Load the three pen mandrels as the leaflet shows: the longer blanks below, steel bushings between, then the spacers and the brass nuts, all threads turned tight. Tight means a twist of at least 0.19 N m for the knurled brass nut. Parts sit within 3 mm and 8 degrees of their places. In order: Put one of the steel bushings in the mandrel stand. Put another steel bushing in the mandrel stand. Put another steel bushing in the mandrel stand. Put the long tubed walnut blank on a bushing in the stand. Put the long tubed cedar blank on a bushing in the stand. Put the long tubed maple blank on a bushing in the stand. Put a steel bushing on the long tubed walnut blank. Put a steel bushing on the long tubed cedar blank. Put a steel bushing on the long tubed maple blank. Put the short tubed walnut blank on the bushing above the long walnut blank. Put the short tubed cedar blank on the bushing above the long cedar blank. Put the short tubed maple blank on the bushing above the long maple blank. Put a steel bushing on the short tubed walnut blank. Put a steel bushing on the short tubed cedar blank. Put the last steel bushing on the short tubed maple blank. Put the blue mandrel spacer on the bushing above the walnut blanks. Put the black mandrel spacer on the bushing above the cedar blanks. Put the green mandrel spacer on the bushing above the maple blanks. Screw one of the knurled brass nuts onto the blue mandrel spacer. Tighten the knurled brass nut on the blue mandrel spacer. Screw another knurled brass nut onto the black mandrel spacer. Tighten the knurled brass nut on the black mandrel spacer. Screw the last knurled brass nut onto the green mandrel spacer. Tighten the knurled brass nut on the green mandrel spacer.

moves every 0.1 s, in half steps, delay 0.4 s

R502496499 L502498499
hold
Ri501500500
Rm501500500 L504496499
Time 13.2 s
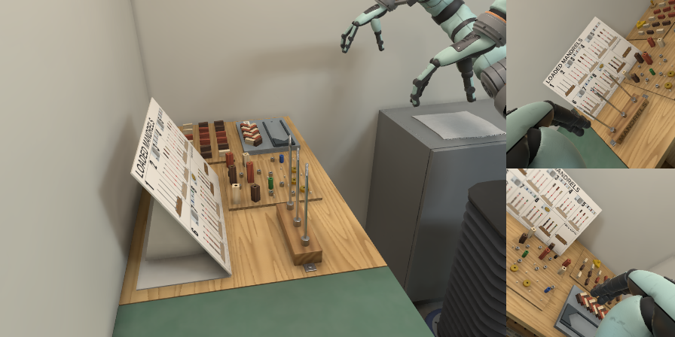C528 R572556525500600500400500502080t513490603i518589604m503590605e647539570 L583558420500600500600500498081t513510603i518411604m503410605e618535348

R504498499i502500500m502500500
hold
hold
R502496499 L502498499
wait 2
B502503501
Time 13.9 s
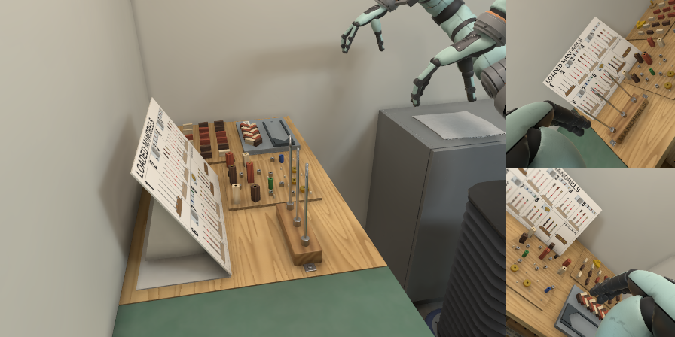C528 R572556525500600500400500502080t513490603i520589604m505590605e648540571 L583558420500600500600500498081t513510603i518411604m503410605e618535348

B508509503
B516518505
B524527508
B531535511
B536540512
B539544513
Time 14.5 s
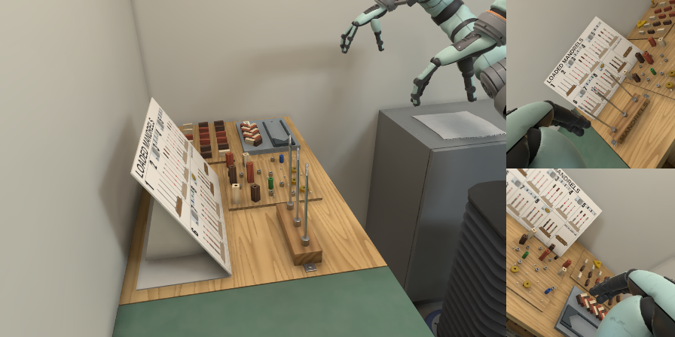C528 R570556522500600499400500502080t513490603i520589604m505590605e642539566 L582558418500600500600500498081t513510603i518411604m503410605e615535343

B540547514
B541547514
B539545514
B536542513
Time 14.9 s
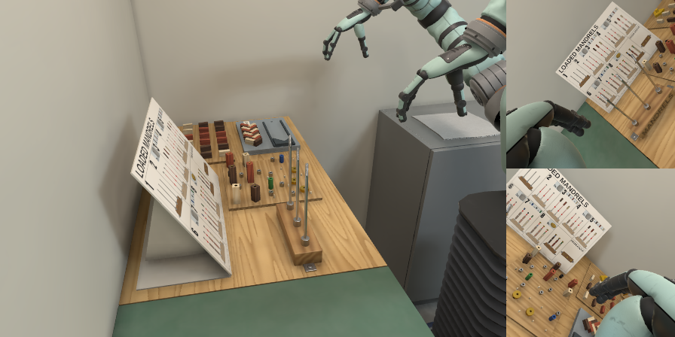C528 R551557501500600500400500498080t513490603i520589604m505590605e622539547 L566559397500600501600500502081t513510603i518411604m503410605e603535324

B532537511
B526530509
B519521507
B511512504
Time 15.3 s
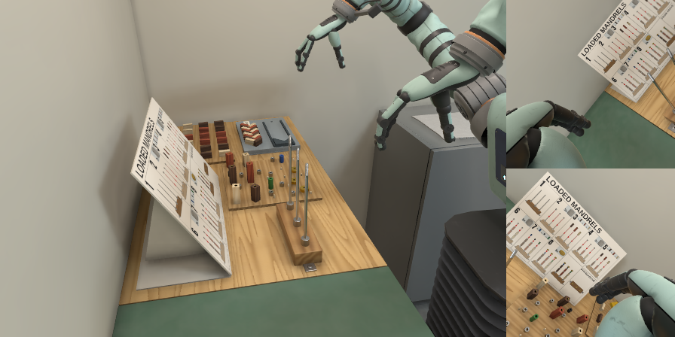C528 R532557475500600500400500494080t513490603i520589604m505590605e601540525 L551559372500600500600500506081t513510603i518411604m503410605e591535301

hold
hold
hold
hold
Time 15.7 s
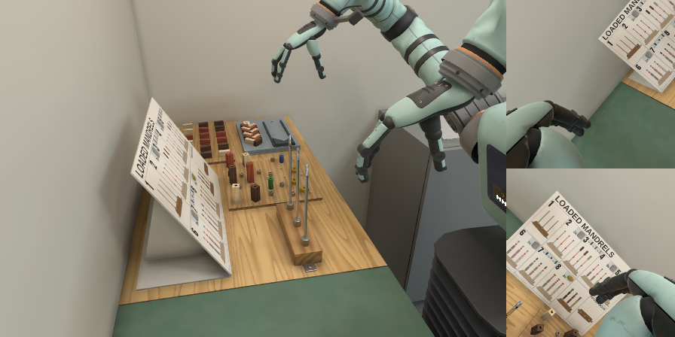C528 R520556458500600500400500492080t513490603i520589604m505590605e591540513 L542559356500600501600500508081t513510603i518411604m503410605e585534289

hold
hold
hold
hold
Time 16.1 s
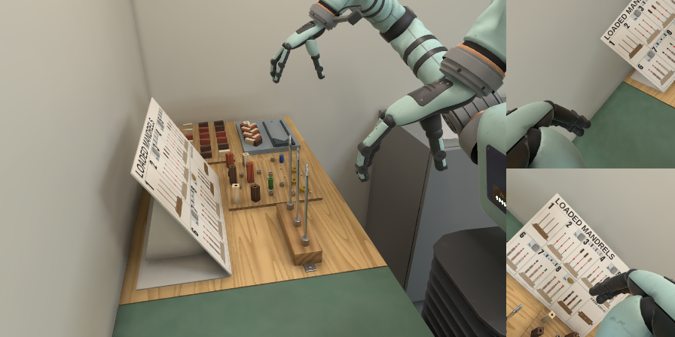C528 R521556460500600499400500491080t513490603i520589604m505590605e590540513 L543558357500600500600500508081t513510603i518411604m503410605e585535289

hold
hold
R502498499t500504501i500493501m500496500
R500504500t500509501i500487501m500490500
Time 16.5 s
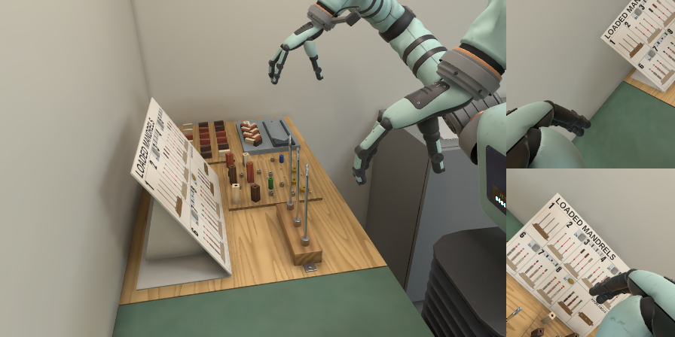C528 R520556459500600500400500491080t513490603i520589604m505590605e590540513 L542558356500600500600500508081t513510603i518411604m503410605e585535289

R503522503500502500500t500511501i500486501m500488500e494518508
R502544506500504500500t500513500i500489500m500488500e494530515
R501568510500506500500t500511500i500489500m500488500
R500584513500508500500t500512500i500489500m500488500
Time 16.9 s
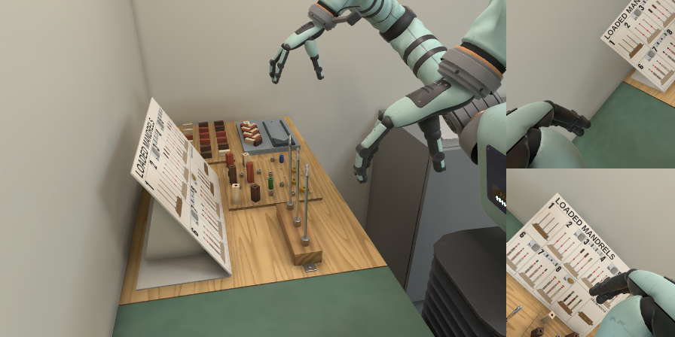C528 R520557459500600500400500491080t513491604i520585605m505588605e590540513 L542558357500600500600500508081t513510603i518411604m503410605e585535289

R500594513500508500500t500513500i500489500m500488500
R502600512500510500500i500495500m500493500
R502600512500512500500t500503500i500496500m500495500
R500600513500512500500t500503500m500496500
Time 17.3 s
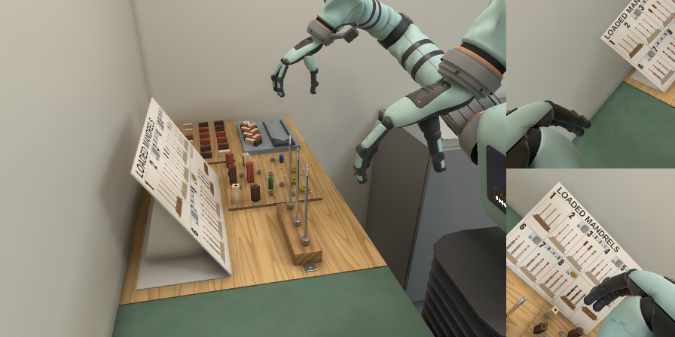C528 R520569461500600500400500495052t513506605i520569606m505573605e591547517 L542558357500600500600500508081t513510603i518411604m503410605e585535289

R500600513500514500500t500503499i500496499m500498499
R500602513500514500500t501513497i499493498m500494498
R500600513501512502500t500502500i500499500m500499500
R500598513501510502500t500498501i500502501
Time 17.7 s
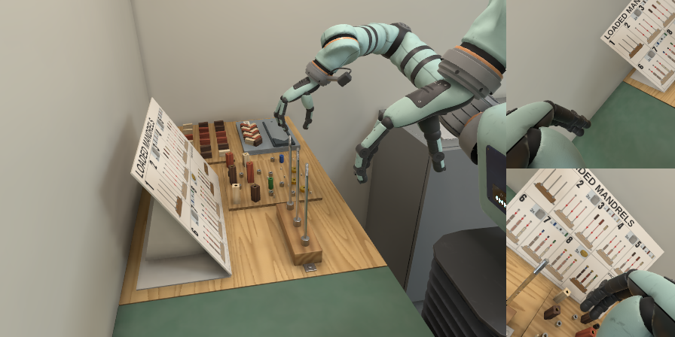C528 R519592464500600500400500504034t513516605i520562606m505563605e592553520 L542558357500600500600500508081t513510603i518411604m503410605e585535289

R501588510498508501500i501504501m500502501e474508493
R501574507498506501500e472506492
R502552506t500499500e477504491
R503534503500502500500e481506493
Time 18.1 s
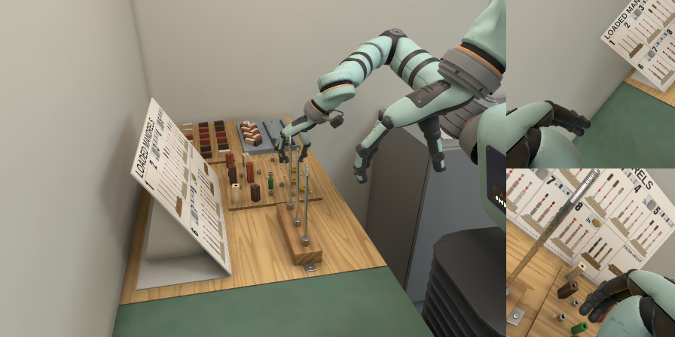C528 R519616467500600500401500514023t513522604i519557605m505559604e589556520 L542558357500600500600500508081t513510603i518411604m503410605e585535289

R502516499
hold
hold
hold
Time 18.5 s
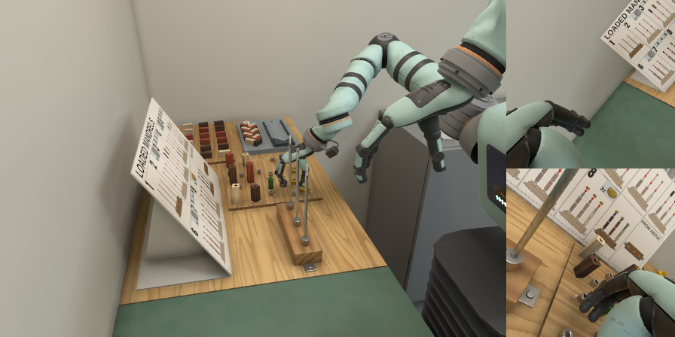C528 R519631469500600500402500517030t513518605i520560605m505561605e585558519 L542558357500600500600500508081t513510603i518411604m503410605e585535289

hold
hold
R502494499
R503492500
hold
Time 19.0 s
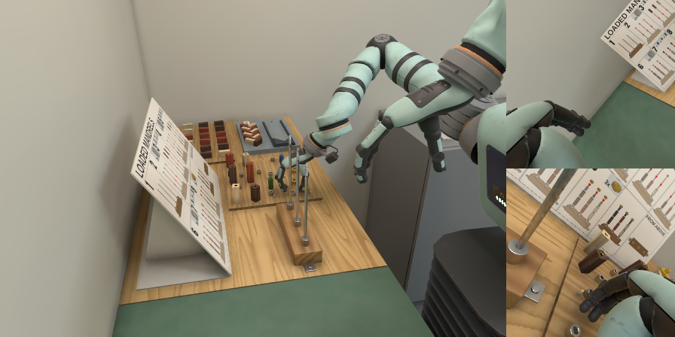C528 R519633469500600500402500518030t513518605i520560605m505561605e584558519 L542558357500600500600500508081t513510603i518411604m503410605e585535289

hold
hold
R503508497t500505500i500495500m500495500
R503516497t500511500i500489500m500490500
R502514499t500512500i500488500m500488500
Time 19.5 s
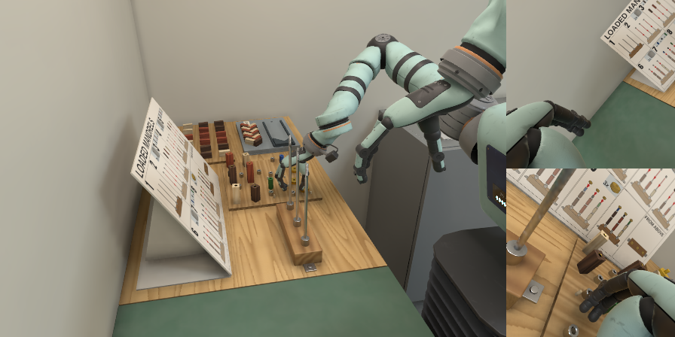C528 R519632469500600500402500518030t513518605i520560605m505561605e585558519 L542558357500600500600500508081t513510603i518411604m503410605e585535289

R502508499t500505499i499498499m500498499
Rt500501500i500497500m500499500
Rt500500499i500499500m500499500
Rt500504499i500495500m500496500
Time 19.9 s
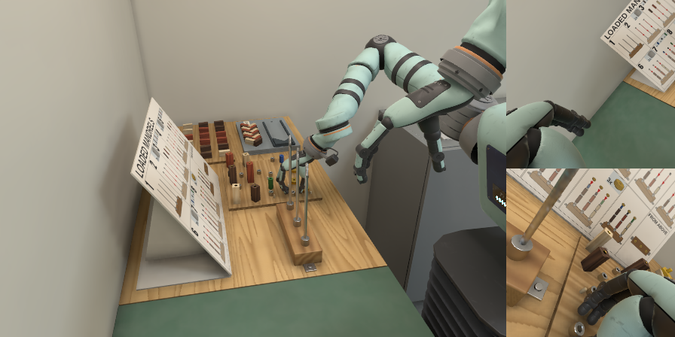C528 R519635469500600500402500518013t513526605i520552606m505552605e583558519 L542558357500600500600500508081t513510603i518411604m503410605e585535289

Rt500501500i500498500m500498500
hold
Rt500504499i499497499m500498499
Rt501508497i499495498m500496498
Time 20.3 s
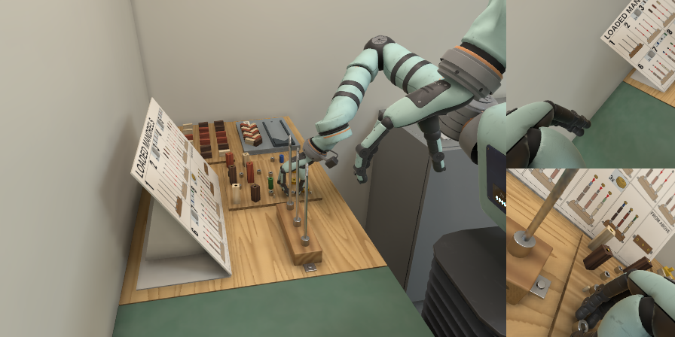C528 R519636469500600500402500518009t513528604i520549606m505550605e583558518 L542558357500600500600500508081t513510603i518411604m503410605e585535289

R503494500t501509497
R503480500t501509497i499495498m500496498
R502462499501502502500
R503442497501510502500
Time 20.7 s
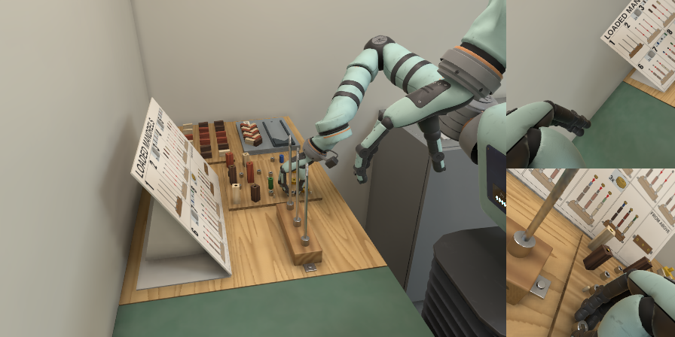C528 R519636469500600500402500518006t513530604i520548605m505549605e583558518 L542558357500600500600500508081t513510603i518411604m503410605e585535289

R505426496500516500500
R508412488500522500500
R510402478500528500500
R517402465502532499500
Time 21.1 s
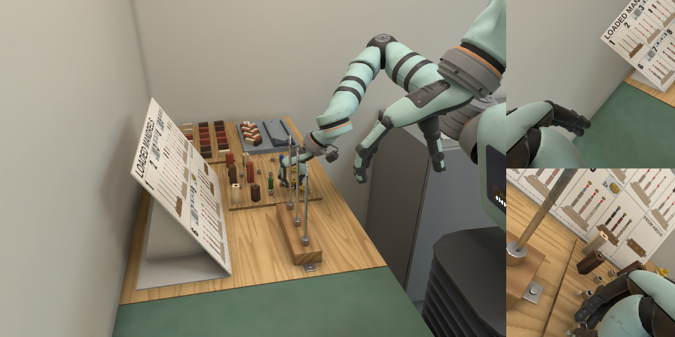C528 R519628469499600500402499521005t513530603i520547605m505549604e585557519 L542558357500600500600500508081t513510603i518411604m503410605e585535289

R524408454502534499500e465450461
R527418448500536500500
R528428443500536500500
R528434437502536499500
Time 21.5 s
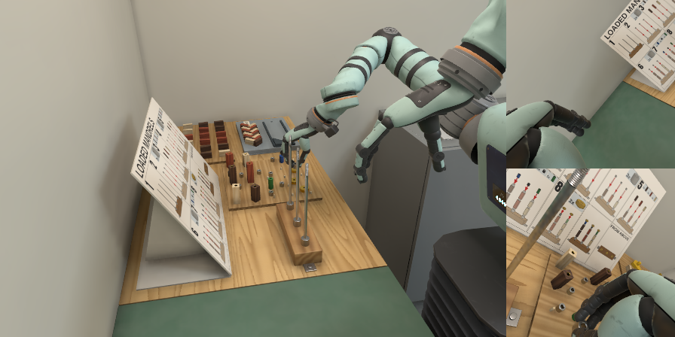C528 R521608464499600500408500540005t513530603i520547605m505549604e585552517 L542558357500600500600500508081t513510603i518411604m503410605e585535289

R526440434502536499500
R519444429500536500500
R510446421500536500500
R498454413500536500500
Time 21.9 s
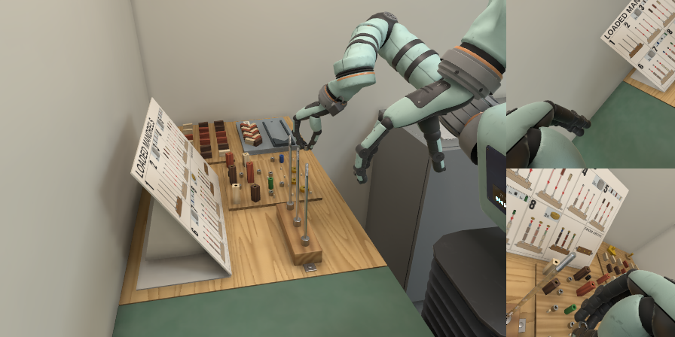C528 R527592452499600500423500563005t513530603i520547605m505549604e577539505 L542558357500600500600500508081t513510603i518411604m503410605e585535289

R487462409500534500500
R477472410500530500500
R471480415500526500500
R472486429498520501500
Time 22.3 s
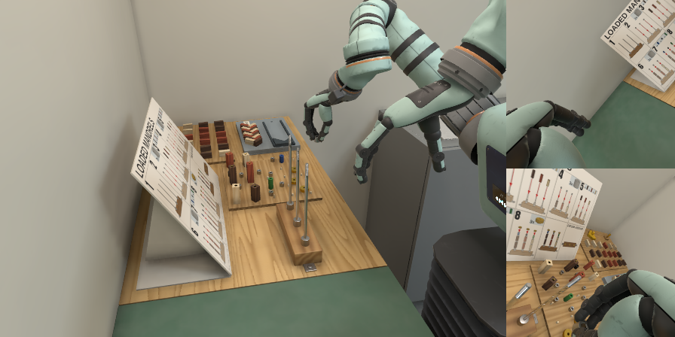C528 R529581435500600500443500582005t513530603i520547605m505549604e568528485 L542558356500600500600500508081t513510603i518411604m503410605e585535289

R478492445498516501500
R487500466498510501500
R494506484500504503500
R497504497
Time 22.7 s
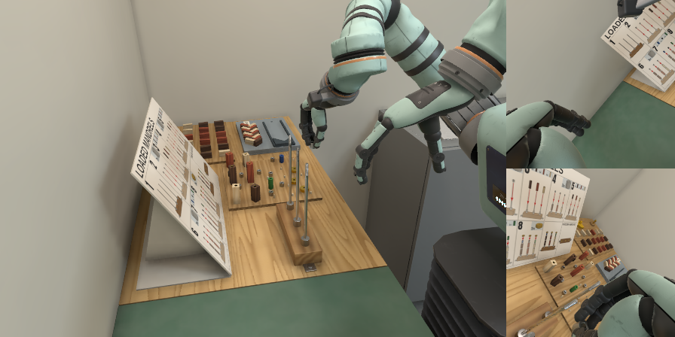C528 R523577416500600501461500592005t513530603i520547605m505549604e562524462 L542558356500600500600500508081t513510603i518411604m503410605e585535289

hold
R501498502
hold
hold
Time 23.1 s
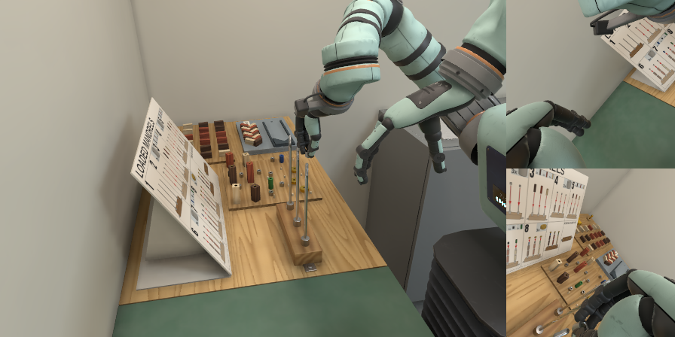C528 R521578411500600501466499594005t513530603i520547605m505549604e560525455 L542558356500600500600500508081t513510603i518411604m503410605e585535289

hold
R503498503
R504498505
hold
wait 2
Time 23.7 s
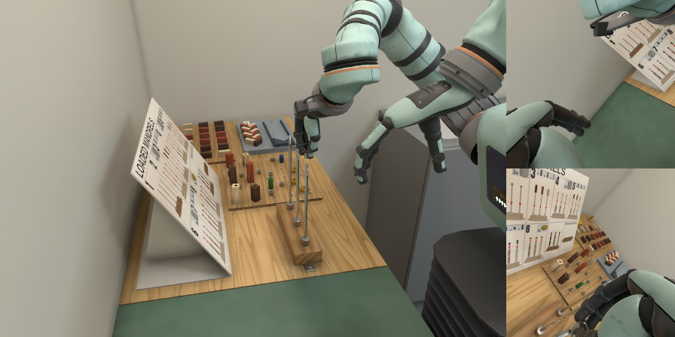C528 R521578411500600500466499594005t513530603i520547605m505549604e560525455 L542558356500600500600500508081t513510603i518411604m503410605e585535289

R501506502503500500500
R500516500
R500520500503502500500
R501518502
R503522503498500504500
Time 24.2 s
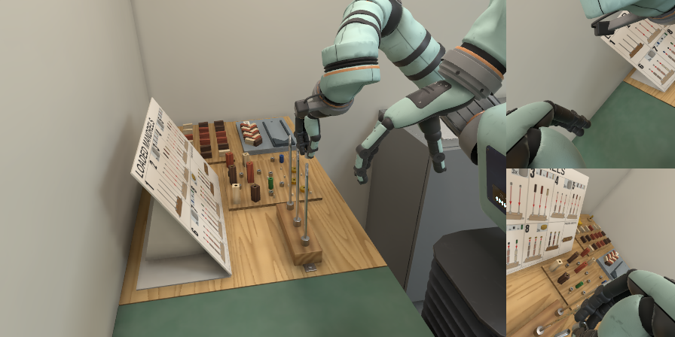C528 R521578411500600501466499594005t513530603i520547605m505549604e560525455 L542558356500600500600500508081t513510603i518411604m503410605e585535289

R504528502496500508500
R505528503493500516500
R507528505491498526500
R508528504490498532500
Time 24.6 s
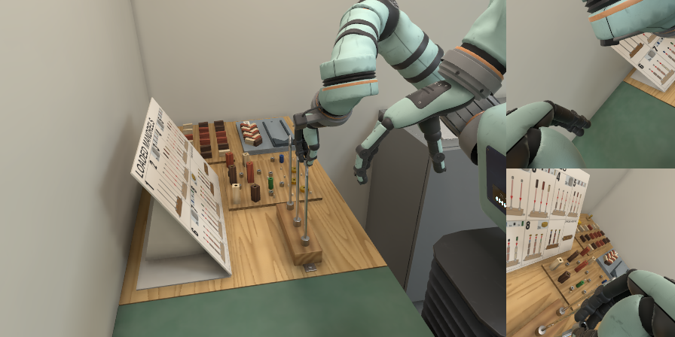C528 R520583411499600503467497594005t513530603i520547605m505549604e558528455 L542558356500600500600500508081t513510603i518411604m503410605e585535289

R510532502489500533500
R508546504488500529500e474540519
R505564503491500521500e468550509
R504584502496500511500t500507498e464560494
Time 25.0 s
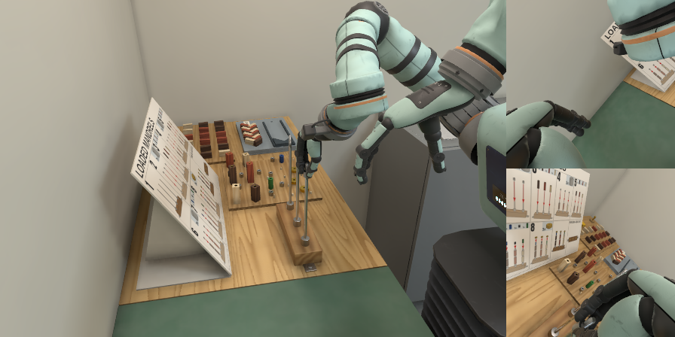C528 R521590411483599497466497594005t513530603i520547605m505548604e555532460 L542558356500600501600500508081t513510603i518411604m503410605e585535289

R504598502
R504592502
R504578502
R504556502e487526485
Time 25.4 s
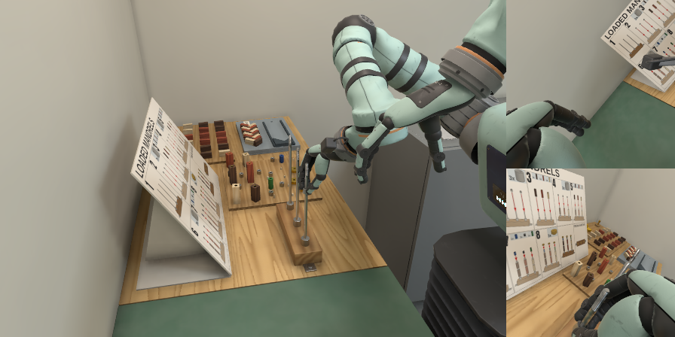C528 R521602411465593490467498594005t513531603i520548605m505549604e548542462 L542558356500600500600500508081t513510603i518411604m503410605e585535289

R504536502
R503516500
hold
hold
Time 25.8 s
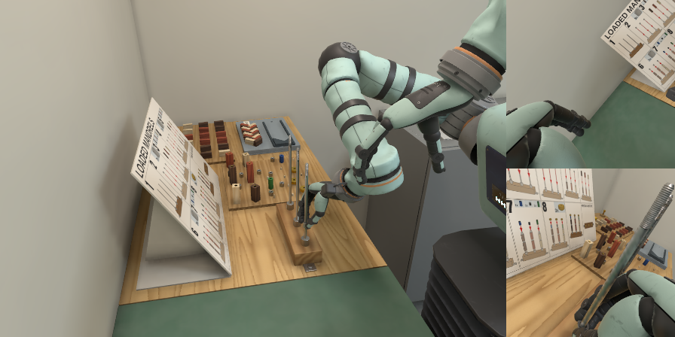C528 R521622411464593490467498594005t513531604i520548605m505549604e543552459 L542558356500600500600500508081t513510603i518411604m503410605e585535289

hold
R501496502500498500500t500503499i499497499m500498499
Rt500499500i500499500m500499500
Ri500501500m500501500
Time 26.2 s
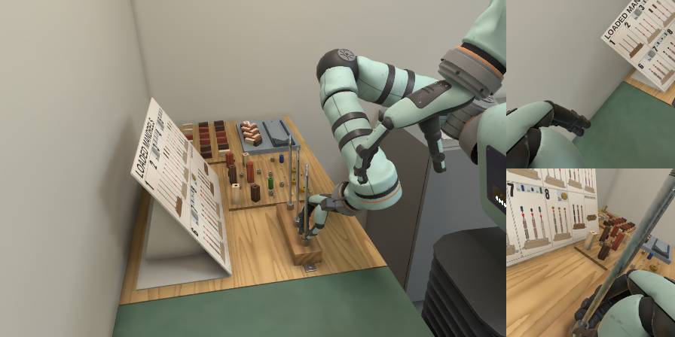C528 R521626411464593490467498594005t513531604i520548605m505549604e543553458 L542558356500600500600500508081t513510603i518411604m503410605e585535289

Rt500498500i500502500m500502500
Rt500498500i500503500m500503500
R505496503t500497500i500503500m500504500
R515490511t500491501i500510500m500509501
R525484521
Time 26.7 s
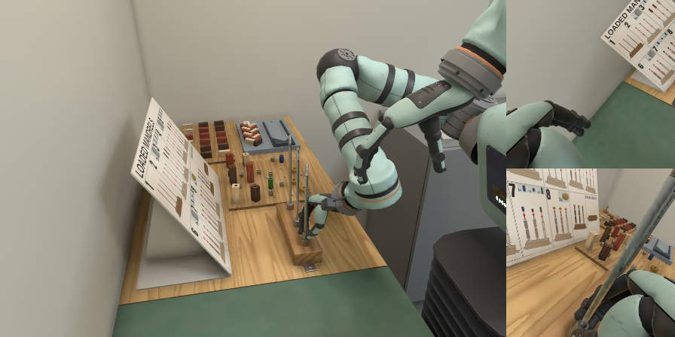C528 R521625411464593489466498594007t513529604i521549606m505550605e543553458 L542558356500600500600500508081t513510603i518411604m503410605e585535289

R532472536500500497500t500493501
R532460554502500493500t500496500m500503500
R523452572504498492500
R512446583504496492500
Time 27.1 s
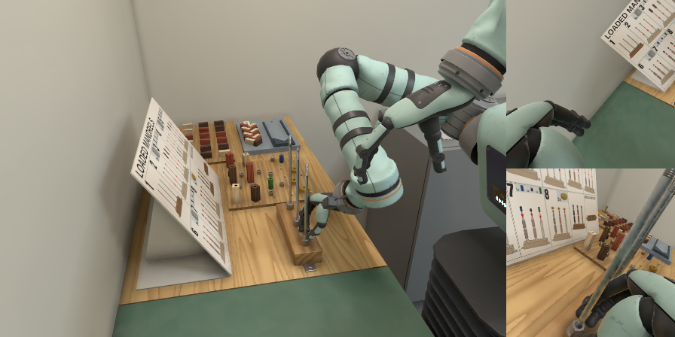C528 R523624413464593489466498594019t513524604i521556606m505556605e544551460 L542558356500600500600500508081t513510603i518411604m503410605e585535289

R499446589504496489500t500499500
R488450591505496488500
R480454592505496488500
R476456593507494486500
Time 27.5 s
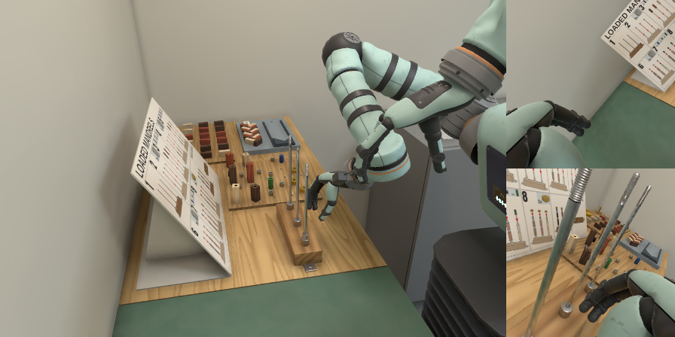C528 R529616426469594490464498593029t513519604i521560606m505560605e551544477 L542558356500600501600500508081t513510603i518411604m503410605e585535289

R470456592507494486500
R468460589505494488500
R470472585505496488500
R472486578507496489500
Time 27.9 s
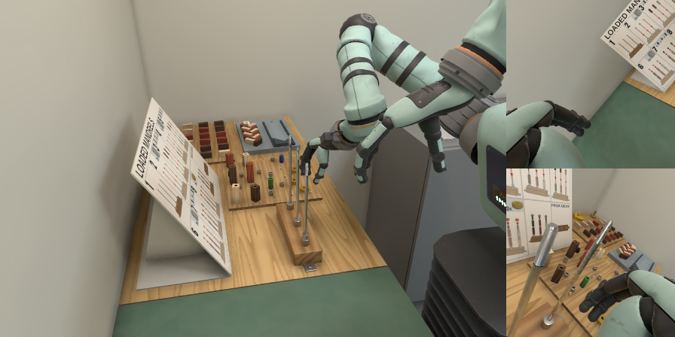C528 R525606446478597491460499592030t513518604i521560606m506561605e566540497 L542558356500600500600500508081t513510603i518411604m503410605e585535289

R476506567506496492500
R478524558505496493500
R482546547505496493500
R485564538505496493500
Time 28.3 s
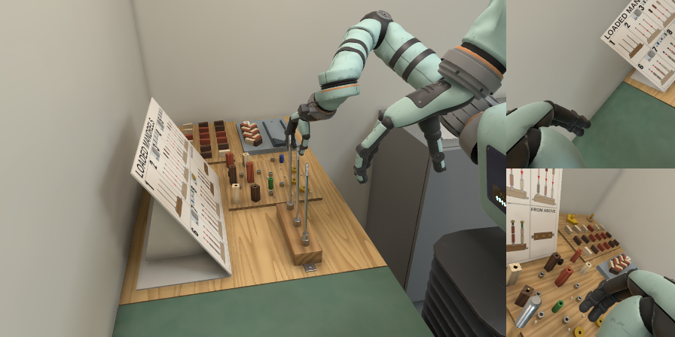C528 R519599465488599494456500590030t513518605i521560606m506561605e577543508 L542558357500600500600500508081t513510603i518411604m503410605e585535289

R490578529505496493500
R495586519505496493500
R498578510503496495500
R498566504
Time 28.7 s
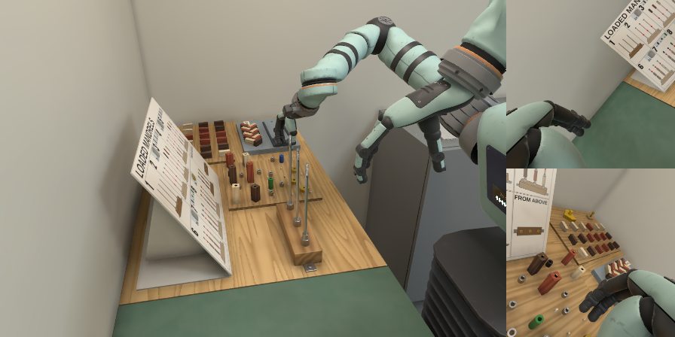C528 R514607477495600497453500588030t513518605i521560606m505561605e578548511 L542558357500600500600500508081t513510603i518411604m503410605e585535289

R501552502500500500500
R503538500
R504518499
hold
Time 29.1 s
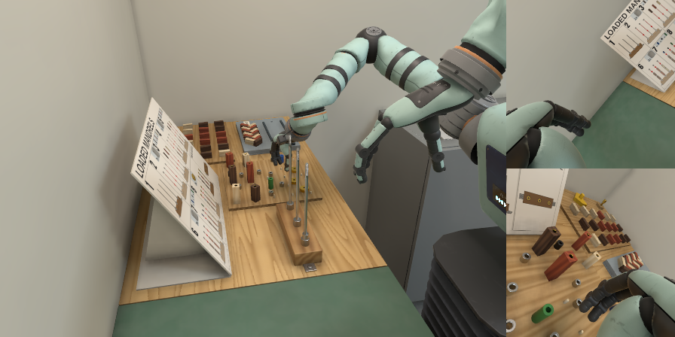C528 R512626481500600500451500587030t513518605i521560606m505561605e572553510 L542558357500600500600500508081t513510603i518411604m503410605e585535289

hold
R502496499
hold
hold
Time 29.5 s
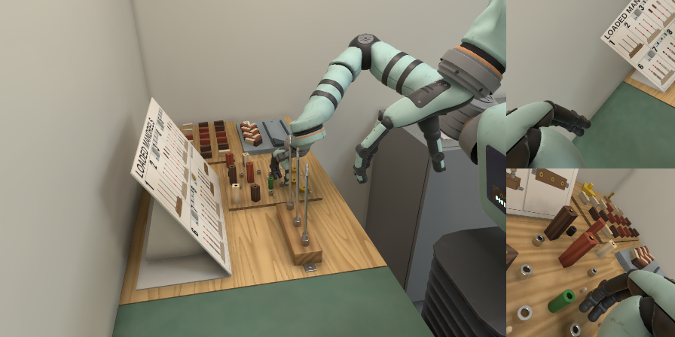C528 R512633481500600500451500587030t513518605i521560606m505561605e570555510 L542558357500600500600500508081t513510603i518411604m503410605e585535289

R502496499
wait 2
R502504499t500506500i499494500m500494500
R502512499t500512500i499488500m500489500
R502510499t500508500i500492500m500493500
R502506499t500505499i500497499m500498499
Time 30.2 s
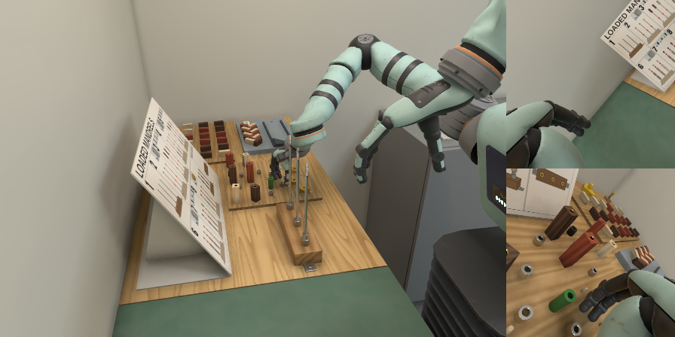C528 R512633481500600500451500587030t513518605i521560606m505561605e570555510 L542558357500600500600500508081t513510603i518411604m503410605e585535289

Rt500501500i500497500m500498500
Ri500498500m500499500
Rt500504499i500496499m500497499
Rt500501500i500498500m500498500
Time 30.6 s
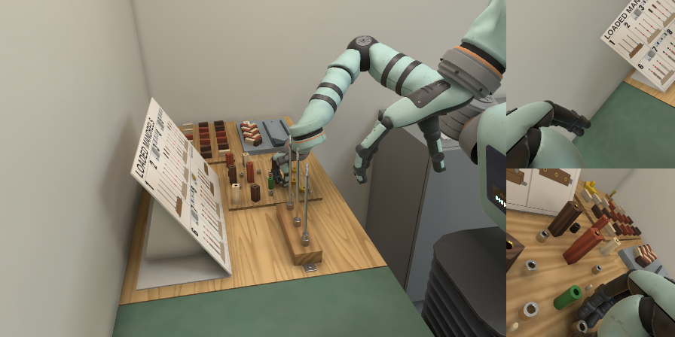C528 R512636481500600500451500587012t513527604i520551605m506553605e569556509 L542558357500600500600500508081t513510603i518411604m503410605e585535289

Rt500502500i500498500m500499500
Rt500505498i499497499m500498499
Rt501509497i499496498m500496498
R502494499t501506498i499497499m500497499
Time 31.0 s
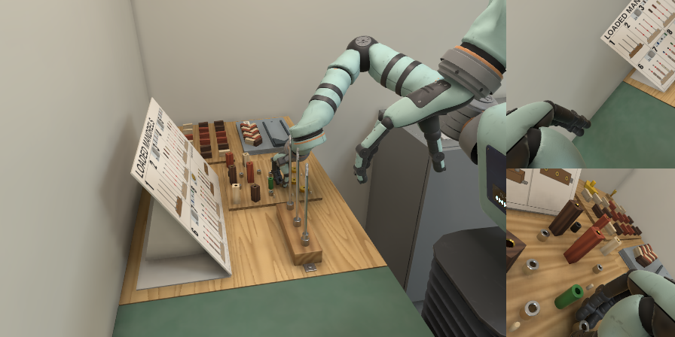C528 R512636481500600500451500587008t513529604i520548605m506551605e569556509 L542558357500600500600500508081t513510603i518411604m503410605e585535289

R502478499
R503460500t500505499i500497499
R504440499m499497499
R503422497t500506499i499496499
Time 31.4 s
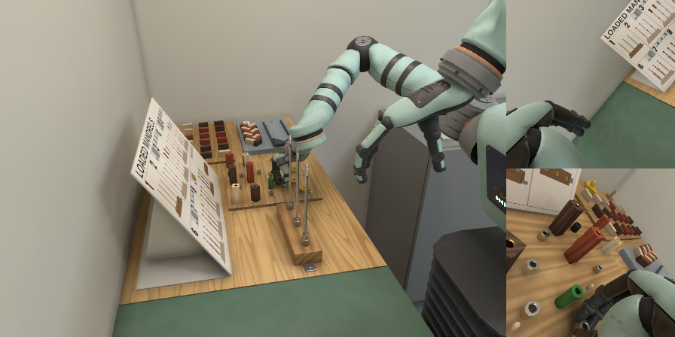C528 R512636481500600500451500587006t513530604i520548605m506550604e569556509 L542558357500600500600500508081t513510603i518411604m503410605e585535289

R502406493t501507498m500496499
R504398486t501508497i499496499m500496498
R508398472
R511402460
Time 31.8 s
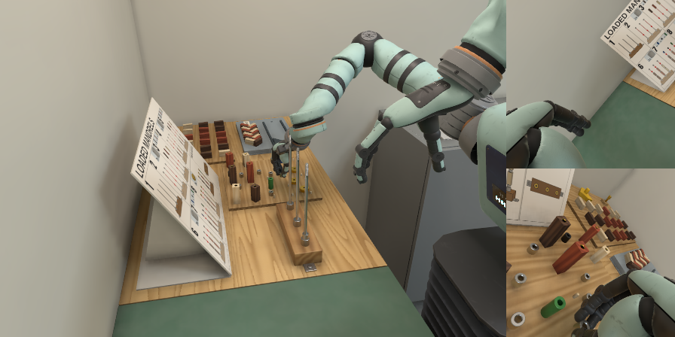C528 R512624481500600500451500587005t513530604i520547605m505550605e573552511 L542558357500600500600500508081t513510603i518411604m503410605e585535289

R513408444
R517416433
R518422425
R517430418
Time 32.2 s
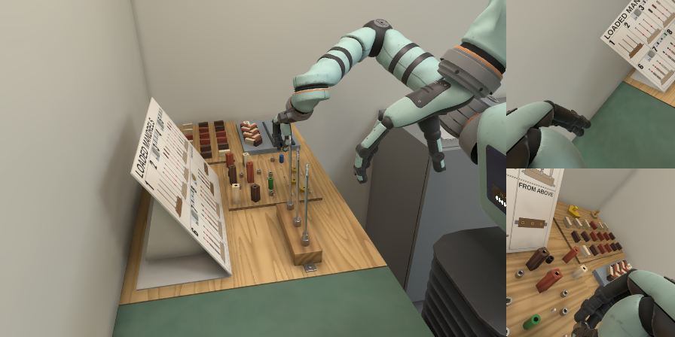C528 R513602476500600499451500587005t513531604i520547605m505549605e577545509 L542558357500600500600500508081t513510603i518411604m503410605e585535289

R515438412
R511446407
R506462404
R501476405
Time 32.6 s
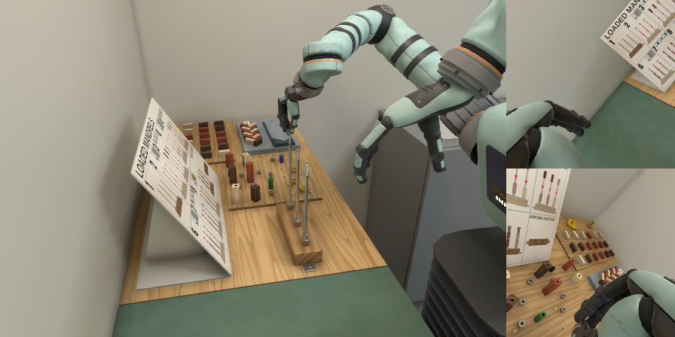C528 R517585459500600500451500587004t513531604i520547605m505549604e573535499 L542558357500600500600500508081t513510603i518411604m503410605e585535289

R499488418
R499496436
R501504460
R502508480
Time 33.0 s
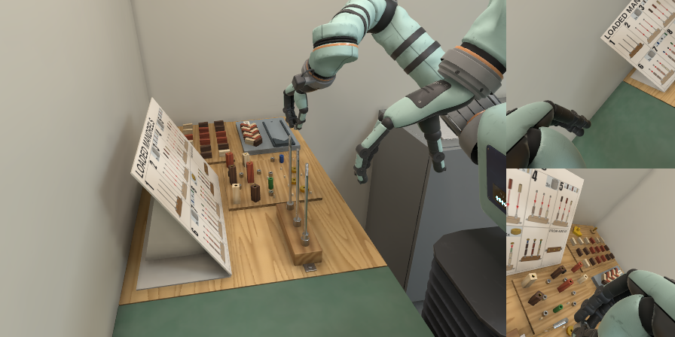C528 R518576438500600500451500587004t513531604i520547605m505549604e567527482 L542558356500600500600500508081t513510603i518411604m503410605e585535289

R502504493
hold
hold
Rt499507498i499495498
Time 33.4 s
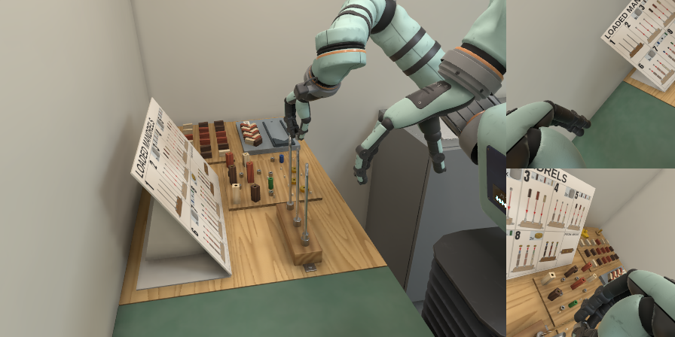C528 R518577428500600500451500587004t513531604i520547605m505549604e563526474 L542558356500600500600500508081t513510603i518411604m503410605e585535289

hold
hold
R503498503
hold
hold
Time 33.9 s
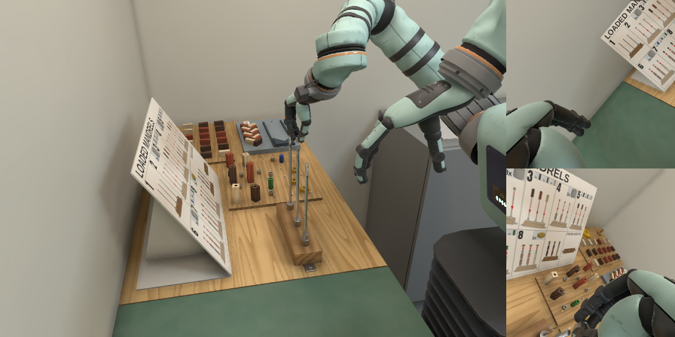C528 R518578428500600500451500587005t513531604i520547605m505549604e563526474 L542558356500600500600500508081t513510603i518411604m503410605e585535289

hold
R502506499504500502500t501508498i499497499
R499516498505500503500
R500518500
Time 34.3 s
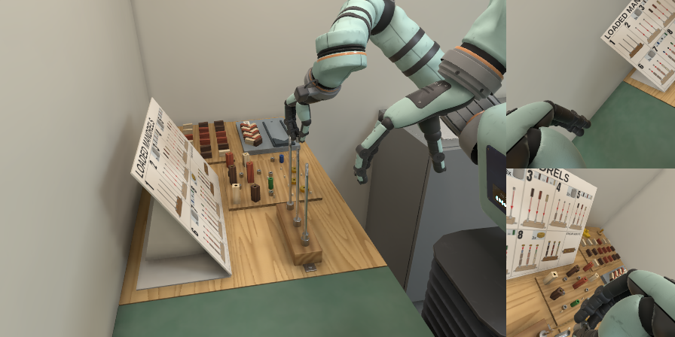C528 R518578428500600500451500587005t512530604i520546605m505549604e563527474 L542558356500600500600500508081t513510603i518411604m503410605e585535289

R503516500
R503518500
R501522502
R504522502496498508500
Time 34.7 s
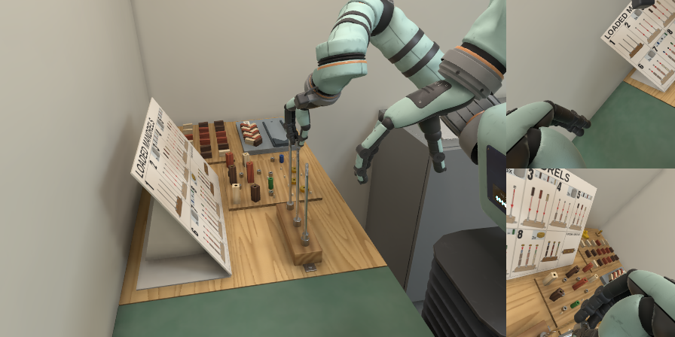C528 R518581428499600502451497587005t512531604i520546605m505550604e562527473 L542558356500600500600500508081t513510603i518411604m503410605e585535289

R505522503490498516500
R507522505485500523500
R507526505485500528500
R507530505485500528500
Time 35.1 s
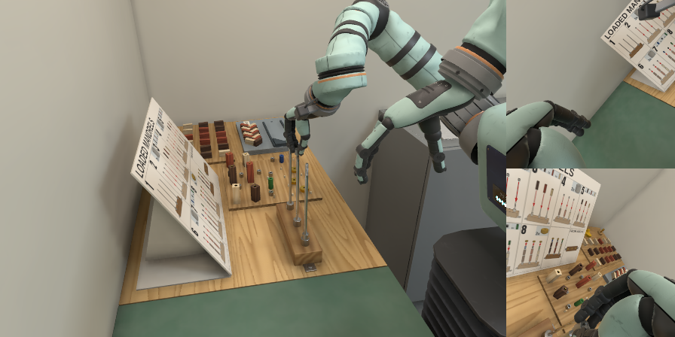C528 R518586428496600501450497587005t512531604i520546605m505549604e560530474 L542558356500600500600500508081t513510603i518411604m503410605e585535289

R507534505483500527500
R507552505488498520500
R505572503492498512500
R504586502497500505500
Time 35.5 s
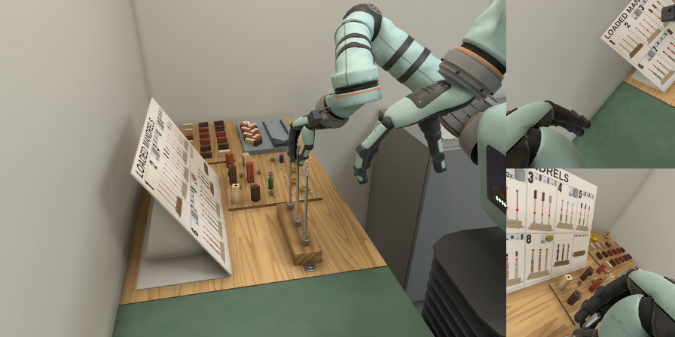C528 R518592428477597490450497587005t512530604i520547605m505549604e559536482 L542558356500600500600500508081t513510603i518411604m503410605e585535289

R504590502
R504582502
R504568502
R503548503
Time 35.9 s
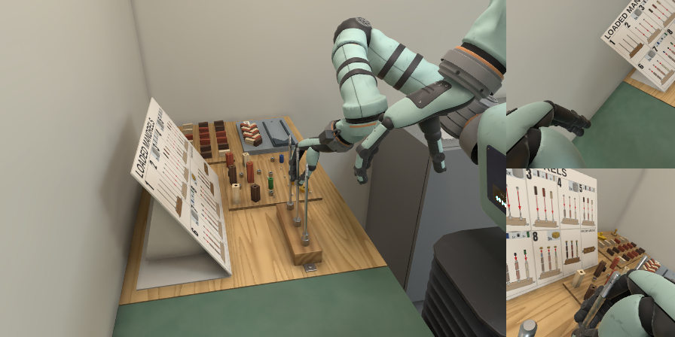C528 R518608428466593483450497587005t512530604i520547605m505549604e554544483 L542558356500600500600500508081t513510603i518411604m503410605e585535289

R503530503e489516491
R504514502e495504494
hold
hold
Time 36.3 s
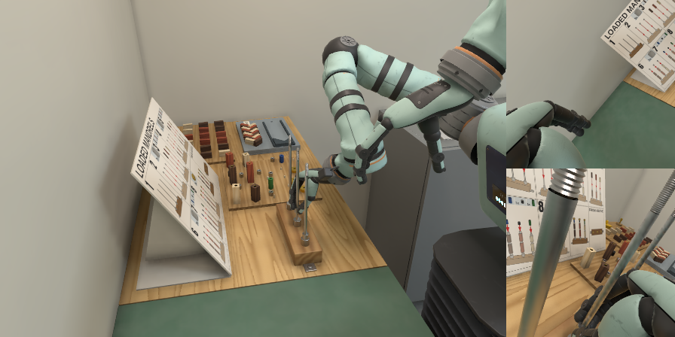C528 R518623428466593483450497587005t513530604i520547605m505549604e549552481 L542558356500600500600500508081t513510603i518411604m503410605e585535289

R501496502500500500500
Rt500508497i499495498m500497500
hold
hold
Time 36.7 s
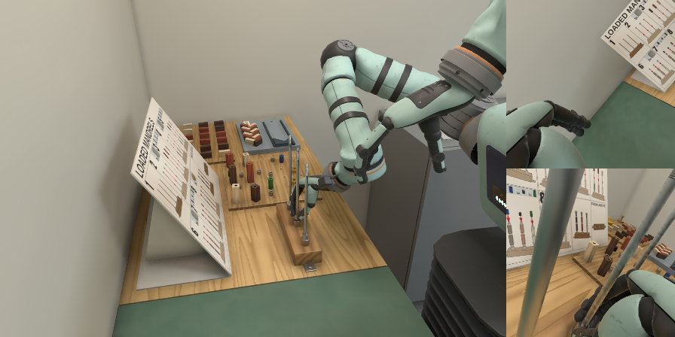C528 R518625428466593483450498587005t513531604i520547605m505549604e548553480 L542558356500600500600500508081t513510603i518411604m503410605e585535289

Rt500507497m500498499
R501498502500498500500t500503499i500498499m500499499
Rt500499500i500501500m500501500
Ri500502500
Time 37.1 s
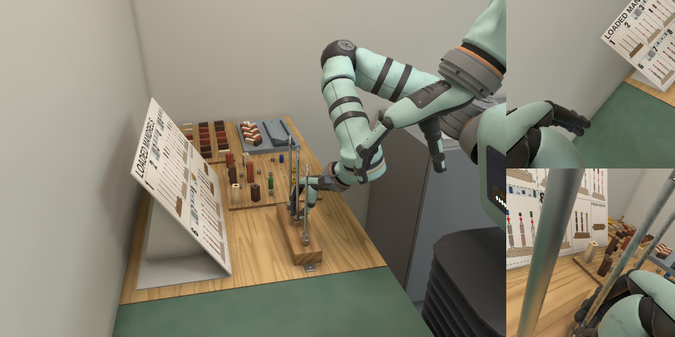C528 R518625428466593483450498587005t513531604i520547605m505549605e548553480 L542558356500600500600500508081t513510603i518411604m503410605e585535289

Rt500498500i500502500m500502500
R504496502t500498500i500503500m500503500
R509482505t500496500i500505500m500505500
R515464508500502500500t500490500i500511500m500510500
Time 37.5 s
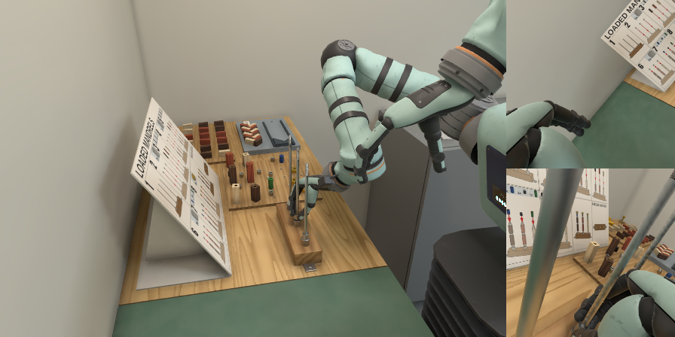C528 R518625428466593483450498586007t513529604i520548605m505550605e548553480 L542558356500600500600500508081t513510603i518411604m503410605e585535289

R523442515
R528428524
R524426538
R517430551
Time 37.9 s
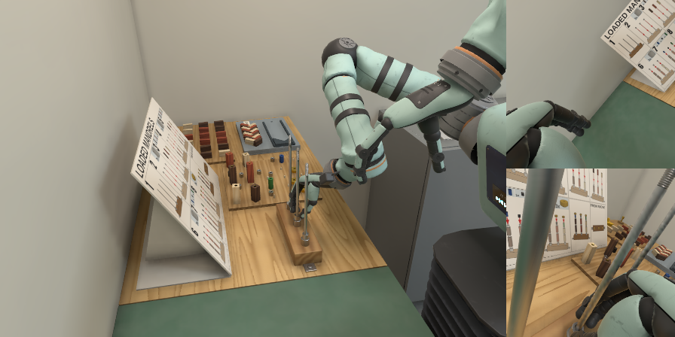C528 R520622429466593483450498587017t513525604i520554605m505555605e550550482 L542558356500600500600500508081t513510603i518411604m503410605e585535289

R504442561502500499500
R489456571503498497500
R471468581505490493500
R458478587507482489500
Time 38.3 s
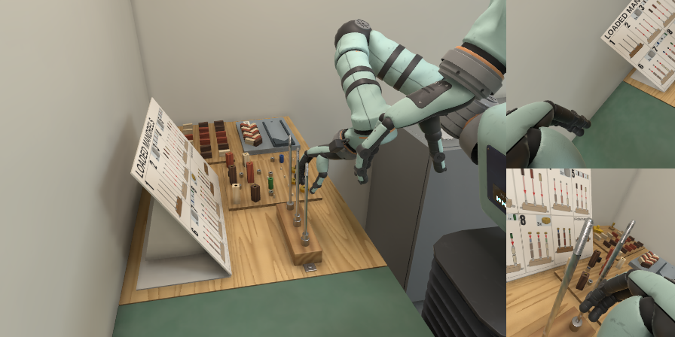C528 R524606437466592483450498587030t512518604i520560605m505561605e561542493 L542558356500600501600500508081t513510603i518411604m503410605e585535289

R443488584510476487500
R429498575511472485500
R428508557513472487500
R434520542511474488500
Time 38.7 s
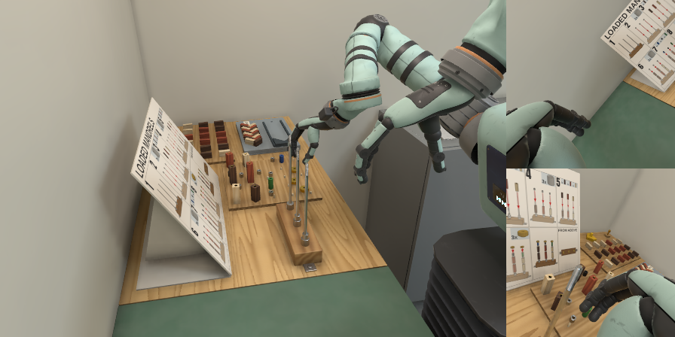C528 R518599454473595483443498582030t512518604i520560605m505561605e576545508 L542558356500600500600500508081t513510603i518411604m503410605e585535289

R443538529512474490500
R453556521512474490500
R466574515514472491500
R476586509512472493500
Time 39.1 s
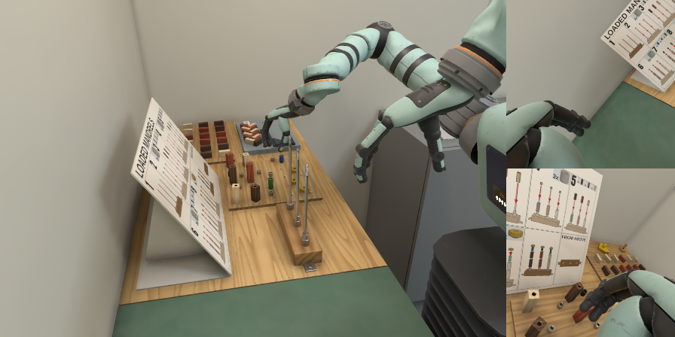C528 R503602468487598487427500568030t512518604i520560605m505561605e578549512 L542558357500600500600500508081t513510603i518411604m503410605e585535289

R485586504510478494500
R493578501509482495500
R497560497506486498500e476514486
R500542497504492499500e481512490
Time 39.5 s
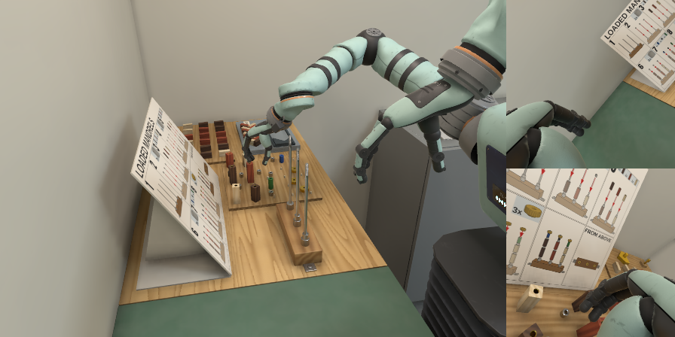C528 R495618473497600495415500552030t512518604i520560605m505561605e572554510 L542558357500600500600500508081t513510603i518411604m503410605e585535289

R503520497e488512495
Re495502497
hold
hold
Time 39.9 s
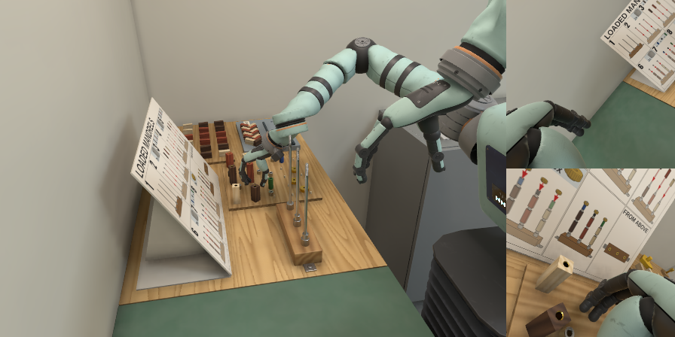C528 R494632473500600500410500543030t512518604i520560605m505561605e567558508 L542558357500600500600500508081t513510603i518411604m503410605e585535289

hold
hold
hold
R502496496
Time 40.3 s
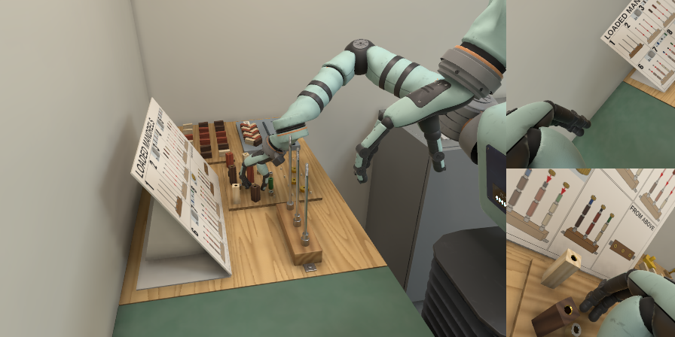C528 R494633473500600500410500543030t512518604i520560605m505561605e567558508 L542558357500600500600500508081t513510603i518411604m503410605e585535289

hold
R502496499
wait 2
R503504500t500505500i500495500m500495500
R503512503t500511500i500490500m500490500
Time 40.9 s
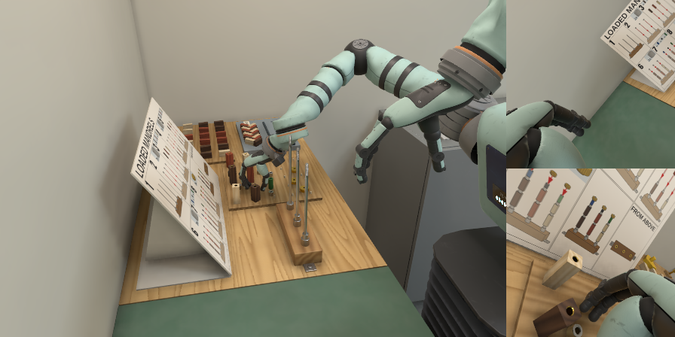C528 R494633473500600500410500543030t512518604i520560605m505561605e567558508 L542558357500600500600500508081t513510603i518411604m503410605e585535289

R503510503t500511500i500489500m500489500
R503506500t500501500i499499500m501500500
Rt501505498i499498499m500498499
Rt500502500i500497500m500497500
Ri500496500m500496500
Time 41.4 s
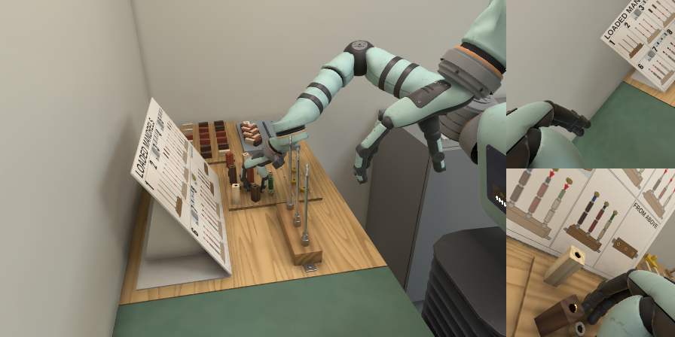C528 R494635473500600500410500543014t512526604i521553605m505553605e567559508 L542558357500600500600500508081t513510603i518411604m503410605e585535289

Rm500497501
Rt500499500i499500500m500501500
Rt500503499i500498499m500499499
Rt501508497i499496498m500497498
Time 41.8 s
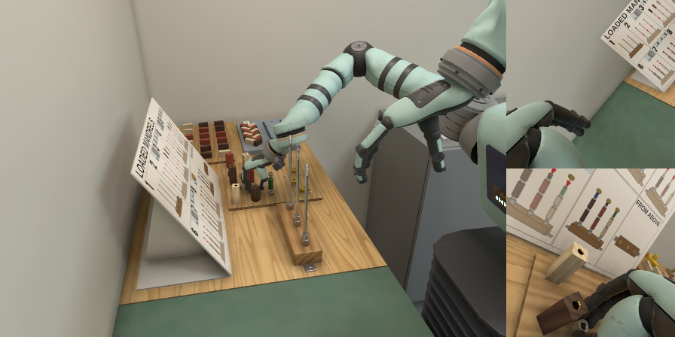C528 R494636473500600500410500543009t513529604i520550605m505550605e566559508 L542558357500600500600500508081t513510603i518411604m503410605e585535289

R502494499t501509497m500496498
R502482499t501507498i499497499m500497499
R502464499500502500500
R504444499500508500500
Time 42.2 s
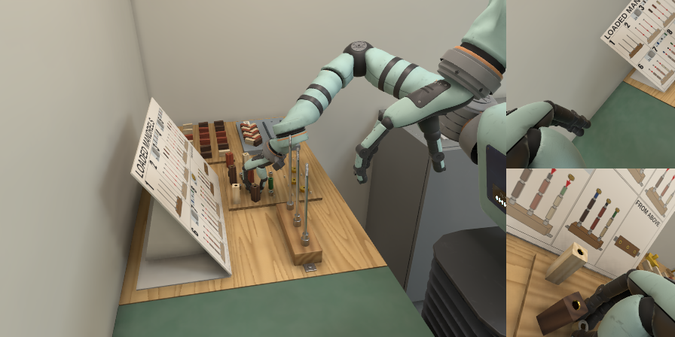C528 R494636473500600500410500543007t513529604i520548605m505550604e566559508 L542558357500600500600500508081t513510603i518411604m503410605e585535289

R504428499500516500500t501505499i500496499
R505414493500522500500t501506498m499496499
R510404487500526500500t501507498i499495499
R516402476500530500500
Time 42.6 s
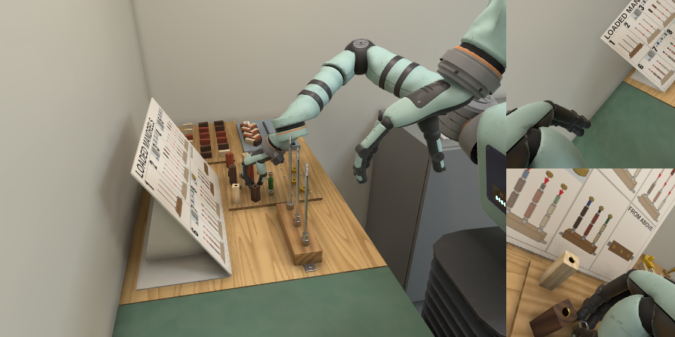C528 R494629473500600500411500545006t513531603i519549605m506549604e568557508 L542558357500600500600500508081t513510603i518411604m503410605e585535289

R523404468502534499500t500508498
R526410460502536499500i499495498m500496498
R531414453502534499500
R536418449502532499500
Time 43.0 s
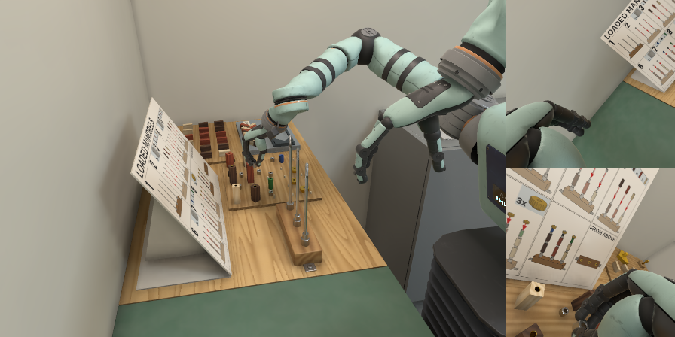C528 R496609470500600499421500561005t513531604i520548605m505548604e569549506 L542558357500600500600500508081t513510603i518411604m503410605e585535289

R540422445500528500500
R543430443500522500500
R546442443502518499500
R543458448
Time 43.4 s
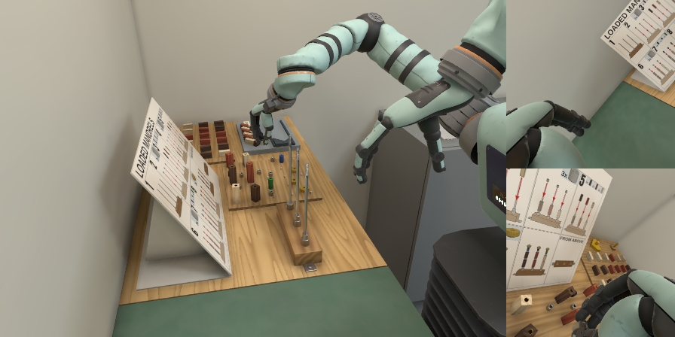C528 R502591461500600499439500580004t512531604i520548605m505548604e568539497 L542558356500600500600500508081t513510603i518411604m503410605e585535289

R536474459
R525488474
R514498486t501505498i500497499m500498499
R508502494
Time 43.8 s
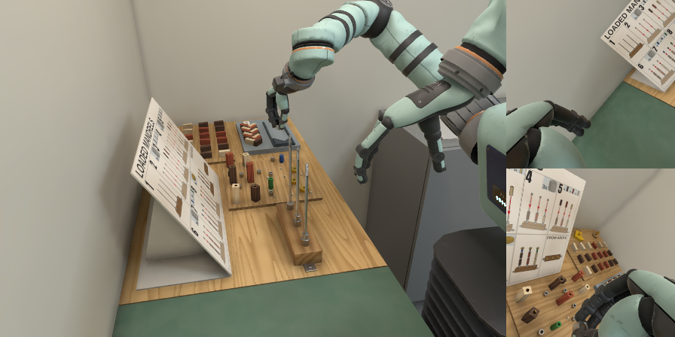C528 R512578449500600500450500587004t512531604i520548605m505548604e569530489 L542558356500600500600500508081t513510603i518411604m503410605e585535289

R504500499
hold
hold
hold
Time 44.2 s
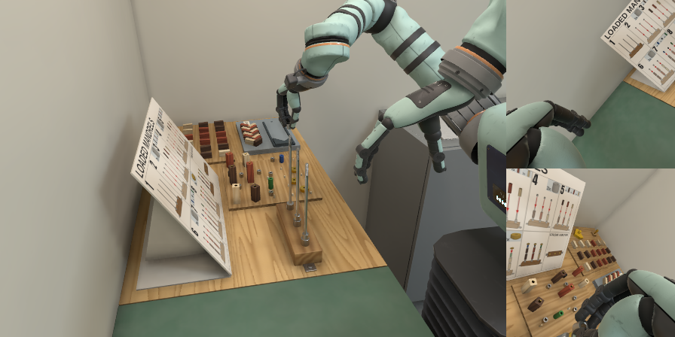C528 R515578445500600500450500587005t512530604i520548605m505548604e569528487 L542558356500600500600500508081t513510603i518411604m503410605e585535289

hold
hold
R504498502
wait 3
R502506499503502503500
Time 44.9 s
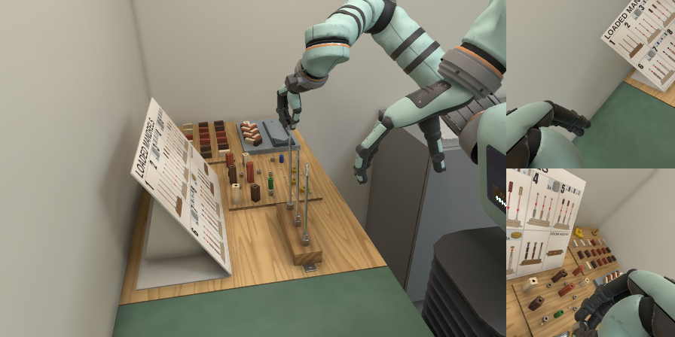C528 R515578445500600500450500587005t513530604i520548605m505548604e569529487 L542558356500600500600500508081t513510603i518411604m503410605e585535289

R503514497505502503500
R503516497
R502516499
R503518500
R503522500498500501500
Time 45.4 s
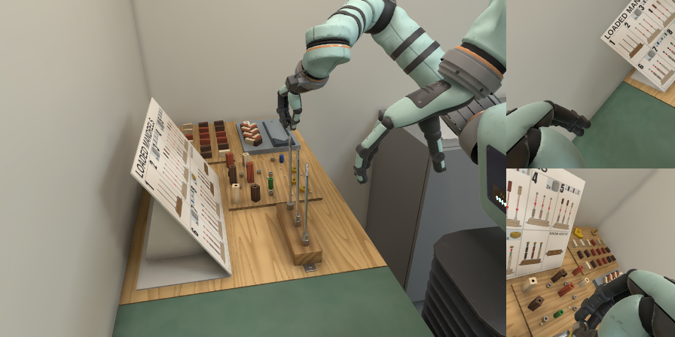C528 R515579445499600501451498587005t513530604i520548605m505548604e568529486 L542558356500600500600500508081t513510603i518411604m503410605e585535289

R504522502495500509500
R505522503490500516500
R505524503488498523500
R507528505486498527500t501507498i499496499
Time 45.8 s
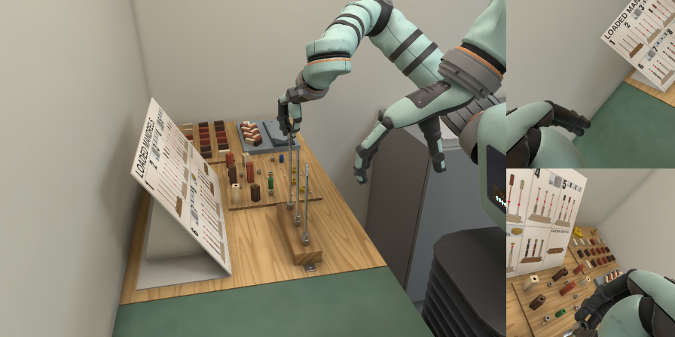C528 R515584445499600502451497587005t513530604i520548605m505548604e566531487 L542558356500600500600500508081t513510603i518411604m503410605e585535289

R508530504483500530500t501508498i499495499
R508534504482500528500t501509497m500497499
R505552503488498520500i498494498
R504572502493498511500
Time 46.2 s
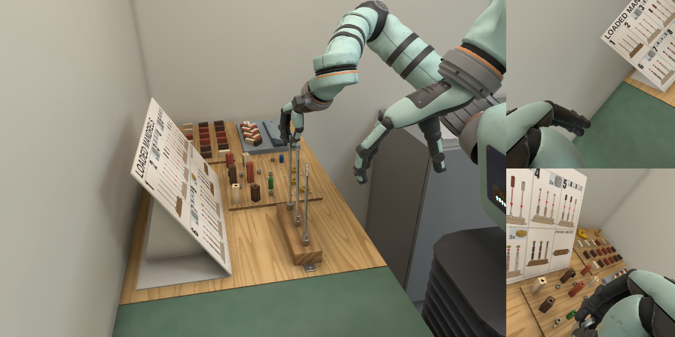C528 R515590445485599495451497587005t513530604i520548605m505548604e567536494 L542558356500600500600500508081t513510603i518411604m503410605e585535289

R503586500t500509497
R503590500498500501500
R503582500
R504568502
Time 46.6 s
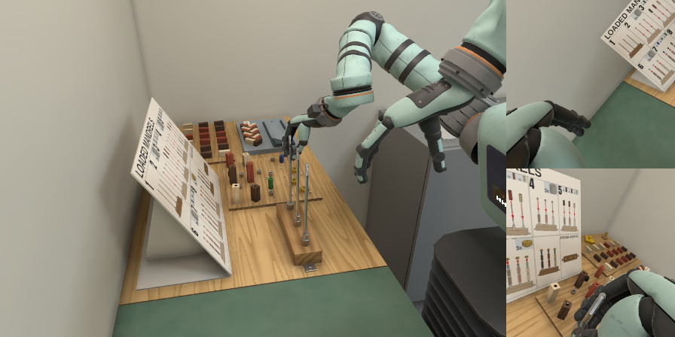C528 R516600445467593484450497587005t513531604i520548605m505548604e566544499 L543558356500600500600500508081t513510603i518411604m503410605e585535289

R504548502
R504530502
R503514500
hold
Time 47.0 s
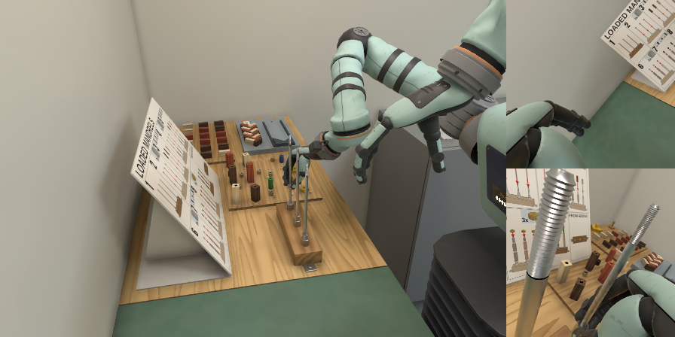C528 R516619445466593483450498587005t513531604i520548605m505549605e559552497 L542558356500600500600500508081t513510603i518411604m503410605e585535289

hold
hold
hold
hold
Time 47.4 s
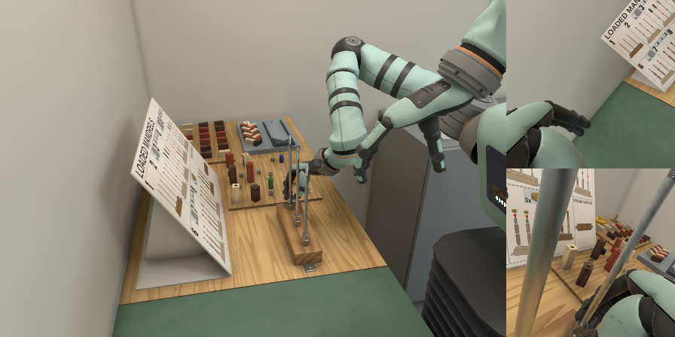C528 R516625445466593483450498587005t513531604i520548605m505549605e557554496 L542558356500600500600500508081t513510603i518411604m503410605e585535289

hold
Rt500508498i499493497
Rt500506498i499494498
Rt500503499i499497499m500498499
Rt500499500i500501500m500501500
R501498502500498500500t500499500i500501500
Rt500498500i500502500m500502500
R503496500t500498500i499502500m500503500
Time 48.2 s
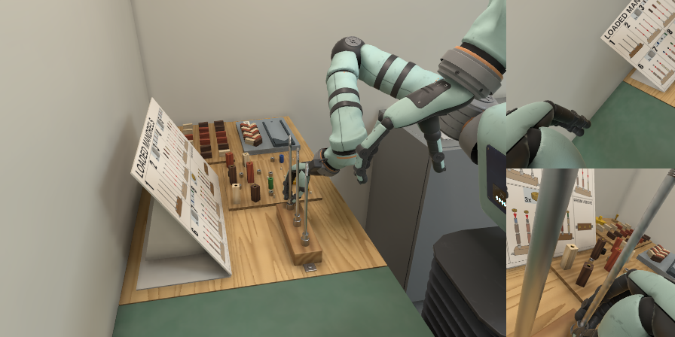C528 R516625445466593483450498587005t513531604i520548605m505549605e557554496 L542558356500600500600500508081t513510603i518411604m503410605e585535289

Rt500495500i500505500m500505500
R508486504t500489501i500511500m500511501
R516474510500502500500i500511500m500510501
R517464520t500492501
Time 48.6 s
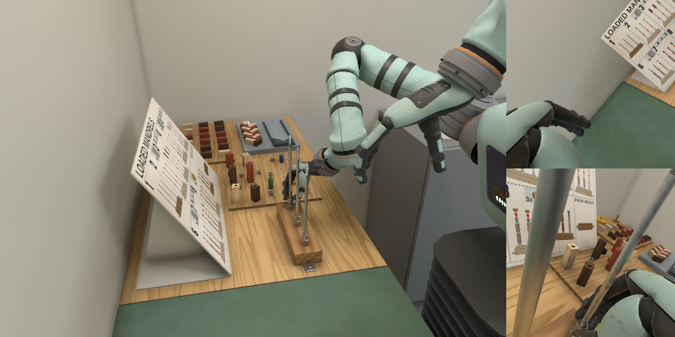C528 R516626445466593483450498586009t513529604i520550606m505550604e558554497 L542558356500600500600500508081t513510603i518411604m503410605e585535289

R513456531t500496500m501504500
R499452543
R480450554
R462452563500504500500t500499500
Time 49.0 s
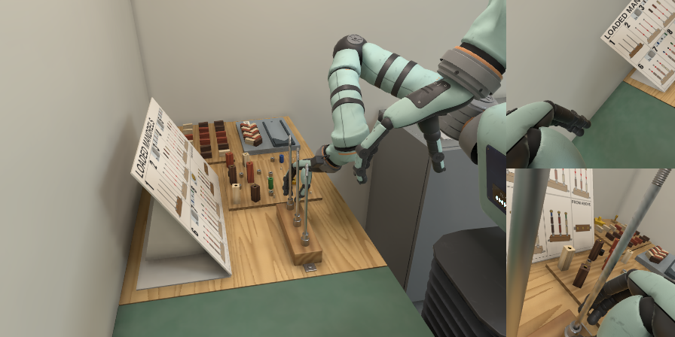C528 R518622447466593483450498587028t513519605i520561606m505560605e561552500 L542558356500600500600500508081t513510603i518411604m503410605e585535289

R448456569500506500500
R438468570500508500500
R433482569500510500500
R429498565500512500500
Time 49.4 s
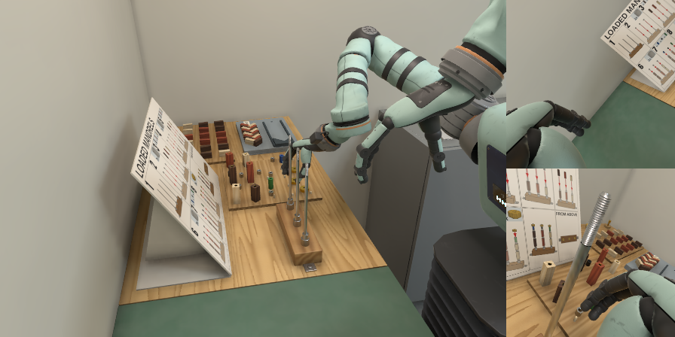C528 R515612457466593483451498587033t513517605i520563606m506563605e573550509 L542558356500600500600500508081t513510603i518411604m503410605e585535289

R425514560500512500500
R426526554500510503500
R427534550500508503500
R440538540501506502500
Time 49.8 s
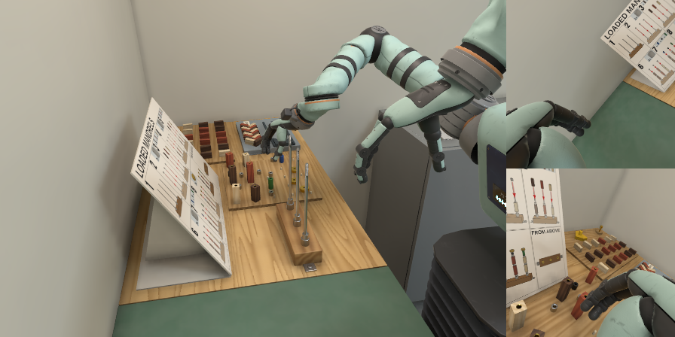C528 R501607473466593484456500590034t512516605i520563606m506563605e575552512 L542558357500600500600500508081t513510603i518411604m503410605e585535289

R452536530501504502500
R470532517
R488528507
R498516501
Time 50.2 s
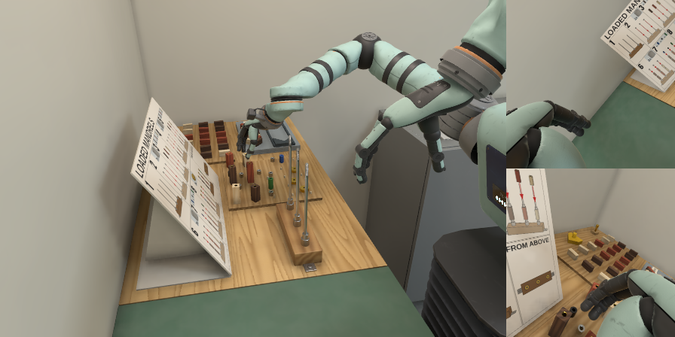C528 R484614485466593486463501593034t512516605i520563606m506563605e568557509 L542558357500600500600500508081t513510603i518411604m503410605e585535289

R502504499
hold
hold
hold
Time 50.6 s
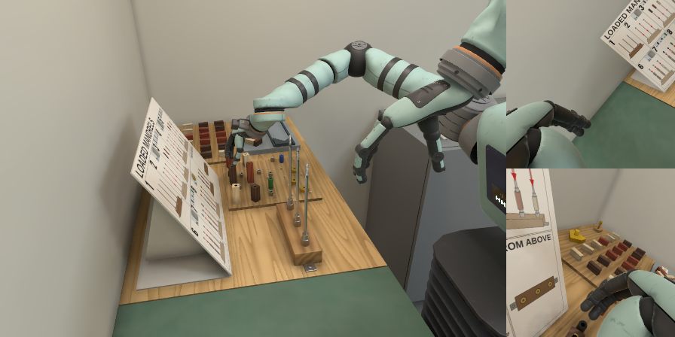C528 R478621489466593487464500593034t512516605i520563606m506563605e565560507 L542558357500600500600500508081t513510603i518411604m503410605e585535289

hold
R503496497
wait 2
R503514497498508501500t500503500i500498500m500498500e487500487
R503528497498512501500t500508500i500492500m500493500e480508485
R502526499500508500500t500512500i500487500m500488500
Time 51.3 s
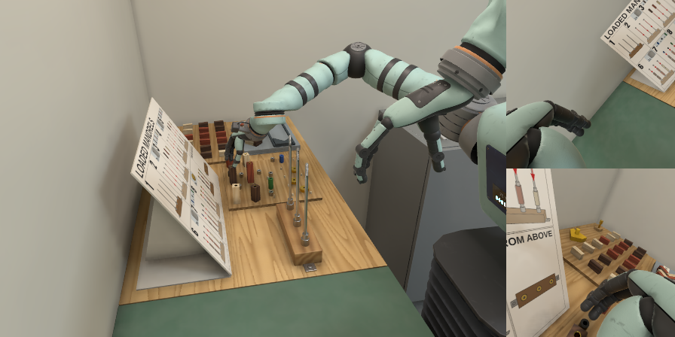C528 R478621488465593487464500593034t512516605i520563606m506563605e565560507 L542558357500600500600500508081t513510603i518411604m503410605e585535289

R502516499t500503499i500498499m500499499
R503506497t501507498i500496499m499497499
Rt500500499i500496500m500496500
R503496500t500502500i500497500m500497500
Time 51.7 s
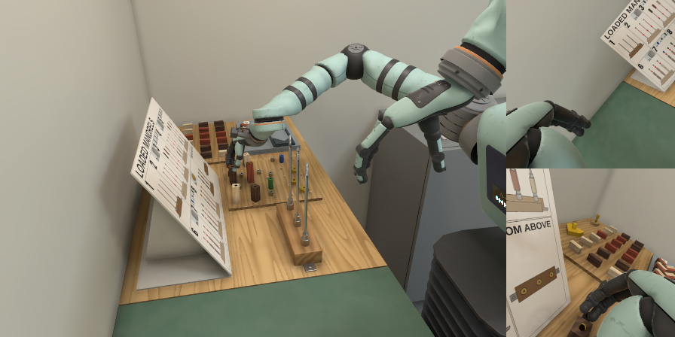C528 R478626488464593488470501595022t512522605i520556606m506557605e563561506 L542558357500600500600500508081t513510603i518411604m503410605e585535289

Rt500505499i500496499m500497499
Rt501511497i499496498m500497498
hold
Rt501510497
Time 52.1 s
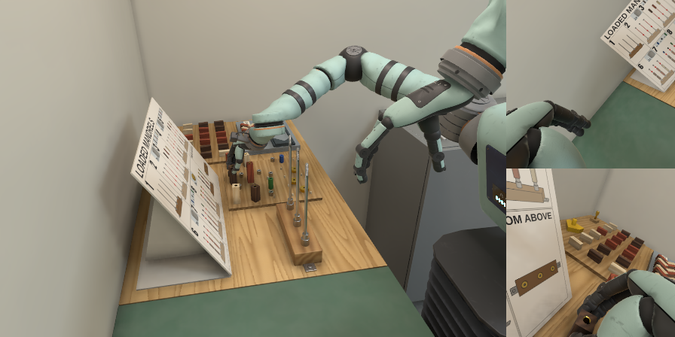C528 R478627488464593488470500595016t513524604i520552606m506553605e563561505 L542558357500600500600500508081t513510603i518411604m503410605e585535289

R502492499i500495499
R502480499t501509498m499496499
R503464497
R507446489
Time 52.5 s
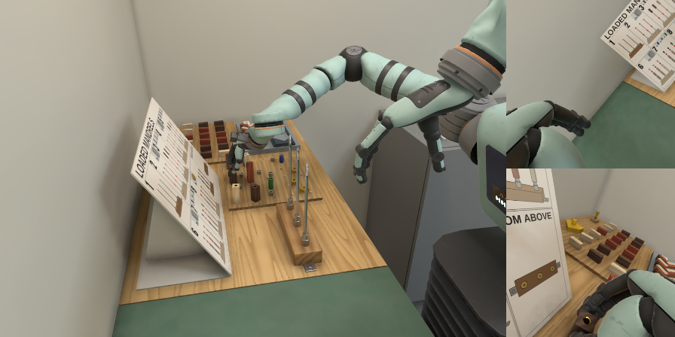C528 R478628488464593488470501595014t513527604i520553605m506554605e563562506 L542558357500600500600500508081t513510603i518411604m503410605e585535289

R512434477
R521428459
R527426441
R529430429
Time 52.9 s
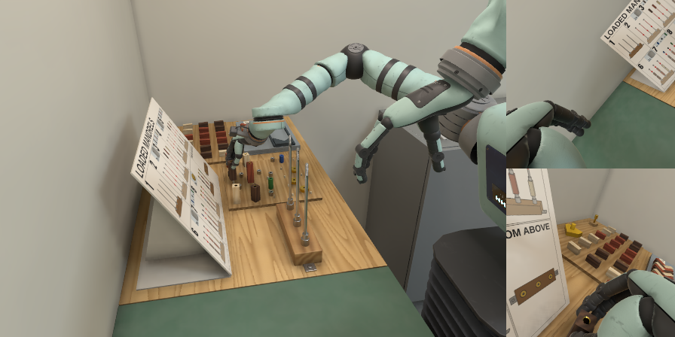C528 R478621487464593488470500595014t513527604i520553605m505554605e564559506 L542558357500600500600500508081t513510603i518411604m503410605e585535289

R531434422
R536438418
R537442417500502500500
R536446415500504500500
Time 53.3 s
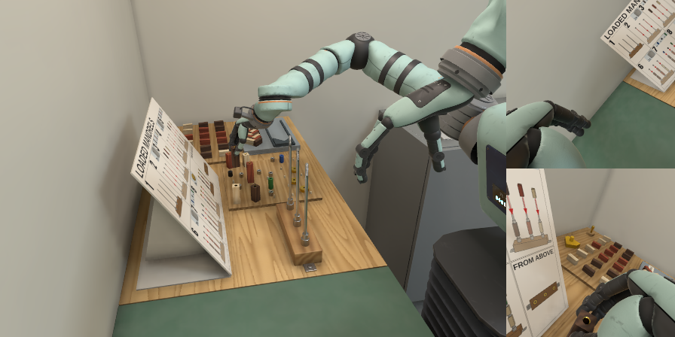C528 R483605476464592488470500595014t513527604i520553605m505554605e565551503 L542558357500600500600500508081t513510603i518411604m503410605e585535289

R537446414502506499500
R540446414500506497500
R542448416499506498500
R546448417500508500500
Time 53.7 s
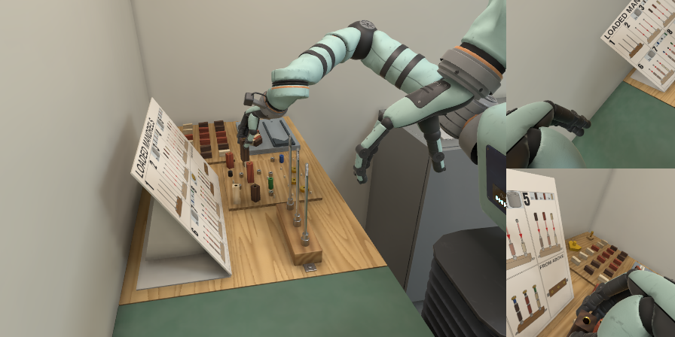C528 R491593458463592489471500596014t513527604i520553605m505554605e563543496 L542558357500600500600500508081t513510603i518411604m503410605e585535289

R547448419500508500500
R551450421500508500500
R555452423500508500500
R556456427499506498500
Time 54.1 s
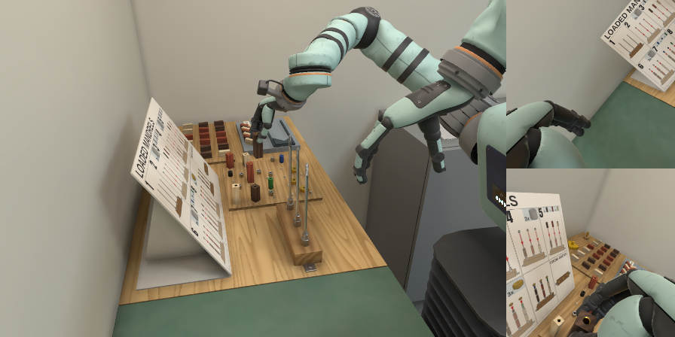C528 R500582439463592491476500597014t513527604i520553605m505554605e561534483 L542558356500600500600500508081t513510603i518411604m503410605e585535289

R556460433499506498500
R548468445
R538476458500502500500
R525488474
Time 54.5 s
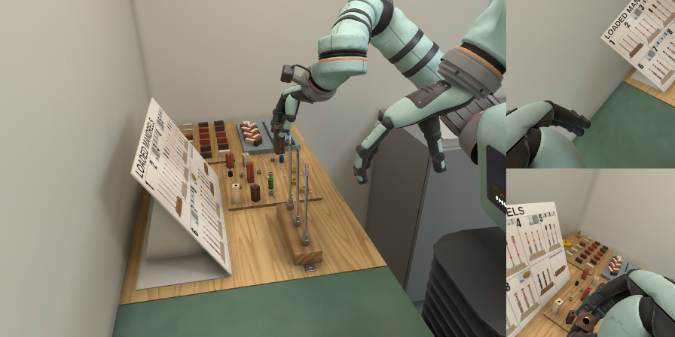C528 R512572422463592493482500598014t513527604i520553605m505554605e563525469 L542558356500600500600500508081t513510603i518411604m503410605e585535289

R515496487
R507500496
hold
hold
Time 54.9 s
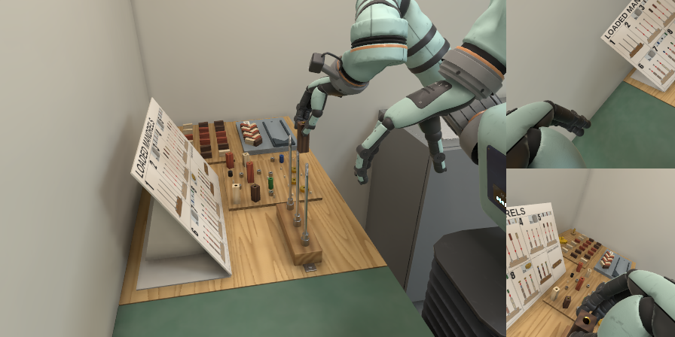C528 R520567412462592494484500599014t513527604i520553605m505554605e565521460 L542558356500600500600500508081t513510603i518411604m503410605e585535289

hold
hold
R501496502500502500500
R503498503
R503498503
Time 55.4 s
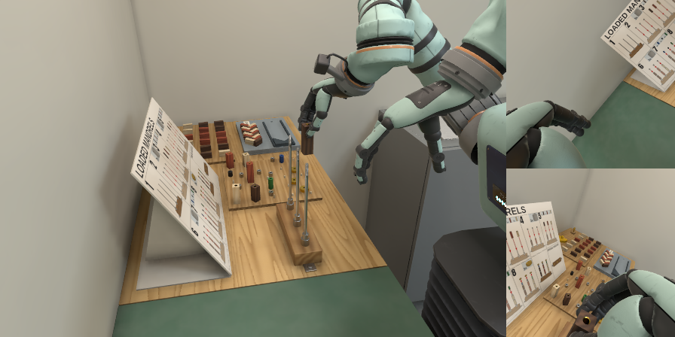C528 R521567411463593494484500599014t513527604i520553605m505554605e565521460 L542558356500600500600500508081t513510603i518411604m503410605e585535289

Rt502509497i498494498
hold
hold
R503510500
R503522497
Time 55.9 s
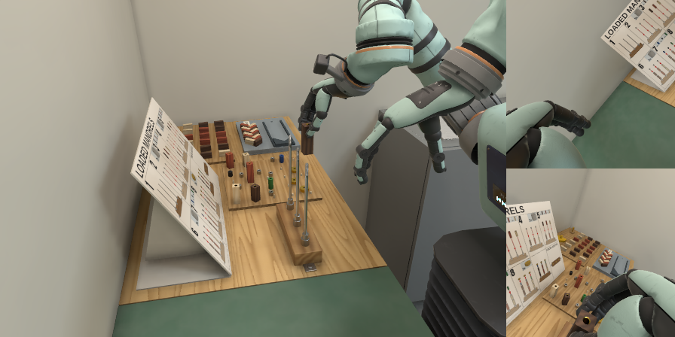C528 R521567412463593494485500599014t513527604i520553605m505554605e565521460 L542558356500600500600500508081t513510603i518411604m503410605e585535289

R502522499499498498500
R503518500
R504518502
R504522502
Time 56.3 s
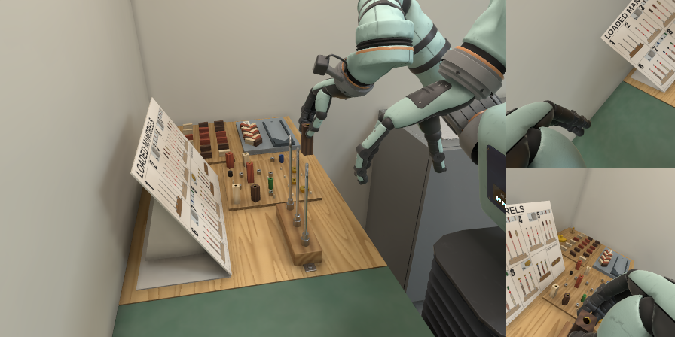C528 R521569411463593494485500599014t513527604i519553605m505553605e564522459 L542558356500600500600500508081t513510603i518411604m503410605e585535289

R501536502
R500552500
R501570502
R501584502
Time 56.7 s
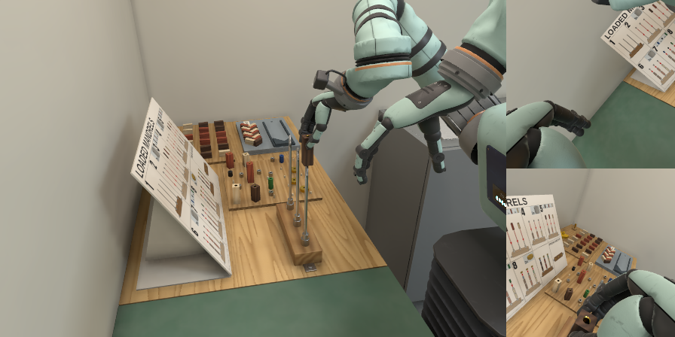C528 R521574411463593494484501599014t514526604i519552605m505553605e562524460 L542558356500600500600500508081t513510603i518411604m503410605e585535289

R503592500t500509498e454562494
R503594500500500500500
R503582500
R503566500
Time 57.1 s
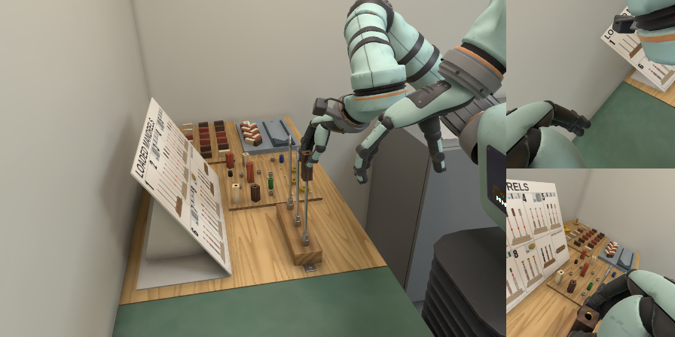C528 R521588411463593494484500599014t514527604i519553605m505553605e555532460 L542558356500600500600500508081t513510603i518411604m503410605e585535289

R503548500
R501530502
R503512500
R503502500
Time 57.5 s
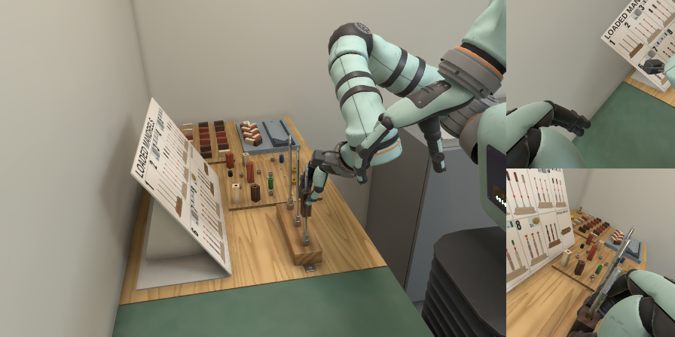C528 R521608411463593494484500599014t513527604i519553605m505554605e547544458 L542558356500600500600500508081t513510603i518411604m503410605e585535289

Rt499509497
hold
Rt499507498i500496499m500497499
Rt500502500i500499500m500499500
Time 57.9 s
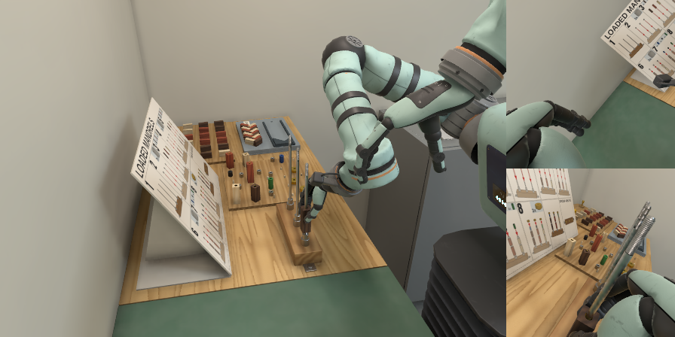C528 R521614411463593494484500599014t513527604i519553605m505554605e545547457 L542558356500600500600500508081t513510603i518411604m503410605e585535289

R503496500500498500500t501499500i500501500m500501500
Rt501499500i500501500
Rt501498500i500502500m500502500
Rt500497500i500502500m500502500
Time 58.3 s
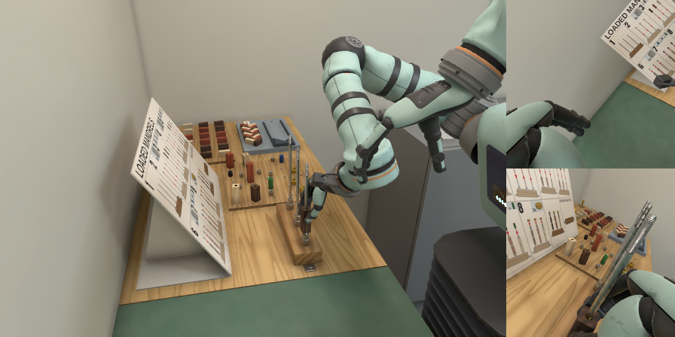C528 R521614411463593494484500599014t512527604i519553605m505554605e545547457 L542558356500600500600500508081t513510603i518411604m503410605e585535289

R504496502t500494500i500506500m500505500
R516492507t500492500i500507500m500506500
R530488514500502500500
R536480527t500496500
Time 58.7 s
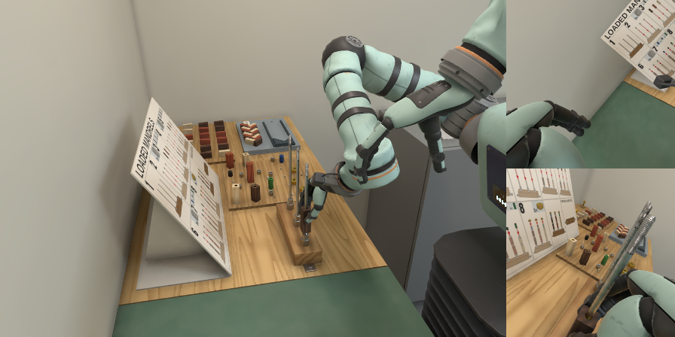C528 R521614411464593493483500599018t513525604i519555606m505556605e546547457 L542558356500600500600500508081t513510603i518411604m503410605e585535289

R536472543
R525466565
R512462583500500500500e533482587
R499462595500498500500
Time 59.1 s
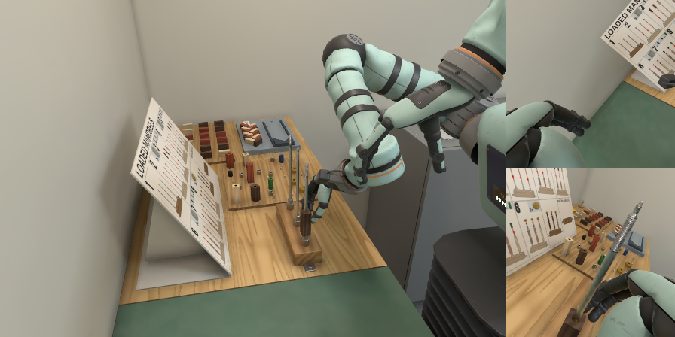C528 R525612413463593494484500599031t513518604i520562606m505562606e547544460 L542558356500600501600500508081t513510603i518411604m503410605e585535289

R487464600
R477470600502498499500
R466480599503496500500
R457490598501496502500
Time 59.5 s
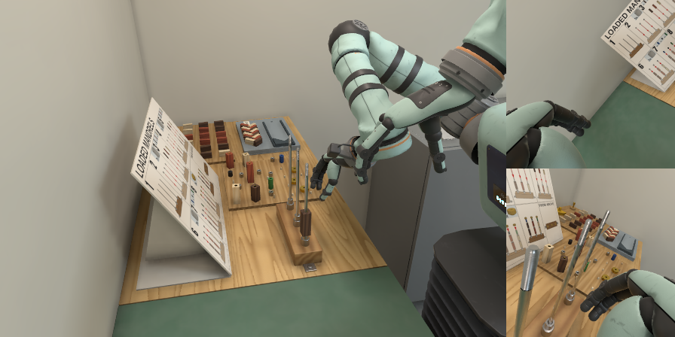C528 R529605428463593493483501599033t513517604i520562606m505562606e555540479 L542558356500600501600500508081t513510603i518411604m503410605e585535289

R450500594501496502500
R444512589
R438520585501498502500
R437526581501498502500
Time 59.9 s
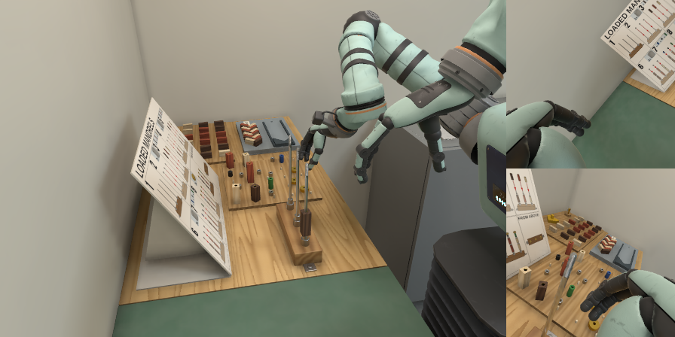C528 R523600450464593492480501598033t513517604i520562606m505562606e568541499 L542558356500600500600500508081t513510603i518411604m503410605e585535289

R435530578
R435534575
R440538571
R449540561
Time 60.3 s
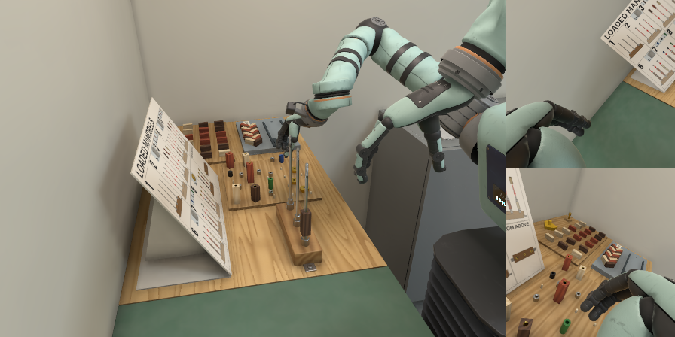C528 R509604469464593491478501598033t513517604i519562606m505562606e574548509 L542558357500600500600500508081t513510603i518411604m503410605e585535289

R460538546
R476534528
R492528512
R498514504
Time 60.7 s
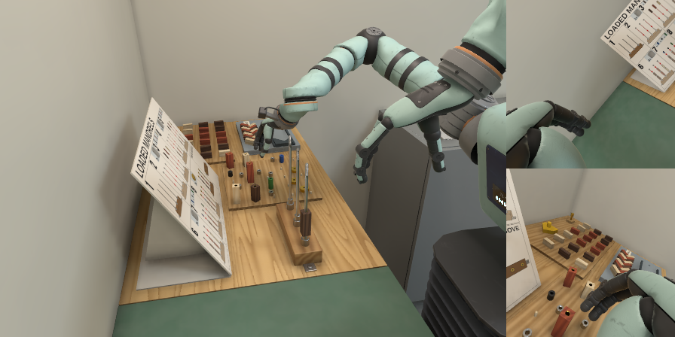C528 R495613485464593491478501598033t513517604i519562606m505562606e573554511 L542558357500600500600500508081t513510603i518411604m503410605e585535289

hold
hold
hold
hold
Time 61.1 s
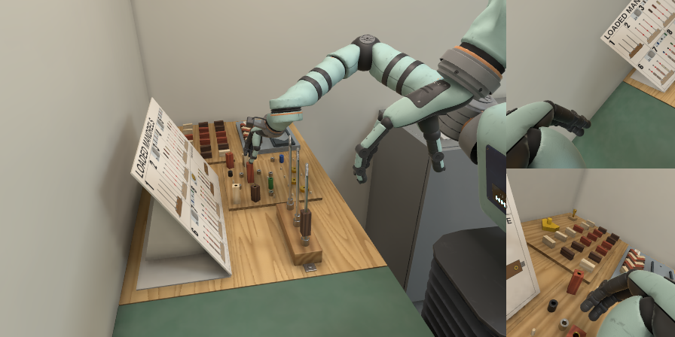C528 R490620490464593491478501598033t513517604i519562606m505562606e571557511 L542558357500600500600500508081t513510603i518411604m503410605e585535289

R503496497
R502496496
hold
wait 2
R503512500500506500500t500506500i500493500m500494500
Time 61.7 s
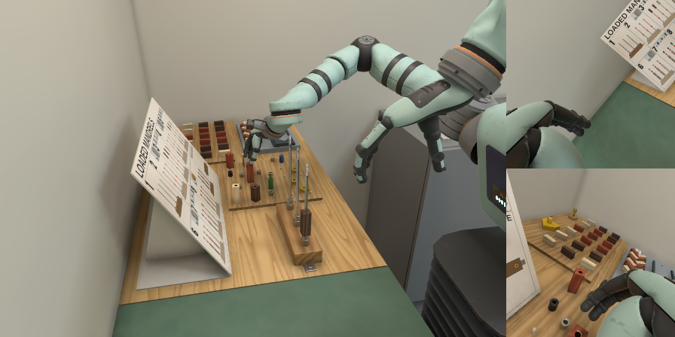C528 R490620490463593491478500598033t513517604i519562606m505562606e571557510 L542558357500600500600500508081t513510603i518411604m503410605e585535289

R503526500502512499500t500512500i500488500m500488500
R503526500t500504499i500498499m500498499
R502516499t500508498i500496498m500496498
R504506499t500502500i500496500m500496500
Rt500501501i500497501m500496501
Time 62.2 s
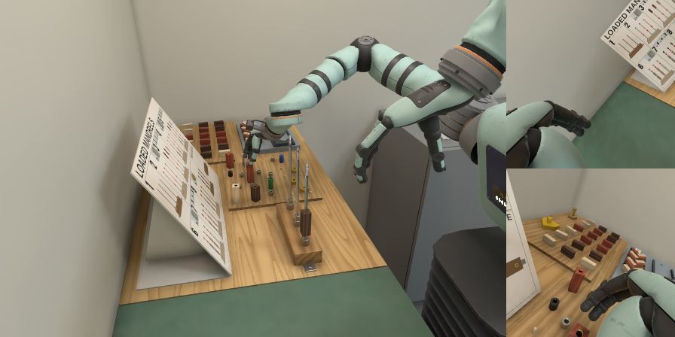C528 R490623490463593493481500598028t513519604i520559606m505560606e569558509 L542558357500600500600500508081t513510603i518411604m503410605e585535289

R503496500498502501500t500496501i500502501m500501501
Rt500502499i500501499m500501499
R502496499500500500500t500507497i500499498m500499498
R502496499t501513497i499493498m500493498
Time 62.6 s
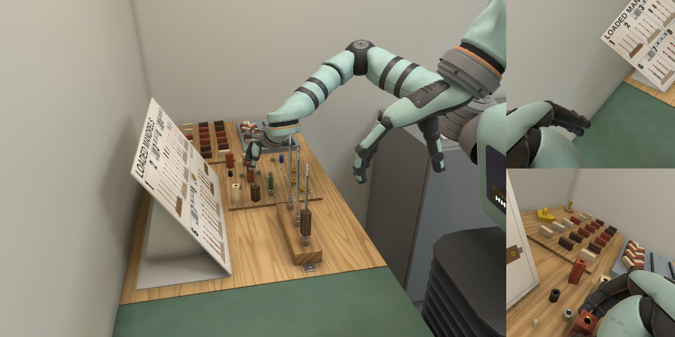C528 R491627490464593494483500599016t513525604i520554605m505554605e568559509 L542558357500600500600500508081t513510603i518411604m503410605e585535289

hold
R502494499t501509498
R502478499
R503460497
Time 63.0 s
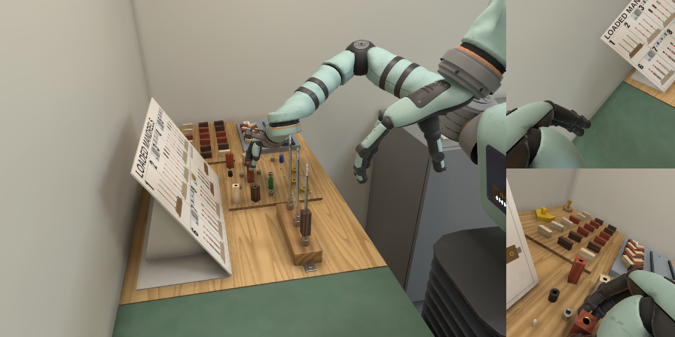C528 R490627490463593494484500599015t513526603i520554605m505554605e568559509 L542558357500600500600500508081t513510603i518411604m503410605e585535289

R507440486i500495499
R511422473
R515416456
R520416439
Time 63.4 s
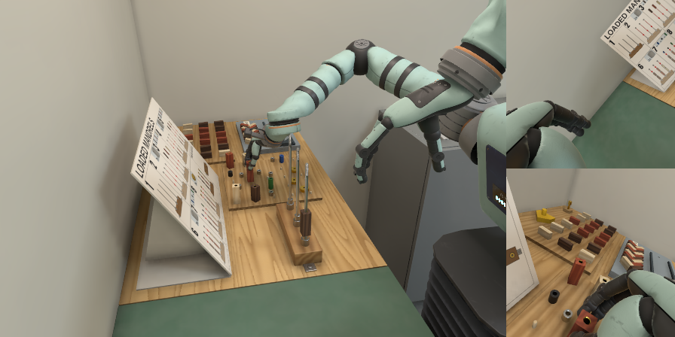C528 R490624490463593494484500599014t513526604i519553605m505552605e569557509 L542558357500600500600500508081t513510603i518411604m503410605e585535289

R522418427
R524422420502498499500
R526428416
R527432414500496500500
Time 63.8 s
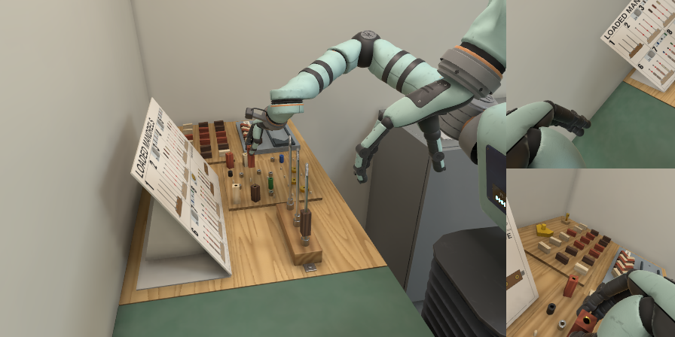C528 R493608483463593493484500599014t513526604i520553605m505552605e570550507 L542558357500600500600500508081t513510603i518411604m503410605e585535289

R529432416
R532432416500496500500
R536434415500496500500
R540436417499496498500
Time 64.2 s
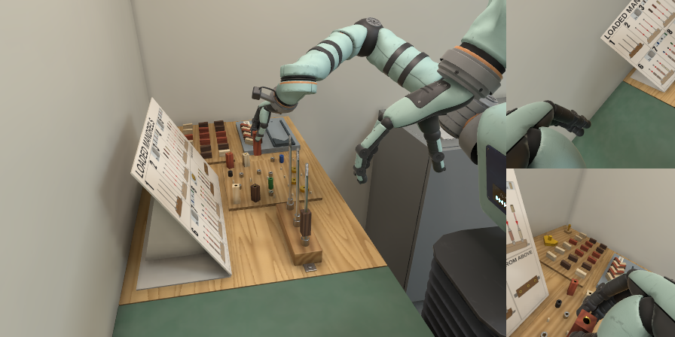C528 R498591465463593494483500598014t513526604i520553605m505552605e567541499 L542558357500600500600500508081t513510603i518411604m503410605e585535289

R545440420499496498500
R549448428500496500500
R546458440
R541470453
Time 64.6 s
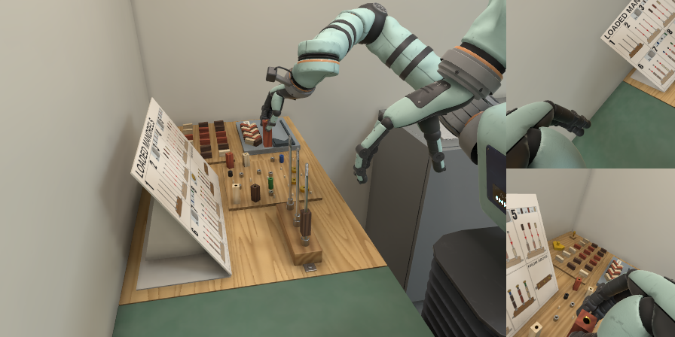C528 R505577447463593492480500598014t513526604i520553605m505552605e566531488 L542558356500600500600500508081t513510603i518411604m503410605e585535289

R530484470
R516496484
R506500495
hold
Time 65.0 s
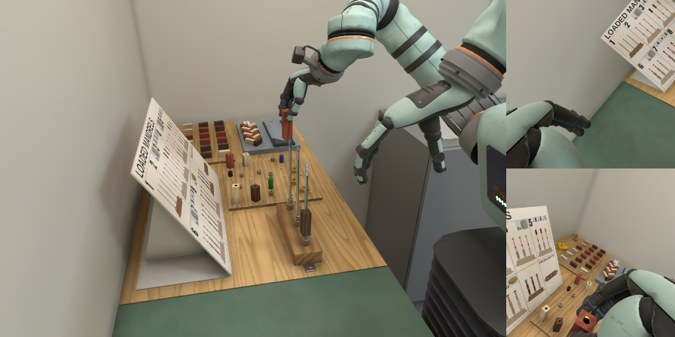C528 R515567432463593492477500597014t513526604i520553605m505552605e568524478 L542558356500600500600500508081t513510603i518411604m503410605e585535289

hold
hold
hold
hold
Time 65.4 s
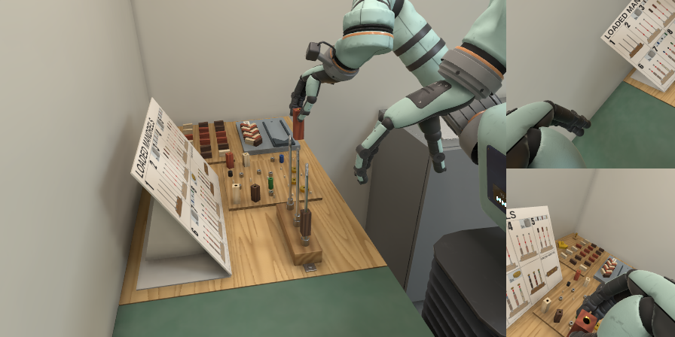C528 R518566428463593492477500597014t513526604i520553605m505552605e568523477 L542558356500600500600500508081t513510603i518411604m503410605e585535289

hold
R503498503
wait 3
R503510497503500500500
R502522496506500501500
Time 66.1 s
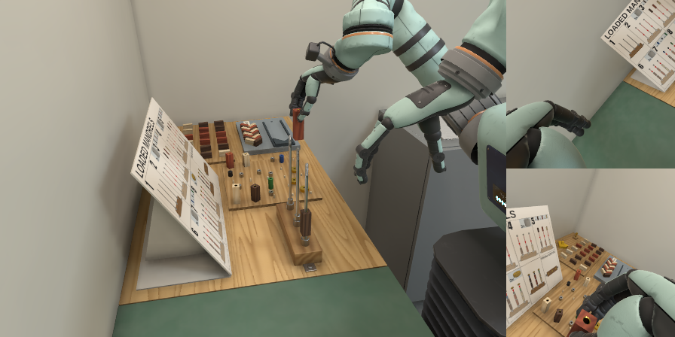C528 R518566429464593492477500597014t513526604i520553605m505552605e568523477 L542558356500600500600500508081t513510603i518411604m503410605e585535289

R500522497506500501500
R502518499
R503518500
R503522500
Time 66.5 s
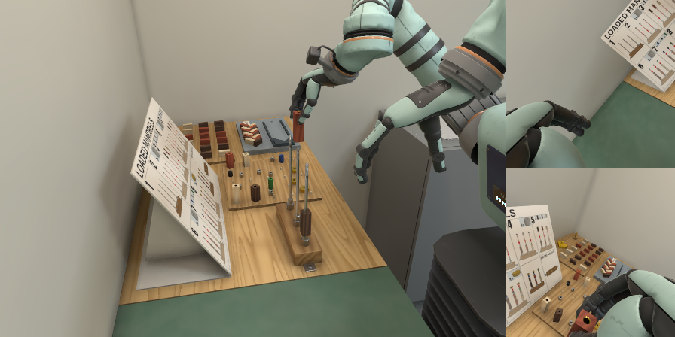C528 R518569428463593493477498597014t513526604i520553605m505552605e567524476 L542558356500600500600500508081t513510603i518411604m503410605e585535289

R503534500
R503550500
R501570502
R501584502
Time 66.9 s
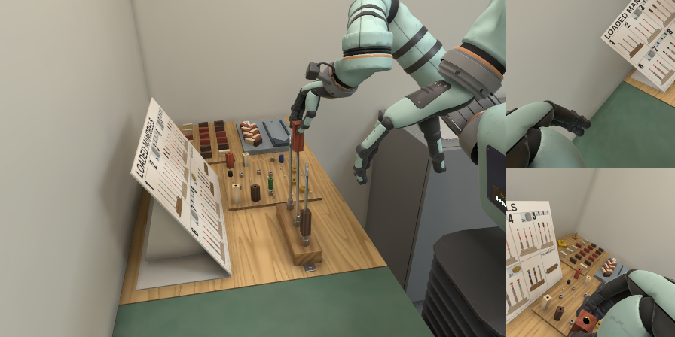C528 R518574428463593495478497597014t513526604i520553605m505552605e565526476 L542558356500600500600500508081t513510603i518411604m503410605e585535289

R503592500
R503594500
R503582500
R503566500
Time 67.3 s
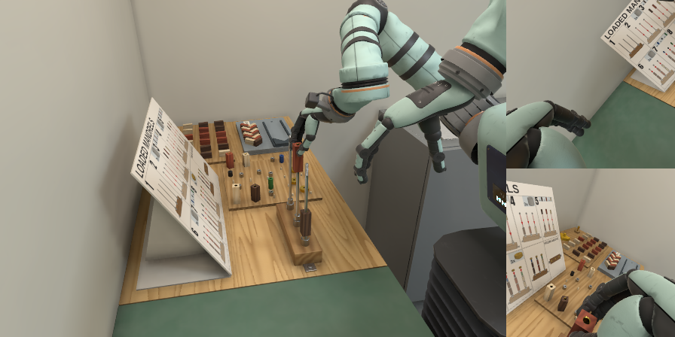C528 R518590428463593495478496597014t513526604i520553605m505553605e558533476 L542558356500600500600500508081t513510603i518411604m503410605e585535289

R503546500
R503530500
R503514500
hold
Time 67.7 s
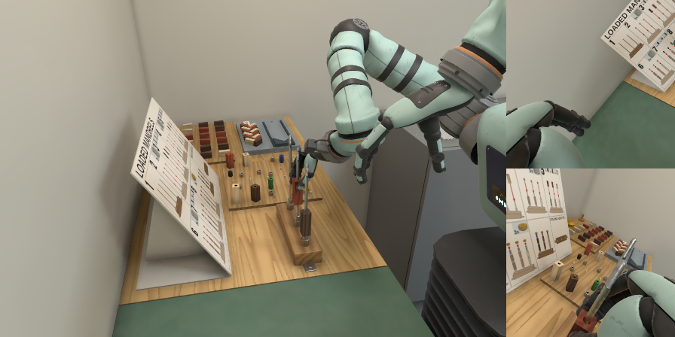C528 R518609428463593495478496597013t513526604i520553605m505553605e551543474 L542558356500600500600500508081t513510603i518411604m503410605e585535289

hold
R503496500500498500500t501507498i499496499m500496498
Rt500502499i500499499m500498499
R503496500500498500500t500499500i500501500m500501500
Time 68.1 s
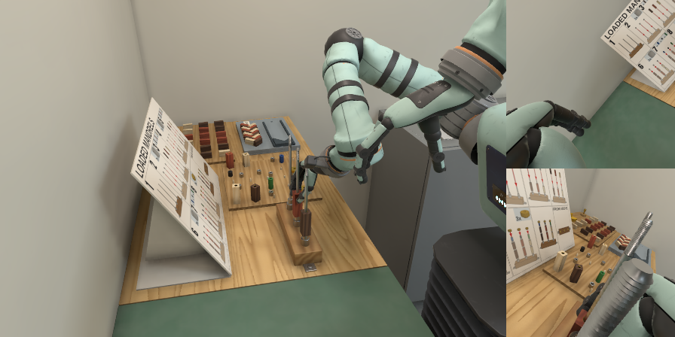C528 R518613428463593495478497597014t513526604i520553605m505553605e549545473 L542558356500600500600500508081t513510603i518411604m503410605e585535289

Rt500499500i500501500m500501500
Rt500498500i500502500m500502500
R503494500t500498500i500502500m500502500
R503482500500498500500t500494500i500506500m500506500
R504466502500494500500t500493500i500507500m500508500
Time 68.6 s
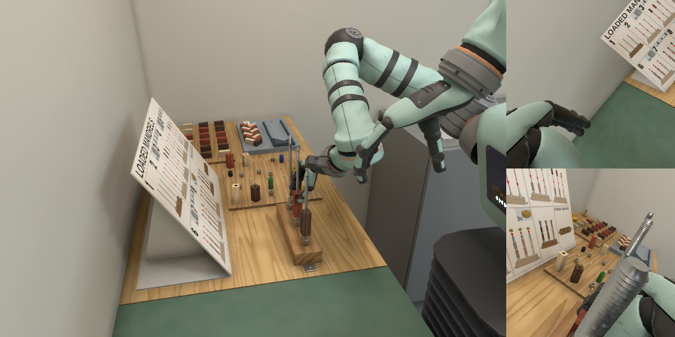C528 R518613428463593494476497597016t513525604i520554605m505554606e550545474 L542558356500600500600500508081t513510603i518411604m503410605e585535289

R504446502500486500500i500506500
R503430500500480500500t500496501
R493426498500476500500
R479430497499472498500t500499500e526484531
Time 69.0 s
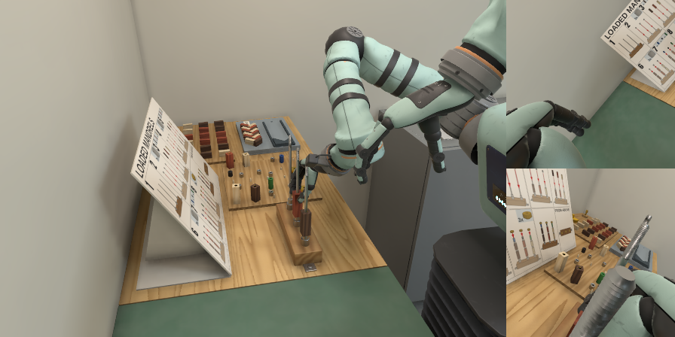C528 R519611428464593494475497597023t513522604i520558605m506558606e551543475 L542558356500600500600500508081t513510603i518411604m503410605e585535289

R463442497499472498500e516498528
R452454496500472500500
R443470498500470500500
R440482503498470501500
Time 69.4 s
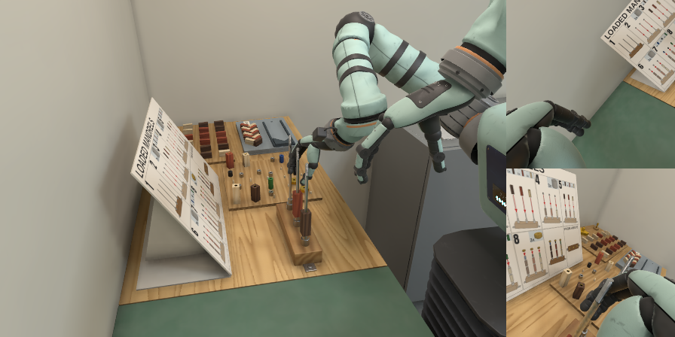C528 R517596427465593488459497591034t513516605i520562605m506563606e558536481 L543558356500600500600500508081t513510603i518411604m503410605e585535289

R443496516498468501500
R448508531498468501500
R454516541498468501500
R462522548497466500500
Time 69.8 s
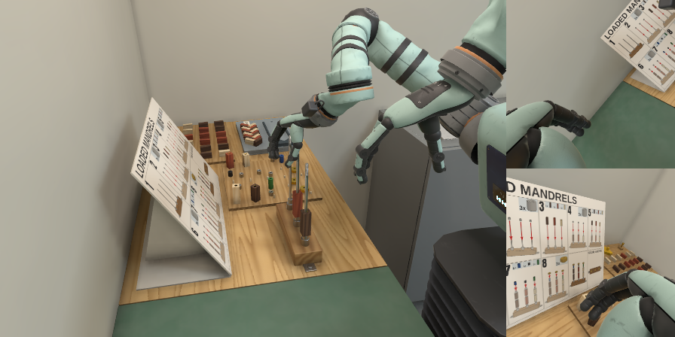C528 R506588426471593480440498580033t513516604i520562605m506563606e559538486 L542558356500600500600500508081t513510603i518411604m503410605e585535289

R470526551497466500500
R474528553498466501500
R477532556498466501500
R478534558499466498500
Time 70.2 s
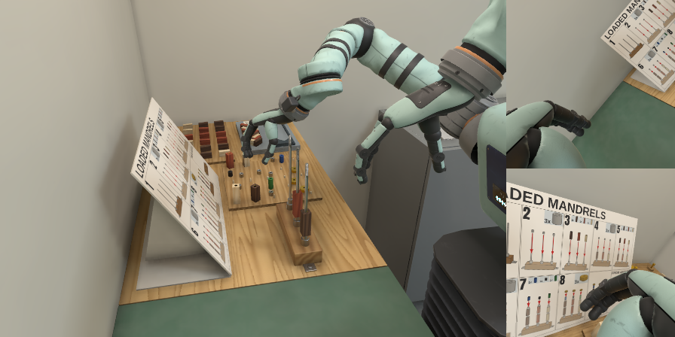C528 R494590433477593473422499562034t513516604i520562605m506563606e562546496 L542558356500600500600500508081t513510603i518411604m503410605e585535289

R479538559499466498500
R479544559497466500500
R479552559498466501500
R479558556498466501500
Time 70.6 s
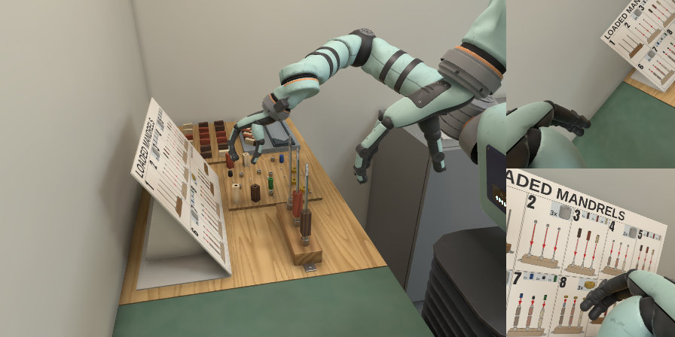C528 R488598445485593467408500540034t513516604i520562605m506563606e568554507 L542558357500600500600500508081t513510603i518411604m503410605e585535289

R485560544498472501500
R492558530500476500500
R497548515500484500500
R501534504500490500500
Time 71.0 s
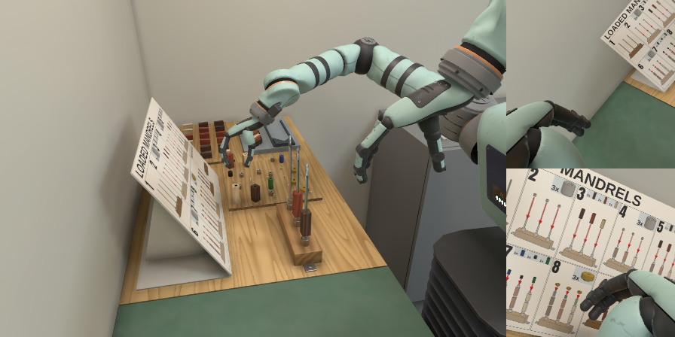C528 R483609458495593464401500514034t513516604i520562605m506563606e571561512 L542558357500600500600500508081t513510603i518411604m503410605e585535289

R502516499
hold
hold
hold
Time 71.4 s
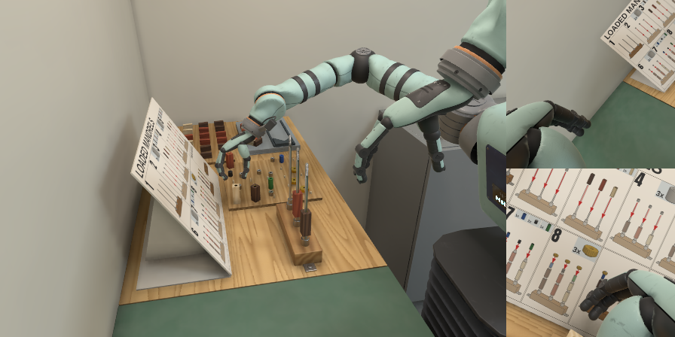C528 R481621464501593463400500498034t513516604i520562605m506563606e570566513 L542558357500600500600500508081t513510603i518411604m503410605e585535289

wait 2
R503494497
hold
R503496497
hold
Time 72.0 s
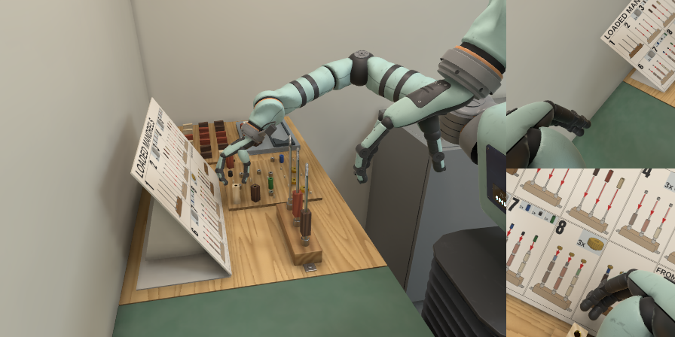C528 R481622464501593463400500497034t513516604i520562605m506563606e569567513 L542558357500600500600500508081t513510603i518411604m503410605e585535289

hold
R502514499t500502500i500497500m500497500
R503528500498502501500t500508500i500491500m500491500
R503524500t500511500i500488500m500487500
R503516500t500502500i500498500m500499499
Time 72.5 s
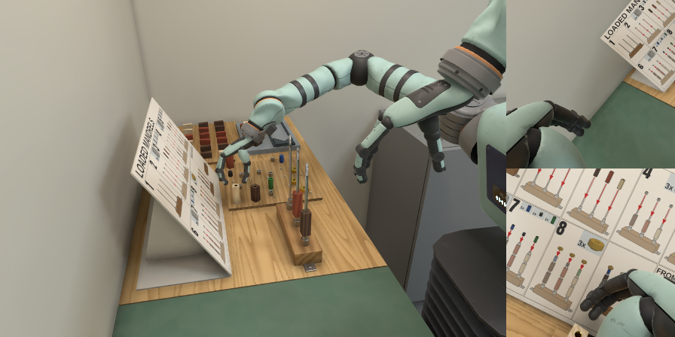C528 R481622463501593463400500497034t513516604i520562605m506563606e569567513 L542558357500600500600500508081t513510603i518411604m503410605e585535289

R502506499t500505499i499497499m500497499
R503500497t500499500i500498500m500498500
Rt500504499i500495499m500494499
Rt500507499i500494499m500494499
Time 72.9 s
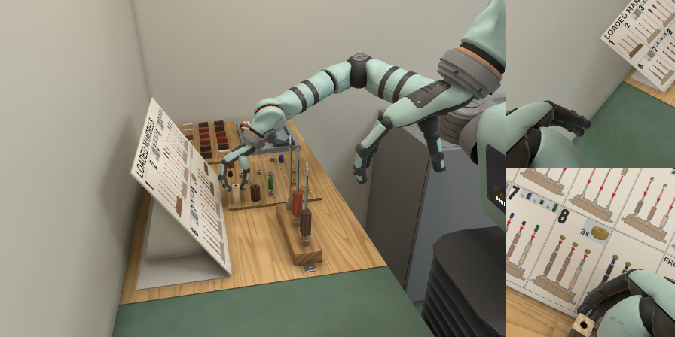C528 R481628464501592462400500498017t513524604i520553606m506553606e569569513 L542558357500600500600500508081t513510603i518411604m503410605e585535289

Rt501510497i499495498m499495498
hold
Rt501511497i499495499m499495498
R502494499
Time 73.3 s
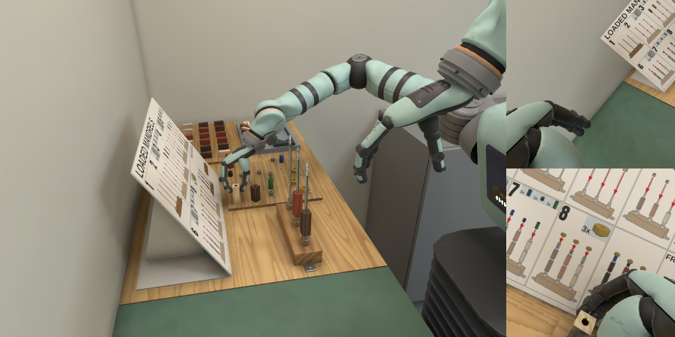C528 R481628463501592462400500498015t513524604i520552605m506552605e569569513 L542558357500600500600500508081t513510603i518411604m503410605e585535289

R502480499t501510498
R503464497
R509444492
R515430487e510470499 Le497502500
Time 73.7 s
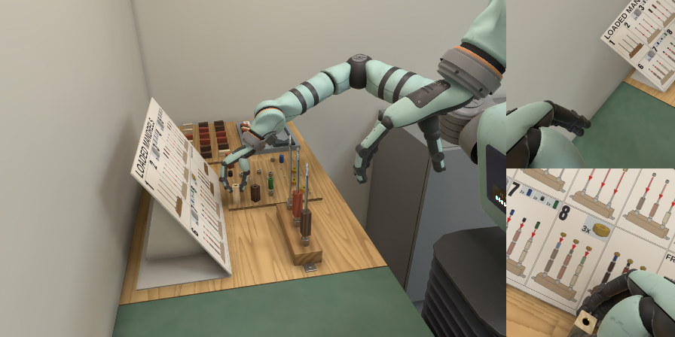C528 R481628464501593462400500498014t513525604i520552605m505551605e569569513 L542558357500600500600500508081t513510603i518411604m503410605e585535289

R525418479
R534410472
R540410467
R543412464
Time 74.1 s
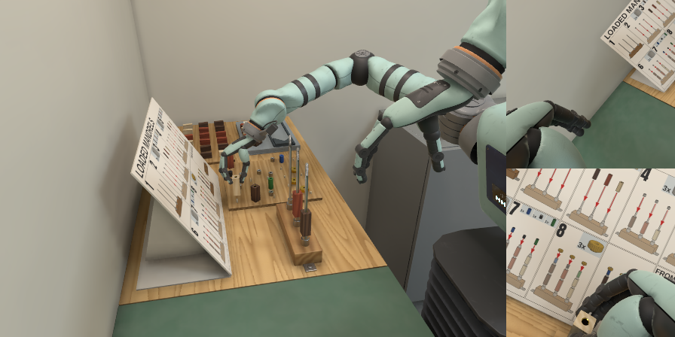C528 R482618462500593462400500498014t513525604i520551606m505551605e571564513 L542558357500600500600500508081t513510603i518411604m503410605e585535289

R544414463502496499500
R547412463502492499500
R551414465499490498500
R554416468499488498500
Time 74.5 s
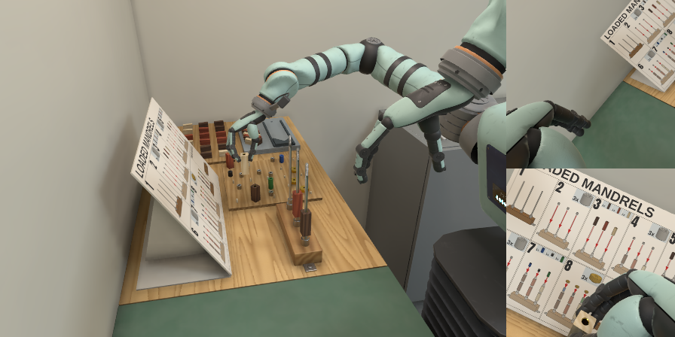C528 R491599456500593462400499498014t513525604i520551606m505551605e576558515 L542558357500600500600500508081t513510603i518411604m503410605e585535289

R558424475499488498500
R560432481500488500500
R554446486500490500500
R543460492
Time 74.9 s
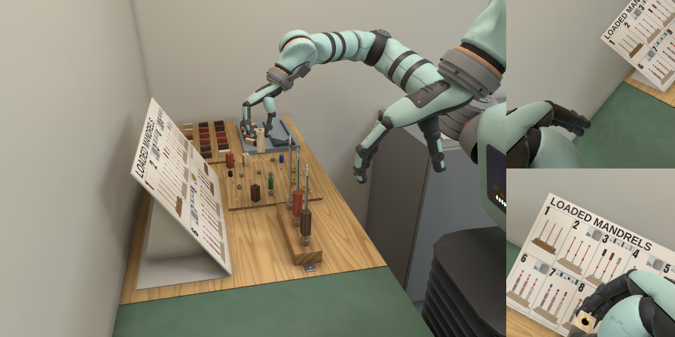C528 R501580448503593463400500491014t513525604i520551606m505551605e580553515 L542558357500600500600500508081t513510603i518411604m503410605e585535289

R530478496
R517492496499498498500
R507498496
hold
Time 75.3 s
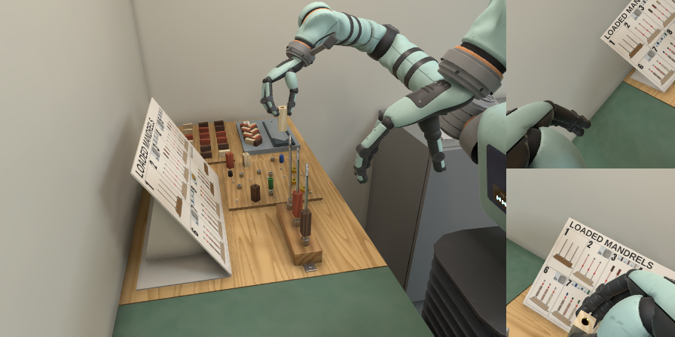C528 R513569446505593463401499485014t513525604i520551606m505551605e584551516 L542558357500600500600500508081t513510603i518411604m503410605e585535289

hold
hold
R504510499499500498500
R503522500496498498500
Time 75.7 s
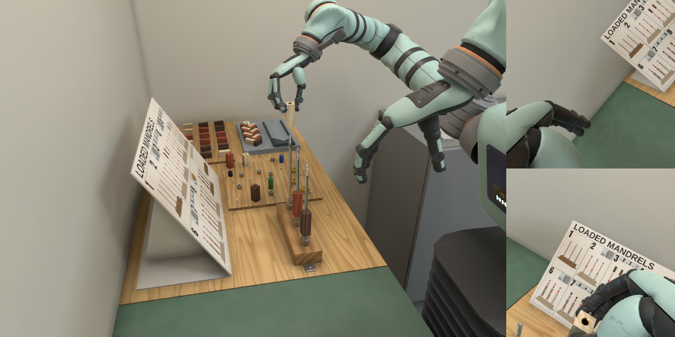C528 R515568445506592462401500484014t513525604i520551606m505551605e585551517 L542558357500600500600500508081t513510603i518411604m503410605e585535289

R503524500t500510497i499494498m500496499
R503518500497500500500
R503516500
R503518497
R503532497
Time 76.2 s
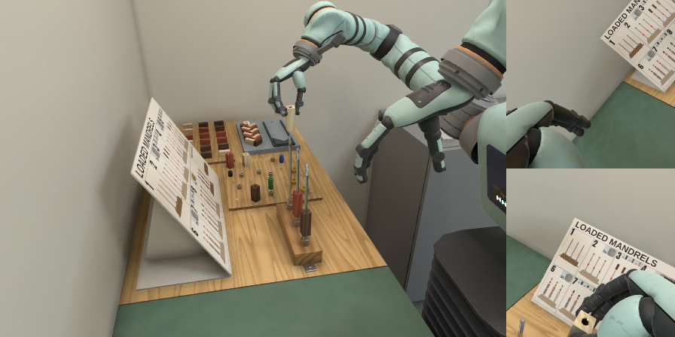C528 R515572445507592461401500484014t513525604i520551606m505551605e586552518 L542558357500600500600500508081t513510603i518411604m503410605e585535289

R503546500
R503566500
R502584499e501510504
R503594500
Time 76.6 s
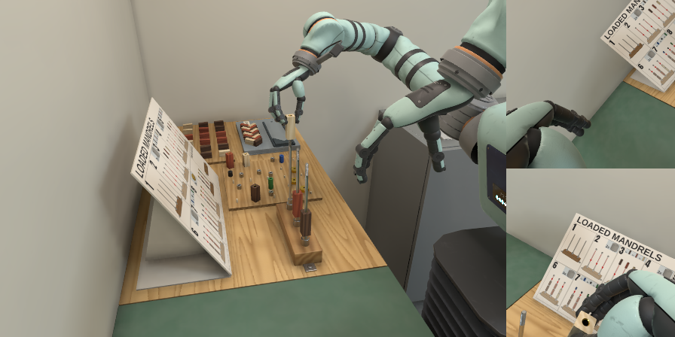C528 R515577445507591460401500484014t512525604i520551605m505552606e587554518 L542558357500600500600500508081t513510603i518411604m503410605e585535289

R503594500
R503586500
R504572499
R503550500
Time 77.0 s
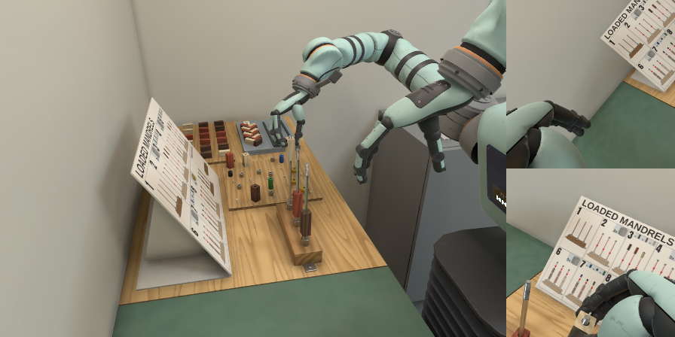C528 R515594445507591460401500484014t512525604i520551605m505552606e588556520 L542558357500600500600500508081t513510603i518411604m503410605e585535289

R503530500
R504514499
hold
hold
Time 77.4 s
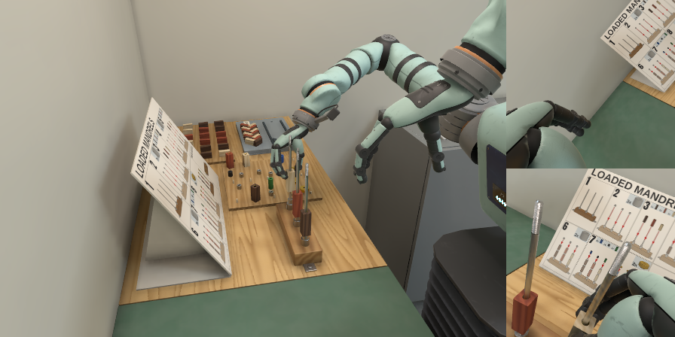C528 R515612445507591460401501484013t512525604i520551605m505552606e586560520 L542558357500600500600500508081t513510603i518411604m503410605e585535289

Rt501507498i499495498m500496498
R503498500500498500500t500502499i500498499m500499499
Rt500499500i500501500m500501500
Rt500499500i500501500m500501500
Rt500498500i500502500m500502500
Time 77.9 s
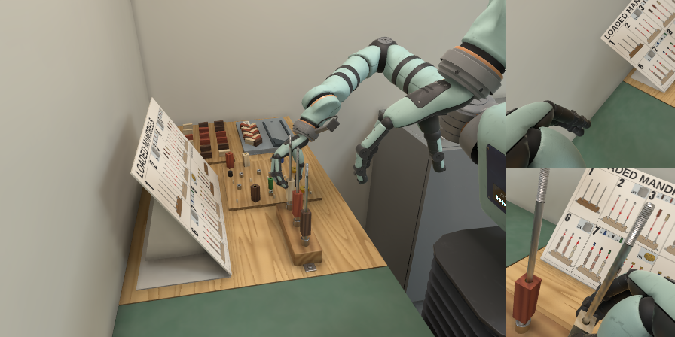C528 R515615445507591460401500484013t512526604i520551605m505552606e585560520 L542558357500600500600500508081t513510603i518411604m503410605e585535289

R501496502t500497500i500502500m500502500
R497494515503502500500t500494500i500507500m500507500
R491492533504506502500t500494500i500508500m500508500
R485490554510512502500m500506500
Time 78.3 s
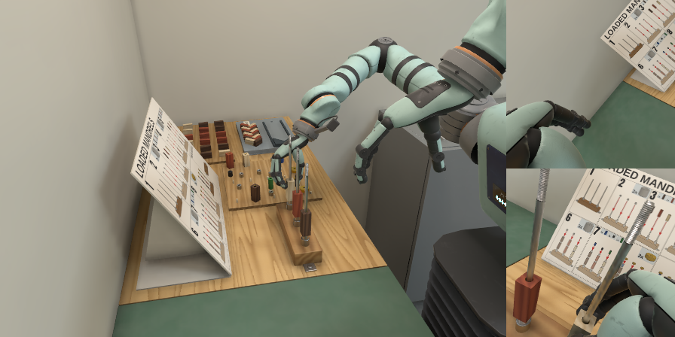C528 R515615445507591460401500483017t512524604i520553605m505554606e585560520 L542558357500600500600500508081t513510603i518411604m503410605e585535289

R479490572514518501500
R469494578520524502500
R459500576524528501500
R447510565523530499500
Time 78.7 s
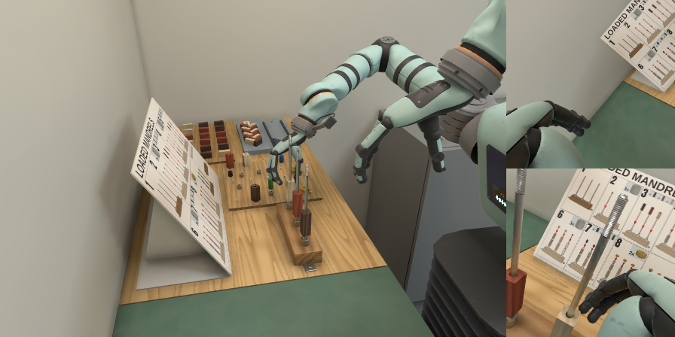C528 R513615453505593463401500488030t512518604i520561605m505561606e588560521 L542558357500600500600500508081t513510603i518411604m503410605e585535289

R439520551524530498500e444500477
R430532541526528497500
R426538533524528498500
R435546525522526498500
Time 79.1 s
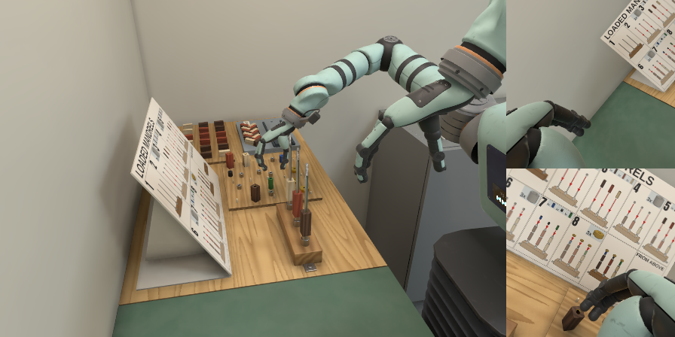C528 R503616470499597477400501508032t512517604i520562605m505562606e587560521 L542558357500600500600500508081t513510603i518411604m503410605e585535289

R447548518517520499500
R468542509513512500500
R486532502508506501500
R496516498
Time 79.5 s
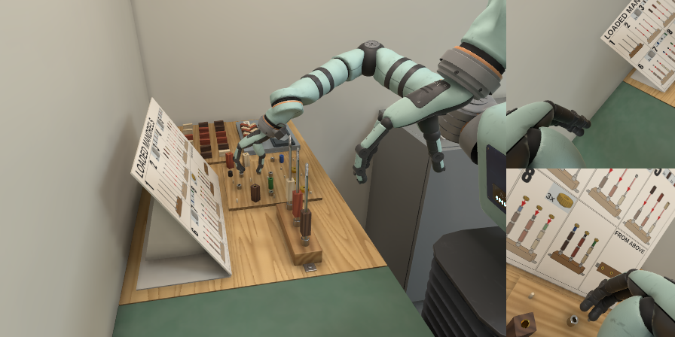C528 R487625479500600494404501528032t512517604i520562605m505562606e572562513 L542558357500600500600500508081t513510603i518411604m503410605e585535289

hold
hold
R502496499500500500500
hold
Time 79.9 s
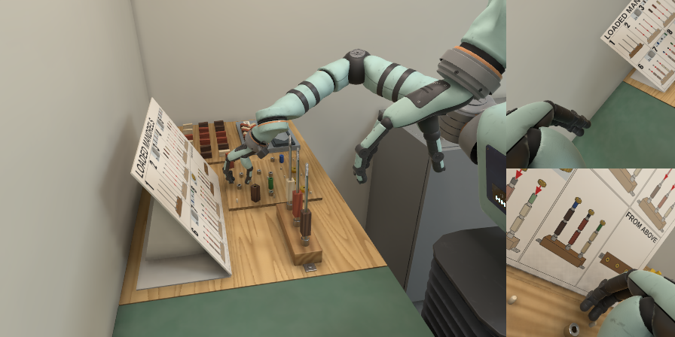C528 R482633480500600500406500534032t512517604i520562605m505562606e566565510 L542558357500600500600500508081t513510603i518411604m503410605e585535289

hold
R503506497t500502501i500497500m500496500
R503512497500502500500t500508501i500491500m500491500
R502510499t500512500i500488500m500487499
R502506499t501504500i500496500m500498500
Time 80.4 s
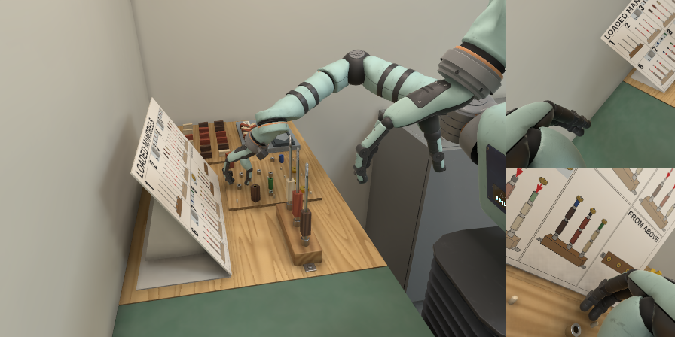C528 R482633480500600500406500534032t512517604i520562605m505562606e566565510 L542558357500600500600500508081t513510603i518411604m503410605e585535289

Rt501507498i499497499m500496498
R503498500t500503500i500496500m500496500
Rt500502500i500497500m500498500
Rt500504499i500496499m500498499
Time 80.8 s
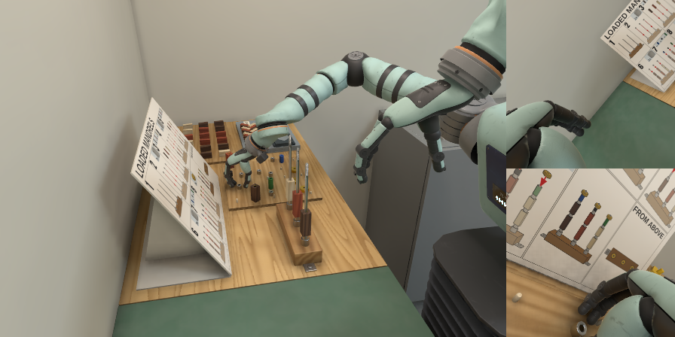C528 R482635480500600500406500535015t512525605i520553606m505552605e565566509 L542558357500600500600500508081t513510603i518411604m503410605e585535289

Rt500502500i500498500m500501500
Rt500503499m500498499
Rt500506498i499497499m500496499
Rt501509497i499495498m500494498
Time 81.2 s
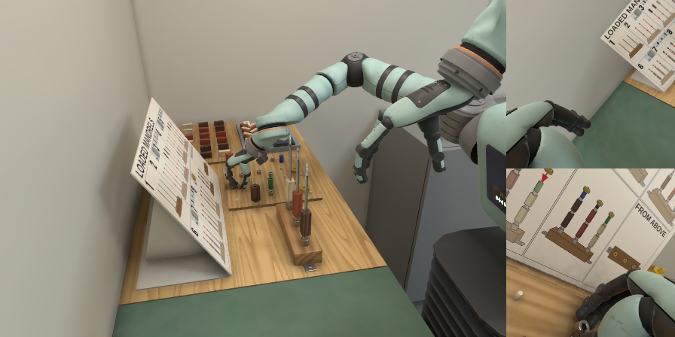C528 R482636480500600500406500535010t513528604i520550605m505551605e565567509 L542558357500600500600500508081t513510603i518411604m503410605e585535289

hold
R503494497
R503480497
R503460497
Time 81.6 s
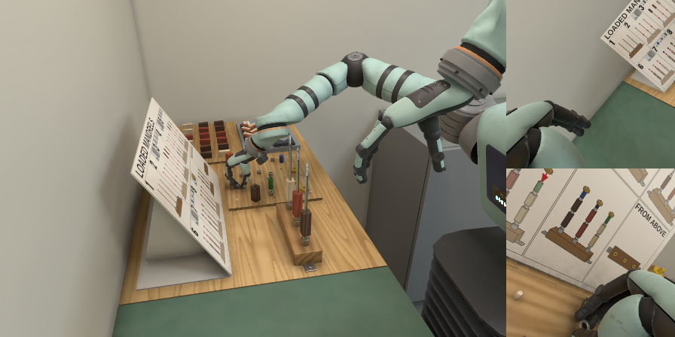C528 R482636480500600500406500535006t513530604i520548605m505550605e565567509 L542558357500600500600500508081t513510603i518411604m503410605e585535289

R507440486498506501500
R511426473500514500500
R520420455500518500500
R525418440500522500500
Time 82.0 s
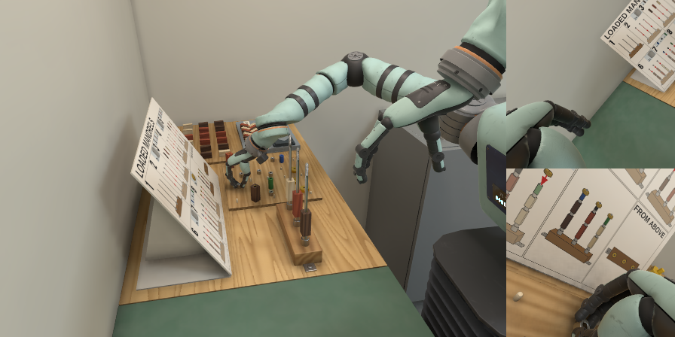C528 R482633480500600500406500535005t514531604i520547605m506549605e566565509 L542558357500600500600500508081t513510603i518411604m503410605e585535289

R529420429502528499500e475454458
R530424423502532499500
R530428420500534500500
R533432418500534500500
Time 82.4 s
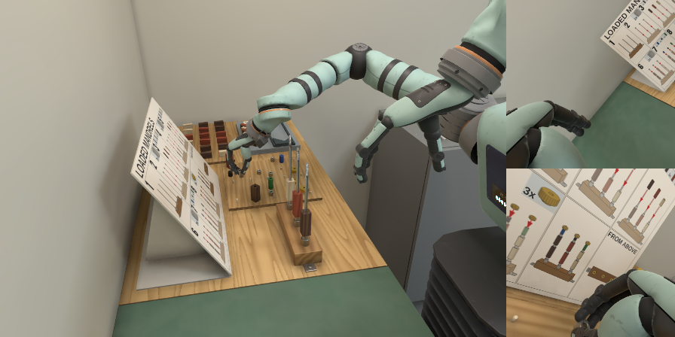C528 R485618473500600499411500545005t514531604i520547605m506549605e565558507 L542558357500600500600500508081t513510603i518411604m503410605e585535289

R534434416502536499500
R537436417502536499500
R540438417500534500500
R542440416500534500500
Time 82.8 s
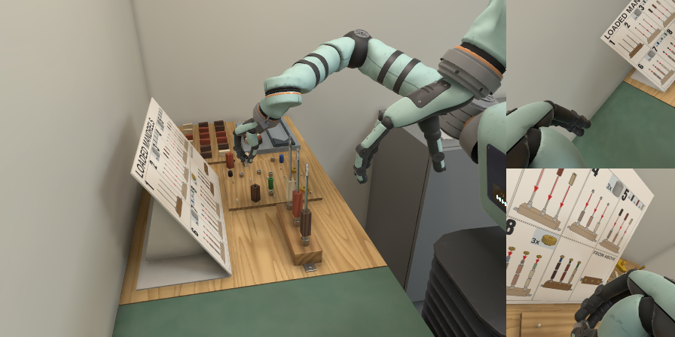C528 R492602456499600499424500565005t514531604i520547605m506549605e560547495 L542558356500600500600500508081t513510603i518411604m503410605e585534289

R547442416500532497500t499508498m499495498
R551448418500528497500
R558458423500524500500
R560468429500520500500
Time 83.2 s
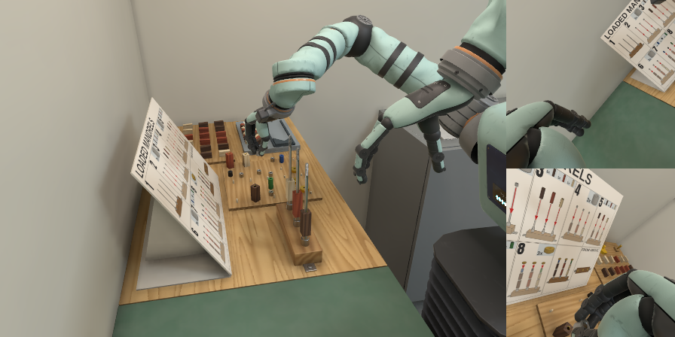C528 R500589438499600500444500583005t514531604i520547605m506549605e556537478 L542558356500600500600500508081t513510603i518411604m503410605e585534289

R555478441500514500500
R545486454
R531496472t499505498i499498499
R517504486t499504498m500496498
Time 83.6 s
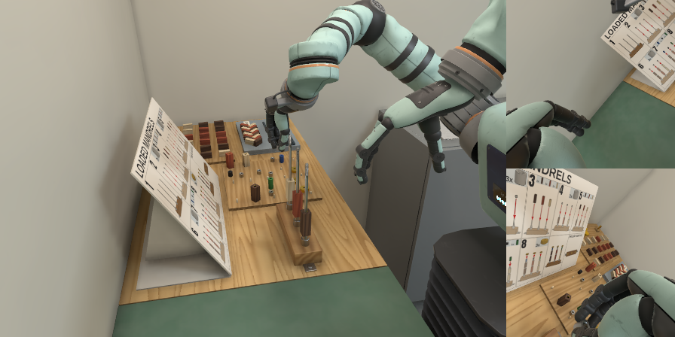C528 R512579420500600500462500593005t513531604i520547605m505549605e558528462 L542558356500600500600500508081t513510603i518411604m503410605e585534289

R507504496i499499500
Ri500499500m500496499
R504498502
hold
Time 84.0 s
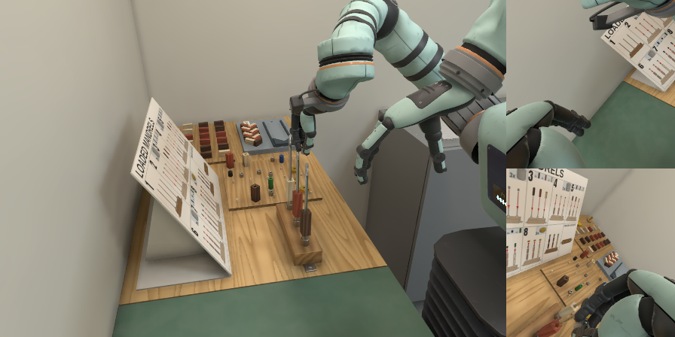C528 R520577411500600500466500594005t513531604i520547604m505549605e559527456 L542558356500600500600500508081t513510603i518411604m503410605e585534289

R501500502
R501508502503500500500
R500516500504500502500
R500518500
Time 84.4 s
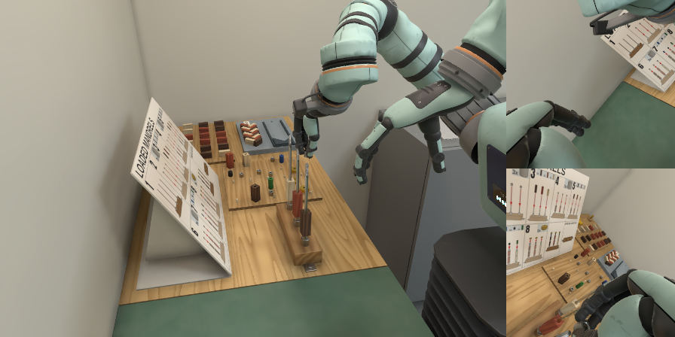C528 R521578411500600500466500594005t513530604i520548605m505549605e559527456 L542558356500600500600500508081t513510603i518411604m503410605e585534289

R501516502
R503520503
R503526503500500503500
R504526502496500511500e480528514
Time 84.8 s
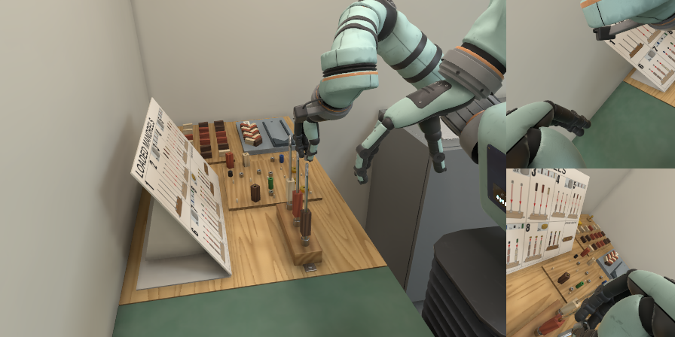C528 R520581411499600502466498594005t513530604i520548605m505549605e557528455 L542558356500600500600500508081t513510603i518411604m503410605e585534289

R505522503492500522500
R507526505489500530500e489520525
R508530504489500533500e490518522
R508534504489500533500t499506498i499498499m500496498e486524517
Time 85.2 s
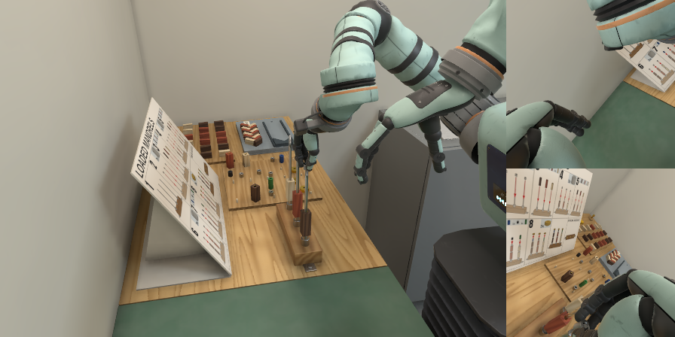C528 R520586411497600502466497594005t513530604i520548605m505549605e554532457 L542558356500600500600500508081t513510603i518411604m503410605e585535289

R507538502489500530500t499507498i499497499e483528514
R504552502493500516500t499505499i499498499m501497498e477540504
R503564500t500505499e478536492
R503554500500500500500t500504499e485522489
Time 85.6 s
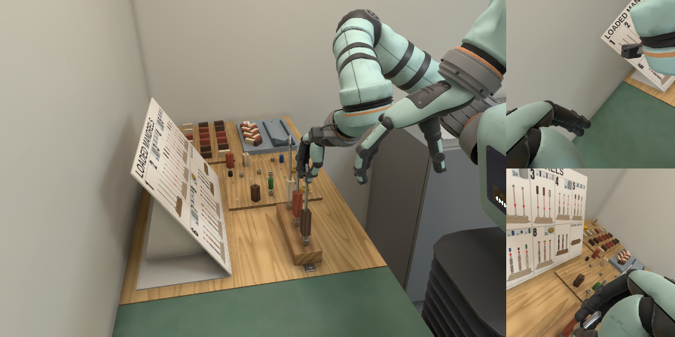C528 R521593411474596494467497594005t512530604i520548605m505549605e552536462 L542558356500600500600500508081t513510603i518411604m503410605e586534289

R503532500t501505498
R504514502t501505499
hold
Rt500504499m499496499
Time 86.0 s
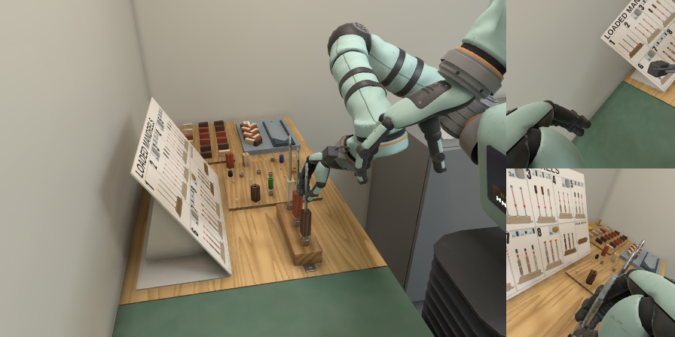C528 R521605411464593490467498594006t512530604i520548605m506549605e548543462 L542559356500600500600500508081t513510603i518411604m503410605e585535289

hold
hold
hold
hold
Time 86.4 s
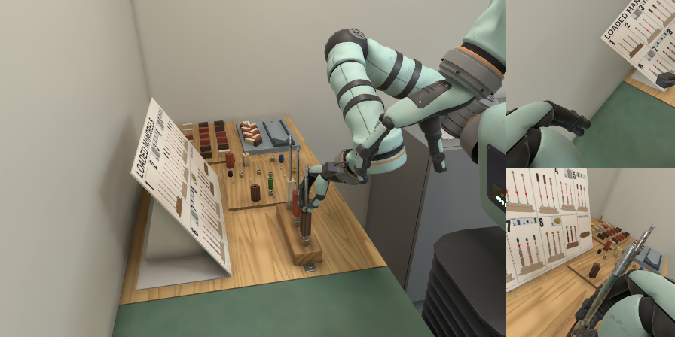C528 R521609411464593490467498594006t512530604i520548605m506549604e547544461 L542558356500600500600500508081t513510603i518411604m503410605e585534289

R503498503
hold
hold
R501498502500498500500m500498499
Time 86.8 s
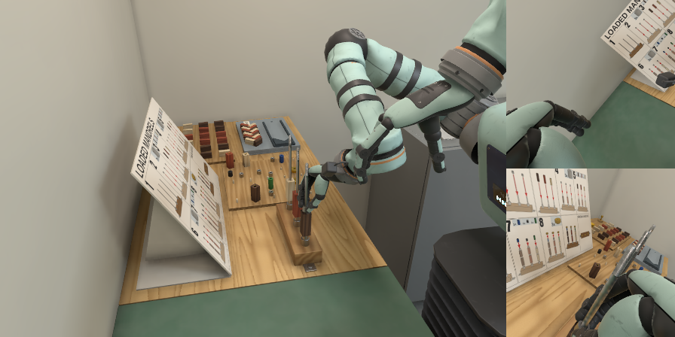C528 R521609411464593490467498594006t512530604i520548605m505549605e547544461 L542558356500600500600500508081t513510603i518411604m503410605e585534289

Rt500501500i500499500m500499500
Rt500499500i500501500m500501500
Rt500499500i500502500m500502500
Rt500498500i500502500m500503500
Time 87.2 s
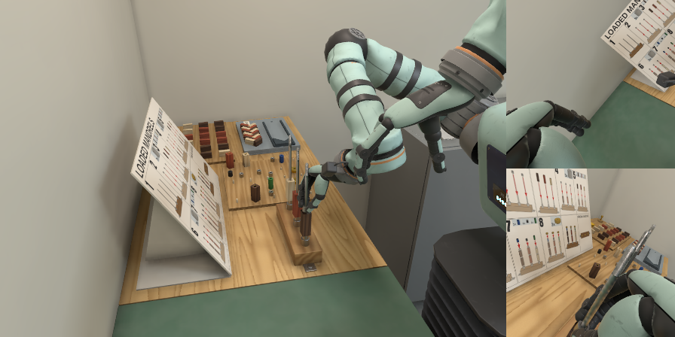C528 R521609411464593489466498594006t512530604i520548605m505549605e547544462 L542558356500600500600500508081t513510603i518411604m503410605e585534289

R503496503t500497500i500503500m500503500
R513490513t500494500i500506500m500507500
R525484524t500491500i500509500m500510500
R532478541500502500500i500508500
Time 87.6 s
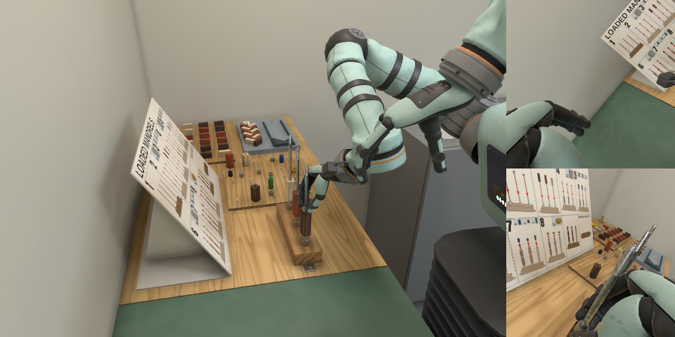C528 R521609411464593489466498594009t512528604i520550605m505550604e547544462 L542558356500600500600500508081t513510603i518411604m503410605e585534289

R534474560m500505501
R524474579502500496500
R510480593504500489500i500501500
R495484600504502486500
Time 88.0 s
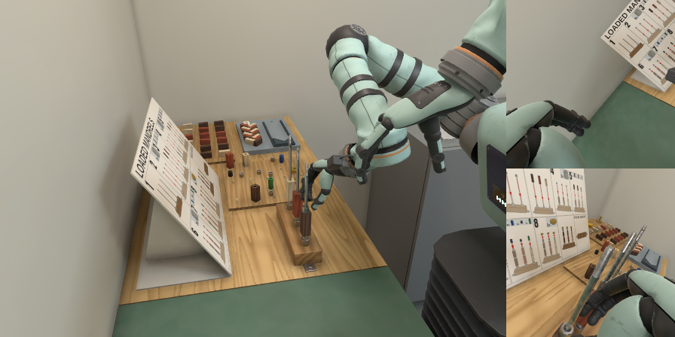C528 R525606416464593489466498594025t512520604i520558605m505559604e550541467 L542558356500600501600500508081t513510603i518411604m503410605e585534289

R485488604504502483500
R477494603506500482500
R471500600507500481500
R467506598507502481500
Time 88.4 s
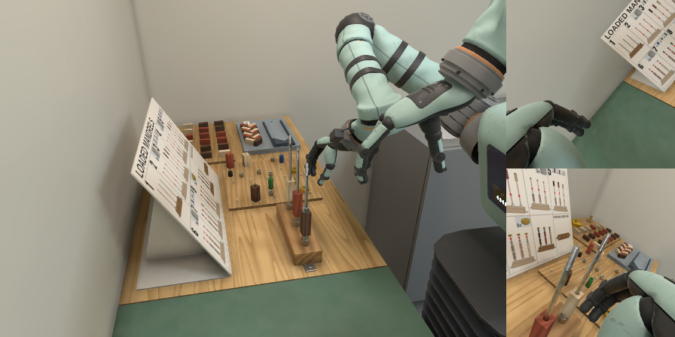C528 R527602436470595491466499594029t512518604i520560605m505561605e559539486 L542558356500600501600500508081t513510603i518411604m503410605e585535289

R464512598507502481500
R466522596506500482500
R466532594506500485500
R465544586507500486500
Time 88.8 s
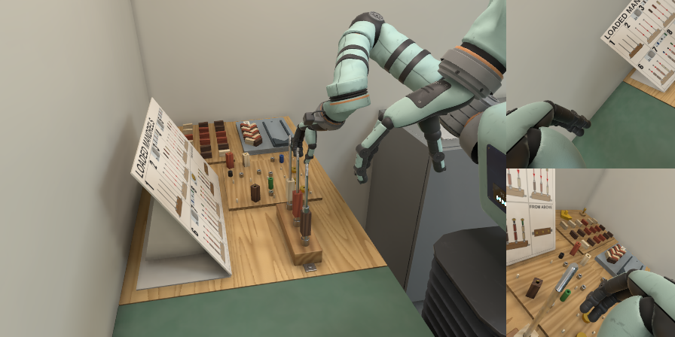C528 R521602458484599494466500594029t512518604i520560605m505561605e570542502 L542558357500600500600500508081t513510603i518411604m503410605e585535289

R466554581507500489500
R468562574503500495500
R471566568
R478564555
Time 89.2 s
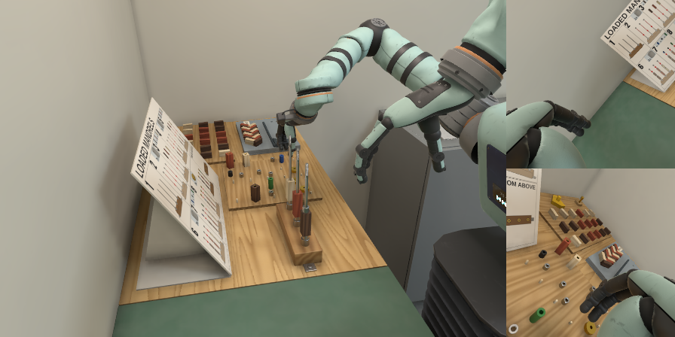C528 R513610479497600498467501594029t512518604i520560605m505561605e574548509 L542558357500600500600500508081t513510603i518411604m503410605e585535289

R484560540
R490548522
R496534508
R501516502
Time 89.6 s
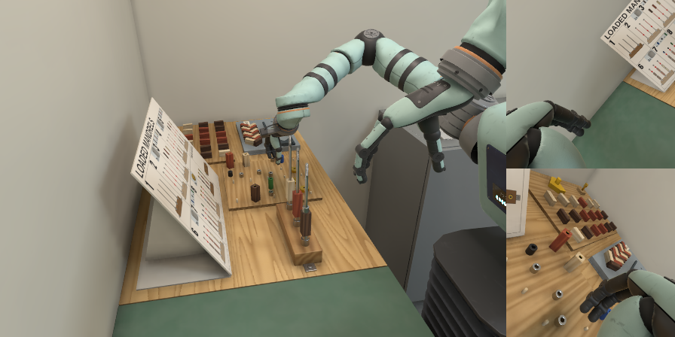C528 R507625493501600499467501594029t512518604i520560605m505561605e573554511 L542558357500600500600500508081t513510603i518411604m503410605e585534289

hold
R502496499
hold
hold
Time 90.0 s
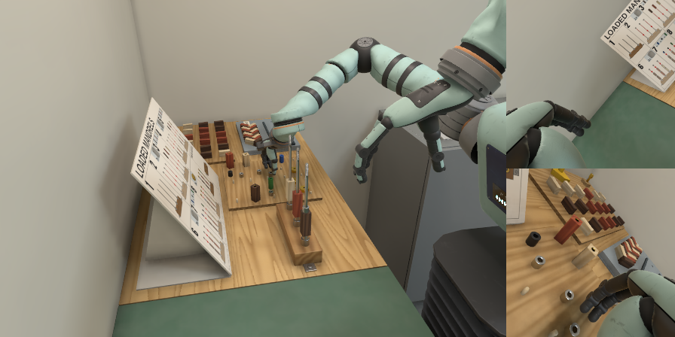C528 R505633497500600500467500594029t512518604i520560605m505561605e571558511 L542558357500600500600500508081t513510603i518411604m503410605e585534289

hold
hold
R502496496
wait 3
R501504502t501505500i500496500m500494500
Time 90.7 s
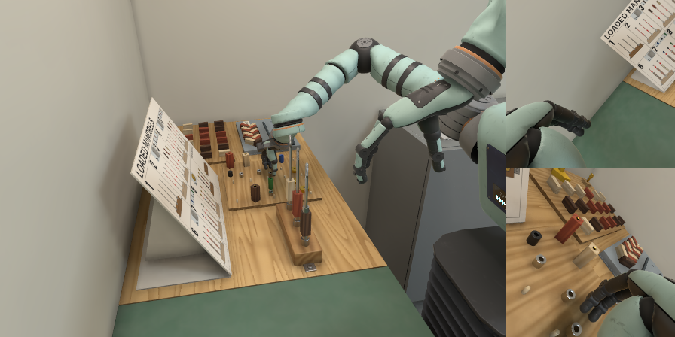C528 R505633497500600500467500594029t512518604i520560605m505561605e571558511 L542558357500600500600500508081t513510603i518411604m503410605e585534289

R501510502t501511500i500490500m500489500
R502508499t500512500i500490500m500488499
R502504499t500504500i500493500m500494499
Rt500504500i500496500m500496500
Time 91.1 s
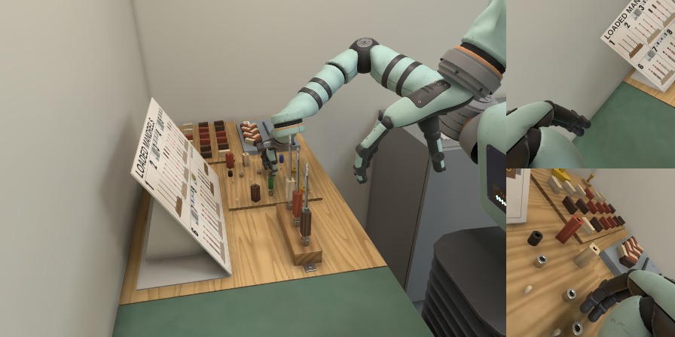C528 R505634496500600500467500594028t512519604i520559605m505560605e571558511 L542558357500600500600500508081t513510603i518411604m503410605e585534289

R503498500t500502499i500499500m500499500
Rt501507498i500498499m500497499
Rt501510497i499496499m500495498
hold
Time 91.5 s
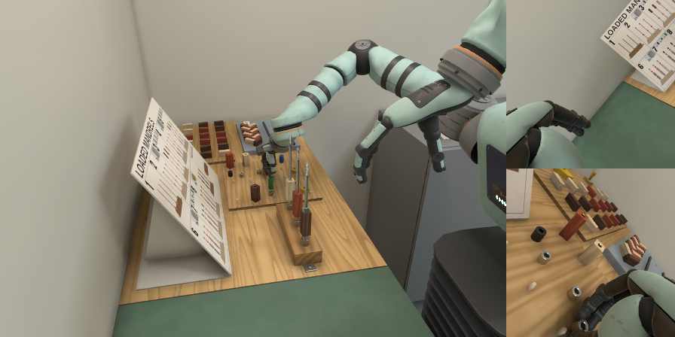C528 R505636496500600500467500594009t513528604i520550605m505549605e570559511 L542558357500600500600500508081t513510603i518411604m503410605e585534289

Ri499495498
Rm500495498
R502494499
R502480499
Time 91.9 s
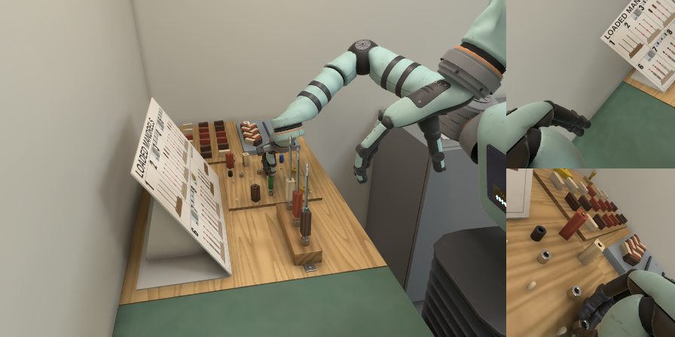C528 R505636496500600500467500594005t513531604i520549605m505548605e570559511 L542558357500600500600500508081t513510603i518411604m503410605e585534289

R502464496
R501448486
R500434472
R496426451
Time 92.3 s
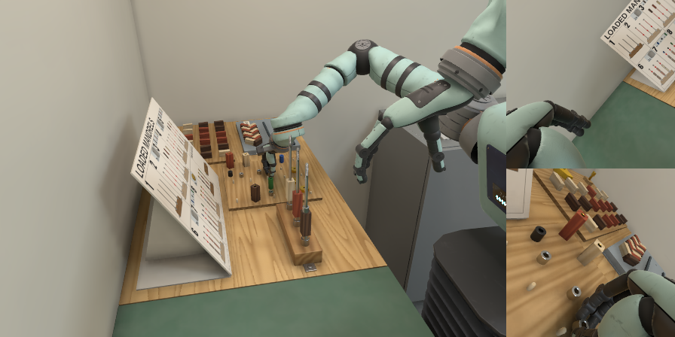C528 R505635496500600500467500594005t513531604i520549604m505547605e570558511 L542558357500600500600500508081t513510603i518411604m503410605e585534289

R491424437
R491426430
R491430424
R492434418
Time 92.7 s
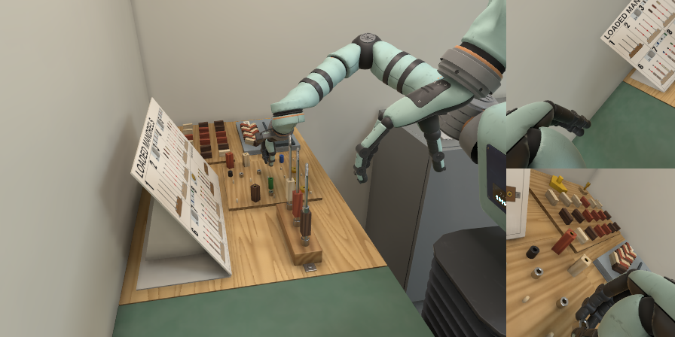C528 R504622490499600500467500594005t513531604i520549604m505547605e571553509 L542558357500600500600500508081t513510603i518411604m503410605e585534289

R492436418
R496436417
R499438418
R507440418
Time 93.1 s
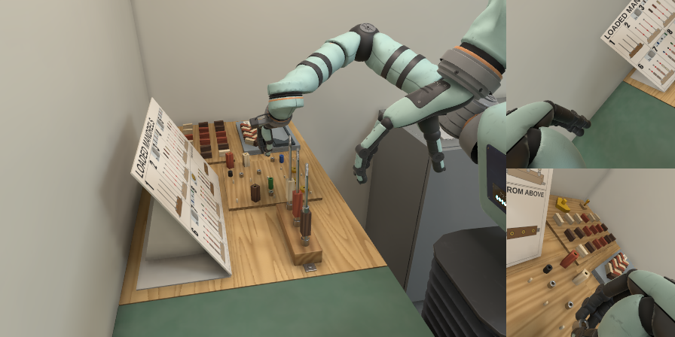C528 R502606474500600500467500594005t513531604i520549604m505547605e565546500 L542558357500600500600500508081t513510603i518411604m503410605e585534289

R514440418
R526442419
R537446422
R547452429
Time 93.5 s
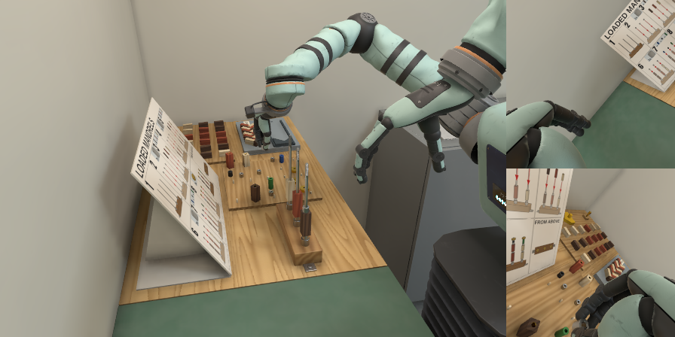C528 R501593455500600500467500594005t513531604i520549604m505547605e560538487 L542558356500600500600500508081t513510603i518411604m503410605e585534289

R552460438
R546470449
R538478461
R525488474
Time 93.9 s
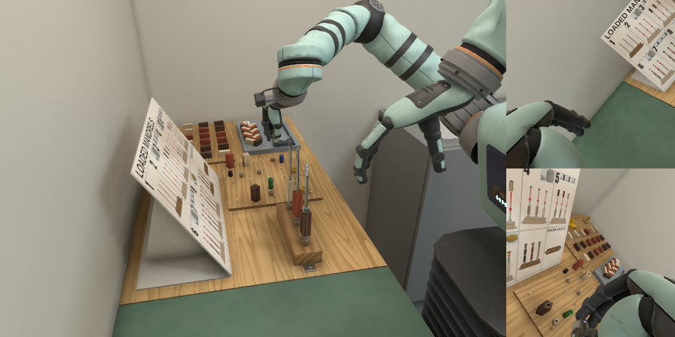C528 R509582438500600500466500594005t513531604i520549604m505547605e561530476 L542558356500600500600500508081t513510603i518411604m503410605e585534289

R515498487
hold
hold
hold
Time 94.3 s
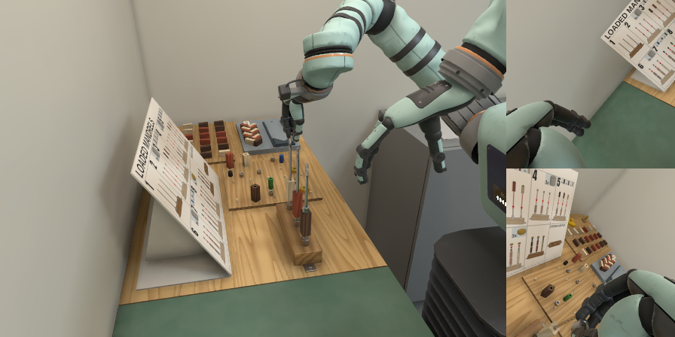C528 R517577429500600500466500594005t513531604i520549604m505547605e563526471 L542558356500600500600500508081t513510603i518411604m503410605e585534289

Rt499509497i499496499
hold
hold
hold
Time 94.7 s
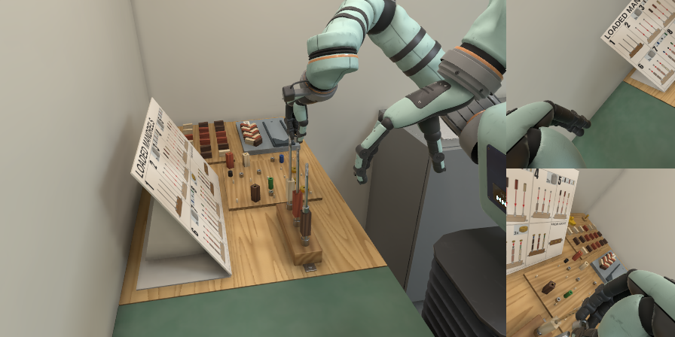C528 R518578428500600500466500594005t513531604i520549604m505547605e562526470 L542558356500600500600500508081t513510603i518411604m503410605e585534289

R503508500503500500500
R503518500506500501500
R503518500
R503516500501500502500
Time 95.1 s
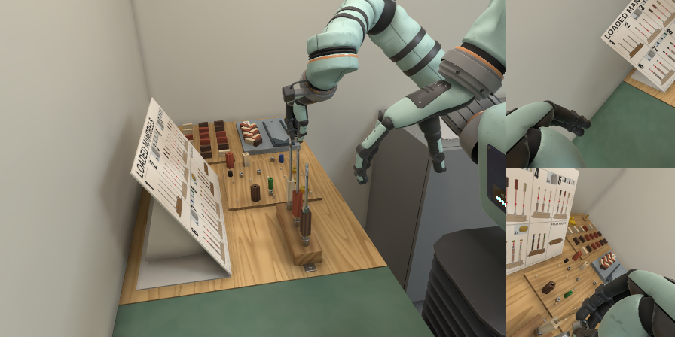C528 R518578428500600500466500594005t512531604i520549605m505547605e562526470 L542558356500600500600500508081t513510603i518411604m503410605e585534289

R503520500
R503526500498500504500
R503526503495498512500
R505524503491498521500t501508497
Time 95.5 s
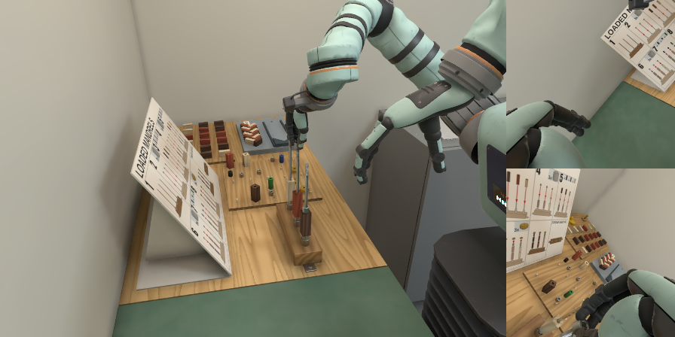C528 R518582428499600503466497594004t512531604i520549605m505547605e561527470 L542558356500600500600500508081t513510603i518411604m503410605e585534289

R507524505490500529500
R507530505490500532500
R508532504489500533500e486536530
R508536504489500530500e484538524
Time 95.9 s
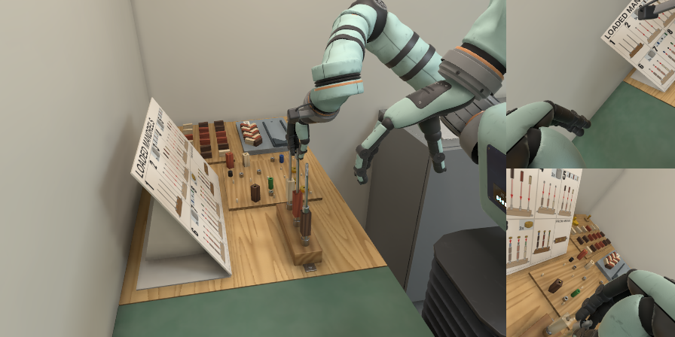C528 R518588428490600499466498594005t512531604i520548605m505548605e559531473 L542558356500600500600500508081t513510603i518411604m503410605e585534289

R505550503491500518500e481536508
R501560502
R501552502500500500500
R503534500
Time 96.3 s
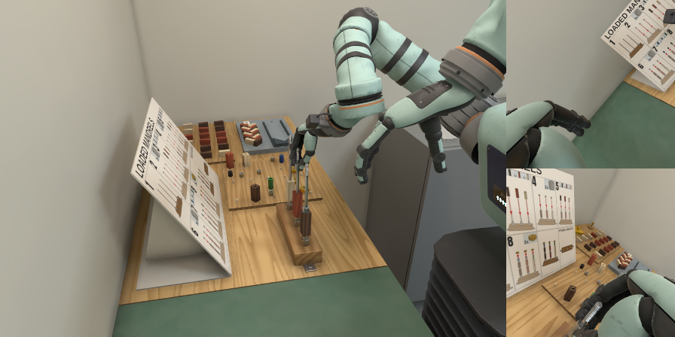C528 R519596428466594491466497594005t512530604i520549605m505547605e556538479 L542558356500600500600500508081t513510603i518411604m503410605e585535289

R501516502
hold
hold
hold
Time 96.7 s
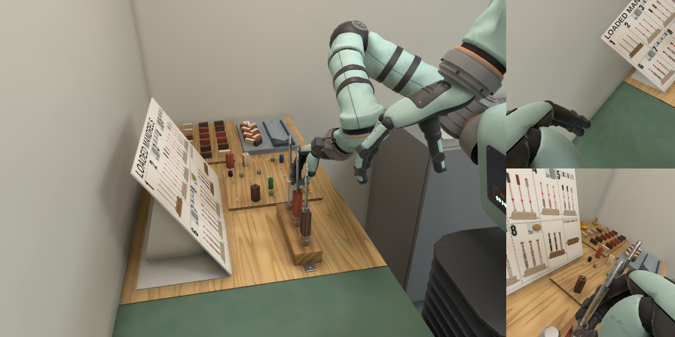C528 R519607428464593490466498594005t512530604i520549605m505548605e552543479 L542558356500600500600500508081t513510603i518411604m503410605e585535289

R501498502500498500500t501507498i500497499m500496498
Rt501502500i500499500m500499500
Rt500499500i500501500m500501500
Rt500499500i500502500m500502500
Rt500498500i500502500m500503500
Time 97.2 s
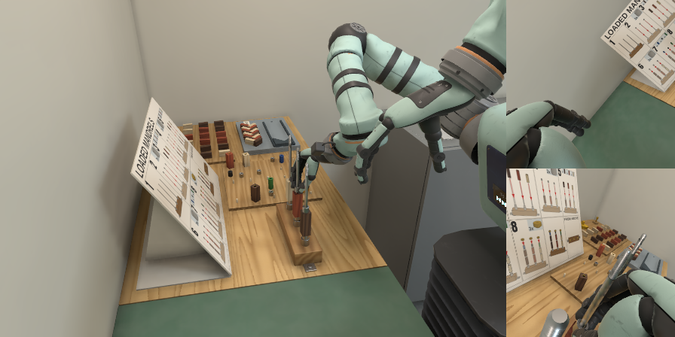C528 R519608428464593490466498594005t512530604i520549605m505548605e552544479 L542558356500600500600500508081t513510603i518411604m503410605e585535289

R504496502t500498500i500503500m500504501
R513490513t500494500i500506500m500509501
R521484525500502500500t500492500i500509500m500512500
R526480543t500492500m500509500
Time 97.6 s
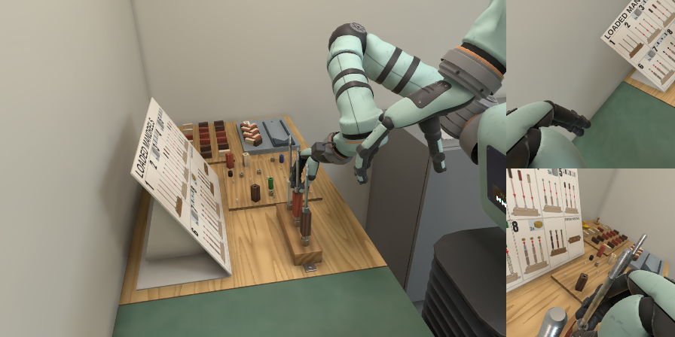C528 R519608428464593489465498594008t512528604i520550605m505548604e552544479 L542558356500600500600500508081t513510603i518411604m503410605e585535289

R524480560502502499500
R513484575501502494500
R499490587502504490500
R485496594504506489500
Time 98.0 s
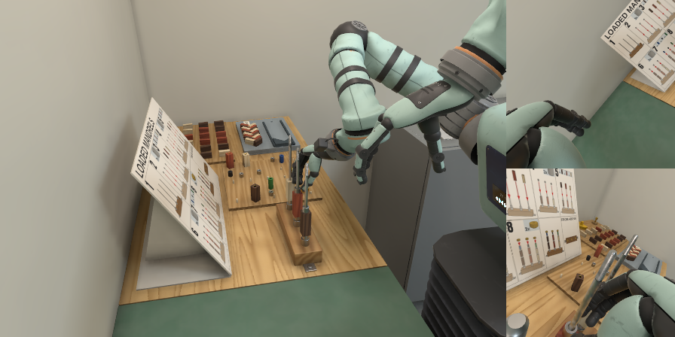C528 R521606432464593490466498594023t512522604i520557605m505558605e556542485 L542558356500600500600500508081t513510603i518411604m503410605e585535289

R474500597504508486500
R467508595506508485500
R463514593506508485500
R459522591504510483500
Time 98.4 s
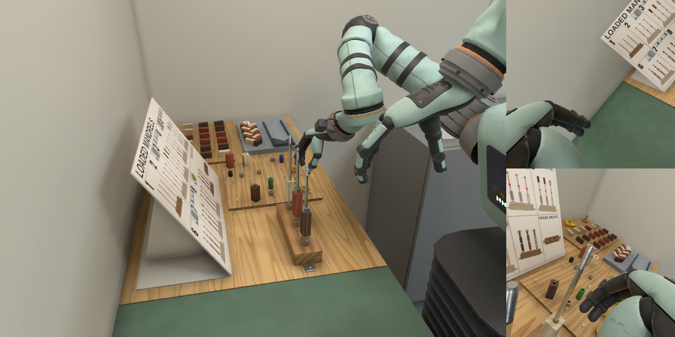C528 R523603450469595491468498595029t512518604i520560605m505561605e567543500 L542558356500600500600500508081t513510603i518411604m503410605e585535289

R457530588506510482500
R453540581504508483500
R454550575503508485500
R454556570504506486500
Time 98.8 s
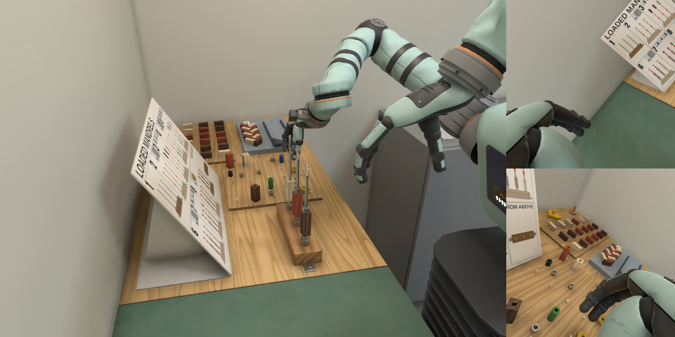C528 R515606471480598495474500596029t512518604i520560605m505561605e574548509 L542558357500600500600500508081t513510603i518411604m503410605e585535289

R453560563504504489500
R461558551504504492500
R472554539502504496500
R482544523502502499500
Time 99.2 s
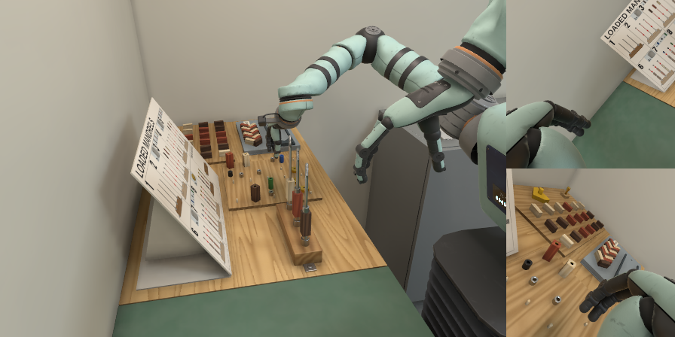C528 R505617489494600498480501598029t512518604i520560605m505561605e570553509 L542558357500600500600500508081t513510603i518411604m503410605e585535289

R492532509
R498514501
R502502499
hold
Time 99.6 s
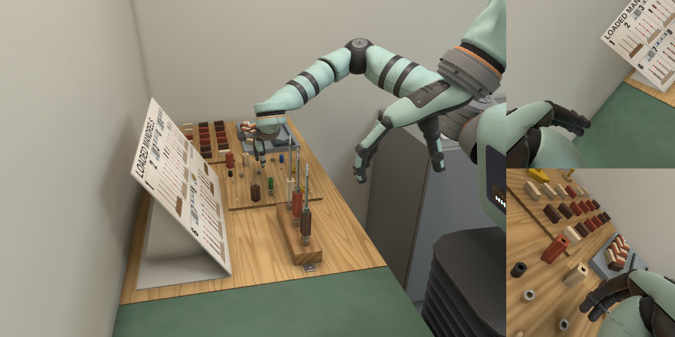C528 R497630500501600500483501599029t512518604i520560605m505561605e564559506 L542558357500600500600500508081t513510603i518411604m503410605e585535289

hold
hold
hold
R502496496
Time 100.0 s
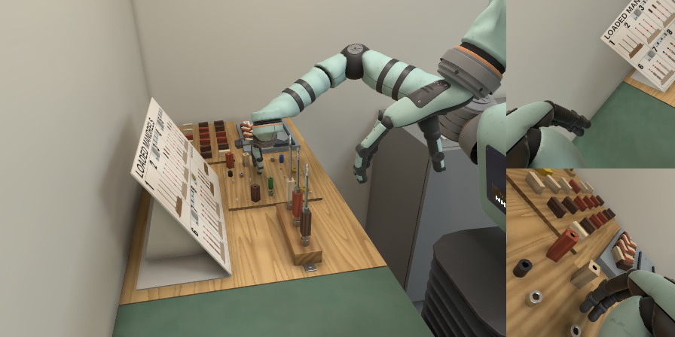C528 R496633501500600500483500599029t512518604i520560605m505561605e564560506 L542558357500600500600500508081t513510603i518411604m503410605e585535289

R502494496
hold
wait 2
R503504500t501505500i500495500m500495500
R503512500t501511500i500490500m500489500
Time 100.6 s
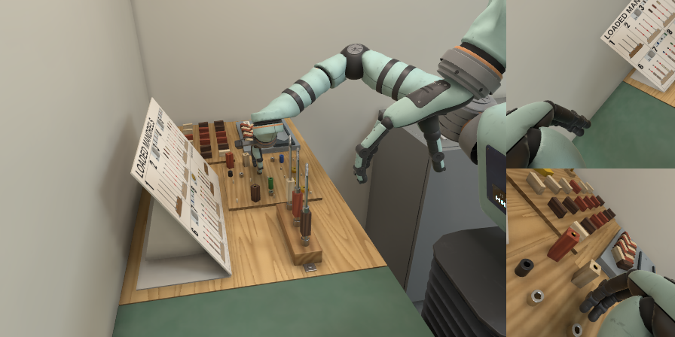C528 R496633500500600500483500599029t512518604i520560605m505561605e564560506 L542558357500600500600500508081t513510603i518411604m503410605e585535289

R502512499t500512500i500489500m500488500
R503506497t500503500i499499500m500499500
Rt500499500i500499500m500499500
Rt500502500i500497500m500497500
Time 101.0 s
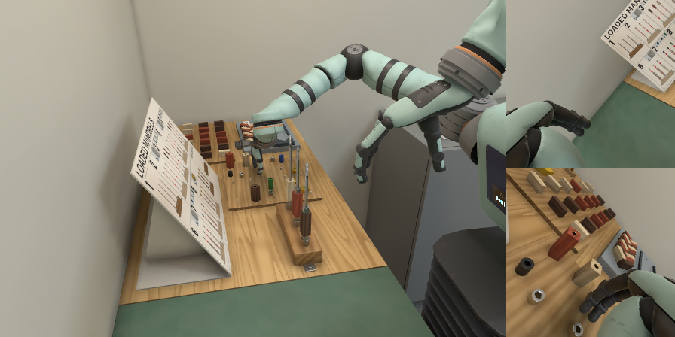C528 R496635500500600500483500599022t513522604i520556605m505557605e563561506 L542558357500600500600500508081t513510603i518411604m503410605e585535289

Rt500503499i500497499m500496499
Rt500501500i500498500m500498500
Rt500501500m500499500
Rt500505499i499498500m500497499
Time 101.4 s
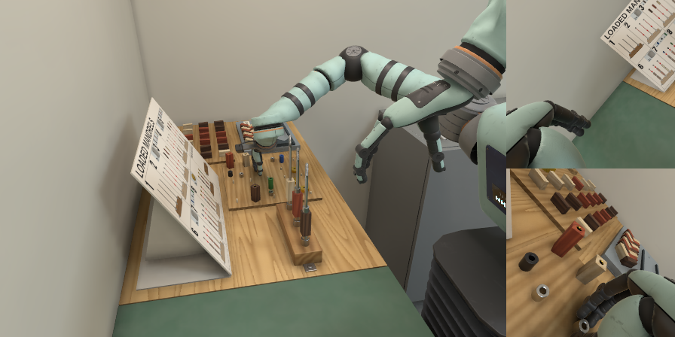C528 R496636500500600500483500599012t513526604i520552605m505552605e563562506 L542558357500600500600500508081t513510603i518411604m503410605e585535289

Rt501509498i499495499m500495498
R502494499t501507498i499496499m500496498
R502482499
R503464497t500507498i499496499
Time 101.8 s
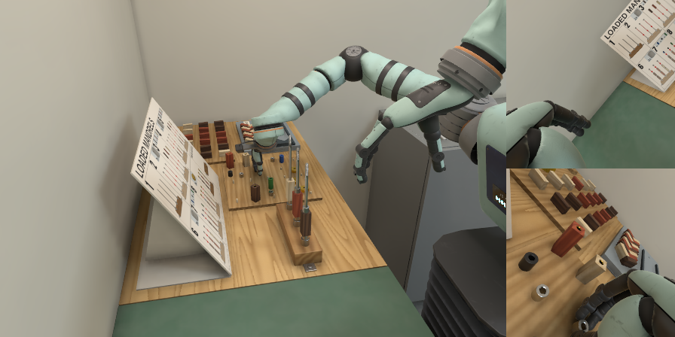C528 R496636500500600500483500599008t513528604i520550605m506549605e563562506 L542558357500600500600500508081t513510603i518411604m503410605e585535289

R507446486
R512434474
R516424460t501508498m499496499
R520420449t501509497i500495498
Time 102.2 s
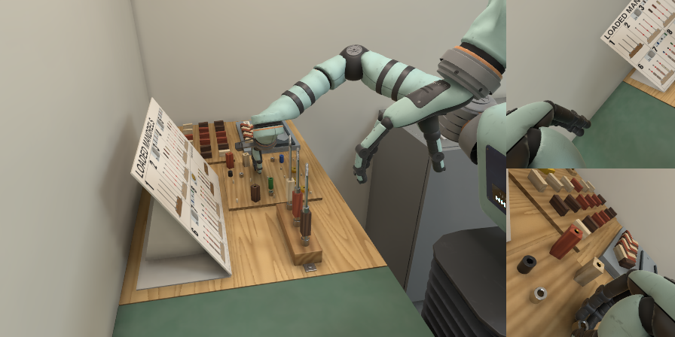C528 R496633500500600500483500599006t513529604i520549605m506548605e564560506 L542558357500600500600500508081t513510603i518411604m503410605e585535289

R522418440t501510497m499495498
R524420435t501509497
R526422434i499494498
R524424433
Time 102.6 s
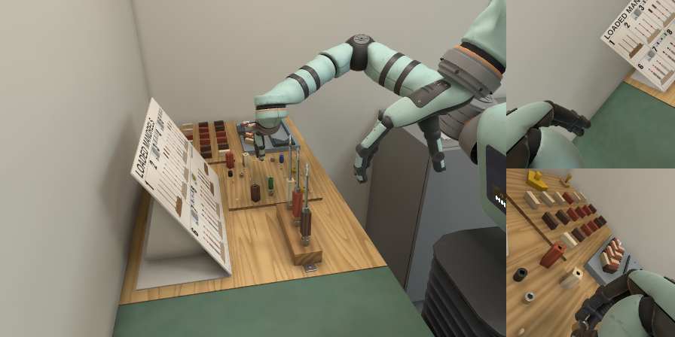C528 R499617492500600500483500599006t513530604i520549606m505548605e566553505 L542558357500600500600500508081t513510603i518411604m503410605e585535289

R526426431
R526426429
R526430426
R525434424
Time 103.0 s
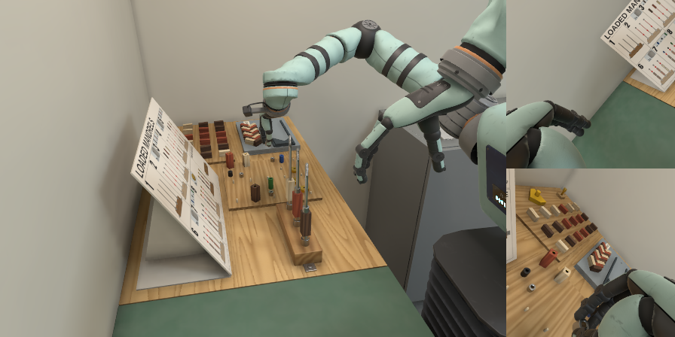C528 R505600478500600500483500599004t512531604i521548605m505547605e567544500 L542558357500600500600500508081t513510603i518411604m503410605e585535289

R524442423
R525452424
R521464435t501507498i498496498m500497499
R517474449i498495498
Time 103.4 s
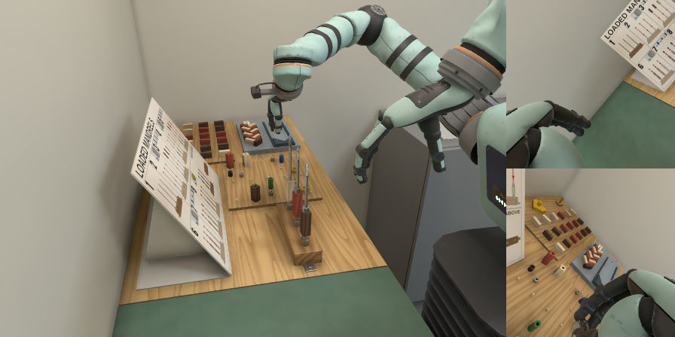C528 R510585462500600500483500599004t512531604i521548605m505547605e567534491 L542558356500600500600500508081t513510603i518411604m503410605e585535289

R511488467
R507498484t501506498i499496499m500498499
R505502493
hold
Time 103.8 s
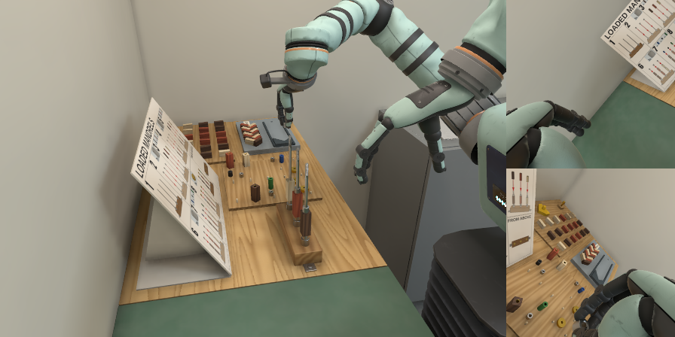C528 R515578447500600500483500599004t512531604i520548605m505547605e566528481 L542558356500600500600500508081t513510603i518411604m503410605e585535289

hold
R501496502
R501498502
R503506500501500502500
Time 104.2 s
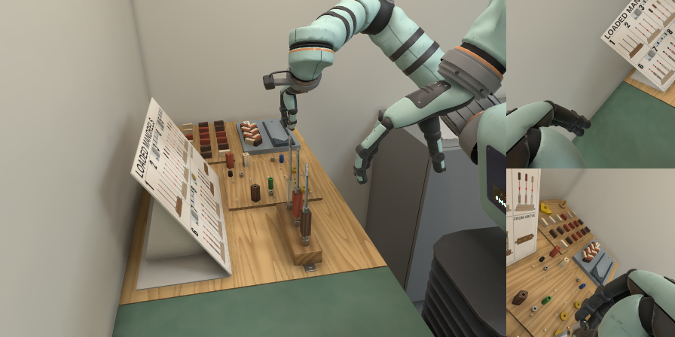C528 R515578445500600500483500599005t512531604i520548605m505548605e565528480 L542558356500600500600500508081t513510603i518411604m503410605e585535289

R502516499504500502500
R502518499
R503516500
R503520500500500503500
R503526500499500506500
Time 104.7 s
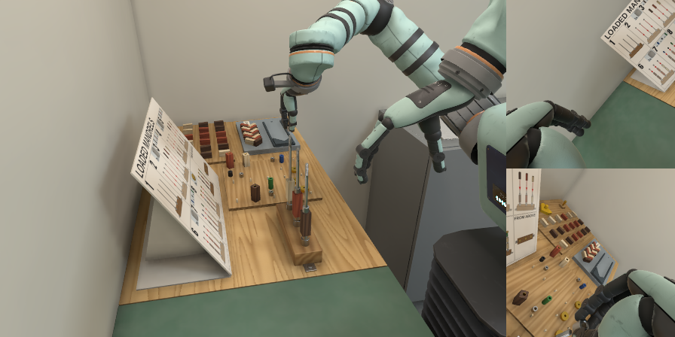C528 R515580445500600502483498599005t512531604i520548605m505548605e564528480 L542558356500600500600500508081t513510603i518411604m503410605e585535289

R504526502497500515500
R505526503496500524500
R507526502494500531500t502506498i499495498
R508530501494500534500t502508498m500497499
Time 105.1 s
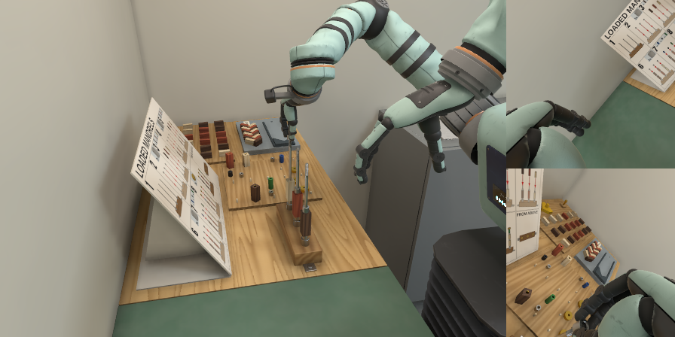C528 R515585444498600502483498599005t512530604i520548605m505548605e562531481 L542558356500600500600500508081t513510603i518411604m503410605e585535289

R507538502494498534500t503509498i499494498m500496499e489538527
R507546502495498528500t502510497
R504556502497500515500
R503564500t501508497i498495498
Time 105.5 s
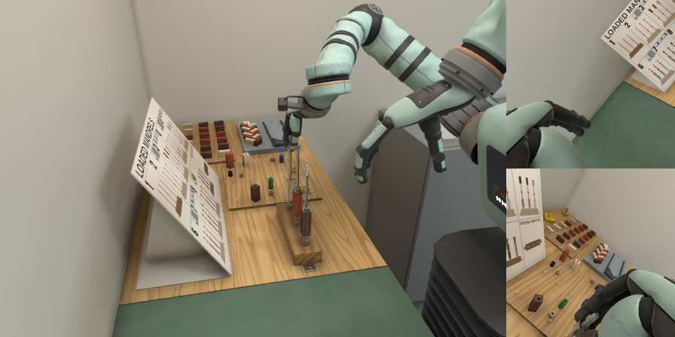C528 R516592445475597498484497599005t512530604i520548605m505548605e562536487 L542558356500600500600500508081t513510603i518411604m503410605e585535289

R503552500t501505499i499496499m501498499
R503534500t501503499i499497499m501499499
R503514500t501502499i499498499
R503502500498500501500t501503499i499498499
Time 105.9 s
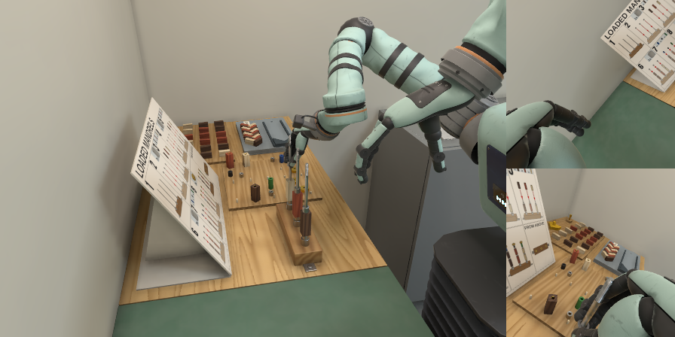C528 R516605445463593496483497599004t513531604i520547605m505547605e558544490 L542558356500600500600500508081t513510603i518411604m503410605e585535289

hold
Rt501506499i499496499
Rt500505499i499497499
R500498500500498500500t500502500i500499500m500499500
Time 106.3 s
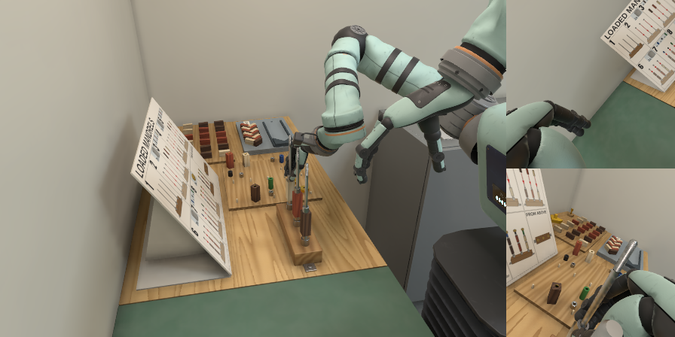C528 R516610445462593496483498599006t513529604i520548605m506548605e556547490 L542558356500600500600500508081t513510603i518411604m503410605e585535289

Rt500499500i500501500m500501500
Rt500498500i500502500
Rt500498500i500502500m500503500
Rt500497500i500503500
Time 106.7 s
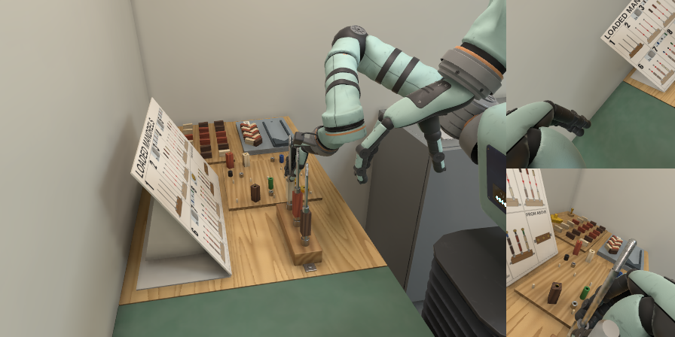C528 R516610445462593495483498598006t513529604i520548605m506548605e556547490 L542558356500600500600500508081t513510603i518411604m503410605e585535289

R504496502t500494500i500506500m500508501
R515490506t500489500i500511500m500515500
R522482510500502500500i500510500m500514500
R521480516i500507500m500508500
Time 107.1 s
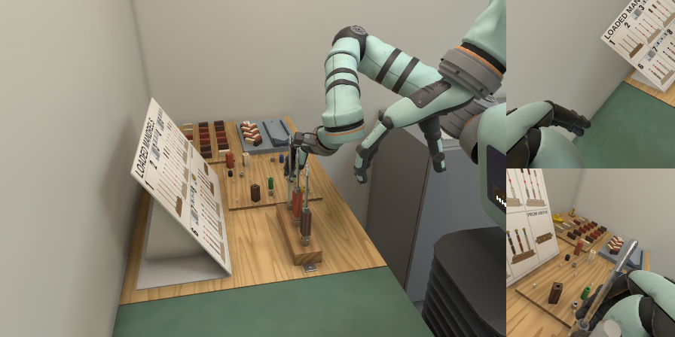C528 R516610445462593495482498598010t512527605i520551606m506550605e556547490 L542558356500600500600500508081t513510603i518411604m503410605e585535289

R516482523m500501500
R501482538
R485484551
R474486556500492500500
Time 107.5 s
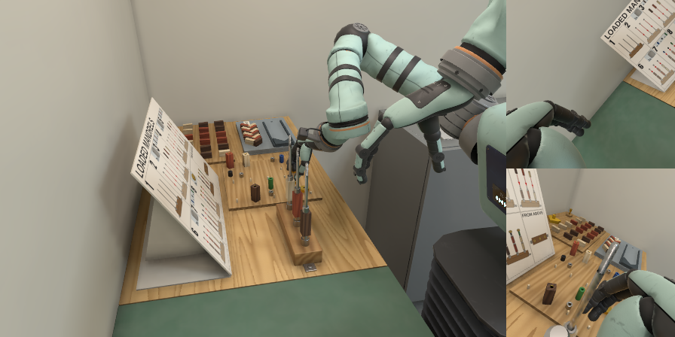C528 R519607447462593495483498599033t512517605i520561606m506564605e559545492 L542558356500600500600500508081t513510603i518411604m503410605e585535289

R464490556500484500500
R452498545500478500500
R443506532500472500500
R440514519500468500500
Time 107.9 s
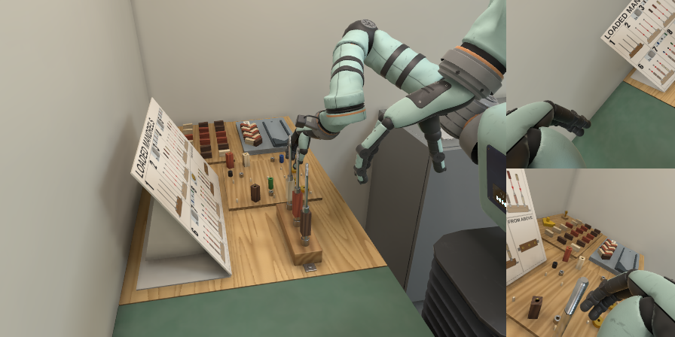C528 R516604457463593494481498598033t512516605i520562606m506563605e566546501 L542558356500600500600500508081t513510603i518411604m503410605e585535289

R444520511498468501500
R453534506498468501500
R463548505498468501500
R476554502497470503500
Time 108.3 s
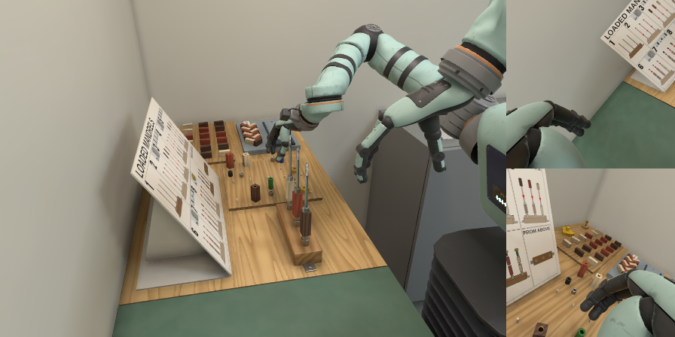C528 R504606465466593487461499592033t512516605i520562606m506563605e571551508 L542558357500600500600500508081t513510603i518411604m503410605e585535289

R487556500497474503500
R494546499498482501500
R499532498498490501500
R502516496
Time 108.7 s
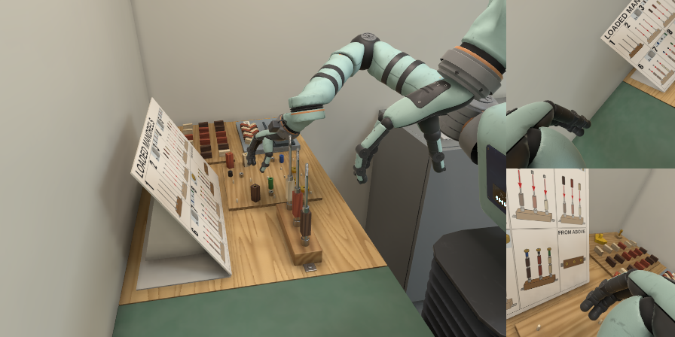C528 R495616466470593478441500581033t512516605i520562606m506563605e570557510 L542558357500600500600500508081t513510603i518411604m503410605e585535289

R503504497500498500500
hold
hold
R503512497t500504500i500497500m500498500
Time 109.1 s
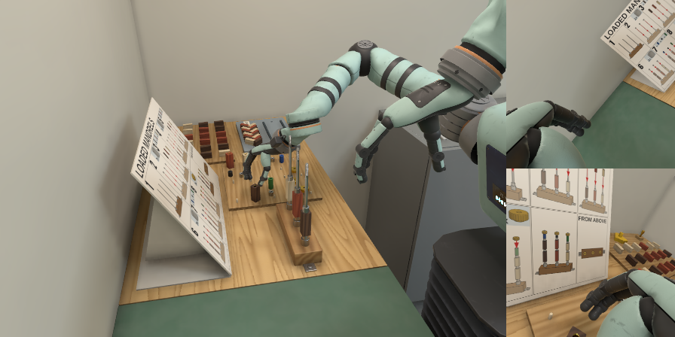C528 R494624466472593475434500575033t512516605i520562606m506563605e570560511 L542558357500600500600500508081t513510603i518411604m503410605e585535289

R503528497500502500500t500509500i500491500m500492500
R502526499t500512500i500488500m500488500
R503516500t500502500i500498500m500499500
R503506500t501506498i500497499m500498499
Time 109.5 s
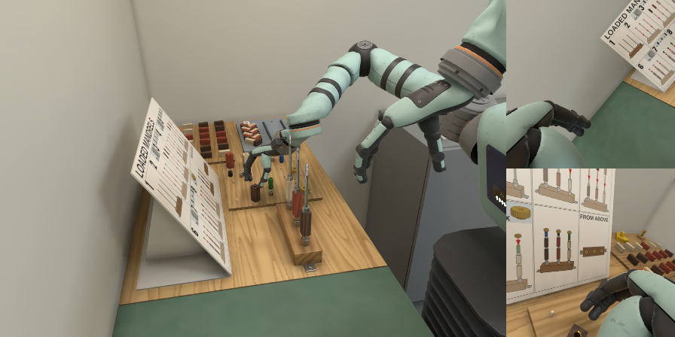C528 R494626465472593475433500575033t512517605i520562606m506562605e570561511 L542558357500600500600500508081t513510603i518411604m503410605e585535289

Rt500501499i500498499m500499499
Rt501506499i500494499m500495499
Rt501508498i499493499m499494499
Rt501511497
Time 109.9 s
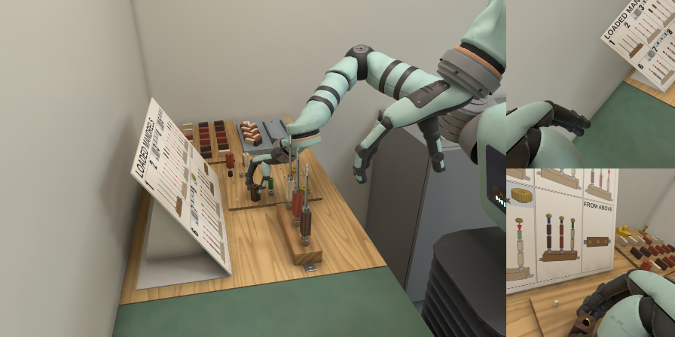C528 R494630465472593475434501575018t512524604i520555605m506556605e568563511 L542558357500600500600500508081t513510603i518411604m503410605e585535289

hold
hold
R502494499i499494498
R502478499
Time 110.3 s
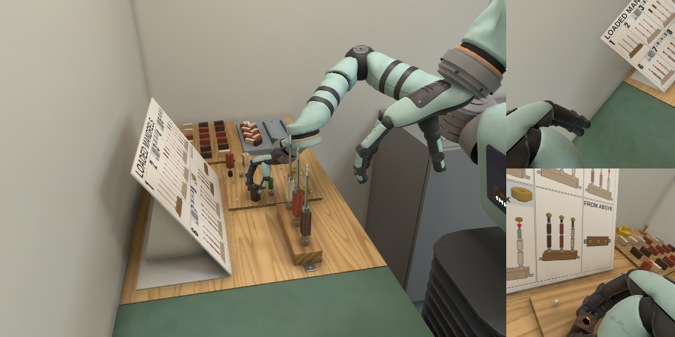C528 R494630465472593475434500575014t513526604i520552606m505553605e568563511 L542558357500600500600500508081t513510603i518411604m503410605e585535289

R503458500
R504436499
R503418497
R504404492500504500500
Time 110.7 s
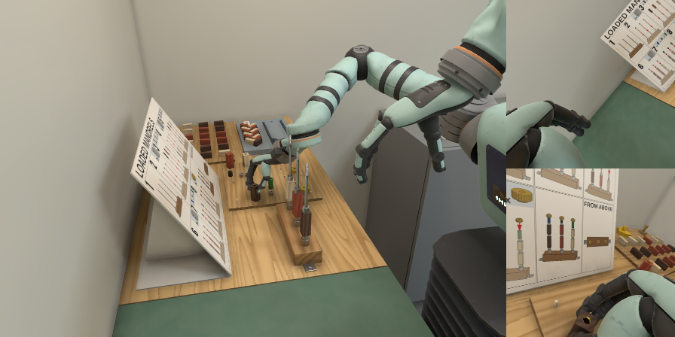C528 R494629465472593475434500575014t513526604i520552606m505553605e569562511 L542558357500600500600500508081t513510603i518411604m503410605e585535289

R507394484501508502500
R515398464500514500500e490456472
R519404445502520499500
R525414430502526499500
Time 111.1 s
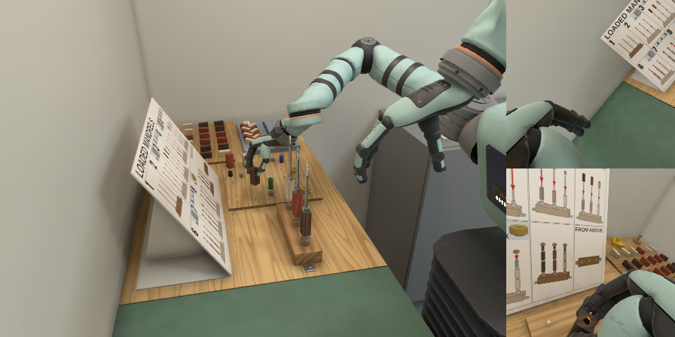C528 R494612465471592475435500576014t512526604i520552605m505553605e572556512 L542558357500600500600500508081t513510603i518411604m503410605e585535289

R529424419500528500500
R533434412500530500500
R538440408500532500500
R542444407500532500500
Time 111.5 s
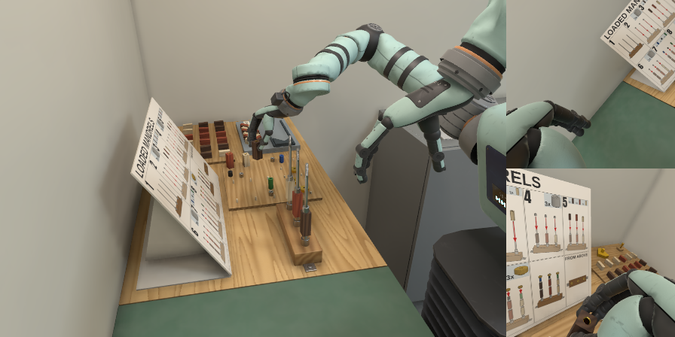C528 R498591454468593480447500585014t512526604i520552605m505553605e569546504 L542558357500600500600500508081t513510603i518411604m503410605e585535289

R548450408502530499500
R553458411502524499500
R554466415500520500500
R549474431500514500500
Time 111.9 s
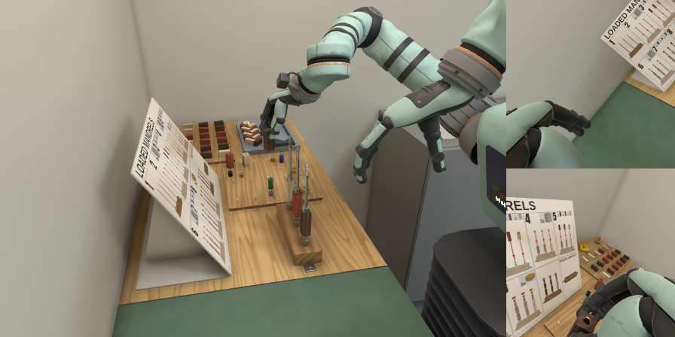C528 R506578435464593487468501595014t512526604i520552605m505553605e562534484 L542558356500600500600500508081t513510603i518411604m503410605e585535289

R539480447500508500500
R526492465
R516500482
hold
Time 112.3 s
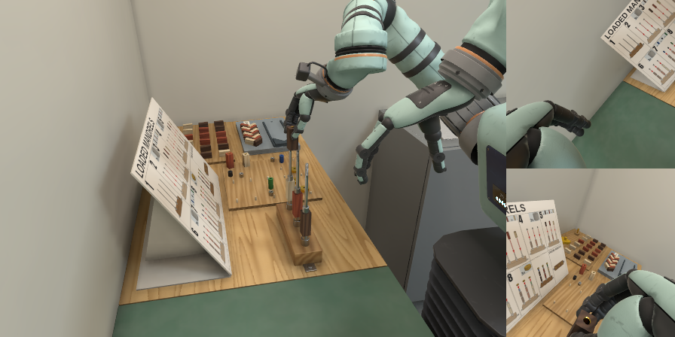C528 R517571417463593494483500599014t512526604i520552605m505553605e562525465 L542558356500600500600500508081t513510603i518411604m503410605e585535289

R503500500
hold
hold
hold
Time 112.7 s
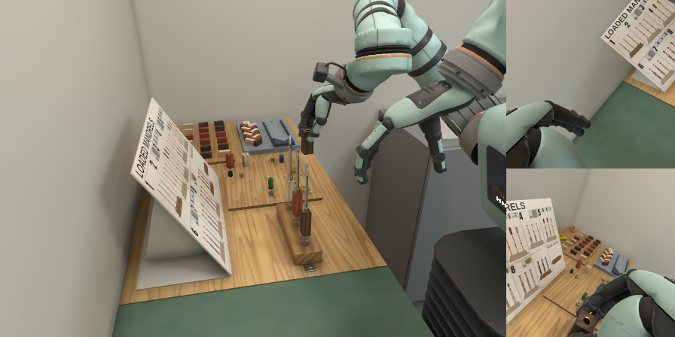C528 R521570411463593494485500599014t512526604i520552605m505553605e563523460 L542558356500600500600500508081t513510603i518411604m503410605e585535289

hold
R503498503
R502498506
hold
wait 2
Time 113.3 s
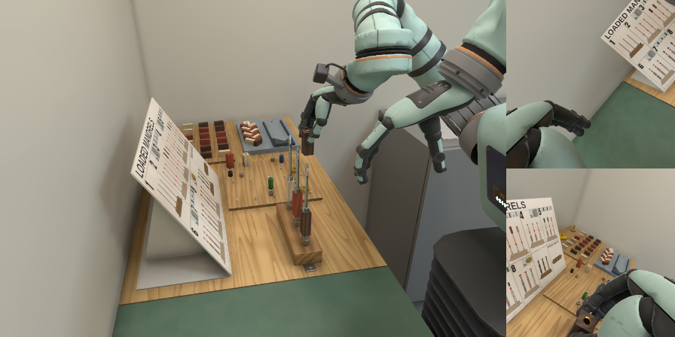C528 R521571411463593494484500599014t512526604i520552605m505553605e562523460 L542558356500600500600500508081t513510603i518411604m503410605e585535289

R502508499503500500500
R502520496506500501500
R502520499506500501500
R502516499
R503514500
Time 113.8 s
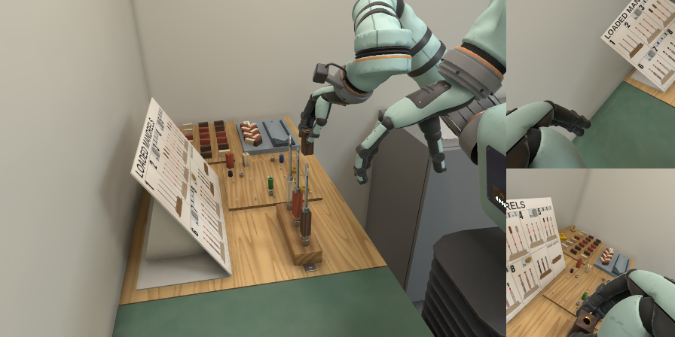C528 R521571412463593494484500599014t512526604i520552605m505553605e562524460 L542558356500600500600500508081t513510603i518411604m503410605e585535289

R503516503
R503524503
R501536502
R500554500
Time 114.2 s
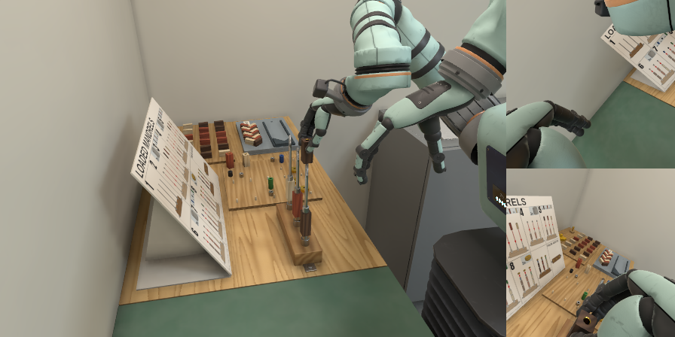C528 R521576411463593497484497599014t512526604i520552605m505553605e560525458 L542558356500600500600500508081t513510603i518411604m503410605e585535289

R503564500
R503564500
R501558502t500509497m500495498
R503544500
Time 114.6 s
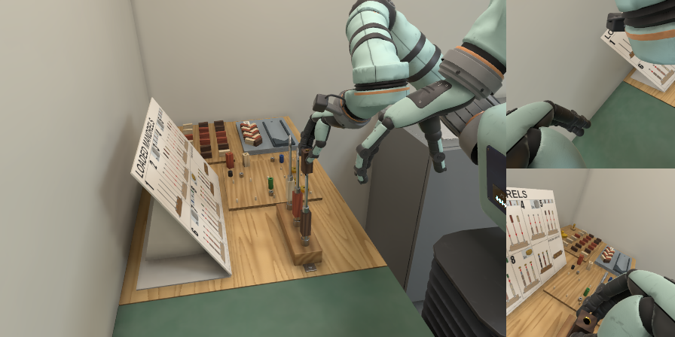C528 R521583411463593497484497599014t512526604i520552605m505553605e556530458 L542558356500600500600500508081t513510603i518411604m503410605e585535289

R503528500
R503512500
hold
hold
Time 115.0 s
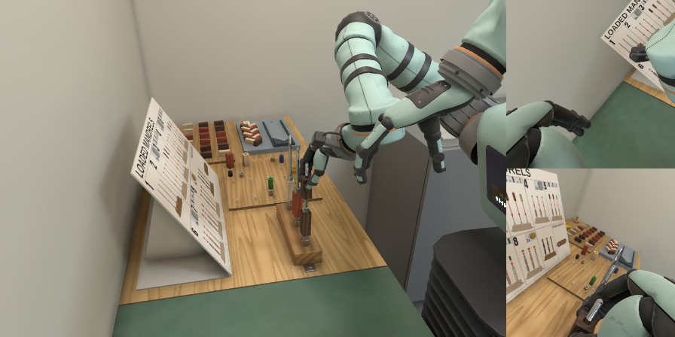C528 R521597411463593497484497599014t512526604i520552605m505553605e551537457 L542558356500600500600500508081t513510603i518411604m503410605e585535289

Rt501507499i499496499m500496499
R501496502500498500500t500502500i500499500m500499500
Rt500499500i500501500m500501500
Ri500501500m500501500
Rt500498500i500502500m500502500
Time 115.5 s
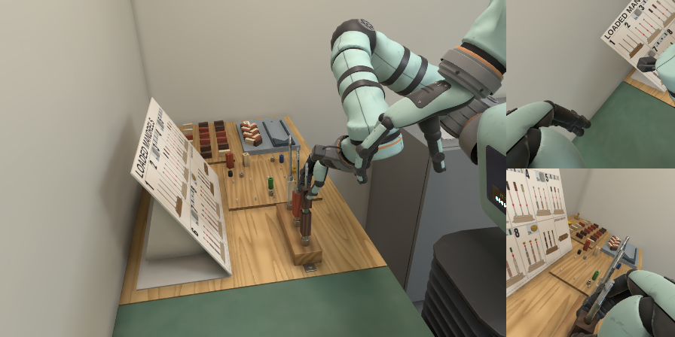C528 R521600411463593497484497599014t511526604i520552605m505553605e550539457 L542558356500600500600500508081t513510603i518411604m503410605e585535289

R504498502t500498500i500503500m500503500
R518496506500502500500t500494500i500507500m500506500
R533492511t501493500i500508500m500507500
R538492518
R536490527
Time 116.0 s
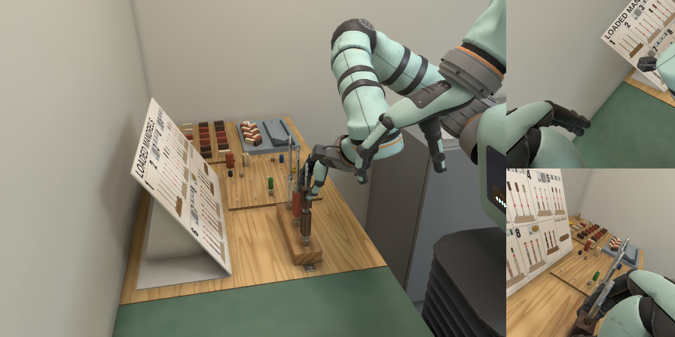C528 R521600411463593497484497599018t511524604i520554606m505555605e550539458 L542558356500600500600500508081t513510603i518411604m503410605e585535289

R527488545
R514486564
R501482582
R491480596
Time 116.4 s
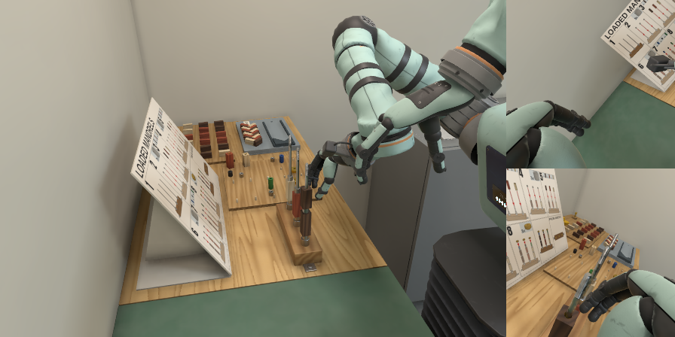C528 R527599414463593497484497599031t512518604i520562606m505562605e552537461 L542558356500600501600500508081t513510603i518411604m503410605e585535289

R484482602500498500500
R478484602500496500500
R468490599502494499500
R462498597502490499500
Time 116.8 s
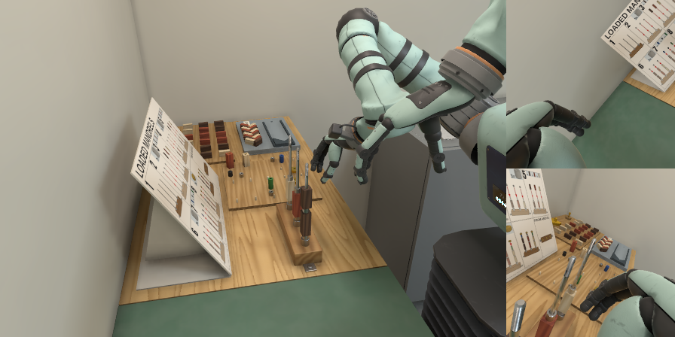C528 R529596429463593497484497599033t512517604i520562606m505563605e558534479 L542558356500600501600500508081t513510603i518411604m503410605e585535289

R455504595501490502500
R450510594501490502500
R447516589500488500500
R444520586498486501500
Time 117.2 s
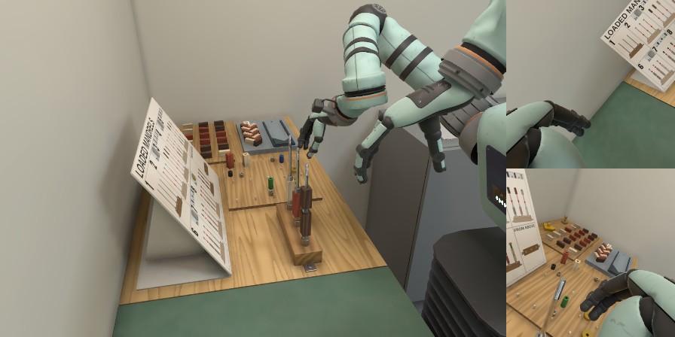C528 R522594452464593495480498598033t512517604i520562606m505563605e571538499 L542558356500600500600500508081t513510603i518411604m503410605e585535289

R440526584500486503500
R437528581500486503500
R436530577500488503500
R435532575501488502500
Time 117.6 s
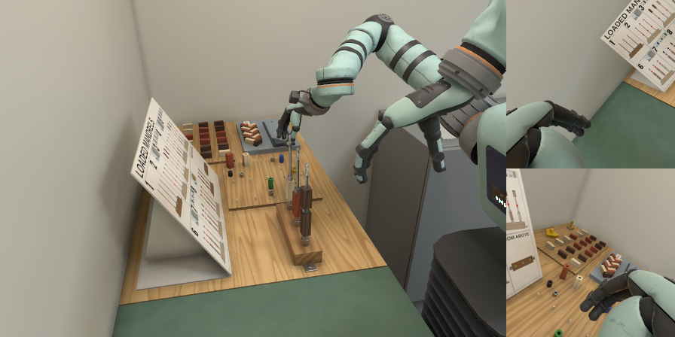C528 R511598471465593490471499596033t512517604i520562606m505563605e579547512 L542558357500600500600500508081t513510603i518411604m503410605e585535289

R437536574501488502500
R437536574500488503500
R438538573500490503500
R441538567500490503500
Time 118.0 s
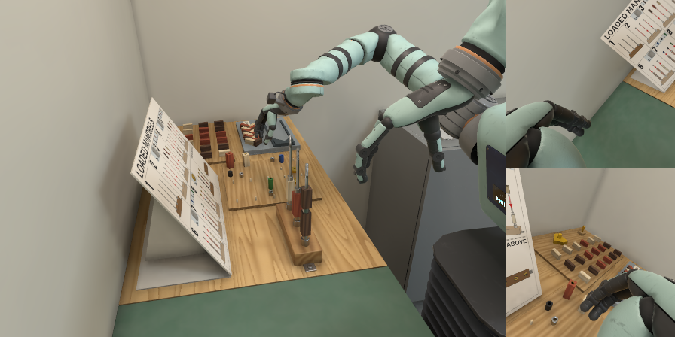C528 R496605489466593486461500592033t512517604i520562606m505563605e581553516 L542558357500600500600500508081t513510603i518411604m503410605e585535289

R450538555500492503500
R461536543500494503500
R476530528
R489524512
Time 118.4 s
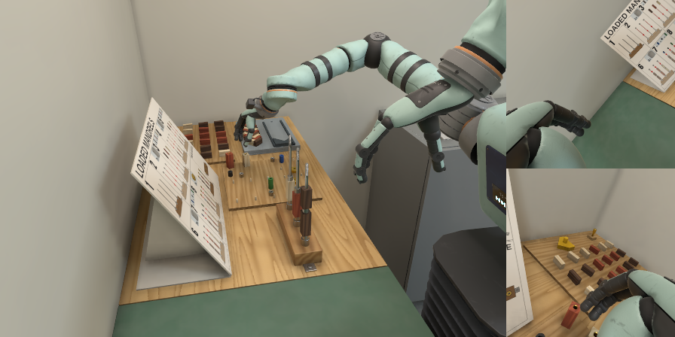C528 R482614505468593483454500589033t512517604i520562606m505563605e576558515 L542558357500600500600500508081t513510603i518411604m503410605e585535289

R497512503
hold
hold
R502496499
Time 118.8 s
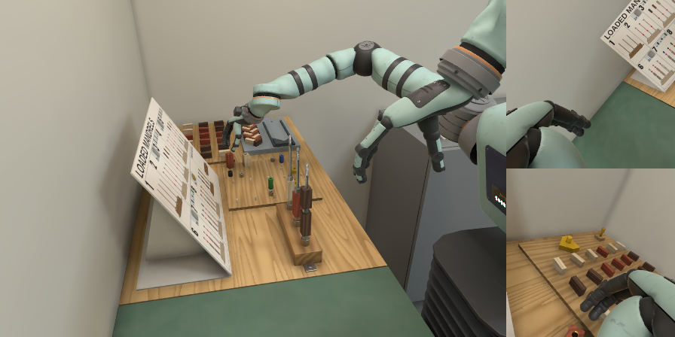C528 R474622513468593481450501587033t512517604i520562606m505563605e572562513 L542558357500600500600500508081t513510603i518411604m503410605e585535289

hold
R502504499500498500500t501505501i500493500m500494500
R502520499500494500500t501511501i500488500m500489500
R502528499500494500500t501505500i500495500m500495500
R502522499t500506499i500496499m500497499
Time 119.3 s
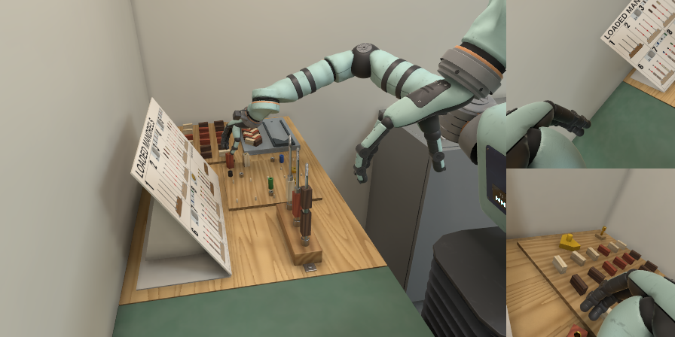C528 R474623513467593481450500587033t512517604i520562606m505563605e572562513 L542558357500600500600500508081t513510603i518411604m503410605e585535289

R503510497i500496500m500498500
Rt500502500i500497500m500499500
Rt500505499i500496499m500497499
R503496500t501509497i499495498m500496498
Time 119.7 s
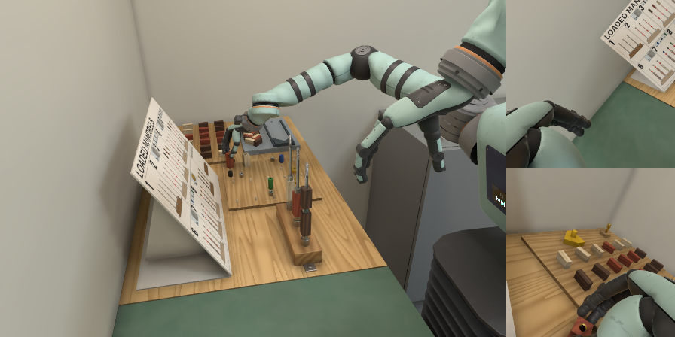C528 R474629513468593480448500585018t513524605i520554606m505555605e571564513 L542558357500600500600500508081t513510603i518411604m503410605e585535289

Rt501511497m500496498
Rt501511497i499495498m500495499
Ri499494498
Rm500496499
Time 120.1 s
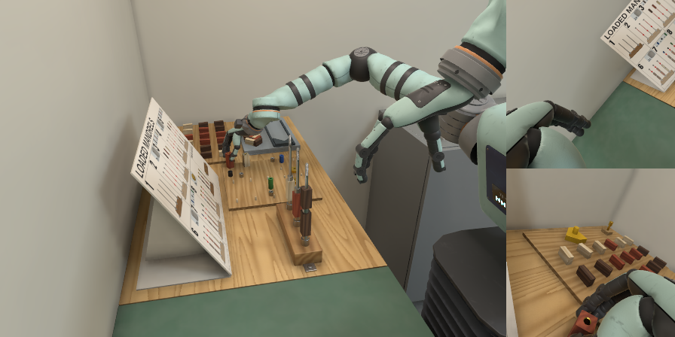C528 R474630513468593480448500585015t513525604i520552606m505554605e571564513 L542558357500600500600500508081t513510603i518411604m503410605e585535289

R502486499
R502470499e498486494
R505454491
R512442477
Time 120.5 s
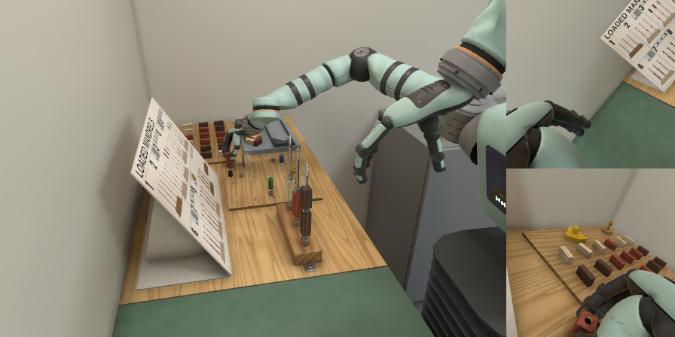C528 R474630513468593480448500585014t513526604i520552605m505553605e571564513 L542558357500600500600500508081t513510603i518411604m503410605e585535289

R522436461
R528430443
R533428428
R537430420502504499500
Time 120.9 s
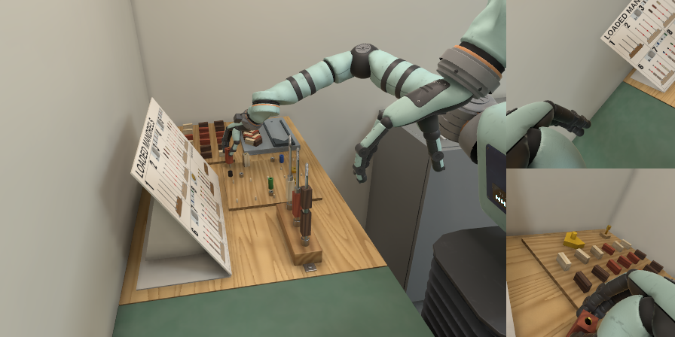C528 R474623512468593480448500585014t513526604i520552605m506553605e573560513 L542558357500600500600500508081t513510603i518411604m503410605e585534289

R539434415499510498500
R539436413499514498500
R541440411502516499500
R542442410502520499500e475458461
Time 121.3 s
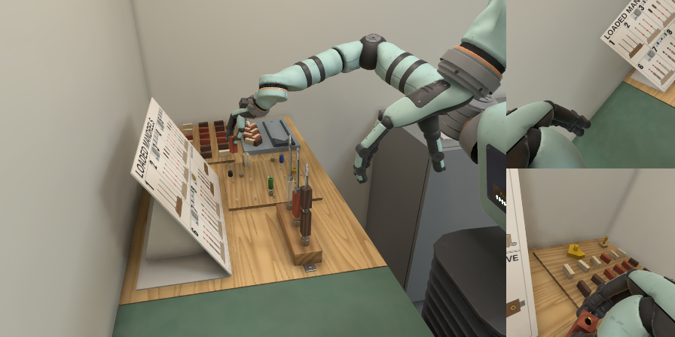C528 R481608499467592481448500586014t513526604i520552605m506553605e577554514 L542558357500600500600500508081t513510603i518411604m503410605e585534289

R542442410499524498500
R542442410499524498500
R544442409500522500500
R545444410502522499500
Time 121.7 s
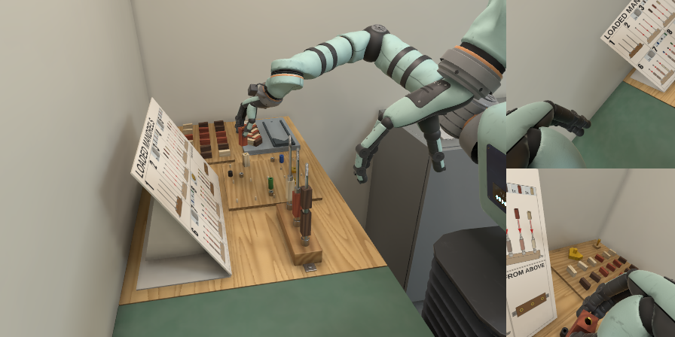C528 R489595480465593484458500591014t513526604i520552605m506553605e575547509 L542558357500600500600500508081t513510603i518411604m503410605e585535289

R545446410500518497500
R546446409499514498500
R548450411500510500500
R550458414
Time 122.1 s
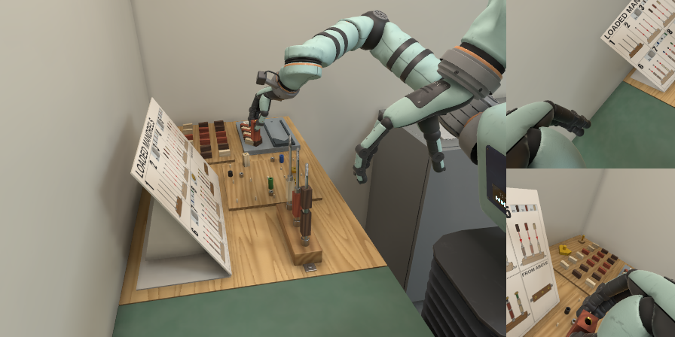C528 R499583461463592490475500597014t513526604i520552605m506553605e569536497 L542558357500600500600500508081t513510603i518411604m503410605e585535289

R551466424
R545476436
R536488452
R522498474
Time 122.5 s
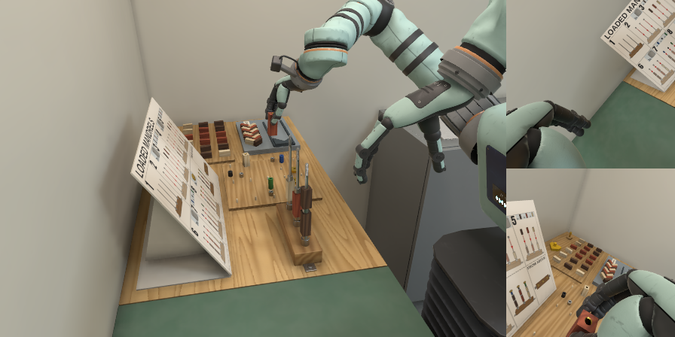C528 R509573442462592494484500599014t513526604i520552605m506553605e568526483 L542558356500600500600500508081t513510603i518411604m503410605e585535289

R511502488499500498500
hold
R503498500
hold
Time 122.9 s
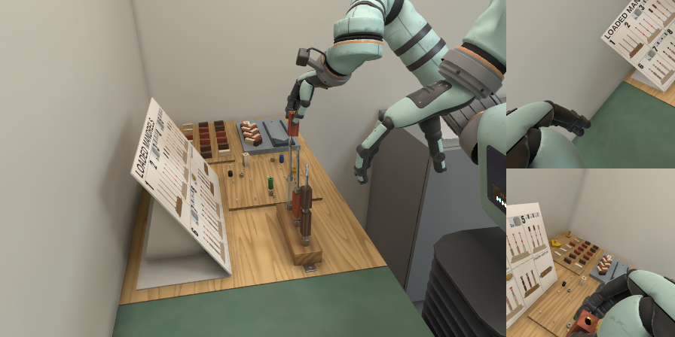C528 R517569429462592494484500599014t513526604i520552605m506553605e568523475 L542558356500600500600500508081t513510603i518411604m503410605e585535289

hold
R502510499502500496500
R502522499505500493500
R502522499503500495500
R502518499502500496500
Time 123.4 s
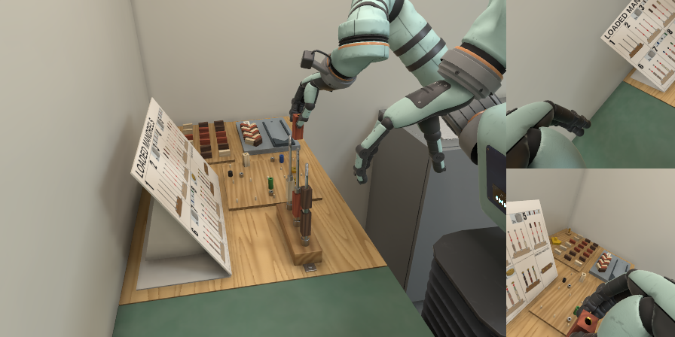C528 R518569428463593494484500599014t513526604i520552605m506553605e568523475 L542558356500600500600500508081t513510603i518411604m503410605e585535289

R502514499
R503514500
R503522503
R501534502
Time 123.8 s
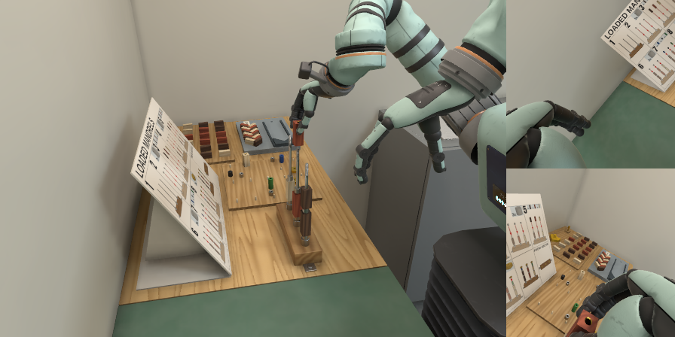C528 R518574428467594496484499599014t513526604i520552605m506553605e565524473 L542558356500600500600500508081t513510603i518411604m503410605e585535289

R503550500
R503562500
R501564502
R503558500
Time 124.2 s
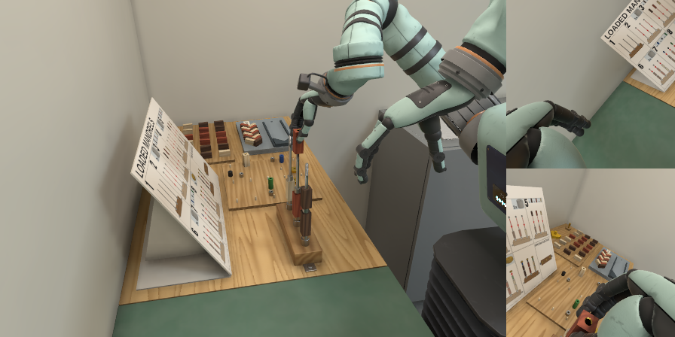C528 R518579428467594496484498599014t513526604i520552605m506553605e563527473 L542558356500600500600500508081t513510603i518411604m503410605e585535289

R503542500
R503526500t502510497
R503512500
hold
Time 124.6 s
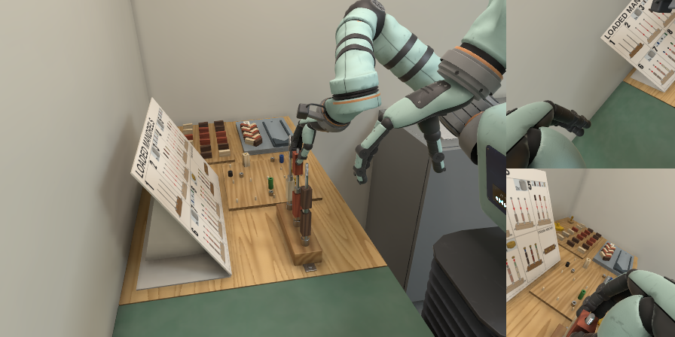C528 R518593428467594497484498599014t513526604i520552605m506553605e557534473 L542558356500600500600500508081t513510603i518411604m503410605e585535289

hold
Rt501507498i500496499
R501496502500498500500t500503500i500499500m500499500
Rt500499500i500501500m500501500
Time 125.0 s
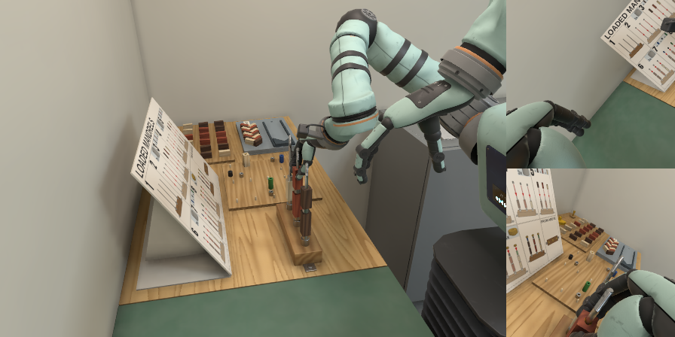C528 R518599428467594496484498599014t513526604i520552605m506553605e555536473 L542558356500600500600500508081t513510603i518411604m503410605e585535289

R503498500t500499500m500502500
Rt500498500i500502500m500502500
R504498502t500498500i500503500m500503500
R517496504t500494500i500507500m500505500
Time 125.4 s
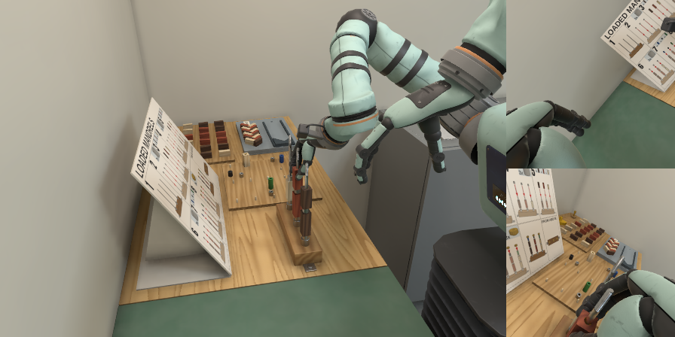C528 R518599428467594496483498599016t513525605i520553606m506554605e555536473 L542558356500600500600500508081t513510603i518411604m503410605e585535289

R529494510500502500500t500493500i500508500m500507500
R531494521t500494500
R527496535
R514502554t500498500e517510551
R501506570500498500500e523518564
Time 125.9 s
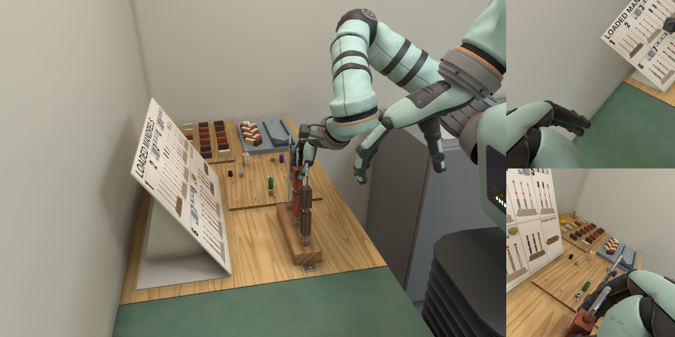C528 R520599429467594496484498599024t513521604i520558605m506558605e556535475 L542558356500600500600500508081t513510603i518411604m503410605e585535289

R487510584500496500500
R479512593501492502500
R472512594500490503500
R466512594500490503500
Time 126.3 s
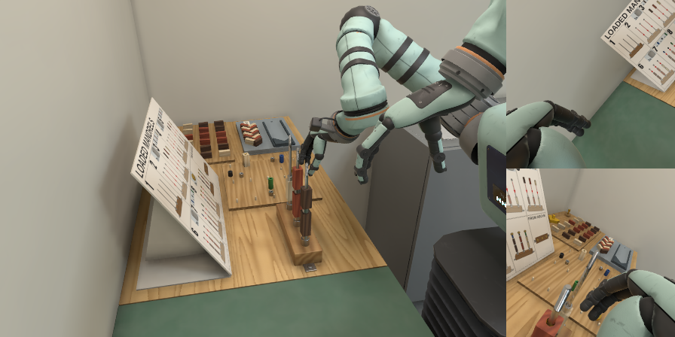C528 R524599438467594496484498599033t513517604i520562605m506562605e561537486 L542558356500600501600500508081t513510603i518411604m503410605e585535289

R463514593500488503500
R462514592500488503500
R459516591500488503500
R458518590500488503500
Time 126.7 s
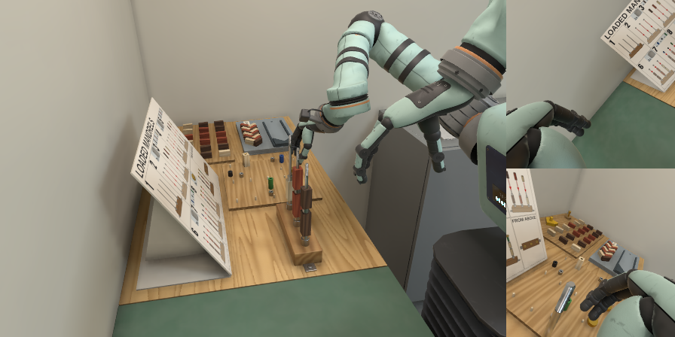C528 R518602458466594493477499597033t513516604i520562605m506562605e571543504 L542558357500600500600500508081t513510603i518411604m503410605e585535289

R458518590500488503500
R457520588498488504500
R455524587498492504500
R453526584500494503500
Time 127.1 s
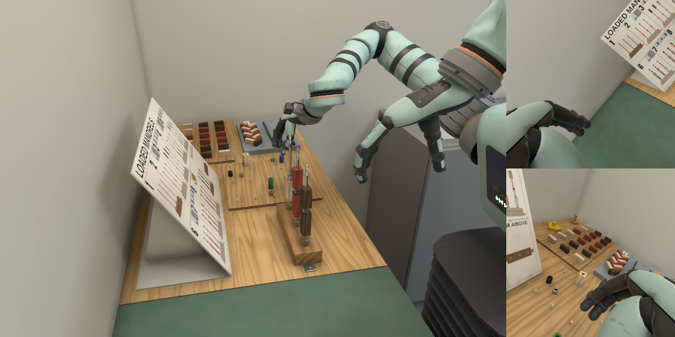C528 R509606478466594489468500595033t513516604i520562605m506562605e582551515 L542558357500600500600500508081t513510603i518411604m503410605e585535289

R452530579
R454536573
R459536557
R469534544e470508489
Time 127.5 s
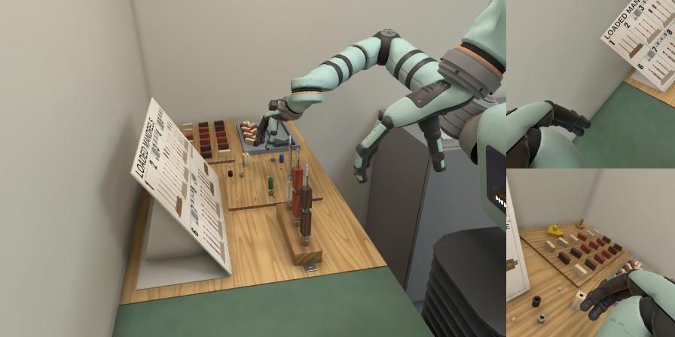C528 R498612498466593485461501592033t513516604i520562605m506562605e586556519 L542558357500600500600500508081t513510603i518411604m503410605e585535289

R482530525e475504489
R494522508
R498510501
hold
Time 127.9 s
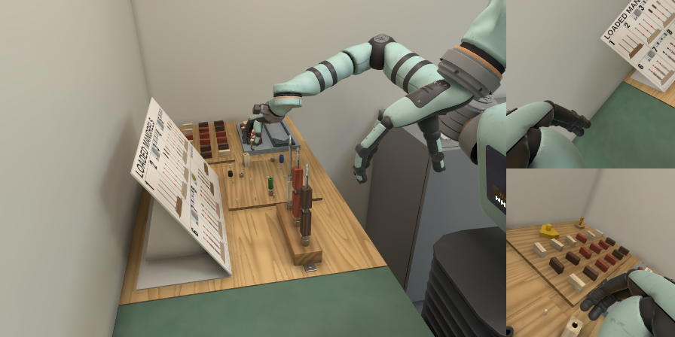C528 R489621513466593485460501592033t513516604i520562605m506562605e582559518 L542558357500600500600500508081t513510603i518411604m503410605e585535289

hold
hold
hold
R502496496
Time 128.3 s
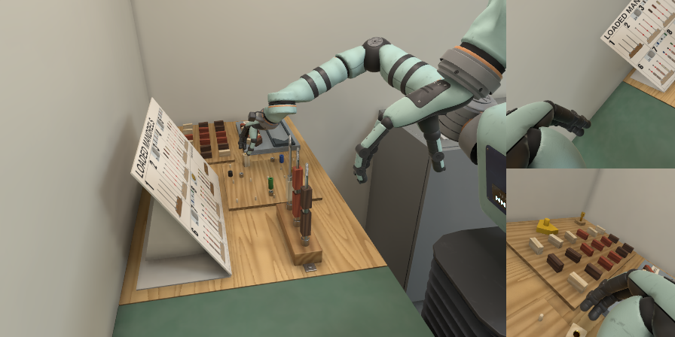C528 R487625515466593485460500592033t513516604i520562605m506562605e580559517 L542558357500600500600500508081t513510603i518411604m503410605e585535289

hold
R502494496
hold
hold
hold
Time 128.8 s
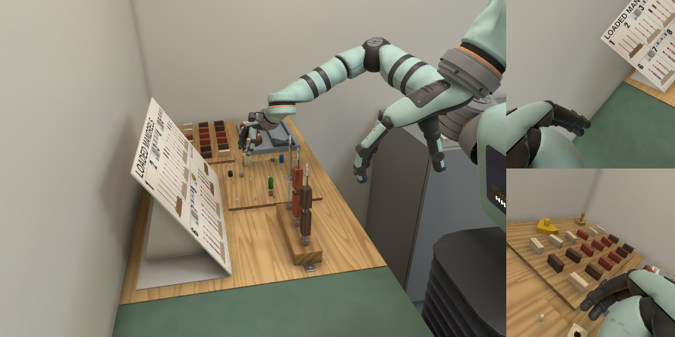C528 R487625515466593485461500592033t513516604i520562605m506562605e580559517 L542558357500600500600500508081t513510603i518411604m503410605e585535289

R503514500t500506500i500494500m500494500
R503530500t500512500i500488500m500489500
R503526500t500503500i500498500m500499500
R502514499t500508499i499496499m500497499
R503506497t500502500i500495500m500496500
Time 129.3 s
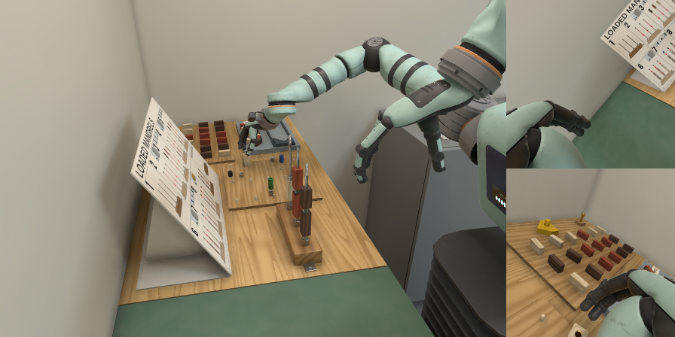C528 R486626515466593485461500592033t513516604i520562605m506562605e579559517 L542558357500600500600500508081t513510603i518411604m503410605e585535289

Rt500504500i500495500m500495500
Rt500498500i500497500m500495500
Rt500503499m500500499
Rt501508498i499498499m499499499
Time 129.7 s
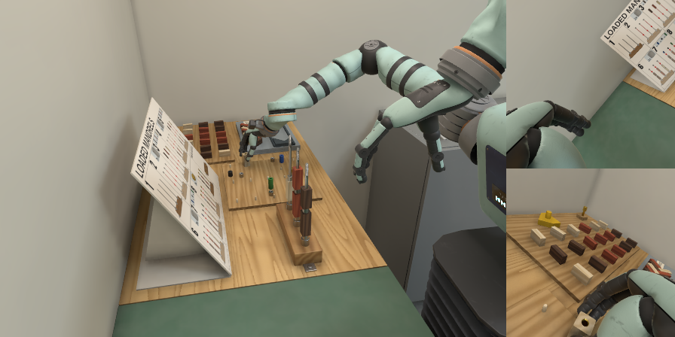C528 R487631515466593485461500592019t513524604i520555605m506557605e578561517 L542558357500600500600500508081t513510603i518411604m503410605e585535289

Rt501513496i499496498m499498498
Rm499496499
R502492499t501510497i499494498m500495498
R502478499
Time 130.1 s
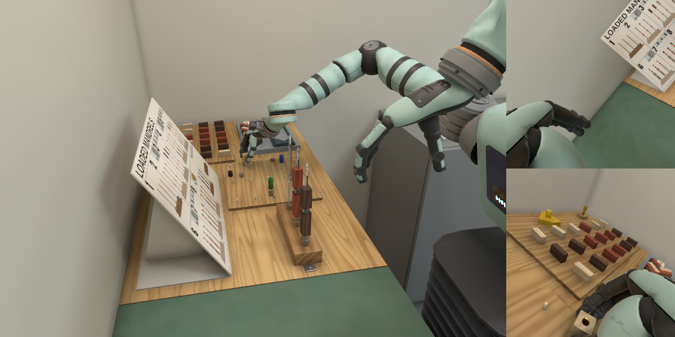C528 R487632515466593485461500592016t513524604i520552606m506553605e578561517 L542558357500600500600500508081t513510603i518411604m503410605e585535289

R503462497
R507444489
R513430478
R522422461
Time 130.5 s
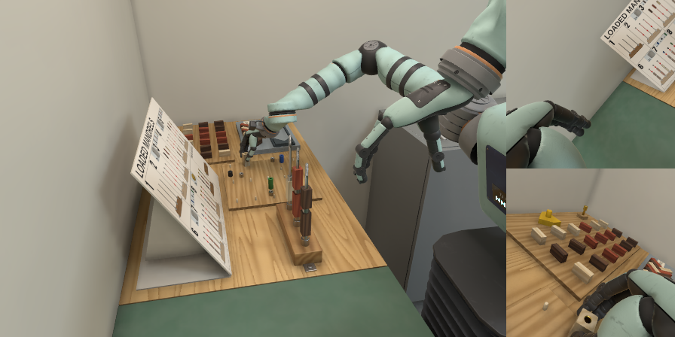C528 R487631515466593485461500592014t513527604i520553605m505553605e578560517 L542558357500600500600500508081t513510603i518411604m503410605e585535289

R529420444
R533422433
R536428428500504500500
R538432424500508500500e493470485
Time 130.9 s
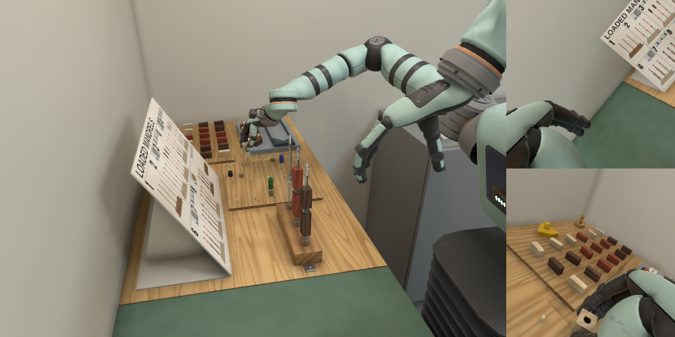C528 R488618512465593485461500592013t513527604i520553605m505553605e583557518 L542558357500600500600500508081t513510603i518411604m503410605e585535289

R535436421499512498500e482466479
R536436418500516497500
R536440415500516497500
R533442412500516500500
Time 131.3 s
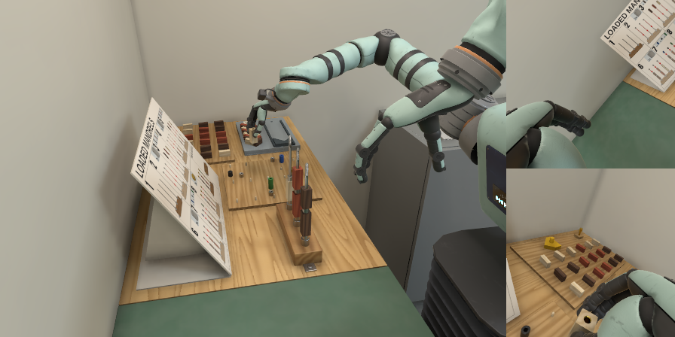C528 R496602497464592486463500593013t513527604i520553605m505553605e586553517 L542558357500600500600500508081t513510603i518411604m503410605e585535289

R532444411500518500500
R532446411500516497500
R532448411500512497500
R532450413500508500500
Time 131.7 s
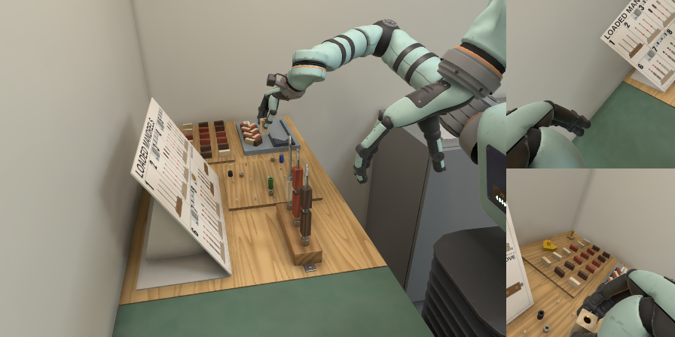C528 R503589480463593490473500596013t513527604i520553605m505553605e580545511 L542558357500600500600500508081t513510603i518411604m503410605e585535289

R530454417
R526462431
R520470446
R515484464
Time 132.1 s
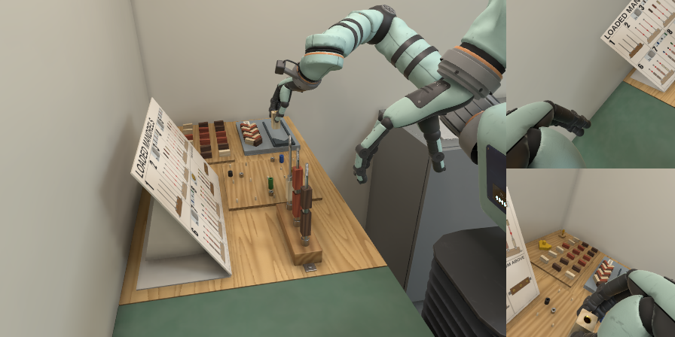C528 R510578461463593494484500599013t513527604i520553605m505553605e574534498 L542558356500600500600500508081t513510603i518411604m503410605e585535289

R507496481
R505498493
hold
R503498500
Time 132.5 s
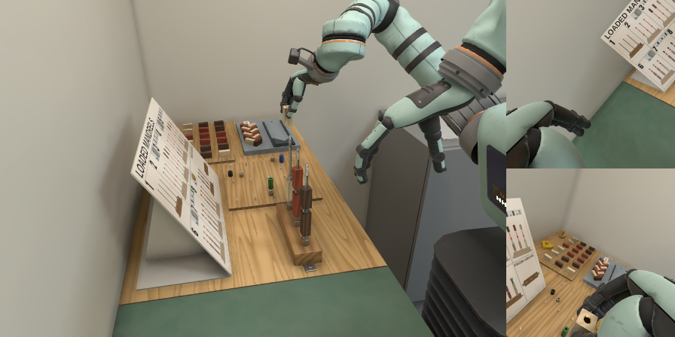C528 R515571447463593494484500599013t513527604i520553605m505553605e571528490 L542558356500600500600500508081t513510603i518411604m503410605e585535289

hold
hold
hold
R501498502
R503498503
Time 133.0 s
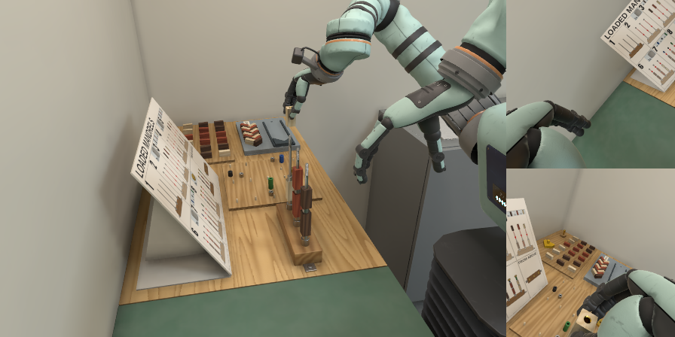C528 R516571445463593494484500599013t513527604i520553605m505553605e571528489 L542558356500600500600500508081t513510603i518411604m503410605e585535289

hold
hold
hold
R502510499503500500500
R500522497504500499500
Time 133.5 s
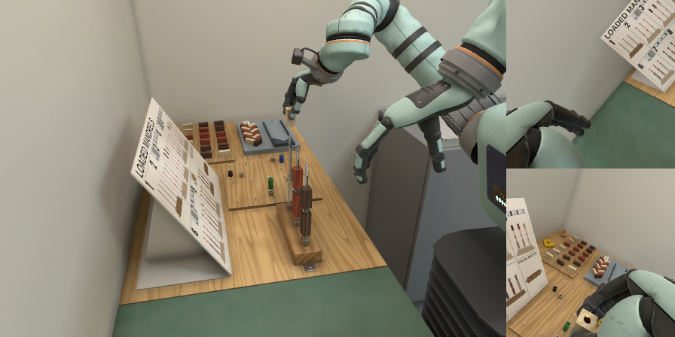C528 R516572445463593494484500599013t513527604i520553605m505553605e571528489 L542558356500600500600500508081t513510603i518411604m503410605e585535289

R500522497504500499500
R502518499t500509498
R503516500
R504516502
R503524500
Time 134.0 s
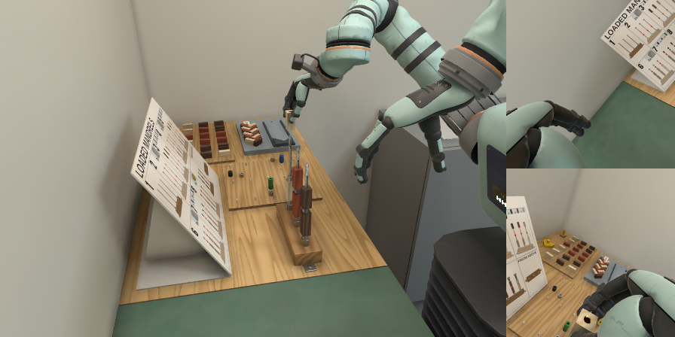C528 R515575445463593496484498599013t513527604i520553605m505553605e569529488 L542558356500600500600500508081t513510603i518411604m503410605e585535289

R503536500
R503554500
R503568500
R503568500
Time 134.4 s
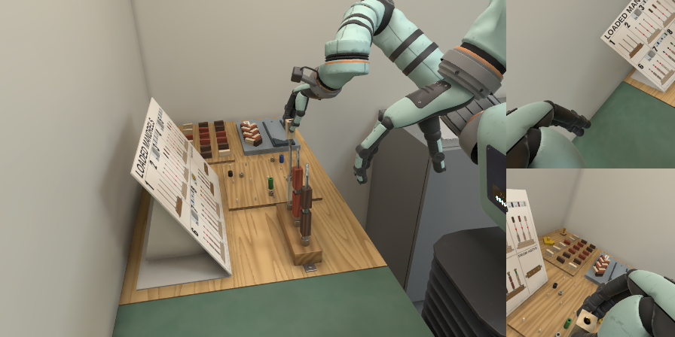C528 R516580445463593497484497599014t512526604i520552605m505553605e567531488 L542558356500600500600500508081t513510603i518411604m503410605e585535289

R503562500
R503546500
R503528500
R503512500
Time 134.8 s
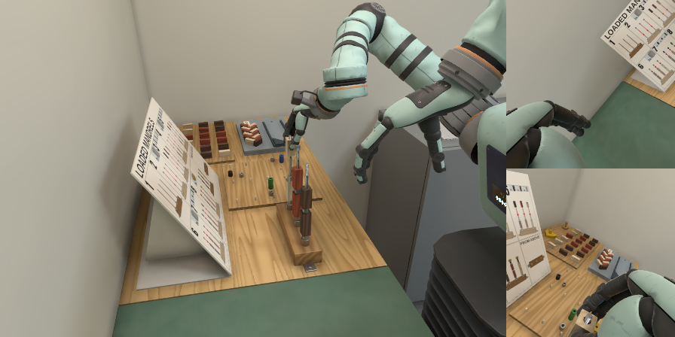C528 R515593445463593497484497599014t512526604i520552605m505553605e562537489 L542558356500600500600500508081t513510603i518411604m503410605e585535289

hold
hold
hold
Rt500505498i500497499m500498499
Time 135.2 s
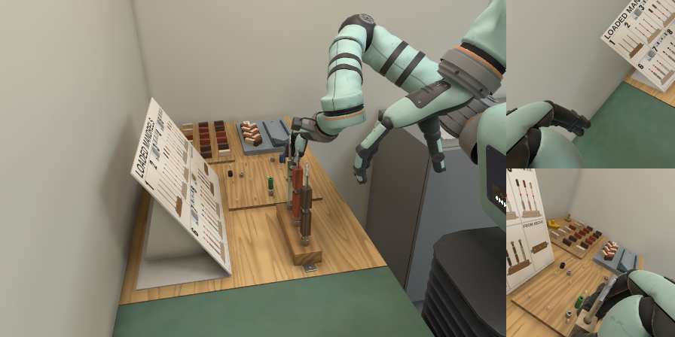C528 R515603445463593497484497599014t512526604i520552605m505553605e559541488 L542558356500600500600500508081t513510603i518411604m503410605e585535289

R503498500500498500500t500501500i500500501m500499500
Rt500499500i500501500m500501500
Rt500498500i500502500m500502500
Rt500498500i500502499m500503500
R504496502t500497500i500503500m500503500
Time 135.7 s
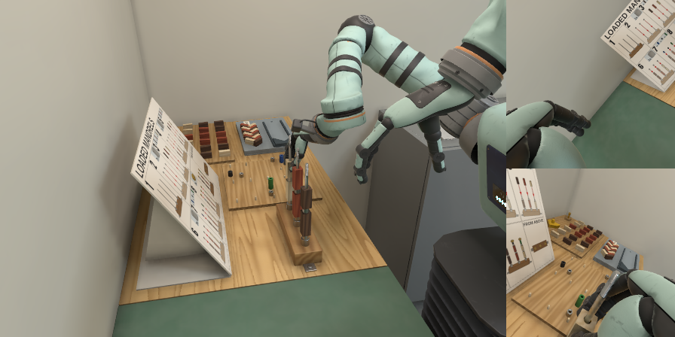C528 R516603445463593497484497599014t512526604i520552605m506553605e559541489 L542558356500600500600500508081t513510603i518411604m503410605e585535289

R517492504502500499500t500493500i500507500m500506500
R529490512
R529490525500500497500
R521494540501498494500
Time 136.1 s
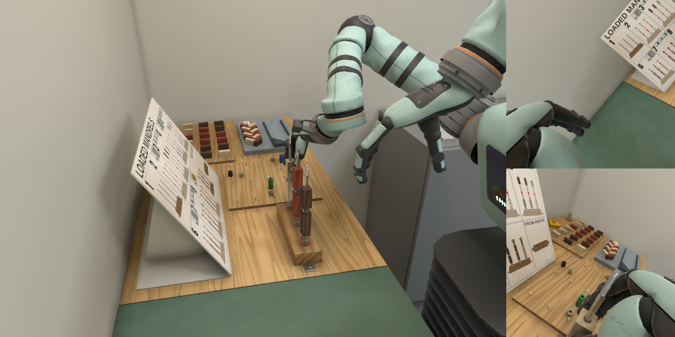C528 R516603445463593496483497599019t512524604i520555605m506556605e559541489 L542558356500600500600500508081t513510603i518411604m503410605e585535289

R503504560501496489500t501499500m500501500
R485512575501496486500
R467518585502494483500
R452522589503490479500
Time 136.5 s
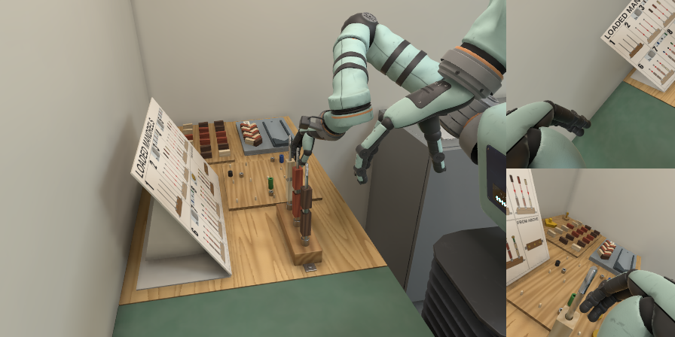C528 R521602449465594497483497598030t512518604i520561605m506561605e564540495 L542558356500600500600500508081t513510603i518411604m503410605e585535289

R444528586505488478500
R436534580506488479500
R430540572506490482500
R427544566504492483500
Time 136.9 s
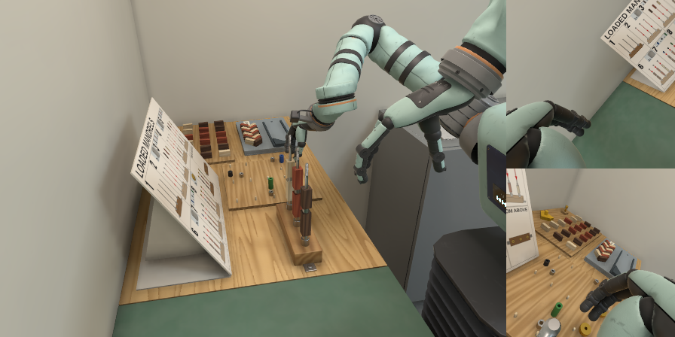C528 R516605466477597496478499598031t513517604i520561605m506562605e571545505 L542558357500600500600500508081t513510603i518411604m503410605e585535289

R427548559504492486500
R427552553504494492500
R438554544
R452550533501498502500
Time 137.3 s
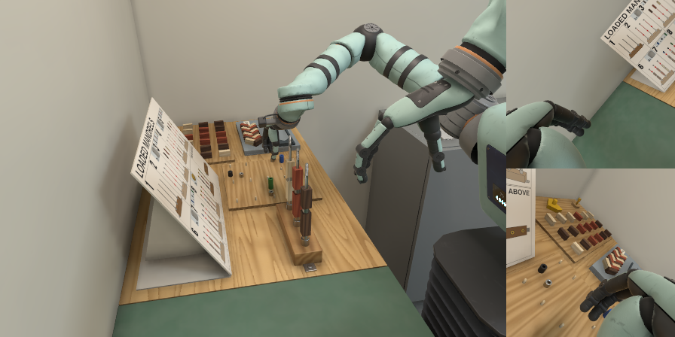C528 R501614483494600498470500595032t513517604i520561605m506562605e567551505 L542558357500600500600500508081t513510603i518411604m503410605e585535289

R471542519
R488532507
R497516500
hold
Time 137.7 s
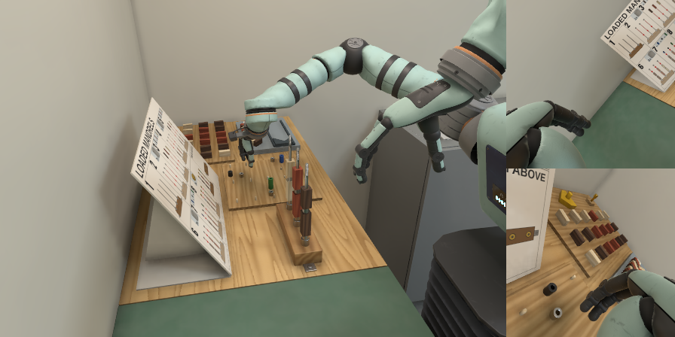C528 R486627495501600500467501594032t513517604i520561605m506562605e559559501 L542558357500600500600500508081t513510603i518411604m503410605e585535289

hold
R502496499
hold
hold
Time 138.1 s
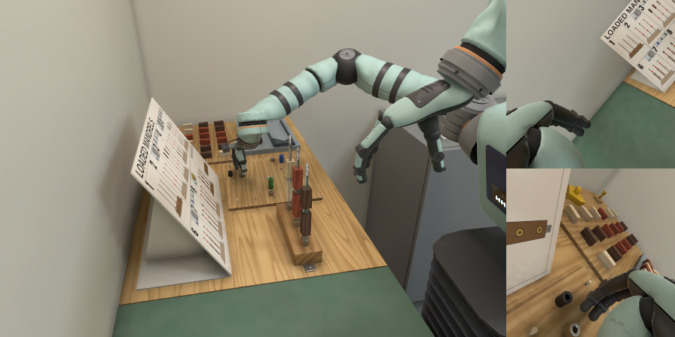C528 R483633497501600500467500594032t513517604i520561605m506562605e557562500 L542558357500600500600500508081t513510603i518411604m503410605e585535289

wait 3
R502504499t500506500i500495500m500495500
R502512499t500511500i500489500m500489500
R502510499t500512500i500488500m500489500
R502506499t500502500i500499500m500499500
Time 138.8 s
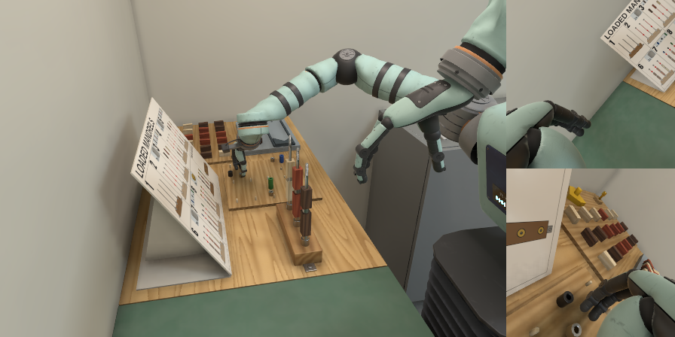C528 R483633497500600500466500594032t513517604i520561605m506562605e557562500 L542558357500600500600500508081t513510603i518411604m503410605e585535289

Rt500506498i499497499m500498499
Rt500503500i500497500m500496500
R504496499t500502500i500497500m500498500
Rt500504499i500497499m500498499
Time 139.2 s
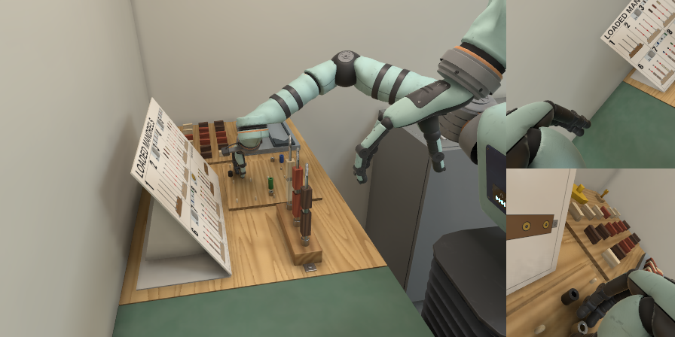C528 R483636497500600500466500594012t513527605i520551605m506552605e557563500 L542558357500600500600500508081t513510603i518411604m503410605e585535289

Rt501508497i499496498m499497498
hold
Rt500507498i499496499m500495499
hold
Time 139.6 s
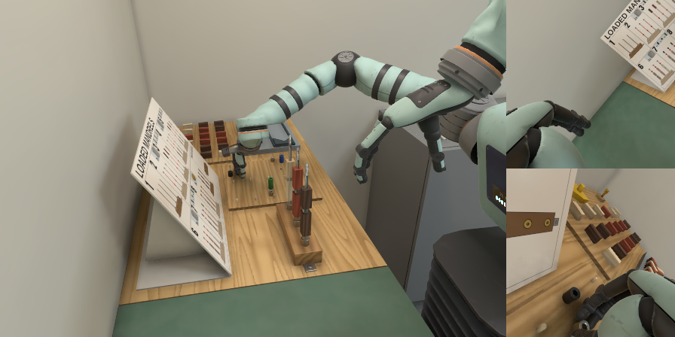C528 R483636497500600500466500594008t513529604i520549605m506551605e557563500 L542558357500600500600500508081t513510603i518411604m503410605e585535289

hold
R502494499t500507498
R502480499m499495498
R503462495
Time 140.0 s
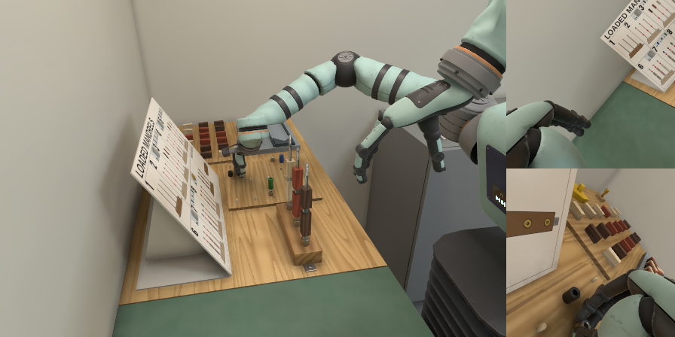C528 R483636497500600500466500594005t513531603i519547604m505550605e557563500 L542558357500600500600500508081t513510603i518411604m503410605e585535289

R509444482
R513430468
R519424451
R523424434500500500500
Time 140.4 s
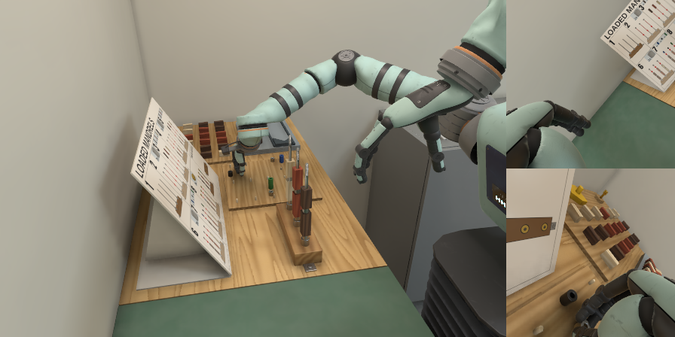C528 R483632496500600500466500594004t514532604i519547604m505550605e557561500 L542558357500600500600500508081t513510603i518411604m503410605e585535289

R525428421
R527432417
R529436416
R531438412t499507498m500494498
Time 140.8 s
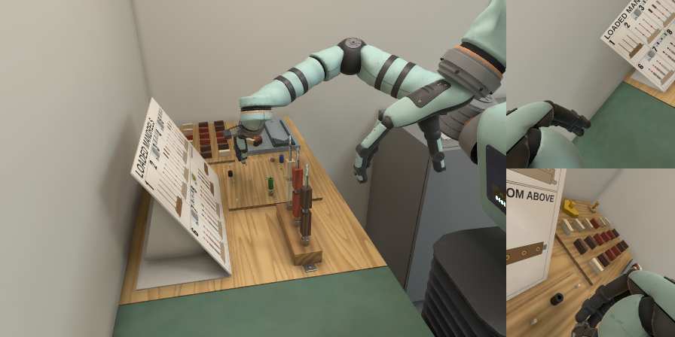C528 R487617486499600500466500594004t514532603i519547604m505550605e560553498 L542558357500600500600500508081t513510603i518411604m503410605e585535289

R531442412
R531442412
R532444411
R533444412
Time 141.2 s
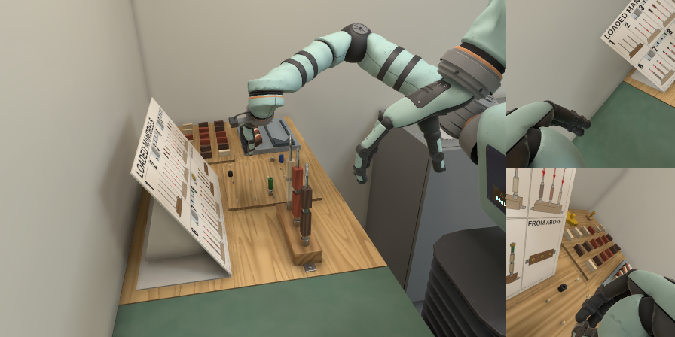C528 R493603467499600500466500594004t514532604i519547604m505550605e559544491 L542558357500600500600500508081t513510603i518411604m503410605e585535289

R535446411
R536448412
R540450414t498508497i500497500m500494497
R545454413
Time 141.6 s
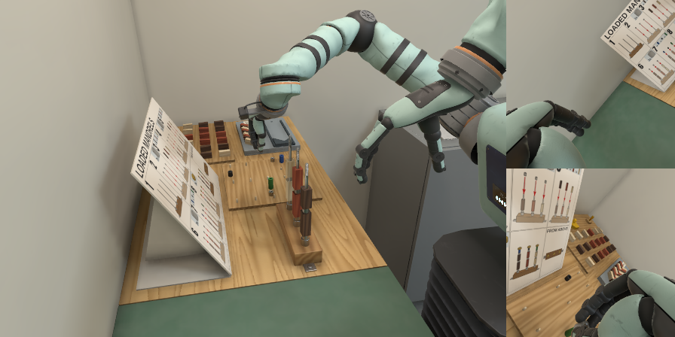C528 R500591448500600500466500594004t513532604i519547604m505550605e558536480 L542558356500600500600500508081t513510603i518411604m503410605e585535289

R549462415
R552470422
R548480436
R541490450
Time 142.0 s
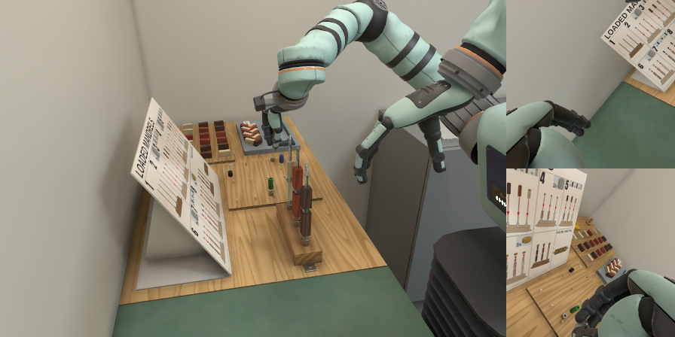C528 R508581428500600500466500594004t513532604i519546605m505550605e559528467 L542558356500600500600500508081t513510603i518411604m503410605e585535289

R528500468
R516506484
hold
hold
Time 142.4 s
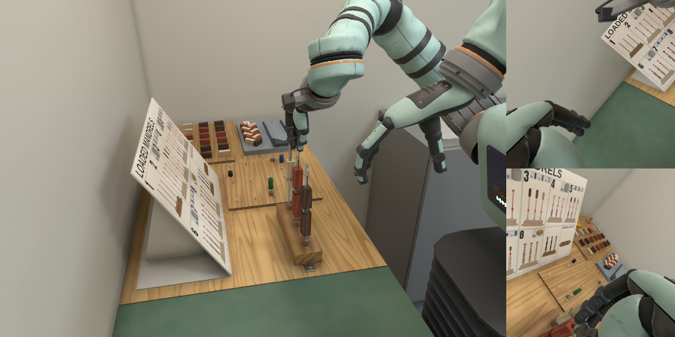C528 R519577413500600500466499594004t512532604i520546605m505550605e561524456 L542558356500600500600500508081t513510603i518411604m503410605e585535289

R503498503
hold
hold
hold
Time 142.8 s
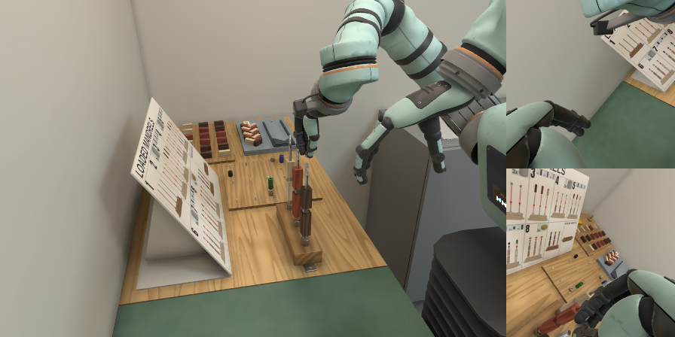C528 R521578411500600500466500594004t512532604i520546605m505550605e561524455 L542558356500600500600500508081t513510603i518411604m503410605e585535289

hold
R501498504
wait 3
R500506497501500502500
R499516496504500502500
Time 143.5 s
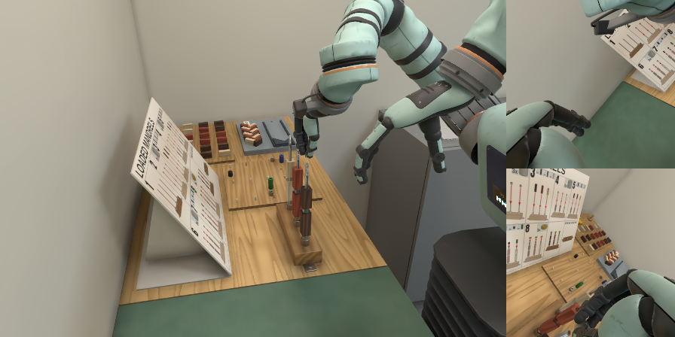C528 R520578411500600500466500594004t512532604i520546605m505550605e561524455 L542558356500600500600500508081t513510603i518411604m503410605e585535289

R500516497504500502500e484516493
R502516499e484518500
R501520502
R503526503t499507498m500492497
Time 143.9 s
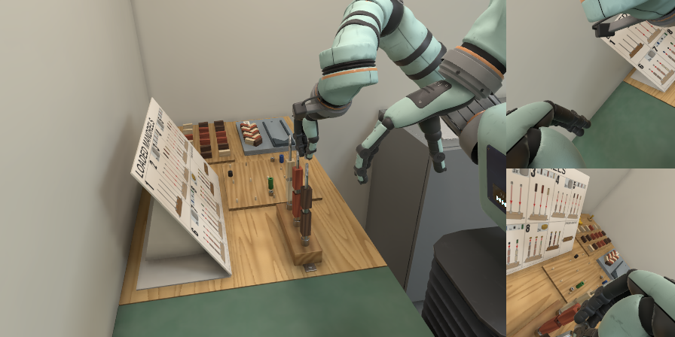C528 R520580411500600502466498594004t512532604i520546605m505550605e560525454 L542558356500600500600500508081t513510603i518411604m503410605e585535289

R501536502
R501546502
R503540500
R503528500t500506498i500501500m500494497
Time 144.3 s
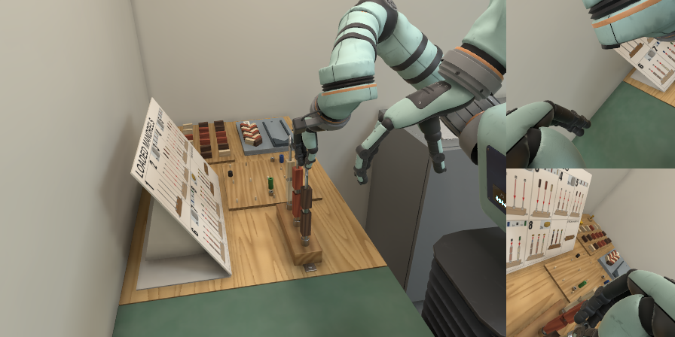C528 R520585411499600502466497594004t512532604i520546605m505550605e557528454 L542558356500600500600500508081t513510603i518411604m503410605e585535289

R503514500t500505498m500495497
Rt500504499m500495498
hold
Rt500507498i500499500m499493497
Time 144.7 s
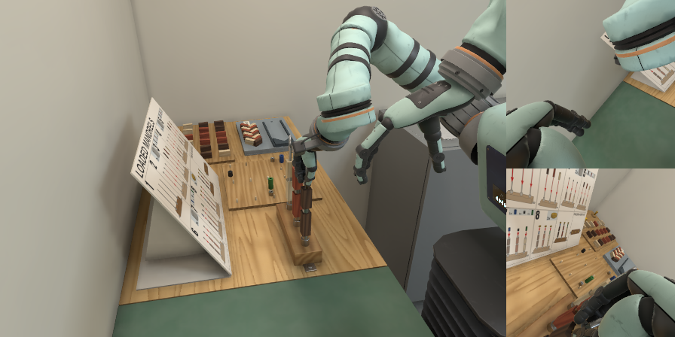C528 R520594411499600502466497594004t512531604i519545605m505550605e553533455 L542558356500600500600500508081t513510603i518411604m503410605e585535289

Rt500506498m499494498
Rt500502499m500498499
R501498502500498500500t500499500i500501500m501501500
Rt500498500i500502500m501502500
Rt500498500i500503500m500502500
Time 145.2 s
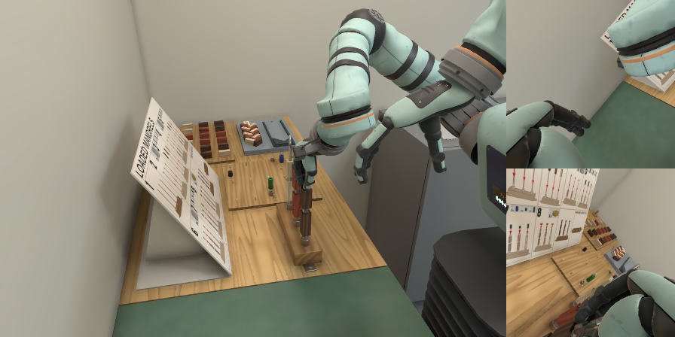C528 R520595410499600502466497594004t512531604i520546605m505550605e553534455 L542558356500600500600500508081t513510603i518411604m503410605e585535289

Rt500497500i500504500m500502500
R505496503t500494500i500508500m500505500
R516492510498498501500t500490500i500511500m500508499
R531488518498494501500m500507499
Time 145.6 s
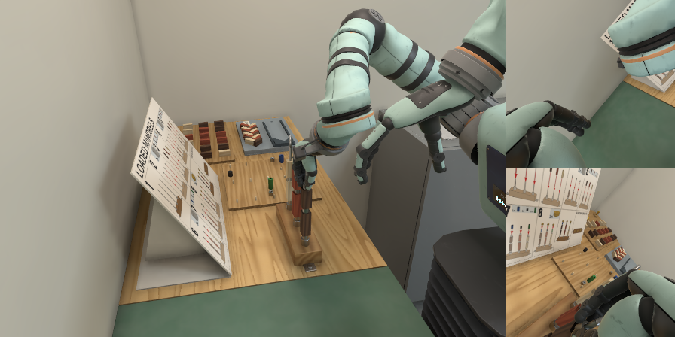C528 R520595410499600502465497594008t512529604i520548605m506553605e553534455 L542558356500600500600500508081t513510603i518411604m503410605e585535289

R541482533500488500500i500506500m500504500
R543480548502484499500t500497500
R534478568500478497500
R523478587500474497500
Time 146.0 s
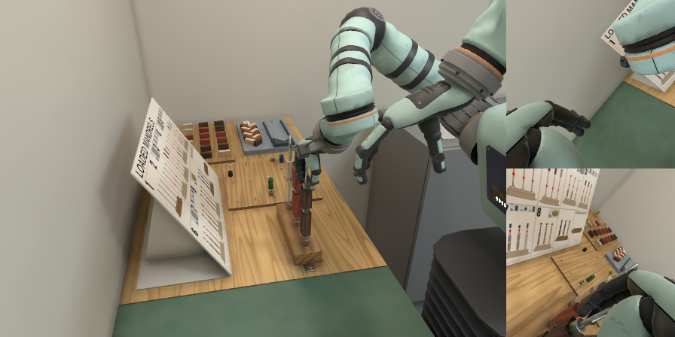C528 R523594412498600502463498593025t512521604i520558605m506559605e554532458 L542558356500600501600500508081t513510603i518411604m503410605e585535289

R508482597499470498500
R497488599500466497500
R487498594502464499500
R481510586502464499500
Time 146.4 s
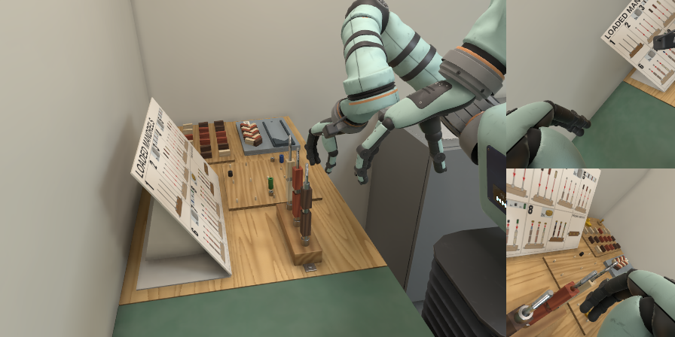C528 R530590427499600502448498586029t512519604i520560605m506561605e562529476 L542558356500600501600500508081t513510603i518411604m503410605e585535289

R476526575502466499500
R470540564500466500500
R467552554500464500500
R465560545500464500500
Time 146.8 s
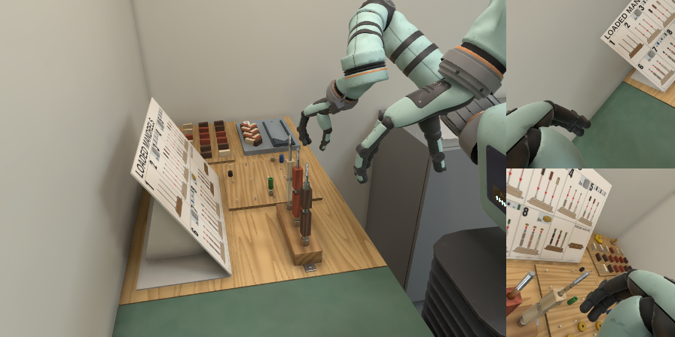C528 R527590447499600501427499568029t512518604i520560605m506561605e574535499 L542558357500600500600500508081t513510603i518411604m503410605e585535289

R461568538500466500500
R457576533498466501500
R458582530498466501500
R459584529498468501500
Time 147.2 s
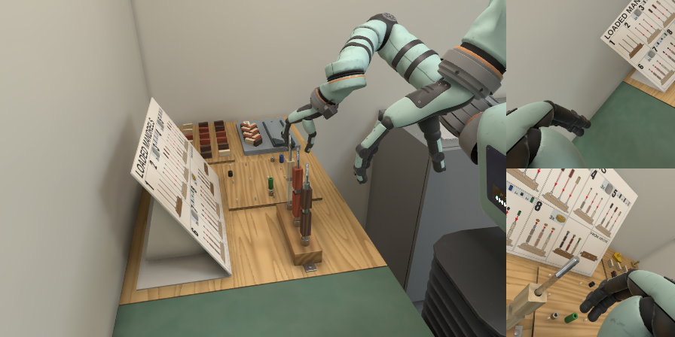C528 R519602460500600501411500546029t512518604i520560605m506561605e580546512 L542558357500600500600500508081t513510603i518411604m503410605e585535289

R462578526498474501500
R470568520498478501500
R481550511498484501500
R491534505498492501500
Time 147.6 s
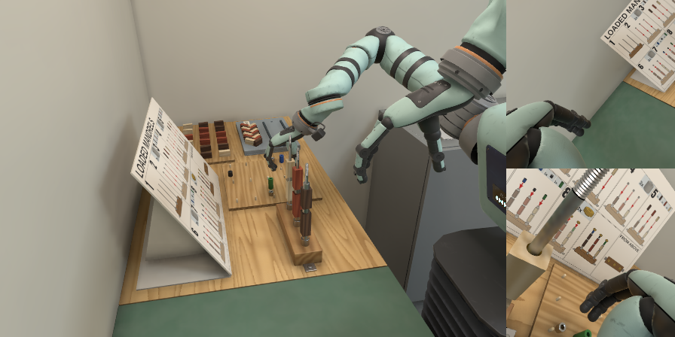C528 R509620467500600500402500522029t512518604i520560605m506561605e580554516 L542558357500600500600500508081t513510603i518411604m503410605e585535289

R498516501
hold
R502498499
hold
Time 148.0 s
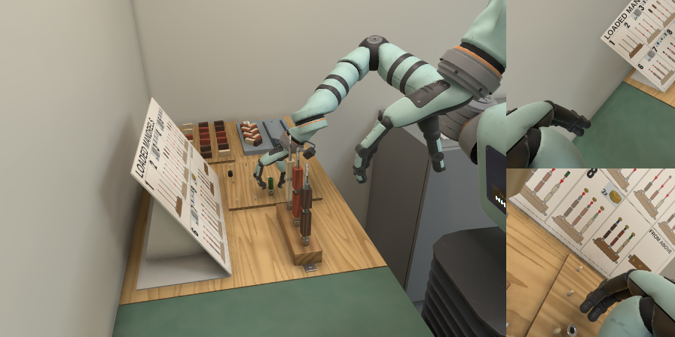C528 R504632470500600500400501509029t512518604i520560605m506561605e578558516 L542558357500600500600500508081t513510603i518411604m503410605e585535289

hold
hold
R502496496
R502494496
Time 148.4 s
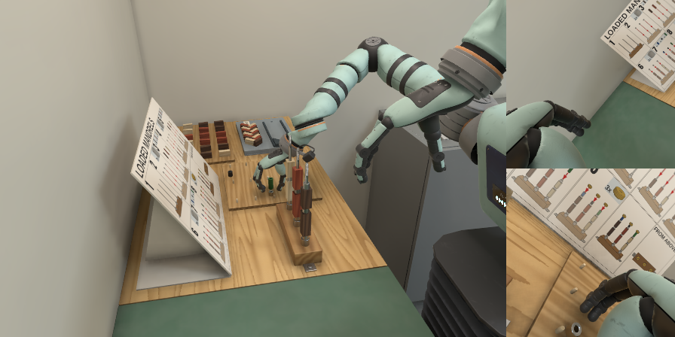C528 R504633470500600499400500509029t512518604i520560605m506561605e578559516 L542558357500600500600500508081t513510603i518411604m503410605e585535289

hold
R502496499
hold
hold
R503504500t501505500i500496500m500494500
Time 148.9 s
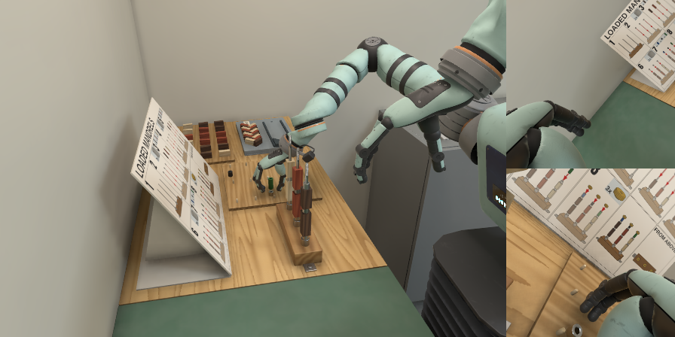C528 R504633470500600499400500510029t512518604i520560605m506561605e577559516 L542558357500600500600500508081t513510603i518411604m503410605e585535289

R503512500501498502500t501511500i500490500m500489500
R502512499t500511500i500489500m500488500
R503506497t500501500i500499500m499499499
Rt500505499i500498500m499497499
R503498500t500502500i500497500m500498500
hold
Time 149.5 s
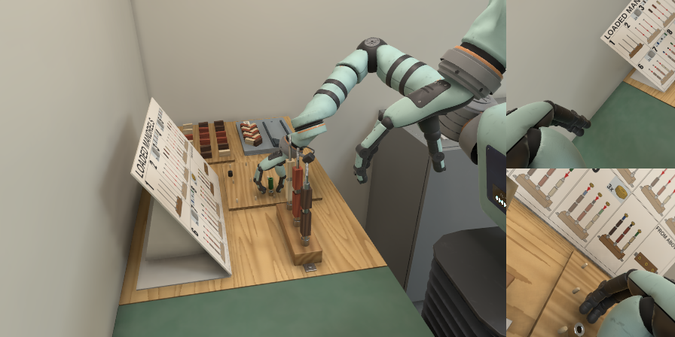C528 R504635470500600500400500509017t513524604i520555605m506554606e577559515 L542558357500600500600500508081t513510603i518411604m503410605e585535289

Ri500498500m500500501
Rt500502499m500500499
Rt501505498i499499499m500498498
Rt501505498
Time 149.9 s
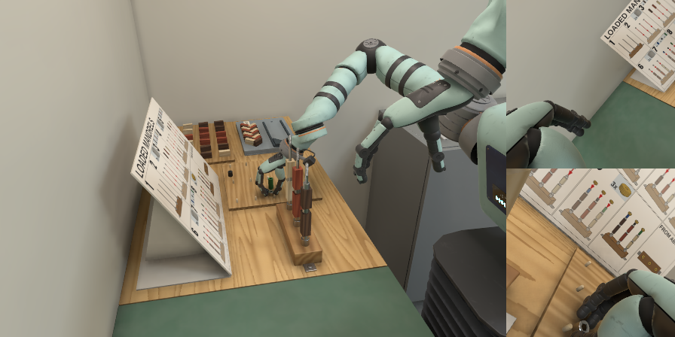C528 R504636470500600500400500509009t513529604i520550605m505550605e576560515 L542558357500600500600500508081t513510603i518411604m503410605e585535289

R502494499t500506499i499496499m500496499
R502478499
R503458497500502500500
R505436496500504500500t500507498i500496499m499496499
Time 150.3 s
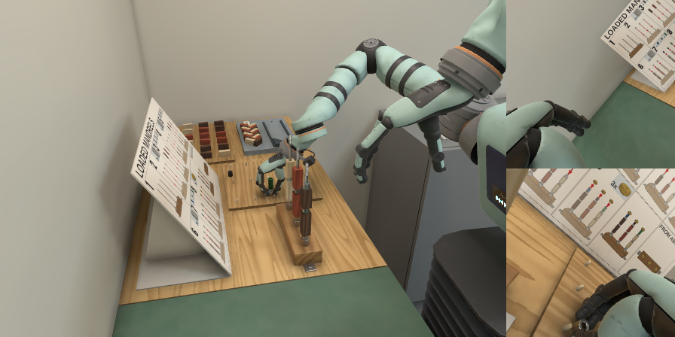C528 R504636470500600500400500509007t513530603i520550605m506549605e576560515 L542558357500600500600500508081t513510603i518411604m503410605e585535289

R505418496500510500500i500495499
R509402492500520500500t501508497m500496498e510468494
R514394486500528500500t501509497i499495498m500495498
R519394479500534500500m500496498
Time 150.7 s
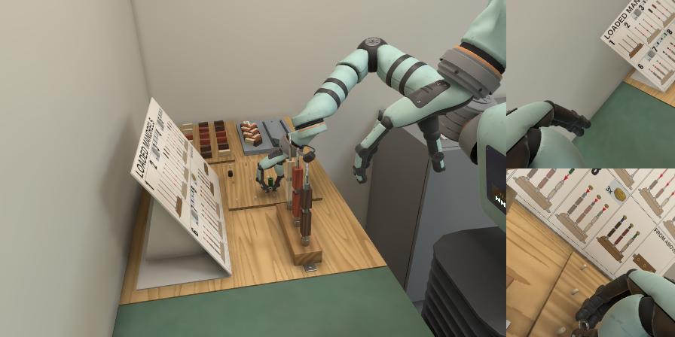C528 R504630470500600500400500510006t513530604i519549605m506549605e579557516 L542558357500600500600500508081t513510603i518411604m503410605e585535289

R524400475500538500500t501508497
R527410470502538499500
R530420464502538499500t501509497
R531426459500538500500
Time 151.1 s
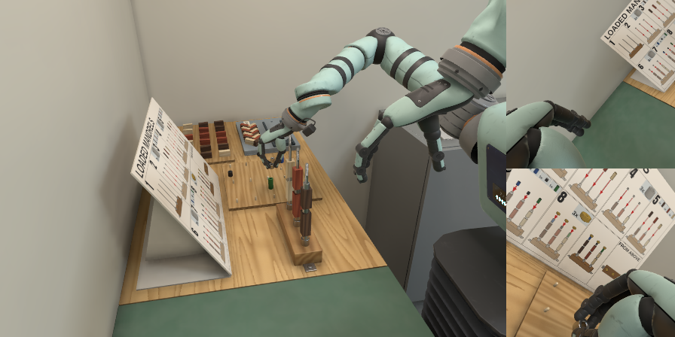C528 R506609468499600499403499526004t513531604i520548605m505548605e581551515 L542558357500600500600500508081t513510603i518411604m503410605e585534289

R529432450502538499500e474442444
R525438437502538499500e467440429
R521446425500538500500e460446418
R513462413500536500500
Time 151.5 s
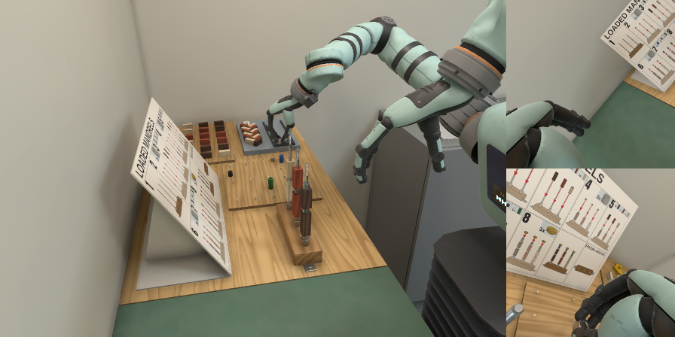C528 R512590461499600499415500553004t513531604i520548605m505548605e578542508 L542558357500600500600500508081t513510603i518411604m503410605e585534289

R508476407502534499500
R505486415500526500500
R503494432500518500500
R504504458500512500500
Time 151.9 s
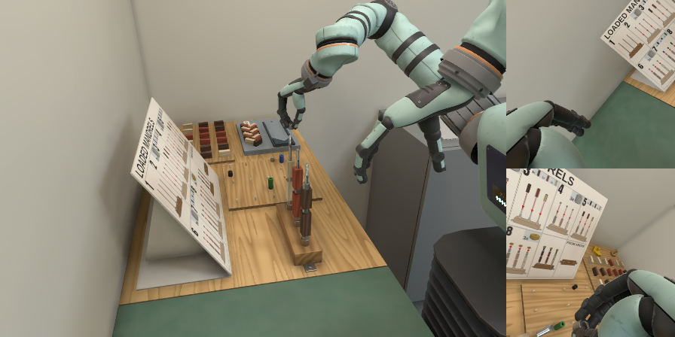C528 R517578447499600499433500575004t513531604i520548605m505548605e571530491 L542558356500600500600500508081t513510603i518411604m503410605e585535289

R503510479498508501500
R502506493
hold
hold
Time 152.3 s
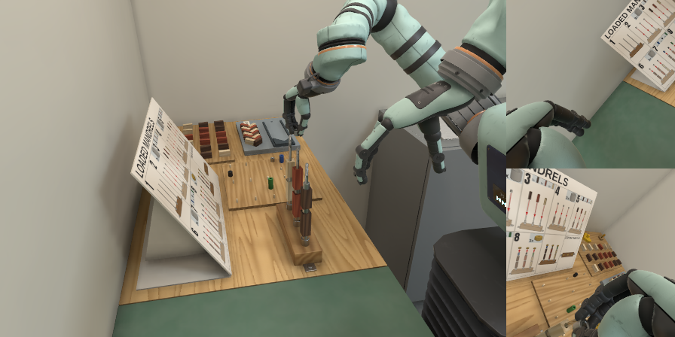C528 R518576429500600500448500586004t513531604i520548605m505548605e564526475 L542558356500600500600500508081t513510603i518411604m503410605e585535289

hold
hold
hold
hold
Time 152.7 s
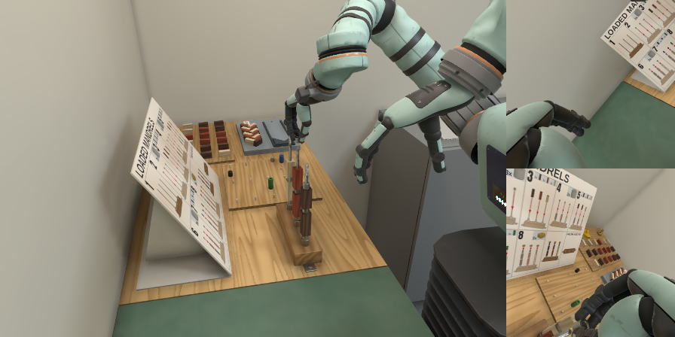C528 R518578428500600500450500587004t513531604i520548605m505548605e563526474 L542558356500600500600500508081t513510603i518411604m503410605e585535289

R503498503
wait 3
R503506500503500500500
R503514497504500502500
R503514497504500502500
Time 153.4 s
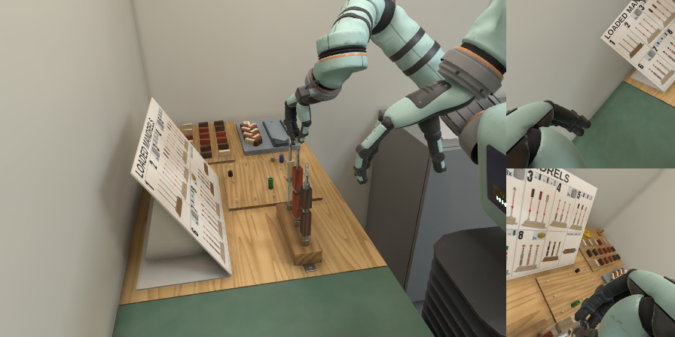C528 R518578428500600500450500587004t513531604i520548605m505548605e563526474 L542558356500600500600500508081t513510603i518411604m503410605e585535289

R503512500
R504516502
R503522503
R501532502
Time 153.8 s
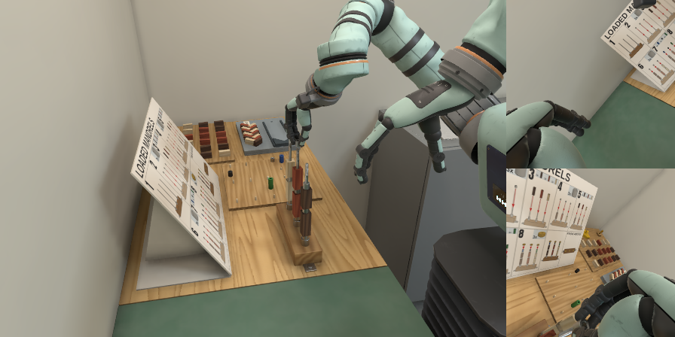C528 R518581428499600502450497587004t513531604i520548605m505548605e562527473 L542558356500600500600500508081t513510603i518411604m503410605e585535289

R503538500
R503534500
R503524500
R503512500
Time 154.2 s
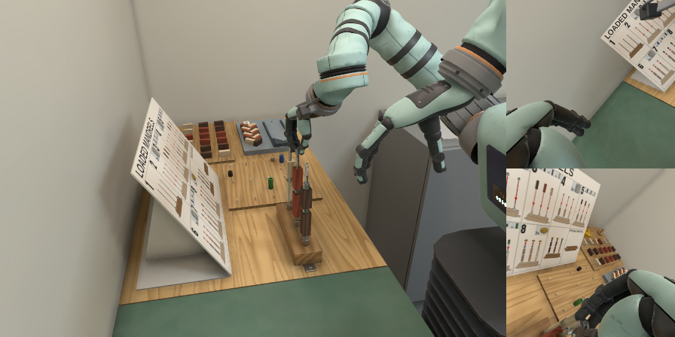C528 R518587428499600502450497587004t513531604i520548605m505548605e560529473 L542558356500600500600500508081t513510603i518411604m503410605e585535289

hold
hold
hold
Rt500504499i499497499m500498499
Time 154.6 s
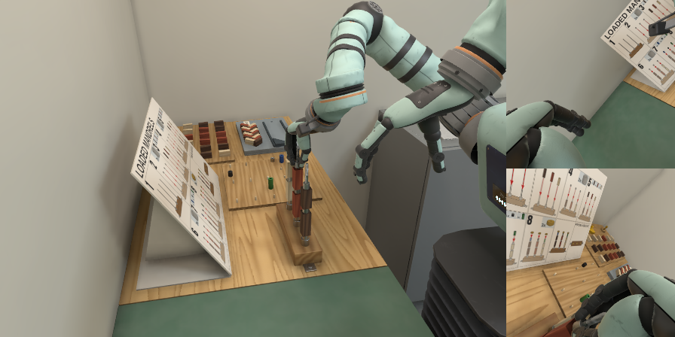C528 R518593428499600502450497587004t513531604i520548605m505548605e558532473 L542558356500600500600500508081t513510603i518411604m503410605e585535289

R501496502500498500500t500499500i500499500m500499500
Ri500501500m500501500
R503498500t500499500i500502500m500502500
Rt500499500i500503500m500503500
R505498503t500497500i500503500m500503500
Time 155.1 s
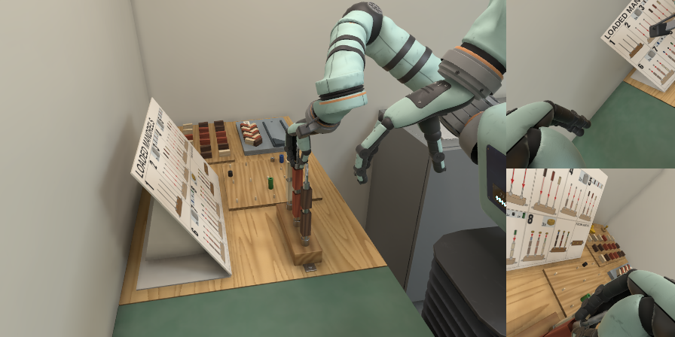C528 R518593428499600502450497587005t513531604i520548605m505548605e558532474 L542558356500600500600500508081t513510603i518411604m503410605e585535289

R516496513t500491500i500509500m500510500
R529494525500502500500t500490500i500509500
R537496544500504500500m500508500
R539500562
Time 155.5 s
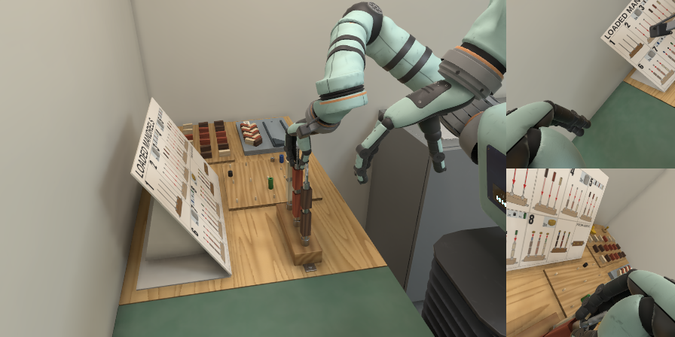C528 R518593428499600502449497586009t513529604i520551605m505550605e558532474 L542558356500600500600500508081t513510603i518411604m503410605e585535289

R527506579500504500500
R512512592499506498500
R493518597499506498500
R480522600500508500500
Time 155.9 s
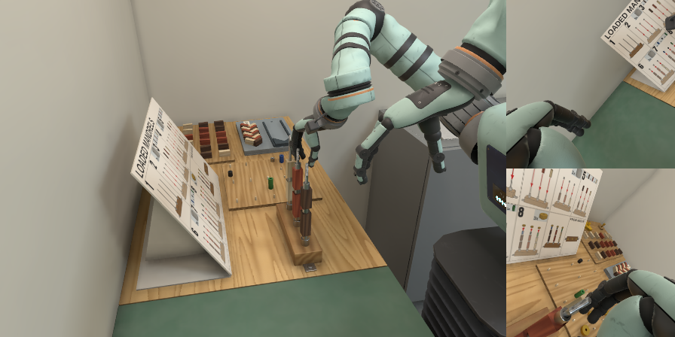C528 R524593435498600502451497587028t513520604i520560605m505560605e563532483 L542558356500600501600500508081t513510603i518411604m503410605e585535289

R470524601500508500500
R464526598500508500500
R464528598500508500500
R466532596500508500500
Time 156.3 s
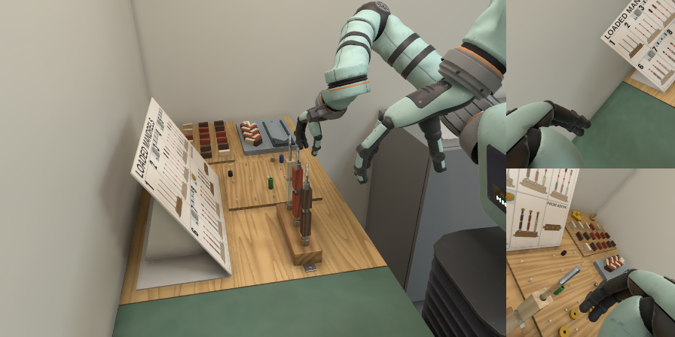C528 R525597455499600501454499589029t513519604i520560605m505561605e572537500 L542558356500600500600500508081t513510603i518411604m503410605e585535289

R469536597501508502500
R473540596501508502500
R477546595501506502500
R482550594501504502500
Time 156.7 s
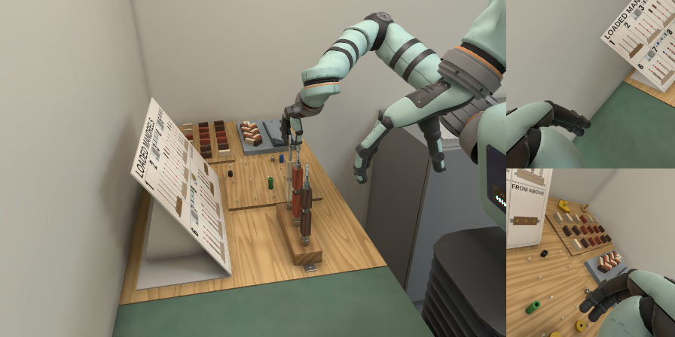C528 R517603477500600500460500592029t513519604i520560605m505561605e578545510 L542558357500600500600500508081t513510603i518411604m503410605e585535289

R485552591501504502500
R488556586
R491556573
R493552560
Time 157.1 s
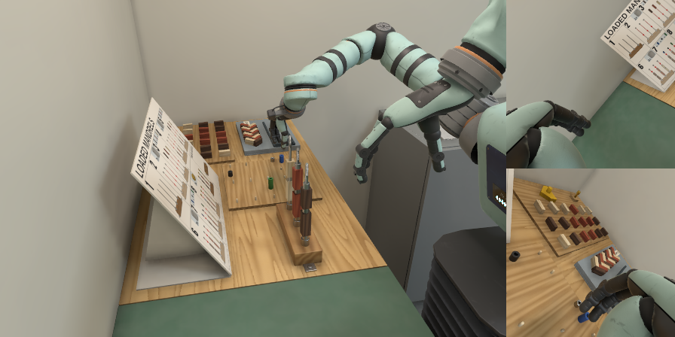C528 R511614498500600500465501594029t513519604i520560605m505561605e582552515 L542558357500600500600500508081t513510603i518411604m503410605e585535289

R495542538
R498532517
R501516504
hold
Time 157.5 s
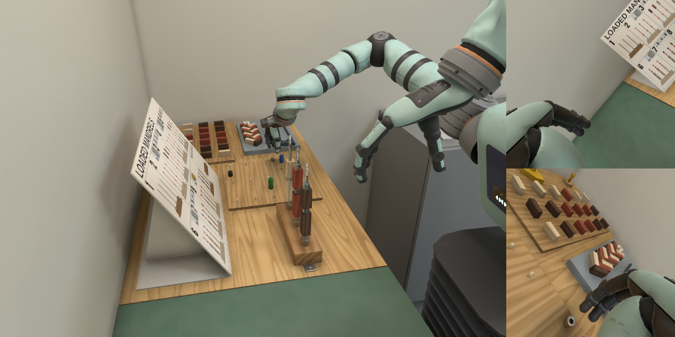C528 R508627516501600500466501594029t513519604i520560605m505561605e583557518 L542558357500600500600500508081t513510603i518411604m503410605e585535289

hold
hold
hold
R502496496
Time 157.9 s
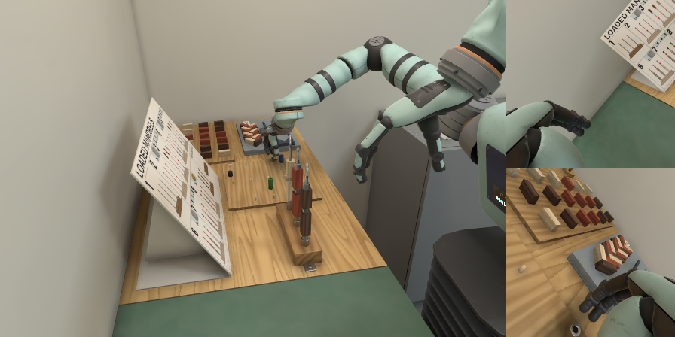C528 R507633520500600500466500594029t513519604i520560605m505561605e582559518 L542558357500600500600500508081t513510603i518411604m503410605e585535289

hold
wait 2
R502502499t500505500i500494500m500495500
R502510499t500510500i500489500m500489500
R502510499t500511500i500489500m500488500
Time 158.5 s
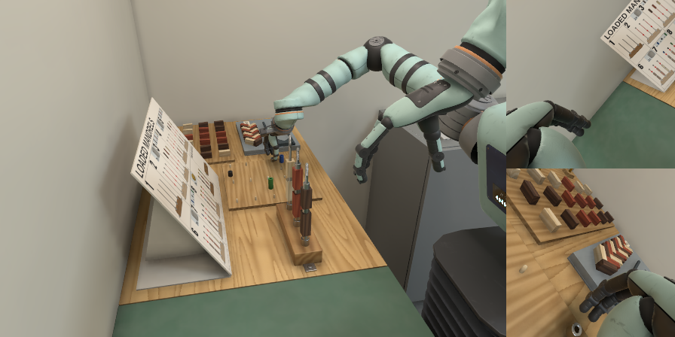C528 R507633519500600500466500594029t513519604i520560605m505561605e581559518 L542558357500600500600500508081t513510603i518411604m503410605e585535289

R502504499t500502500i499499500m500499500
R502500499t501506499i499497499m500498499
Rt500501500i500498500m500498500
Rt500502500
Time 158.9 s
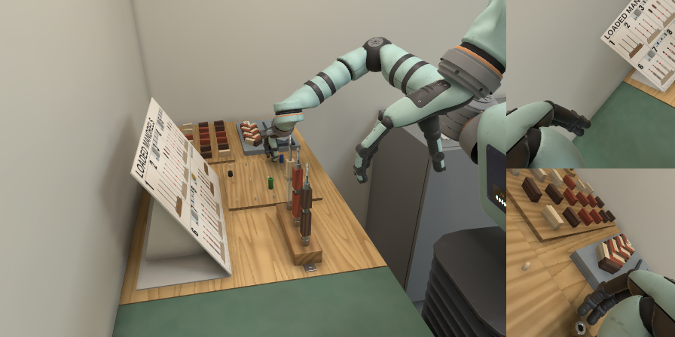C528 R507635519500600500466500594013t513526604i520552606m505552605e581559518 L542558357500600500600500508081t513510603i518411604m503410605e585535289

Rt500498500i501500500m500501500
Rt500503499i500499499m500499499
Rt500504499i499499499
Ri499498499m500498499
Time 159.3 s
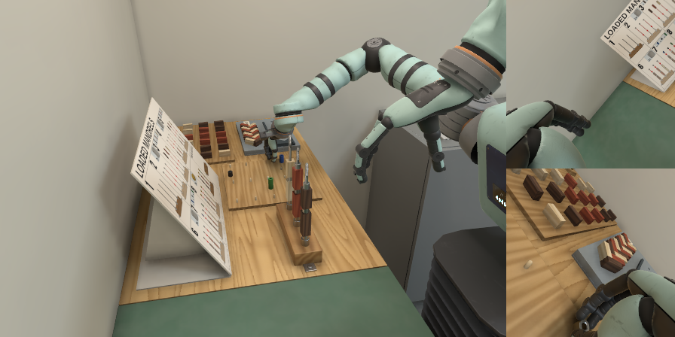C528 R507636519500600500466500594008t513529604i520549605m505550605e580559517 L542558357500600500600500508081t513510603i518411604m503410605e585535289

R502494499m500498500
R503480497t500504499i500497499m500497499
R503462495t500505499
R504446483
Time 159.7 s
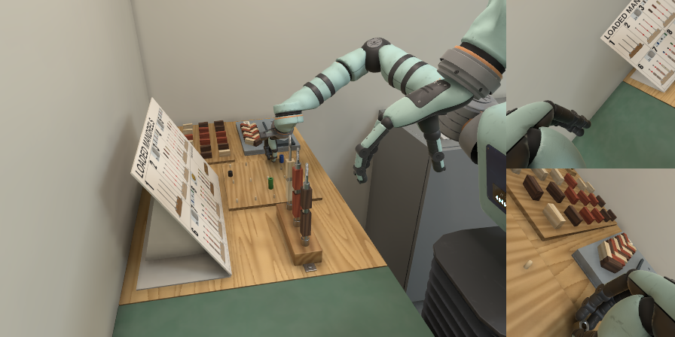C528 R507636519500600500466500594007t513530604i520549605m505550605e580559517 L542558357500600500600500508081t513510603i518411604m503410605e585535289

R507434471t501506499
R508426454t501506498m500497499
R510422437t501507498i499497500
R511424426t500508497i499496499m500496498
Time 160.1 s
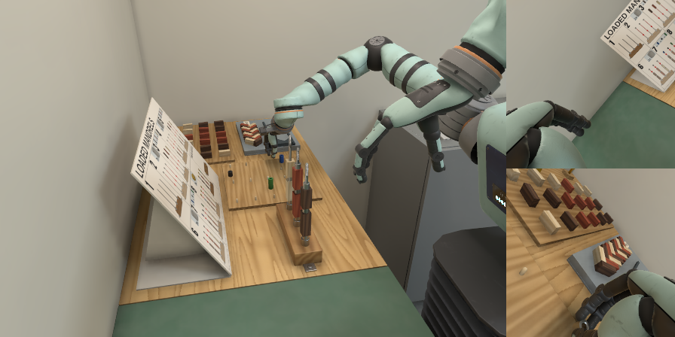C528 R507629518500600500466500594006t513530604i520548604m505549605e582558518 L542558357500600500600500508081t513510603i518411604m503410605e585535289

R511428420
R513432419i499495498m500495498e477464472
R512434417
R513436416
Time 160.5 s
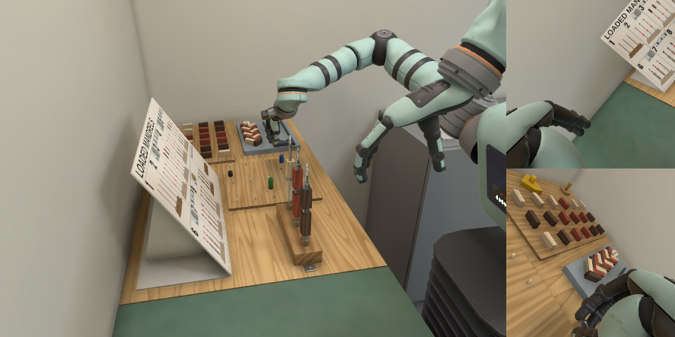C528 R509613505499600500466500594005t513531604i520548605m505550605e583554517 L542558357500600500600500508081t513510603i518411604m503410605e585535289

R512438414
R511440413
R512440412
R511442410
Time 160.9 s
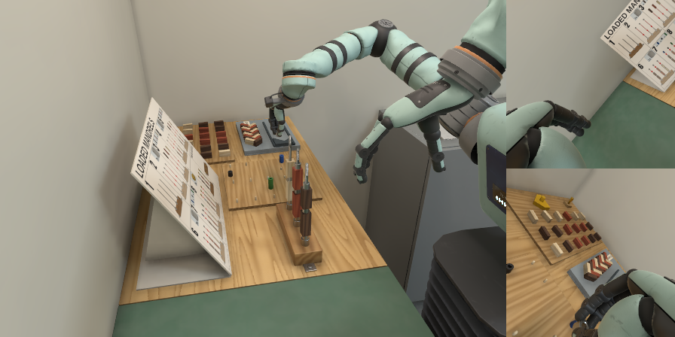C528 R511599488499600500466500594005t513531604i520548605m506549605e579546511 L542558357500600500600500508081t513510603i518411604m503410605e585535289

R508448410
R506454411
R506460417
R505468428
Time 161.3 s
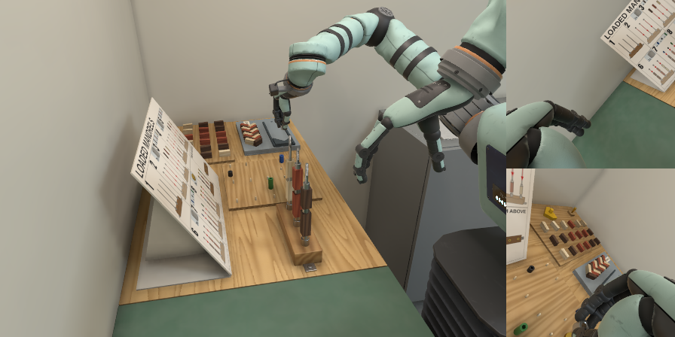C528 R514587468500600500466499594005t513531604i520548605m506549605e573537500 L542558357500600500600500508081t513510603i518411604m503410605e585535289

R505478444
R505490465
R503498482
R502500493
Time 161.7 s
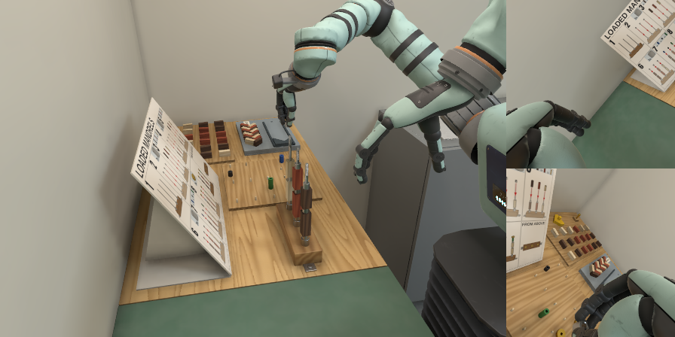C528 R515578450500600501466500594005t513531604i520548605m506549605e568529487 L542558356500600500600500508081t513510603i518411604m503410605e585535289

hold
hold
hold
hold
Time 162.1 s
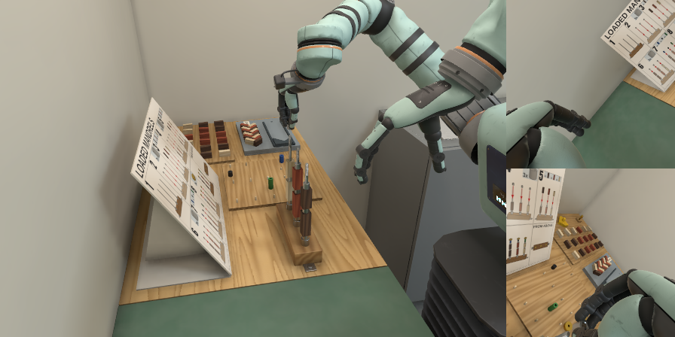C528 R515578444500600500466500594005t513531604i520548605m506549605e566528483 L542558356500600500600500508081t513510603i518411604m503410605e585535289

Rt501509497i499496499
R503498503
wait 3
R503508500503500500500
R503518497504500502500
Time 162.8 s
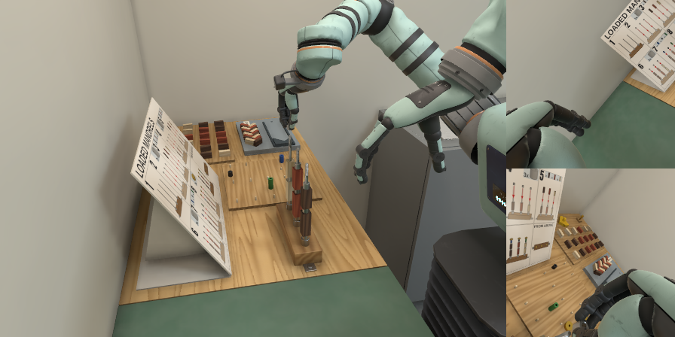C528 R515578445500600500466500594005t513531604i520548605m506549605e566528483 L542558356500600500600500508081t513510603i518411604m503410605e585535289

R503518497
R503516500
R501522502
R503530500
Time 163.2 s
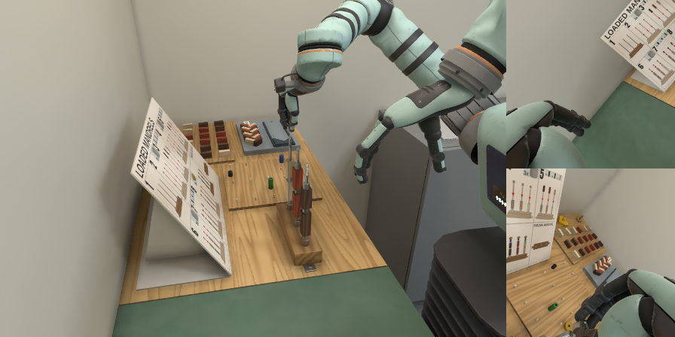C528 R515580445499600502466498594005t513531604i520548605m506549605e565529483 L542558356500600500600500508081t513510603i518411604m503410605e585535289

R503544500
R501554502
R501546502
R503532500
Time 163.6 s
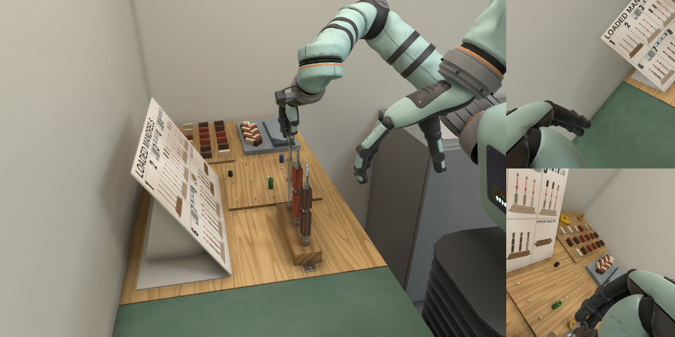C528 R515586444499600502466498594005t513531604i520548605m506549605e563532484 L542558356500600500600500508081t513510603i518411604m503410605e585535289

R503514500
R501502502
hold
hold
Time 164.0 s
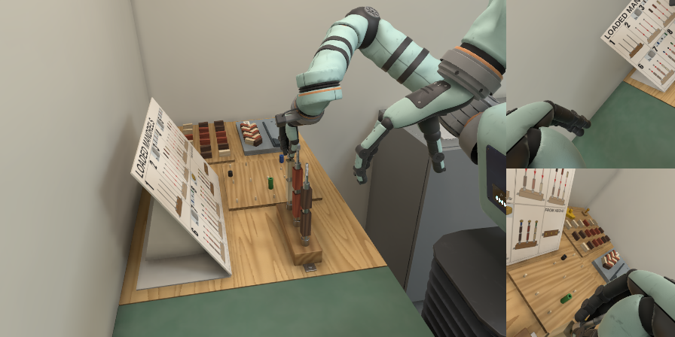C528 R515596444499600502466498594005t513531604i520548605m506549605e560537485 L542558356500600500600500508081t513510603i518411604m503410605e585535289

Rt501507498i500497499m499497499
R501498502500498500500t500502500i500499500m500499500
Rt500499500i500501500m500501500
Rt500499500i500502500m501502500
Rt500498500i500502500m500502500
R504498502t500498500i500503500m500503500
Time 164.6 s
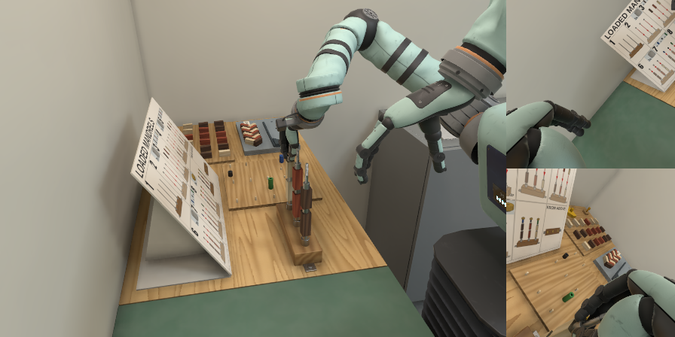C528 R515597444499600502466498594005t513531604i520547605m505549605e560537485 L542558356500600500600500508081t513510603i518411604m503410605e585535289

R515494506t500494500i500507500m500506500
R527492514500502500500t500490500i500510500m500509500
R533494530i500509500
R530500548
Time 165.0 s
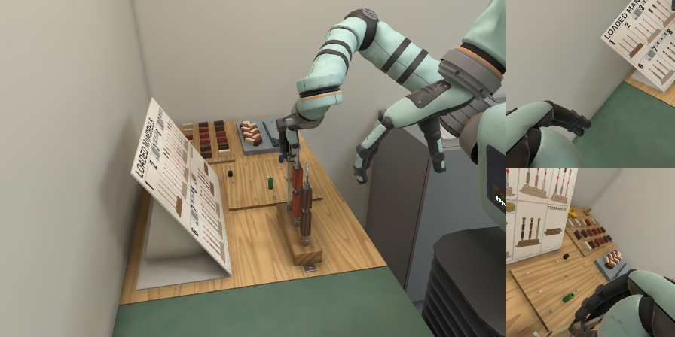C528 R515597445499600502465498594009t513528604i520549605m506551605e560537485 L542558356500600500600500508081t513510603i518411604m503410605e585535289

R521510569
R512518583
R503522591
R497526593499500498500
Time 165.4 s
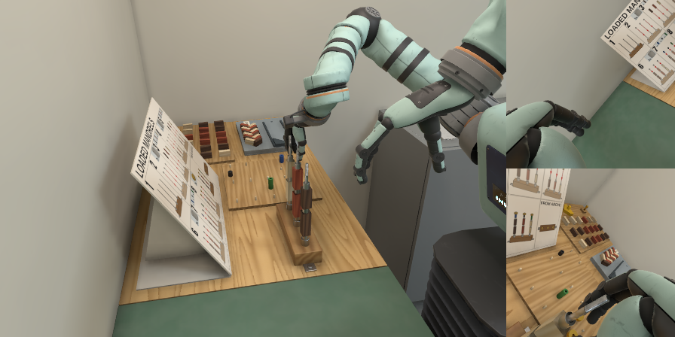C528 R520596450499600502466498594027t512520604i520559605m506559605e565537492 L542558356500600500600500508081t513510603i518411604m503410605e585535289

R495528593
R492528593
R489530593
R488534591500502500500
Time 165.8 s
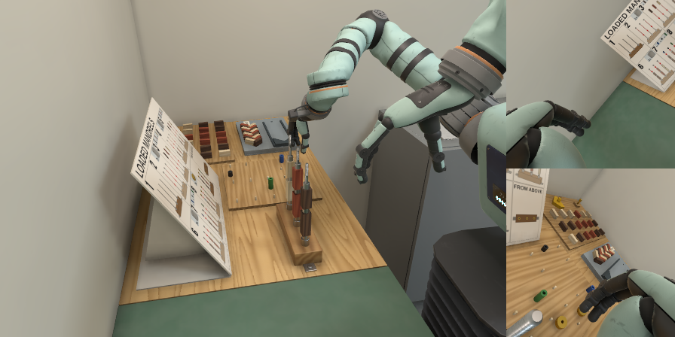C528 R522601468499600501466499594029t512518604i520560605m506560605e575543506 L542558357500600500600500508081t513510603i518411604m503410605e585535289

R489536590
R488538588
R487544584
R489548577
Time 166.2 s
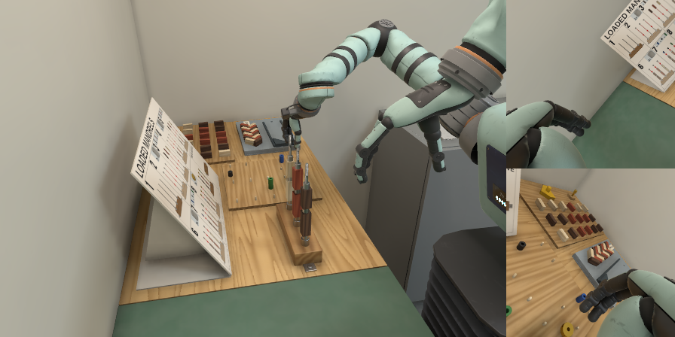C528 R519609489500600500466500594029t512518604i520561605m506560605e584551516 L542558357500600500600500508081t513510603i518411604m503410605e585535289

R490548563
R493546548
R497538528
R499528511
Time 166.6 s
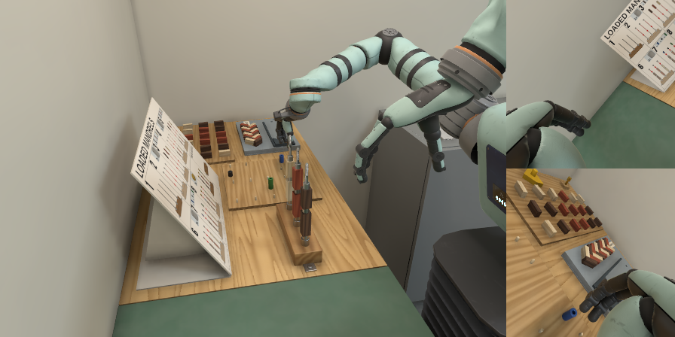C528 R516619508501600500467500594029t512518604i520561605m506560605e589556520 L542558357500600500600500508081t513510603i518411604m503410605e585535289

R500512503498500501500
R502500499
hold
hold
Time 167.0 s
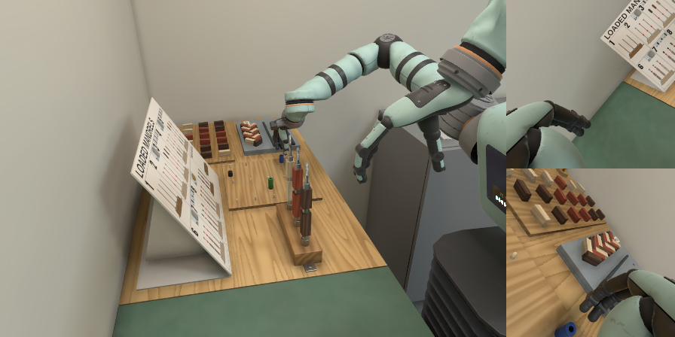C528 R514629518501600500467500594029t512518604i520561605m506560605e588558521 L542558357500600500600500508081t513510603i518411604m503410605e585535289

hold
hold
hold
R502494496
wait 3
R502510499t500505500i500495500m500495500
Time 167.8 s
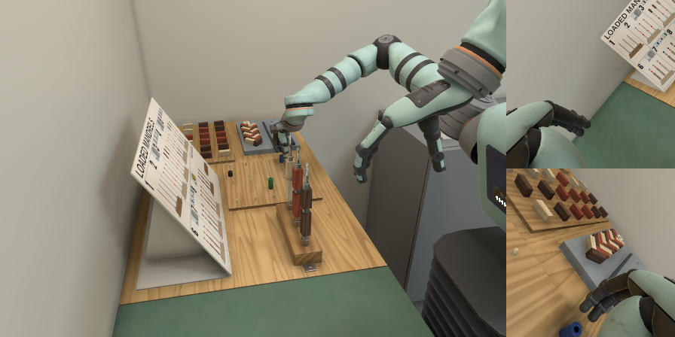C528 R514630518500600499467501594029t512518604i520561605m506560605e588559521 L542558357500600500600500508081t513510603i518411604m503410605e585535289

R500520500503498500500t500511500i500489500m500489500
R500518500t500509500i500491500m500491500
R502512499t500504499i499499499m500499499
Rt500499500i500498500m500499500
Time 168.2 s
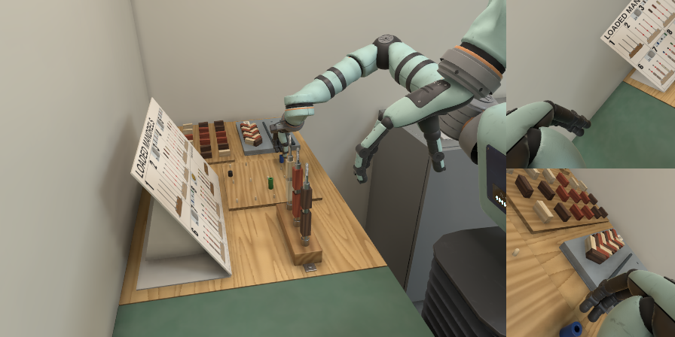C528 R514631518500600499467501594028t513519604i520560605m506560605e587559520 L542558357500600500600500508081t513510603i518411604m503410605e585535289

Rt500502500i500497500m500497500
Rt500502501i500497501m500496501
Rt500503500i500497500
Rm500499500
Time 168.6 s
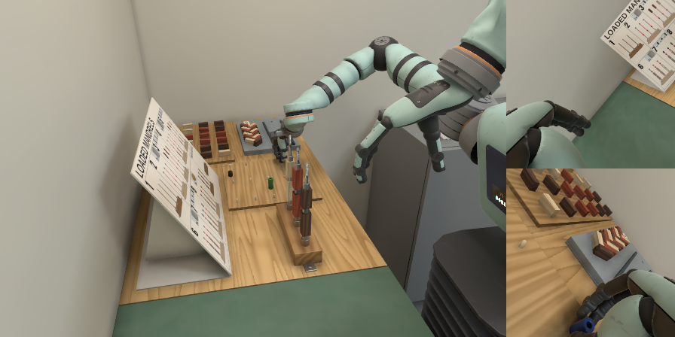C528 R514635518500600500466500594014t513526604i520553605m506553605e586559520 L542558357500600500600500508081t513510603i518411604m503410605e585535289

Rt501505498i499497498m500497498
Rt500504499i499498499m500498499
R503494497t500504499i499497499m500497499
R503478497t500505499
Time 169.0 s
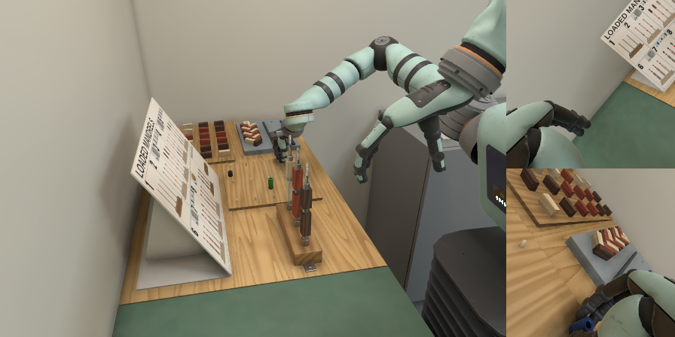C528 R514635518500600500466500594009t513528604i520550606m506550606e586559520 L542558357500600500600500508081t513510603i518411604m503410605e585535289

R502460496t500506499
R499442480t500507498i500497499m499497499
R495430463i500496499m499496498
R491426442t500508498
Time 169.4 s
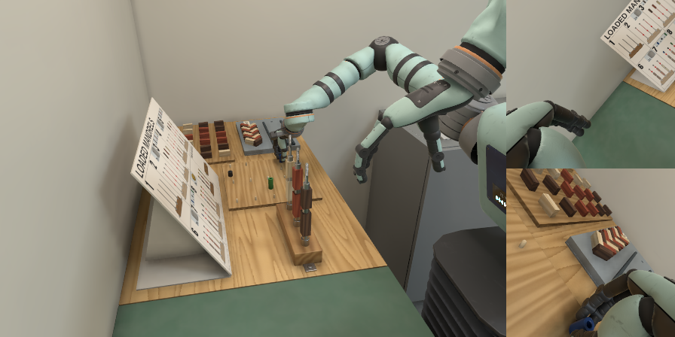C528 R514633518500600500466500594007t513528604i520549605m506549605e587559520 L542558357500600500600500508081t513510603i518411604m503410605e585535289

R487424425i499495499m500495498
R485428416t500509497m500495498e460462468
R485430413
R485434411t500507498i499497499m500496499
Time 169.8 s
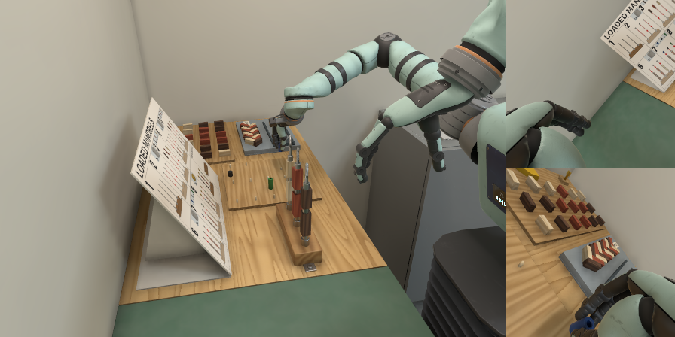C528 R513619510500600500466499594006t513530604i520548605m505548605e587556519 L542558357500600500600500508081t513510603i518411604m503410605e585535289

R485438408t500505498m500497499
R485440408t500504499i499498499
R486440405t500503499i500498499m500498499
R487442404
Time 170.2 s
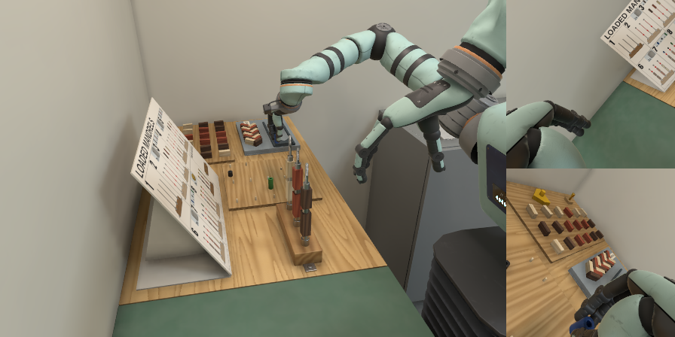C528 R509605491500600501466499594006t513530604i520548605m505548605e578548511 L542558357500600500600500508081t513510603i518411604m503410605e585535289

R492444403t500504499
R497448403t500506498m500497498
R502450402498500501500
R506454401t500507498i499497499m500496498
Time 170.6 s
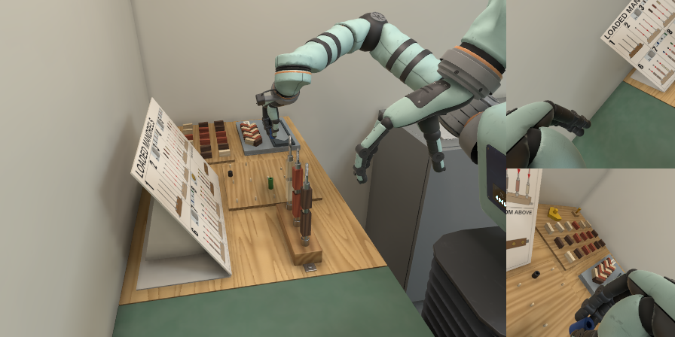C528 R505592470500600501466499594007t513529604i520548605m505548605e568539498 L542558357500600500600500508081t513510603i518411604m503410605e585535289

R513458400t500508498i499496499
R525466399t500510497i499495499m500495498
R534476401
R543482404t501509497
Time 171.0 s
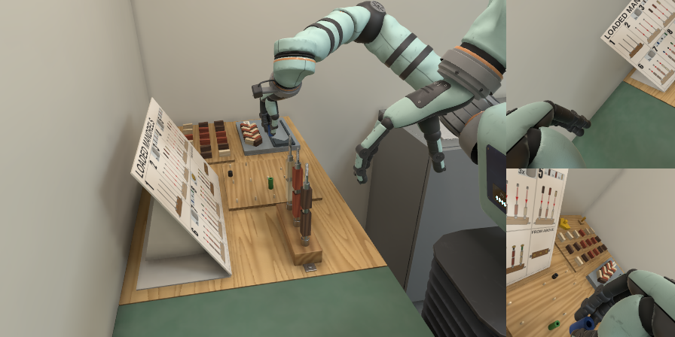C528 R505582448500600500466500594006t513529604i520548605m505548605e562532482 L542558356500600500600500508081t513510603i518411604m503410605e585535289

R548488411t501507498i499497499m500496499
R544494424t500505499
R537498441t500504499i499498499m500497499
R523502462t500503499i499499499m499498499e490508472
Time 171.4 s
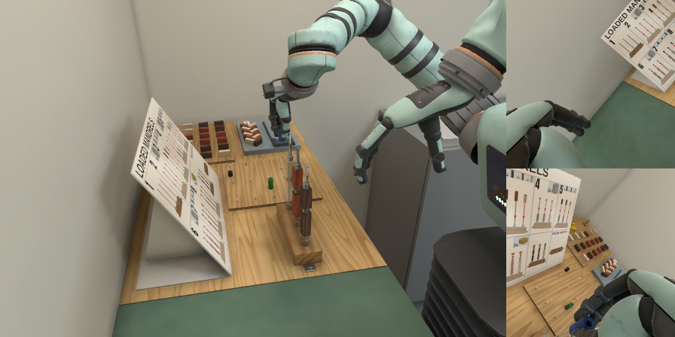C528 R512576426500600501466499594005t512530604i521547606m506548605e561526466 L542558356500600500600500508081t513510603i518411604m503410605e585535289

R513504481t500503499
R506504495t500502499
R503500500t500503499m500498499
Rt501506498i500497499m500497498
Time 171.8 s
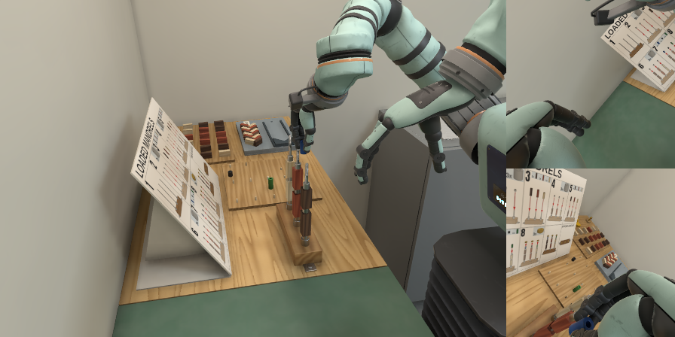C528 R520576412500600501466499594007t512529604i520548605m506548605e560525456 L542558356500600500600500508081t513510603i518411604m503410605e585535289

Rt501510497i499496499m500495498
Rt501511497i499495499
hold
R503498503
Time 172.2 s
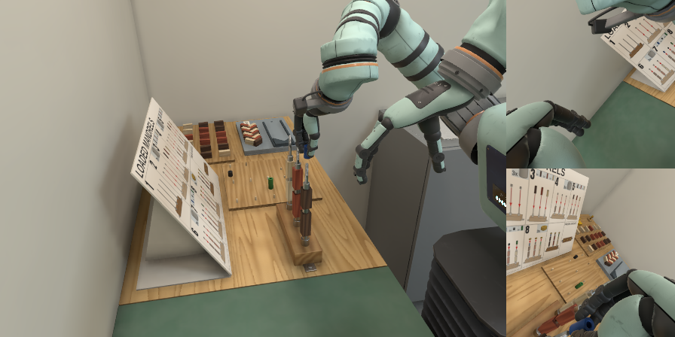C528 R521577411500600500466500594007t512529604i520548605m505548605e560526456 L542558356500600500600500508081t513510603i518411604m503410605e585535289

R502498506t500507498i499496498
Rt500505499i499497499m500497499
Rt500503499i500498499
Rm500498499
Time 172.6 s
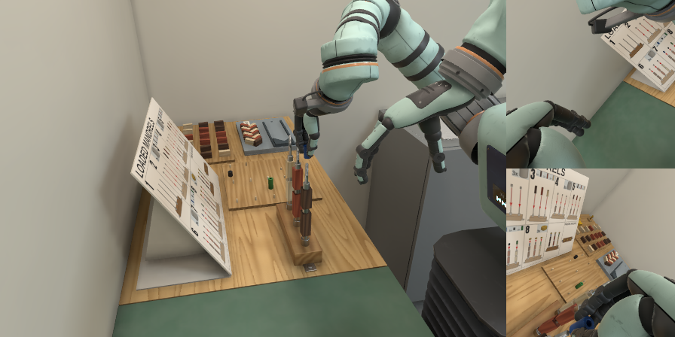C528 R521577411500600500466500594005t513530604i520548606m505548605e559526456 L542558356500600500600500508081t513510603i518411604m503410605e585535289

Rt499502499i500499499
R503502500i500499500m500499500
R503508500498500504500m500499499
R501512502498500507500t500507498i499497499m500497498
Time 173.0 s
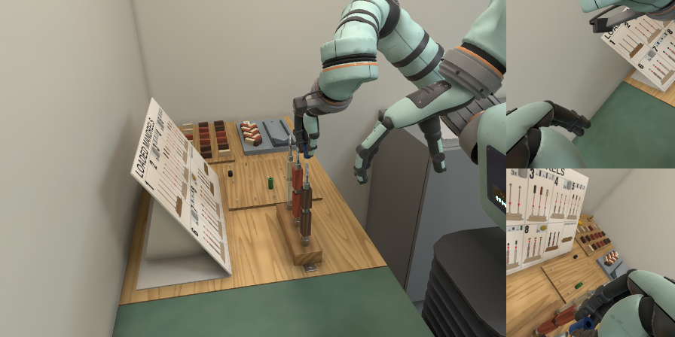C528 R521577411500600500466500594006t513529604i520548605m505548605e560526456 L542558356500600500600500508081t513510603i518411604m503410605e585535289

R501514502m500496498
R501514502
R501514502t501508498i499497499
R503522500t501509497i499496499m500495498
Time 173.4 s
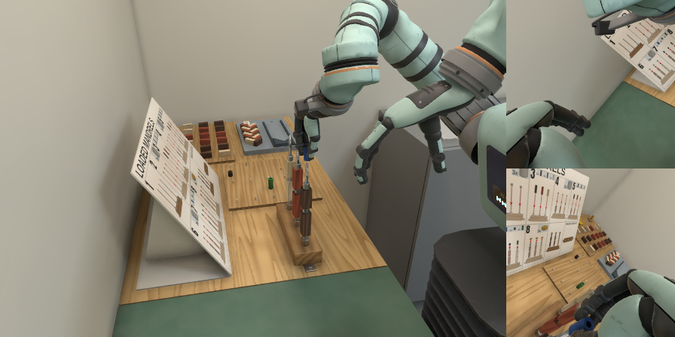C528 R520579411497600499466500594007t512529604i520548605m505548605e558527457 L542558356500600500600500508081t513510603i518411604m503410605e585535289

R503534500
R501536502
R501530502t501507498m500496498
R503518500t501507498i499497499
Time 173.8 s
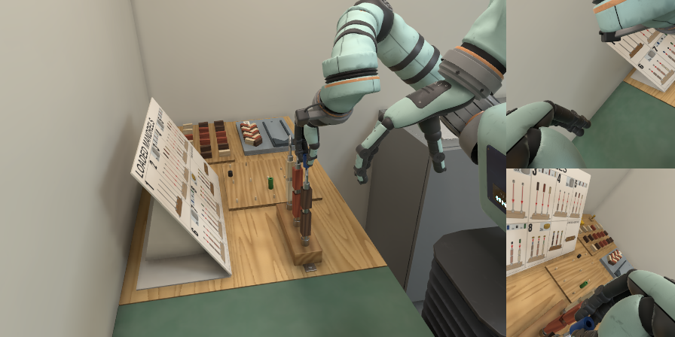C528 R520584411497600499466500594006t512530604i520548605m505548605e556530457 L542558356500600500600500508081t513510603i518411604m503410605e585535289

Rt501506498
hold
hold
R501498502t500503499i500498499m500498499
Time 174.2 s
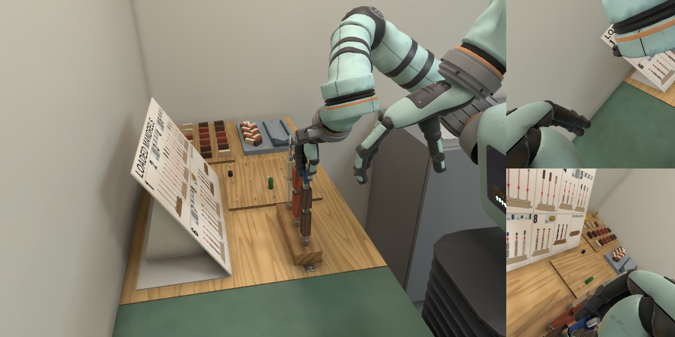C528 R520591411497600499466500594006t512529604i520548605m505548605e553533458 L542558356500600500600500508081t513510603i518411604m503410605e585535289

R501498502500498500500t500501500i501500500m500500501
Rt500499500i500501500m500501500
Rt500499500i500502500m500502500
Rt500498500i500503500m500503499
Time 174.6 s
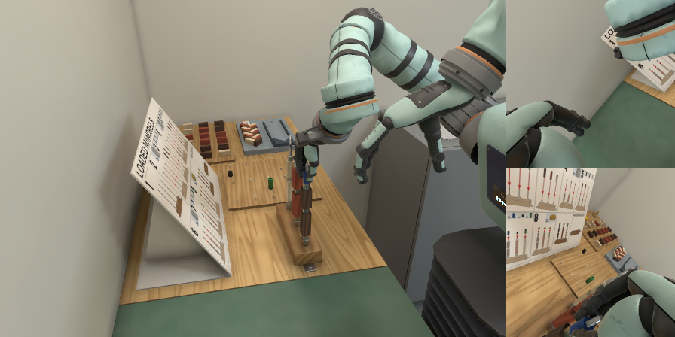C528 R520591411497600499466500594006t512529604i520548605m505548605e553533458 L542558356500600500600500508081t513510603i518411604m503410605e585535289

R501494502t500497500i500503500m500503500
R501480502500502500500t500491500i499510500m500510500
R501464502i500510500
R499454506i500508500
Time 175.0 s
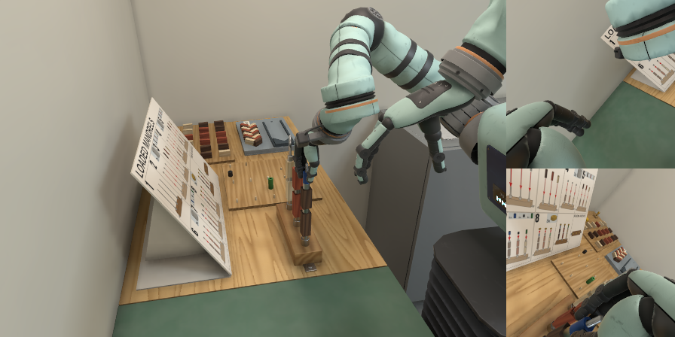C528 R520591411497600499465500594010t512527604i520550605m505550605e553533458 L542558356500600500600500508081t513510603i518411604m503410605e585535289

R493454514t501497500
R479468525
R468484537
R454504551e492516530
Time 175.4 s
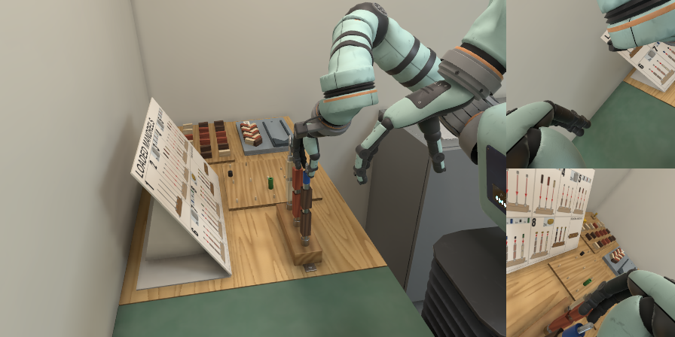C528 R520584411497600499466500594027t512520604i520560605m506560605e556530458 L542558356500600500600500508081t513510603i518411604m503410605e585535289

R445518565500500500500e482530538
R444532576502500499500
R447540583502500499500
R454542585
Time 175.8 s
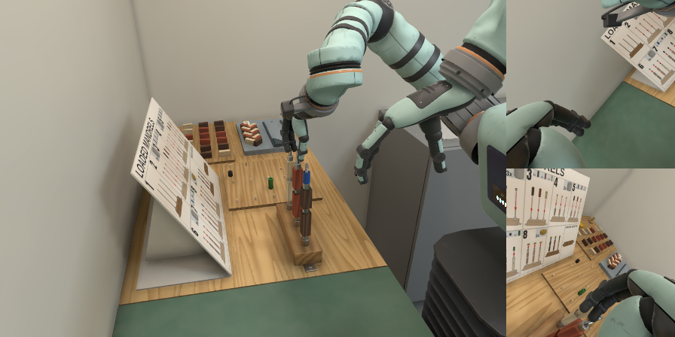C528 R513581419498600499466500594029t513518604i520561605m506560605e557529462 L542558356500600501600500508081t513510603i518411604m503410605e585535289

R457544586500500500500
R461544587
R464546588500500500500
R465546589
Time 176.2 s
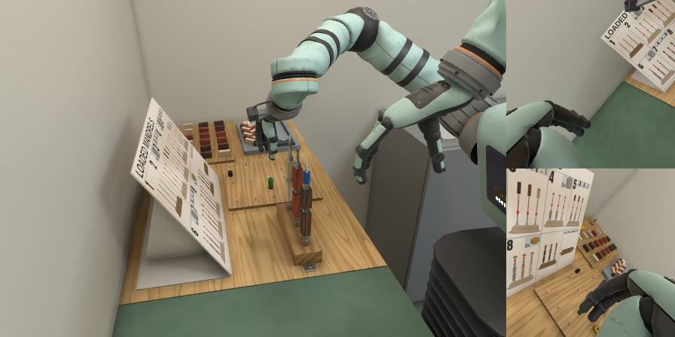C528 R500590437499600500466500594029t513518604i520561605m506560605e555536473 L542558356500600500600500508081t513510603i518411604m503410605e585535289

R468546589
R469548588
R469548588
R469548588
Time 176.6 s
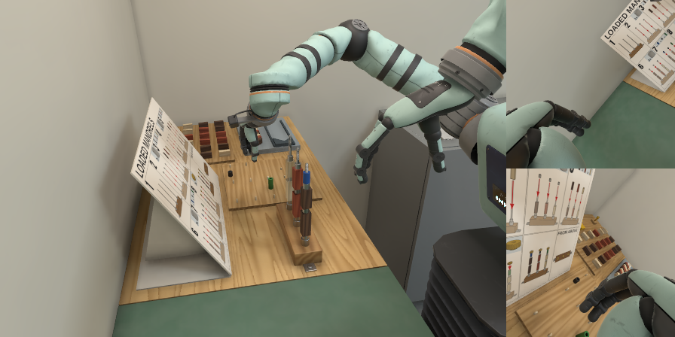C528 R491601456500600500466500594029t513518604i520561605m506560605e554544484 L542558356500600500600500508081t513510603i518411604m503410605e585535289

R471550587
R471552584501500502500
R473554580
R477552569
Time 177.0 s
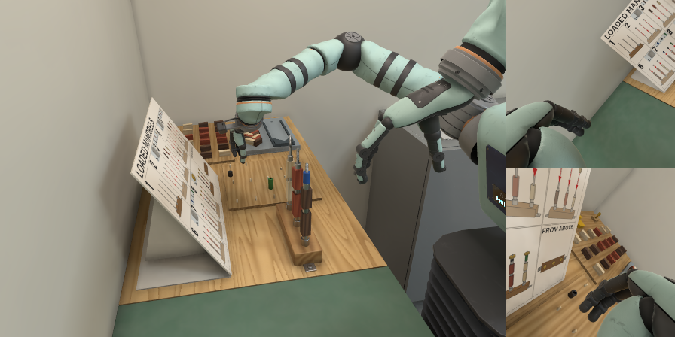C528 R483612476500600499466501594029t513518604i520561605m505560605e555552492 L542558357500600500600500508081t513510603i518411604m503410605e585535289

R482548554
R490540532
R496530514
R500516503
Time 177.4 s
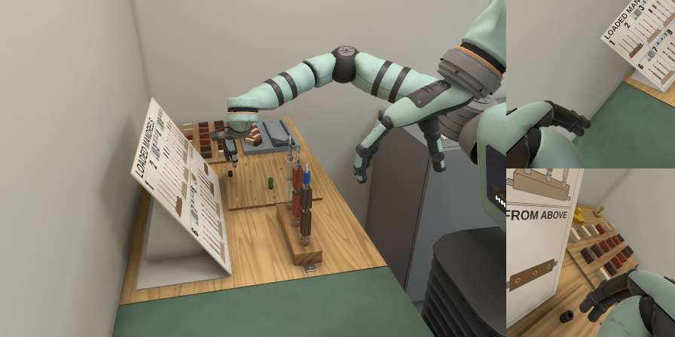C528 R477625494501600500466500594029t513518604i520561605m505560605e554561496 L542558357500600500600500508081t513510603i518411604m503410605e585535289

hold
R503496497500500500500
hold
hold
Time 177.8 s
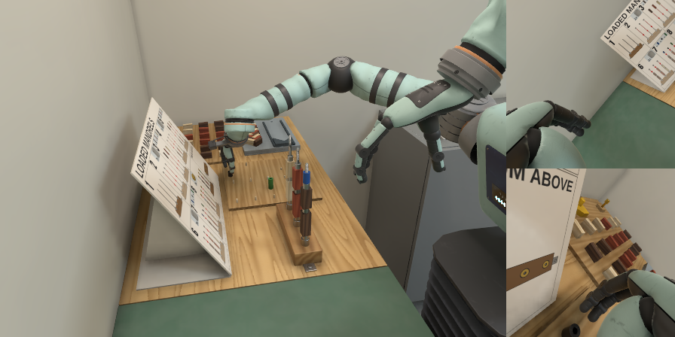C528 R475632499500600500466500594029t513518604i520561605m506560605e553566496 L542558357500600500600500508081t513510603i518411604m503410605e585535289

hold
hold
R503496497
R503496495
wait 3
R503504500t500505500i500494500m500495500
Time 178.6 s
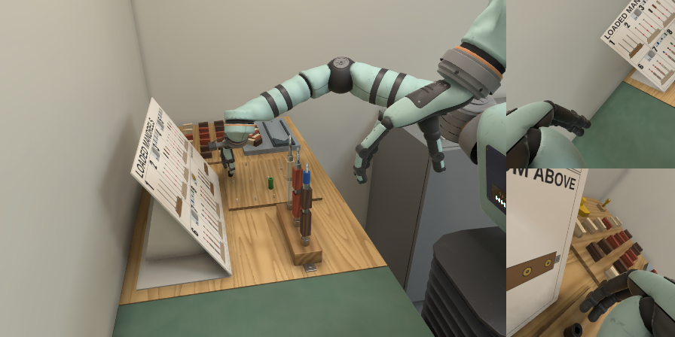C528 R475632498500600500466500594029t513518604i520561605m506560605e553566496 L542558357500600500600500508081t513510603i518411604m503410605e585535289

R503512503t500511500i500488500m500489500
R503512503t500503500i500498500m500499500
R503508500t500507499i499497499m500497499
Rt500501500i500496500m500497500
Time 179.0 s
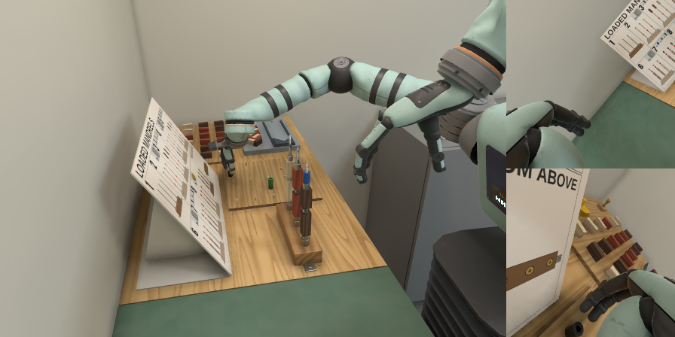C528 R475633498500600500466500594028t513519604i520560605m505560605e553566496 L542558357500600500600500508081t513510603i518411604m503410605e585535289

Rt500503500i500495500
Rt500502500i500495500m500496500
Rt500503501m500497500
Rt500503499i500497499m500498499
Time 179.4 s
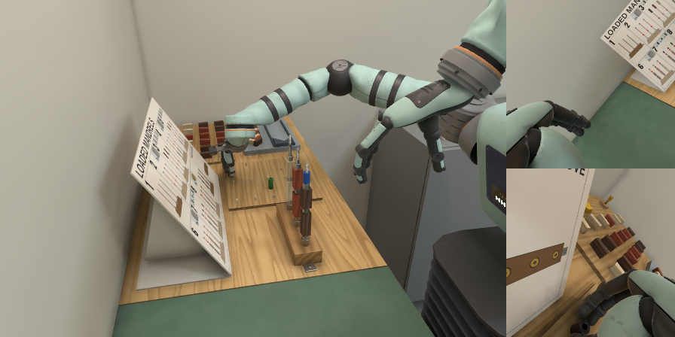C528 R475636499500600500466500594014t513526604i520553605m506554605e553568496 L542558357500600500600500508081t513510603i518411604m503410605e585535289

Rt500507498i499496499m500497499
Rt501509496i499495498m499496498
R503494497
R503480497t501509497i499495498m500495498
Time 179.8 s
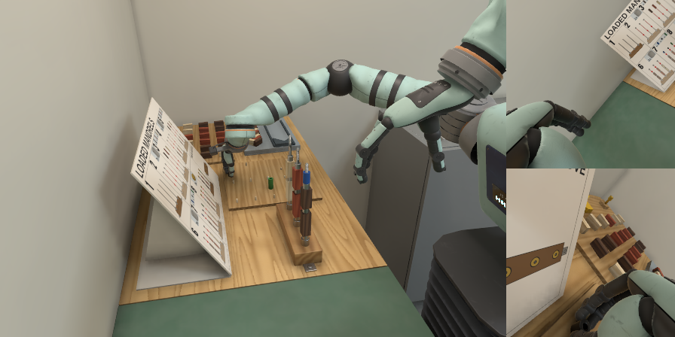C528 R475636499500600500466500594009t513528605i520549605m506550605e553568496 L542558357500600500600500508081t513510603i518411604m503410605e585535289

R505462496t501508498
R510442484m500495498
R517430467
R526426450
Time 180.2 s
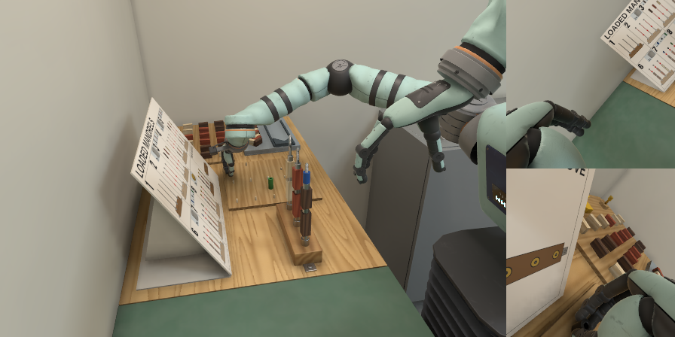C528 R475634498500600500466500594006t513530603i520548605m505550605e553567496 L542558357500600500600500508081t513510603i518411604m503410605e585535289

R534424435
R538428424e507460486
R538432421e502464480
R540434420e502464477
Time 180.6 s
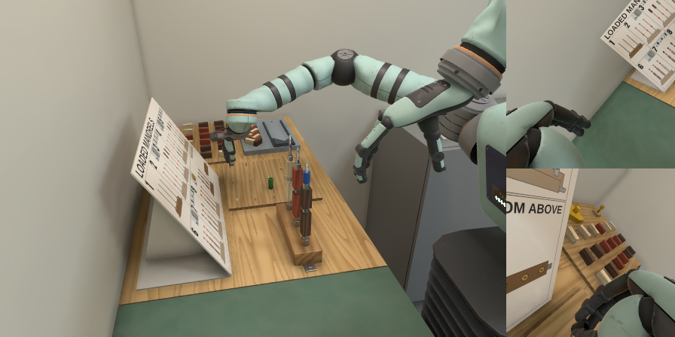C528 R478620492499600500466500594006t513529604i520548605m505549605e555559496 L542558357500600500600500508081t513510603i518411604m503410605e585535289

R543438417
R543440414
R543440414
R544440416
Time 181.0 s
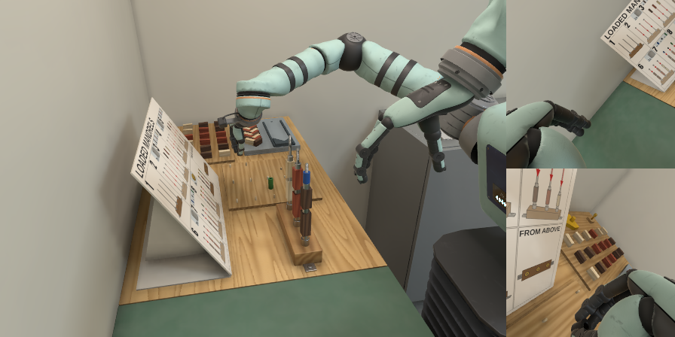C528 R486606475499600500466500594006t513529604i520548605m505549605e558549494 L542558357500600500600500508081t513510603i518411604m503410605e585535289

R547442416
R549444418
R551444418
R557448421
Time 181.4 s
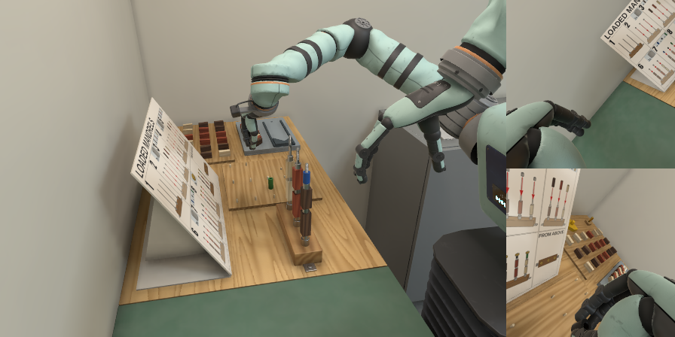C528 R496593457499600500466500594006t513529604i520548605m505549605e558540486 L542558356500600500600500508081t513510603i518411604m503410605e585535289

R559456427
R555466441
R548478455
R534490472
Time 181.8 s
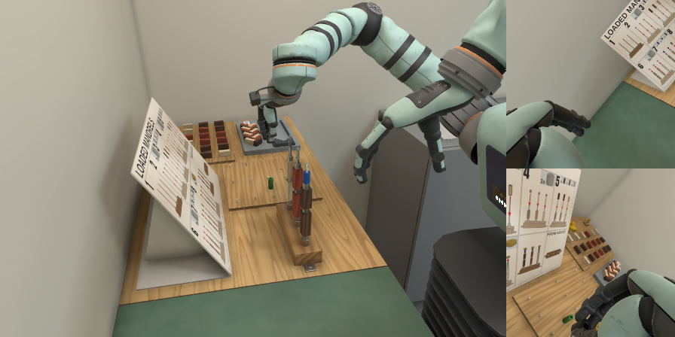C528 R507582439500600500466500594006t513529604i520548605m505549605e560531477 L542558356500600500600500508081t513510603i518411604m503410605e585535289

R521500485
hold
hold
R503498500
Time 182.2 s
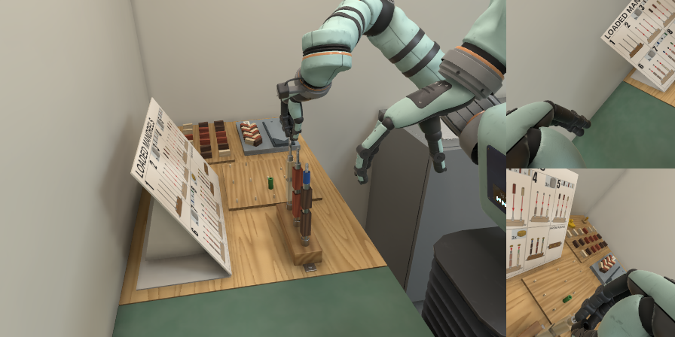C528 R517577429500600500466500594006t513529604i520548605m505549605e562526471 L542558356500600500600500508081t513510603i518411604m503410605e585535289

hold
hold
hold
hold
R501498502
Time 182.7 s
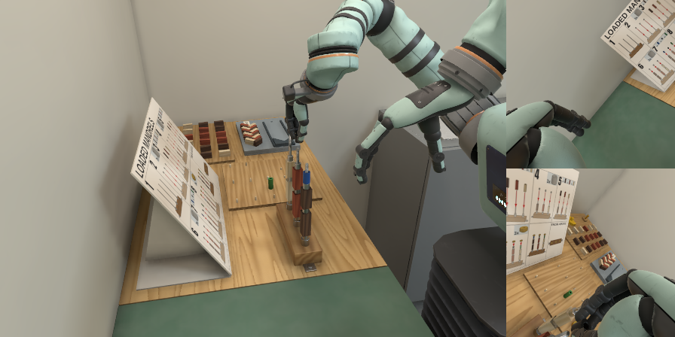C528 R518578428500600500466500594006t513529604i520548605m505549605e562526470 L542558356500600500600500508081t513510603i518411604m503410605e585535289

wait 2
R501506502501500502500
R501516502505500503500
R503518500
R502518499
R503524500
R503528500e478526505
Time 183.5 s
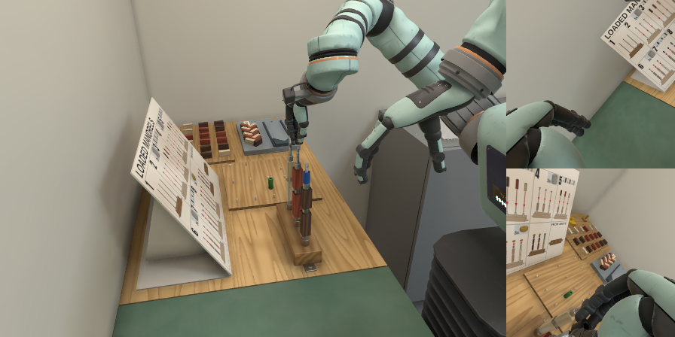C528 R518580428499600502466498594006t513529604i520548605m505549605e561527470 L542558356500600500600500508081t513510603i518411604m503410605e585535289

R501530502e478528505
R501528502
R501516502
hold
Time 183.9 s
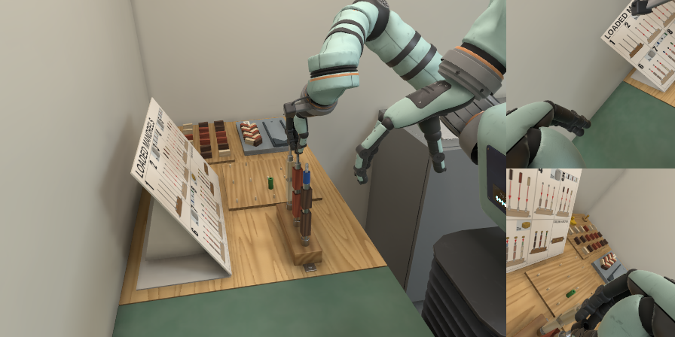C528 R518585428499600503466497594006t513529604i520548605m505549605e558531471 L542558356500600500600500508081t513510603i518411604m503410605e585535289

hold
Rt500507498i500497499m500497499
R503498500500498500500t500502500i500499500m500499500
Rt500499500i500501500m500501500
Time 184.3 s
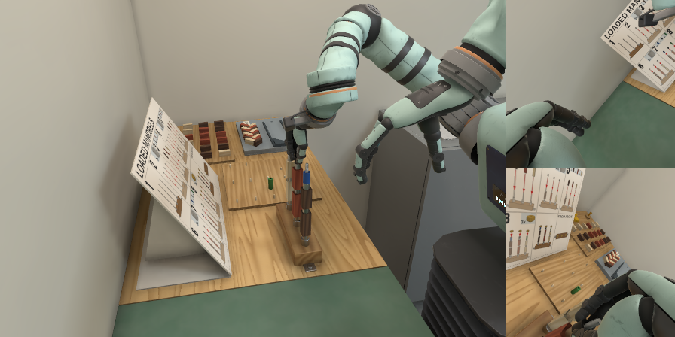C528 R518590428499600502466497594006t513529604i520547605m505549605e556533471 L542558356500600500600500508081t513510603i518411604m503410605e585535289

Rt500499500i500501500m500501500
Rt500498500i500502500m500502500
R505496503t500498500i500503500m500503500
R516492510500502500500t500494500i500507500m500507500
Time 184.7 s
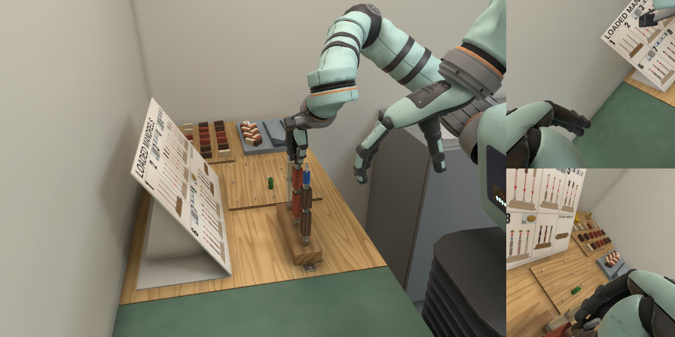C528 R518590428499600502465497594008t512528604i520548605m505550605e556533471 L542558356500600500600500508081t513510603i518411604m503410605e585535289

R528490518t500492500i500510500m500509500
R535490533
R534492550500498500500t500495500i500506500
R521500569499496498500
R507506586499496498500
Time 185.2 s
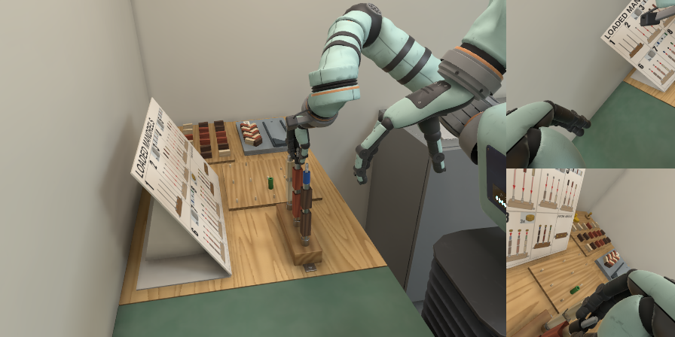C528 R520589429499600502466497594017t512524604i520553605m505555605e558532474 L542558356500600500600500508081t513510603i518411604m503410605e585535289

R491514596499494498500
R480522598499490498500
R469534594500490500500
R463546586500490500500
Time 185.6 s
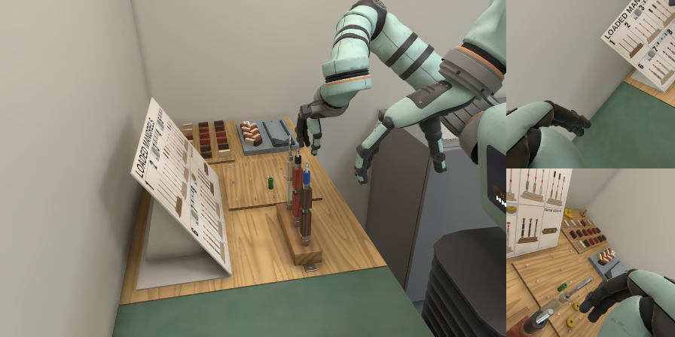C528 R525589442499600502464498593029t512519604i520560605m505560605e565533488 L543558356500600501600500508081t513510603i518411604m503410605e585535289

R459558573500490500500
R455568561500490500500
R453578550501492502500
R457582539500494503500
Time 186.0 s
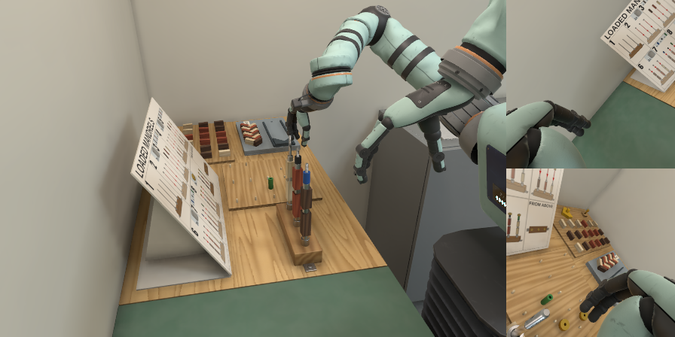C528 R519596463500600500458500591029t512518604i520561605m505560605e572541503 L542558357500600500600500508081t513510603i518411604m503410605e585535289

R468578527
R479570518
R489554509
R497536503
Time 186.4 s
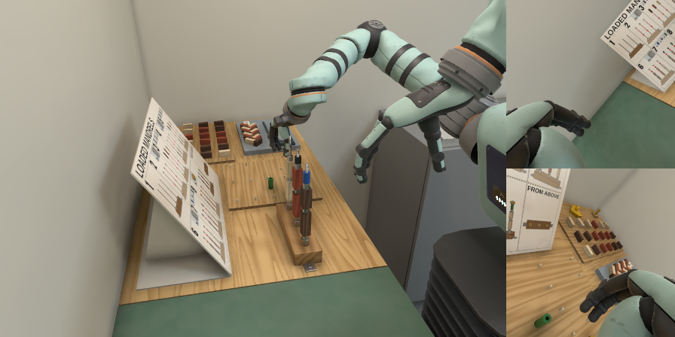C528 R509612476501600500452500588030t512518604i520561605m505560605e571550507 L542558357500600500600500508081t513510603i518411604m503410605e585535289

R502518499
R502504499500498500500
R502498499
hold
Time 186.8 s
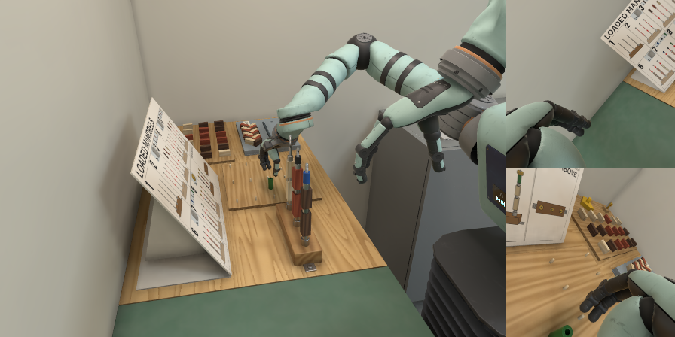C528 R504626479500600500451500587030t512518604i520561605m505560605e567556507 L542558357500600500600500508081t513510603i518411604m503410605e585535289

hold
hold
hold
R503496497
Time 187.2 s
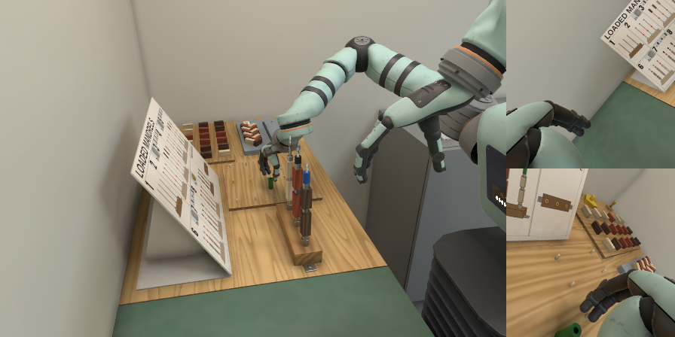C528 R504628479500600500450500587030t512518604i520561605m505560605e567556507 L542558357500600500600500508081t513510603i518411604m503410605e585535289

hold
R502496499
hold
R502496499
R502502499t500506500i500495500m500495500
R502516499t500511500i500490500m500489500
R502520499t500511500i500489500m500489500
R502514499t501502500i499500500m500499500
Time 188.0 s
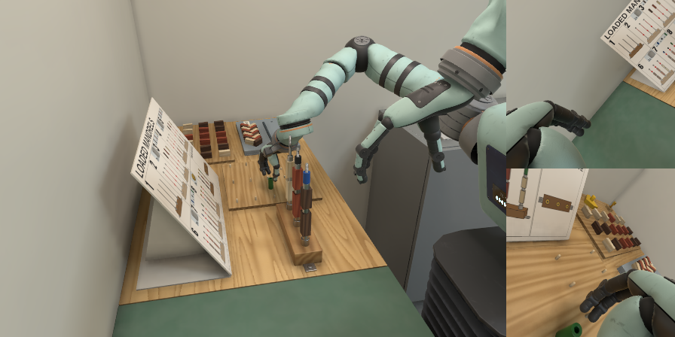C528 R504628479500600500450500587030t512518604i520561605m505560605e567556507 L542558357500600500600500508081t513510603i518411604m503410605e585535289

R503508500t501506498i499498499m500498498
Rt500502500i500497500m500498500
Rt500503500i500497500m500497500
Rt500505499i500497500m500496500
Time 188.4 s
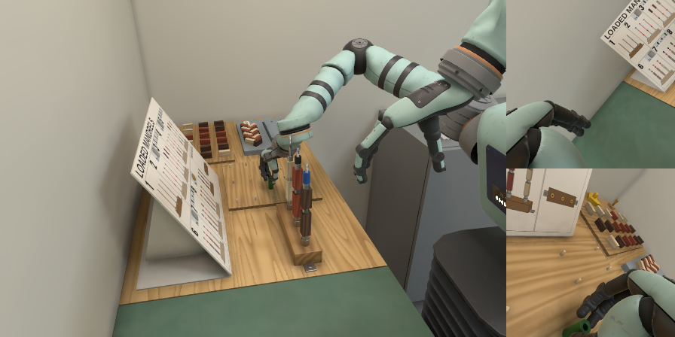C528 R504632479500600500450500587011t512528604i520551605m505551605e565558507 L542558357500600500600500508081t513510603i518411604m503410605e585535289

Rm500497499
Rt500504498m500498499
Rt500504498
Ri500498499m500498499
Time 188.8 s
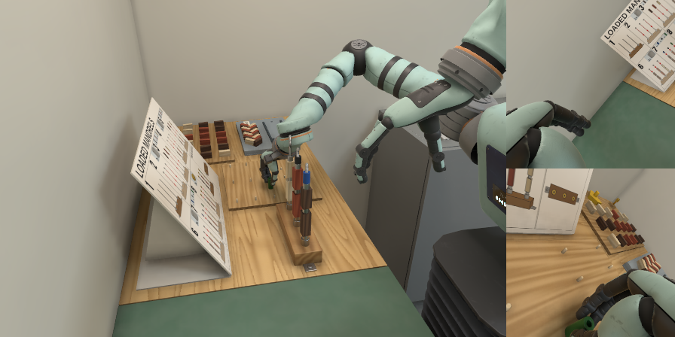C528 R504633479500600500450500587008t513529604i520550605m505550605e565558507 L542558357500600500600500508081t513510603i518411604m503410605e585535289

R502488499t500506499i500497499m500496499
R502472499
R503450497
R503428497t501507498i499497499m500496498
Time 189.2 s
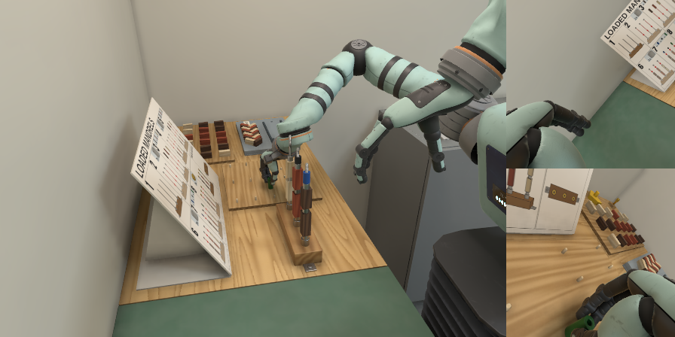C528 R504633479500600500450500587007t513530603i520550605m505550605e565558507 L542558357500600500600500508081t513510603i518411604m503410605e585535289

R505412496i499496499m500495498
R505400493t501508497
R505394488t500509497i499495499m499494498
R506394482502502499500
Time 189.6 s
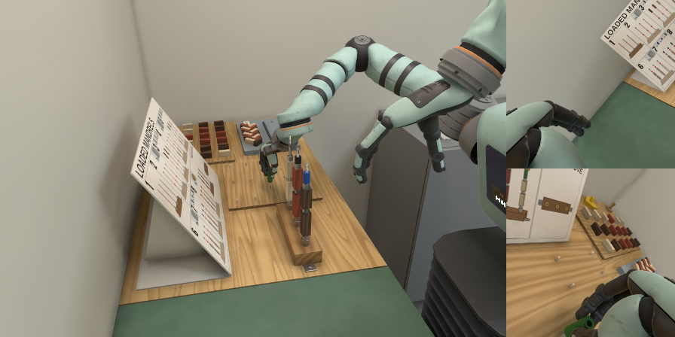C528 R504623479500600499450500587006t513530604i520550605m505549605e568554507 L542558357500600500600500508081t513510603i518411604m503410605e585535289

R508396475502506499500
R512400464500508500500
R517414455500510500500
R519432445503512500500
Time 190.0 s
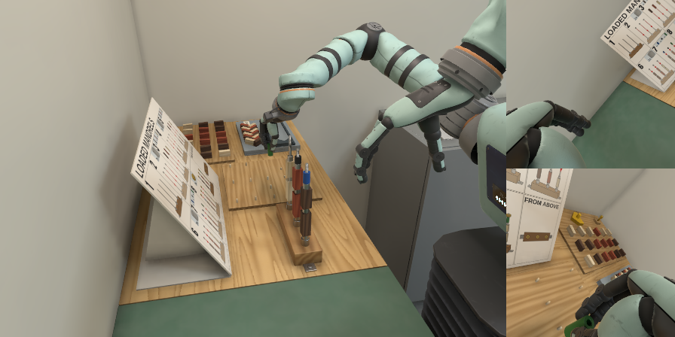C528 R505601476500600500451500587005t513531604i520549605m505548605e572546506 L542558357500600500600500508081t513510603i518411604m503410605e585535289

R522448432503512500500
R526458419500514500500
R527466417499512498500t500507498i499497499m500496498
R525472427500508500500
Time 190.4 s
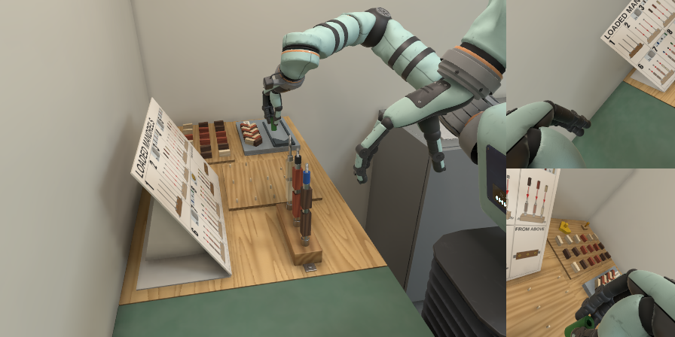C528 R508582467500600500457500590005t513531604i520549605m505548605e572537499 L542558357500600500600500508081t513510603i518411604m503410605e585535289

R519482445500506500500
R511496467i500497499
R506502485
R503502495
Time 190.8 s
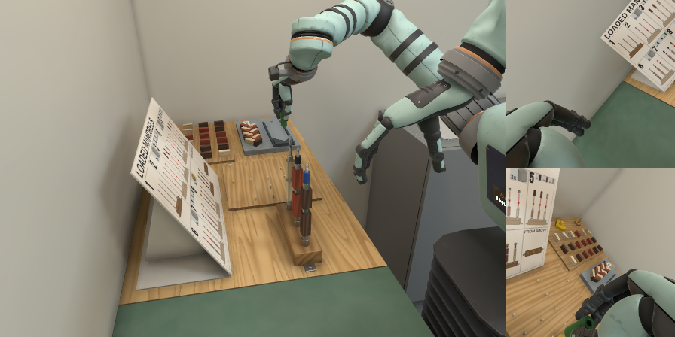C528 R514575450499600500465500594006t513530604i519549605m505548605e568529487 L542558356500600500600500508081t513510603i518411604m503410605e585535289

hold
hold
hold
hold
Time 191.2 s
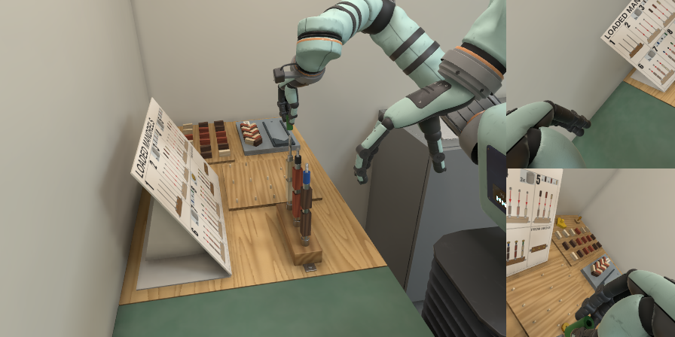C528 R515575445500600500467500594006t513530604i520549605m505548605e567528483 L542558356500600500600500508081t513510603i518411604m503410605e585535289

hold
R503498503
hold
Rt500507498i499498499
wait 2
R503504500500500503500t500508497i500497499
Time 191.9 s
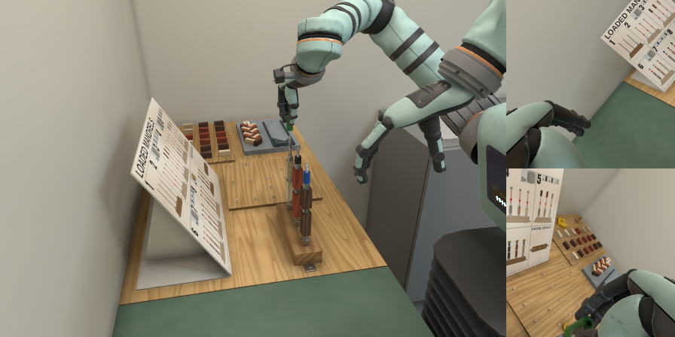C528 R515575445500600500466500594006t513530604i520549605m505548605e567528483 L542558356500600500600500508081t513510603i518411604m503410605e585535289

R504514499501500504500t500509497i500496499m500495497
R504516499
R503514500t500509497m500494497
R503516500i499496499
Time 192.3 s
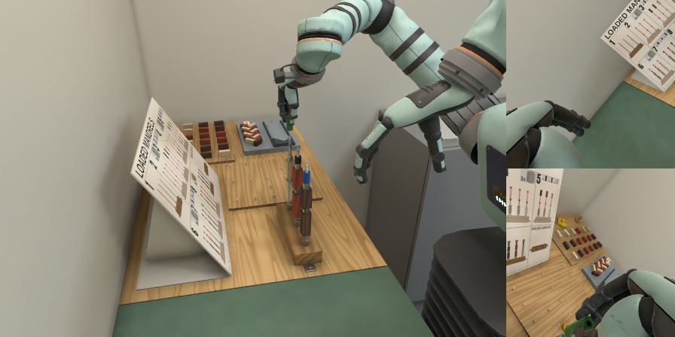C528 R515575445500600500466500594006t513530604i520549605m505548605e566528484 L542558356500600500600500508081t513510603i518411604m503410605e585535289

R503522500
R503534500
R502544499
R500538500
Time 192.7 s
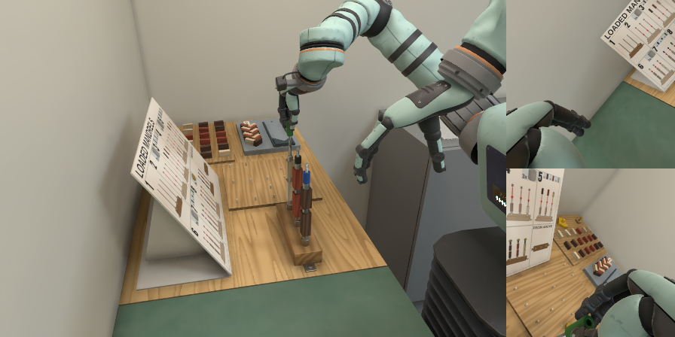C528 R515579445498600501466499594005t513531604i520549605m505548605e565530484 L542558356500600500600500508081t513510603i518411604m503410605e585535289

R501526502
R503512500
hold
hold
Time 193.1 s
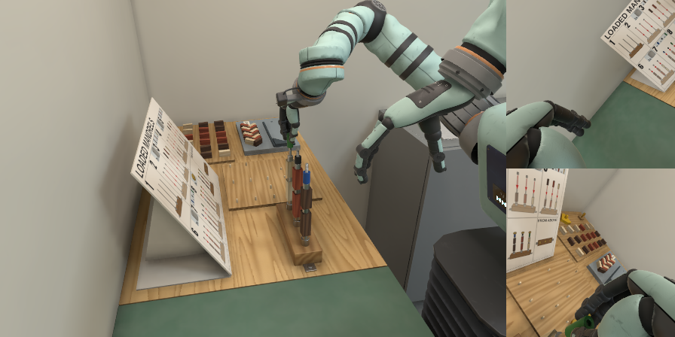C528 R515588444498600501467499594005t513531604i520549605m505548605e562535485 L542558356500600500600500508081t513510603i518411604m503410605e585535289

hold
R501496502500498500500t500505499i500498500m500497499
Rt500499500i500499500m500499500
Ri500501500m500501500
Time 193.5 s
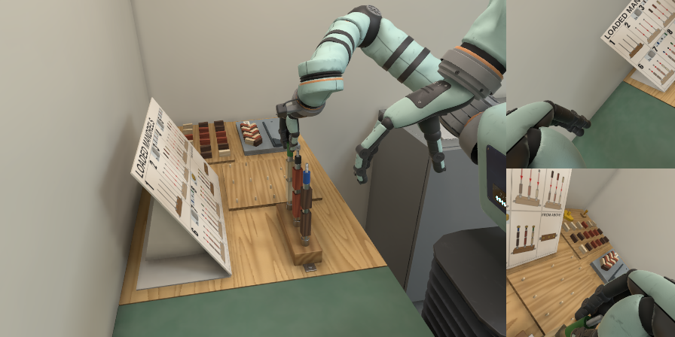C528 R515591445498600501467499594005t513530604i520549605m505548605e561536486 L542558356500600500600500508081t513510603i518411604m503410605e585535289

Rt500499500i500502500m500502500
Rt500499500i500503500m500503500
Rt500498500i500504500m500503500
R511494507t500491500i500509500m500509500
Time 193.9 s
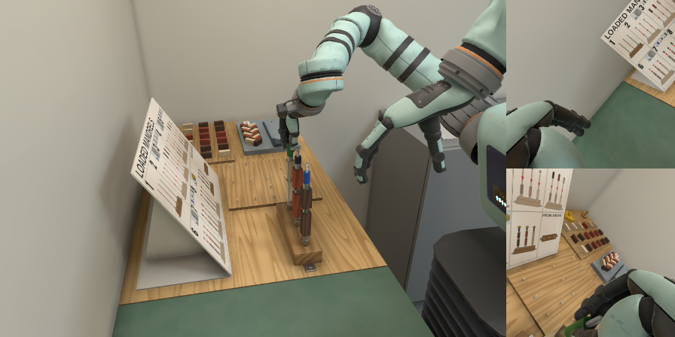C528 R515590445498600501466499594008t513528604i520549606m505549605e561535486 L542558356500600500600500508081t513510603i518411604m503410605e585535289

R520492515500502500500t500486500i500514500m500514500
R523498530t500487500m500513500
R520508549500504500500i500508500
R518520568
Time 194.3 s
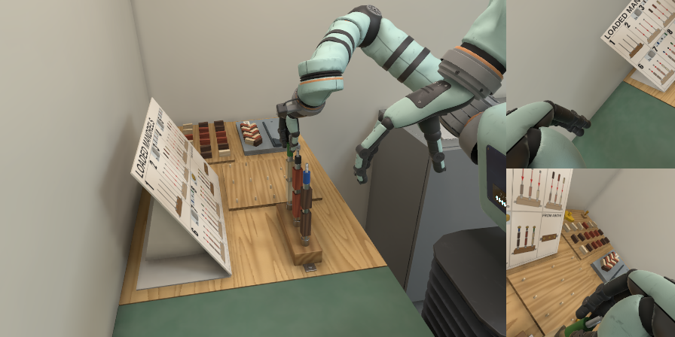C528 R516590445498600501466499594015t513526604i520554605m505553605e562535487 L542558356500600500600500508081t513510603i518411604m503410605e585535289

R517530582500504500500
R512544586499506498500
R508554584500506497500
R503562578502506499500
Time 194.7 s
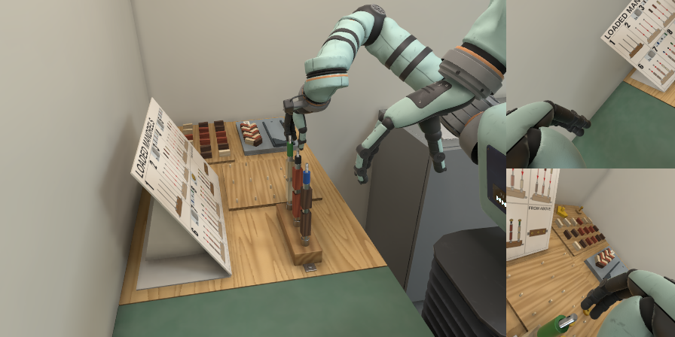C528 R520593456498600500468499595039t513513604i520565606m505566605e568537496 L542558356500600501600500508081t513510603i518411604m503410605e585535289

R501570570500506500500
R501580554499506498500
R502586540
R501582526
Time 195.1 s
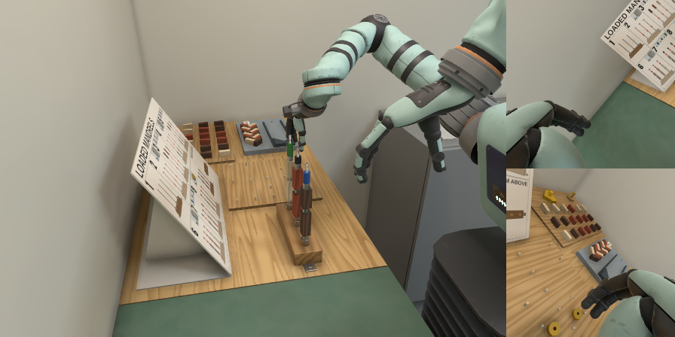C528 R521605474499600500472500596040t513513604i520566606m505566605e575546508 L542558357500600500600500508081t513510603i518411604m503410605e585535289

R500572513
R503552503
R503534500
R503516500
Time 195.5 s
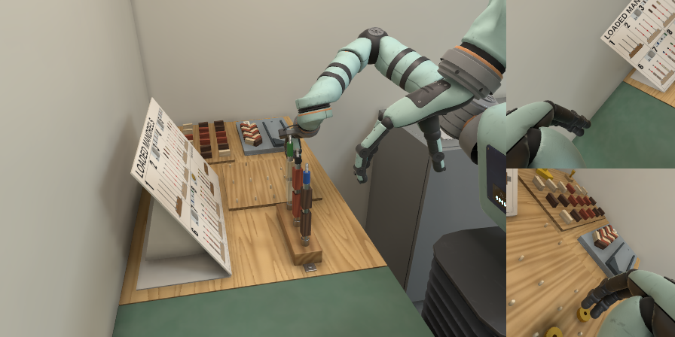C528 R521624484500600499475501597040t513513604i520566606m505566605e575554512 L542558357500600500600500508081t513510603i518411604m503410605e585535289

hold
hold
hold
hold
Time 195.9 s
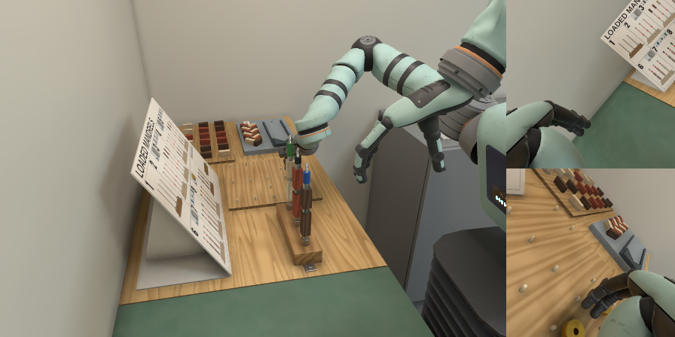C528 R521633485500600499475501597040t513513604i520566606m505566605e572557512 L542558357500600500600500508081t513510603i518411604m503410605e585535289

R500496497
hold
R503494497
hold
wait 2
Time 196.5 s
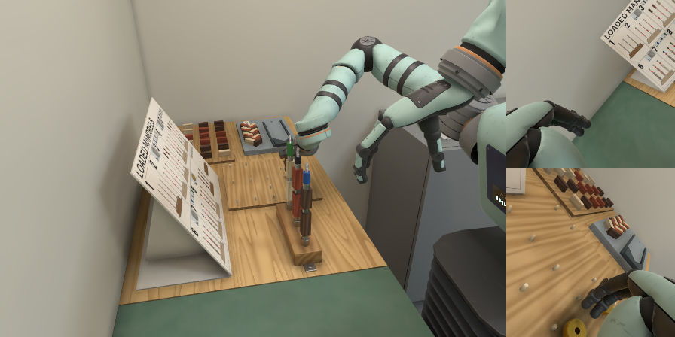C528 R521633485500600499474501597040t513513604i520566606m505566605e572557512 L542558357500600500600500508081t513510603i518411604m503410605e585535289

R501506502t500507500i500494500m500495500
R501514502t500512500i500488500m500489500
R503512500t500504500i500496500m501496500
R503506500t500506499i499497499m500498499
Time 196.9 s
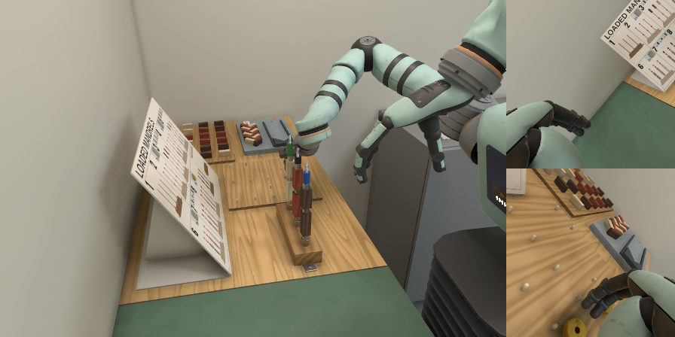C528 R521633484500600499475501597040t513513604i520566606m505566605e572557512 L542558357500600500600500508081t513510603i518411604m503410605e585535289

Rt500501500i500496500m500498500
Rt500503500i500495500m500496500
Rt500503500
Rt500501500m501500500
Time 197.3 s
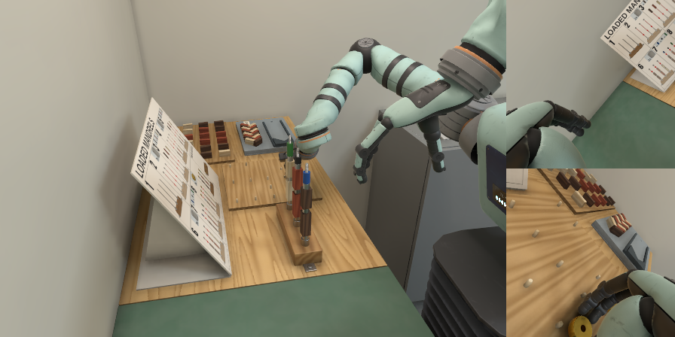C528 R521636485500600499474501597026t513520604i520559605m505559605e571558512 L542558357500600500600500508081t513510603i518411604m503410605e585535289

Rt500504499i499497499m500499499
Rt501508498i499495499m500497499
Rt501510497i499495498
R502494499t501506499i499496499m500498500
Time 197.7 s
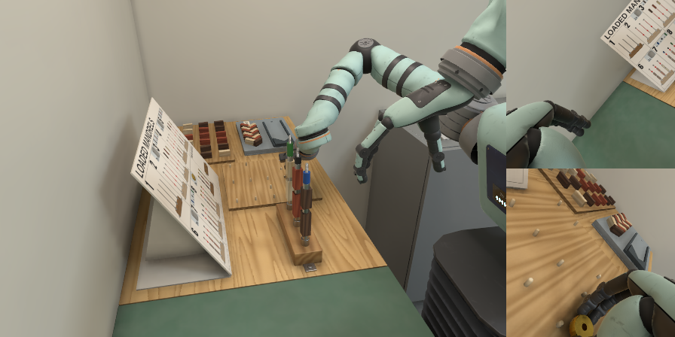C528 R521636485500600499475501597021t513522604i520555606m505556605e572558512 L542558357500600500600500508081t513510603i518411604m503410605e585535289

R502478499t500506499m500497500
R502458499i499495499m500497499
R503436497
R503418495502500499500
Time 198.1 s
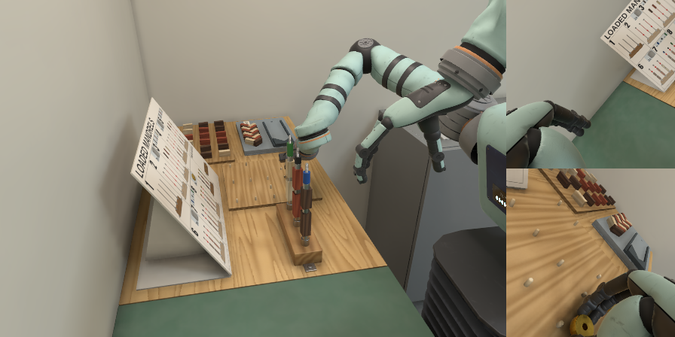C528 R521636485500600499475501597019t513524604i520554605m505556605e572558512 L542558357500600500600500508081t513510603i518411604m503410605e585535289

R504404486t501508498
R507398471502498499500t501510498m500497499
R510402453t501510497i500495498
R511408439500498500500t501511497i500494498m500495498
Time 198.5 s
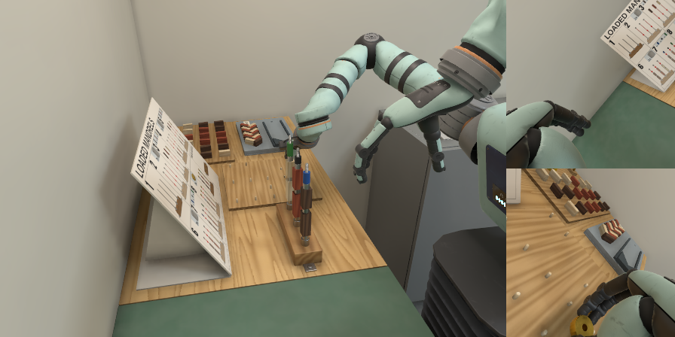C528 R521623484500600499474500597019t512523604i520554605m505556605e576554513 L542558357500600500600500508081t513510603i518411604m503410605e585535289

R512416424500496500500
R515426415
R515434409500498500500
R516440403500496500500
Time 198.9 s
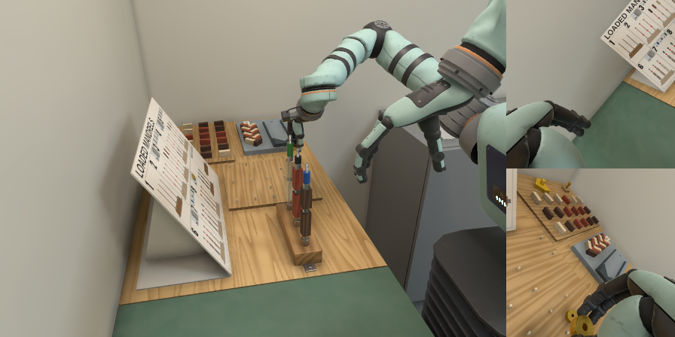C528 R522602475500600500473500596018t512524604i520554605m506556605e576546509 L542558357500600500600500508081t513510603i518411604m503410605e585535289

R513446400500496500500
R507450400500496500500
R502456399
R498462398500498500500
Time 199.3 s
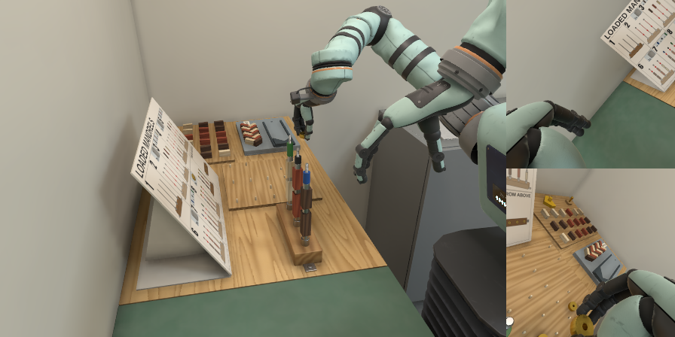C528 R526588456500600500470500596018t512524604i521554605m506556605e570535497 L542558357500600500600500508081t513510603i518411604m503410605e585535289

R488472398500496500500
R478482401
R476492416498498501500
R479500434
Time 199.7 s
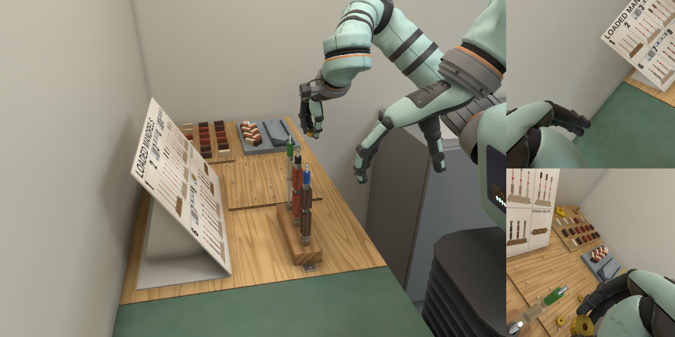C528 R526578433500600501469499595018t512524604i521554605m506556605e564527477 L542558356500600500600500508081t513510603i518411604m503410605e585535289

R487506459t502510498i498494499m499495499
R493510480
R498506494
hold
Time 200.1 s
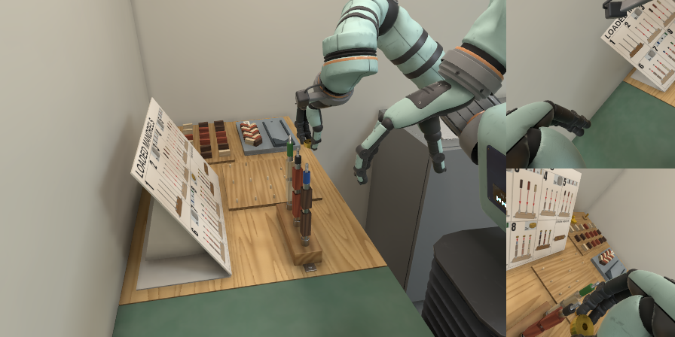C528 R521576414500600501467499594018t512524604i521554605m506556605e560526459 L542558356500600500600500508081t513510603i518411604m503410605e585535289

Rt501509498i499495499m500497499
Rt501507498i500496499m500498499
Rt501506499
Rt501504499i500497499m501499500
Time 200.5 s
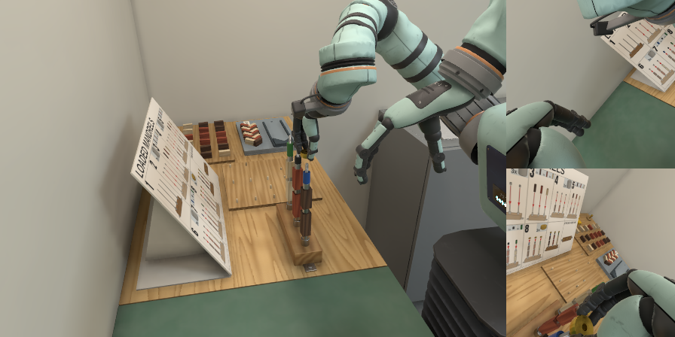C528 R520578411500600500467500594018t513524605i520554606m505555605e558527456 L542558356500600500600500508081t513510603i518411604m503410605e585535289

R503498503t500504499
Rt500504499
R503498503
Rt500505499m500498499
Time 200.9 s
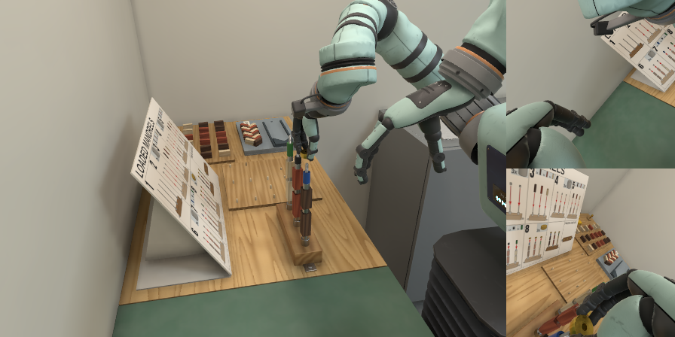C528 R520578411500600500467500594019t513523605i520554606m505555605e558527456 L542558356500600500600500508081t513510603i518411604m503410605e585535289

hold
Rt501506499
R501502502
R503510503500498500500t501507498i499496499
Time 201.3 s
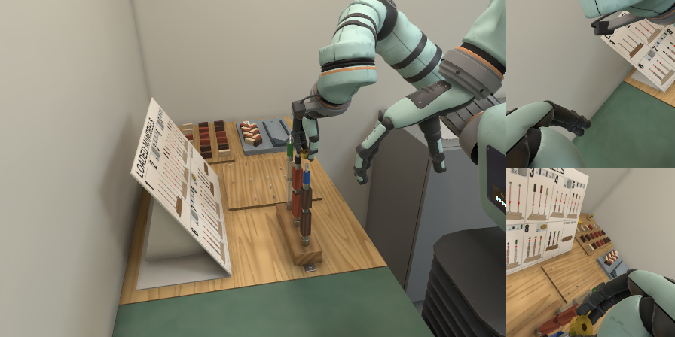C528 R520578411500600500467500594019t513523605i520554606m506556605e558527456 L542558356500600500600500508081t513510603i518411604m503410605e585535289

R503516503t501506498
R501516502
R501518502t501507499m499497499
R503520500t501510497i499494498m499495498
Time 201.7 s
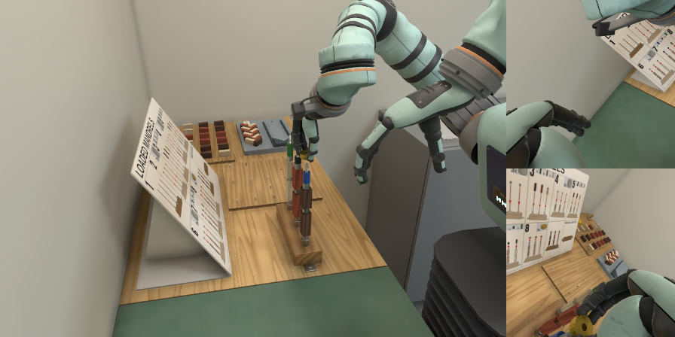C528 R520580411500600500466500594019t513523605i520554606m506556605e558528457 L542558356500600500600500508081t513510603i518411604m503410605e585535289

R501516502t501511497
Rt501511497i499494498
hold
hold
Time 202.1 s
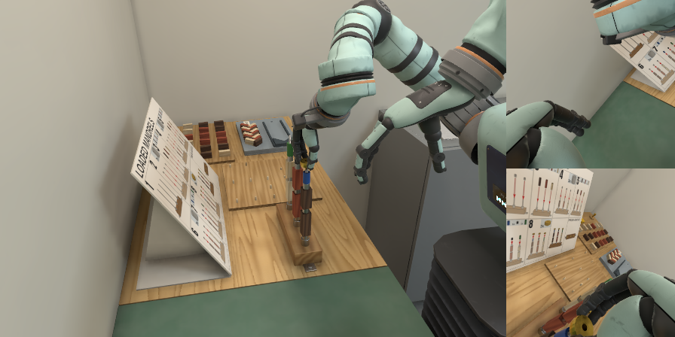C528 R520584411500600500466500594018t513523604i520554606m505555605e556530457 L542558356500600500600500508081t513510603i518411604m503410605e585535289

hold
R503500503500514500500
R503500503500530500500
R503500503499550498500e500498469
R503498503497570500500e504494458
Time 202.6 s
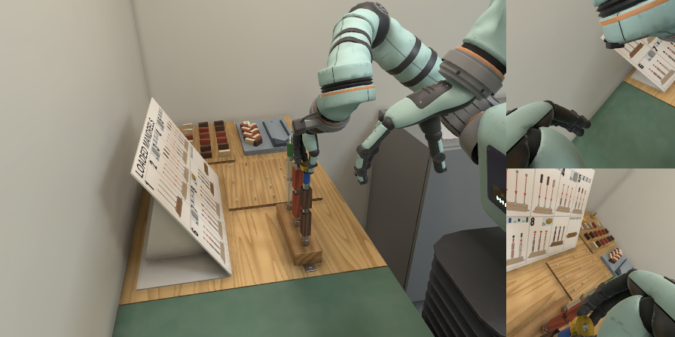C528 R520585411500600500466500594018t513523604i520553605m505555604e555531457 L542558356500600500600500508081t513510603i518411604m503410605e585535289

R503498503500586500500
R504498502501596502500
R504500502501600502500
R504500502500600500500
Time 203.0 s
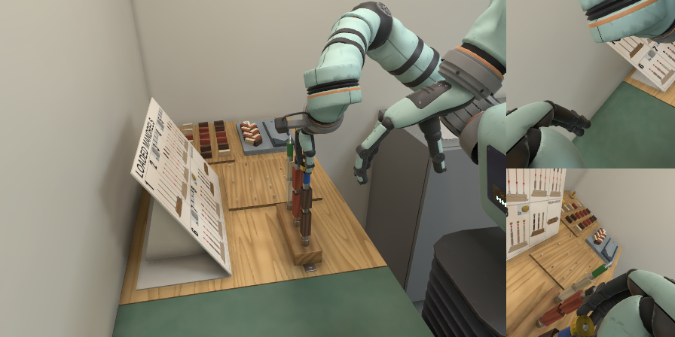C528 R520585411500600499502501600018t512523604i520553605m505555604e556530451 L542558356500600500600500508081t513510603i518411604m503410605e585535289

R503500500500598500500
R503500500500598500500
R503500500497600500500
R503500500499600498500
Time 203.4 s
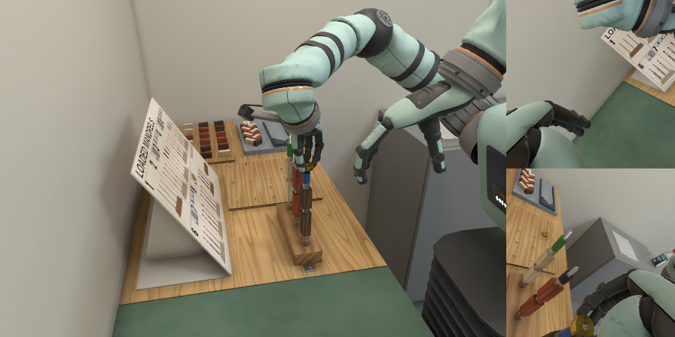C528 R520585411500600500570500572018t512524604i520553605m505555605e553534447 L542558356500600500600500508081t513510603i518411604m503410605e585535289

R503500500499600498500
R503500500500600500500
R503500500499600498500
R503500500497602500500
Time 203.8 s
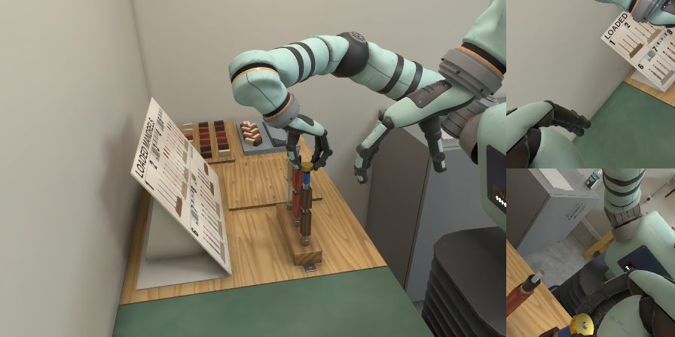C528 R520585411499600500600501505018t513524604i521554605m505555605e544550461 L542558357500600500600500508081t513510603i518411604m503410605e585535289

R503500500497602500500
R502500499499600498500
R502500499499600498500
R500500500497600500500
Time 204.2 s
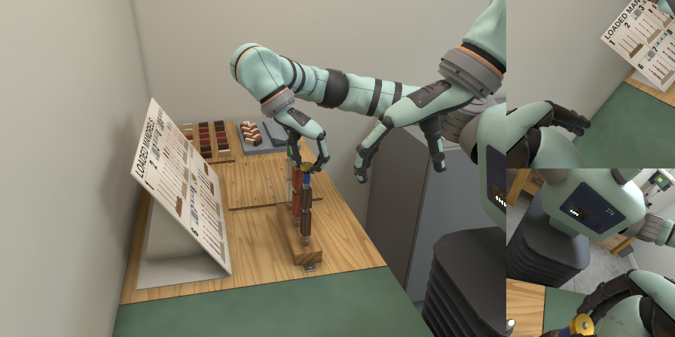C528 R520585412499600501576501435017t513524604i521554605m505555604e542572475 L542558356500600500600500508081t513510603i518411604m503410605e585535289

R500498500497600500500
R500498500497598500500
R500500500498584501500t500511497i498493498m501496499
R500498500500566500500
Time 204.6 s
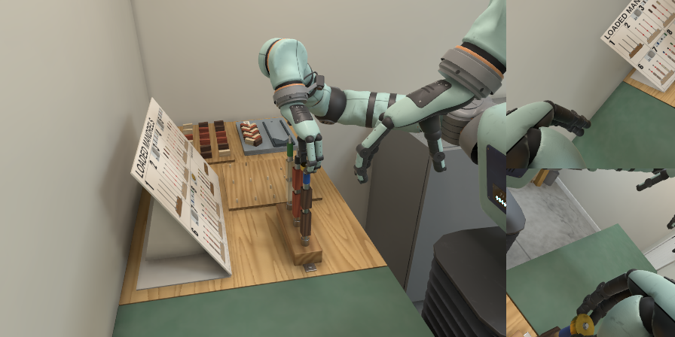C528 R520585412500600501509501400017t513524604i520554605m505555604e545583485 L543558357500600500600500508081t513510603i518411604m503410605e585535289

R500498500500538500500
hold
hold
R501498502500500500500
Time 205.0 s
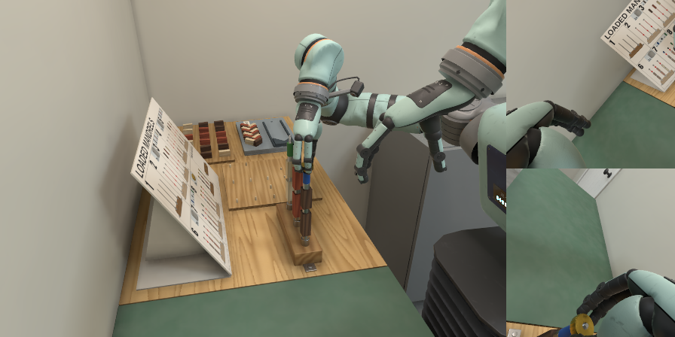C528 R521585412500600500448500415018t513524604i520554605m506555605e547584489 L543558356500600500600500508081t513510603i518411604m503410605e585535289

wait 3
R500498500500498500500t501510498i499494499m500497499
R500500500500496500500t500504499i500498499m500499499
Rt500500499i500501500m500501500
R500500500500496500500t500499500
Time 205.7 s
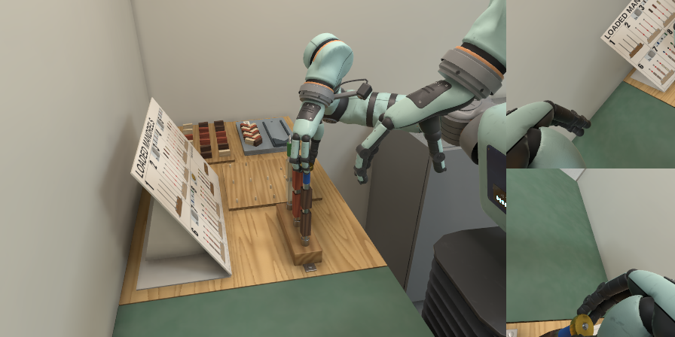C528 R521585411500600500443500418018t512524604i520554605m506555605e547583489 L542558356500600500600500508081t513510603i518411604m503410605e585535289

R500500500500484500500t500498500i500502500m500502500
R501498502500470500500t500498500i500503500m500503500
R503496500500450500500t500496500i500505500m500505500
R503496500500430500500i500505500
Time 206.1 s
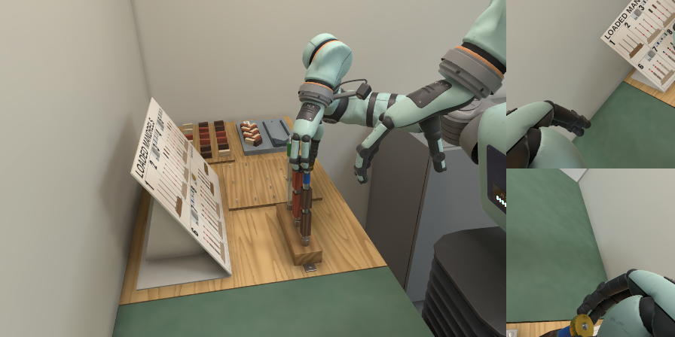C528 R520585411500600500445500417021t512522604i520555605m506556605e547584489 L542558356500600500600500508081t513510603i518411604m503410605e585535289

R503498500500412500500
R503498500500402500500
R502498499500398500500
R502496499500398500500
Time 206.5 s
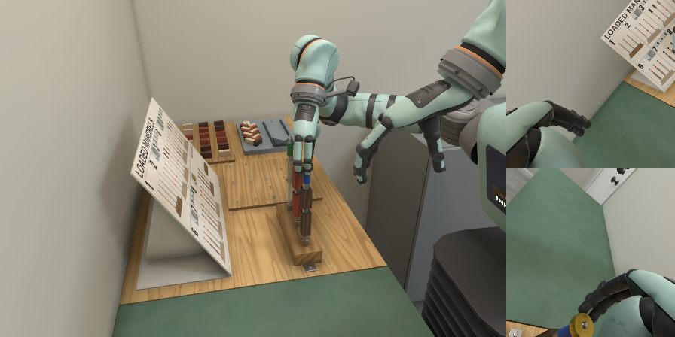C528 R520585412500600500479500402028t512519604i520559605m506560605e547584488 L542558356500600500600500508081t513510603i518411604m503410605e585535289

R503496500500398500500
R503496500501396502500
R504496499501396502500
R504496499500398500500
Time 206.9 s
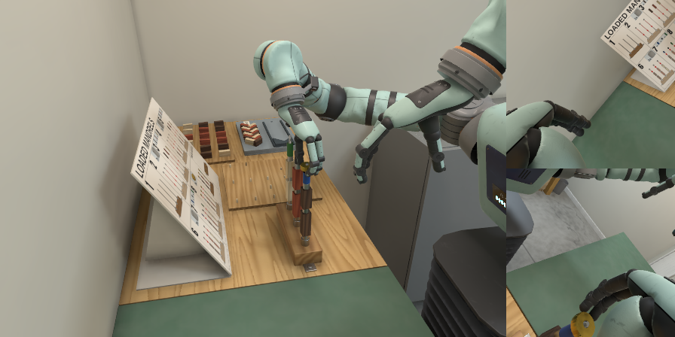C528 R520586412500600500553500415031t512517604i520561605m506561605e543576480 L542558356500600500600500508081t513510603i518411604m503410605e585535289

R503498497500398500500e522384414 Le494504502
R503498500500396503500e543370402
R503494503501396504500e553388398
R504494505501398504500
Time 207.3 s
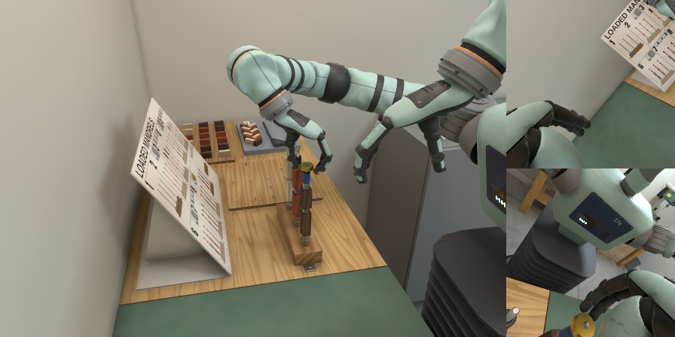C528 R520586411501600499598499479031t512517604i520561605m506561605e542558467 L542558356500600500600500508081t513510603i518411604m503410605e585535289

R504496505503396503500
R501498504503396503500
R501500504501396502500
R503498503501396502500
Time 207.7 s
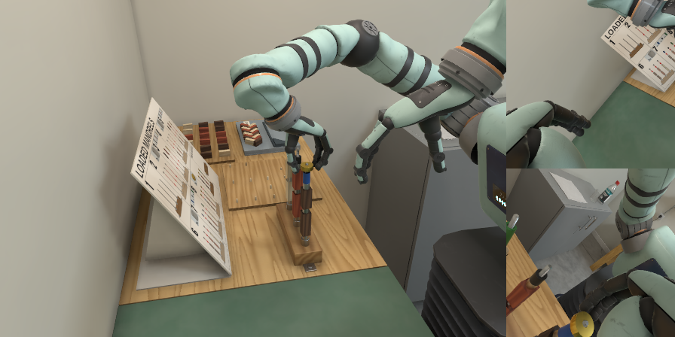C528 R520585411500600498584500554031t512517604i520561605m506561605e552535448 L543558356500600500600500508081t513510603i518411604m503410605e585535289

R503498503501396502500
R503498503501396502500e510486546
R503496503501398502500
R501496502500398500500
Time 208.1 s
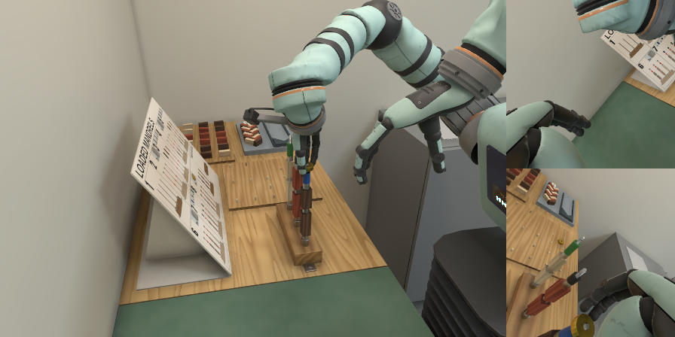C528 R520586411500600499520501598031t512517604i520561605m506561605e559527446 L542558356500600501600500508081t513510603i518411604m503410605e585535289

R501498502499398498500
R501498502497398500500
R503498503497398500500
R504498502500400500500
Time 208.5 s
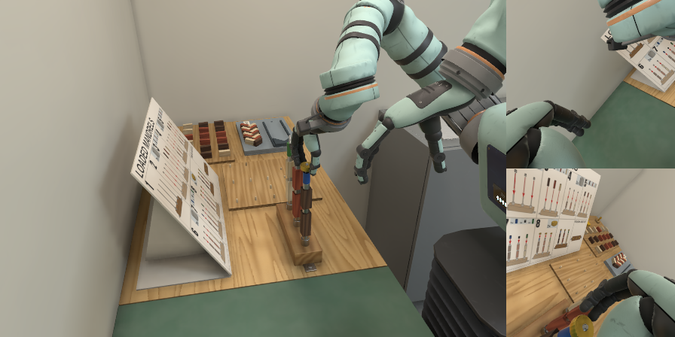C528 R520586411500600500443500582031t512517604i520561605m506561605e562524459 L542558356500600501600500508081t513510603i518411604m503410605e585535289

R501498502500400500500
R501498502499402498500
R501498504499416498500
R500498503497434500500
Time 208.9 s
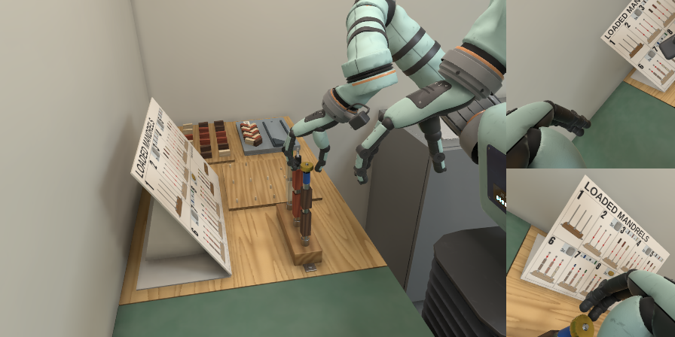C528 R520586411500600501401500517031t512517604i520561605m506561605e564528478 L542558356500600501600500508081t513510603i518411604m503410605e585535289

R500498500496464498500
R501498502499490498500
hold
hold
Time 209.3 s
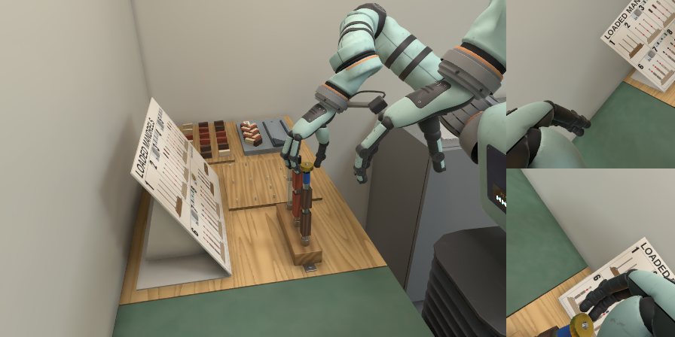C528 R520586411499600501411499454031t512517604i520561605m506561605e565537493 L542558357500600500600500508081t513510603i518411604m503410605e585535289

hold
R500496500499500498500
R502496499t500505500i500495500m499496500
R504498499500502500500
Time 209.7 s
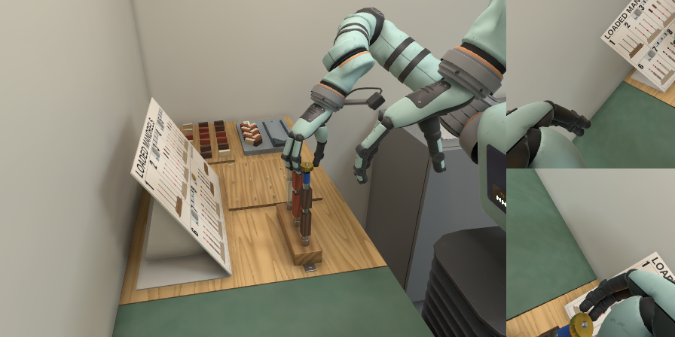C528 R520586412499600500414500450031t512517604i520561605m506561605e566538494 L542558356500600500600500508081t513510603i518411604m503410605e585535289

R504498499i500495500
Rt500504500i500495500m500496500
Rt500501500i500495500m500496500
Rt501499500i500495500
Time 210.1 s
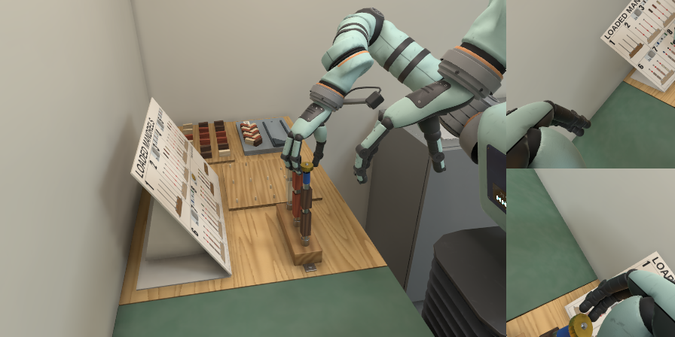C528 R520586411500600500413500450025t512520604i520558605m505558605e565538494 L542558356500600500600500508081t513510603i518411604m503410605e585535289

R502496499500508500500i499500500m500496501
R503496500500522500500t501504499i499498499m501500500
R503498500500540500500t501509498i499496499m500499499
R503498500500560500500t501511497i499494498m500498498
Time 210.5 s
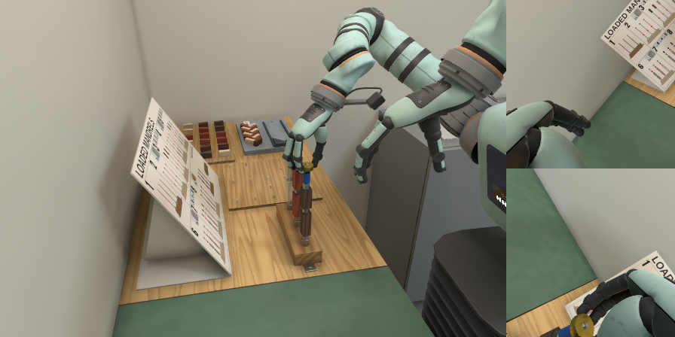C528 R520586411500600500413500450020t512521605i521554606m505555605e565538494 L542558356500600500600500508081t513510603i518411604m503410605e585535289

R503496500500578500500t501510498
R502496499501592502500t501510498i499494498m500496498
R502496499501600502500
R503496500501604502500t502511498
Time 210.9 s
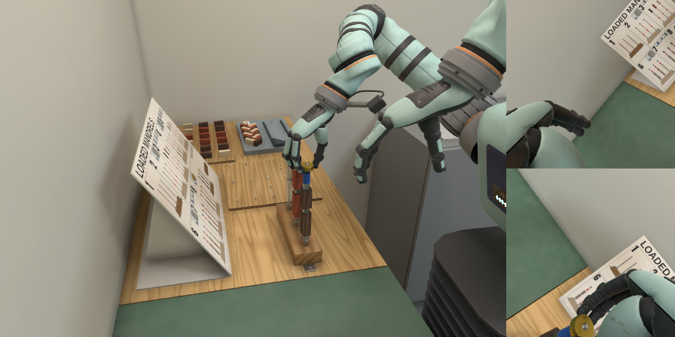C528 R520586411501600499402500479019t512523604i520554606m505554605e564534488 L542558356500600500600500508081t513510603i518411604m503410605e585535289

R503496500503604500500
R503496500502604499500
R503496500500602500500
R503496500501602502500
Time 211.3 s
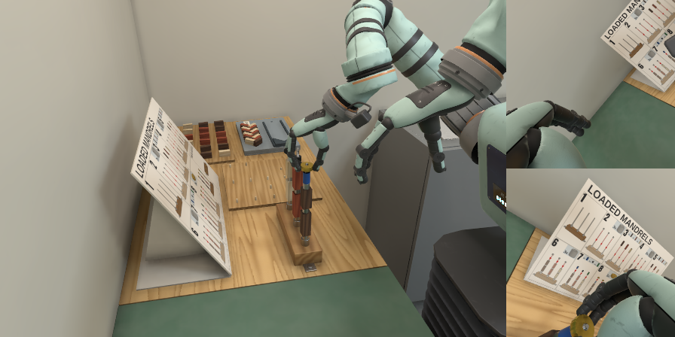C528 R520586411500600499414500551018t511523604i520553605m506554604e562526470 L542558356500600500600500508081t513510603i518411604m503410605e585535289

R503496500501604502500
R503496500500604500500
R501496502500602500500
R501496502500602500500
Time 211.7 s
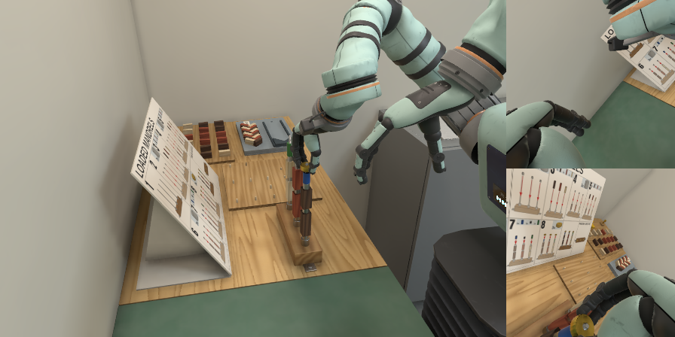C528 R520586411500600500476500597018t511523604i520553605m506555605e560525453 L542558356500600500600500508081t513510603i518411604m503410605e585535289

R503498500500602500500
R503498500498600501500e473534512
R503498500497602500500
R504498502499602498500t503508497i498492498m499494498
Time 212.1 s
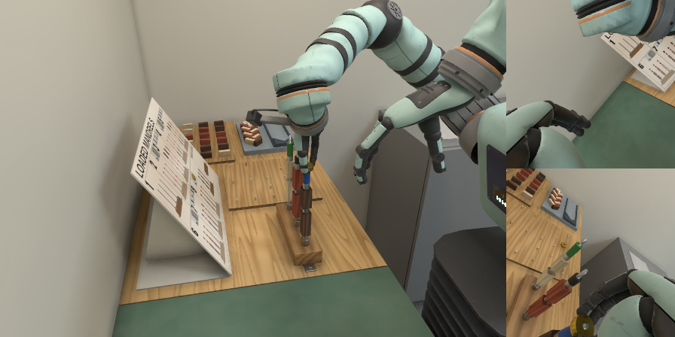C528 R520586411500600500553500585018t511524604i521554605m506555605e556530444 L542558356500600500600500508081t513510603i518411604m503410605e585535289

R503498503499602498500
R504498502500602500500
R504498502498602501500
R501498502498604501500
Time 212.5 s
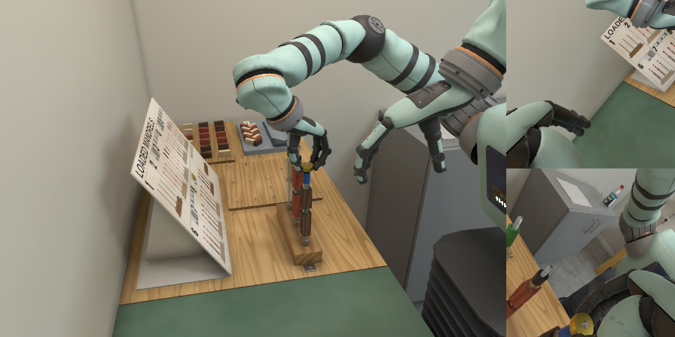C528 R520586411500600500597500523018t513524604i521555606m505555605e550538453 L542558356500600500600500508081t513510603i518411604m503410605e585535289

R501496502497604500500t500510498i499493498m500497499
R501496502497604500500
R501498502498604501500
R503496500498604501500
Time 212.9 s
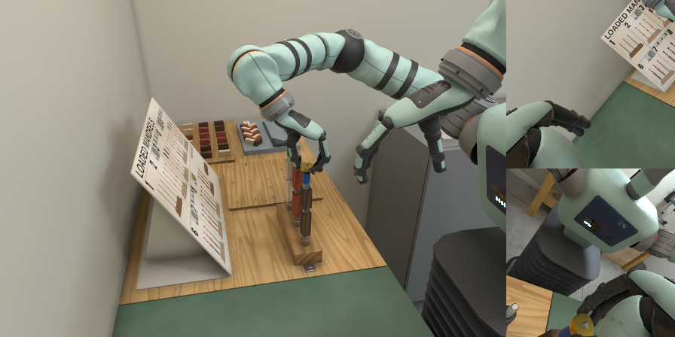C528 R520586411500600501585501447018t513523604i520554606m505554604e549547473 L542558356500600500600500508081t513510603i518411604m503410605e585535289

R503496500497604503500e551476554
R501498502498604504500
R503496500498584501500e541462518
R502496499498548501500
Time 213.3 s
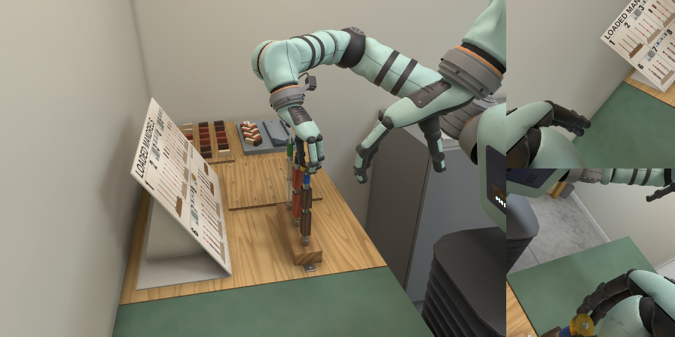C528 R520586411501600501521501402018t512523604i520554606m505554605e557547490 L542558356500600500600500508081t513510603i518411604m503410605e585535289

R502496499500526503500
R503496500500520503500t502508498i499495499
R501496502498518501500t502509498
R506502492500514497500e515460477
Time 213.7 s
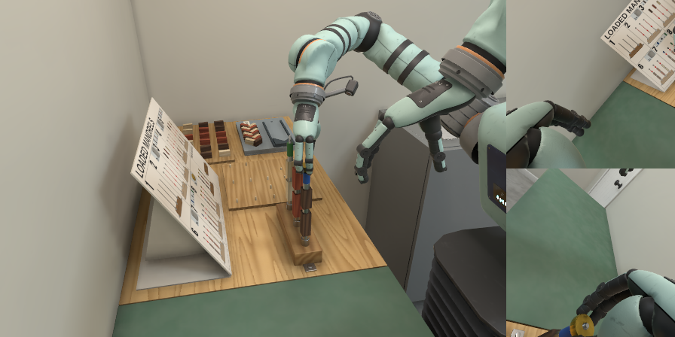C528 R520586411501600500462500408018t512523604i520553605m505554605e566539496 L543558356500600500600500508081t513510603i518411604m503410605e585535289

R506500495502514499500i499494498e545408444
R501494502501514502500t503511497e547418450
R500492503
R500494503501502502500
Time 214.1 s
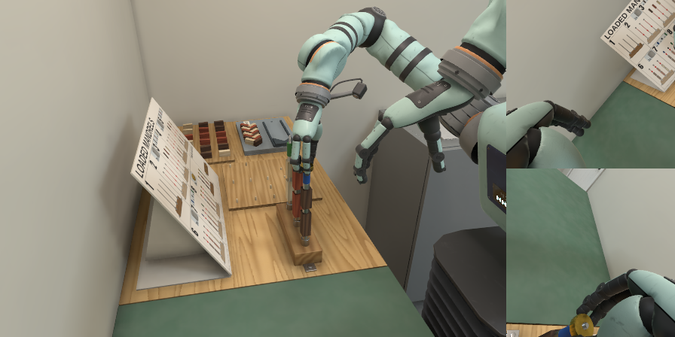C528 R521586411501600499449500414018t511522604i520552606m505554604e569534494 L542558357500600500600500508081t513510603i518411604m503410605e585535289

R500496503
Rt501507498i499496499m500497499
Rt500503500i500498500m500499500
R503496500500498500500t499499500i500499500m500501500
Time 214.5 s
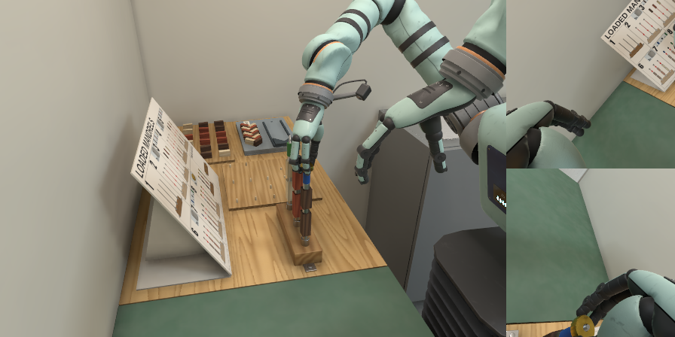C528 R520586411501600500444500417018t512523604i520553605m505554605e575524488 L543558356500600500600500508081t513510603i518411604m503410605e585535289

Rt499499500i500501500
R501498502500498500500t499498500i500502500m500502500
R501498502500488503500t499498500i500502500m500503500
R503498500498474501500t500496500i499505500m500505500
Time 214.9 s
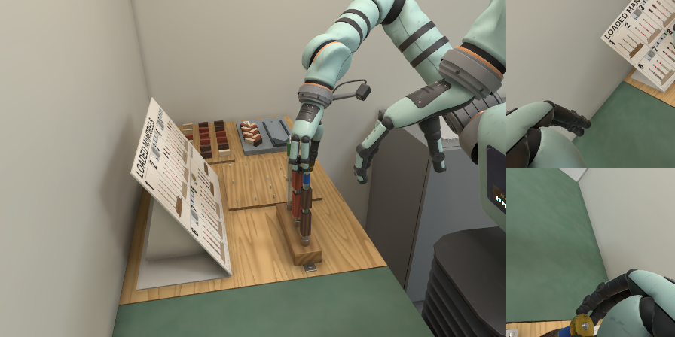C528 R520586411501600500444500417020t513522605i521554606m505555605e575524488 L542558356500600500600500508081t513510603i518411604m503410605e585535289

R503496500500454500500t500497500i499506499
R503498500502434499500
R501498502500416500500
R502498499500404500500i500501500m501501500
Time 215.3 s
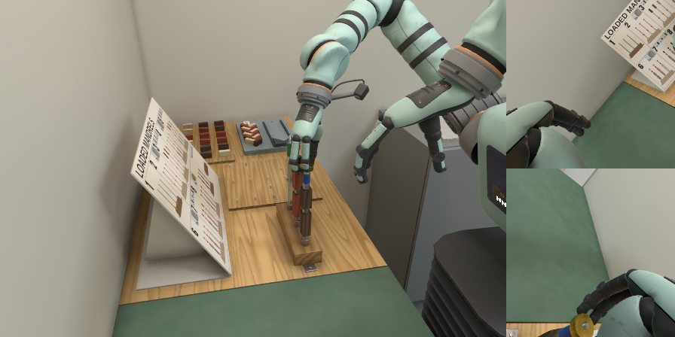C528 R520586411500600500453500412025t512520605i521556606m505558605e573527490 L543558356500600500600500508081t513510603i518411604m503410605e585535289

R502498499500398500500
R502498499499396498500
R503498497500396497500
R504498499502398499500e457508411
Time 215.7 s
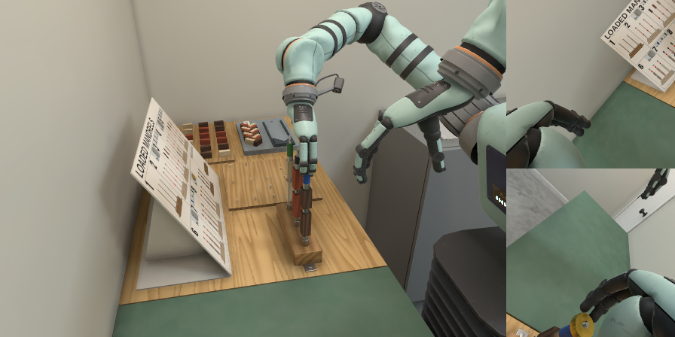C528 R520586411500600500512500401030t512518605i520561605m505560605e563537489 L542558357500600500600500508081t513510603i518411604m503410605e585535289

R504498499501398502500
R504496499501396502500
R503498497503396500500
R503498497503398500500
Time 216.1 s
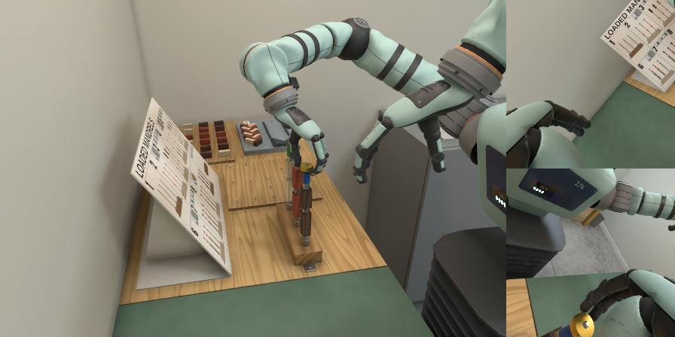C528 R520586412500600499579499439031t512518605i520561605m506561605e552541474 L542558356500600500600500508081t513510603i518411604m503410605e585535289

R504498499504398502500
R506496501503396503500
R504494502503396503500
R503496503503396503500
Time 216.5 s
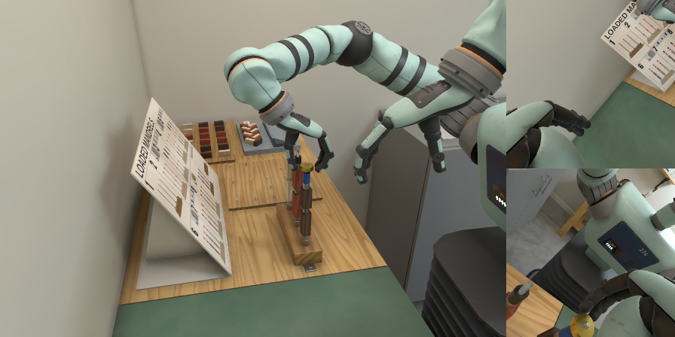C528 R520586411501600498599500514031t512518605i520561605m506561605e550538455 L542558356500600500600500508081t513510603i518411604m503410605e585535289

R501496504503396503500
R501496504503396503500
R503496503501398502500
R503496503501398502500
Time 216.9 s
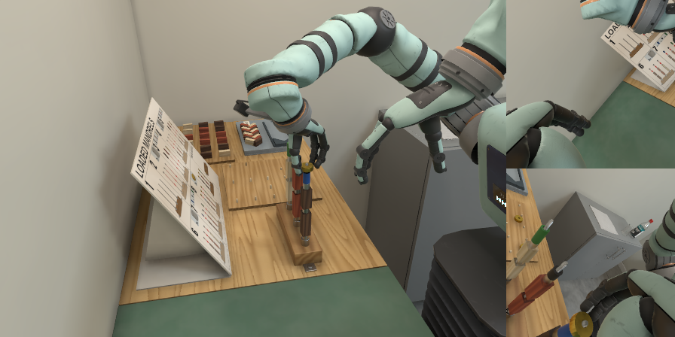C528 R520586411501600498559501580031t512518605i520561605m506561605e556530444 L543558356500600500600500508081t513510603i518411604m503410605e585535289

R503496503501398502500
R501496502500398500500
R501496502500398500500
R503496503498400501500
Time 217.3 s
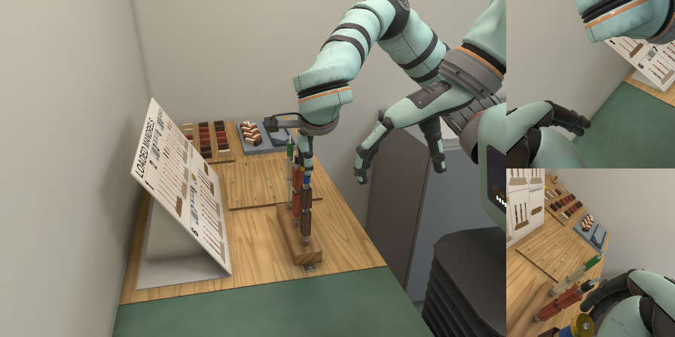C528 R520586411500600500484500599031t512518605i520561605m506561605e562523449 L542558356500600501600500508081t513510603i518411604m503410605e585535289

R503498503497400500500
R503498503499398498500
R501498502499398498500
R501498502499400498500
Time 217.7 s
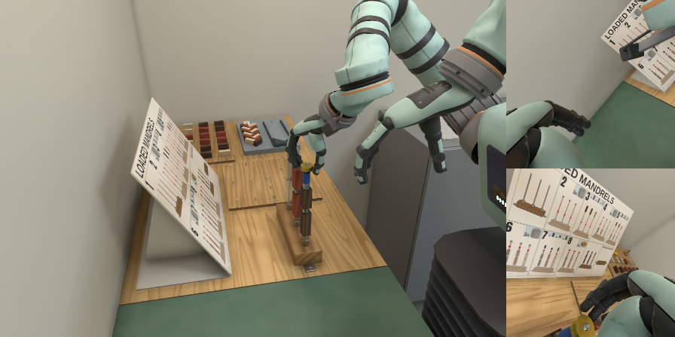C528 R520586411500600501418500557031t512518605i520561605m506561605e565522466 L542558356500600501600500508081t513510603i518411604m503410605e585535289

R500498503499414498500
R500498503497430500500
R501496502497458500500
R501496502499486498500
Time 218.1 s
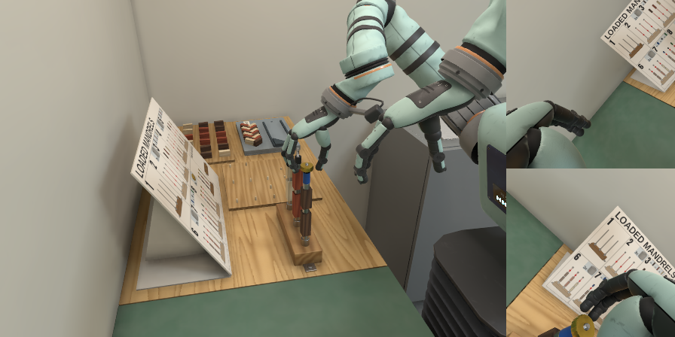C528 R521586411500600501402500482031t512518605i520561605m506561605e566530486 L542558356500600500600500508081t513510603i518411604m503410605e585535289

hold
hold
hold
hold
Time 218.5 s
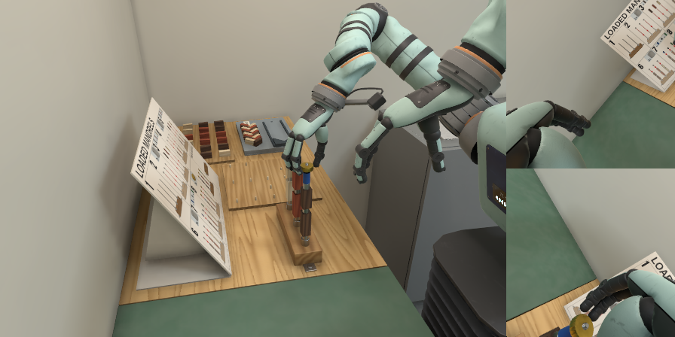C528 R521585411499600500414499449031t512518605i520561605m506561605e567535493 L542558357500600500600500508081t513510603i518411604m503410605e585535289

Rt501505500i500496500m500496500
R503500500500502500500t501506500
Ri500496500m500496500
Rt500505500i500496500m500496500
Rt500499500i500496500m500496500
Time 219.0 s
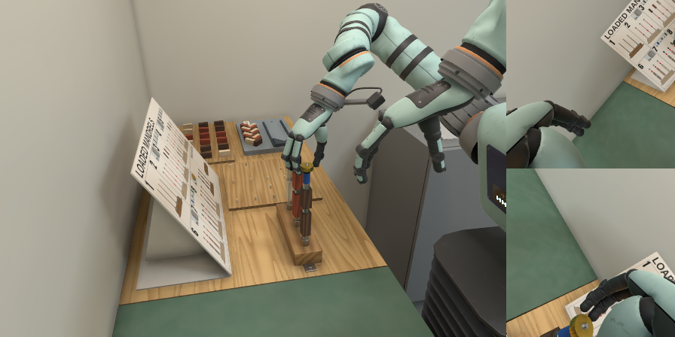C528 R520586411500600500414500450030t512518605i520561605m506560605e567535493 L542558356500600500600500508081t513510603i518411604m503410605e585535289

R500496500500502500500t500499500i500496500m500496500
R500496500500514500500m500501500
R503498500500530500500t500507499i500500499m500500499
R504498499500550500500t501512497i499499499m499498498
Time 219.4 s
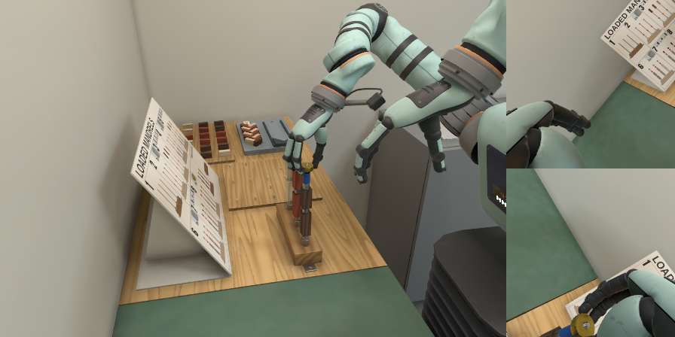C528 R521586411500600500413500450021t513522605i520556605m506556605e567535493 L542558356500600500600500508081t513510603i518411604m503410605e585535289

R503496500500570500500m499497499
R502496499500588500500t502507498e492458425
R502496499501598502500t502507499i500497500
R502496499501602502500t502509498i500496499m500497499
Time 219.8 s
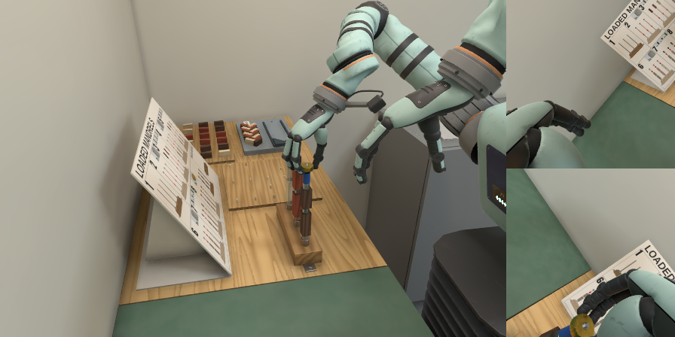C528 R520586411501600500404500471020t512523605i520555605m506555605e566532489 L542558356500600500600500508081t513510603i518411604m503410605e585535289

R500496500501604502500t502510498i500495499
R500496500501604502500t502511497m500496499
R502496499501604502500t502512497
R501496502502604499500t503512497
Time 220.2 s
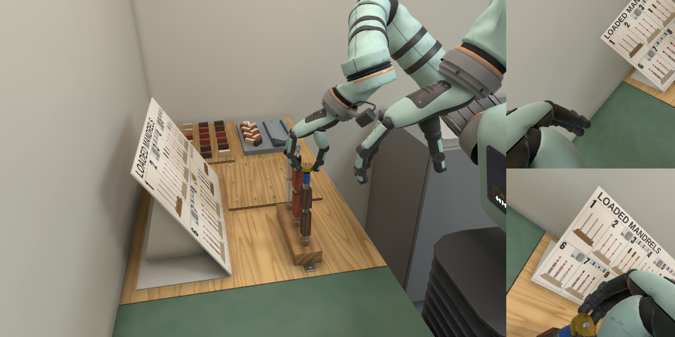C528 R521586411501600499409501542019t512523605i520555605m505555605e565524472 L542558356500600500600500508081t513510603i518411604m503410605e585535289

R501496502502604499500t503511497i499496499
R501496502501602502500
R501496502501602502500
R503496500500604500500
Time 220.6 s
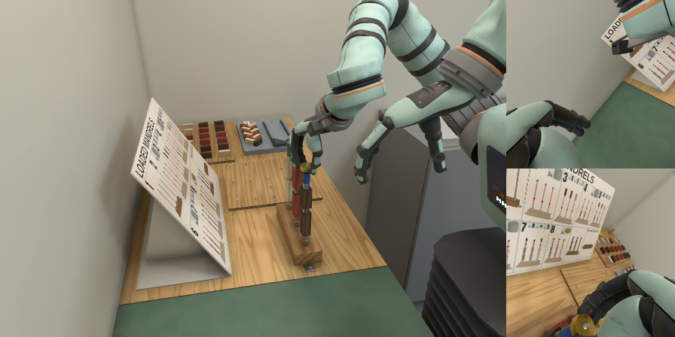C528 R520586411500600499466501594018t511524604i520555605m505555605e562523453 L542558356500600500600500508081t513510603i518411604m503410605e585535289

R503498500498604501500
R503498503498602501500
R503496503499602498500
R504496502499604498500
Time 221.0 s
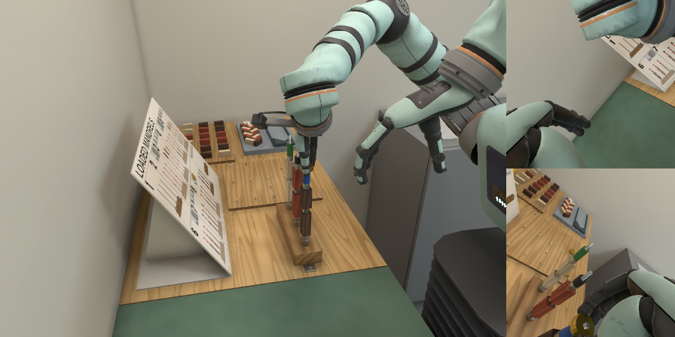C528 R520586411500600500544500590018t512524604i520555605m505555605e559528443 L542558356500600500600500508081t513510603i518411604m503410605e585535289

R504498502498604501500
R503498503498604501500
R503496503497604500500
R504498502497604500500
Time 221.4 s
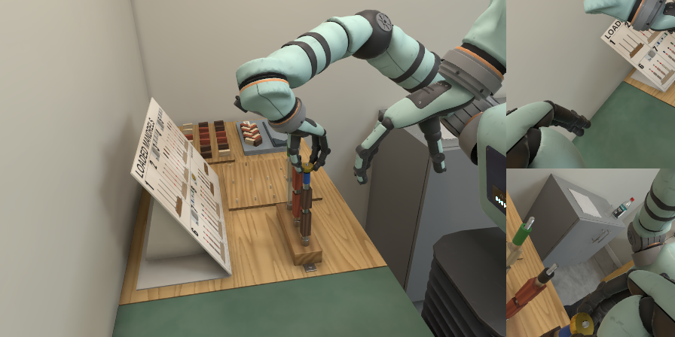C528 R520586411500600500595500532018t513524604i520556605m505555605e552535449 L542558356500600501600500508081t513510603i518411604m503410605e585535289

R504498502497604500500
R504496502497604500500
R503496500497604500500
R503496500497604500500
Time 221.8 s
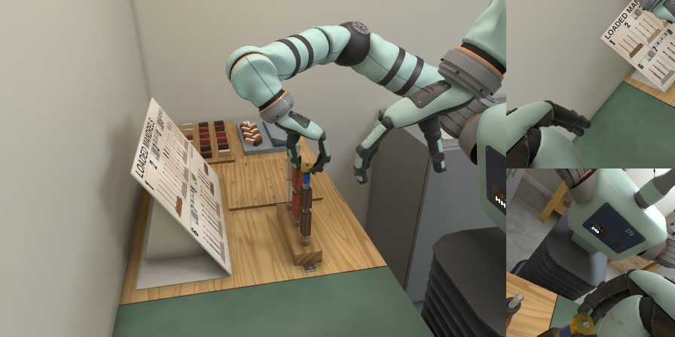C528 R520586411499600501589501455018t513524604i520555605m505555605e550541469 L542558356500600500600500508081t513510603i518411604m503410605e585535289

R503496500498604501500e552476556
R504496499498604501500
R504496499497600503500
R502496499497586503500
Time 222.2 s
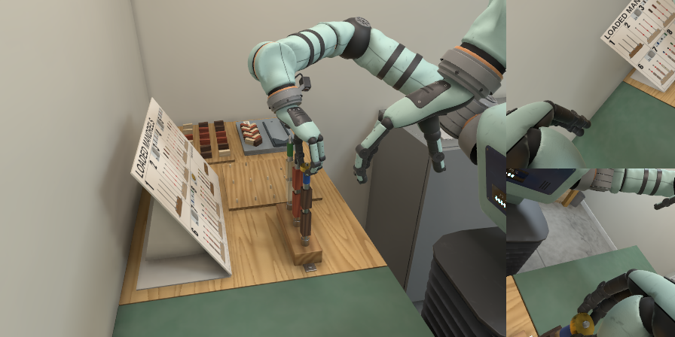C528 R520586411500600501530501405018t513524604i520555605m505555605e559540487 L542558357500600500600500508081t513510603i518411604m503410605e585535289

R503496497500566503500e540444479
R503496497501536502500
R502496499501512502500
hold
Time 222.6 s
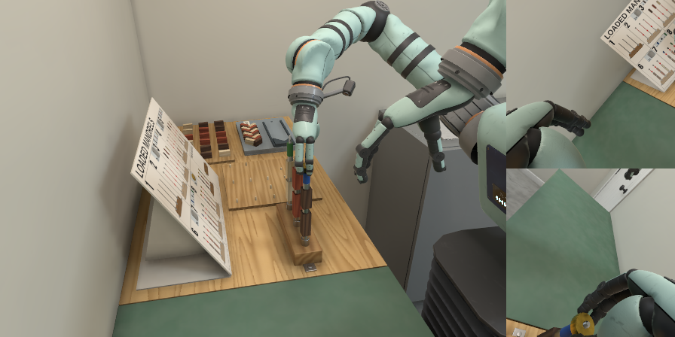C528 R520586411501600500458500409018t513524604i520555605m505554605e570532493 L542558357500600500600500508081t513510603i518411604m503410605e585535289

hold
Rt501508498i499496499
R502498499500498500500t500503500i500499500m500499500
Rt500499500i500501500m500501500
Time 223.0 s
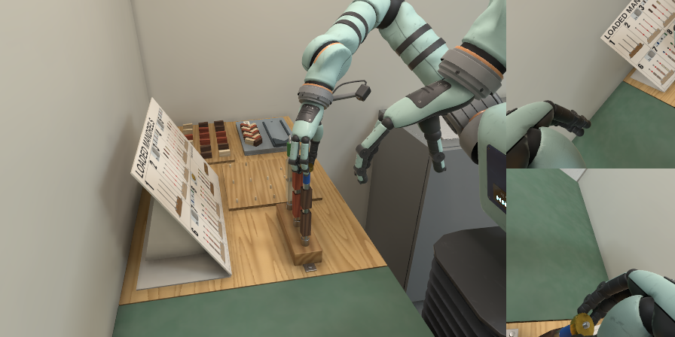C528 R520586411500600500443500418018t513524604i520555605m505554605e574526490 L542558357500600500600500508081t513510603i518411604m503410605e585535289

R503496500500496500500t500499500i500502500m500502500
R503498500500486500500t500499500i500502500m500503500
R503498500500470500500t500498500i500503500m500503500
R503498500500450500500t500496500i500504500m500504500
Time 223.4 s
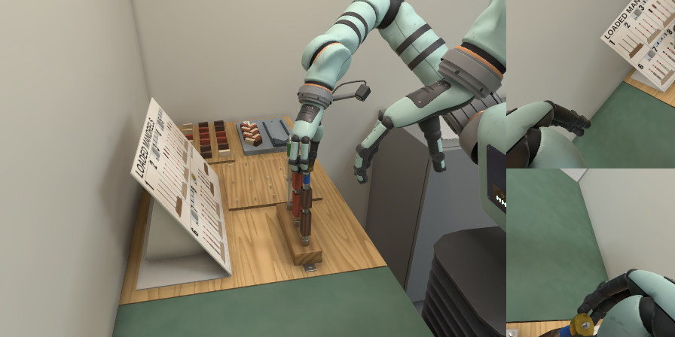C528 R520586411500600500444500417020t512522605i520555605m505555605e573527490 L542558356500600500600500508081t513510603i518411604m503410605e585535289

R503498500500430500500i500503500
R500498500500414500500i500502500m500503500
R500498500500402500500
R502498499500396500500
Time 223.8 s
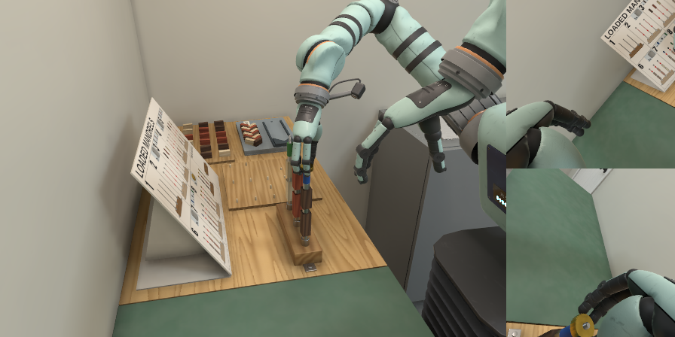C528 R521586411500600500465500406025t512520605i520559605m505558605e570532492 L542558356500600500600500508081t513510603i518411604m503410605e585535289

R503498497499396498500
R504498499499396498500m501500500e450514419
R504498499500396500500
R503496497503398500500
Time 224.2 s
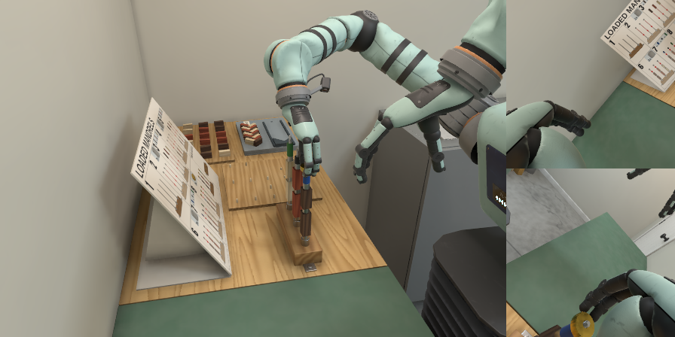C528 R520586412499600500535500406030t512518605i520561605m505561605e558540486 L542558357500600500600500508081t513510603i518411604m503410605e585535289

R502498499504398502500
R504498499501398502500
R504496499503398500500
R503496500504396502500
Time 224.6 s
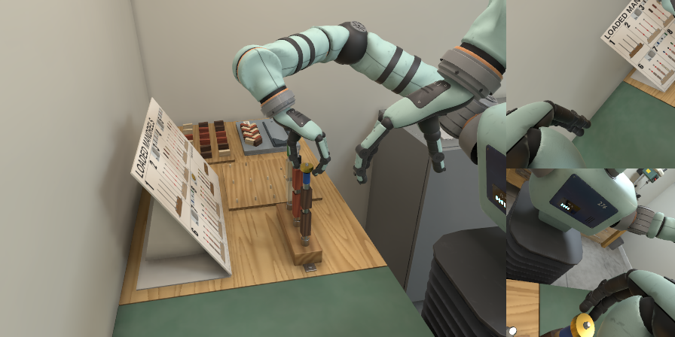C528 R520586411500600499592499460030t512518605i520561605m506561605e550542469 L542558356500600500600500508081t513510603i518411604m503410605e585535289

R504496502503396503500
R504496502503396503500
R503496503503396503500
R502496506503396503500
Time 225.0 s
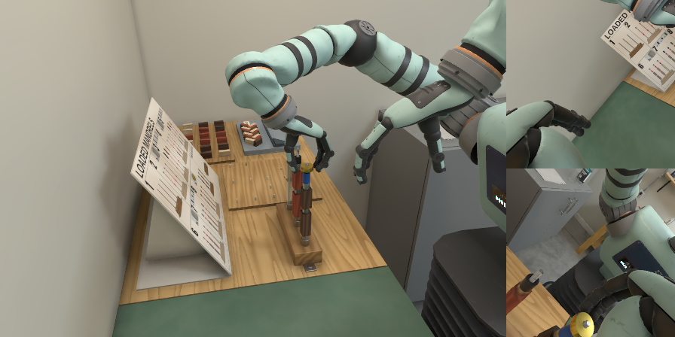C528 R520586411501600498593500537030t512518605i520561605m506561605e551536450 L542558356500600500600500508081t513510603i518411604m503410605e585535289

R502496506503396503500
R501496504501398502500
R501496502500398503500
R501496502498398501500
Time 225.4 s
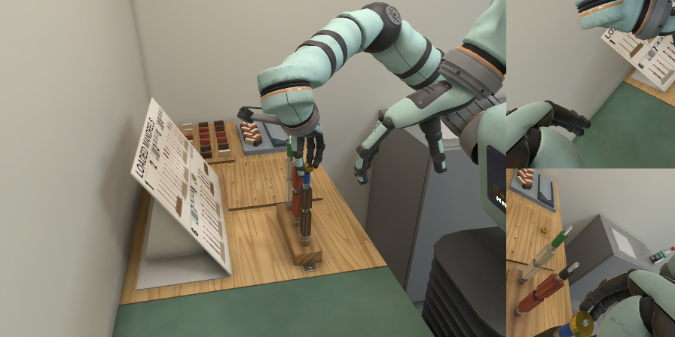C528 R521586411501600499538500592030t512518605i520561605m506561605e558528444 L542558356500600501600500508081t513510603i518411604m503410605e585535289

R503496503500398500500
R503496503500400500500
R501496502500400500500
R501498502497398500500
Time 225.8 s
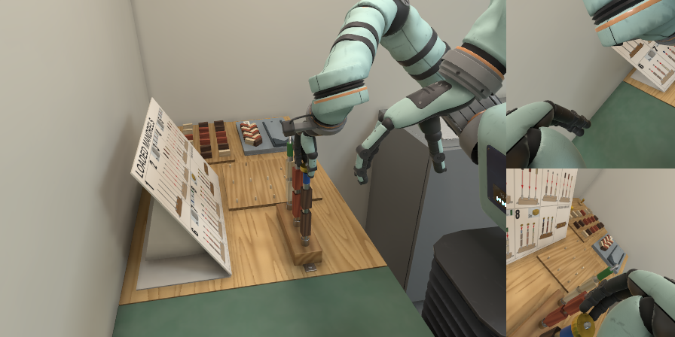C528 R520586411500600500460500592030t512518605i520561605m506561605e562523454 L542558356500600501600500508081t513510603i518411604m503410605e585535289

R503498503497398500500
R503498503499400498500
R503498503499402498500
R500498503499416498500
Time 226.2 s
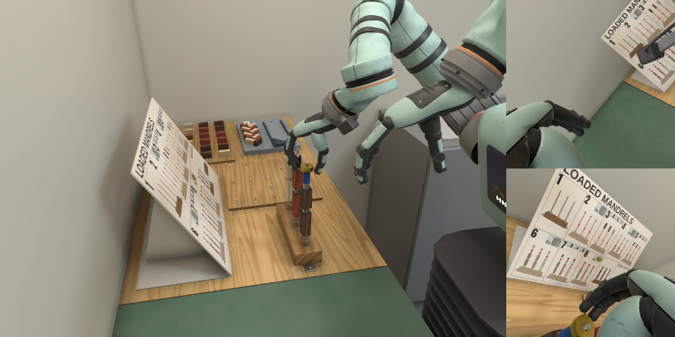C528 R520586411500600500407500536030t512518605i520561605m506561605e565524472 L542558356500600501600500508081t513510603i518411604m503410605e585535289

R500498503497436500500
R501498502497464500500
hold
R500496500
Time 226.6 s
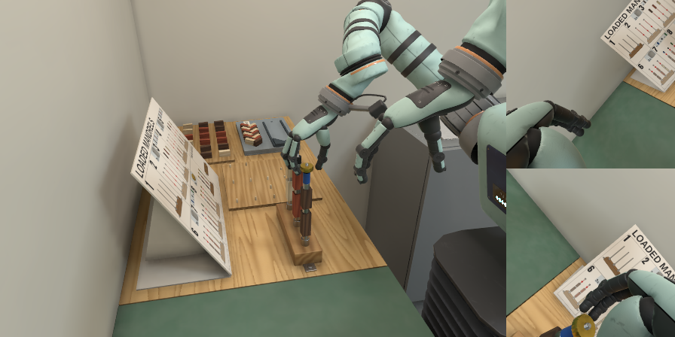C528 R521586411500600501407500464030t512518605i520561605m506561605e566533490 L542558357500600500600500508081t513510603i518411604m503410605e585535289

hold
Rt500504500i500497500m500497500
Rt500506500i500495500m500495500
R503498500500502500500
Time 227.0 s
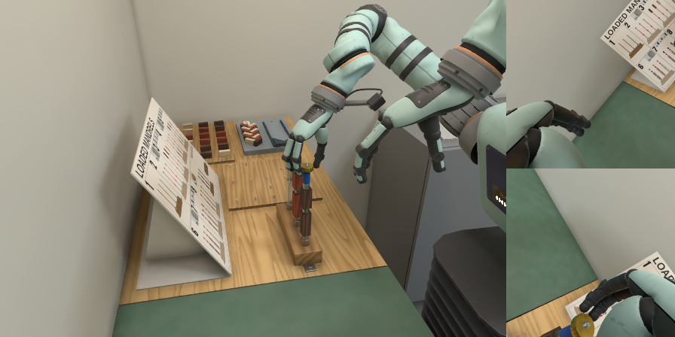C528 R520586411500600500414499450030t512518605i520561605m506561605e567536493 L542558356500600500600500508081t513510603i518411604m503410605e585535289

Rt500505500i500495500m500495500
Rt501500500i500495500m500495500
Ri500495500m500495500
R502498499500502500500t501504499i499499500m500499500
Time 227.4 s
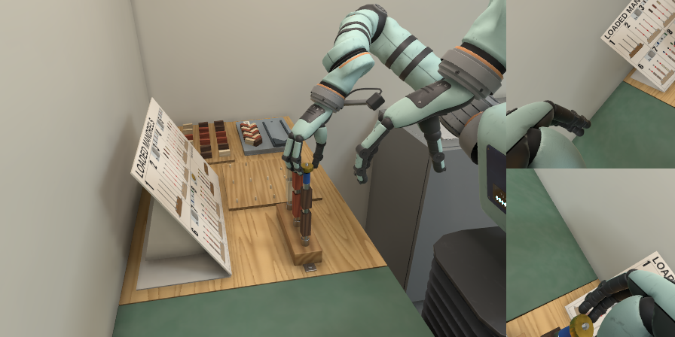C528 R520586411500600499413500450023t512522605i520557605m506557605e567536493 L542558356500600500600500508081t513510603i518411604m503410605e585535289

R503498500500514500500t501510498i499499499m499498499
R503498500500530500500t501514497i499497499m499497498
R503498500500550500500
R502496499500570500500t501513497i499495499m500495498
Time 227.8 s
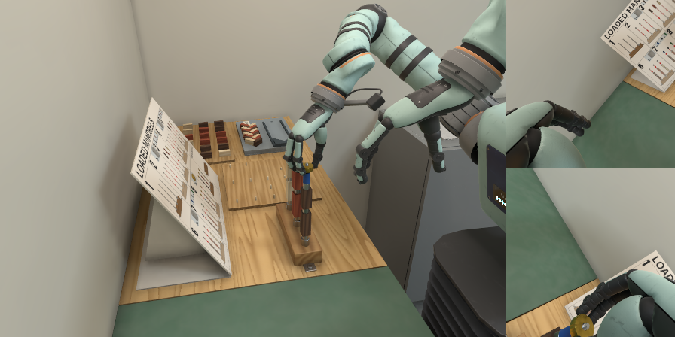C528 R520586411500600500413500451020t513521605i521553606m506554606e567536493 L542558356500600500600500508081t513510603i518411604m503410605e585535289

R500498497502586499500i499494498e491456424
R500496500503598500500
R500496500501602502500
R502496499501604502500
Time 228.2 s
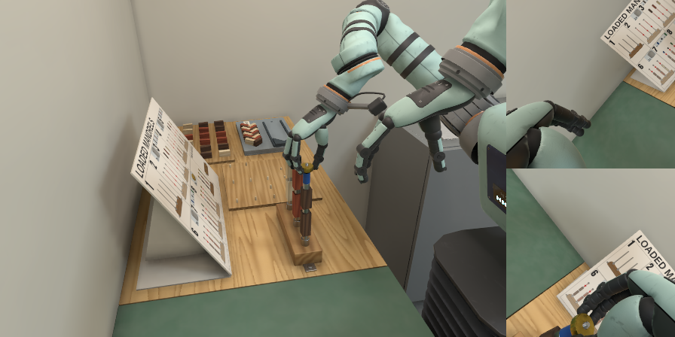C528 R521586411500600499401500486018t512524605i520554606m505555605e566531486 L543558357500600500600500508081t513510603i518411604m503410605e585535289

R503496500501604502500
R503496500501604502500
R503496500500604500500
R503496500500604500500
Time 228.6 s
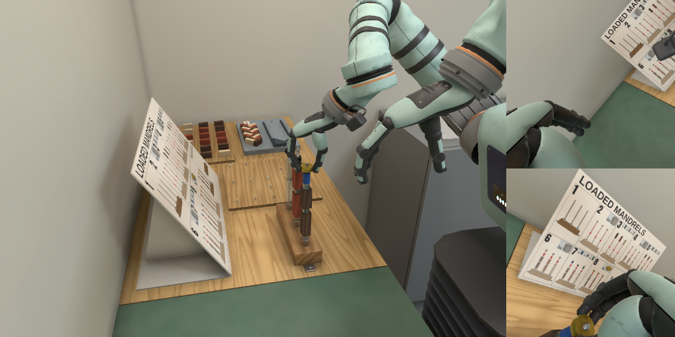C528 R520586411501600499419501559018t511523605i520553605m505554605e564523466 L542558356500600500600500508081t513510603i518411604m503410605e585535289

R503496500500602500500
R503496500500602500500
R503498500500604500500t504511497
R503498500500604500500
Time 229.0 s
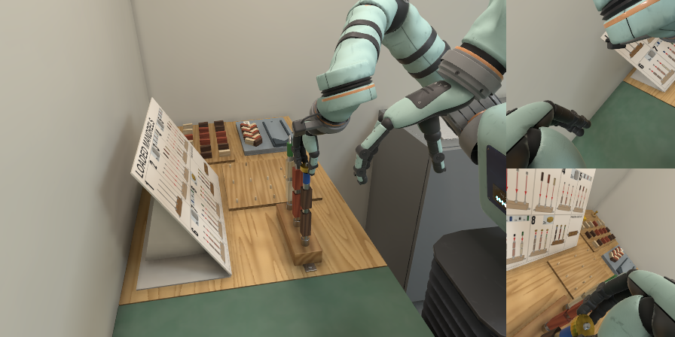C528 R520586411500600499486501599018t511524605i520554605m505555605e561524449 L542558356500600500600500508081t513510603i518411604m503410605e585535289

R503496500500602500500
R503496500500600500500
R504498502499602498500
R503498503497602500500t500510497i498492498m500493497
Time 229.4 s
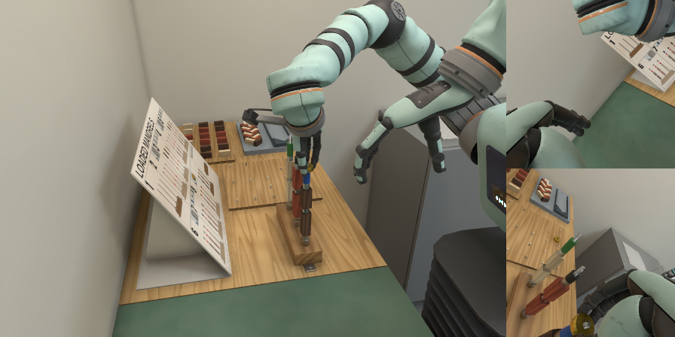C528 R520586411500600500561500579018t512525605i520555605m505555606e557530443 L542558356500600500600500508081t513510603i518411604m503410605e585535289

R503498503498602501500
R504498502500604500500
R503498500499604498500
R503496500498604501500
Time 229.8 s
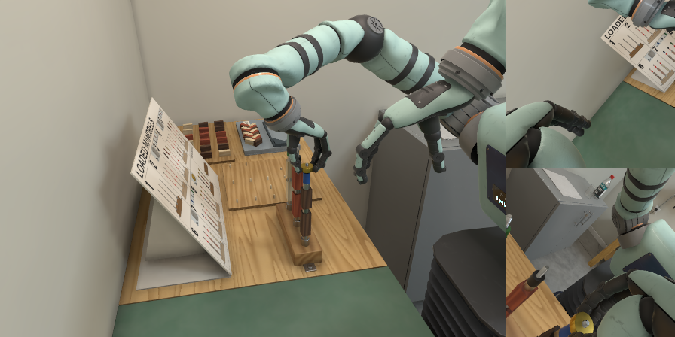C528 R520586411500600500599500513018t514525605i521555605m505555605e550538454 L542558356500600500600500508081t513510603i518411604m503410605e585535289

R503496500498604501500t500512497i499494499m499495499
R503498500498604501500
R503496500498602501500
R502496499497602503500
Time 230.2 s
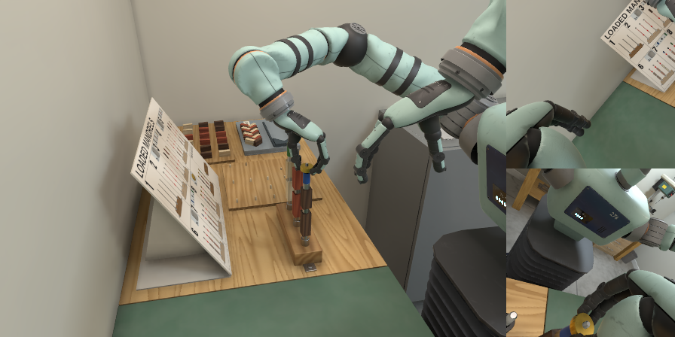C528 R520586411500600501579501438018t513524605i520554605m506554605e551542474 L542558356500600500600500508081t513510603i518411604m503410605e585535289

R502498499497604503500
R502498499498600501500
R502496499498584501500e544452502
R503496497498564501500e543438477
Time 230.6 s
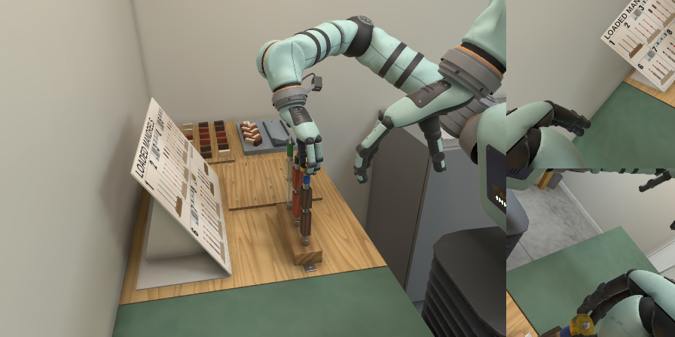C528 R520586411500600501511501401018t512524605i520554606m505554605e561540490 L542558357500600500600500508081t513510603i518411604m503410605e585535289

R502496499500538500500e532446470
R502496499500516500500
hold
hold
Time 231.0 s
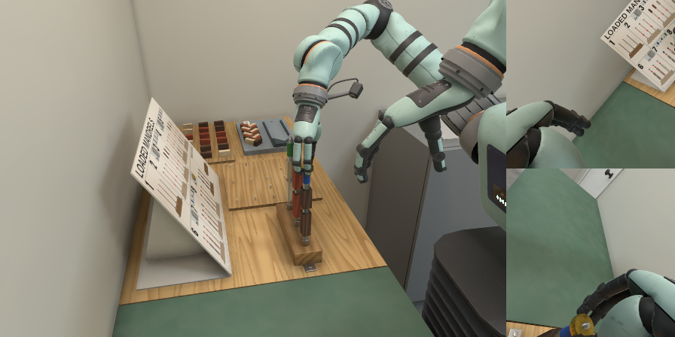C528 R521586411500600500449500414018t512523605i520554606m505554605e572529491 L542558357500600500600500508081t513510603i518411604m503410605e585535289

R502498499500498500500t502510497i499496498m500496498
R502498499500496500500t501504499i500498499m500498499
Rt500499500i500501500m500501500
R503498500500498500500
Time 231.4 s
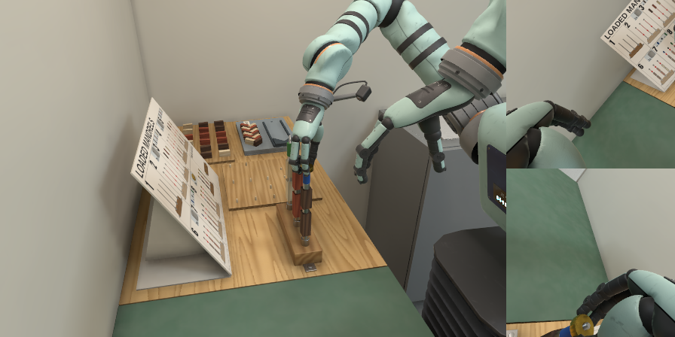C528 R520586411500600499443500418018t511523605i520554606m505554605e574526490 L542558357500600500600500508081t513510603i518411604m503410605e585535289

R503498500500486500500t500499500i500502500m500502500
R503498500500472500500t500498500i500503500m500503500
R501498502500450500500t500496500i500505500m500505500
R501498502500430500500t500495499i500506500m500506500
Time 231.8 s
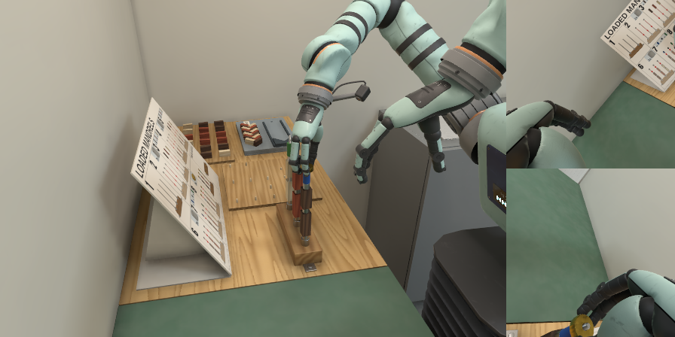C528 R520586411500600499445499416021t512521605i520555606m505555605e574526490 L542558356500600500600500508081t513510603i518411604m503410605e585535289

R501498502500414500500t501497500m500504500
R502498499500402500500i500502500
R503498497500396500500t501500500m501500500
R503498497500396500500
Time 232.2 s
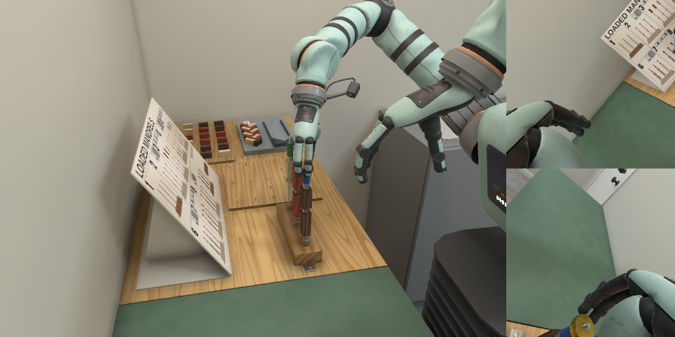C528 R520586411500600500479500402028t511518605i520559606m505559605e567534492 L542558356500600500600500508081t513510603i518411604m503410605e585535289

R502496499502396499500t500501500
R503496500502396499500e459506407
R504498499502398499500
R503498497503398500500
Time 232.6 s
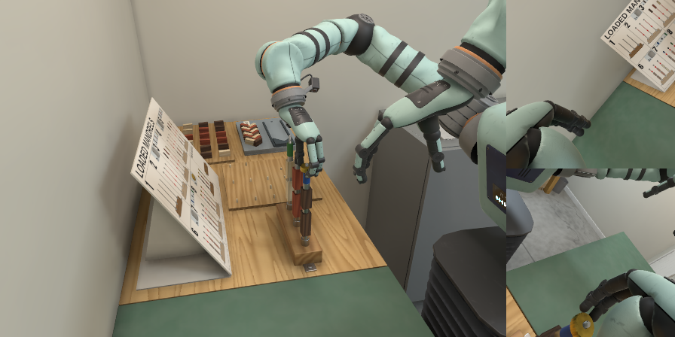C528 R520586411499600499553500415032t512517605i520561606m505561605e556541483 L542558356500600500600500508081t513510603i518411604m503410605e585535289

R504498499503396500500
R504496499503396500500
R504496499503398503500
R504496499503398503500
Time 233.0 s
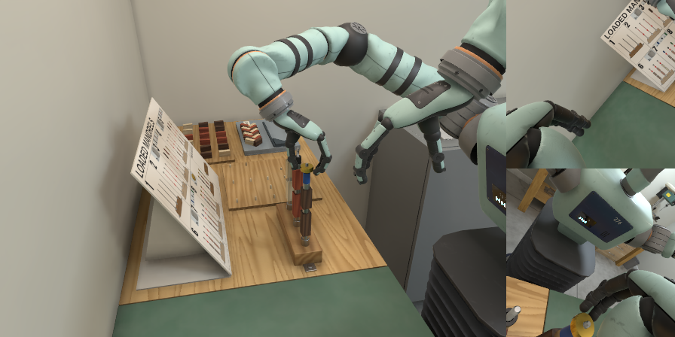C528 R520586411500600499598500478031t512518605i520561606m506561605e549541464 L542558356500600500600500508081t513510603i518411604m503410605e585535289

R504496502503396503500
R504496505503396503500
R502496506503396503500
R501496504501396502500
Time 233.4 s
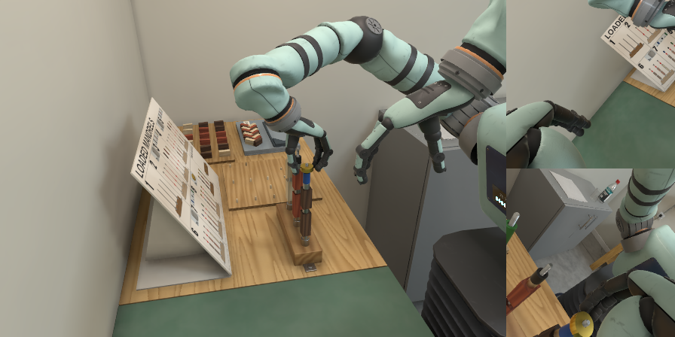C528 R520586411501600498584500554031t512518605i520561606m506561605e553534447 L542558356500600500600500508081t513510603i518411604m503410605e585535289

R501496502501396502500
R501496502501398502500
R503496503501400502500
R503496503498398501500
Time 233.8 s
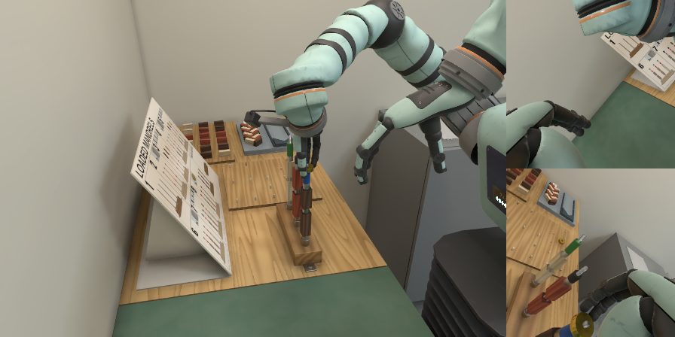C528 R520586411501600499519501598031t512518605i520561606m506561605e559526445 L542558356500600501600500508081t513510603i518411604m503410605e585535289

R503498503499398498500
R503498503500398500500
R501498502498400501500
R501498502499400498500
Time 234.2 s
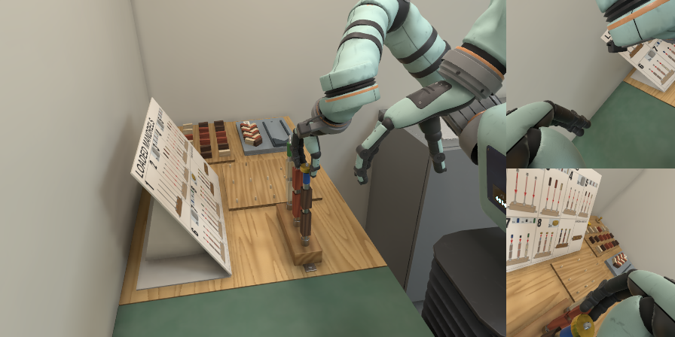C528 R520586411500600500443500582031t512518605i520561606m506561605e563522457 L542558356500600501600500508081t513510603i518411604m503410605e585535289

R503496503499398498500
R503498503499402498500
R500498503499416498500
R500498503497434500500
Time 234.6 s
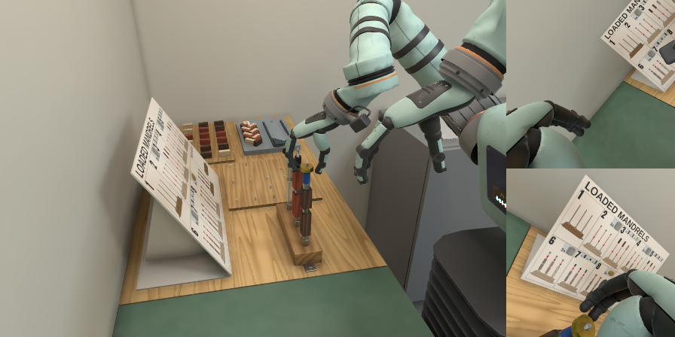C528 R520586411500600501401500517031t512518605i520561606m506561605e565526477 L542558356500600501600500508081t513510603i518411604m503410605e585535289

R500498503497464500500
hold
hold
R502496499
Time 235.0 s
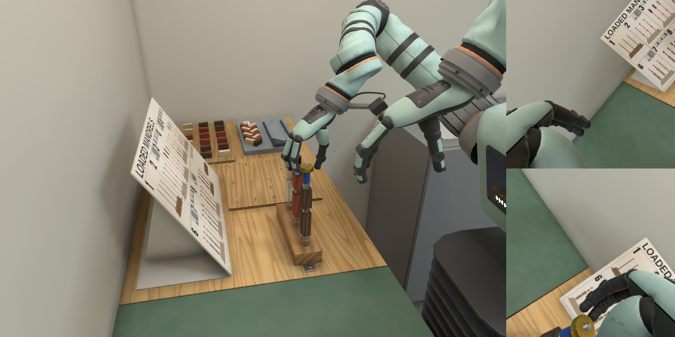C528 R521586411499600500412499453031t512518605i520561606m506561605e567535492 L542558357500600500600500508081t513510603i518411604m503410605e585535289

hold
hold
Rt500506500i500494500m500495500
R503498500500502500500
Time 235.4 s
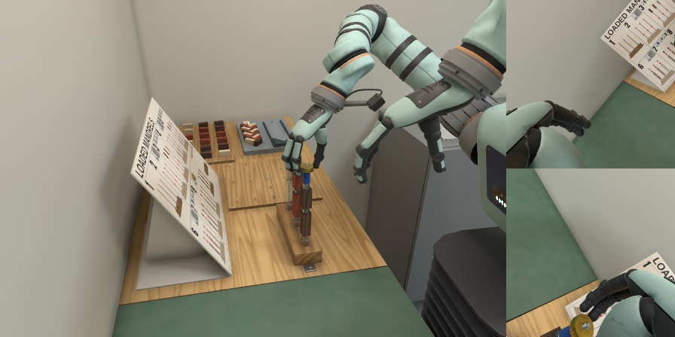C528 R520586411499600500414499450031t512518605i520561606m506561605e567536493 L542558356500600500600500508081t513510603i518411604m503410605e585535289

Rt500506500i500494500m500495500
R503498500t500501500i500494500m500495500
Ri500494500m500495500
R503498500500502500500t501503499i500499499m500499499
R503498500500514500500t501508498i499498499m500498499
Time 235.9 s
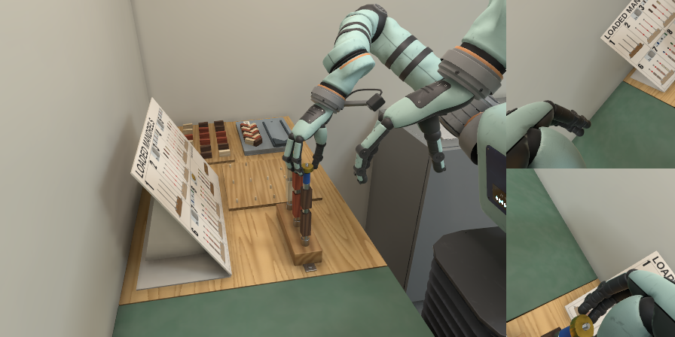C528 R520586411500600500413499450022t512522605i520556606m506556605e567536493 L542558356500600500600500508081t513510603i518411604m503410605e585535289

R503498500500530500500t501512497i499497498m499497498
R503498500500550500500t501514496i499495498m499495498
R502496499500570500500t502512497
R502496499500586500500i499494498e491456424
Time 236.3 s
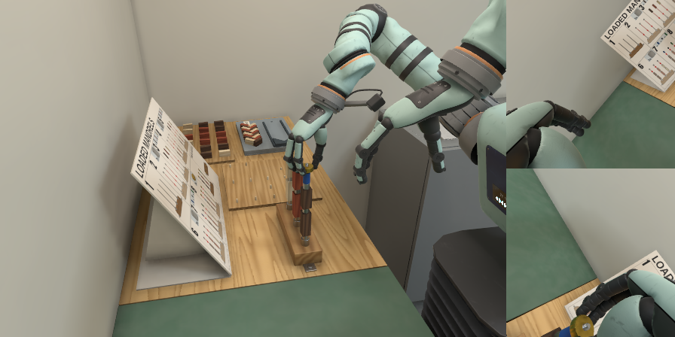C528 R520586411500600500411500454020t512522605i520554605m506555605e567535492 L542558356500600500600500508081t513510603i518411604m503410605e585535289

R500496500500598500500i499494499
R502496499501602502500
R503496500503602500500
R501496502502604499500
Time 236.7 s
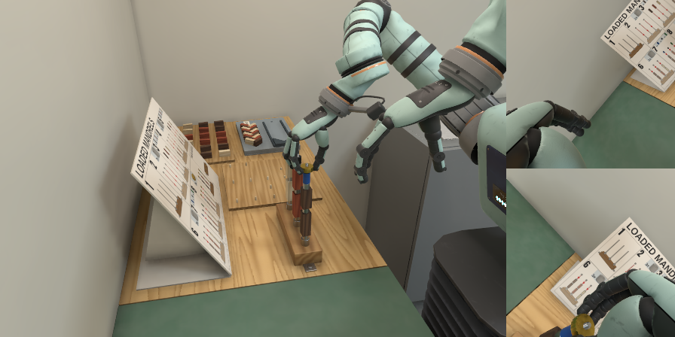C528 R521586411500600499400500504018t512523604i520554605m505554605e565528482 L542558356500600500600500508081t513510603i518411604m503410605e585535289

R503496500500604500500
R503496500501604502500
R503496500501602502500
R503496500500602500500
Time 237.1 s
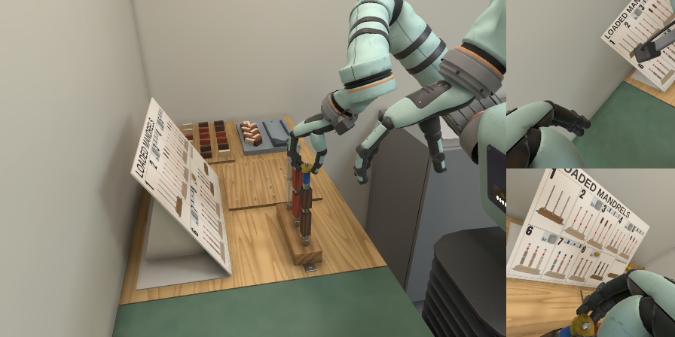C528 R520586411501600499432501574018t512523604i520553605m505554605e563523461 L542558356500600500600500508081t513510603i518411604m503410605e585535289

R503496500500602500500
R503496500500602500500
R503496500500602500500
R503498500500602500500
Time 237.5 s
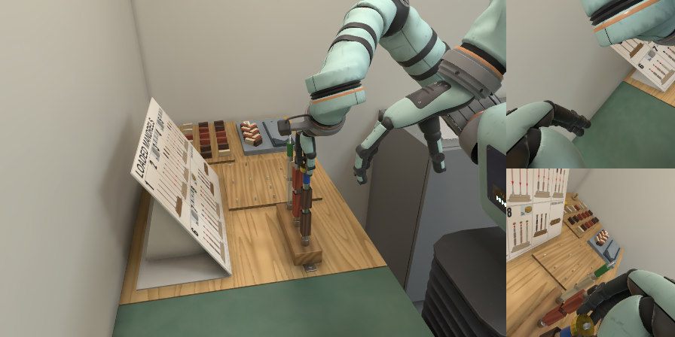C528 R520586411500600500506500600018t512524604i520554606m505555605e560525447 L542558356500600500600500508081t513510603i518411604m503410605e585535289

R503498500498602501500
R504498502497602500500
R504498502499602498500t500510497i498492497
R504498502500602500500
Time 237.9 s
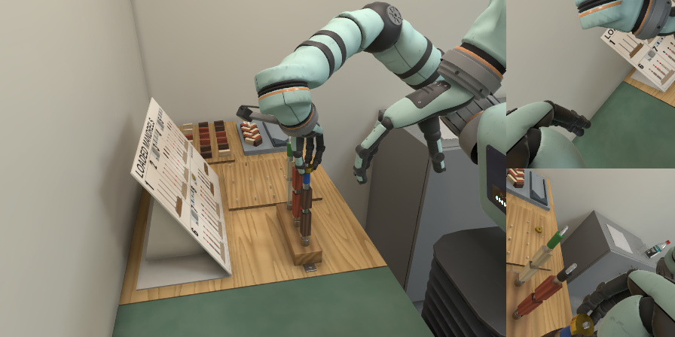C528 R520586411500600500575500566018t513524604i521555606m505555605e555532444 L542558356500600500600500508081t513510603i518411604m503410605e585535289

R504498502500604500500
R503496500498604501500
R503496500498604501500
R503496500498604501500
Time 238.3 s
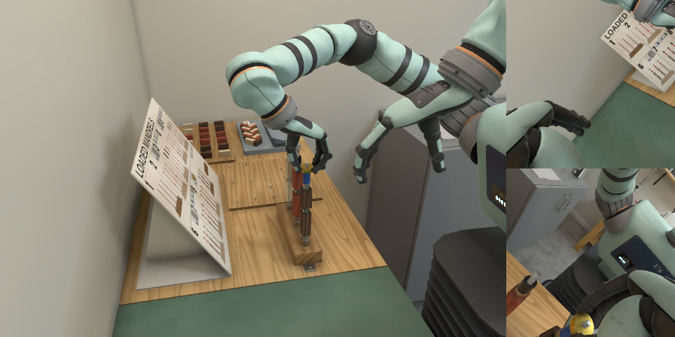C528 R520586411500600500600500494018t513524604i520554605m505554605e549540459 L542558356500600500600500508081t513510603i518411604m503410605e585535289

R502496499497604500500
R502496499498602501500
R502496499498602501500e552476556
R502496499498604501500
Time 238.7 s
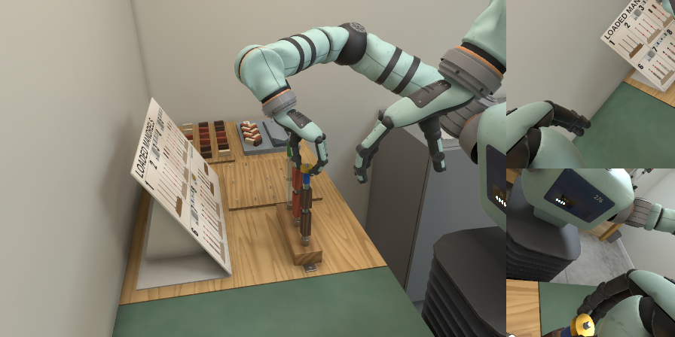C528 R520586411500600501565501424018t511524604i520554605m505554605e553543479 L542558357500600500600500508081t513510603i518411604m503410605e585535289

R502496499498602501500t504511498i499494499
R503496500498584501500
R504496499500564503500t508512498e542440478
R503496500501540502500e534444469
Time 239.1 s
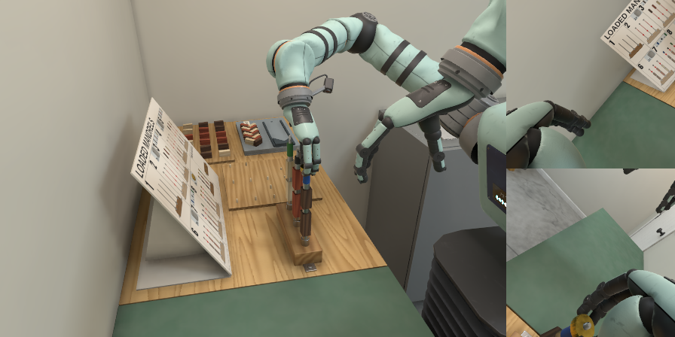C528 R520586411500600501491501400017t509524604i520553605m505554605e564538492 L542558357500600500600500508081t513510603i518411604m503410605e585535289

hold
hold
Rt509511497i498493498
Rt508510498i498494498m500497499
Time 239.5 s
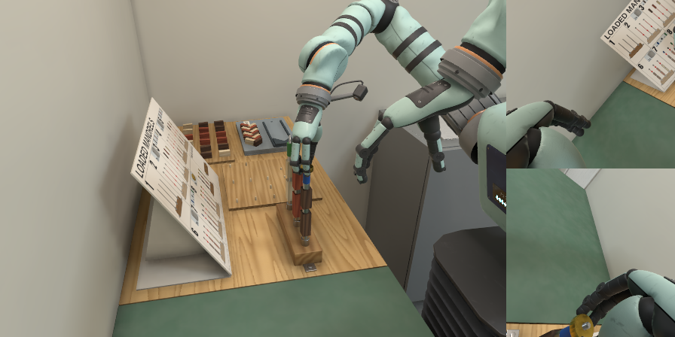C528 R520586411500600499445500417017t508524604i521553606m505554605e574526490 L542558357500600500600500508081t513510603i518411604m503410605e585535289

Rt503504499i499497499m500499499
R504498499500498500500t499500500i501500500m500501500
Rt499499500i500501500m500501500
Rt500498500i500502500m500502500
R503496500500490500500t501498500i500503500m500502500
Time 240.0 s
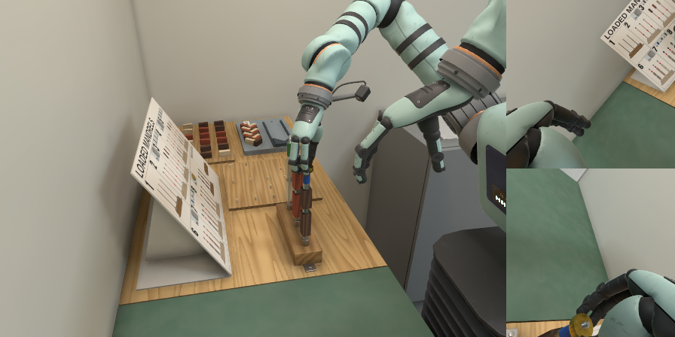C528 R520586411500600500444500417017t509524604i520554606m505554605e574526490 L542558357500600500600500508081t513510603i518411604m503410605e585535289

R503496500500474500500t501495500i500505500m500505500
R502498499500454500500t503494500i500506500m500507500
R500500500500434500500t503496500m500505500
R501500502500416500500t503498500
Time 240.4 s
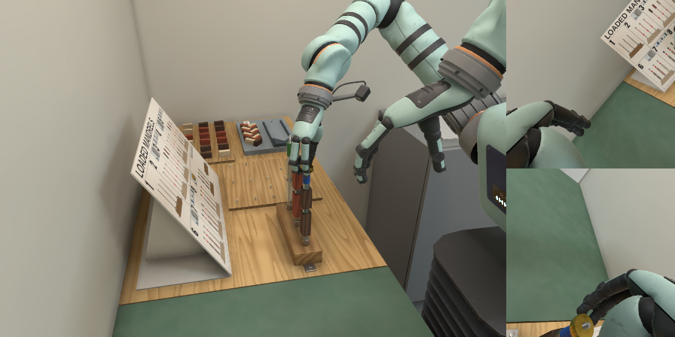C528 R521586411500600500446500416021t507522604i521555606m505556605e573527490 L542558356500600500600500508081t513510603i518411604m503410605e585535289

R501498502500402500500t502500500
R502496499500394500500t502500500
R503496497499394498500
R503498497502394499500e451512416
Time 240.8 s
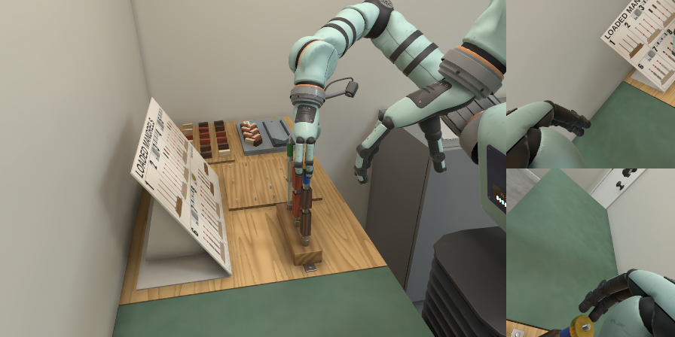C528 R520586411500600500484500401032t510517605i521561606m505562605e565536491 L542558356500600500600500508081t513510603i518411604m503410605e585535289

R503498500502394499500i499500500
R504496499502394499500
R504498499503394500500
R502498499501394502500
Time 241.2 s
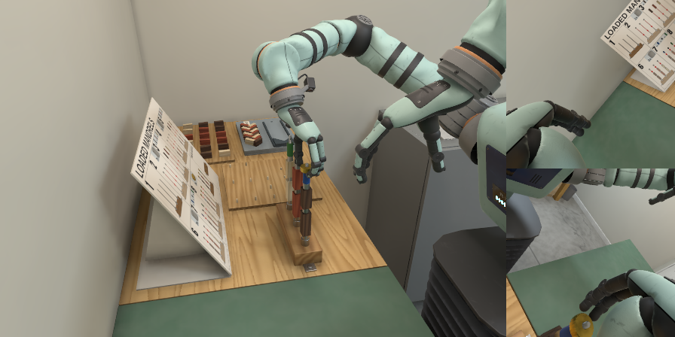C528 R520586411500600499560500420033t512517605i521562606m505562605e554541478 L542558356500600500600500508081t513510603i518411604m503410605e585535289

R503498497501394502500
R504498499504394502500
R504496502504394502500
R504496502503394503500
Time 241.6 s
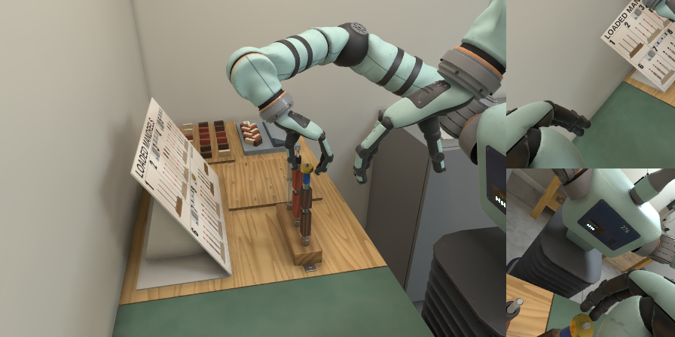C528 R520586411500600499599500489033t513517605i520562606m505562605e549540459 L542558356500600500600500508081t513510603i518411604m503410605e585535289

R504498505503394503500
R502500506503392503500
R501500504501394502500
R500500503501396502500
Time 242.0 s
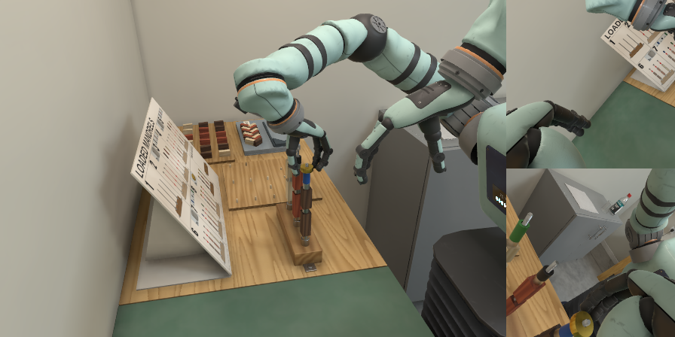C528 R520586411501600498577500564033t513517605i520562606m505562605e555532445 L542558356500600500600500508081t513510603i518411604m503410605e585535289

R501500502500396503500
R504500502498410501500
R503500503500430500500
R501500502500458500500
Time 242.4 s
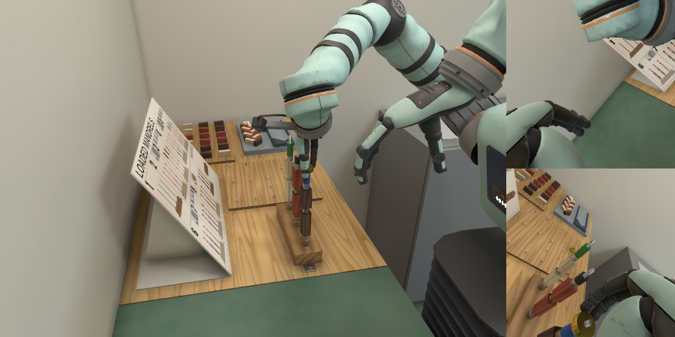C528 R520587411501600500505500600033t513517605i520562606m505562605e560525448 L542558356500600501600500508081t513510603i518411604m503410605e585535289

hold
hold
R501496502t500502500i500497500m501499501
Rt500505500i500494500m501496501
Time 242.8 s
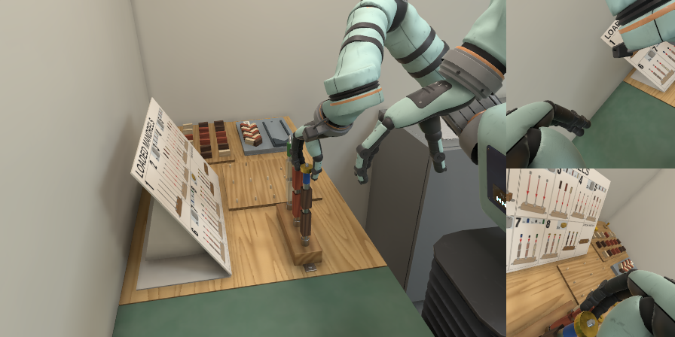C528 R521588411500600500445500584033t513517605i520562606m505562605e563523457 L542558356500600500600500508081t513510603i518411604m503410605e585535289

Rt500505500
Rt500505500i500494500m500494500
Rt500504500i500494500m500494500
Rt500504500i500494500m500494500
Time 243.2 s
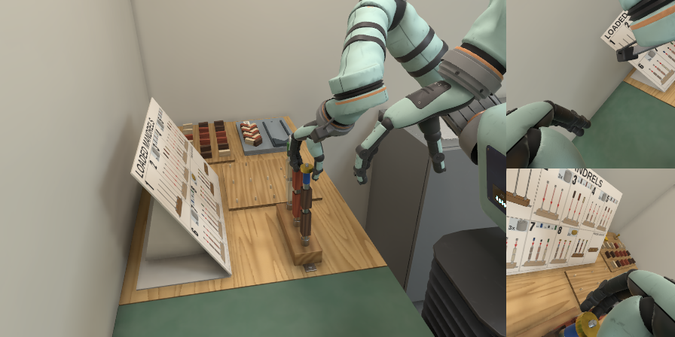C528 R520588411500600500443500582031t513517605i520561606m505562605e563523457 L542558356500600500600500508081t513510603i518411604m503410605e585535289

Rt500502500i500498500m500494500
R501496502500502500500t500506498i500495498m499496498
R501496502500510500500t502520493i498489496m499491495
R503496500500520500500t504532485i497483493m499486492
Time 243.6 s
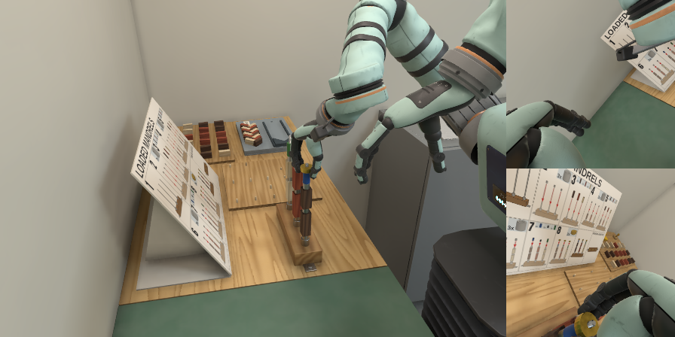C528 R520588411500600500443500582019t513522605i520554606m506555606e563523457 L542558356500600500600500508081t513510603i518411604m503410605e585535289

R503494500500532500500t504535483i497482493m499484492
R503492503498542501500i498483492
R504490505500552503500i498484493
R505488506501560502500m500485493
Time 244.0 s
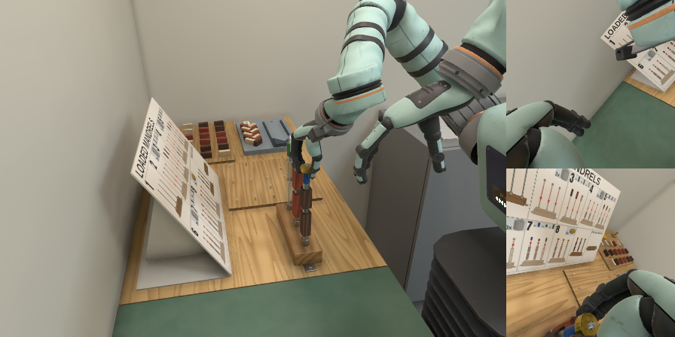C528 R520588411500600500448500585014t513525604i520551605m505552605e562523456 L542558356500600500600500508081t513510603i518411604m503410605e585535289

R504488505500564500500i495489495
R505488506498564501500
R507488505498564501500
R508488504498564501500t506531483i498486493m496485491
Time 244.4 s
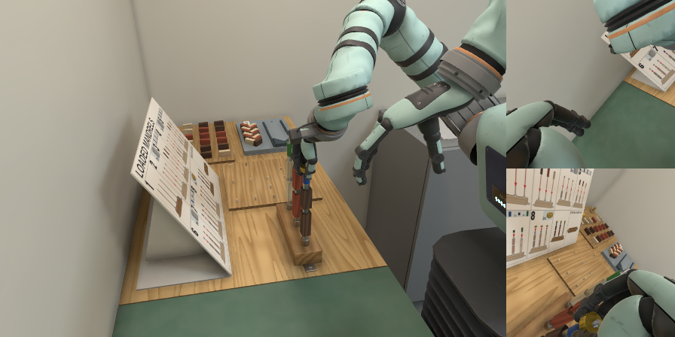C528 R520589411500600500480500598006t511529603i522546604m504550604e560525449 L542558356500600501600500508081t513510603i518411604m503410605e585535289

R510488502500562503500
R510488502501562502500
R508488504500564500500
R508488504498564501500
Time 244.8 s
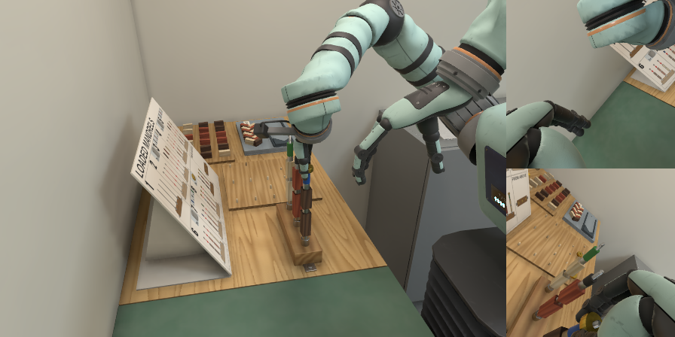C528 R519589411501600500529500596008t512528603i519548604m508550605e558528444 L542559356500600500600500508081t513510603i518411604m503410605e585535289

R509486505498564501500t506528485i495488495m504489494
R511486504498564501500
R511486504500564500500
R508488506500564500500
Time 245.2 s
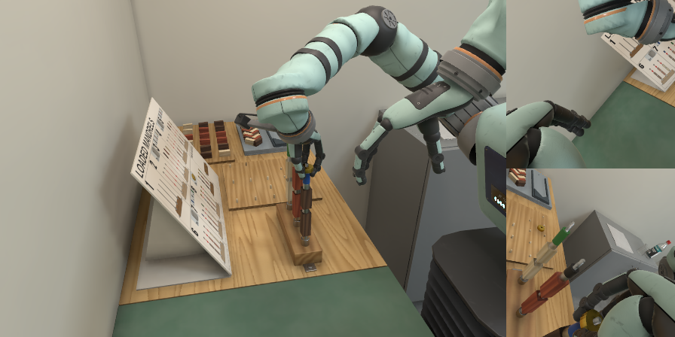C528 R519589411500600500570499572003t511531602i523546604m501547603e554533445 L542559356500600501600500508081t513510603i518411604m503410605e586535289

R506488508498564501500i493484493m497486492
R506488508498562501500e485528551
R508486504500554500500
R510486499500542500500i497482492m503489494
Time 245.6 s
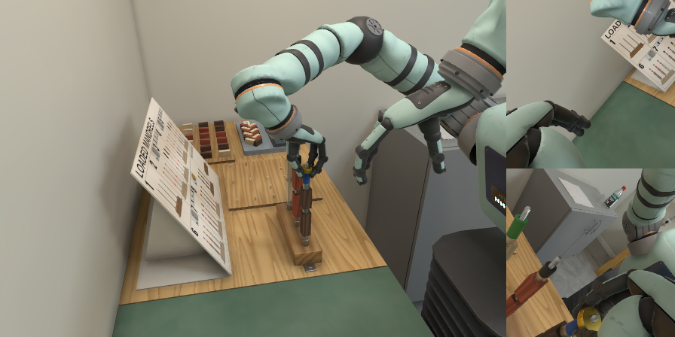C528 R520589411501600500595499531007t511530603i524549605m507550604e550538452 L542558356500600501600500508081t513510603i518411604m503410605e586535289

R510486497500522500500
hold
Rt507528485i496483492m500487493
hold
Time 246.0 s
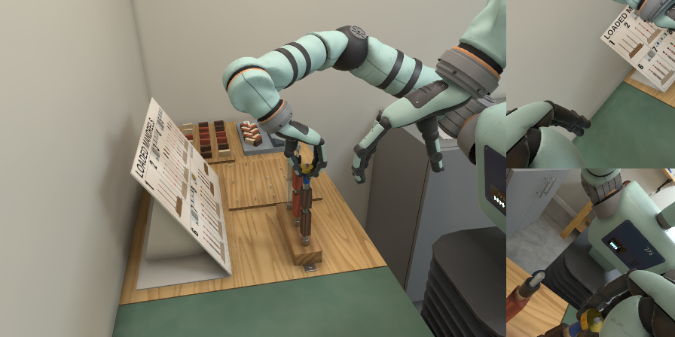C528 R520589412500600500599500488005t508531602i518550605m500547603e548543463 L542559357500600500600500508081t513510603i518411604m503410605e585535289

R508484506
hold
R507496505i492486494m496489494
hold
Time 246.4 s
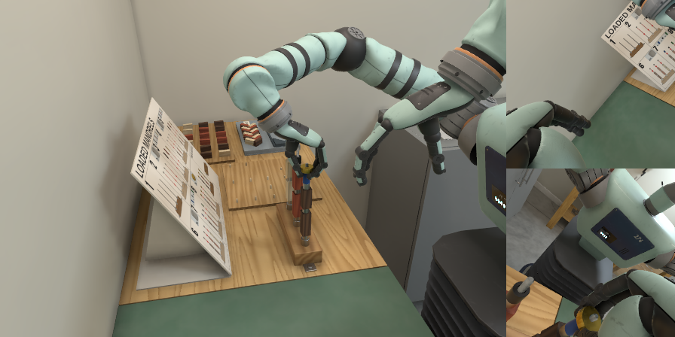C528 R520589410501600500598499482005t511530603i524549605m508547603e548543463 L542559356500600501600500508081t513510603i518411604m503410605e586535289

hold
hold
Ri494485493
R506496501500500500500
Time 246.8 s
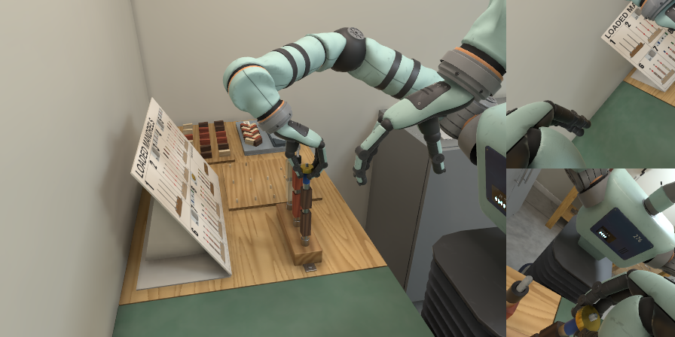C528 R520590411501600499598499482003t510531602i524548604m506546603e548543463 L542558356500600500600500508081t513510603i518411604m503410605e585535289

Ri495483492m501494497
Ri498480491
hold
Rt506526486i501479490m500497498
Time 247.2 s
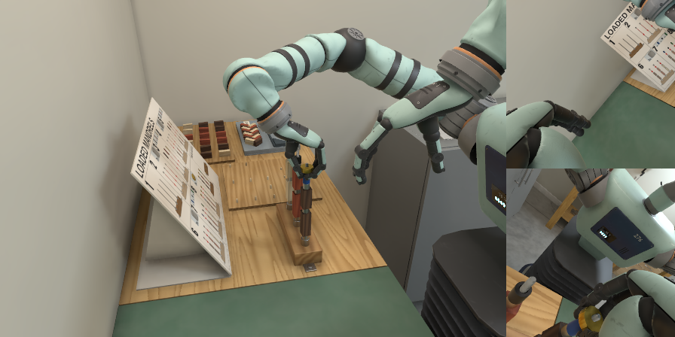C528 R520590411501600500598499482003t509531602i519550605m504544602e548544463 L542559356500600500600500508081t513510603i518411604m503410605e585535289

Rt505525487i495481491m499498499
Ri494483492
hold
R507490502t504517492i493491496m500498499
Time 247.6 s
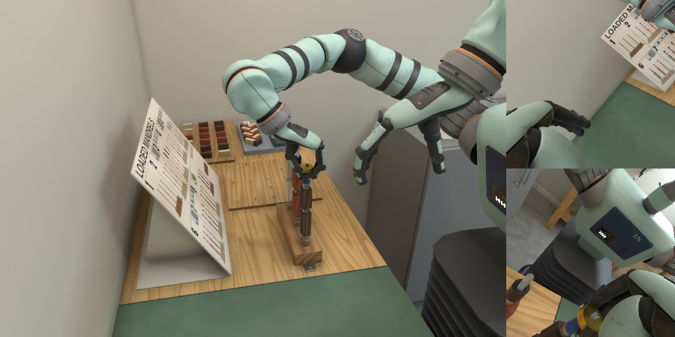C528 R520590410502600500598498482000t510533601i523549605m505541601e548544462 L542559356500600501600500508081t513510603i518411604m503410605e585535289

R510484502500498503500t502504499i498498500m500499500
R511478504498496504500t501498500i500502500m500501500
R511478504t501498500i501501500m500501500
Rt501499500i501502500m500501499
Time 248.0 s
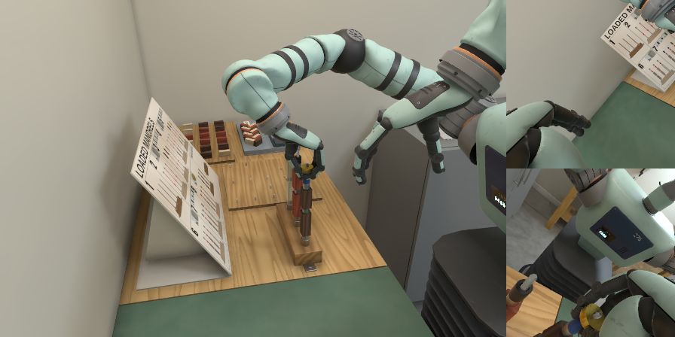C528 R519590411502600500598498482000t508534601i525546603m504542601e548544462 L542559356500600500600500508081t513510603i518411604m503410605e585535289

Rt501500499m500501498
Rt503496500i500507500m501506499
Rt505488501i498514500m501514500
Rt506483501i497515500m502519500
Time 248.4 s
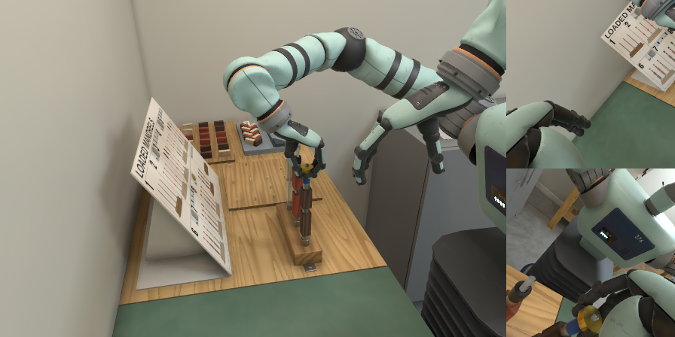C528 R520589411500600500599500483006t508529602i526550604m504546603e548543463 L542559356500600501600500508081t513510603i518411604m503410605e586535289

Rt506483501i496510500m502519500
Rt502493501i496505500m500508501
R501500502t500500501m500500502
Rt499504501
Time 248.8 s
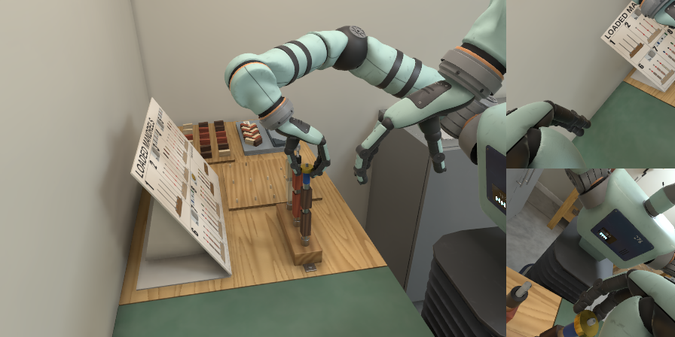C528 R520588411500600500599500483025t510520603i525559605m505557604e549542463 L542558356500600500600500508081t513510603i518411604m503410605e585535289

hold
R504494502i499500501
R505482503500502500500
R508472506
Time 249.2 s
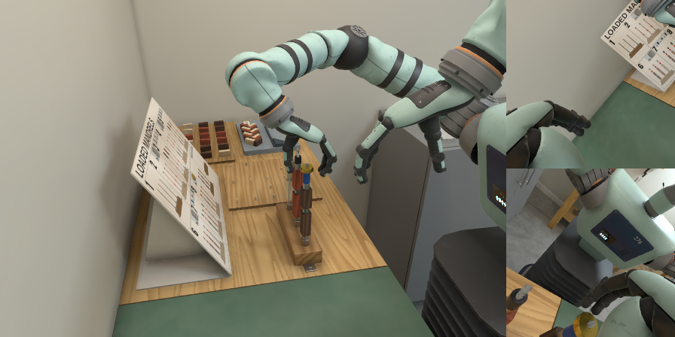C528 R520588411500600500599500483044t513510604i521566605m506568605e548542463 L542559356500600500600500508081t513510603i518411604m503410605e585535289

R517470520
R525474536
R537480557
R546488574
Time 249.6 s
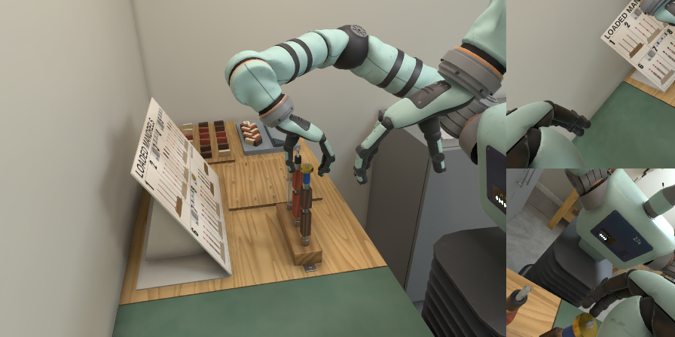C528 R521586412500600500598500482041t513512605i520567606m506567606e549541463 L542558356500600500600500508081t513510603i518411604m503410605e585535289

R547498581500492500500
R543510586502486499500
R532524588502480499500
R520536590502476499500
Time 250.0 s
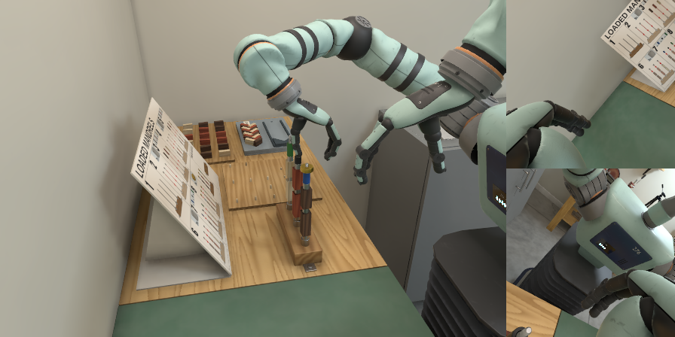C528 R526581421500600499598500482041t513513605i520566606m506567606e555538477 L542558356500600501600500508081t513510603i518411604m503410605e585535289

R508548587502474499500
R494556583502472499500e512510524
R486562580502470499500e503510513
R483566574502470499500
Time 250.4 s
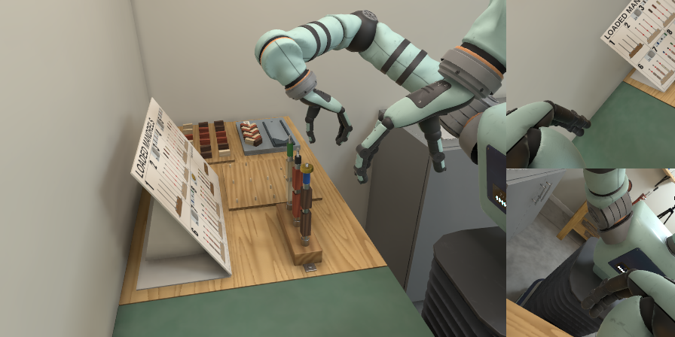C528 R534585441499600499600501494041t513513605i520566606m506567606e563539492 L542558356500600500600500508081t513510603i518411604m503410605e585535289

R481574565503470500500
R482580559501472502500
R486586548501474502500
R490588537501478502500
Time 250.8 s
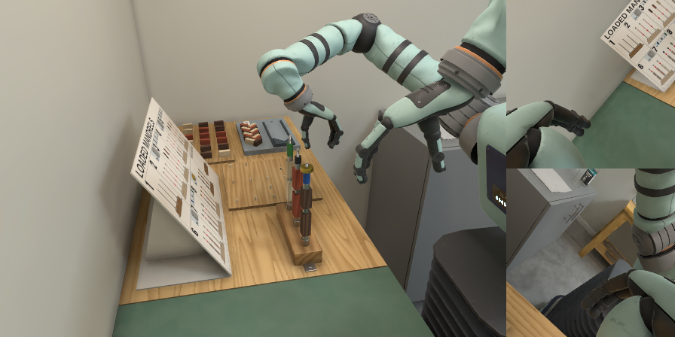C528 R532599459500600499599500515041t513513605i520566606m506567606e565542497 L542558357500600500600500508081t513510603i518411604m503410605e585535289

R495580525501482502500
R499568514501488502500
R499550506
R501532502
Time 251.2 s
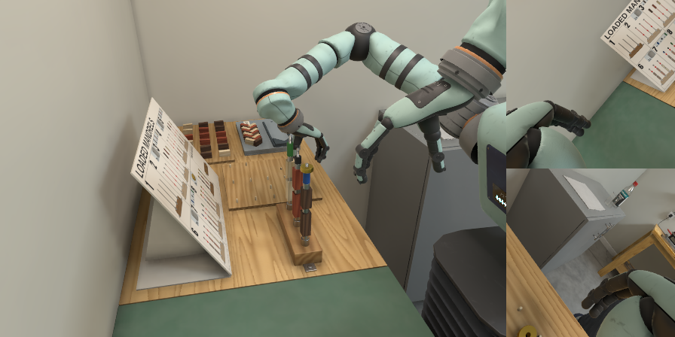C528 R528618471501600499594500535041t513513605i520566606m506567606e562550499 L542558357500600500600500508081t513510603i518411604m503410605e585535289

R503514500
hold
hold
hold
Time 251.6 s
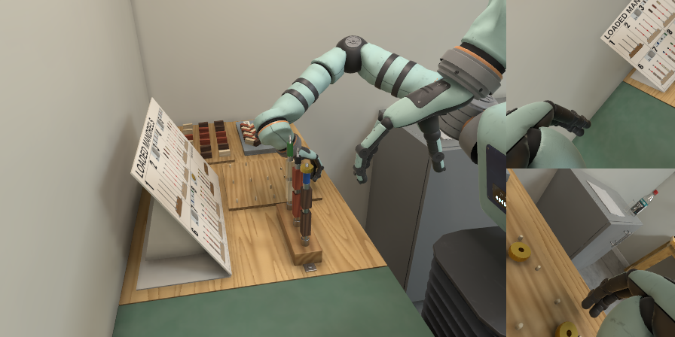C528 R527632474500600500591500541041t513513605i520566606m506567606e559555499 L542558357500600500600500508081t513510603i518411604m503410605e585535289

R502498499
R503496497
R503496497
R502496499
hold
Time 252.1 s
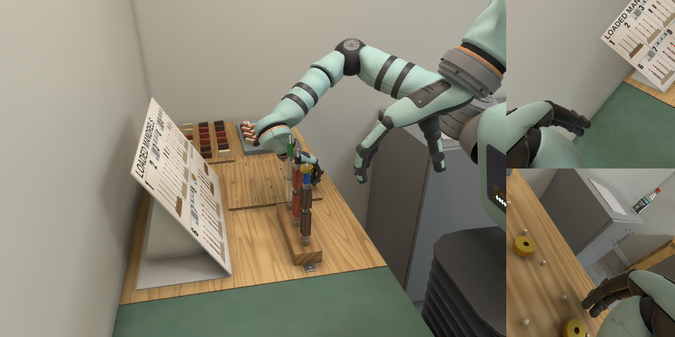C528 R527633474500600500591500541041t513513605i520566606m506567606e559556499 L542558357500600500600500508081t513510603i518411604m503410605e585535289

R502496499500498500500
Ri500499500m499498500
R503502500t500506500i500493500m499493500
R503510500t500512500i500488500m500488500
R503512500t500506500i500494500m500494500
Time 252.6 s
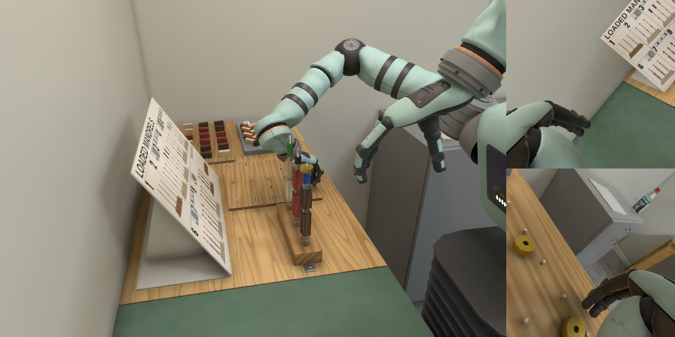C528 R527633473500600500591500542041t513513605i520566606m506567606e558556499 L542558357500600500600500508081t513510603i518411604m503410605e585535289

R503508500t500506499i500497499m500496499
R503504500i500497499m500497499
Rm500498499
Rt500505499i500496499m500497499
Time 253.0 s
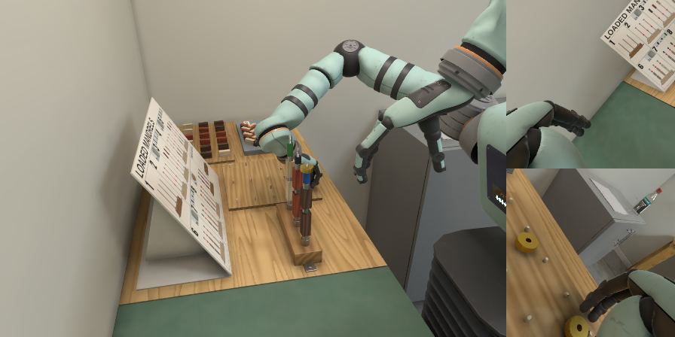C528 R527635473500600500591500542024t513521605i520557606m505557606e558557498 L542558357500600500600500508081t513510603i518411604m503410605e585535289

Rt500509498i499495499m500495499
Rt500510498
Rm500495499
Rt501509498i500495499
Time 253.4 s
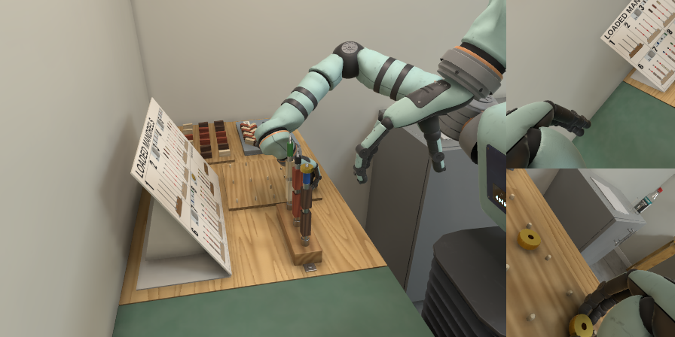C528 R527636474500600500591500542021t513522604i520555605m505556605e558557499 L542558357500600500600500508081t513510603i518411604m503410605e585535289

Rm500495498
R502486499
R502470499
R503452500500498500500
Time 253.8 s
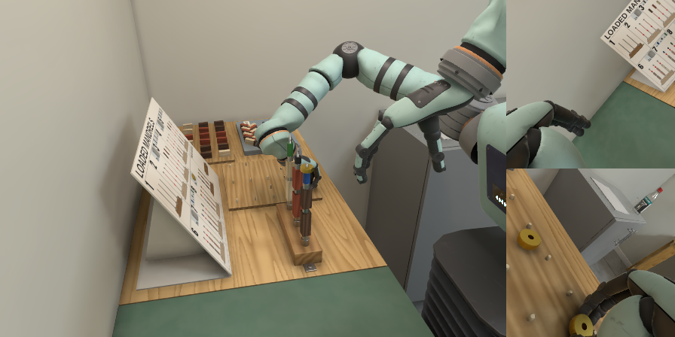C528 R527636474500600500591500542018t513523604i520554605m505555605e558557499 L542558357500600500600500508081t513510603i518411604m503410605e585535289

R503434500500494500500
R503418497500488500500
R504408492500482500500
R506404479502476499500
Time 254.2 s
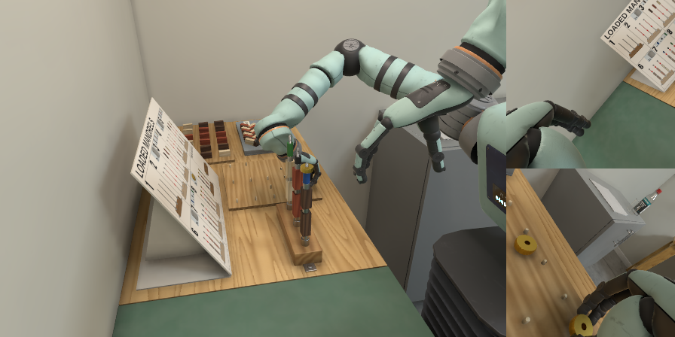C528 R527630474500600500590500543018t513523604i520554605m506555605e559554499 L542558357500600500600500508081t513510603i518411604m503410605e585535289

R507404465502472499500
R510412453500470500500
R512422440500466500500
R509430433502466499500
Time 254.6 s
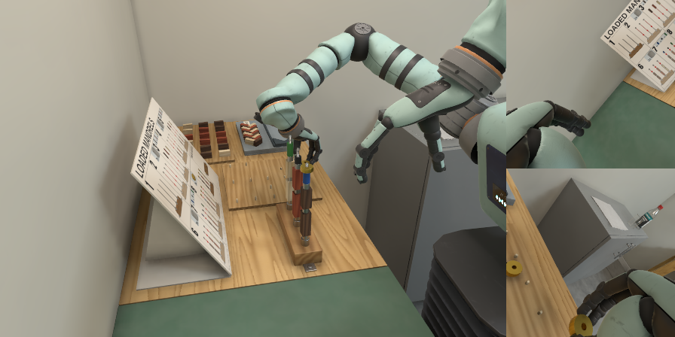C528 R527611472500600499584501555018t513523604i520554605m506555605e564544497 L542558357500600500600500508081t513510603i518411604m503410605e585535289

R504436426502466499500
R494440421500466500500t502510497
R484444419500468500500
R473452421500470500500
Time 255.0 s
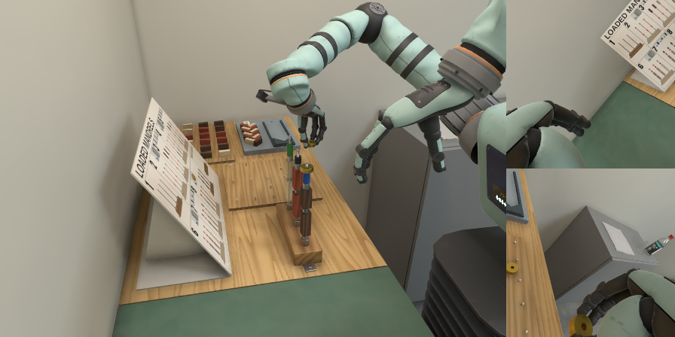C528 R529594459500600500567500574018t513523604i520554605m506555605e566532488 L542558357500600500600500508081t513510603i518411604m503410605e585535289

R464458426498474501500
R465468436498480501500
R470478449498484501500
R480488464498490501500
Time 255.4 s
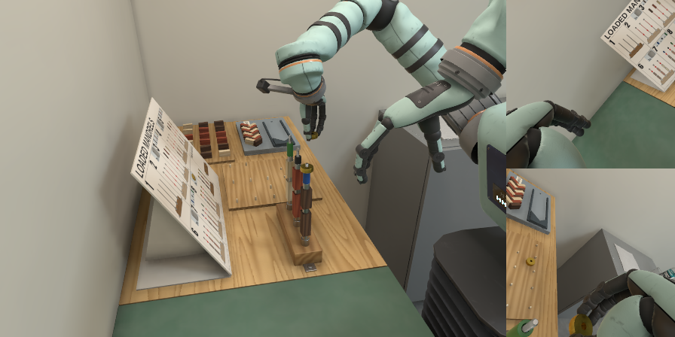C528 R526582441500600500547500588018t514524604i521554605m506555605e565523471 L542558356500600500600500508081t513510603i518411604m503410605e585535289

R489500481500494500500
R495504494
hold
R501498502498500501500
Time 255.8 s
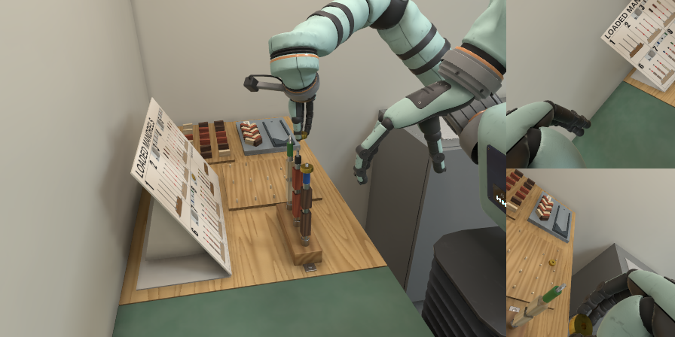C528 R519577429500600500536500593018t514524604i521554605m506555605e564522457 L542558356500600500600500508081t513510603i518411604m503410605e585535289

hold
hold
hold
hold
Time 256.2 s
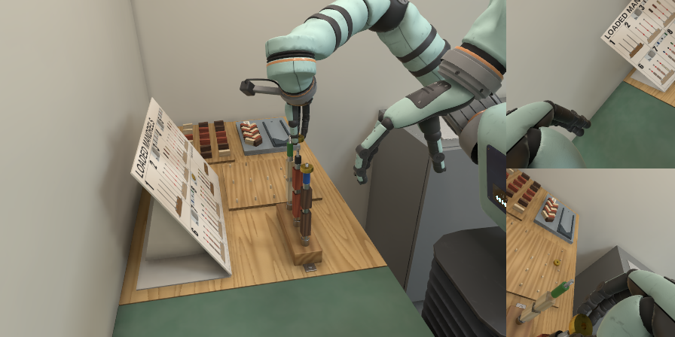C528 R518578428500600500534500594018t514524604i521554605m506555605e563522456 L542558356500600500600500508081t513510603i518411604m503410605e585535289

R504498505
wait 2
R503496500500498500500
R502496499500486500500
R502498499501472502500
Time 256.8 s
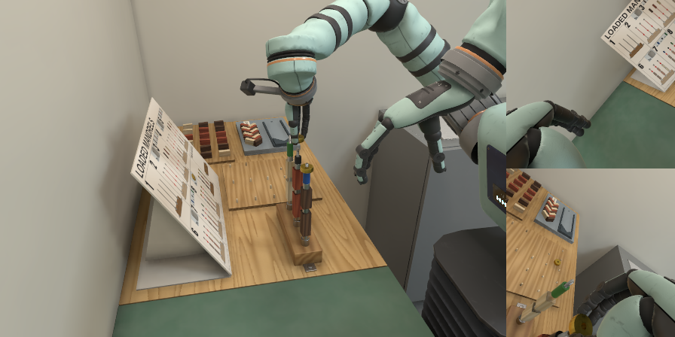C528 R518578428500600500534500594018t514524604i521554605m506555605e563522456 L542558356500600500600500508081t513510603i518411604m503410605e585535289

R503498500501466502500
R503496503500466500500
R503496503500466500500
R503498500500466500500
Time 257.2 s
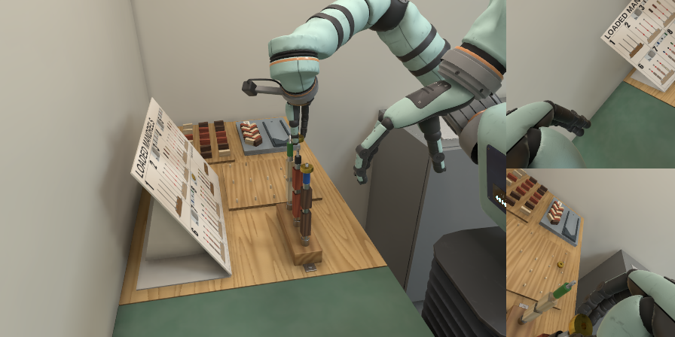C528 R518578428500600500524500597018t514524604i521554605m506555605e564522457 L542558356500600500600500508081t513510603i518411604m503410605e585535289

R503498500498466501500
R501496502498466501500
R503496503500468500500
R504498502500470500500
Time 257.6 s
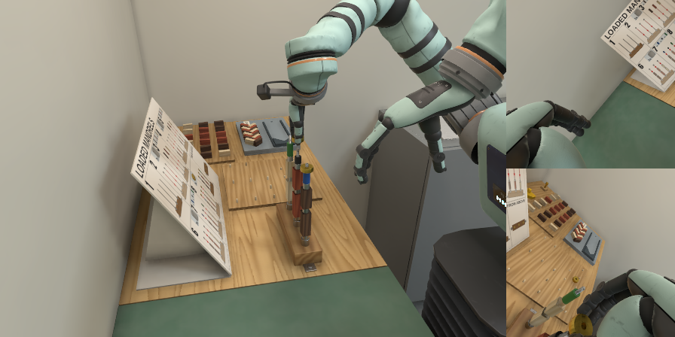C528 R518578428500600500497500600018t514524604i521554605m506555605e565521460 L542558356500600500600500508081t513510603i518411604m503410605e585535289

R501506502500480500500
R500516500
R500518500502500499500t500509498i498495499
R503516500
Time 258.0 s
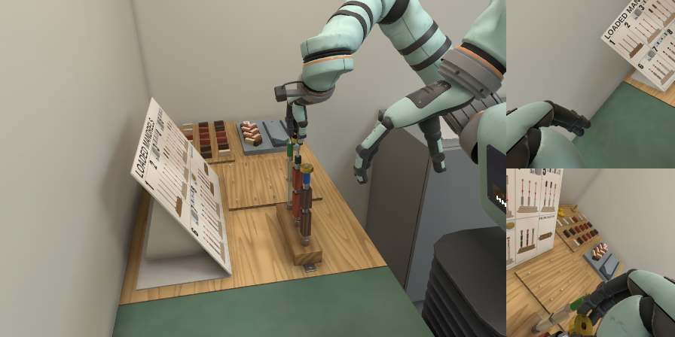C528 R518578428499600500472500596018t514524604i521554605m506555605e567520465 L542558356500600500600500508081t513510603i518411604m503410605e585535289

R503518500
R503518500
R504510502
R501502502
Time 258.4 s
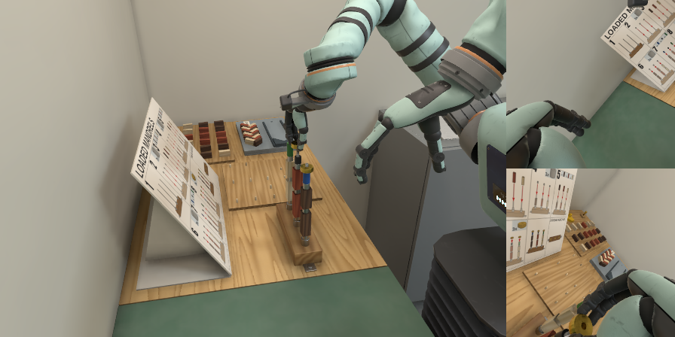C528 R518582428500600501469499595018t514523604i520554605m506554605e565521466 L542558356500600500600500508081t513510603i518411604m503410605e585535289

hold
hold
R501500502498514501500
R503500503498530501500
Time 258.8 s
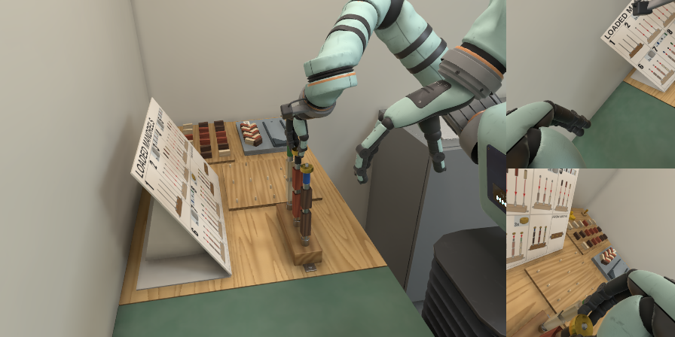C528 R518585428500600501469499595018t513523604i519554605m506555605e564523466 L542558356500600500600500508081t513510603i518411604m503410605e585535289

R504500502499550498500
R503498500499570498500
R501498502500586500500
R503500500500596500500
R503500500500600500500
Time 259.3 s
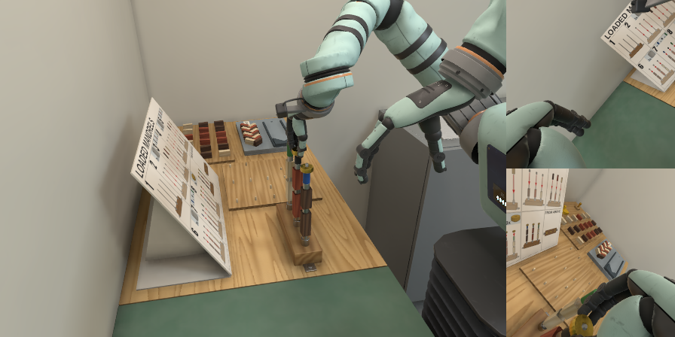C528 R518585428500600500485500599018t513523604i519554605m506554605e563523463 L542558356500600500600500508081t513510603i518411604m503410605e585535289

R503500500500602500500
R503500500500602500500
R503500500500600500500e469548541
R503500500500600500500
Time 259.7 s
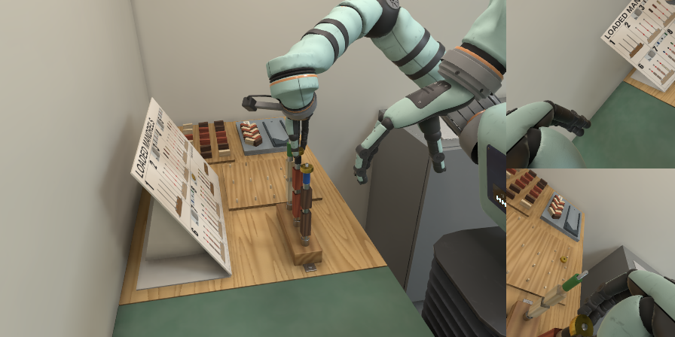C528 R518585428500600500550500587018t512523604i519554605m506555605e558528456 L542558356500600500600500508081t513510603i518411604m503410605e585535289

R503500503500602500500
R503500503500600500500
R503500500497600500500
R503500500497602500500e520528580
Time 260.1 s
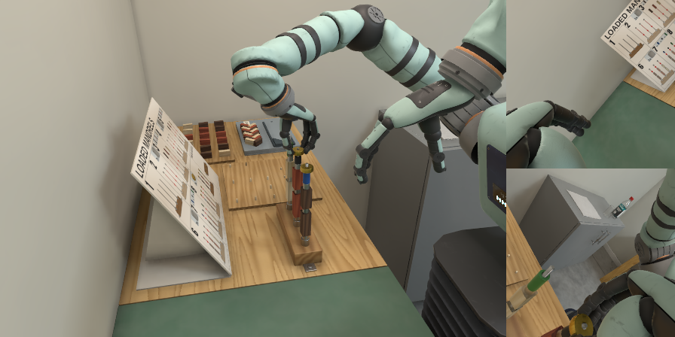C528 R518585428499600500596501528018t513524604i519554605m506555605e552537465 L542558356500600500600500508081t513510603i518411604m503410605e585535289

R501500502497602500500
R503498500497602500500
R503498500497602500500
R501500502497602500500
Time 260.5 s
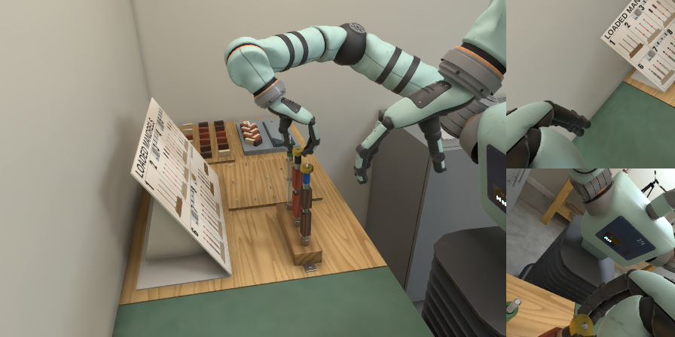C528 R518585428499600501589501454018t513523604i519554605m506554605e553545483 L542558356500600500600500508081t513510603i518411604m503410605e585535289

R501500502498602501500
R501500502498600501500
R501498502497598500500t503509498e547482528
R501498502497586500500
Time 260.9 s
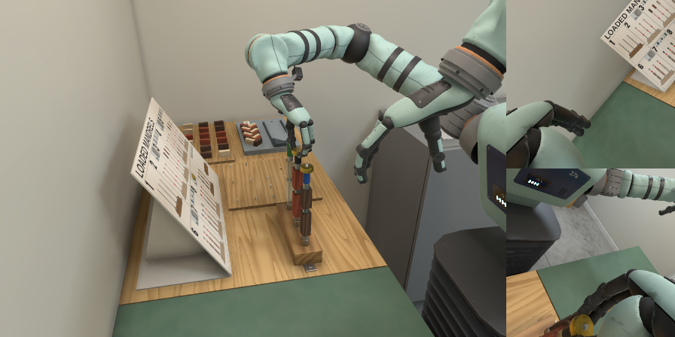C528 R518585428500600501531501405018t512523604i519554605m506554605e564546499 L542558356500600500600500508081t513510603i518411604m503410605e585535289

R501498502498568501500
R503498500498538501500
hold
hold
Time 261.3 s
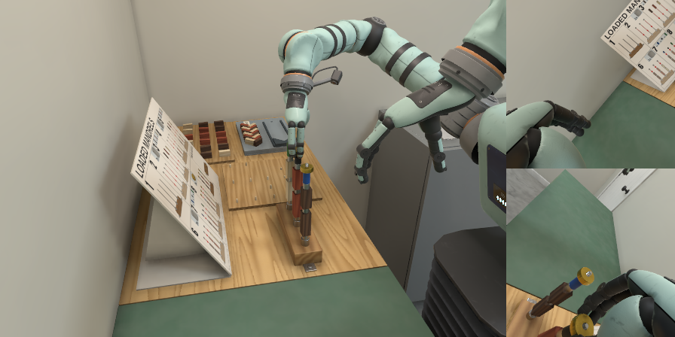C528 R518585428500600500459500409018t513524604i519554605m506555605e574543506 L543558356500600500600500508081t513510603i518411604m503410605e585535289

hold
R503500500t501507498m499497499
Rt500502500i500498500m500499500
R503500500500498500500t500499500i500501500m500501500
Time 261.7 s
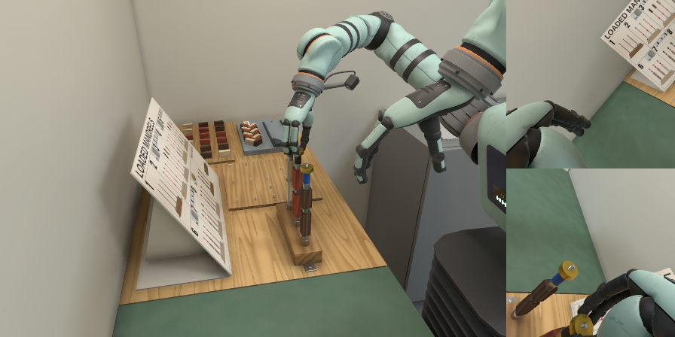C528 R518585428500600499438499421018t514523604i519554605m506554605e575542506 L542558356500600500600500508081t513510603i518411604m503410605e585535289

R501500502500496500500t500499500i500501500m501501500
R501500502500486500500t500498500i500502500m500502500
R503498500500472500500t500497500i500503500m500503500
R503498500500450500500t500496500i500504500m500505500
R502496499501430502500
R502496499501414502500i500503500m500502500
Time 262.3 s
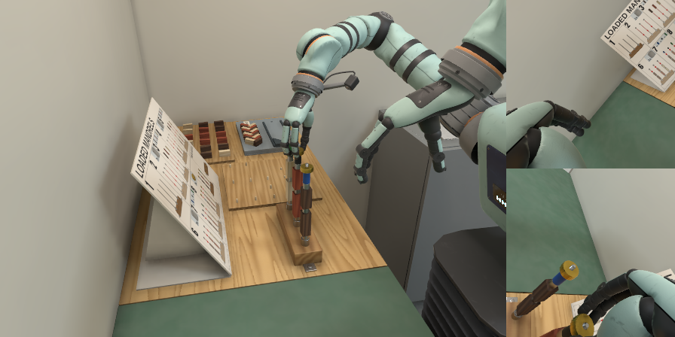C528 R518586428500600499441499419021t513522604i520556606m506556605e575543506 L542558356500600500600500508081t513510603i518411604m503410605e585535289

R502498499502402499500
R502498499502396499500
R502498499500396500500e441500432
R503498497500398500500
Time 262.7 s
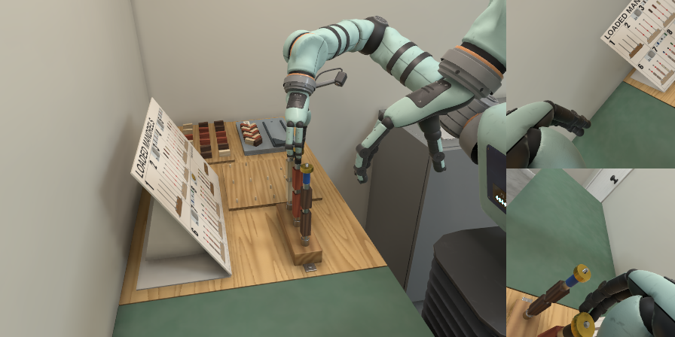C528 R518585428499600500480500402029t513519604i520560606m506561605e569546504 L542558357500600500600500508081t513510603i518411604m503410605e585535289

R503496497502398499500
R504496499503396500500
R503496497503396500500
R502498499503398500500
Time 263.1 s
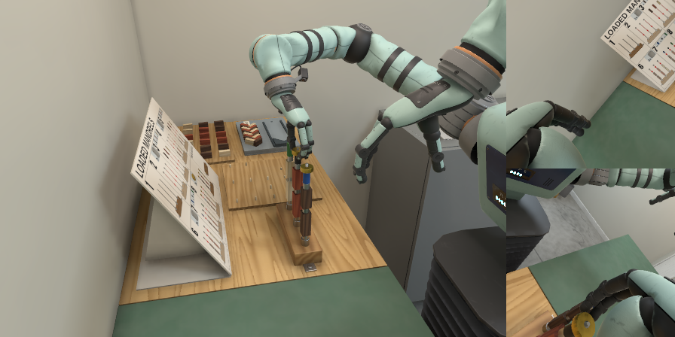C528 R518586429499600499556500417030t513518604i520561606m506561605e557546491 L542558357500600500600500508081t513510603i518411604m503410605e585535289

R504498499504398502500
R504496499503396503500
R504496502503396503500
R503496503504396502500
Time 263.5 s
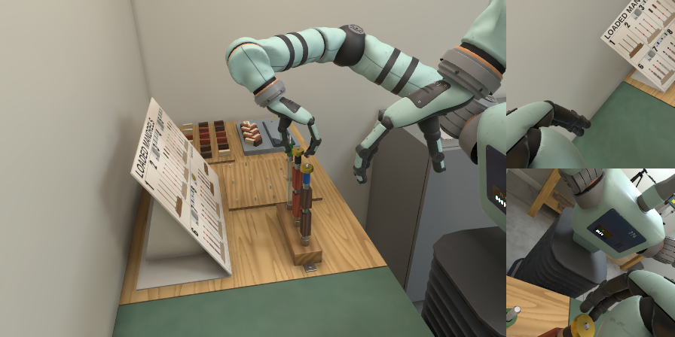C528 R518586428500600499598500481030t513518604i520561606m506561605e551542472 L542558356500600500600500508081t513510603i518411604m503410605e585535289

R503496503504396502500
R503496503503398503500
R501496504501398502500
R501496504501396502500
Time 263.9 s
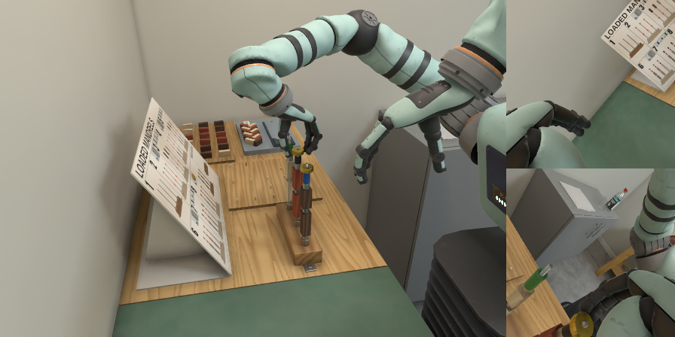C528 R518586428500600498582501557030t513518604i520561606m506561605e555531459 L542558356500600500600500508081t513510603i518411604m503410605e585535289

R503496503501398502500
R503496500501398502500
R503496500500398500500
R501496502500400500500
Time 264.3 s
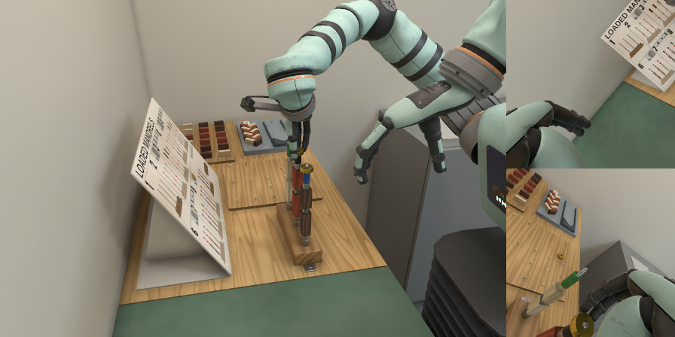C528 R518586428501600499517500599030t513518604i520561606m506561605e561525461 L542558356500600500600500508081t513510603i518411604m503410605e585535289

R501496502498400501500
R501498502497398500500
R503498503499398498500
R503498503500398500500
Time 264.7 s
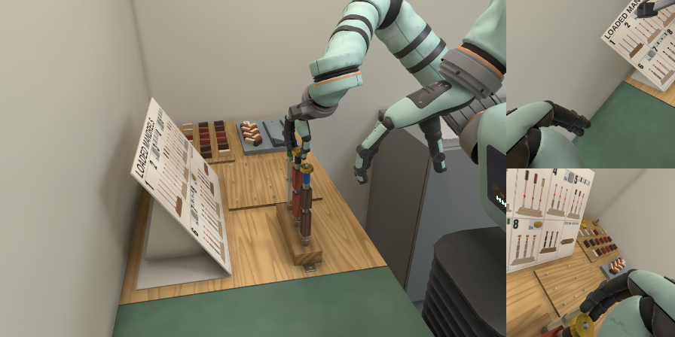C528 R518586428500600500441500581030t513518604i520561606m506561605e567524475 L542558356500600501600500508081t513510603i518411604m503410605e585535289

R501498502499402498500
R501498502499416498500
R500496503497436500500
R500496503497464500500
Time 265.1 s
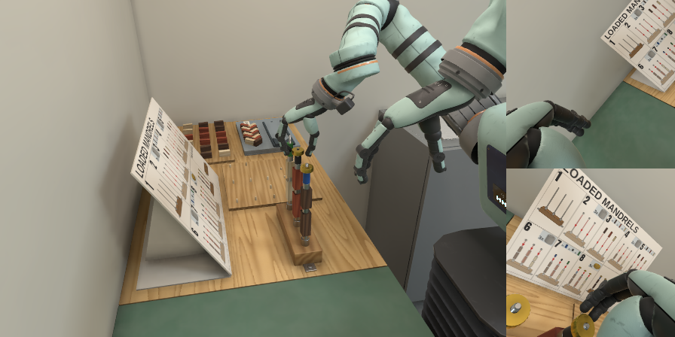C528 R518585428500600501401500515030t513518604i520561606m506561605e572532495 L542558356500600500600500508081t513510603i518411604m503410605e585535289

hold
hold
hold
hold
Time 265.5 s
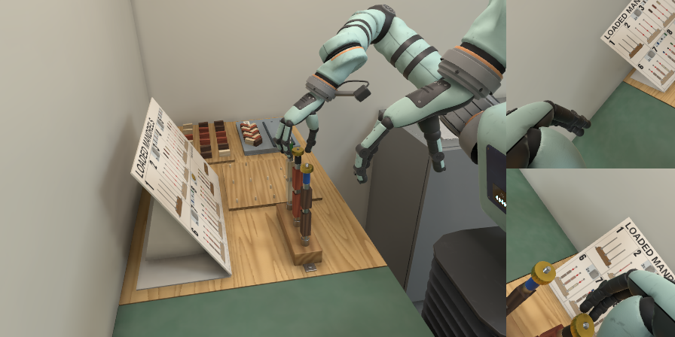C528 R518585428499600500409499458030t513518604i520561606m506561605e575539504 L542558357500600500600500508081t513510603i518411604m503410605e585535289

R503498497t500503500i500496500m500498500
R503498497500502500500t500505500i500494500m500495500
Ri500494500
Rt499504500i500494499m500495500
Rt499501500i500494499m500495500
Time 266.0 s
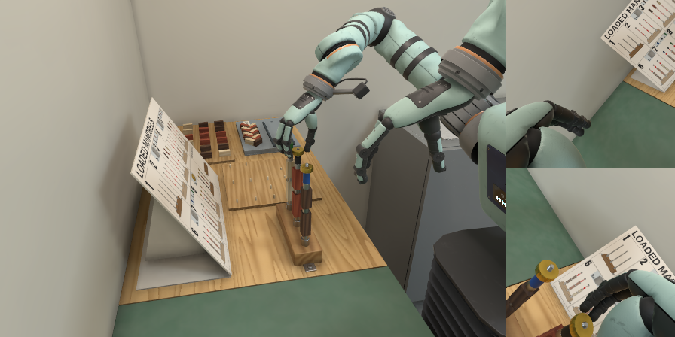C528 R518585428500600500410500457030t513518604i520561606m506561605e575539504 L542558356500600500600500508081t513510603i518411604m503410605e585535289

R502498499500502500500t500499500i500499500m500499500
R503498500500514500500t500504499i500498499m500499499
R503496500500530500500t501509498i499497499m500498499
R504496499500550500500t501512497i499495498m500496498
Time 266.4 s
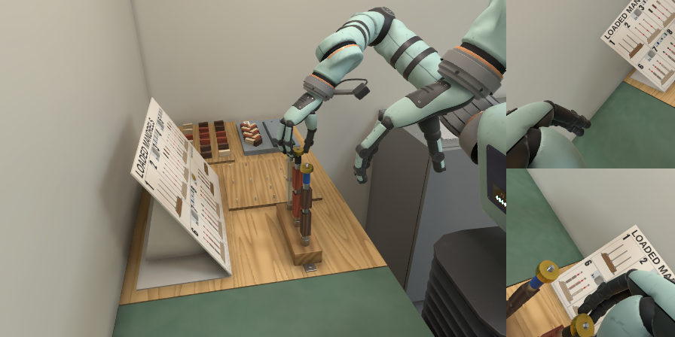C528 R518586428500600500410500457021t513522605i520555606m506556605e575539504 L542558356500600500600500508081t513510603i518411604m503410605e585535289

R503496500500570500500e484464453
R502498499500586500500i499494498m499495498
R502496499501598502500
R502496499501602502500t502510498i499494499
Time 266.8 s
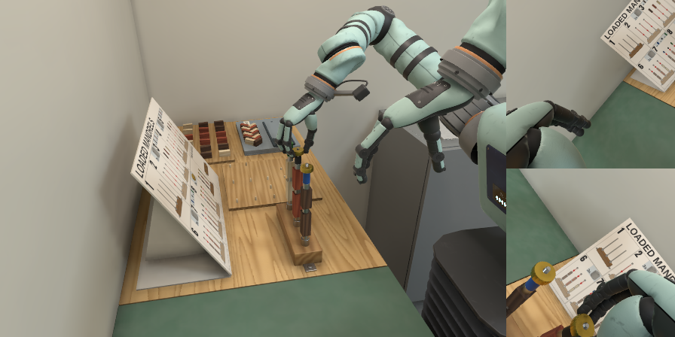C528 R518586428500600500404500473019t512523604i520554605m506555605e574536501 L542558357500600500600500508081t513510603i518411604m503410605e585535289

R503496500500604500500m500496499
R503496500500604500500
R503496500503602500500
R503496500502602499500
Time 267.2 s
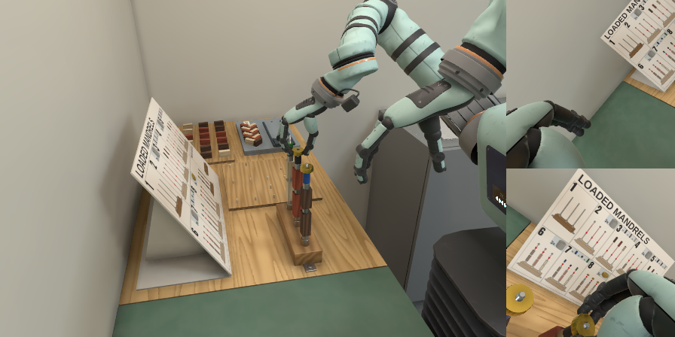C528 R518586428500600499408500540018t512523604i520554605m505554605e569527485 L542558356500600500600500508081t513510603i518411604m503410605e585535289

R503496500500602500500
R503496500501602502500
R503496500500602500500
R503498500500602500500
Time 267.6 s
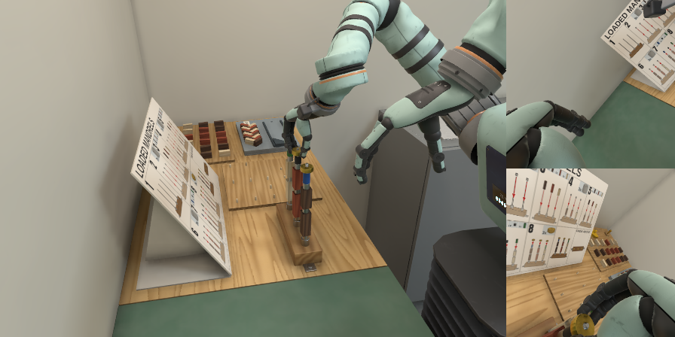C528 R518586428500600500464500593018t512524604i520554606m505555605e563524467 L542558356500600500600500508081t513510603i518411604m503410605e585535289

R503498500500602500500
R503496500500600500500
R503498500500600500500
R503498500498602501500
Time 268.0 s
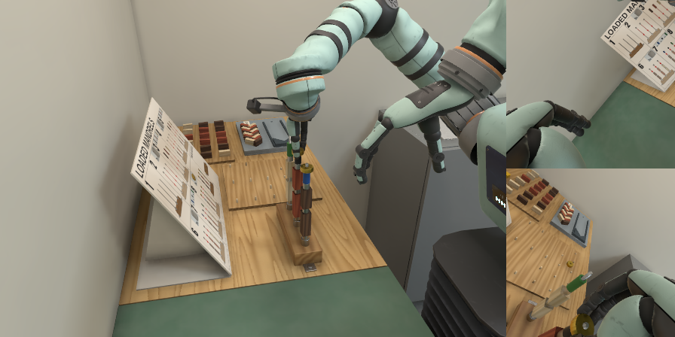C528 R518586428500600500542500591018t513524604i520554606m505555605e558528457 L542558356500600500600500508081t513510603i518411604m503410605e585535289

R504498502498602501500
R504498502500602500500
R503498500500602500500
R504498499500602500500
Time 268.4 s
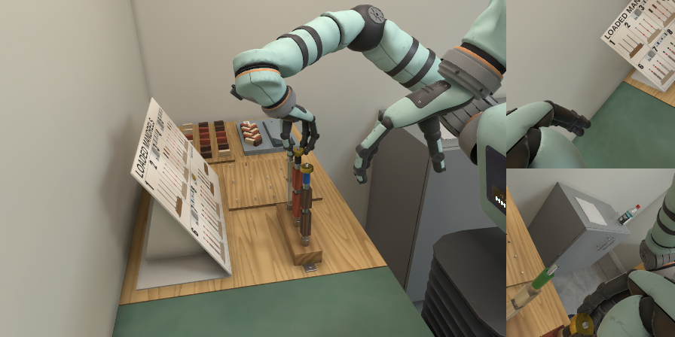C528 R518586428499600500594500534018t513524604i520555606m505555605e552536464 L542558356500600500600500508081t513510603i518411604m503410605e585535289

R504498499498604501500
R503498500498604501500
R503496500498602501500
R504498499498602501500
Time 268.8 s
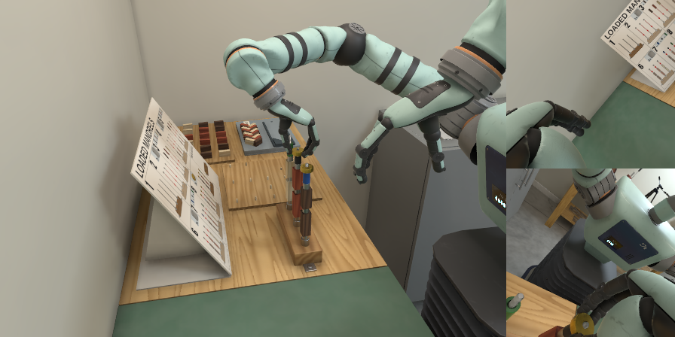C528 R518586428499600501591501458018t513524604i520555606m505554605e553546482 L542558356500600500600500508081t513510603i518411604m503410605e585535289

R504498499498604501500
R502496499498604501500e554484543
R502498499500600503500
R504498499498584504500
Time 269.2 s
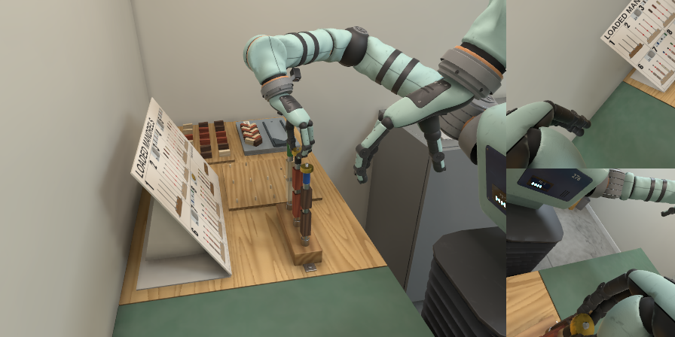C528 R518586428500600501533501406018t513524605i520554606m505554605e563548499 L542558357500600500600500508081t513510603i518411604m503410605e585535289

R503496497497566503500
R502496499498538501500t503510497i499493498
R502496499501512502500
hold
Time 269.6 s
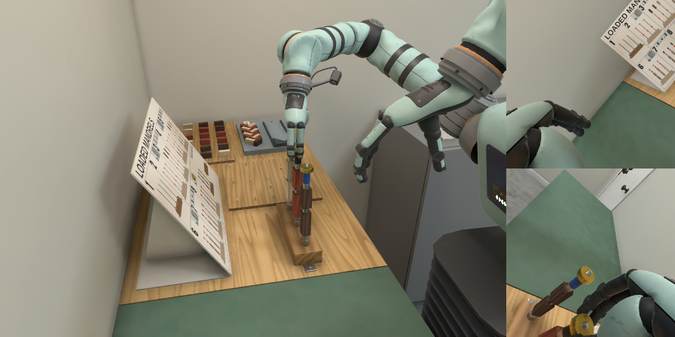C528 R518586428500600500458501409018t512524605i520554606m505554605e573545506 L543558357500600500600500508081t513510603i518411604m503410605e585535289

hold
hold
hold
R503496497
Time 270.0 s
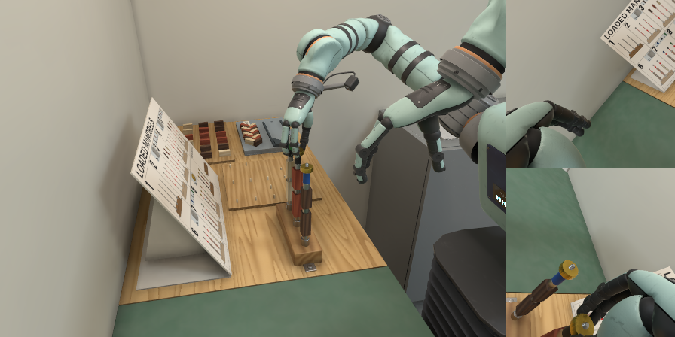C528 R518586428500600499438500422018t513523604i520553605m505554605e574544507 L542558357500600500600500508081t513510603i518411604m503410605e585535289

hold
R503496497
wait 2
Rt501506499i499497499m500498499
R503496497500498500500t501500500i500501500m500499500
Rt500499500m500501500
R503498497500496500500t500499500i500502500m500502500
R503498497500486500500t500498500i500502500m500503500
R502496499500472500500t500498500i500503500m500503500
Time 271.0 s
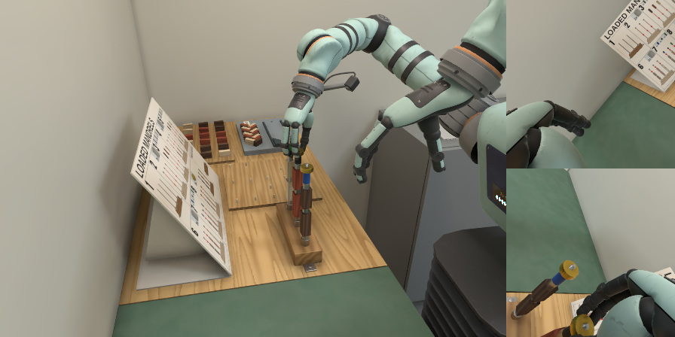C528 R518586428500600500438500421018t513523605i520553605m505554605e574544507 L542558357500600500600500508081t513510603i518411604m503410605e585535289

R503496500500450500500t501495500i500506500m500505500
R503498500500430500500t500497500
R502498499500414500500
R502498499500402500500
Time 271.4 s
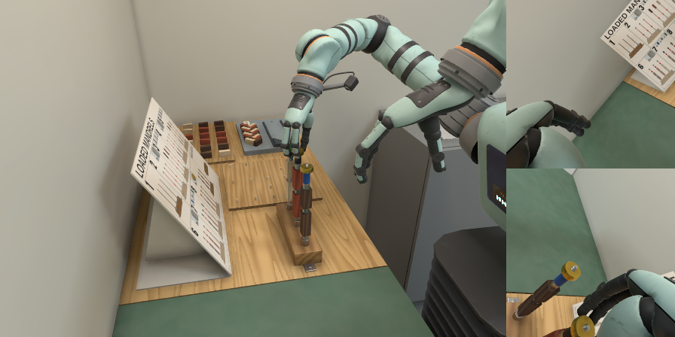C528 R518586428500600500445500416023t512520605i520556605m505556605e573544506 L542558356500600500600500508081t513510603i518411604m503410605e585535289

R502498499500398500500t500501500e443504444
R502498499501396502500
R502496499501396502500
R503498497503398500500
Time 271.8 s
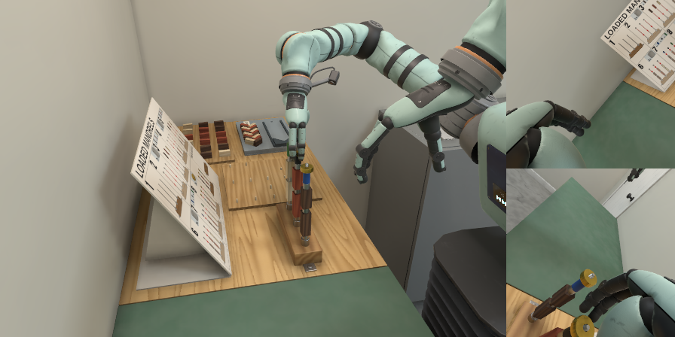C528 R518586428500600500499500400031t513517605i520561605m505561605e565548501 L542558357500600500600500508081t513510603i518411604m503410605e585535289

R504498499503398500500
R503496500503396500500
R502496499503396500500
R503496497504398502500
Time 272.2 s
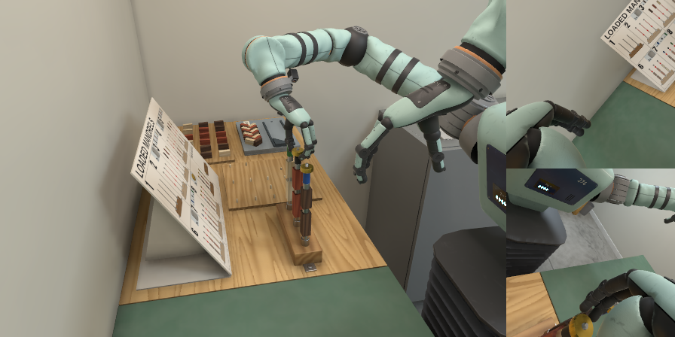C528 R518586428499600499571500429031t513518605i520561605m505561605e554547486 L542558356500600500600500508081t513510603i518411604m503410605e585535289

R504496499504398502500
R504496502504396502500
R503496503503396503500
R504496505503396503500
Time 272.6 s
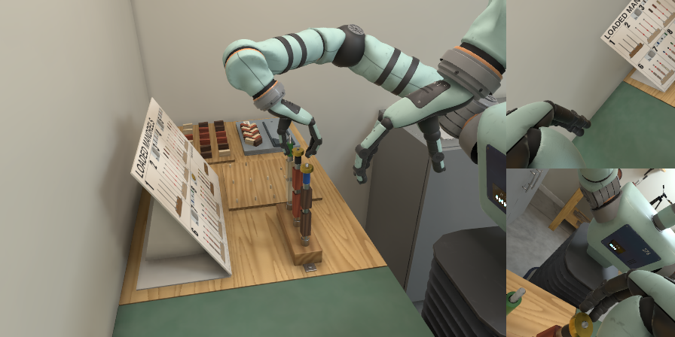C528 R518586427500600498600500501030t513518605i520561605m505561605e551540468 L542558356500600500600500508081t513510603i518411604m503410605e585535289

R504496505503396503500
R501496504501398502500
R500496503501398502500
R501496502501398502500
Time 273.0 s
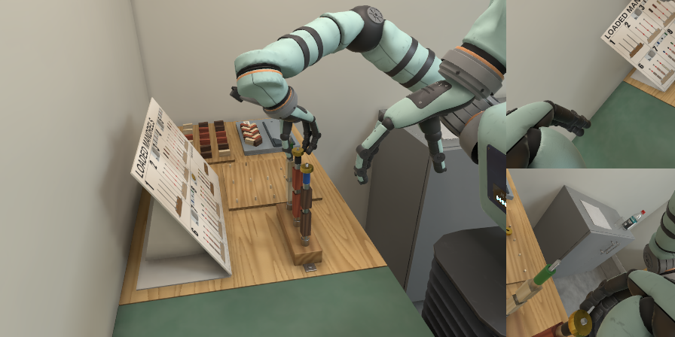C528 R518586427500600499570501572030t513518605i520561605m505561605e556529458 L542558356500600500600500508081t513510603i518411604m503410605e585535289

R503496503501398502500
R503496503500398500500
R503496500500400500500
R501498502498400501500
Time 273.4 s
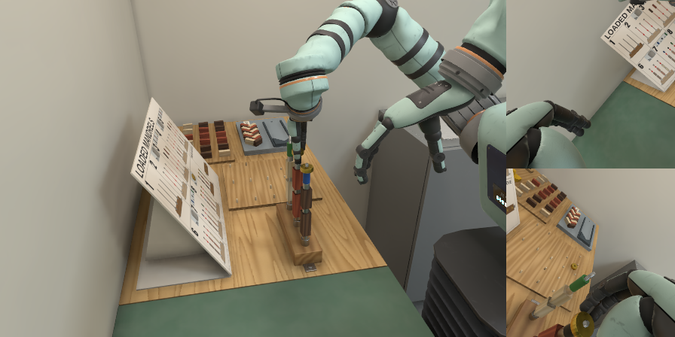C528 R518586427500600500497500600030t513518605i520561605m505561605e562524463 L542558356500600501600500508081t513510603i518411604m503410605e585535289

R501498502497398500500
R503496503499398498500
R503496503500400500500
R501498502499402498500
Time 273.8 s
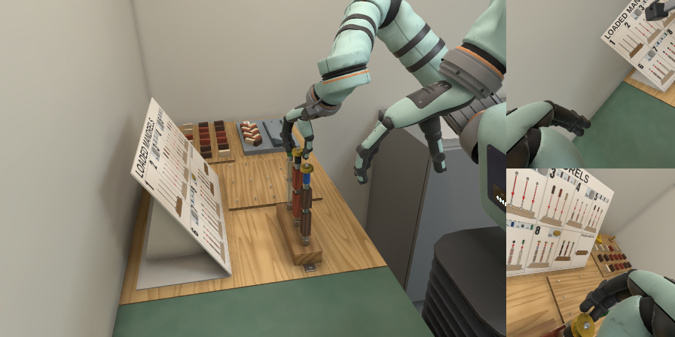C528 R518586427500600501426500568030t513518605i520561605m505561605e568525480 L542558356500600501600500508081t513510603i518411604m503410605e585535289

R501498502499416498500
R500498503497436500500
R501498502497464500500
hold
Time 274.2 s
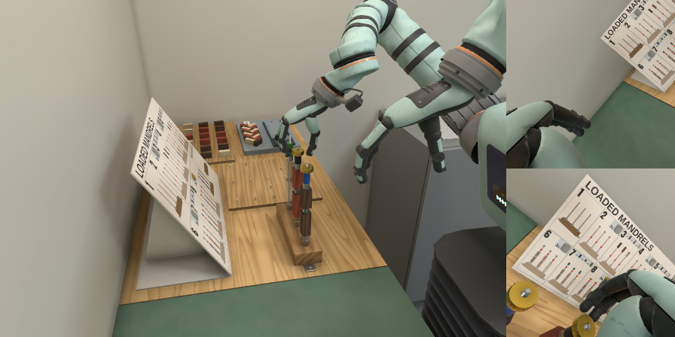C528 R518586427500600501400500495030t513518605i520561605m505561605e573534498 L542558356500600500600500508081t513510603i518411604m503410605e585535289

hold
R500498500t500503500i500497500m500498500
Rt500506500i500494500m500496500
R501498502500502500500m500496500
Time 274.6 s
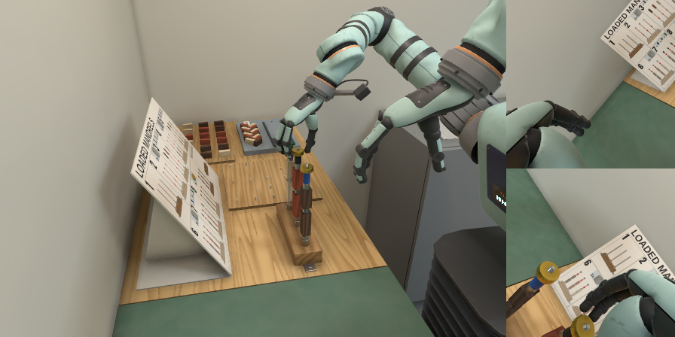C528 R518586428499600500410499456030t513518605i520561605m505561605e575539504 L542558357500600500600500508081t513510603i518411604m503410605e585535289

R503498500t500505500i500494500m500495500
Rt500500499i500494500m500495500
R502498499500504500500t500499500i500494500
R502498499500514500500t500503499i500498499m500500499
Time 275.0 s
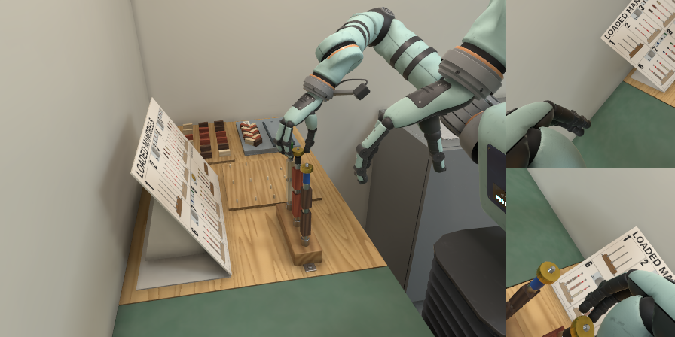C528 R518586428499600500410499457024t513521605i520558606m505558605e575539504 L542558356500600500600500508081t513510603i518411604m503410605e585535289

R503498500500528500500t500509498i499498499m500499499
R503496500500550500500t501514497i499497499m500497499
R503496500500570500500t502510498i499497499m500498499
R502496499500586500500m500497499e476456434
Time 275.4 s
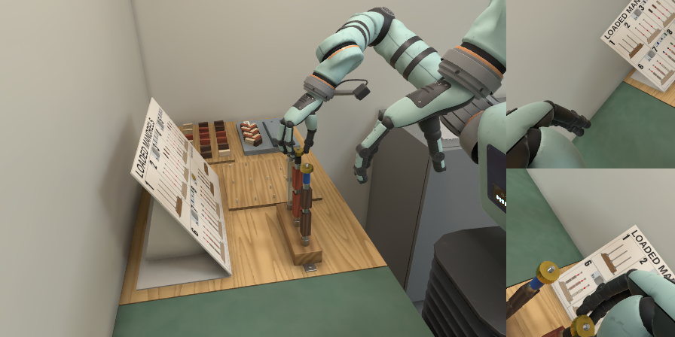C528 R518586428499600500408499460020t513521605i520553606m505554605e574539503 L542558356500600500600500508081t513510603i518411604m503410605e585535289

R502496499500598500500i499495498
R502496499501604502500t502510498m500496499
R502496499501604502500t502511497i499494498m500495498
R503496500501602502500
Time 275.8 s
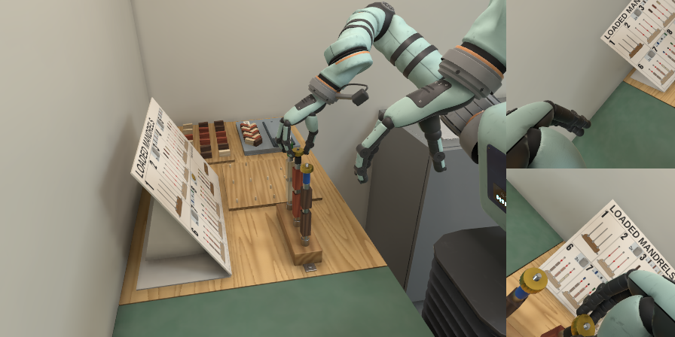C528 R518586428500600499400500502018t512524604i520554606m505555605e571532494 L543558357500600500600500508081t513510603i518411604m503410605e585535289

R503496500502604499500
R503496500502604499500
R503496500500602500500
R504496499500602500500
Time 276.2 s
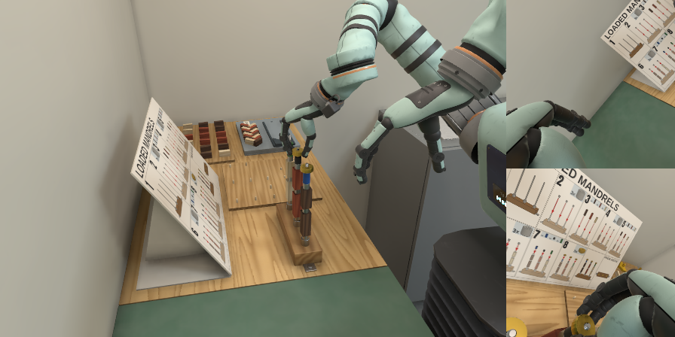C528 R518586428500600499431500572018t512524604i520553605m505555605e565525475 L542558356500600500600500508081t513510603i518411604m503410605e585535289

R504496499500602500500
R504496499500602500500
R504496499500602500500
R504496499500602500500
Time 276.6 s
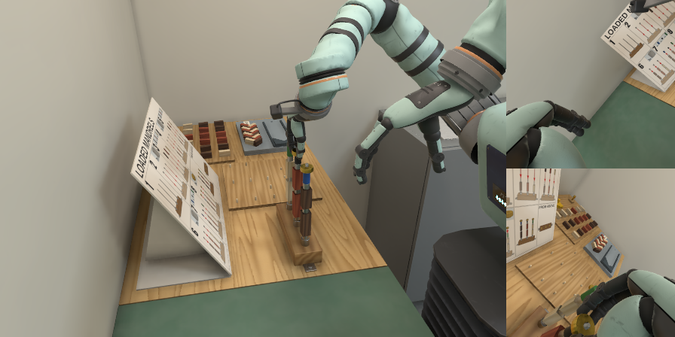C528 R518586428500600499503501600018t513524604i520554605m505555605e560526461 L542558356500600500600500508081t513510603i518411604m503410605e585535289

R504496499500600500500
R504496499500600500500
R504498499500602500500
R504498499500602500500
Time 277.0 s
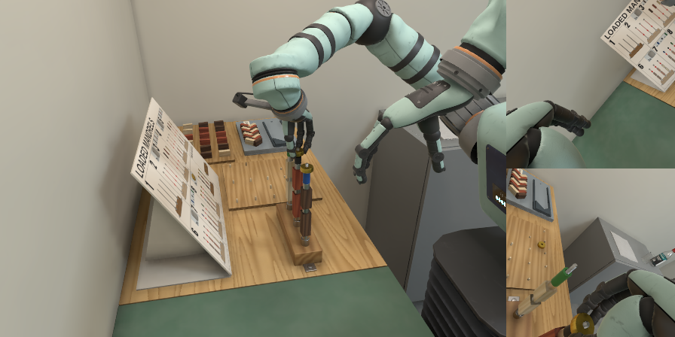C528 R518586428500600500574500567018t514524604i521555605m505555605e555531458 L542558356500600500600500508081t513510603i518411604m503410605e585535289

R504496499498602501500
R504496499498604501500
R504496499500604500500
R503496497499604498500t499510497i498493498m500497499
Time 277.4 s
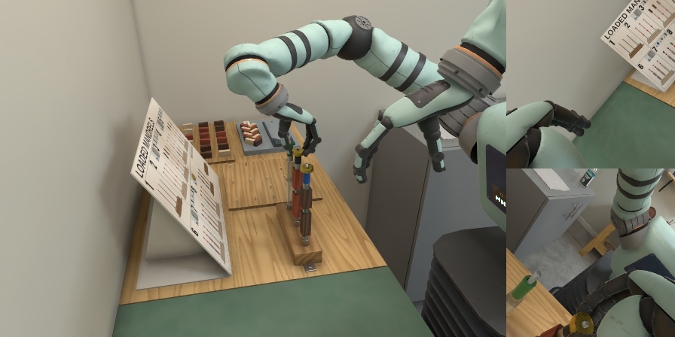C528 R518586428500600500600500496018t514524604i521555605m505554604e551543473 L542558357500600500600500508081t513510603i518411604m503410605e585535289

R503496497499604498500
R503496497500604500500
R502498499498604501500
R502496499498604501500
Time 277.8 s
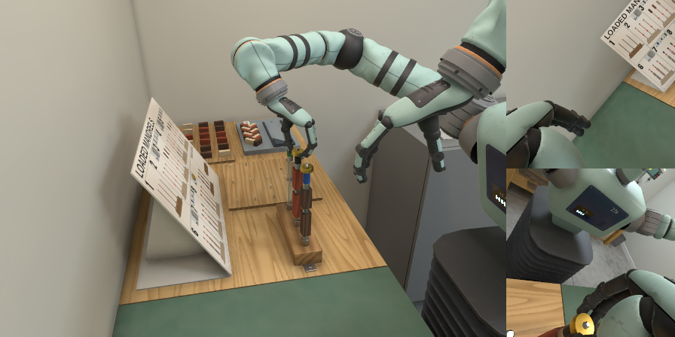C528 R518586428499600501567501426018t514523604i521554605m505554604e556549492 L542558357500600500600500508081t513510603i518411604m503410605e585535289

R500496497498600501500
R500496497498586501500
R502496499497566500500
R502496499497538500500
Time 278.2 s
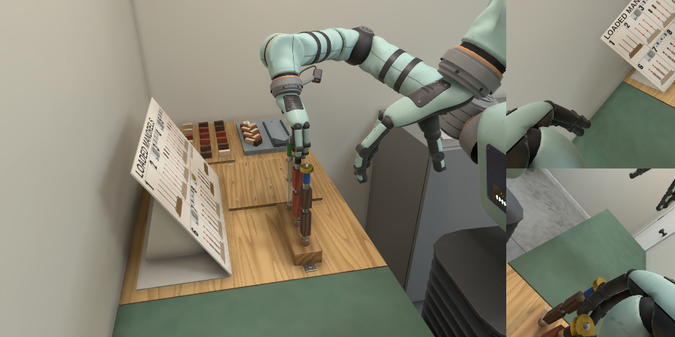C528 R518586428500600501494501400018t512523604i520553605m505554604e568549505 L543558357500600500600500508081t513510603i518411604m503410605e585535289

hold
Rt503512497
hold
Rt502509498i499496499m500498499
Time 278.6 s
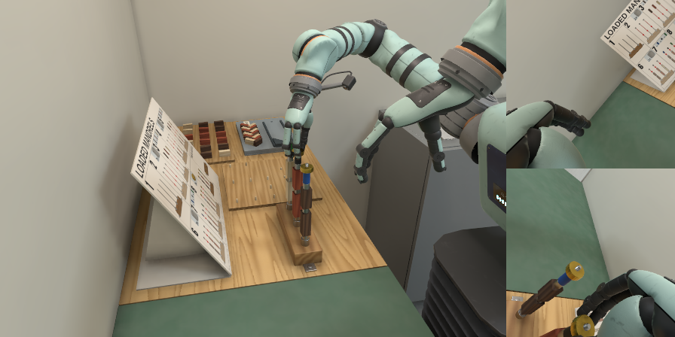C528 R518586428500600500440500420018t512523604i520553605m505554604e573546507 L542558357500600500600500508081t513510603i518411604m503410605e585535289

Rt500503500i500499500m500499500
R502496499501498502500t499499500i500501500m500501500
Rt499499500i500501500m500501500
R502498499500498500500t499498500i500502500m500502500
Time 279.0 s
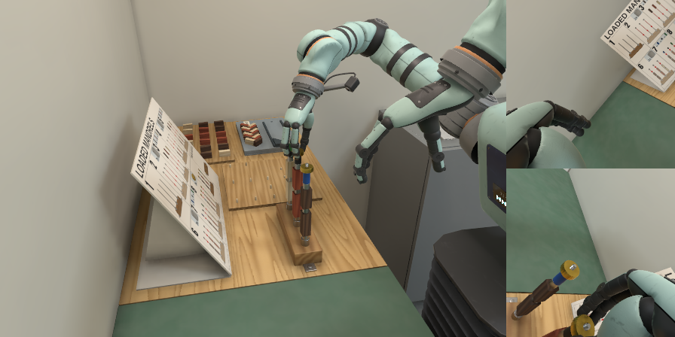C528 R518586428500600499438499421018t513523604i520553605m505554604e573546507 L542558357500600500600500508081t513510603i518411604m503410605e585535289

R502498499500486500500t500498500i500503500m500503500e496498495
R502498499500470500500t500496500i500504500m500504500
R503498500502450499500
R503498500502432499500t500498500i500503500
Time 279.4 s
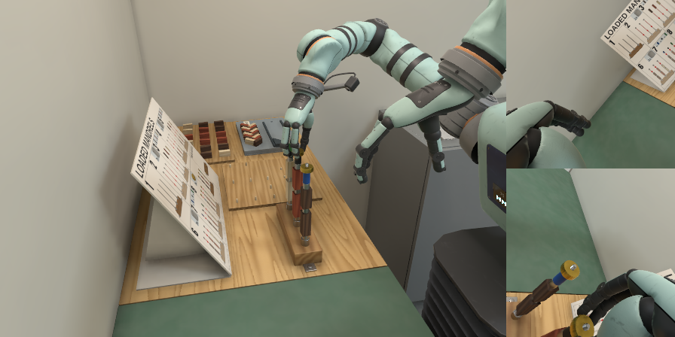C528 R518586428499600500439499421021t512521605i520554605m505555604e573546507 L542558356500600500600500508081t513510603i518411604m503410605e585535289

R502498499500414500500i500503500m500502501
R502498499500402500500t501500500
R502496499500398500500
R503496497500396500500
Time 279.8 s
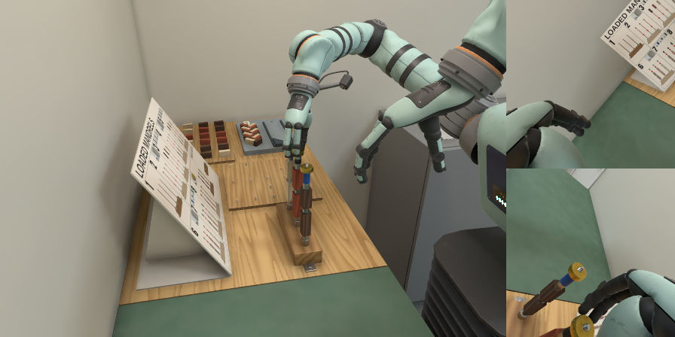C528 R518586428500600500465500406028t512517605i520558605m505559604e570548505 L542558356500600500600500508081t513510603i518411604m503410605e585535289

R504498499502396499500
R503498500503398500500
R502498499503396500500e463476409
R503496497503396500500
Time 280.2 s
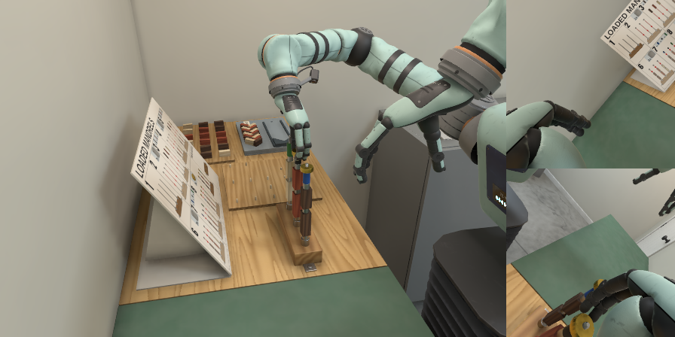C528 R518586428499600500538500407031t512517605i520561605m505561605e558550495 L542558357500600500600500508081t513510603i518411604m503410605e585535289

R503496497503398500500
R504496499504398502500
R504496499503396503500
R504496502503396503500
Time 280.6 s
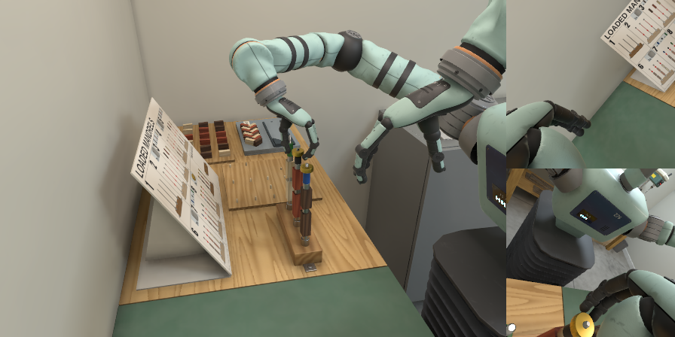C528 R518586428500600499593500463031t513517605i520561605m505561605e551546477 L542558357500600500600500508081t513510603i518411604m503410605e585535289

R503496503504398502500
R503496503504398502500
R501496504503396503500
R501496504503396503500
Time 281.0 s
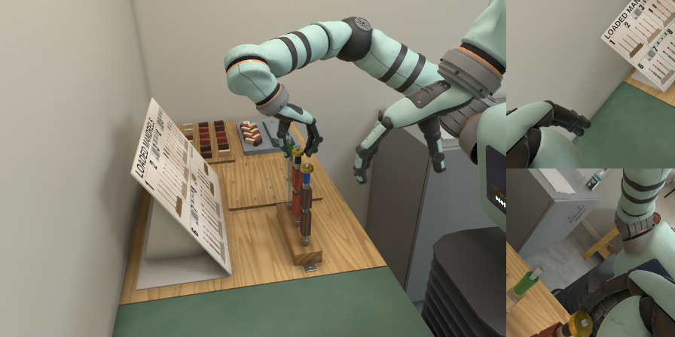C528 R518586427500600498592501540031t513517605i520561605m505561605e553534461 L542558356500600500600500508081t513510603i518411604m503410605e585535289

R503496503501396502500
R503496503501398502500
R503496503501398502500
R501496502500398500500
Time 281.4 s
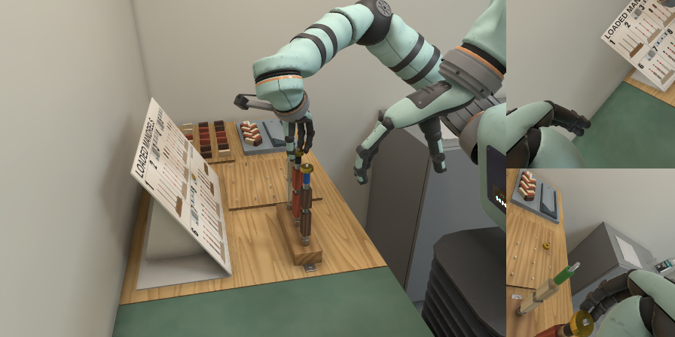C528 R518586427500600499536501593031t513517605i520561605m505561605e559527459 L542558356500600500600500508081t513510603i518411604m503410605e585535289

R503496500500400500500
R504498502500400500500
R503498503499400498500
R501498502499400498500
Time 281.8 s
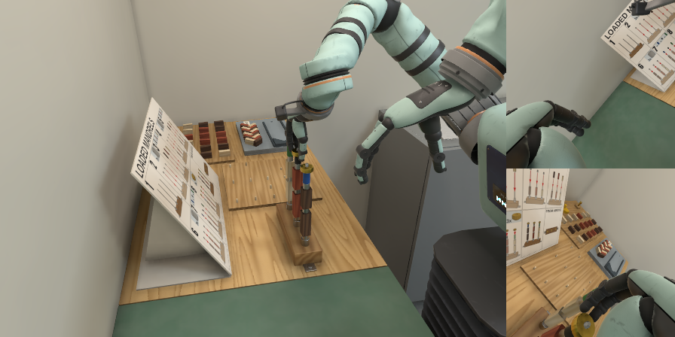C528 R518586428500600500458500591031t513517605i520561605m505561605e565524471 L542558356500600501600500508081t513510603i518411604m503410605e585535289

R501498502497398500500
R501498502497400500500
R501498504499416498500
R500498503499436498500
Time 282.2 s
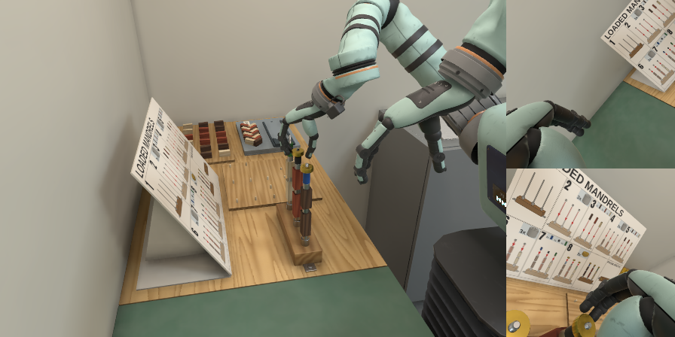C528 R518586427500600501406500534031t513517605i520561605m505561605e570529490 L542558356500600501600500508081t513510603i518411604m503410605e585535289

R500496500497464500500
hold
hold
hold
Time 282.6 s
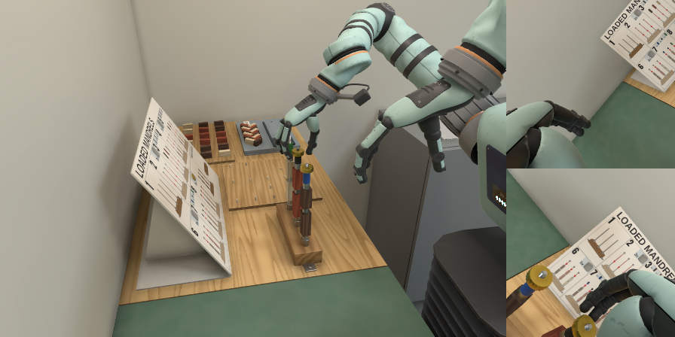C528 R518586428499600501406500466031t513517605i520561605m505561605e574539503 L542558357500600500600500508081t513510603i518411604m503410605e585535289

hold
hold
R501498502
R501500502
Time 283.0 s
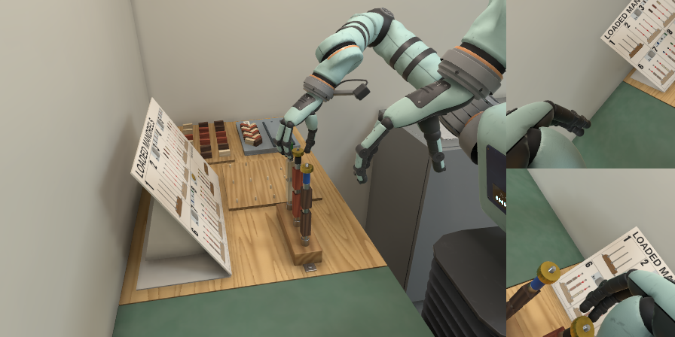C528 R518586428499600500410499457031t513517605i520561605m505561605e575539504 L542558356500600500600500508081t513510603i518411604m503410605e585535289

hold
hold
hold
R503496500t500506500i500495500m500495500
R504496499500502500500
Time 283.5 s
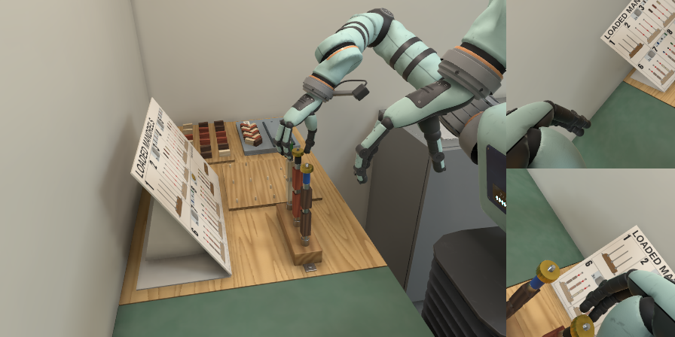C528 R518586428500600499410499457031t513517605i520561605m505561605e575540504 L542558356500600500600500508081t513510603i518411604m503410605e585535289

Rt500506500i500495500m500495500
Rt500505500i500495500m500494500
Rt500500499i500495500
R501496502500502500500t500499500i500495500m500500499
R503498500500514500500t500504499i500499500m500498499
R503498500500528500500t501510498i499498499m500496498
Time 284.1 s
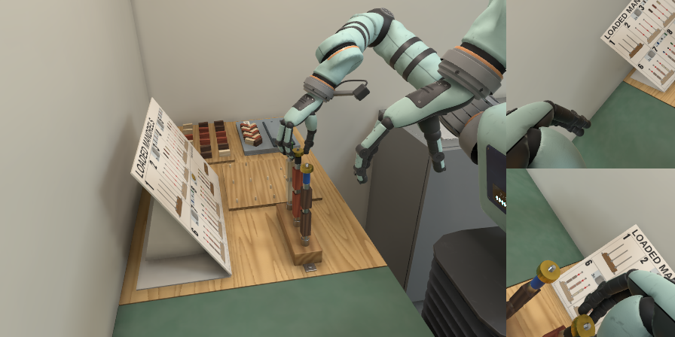C528 R518586428500600499409500458021t513522605i520556605m505556606e575540504 L542558356500600500600500508081t513510603i518411604m503410605e585535289

R503496500500550500500t501511498i499498499
R503496500500570500500i499497499
R502496499500586500500i499496498m500495498
R502496499503598500500t501509498i499495498e471450415
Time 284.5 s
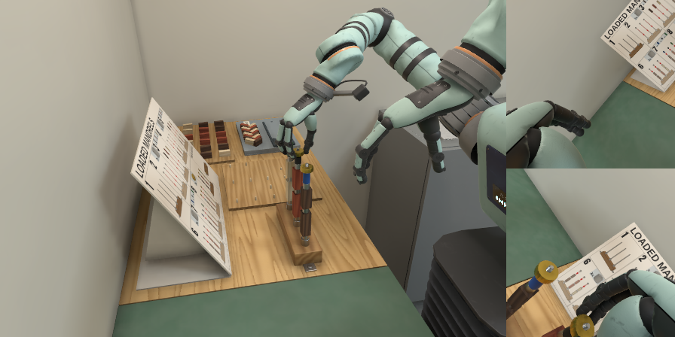C528 R518586428500600499406500465020t512522605i520553606m505555605e574538503 L542558356500600500600500508081t513510603i518411604m503410605e585535289

R502496499503602500500t501511497i499495498m500494498
R503496500501602502500t501512497i499494499
R503496500501604502500
R503496500500604500500
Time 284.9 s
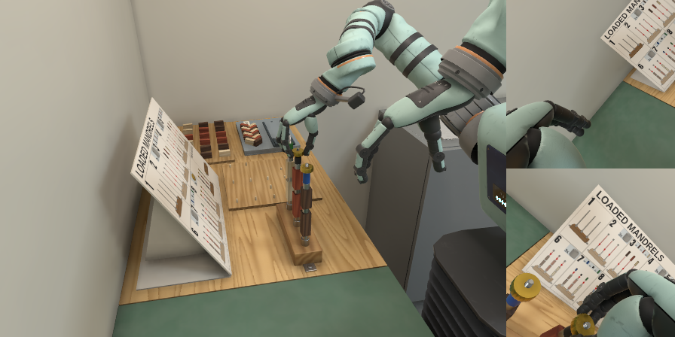C528 R518586428500600499402501521018t513523605i520554605m505554605e569530490 L542558356500600500600500508081t513510603i518411604m503410605e585535289

R503496500500602500500
R503496500502602499500
R503496500500602500500
R504496499501602502500
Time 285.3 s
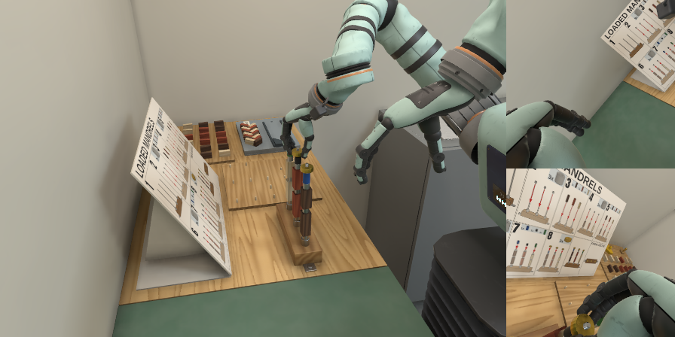C528 R518586428500600499447500585018t512524605i520554606m505554605e564525471 L542558356500600500600500508081t513510603i518411604m503410605e585535289

R504496499500602500500
R503496500500600500500
R503496500500600500500
R504496499498602501500
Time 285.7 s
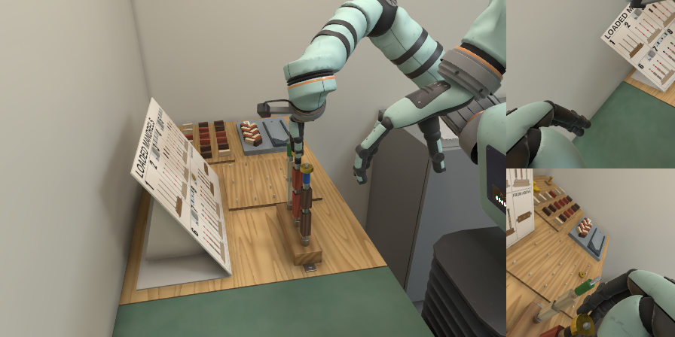C528 R518586428500600499523501597018t512524605i520554606m505555606e559527459 L542558356500600500600500508081t513510603i518411604m503410605e585535289

R504498499498602501500e476544546
R504498502500600500500t501509498
R504496499500602500500t501507498i499494498m500495498
R504498499500602500500
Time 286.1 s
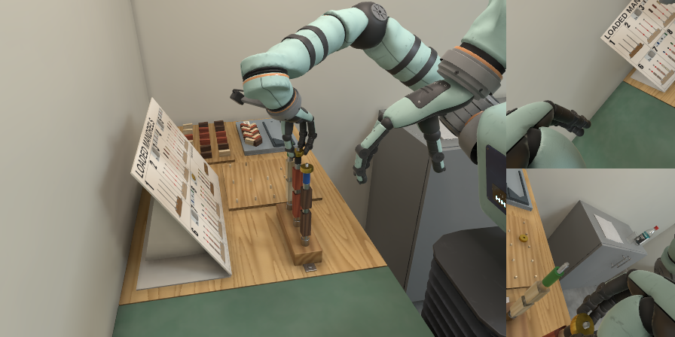C528 R518586428499600500585500552018t513524605i520555606m505555606e553534461 L542558356500600500600500508081t513510603i518411604m503410605e585535289

R504498502497604500500t500509497
R503496500498604501500
R503496500500604500500t500511497
R503498500497604500500t501512497
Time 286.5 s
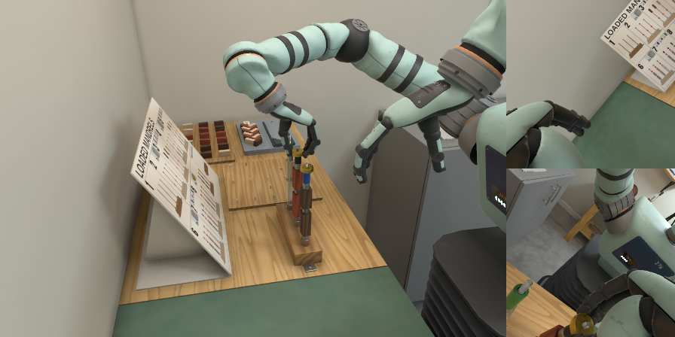C528 R518586428499600500597501476018t514523605i520554606m505554605e552544477 L542558357500600500600500508081t513510603i518411604m503410605e585535289

R503496500498604501500m500495498
R503496500500602500500
R503498497498602501500i499494498
R503496497500600503500m499494498e552472527
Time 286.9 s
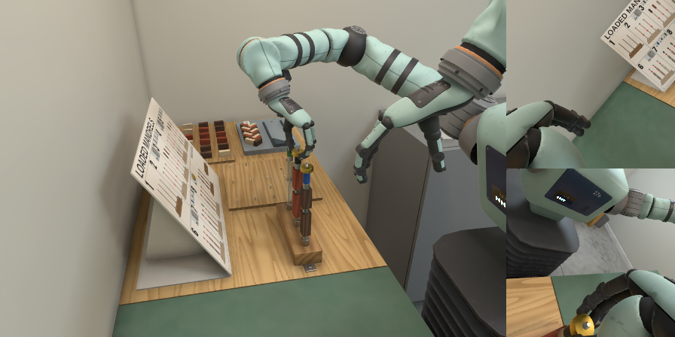C528 R518586428500600501551501414018t513523604i520554605m506554605e560548495 L542558357500600500600500508081t513510603i518411604m503410605e585535289

R503496500498586501500
R502496499498566501500
R502496499501538502500
hold
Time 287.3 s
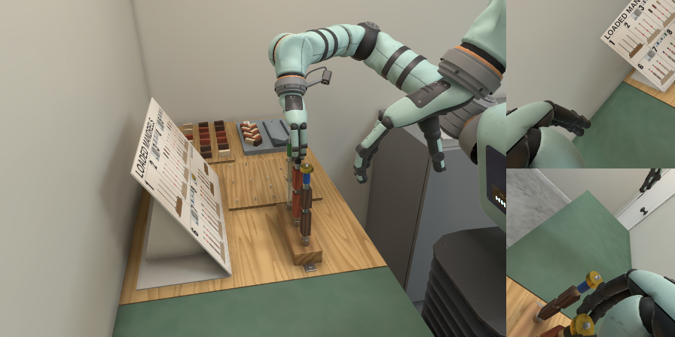C528 R518586428500600500475500403018t513523605i521553605m506554605e572545505 L542558357500600500600500508081t513510603i518411604m503410605e585535289

Rt502511498i499496499m500496499
Rt502509498i499497499m500497499
Rt501507498m500498499
Rt500502500i500499500m500499500
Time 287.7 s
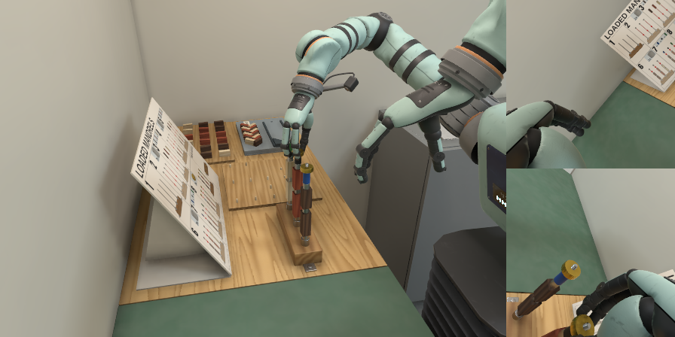C528 R518586428500600500438500421018t512523605i521553605m505554605e575542506 L542558357500600500600500508081t513510603i518411604m503410605e585535289

R503498500500498500500t500499500i501500500m500500499
Rt500499500i500501500m500501500
R503498500500498500500t500498500i500502500m500502500
R503498497500486500500t500498500i499503500m500503500
R503496497500470500500t500495500i500506500m500506500
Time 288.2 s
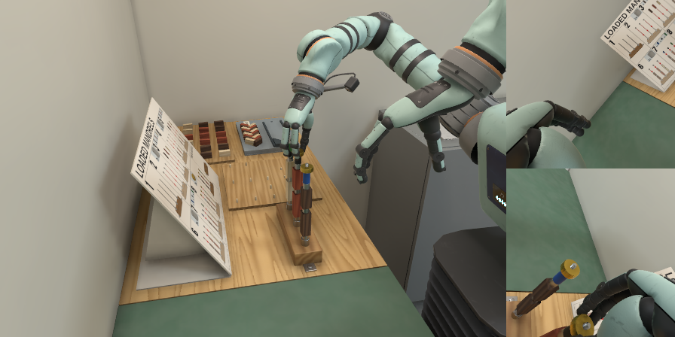C528 R518586428500600500439500421020t513522605i521554605m505555606e575542506 L542558357500600500600500508081t513510603i518411604m503410605e585535289

R503498500500450500500
R501498502500430500500t500498500i500504500
R500498500500414500500
R502498499500402500500
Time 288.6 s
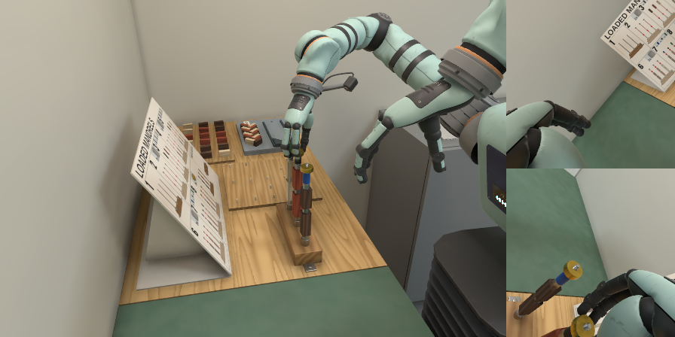C528 R518586428500600500448500414025t512520605i521557605m505558605e574543506 L542558356500600500600500508081t513510603i518411604m503410605e585535289

R502496499500398500500e443504444
R503496497500396500500
R503496497501396502500
R502498499503398500500
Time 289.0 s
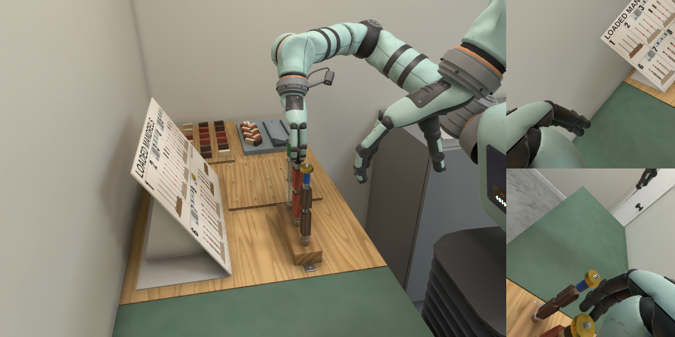C528 R518586428500600500509500400031t512517605i521561605m505561606e566547501 L542558357500600500600500508081t513510603i518411604m503410605e585535289

R504498499503398500500
R504498499503396500500
R503498500503396500500
R503496497504398502500
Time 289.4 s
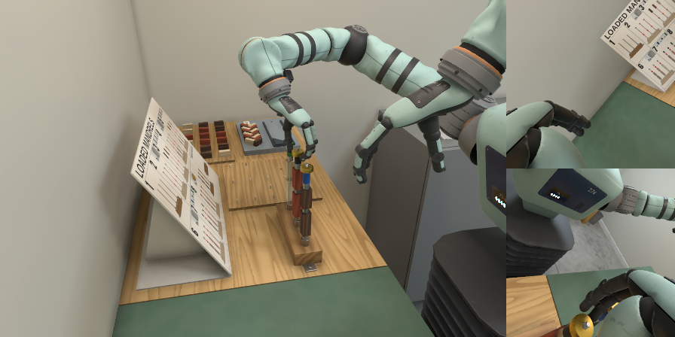C528 R518586428500600499577500437031t512517605i521561605m505561606e554546486 L542558356500600500600500508081t513510603i518411604m503410605e585535289

R504496499504398502500
R504496502504396502500
R503496503503396503500
R501496504503396503500
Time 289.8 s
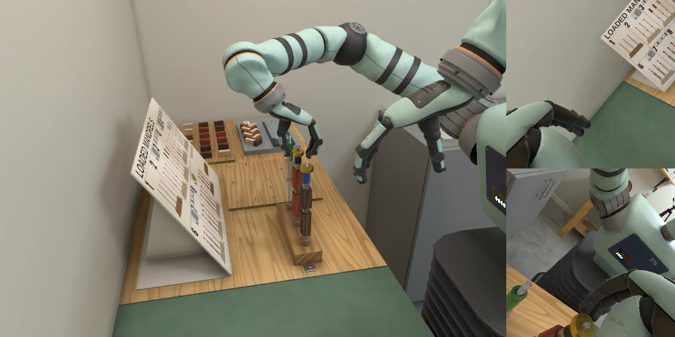C528 R518586428500600498599500511031t512517605i521561605m505561606e551540468 L542558356500600500600500508081t513510603i518411604m503410605e585535289

R501496504503398503500
R503496503501398502500
R503496503501398502500
R503496503501398502500
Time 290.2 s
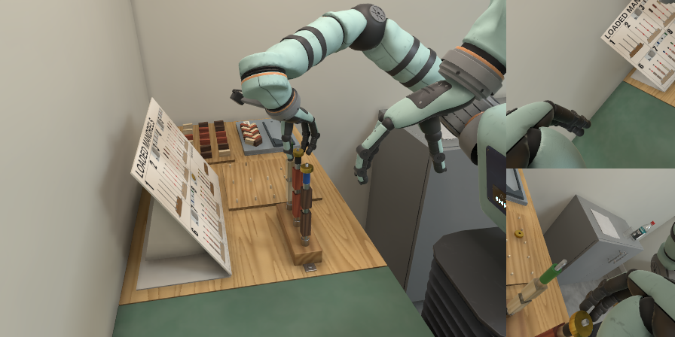C528 R518586427500600499562501579031t512517605i521561605m505561606e556530458 L542558356500600500600500508081t513510603i518411604m503410605e585535289

R501496502501398502500
R501496502500398500500
R503496503500398500500
R503498503498400501500
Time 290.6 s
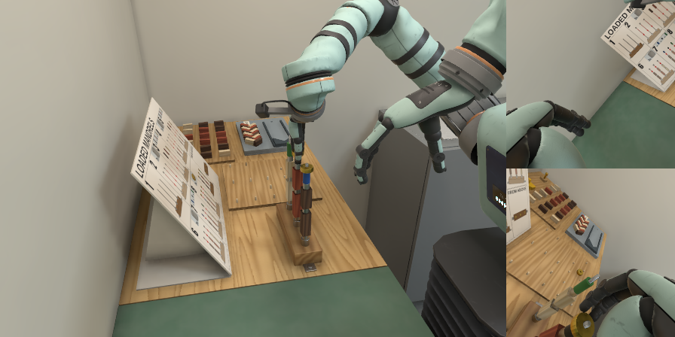C528 R518586428500600500487500599031t512517605i521561605m505561606e562524464 L542558356500600501600500508081t513510603i518411604m503410605e585535289

R503498500497400500500
R503498500499398498500
R501498502499398498500
R501496502499402498500
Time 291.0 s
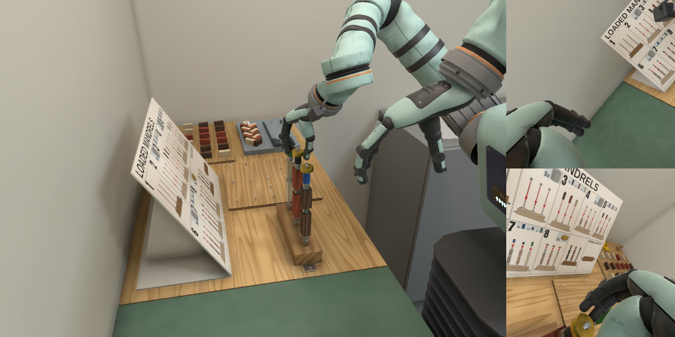C528 R518586428500600500420499560031t512517605i521561605m505561606e568525480 L542558356500600501600500508081t513510603i518411604m503410605e585535289

R500496503497416500500
R500498503497436500500
R501498502497464500500
hold
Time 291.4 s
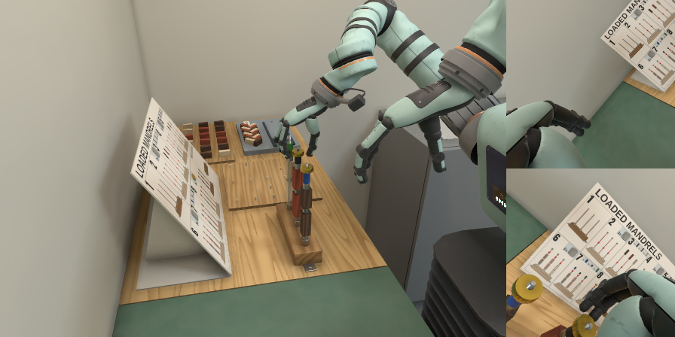C528 R518586428500600501401500486031t512517605i521561605m505561606e573535498 L542558356500600500600500508081t513510603i518411604m503410605e585535289

R502496499500500500500
hold
Rt500505500i499497500m501497500
Rt500507500i499495500m501495500
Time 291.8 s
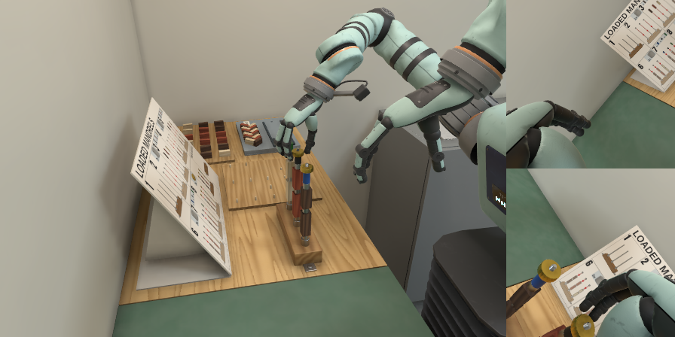C528 R518586428499600500410499456031t512517605i521561605m505561606e575540504 L542558357500600500600500508081t513510603i518411604m503410605e585535289

R503498500500502500500t500507500i500495500m500494500
R503498500t500506500i500495500m500494500
Rt500500499i500495500m500494500
Ri500495500m500499499
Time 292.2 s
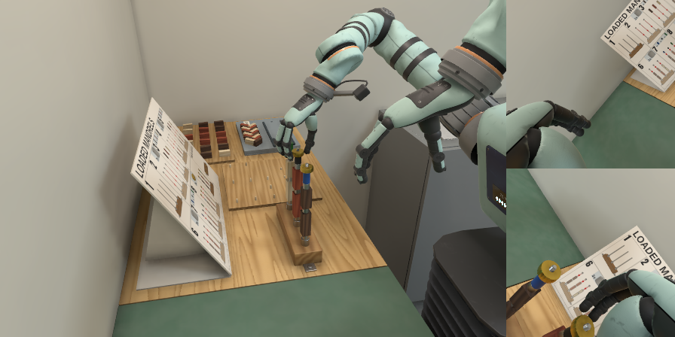C528 R518586428499600500410499456026t512521605i520559605m506559606e575539504 L542558356500600500600500508081t513510603i518411604m503410605e585535289

R502498499500504500500t500504499i500499500m500498499
R503498500500514500500t501510498i500499499m500497498
R503496500500528500500t501514497i499497498m500495498
R503496500500550500500t501512498i499497499e487474469
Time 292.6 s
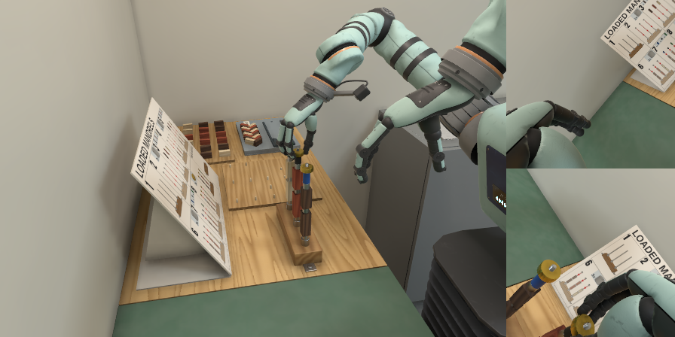C528 R518586428499600500410499457020t512522605i520554606m506555606e575539504 L542558356500600500600500508081t513510603i518411604m503410605e585535289

R502496499500570500500t501510498
R502496499500586500500i499496499
R502496499500598500500t502510498e472454417
R502496499501602502500t502512497i499495499m499494498
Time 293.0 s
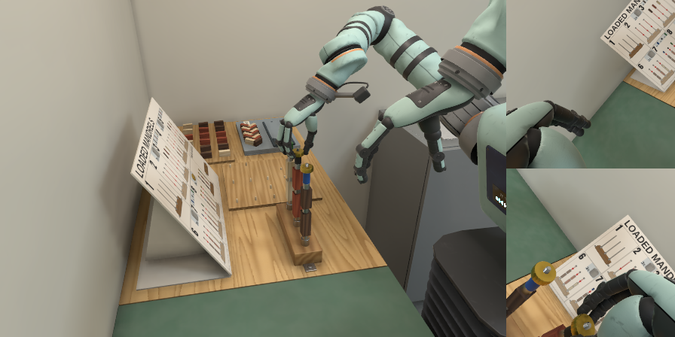C528 R518586428500600500402500479018t512524605i520554605m506555605e574536501 L542558357500600500600500508081t513510603i518411604m503410605e585535289

R503496500501604502500t502513497
R503496500500604500500t502514496
R503496500502602499500t502513496i499494498
R503496500502602499500m500493498
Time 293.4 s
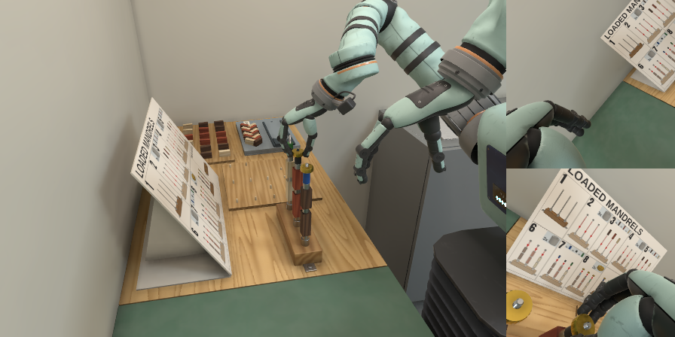C528 R518586428500600499412500548018t512524605i520554605m506555605e569527484 L542558356500600500600500508081t513510603i518411604m503410605e585535289

R503496500500602500500
R504496502501602502500
R504496502501602502500
R503496500500602500500
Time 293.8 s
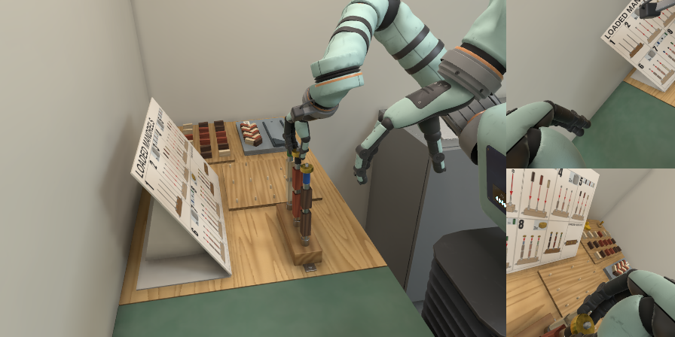C528 R518586428500600499474501596018t513525605i520555605m505555606e563524466 L542558356500600500600500508081t513510603i518411604m503410605e585535289

R503496500500602500500
R503496500500600500500
R504498499498600501500
R504498499498602501500
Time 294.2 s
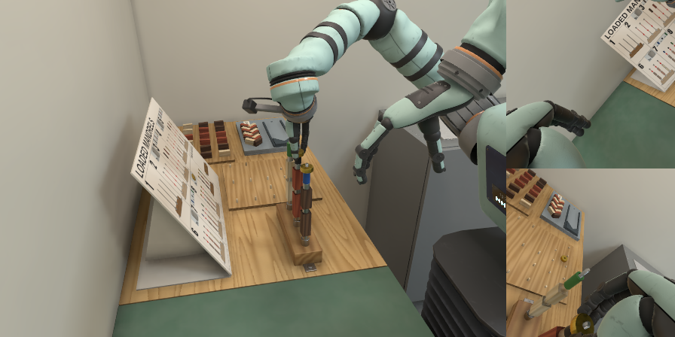C528 R518586428500600500551500586018t513524605i520555605m505555606e558528457 L542558356500600500600500508081t513510603i518411604m503410605e585535289

R504496502500602500500t499508498i499495499m500495498
R504498502500602500500
R504498499500602500500t498509498
R504496499500602500500t499510497i499494498
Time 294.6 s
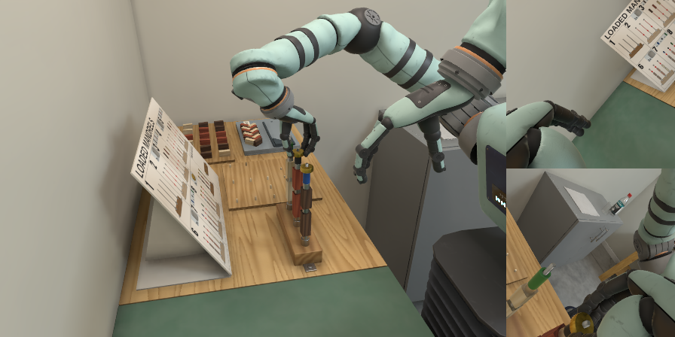C528 R518586428499600500597501525018t514525605i520555605m505554606e552536464 L542558357500600500600500508081t513510603i518411604m503410605e585535289

R504496499498604501500i499495499m500496499
R504498499497604500500
R502496499497604500500t502512497m500495498
R502496499500604500500t503513497
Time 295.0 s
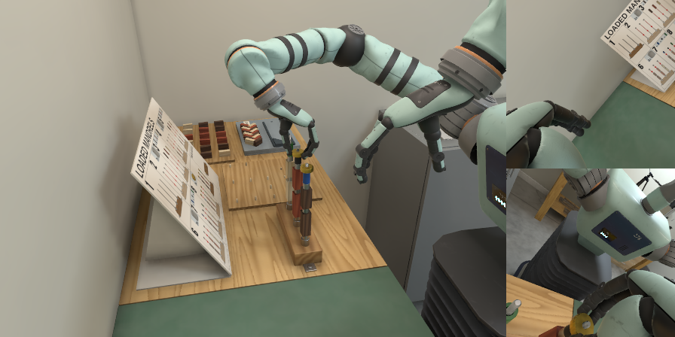C528 R518586428499600501586501449018t512524605i520554605m506554606e553546482 L542558357500600500600500508081t513510603i518411604m503410605e585535289

R502498499500604500500t504514497m499494498
R502498499498604501500i499495499
R502496499498600501500t505512497i499495498
R503496497498586501500t506513497i499494498
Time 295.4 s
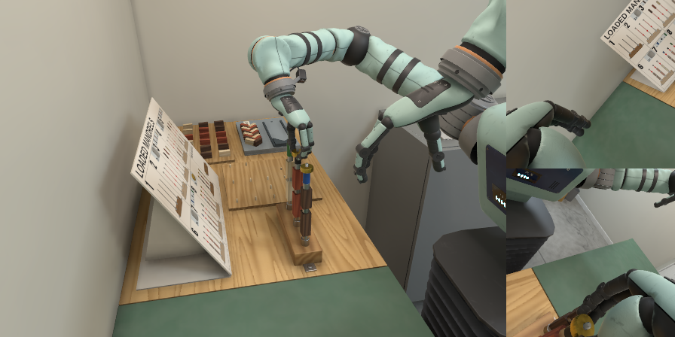C528 R518586428500600501524501403018t510524605i520554605m506555606e563548499 L542558357500600500600500508081t513510603i518411604m503410605e585535289

R503496497498568501500t506511497i499495498m500495498e522480505
R502496499498538501500t506510498i499496499
Rt507512497
R502496499t507513497i499495499m500494498
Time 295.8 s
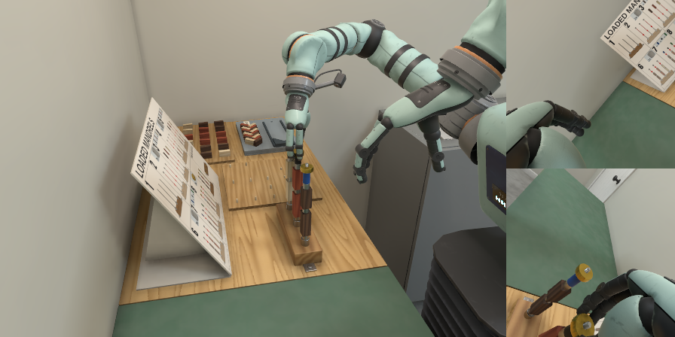C528 R518586428500600500453500412017t509524605i520554605m505554606e573546506 L542558357500600500600500508081t513510603i518411604m503410605e585535289

R502496499500502500500t508514496
Ri498494498
hold
Rt505510497i499495498m500495498
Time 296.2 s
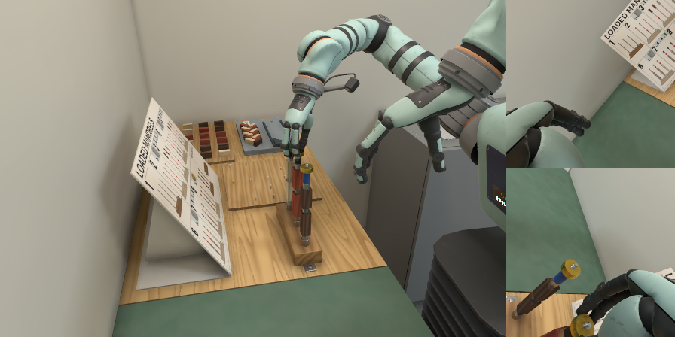C528 R518586428499600499439499421018t510524605i521554605m505555606e575544507 L542558357500600500600500508081t513510603i518411604m503410605e585535289

Rt502503500i500498500m500498500
R503496497502498499500t500499500i501500500m500501500
Rt500499500i500501500m500502500
R504498499500498500500t501499500i500502500m500502500
R503498500500486500500t501498500i500503500m500503500
R503496500500470500500t501495500i500506500m500505500
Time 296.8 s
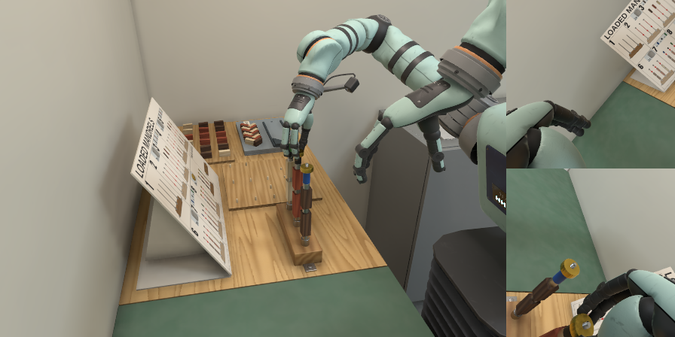C528 R518586428500600499438499421019t510523605i521554605m506555606e574544507 L542558357500600500600500508081t513510603i518411604m503410605e585535289

R502496499500450500500t502495500i500506500m500505500
R502498499500432500500
R502498499500416500500t502499500i499502500
R502498499500406500500
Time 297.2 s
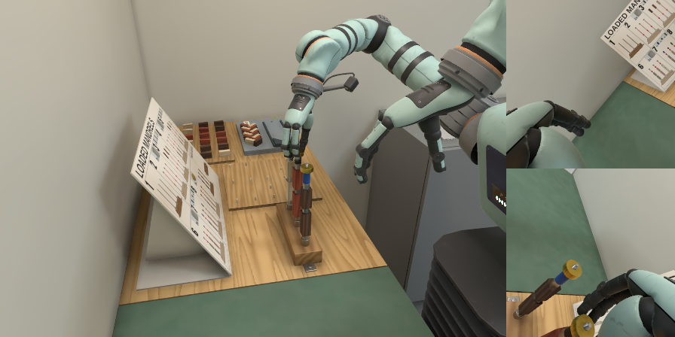C528 R518586428500600500446500416024t510521605i521557605m506557606e574545507 L542558356500600500600500508081t513510603i518411604m503410605e585535289

R502498499500404500500m500500499
R502498499500402500500
R502496499501402502500e448494429
R504496499503404500500
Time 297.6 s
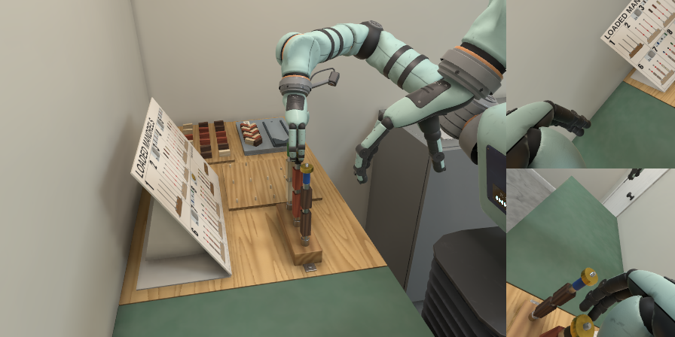C528 R518586428500600500498500400033t512516605i520562605m506562606e565548502 L542558357500600500600500508081t513510603i518411604m503410605e585535289

R504496499503404500500
R502498499503402500500
R502498499503402500500
R504496499503404500500
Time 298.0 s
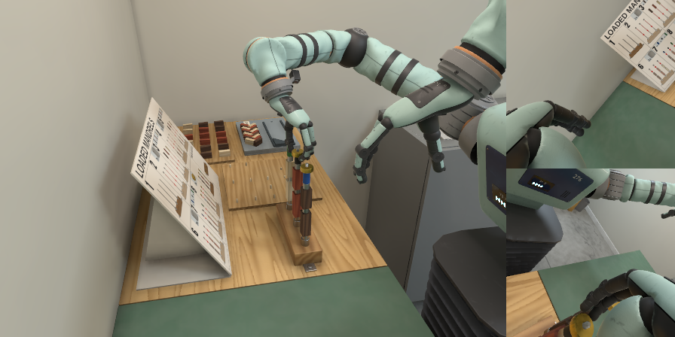C528 R518586428499600499567500426032t512517605i520562605m506562605e555548488 L542558357500600500600500508081t513510603i518411604m503410605e585535289

R504496499504404502500
R503496500503402503500
R504496502503402503500
R503496503504402502500
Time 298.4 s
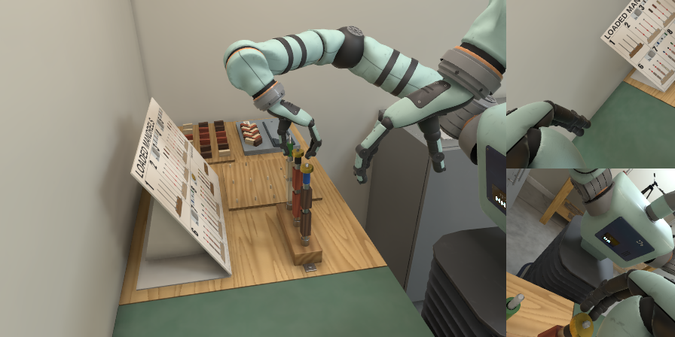C528 R518586428500600498600500491032t512517605i520562605m506562605e551542471 L542558356500600500600500508081t513510603i518411604m503410605e585535289

R501498504504402502500
R501500504503402503500
R503500503501402502500
R503500503501404502500
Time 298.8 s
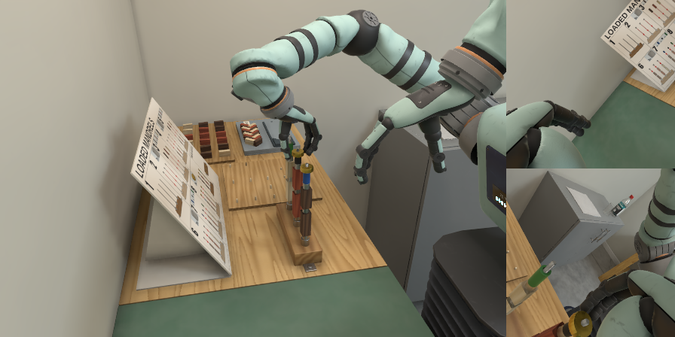C528 R518586427500600498579501561032t512517605i520562605m506562605e555531458 L542558356500600500600500508081t513510603i518411604m503410605e585535289

R503500503501404502500
R501500502500406500500
R501500502500420500500
R503500500498436501500
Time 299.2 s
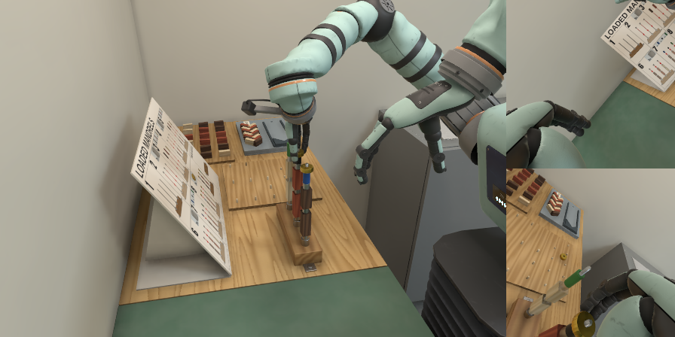C528 R518587428500600500516500599032t512517605i520562605m506562605e560526461 L542558356500600500600500508081t513510603i518411604m503410605e585535289

R503498500498464501500
hold
R501498502500500500500
hold
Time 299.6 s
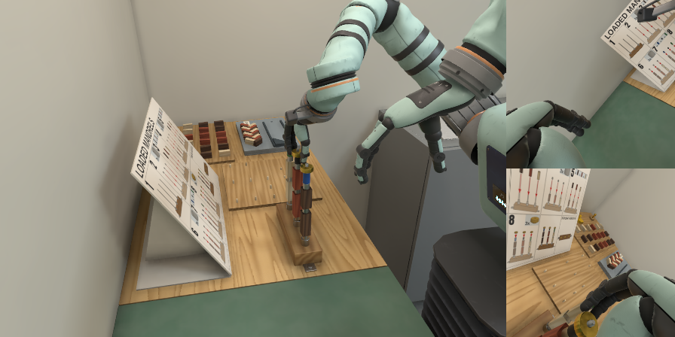C528 R518588428500600500452500587032t512517605i520562605m506562605e564525472 L542558356500600500600500508081t513510603i518411604m503410605e585535289

Rt500504500i500497500m500497500
Rt500507500i500495500m500495500
R501496502500502500500i500495500
Rt500506500i500494500m500495500
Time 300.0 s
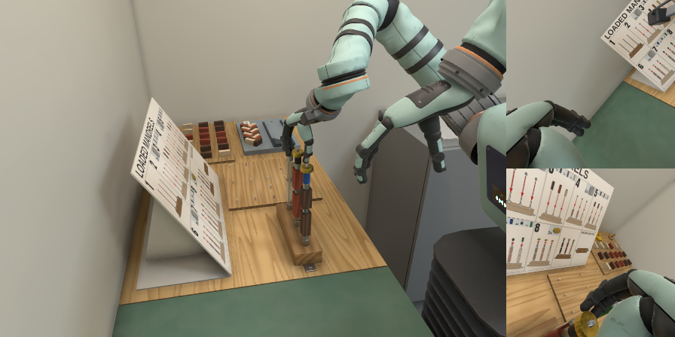C528 R518588428500600500443500582032t512517605i520562605m506562605e565525473 L542558356500600500600500508081t513510603i518411604m503410605e585535289

Rt500505500i500494500m500495500
Rt500500499i500494500m500495500
Ri500494500m499500500
Rt501510497i500496498m499497498
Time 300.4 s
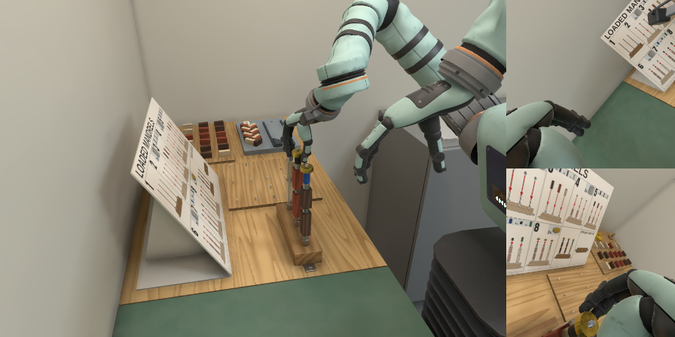C528 R518588428500600500443500582022t513522605i520557605m506557605e565525473 L542558356500600500600500508081t513510603i518411604m503410605e585535289

R503496500500502500500t503525492i499491496m499491496
R503496500500510500500t504535485i498487494m499486493
R503496500498520501500t504529488i498488496m500488495
R501492502498532501500t504530486i497487495m500488495
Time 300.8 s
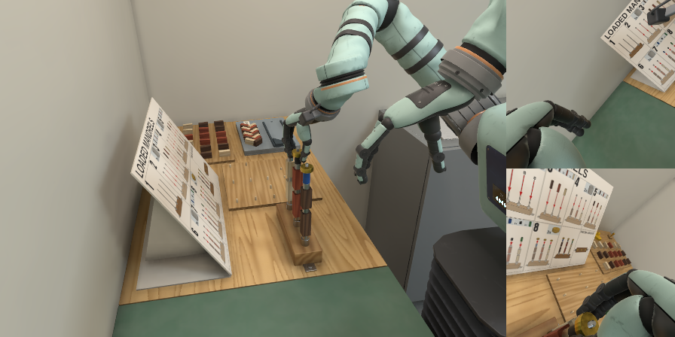C528 R518588428500600500443500582018t512522604i520552606m505554605e565525473 L542558356500600500600500508081t513510603i518411604m503410605e585535289

R501490504500544500500t506530484i497485494m500488494
R501490504500554500500t507532483i496484493m499487493
R501490504501560502500
R502490506500564503500m500486493
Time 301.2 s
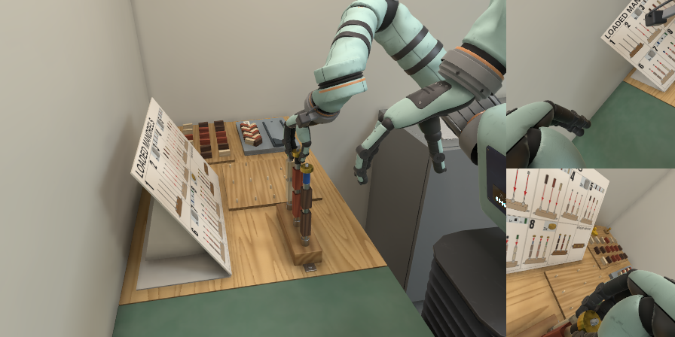C528 R518589427500600500453500588009t511529604i521550605m505551604e563525470 L542558356500600501600500508081t513510603i518411604m503410605e585535289

R505490506498564501500m501487493
R505488506500564500500
R504488505500564500500
R505490503500564503500
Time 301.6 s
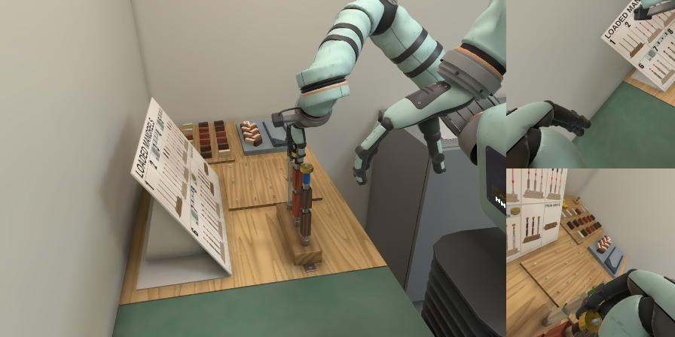C528 R517589427500600500492500600008t510529604i519550604m503551604e560526462 L542559356500600501600500508081t513510603i518411604m503410605e585535289

R508490504500564503500
R508488504500566500500e480524498
R507488502500566500500t510532482
R508490501498564501500
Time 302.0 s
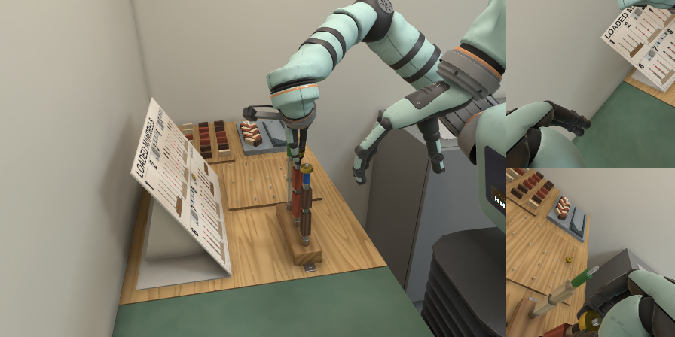C528 R517589428500600500540500592009t510529604i518550604m506551604e557529458 L542559356500600500600500508081t513510603i518411604m503410605e585535289

R510488499498564501500
R510488497500566500500
R510488494498566501500t504530483i499488494m498485492
R510488494498564501500
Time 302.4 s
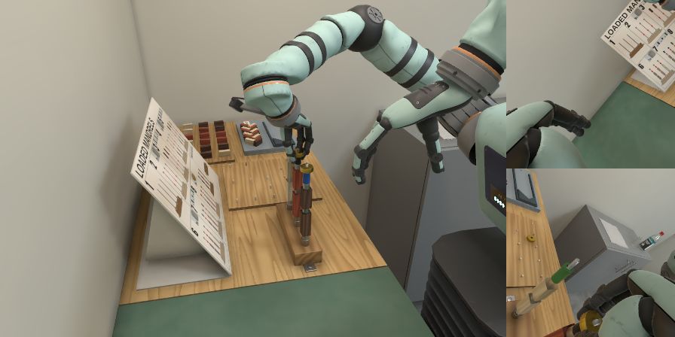C528 R517589428500600500578500563007t513530603i518549604m506552604e553534460 L542558357500600500600500508081t513510603i518411604m503410605e585535289

R509486495500562500500
R509486492500554500500
R508486488498542501500m502486493
R504486486498522501500t497521487i499489496m502485493
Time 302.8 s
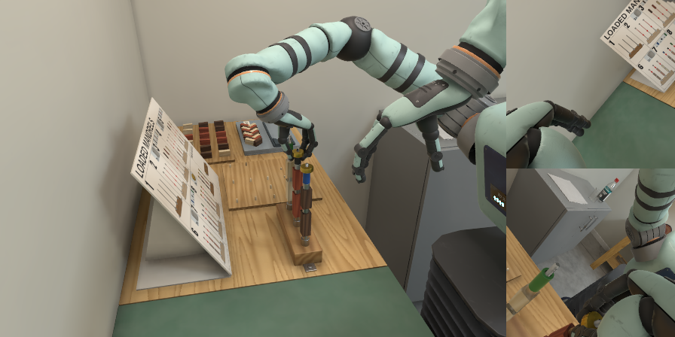C528 R517589429500600500598500519006t515531603i518548604m504551604e551541469 L542558357500600500600500508081t513510603i518411604m503410605e585535289

R501488486500508500500t496517490
hold
Rt496519489i499489495m498485492
R503498495i499488494m498484492
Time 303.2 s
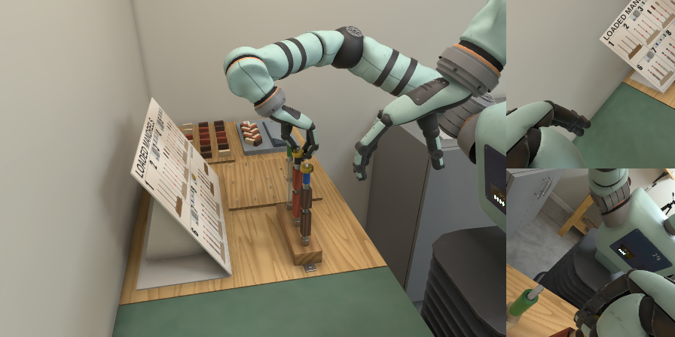C528 R518589430499600500599501484000t521543598i518544602m504550604e550545476 L543558358500600500600500508081t513510603i518411604m503410605e586535289

Rt496519488i498488495
Rt495519488
Rm502487493
Rt495517489i500485493
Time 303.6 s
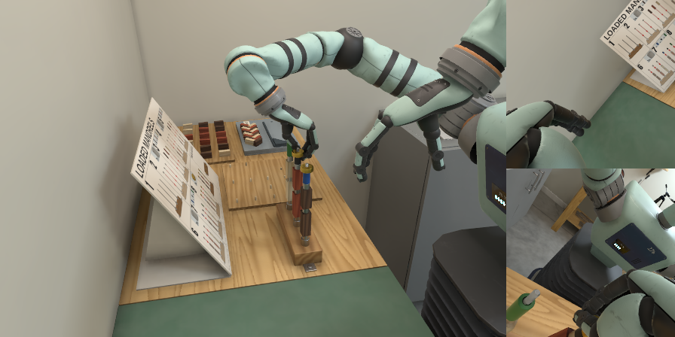C528 R518589430500600500598500482000t522544599i519544603m504550604e550546476 L542558357500600500600500508081t513510603i518411604m503410605e585535289

R495496497t495510493
hold
Rt492509494i497486493m502487493
R501498502500500500500i496487492
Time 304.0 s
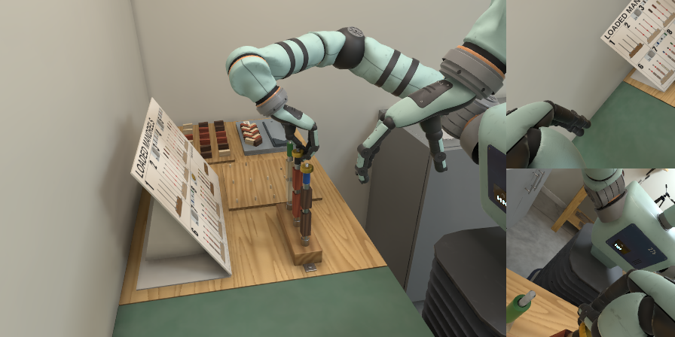C528 R519589429500600500598500482000t522553595i514545604m502546603e550546476 L543558357500600500600500508081t513510603i518411604m503410605e585535289

Rt490510493i495489493
Ri494494495
Ri495494495
Rt494505497i501489492
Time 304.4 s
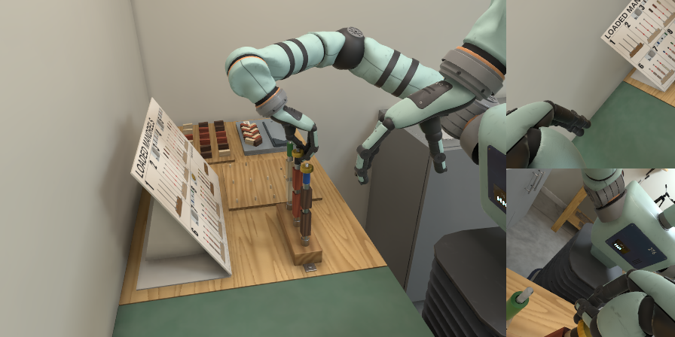C528 R519589429500600500598500482000t531549596i522542603m503544603e550546476 L543558356500600500600500508081t513510603i518411604m503410605e585535289

Rt495502499i501491494
Rt498501500
R494492499t495497503i500494496m502492495
R491488495498500501500t495480510i502503499m502502499
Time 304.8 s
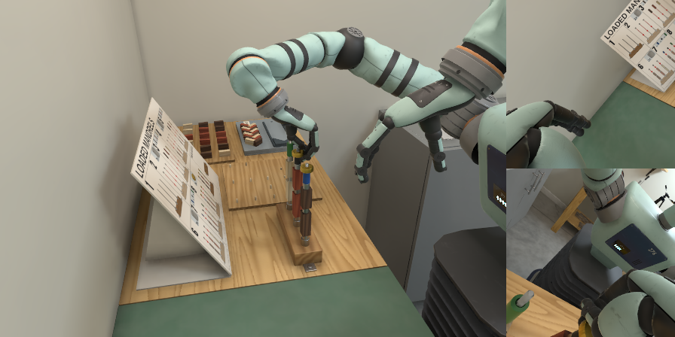C528 R519589429500600500598500483000t523555592i514544602m503543603e550546476 L543558357500600500600500508081t513510603i518411604m503410605e585535289

R492486494t493466514i503517502m502514502
R492488494t492460514i503521501m500516502
Rt490456512i503520501m500515501
R495502491502498499500t484455506i501511500m500508500
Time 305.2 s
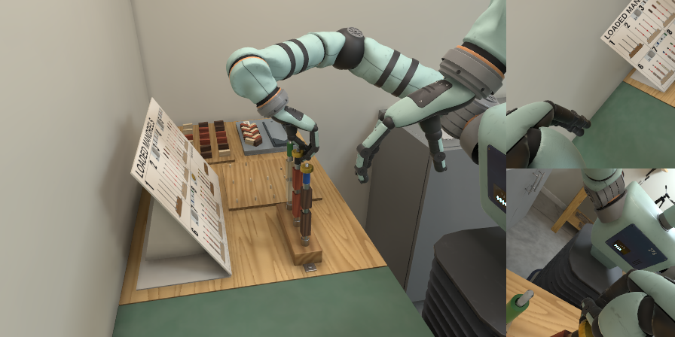C528 R519589429500600500598500483000t524556593i514545601m505545603e550546476 L543558357500600500600500508081t513510603i518411604m503410605e585535289

R498500494502498499500t484468498i501502500m500502500
R504496499t495496498i500497501
Rt501508499i501496501m500498500
Rt504513500i501497501
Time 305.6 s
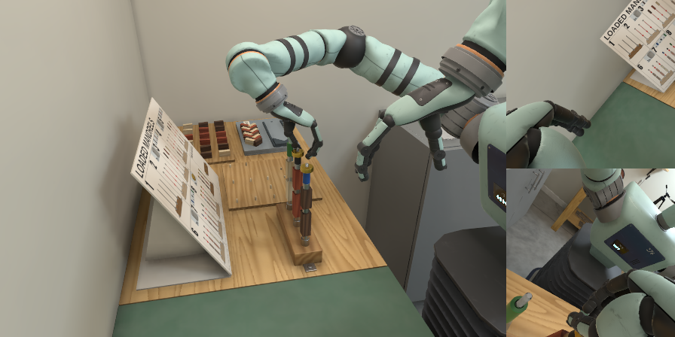C528 R518588429500600499598500483031t520520607i518566603m505562605e550545475 L543558357500600500600500508081t513510603i518411604m503410605e585535289

R504496502500494500500i501498501
R500498500500486500500t501505500
R500498500500482500500i500499501
R502498499500480500500
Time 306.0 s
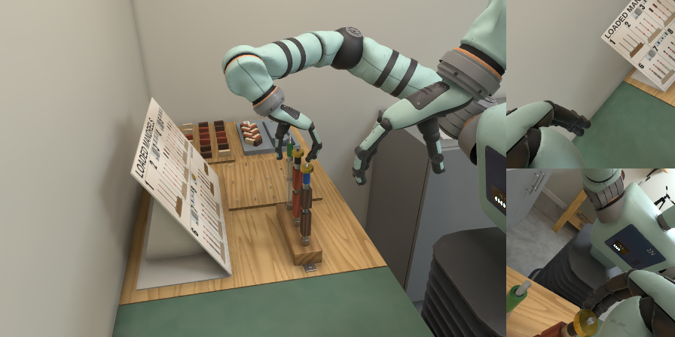C528 R518588428500600500599500483042t512509605i519565604m505562605e550545475 L542558356500600500600500508081t513510603i518411604m503410605e585535289

R504496499500484500500i500499500
R506496501
Rt499501499i501499500
hold
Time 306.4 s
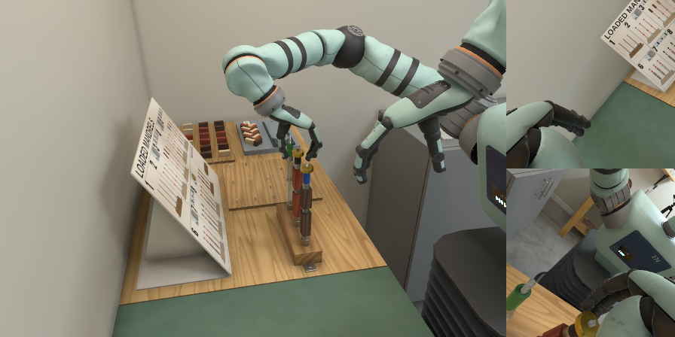C528 R517588428500600500600500494034t513515605i519563605m505562605e550543472 L542559356500600500600500508081t513510603i518411604m503410605e585535289

Rt499502499i501501500
Rt500505500i500496500m500495500
R504498499
R504498499501502502500
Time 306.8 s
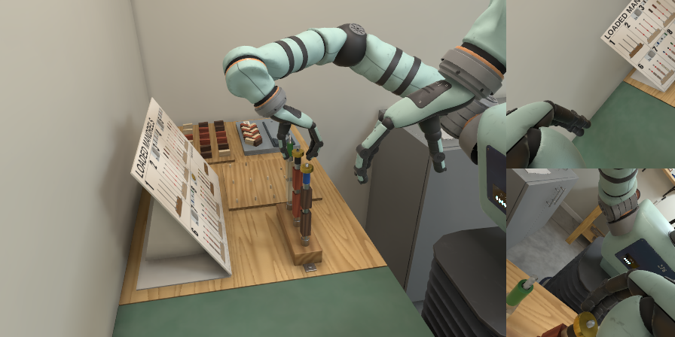C528 R518588428500600500600500499033t513517604i520562605m505562605e550543471 L542558356500600500600500508081t513510603i518411604m503410605e585535289

Rt500504500i500497500m500495500
Rt500504500i500497500m500495500
Rt500504500i500497500
Rt500499500i500497500m500495500
Ri500497501m501500500
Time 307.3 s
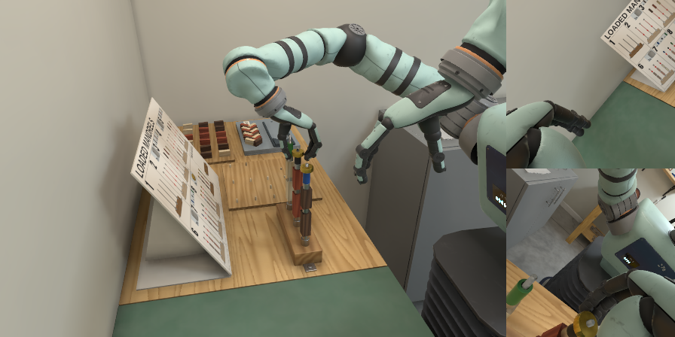C528 R518588428500600500600500498024t513521604i520559605m505557605e550543471 L542558356500600500600500508081t513510603i518411604m503410605e585535289

R503498500500506500500i500497501m500501500
R503498500500516500500i500496500
R503498500499526498500t500501500m500499500
R501498502498538501500t501515496i499493497m500492497
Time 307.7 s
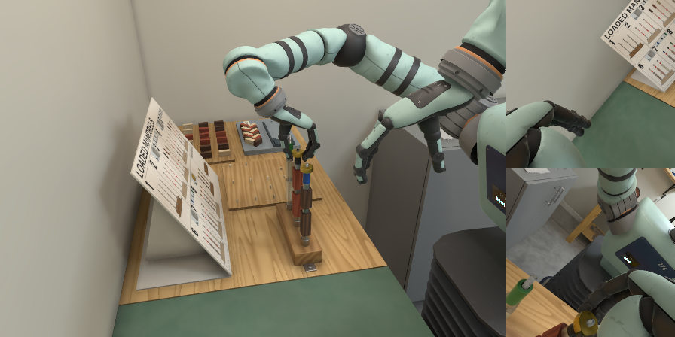C528 R518588428500600500600500498019t513523605i520555605m505553606e550543471 L542558356500600500600500508081t513510603i518411604m503410605e585535289

R503498500498546501500t502522493i498489496m499488495
R503496500500552500500t502519494i498490497m499491496
R504494502500554500500t504520492i498489496m499492496
R506492501498556501500t505521491i498487495m500492496
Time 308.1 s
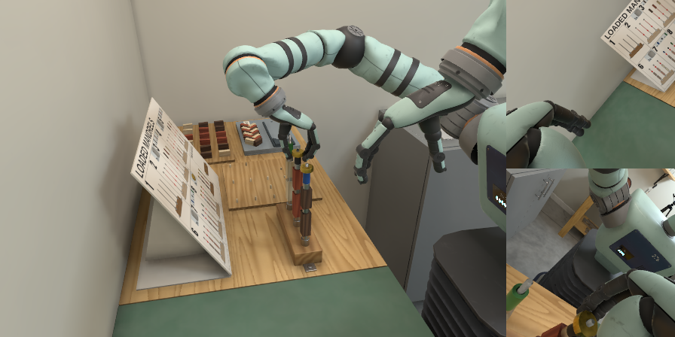C528 R518588428500600500599500483019t513522605i520553606m505553606e550546476 L542558356500600500600500508081t513510603i518411604m503410605e585535289

R507492499497556500500t506524489i497486494m500490495
R506490498499556498500t506526488i497485494m500489495
R506490498500556500500t507529485i497484493m499487493e524498535
R507488499500556500500e527496535
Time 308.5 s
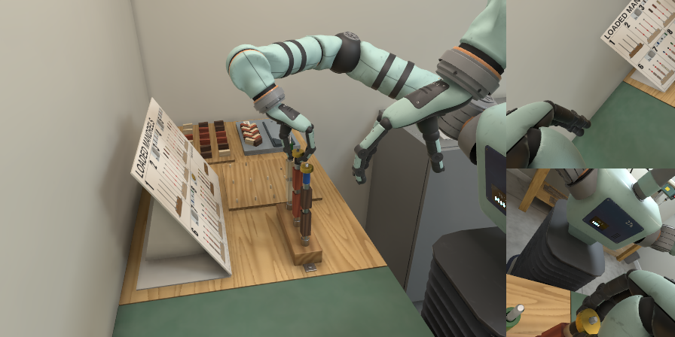C528 R517589428499600501584501446009t511528603i520551605m505549604e552550486 L542558357500600500600500508081t513510603i518411604m503410605e585535289

R507488499498556501500t509528486m500491495
R509486498498556501500t511526486i495484493m502496498
R509486495500550500500
R509486495500542500500
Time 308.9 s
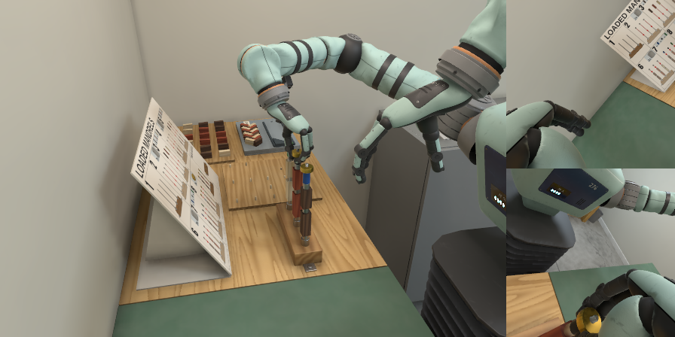C528 R517589428500600500554500416003t508531602i522549604m503544602e558551495 L542558357500600500600500508081t513510603i518411604m503410605e585534289

R509486495498528501500t515524487i492484492m500494497
hold
Rt517524487i491484492
hold
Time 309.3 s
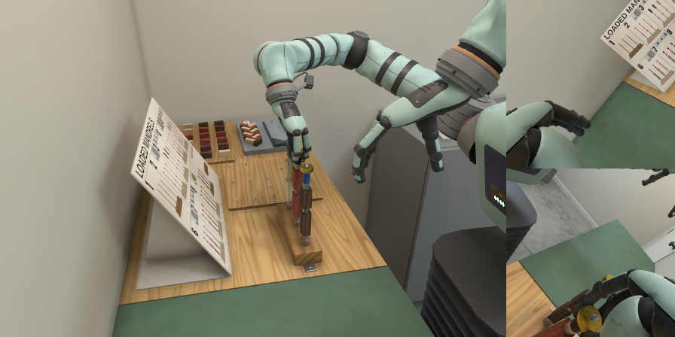C528 R517590429500600500517500401000t505533601i524548604m504544602e564551502 L542558357500600500600500508081t513510603i518411604m503410605e586534289

R506494498t518524487i491483491
Rt519525486
hold
hold
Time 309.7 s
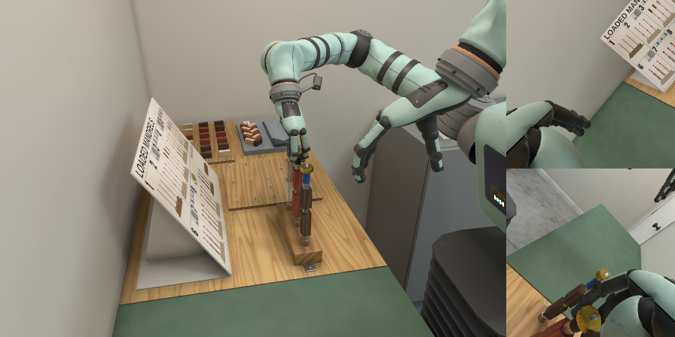C528 R517590429500600499508499400000t505534601i525547604m504543602e565551503 L542558357500600500600500508081t513510603i518411604m503410605e586534289

Rt516526485i496479489m500497498
hold
R506496498500500500500
hold
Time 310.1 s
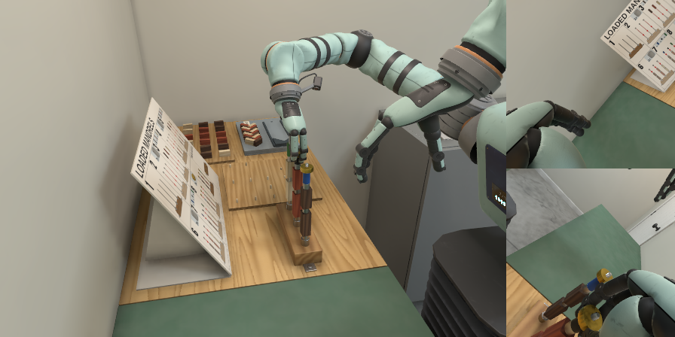C528 R517590429500600499509499400001t509533602i520551605m504542602e564552503 L542558357500600500600500508081t513510603i518411604m503410605e585535289

hold
Rt516526485m501498499
hold
R507492496503500503500t510515494i499487495m500499500
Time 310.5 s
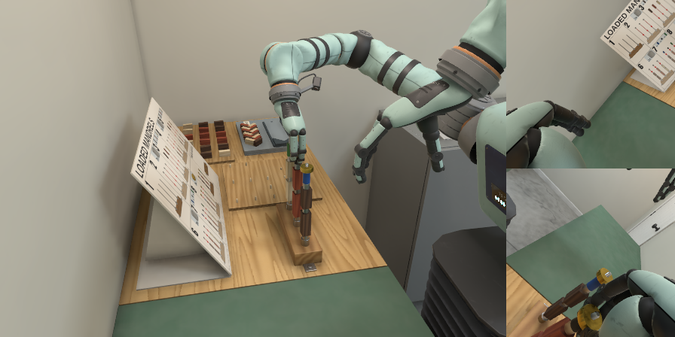C528 R517590429501600498508498400001t509533602i518551605m504542601e564552503 L542558357500600500600500508081t513510603i518411604m503410605e585535289

R510486494504498505500t500502500i500499500m499500500
R509482492t494500499i500501500m500501500
Rt495500499i499502500m500502500
R509486495i499502500m500502500
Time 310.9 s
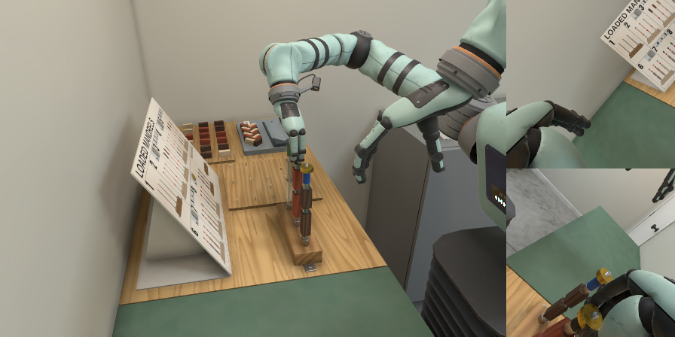C528 R517590429502600498509498400002t514532602i518551604m505542601e564552503 L542559357500600500600500508081t513510603i518411604m503410605e585535289

Rt499501499i500503500m500502499
Rt501494500i500509500m500511500
Rt502490501i501509500m500516501
Rt504489501i501506500m501518501
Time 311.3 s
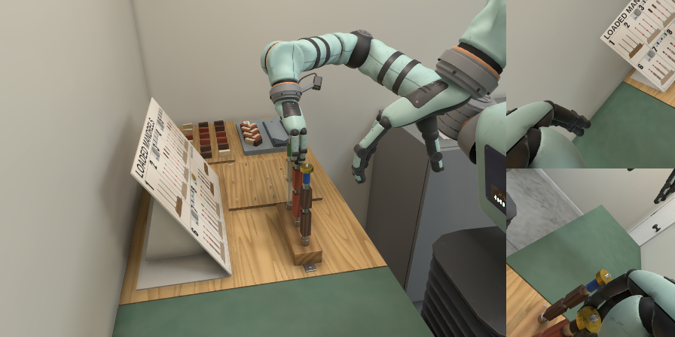C528 R517589428500600499509499400009t510527603i518553605m504545603e564551503 L542558357500600500600500508081t513510603i518411604m503410605e585535289

Ri501501500m501512501
R500498500502494499500t502498500m501503501
R500498500502482499500t500501500m501498501
R500498500500472500500t500502501m500496501
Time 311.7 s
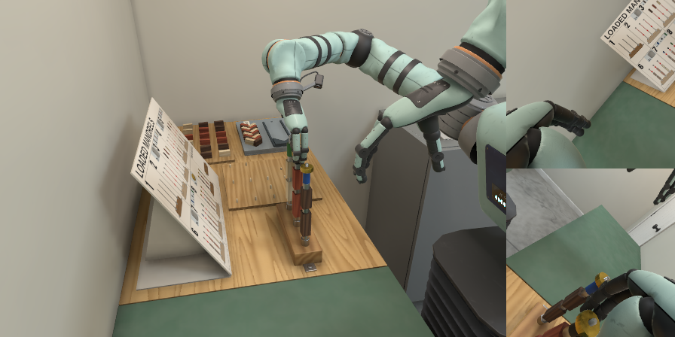C528 R518588428500600499509499400026t511520603i519562605m504557603e565551503 L542558357500600500600500508081t513510603i518411604m503410605e585535289

R502498499500468500500
R504496499501468502500
R504496499501468502500
R503496500500470500500
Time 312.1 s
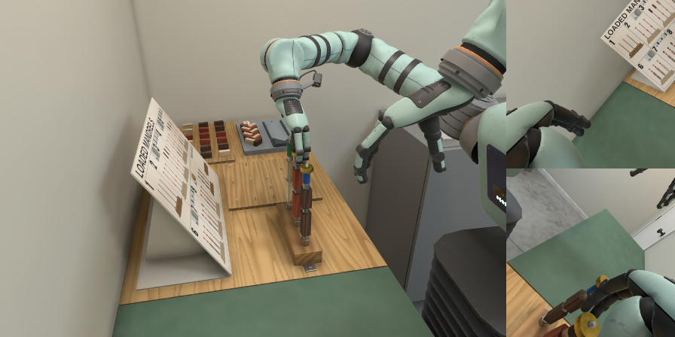C528 R518588428500600500518500402033t513516604i519561605m505563605e562551500 L542558357500600500600500508081t513510603i518411604m503410605e585535289

R502496499500470500500
R502496499500470500500
R503498500500470500500
R504498499500468500500
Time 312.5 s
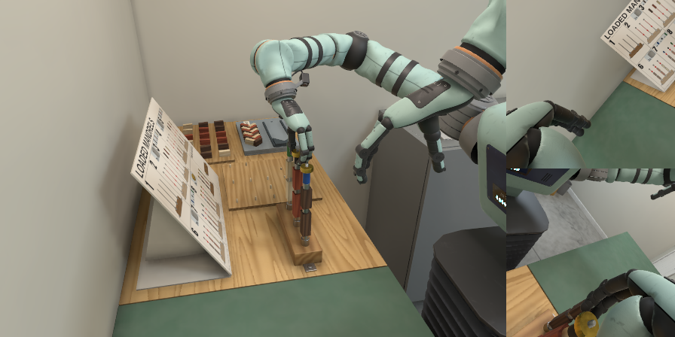C528 R518588428500600500542500409031t513517605i519561605m505561605e558552496 L542558356500600500600500508081t513510603i518411604m503410605e585535289

R504496499501468502500
R502496499501476502500
hold
R503498500500498500500
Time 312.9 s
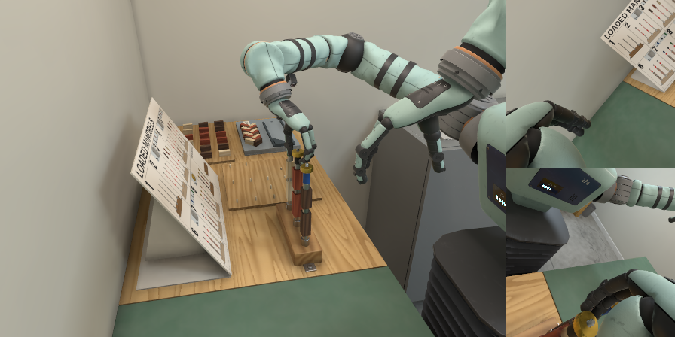C528 R518588428500600499562499422031t513517605i519561605m505561605e555552491 L542558356500600500600500508081t513510603i518411604m503410605e585535289

hold
hold
R504496502t500505500i501496501m500495500
R504496502500502500500
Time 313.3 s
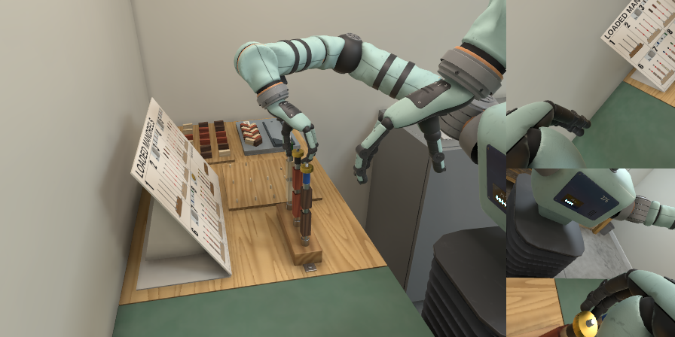C528 R518588428500600499573500431031t513517605i519561605m505561605e554551489 L542558356500600500600500508081t513510603i518411604m503410605e585535289

Rt500505500i500496500m500495500
Rt500506500i500493500m500495500
Ri500493500m500495500
R504496499t500500499i500494500m500495500
R504496499i500493500m500495500
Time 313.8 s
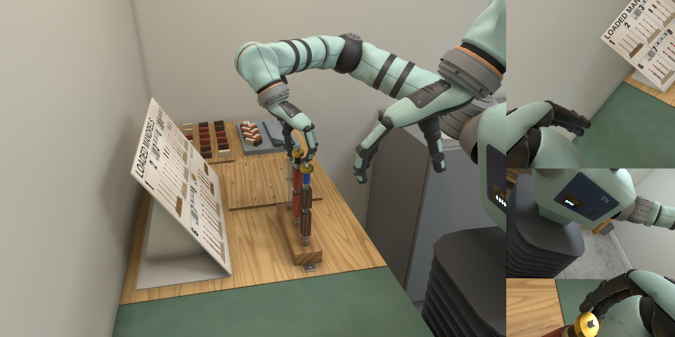C528 R518588428500600499572500431024t513521605i520558606m505557605e554551489 L542558356500600500600500508081t513510603i518411604m503410605e585535289

R504496499501502502500t500509498i499496499m500497499
R503496500500510500500t502524493i498490496m500492496
R503496500500520500500t504536485i497485493m499487493
R504496499500532500500t505537481i497482492m499485492
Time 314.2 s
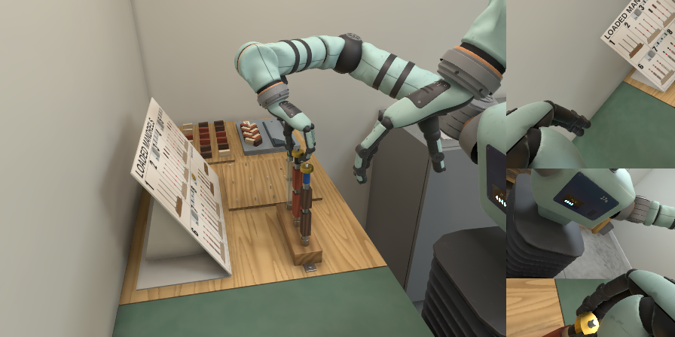C528 R518588428500600499572500431017t513523605i520552606m505553606e554551489 L542558357500600500600500508081t513510603i518411604m503410605e585535289

R505492496500542500500t505535481i497482492m499486492
R506488495500546500500t506532482
R510486494500550500500t506530484m502490495e526494528
R511484491498552501500i492488494
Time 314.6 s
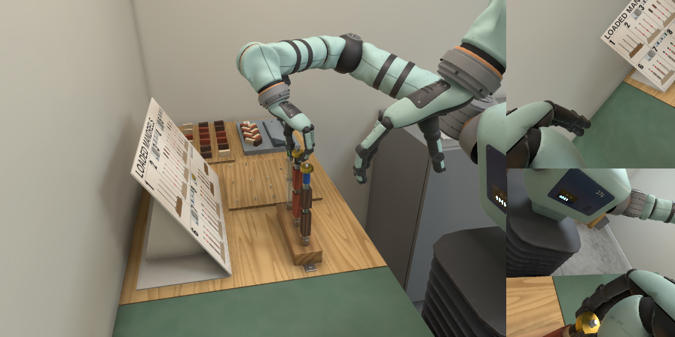C528 R518589429500600500564500423008t512528604i520549605m504549604e556552493 L542559357500600500600500508081t513510603i518411604m503410605e585535289

R511482491498552501500
R512482493500554500500
R514484491500554500500t508528484i493484493m499492495
R514484491498552501500
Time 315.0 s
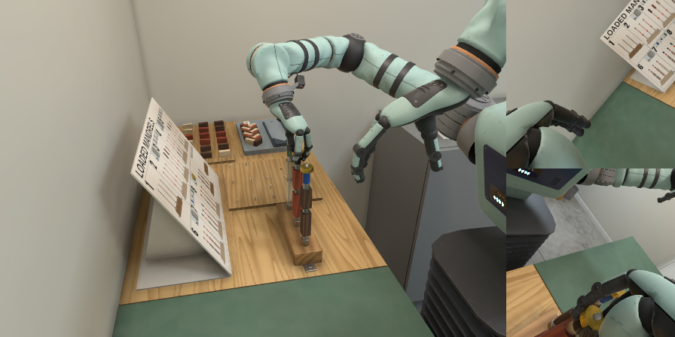C528 R517590429500600500532500405000t509533602i525546604m504543601e562552500 L542559357500600500600500508081t513510603i518411604m503410605e586535289

R512484493498550501500
R512484493500546500500
R511482491500538500500
R511484491498522501500
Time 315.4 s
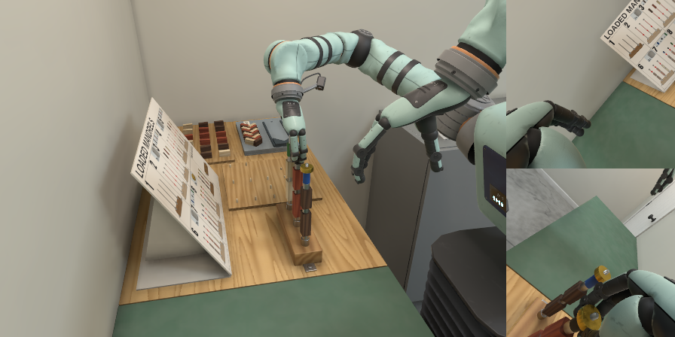C528 R517590429500600500492500400000t506533602i525548605m506544602e568551505 L542558357500600500600500508081t513510603i518411604m503410605e586535289

hold
Rt514528485i491485494m498489495
hold
R507494496
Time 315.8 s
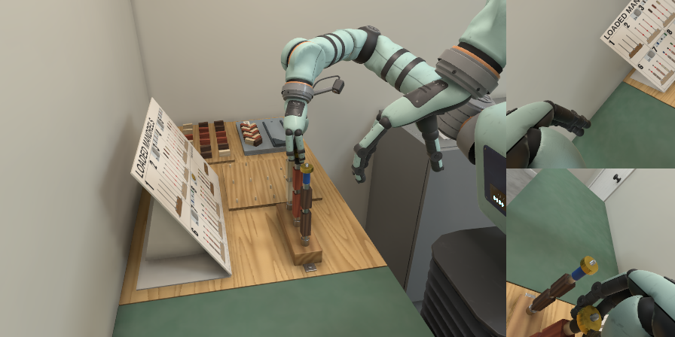C528 R517590429500600500462500408000t503535601i525546604m506544602e571549508 L542558357500600500600500508081t513510603i518411604m503410605e586535289

Rt514528485i491483493m497488494
hold
Rt514527486i491481492
Rt513523489i496480491m497490494
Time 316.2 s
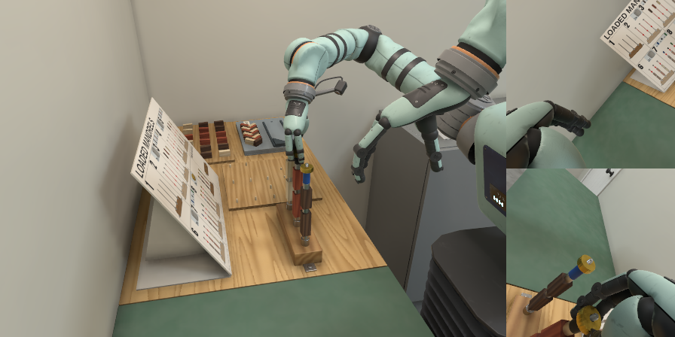C528 R517590429499600500460499408000t502537600i525546605m507544602e571550508 L542559357500600500600500508081t513510603i518411604m503410605e586535289

R510490494t506510497i499490497m499496498
R512486493502498499500t500499500i500501500m499500500
R513484494i501502500m500501500
Rt501499500i501502500m500502500
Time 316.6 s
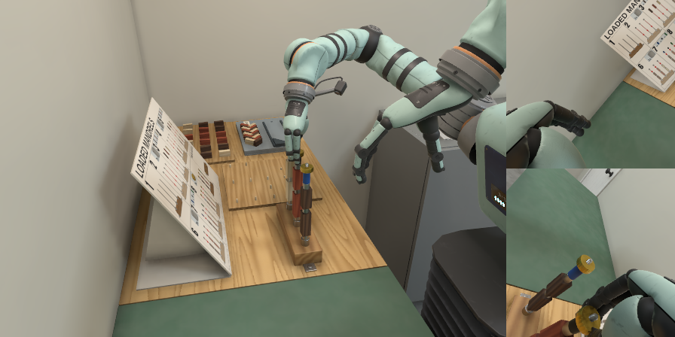C528 R517590429499600499460499408000t502538600i520550606m507543603e571550508 L542559357500600500600500508081t513510603i518411604m503410605e585535289

Rt502499499i500502499m501502499
Rt502496500i500504499m501505499
Rt508486502i500509498m501513500
Rt509477503i499514498m499520500
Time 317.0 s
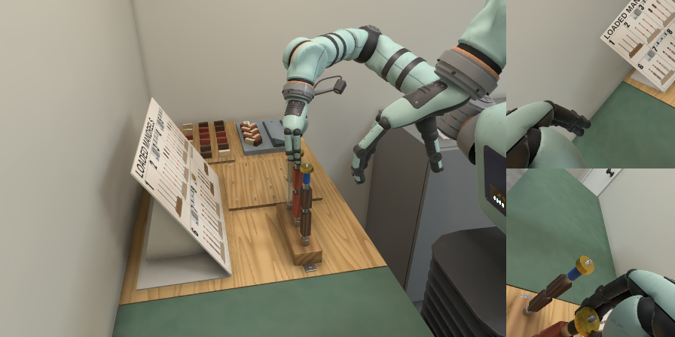C528 R517589429500600500461500408000t500535600i521552607m507545604e571549507 L542559357500600500600500508081t513510603i518411604m503410605e585535289

Rt514474503i499511500m499522500
Rt513480501m497517500
R499500498500498500500t505495501m498504501
Rt500504501m499496501
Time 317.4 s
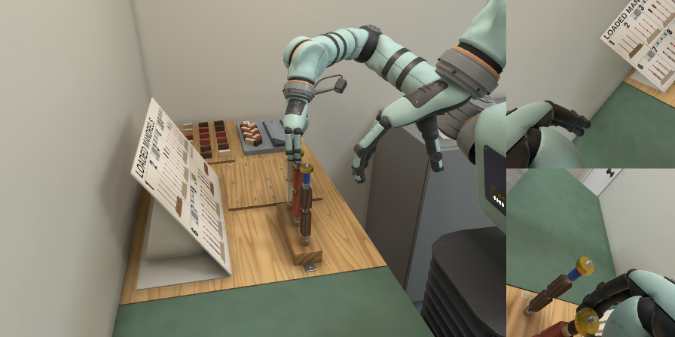C528 R518588428500600500461500408017t503527602i521558605m508554604e571549507 L542558357500600500600500508081t513510603i518411604m503410605e585535289

Ri500499500
R503496500
R493496504500498500500t499502500
R476496509500494500500
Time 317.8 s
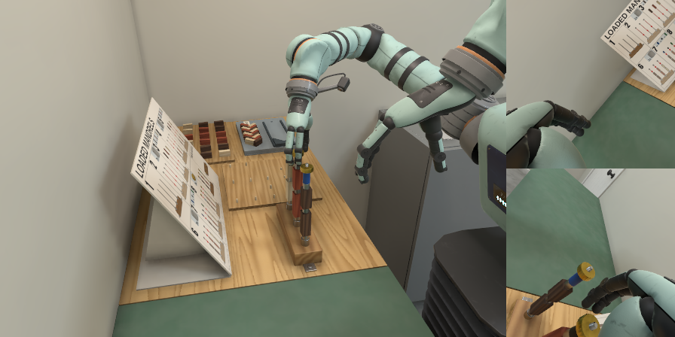C528 R518588428500600500462500408050t515507604i520567605m505571604e571549507 L542558356500600500600500508081t513510603i518411604m503410605e585535289

R460500518500486500500
R447502526500478500500
R444506539501472502500
R449512551500468503500
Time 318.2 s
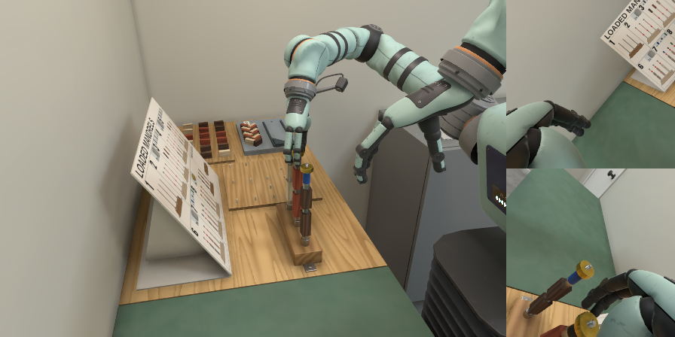C528 R516588428500600500463500407041t513512605i520566605m505567605e569550506 L543558356500600500600500508081t513510603i518411604m503410605e585535289

R461516559498466501500
R475520563501464502500
R487520563501464502500
R496520561501464502500
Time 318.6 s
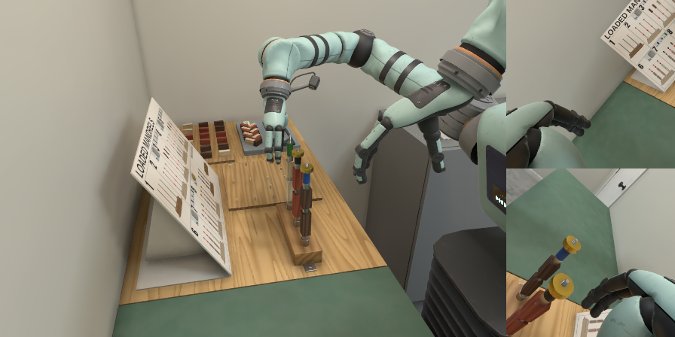C528 R504590436500600500481500402041t513513605i520566605m505566605e563553503 L542559356500600500600500508081t513510603i518411604m503410605e585535289

R500522560503464500500
R505520556503464500500
R508520553503464500500
R511520551503464500500
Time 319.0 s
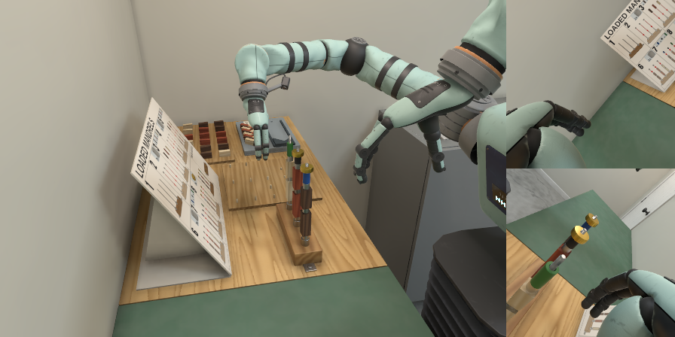C528 R499595450500600499508499400041t513513605i520566605m505566605e561557502 L542558357500600500600500508081t513510603i518411604m503410605e585535289

R513520549503464500500
R515520550503464500500
R520522549503464500500
R521522547502464499500
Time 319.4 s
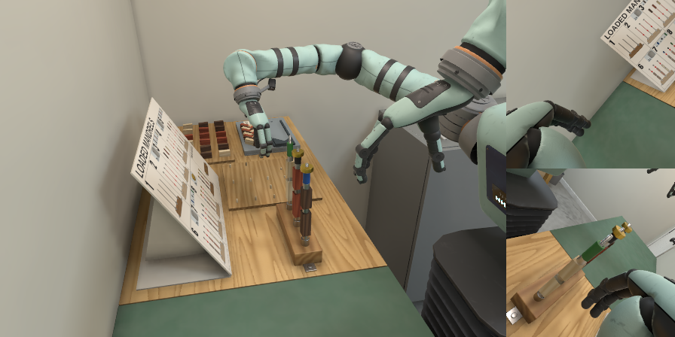C528 R499600462500600499535499406041t513513605i520566605m505566605e559559500 L542558357500600500600500508081t513510603i518411604m503410605e585535289

R526524546502464499500
R530524545503462500500
R533526546503462500500
R536526546503464500500
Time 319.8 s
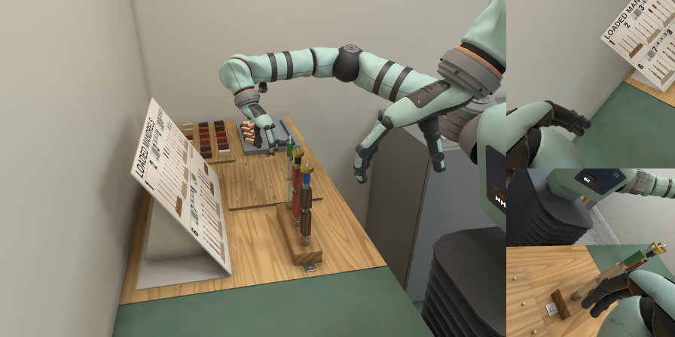C528 R502606473500600499559499419041t513513605i520566605m505566605e558560500 L542558357500600500600500508081t513510603i518411604m503410605e585535289

R541528546503464500500
R546532545500464500500
R547538547500464500500
R547544547502466499500
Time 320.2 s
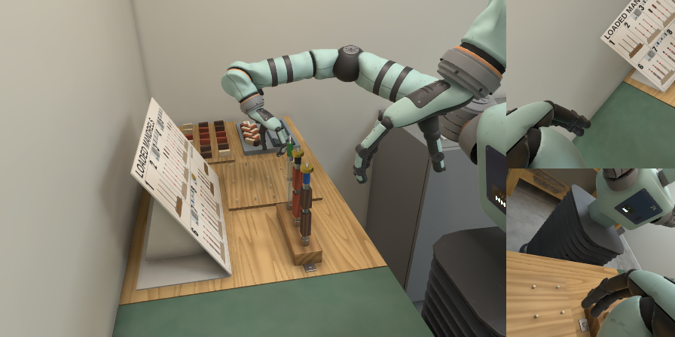C528 R508612484500600499579500439041t513513605i520566605m505566605e560560502 L542558357500600500600500508081t513510603i518411604m503410605e585535289

R541548539502468499500
R531548531500472500500
R521542519500480500500
R509532505503488500500
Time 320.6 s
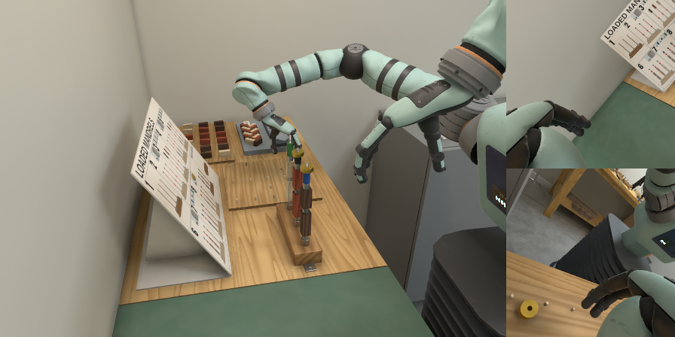C528 R517621495500600499593500463041t513513605i520566605m505566605e565561508 L542558357500600500600500508081t513510603i518411604m503410605e585535289

R504516499
R503502497500498500500
hold
hold
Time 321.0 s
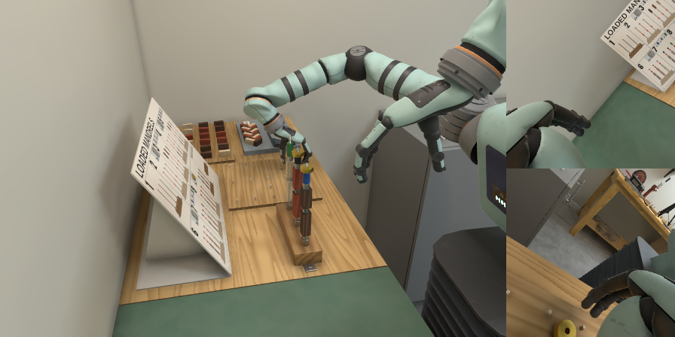C528 R523632501500600499598500481041t513513605i520566605m505566605e567563510 L542558357500600500600500508081t513510603i518411604m503410605e585535289

hold
hold
hold
R502496496
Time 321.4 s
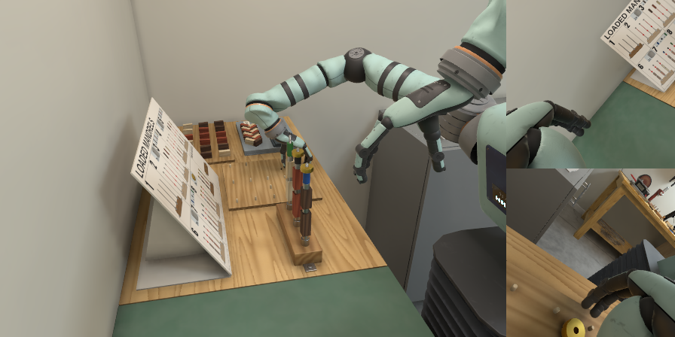C528 R523633501500600500598500482041t513513605i520566605m505566605e567564510 L542558357500600500600500508081t513510603i518411604m503410605e585535289

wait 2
R503504500t500501500i500498500m500499500
R503512500t500507500i500492500m500493500
R503510500t500512500i500488500m500489500
R502506499t500508500i500495500m500491500
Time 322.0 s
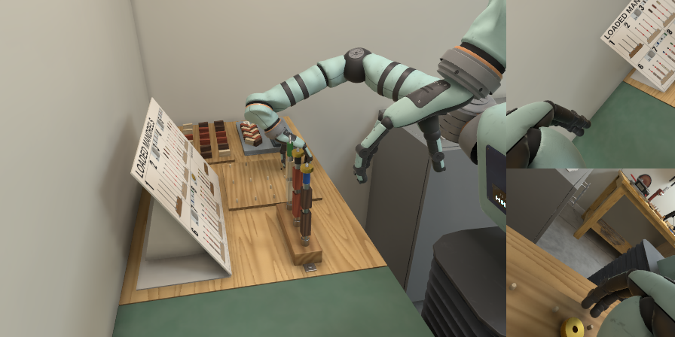C528 R523633501500600500598500482041t513513605i520566605m505566605e566564510 L542558357500600500600500508081t513510603i518411604m503410605e585535289

Rt500504499i499498499m500498499
Rt501508498i499495499m500497499
Rt501511498i499493499m500496499
Rt501510498
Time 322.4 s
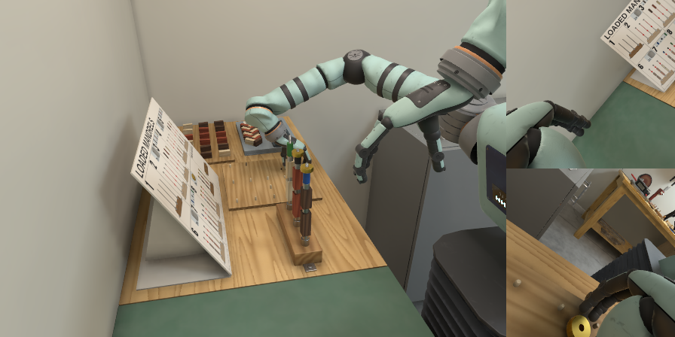C528 R523636501500600500598500482023t513521605i520557606m505557605e566565510 L542558357500600500600500508081t513510603i518411604m503410605e585535289

hold
Rt501510497i499493498m500496499
Rt500506499i500494499m500498500
R504494499
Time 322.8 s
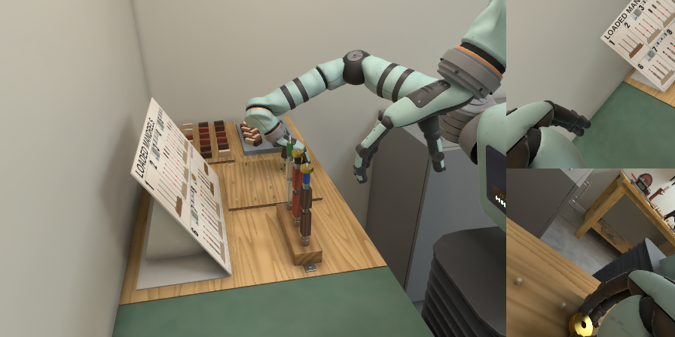C528 R523636501500600500598500482019t513524604i520556606m505556604e566565510 L542558357500600500600500508081t513510603i518411604m503410605e585535289

R503478497
R502460496t501507498
R500442482e501470489
R499426464
R496416446500502500500m500497499
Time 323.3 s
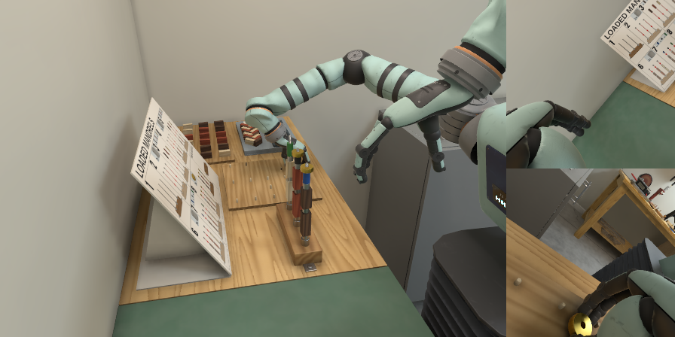C528 R523635501500600500598500482019t512523604i521555606m505555605e566564510 L542558357500600500600500508081t513510603i518411604m503410605e585535289

R495414431t502509498
R497418424t502510498i498494498m500496499
R494420421m500496498
R493422420
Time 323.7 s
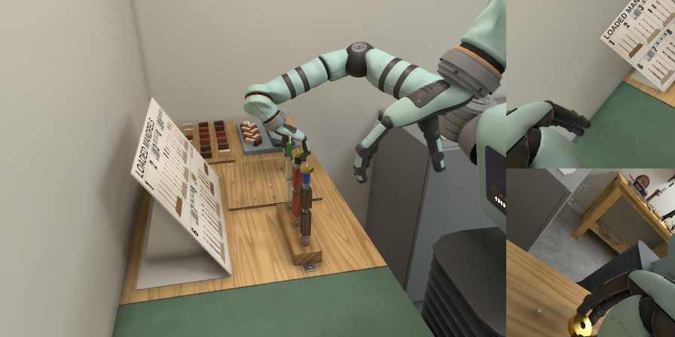C528 R522622496500600500598500482019t512524604i521555606m505555605e567557508 L542558357500600500600500508081t513510603i518411604m503410605e585535289

R494422419
R493424417
R492426416
R490430417
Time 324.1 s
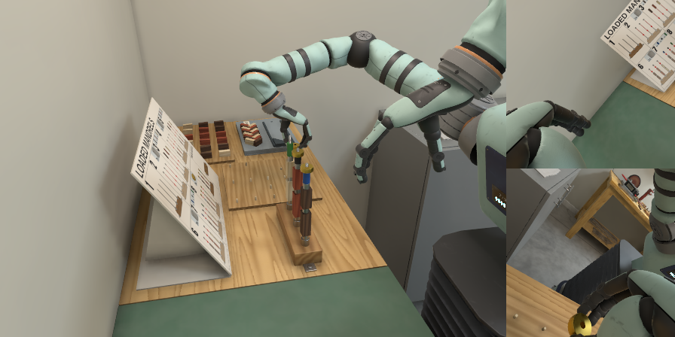C528 R521604479499600500598501482018t513524604i520555606m506555605e565550502 L542558357500600500600500508081t513510603i518411604m503410605e585535289

R489434421e477460428
R489446431e479464429
R489462444
R493482464
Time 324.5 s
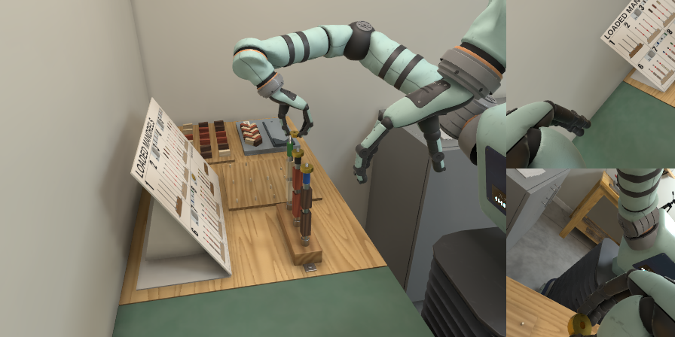C528 R519588461500600500598500482019t513523605i520555605m506554604e560543491 L542558357500600500600500508081t513510603i518411604m503410605e585535289

R496494480t501509498m500498500
Rt501507498i500495499m500499500
hold
R506498501
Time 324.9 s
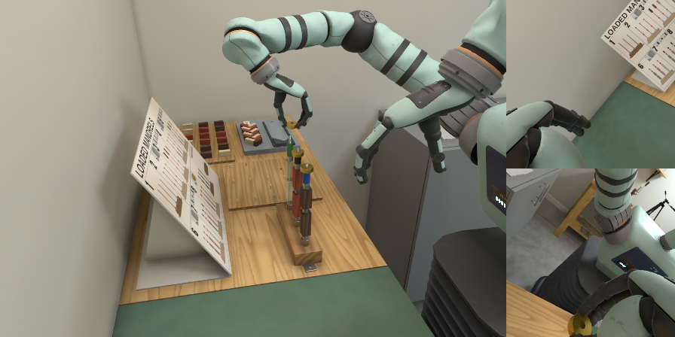C528 R516578446500600500598500482019t513523605i520555605m506554604e557537479 L542558356500600500600500508081t513510603i518411604m503410605e585535289

R504498499
hold
hold
R504500502
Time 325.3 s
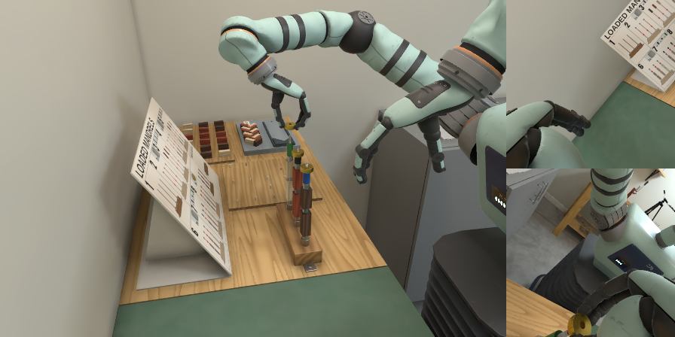C528 R515578445500600500598500482019t513523604i520555606m506555605e556537478 L542558356500600500600500508081t513510603i518411604m503410605e585535289

hold
hold
hold
R504498499500486500500
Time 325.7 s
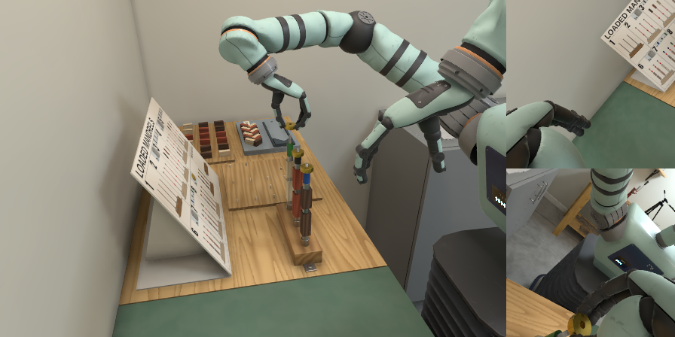C528 R515578445500600500598500482019t513523604i520555606m506555605e556537478 L542558356500600500600500508081t513510603i518411604m503410605e585535289

R506498501501470502500
R504498499501448502500
R503498497500430500500
R504496499500420500500t501508498
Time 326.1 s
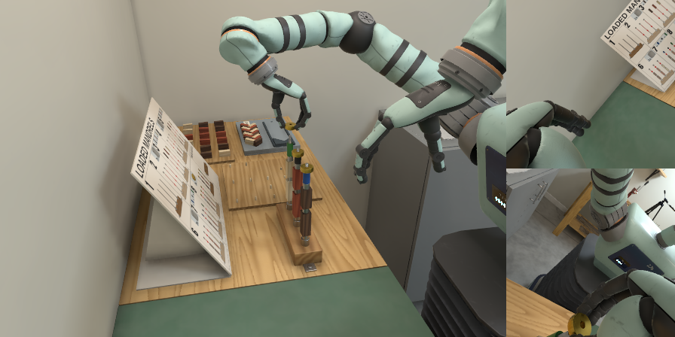C528 R515578445500600500599500486019t513523604i520555606m506555605e556537477 L542558357500600500600500508081t513510603i518411604m503410605e585535289

R504496499503412500500t501509498i499494498m500497499
R503496500503408500500t501510498i498493498
R504496502500412500500
R504496502500422500500
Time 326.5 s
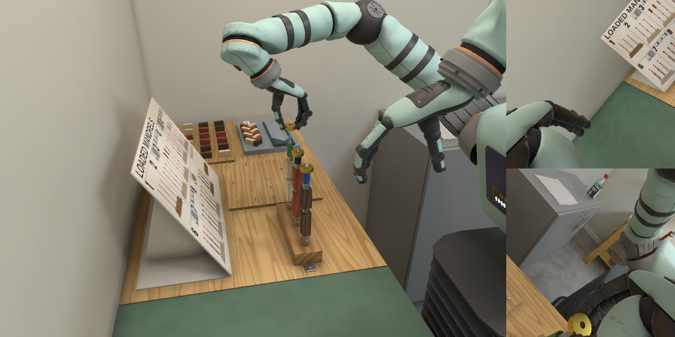C528 R515578445500600499594500535019t513524604i520555606m506555605e559529467 L542558356500600500600500508081t513510603i518411604m503410605e585535289

R503498500500436500500
R503506497500464500500
R504516499503488500500
R503518500
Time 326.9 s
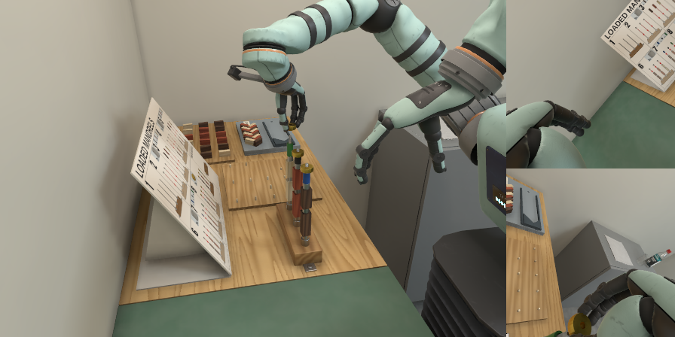C528 R516578445500600500552500585019t513524605i520555605m506555605e564523465 L542558356500600500600500508081t513510603i518411604m503410605e585535289

R503516500500502500500
R503518500
R503518500
R504510502
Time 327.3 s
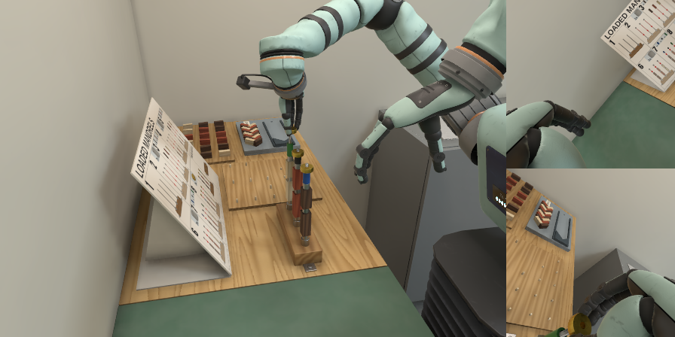C528 R516581445500600502537498593019t513524605i519555605m506555605e564524467 L542558356500600500600500508081t513510603i518411604m503410605e585535289

R504502502
hold
hold
R503500503498514501500
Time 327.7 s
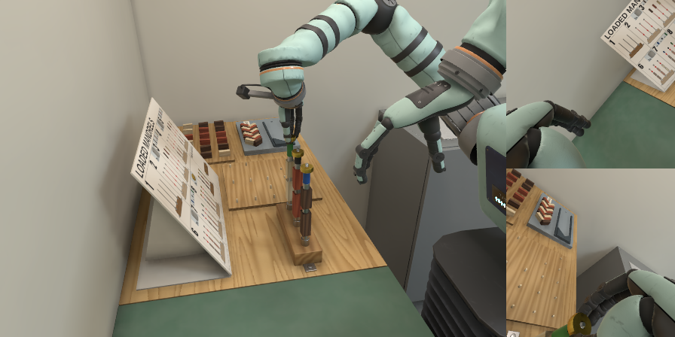C528 R516585445500600501538499593018t513523605i519555605m506554605e562525468 L542558356500600500600500508081t513510603i518411604m503410605e585535289

R501500504498530501500
R501500504498552501500
R503500503498572501500
R503500503500588500500e470534504
R503502503500602500500t502510497i500495498
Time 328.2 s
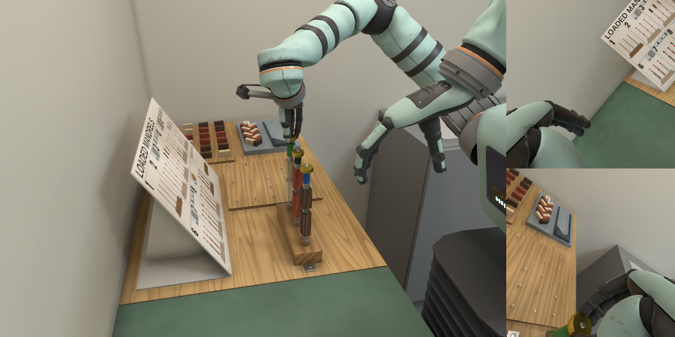C528 R516585445500600501545500589018t513523605i519555605m506554604e561526468 L542558356500600500600500508081t513510603i518411604m503410605e585535289

R503502503498608501500
R503500503497608500500t503509498i500496499
R504500505499608498500t503511497i499495499m499498499
R504502505499610498500
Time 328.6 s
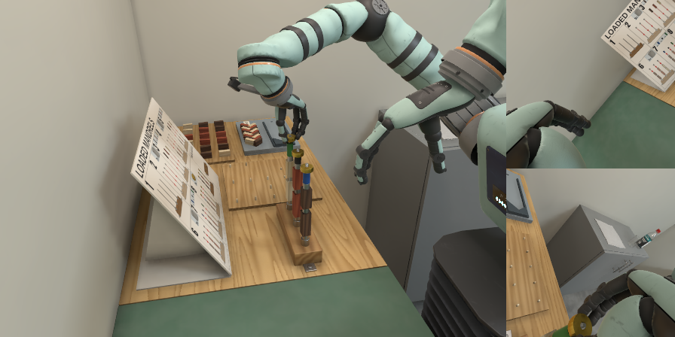C528 R515585445499600501586500550018t512523605i519554605m506554605e557532470 L542558356500600501600500508081t513510603i518411604m503410605e585535289

R505500503498610501500e524542582
R504498502498610501500
R504498499497610500500
R503498500497610500500
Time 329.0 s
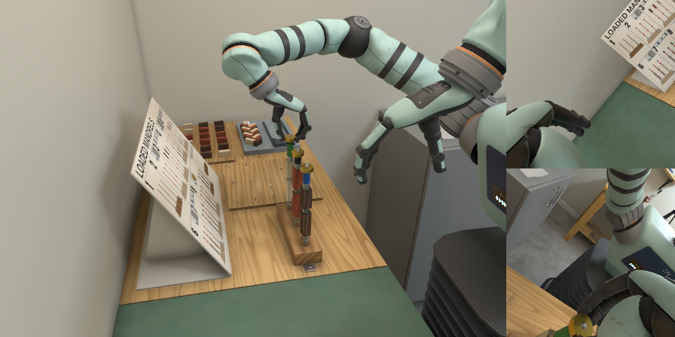C528 R515585445499600501596501471018t512523604i520554605m505554604e556545487 L542558356500600500600500508081t513510603i518411604m503410605e585535289

R504498502497610500500
R503498500498610501500
R503498500498610501500
R503498500497606503500
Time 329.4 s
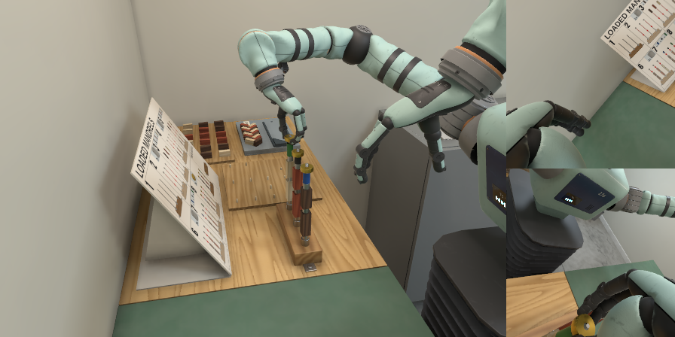C528 R515586445500600502543502410018t512524604i520554605m505555604e566549503 L542558357500600500600500508081t513510603i518411604m503410605e585535289

R503498500497590503500
R503496500498568501500e521490506
R503498500498538501500
hold
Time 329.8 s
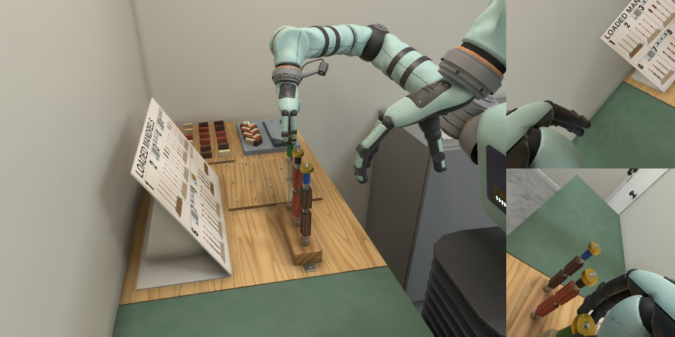C528 R515586445500600502462502407018t512524604i520554605m505556604e579550513 L542558356500600500600500508081t513510603i518411604m503410605e585535289

R503496500
hold
Rt502507498i499495499
R503498500t501502500i500498500m500499500
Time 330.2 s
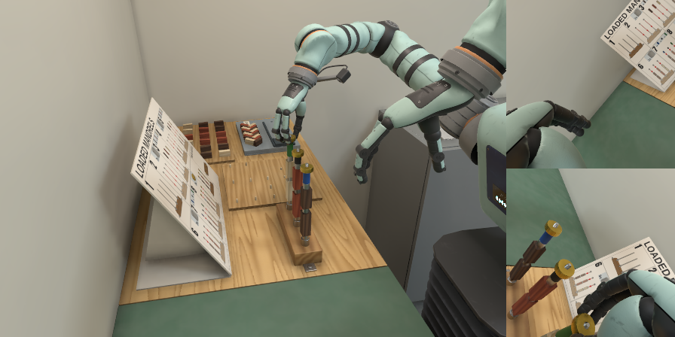C528 R515585445500600500428500431018t513525604i520555605m505556605e583549514 L542558356500600500600500508081t513510603i518411604m503410605e585535289

R503498500500498500500t500499500i500501500m500501500
Rt500499500i500501500
R503498500500498500500t500498500i500502500m500502500
R502498499500486500500t500498500i500502500m500503500
R502498499500472500500t500496500i500504500m500504500
R503498500502450499500
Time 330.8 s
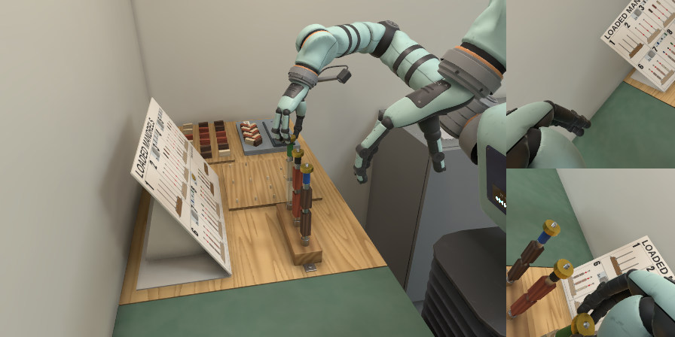C528 R515585445500600500429500430020t513523604i520556606m505557605e583549514 L542558356500600500600500508081t513510603i518411604m503410605e585535289

R503498500502430499500t500497500m500501500
R502498499500412500500t500498500
R502496499500400500500
R502496499500396500500m501500500e431496448
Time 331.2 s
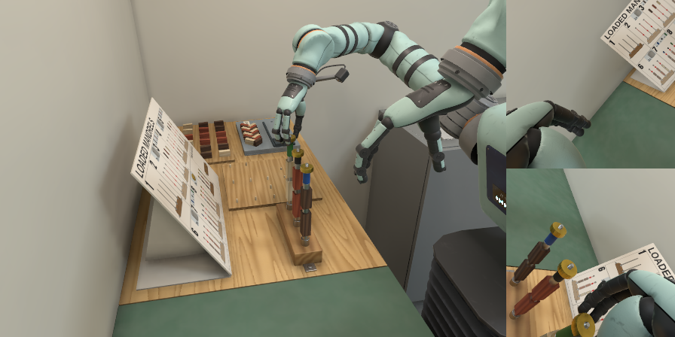C528 R516586445500600500441500419026t512521604i520559606m505560605e581549514 L542558357500600500600500508081t513510603i518411604m503410605e585535289

R502498499500394500500t500499500
R503496497502394499500
R503496497502394499500
R503498497503394500500
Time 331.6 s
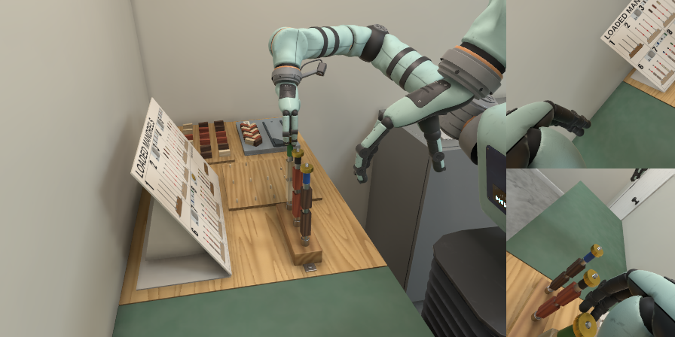C528 R516586445500600500506500400029t512519604i520561606m505561605e570550507 L542558357500600500600500508081t513510603i518411604m503410605e585535289

R503498497503394500500
R503496497503394500500
R503496497503394500500
R504496499504394502500
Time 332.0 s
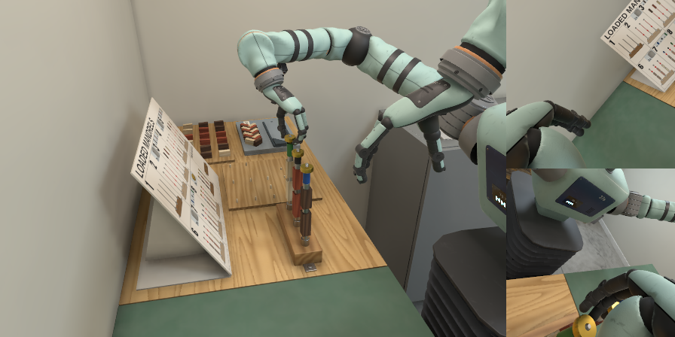C528 R515586445500600499577500436030t512518604i520561606m506561605e557547492 L542558357500600500600500508081t513510603i518411604m503410605e585535289

R503494500504394502500
R503496503504394502500
R503496503504394502500
R503496503503392500500
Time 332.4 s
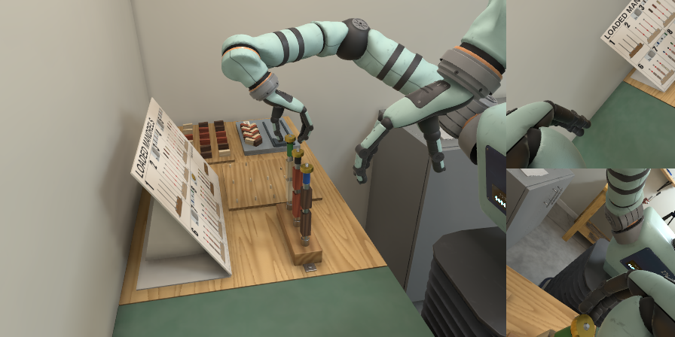C528 R515586445500600499599500512030t512518604i520561606m506561605e555536474 L542558356500600500600500508081t513510603i518411604m503410605e585535289

R503496503501394502500
R503496503501396502500
R501496502500394500500
R501496502500394500500
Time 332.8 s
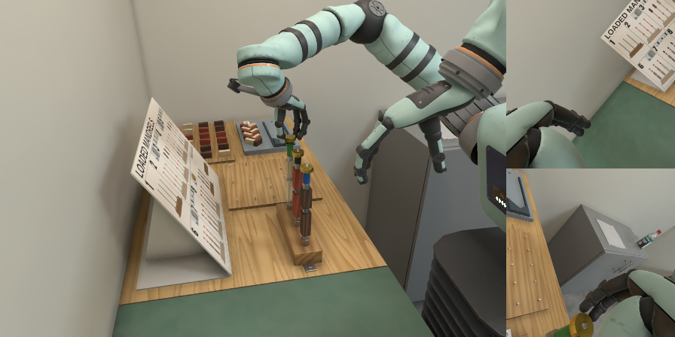C528 R515586445500600500559500581030t512518604i520561606m506561605e560528469 L542558356500600500600500508081t513510603i518411604m503410605e585535289

R503496500500396500500
R503498500500398500500e527532585
R503498500497396500500
R500498503497396500500
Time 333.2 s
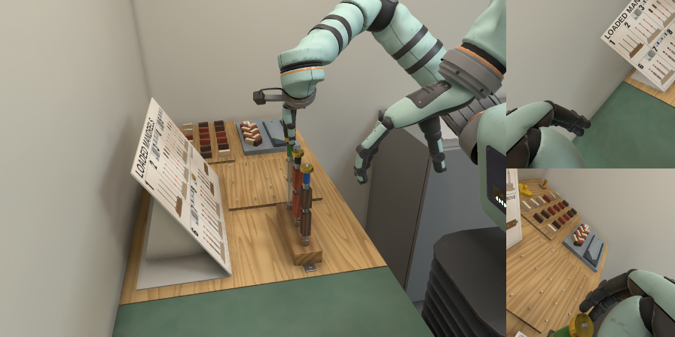C528 R515586445500600500481500598030t512518604i520561606m506561605e568525479 L542558356500600501600500508081t513510603i518411604m503410605e585535289

R503496503500396500500
R504496502499396498500
R503498500499400498500
R501498502497416500500
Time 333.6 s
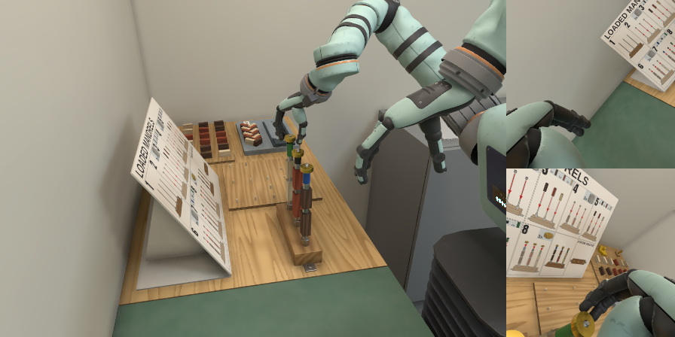C528 R515586445500600500415500553030t512518604i520561606m506561605e575533498 L542558356500600501600500508081t513510603i518411604m503410605e585535289

R500496503497434500500
R498496501497464500500
R500498500499490498500
hold
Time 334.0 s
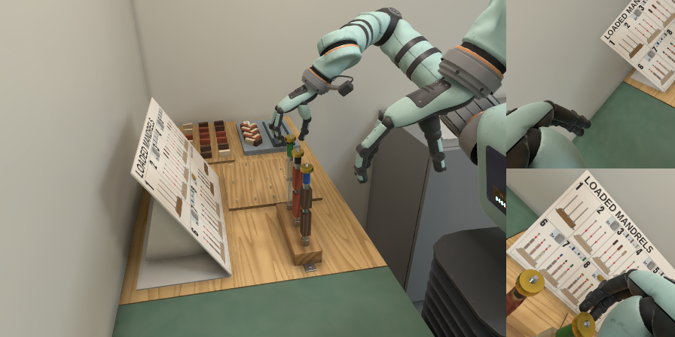C528 R516586445499600502402500479030t512518604i520561606m506561605e583543511 L542558357500600500600500508081t513510603i518411604m503410605e585535289

hold
Rt500502501i500496500m500498501
R502496499t500504501i500494500m500496501
R503496497500502500500t500505500i500494499m500495500
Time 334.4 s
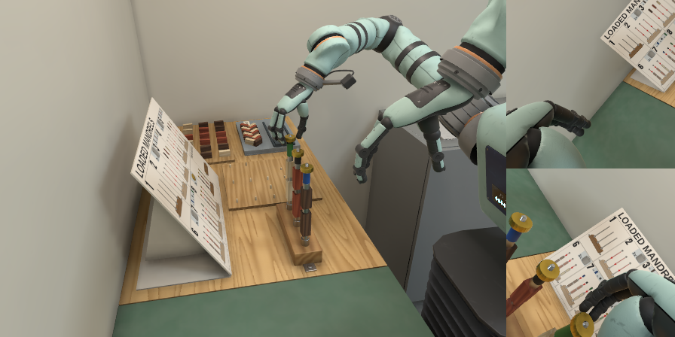C528 R515586445499600501410500456030t512518604i520561606m506561605e584545513 L542558357500600500600500508081t513510603i518411604m503410605e585535289

Rt500506500i500494500m500494500
R502498499t500506500i500499500m500494500
R502498499500502500500t500502500m500499500
R503496500500514500500t501504499i499498499m500498499
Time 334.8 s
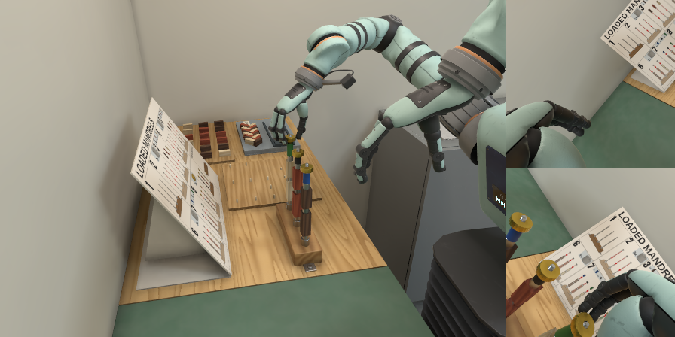C528 R515586445500600500410500457023t512521605i520556606m506557606e583545513 L542558357500600500600500508081t513510603i518411604m503410605e585535289

R503498500500528500500t501508497i499495498m499497497
R502498499500550500500t501511496i499494498m499494497e489474481
R503496500500570500500
R504496499501588502500t502511497i499494499
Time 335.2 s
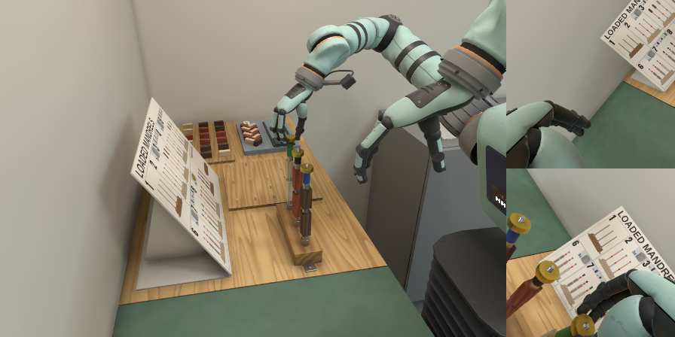C528 R515585445500600500408500462021t512523605i521555606m506556606e583545512 L542558357500600500600500508081t513510603i518411604m503410605e585535289

R503496497501600502500
R502496499501606502500
R502496499501606502500
R503496500500606500500
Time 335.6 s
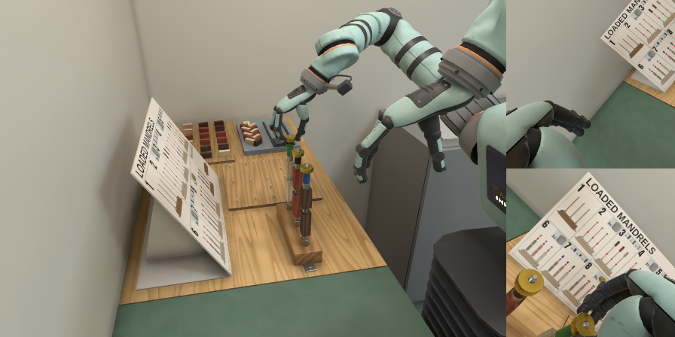C528 R515586445500600500401500512018t512524604i521555605m505555605e579538506 L542558356500600500600500508081t513510603i518411604m503410605e585535289

R503496500500606500500
R503496500501606502500
R503496500501606502500
R503496500500604500500
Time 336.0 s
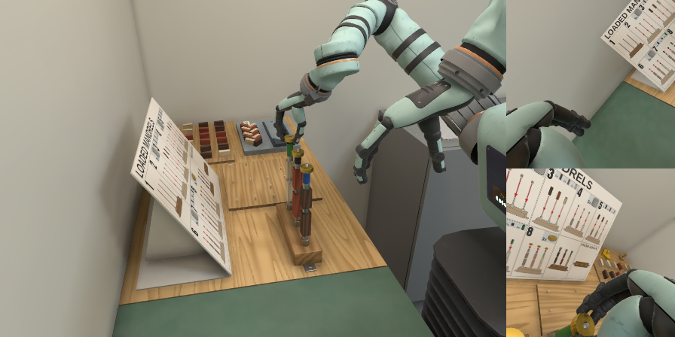C528 R515586445500600499440500580018t512524604i521554605m505554605e570529489 L542558356500600500600500508081t513510603i518411604m503410605e585535289

R503496500500604500500
R504496502500604500500
R504496502500604500500
R503496500500604500500
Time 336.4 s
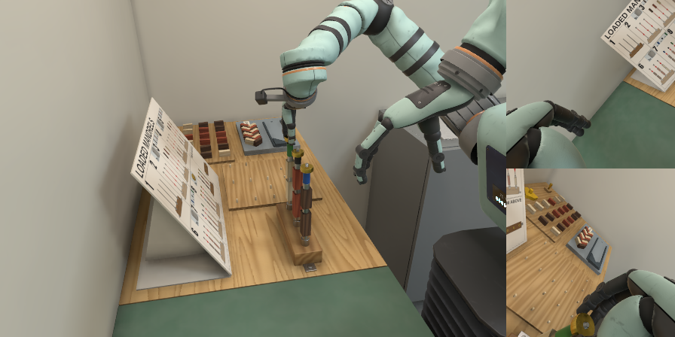C528 R515586445499600500518500598018t512524604i521554606m505554605e562528474 L542558356500600500600500508081t513510603i518411604m503410605e585535289

R506496501500604500500
R506496501498602501500e481540537
R504498499498604501500
R506496501500604500500
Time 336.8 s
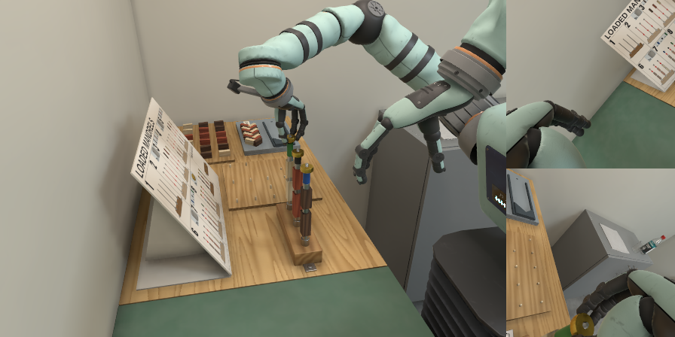C528 R515586445500600500584500554018t512524604i521554606m505554605e557532470 L542558356500600500600500508081t513510603i518411604m503410605e585535289

R504496502500604500500t500511498m500497500
R504498499498606501500
R504496499498608501500
R504496499498606501500
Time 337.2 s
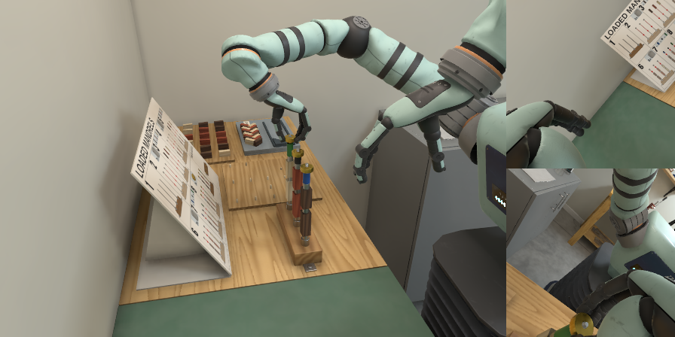C528 R515586445500600500597500477018t512523604i521554606m505554604e554543483 L542558357500600500600500508081t513510603i518411604m503410605e585535289

R504498499500606503500t503511497
R504498499500606503500
R503496497498606501500
R503496497498606501500
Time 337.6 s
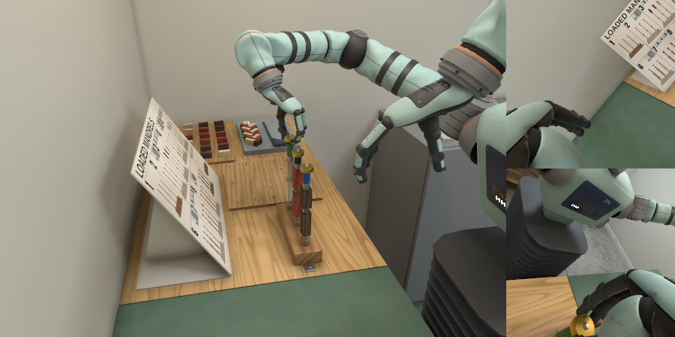C528 R515586445500600501550501413018t510524605i521553605m505554605e562552501 L542558357500600500600500508081t513510603i518411604m503410605e585535289

R504498499500602503500
R503496497498586504500
R503496497500566503500
R503496497500536503500
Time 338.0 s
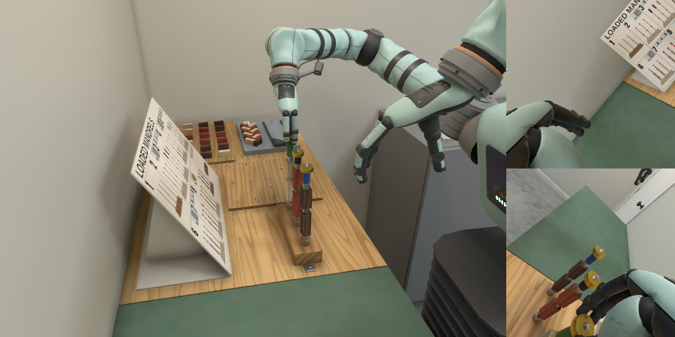C528 R515586445501600501471501404017t511524604i521553605m505555606e576552512 L542558357500600500600500508081t513510603i518411604m503410605e585535289

R503496497500512503500
Rt504510497i498494498m500495498
hold
hold
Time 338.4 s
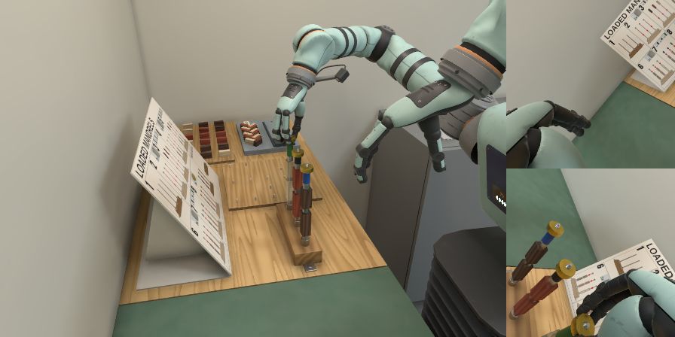C528 R515586445500600500428500430017t511524604i521554606m505555606e581552515 L542558357500600500600500508081t513510603i518411604m503410605e585535289

hold
hold
R503494497
hold
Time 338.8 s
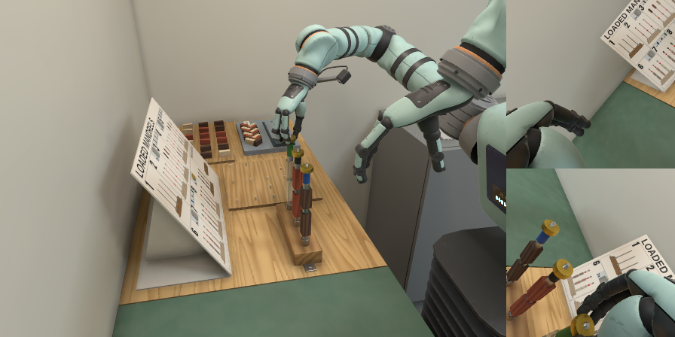C528 R515586445500600500428499431018t512524604i520554605m505554605e581552515 L542558357500600500600500508081t513510603i518411604m503410605e585535289

hold
R503494497502498499500t503508498i499495499m500497499
R503496497t501503500i500498500m500499500
Rt500499500i500501500m500501500
R504496499500498500500t500499500m500502500
R504496499500486500500t500498500i500502500m500502500
R503496497500472500500t500498500i500503500m500502500
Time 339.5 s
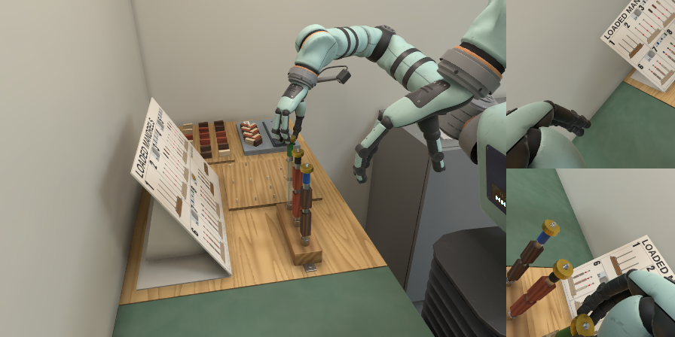C528 R515586445500600500428500430018t512523604i520554605m505554605e581551515 L542558357500600500600500508081t513510603i518411604m503410605e585535289

R502496499500450500500t500495500i500506500m500505500
R503498500500430500500t501496500
R502498499500412500500e458502475
R502498499500400500500t501499500m501501500
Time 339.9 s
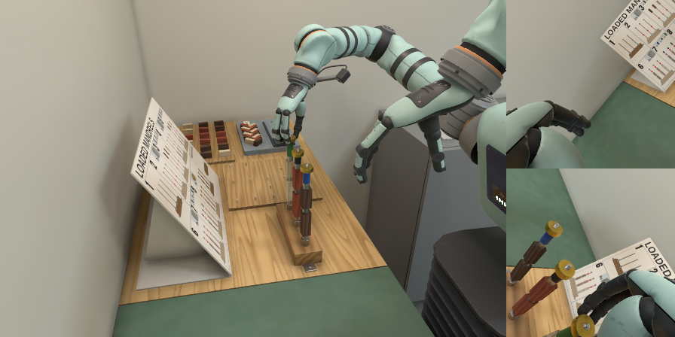C528 R516585445500600500434500425022t511521605i520556606m505557606e580552515 L542558357500600500600500508081t513510603i518411604m503410605e585535289

R502496499500394500500
R502496499500394500500
R503498497502394499500
R503498497503394500500
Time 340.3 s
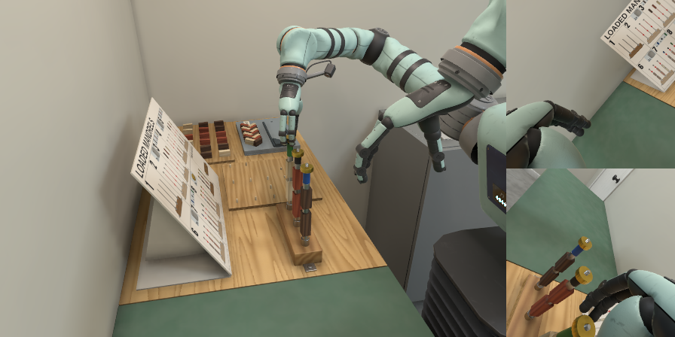C528 R516585445500600500486500401031t512517605i520561606m505561606e572553510 L542558357500600500600500508081t513510603i518411604m503410605e585535289

R503496497503394500500
R503496497503394500500
R503496497503394500500e479440406
R503496497503394500500e496424399
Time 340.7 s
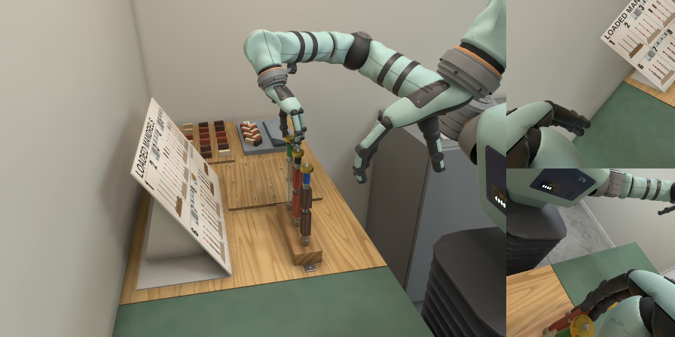C528 R515586445500600499563500422031t512517605i520561606m506561606e559552496 L542558357500600500600500508081t513510603i518411604m503410605e585535289

R504496499504394502500
R504494502504394502500
R503496503504394502500
R503496503504394502500
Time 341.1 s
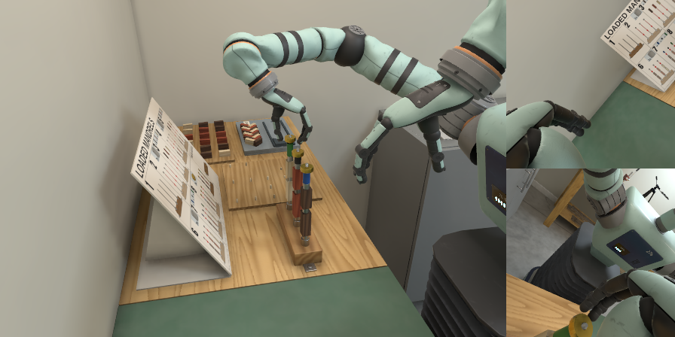C528 R515586444500600498600500492031t512517605i520561606m506561606e554539478 L542558357500600500600500508081t513510603i518411604m503410605e585535289

R503496503503394500500
R503496503500394500500e522484523
R503496503500394500500
R503496503501396502500
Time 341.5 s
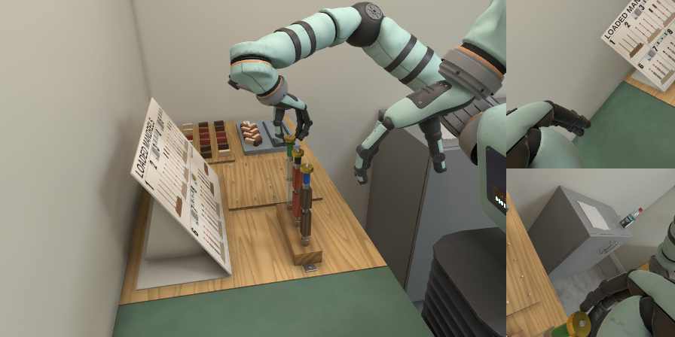C528 R515586444500600499574500567031t512517605i520561606m506561606e559529468 L542558356500600500600500508081t513510603i518411604m503410605e585535289

R501498502501396502500
R503496500500396500500
R503496500499396498500
R501498502497396500500
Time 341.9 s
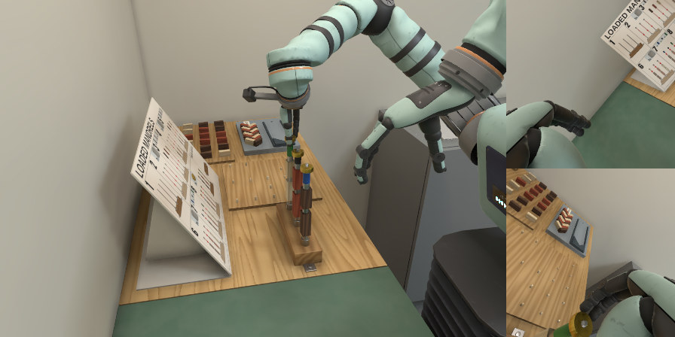C528 R515585445501600500501500600031t512517605i520561606m506561606e565525476 L542558356500600500600500508081t513510603i518411604m503410605e585535289

R501498502497396500500
R501498502499396498500
R503498503499396498500
R503498503497400500500
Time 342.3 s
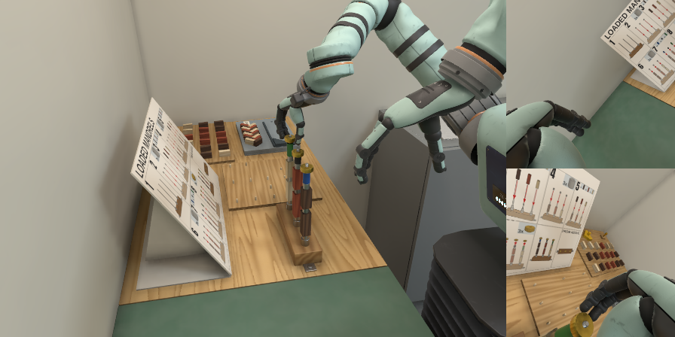C528 R516585444500600501428500569031t512517605i520561606m506561606e573529493 L542558356500600501600500508081t513510603i518411604m503410605e585535289

R501498502497414500500
R501496502497434500500
R500496500497464500500
hold
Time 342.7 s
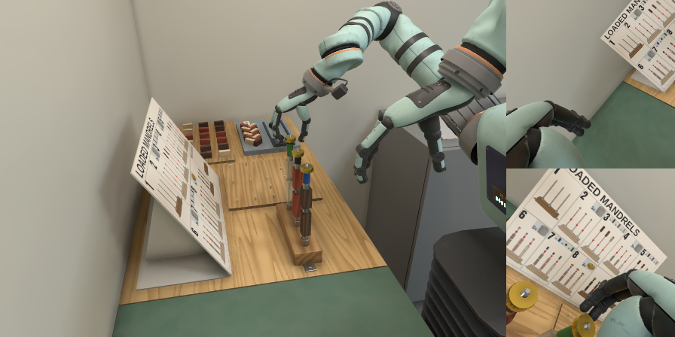C528 R516586444500600501400500496031t512517605i520561606m506561606e582540509 L542558357500600500600500508081t513510603i518411604m503410605e585535289

hold
hold
hold
hold
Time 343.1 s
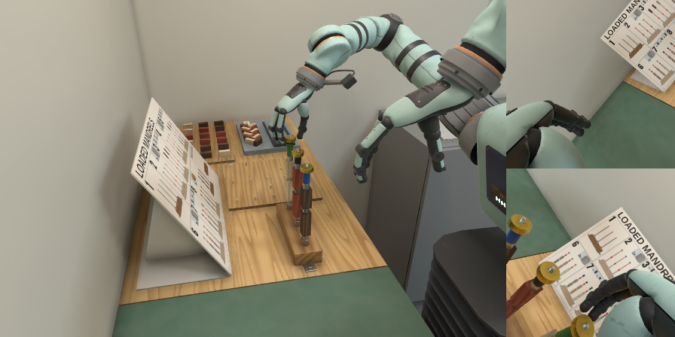C528 R515585445499600500410499456031t512517605i520561606m506561606e584544513 L542558357500600500600500508081t513510603i518411604m503410605e585535289

R501498502
hold
R503498500
hold
hold
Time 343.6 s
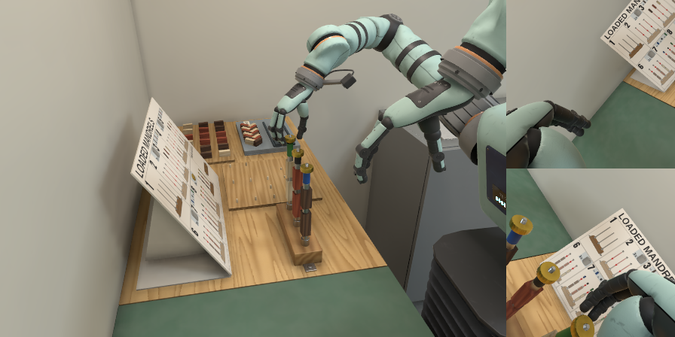C528 R515585445500600500410500457031t512517605i520561606m506561606e584545513 L542558357500600500600500508081t513510603i518411604m503410605e585535289

R502498499t500503500i500496500m500497500
R502498499500502500500t500506500i500494500m500494500
Ri500494500
Rt500505500i500494500m500494500
Rt500499500i500494500m500494500
R502496499500502500500t500501500i500497500m500499500
R503496500500514500500t501505499i500497499m500497499
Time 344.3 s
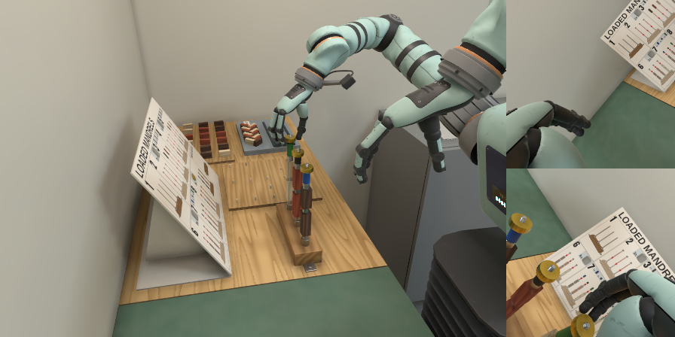C528 R515586445500600500410500457024t513521605i520557606m506558606e584545513 L542558357500600500600500508081t513510603i518411604m503410605e585535289

R503498500500530500500t501511497i499497498m499496497
R504498499500550500500t501513497i499495498m499494497e486474477
R504496499501570502500
R502496499501588502500i499494498m500494498
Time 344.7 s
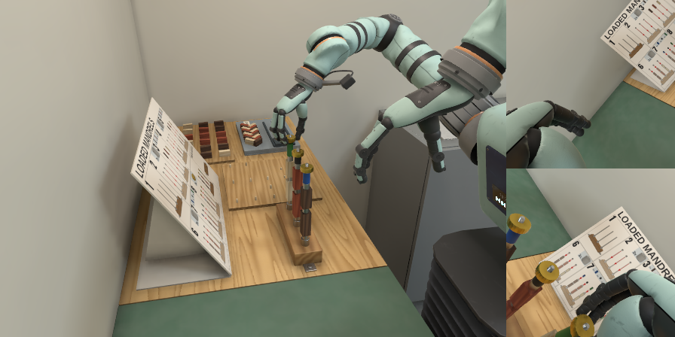C528 R515586445500600500409500459021t512521605i520554606m506555606e583544512 L542558356500600500600500508081t513510603i518411604m503410605e585535289

R502496499500600500500i499493498
R502496499500604500500
R502496499503606500500e454450408
R503494500503608500500
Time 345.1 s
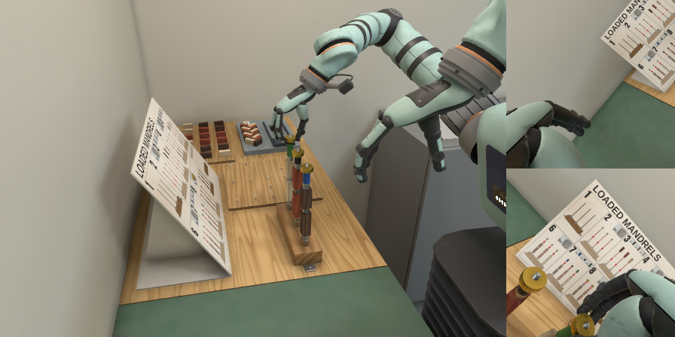C528 R515586445500600500400500502018t512524604i520554605m505555605e579537506 L542558357500600500600500508081t513510603i518411604m503410605e585535289

R503496500501608502500
R503496500501606502500
R504496499500604500500t503511497
R504496499500604500500
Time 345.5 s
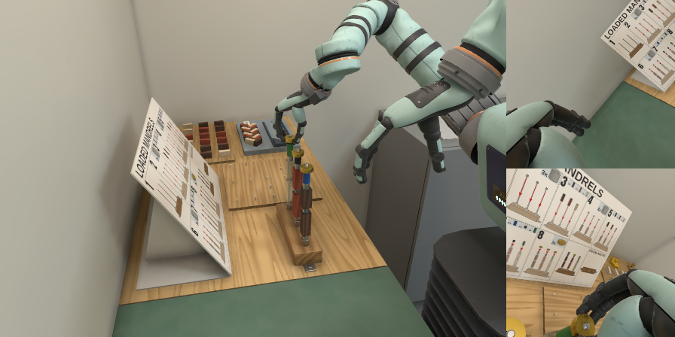C528 R515586445500600500432500574018t512523605i521553605m505554605e570528488 L542558356500600500600500508081t513510603i518411604m503410605e585535289

R503496500502606499500
R503496500500604500500
R504496499501604502500
R504496499500604500500
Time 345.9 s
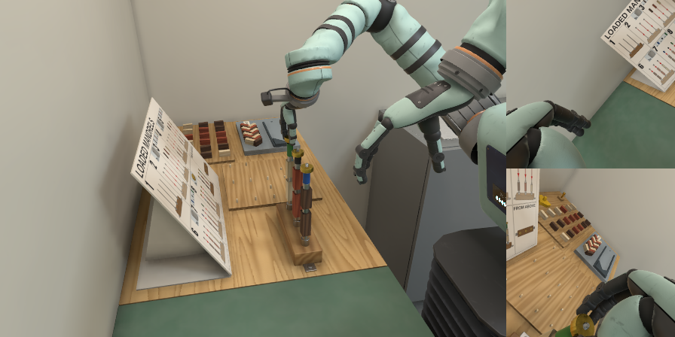C528 R515586445500600499508501600018t512523604i521553605m505554605e563527473 L542558356500600500600500508081t513510603i518411604m503410605e585535289

R503496500498604501500
R503496500500604500500
R503496500500604500500e487550556
R503498500500604500500
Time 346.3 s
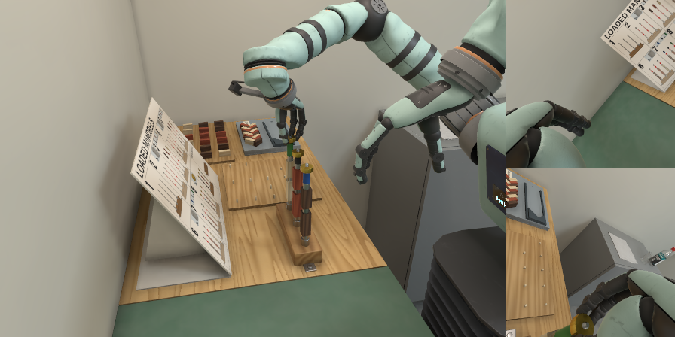C528 R515586445500600500578500562018t513524604i521554605m505554605e557532469 L542558356500600500600500508081t513510603i518411604m503410605e585535289

R504498499498604501500
R504496499498606501500
R503496500498606501500
R504496499498606501500
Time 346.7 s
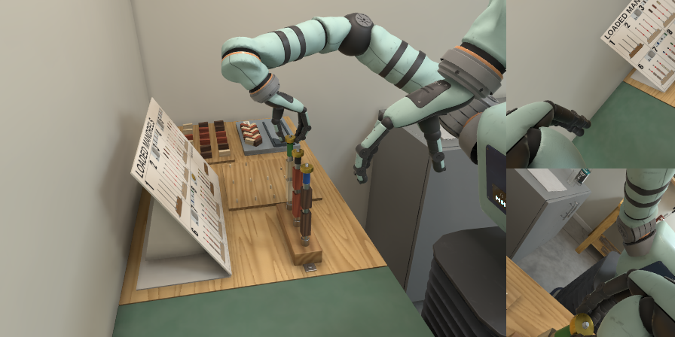C528 R515586445500600501599500487018t513524604i521554605m505554605e555542482 L542558357500600500600500508081t513510603i518411604m503410605e585535289

R504496499500606503500
R503496500500606503500
R503496500498606501500
R504496499498606504500
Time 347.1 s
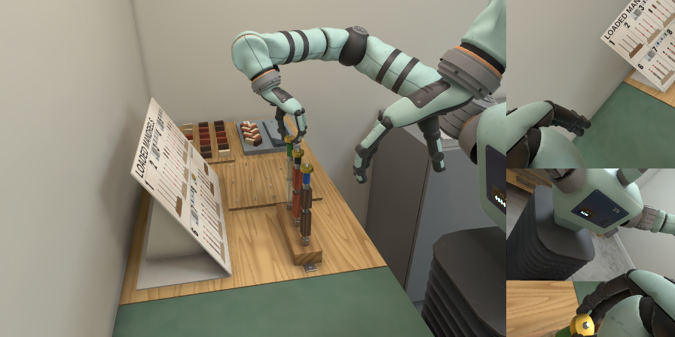C528 R515586445500600501559501419018t513523604i521554605m505554605e563550500 L542558357500600500600500508081t513510603i518411604m503410605e585535289

R503496497498602504500
R503496497498586504500
R503496497500566503500
R503496497500536503500
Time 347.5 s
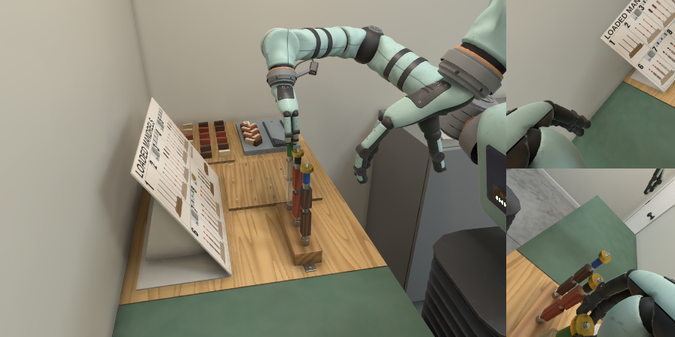C528 R515586445501600501481501402017t512524604i521553605m505554605e577551512 L542558356500600500600500508081t513510603i518411604m503410605e585535289

R503494497500512503500
hold
hold
hold
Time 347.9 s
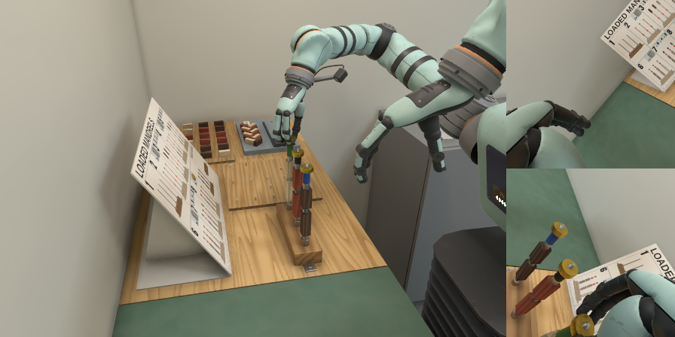C528 R515586445500600500429500429018t512523604i521553605m505554605e582550514 L542558357500600500600500508081t513510603i518411604m503410605e585535289

hold
hold
R503494497
Rt504511497i498493498
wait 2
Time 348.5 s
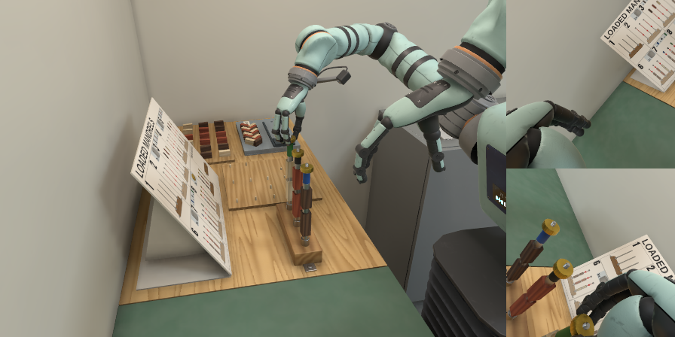C528 R515586445500600500428500431018t512523604i521553605m505554605e582550515 L542558357500600500600500508081t513510603i518411604m503410605e585535289

Rt501506499i499497499m500497499
R505494496500498500500t499500500i501500500m500501500
Rt499499500i500501500
R503496497500496500500t500499500i500502500m500502500
R503496497500486500500t500498500i500503500m500502500
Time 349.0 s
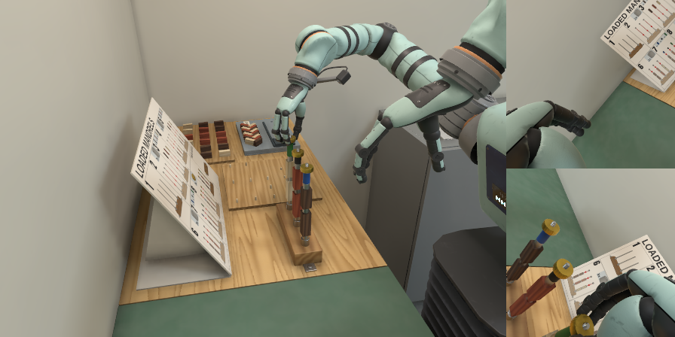C528 R515586445500600500428500431018t513523604i520553605m505554605e582550515 L542558357500600500600500508081t513510603i518411604m503410605e585535289

R502496499500472500500t500498500i500503500m500503500
R502498499502450499500t501495500i500506500m500505500
R503498500502430499500t501496500e472502485
R500498500500412500500t501498500
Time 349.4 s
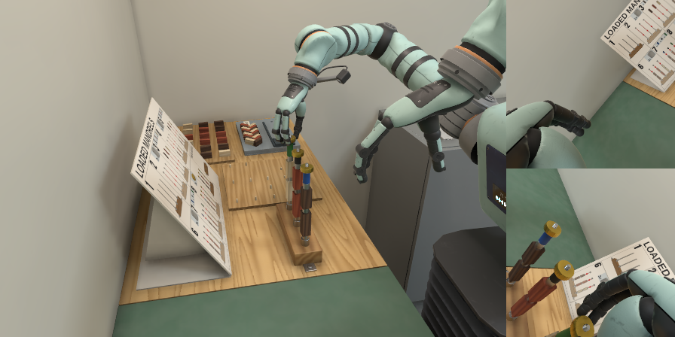C528 R515585444500600500432500427022t512521605i520555605m505556606e581550514 L542558357500600500600500508081t513510603i518411604m503410605e585535289

R502498499500400500500
R502496499500396500500
R502496499500394500500e430494438
R503498497502394499500
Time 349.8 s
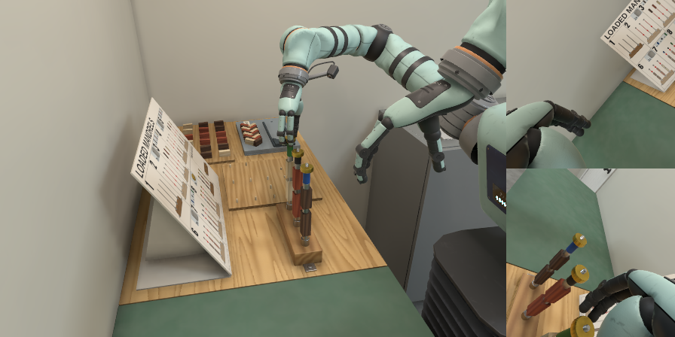C528 R515586445500600500477500403031t513517605i520561605m505561606e576551511 L542558357500600500600500508081t513510603i518411604m503410605e585535289

R503496497503394500500
R503496497503394500500
R503498497503394500500
R503498497503394500500
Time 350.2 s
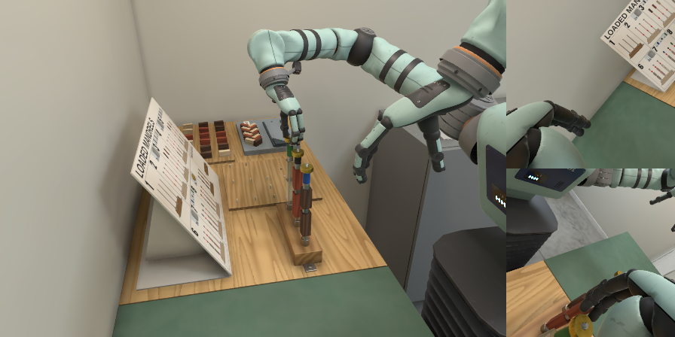C528 R515586445500600499554500416031t513517605i520561605m505561606e562550500 L542558357500600500600500508081t513510603i518411604m503410605e585535289

R504496499504394499500
R504494499503394500500
R504494499504394502500
R504496502504394502500
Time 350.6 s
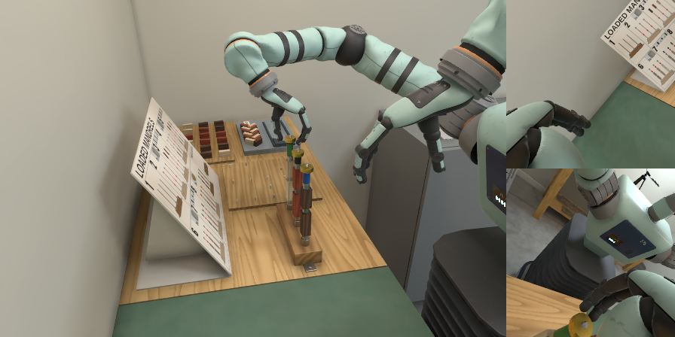C528 R515586444500600498598500482031t513517605i520561605m505561606e554543482 L542558357500600500600500508081t513510603i518411604m503410605e585535289

R504496505504394502500
R503496503503394500500
R503496503501394502500
R501496502501394502500
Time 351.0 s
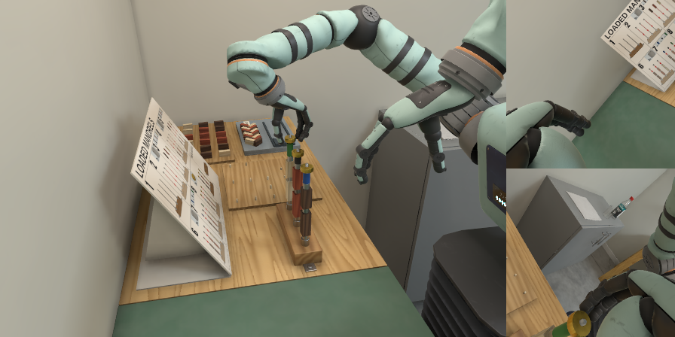C528 R515586444500600499581500559031t513517605i520561605m505561606e557531469 L542558356500600500600500508081t513510603i518411604m503410605e585535289

R501496502500396500500
R501498502500396500500
R501498502500396500500
R503496500500396500500
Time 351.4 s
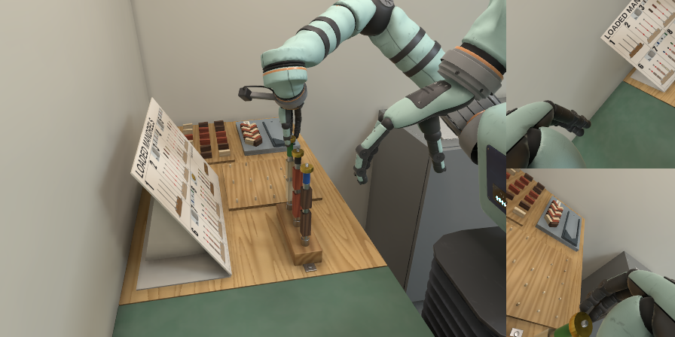C528 R515586444500600500511500599031t513517605i520561605m505561606e564525472 L542558356500600500600500508081t513510603i518411604m503410605e585535289

R504496502498396501500
R504498502497396500500
R501498502499396498500
R501498502499396498500
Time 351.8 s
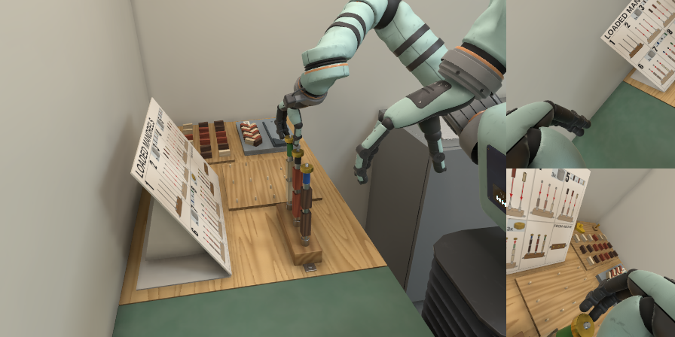C528 R515586444500600501435499576031t513517605i520561605m505561606e571526487 L542558356500600501600500508081t513510603i518411604m503410605e585535289

R501498502499400498500
R501496502497416500500
R501496502497434500500
R501498502497464500500
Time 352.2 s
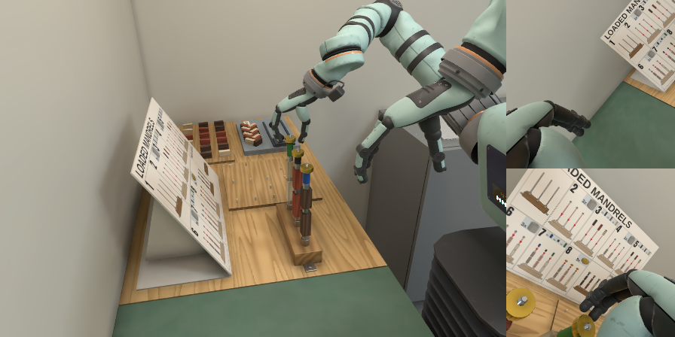C528 R515586444500600501400500505031t513517605i520561605m505561606e580537506 L542558357500600500600500508081t513510603i518411604m503410605e585535289

R501498502499490498500
hold
R502496499
Rt500504500i500497500m500497500
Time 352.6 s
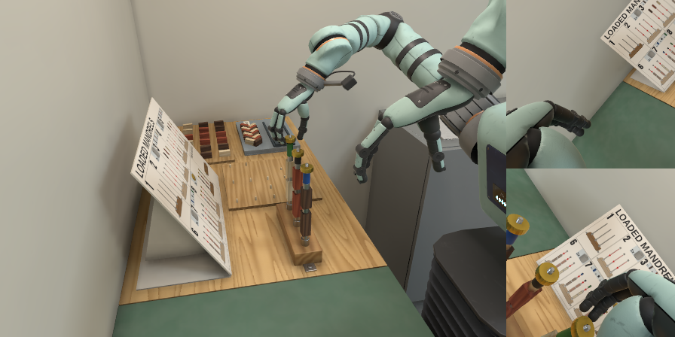C528 R515586444499600500410499457031t513517605i520561605m505561606e584544512 L542558357500600500600500508081t513510603i518411604m503410605e585535289

R501498502t500506500i500495500m500494500
R501500502500502500500t500506500i500495500
Rt500506500i500495500m500494500
Rt499500500i500495500m500494500
Ri500494500m500499500
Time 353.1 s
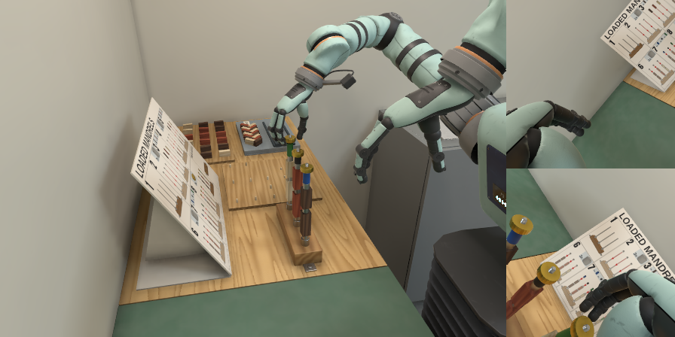C528 R515585444500600500410500457029t513519605i520560605m505560606e584544512 L542558357500600500600500508081t513510603i518411604m503410605e585535289

R502498499500502500500t500503499i499499500m500498499
R503498500500514500500t501509498i499499499m500497498
R504496499500530500500t501513497i499497499m500495498
R504496499500550500500t501510498
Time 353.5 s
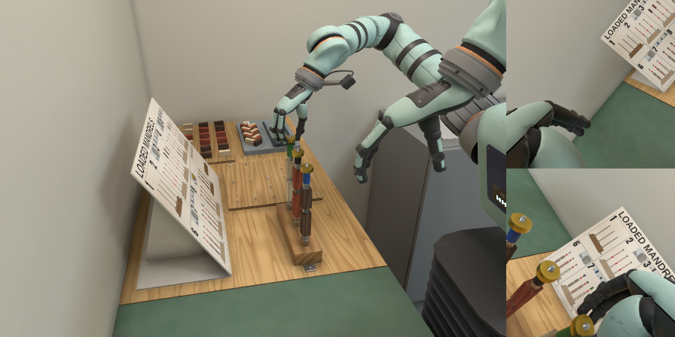C528 R515586445500600500410500457020t513521605i521555606m505555606e584544512 L542558357500600500600500508081t513510603i518411604m503410605e585535289

R502498499500570500500e480466467
R502498499501588502500t501509498m500493498
R503496497501600502500t501511497i499496498
R502496499501606502500t501512497i499495498m499493497
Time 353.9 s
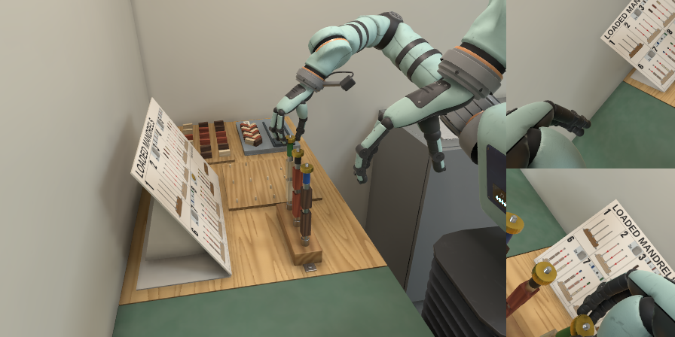C528 R515586445500600500404500473019t513523604i520554606m505555606e582542510 L542558357500600500600500508081t513510603i518411604m503410605e585535289

R502496499501606502500
R504496499501606502500t502512497
R504496499500606500500
R503496500500606500500
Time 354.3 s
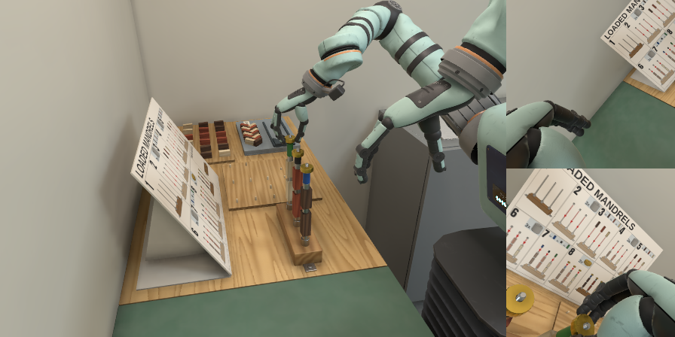C528 R515586445500600499409500541018t512524604i520554605m506555606e575531497 L542558356500600500600500508081t513510603i518411604m503410605e585535289

R503496500502606499500
R504496499502606499500
R504496499501604502500
R503496500501604502500
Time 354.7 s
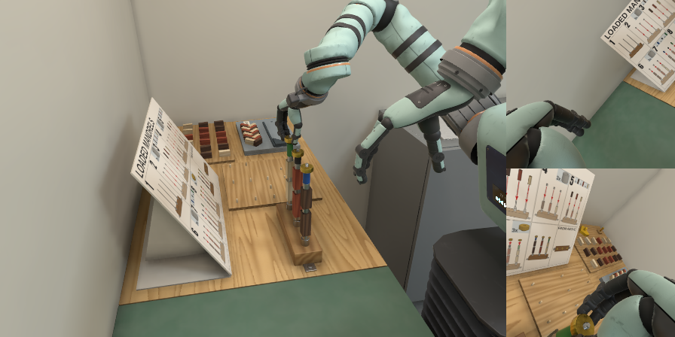C528 R515586445500600499467501594018t512524605i520554605m505555605e566526479 L542558356500600500600500508081t513510603i518411604m503410605e585535289

R504496499500604500500
R504496499500604500500
R503496500498604501500
R504498499498604501500
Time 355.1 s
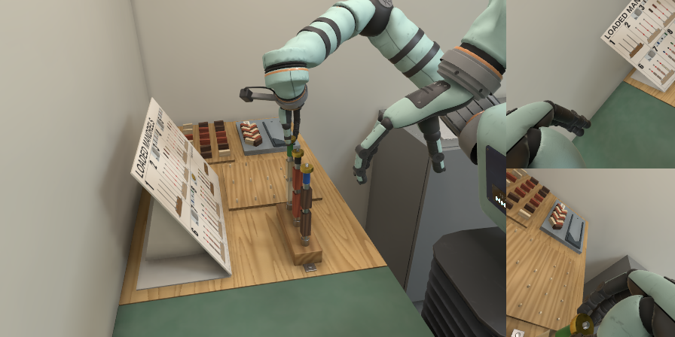C528 R515586445500600500547500588018t513524605i520554605m505554605e560529469 L542558356500600500600500508081t513510603i518411604m503410605e585535289

R504498499500604500500
R503498500500604500500
R504498499500606500500
R504496499500606500500
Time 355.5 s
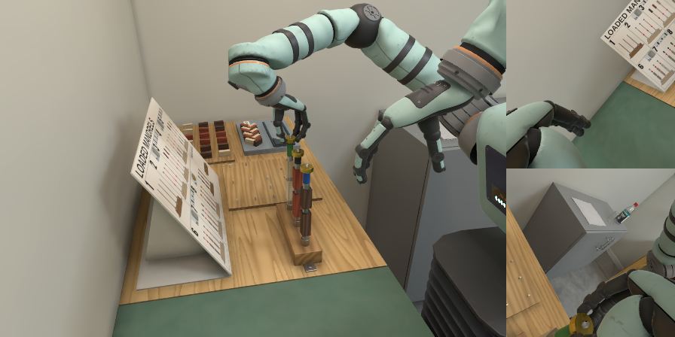C528 R515586445499600500596501527017t514524605i521555605m505554605e555537474 L542558356500600500600500508081t513510603i518411604m503410605e585535289

R504496499500606500500i499494498m501496499
R504498499498606501500
R504498499498606501500
R503496497498606501500
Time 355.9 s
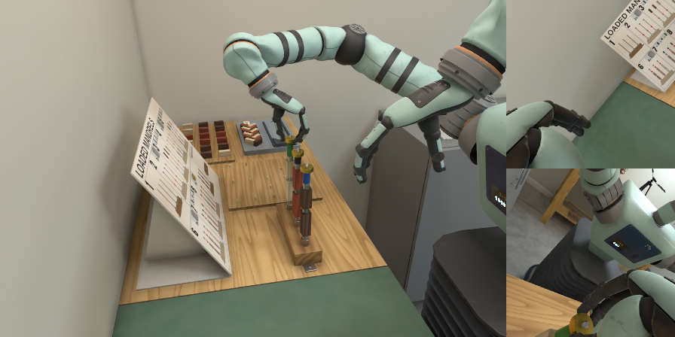C528 R515586445500600501586501449017t514524605i520554605m505553605e557549492 L542558357500600500600500508081t513510603i518411604m503410605e585535289

R503496497498606501500e564496548
R503498497500606503500
R503498497500604503500
R503496497498588501500
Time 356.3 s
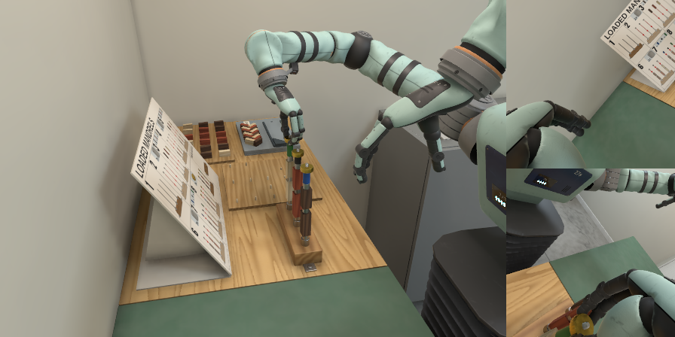C528 R515586445500600501522501402017t512524605i521554605m506554605e569553507 L542558357500600500600500508081t513510603i518411604m503410605e585535289

R503496497498566501500
R502496496501536502500
R503496497501512502500
hold
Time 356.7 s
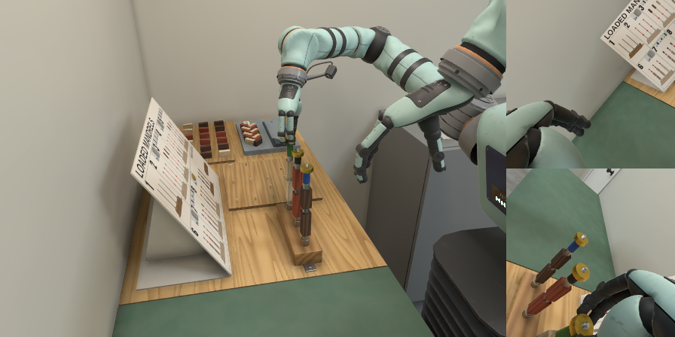C528 R515586445500600500446500416018t512524605i521554605m506554605e580551514 L542558357500600500600500508081t513510603i518411604m503410605e585535289

Rt504512497m499494498
R503496497501498502500t503509498i499496500m499496499
Rt501503500i500499500m500499500
R503498497500498500500t499500500i500501500m501501500
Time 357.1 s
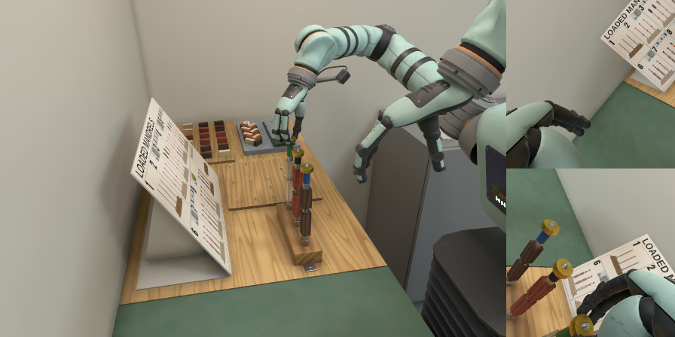C528 R515586445500600499427500431018t512524605i521553605m506554605e581551515 L542558357500600500600500508081t513510603i518411604m503410605e585535289

Rt499499500m501502500
R503498497502496499500t500498500i500502500m500502500
R503498497500486500500t500498500i500503500m500503500
R502498499500472500500t501495500i500506500m500506500
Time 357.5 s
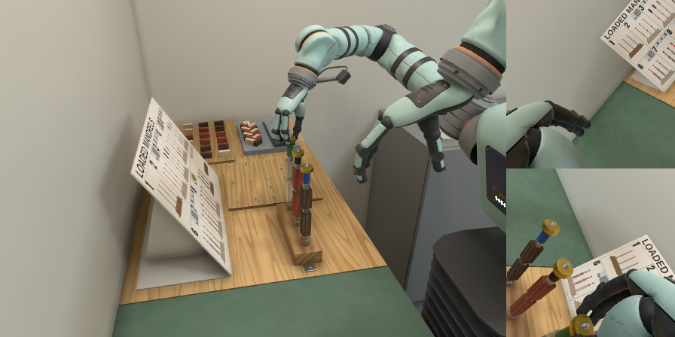C528 R515586445500600500428500431019t512523605i521554605m505554606e581551515 L542558357500600500600500508081t513510603i518411604m503410605e585535289

R503498500500450500500t501496499
R502496499500430500500m500503499
R502498499500412500500i499501500
R500498500500400500500t501500500e441498461
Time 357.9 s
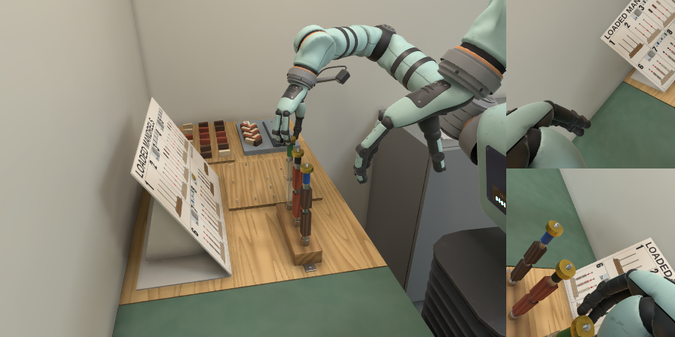C528 R515586445500600500434500425024t511520605i521556605m506557606e581551514 L542558357500600500600500508081t513510603i518411604m503410605e585535289

R502496499500394500500
R503496497501394502500
R503498497503394500500
R503498497503394500500
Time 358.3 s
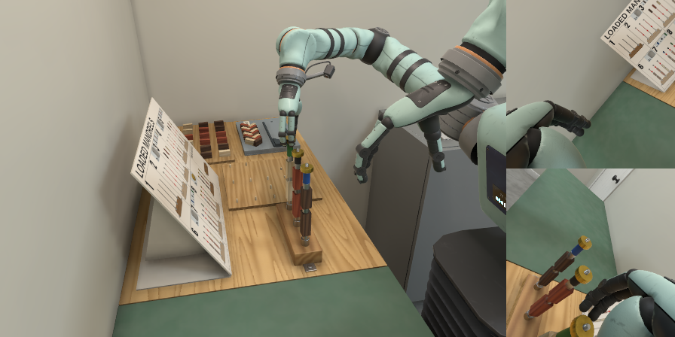C528 R515586445500600500486500401031t512517604i520561605m506561605e572552510 L542558357500600500600500508081t513510603i518411604m503410605e585535289

R503498497502394499500
R503496497503394500500
R503496497503394500500
R504496499503394500500
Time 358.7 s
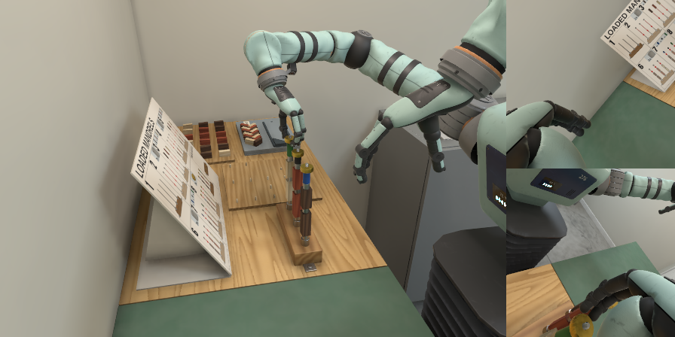C528 R515586445499600500563500422031t513517604i520561605m506561605e559551496 L542558357500600500600500508081t513510603i518411604m503410605e585535289

R504494499504394502500
R504494502504394502500
R503496503504394502500
R503496503504394502500
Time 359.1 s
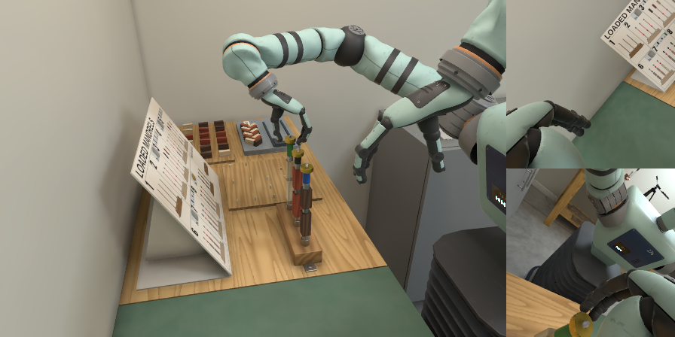C528 R515586444500600498600500492031t513517604i520561605m506561605e554541478 L542558356500600500600500508081t513510603i518411604m503410605e585535289

R503496503504394502500
R503496503501394502500
R503496503500394500500
R503496503500396500500
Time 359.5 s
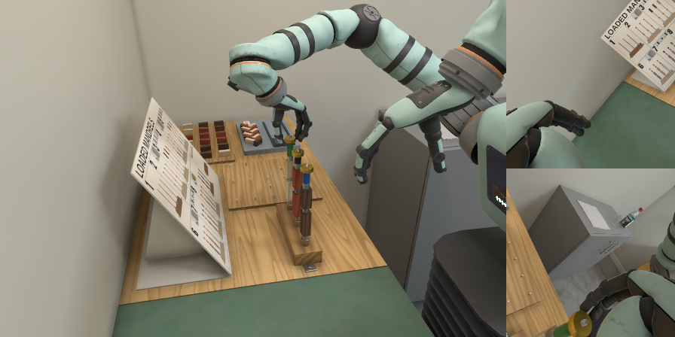C528 R515586444500600499574500567031t513517604i520561605m506561605e558530469 L542558356500600500600500508081t513510603i518411604m503410605e585535289

R503496500501396502500
R503496500500396500500
R501498502499396498500
R501498502498396501500
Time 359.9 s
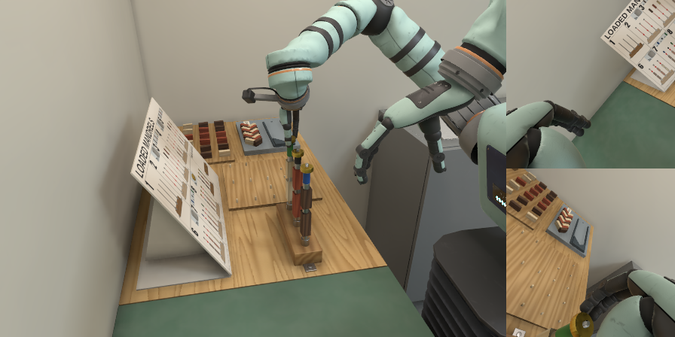C528 R515586444501600500501500600031t513517604i520561605m506561605e565525476 L542558356500600500600500508081t513510603i518411604m503410605e585535289

R503498500498396501500
R503496500499396498500
R503496503499396498500
R503498503499400498500
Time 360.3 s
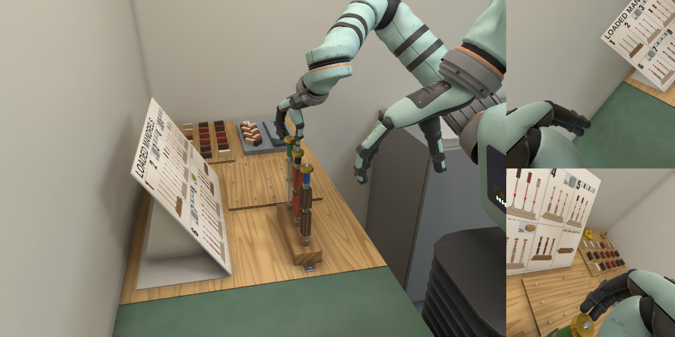C528 R515586444500600501428500570031t513517604i520561605m506561605e573529492 L542558356500600501600500508081t513510603i518411604m503410605e585535289

R501498502497414500500
R498498501497434500500
R498498501497464500500
hold
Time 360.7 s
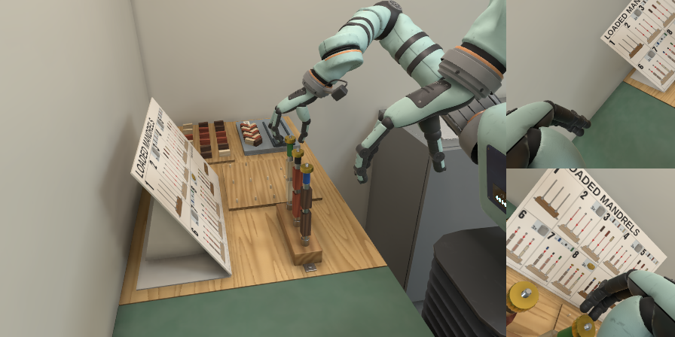C528 R515586444500600501400500496031t513517604i520561605m506561605e581540509 L542558357500600500600500508081t513510603i518411604m503410605e585535289

R503496500499500498500
hold
hold
hold
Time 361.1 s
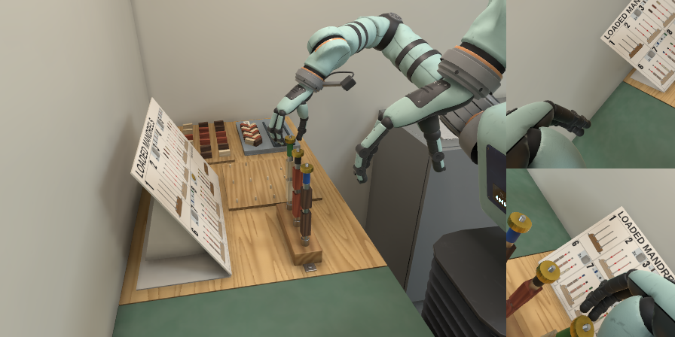C528 R515586445499600500410499456031t513517604i520561605m506561605e584544512 L542558357500600500600500508081t513510603i518411604m503410605e585535289

hold
hold
R503500500
hold
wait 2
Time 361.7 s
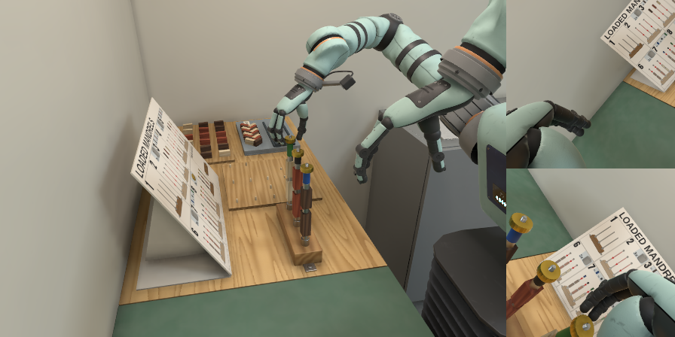C528 R515586445500600500410500457031t513517604i520561605m506561605e584544512 L542558357500600500600500508081t513510603i518411604m503410605e585535289

R502496499t500505500i500496500m500496500
R502496499500502500500
Ri500496500m500496500
Rt500504500i500496500m500496500
Rt500499500i500496500m500496500
R502496499500502500500i500496500m500496500
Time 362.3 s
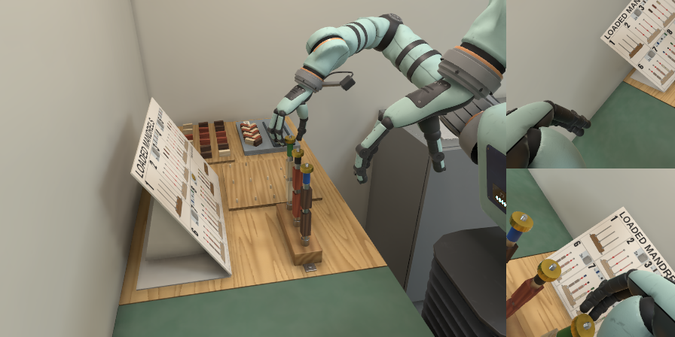C528 R515586445500600500410500457027t513519604i520559605m506560605e583544513 L542558357500600500600500508081t513510603i518411604m503410605e585535289

R502496499500514500500t500501500i501500500m499500500
R503496500500530500500t500506499i500499499m500499499
R504496499500550500500t500511498i499497499m500497499
R504496499501570502500t501512497i499496498m500496498e479466465
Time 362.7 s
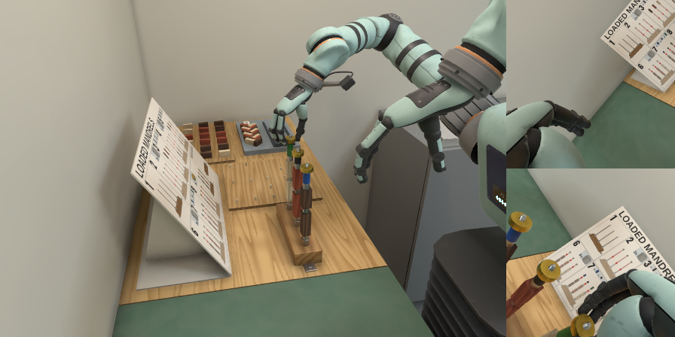C528 R515586445500600500409500458021t513521605i520555605m506555605e583544512 L542558357500600500600500508081t513510603i518411604m503410605e585535289

R502496499501588502500i499495499
R502496499500600500500i499494499m500495499
R502496499500604500500m500495499
R502496499503606500500
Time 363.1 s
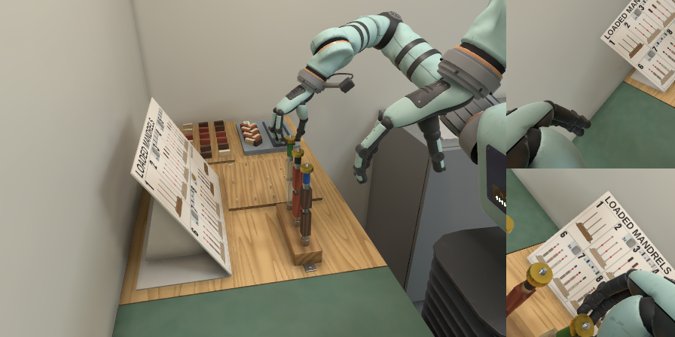C528 R515586445500600500401500486019t512523604i520554605m506555605e581540508 L542558357500600500600500508081t513510603i518411604m503410605e585535289

R502496499503606500500
R502496499501606502500
R503496500501606502500
R503496500502606499500
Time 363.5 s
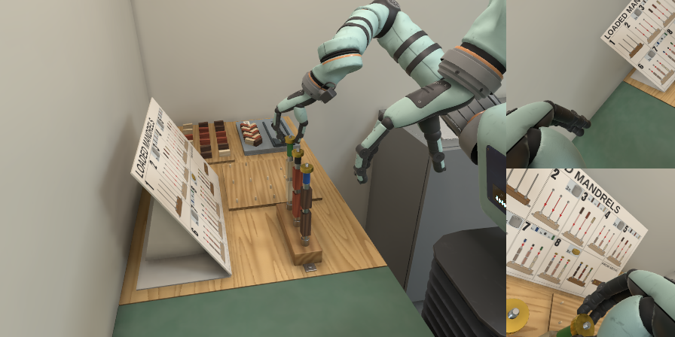C528 R515586445500600499419501558018t512523604i520554605m506554605e572530493 L542558356500600500600500508081t513510603i518411604m503410605e585535289

R503496500502606499500
R503496500500606500500
R503496497498606501500
R503496497500606500500t503510498
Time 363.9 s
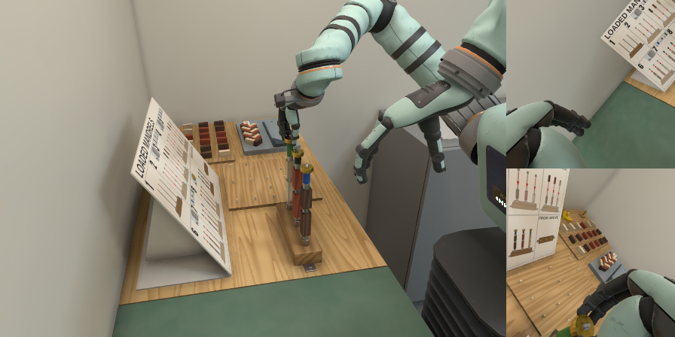C528 R515586445499600500487500599018t512523604i520553605m506554605e564527476 L542558356500600500600500508081t513510603i518411604m503410605e585535289

R503496500500606500500
R502498499498604501500
R503498500498604501500
R503498500500604500500e489548556
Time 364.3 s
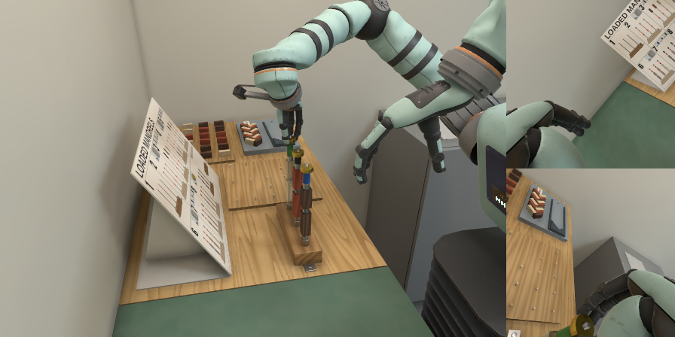C528 R515586445500600500563500577018t512524604i520554606m506555605e558530469 L542558357500600500600500508081t513510603i518411604m503410605e585535289

R503498500500604500500
R503498500498606501500
R503498500498606501500
R503498500498606501500
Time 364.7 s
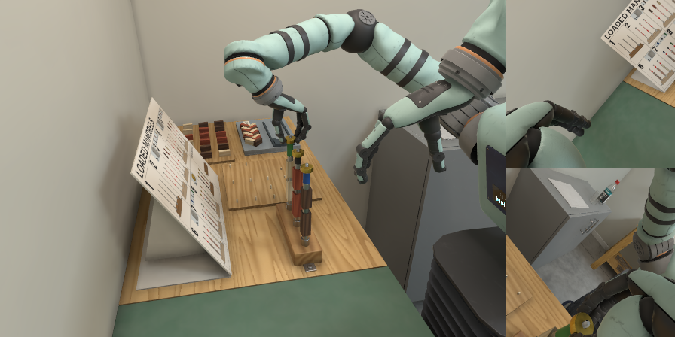C528 R515586445499600501600501507018t513524604i520555606m506555605e554540478 L542558356500600500600500508081t513510603i518411604m503410605e585535289

R503496500497606503500
R503496500497606503500
R504498499497606503500
R503498497498606504500
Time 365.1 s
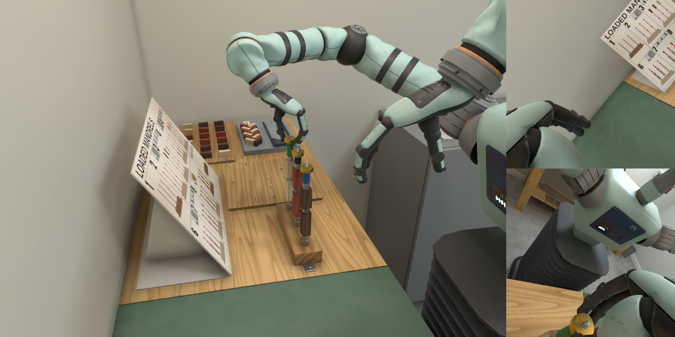C528 R515586445500600502574501433018t513524604i520554606m506554605e559549496 L542558357500600500600500508081t513510603i518411604m503410605e585535289

R502496499500606503500
R502496499498604504500
R502496499498588504500
R502496499497566503500
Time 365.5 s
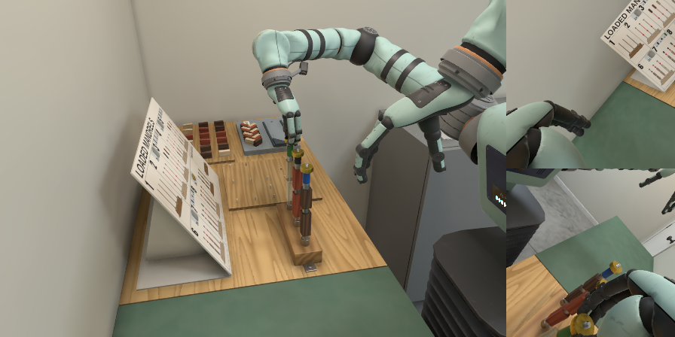C528 R515586445501600501502501400018t512523604i520554605m506554605e573551510 L542558357500600500600500508081t513510603i518411604m503410605e585535289

R502496499498538501500e508492501
hold
hold
Rt505510497
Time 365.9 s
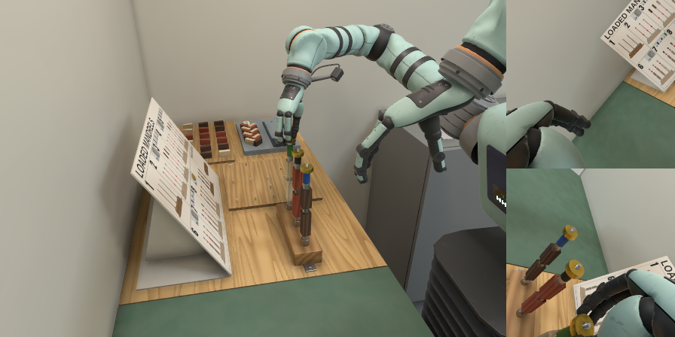C528 R515586445500600501436501423018t512523604i520554605m506554605e581550514 L543558357500600500600500508081t513510603i518411604m503410605e585535289

Rt504508498i499496499m499496498
Rt501503500i500499500m500499500
R502496499500498500500t500499500i500501500m500501500
Rt500499500i500501500m500502500
R503498500500498500500t500498500i500502500m500502500
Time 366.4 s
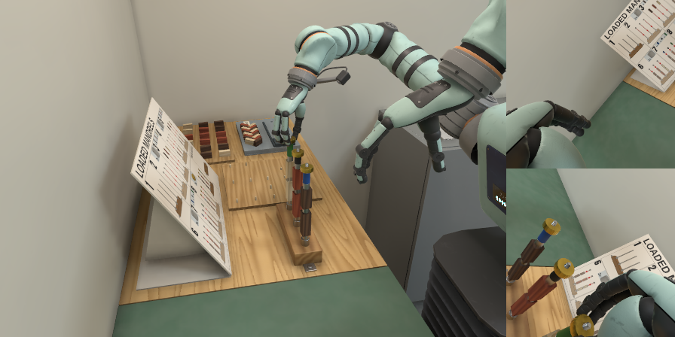C528 R515586445500600500428500431018t511523604i520553605m505554605e582549514 L542558357500600500600500508081t513510603i518411604m503410605e585535289

R503496500500488500500t500498500i500503500m500503500
R502496499500472500500t501495500i500507500m500506500
R502498499500450500500t501496500m500505500
R503498500500430500500t502497500
R502498499500414500500
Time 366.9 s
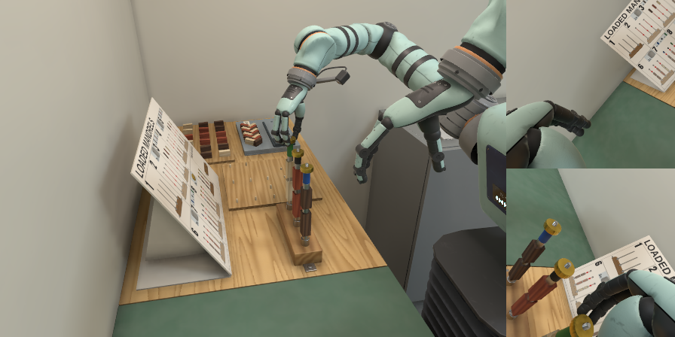C528 R515586445500600500430500429022t511521605i521556606m505556605e582550514 L542558357500600500600500508081t513510603i518411604m503410605e585535289

R502498499500404500500t501500500
R503496497500400500500e437498453
R503496497500398500500
R503498497503398500500
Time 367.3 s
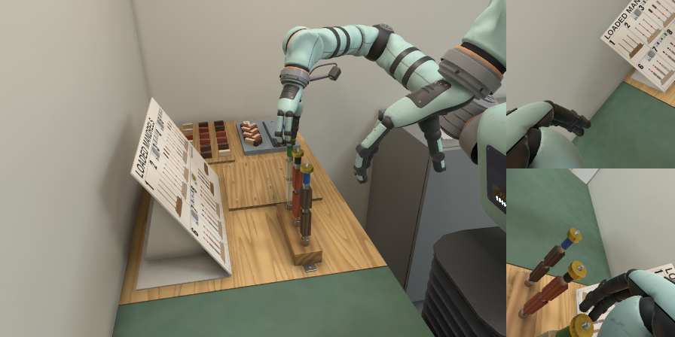C528 R515586445500600500467500406032t512517605i521562606m505562605e576551512 L542558357500600500600500508081t513510603i518411604m503410605e585535289

R503498497503400500500
R503496497502400499500
R502496499502398499500e457470414
R503498497503398500500
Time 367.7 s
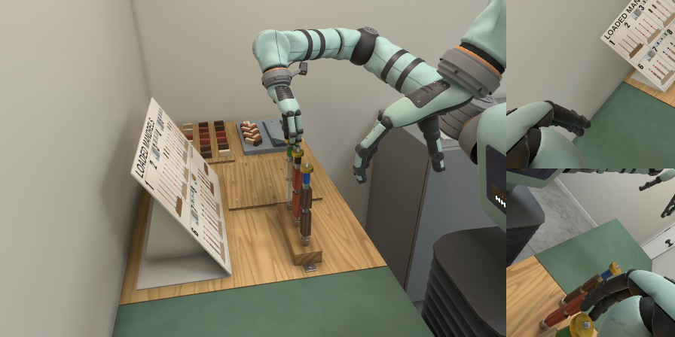C528 R515586445500600499542500409032t512517605i520562606m505562605e563550501 L542558357500600500600500508081t513510603i518411604m503410605e585535289

R503496497504400502500
R504496499504400502500
R506496501504400502500
R504496502504398502500
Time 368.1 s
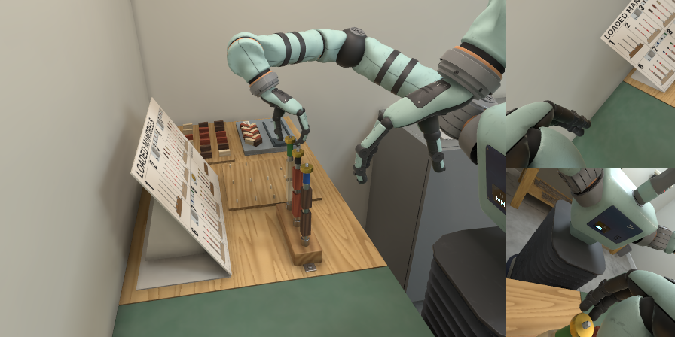C528 R515586445500600498594499465032t512517605i520562606m505562605e554545484 L542558357500600500600500508081t513510603i518411604m503410605e585535289

R503496503503398500500
R501498504503398500500
R503498503503398503500
R503500503501400502500
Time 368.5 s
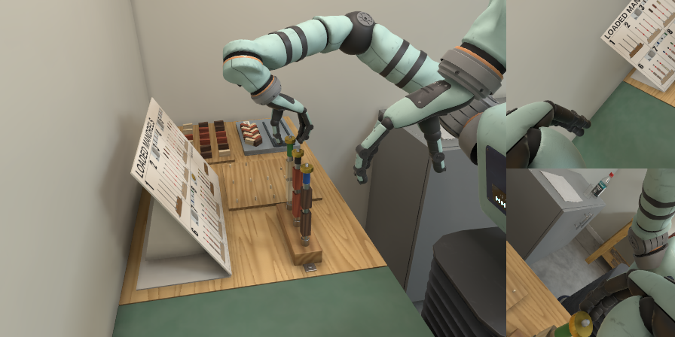C528 R515586444500600499592501540032t512517605i521562606m505562605e556533470 L542558356500600500600500508081t513510603i518411604m503410605e585535289

R501500502501400502500
R501500502500400500500
R503500500500404500500
R503500500500418500500
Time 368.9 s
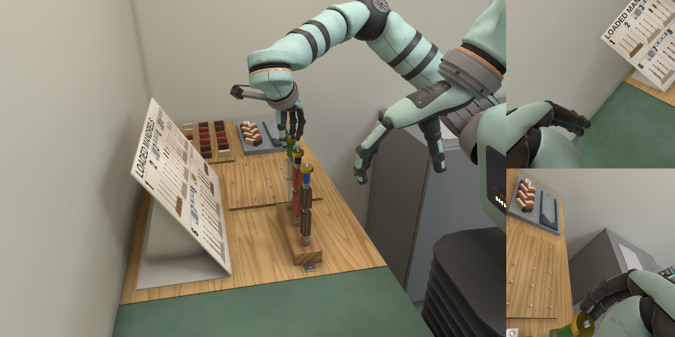C528 R515587444500600500537500593032t512517605i521562606m505562605e562527471 L542558356500600500600500508081t513510603i518411604m503410605e585535289

R503500500500436500500
R503500500498464501500
hold
R501496502500500500500
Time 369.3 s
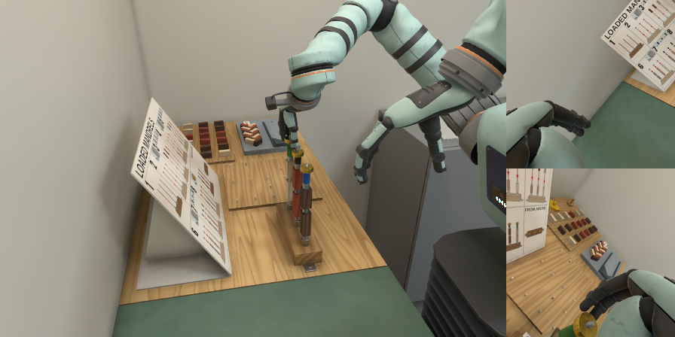C528 R515588445500600500463500593032t512517605i521562606m505562605e568526482 L542558356500600500600500508081t513510603i518411604m503410605e585535289

hold
hold
R503498500t500503500i499496500m500497500
R502498499500502500500t500506500i499494500m500495500
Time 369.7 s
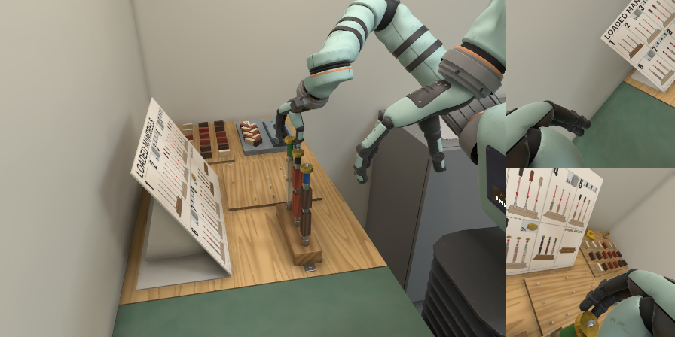C528 R515588445500600500443500582032t512517605i521562606m505562605e570527486 L542558357500600500600500508081t513510603i518411604m503410605e585535289

Ri500494500m500495500
Rt500505500i500494500m500495500
Rt500505500i500494500m500495500
Ri500494500m500495500
Rt500499500i500493500m500499500
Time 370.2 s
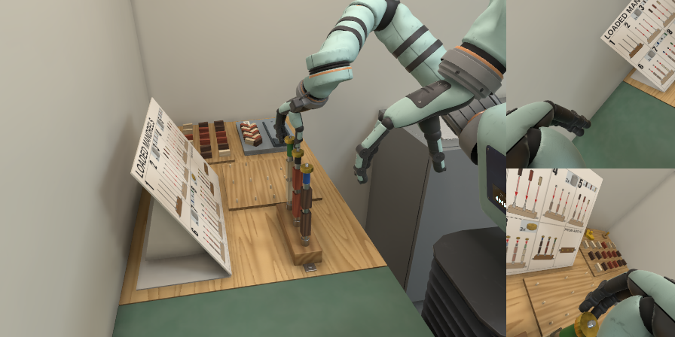C528 R515588445500600500444500583025t513520605i520558606m505558605e570527485 L542558356500600500600500508081t513510603i518411604m503410605e585535289

R503496500500502500500t501508498i499495498m500496498
R503496500500510500500t502522492i498490496m499490495
R504496499500520500500t504533485i497485493m499485493
R503494500500532500500t503526489i498488495m499489495
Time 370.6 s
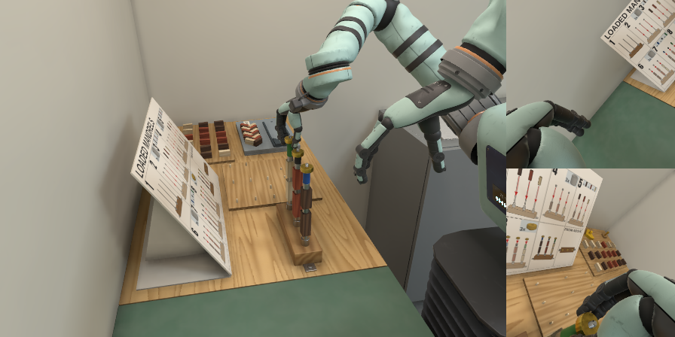C528 R515588445500600500444500583017t513524605i520553606m505554606e570527485 L542558356500600500600500508081t513510603i518411604m503410605e585535289

R504492502500542503500t503527488i498487495m500490495
R503490503500552503500t505529486i497486494m500489494
R503490503500560500500t506531483i497484493m500487493
R503490503500564500500t507532483
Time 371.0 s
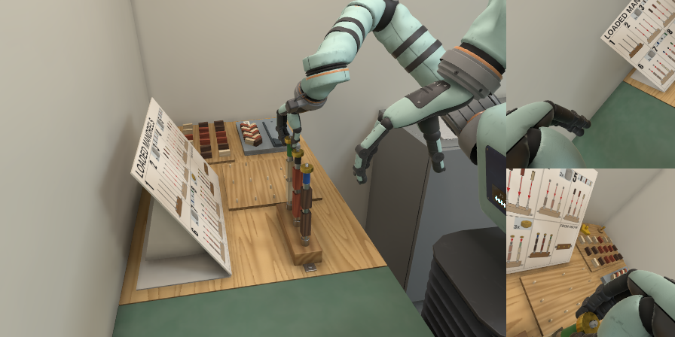C528 R515589444501600500453500588010t512528604i520550605m505551604e568526482 L542558356500600500600500508081t513510603i518411604m503410605e585535289

R504490502501564502500
R504490505501564502500i495487494
R504490505498564501500
R505490503498564501500t511531484i494487494m498486493
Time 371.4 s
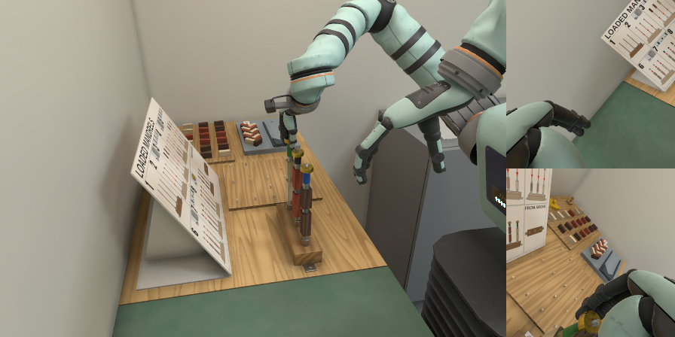C528 R515589444500600500493500600008t510528603i521549605m506551604e564526474 L542558356500600500600500508081t513510603i518411604m503410605e585535289

R505488503498564501500e478520487
R507488502500564500500
R508490501500564500500t512531483i498485493m497485492
R508488501500564503500
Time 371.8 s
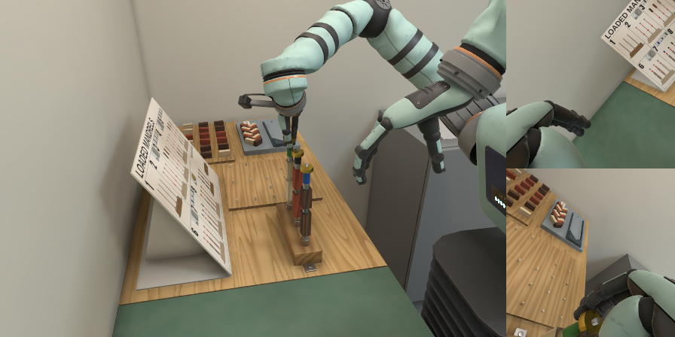C528 R514589444500600500540500592008t508529603i521548604m507551604e560528469 L542559356500600500600500508081t513510603i518411604m503410605e585535289

R508488501500564503500
R508490501500564500500
R507488502500564500500
R507488502498566501500
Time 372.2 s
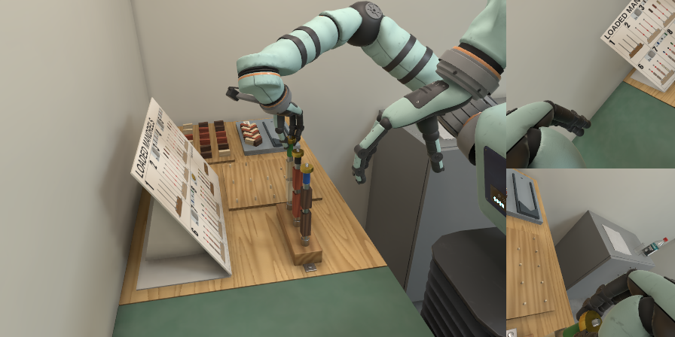C528 R514589445500600500578500562008t511528603i521548604m507551604e556533470 L542558356500600500600500508081t513510603i518411604m503410605e585535289

R508488501498564501500
R508488501500554500500
R510488499500540500500t511531483i494485493
R509488498498522501500
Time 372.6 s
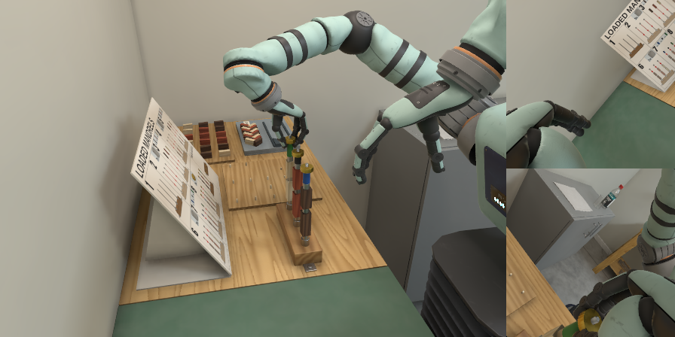C528 R514589445500600501598500519008t510529603i523548604m506551604e554539476 L542558356500600500600500508081t513510603i518411604m503410605e585535289

R509488498498508501500
hold
hold
Rt511531483
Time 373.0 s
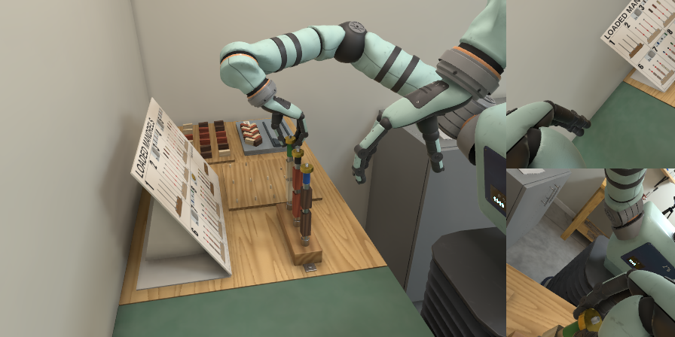C528 R514589445501600500599499484007t511529603i522548604m506551604e554544482 L542558357500600500600500508081t513510603i518411604m503410605e585535289

R506496498
hold
hold
Rt502527485
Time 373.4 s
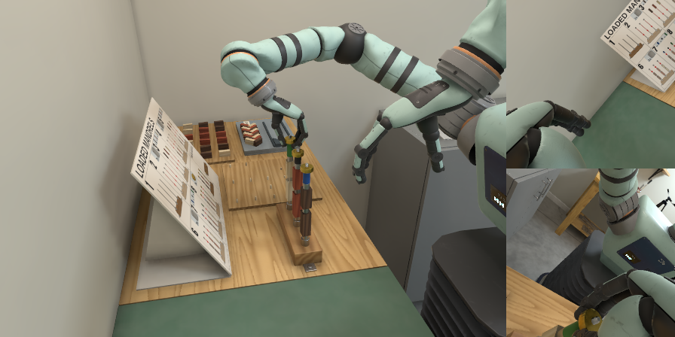C528 R514589445500600500598500483007t511529603i521548604m506550604e554544482 L542558357500600500600500508081t513510603i518411604m503410605e585535289

R503498497500500500500
Rt496522488
Rt495523488i496486494m499484493
hold
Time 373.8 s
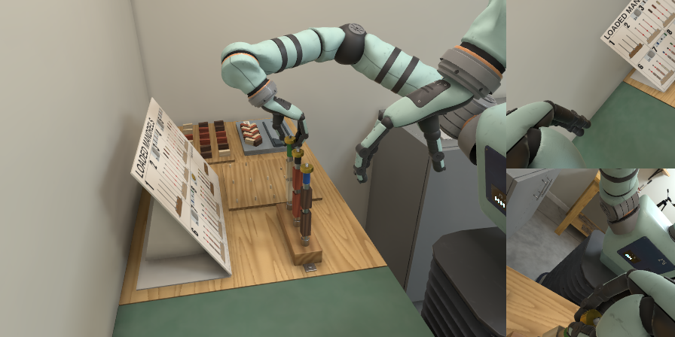C528 R515590445501600500598499482003t521532602i521546603m506550603e554544483 L542558357500600500600500508081t513510603i518411604m503410605e585535289

Rt494523488i496488495
Rt493523487m501484493
R503492495t497515492i496493497m502489495
R504486492503500503500t499501499i502497499m501497499
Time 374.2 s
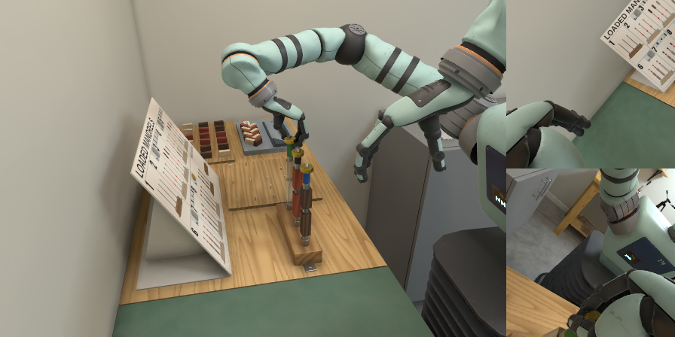C528 R515590446501600499598499483000t524536601i521543603m504548603e554545483 L542558357500600500600500508081t513510603i518411604m503410605e585535289

R502482490t501496500i505500500m499499499
R504482492t500496500i503501500m499501499
R505486493i501501499
Rt499498500i500500499m499501499
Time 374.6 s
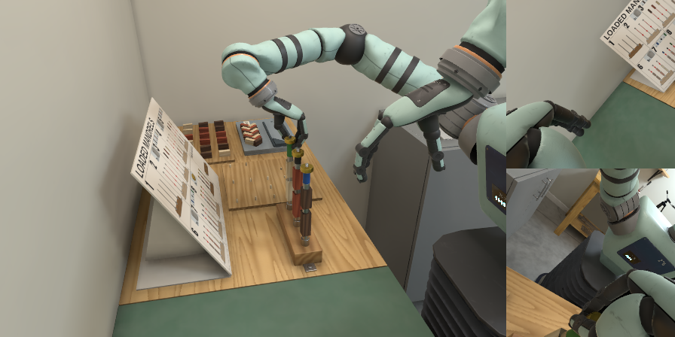C528 R515590446501600499598499483000t523537601i518544604m504549605e554544483 L542558357500600500600500508081t513510603i518411604m503410605e585535289

Rt496493501i501507499m499507499
Rt492483503i500515500m501515500
Rt489476502i497521499m501522499
Rt487477501i498516501m503515501
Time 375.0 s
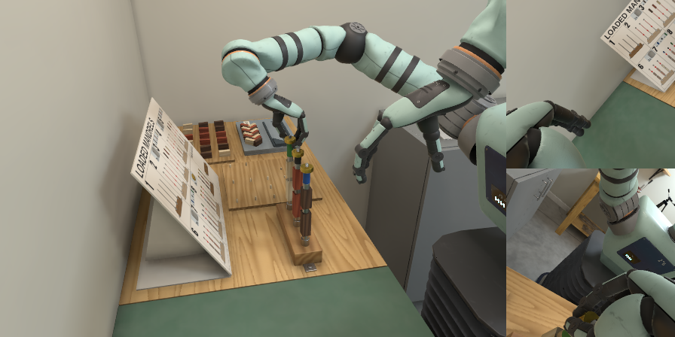C528 R515589445500600500598500483005t525532601i523548605m502551605e554544482 L542558357500600500600500508081t513510603i518411604m503410605e585535289

Rt493490501i497507501m503505501
Rt498500500m502498501
Rm501496500
hold
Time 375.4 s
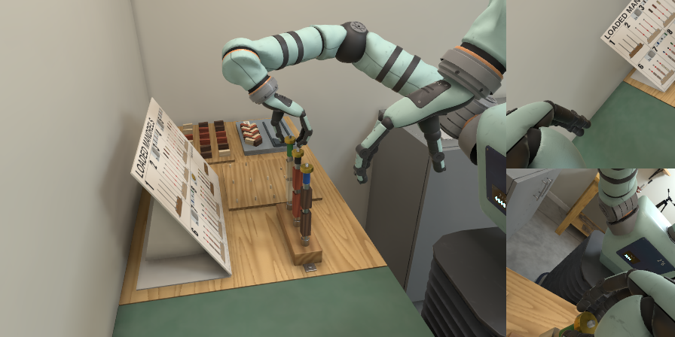C528 R515588445500600500598500483040t517514604i522565604m503568604e554543482 L542558356500600500600500508081t513510603i518411604m503410605e585535289

R503494500500498500500
R505482503500496500500
R507470512500490500500
R512464527500482500500
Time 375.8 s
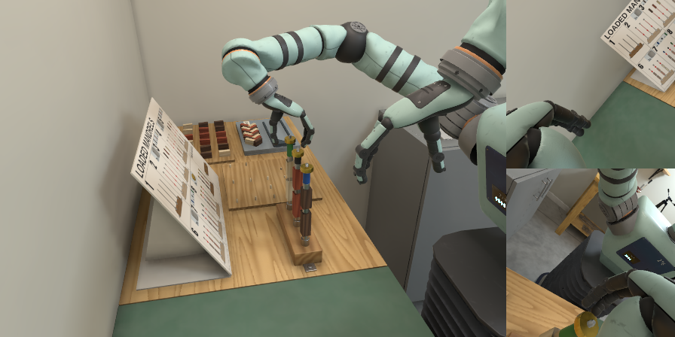C528 R515588445500600500598500483046t513509604i520568605m505569605e554543482 L542558356500600500600500508081t513510603i518411604m503410605e585535289

R516464538501474502500
R522468545500468500500
R523472546500466500500
R522476545502464499500
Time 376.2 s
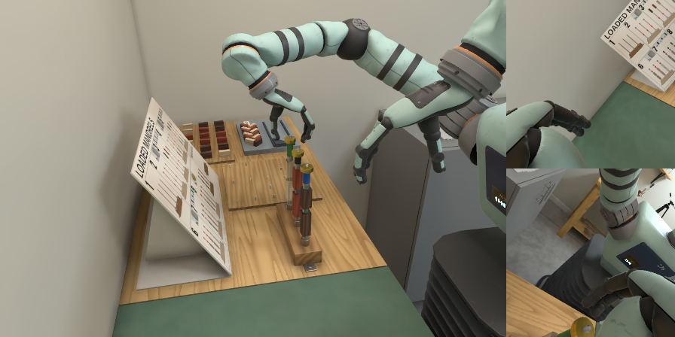C528 R516584447500600500599500489045t513510604i520568605m505568605e557539481 L542558356500600500600500508081t513510603i518411604m503410605e585535289

R524478545503462500500
R530482545503464500500
R536486546502466499500
R540490542500468500500
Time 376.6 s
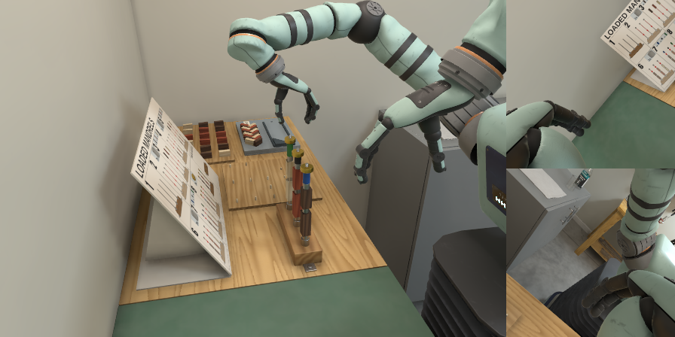C528 R519577457500600499599500513045t513510604i520568605m505568605e564529480 L542558356500600500600500508081t513510603i518411604m503410605e585535289

R539492538500474500500
R531494531502482499500
R521494522502490499500
hold
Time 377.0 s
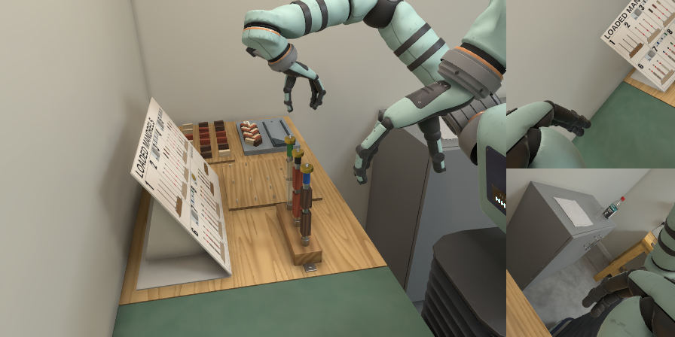C528 R526574467500600500592500539045t513510604i520568605m505568605e573523484 L542558356500600500600500508081t513510603i518411604m503410605e585535289

hold
hold
hold
hold
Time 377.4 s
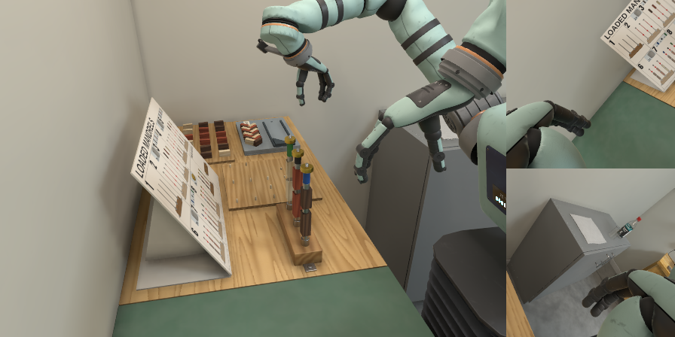C528 R531573473500600500587500549045t513510604i520568605m505568605e578522487 L542558357500600500600500508081t513510603i518411604m503410605e585535289

hold
hold
R503498500
hold
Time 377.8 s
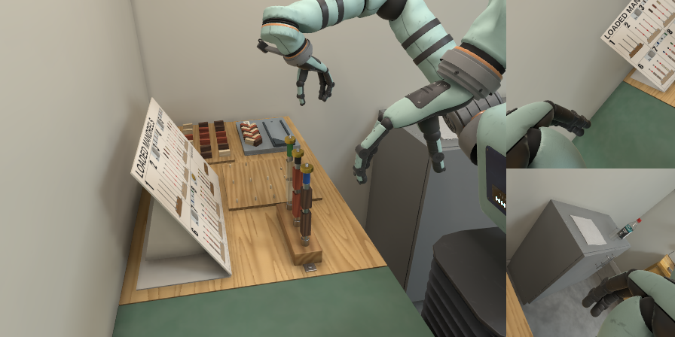C528 R531574473500600500587500549045t513510604i520568605m505568605e578522487 L542558356500600500600500508081t513510603i518411604m503410605e585535289

hold
hold
hold
hold
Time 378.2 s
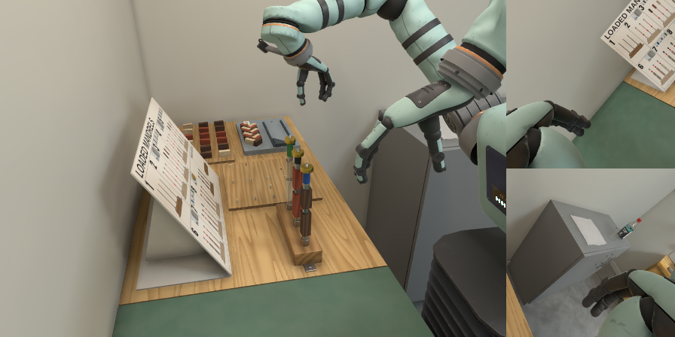C528 R531574473500600500587500549045t513510604i520568605m505568605e578522487 L542558356500600500600500508081t513510603i518411604m503410605e585535289

hold
hold
hold
hold
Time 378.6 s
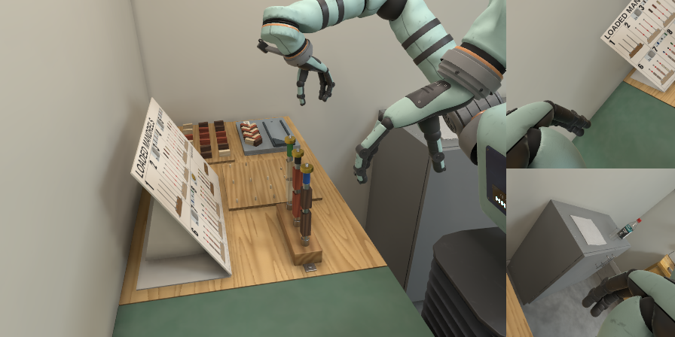C528 R531574473500600500587500549045t513510604i520568605m505568605e578522487 L542558356500600500600500508081t513510603i518411604m503410605e585535289

done
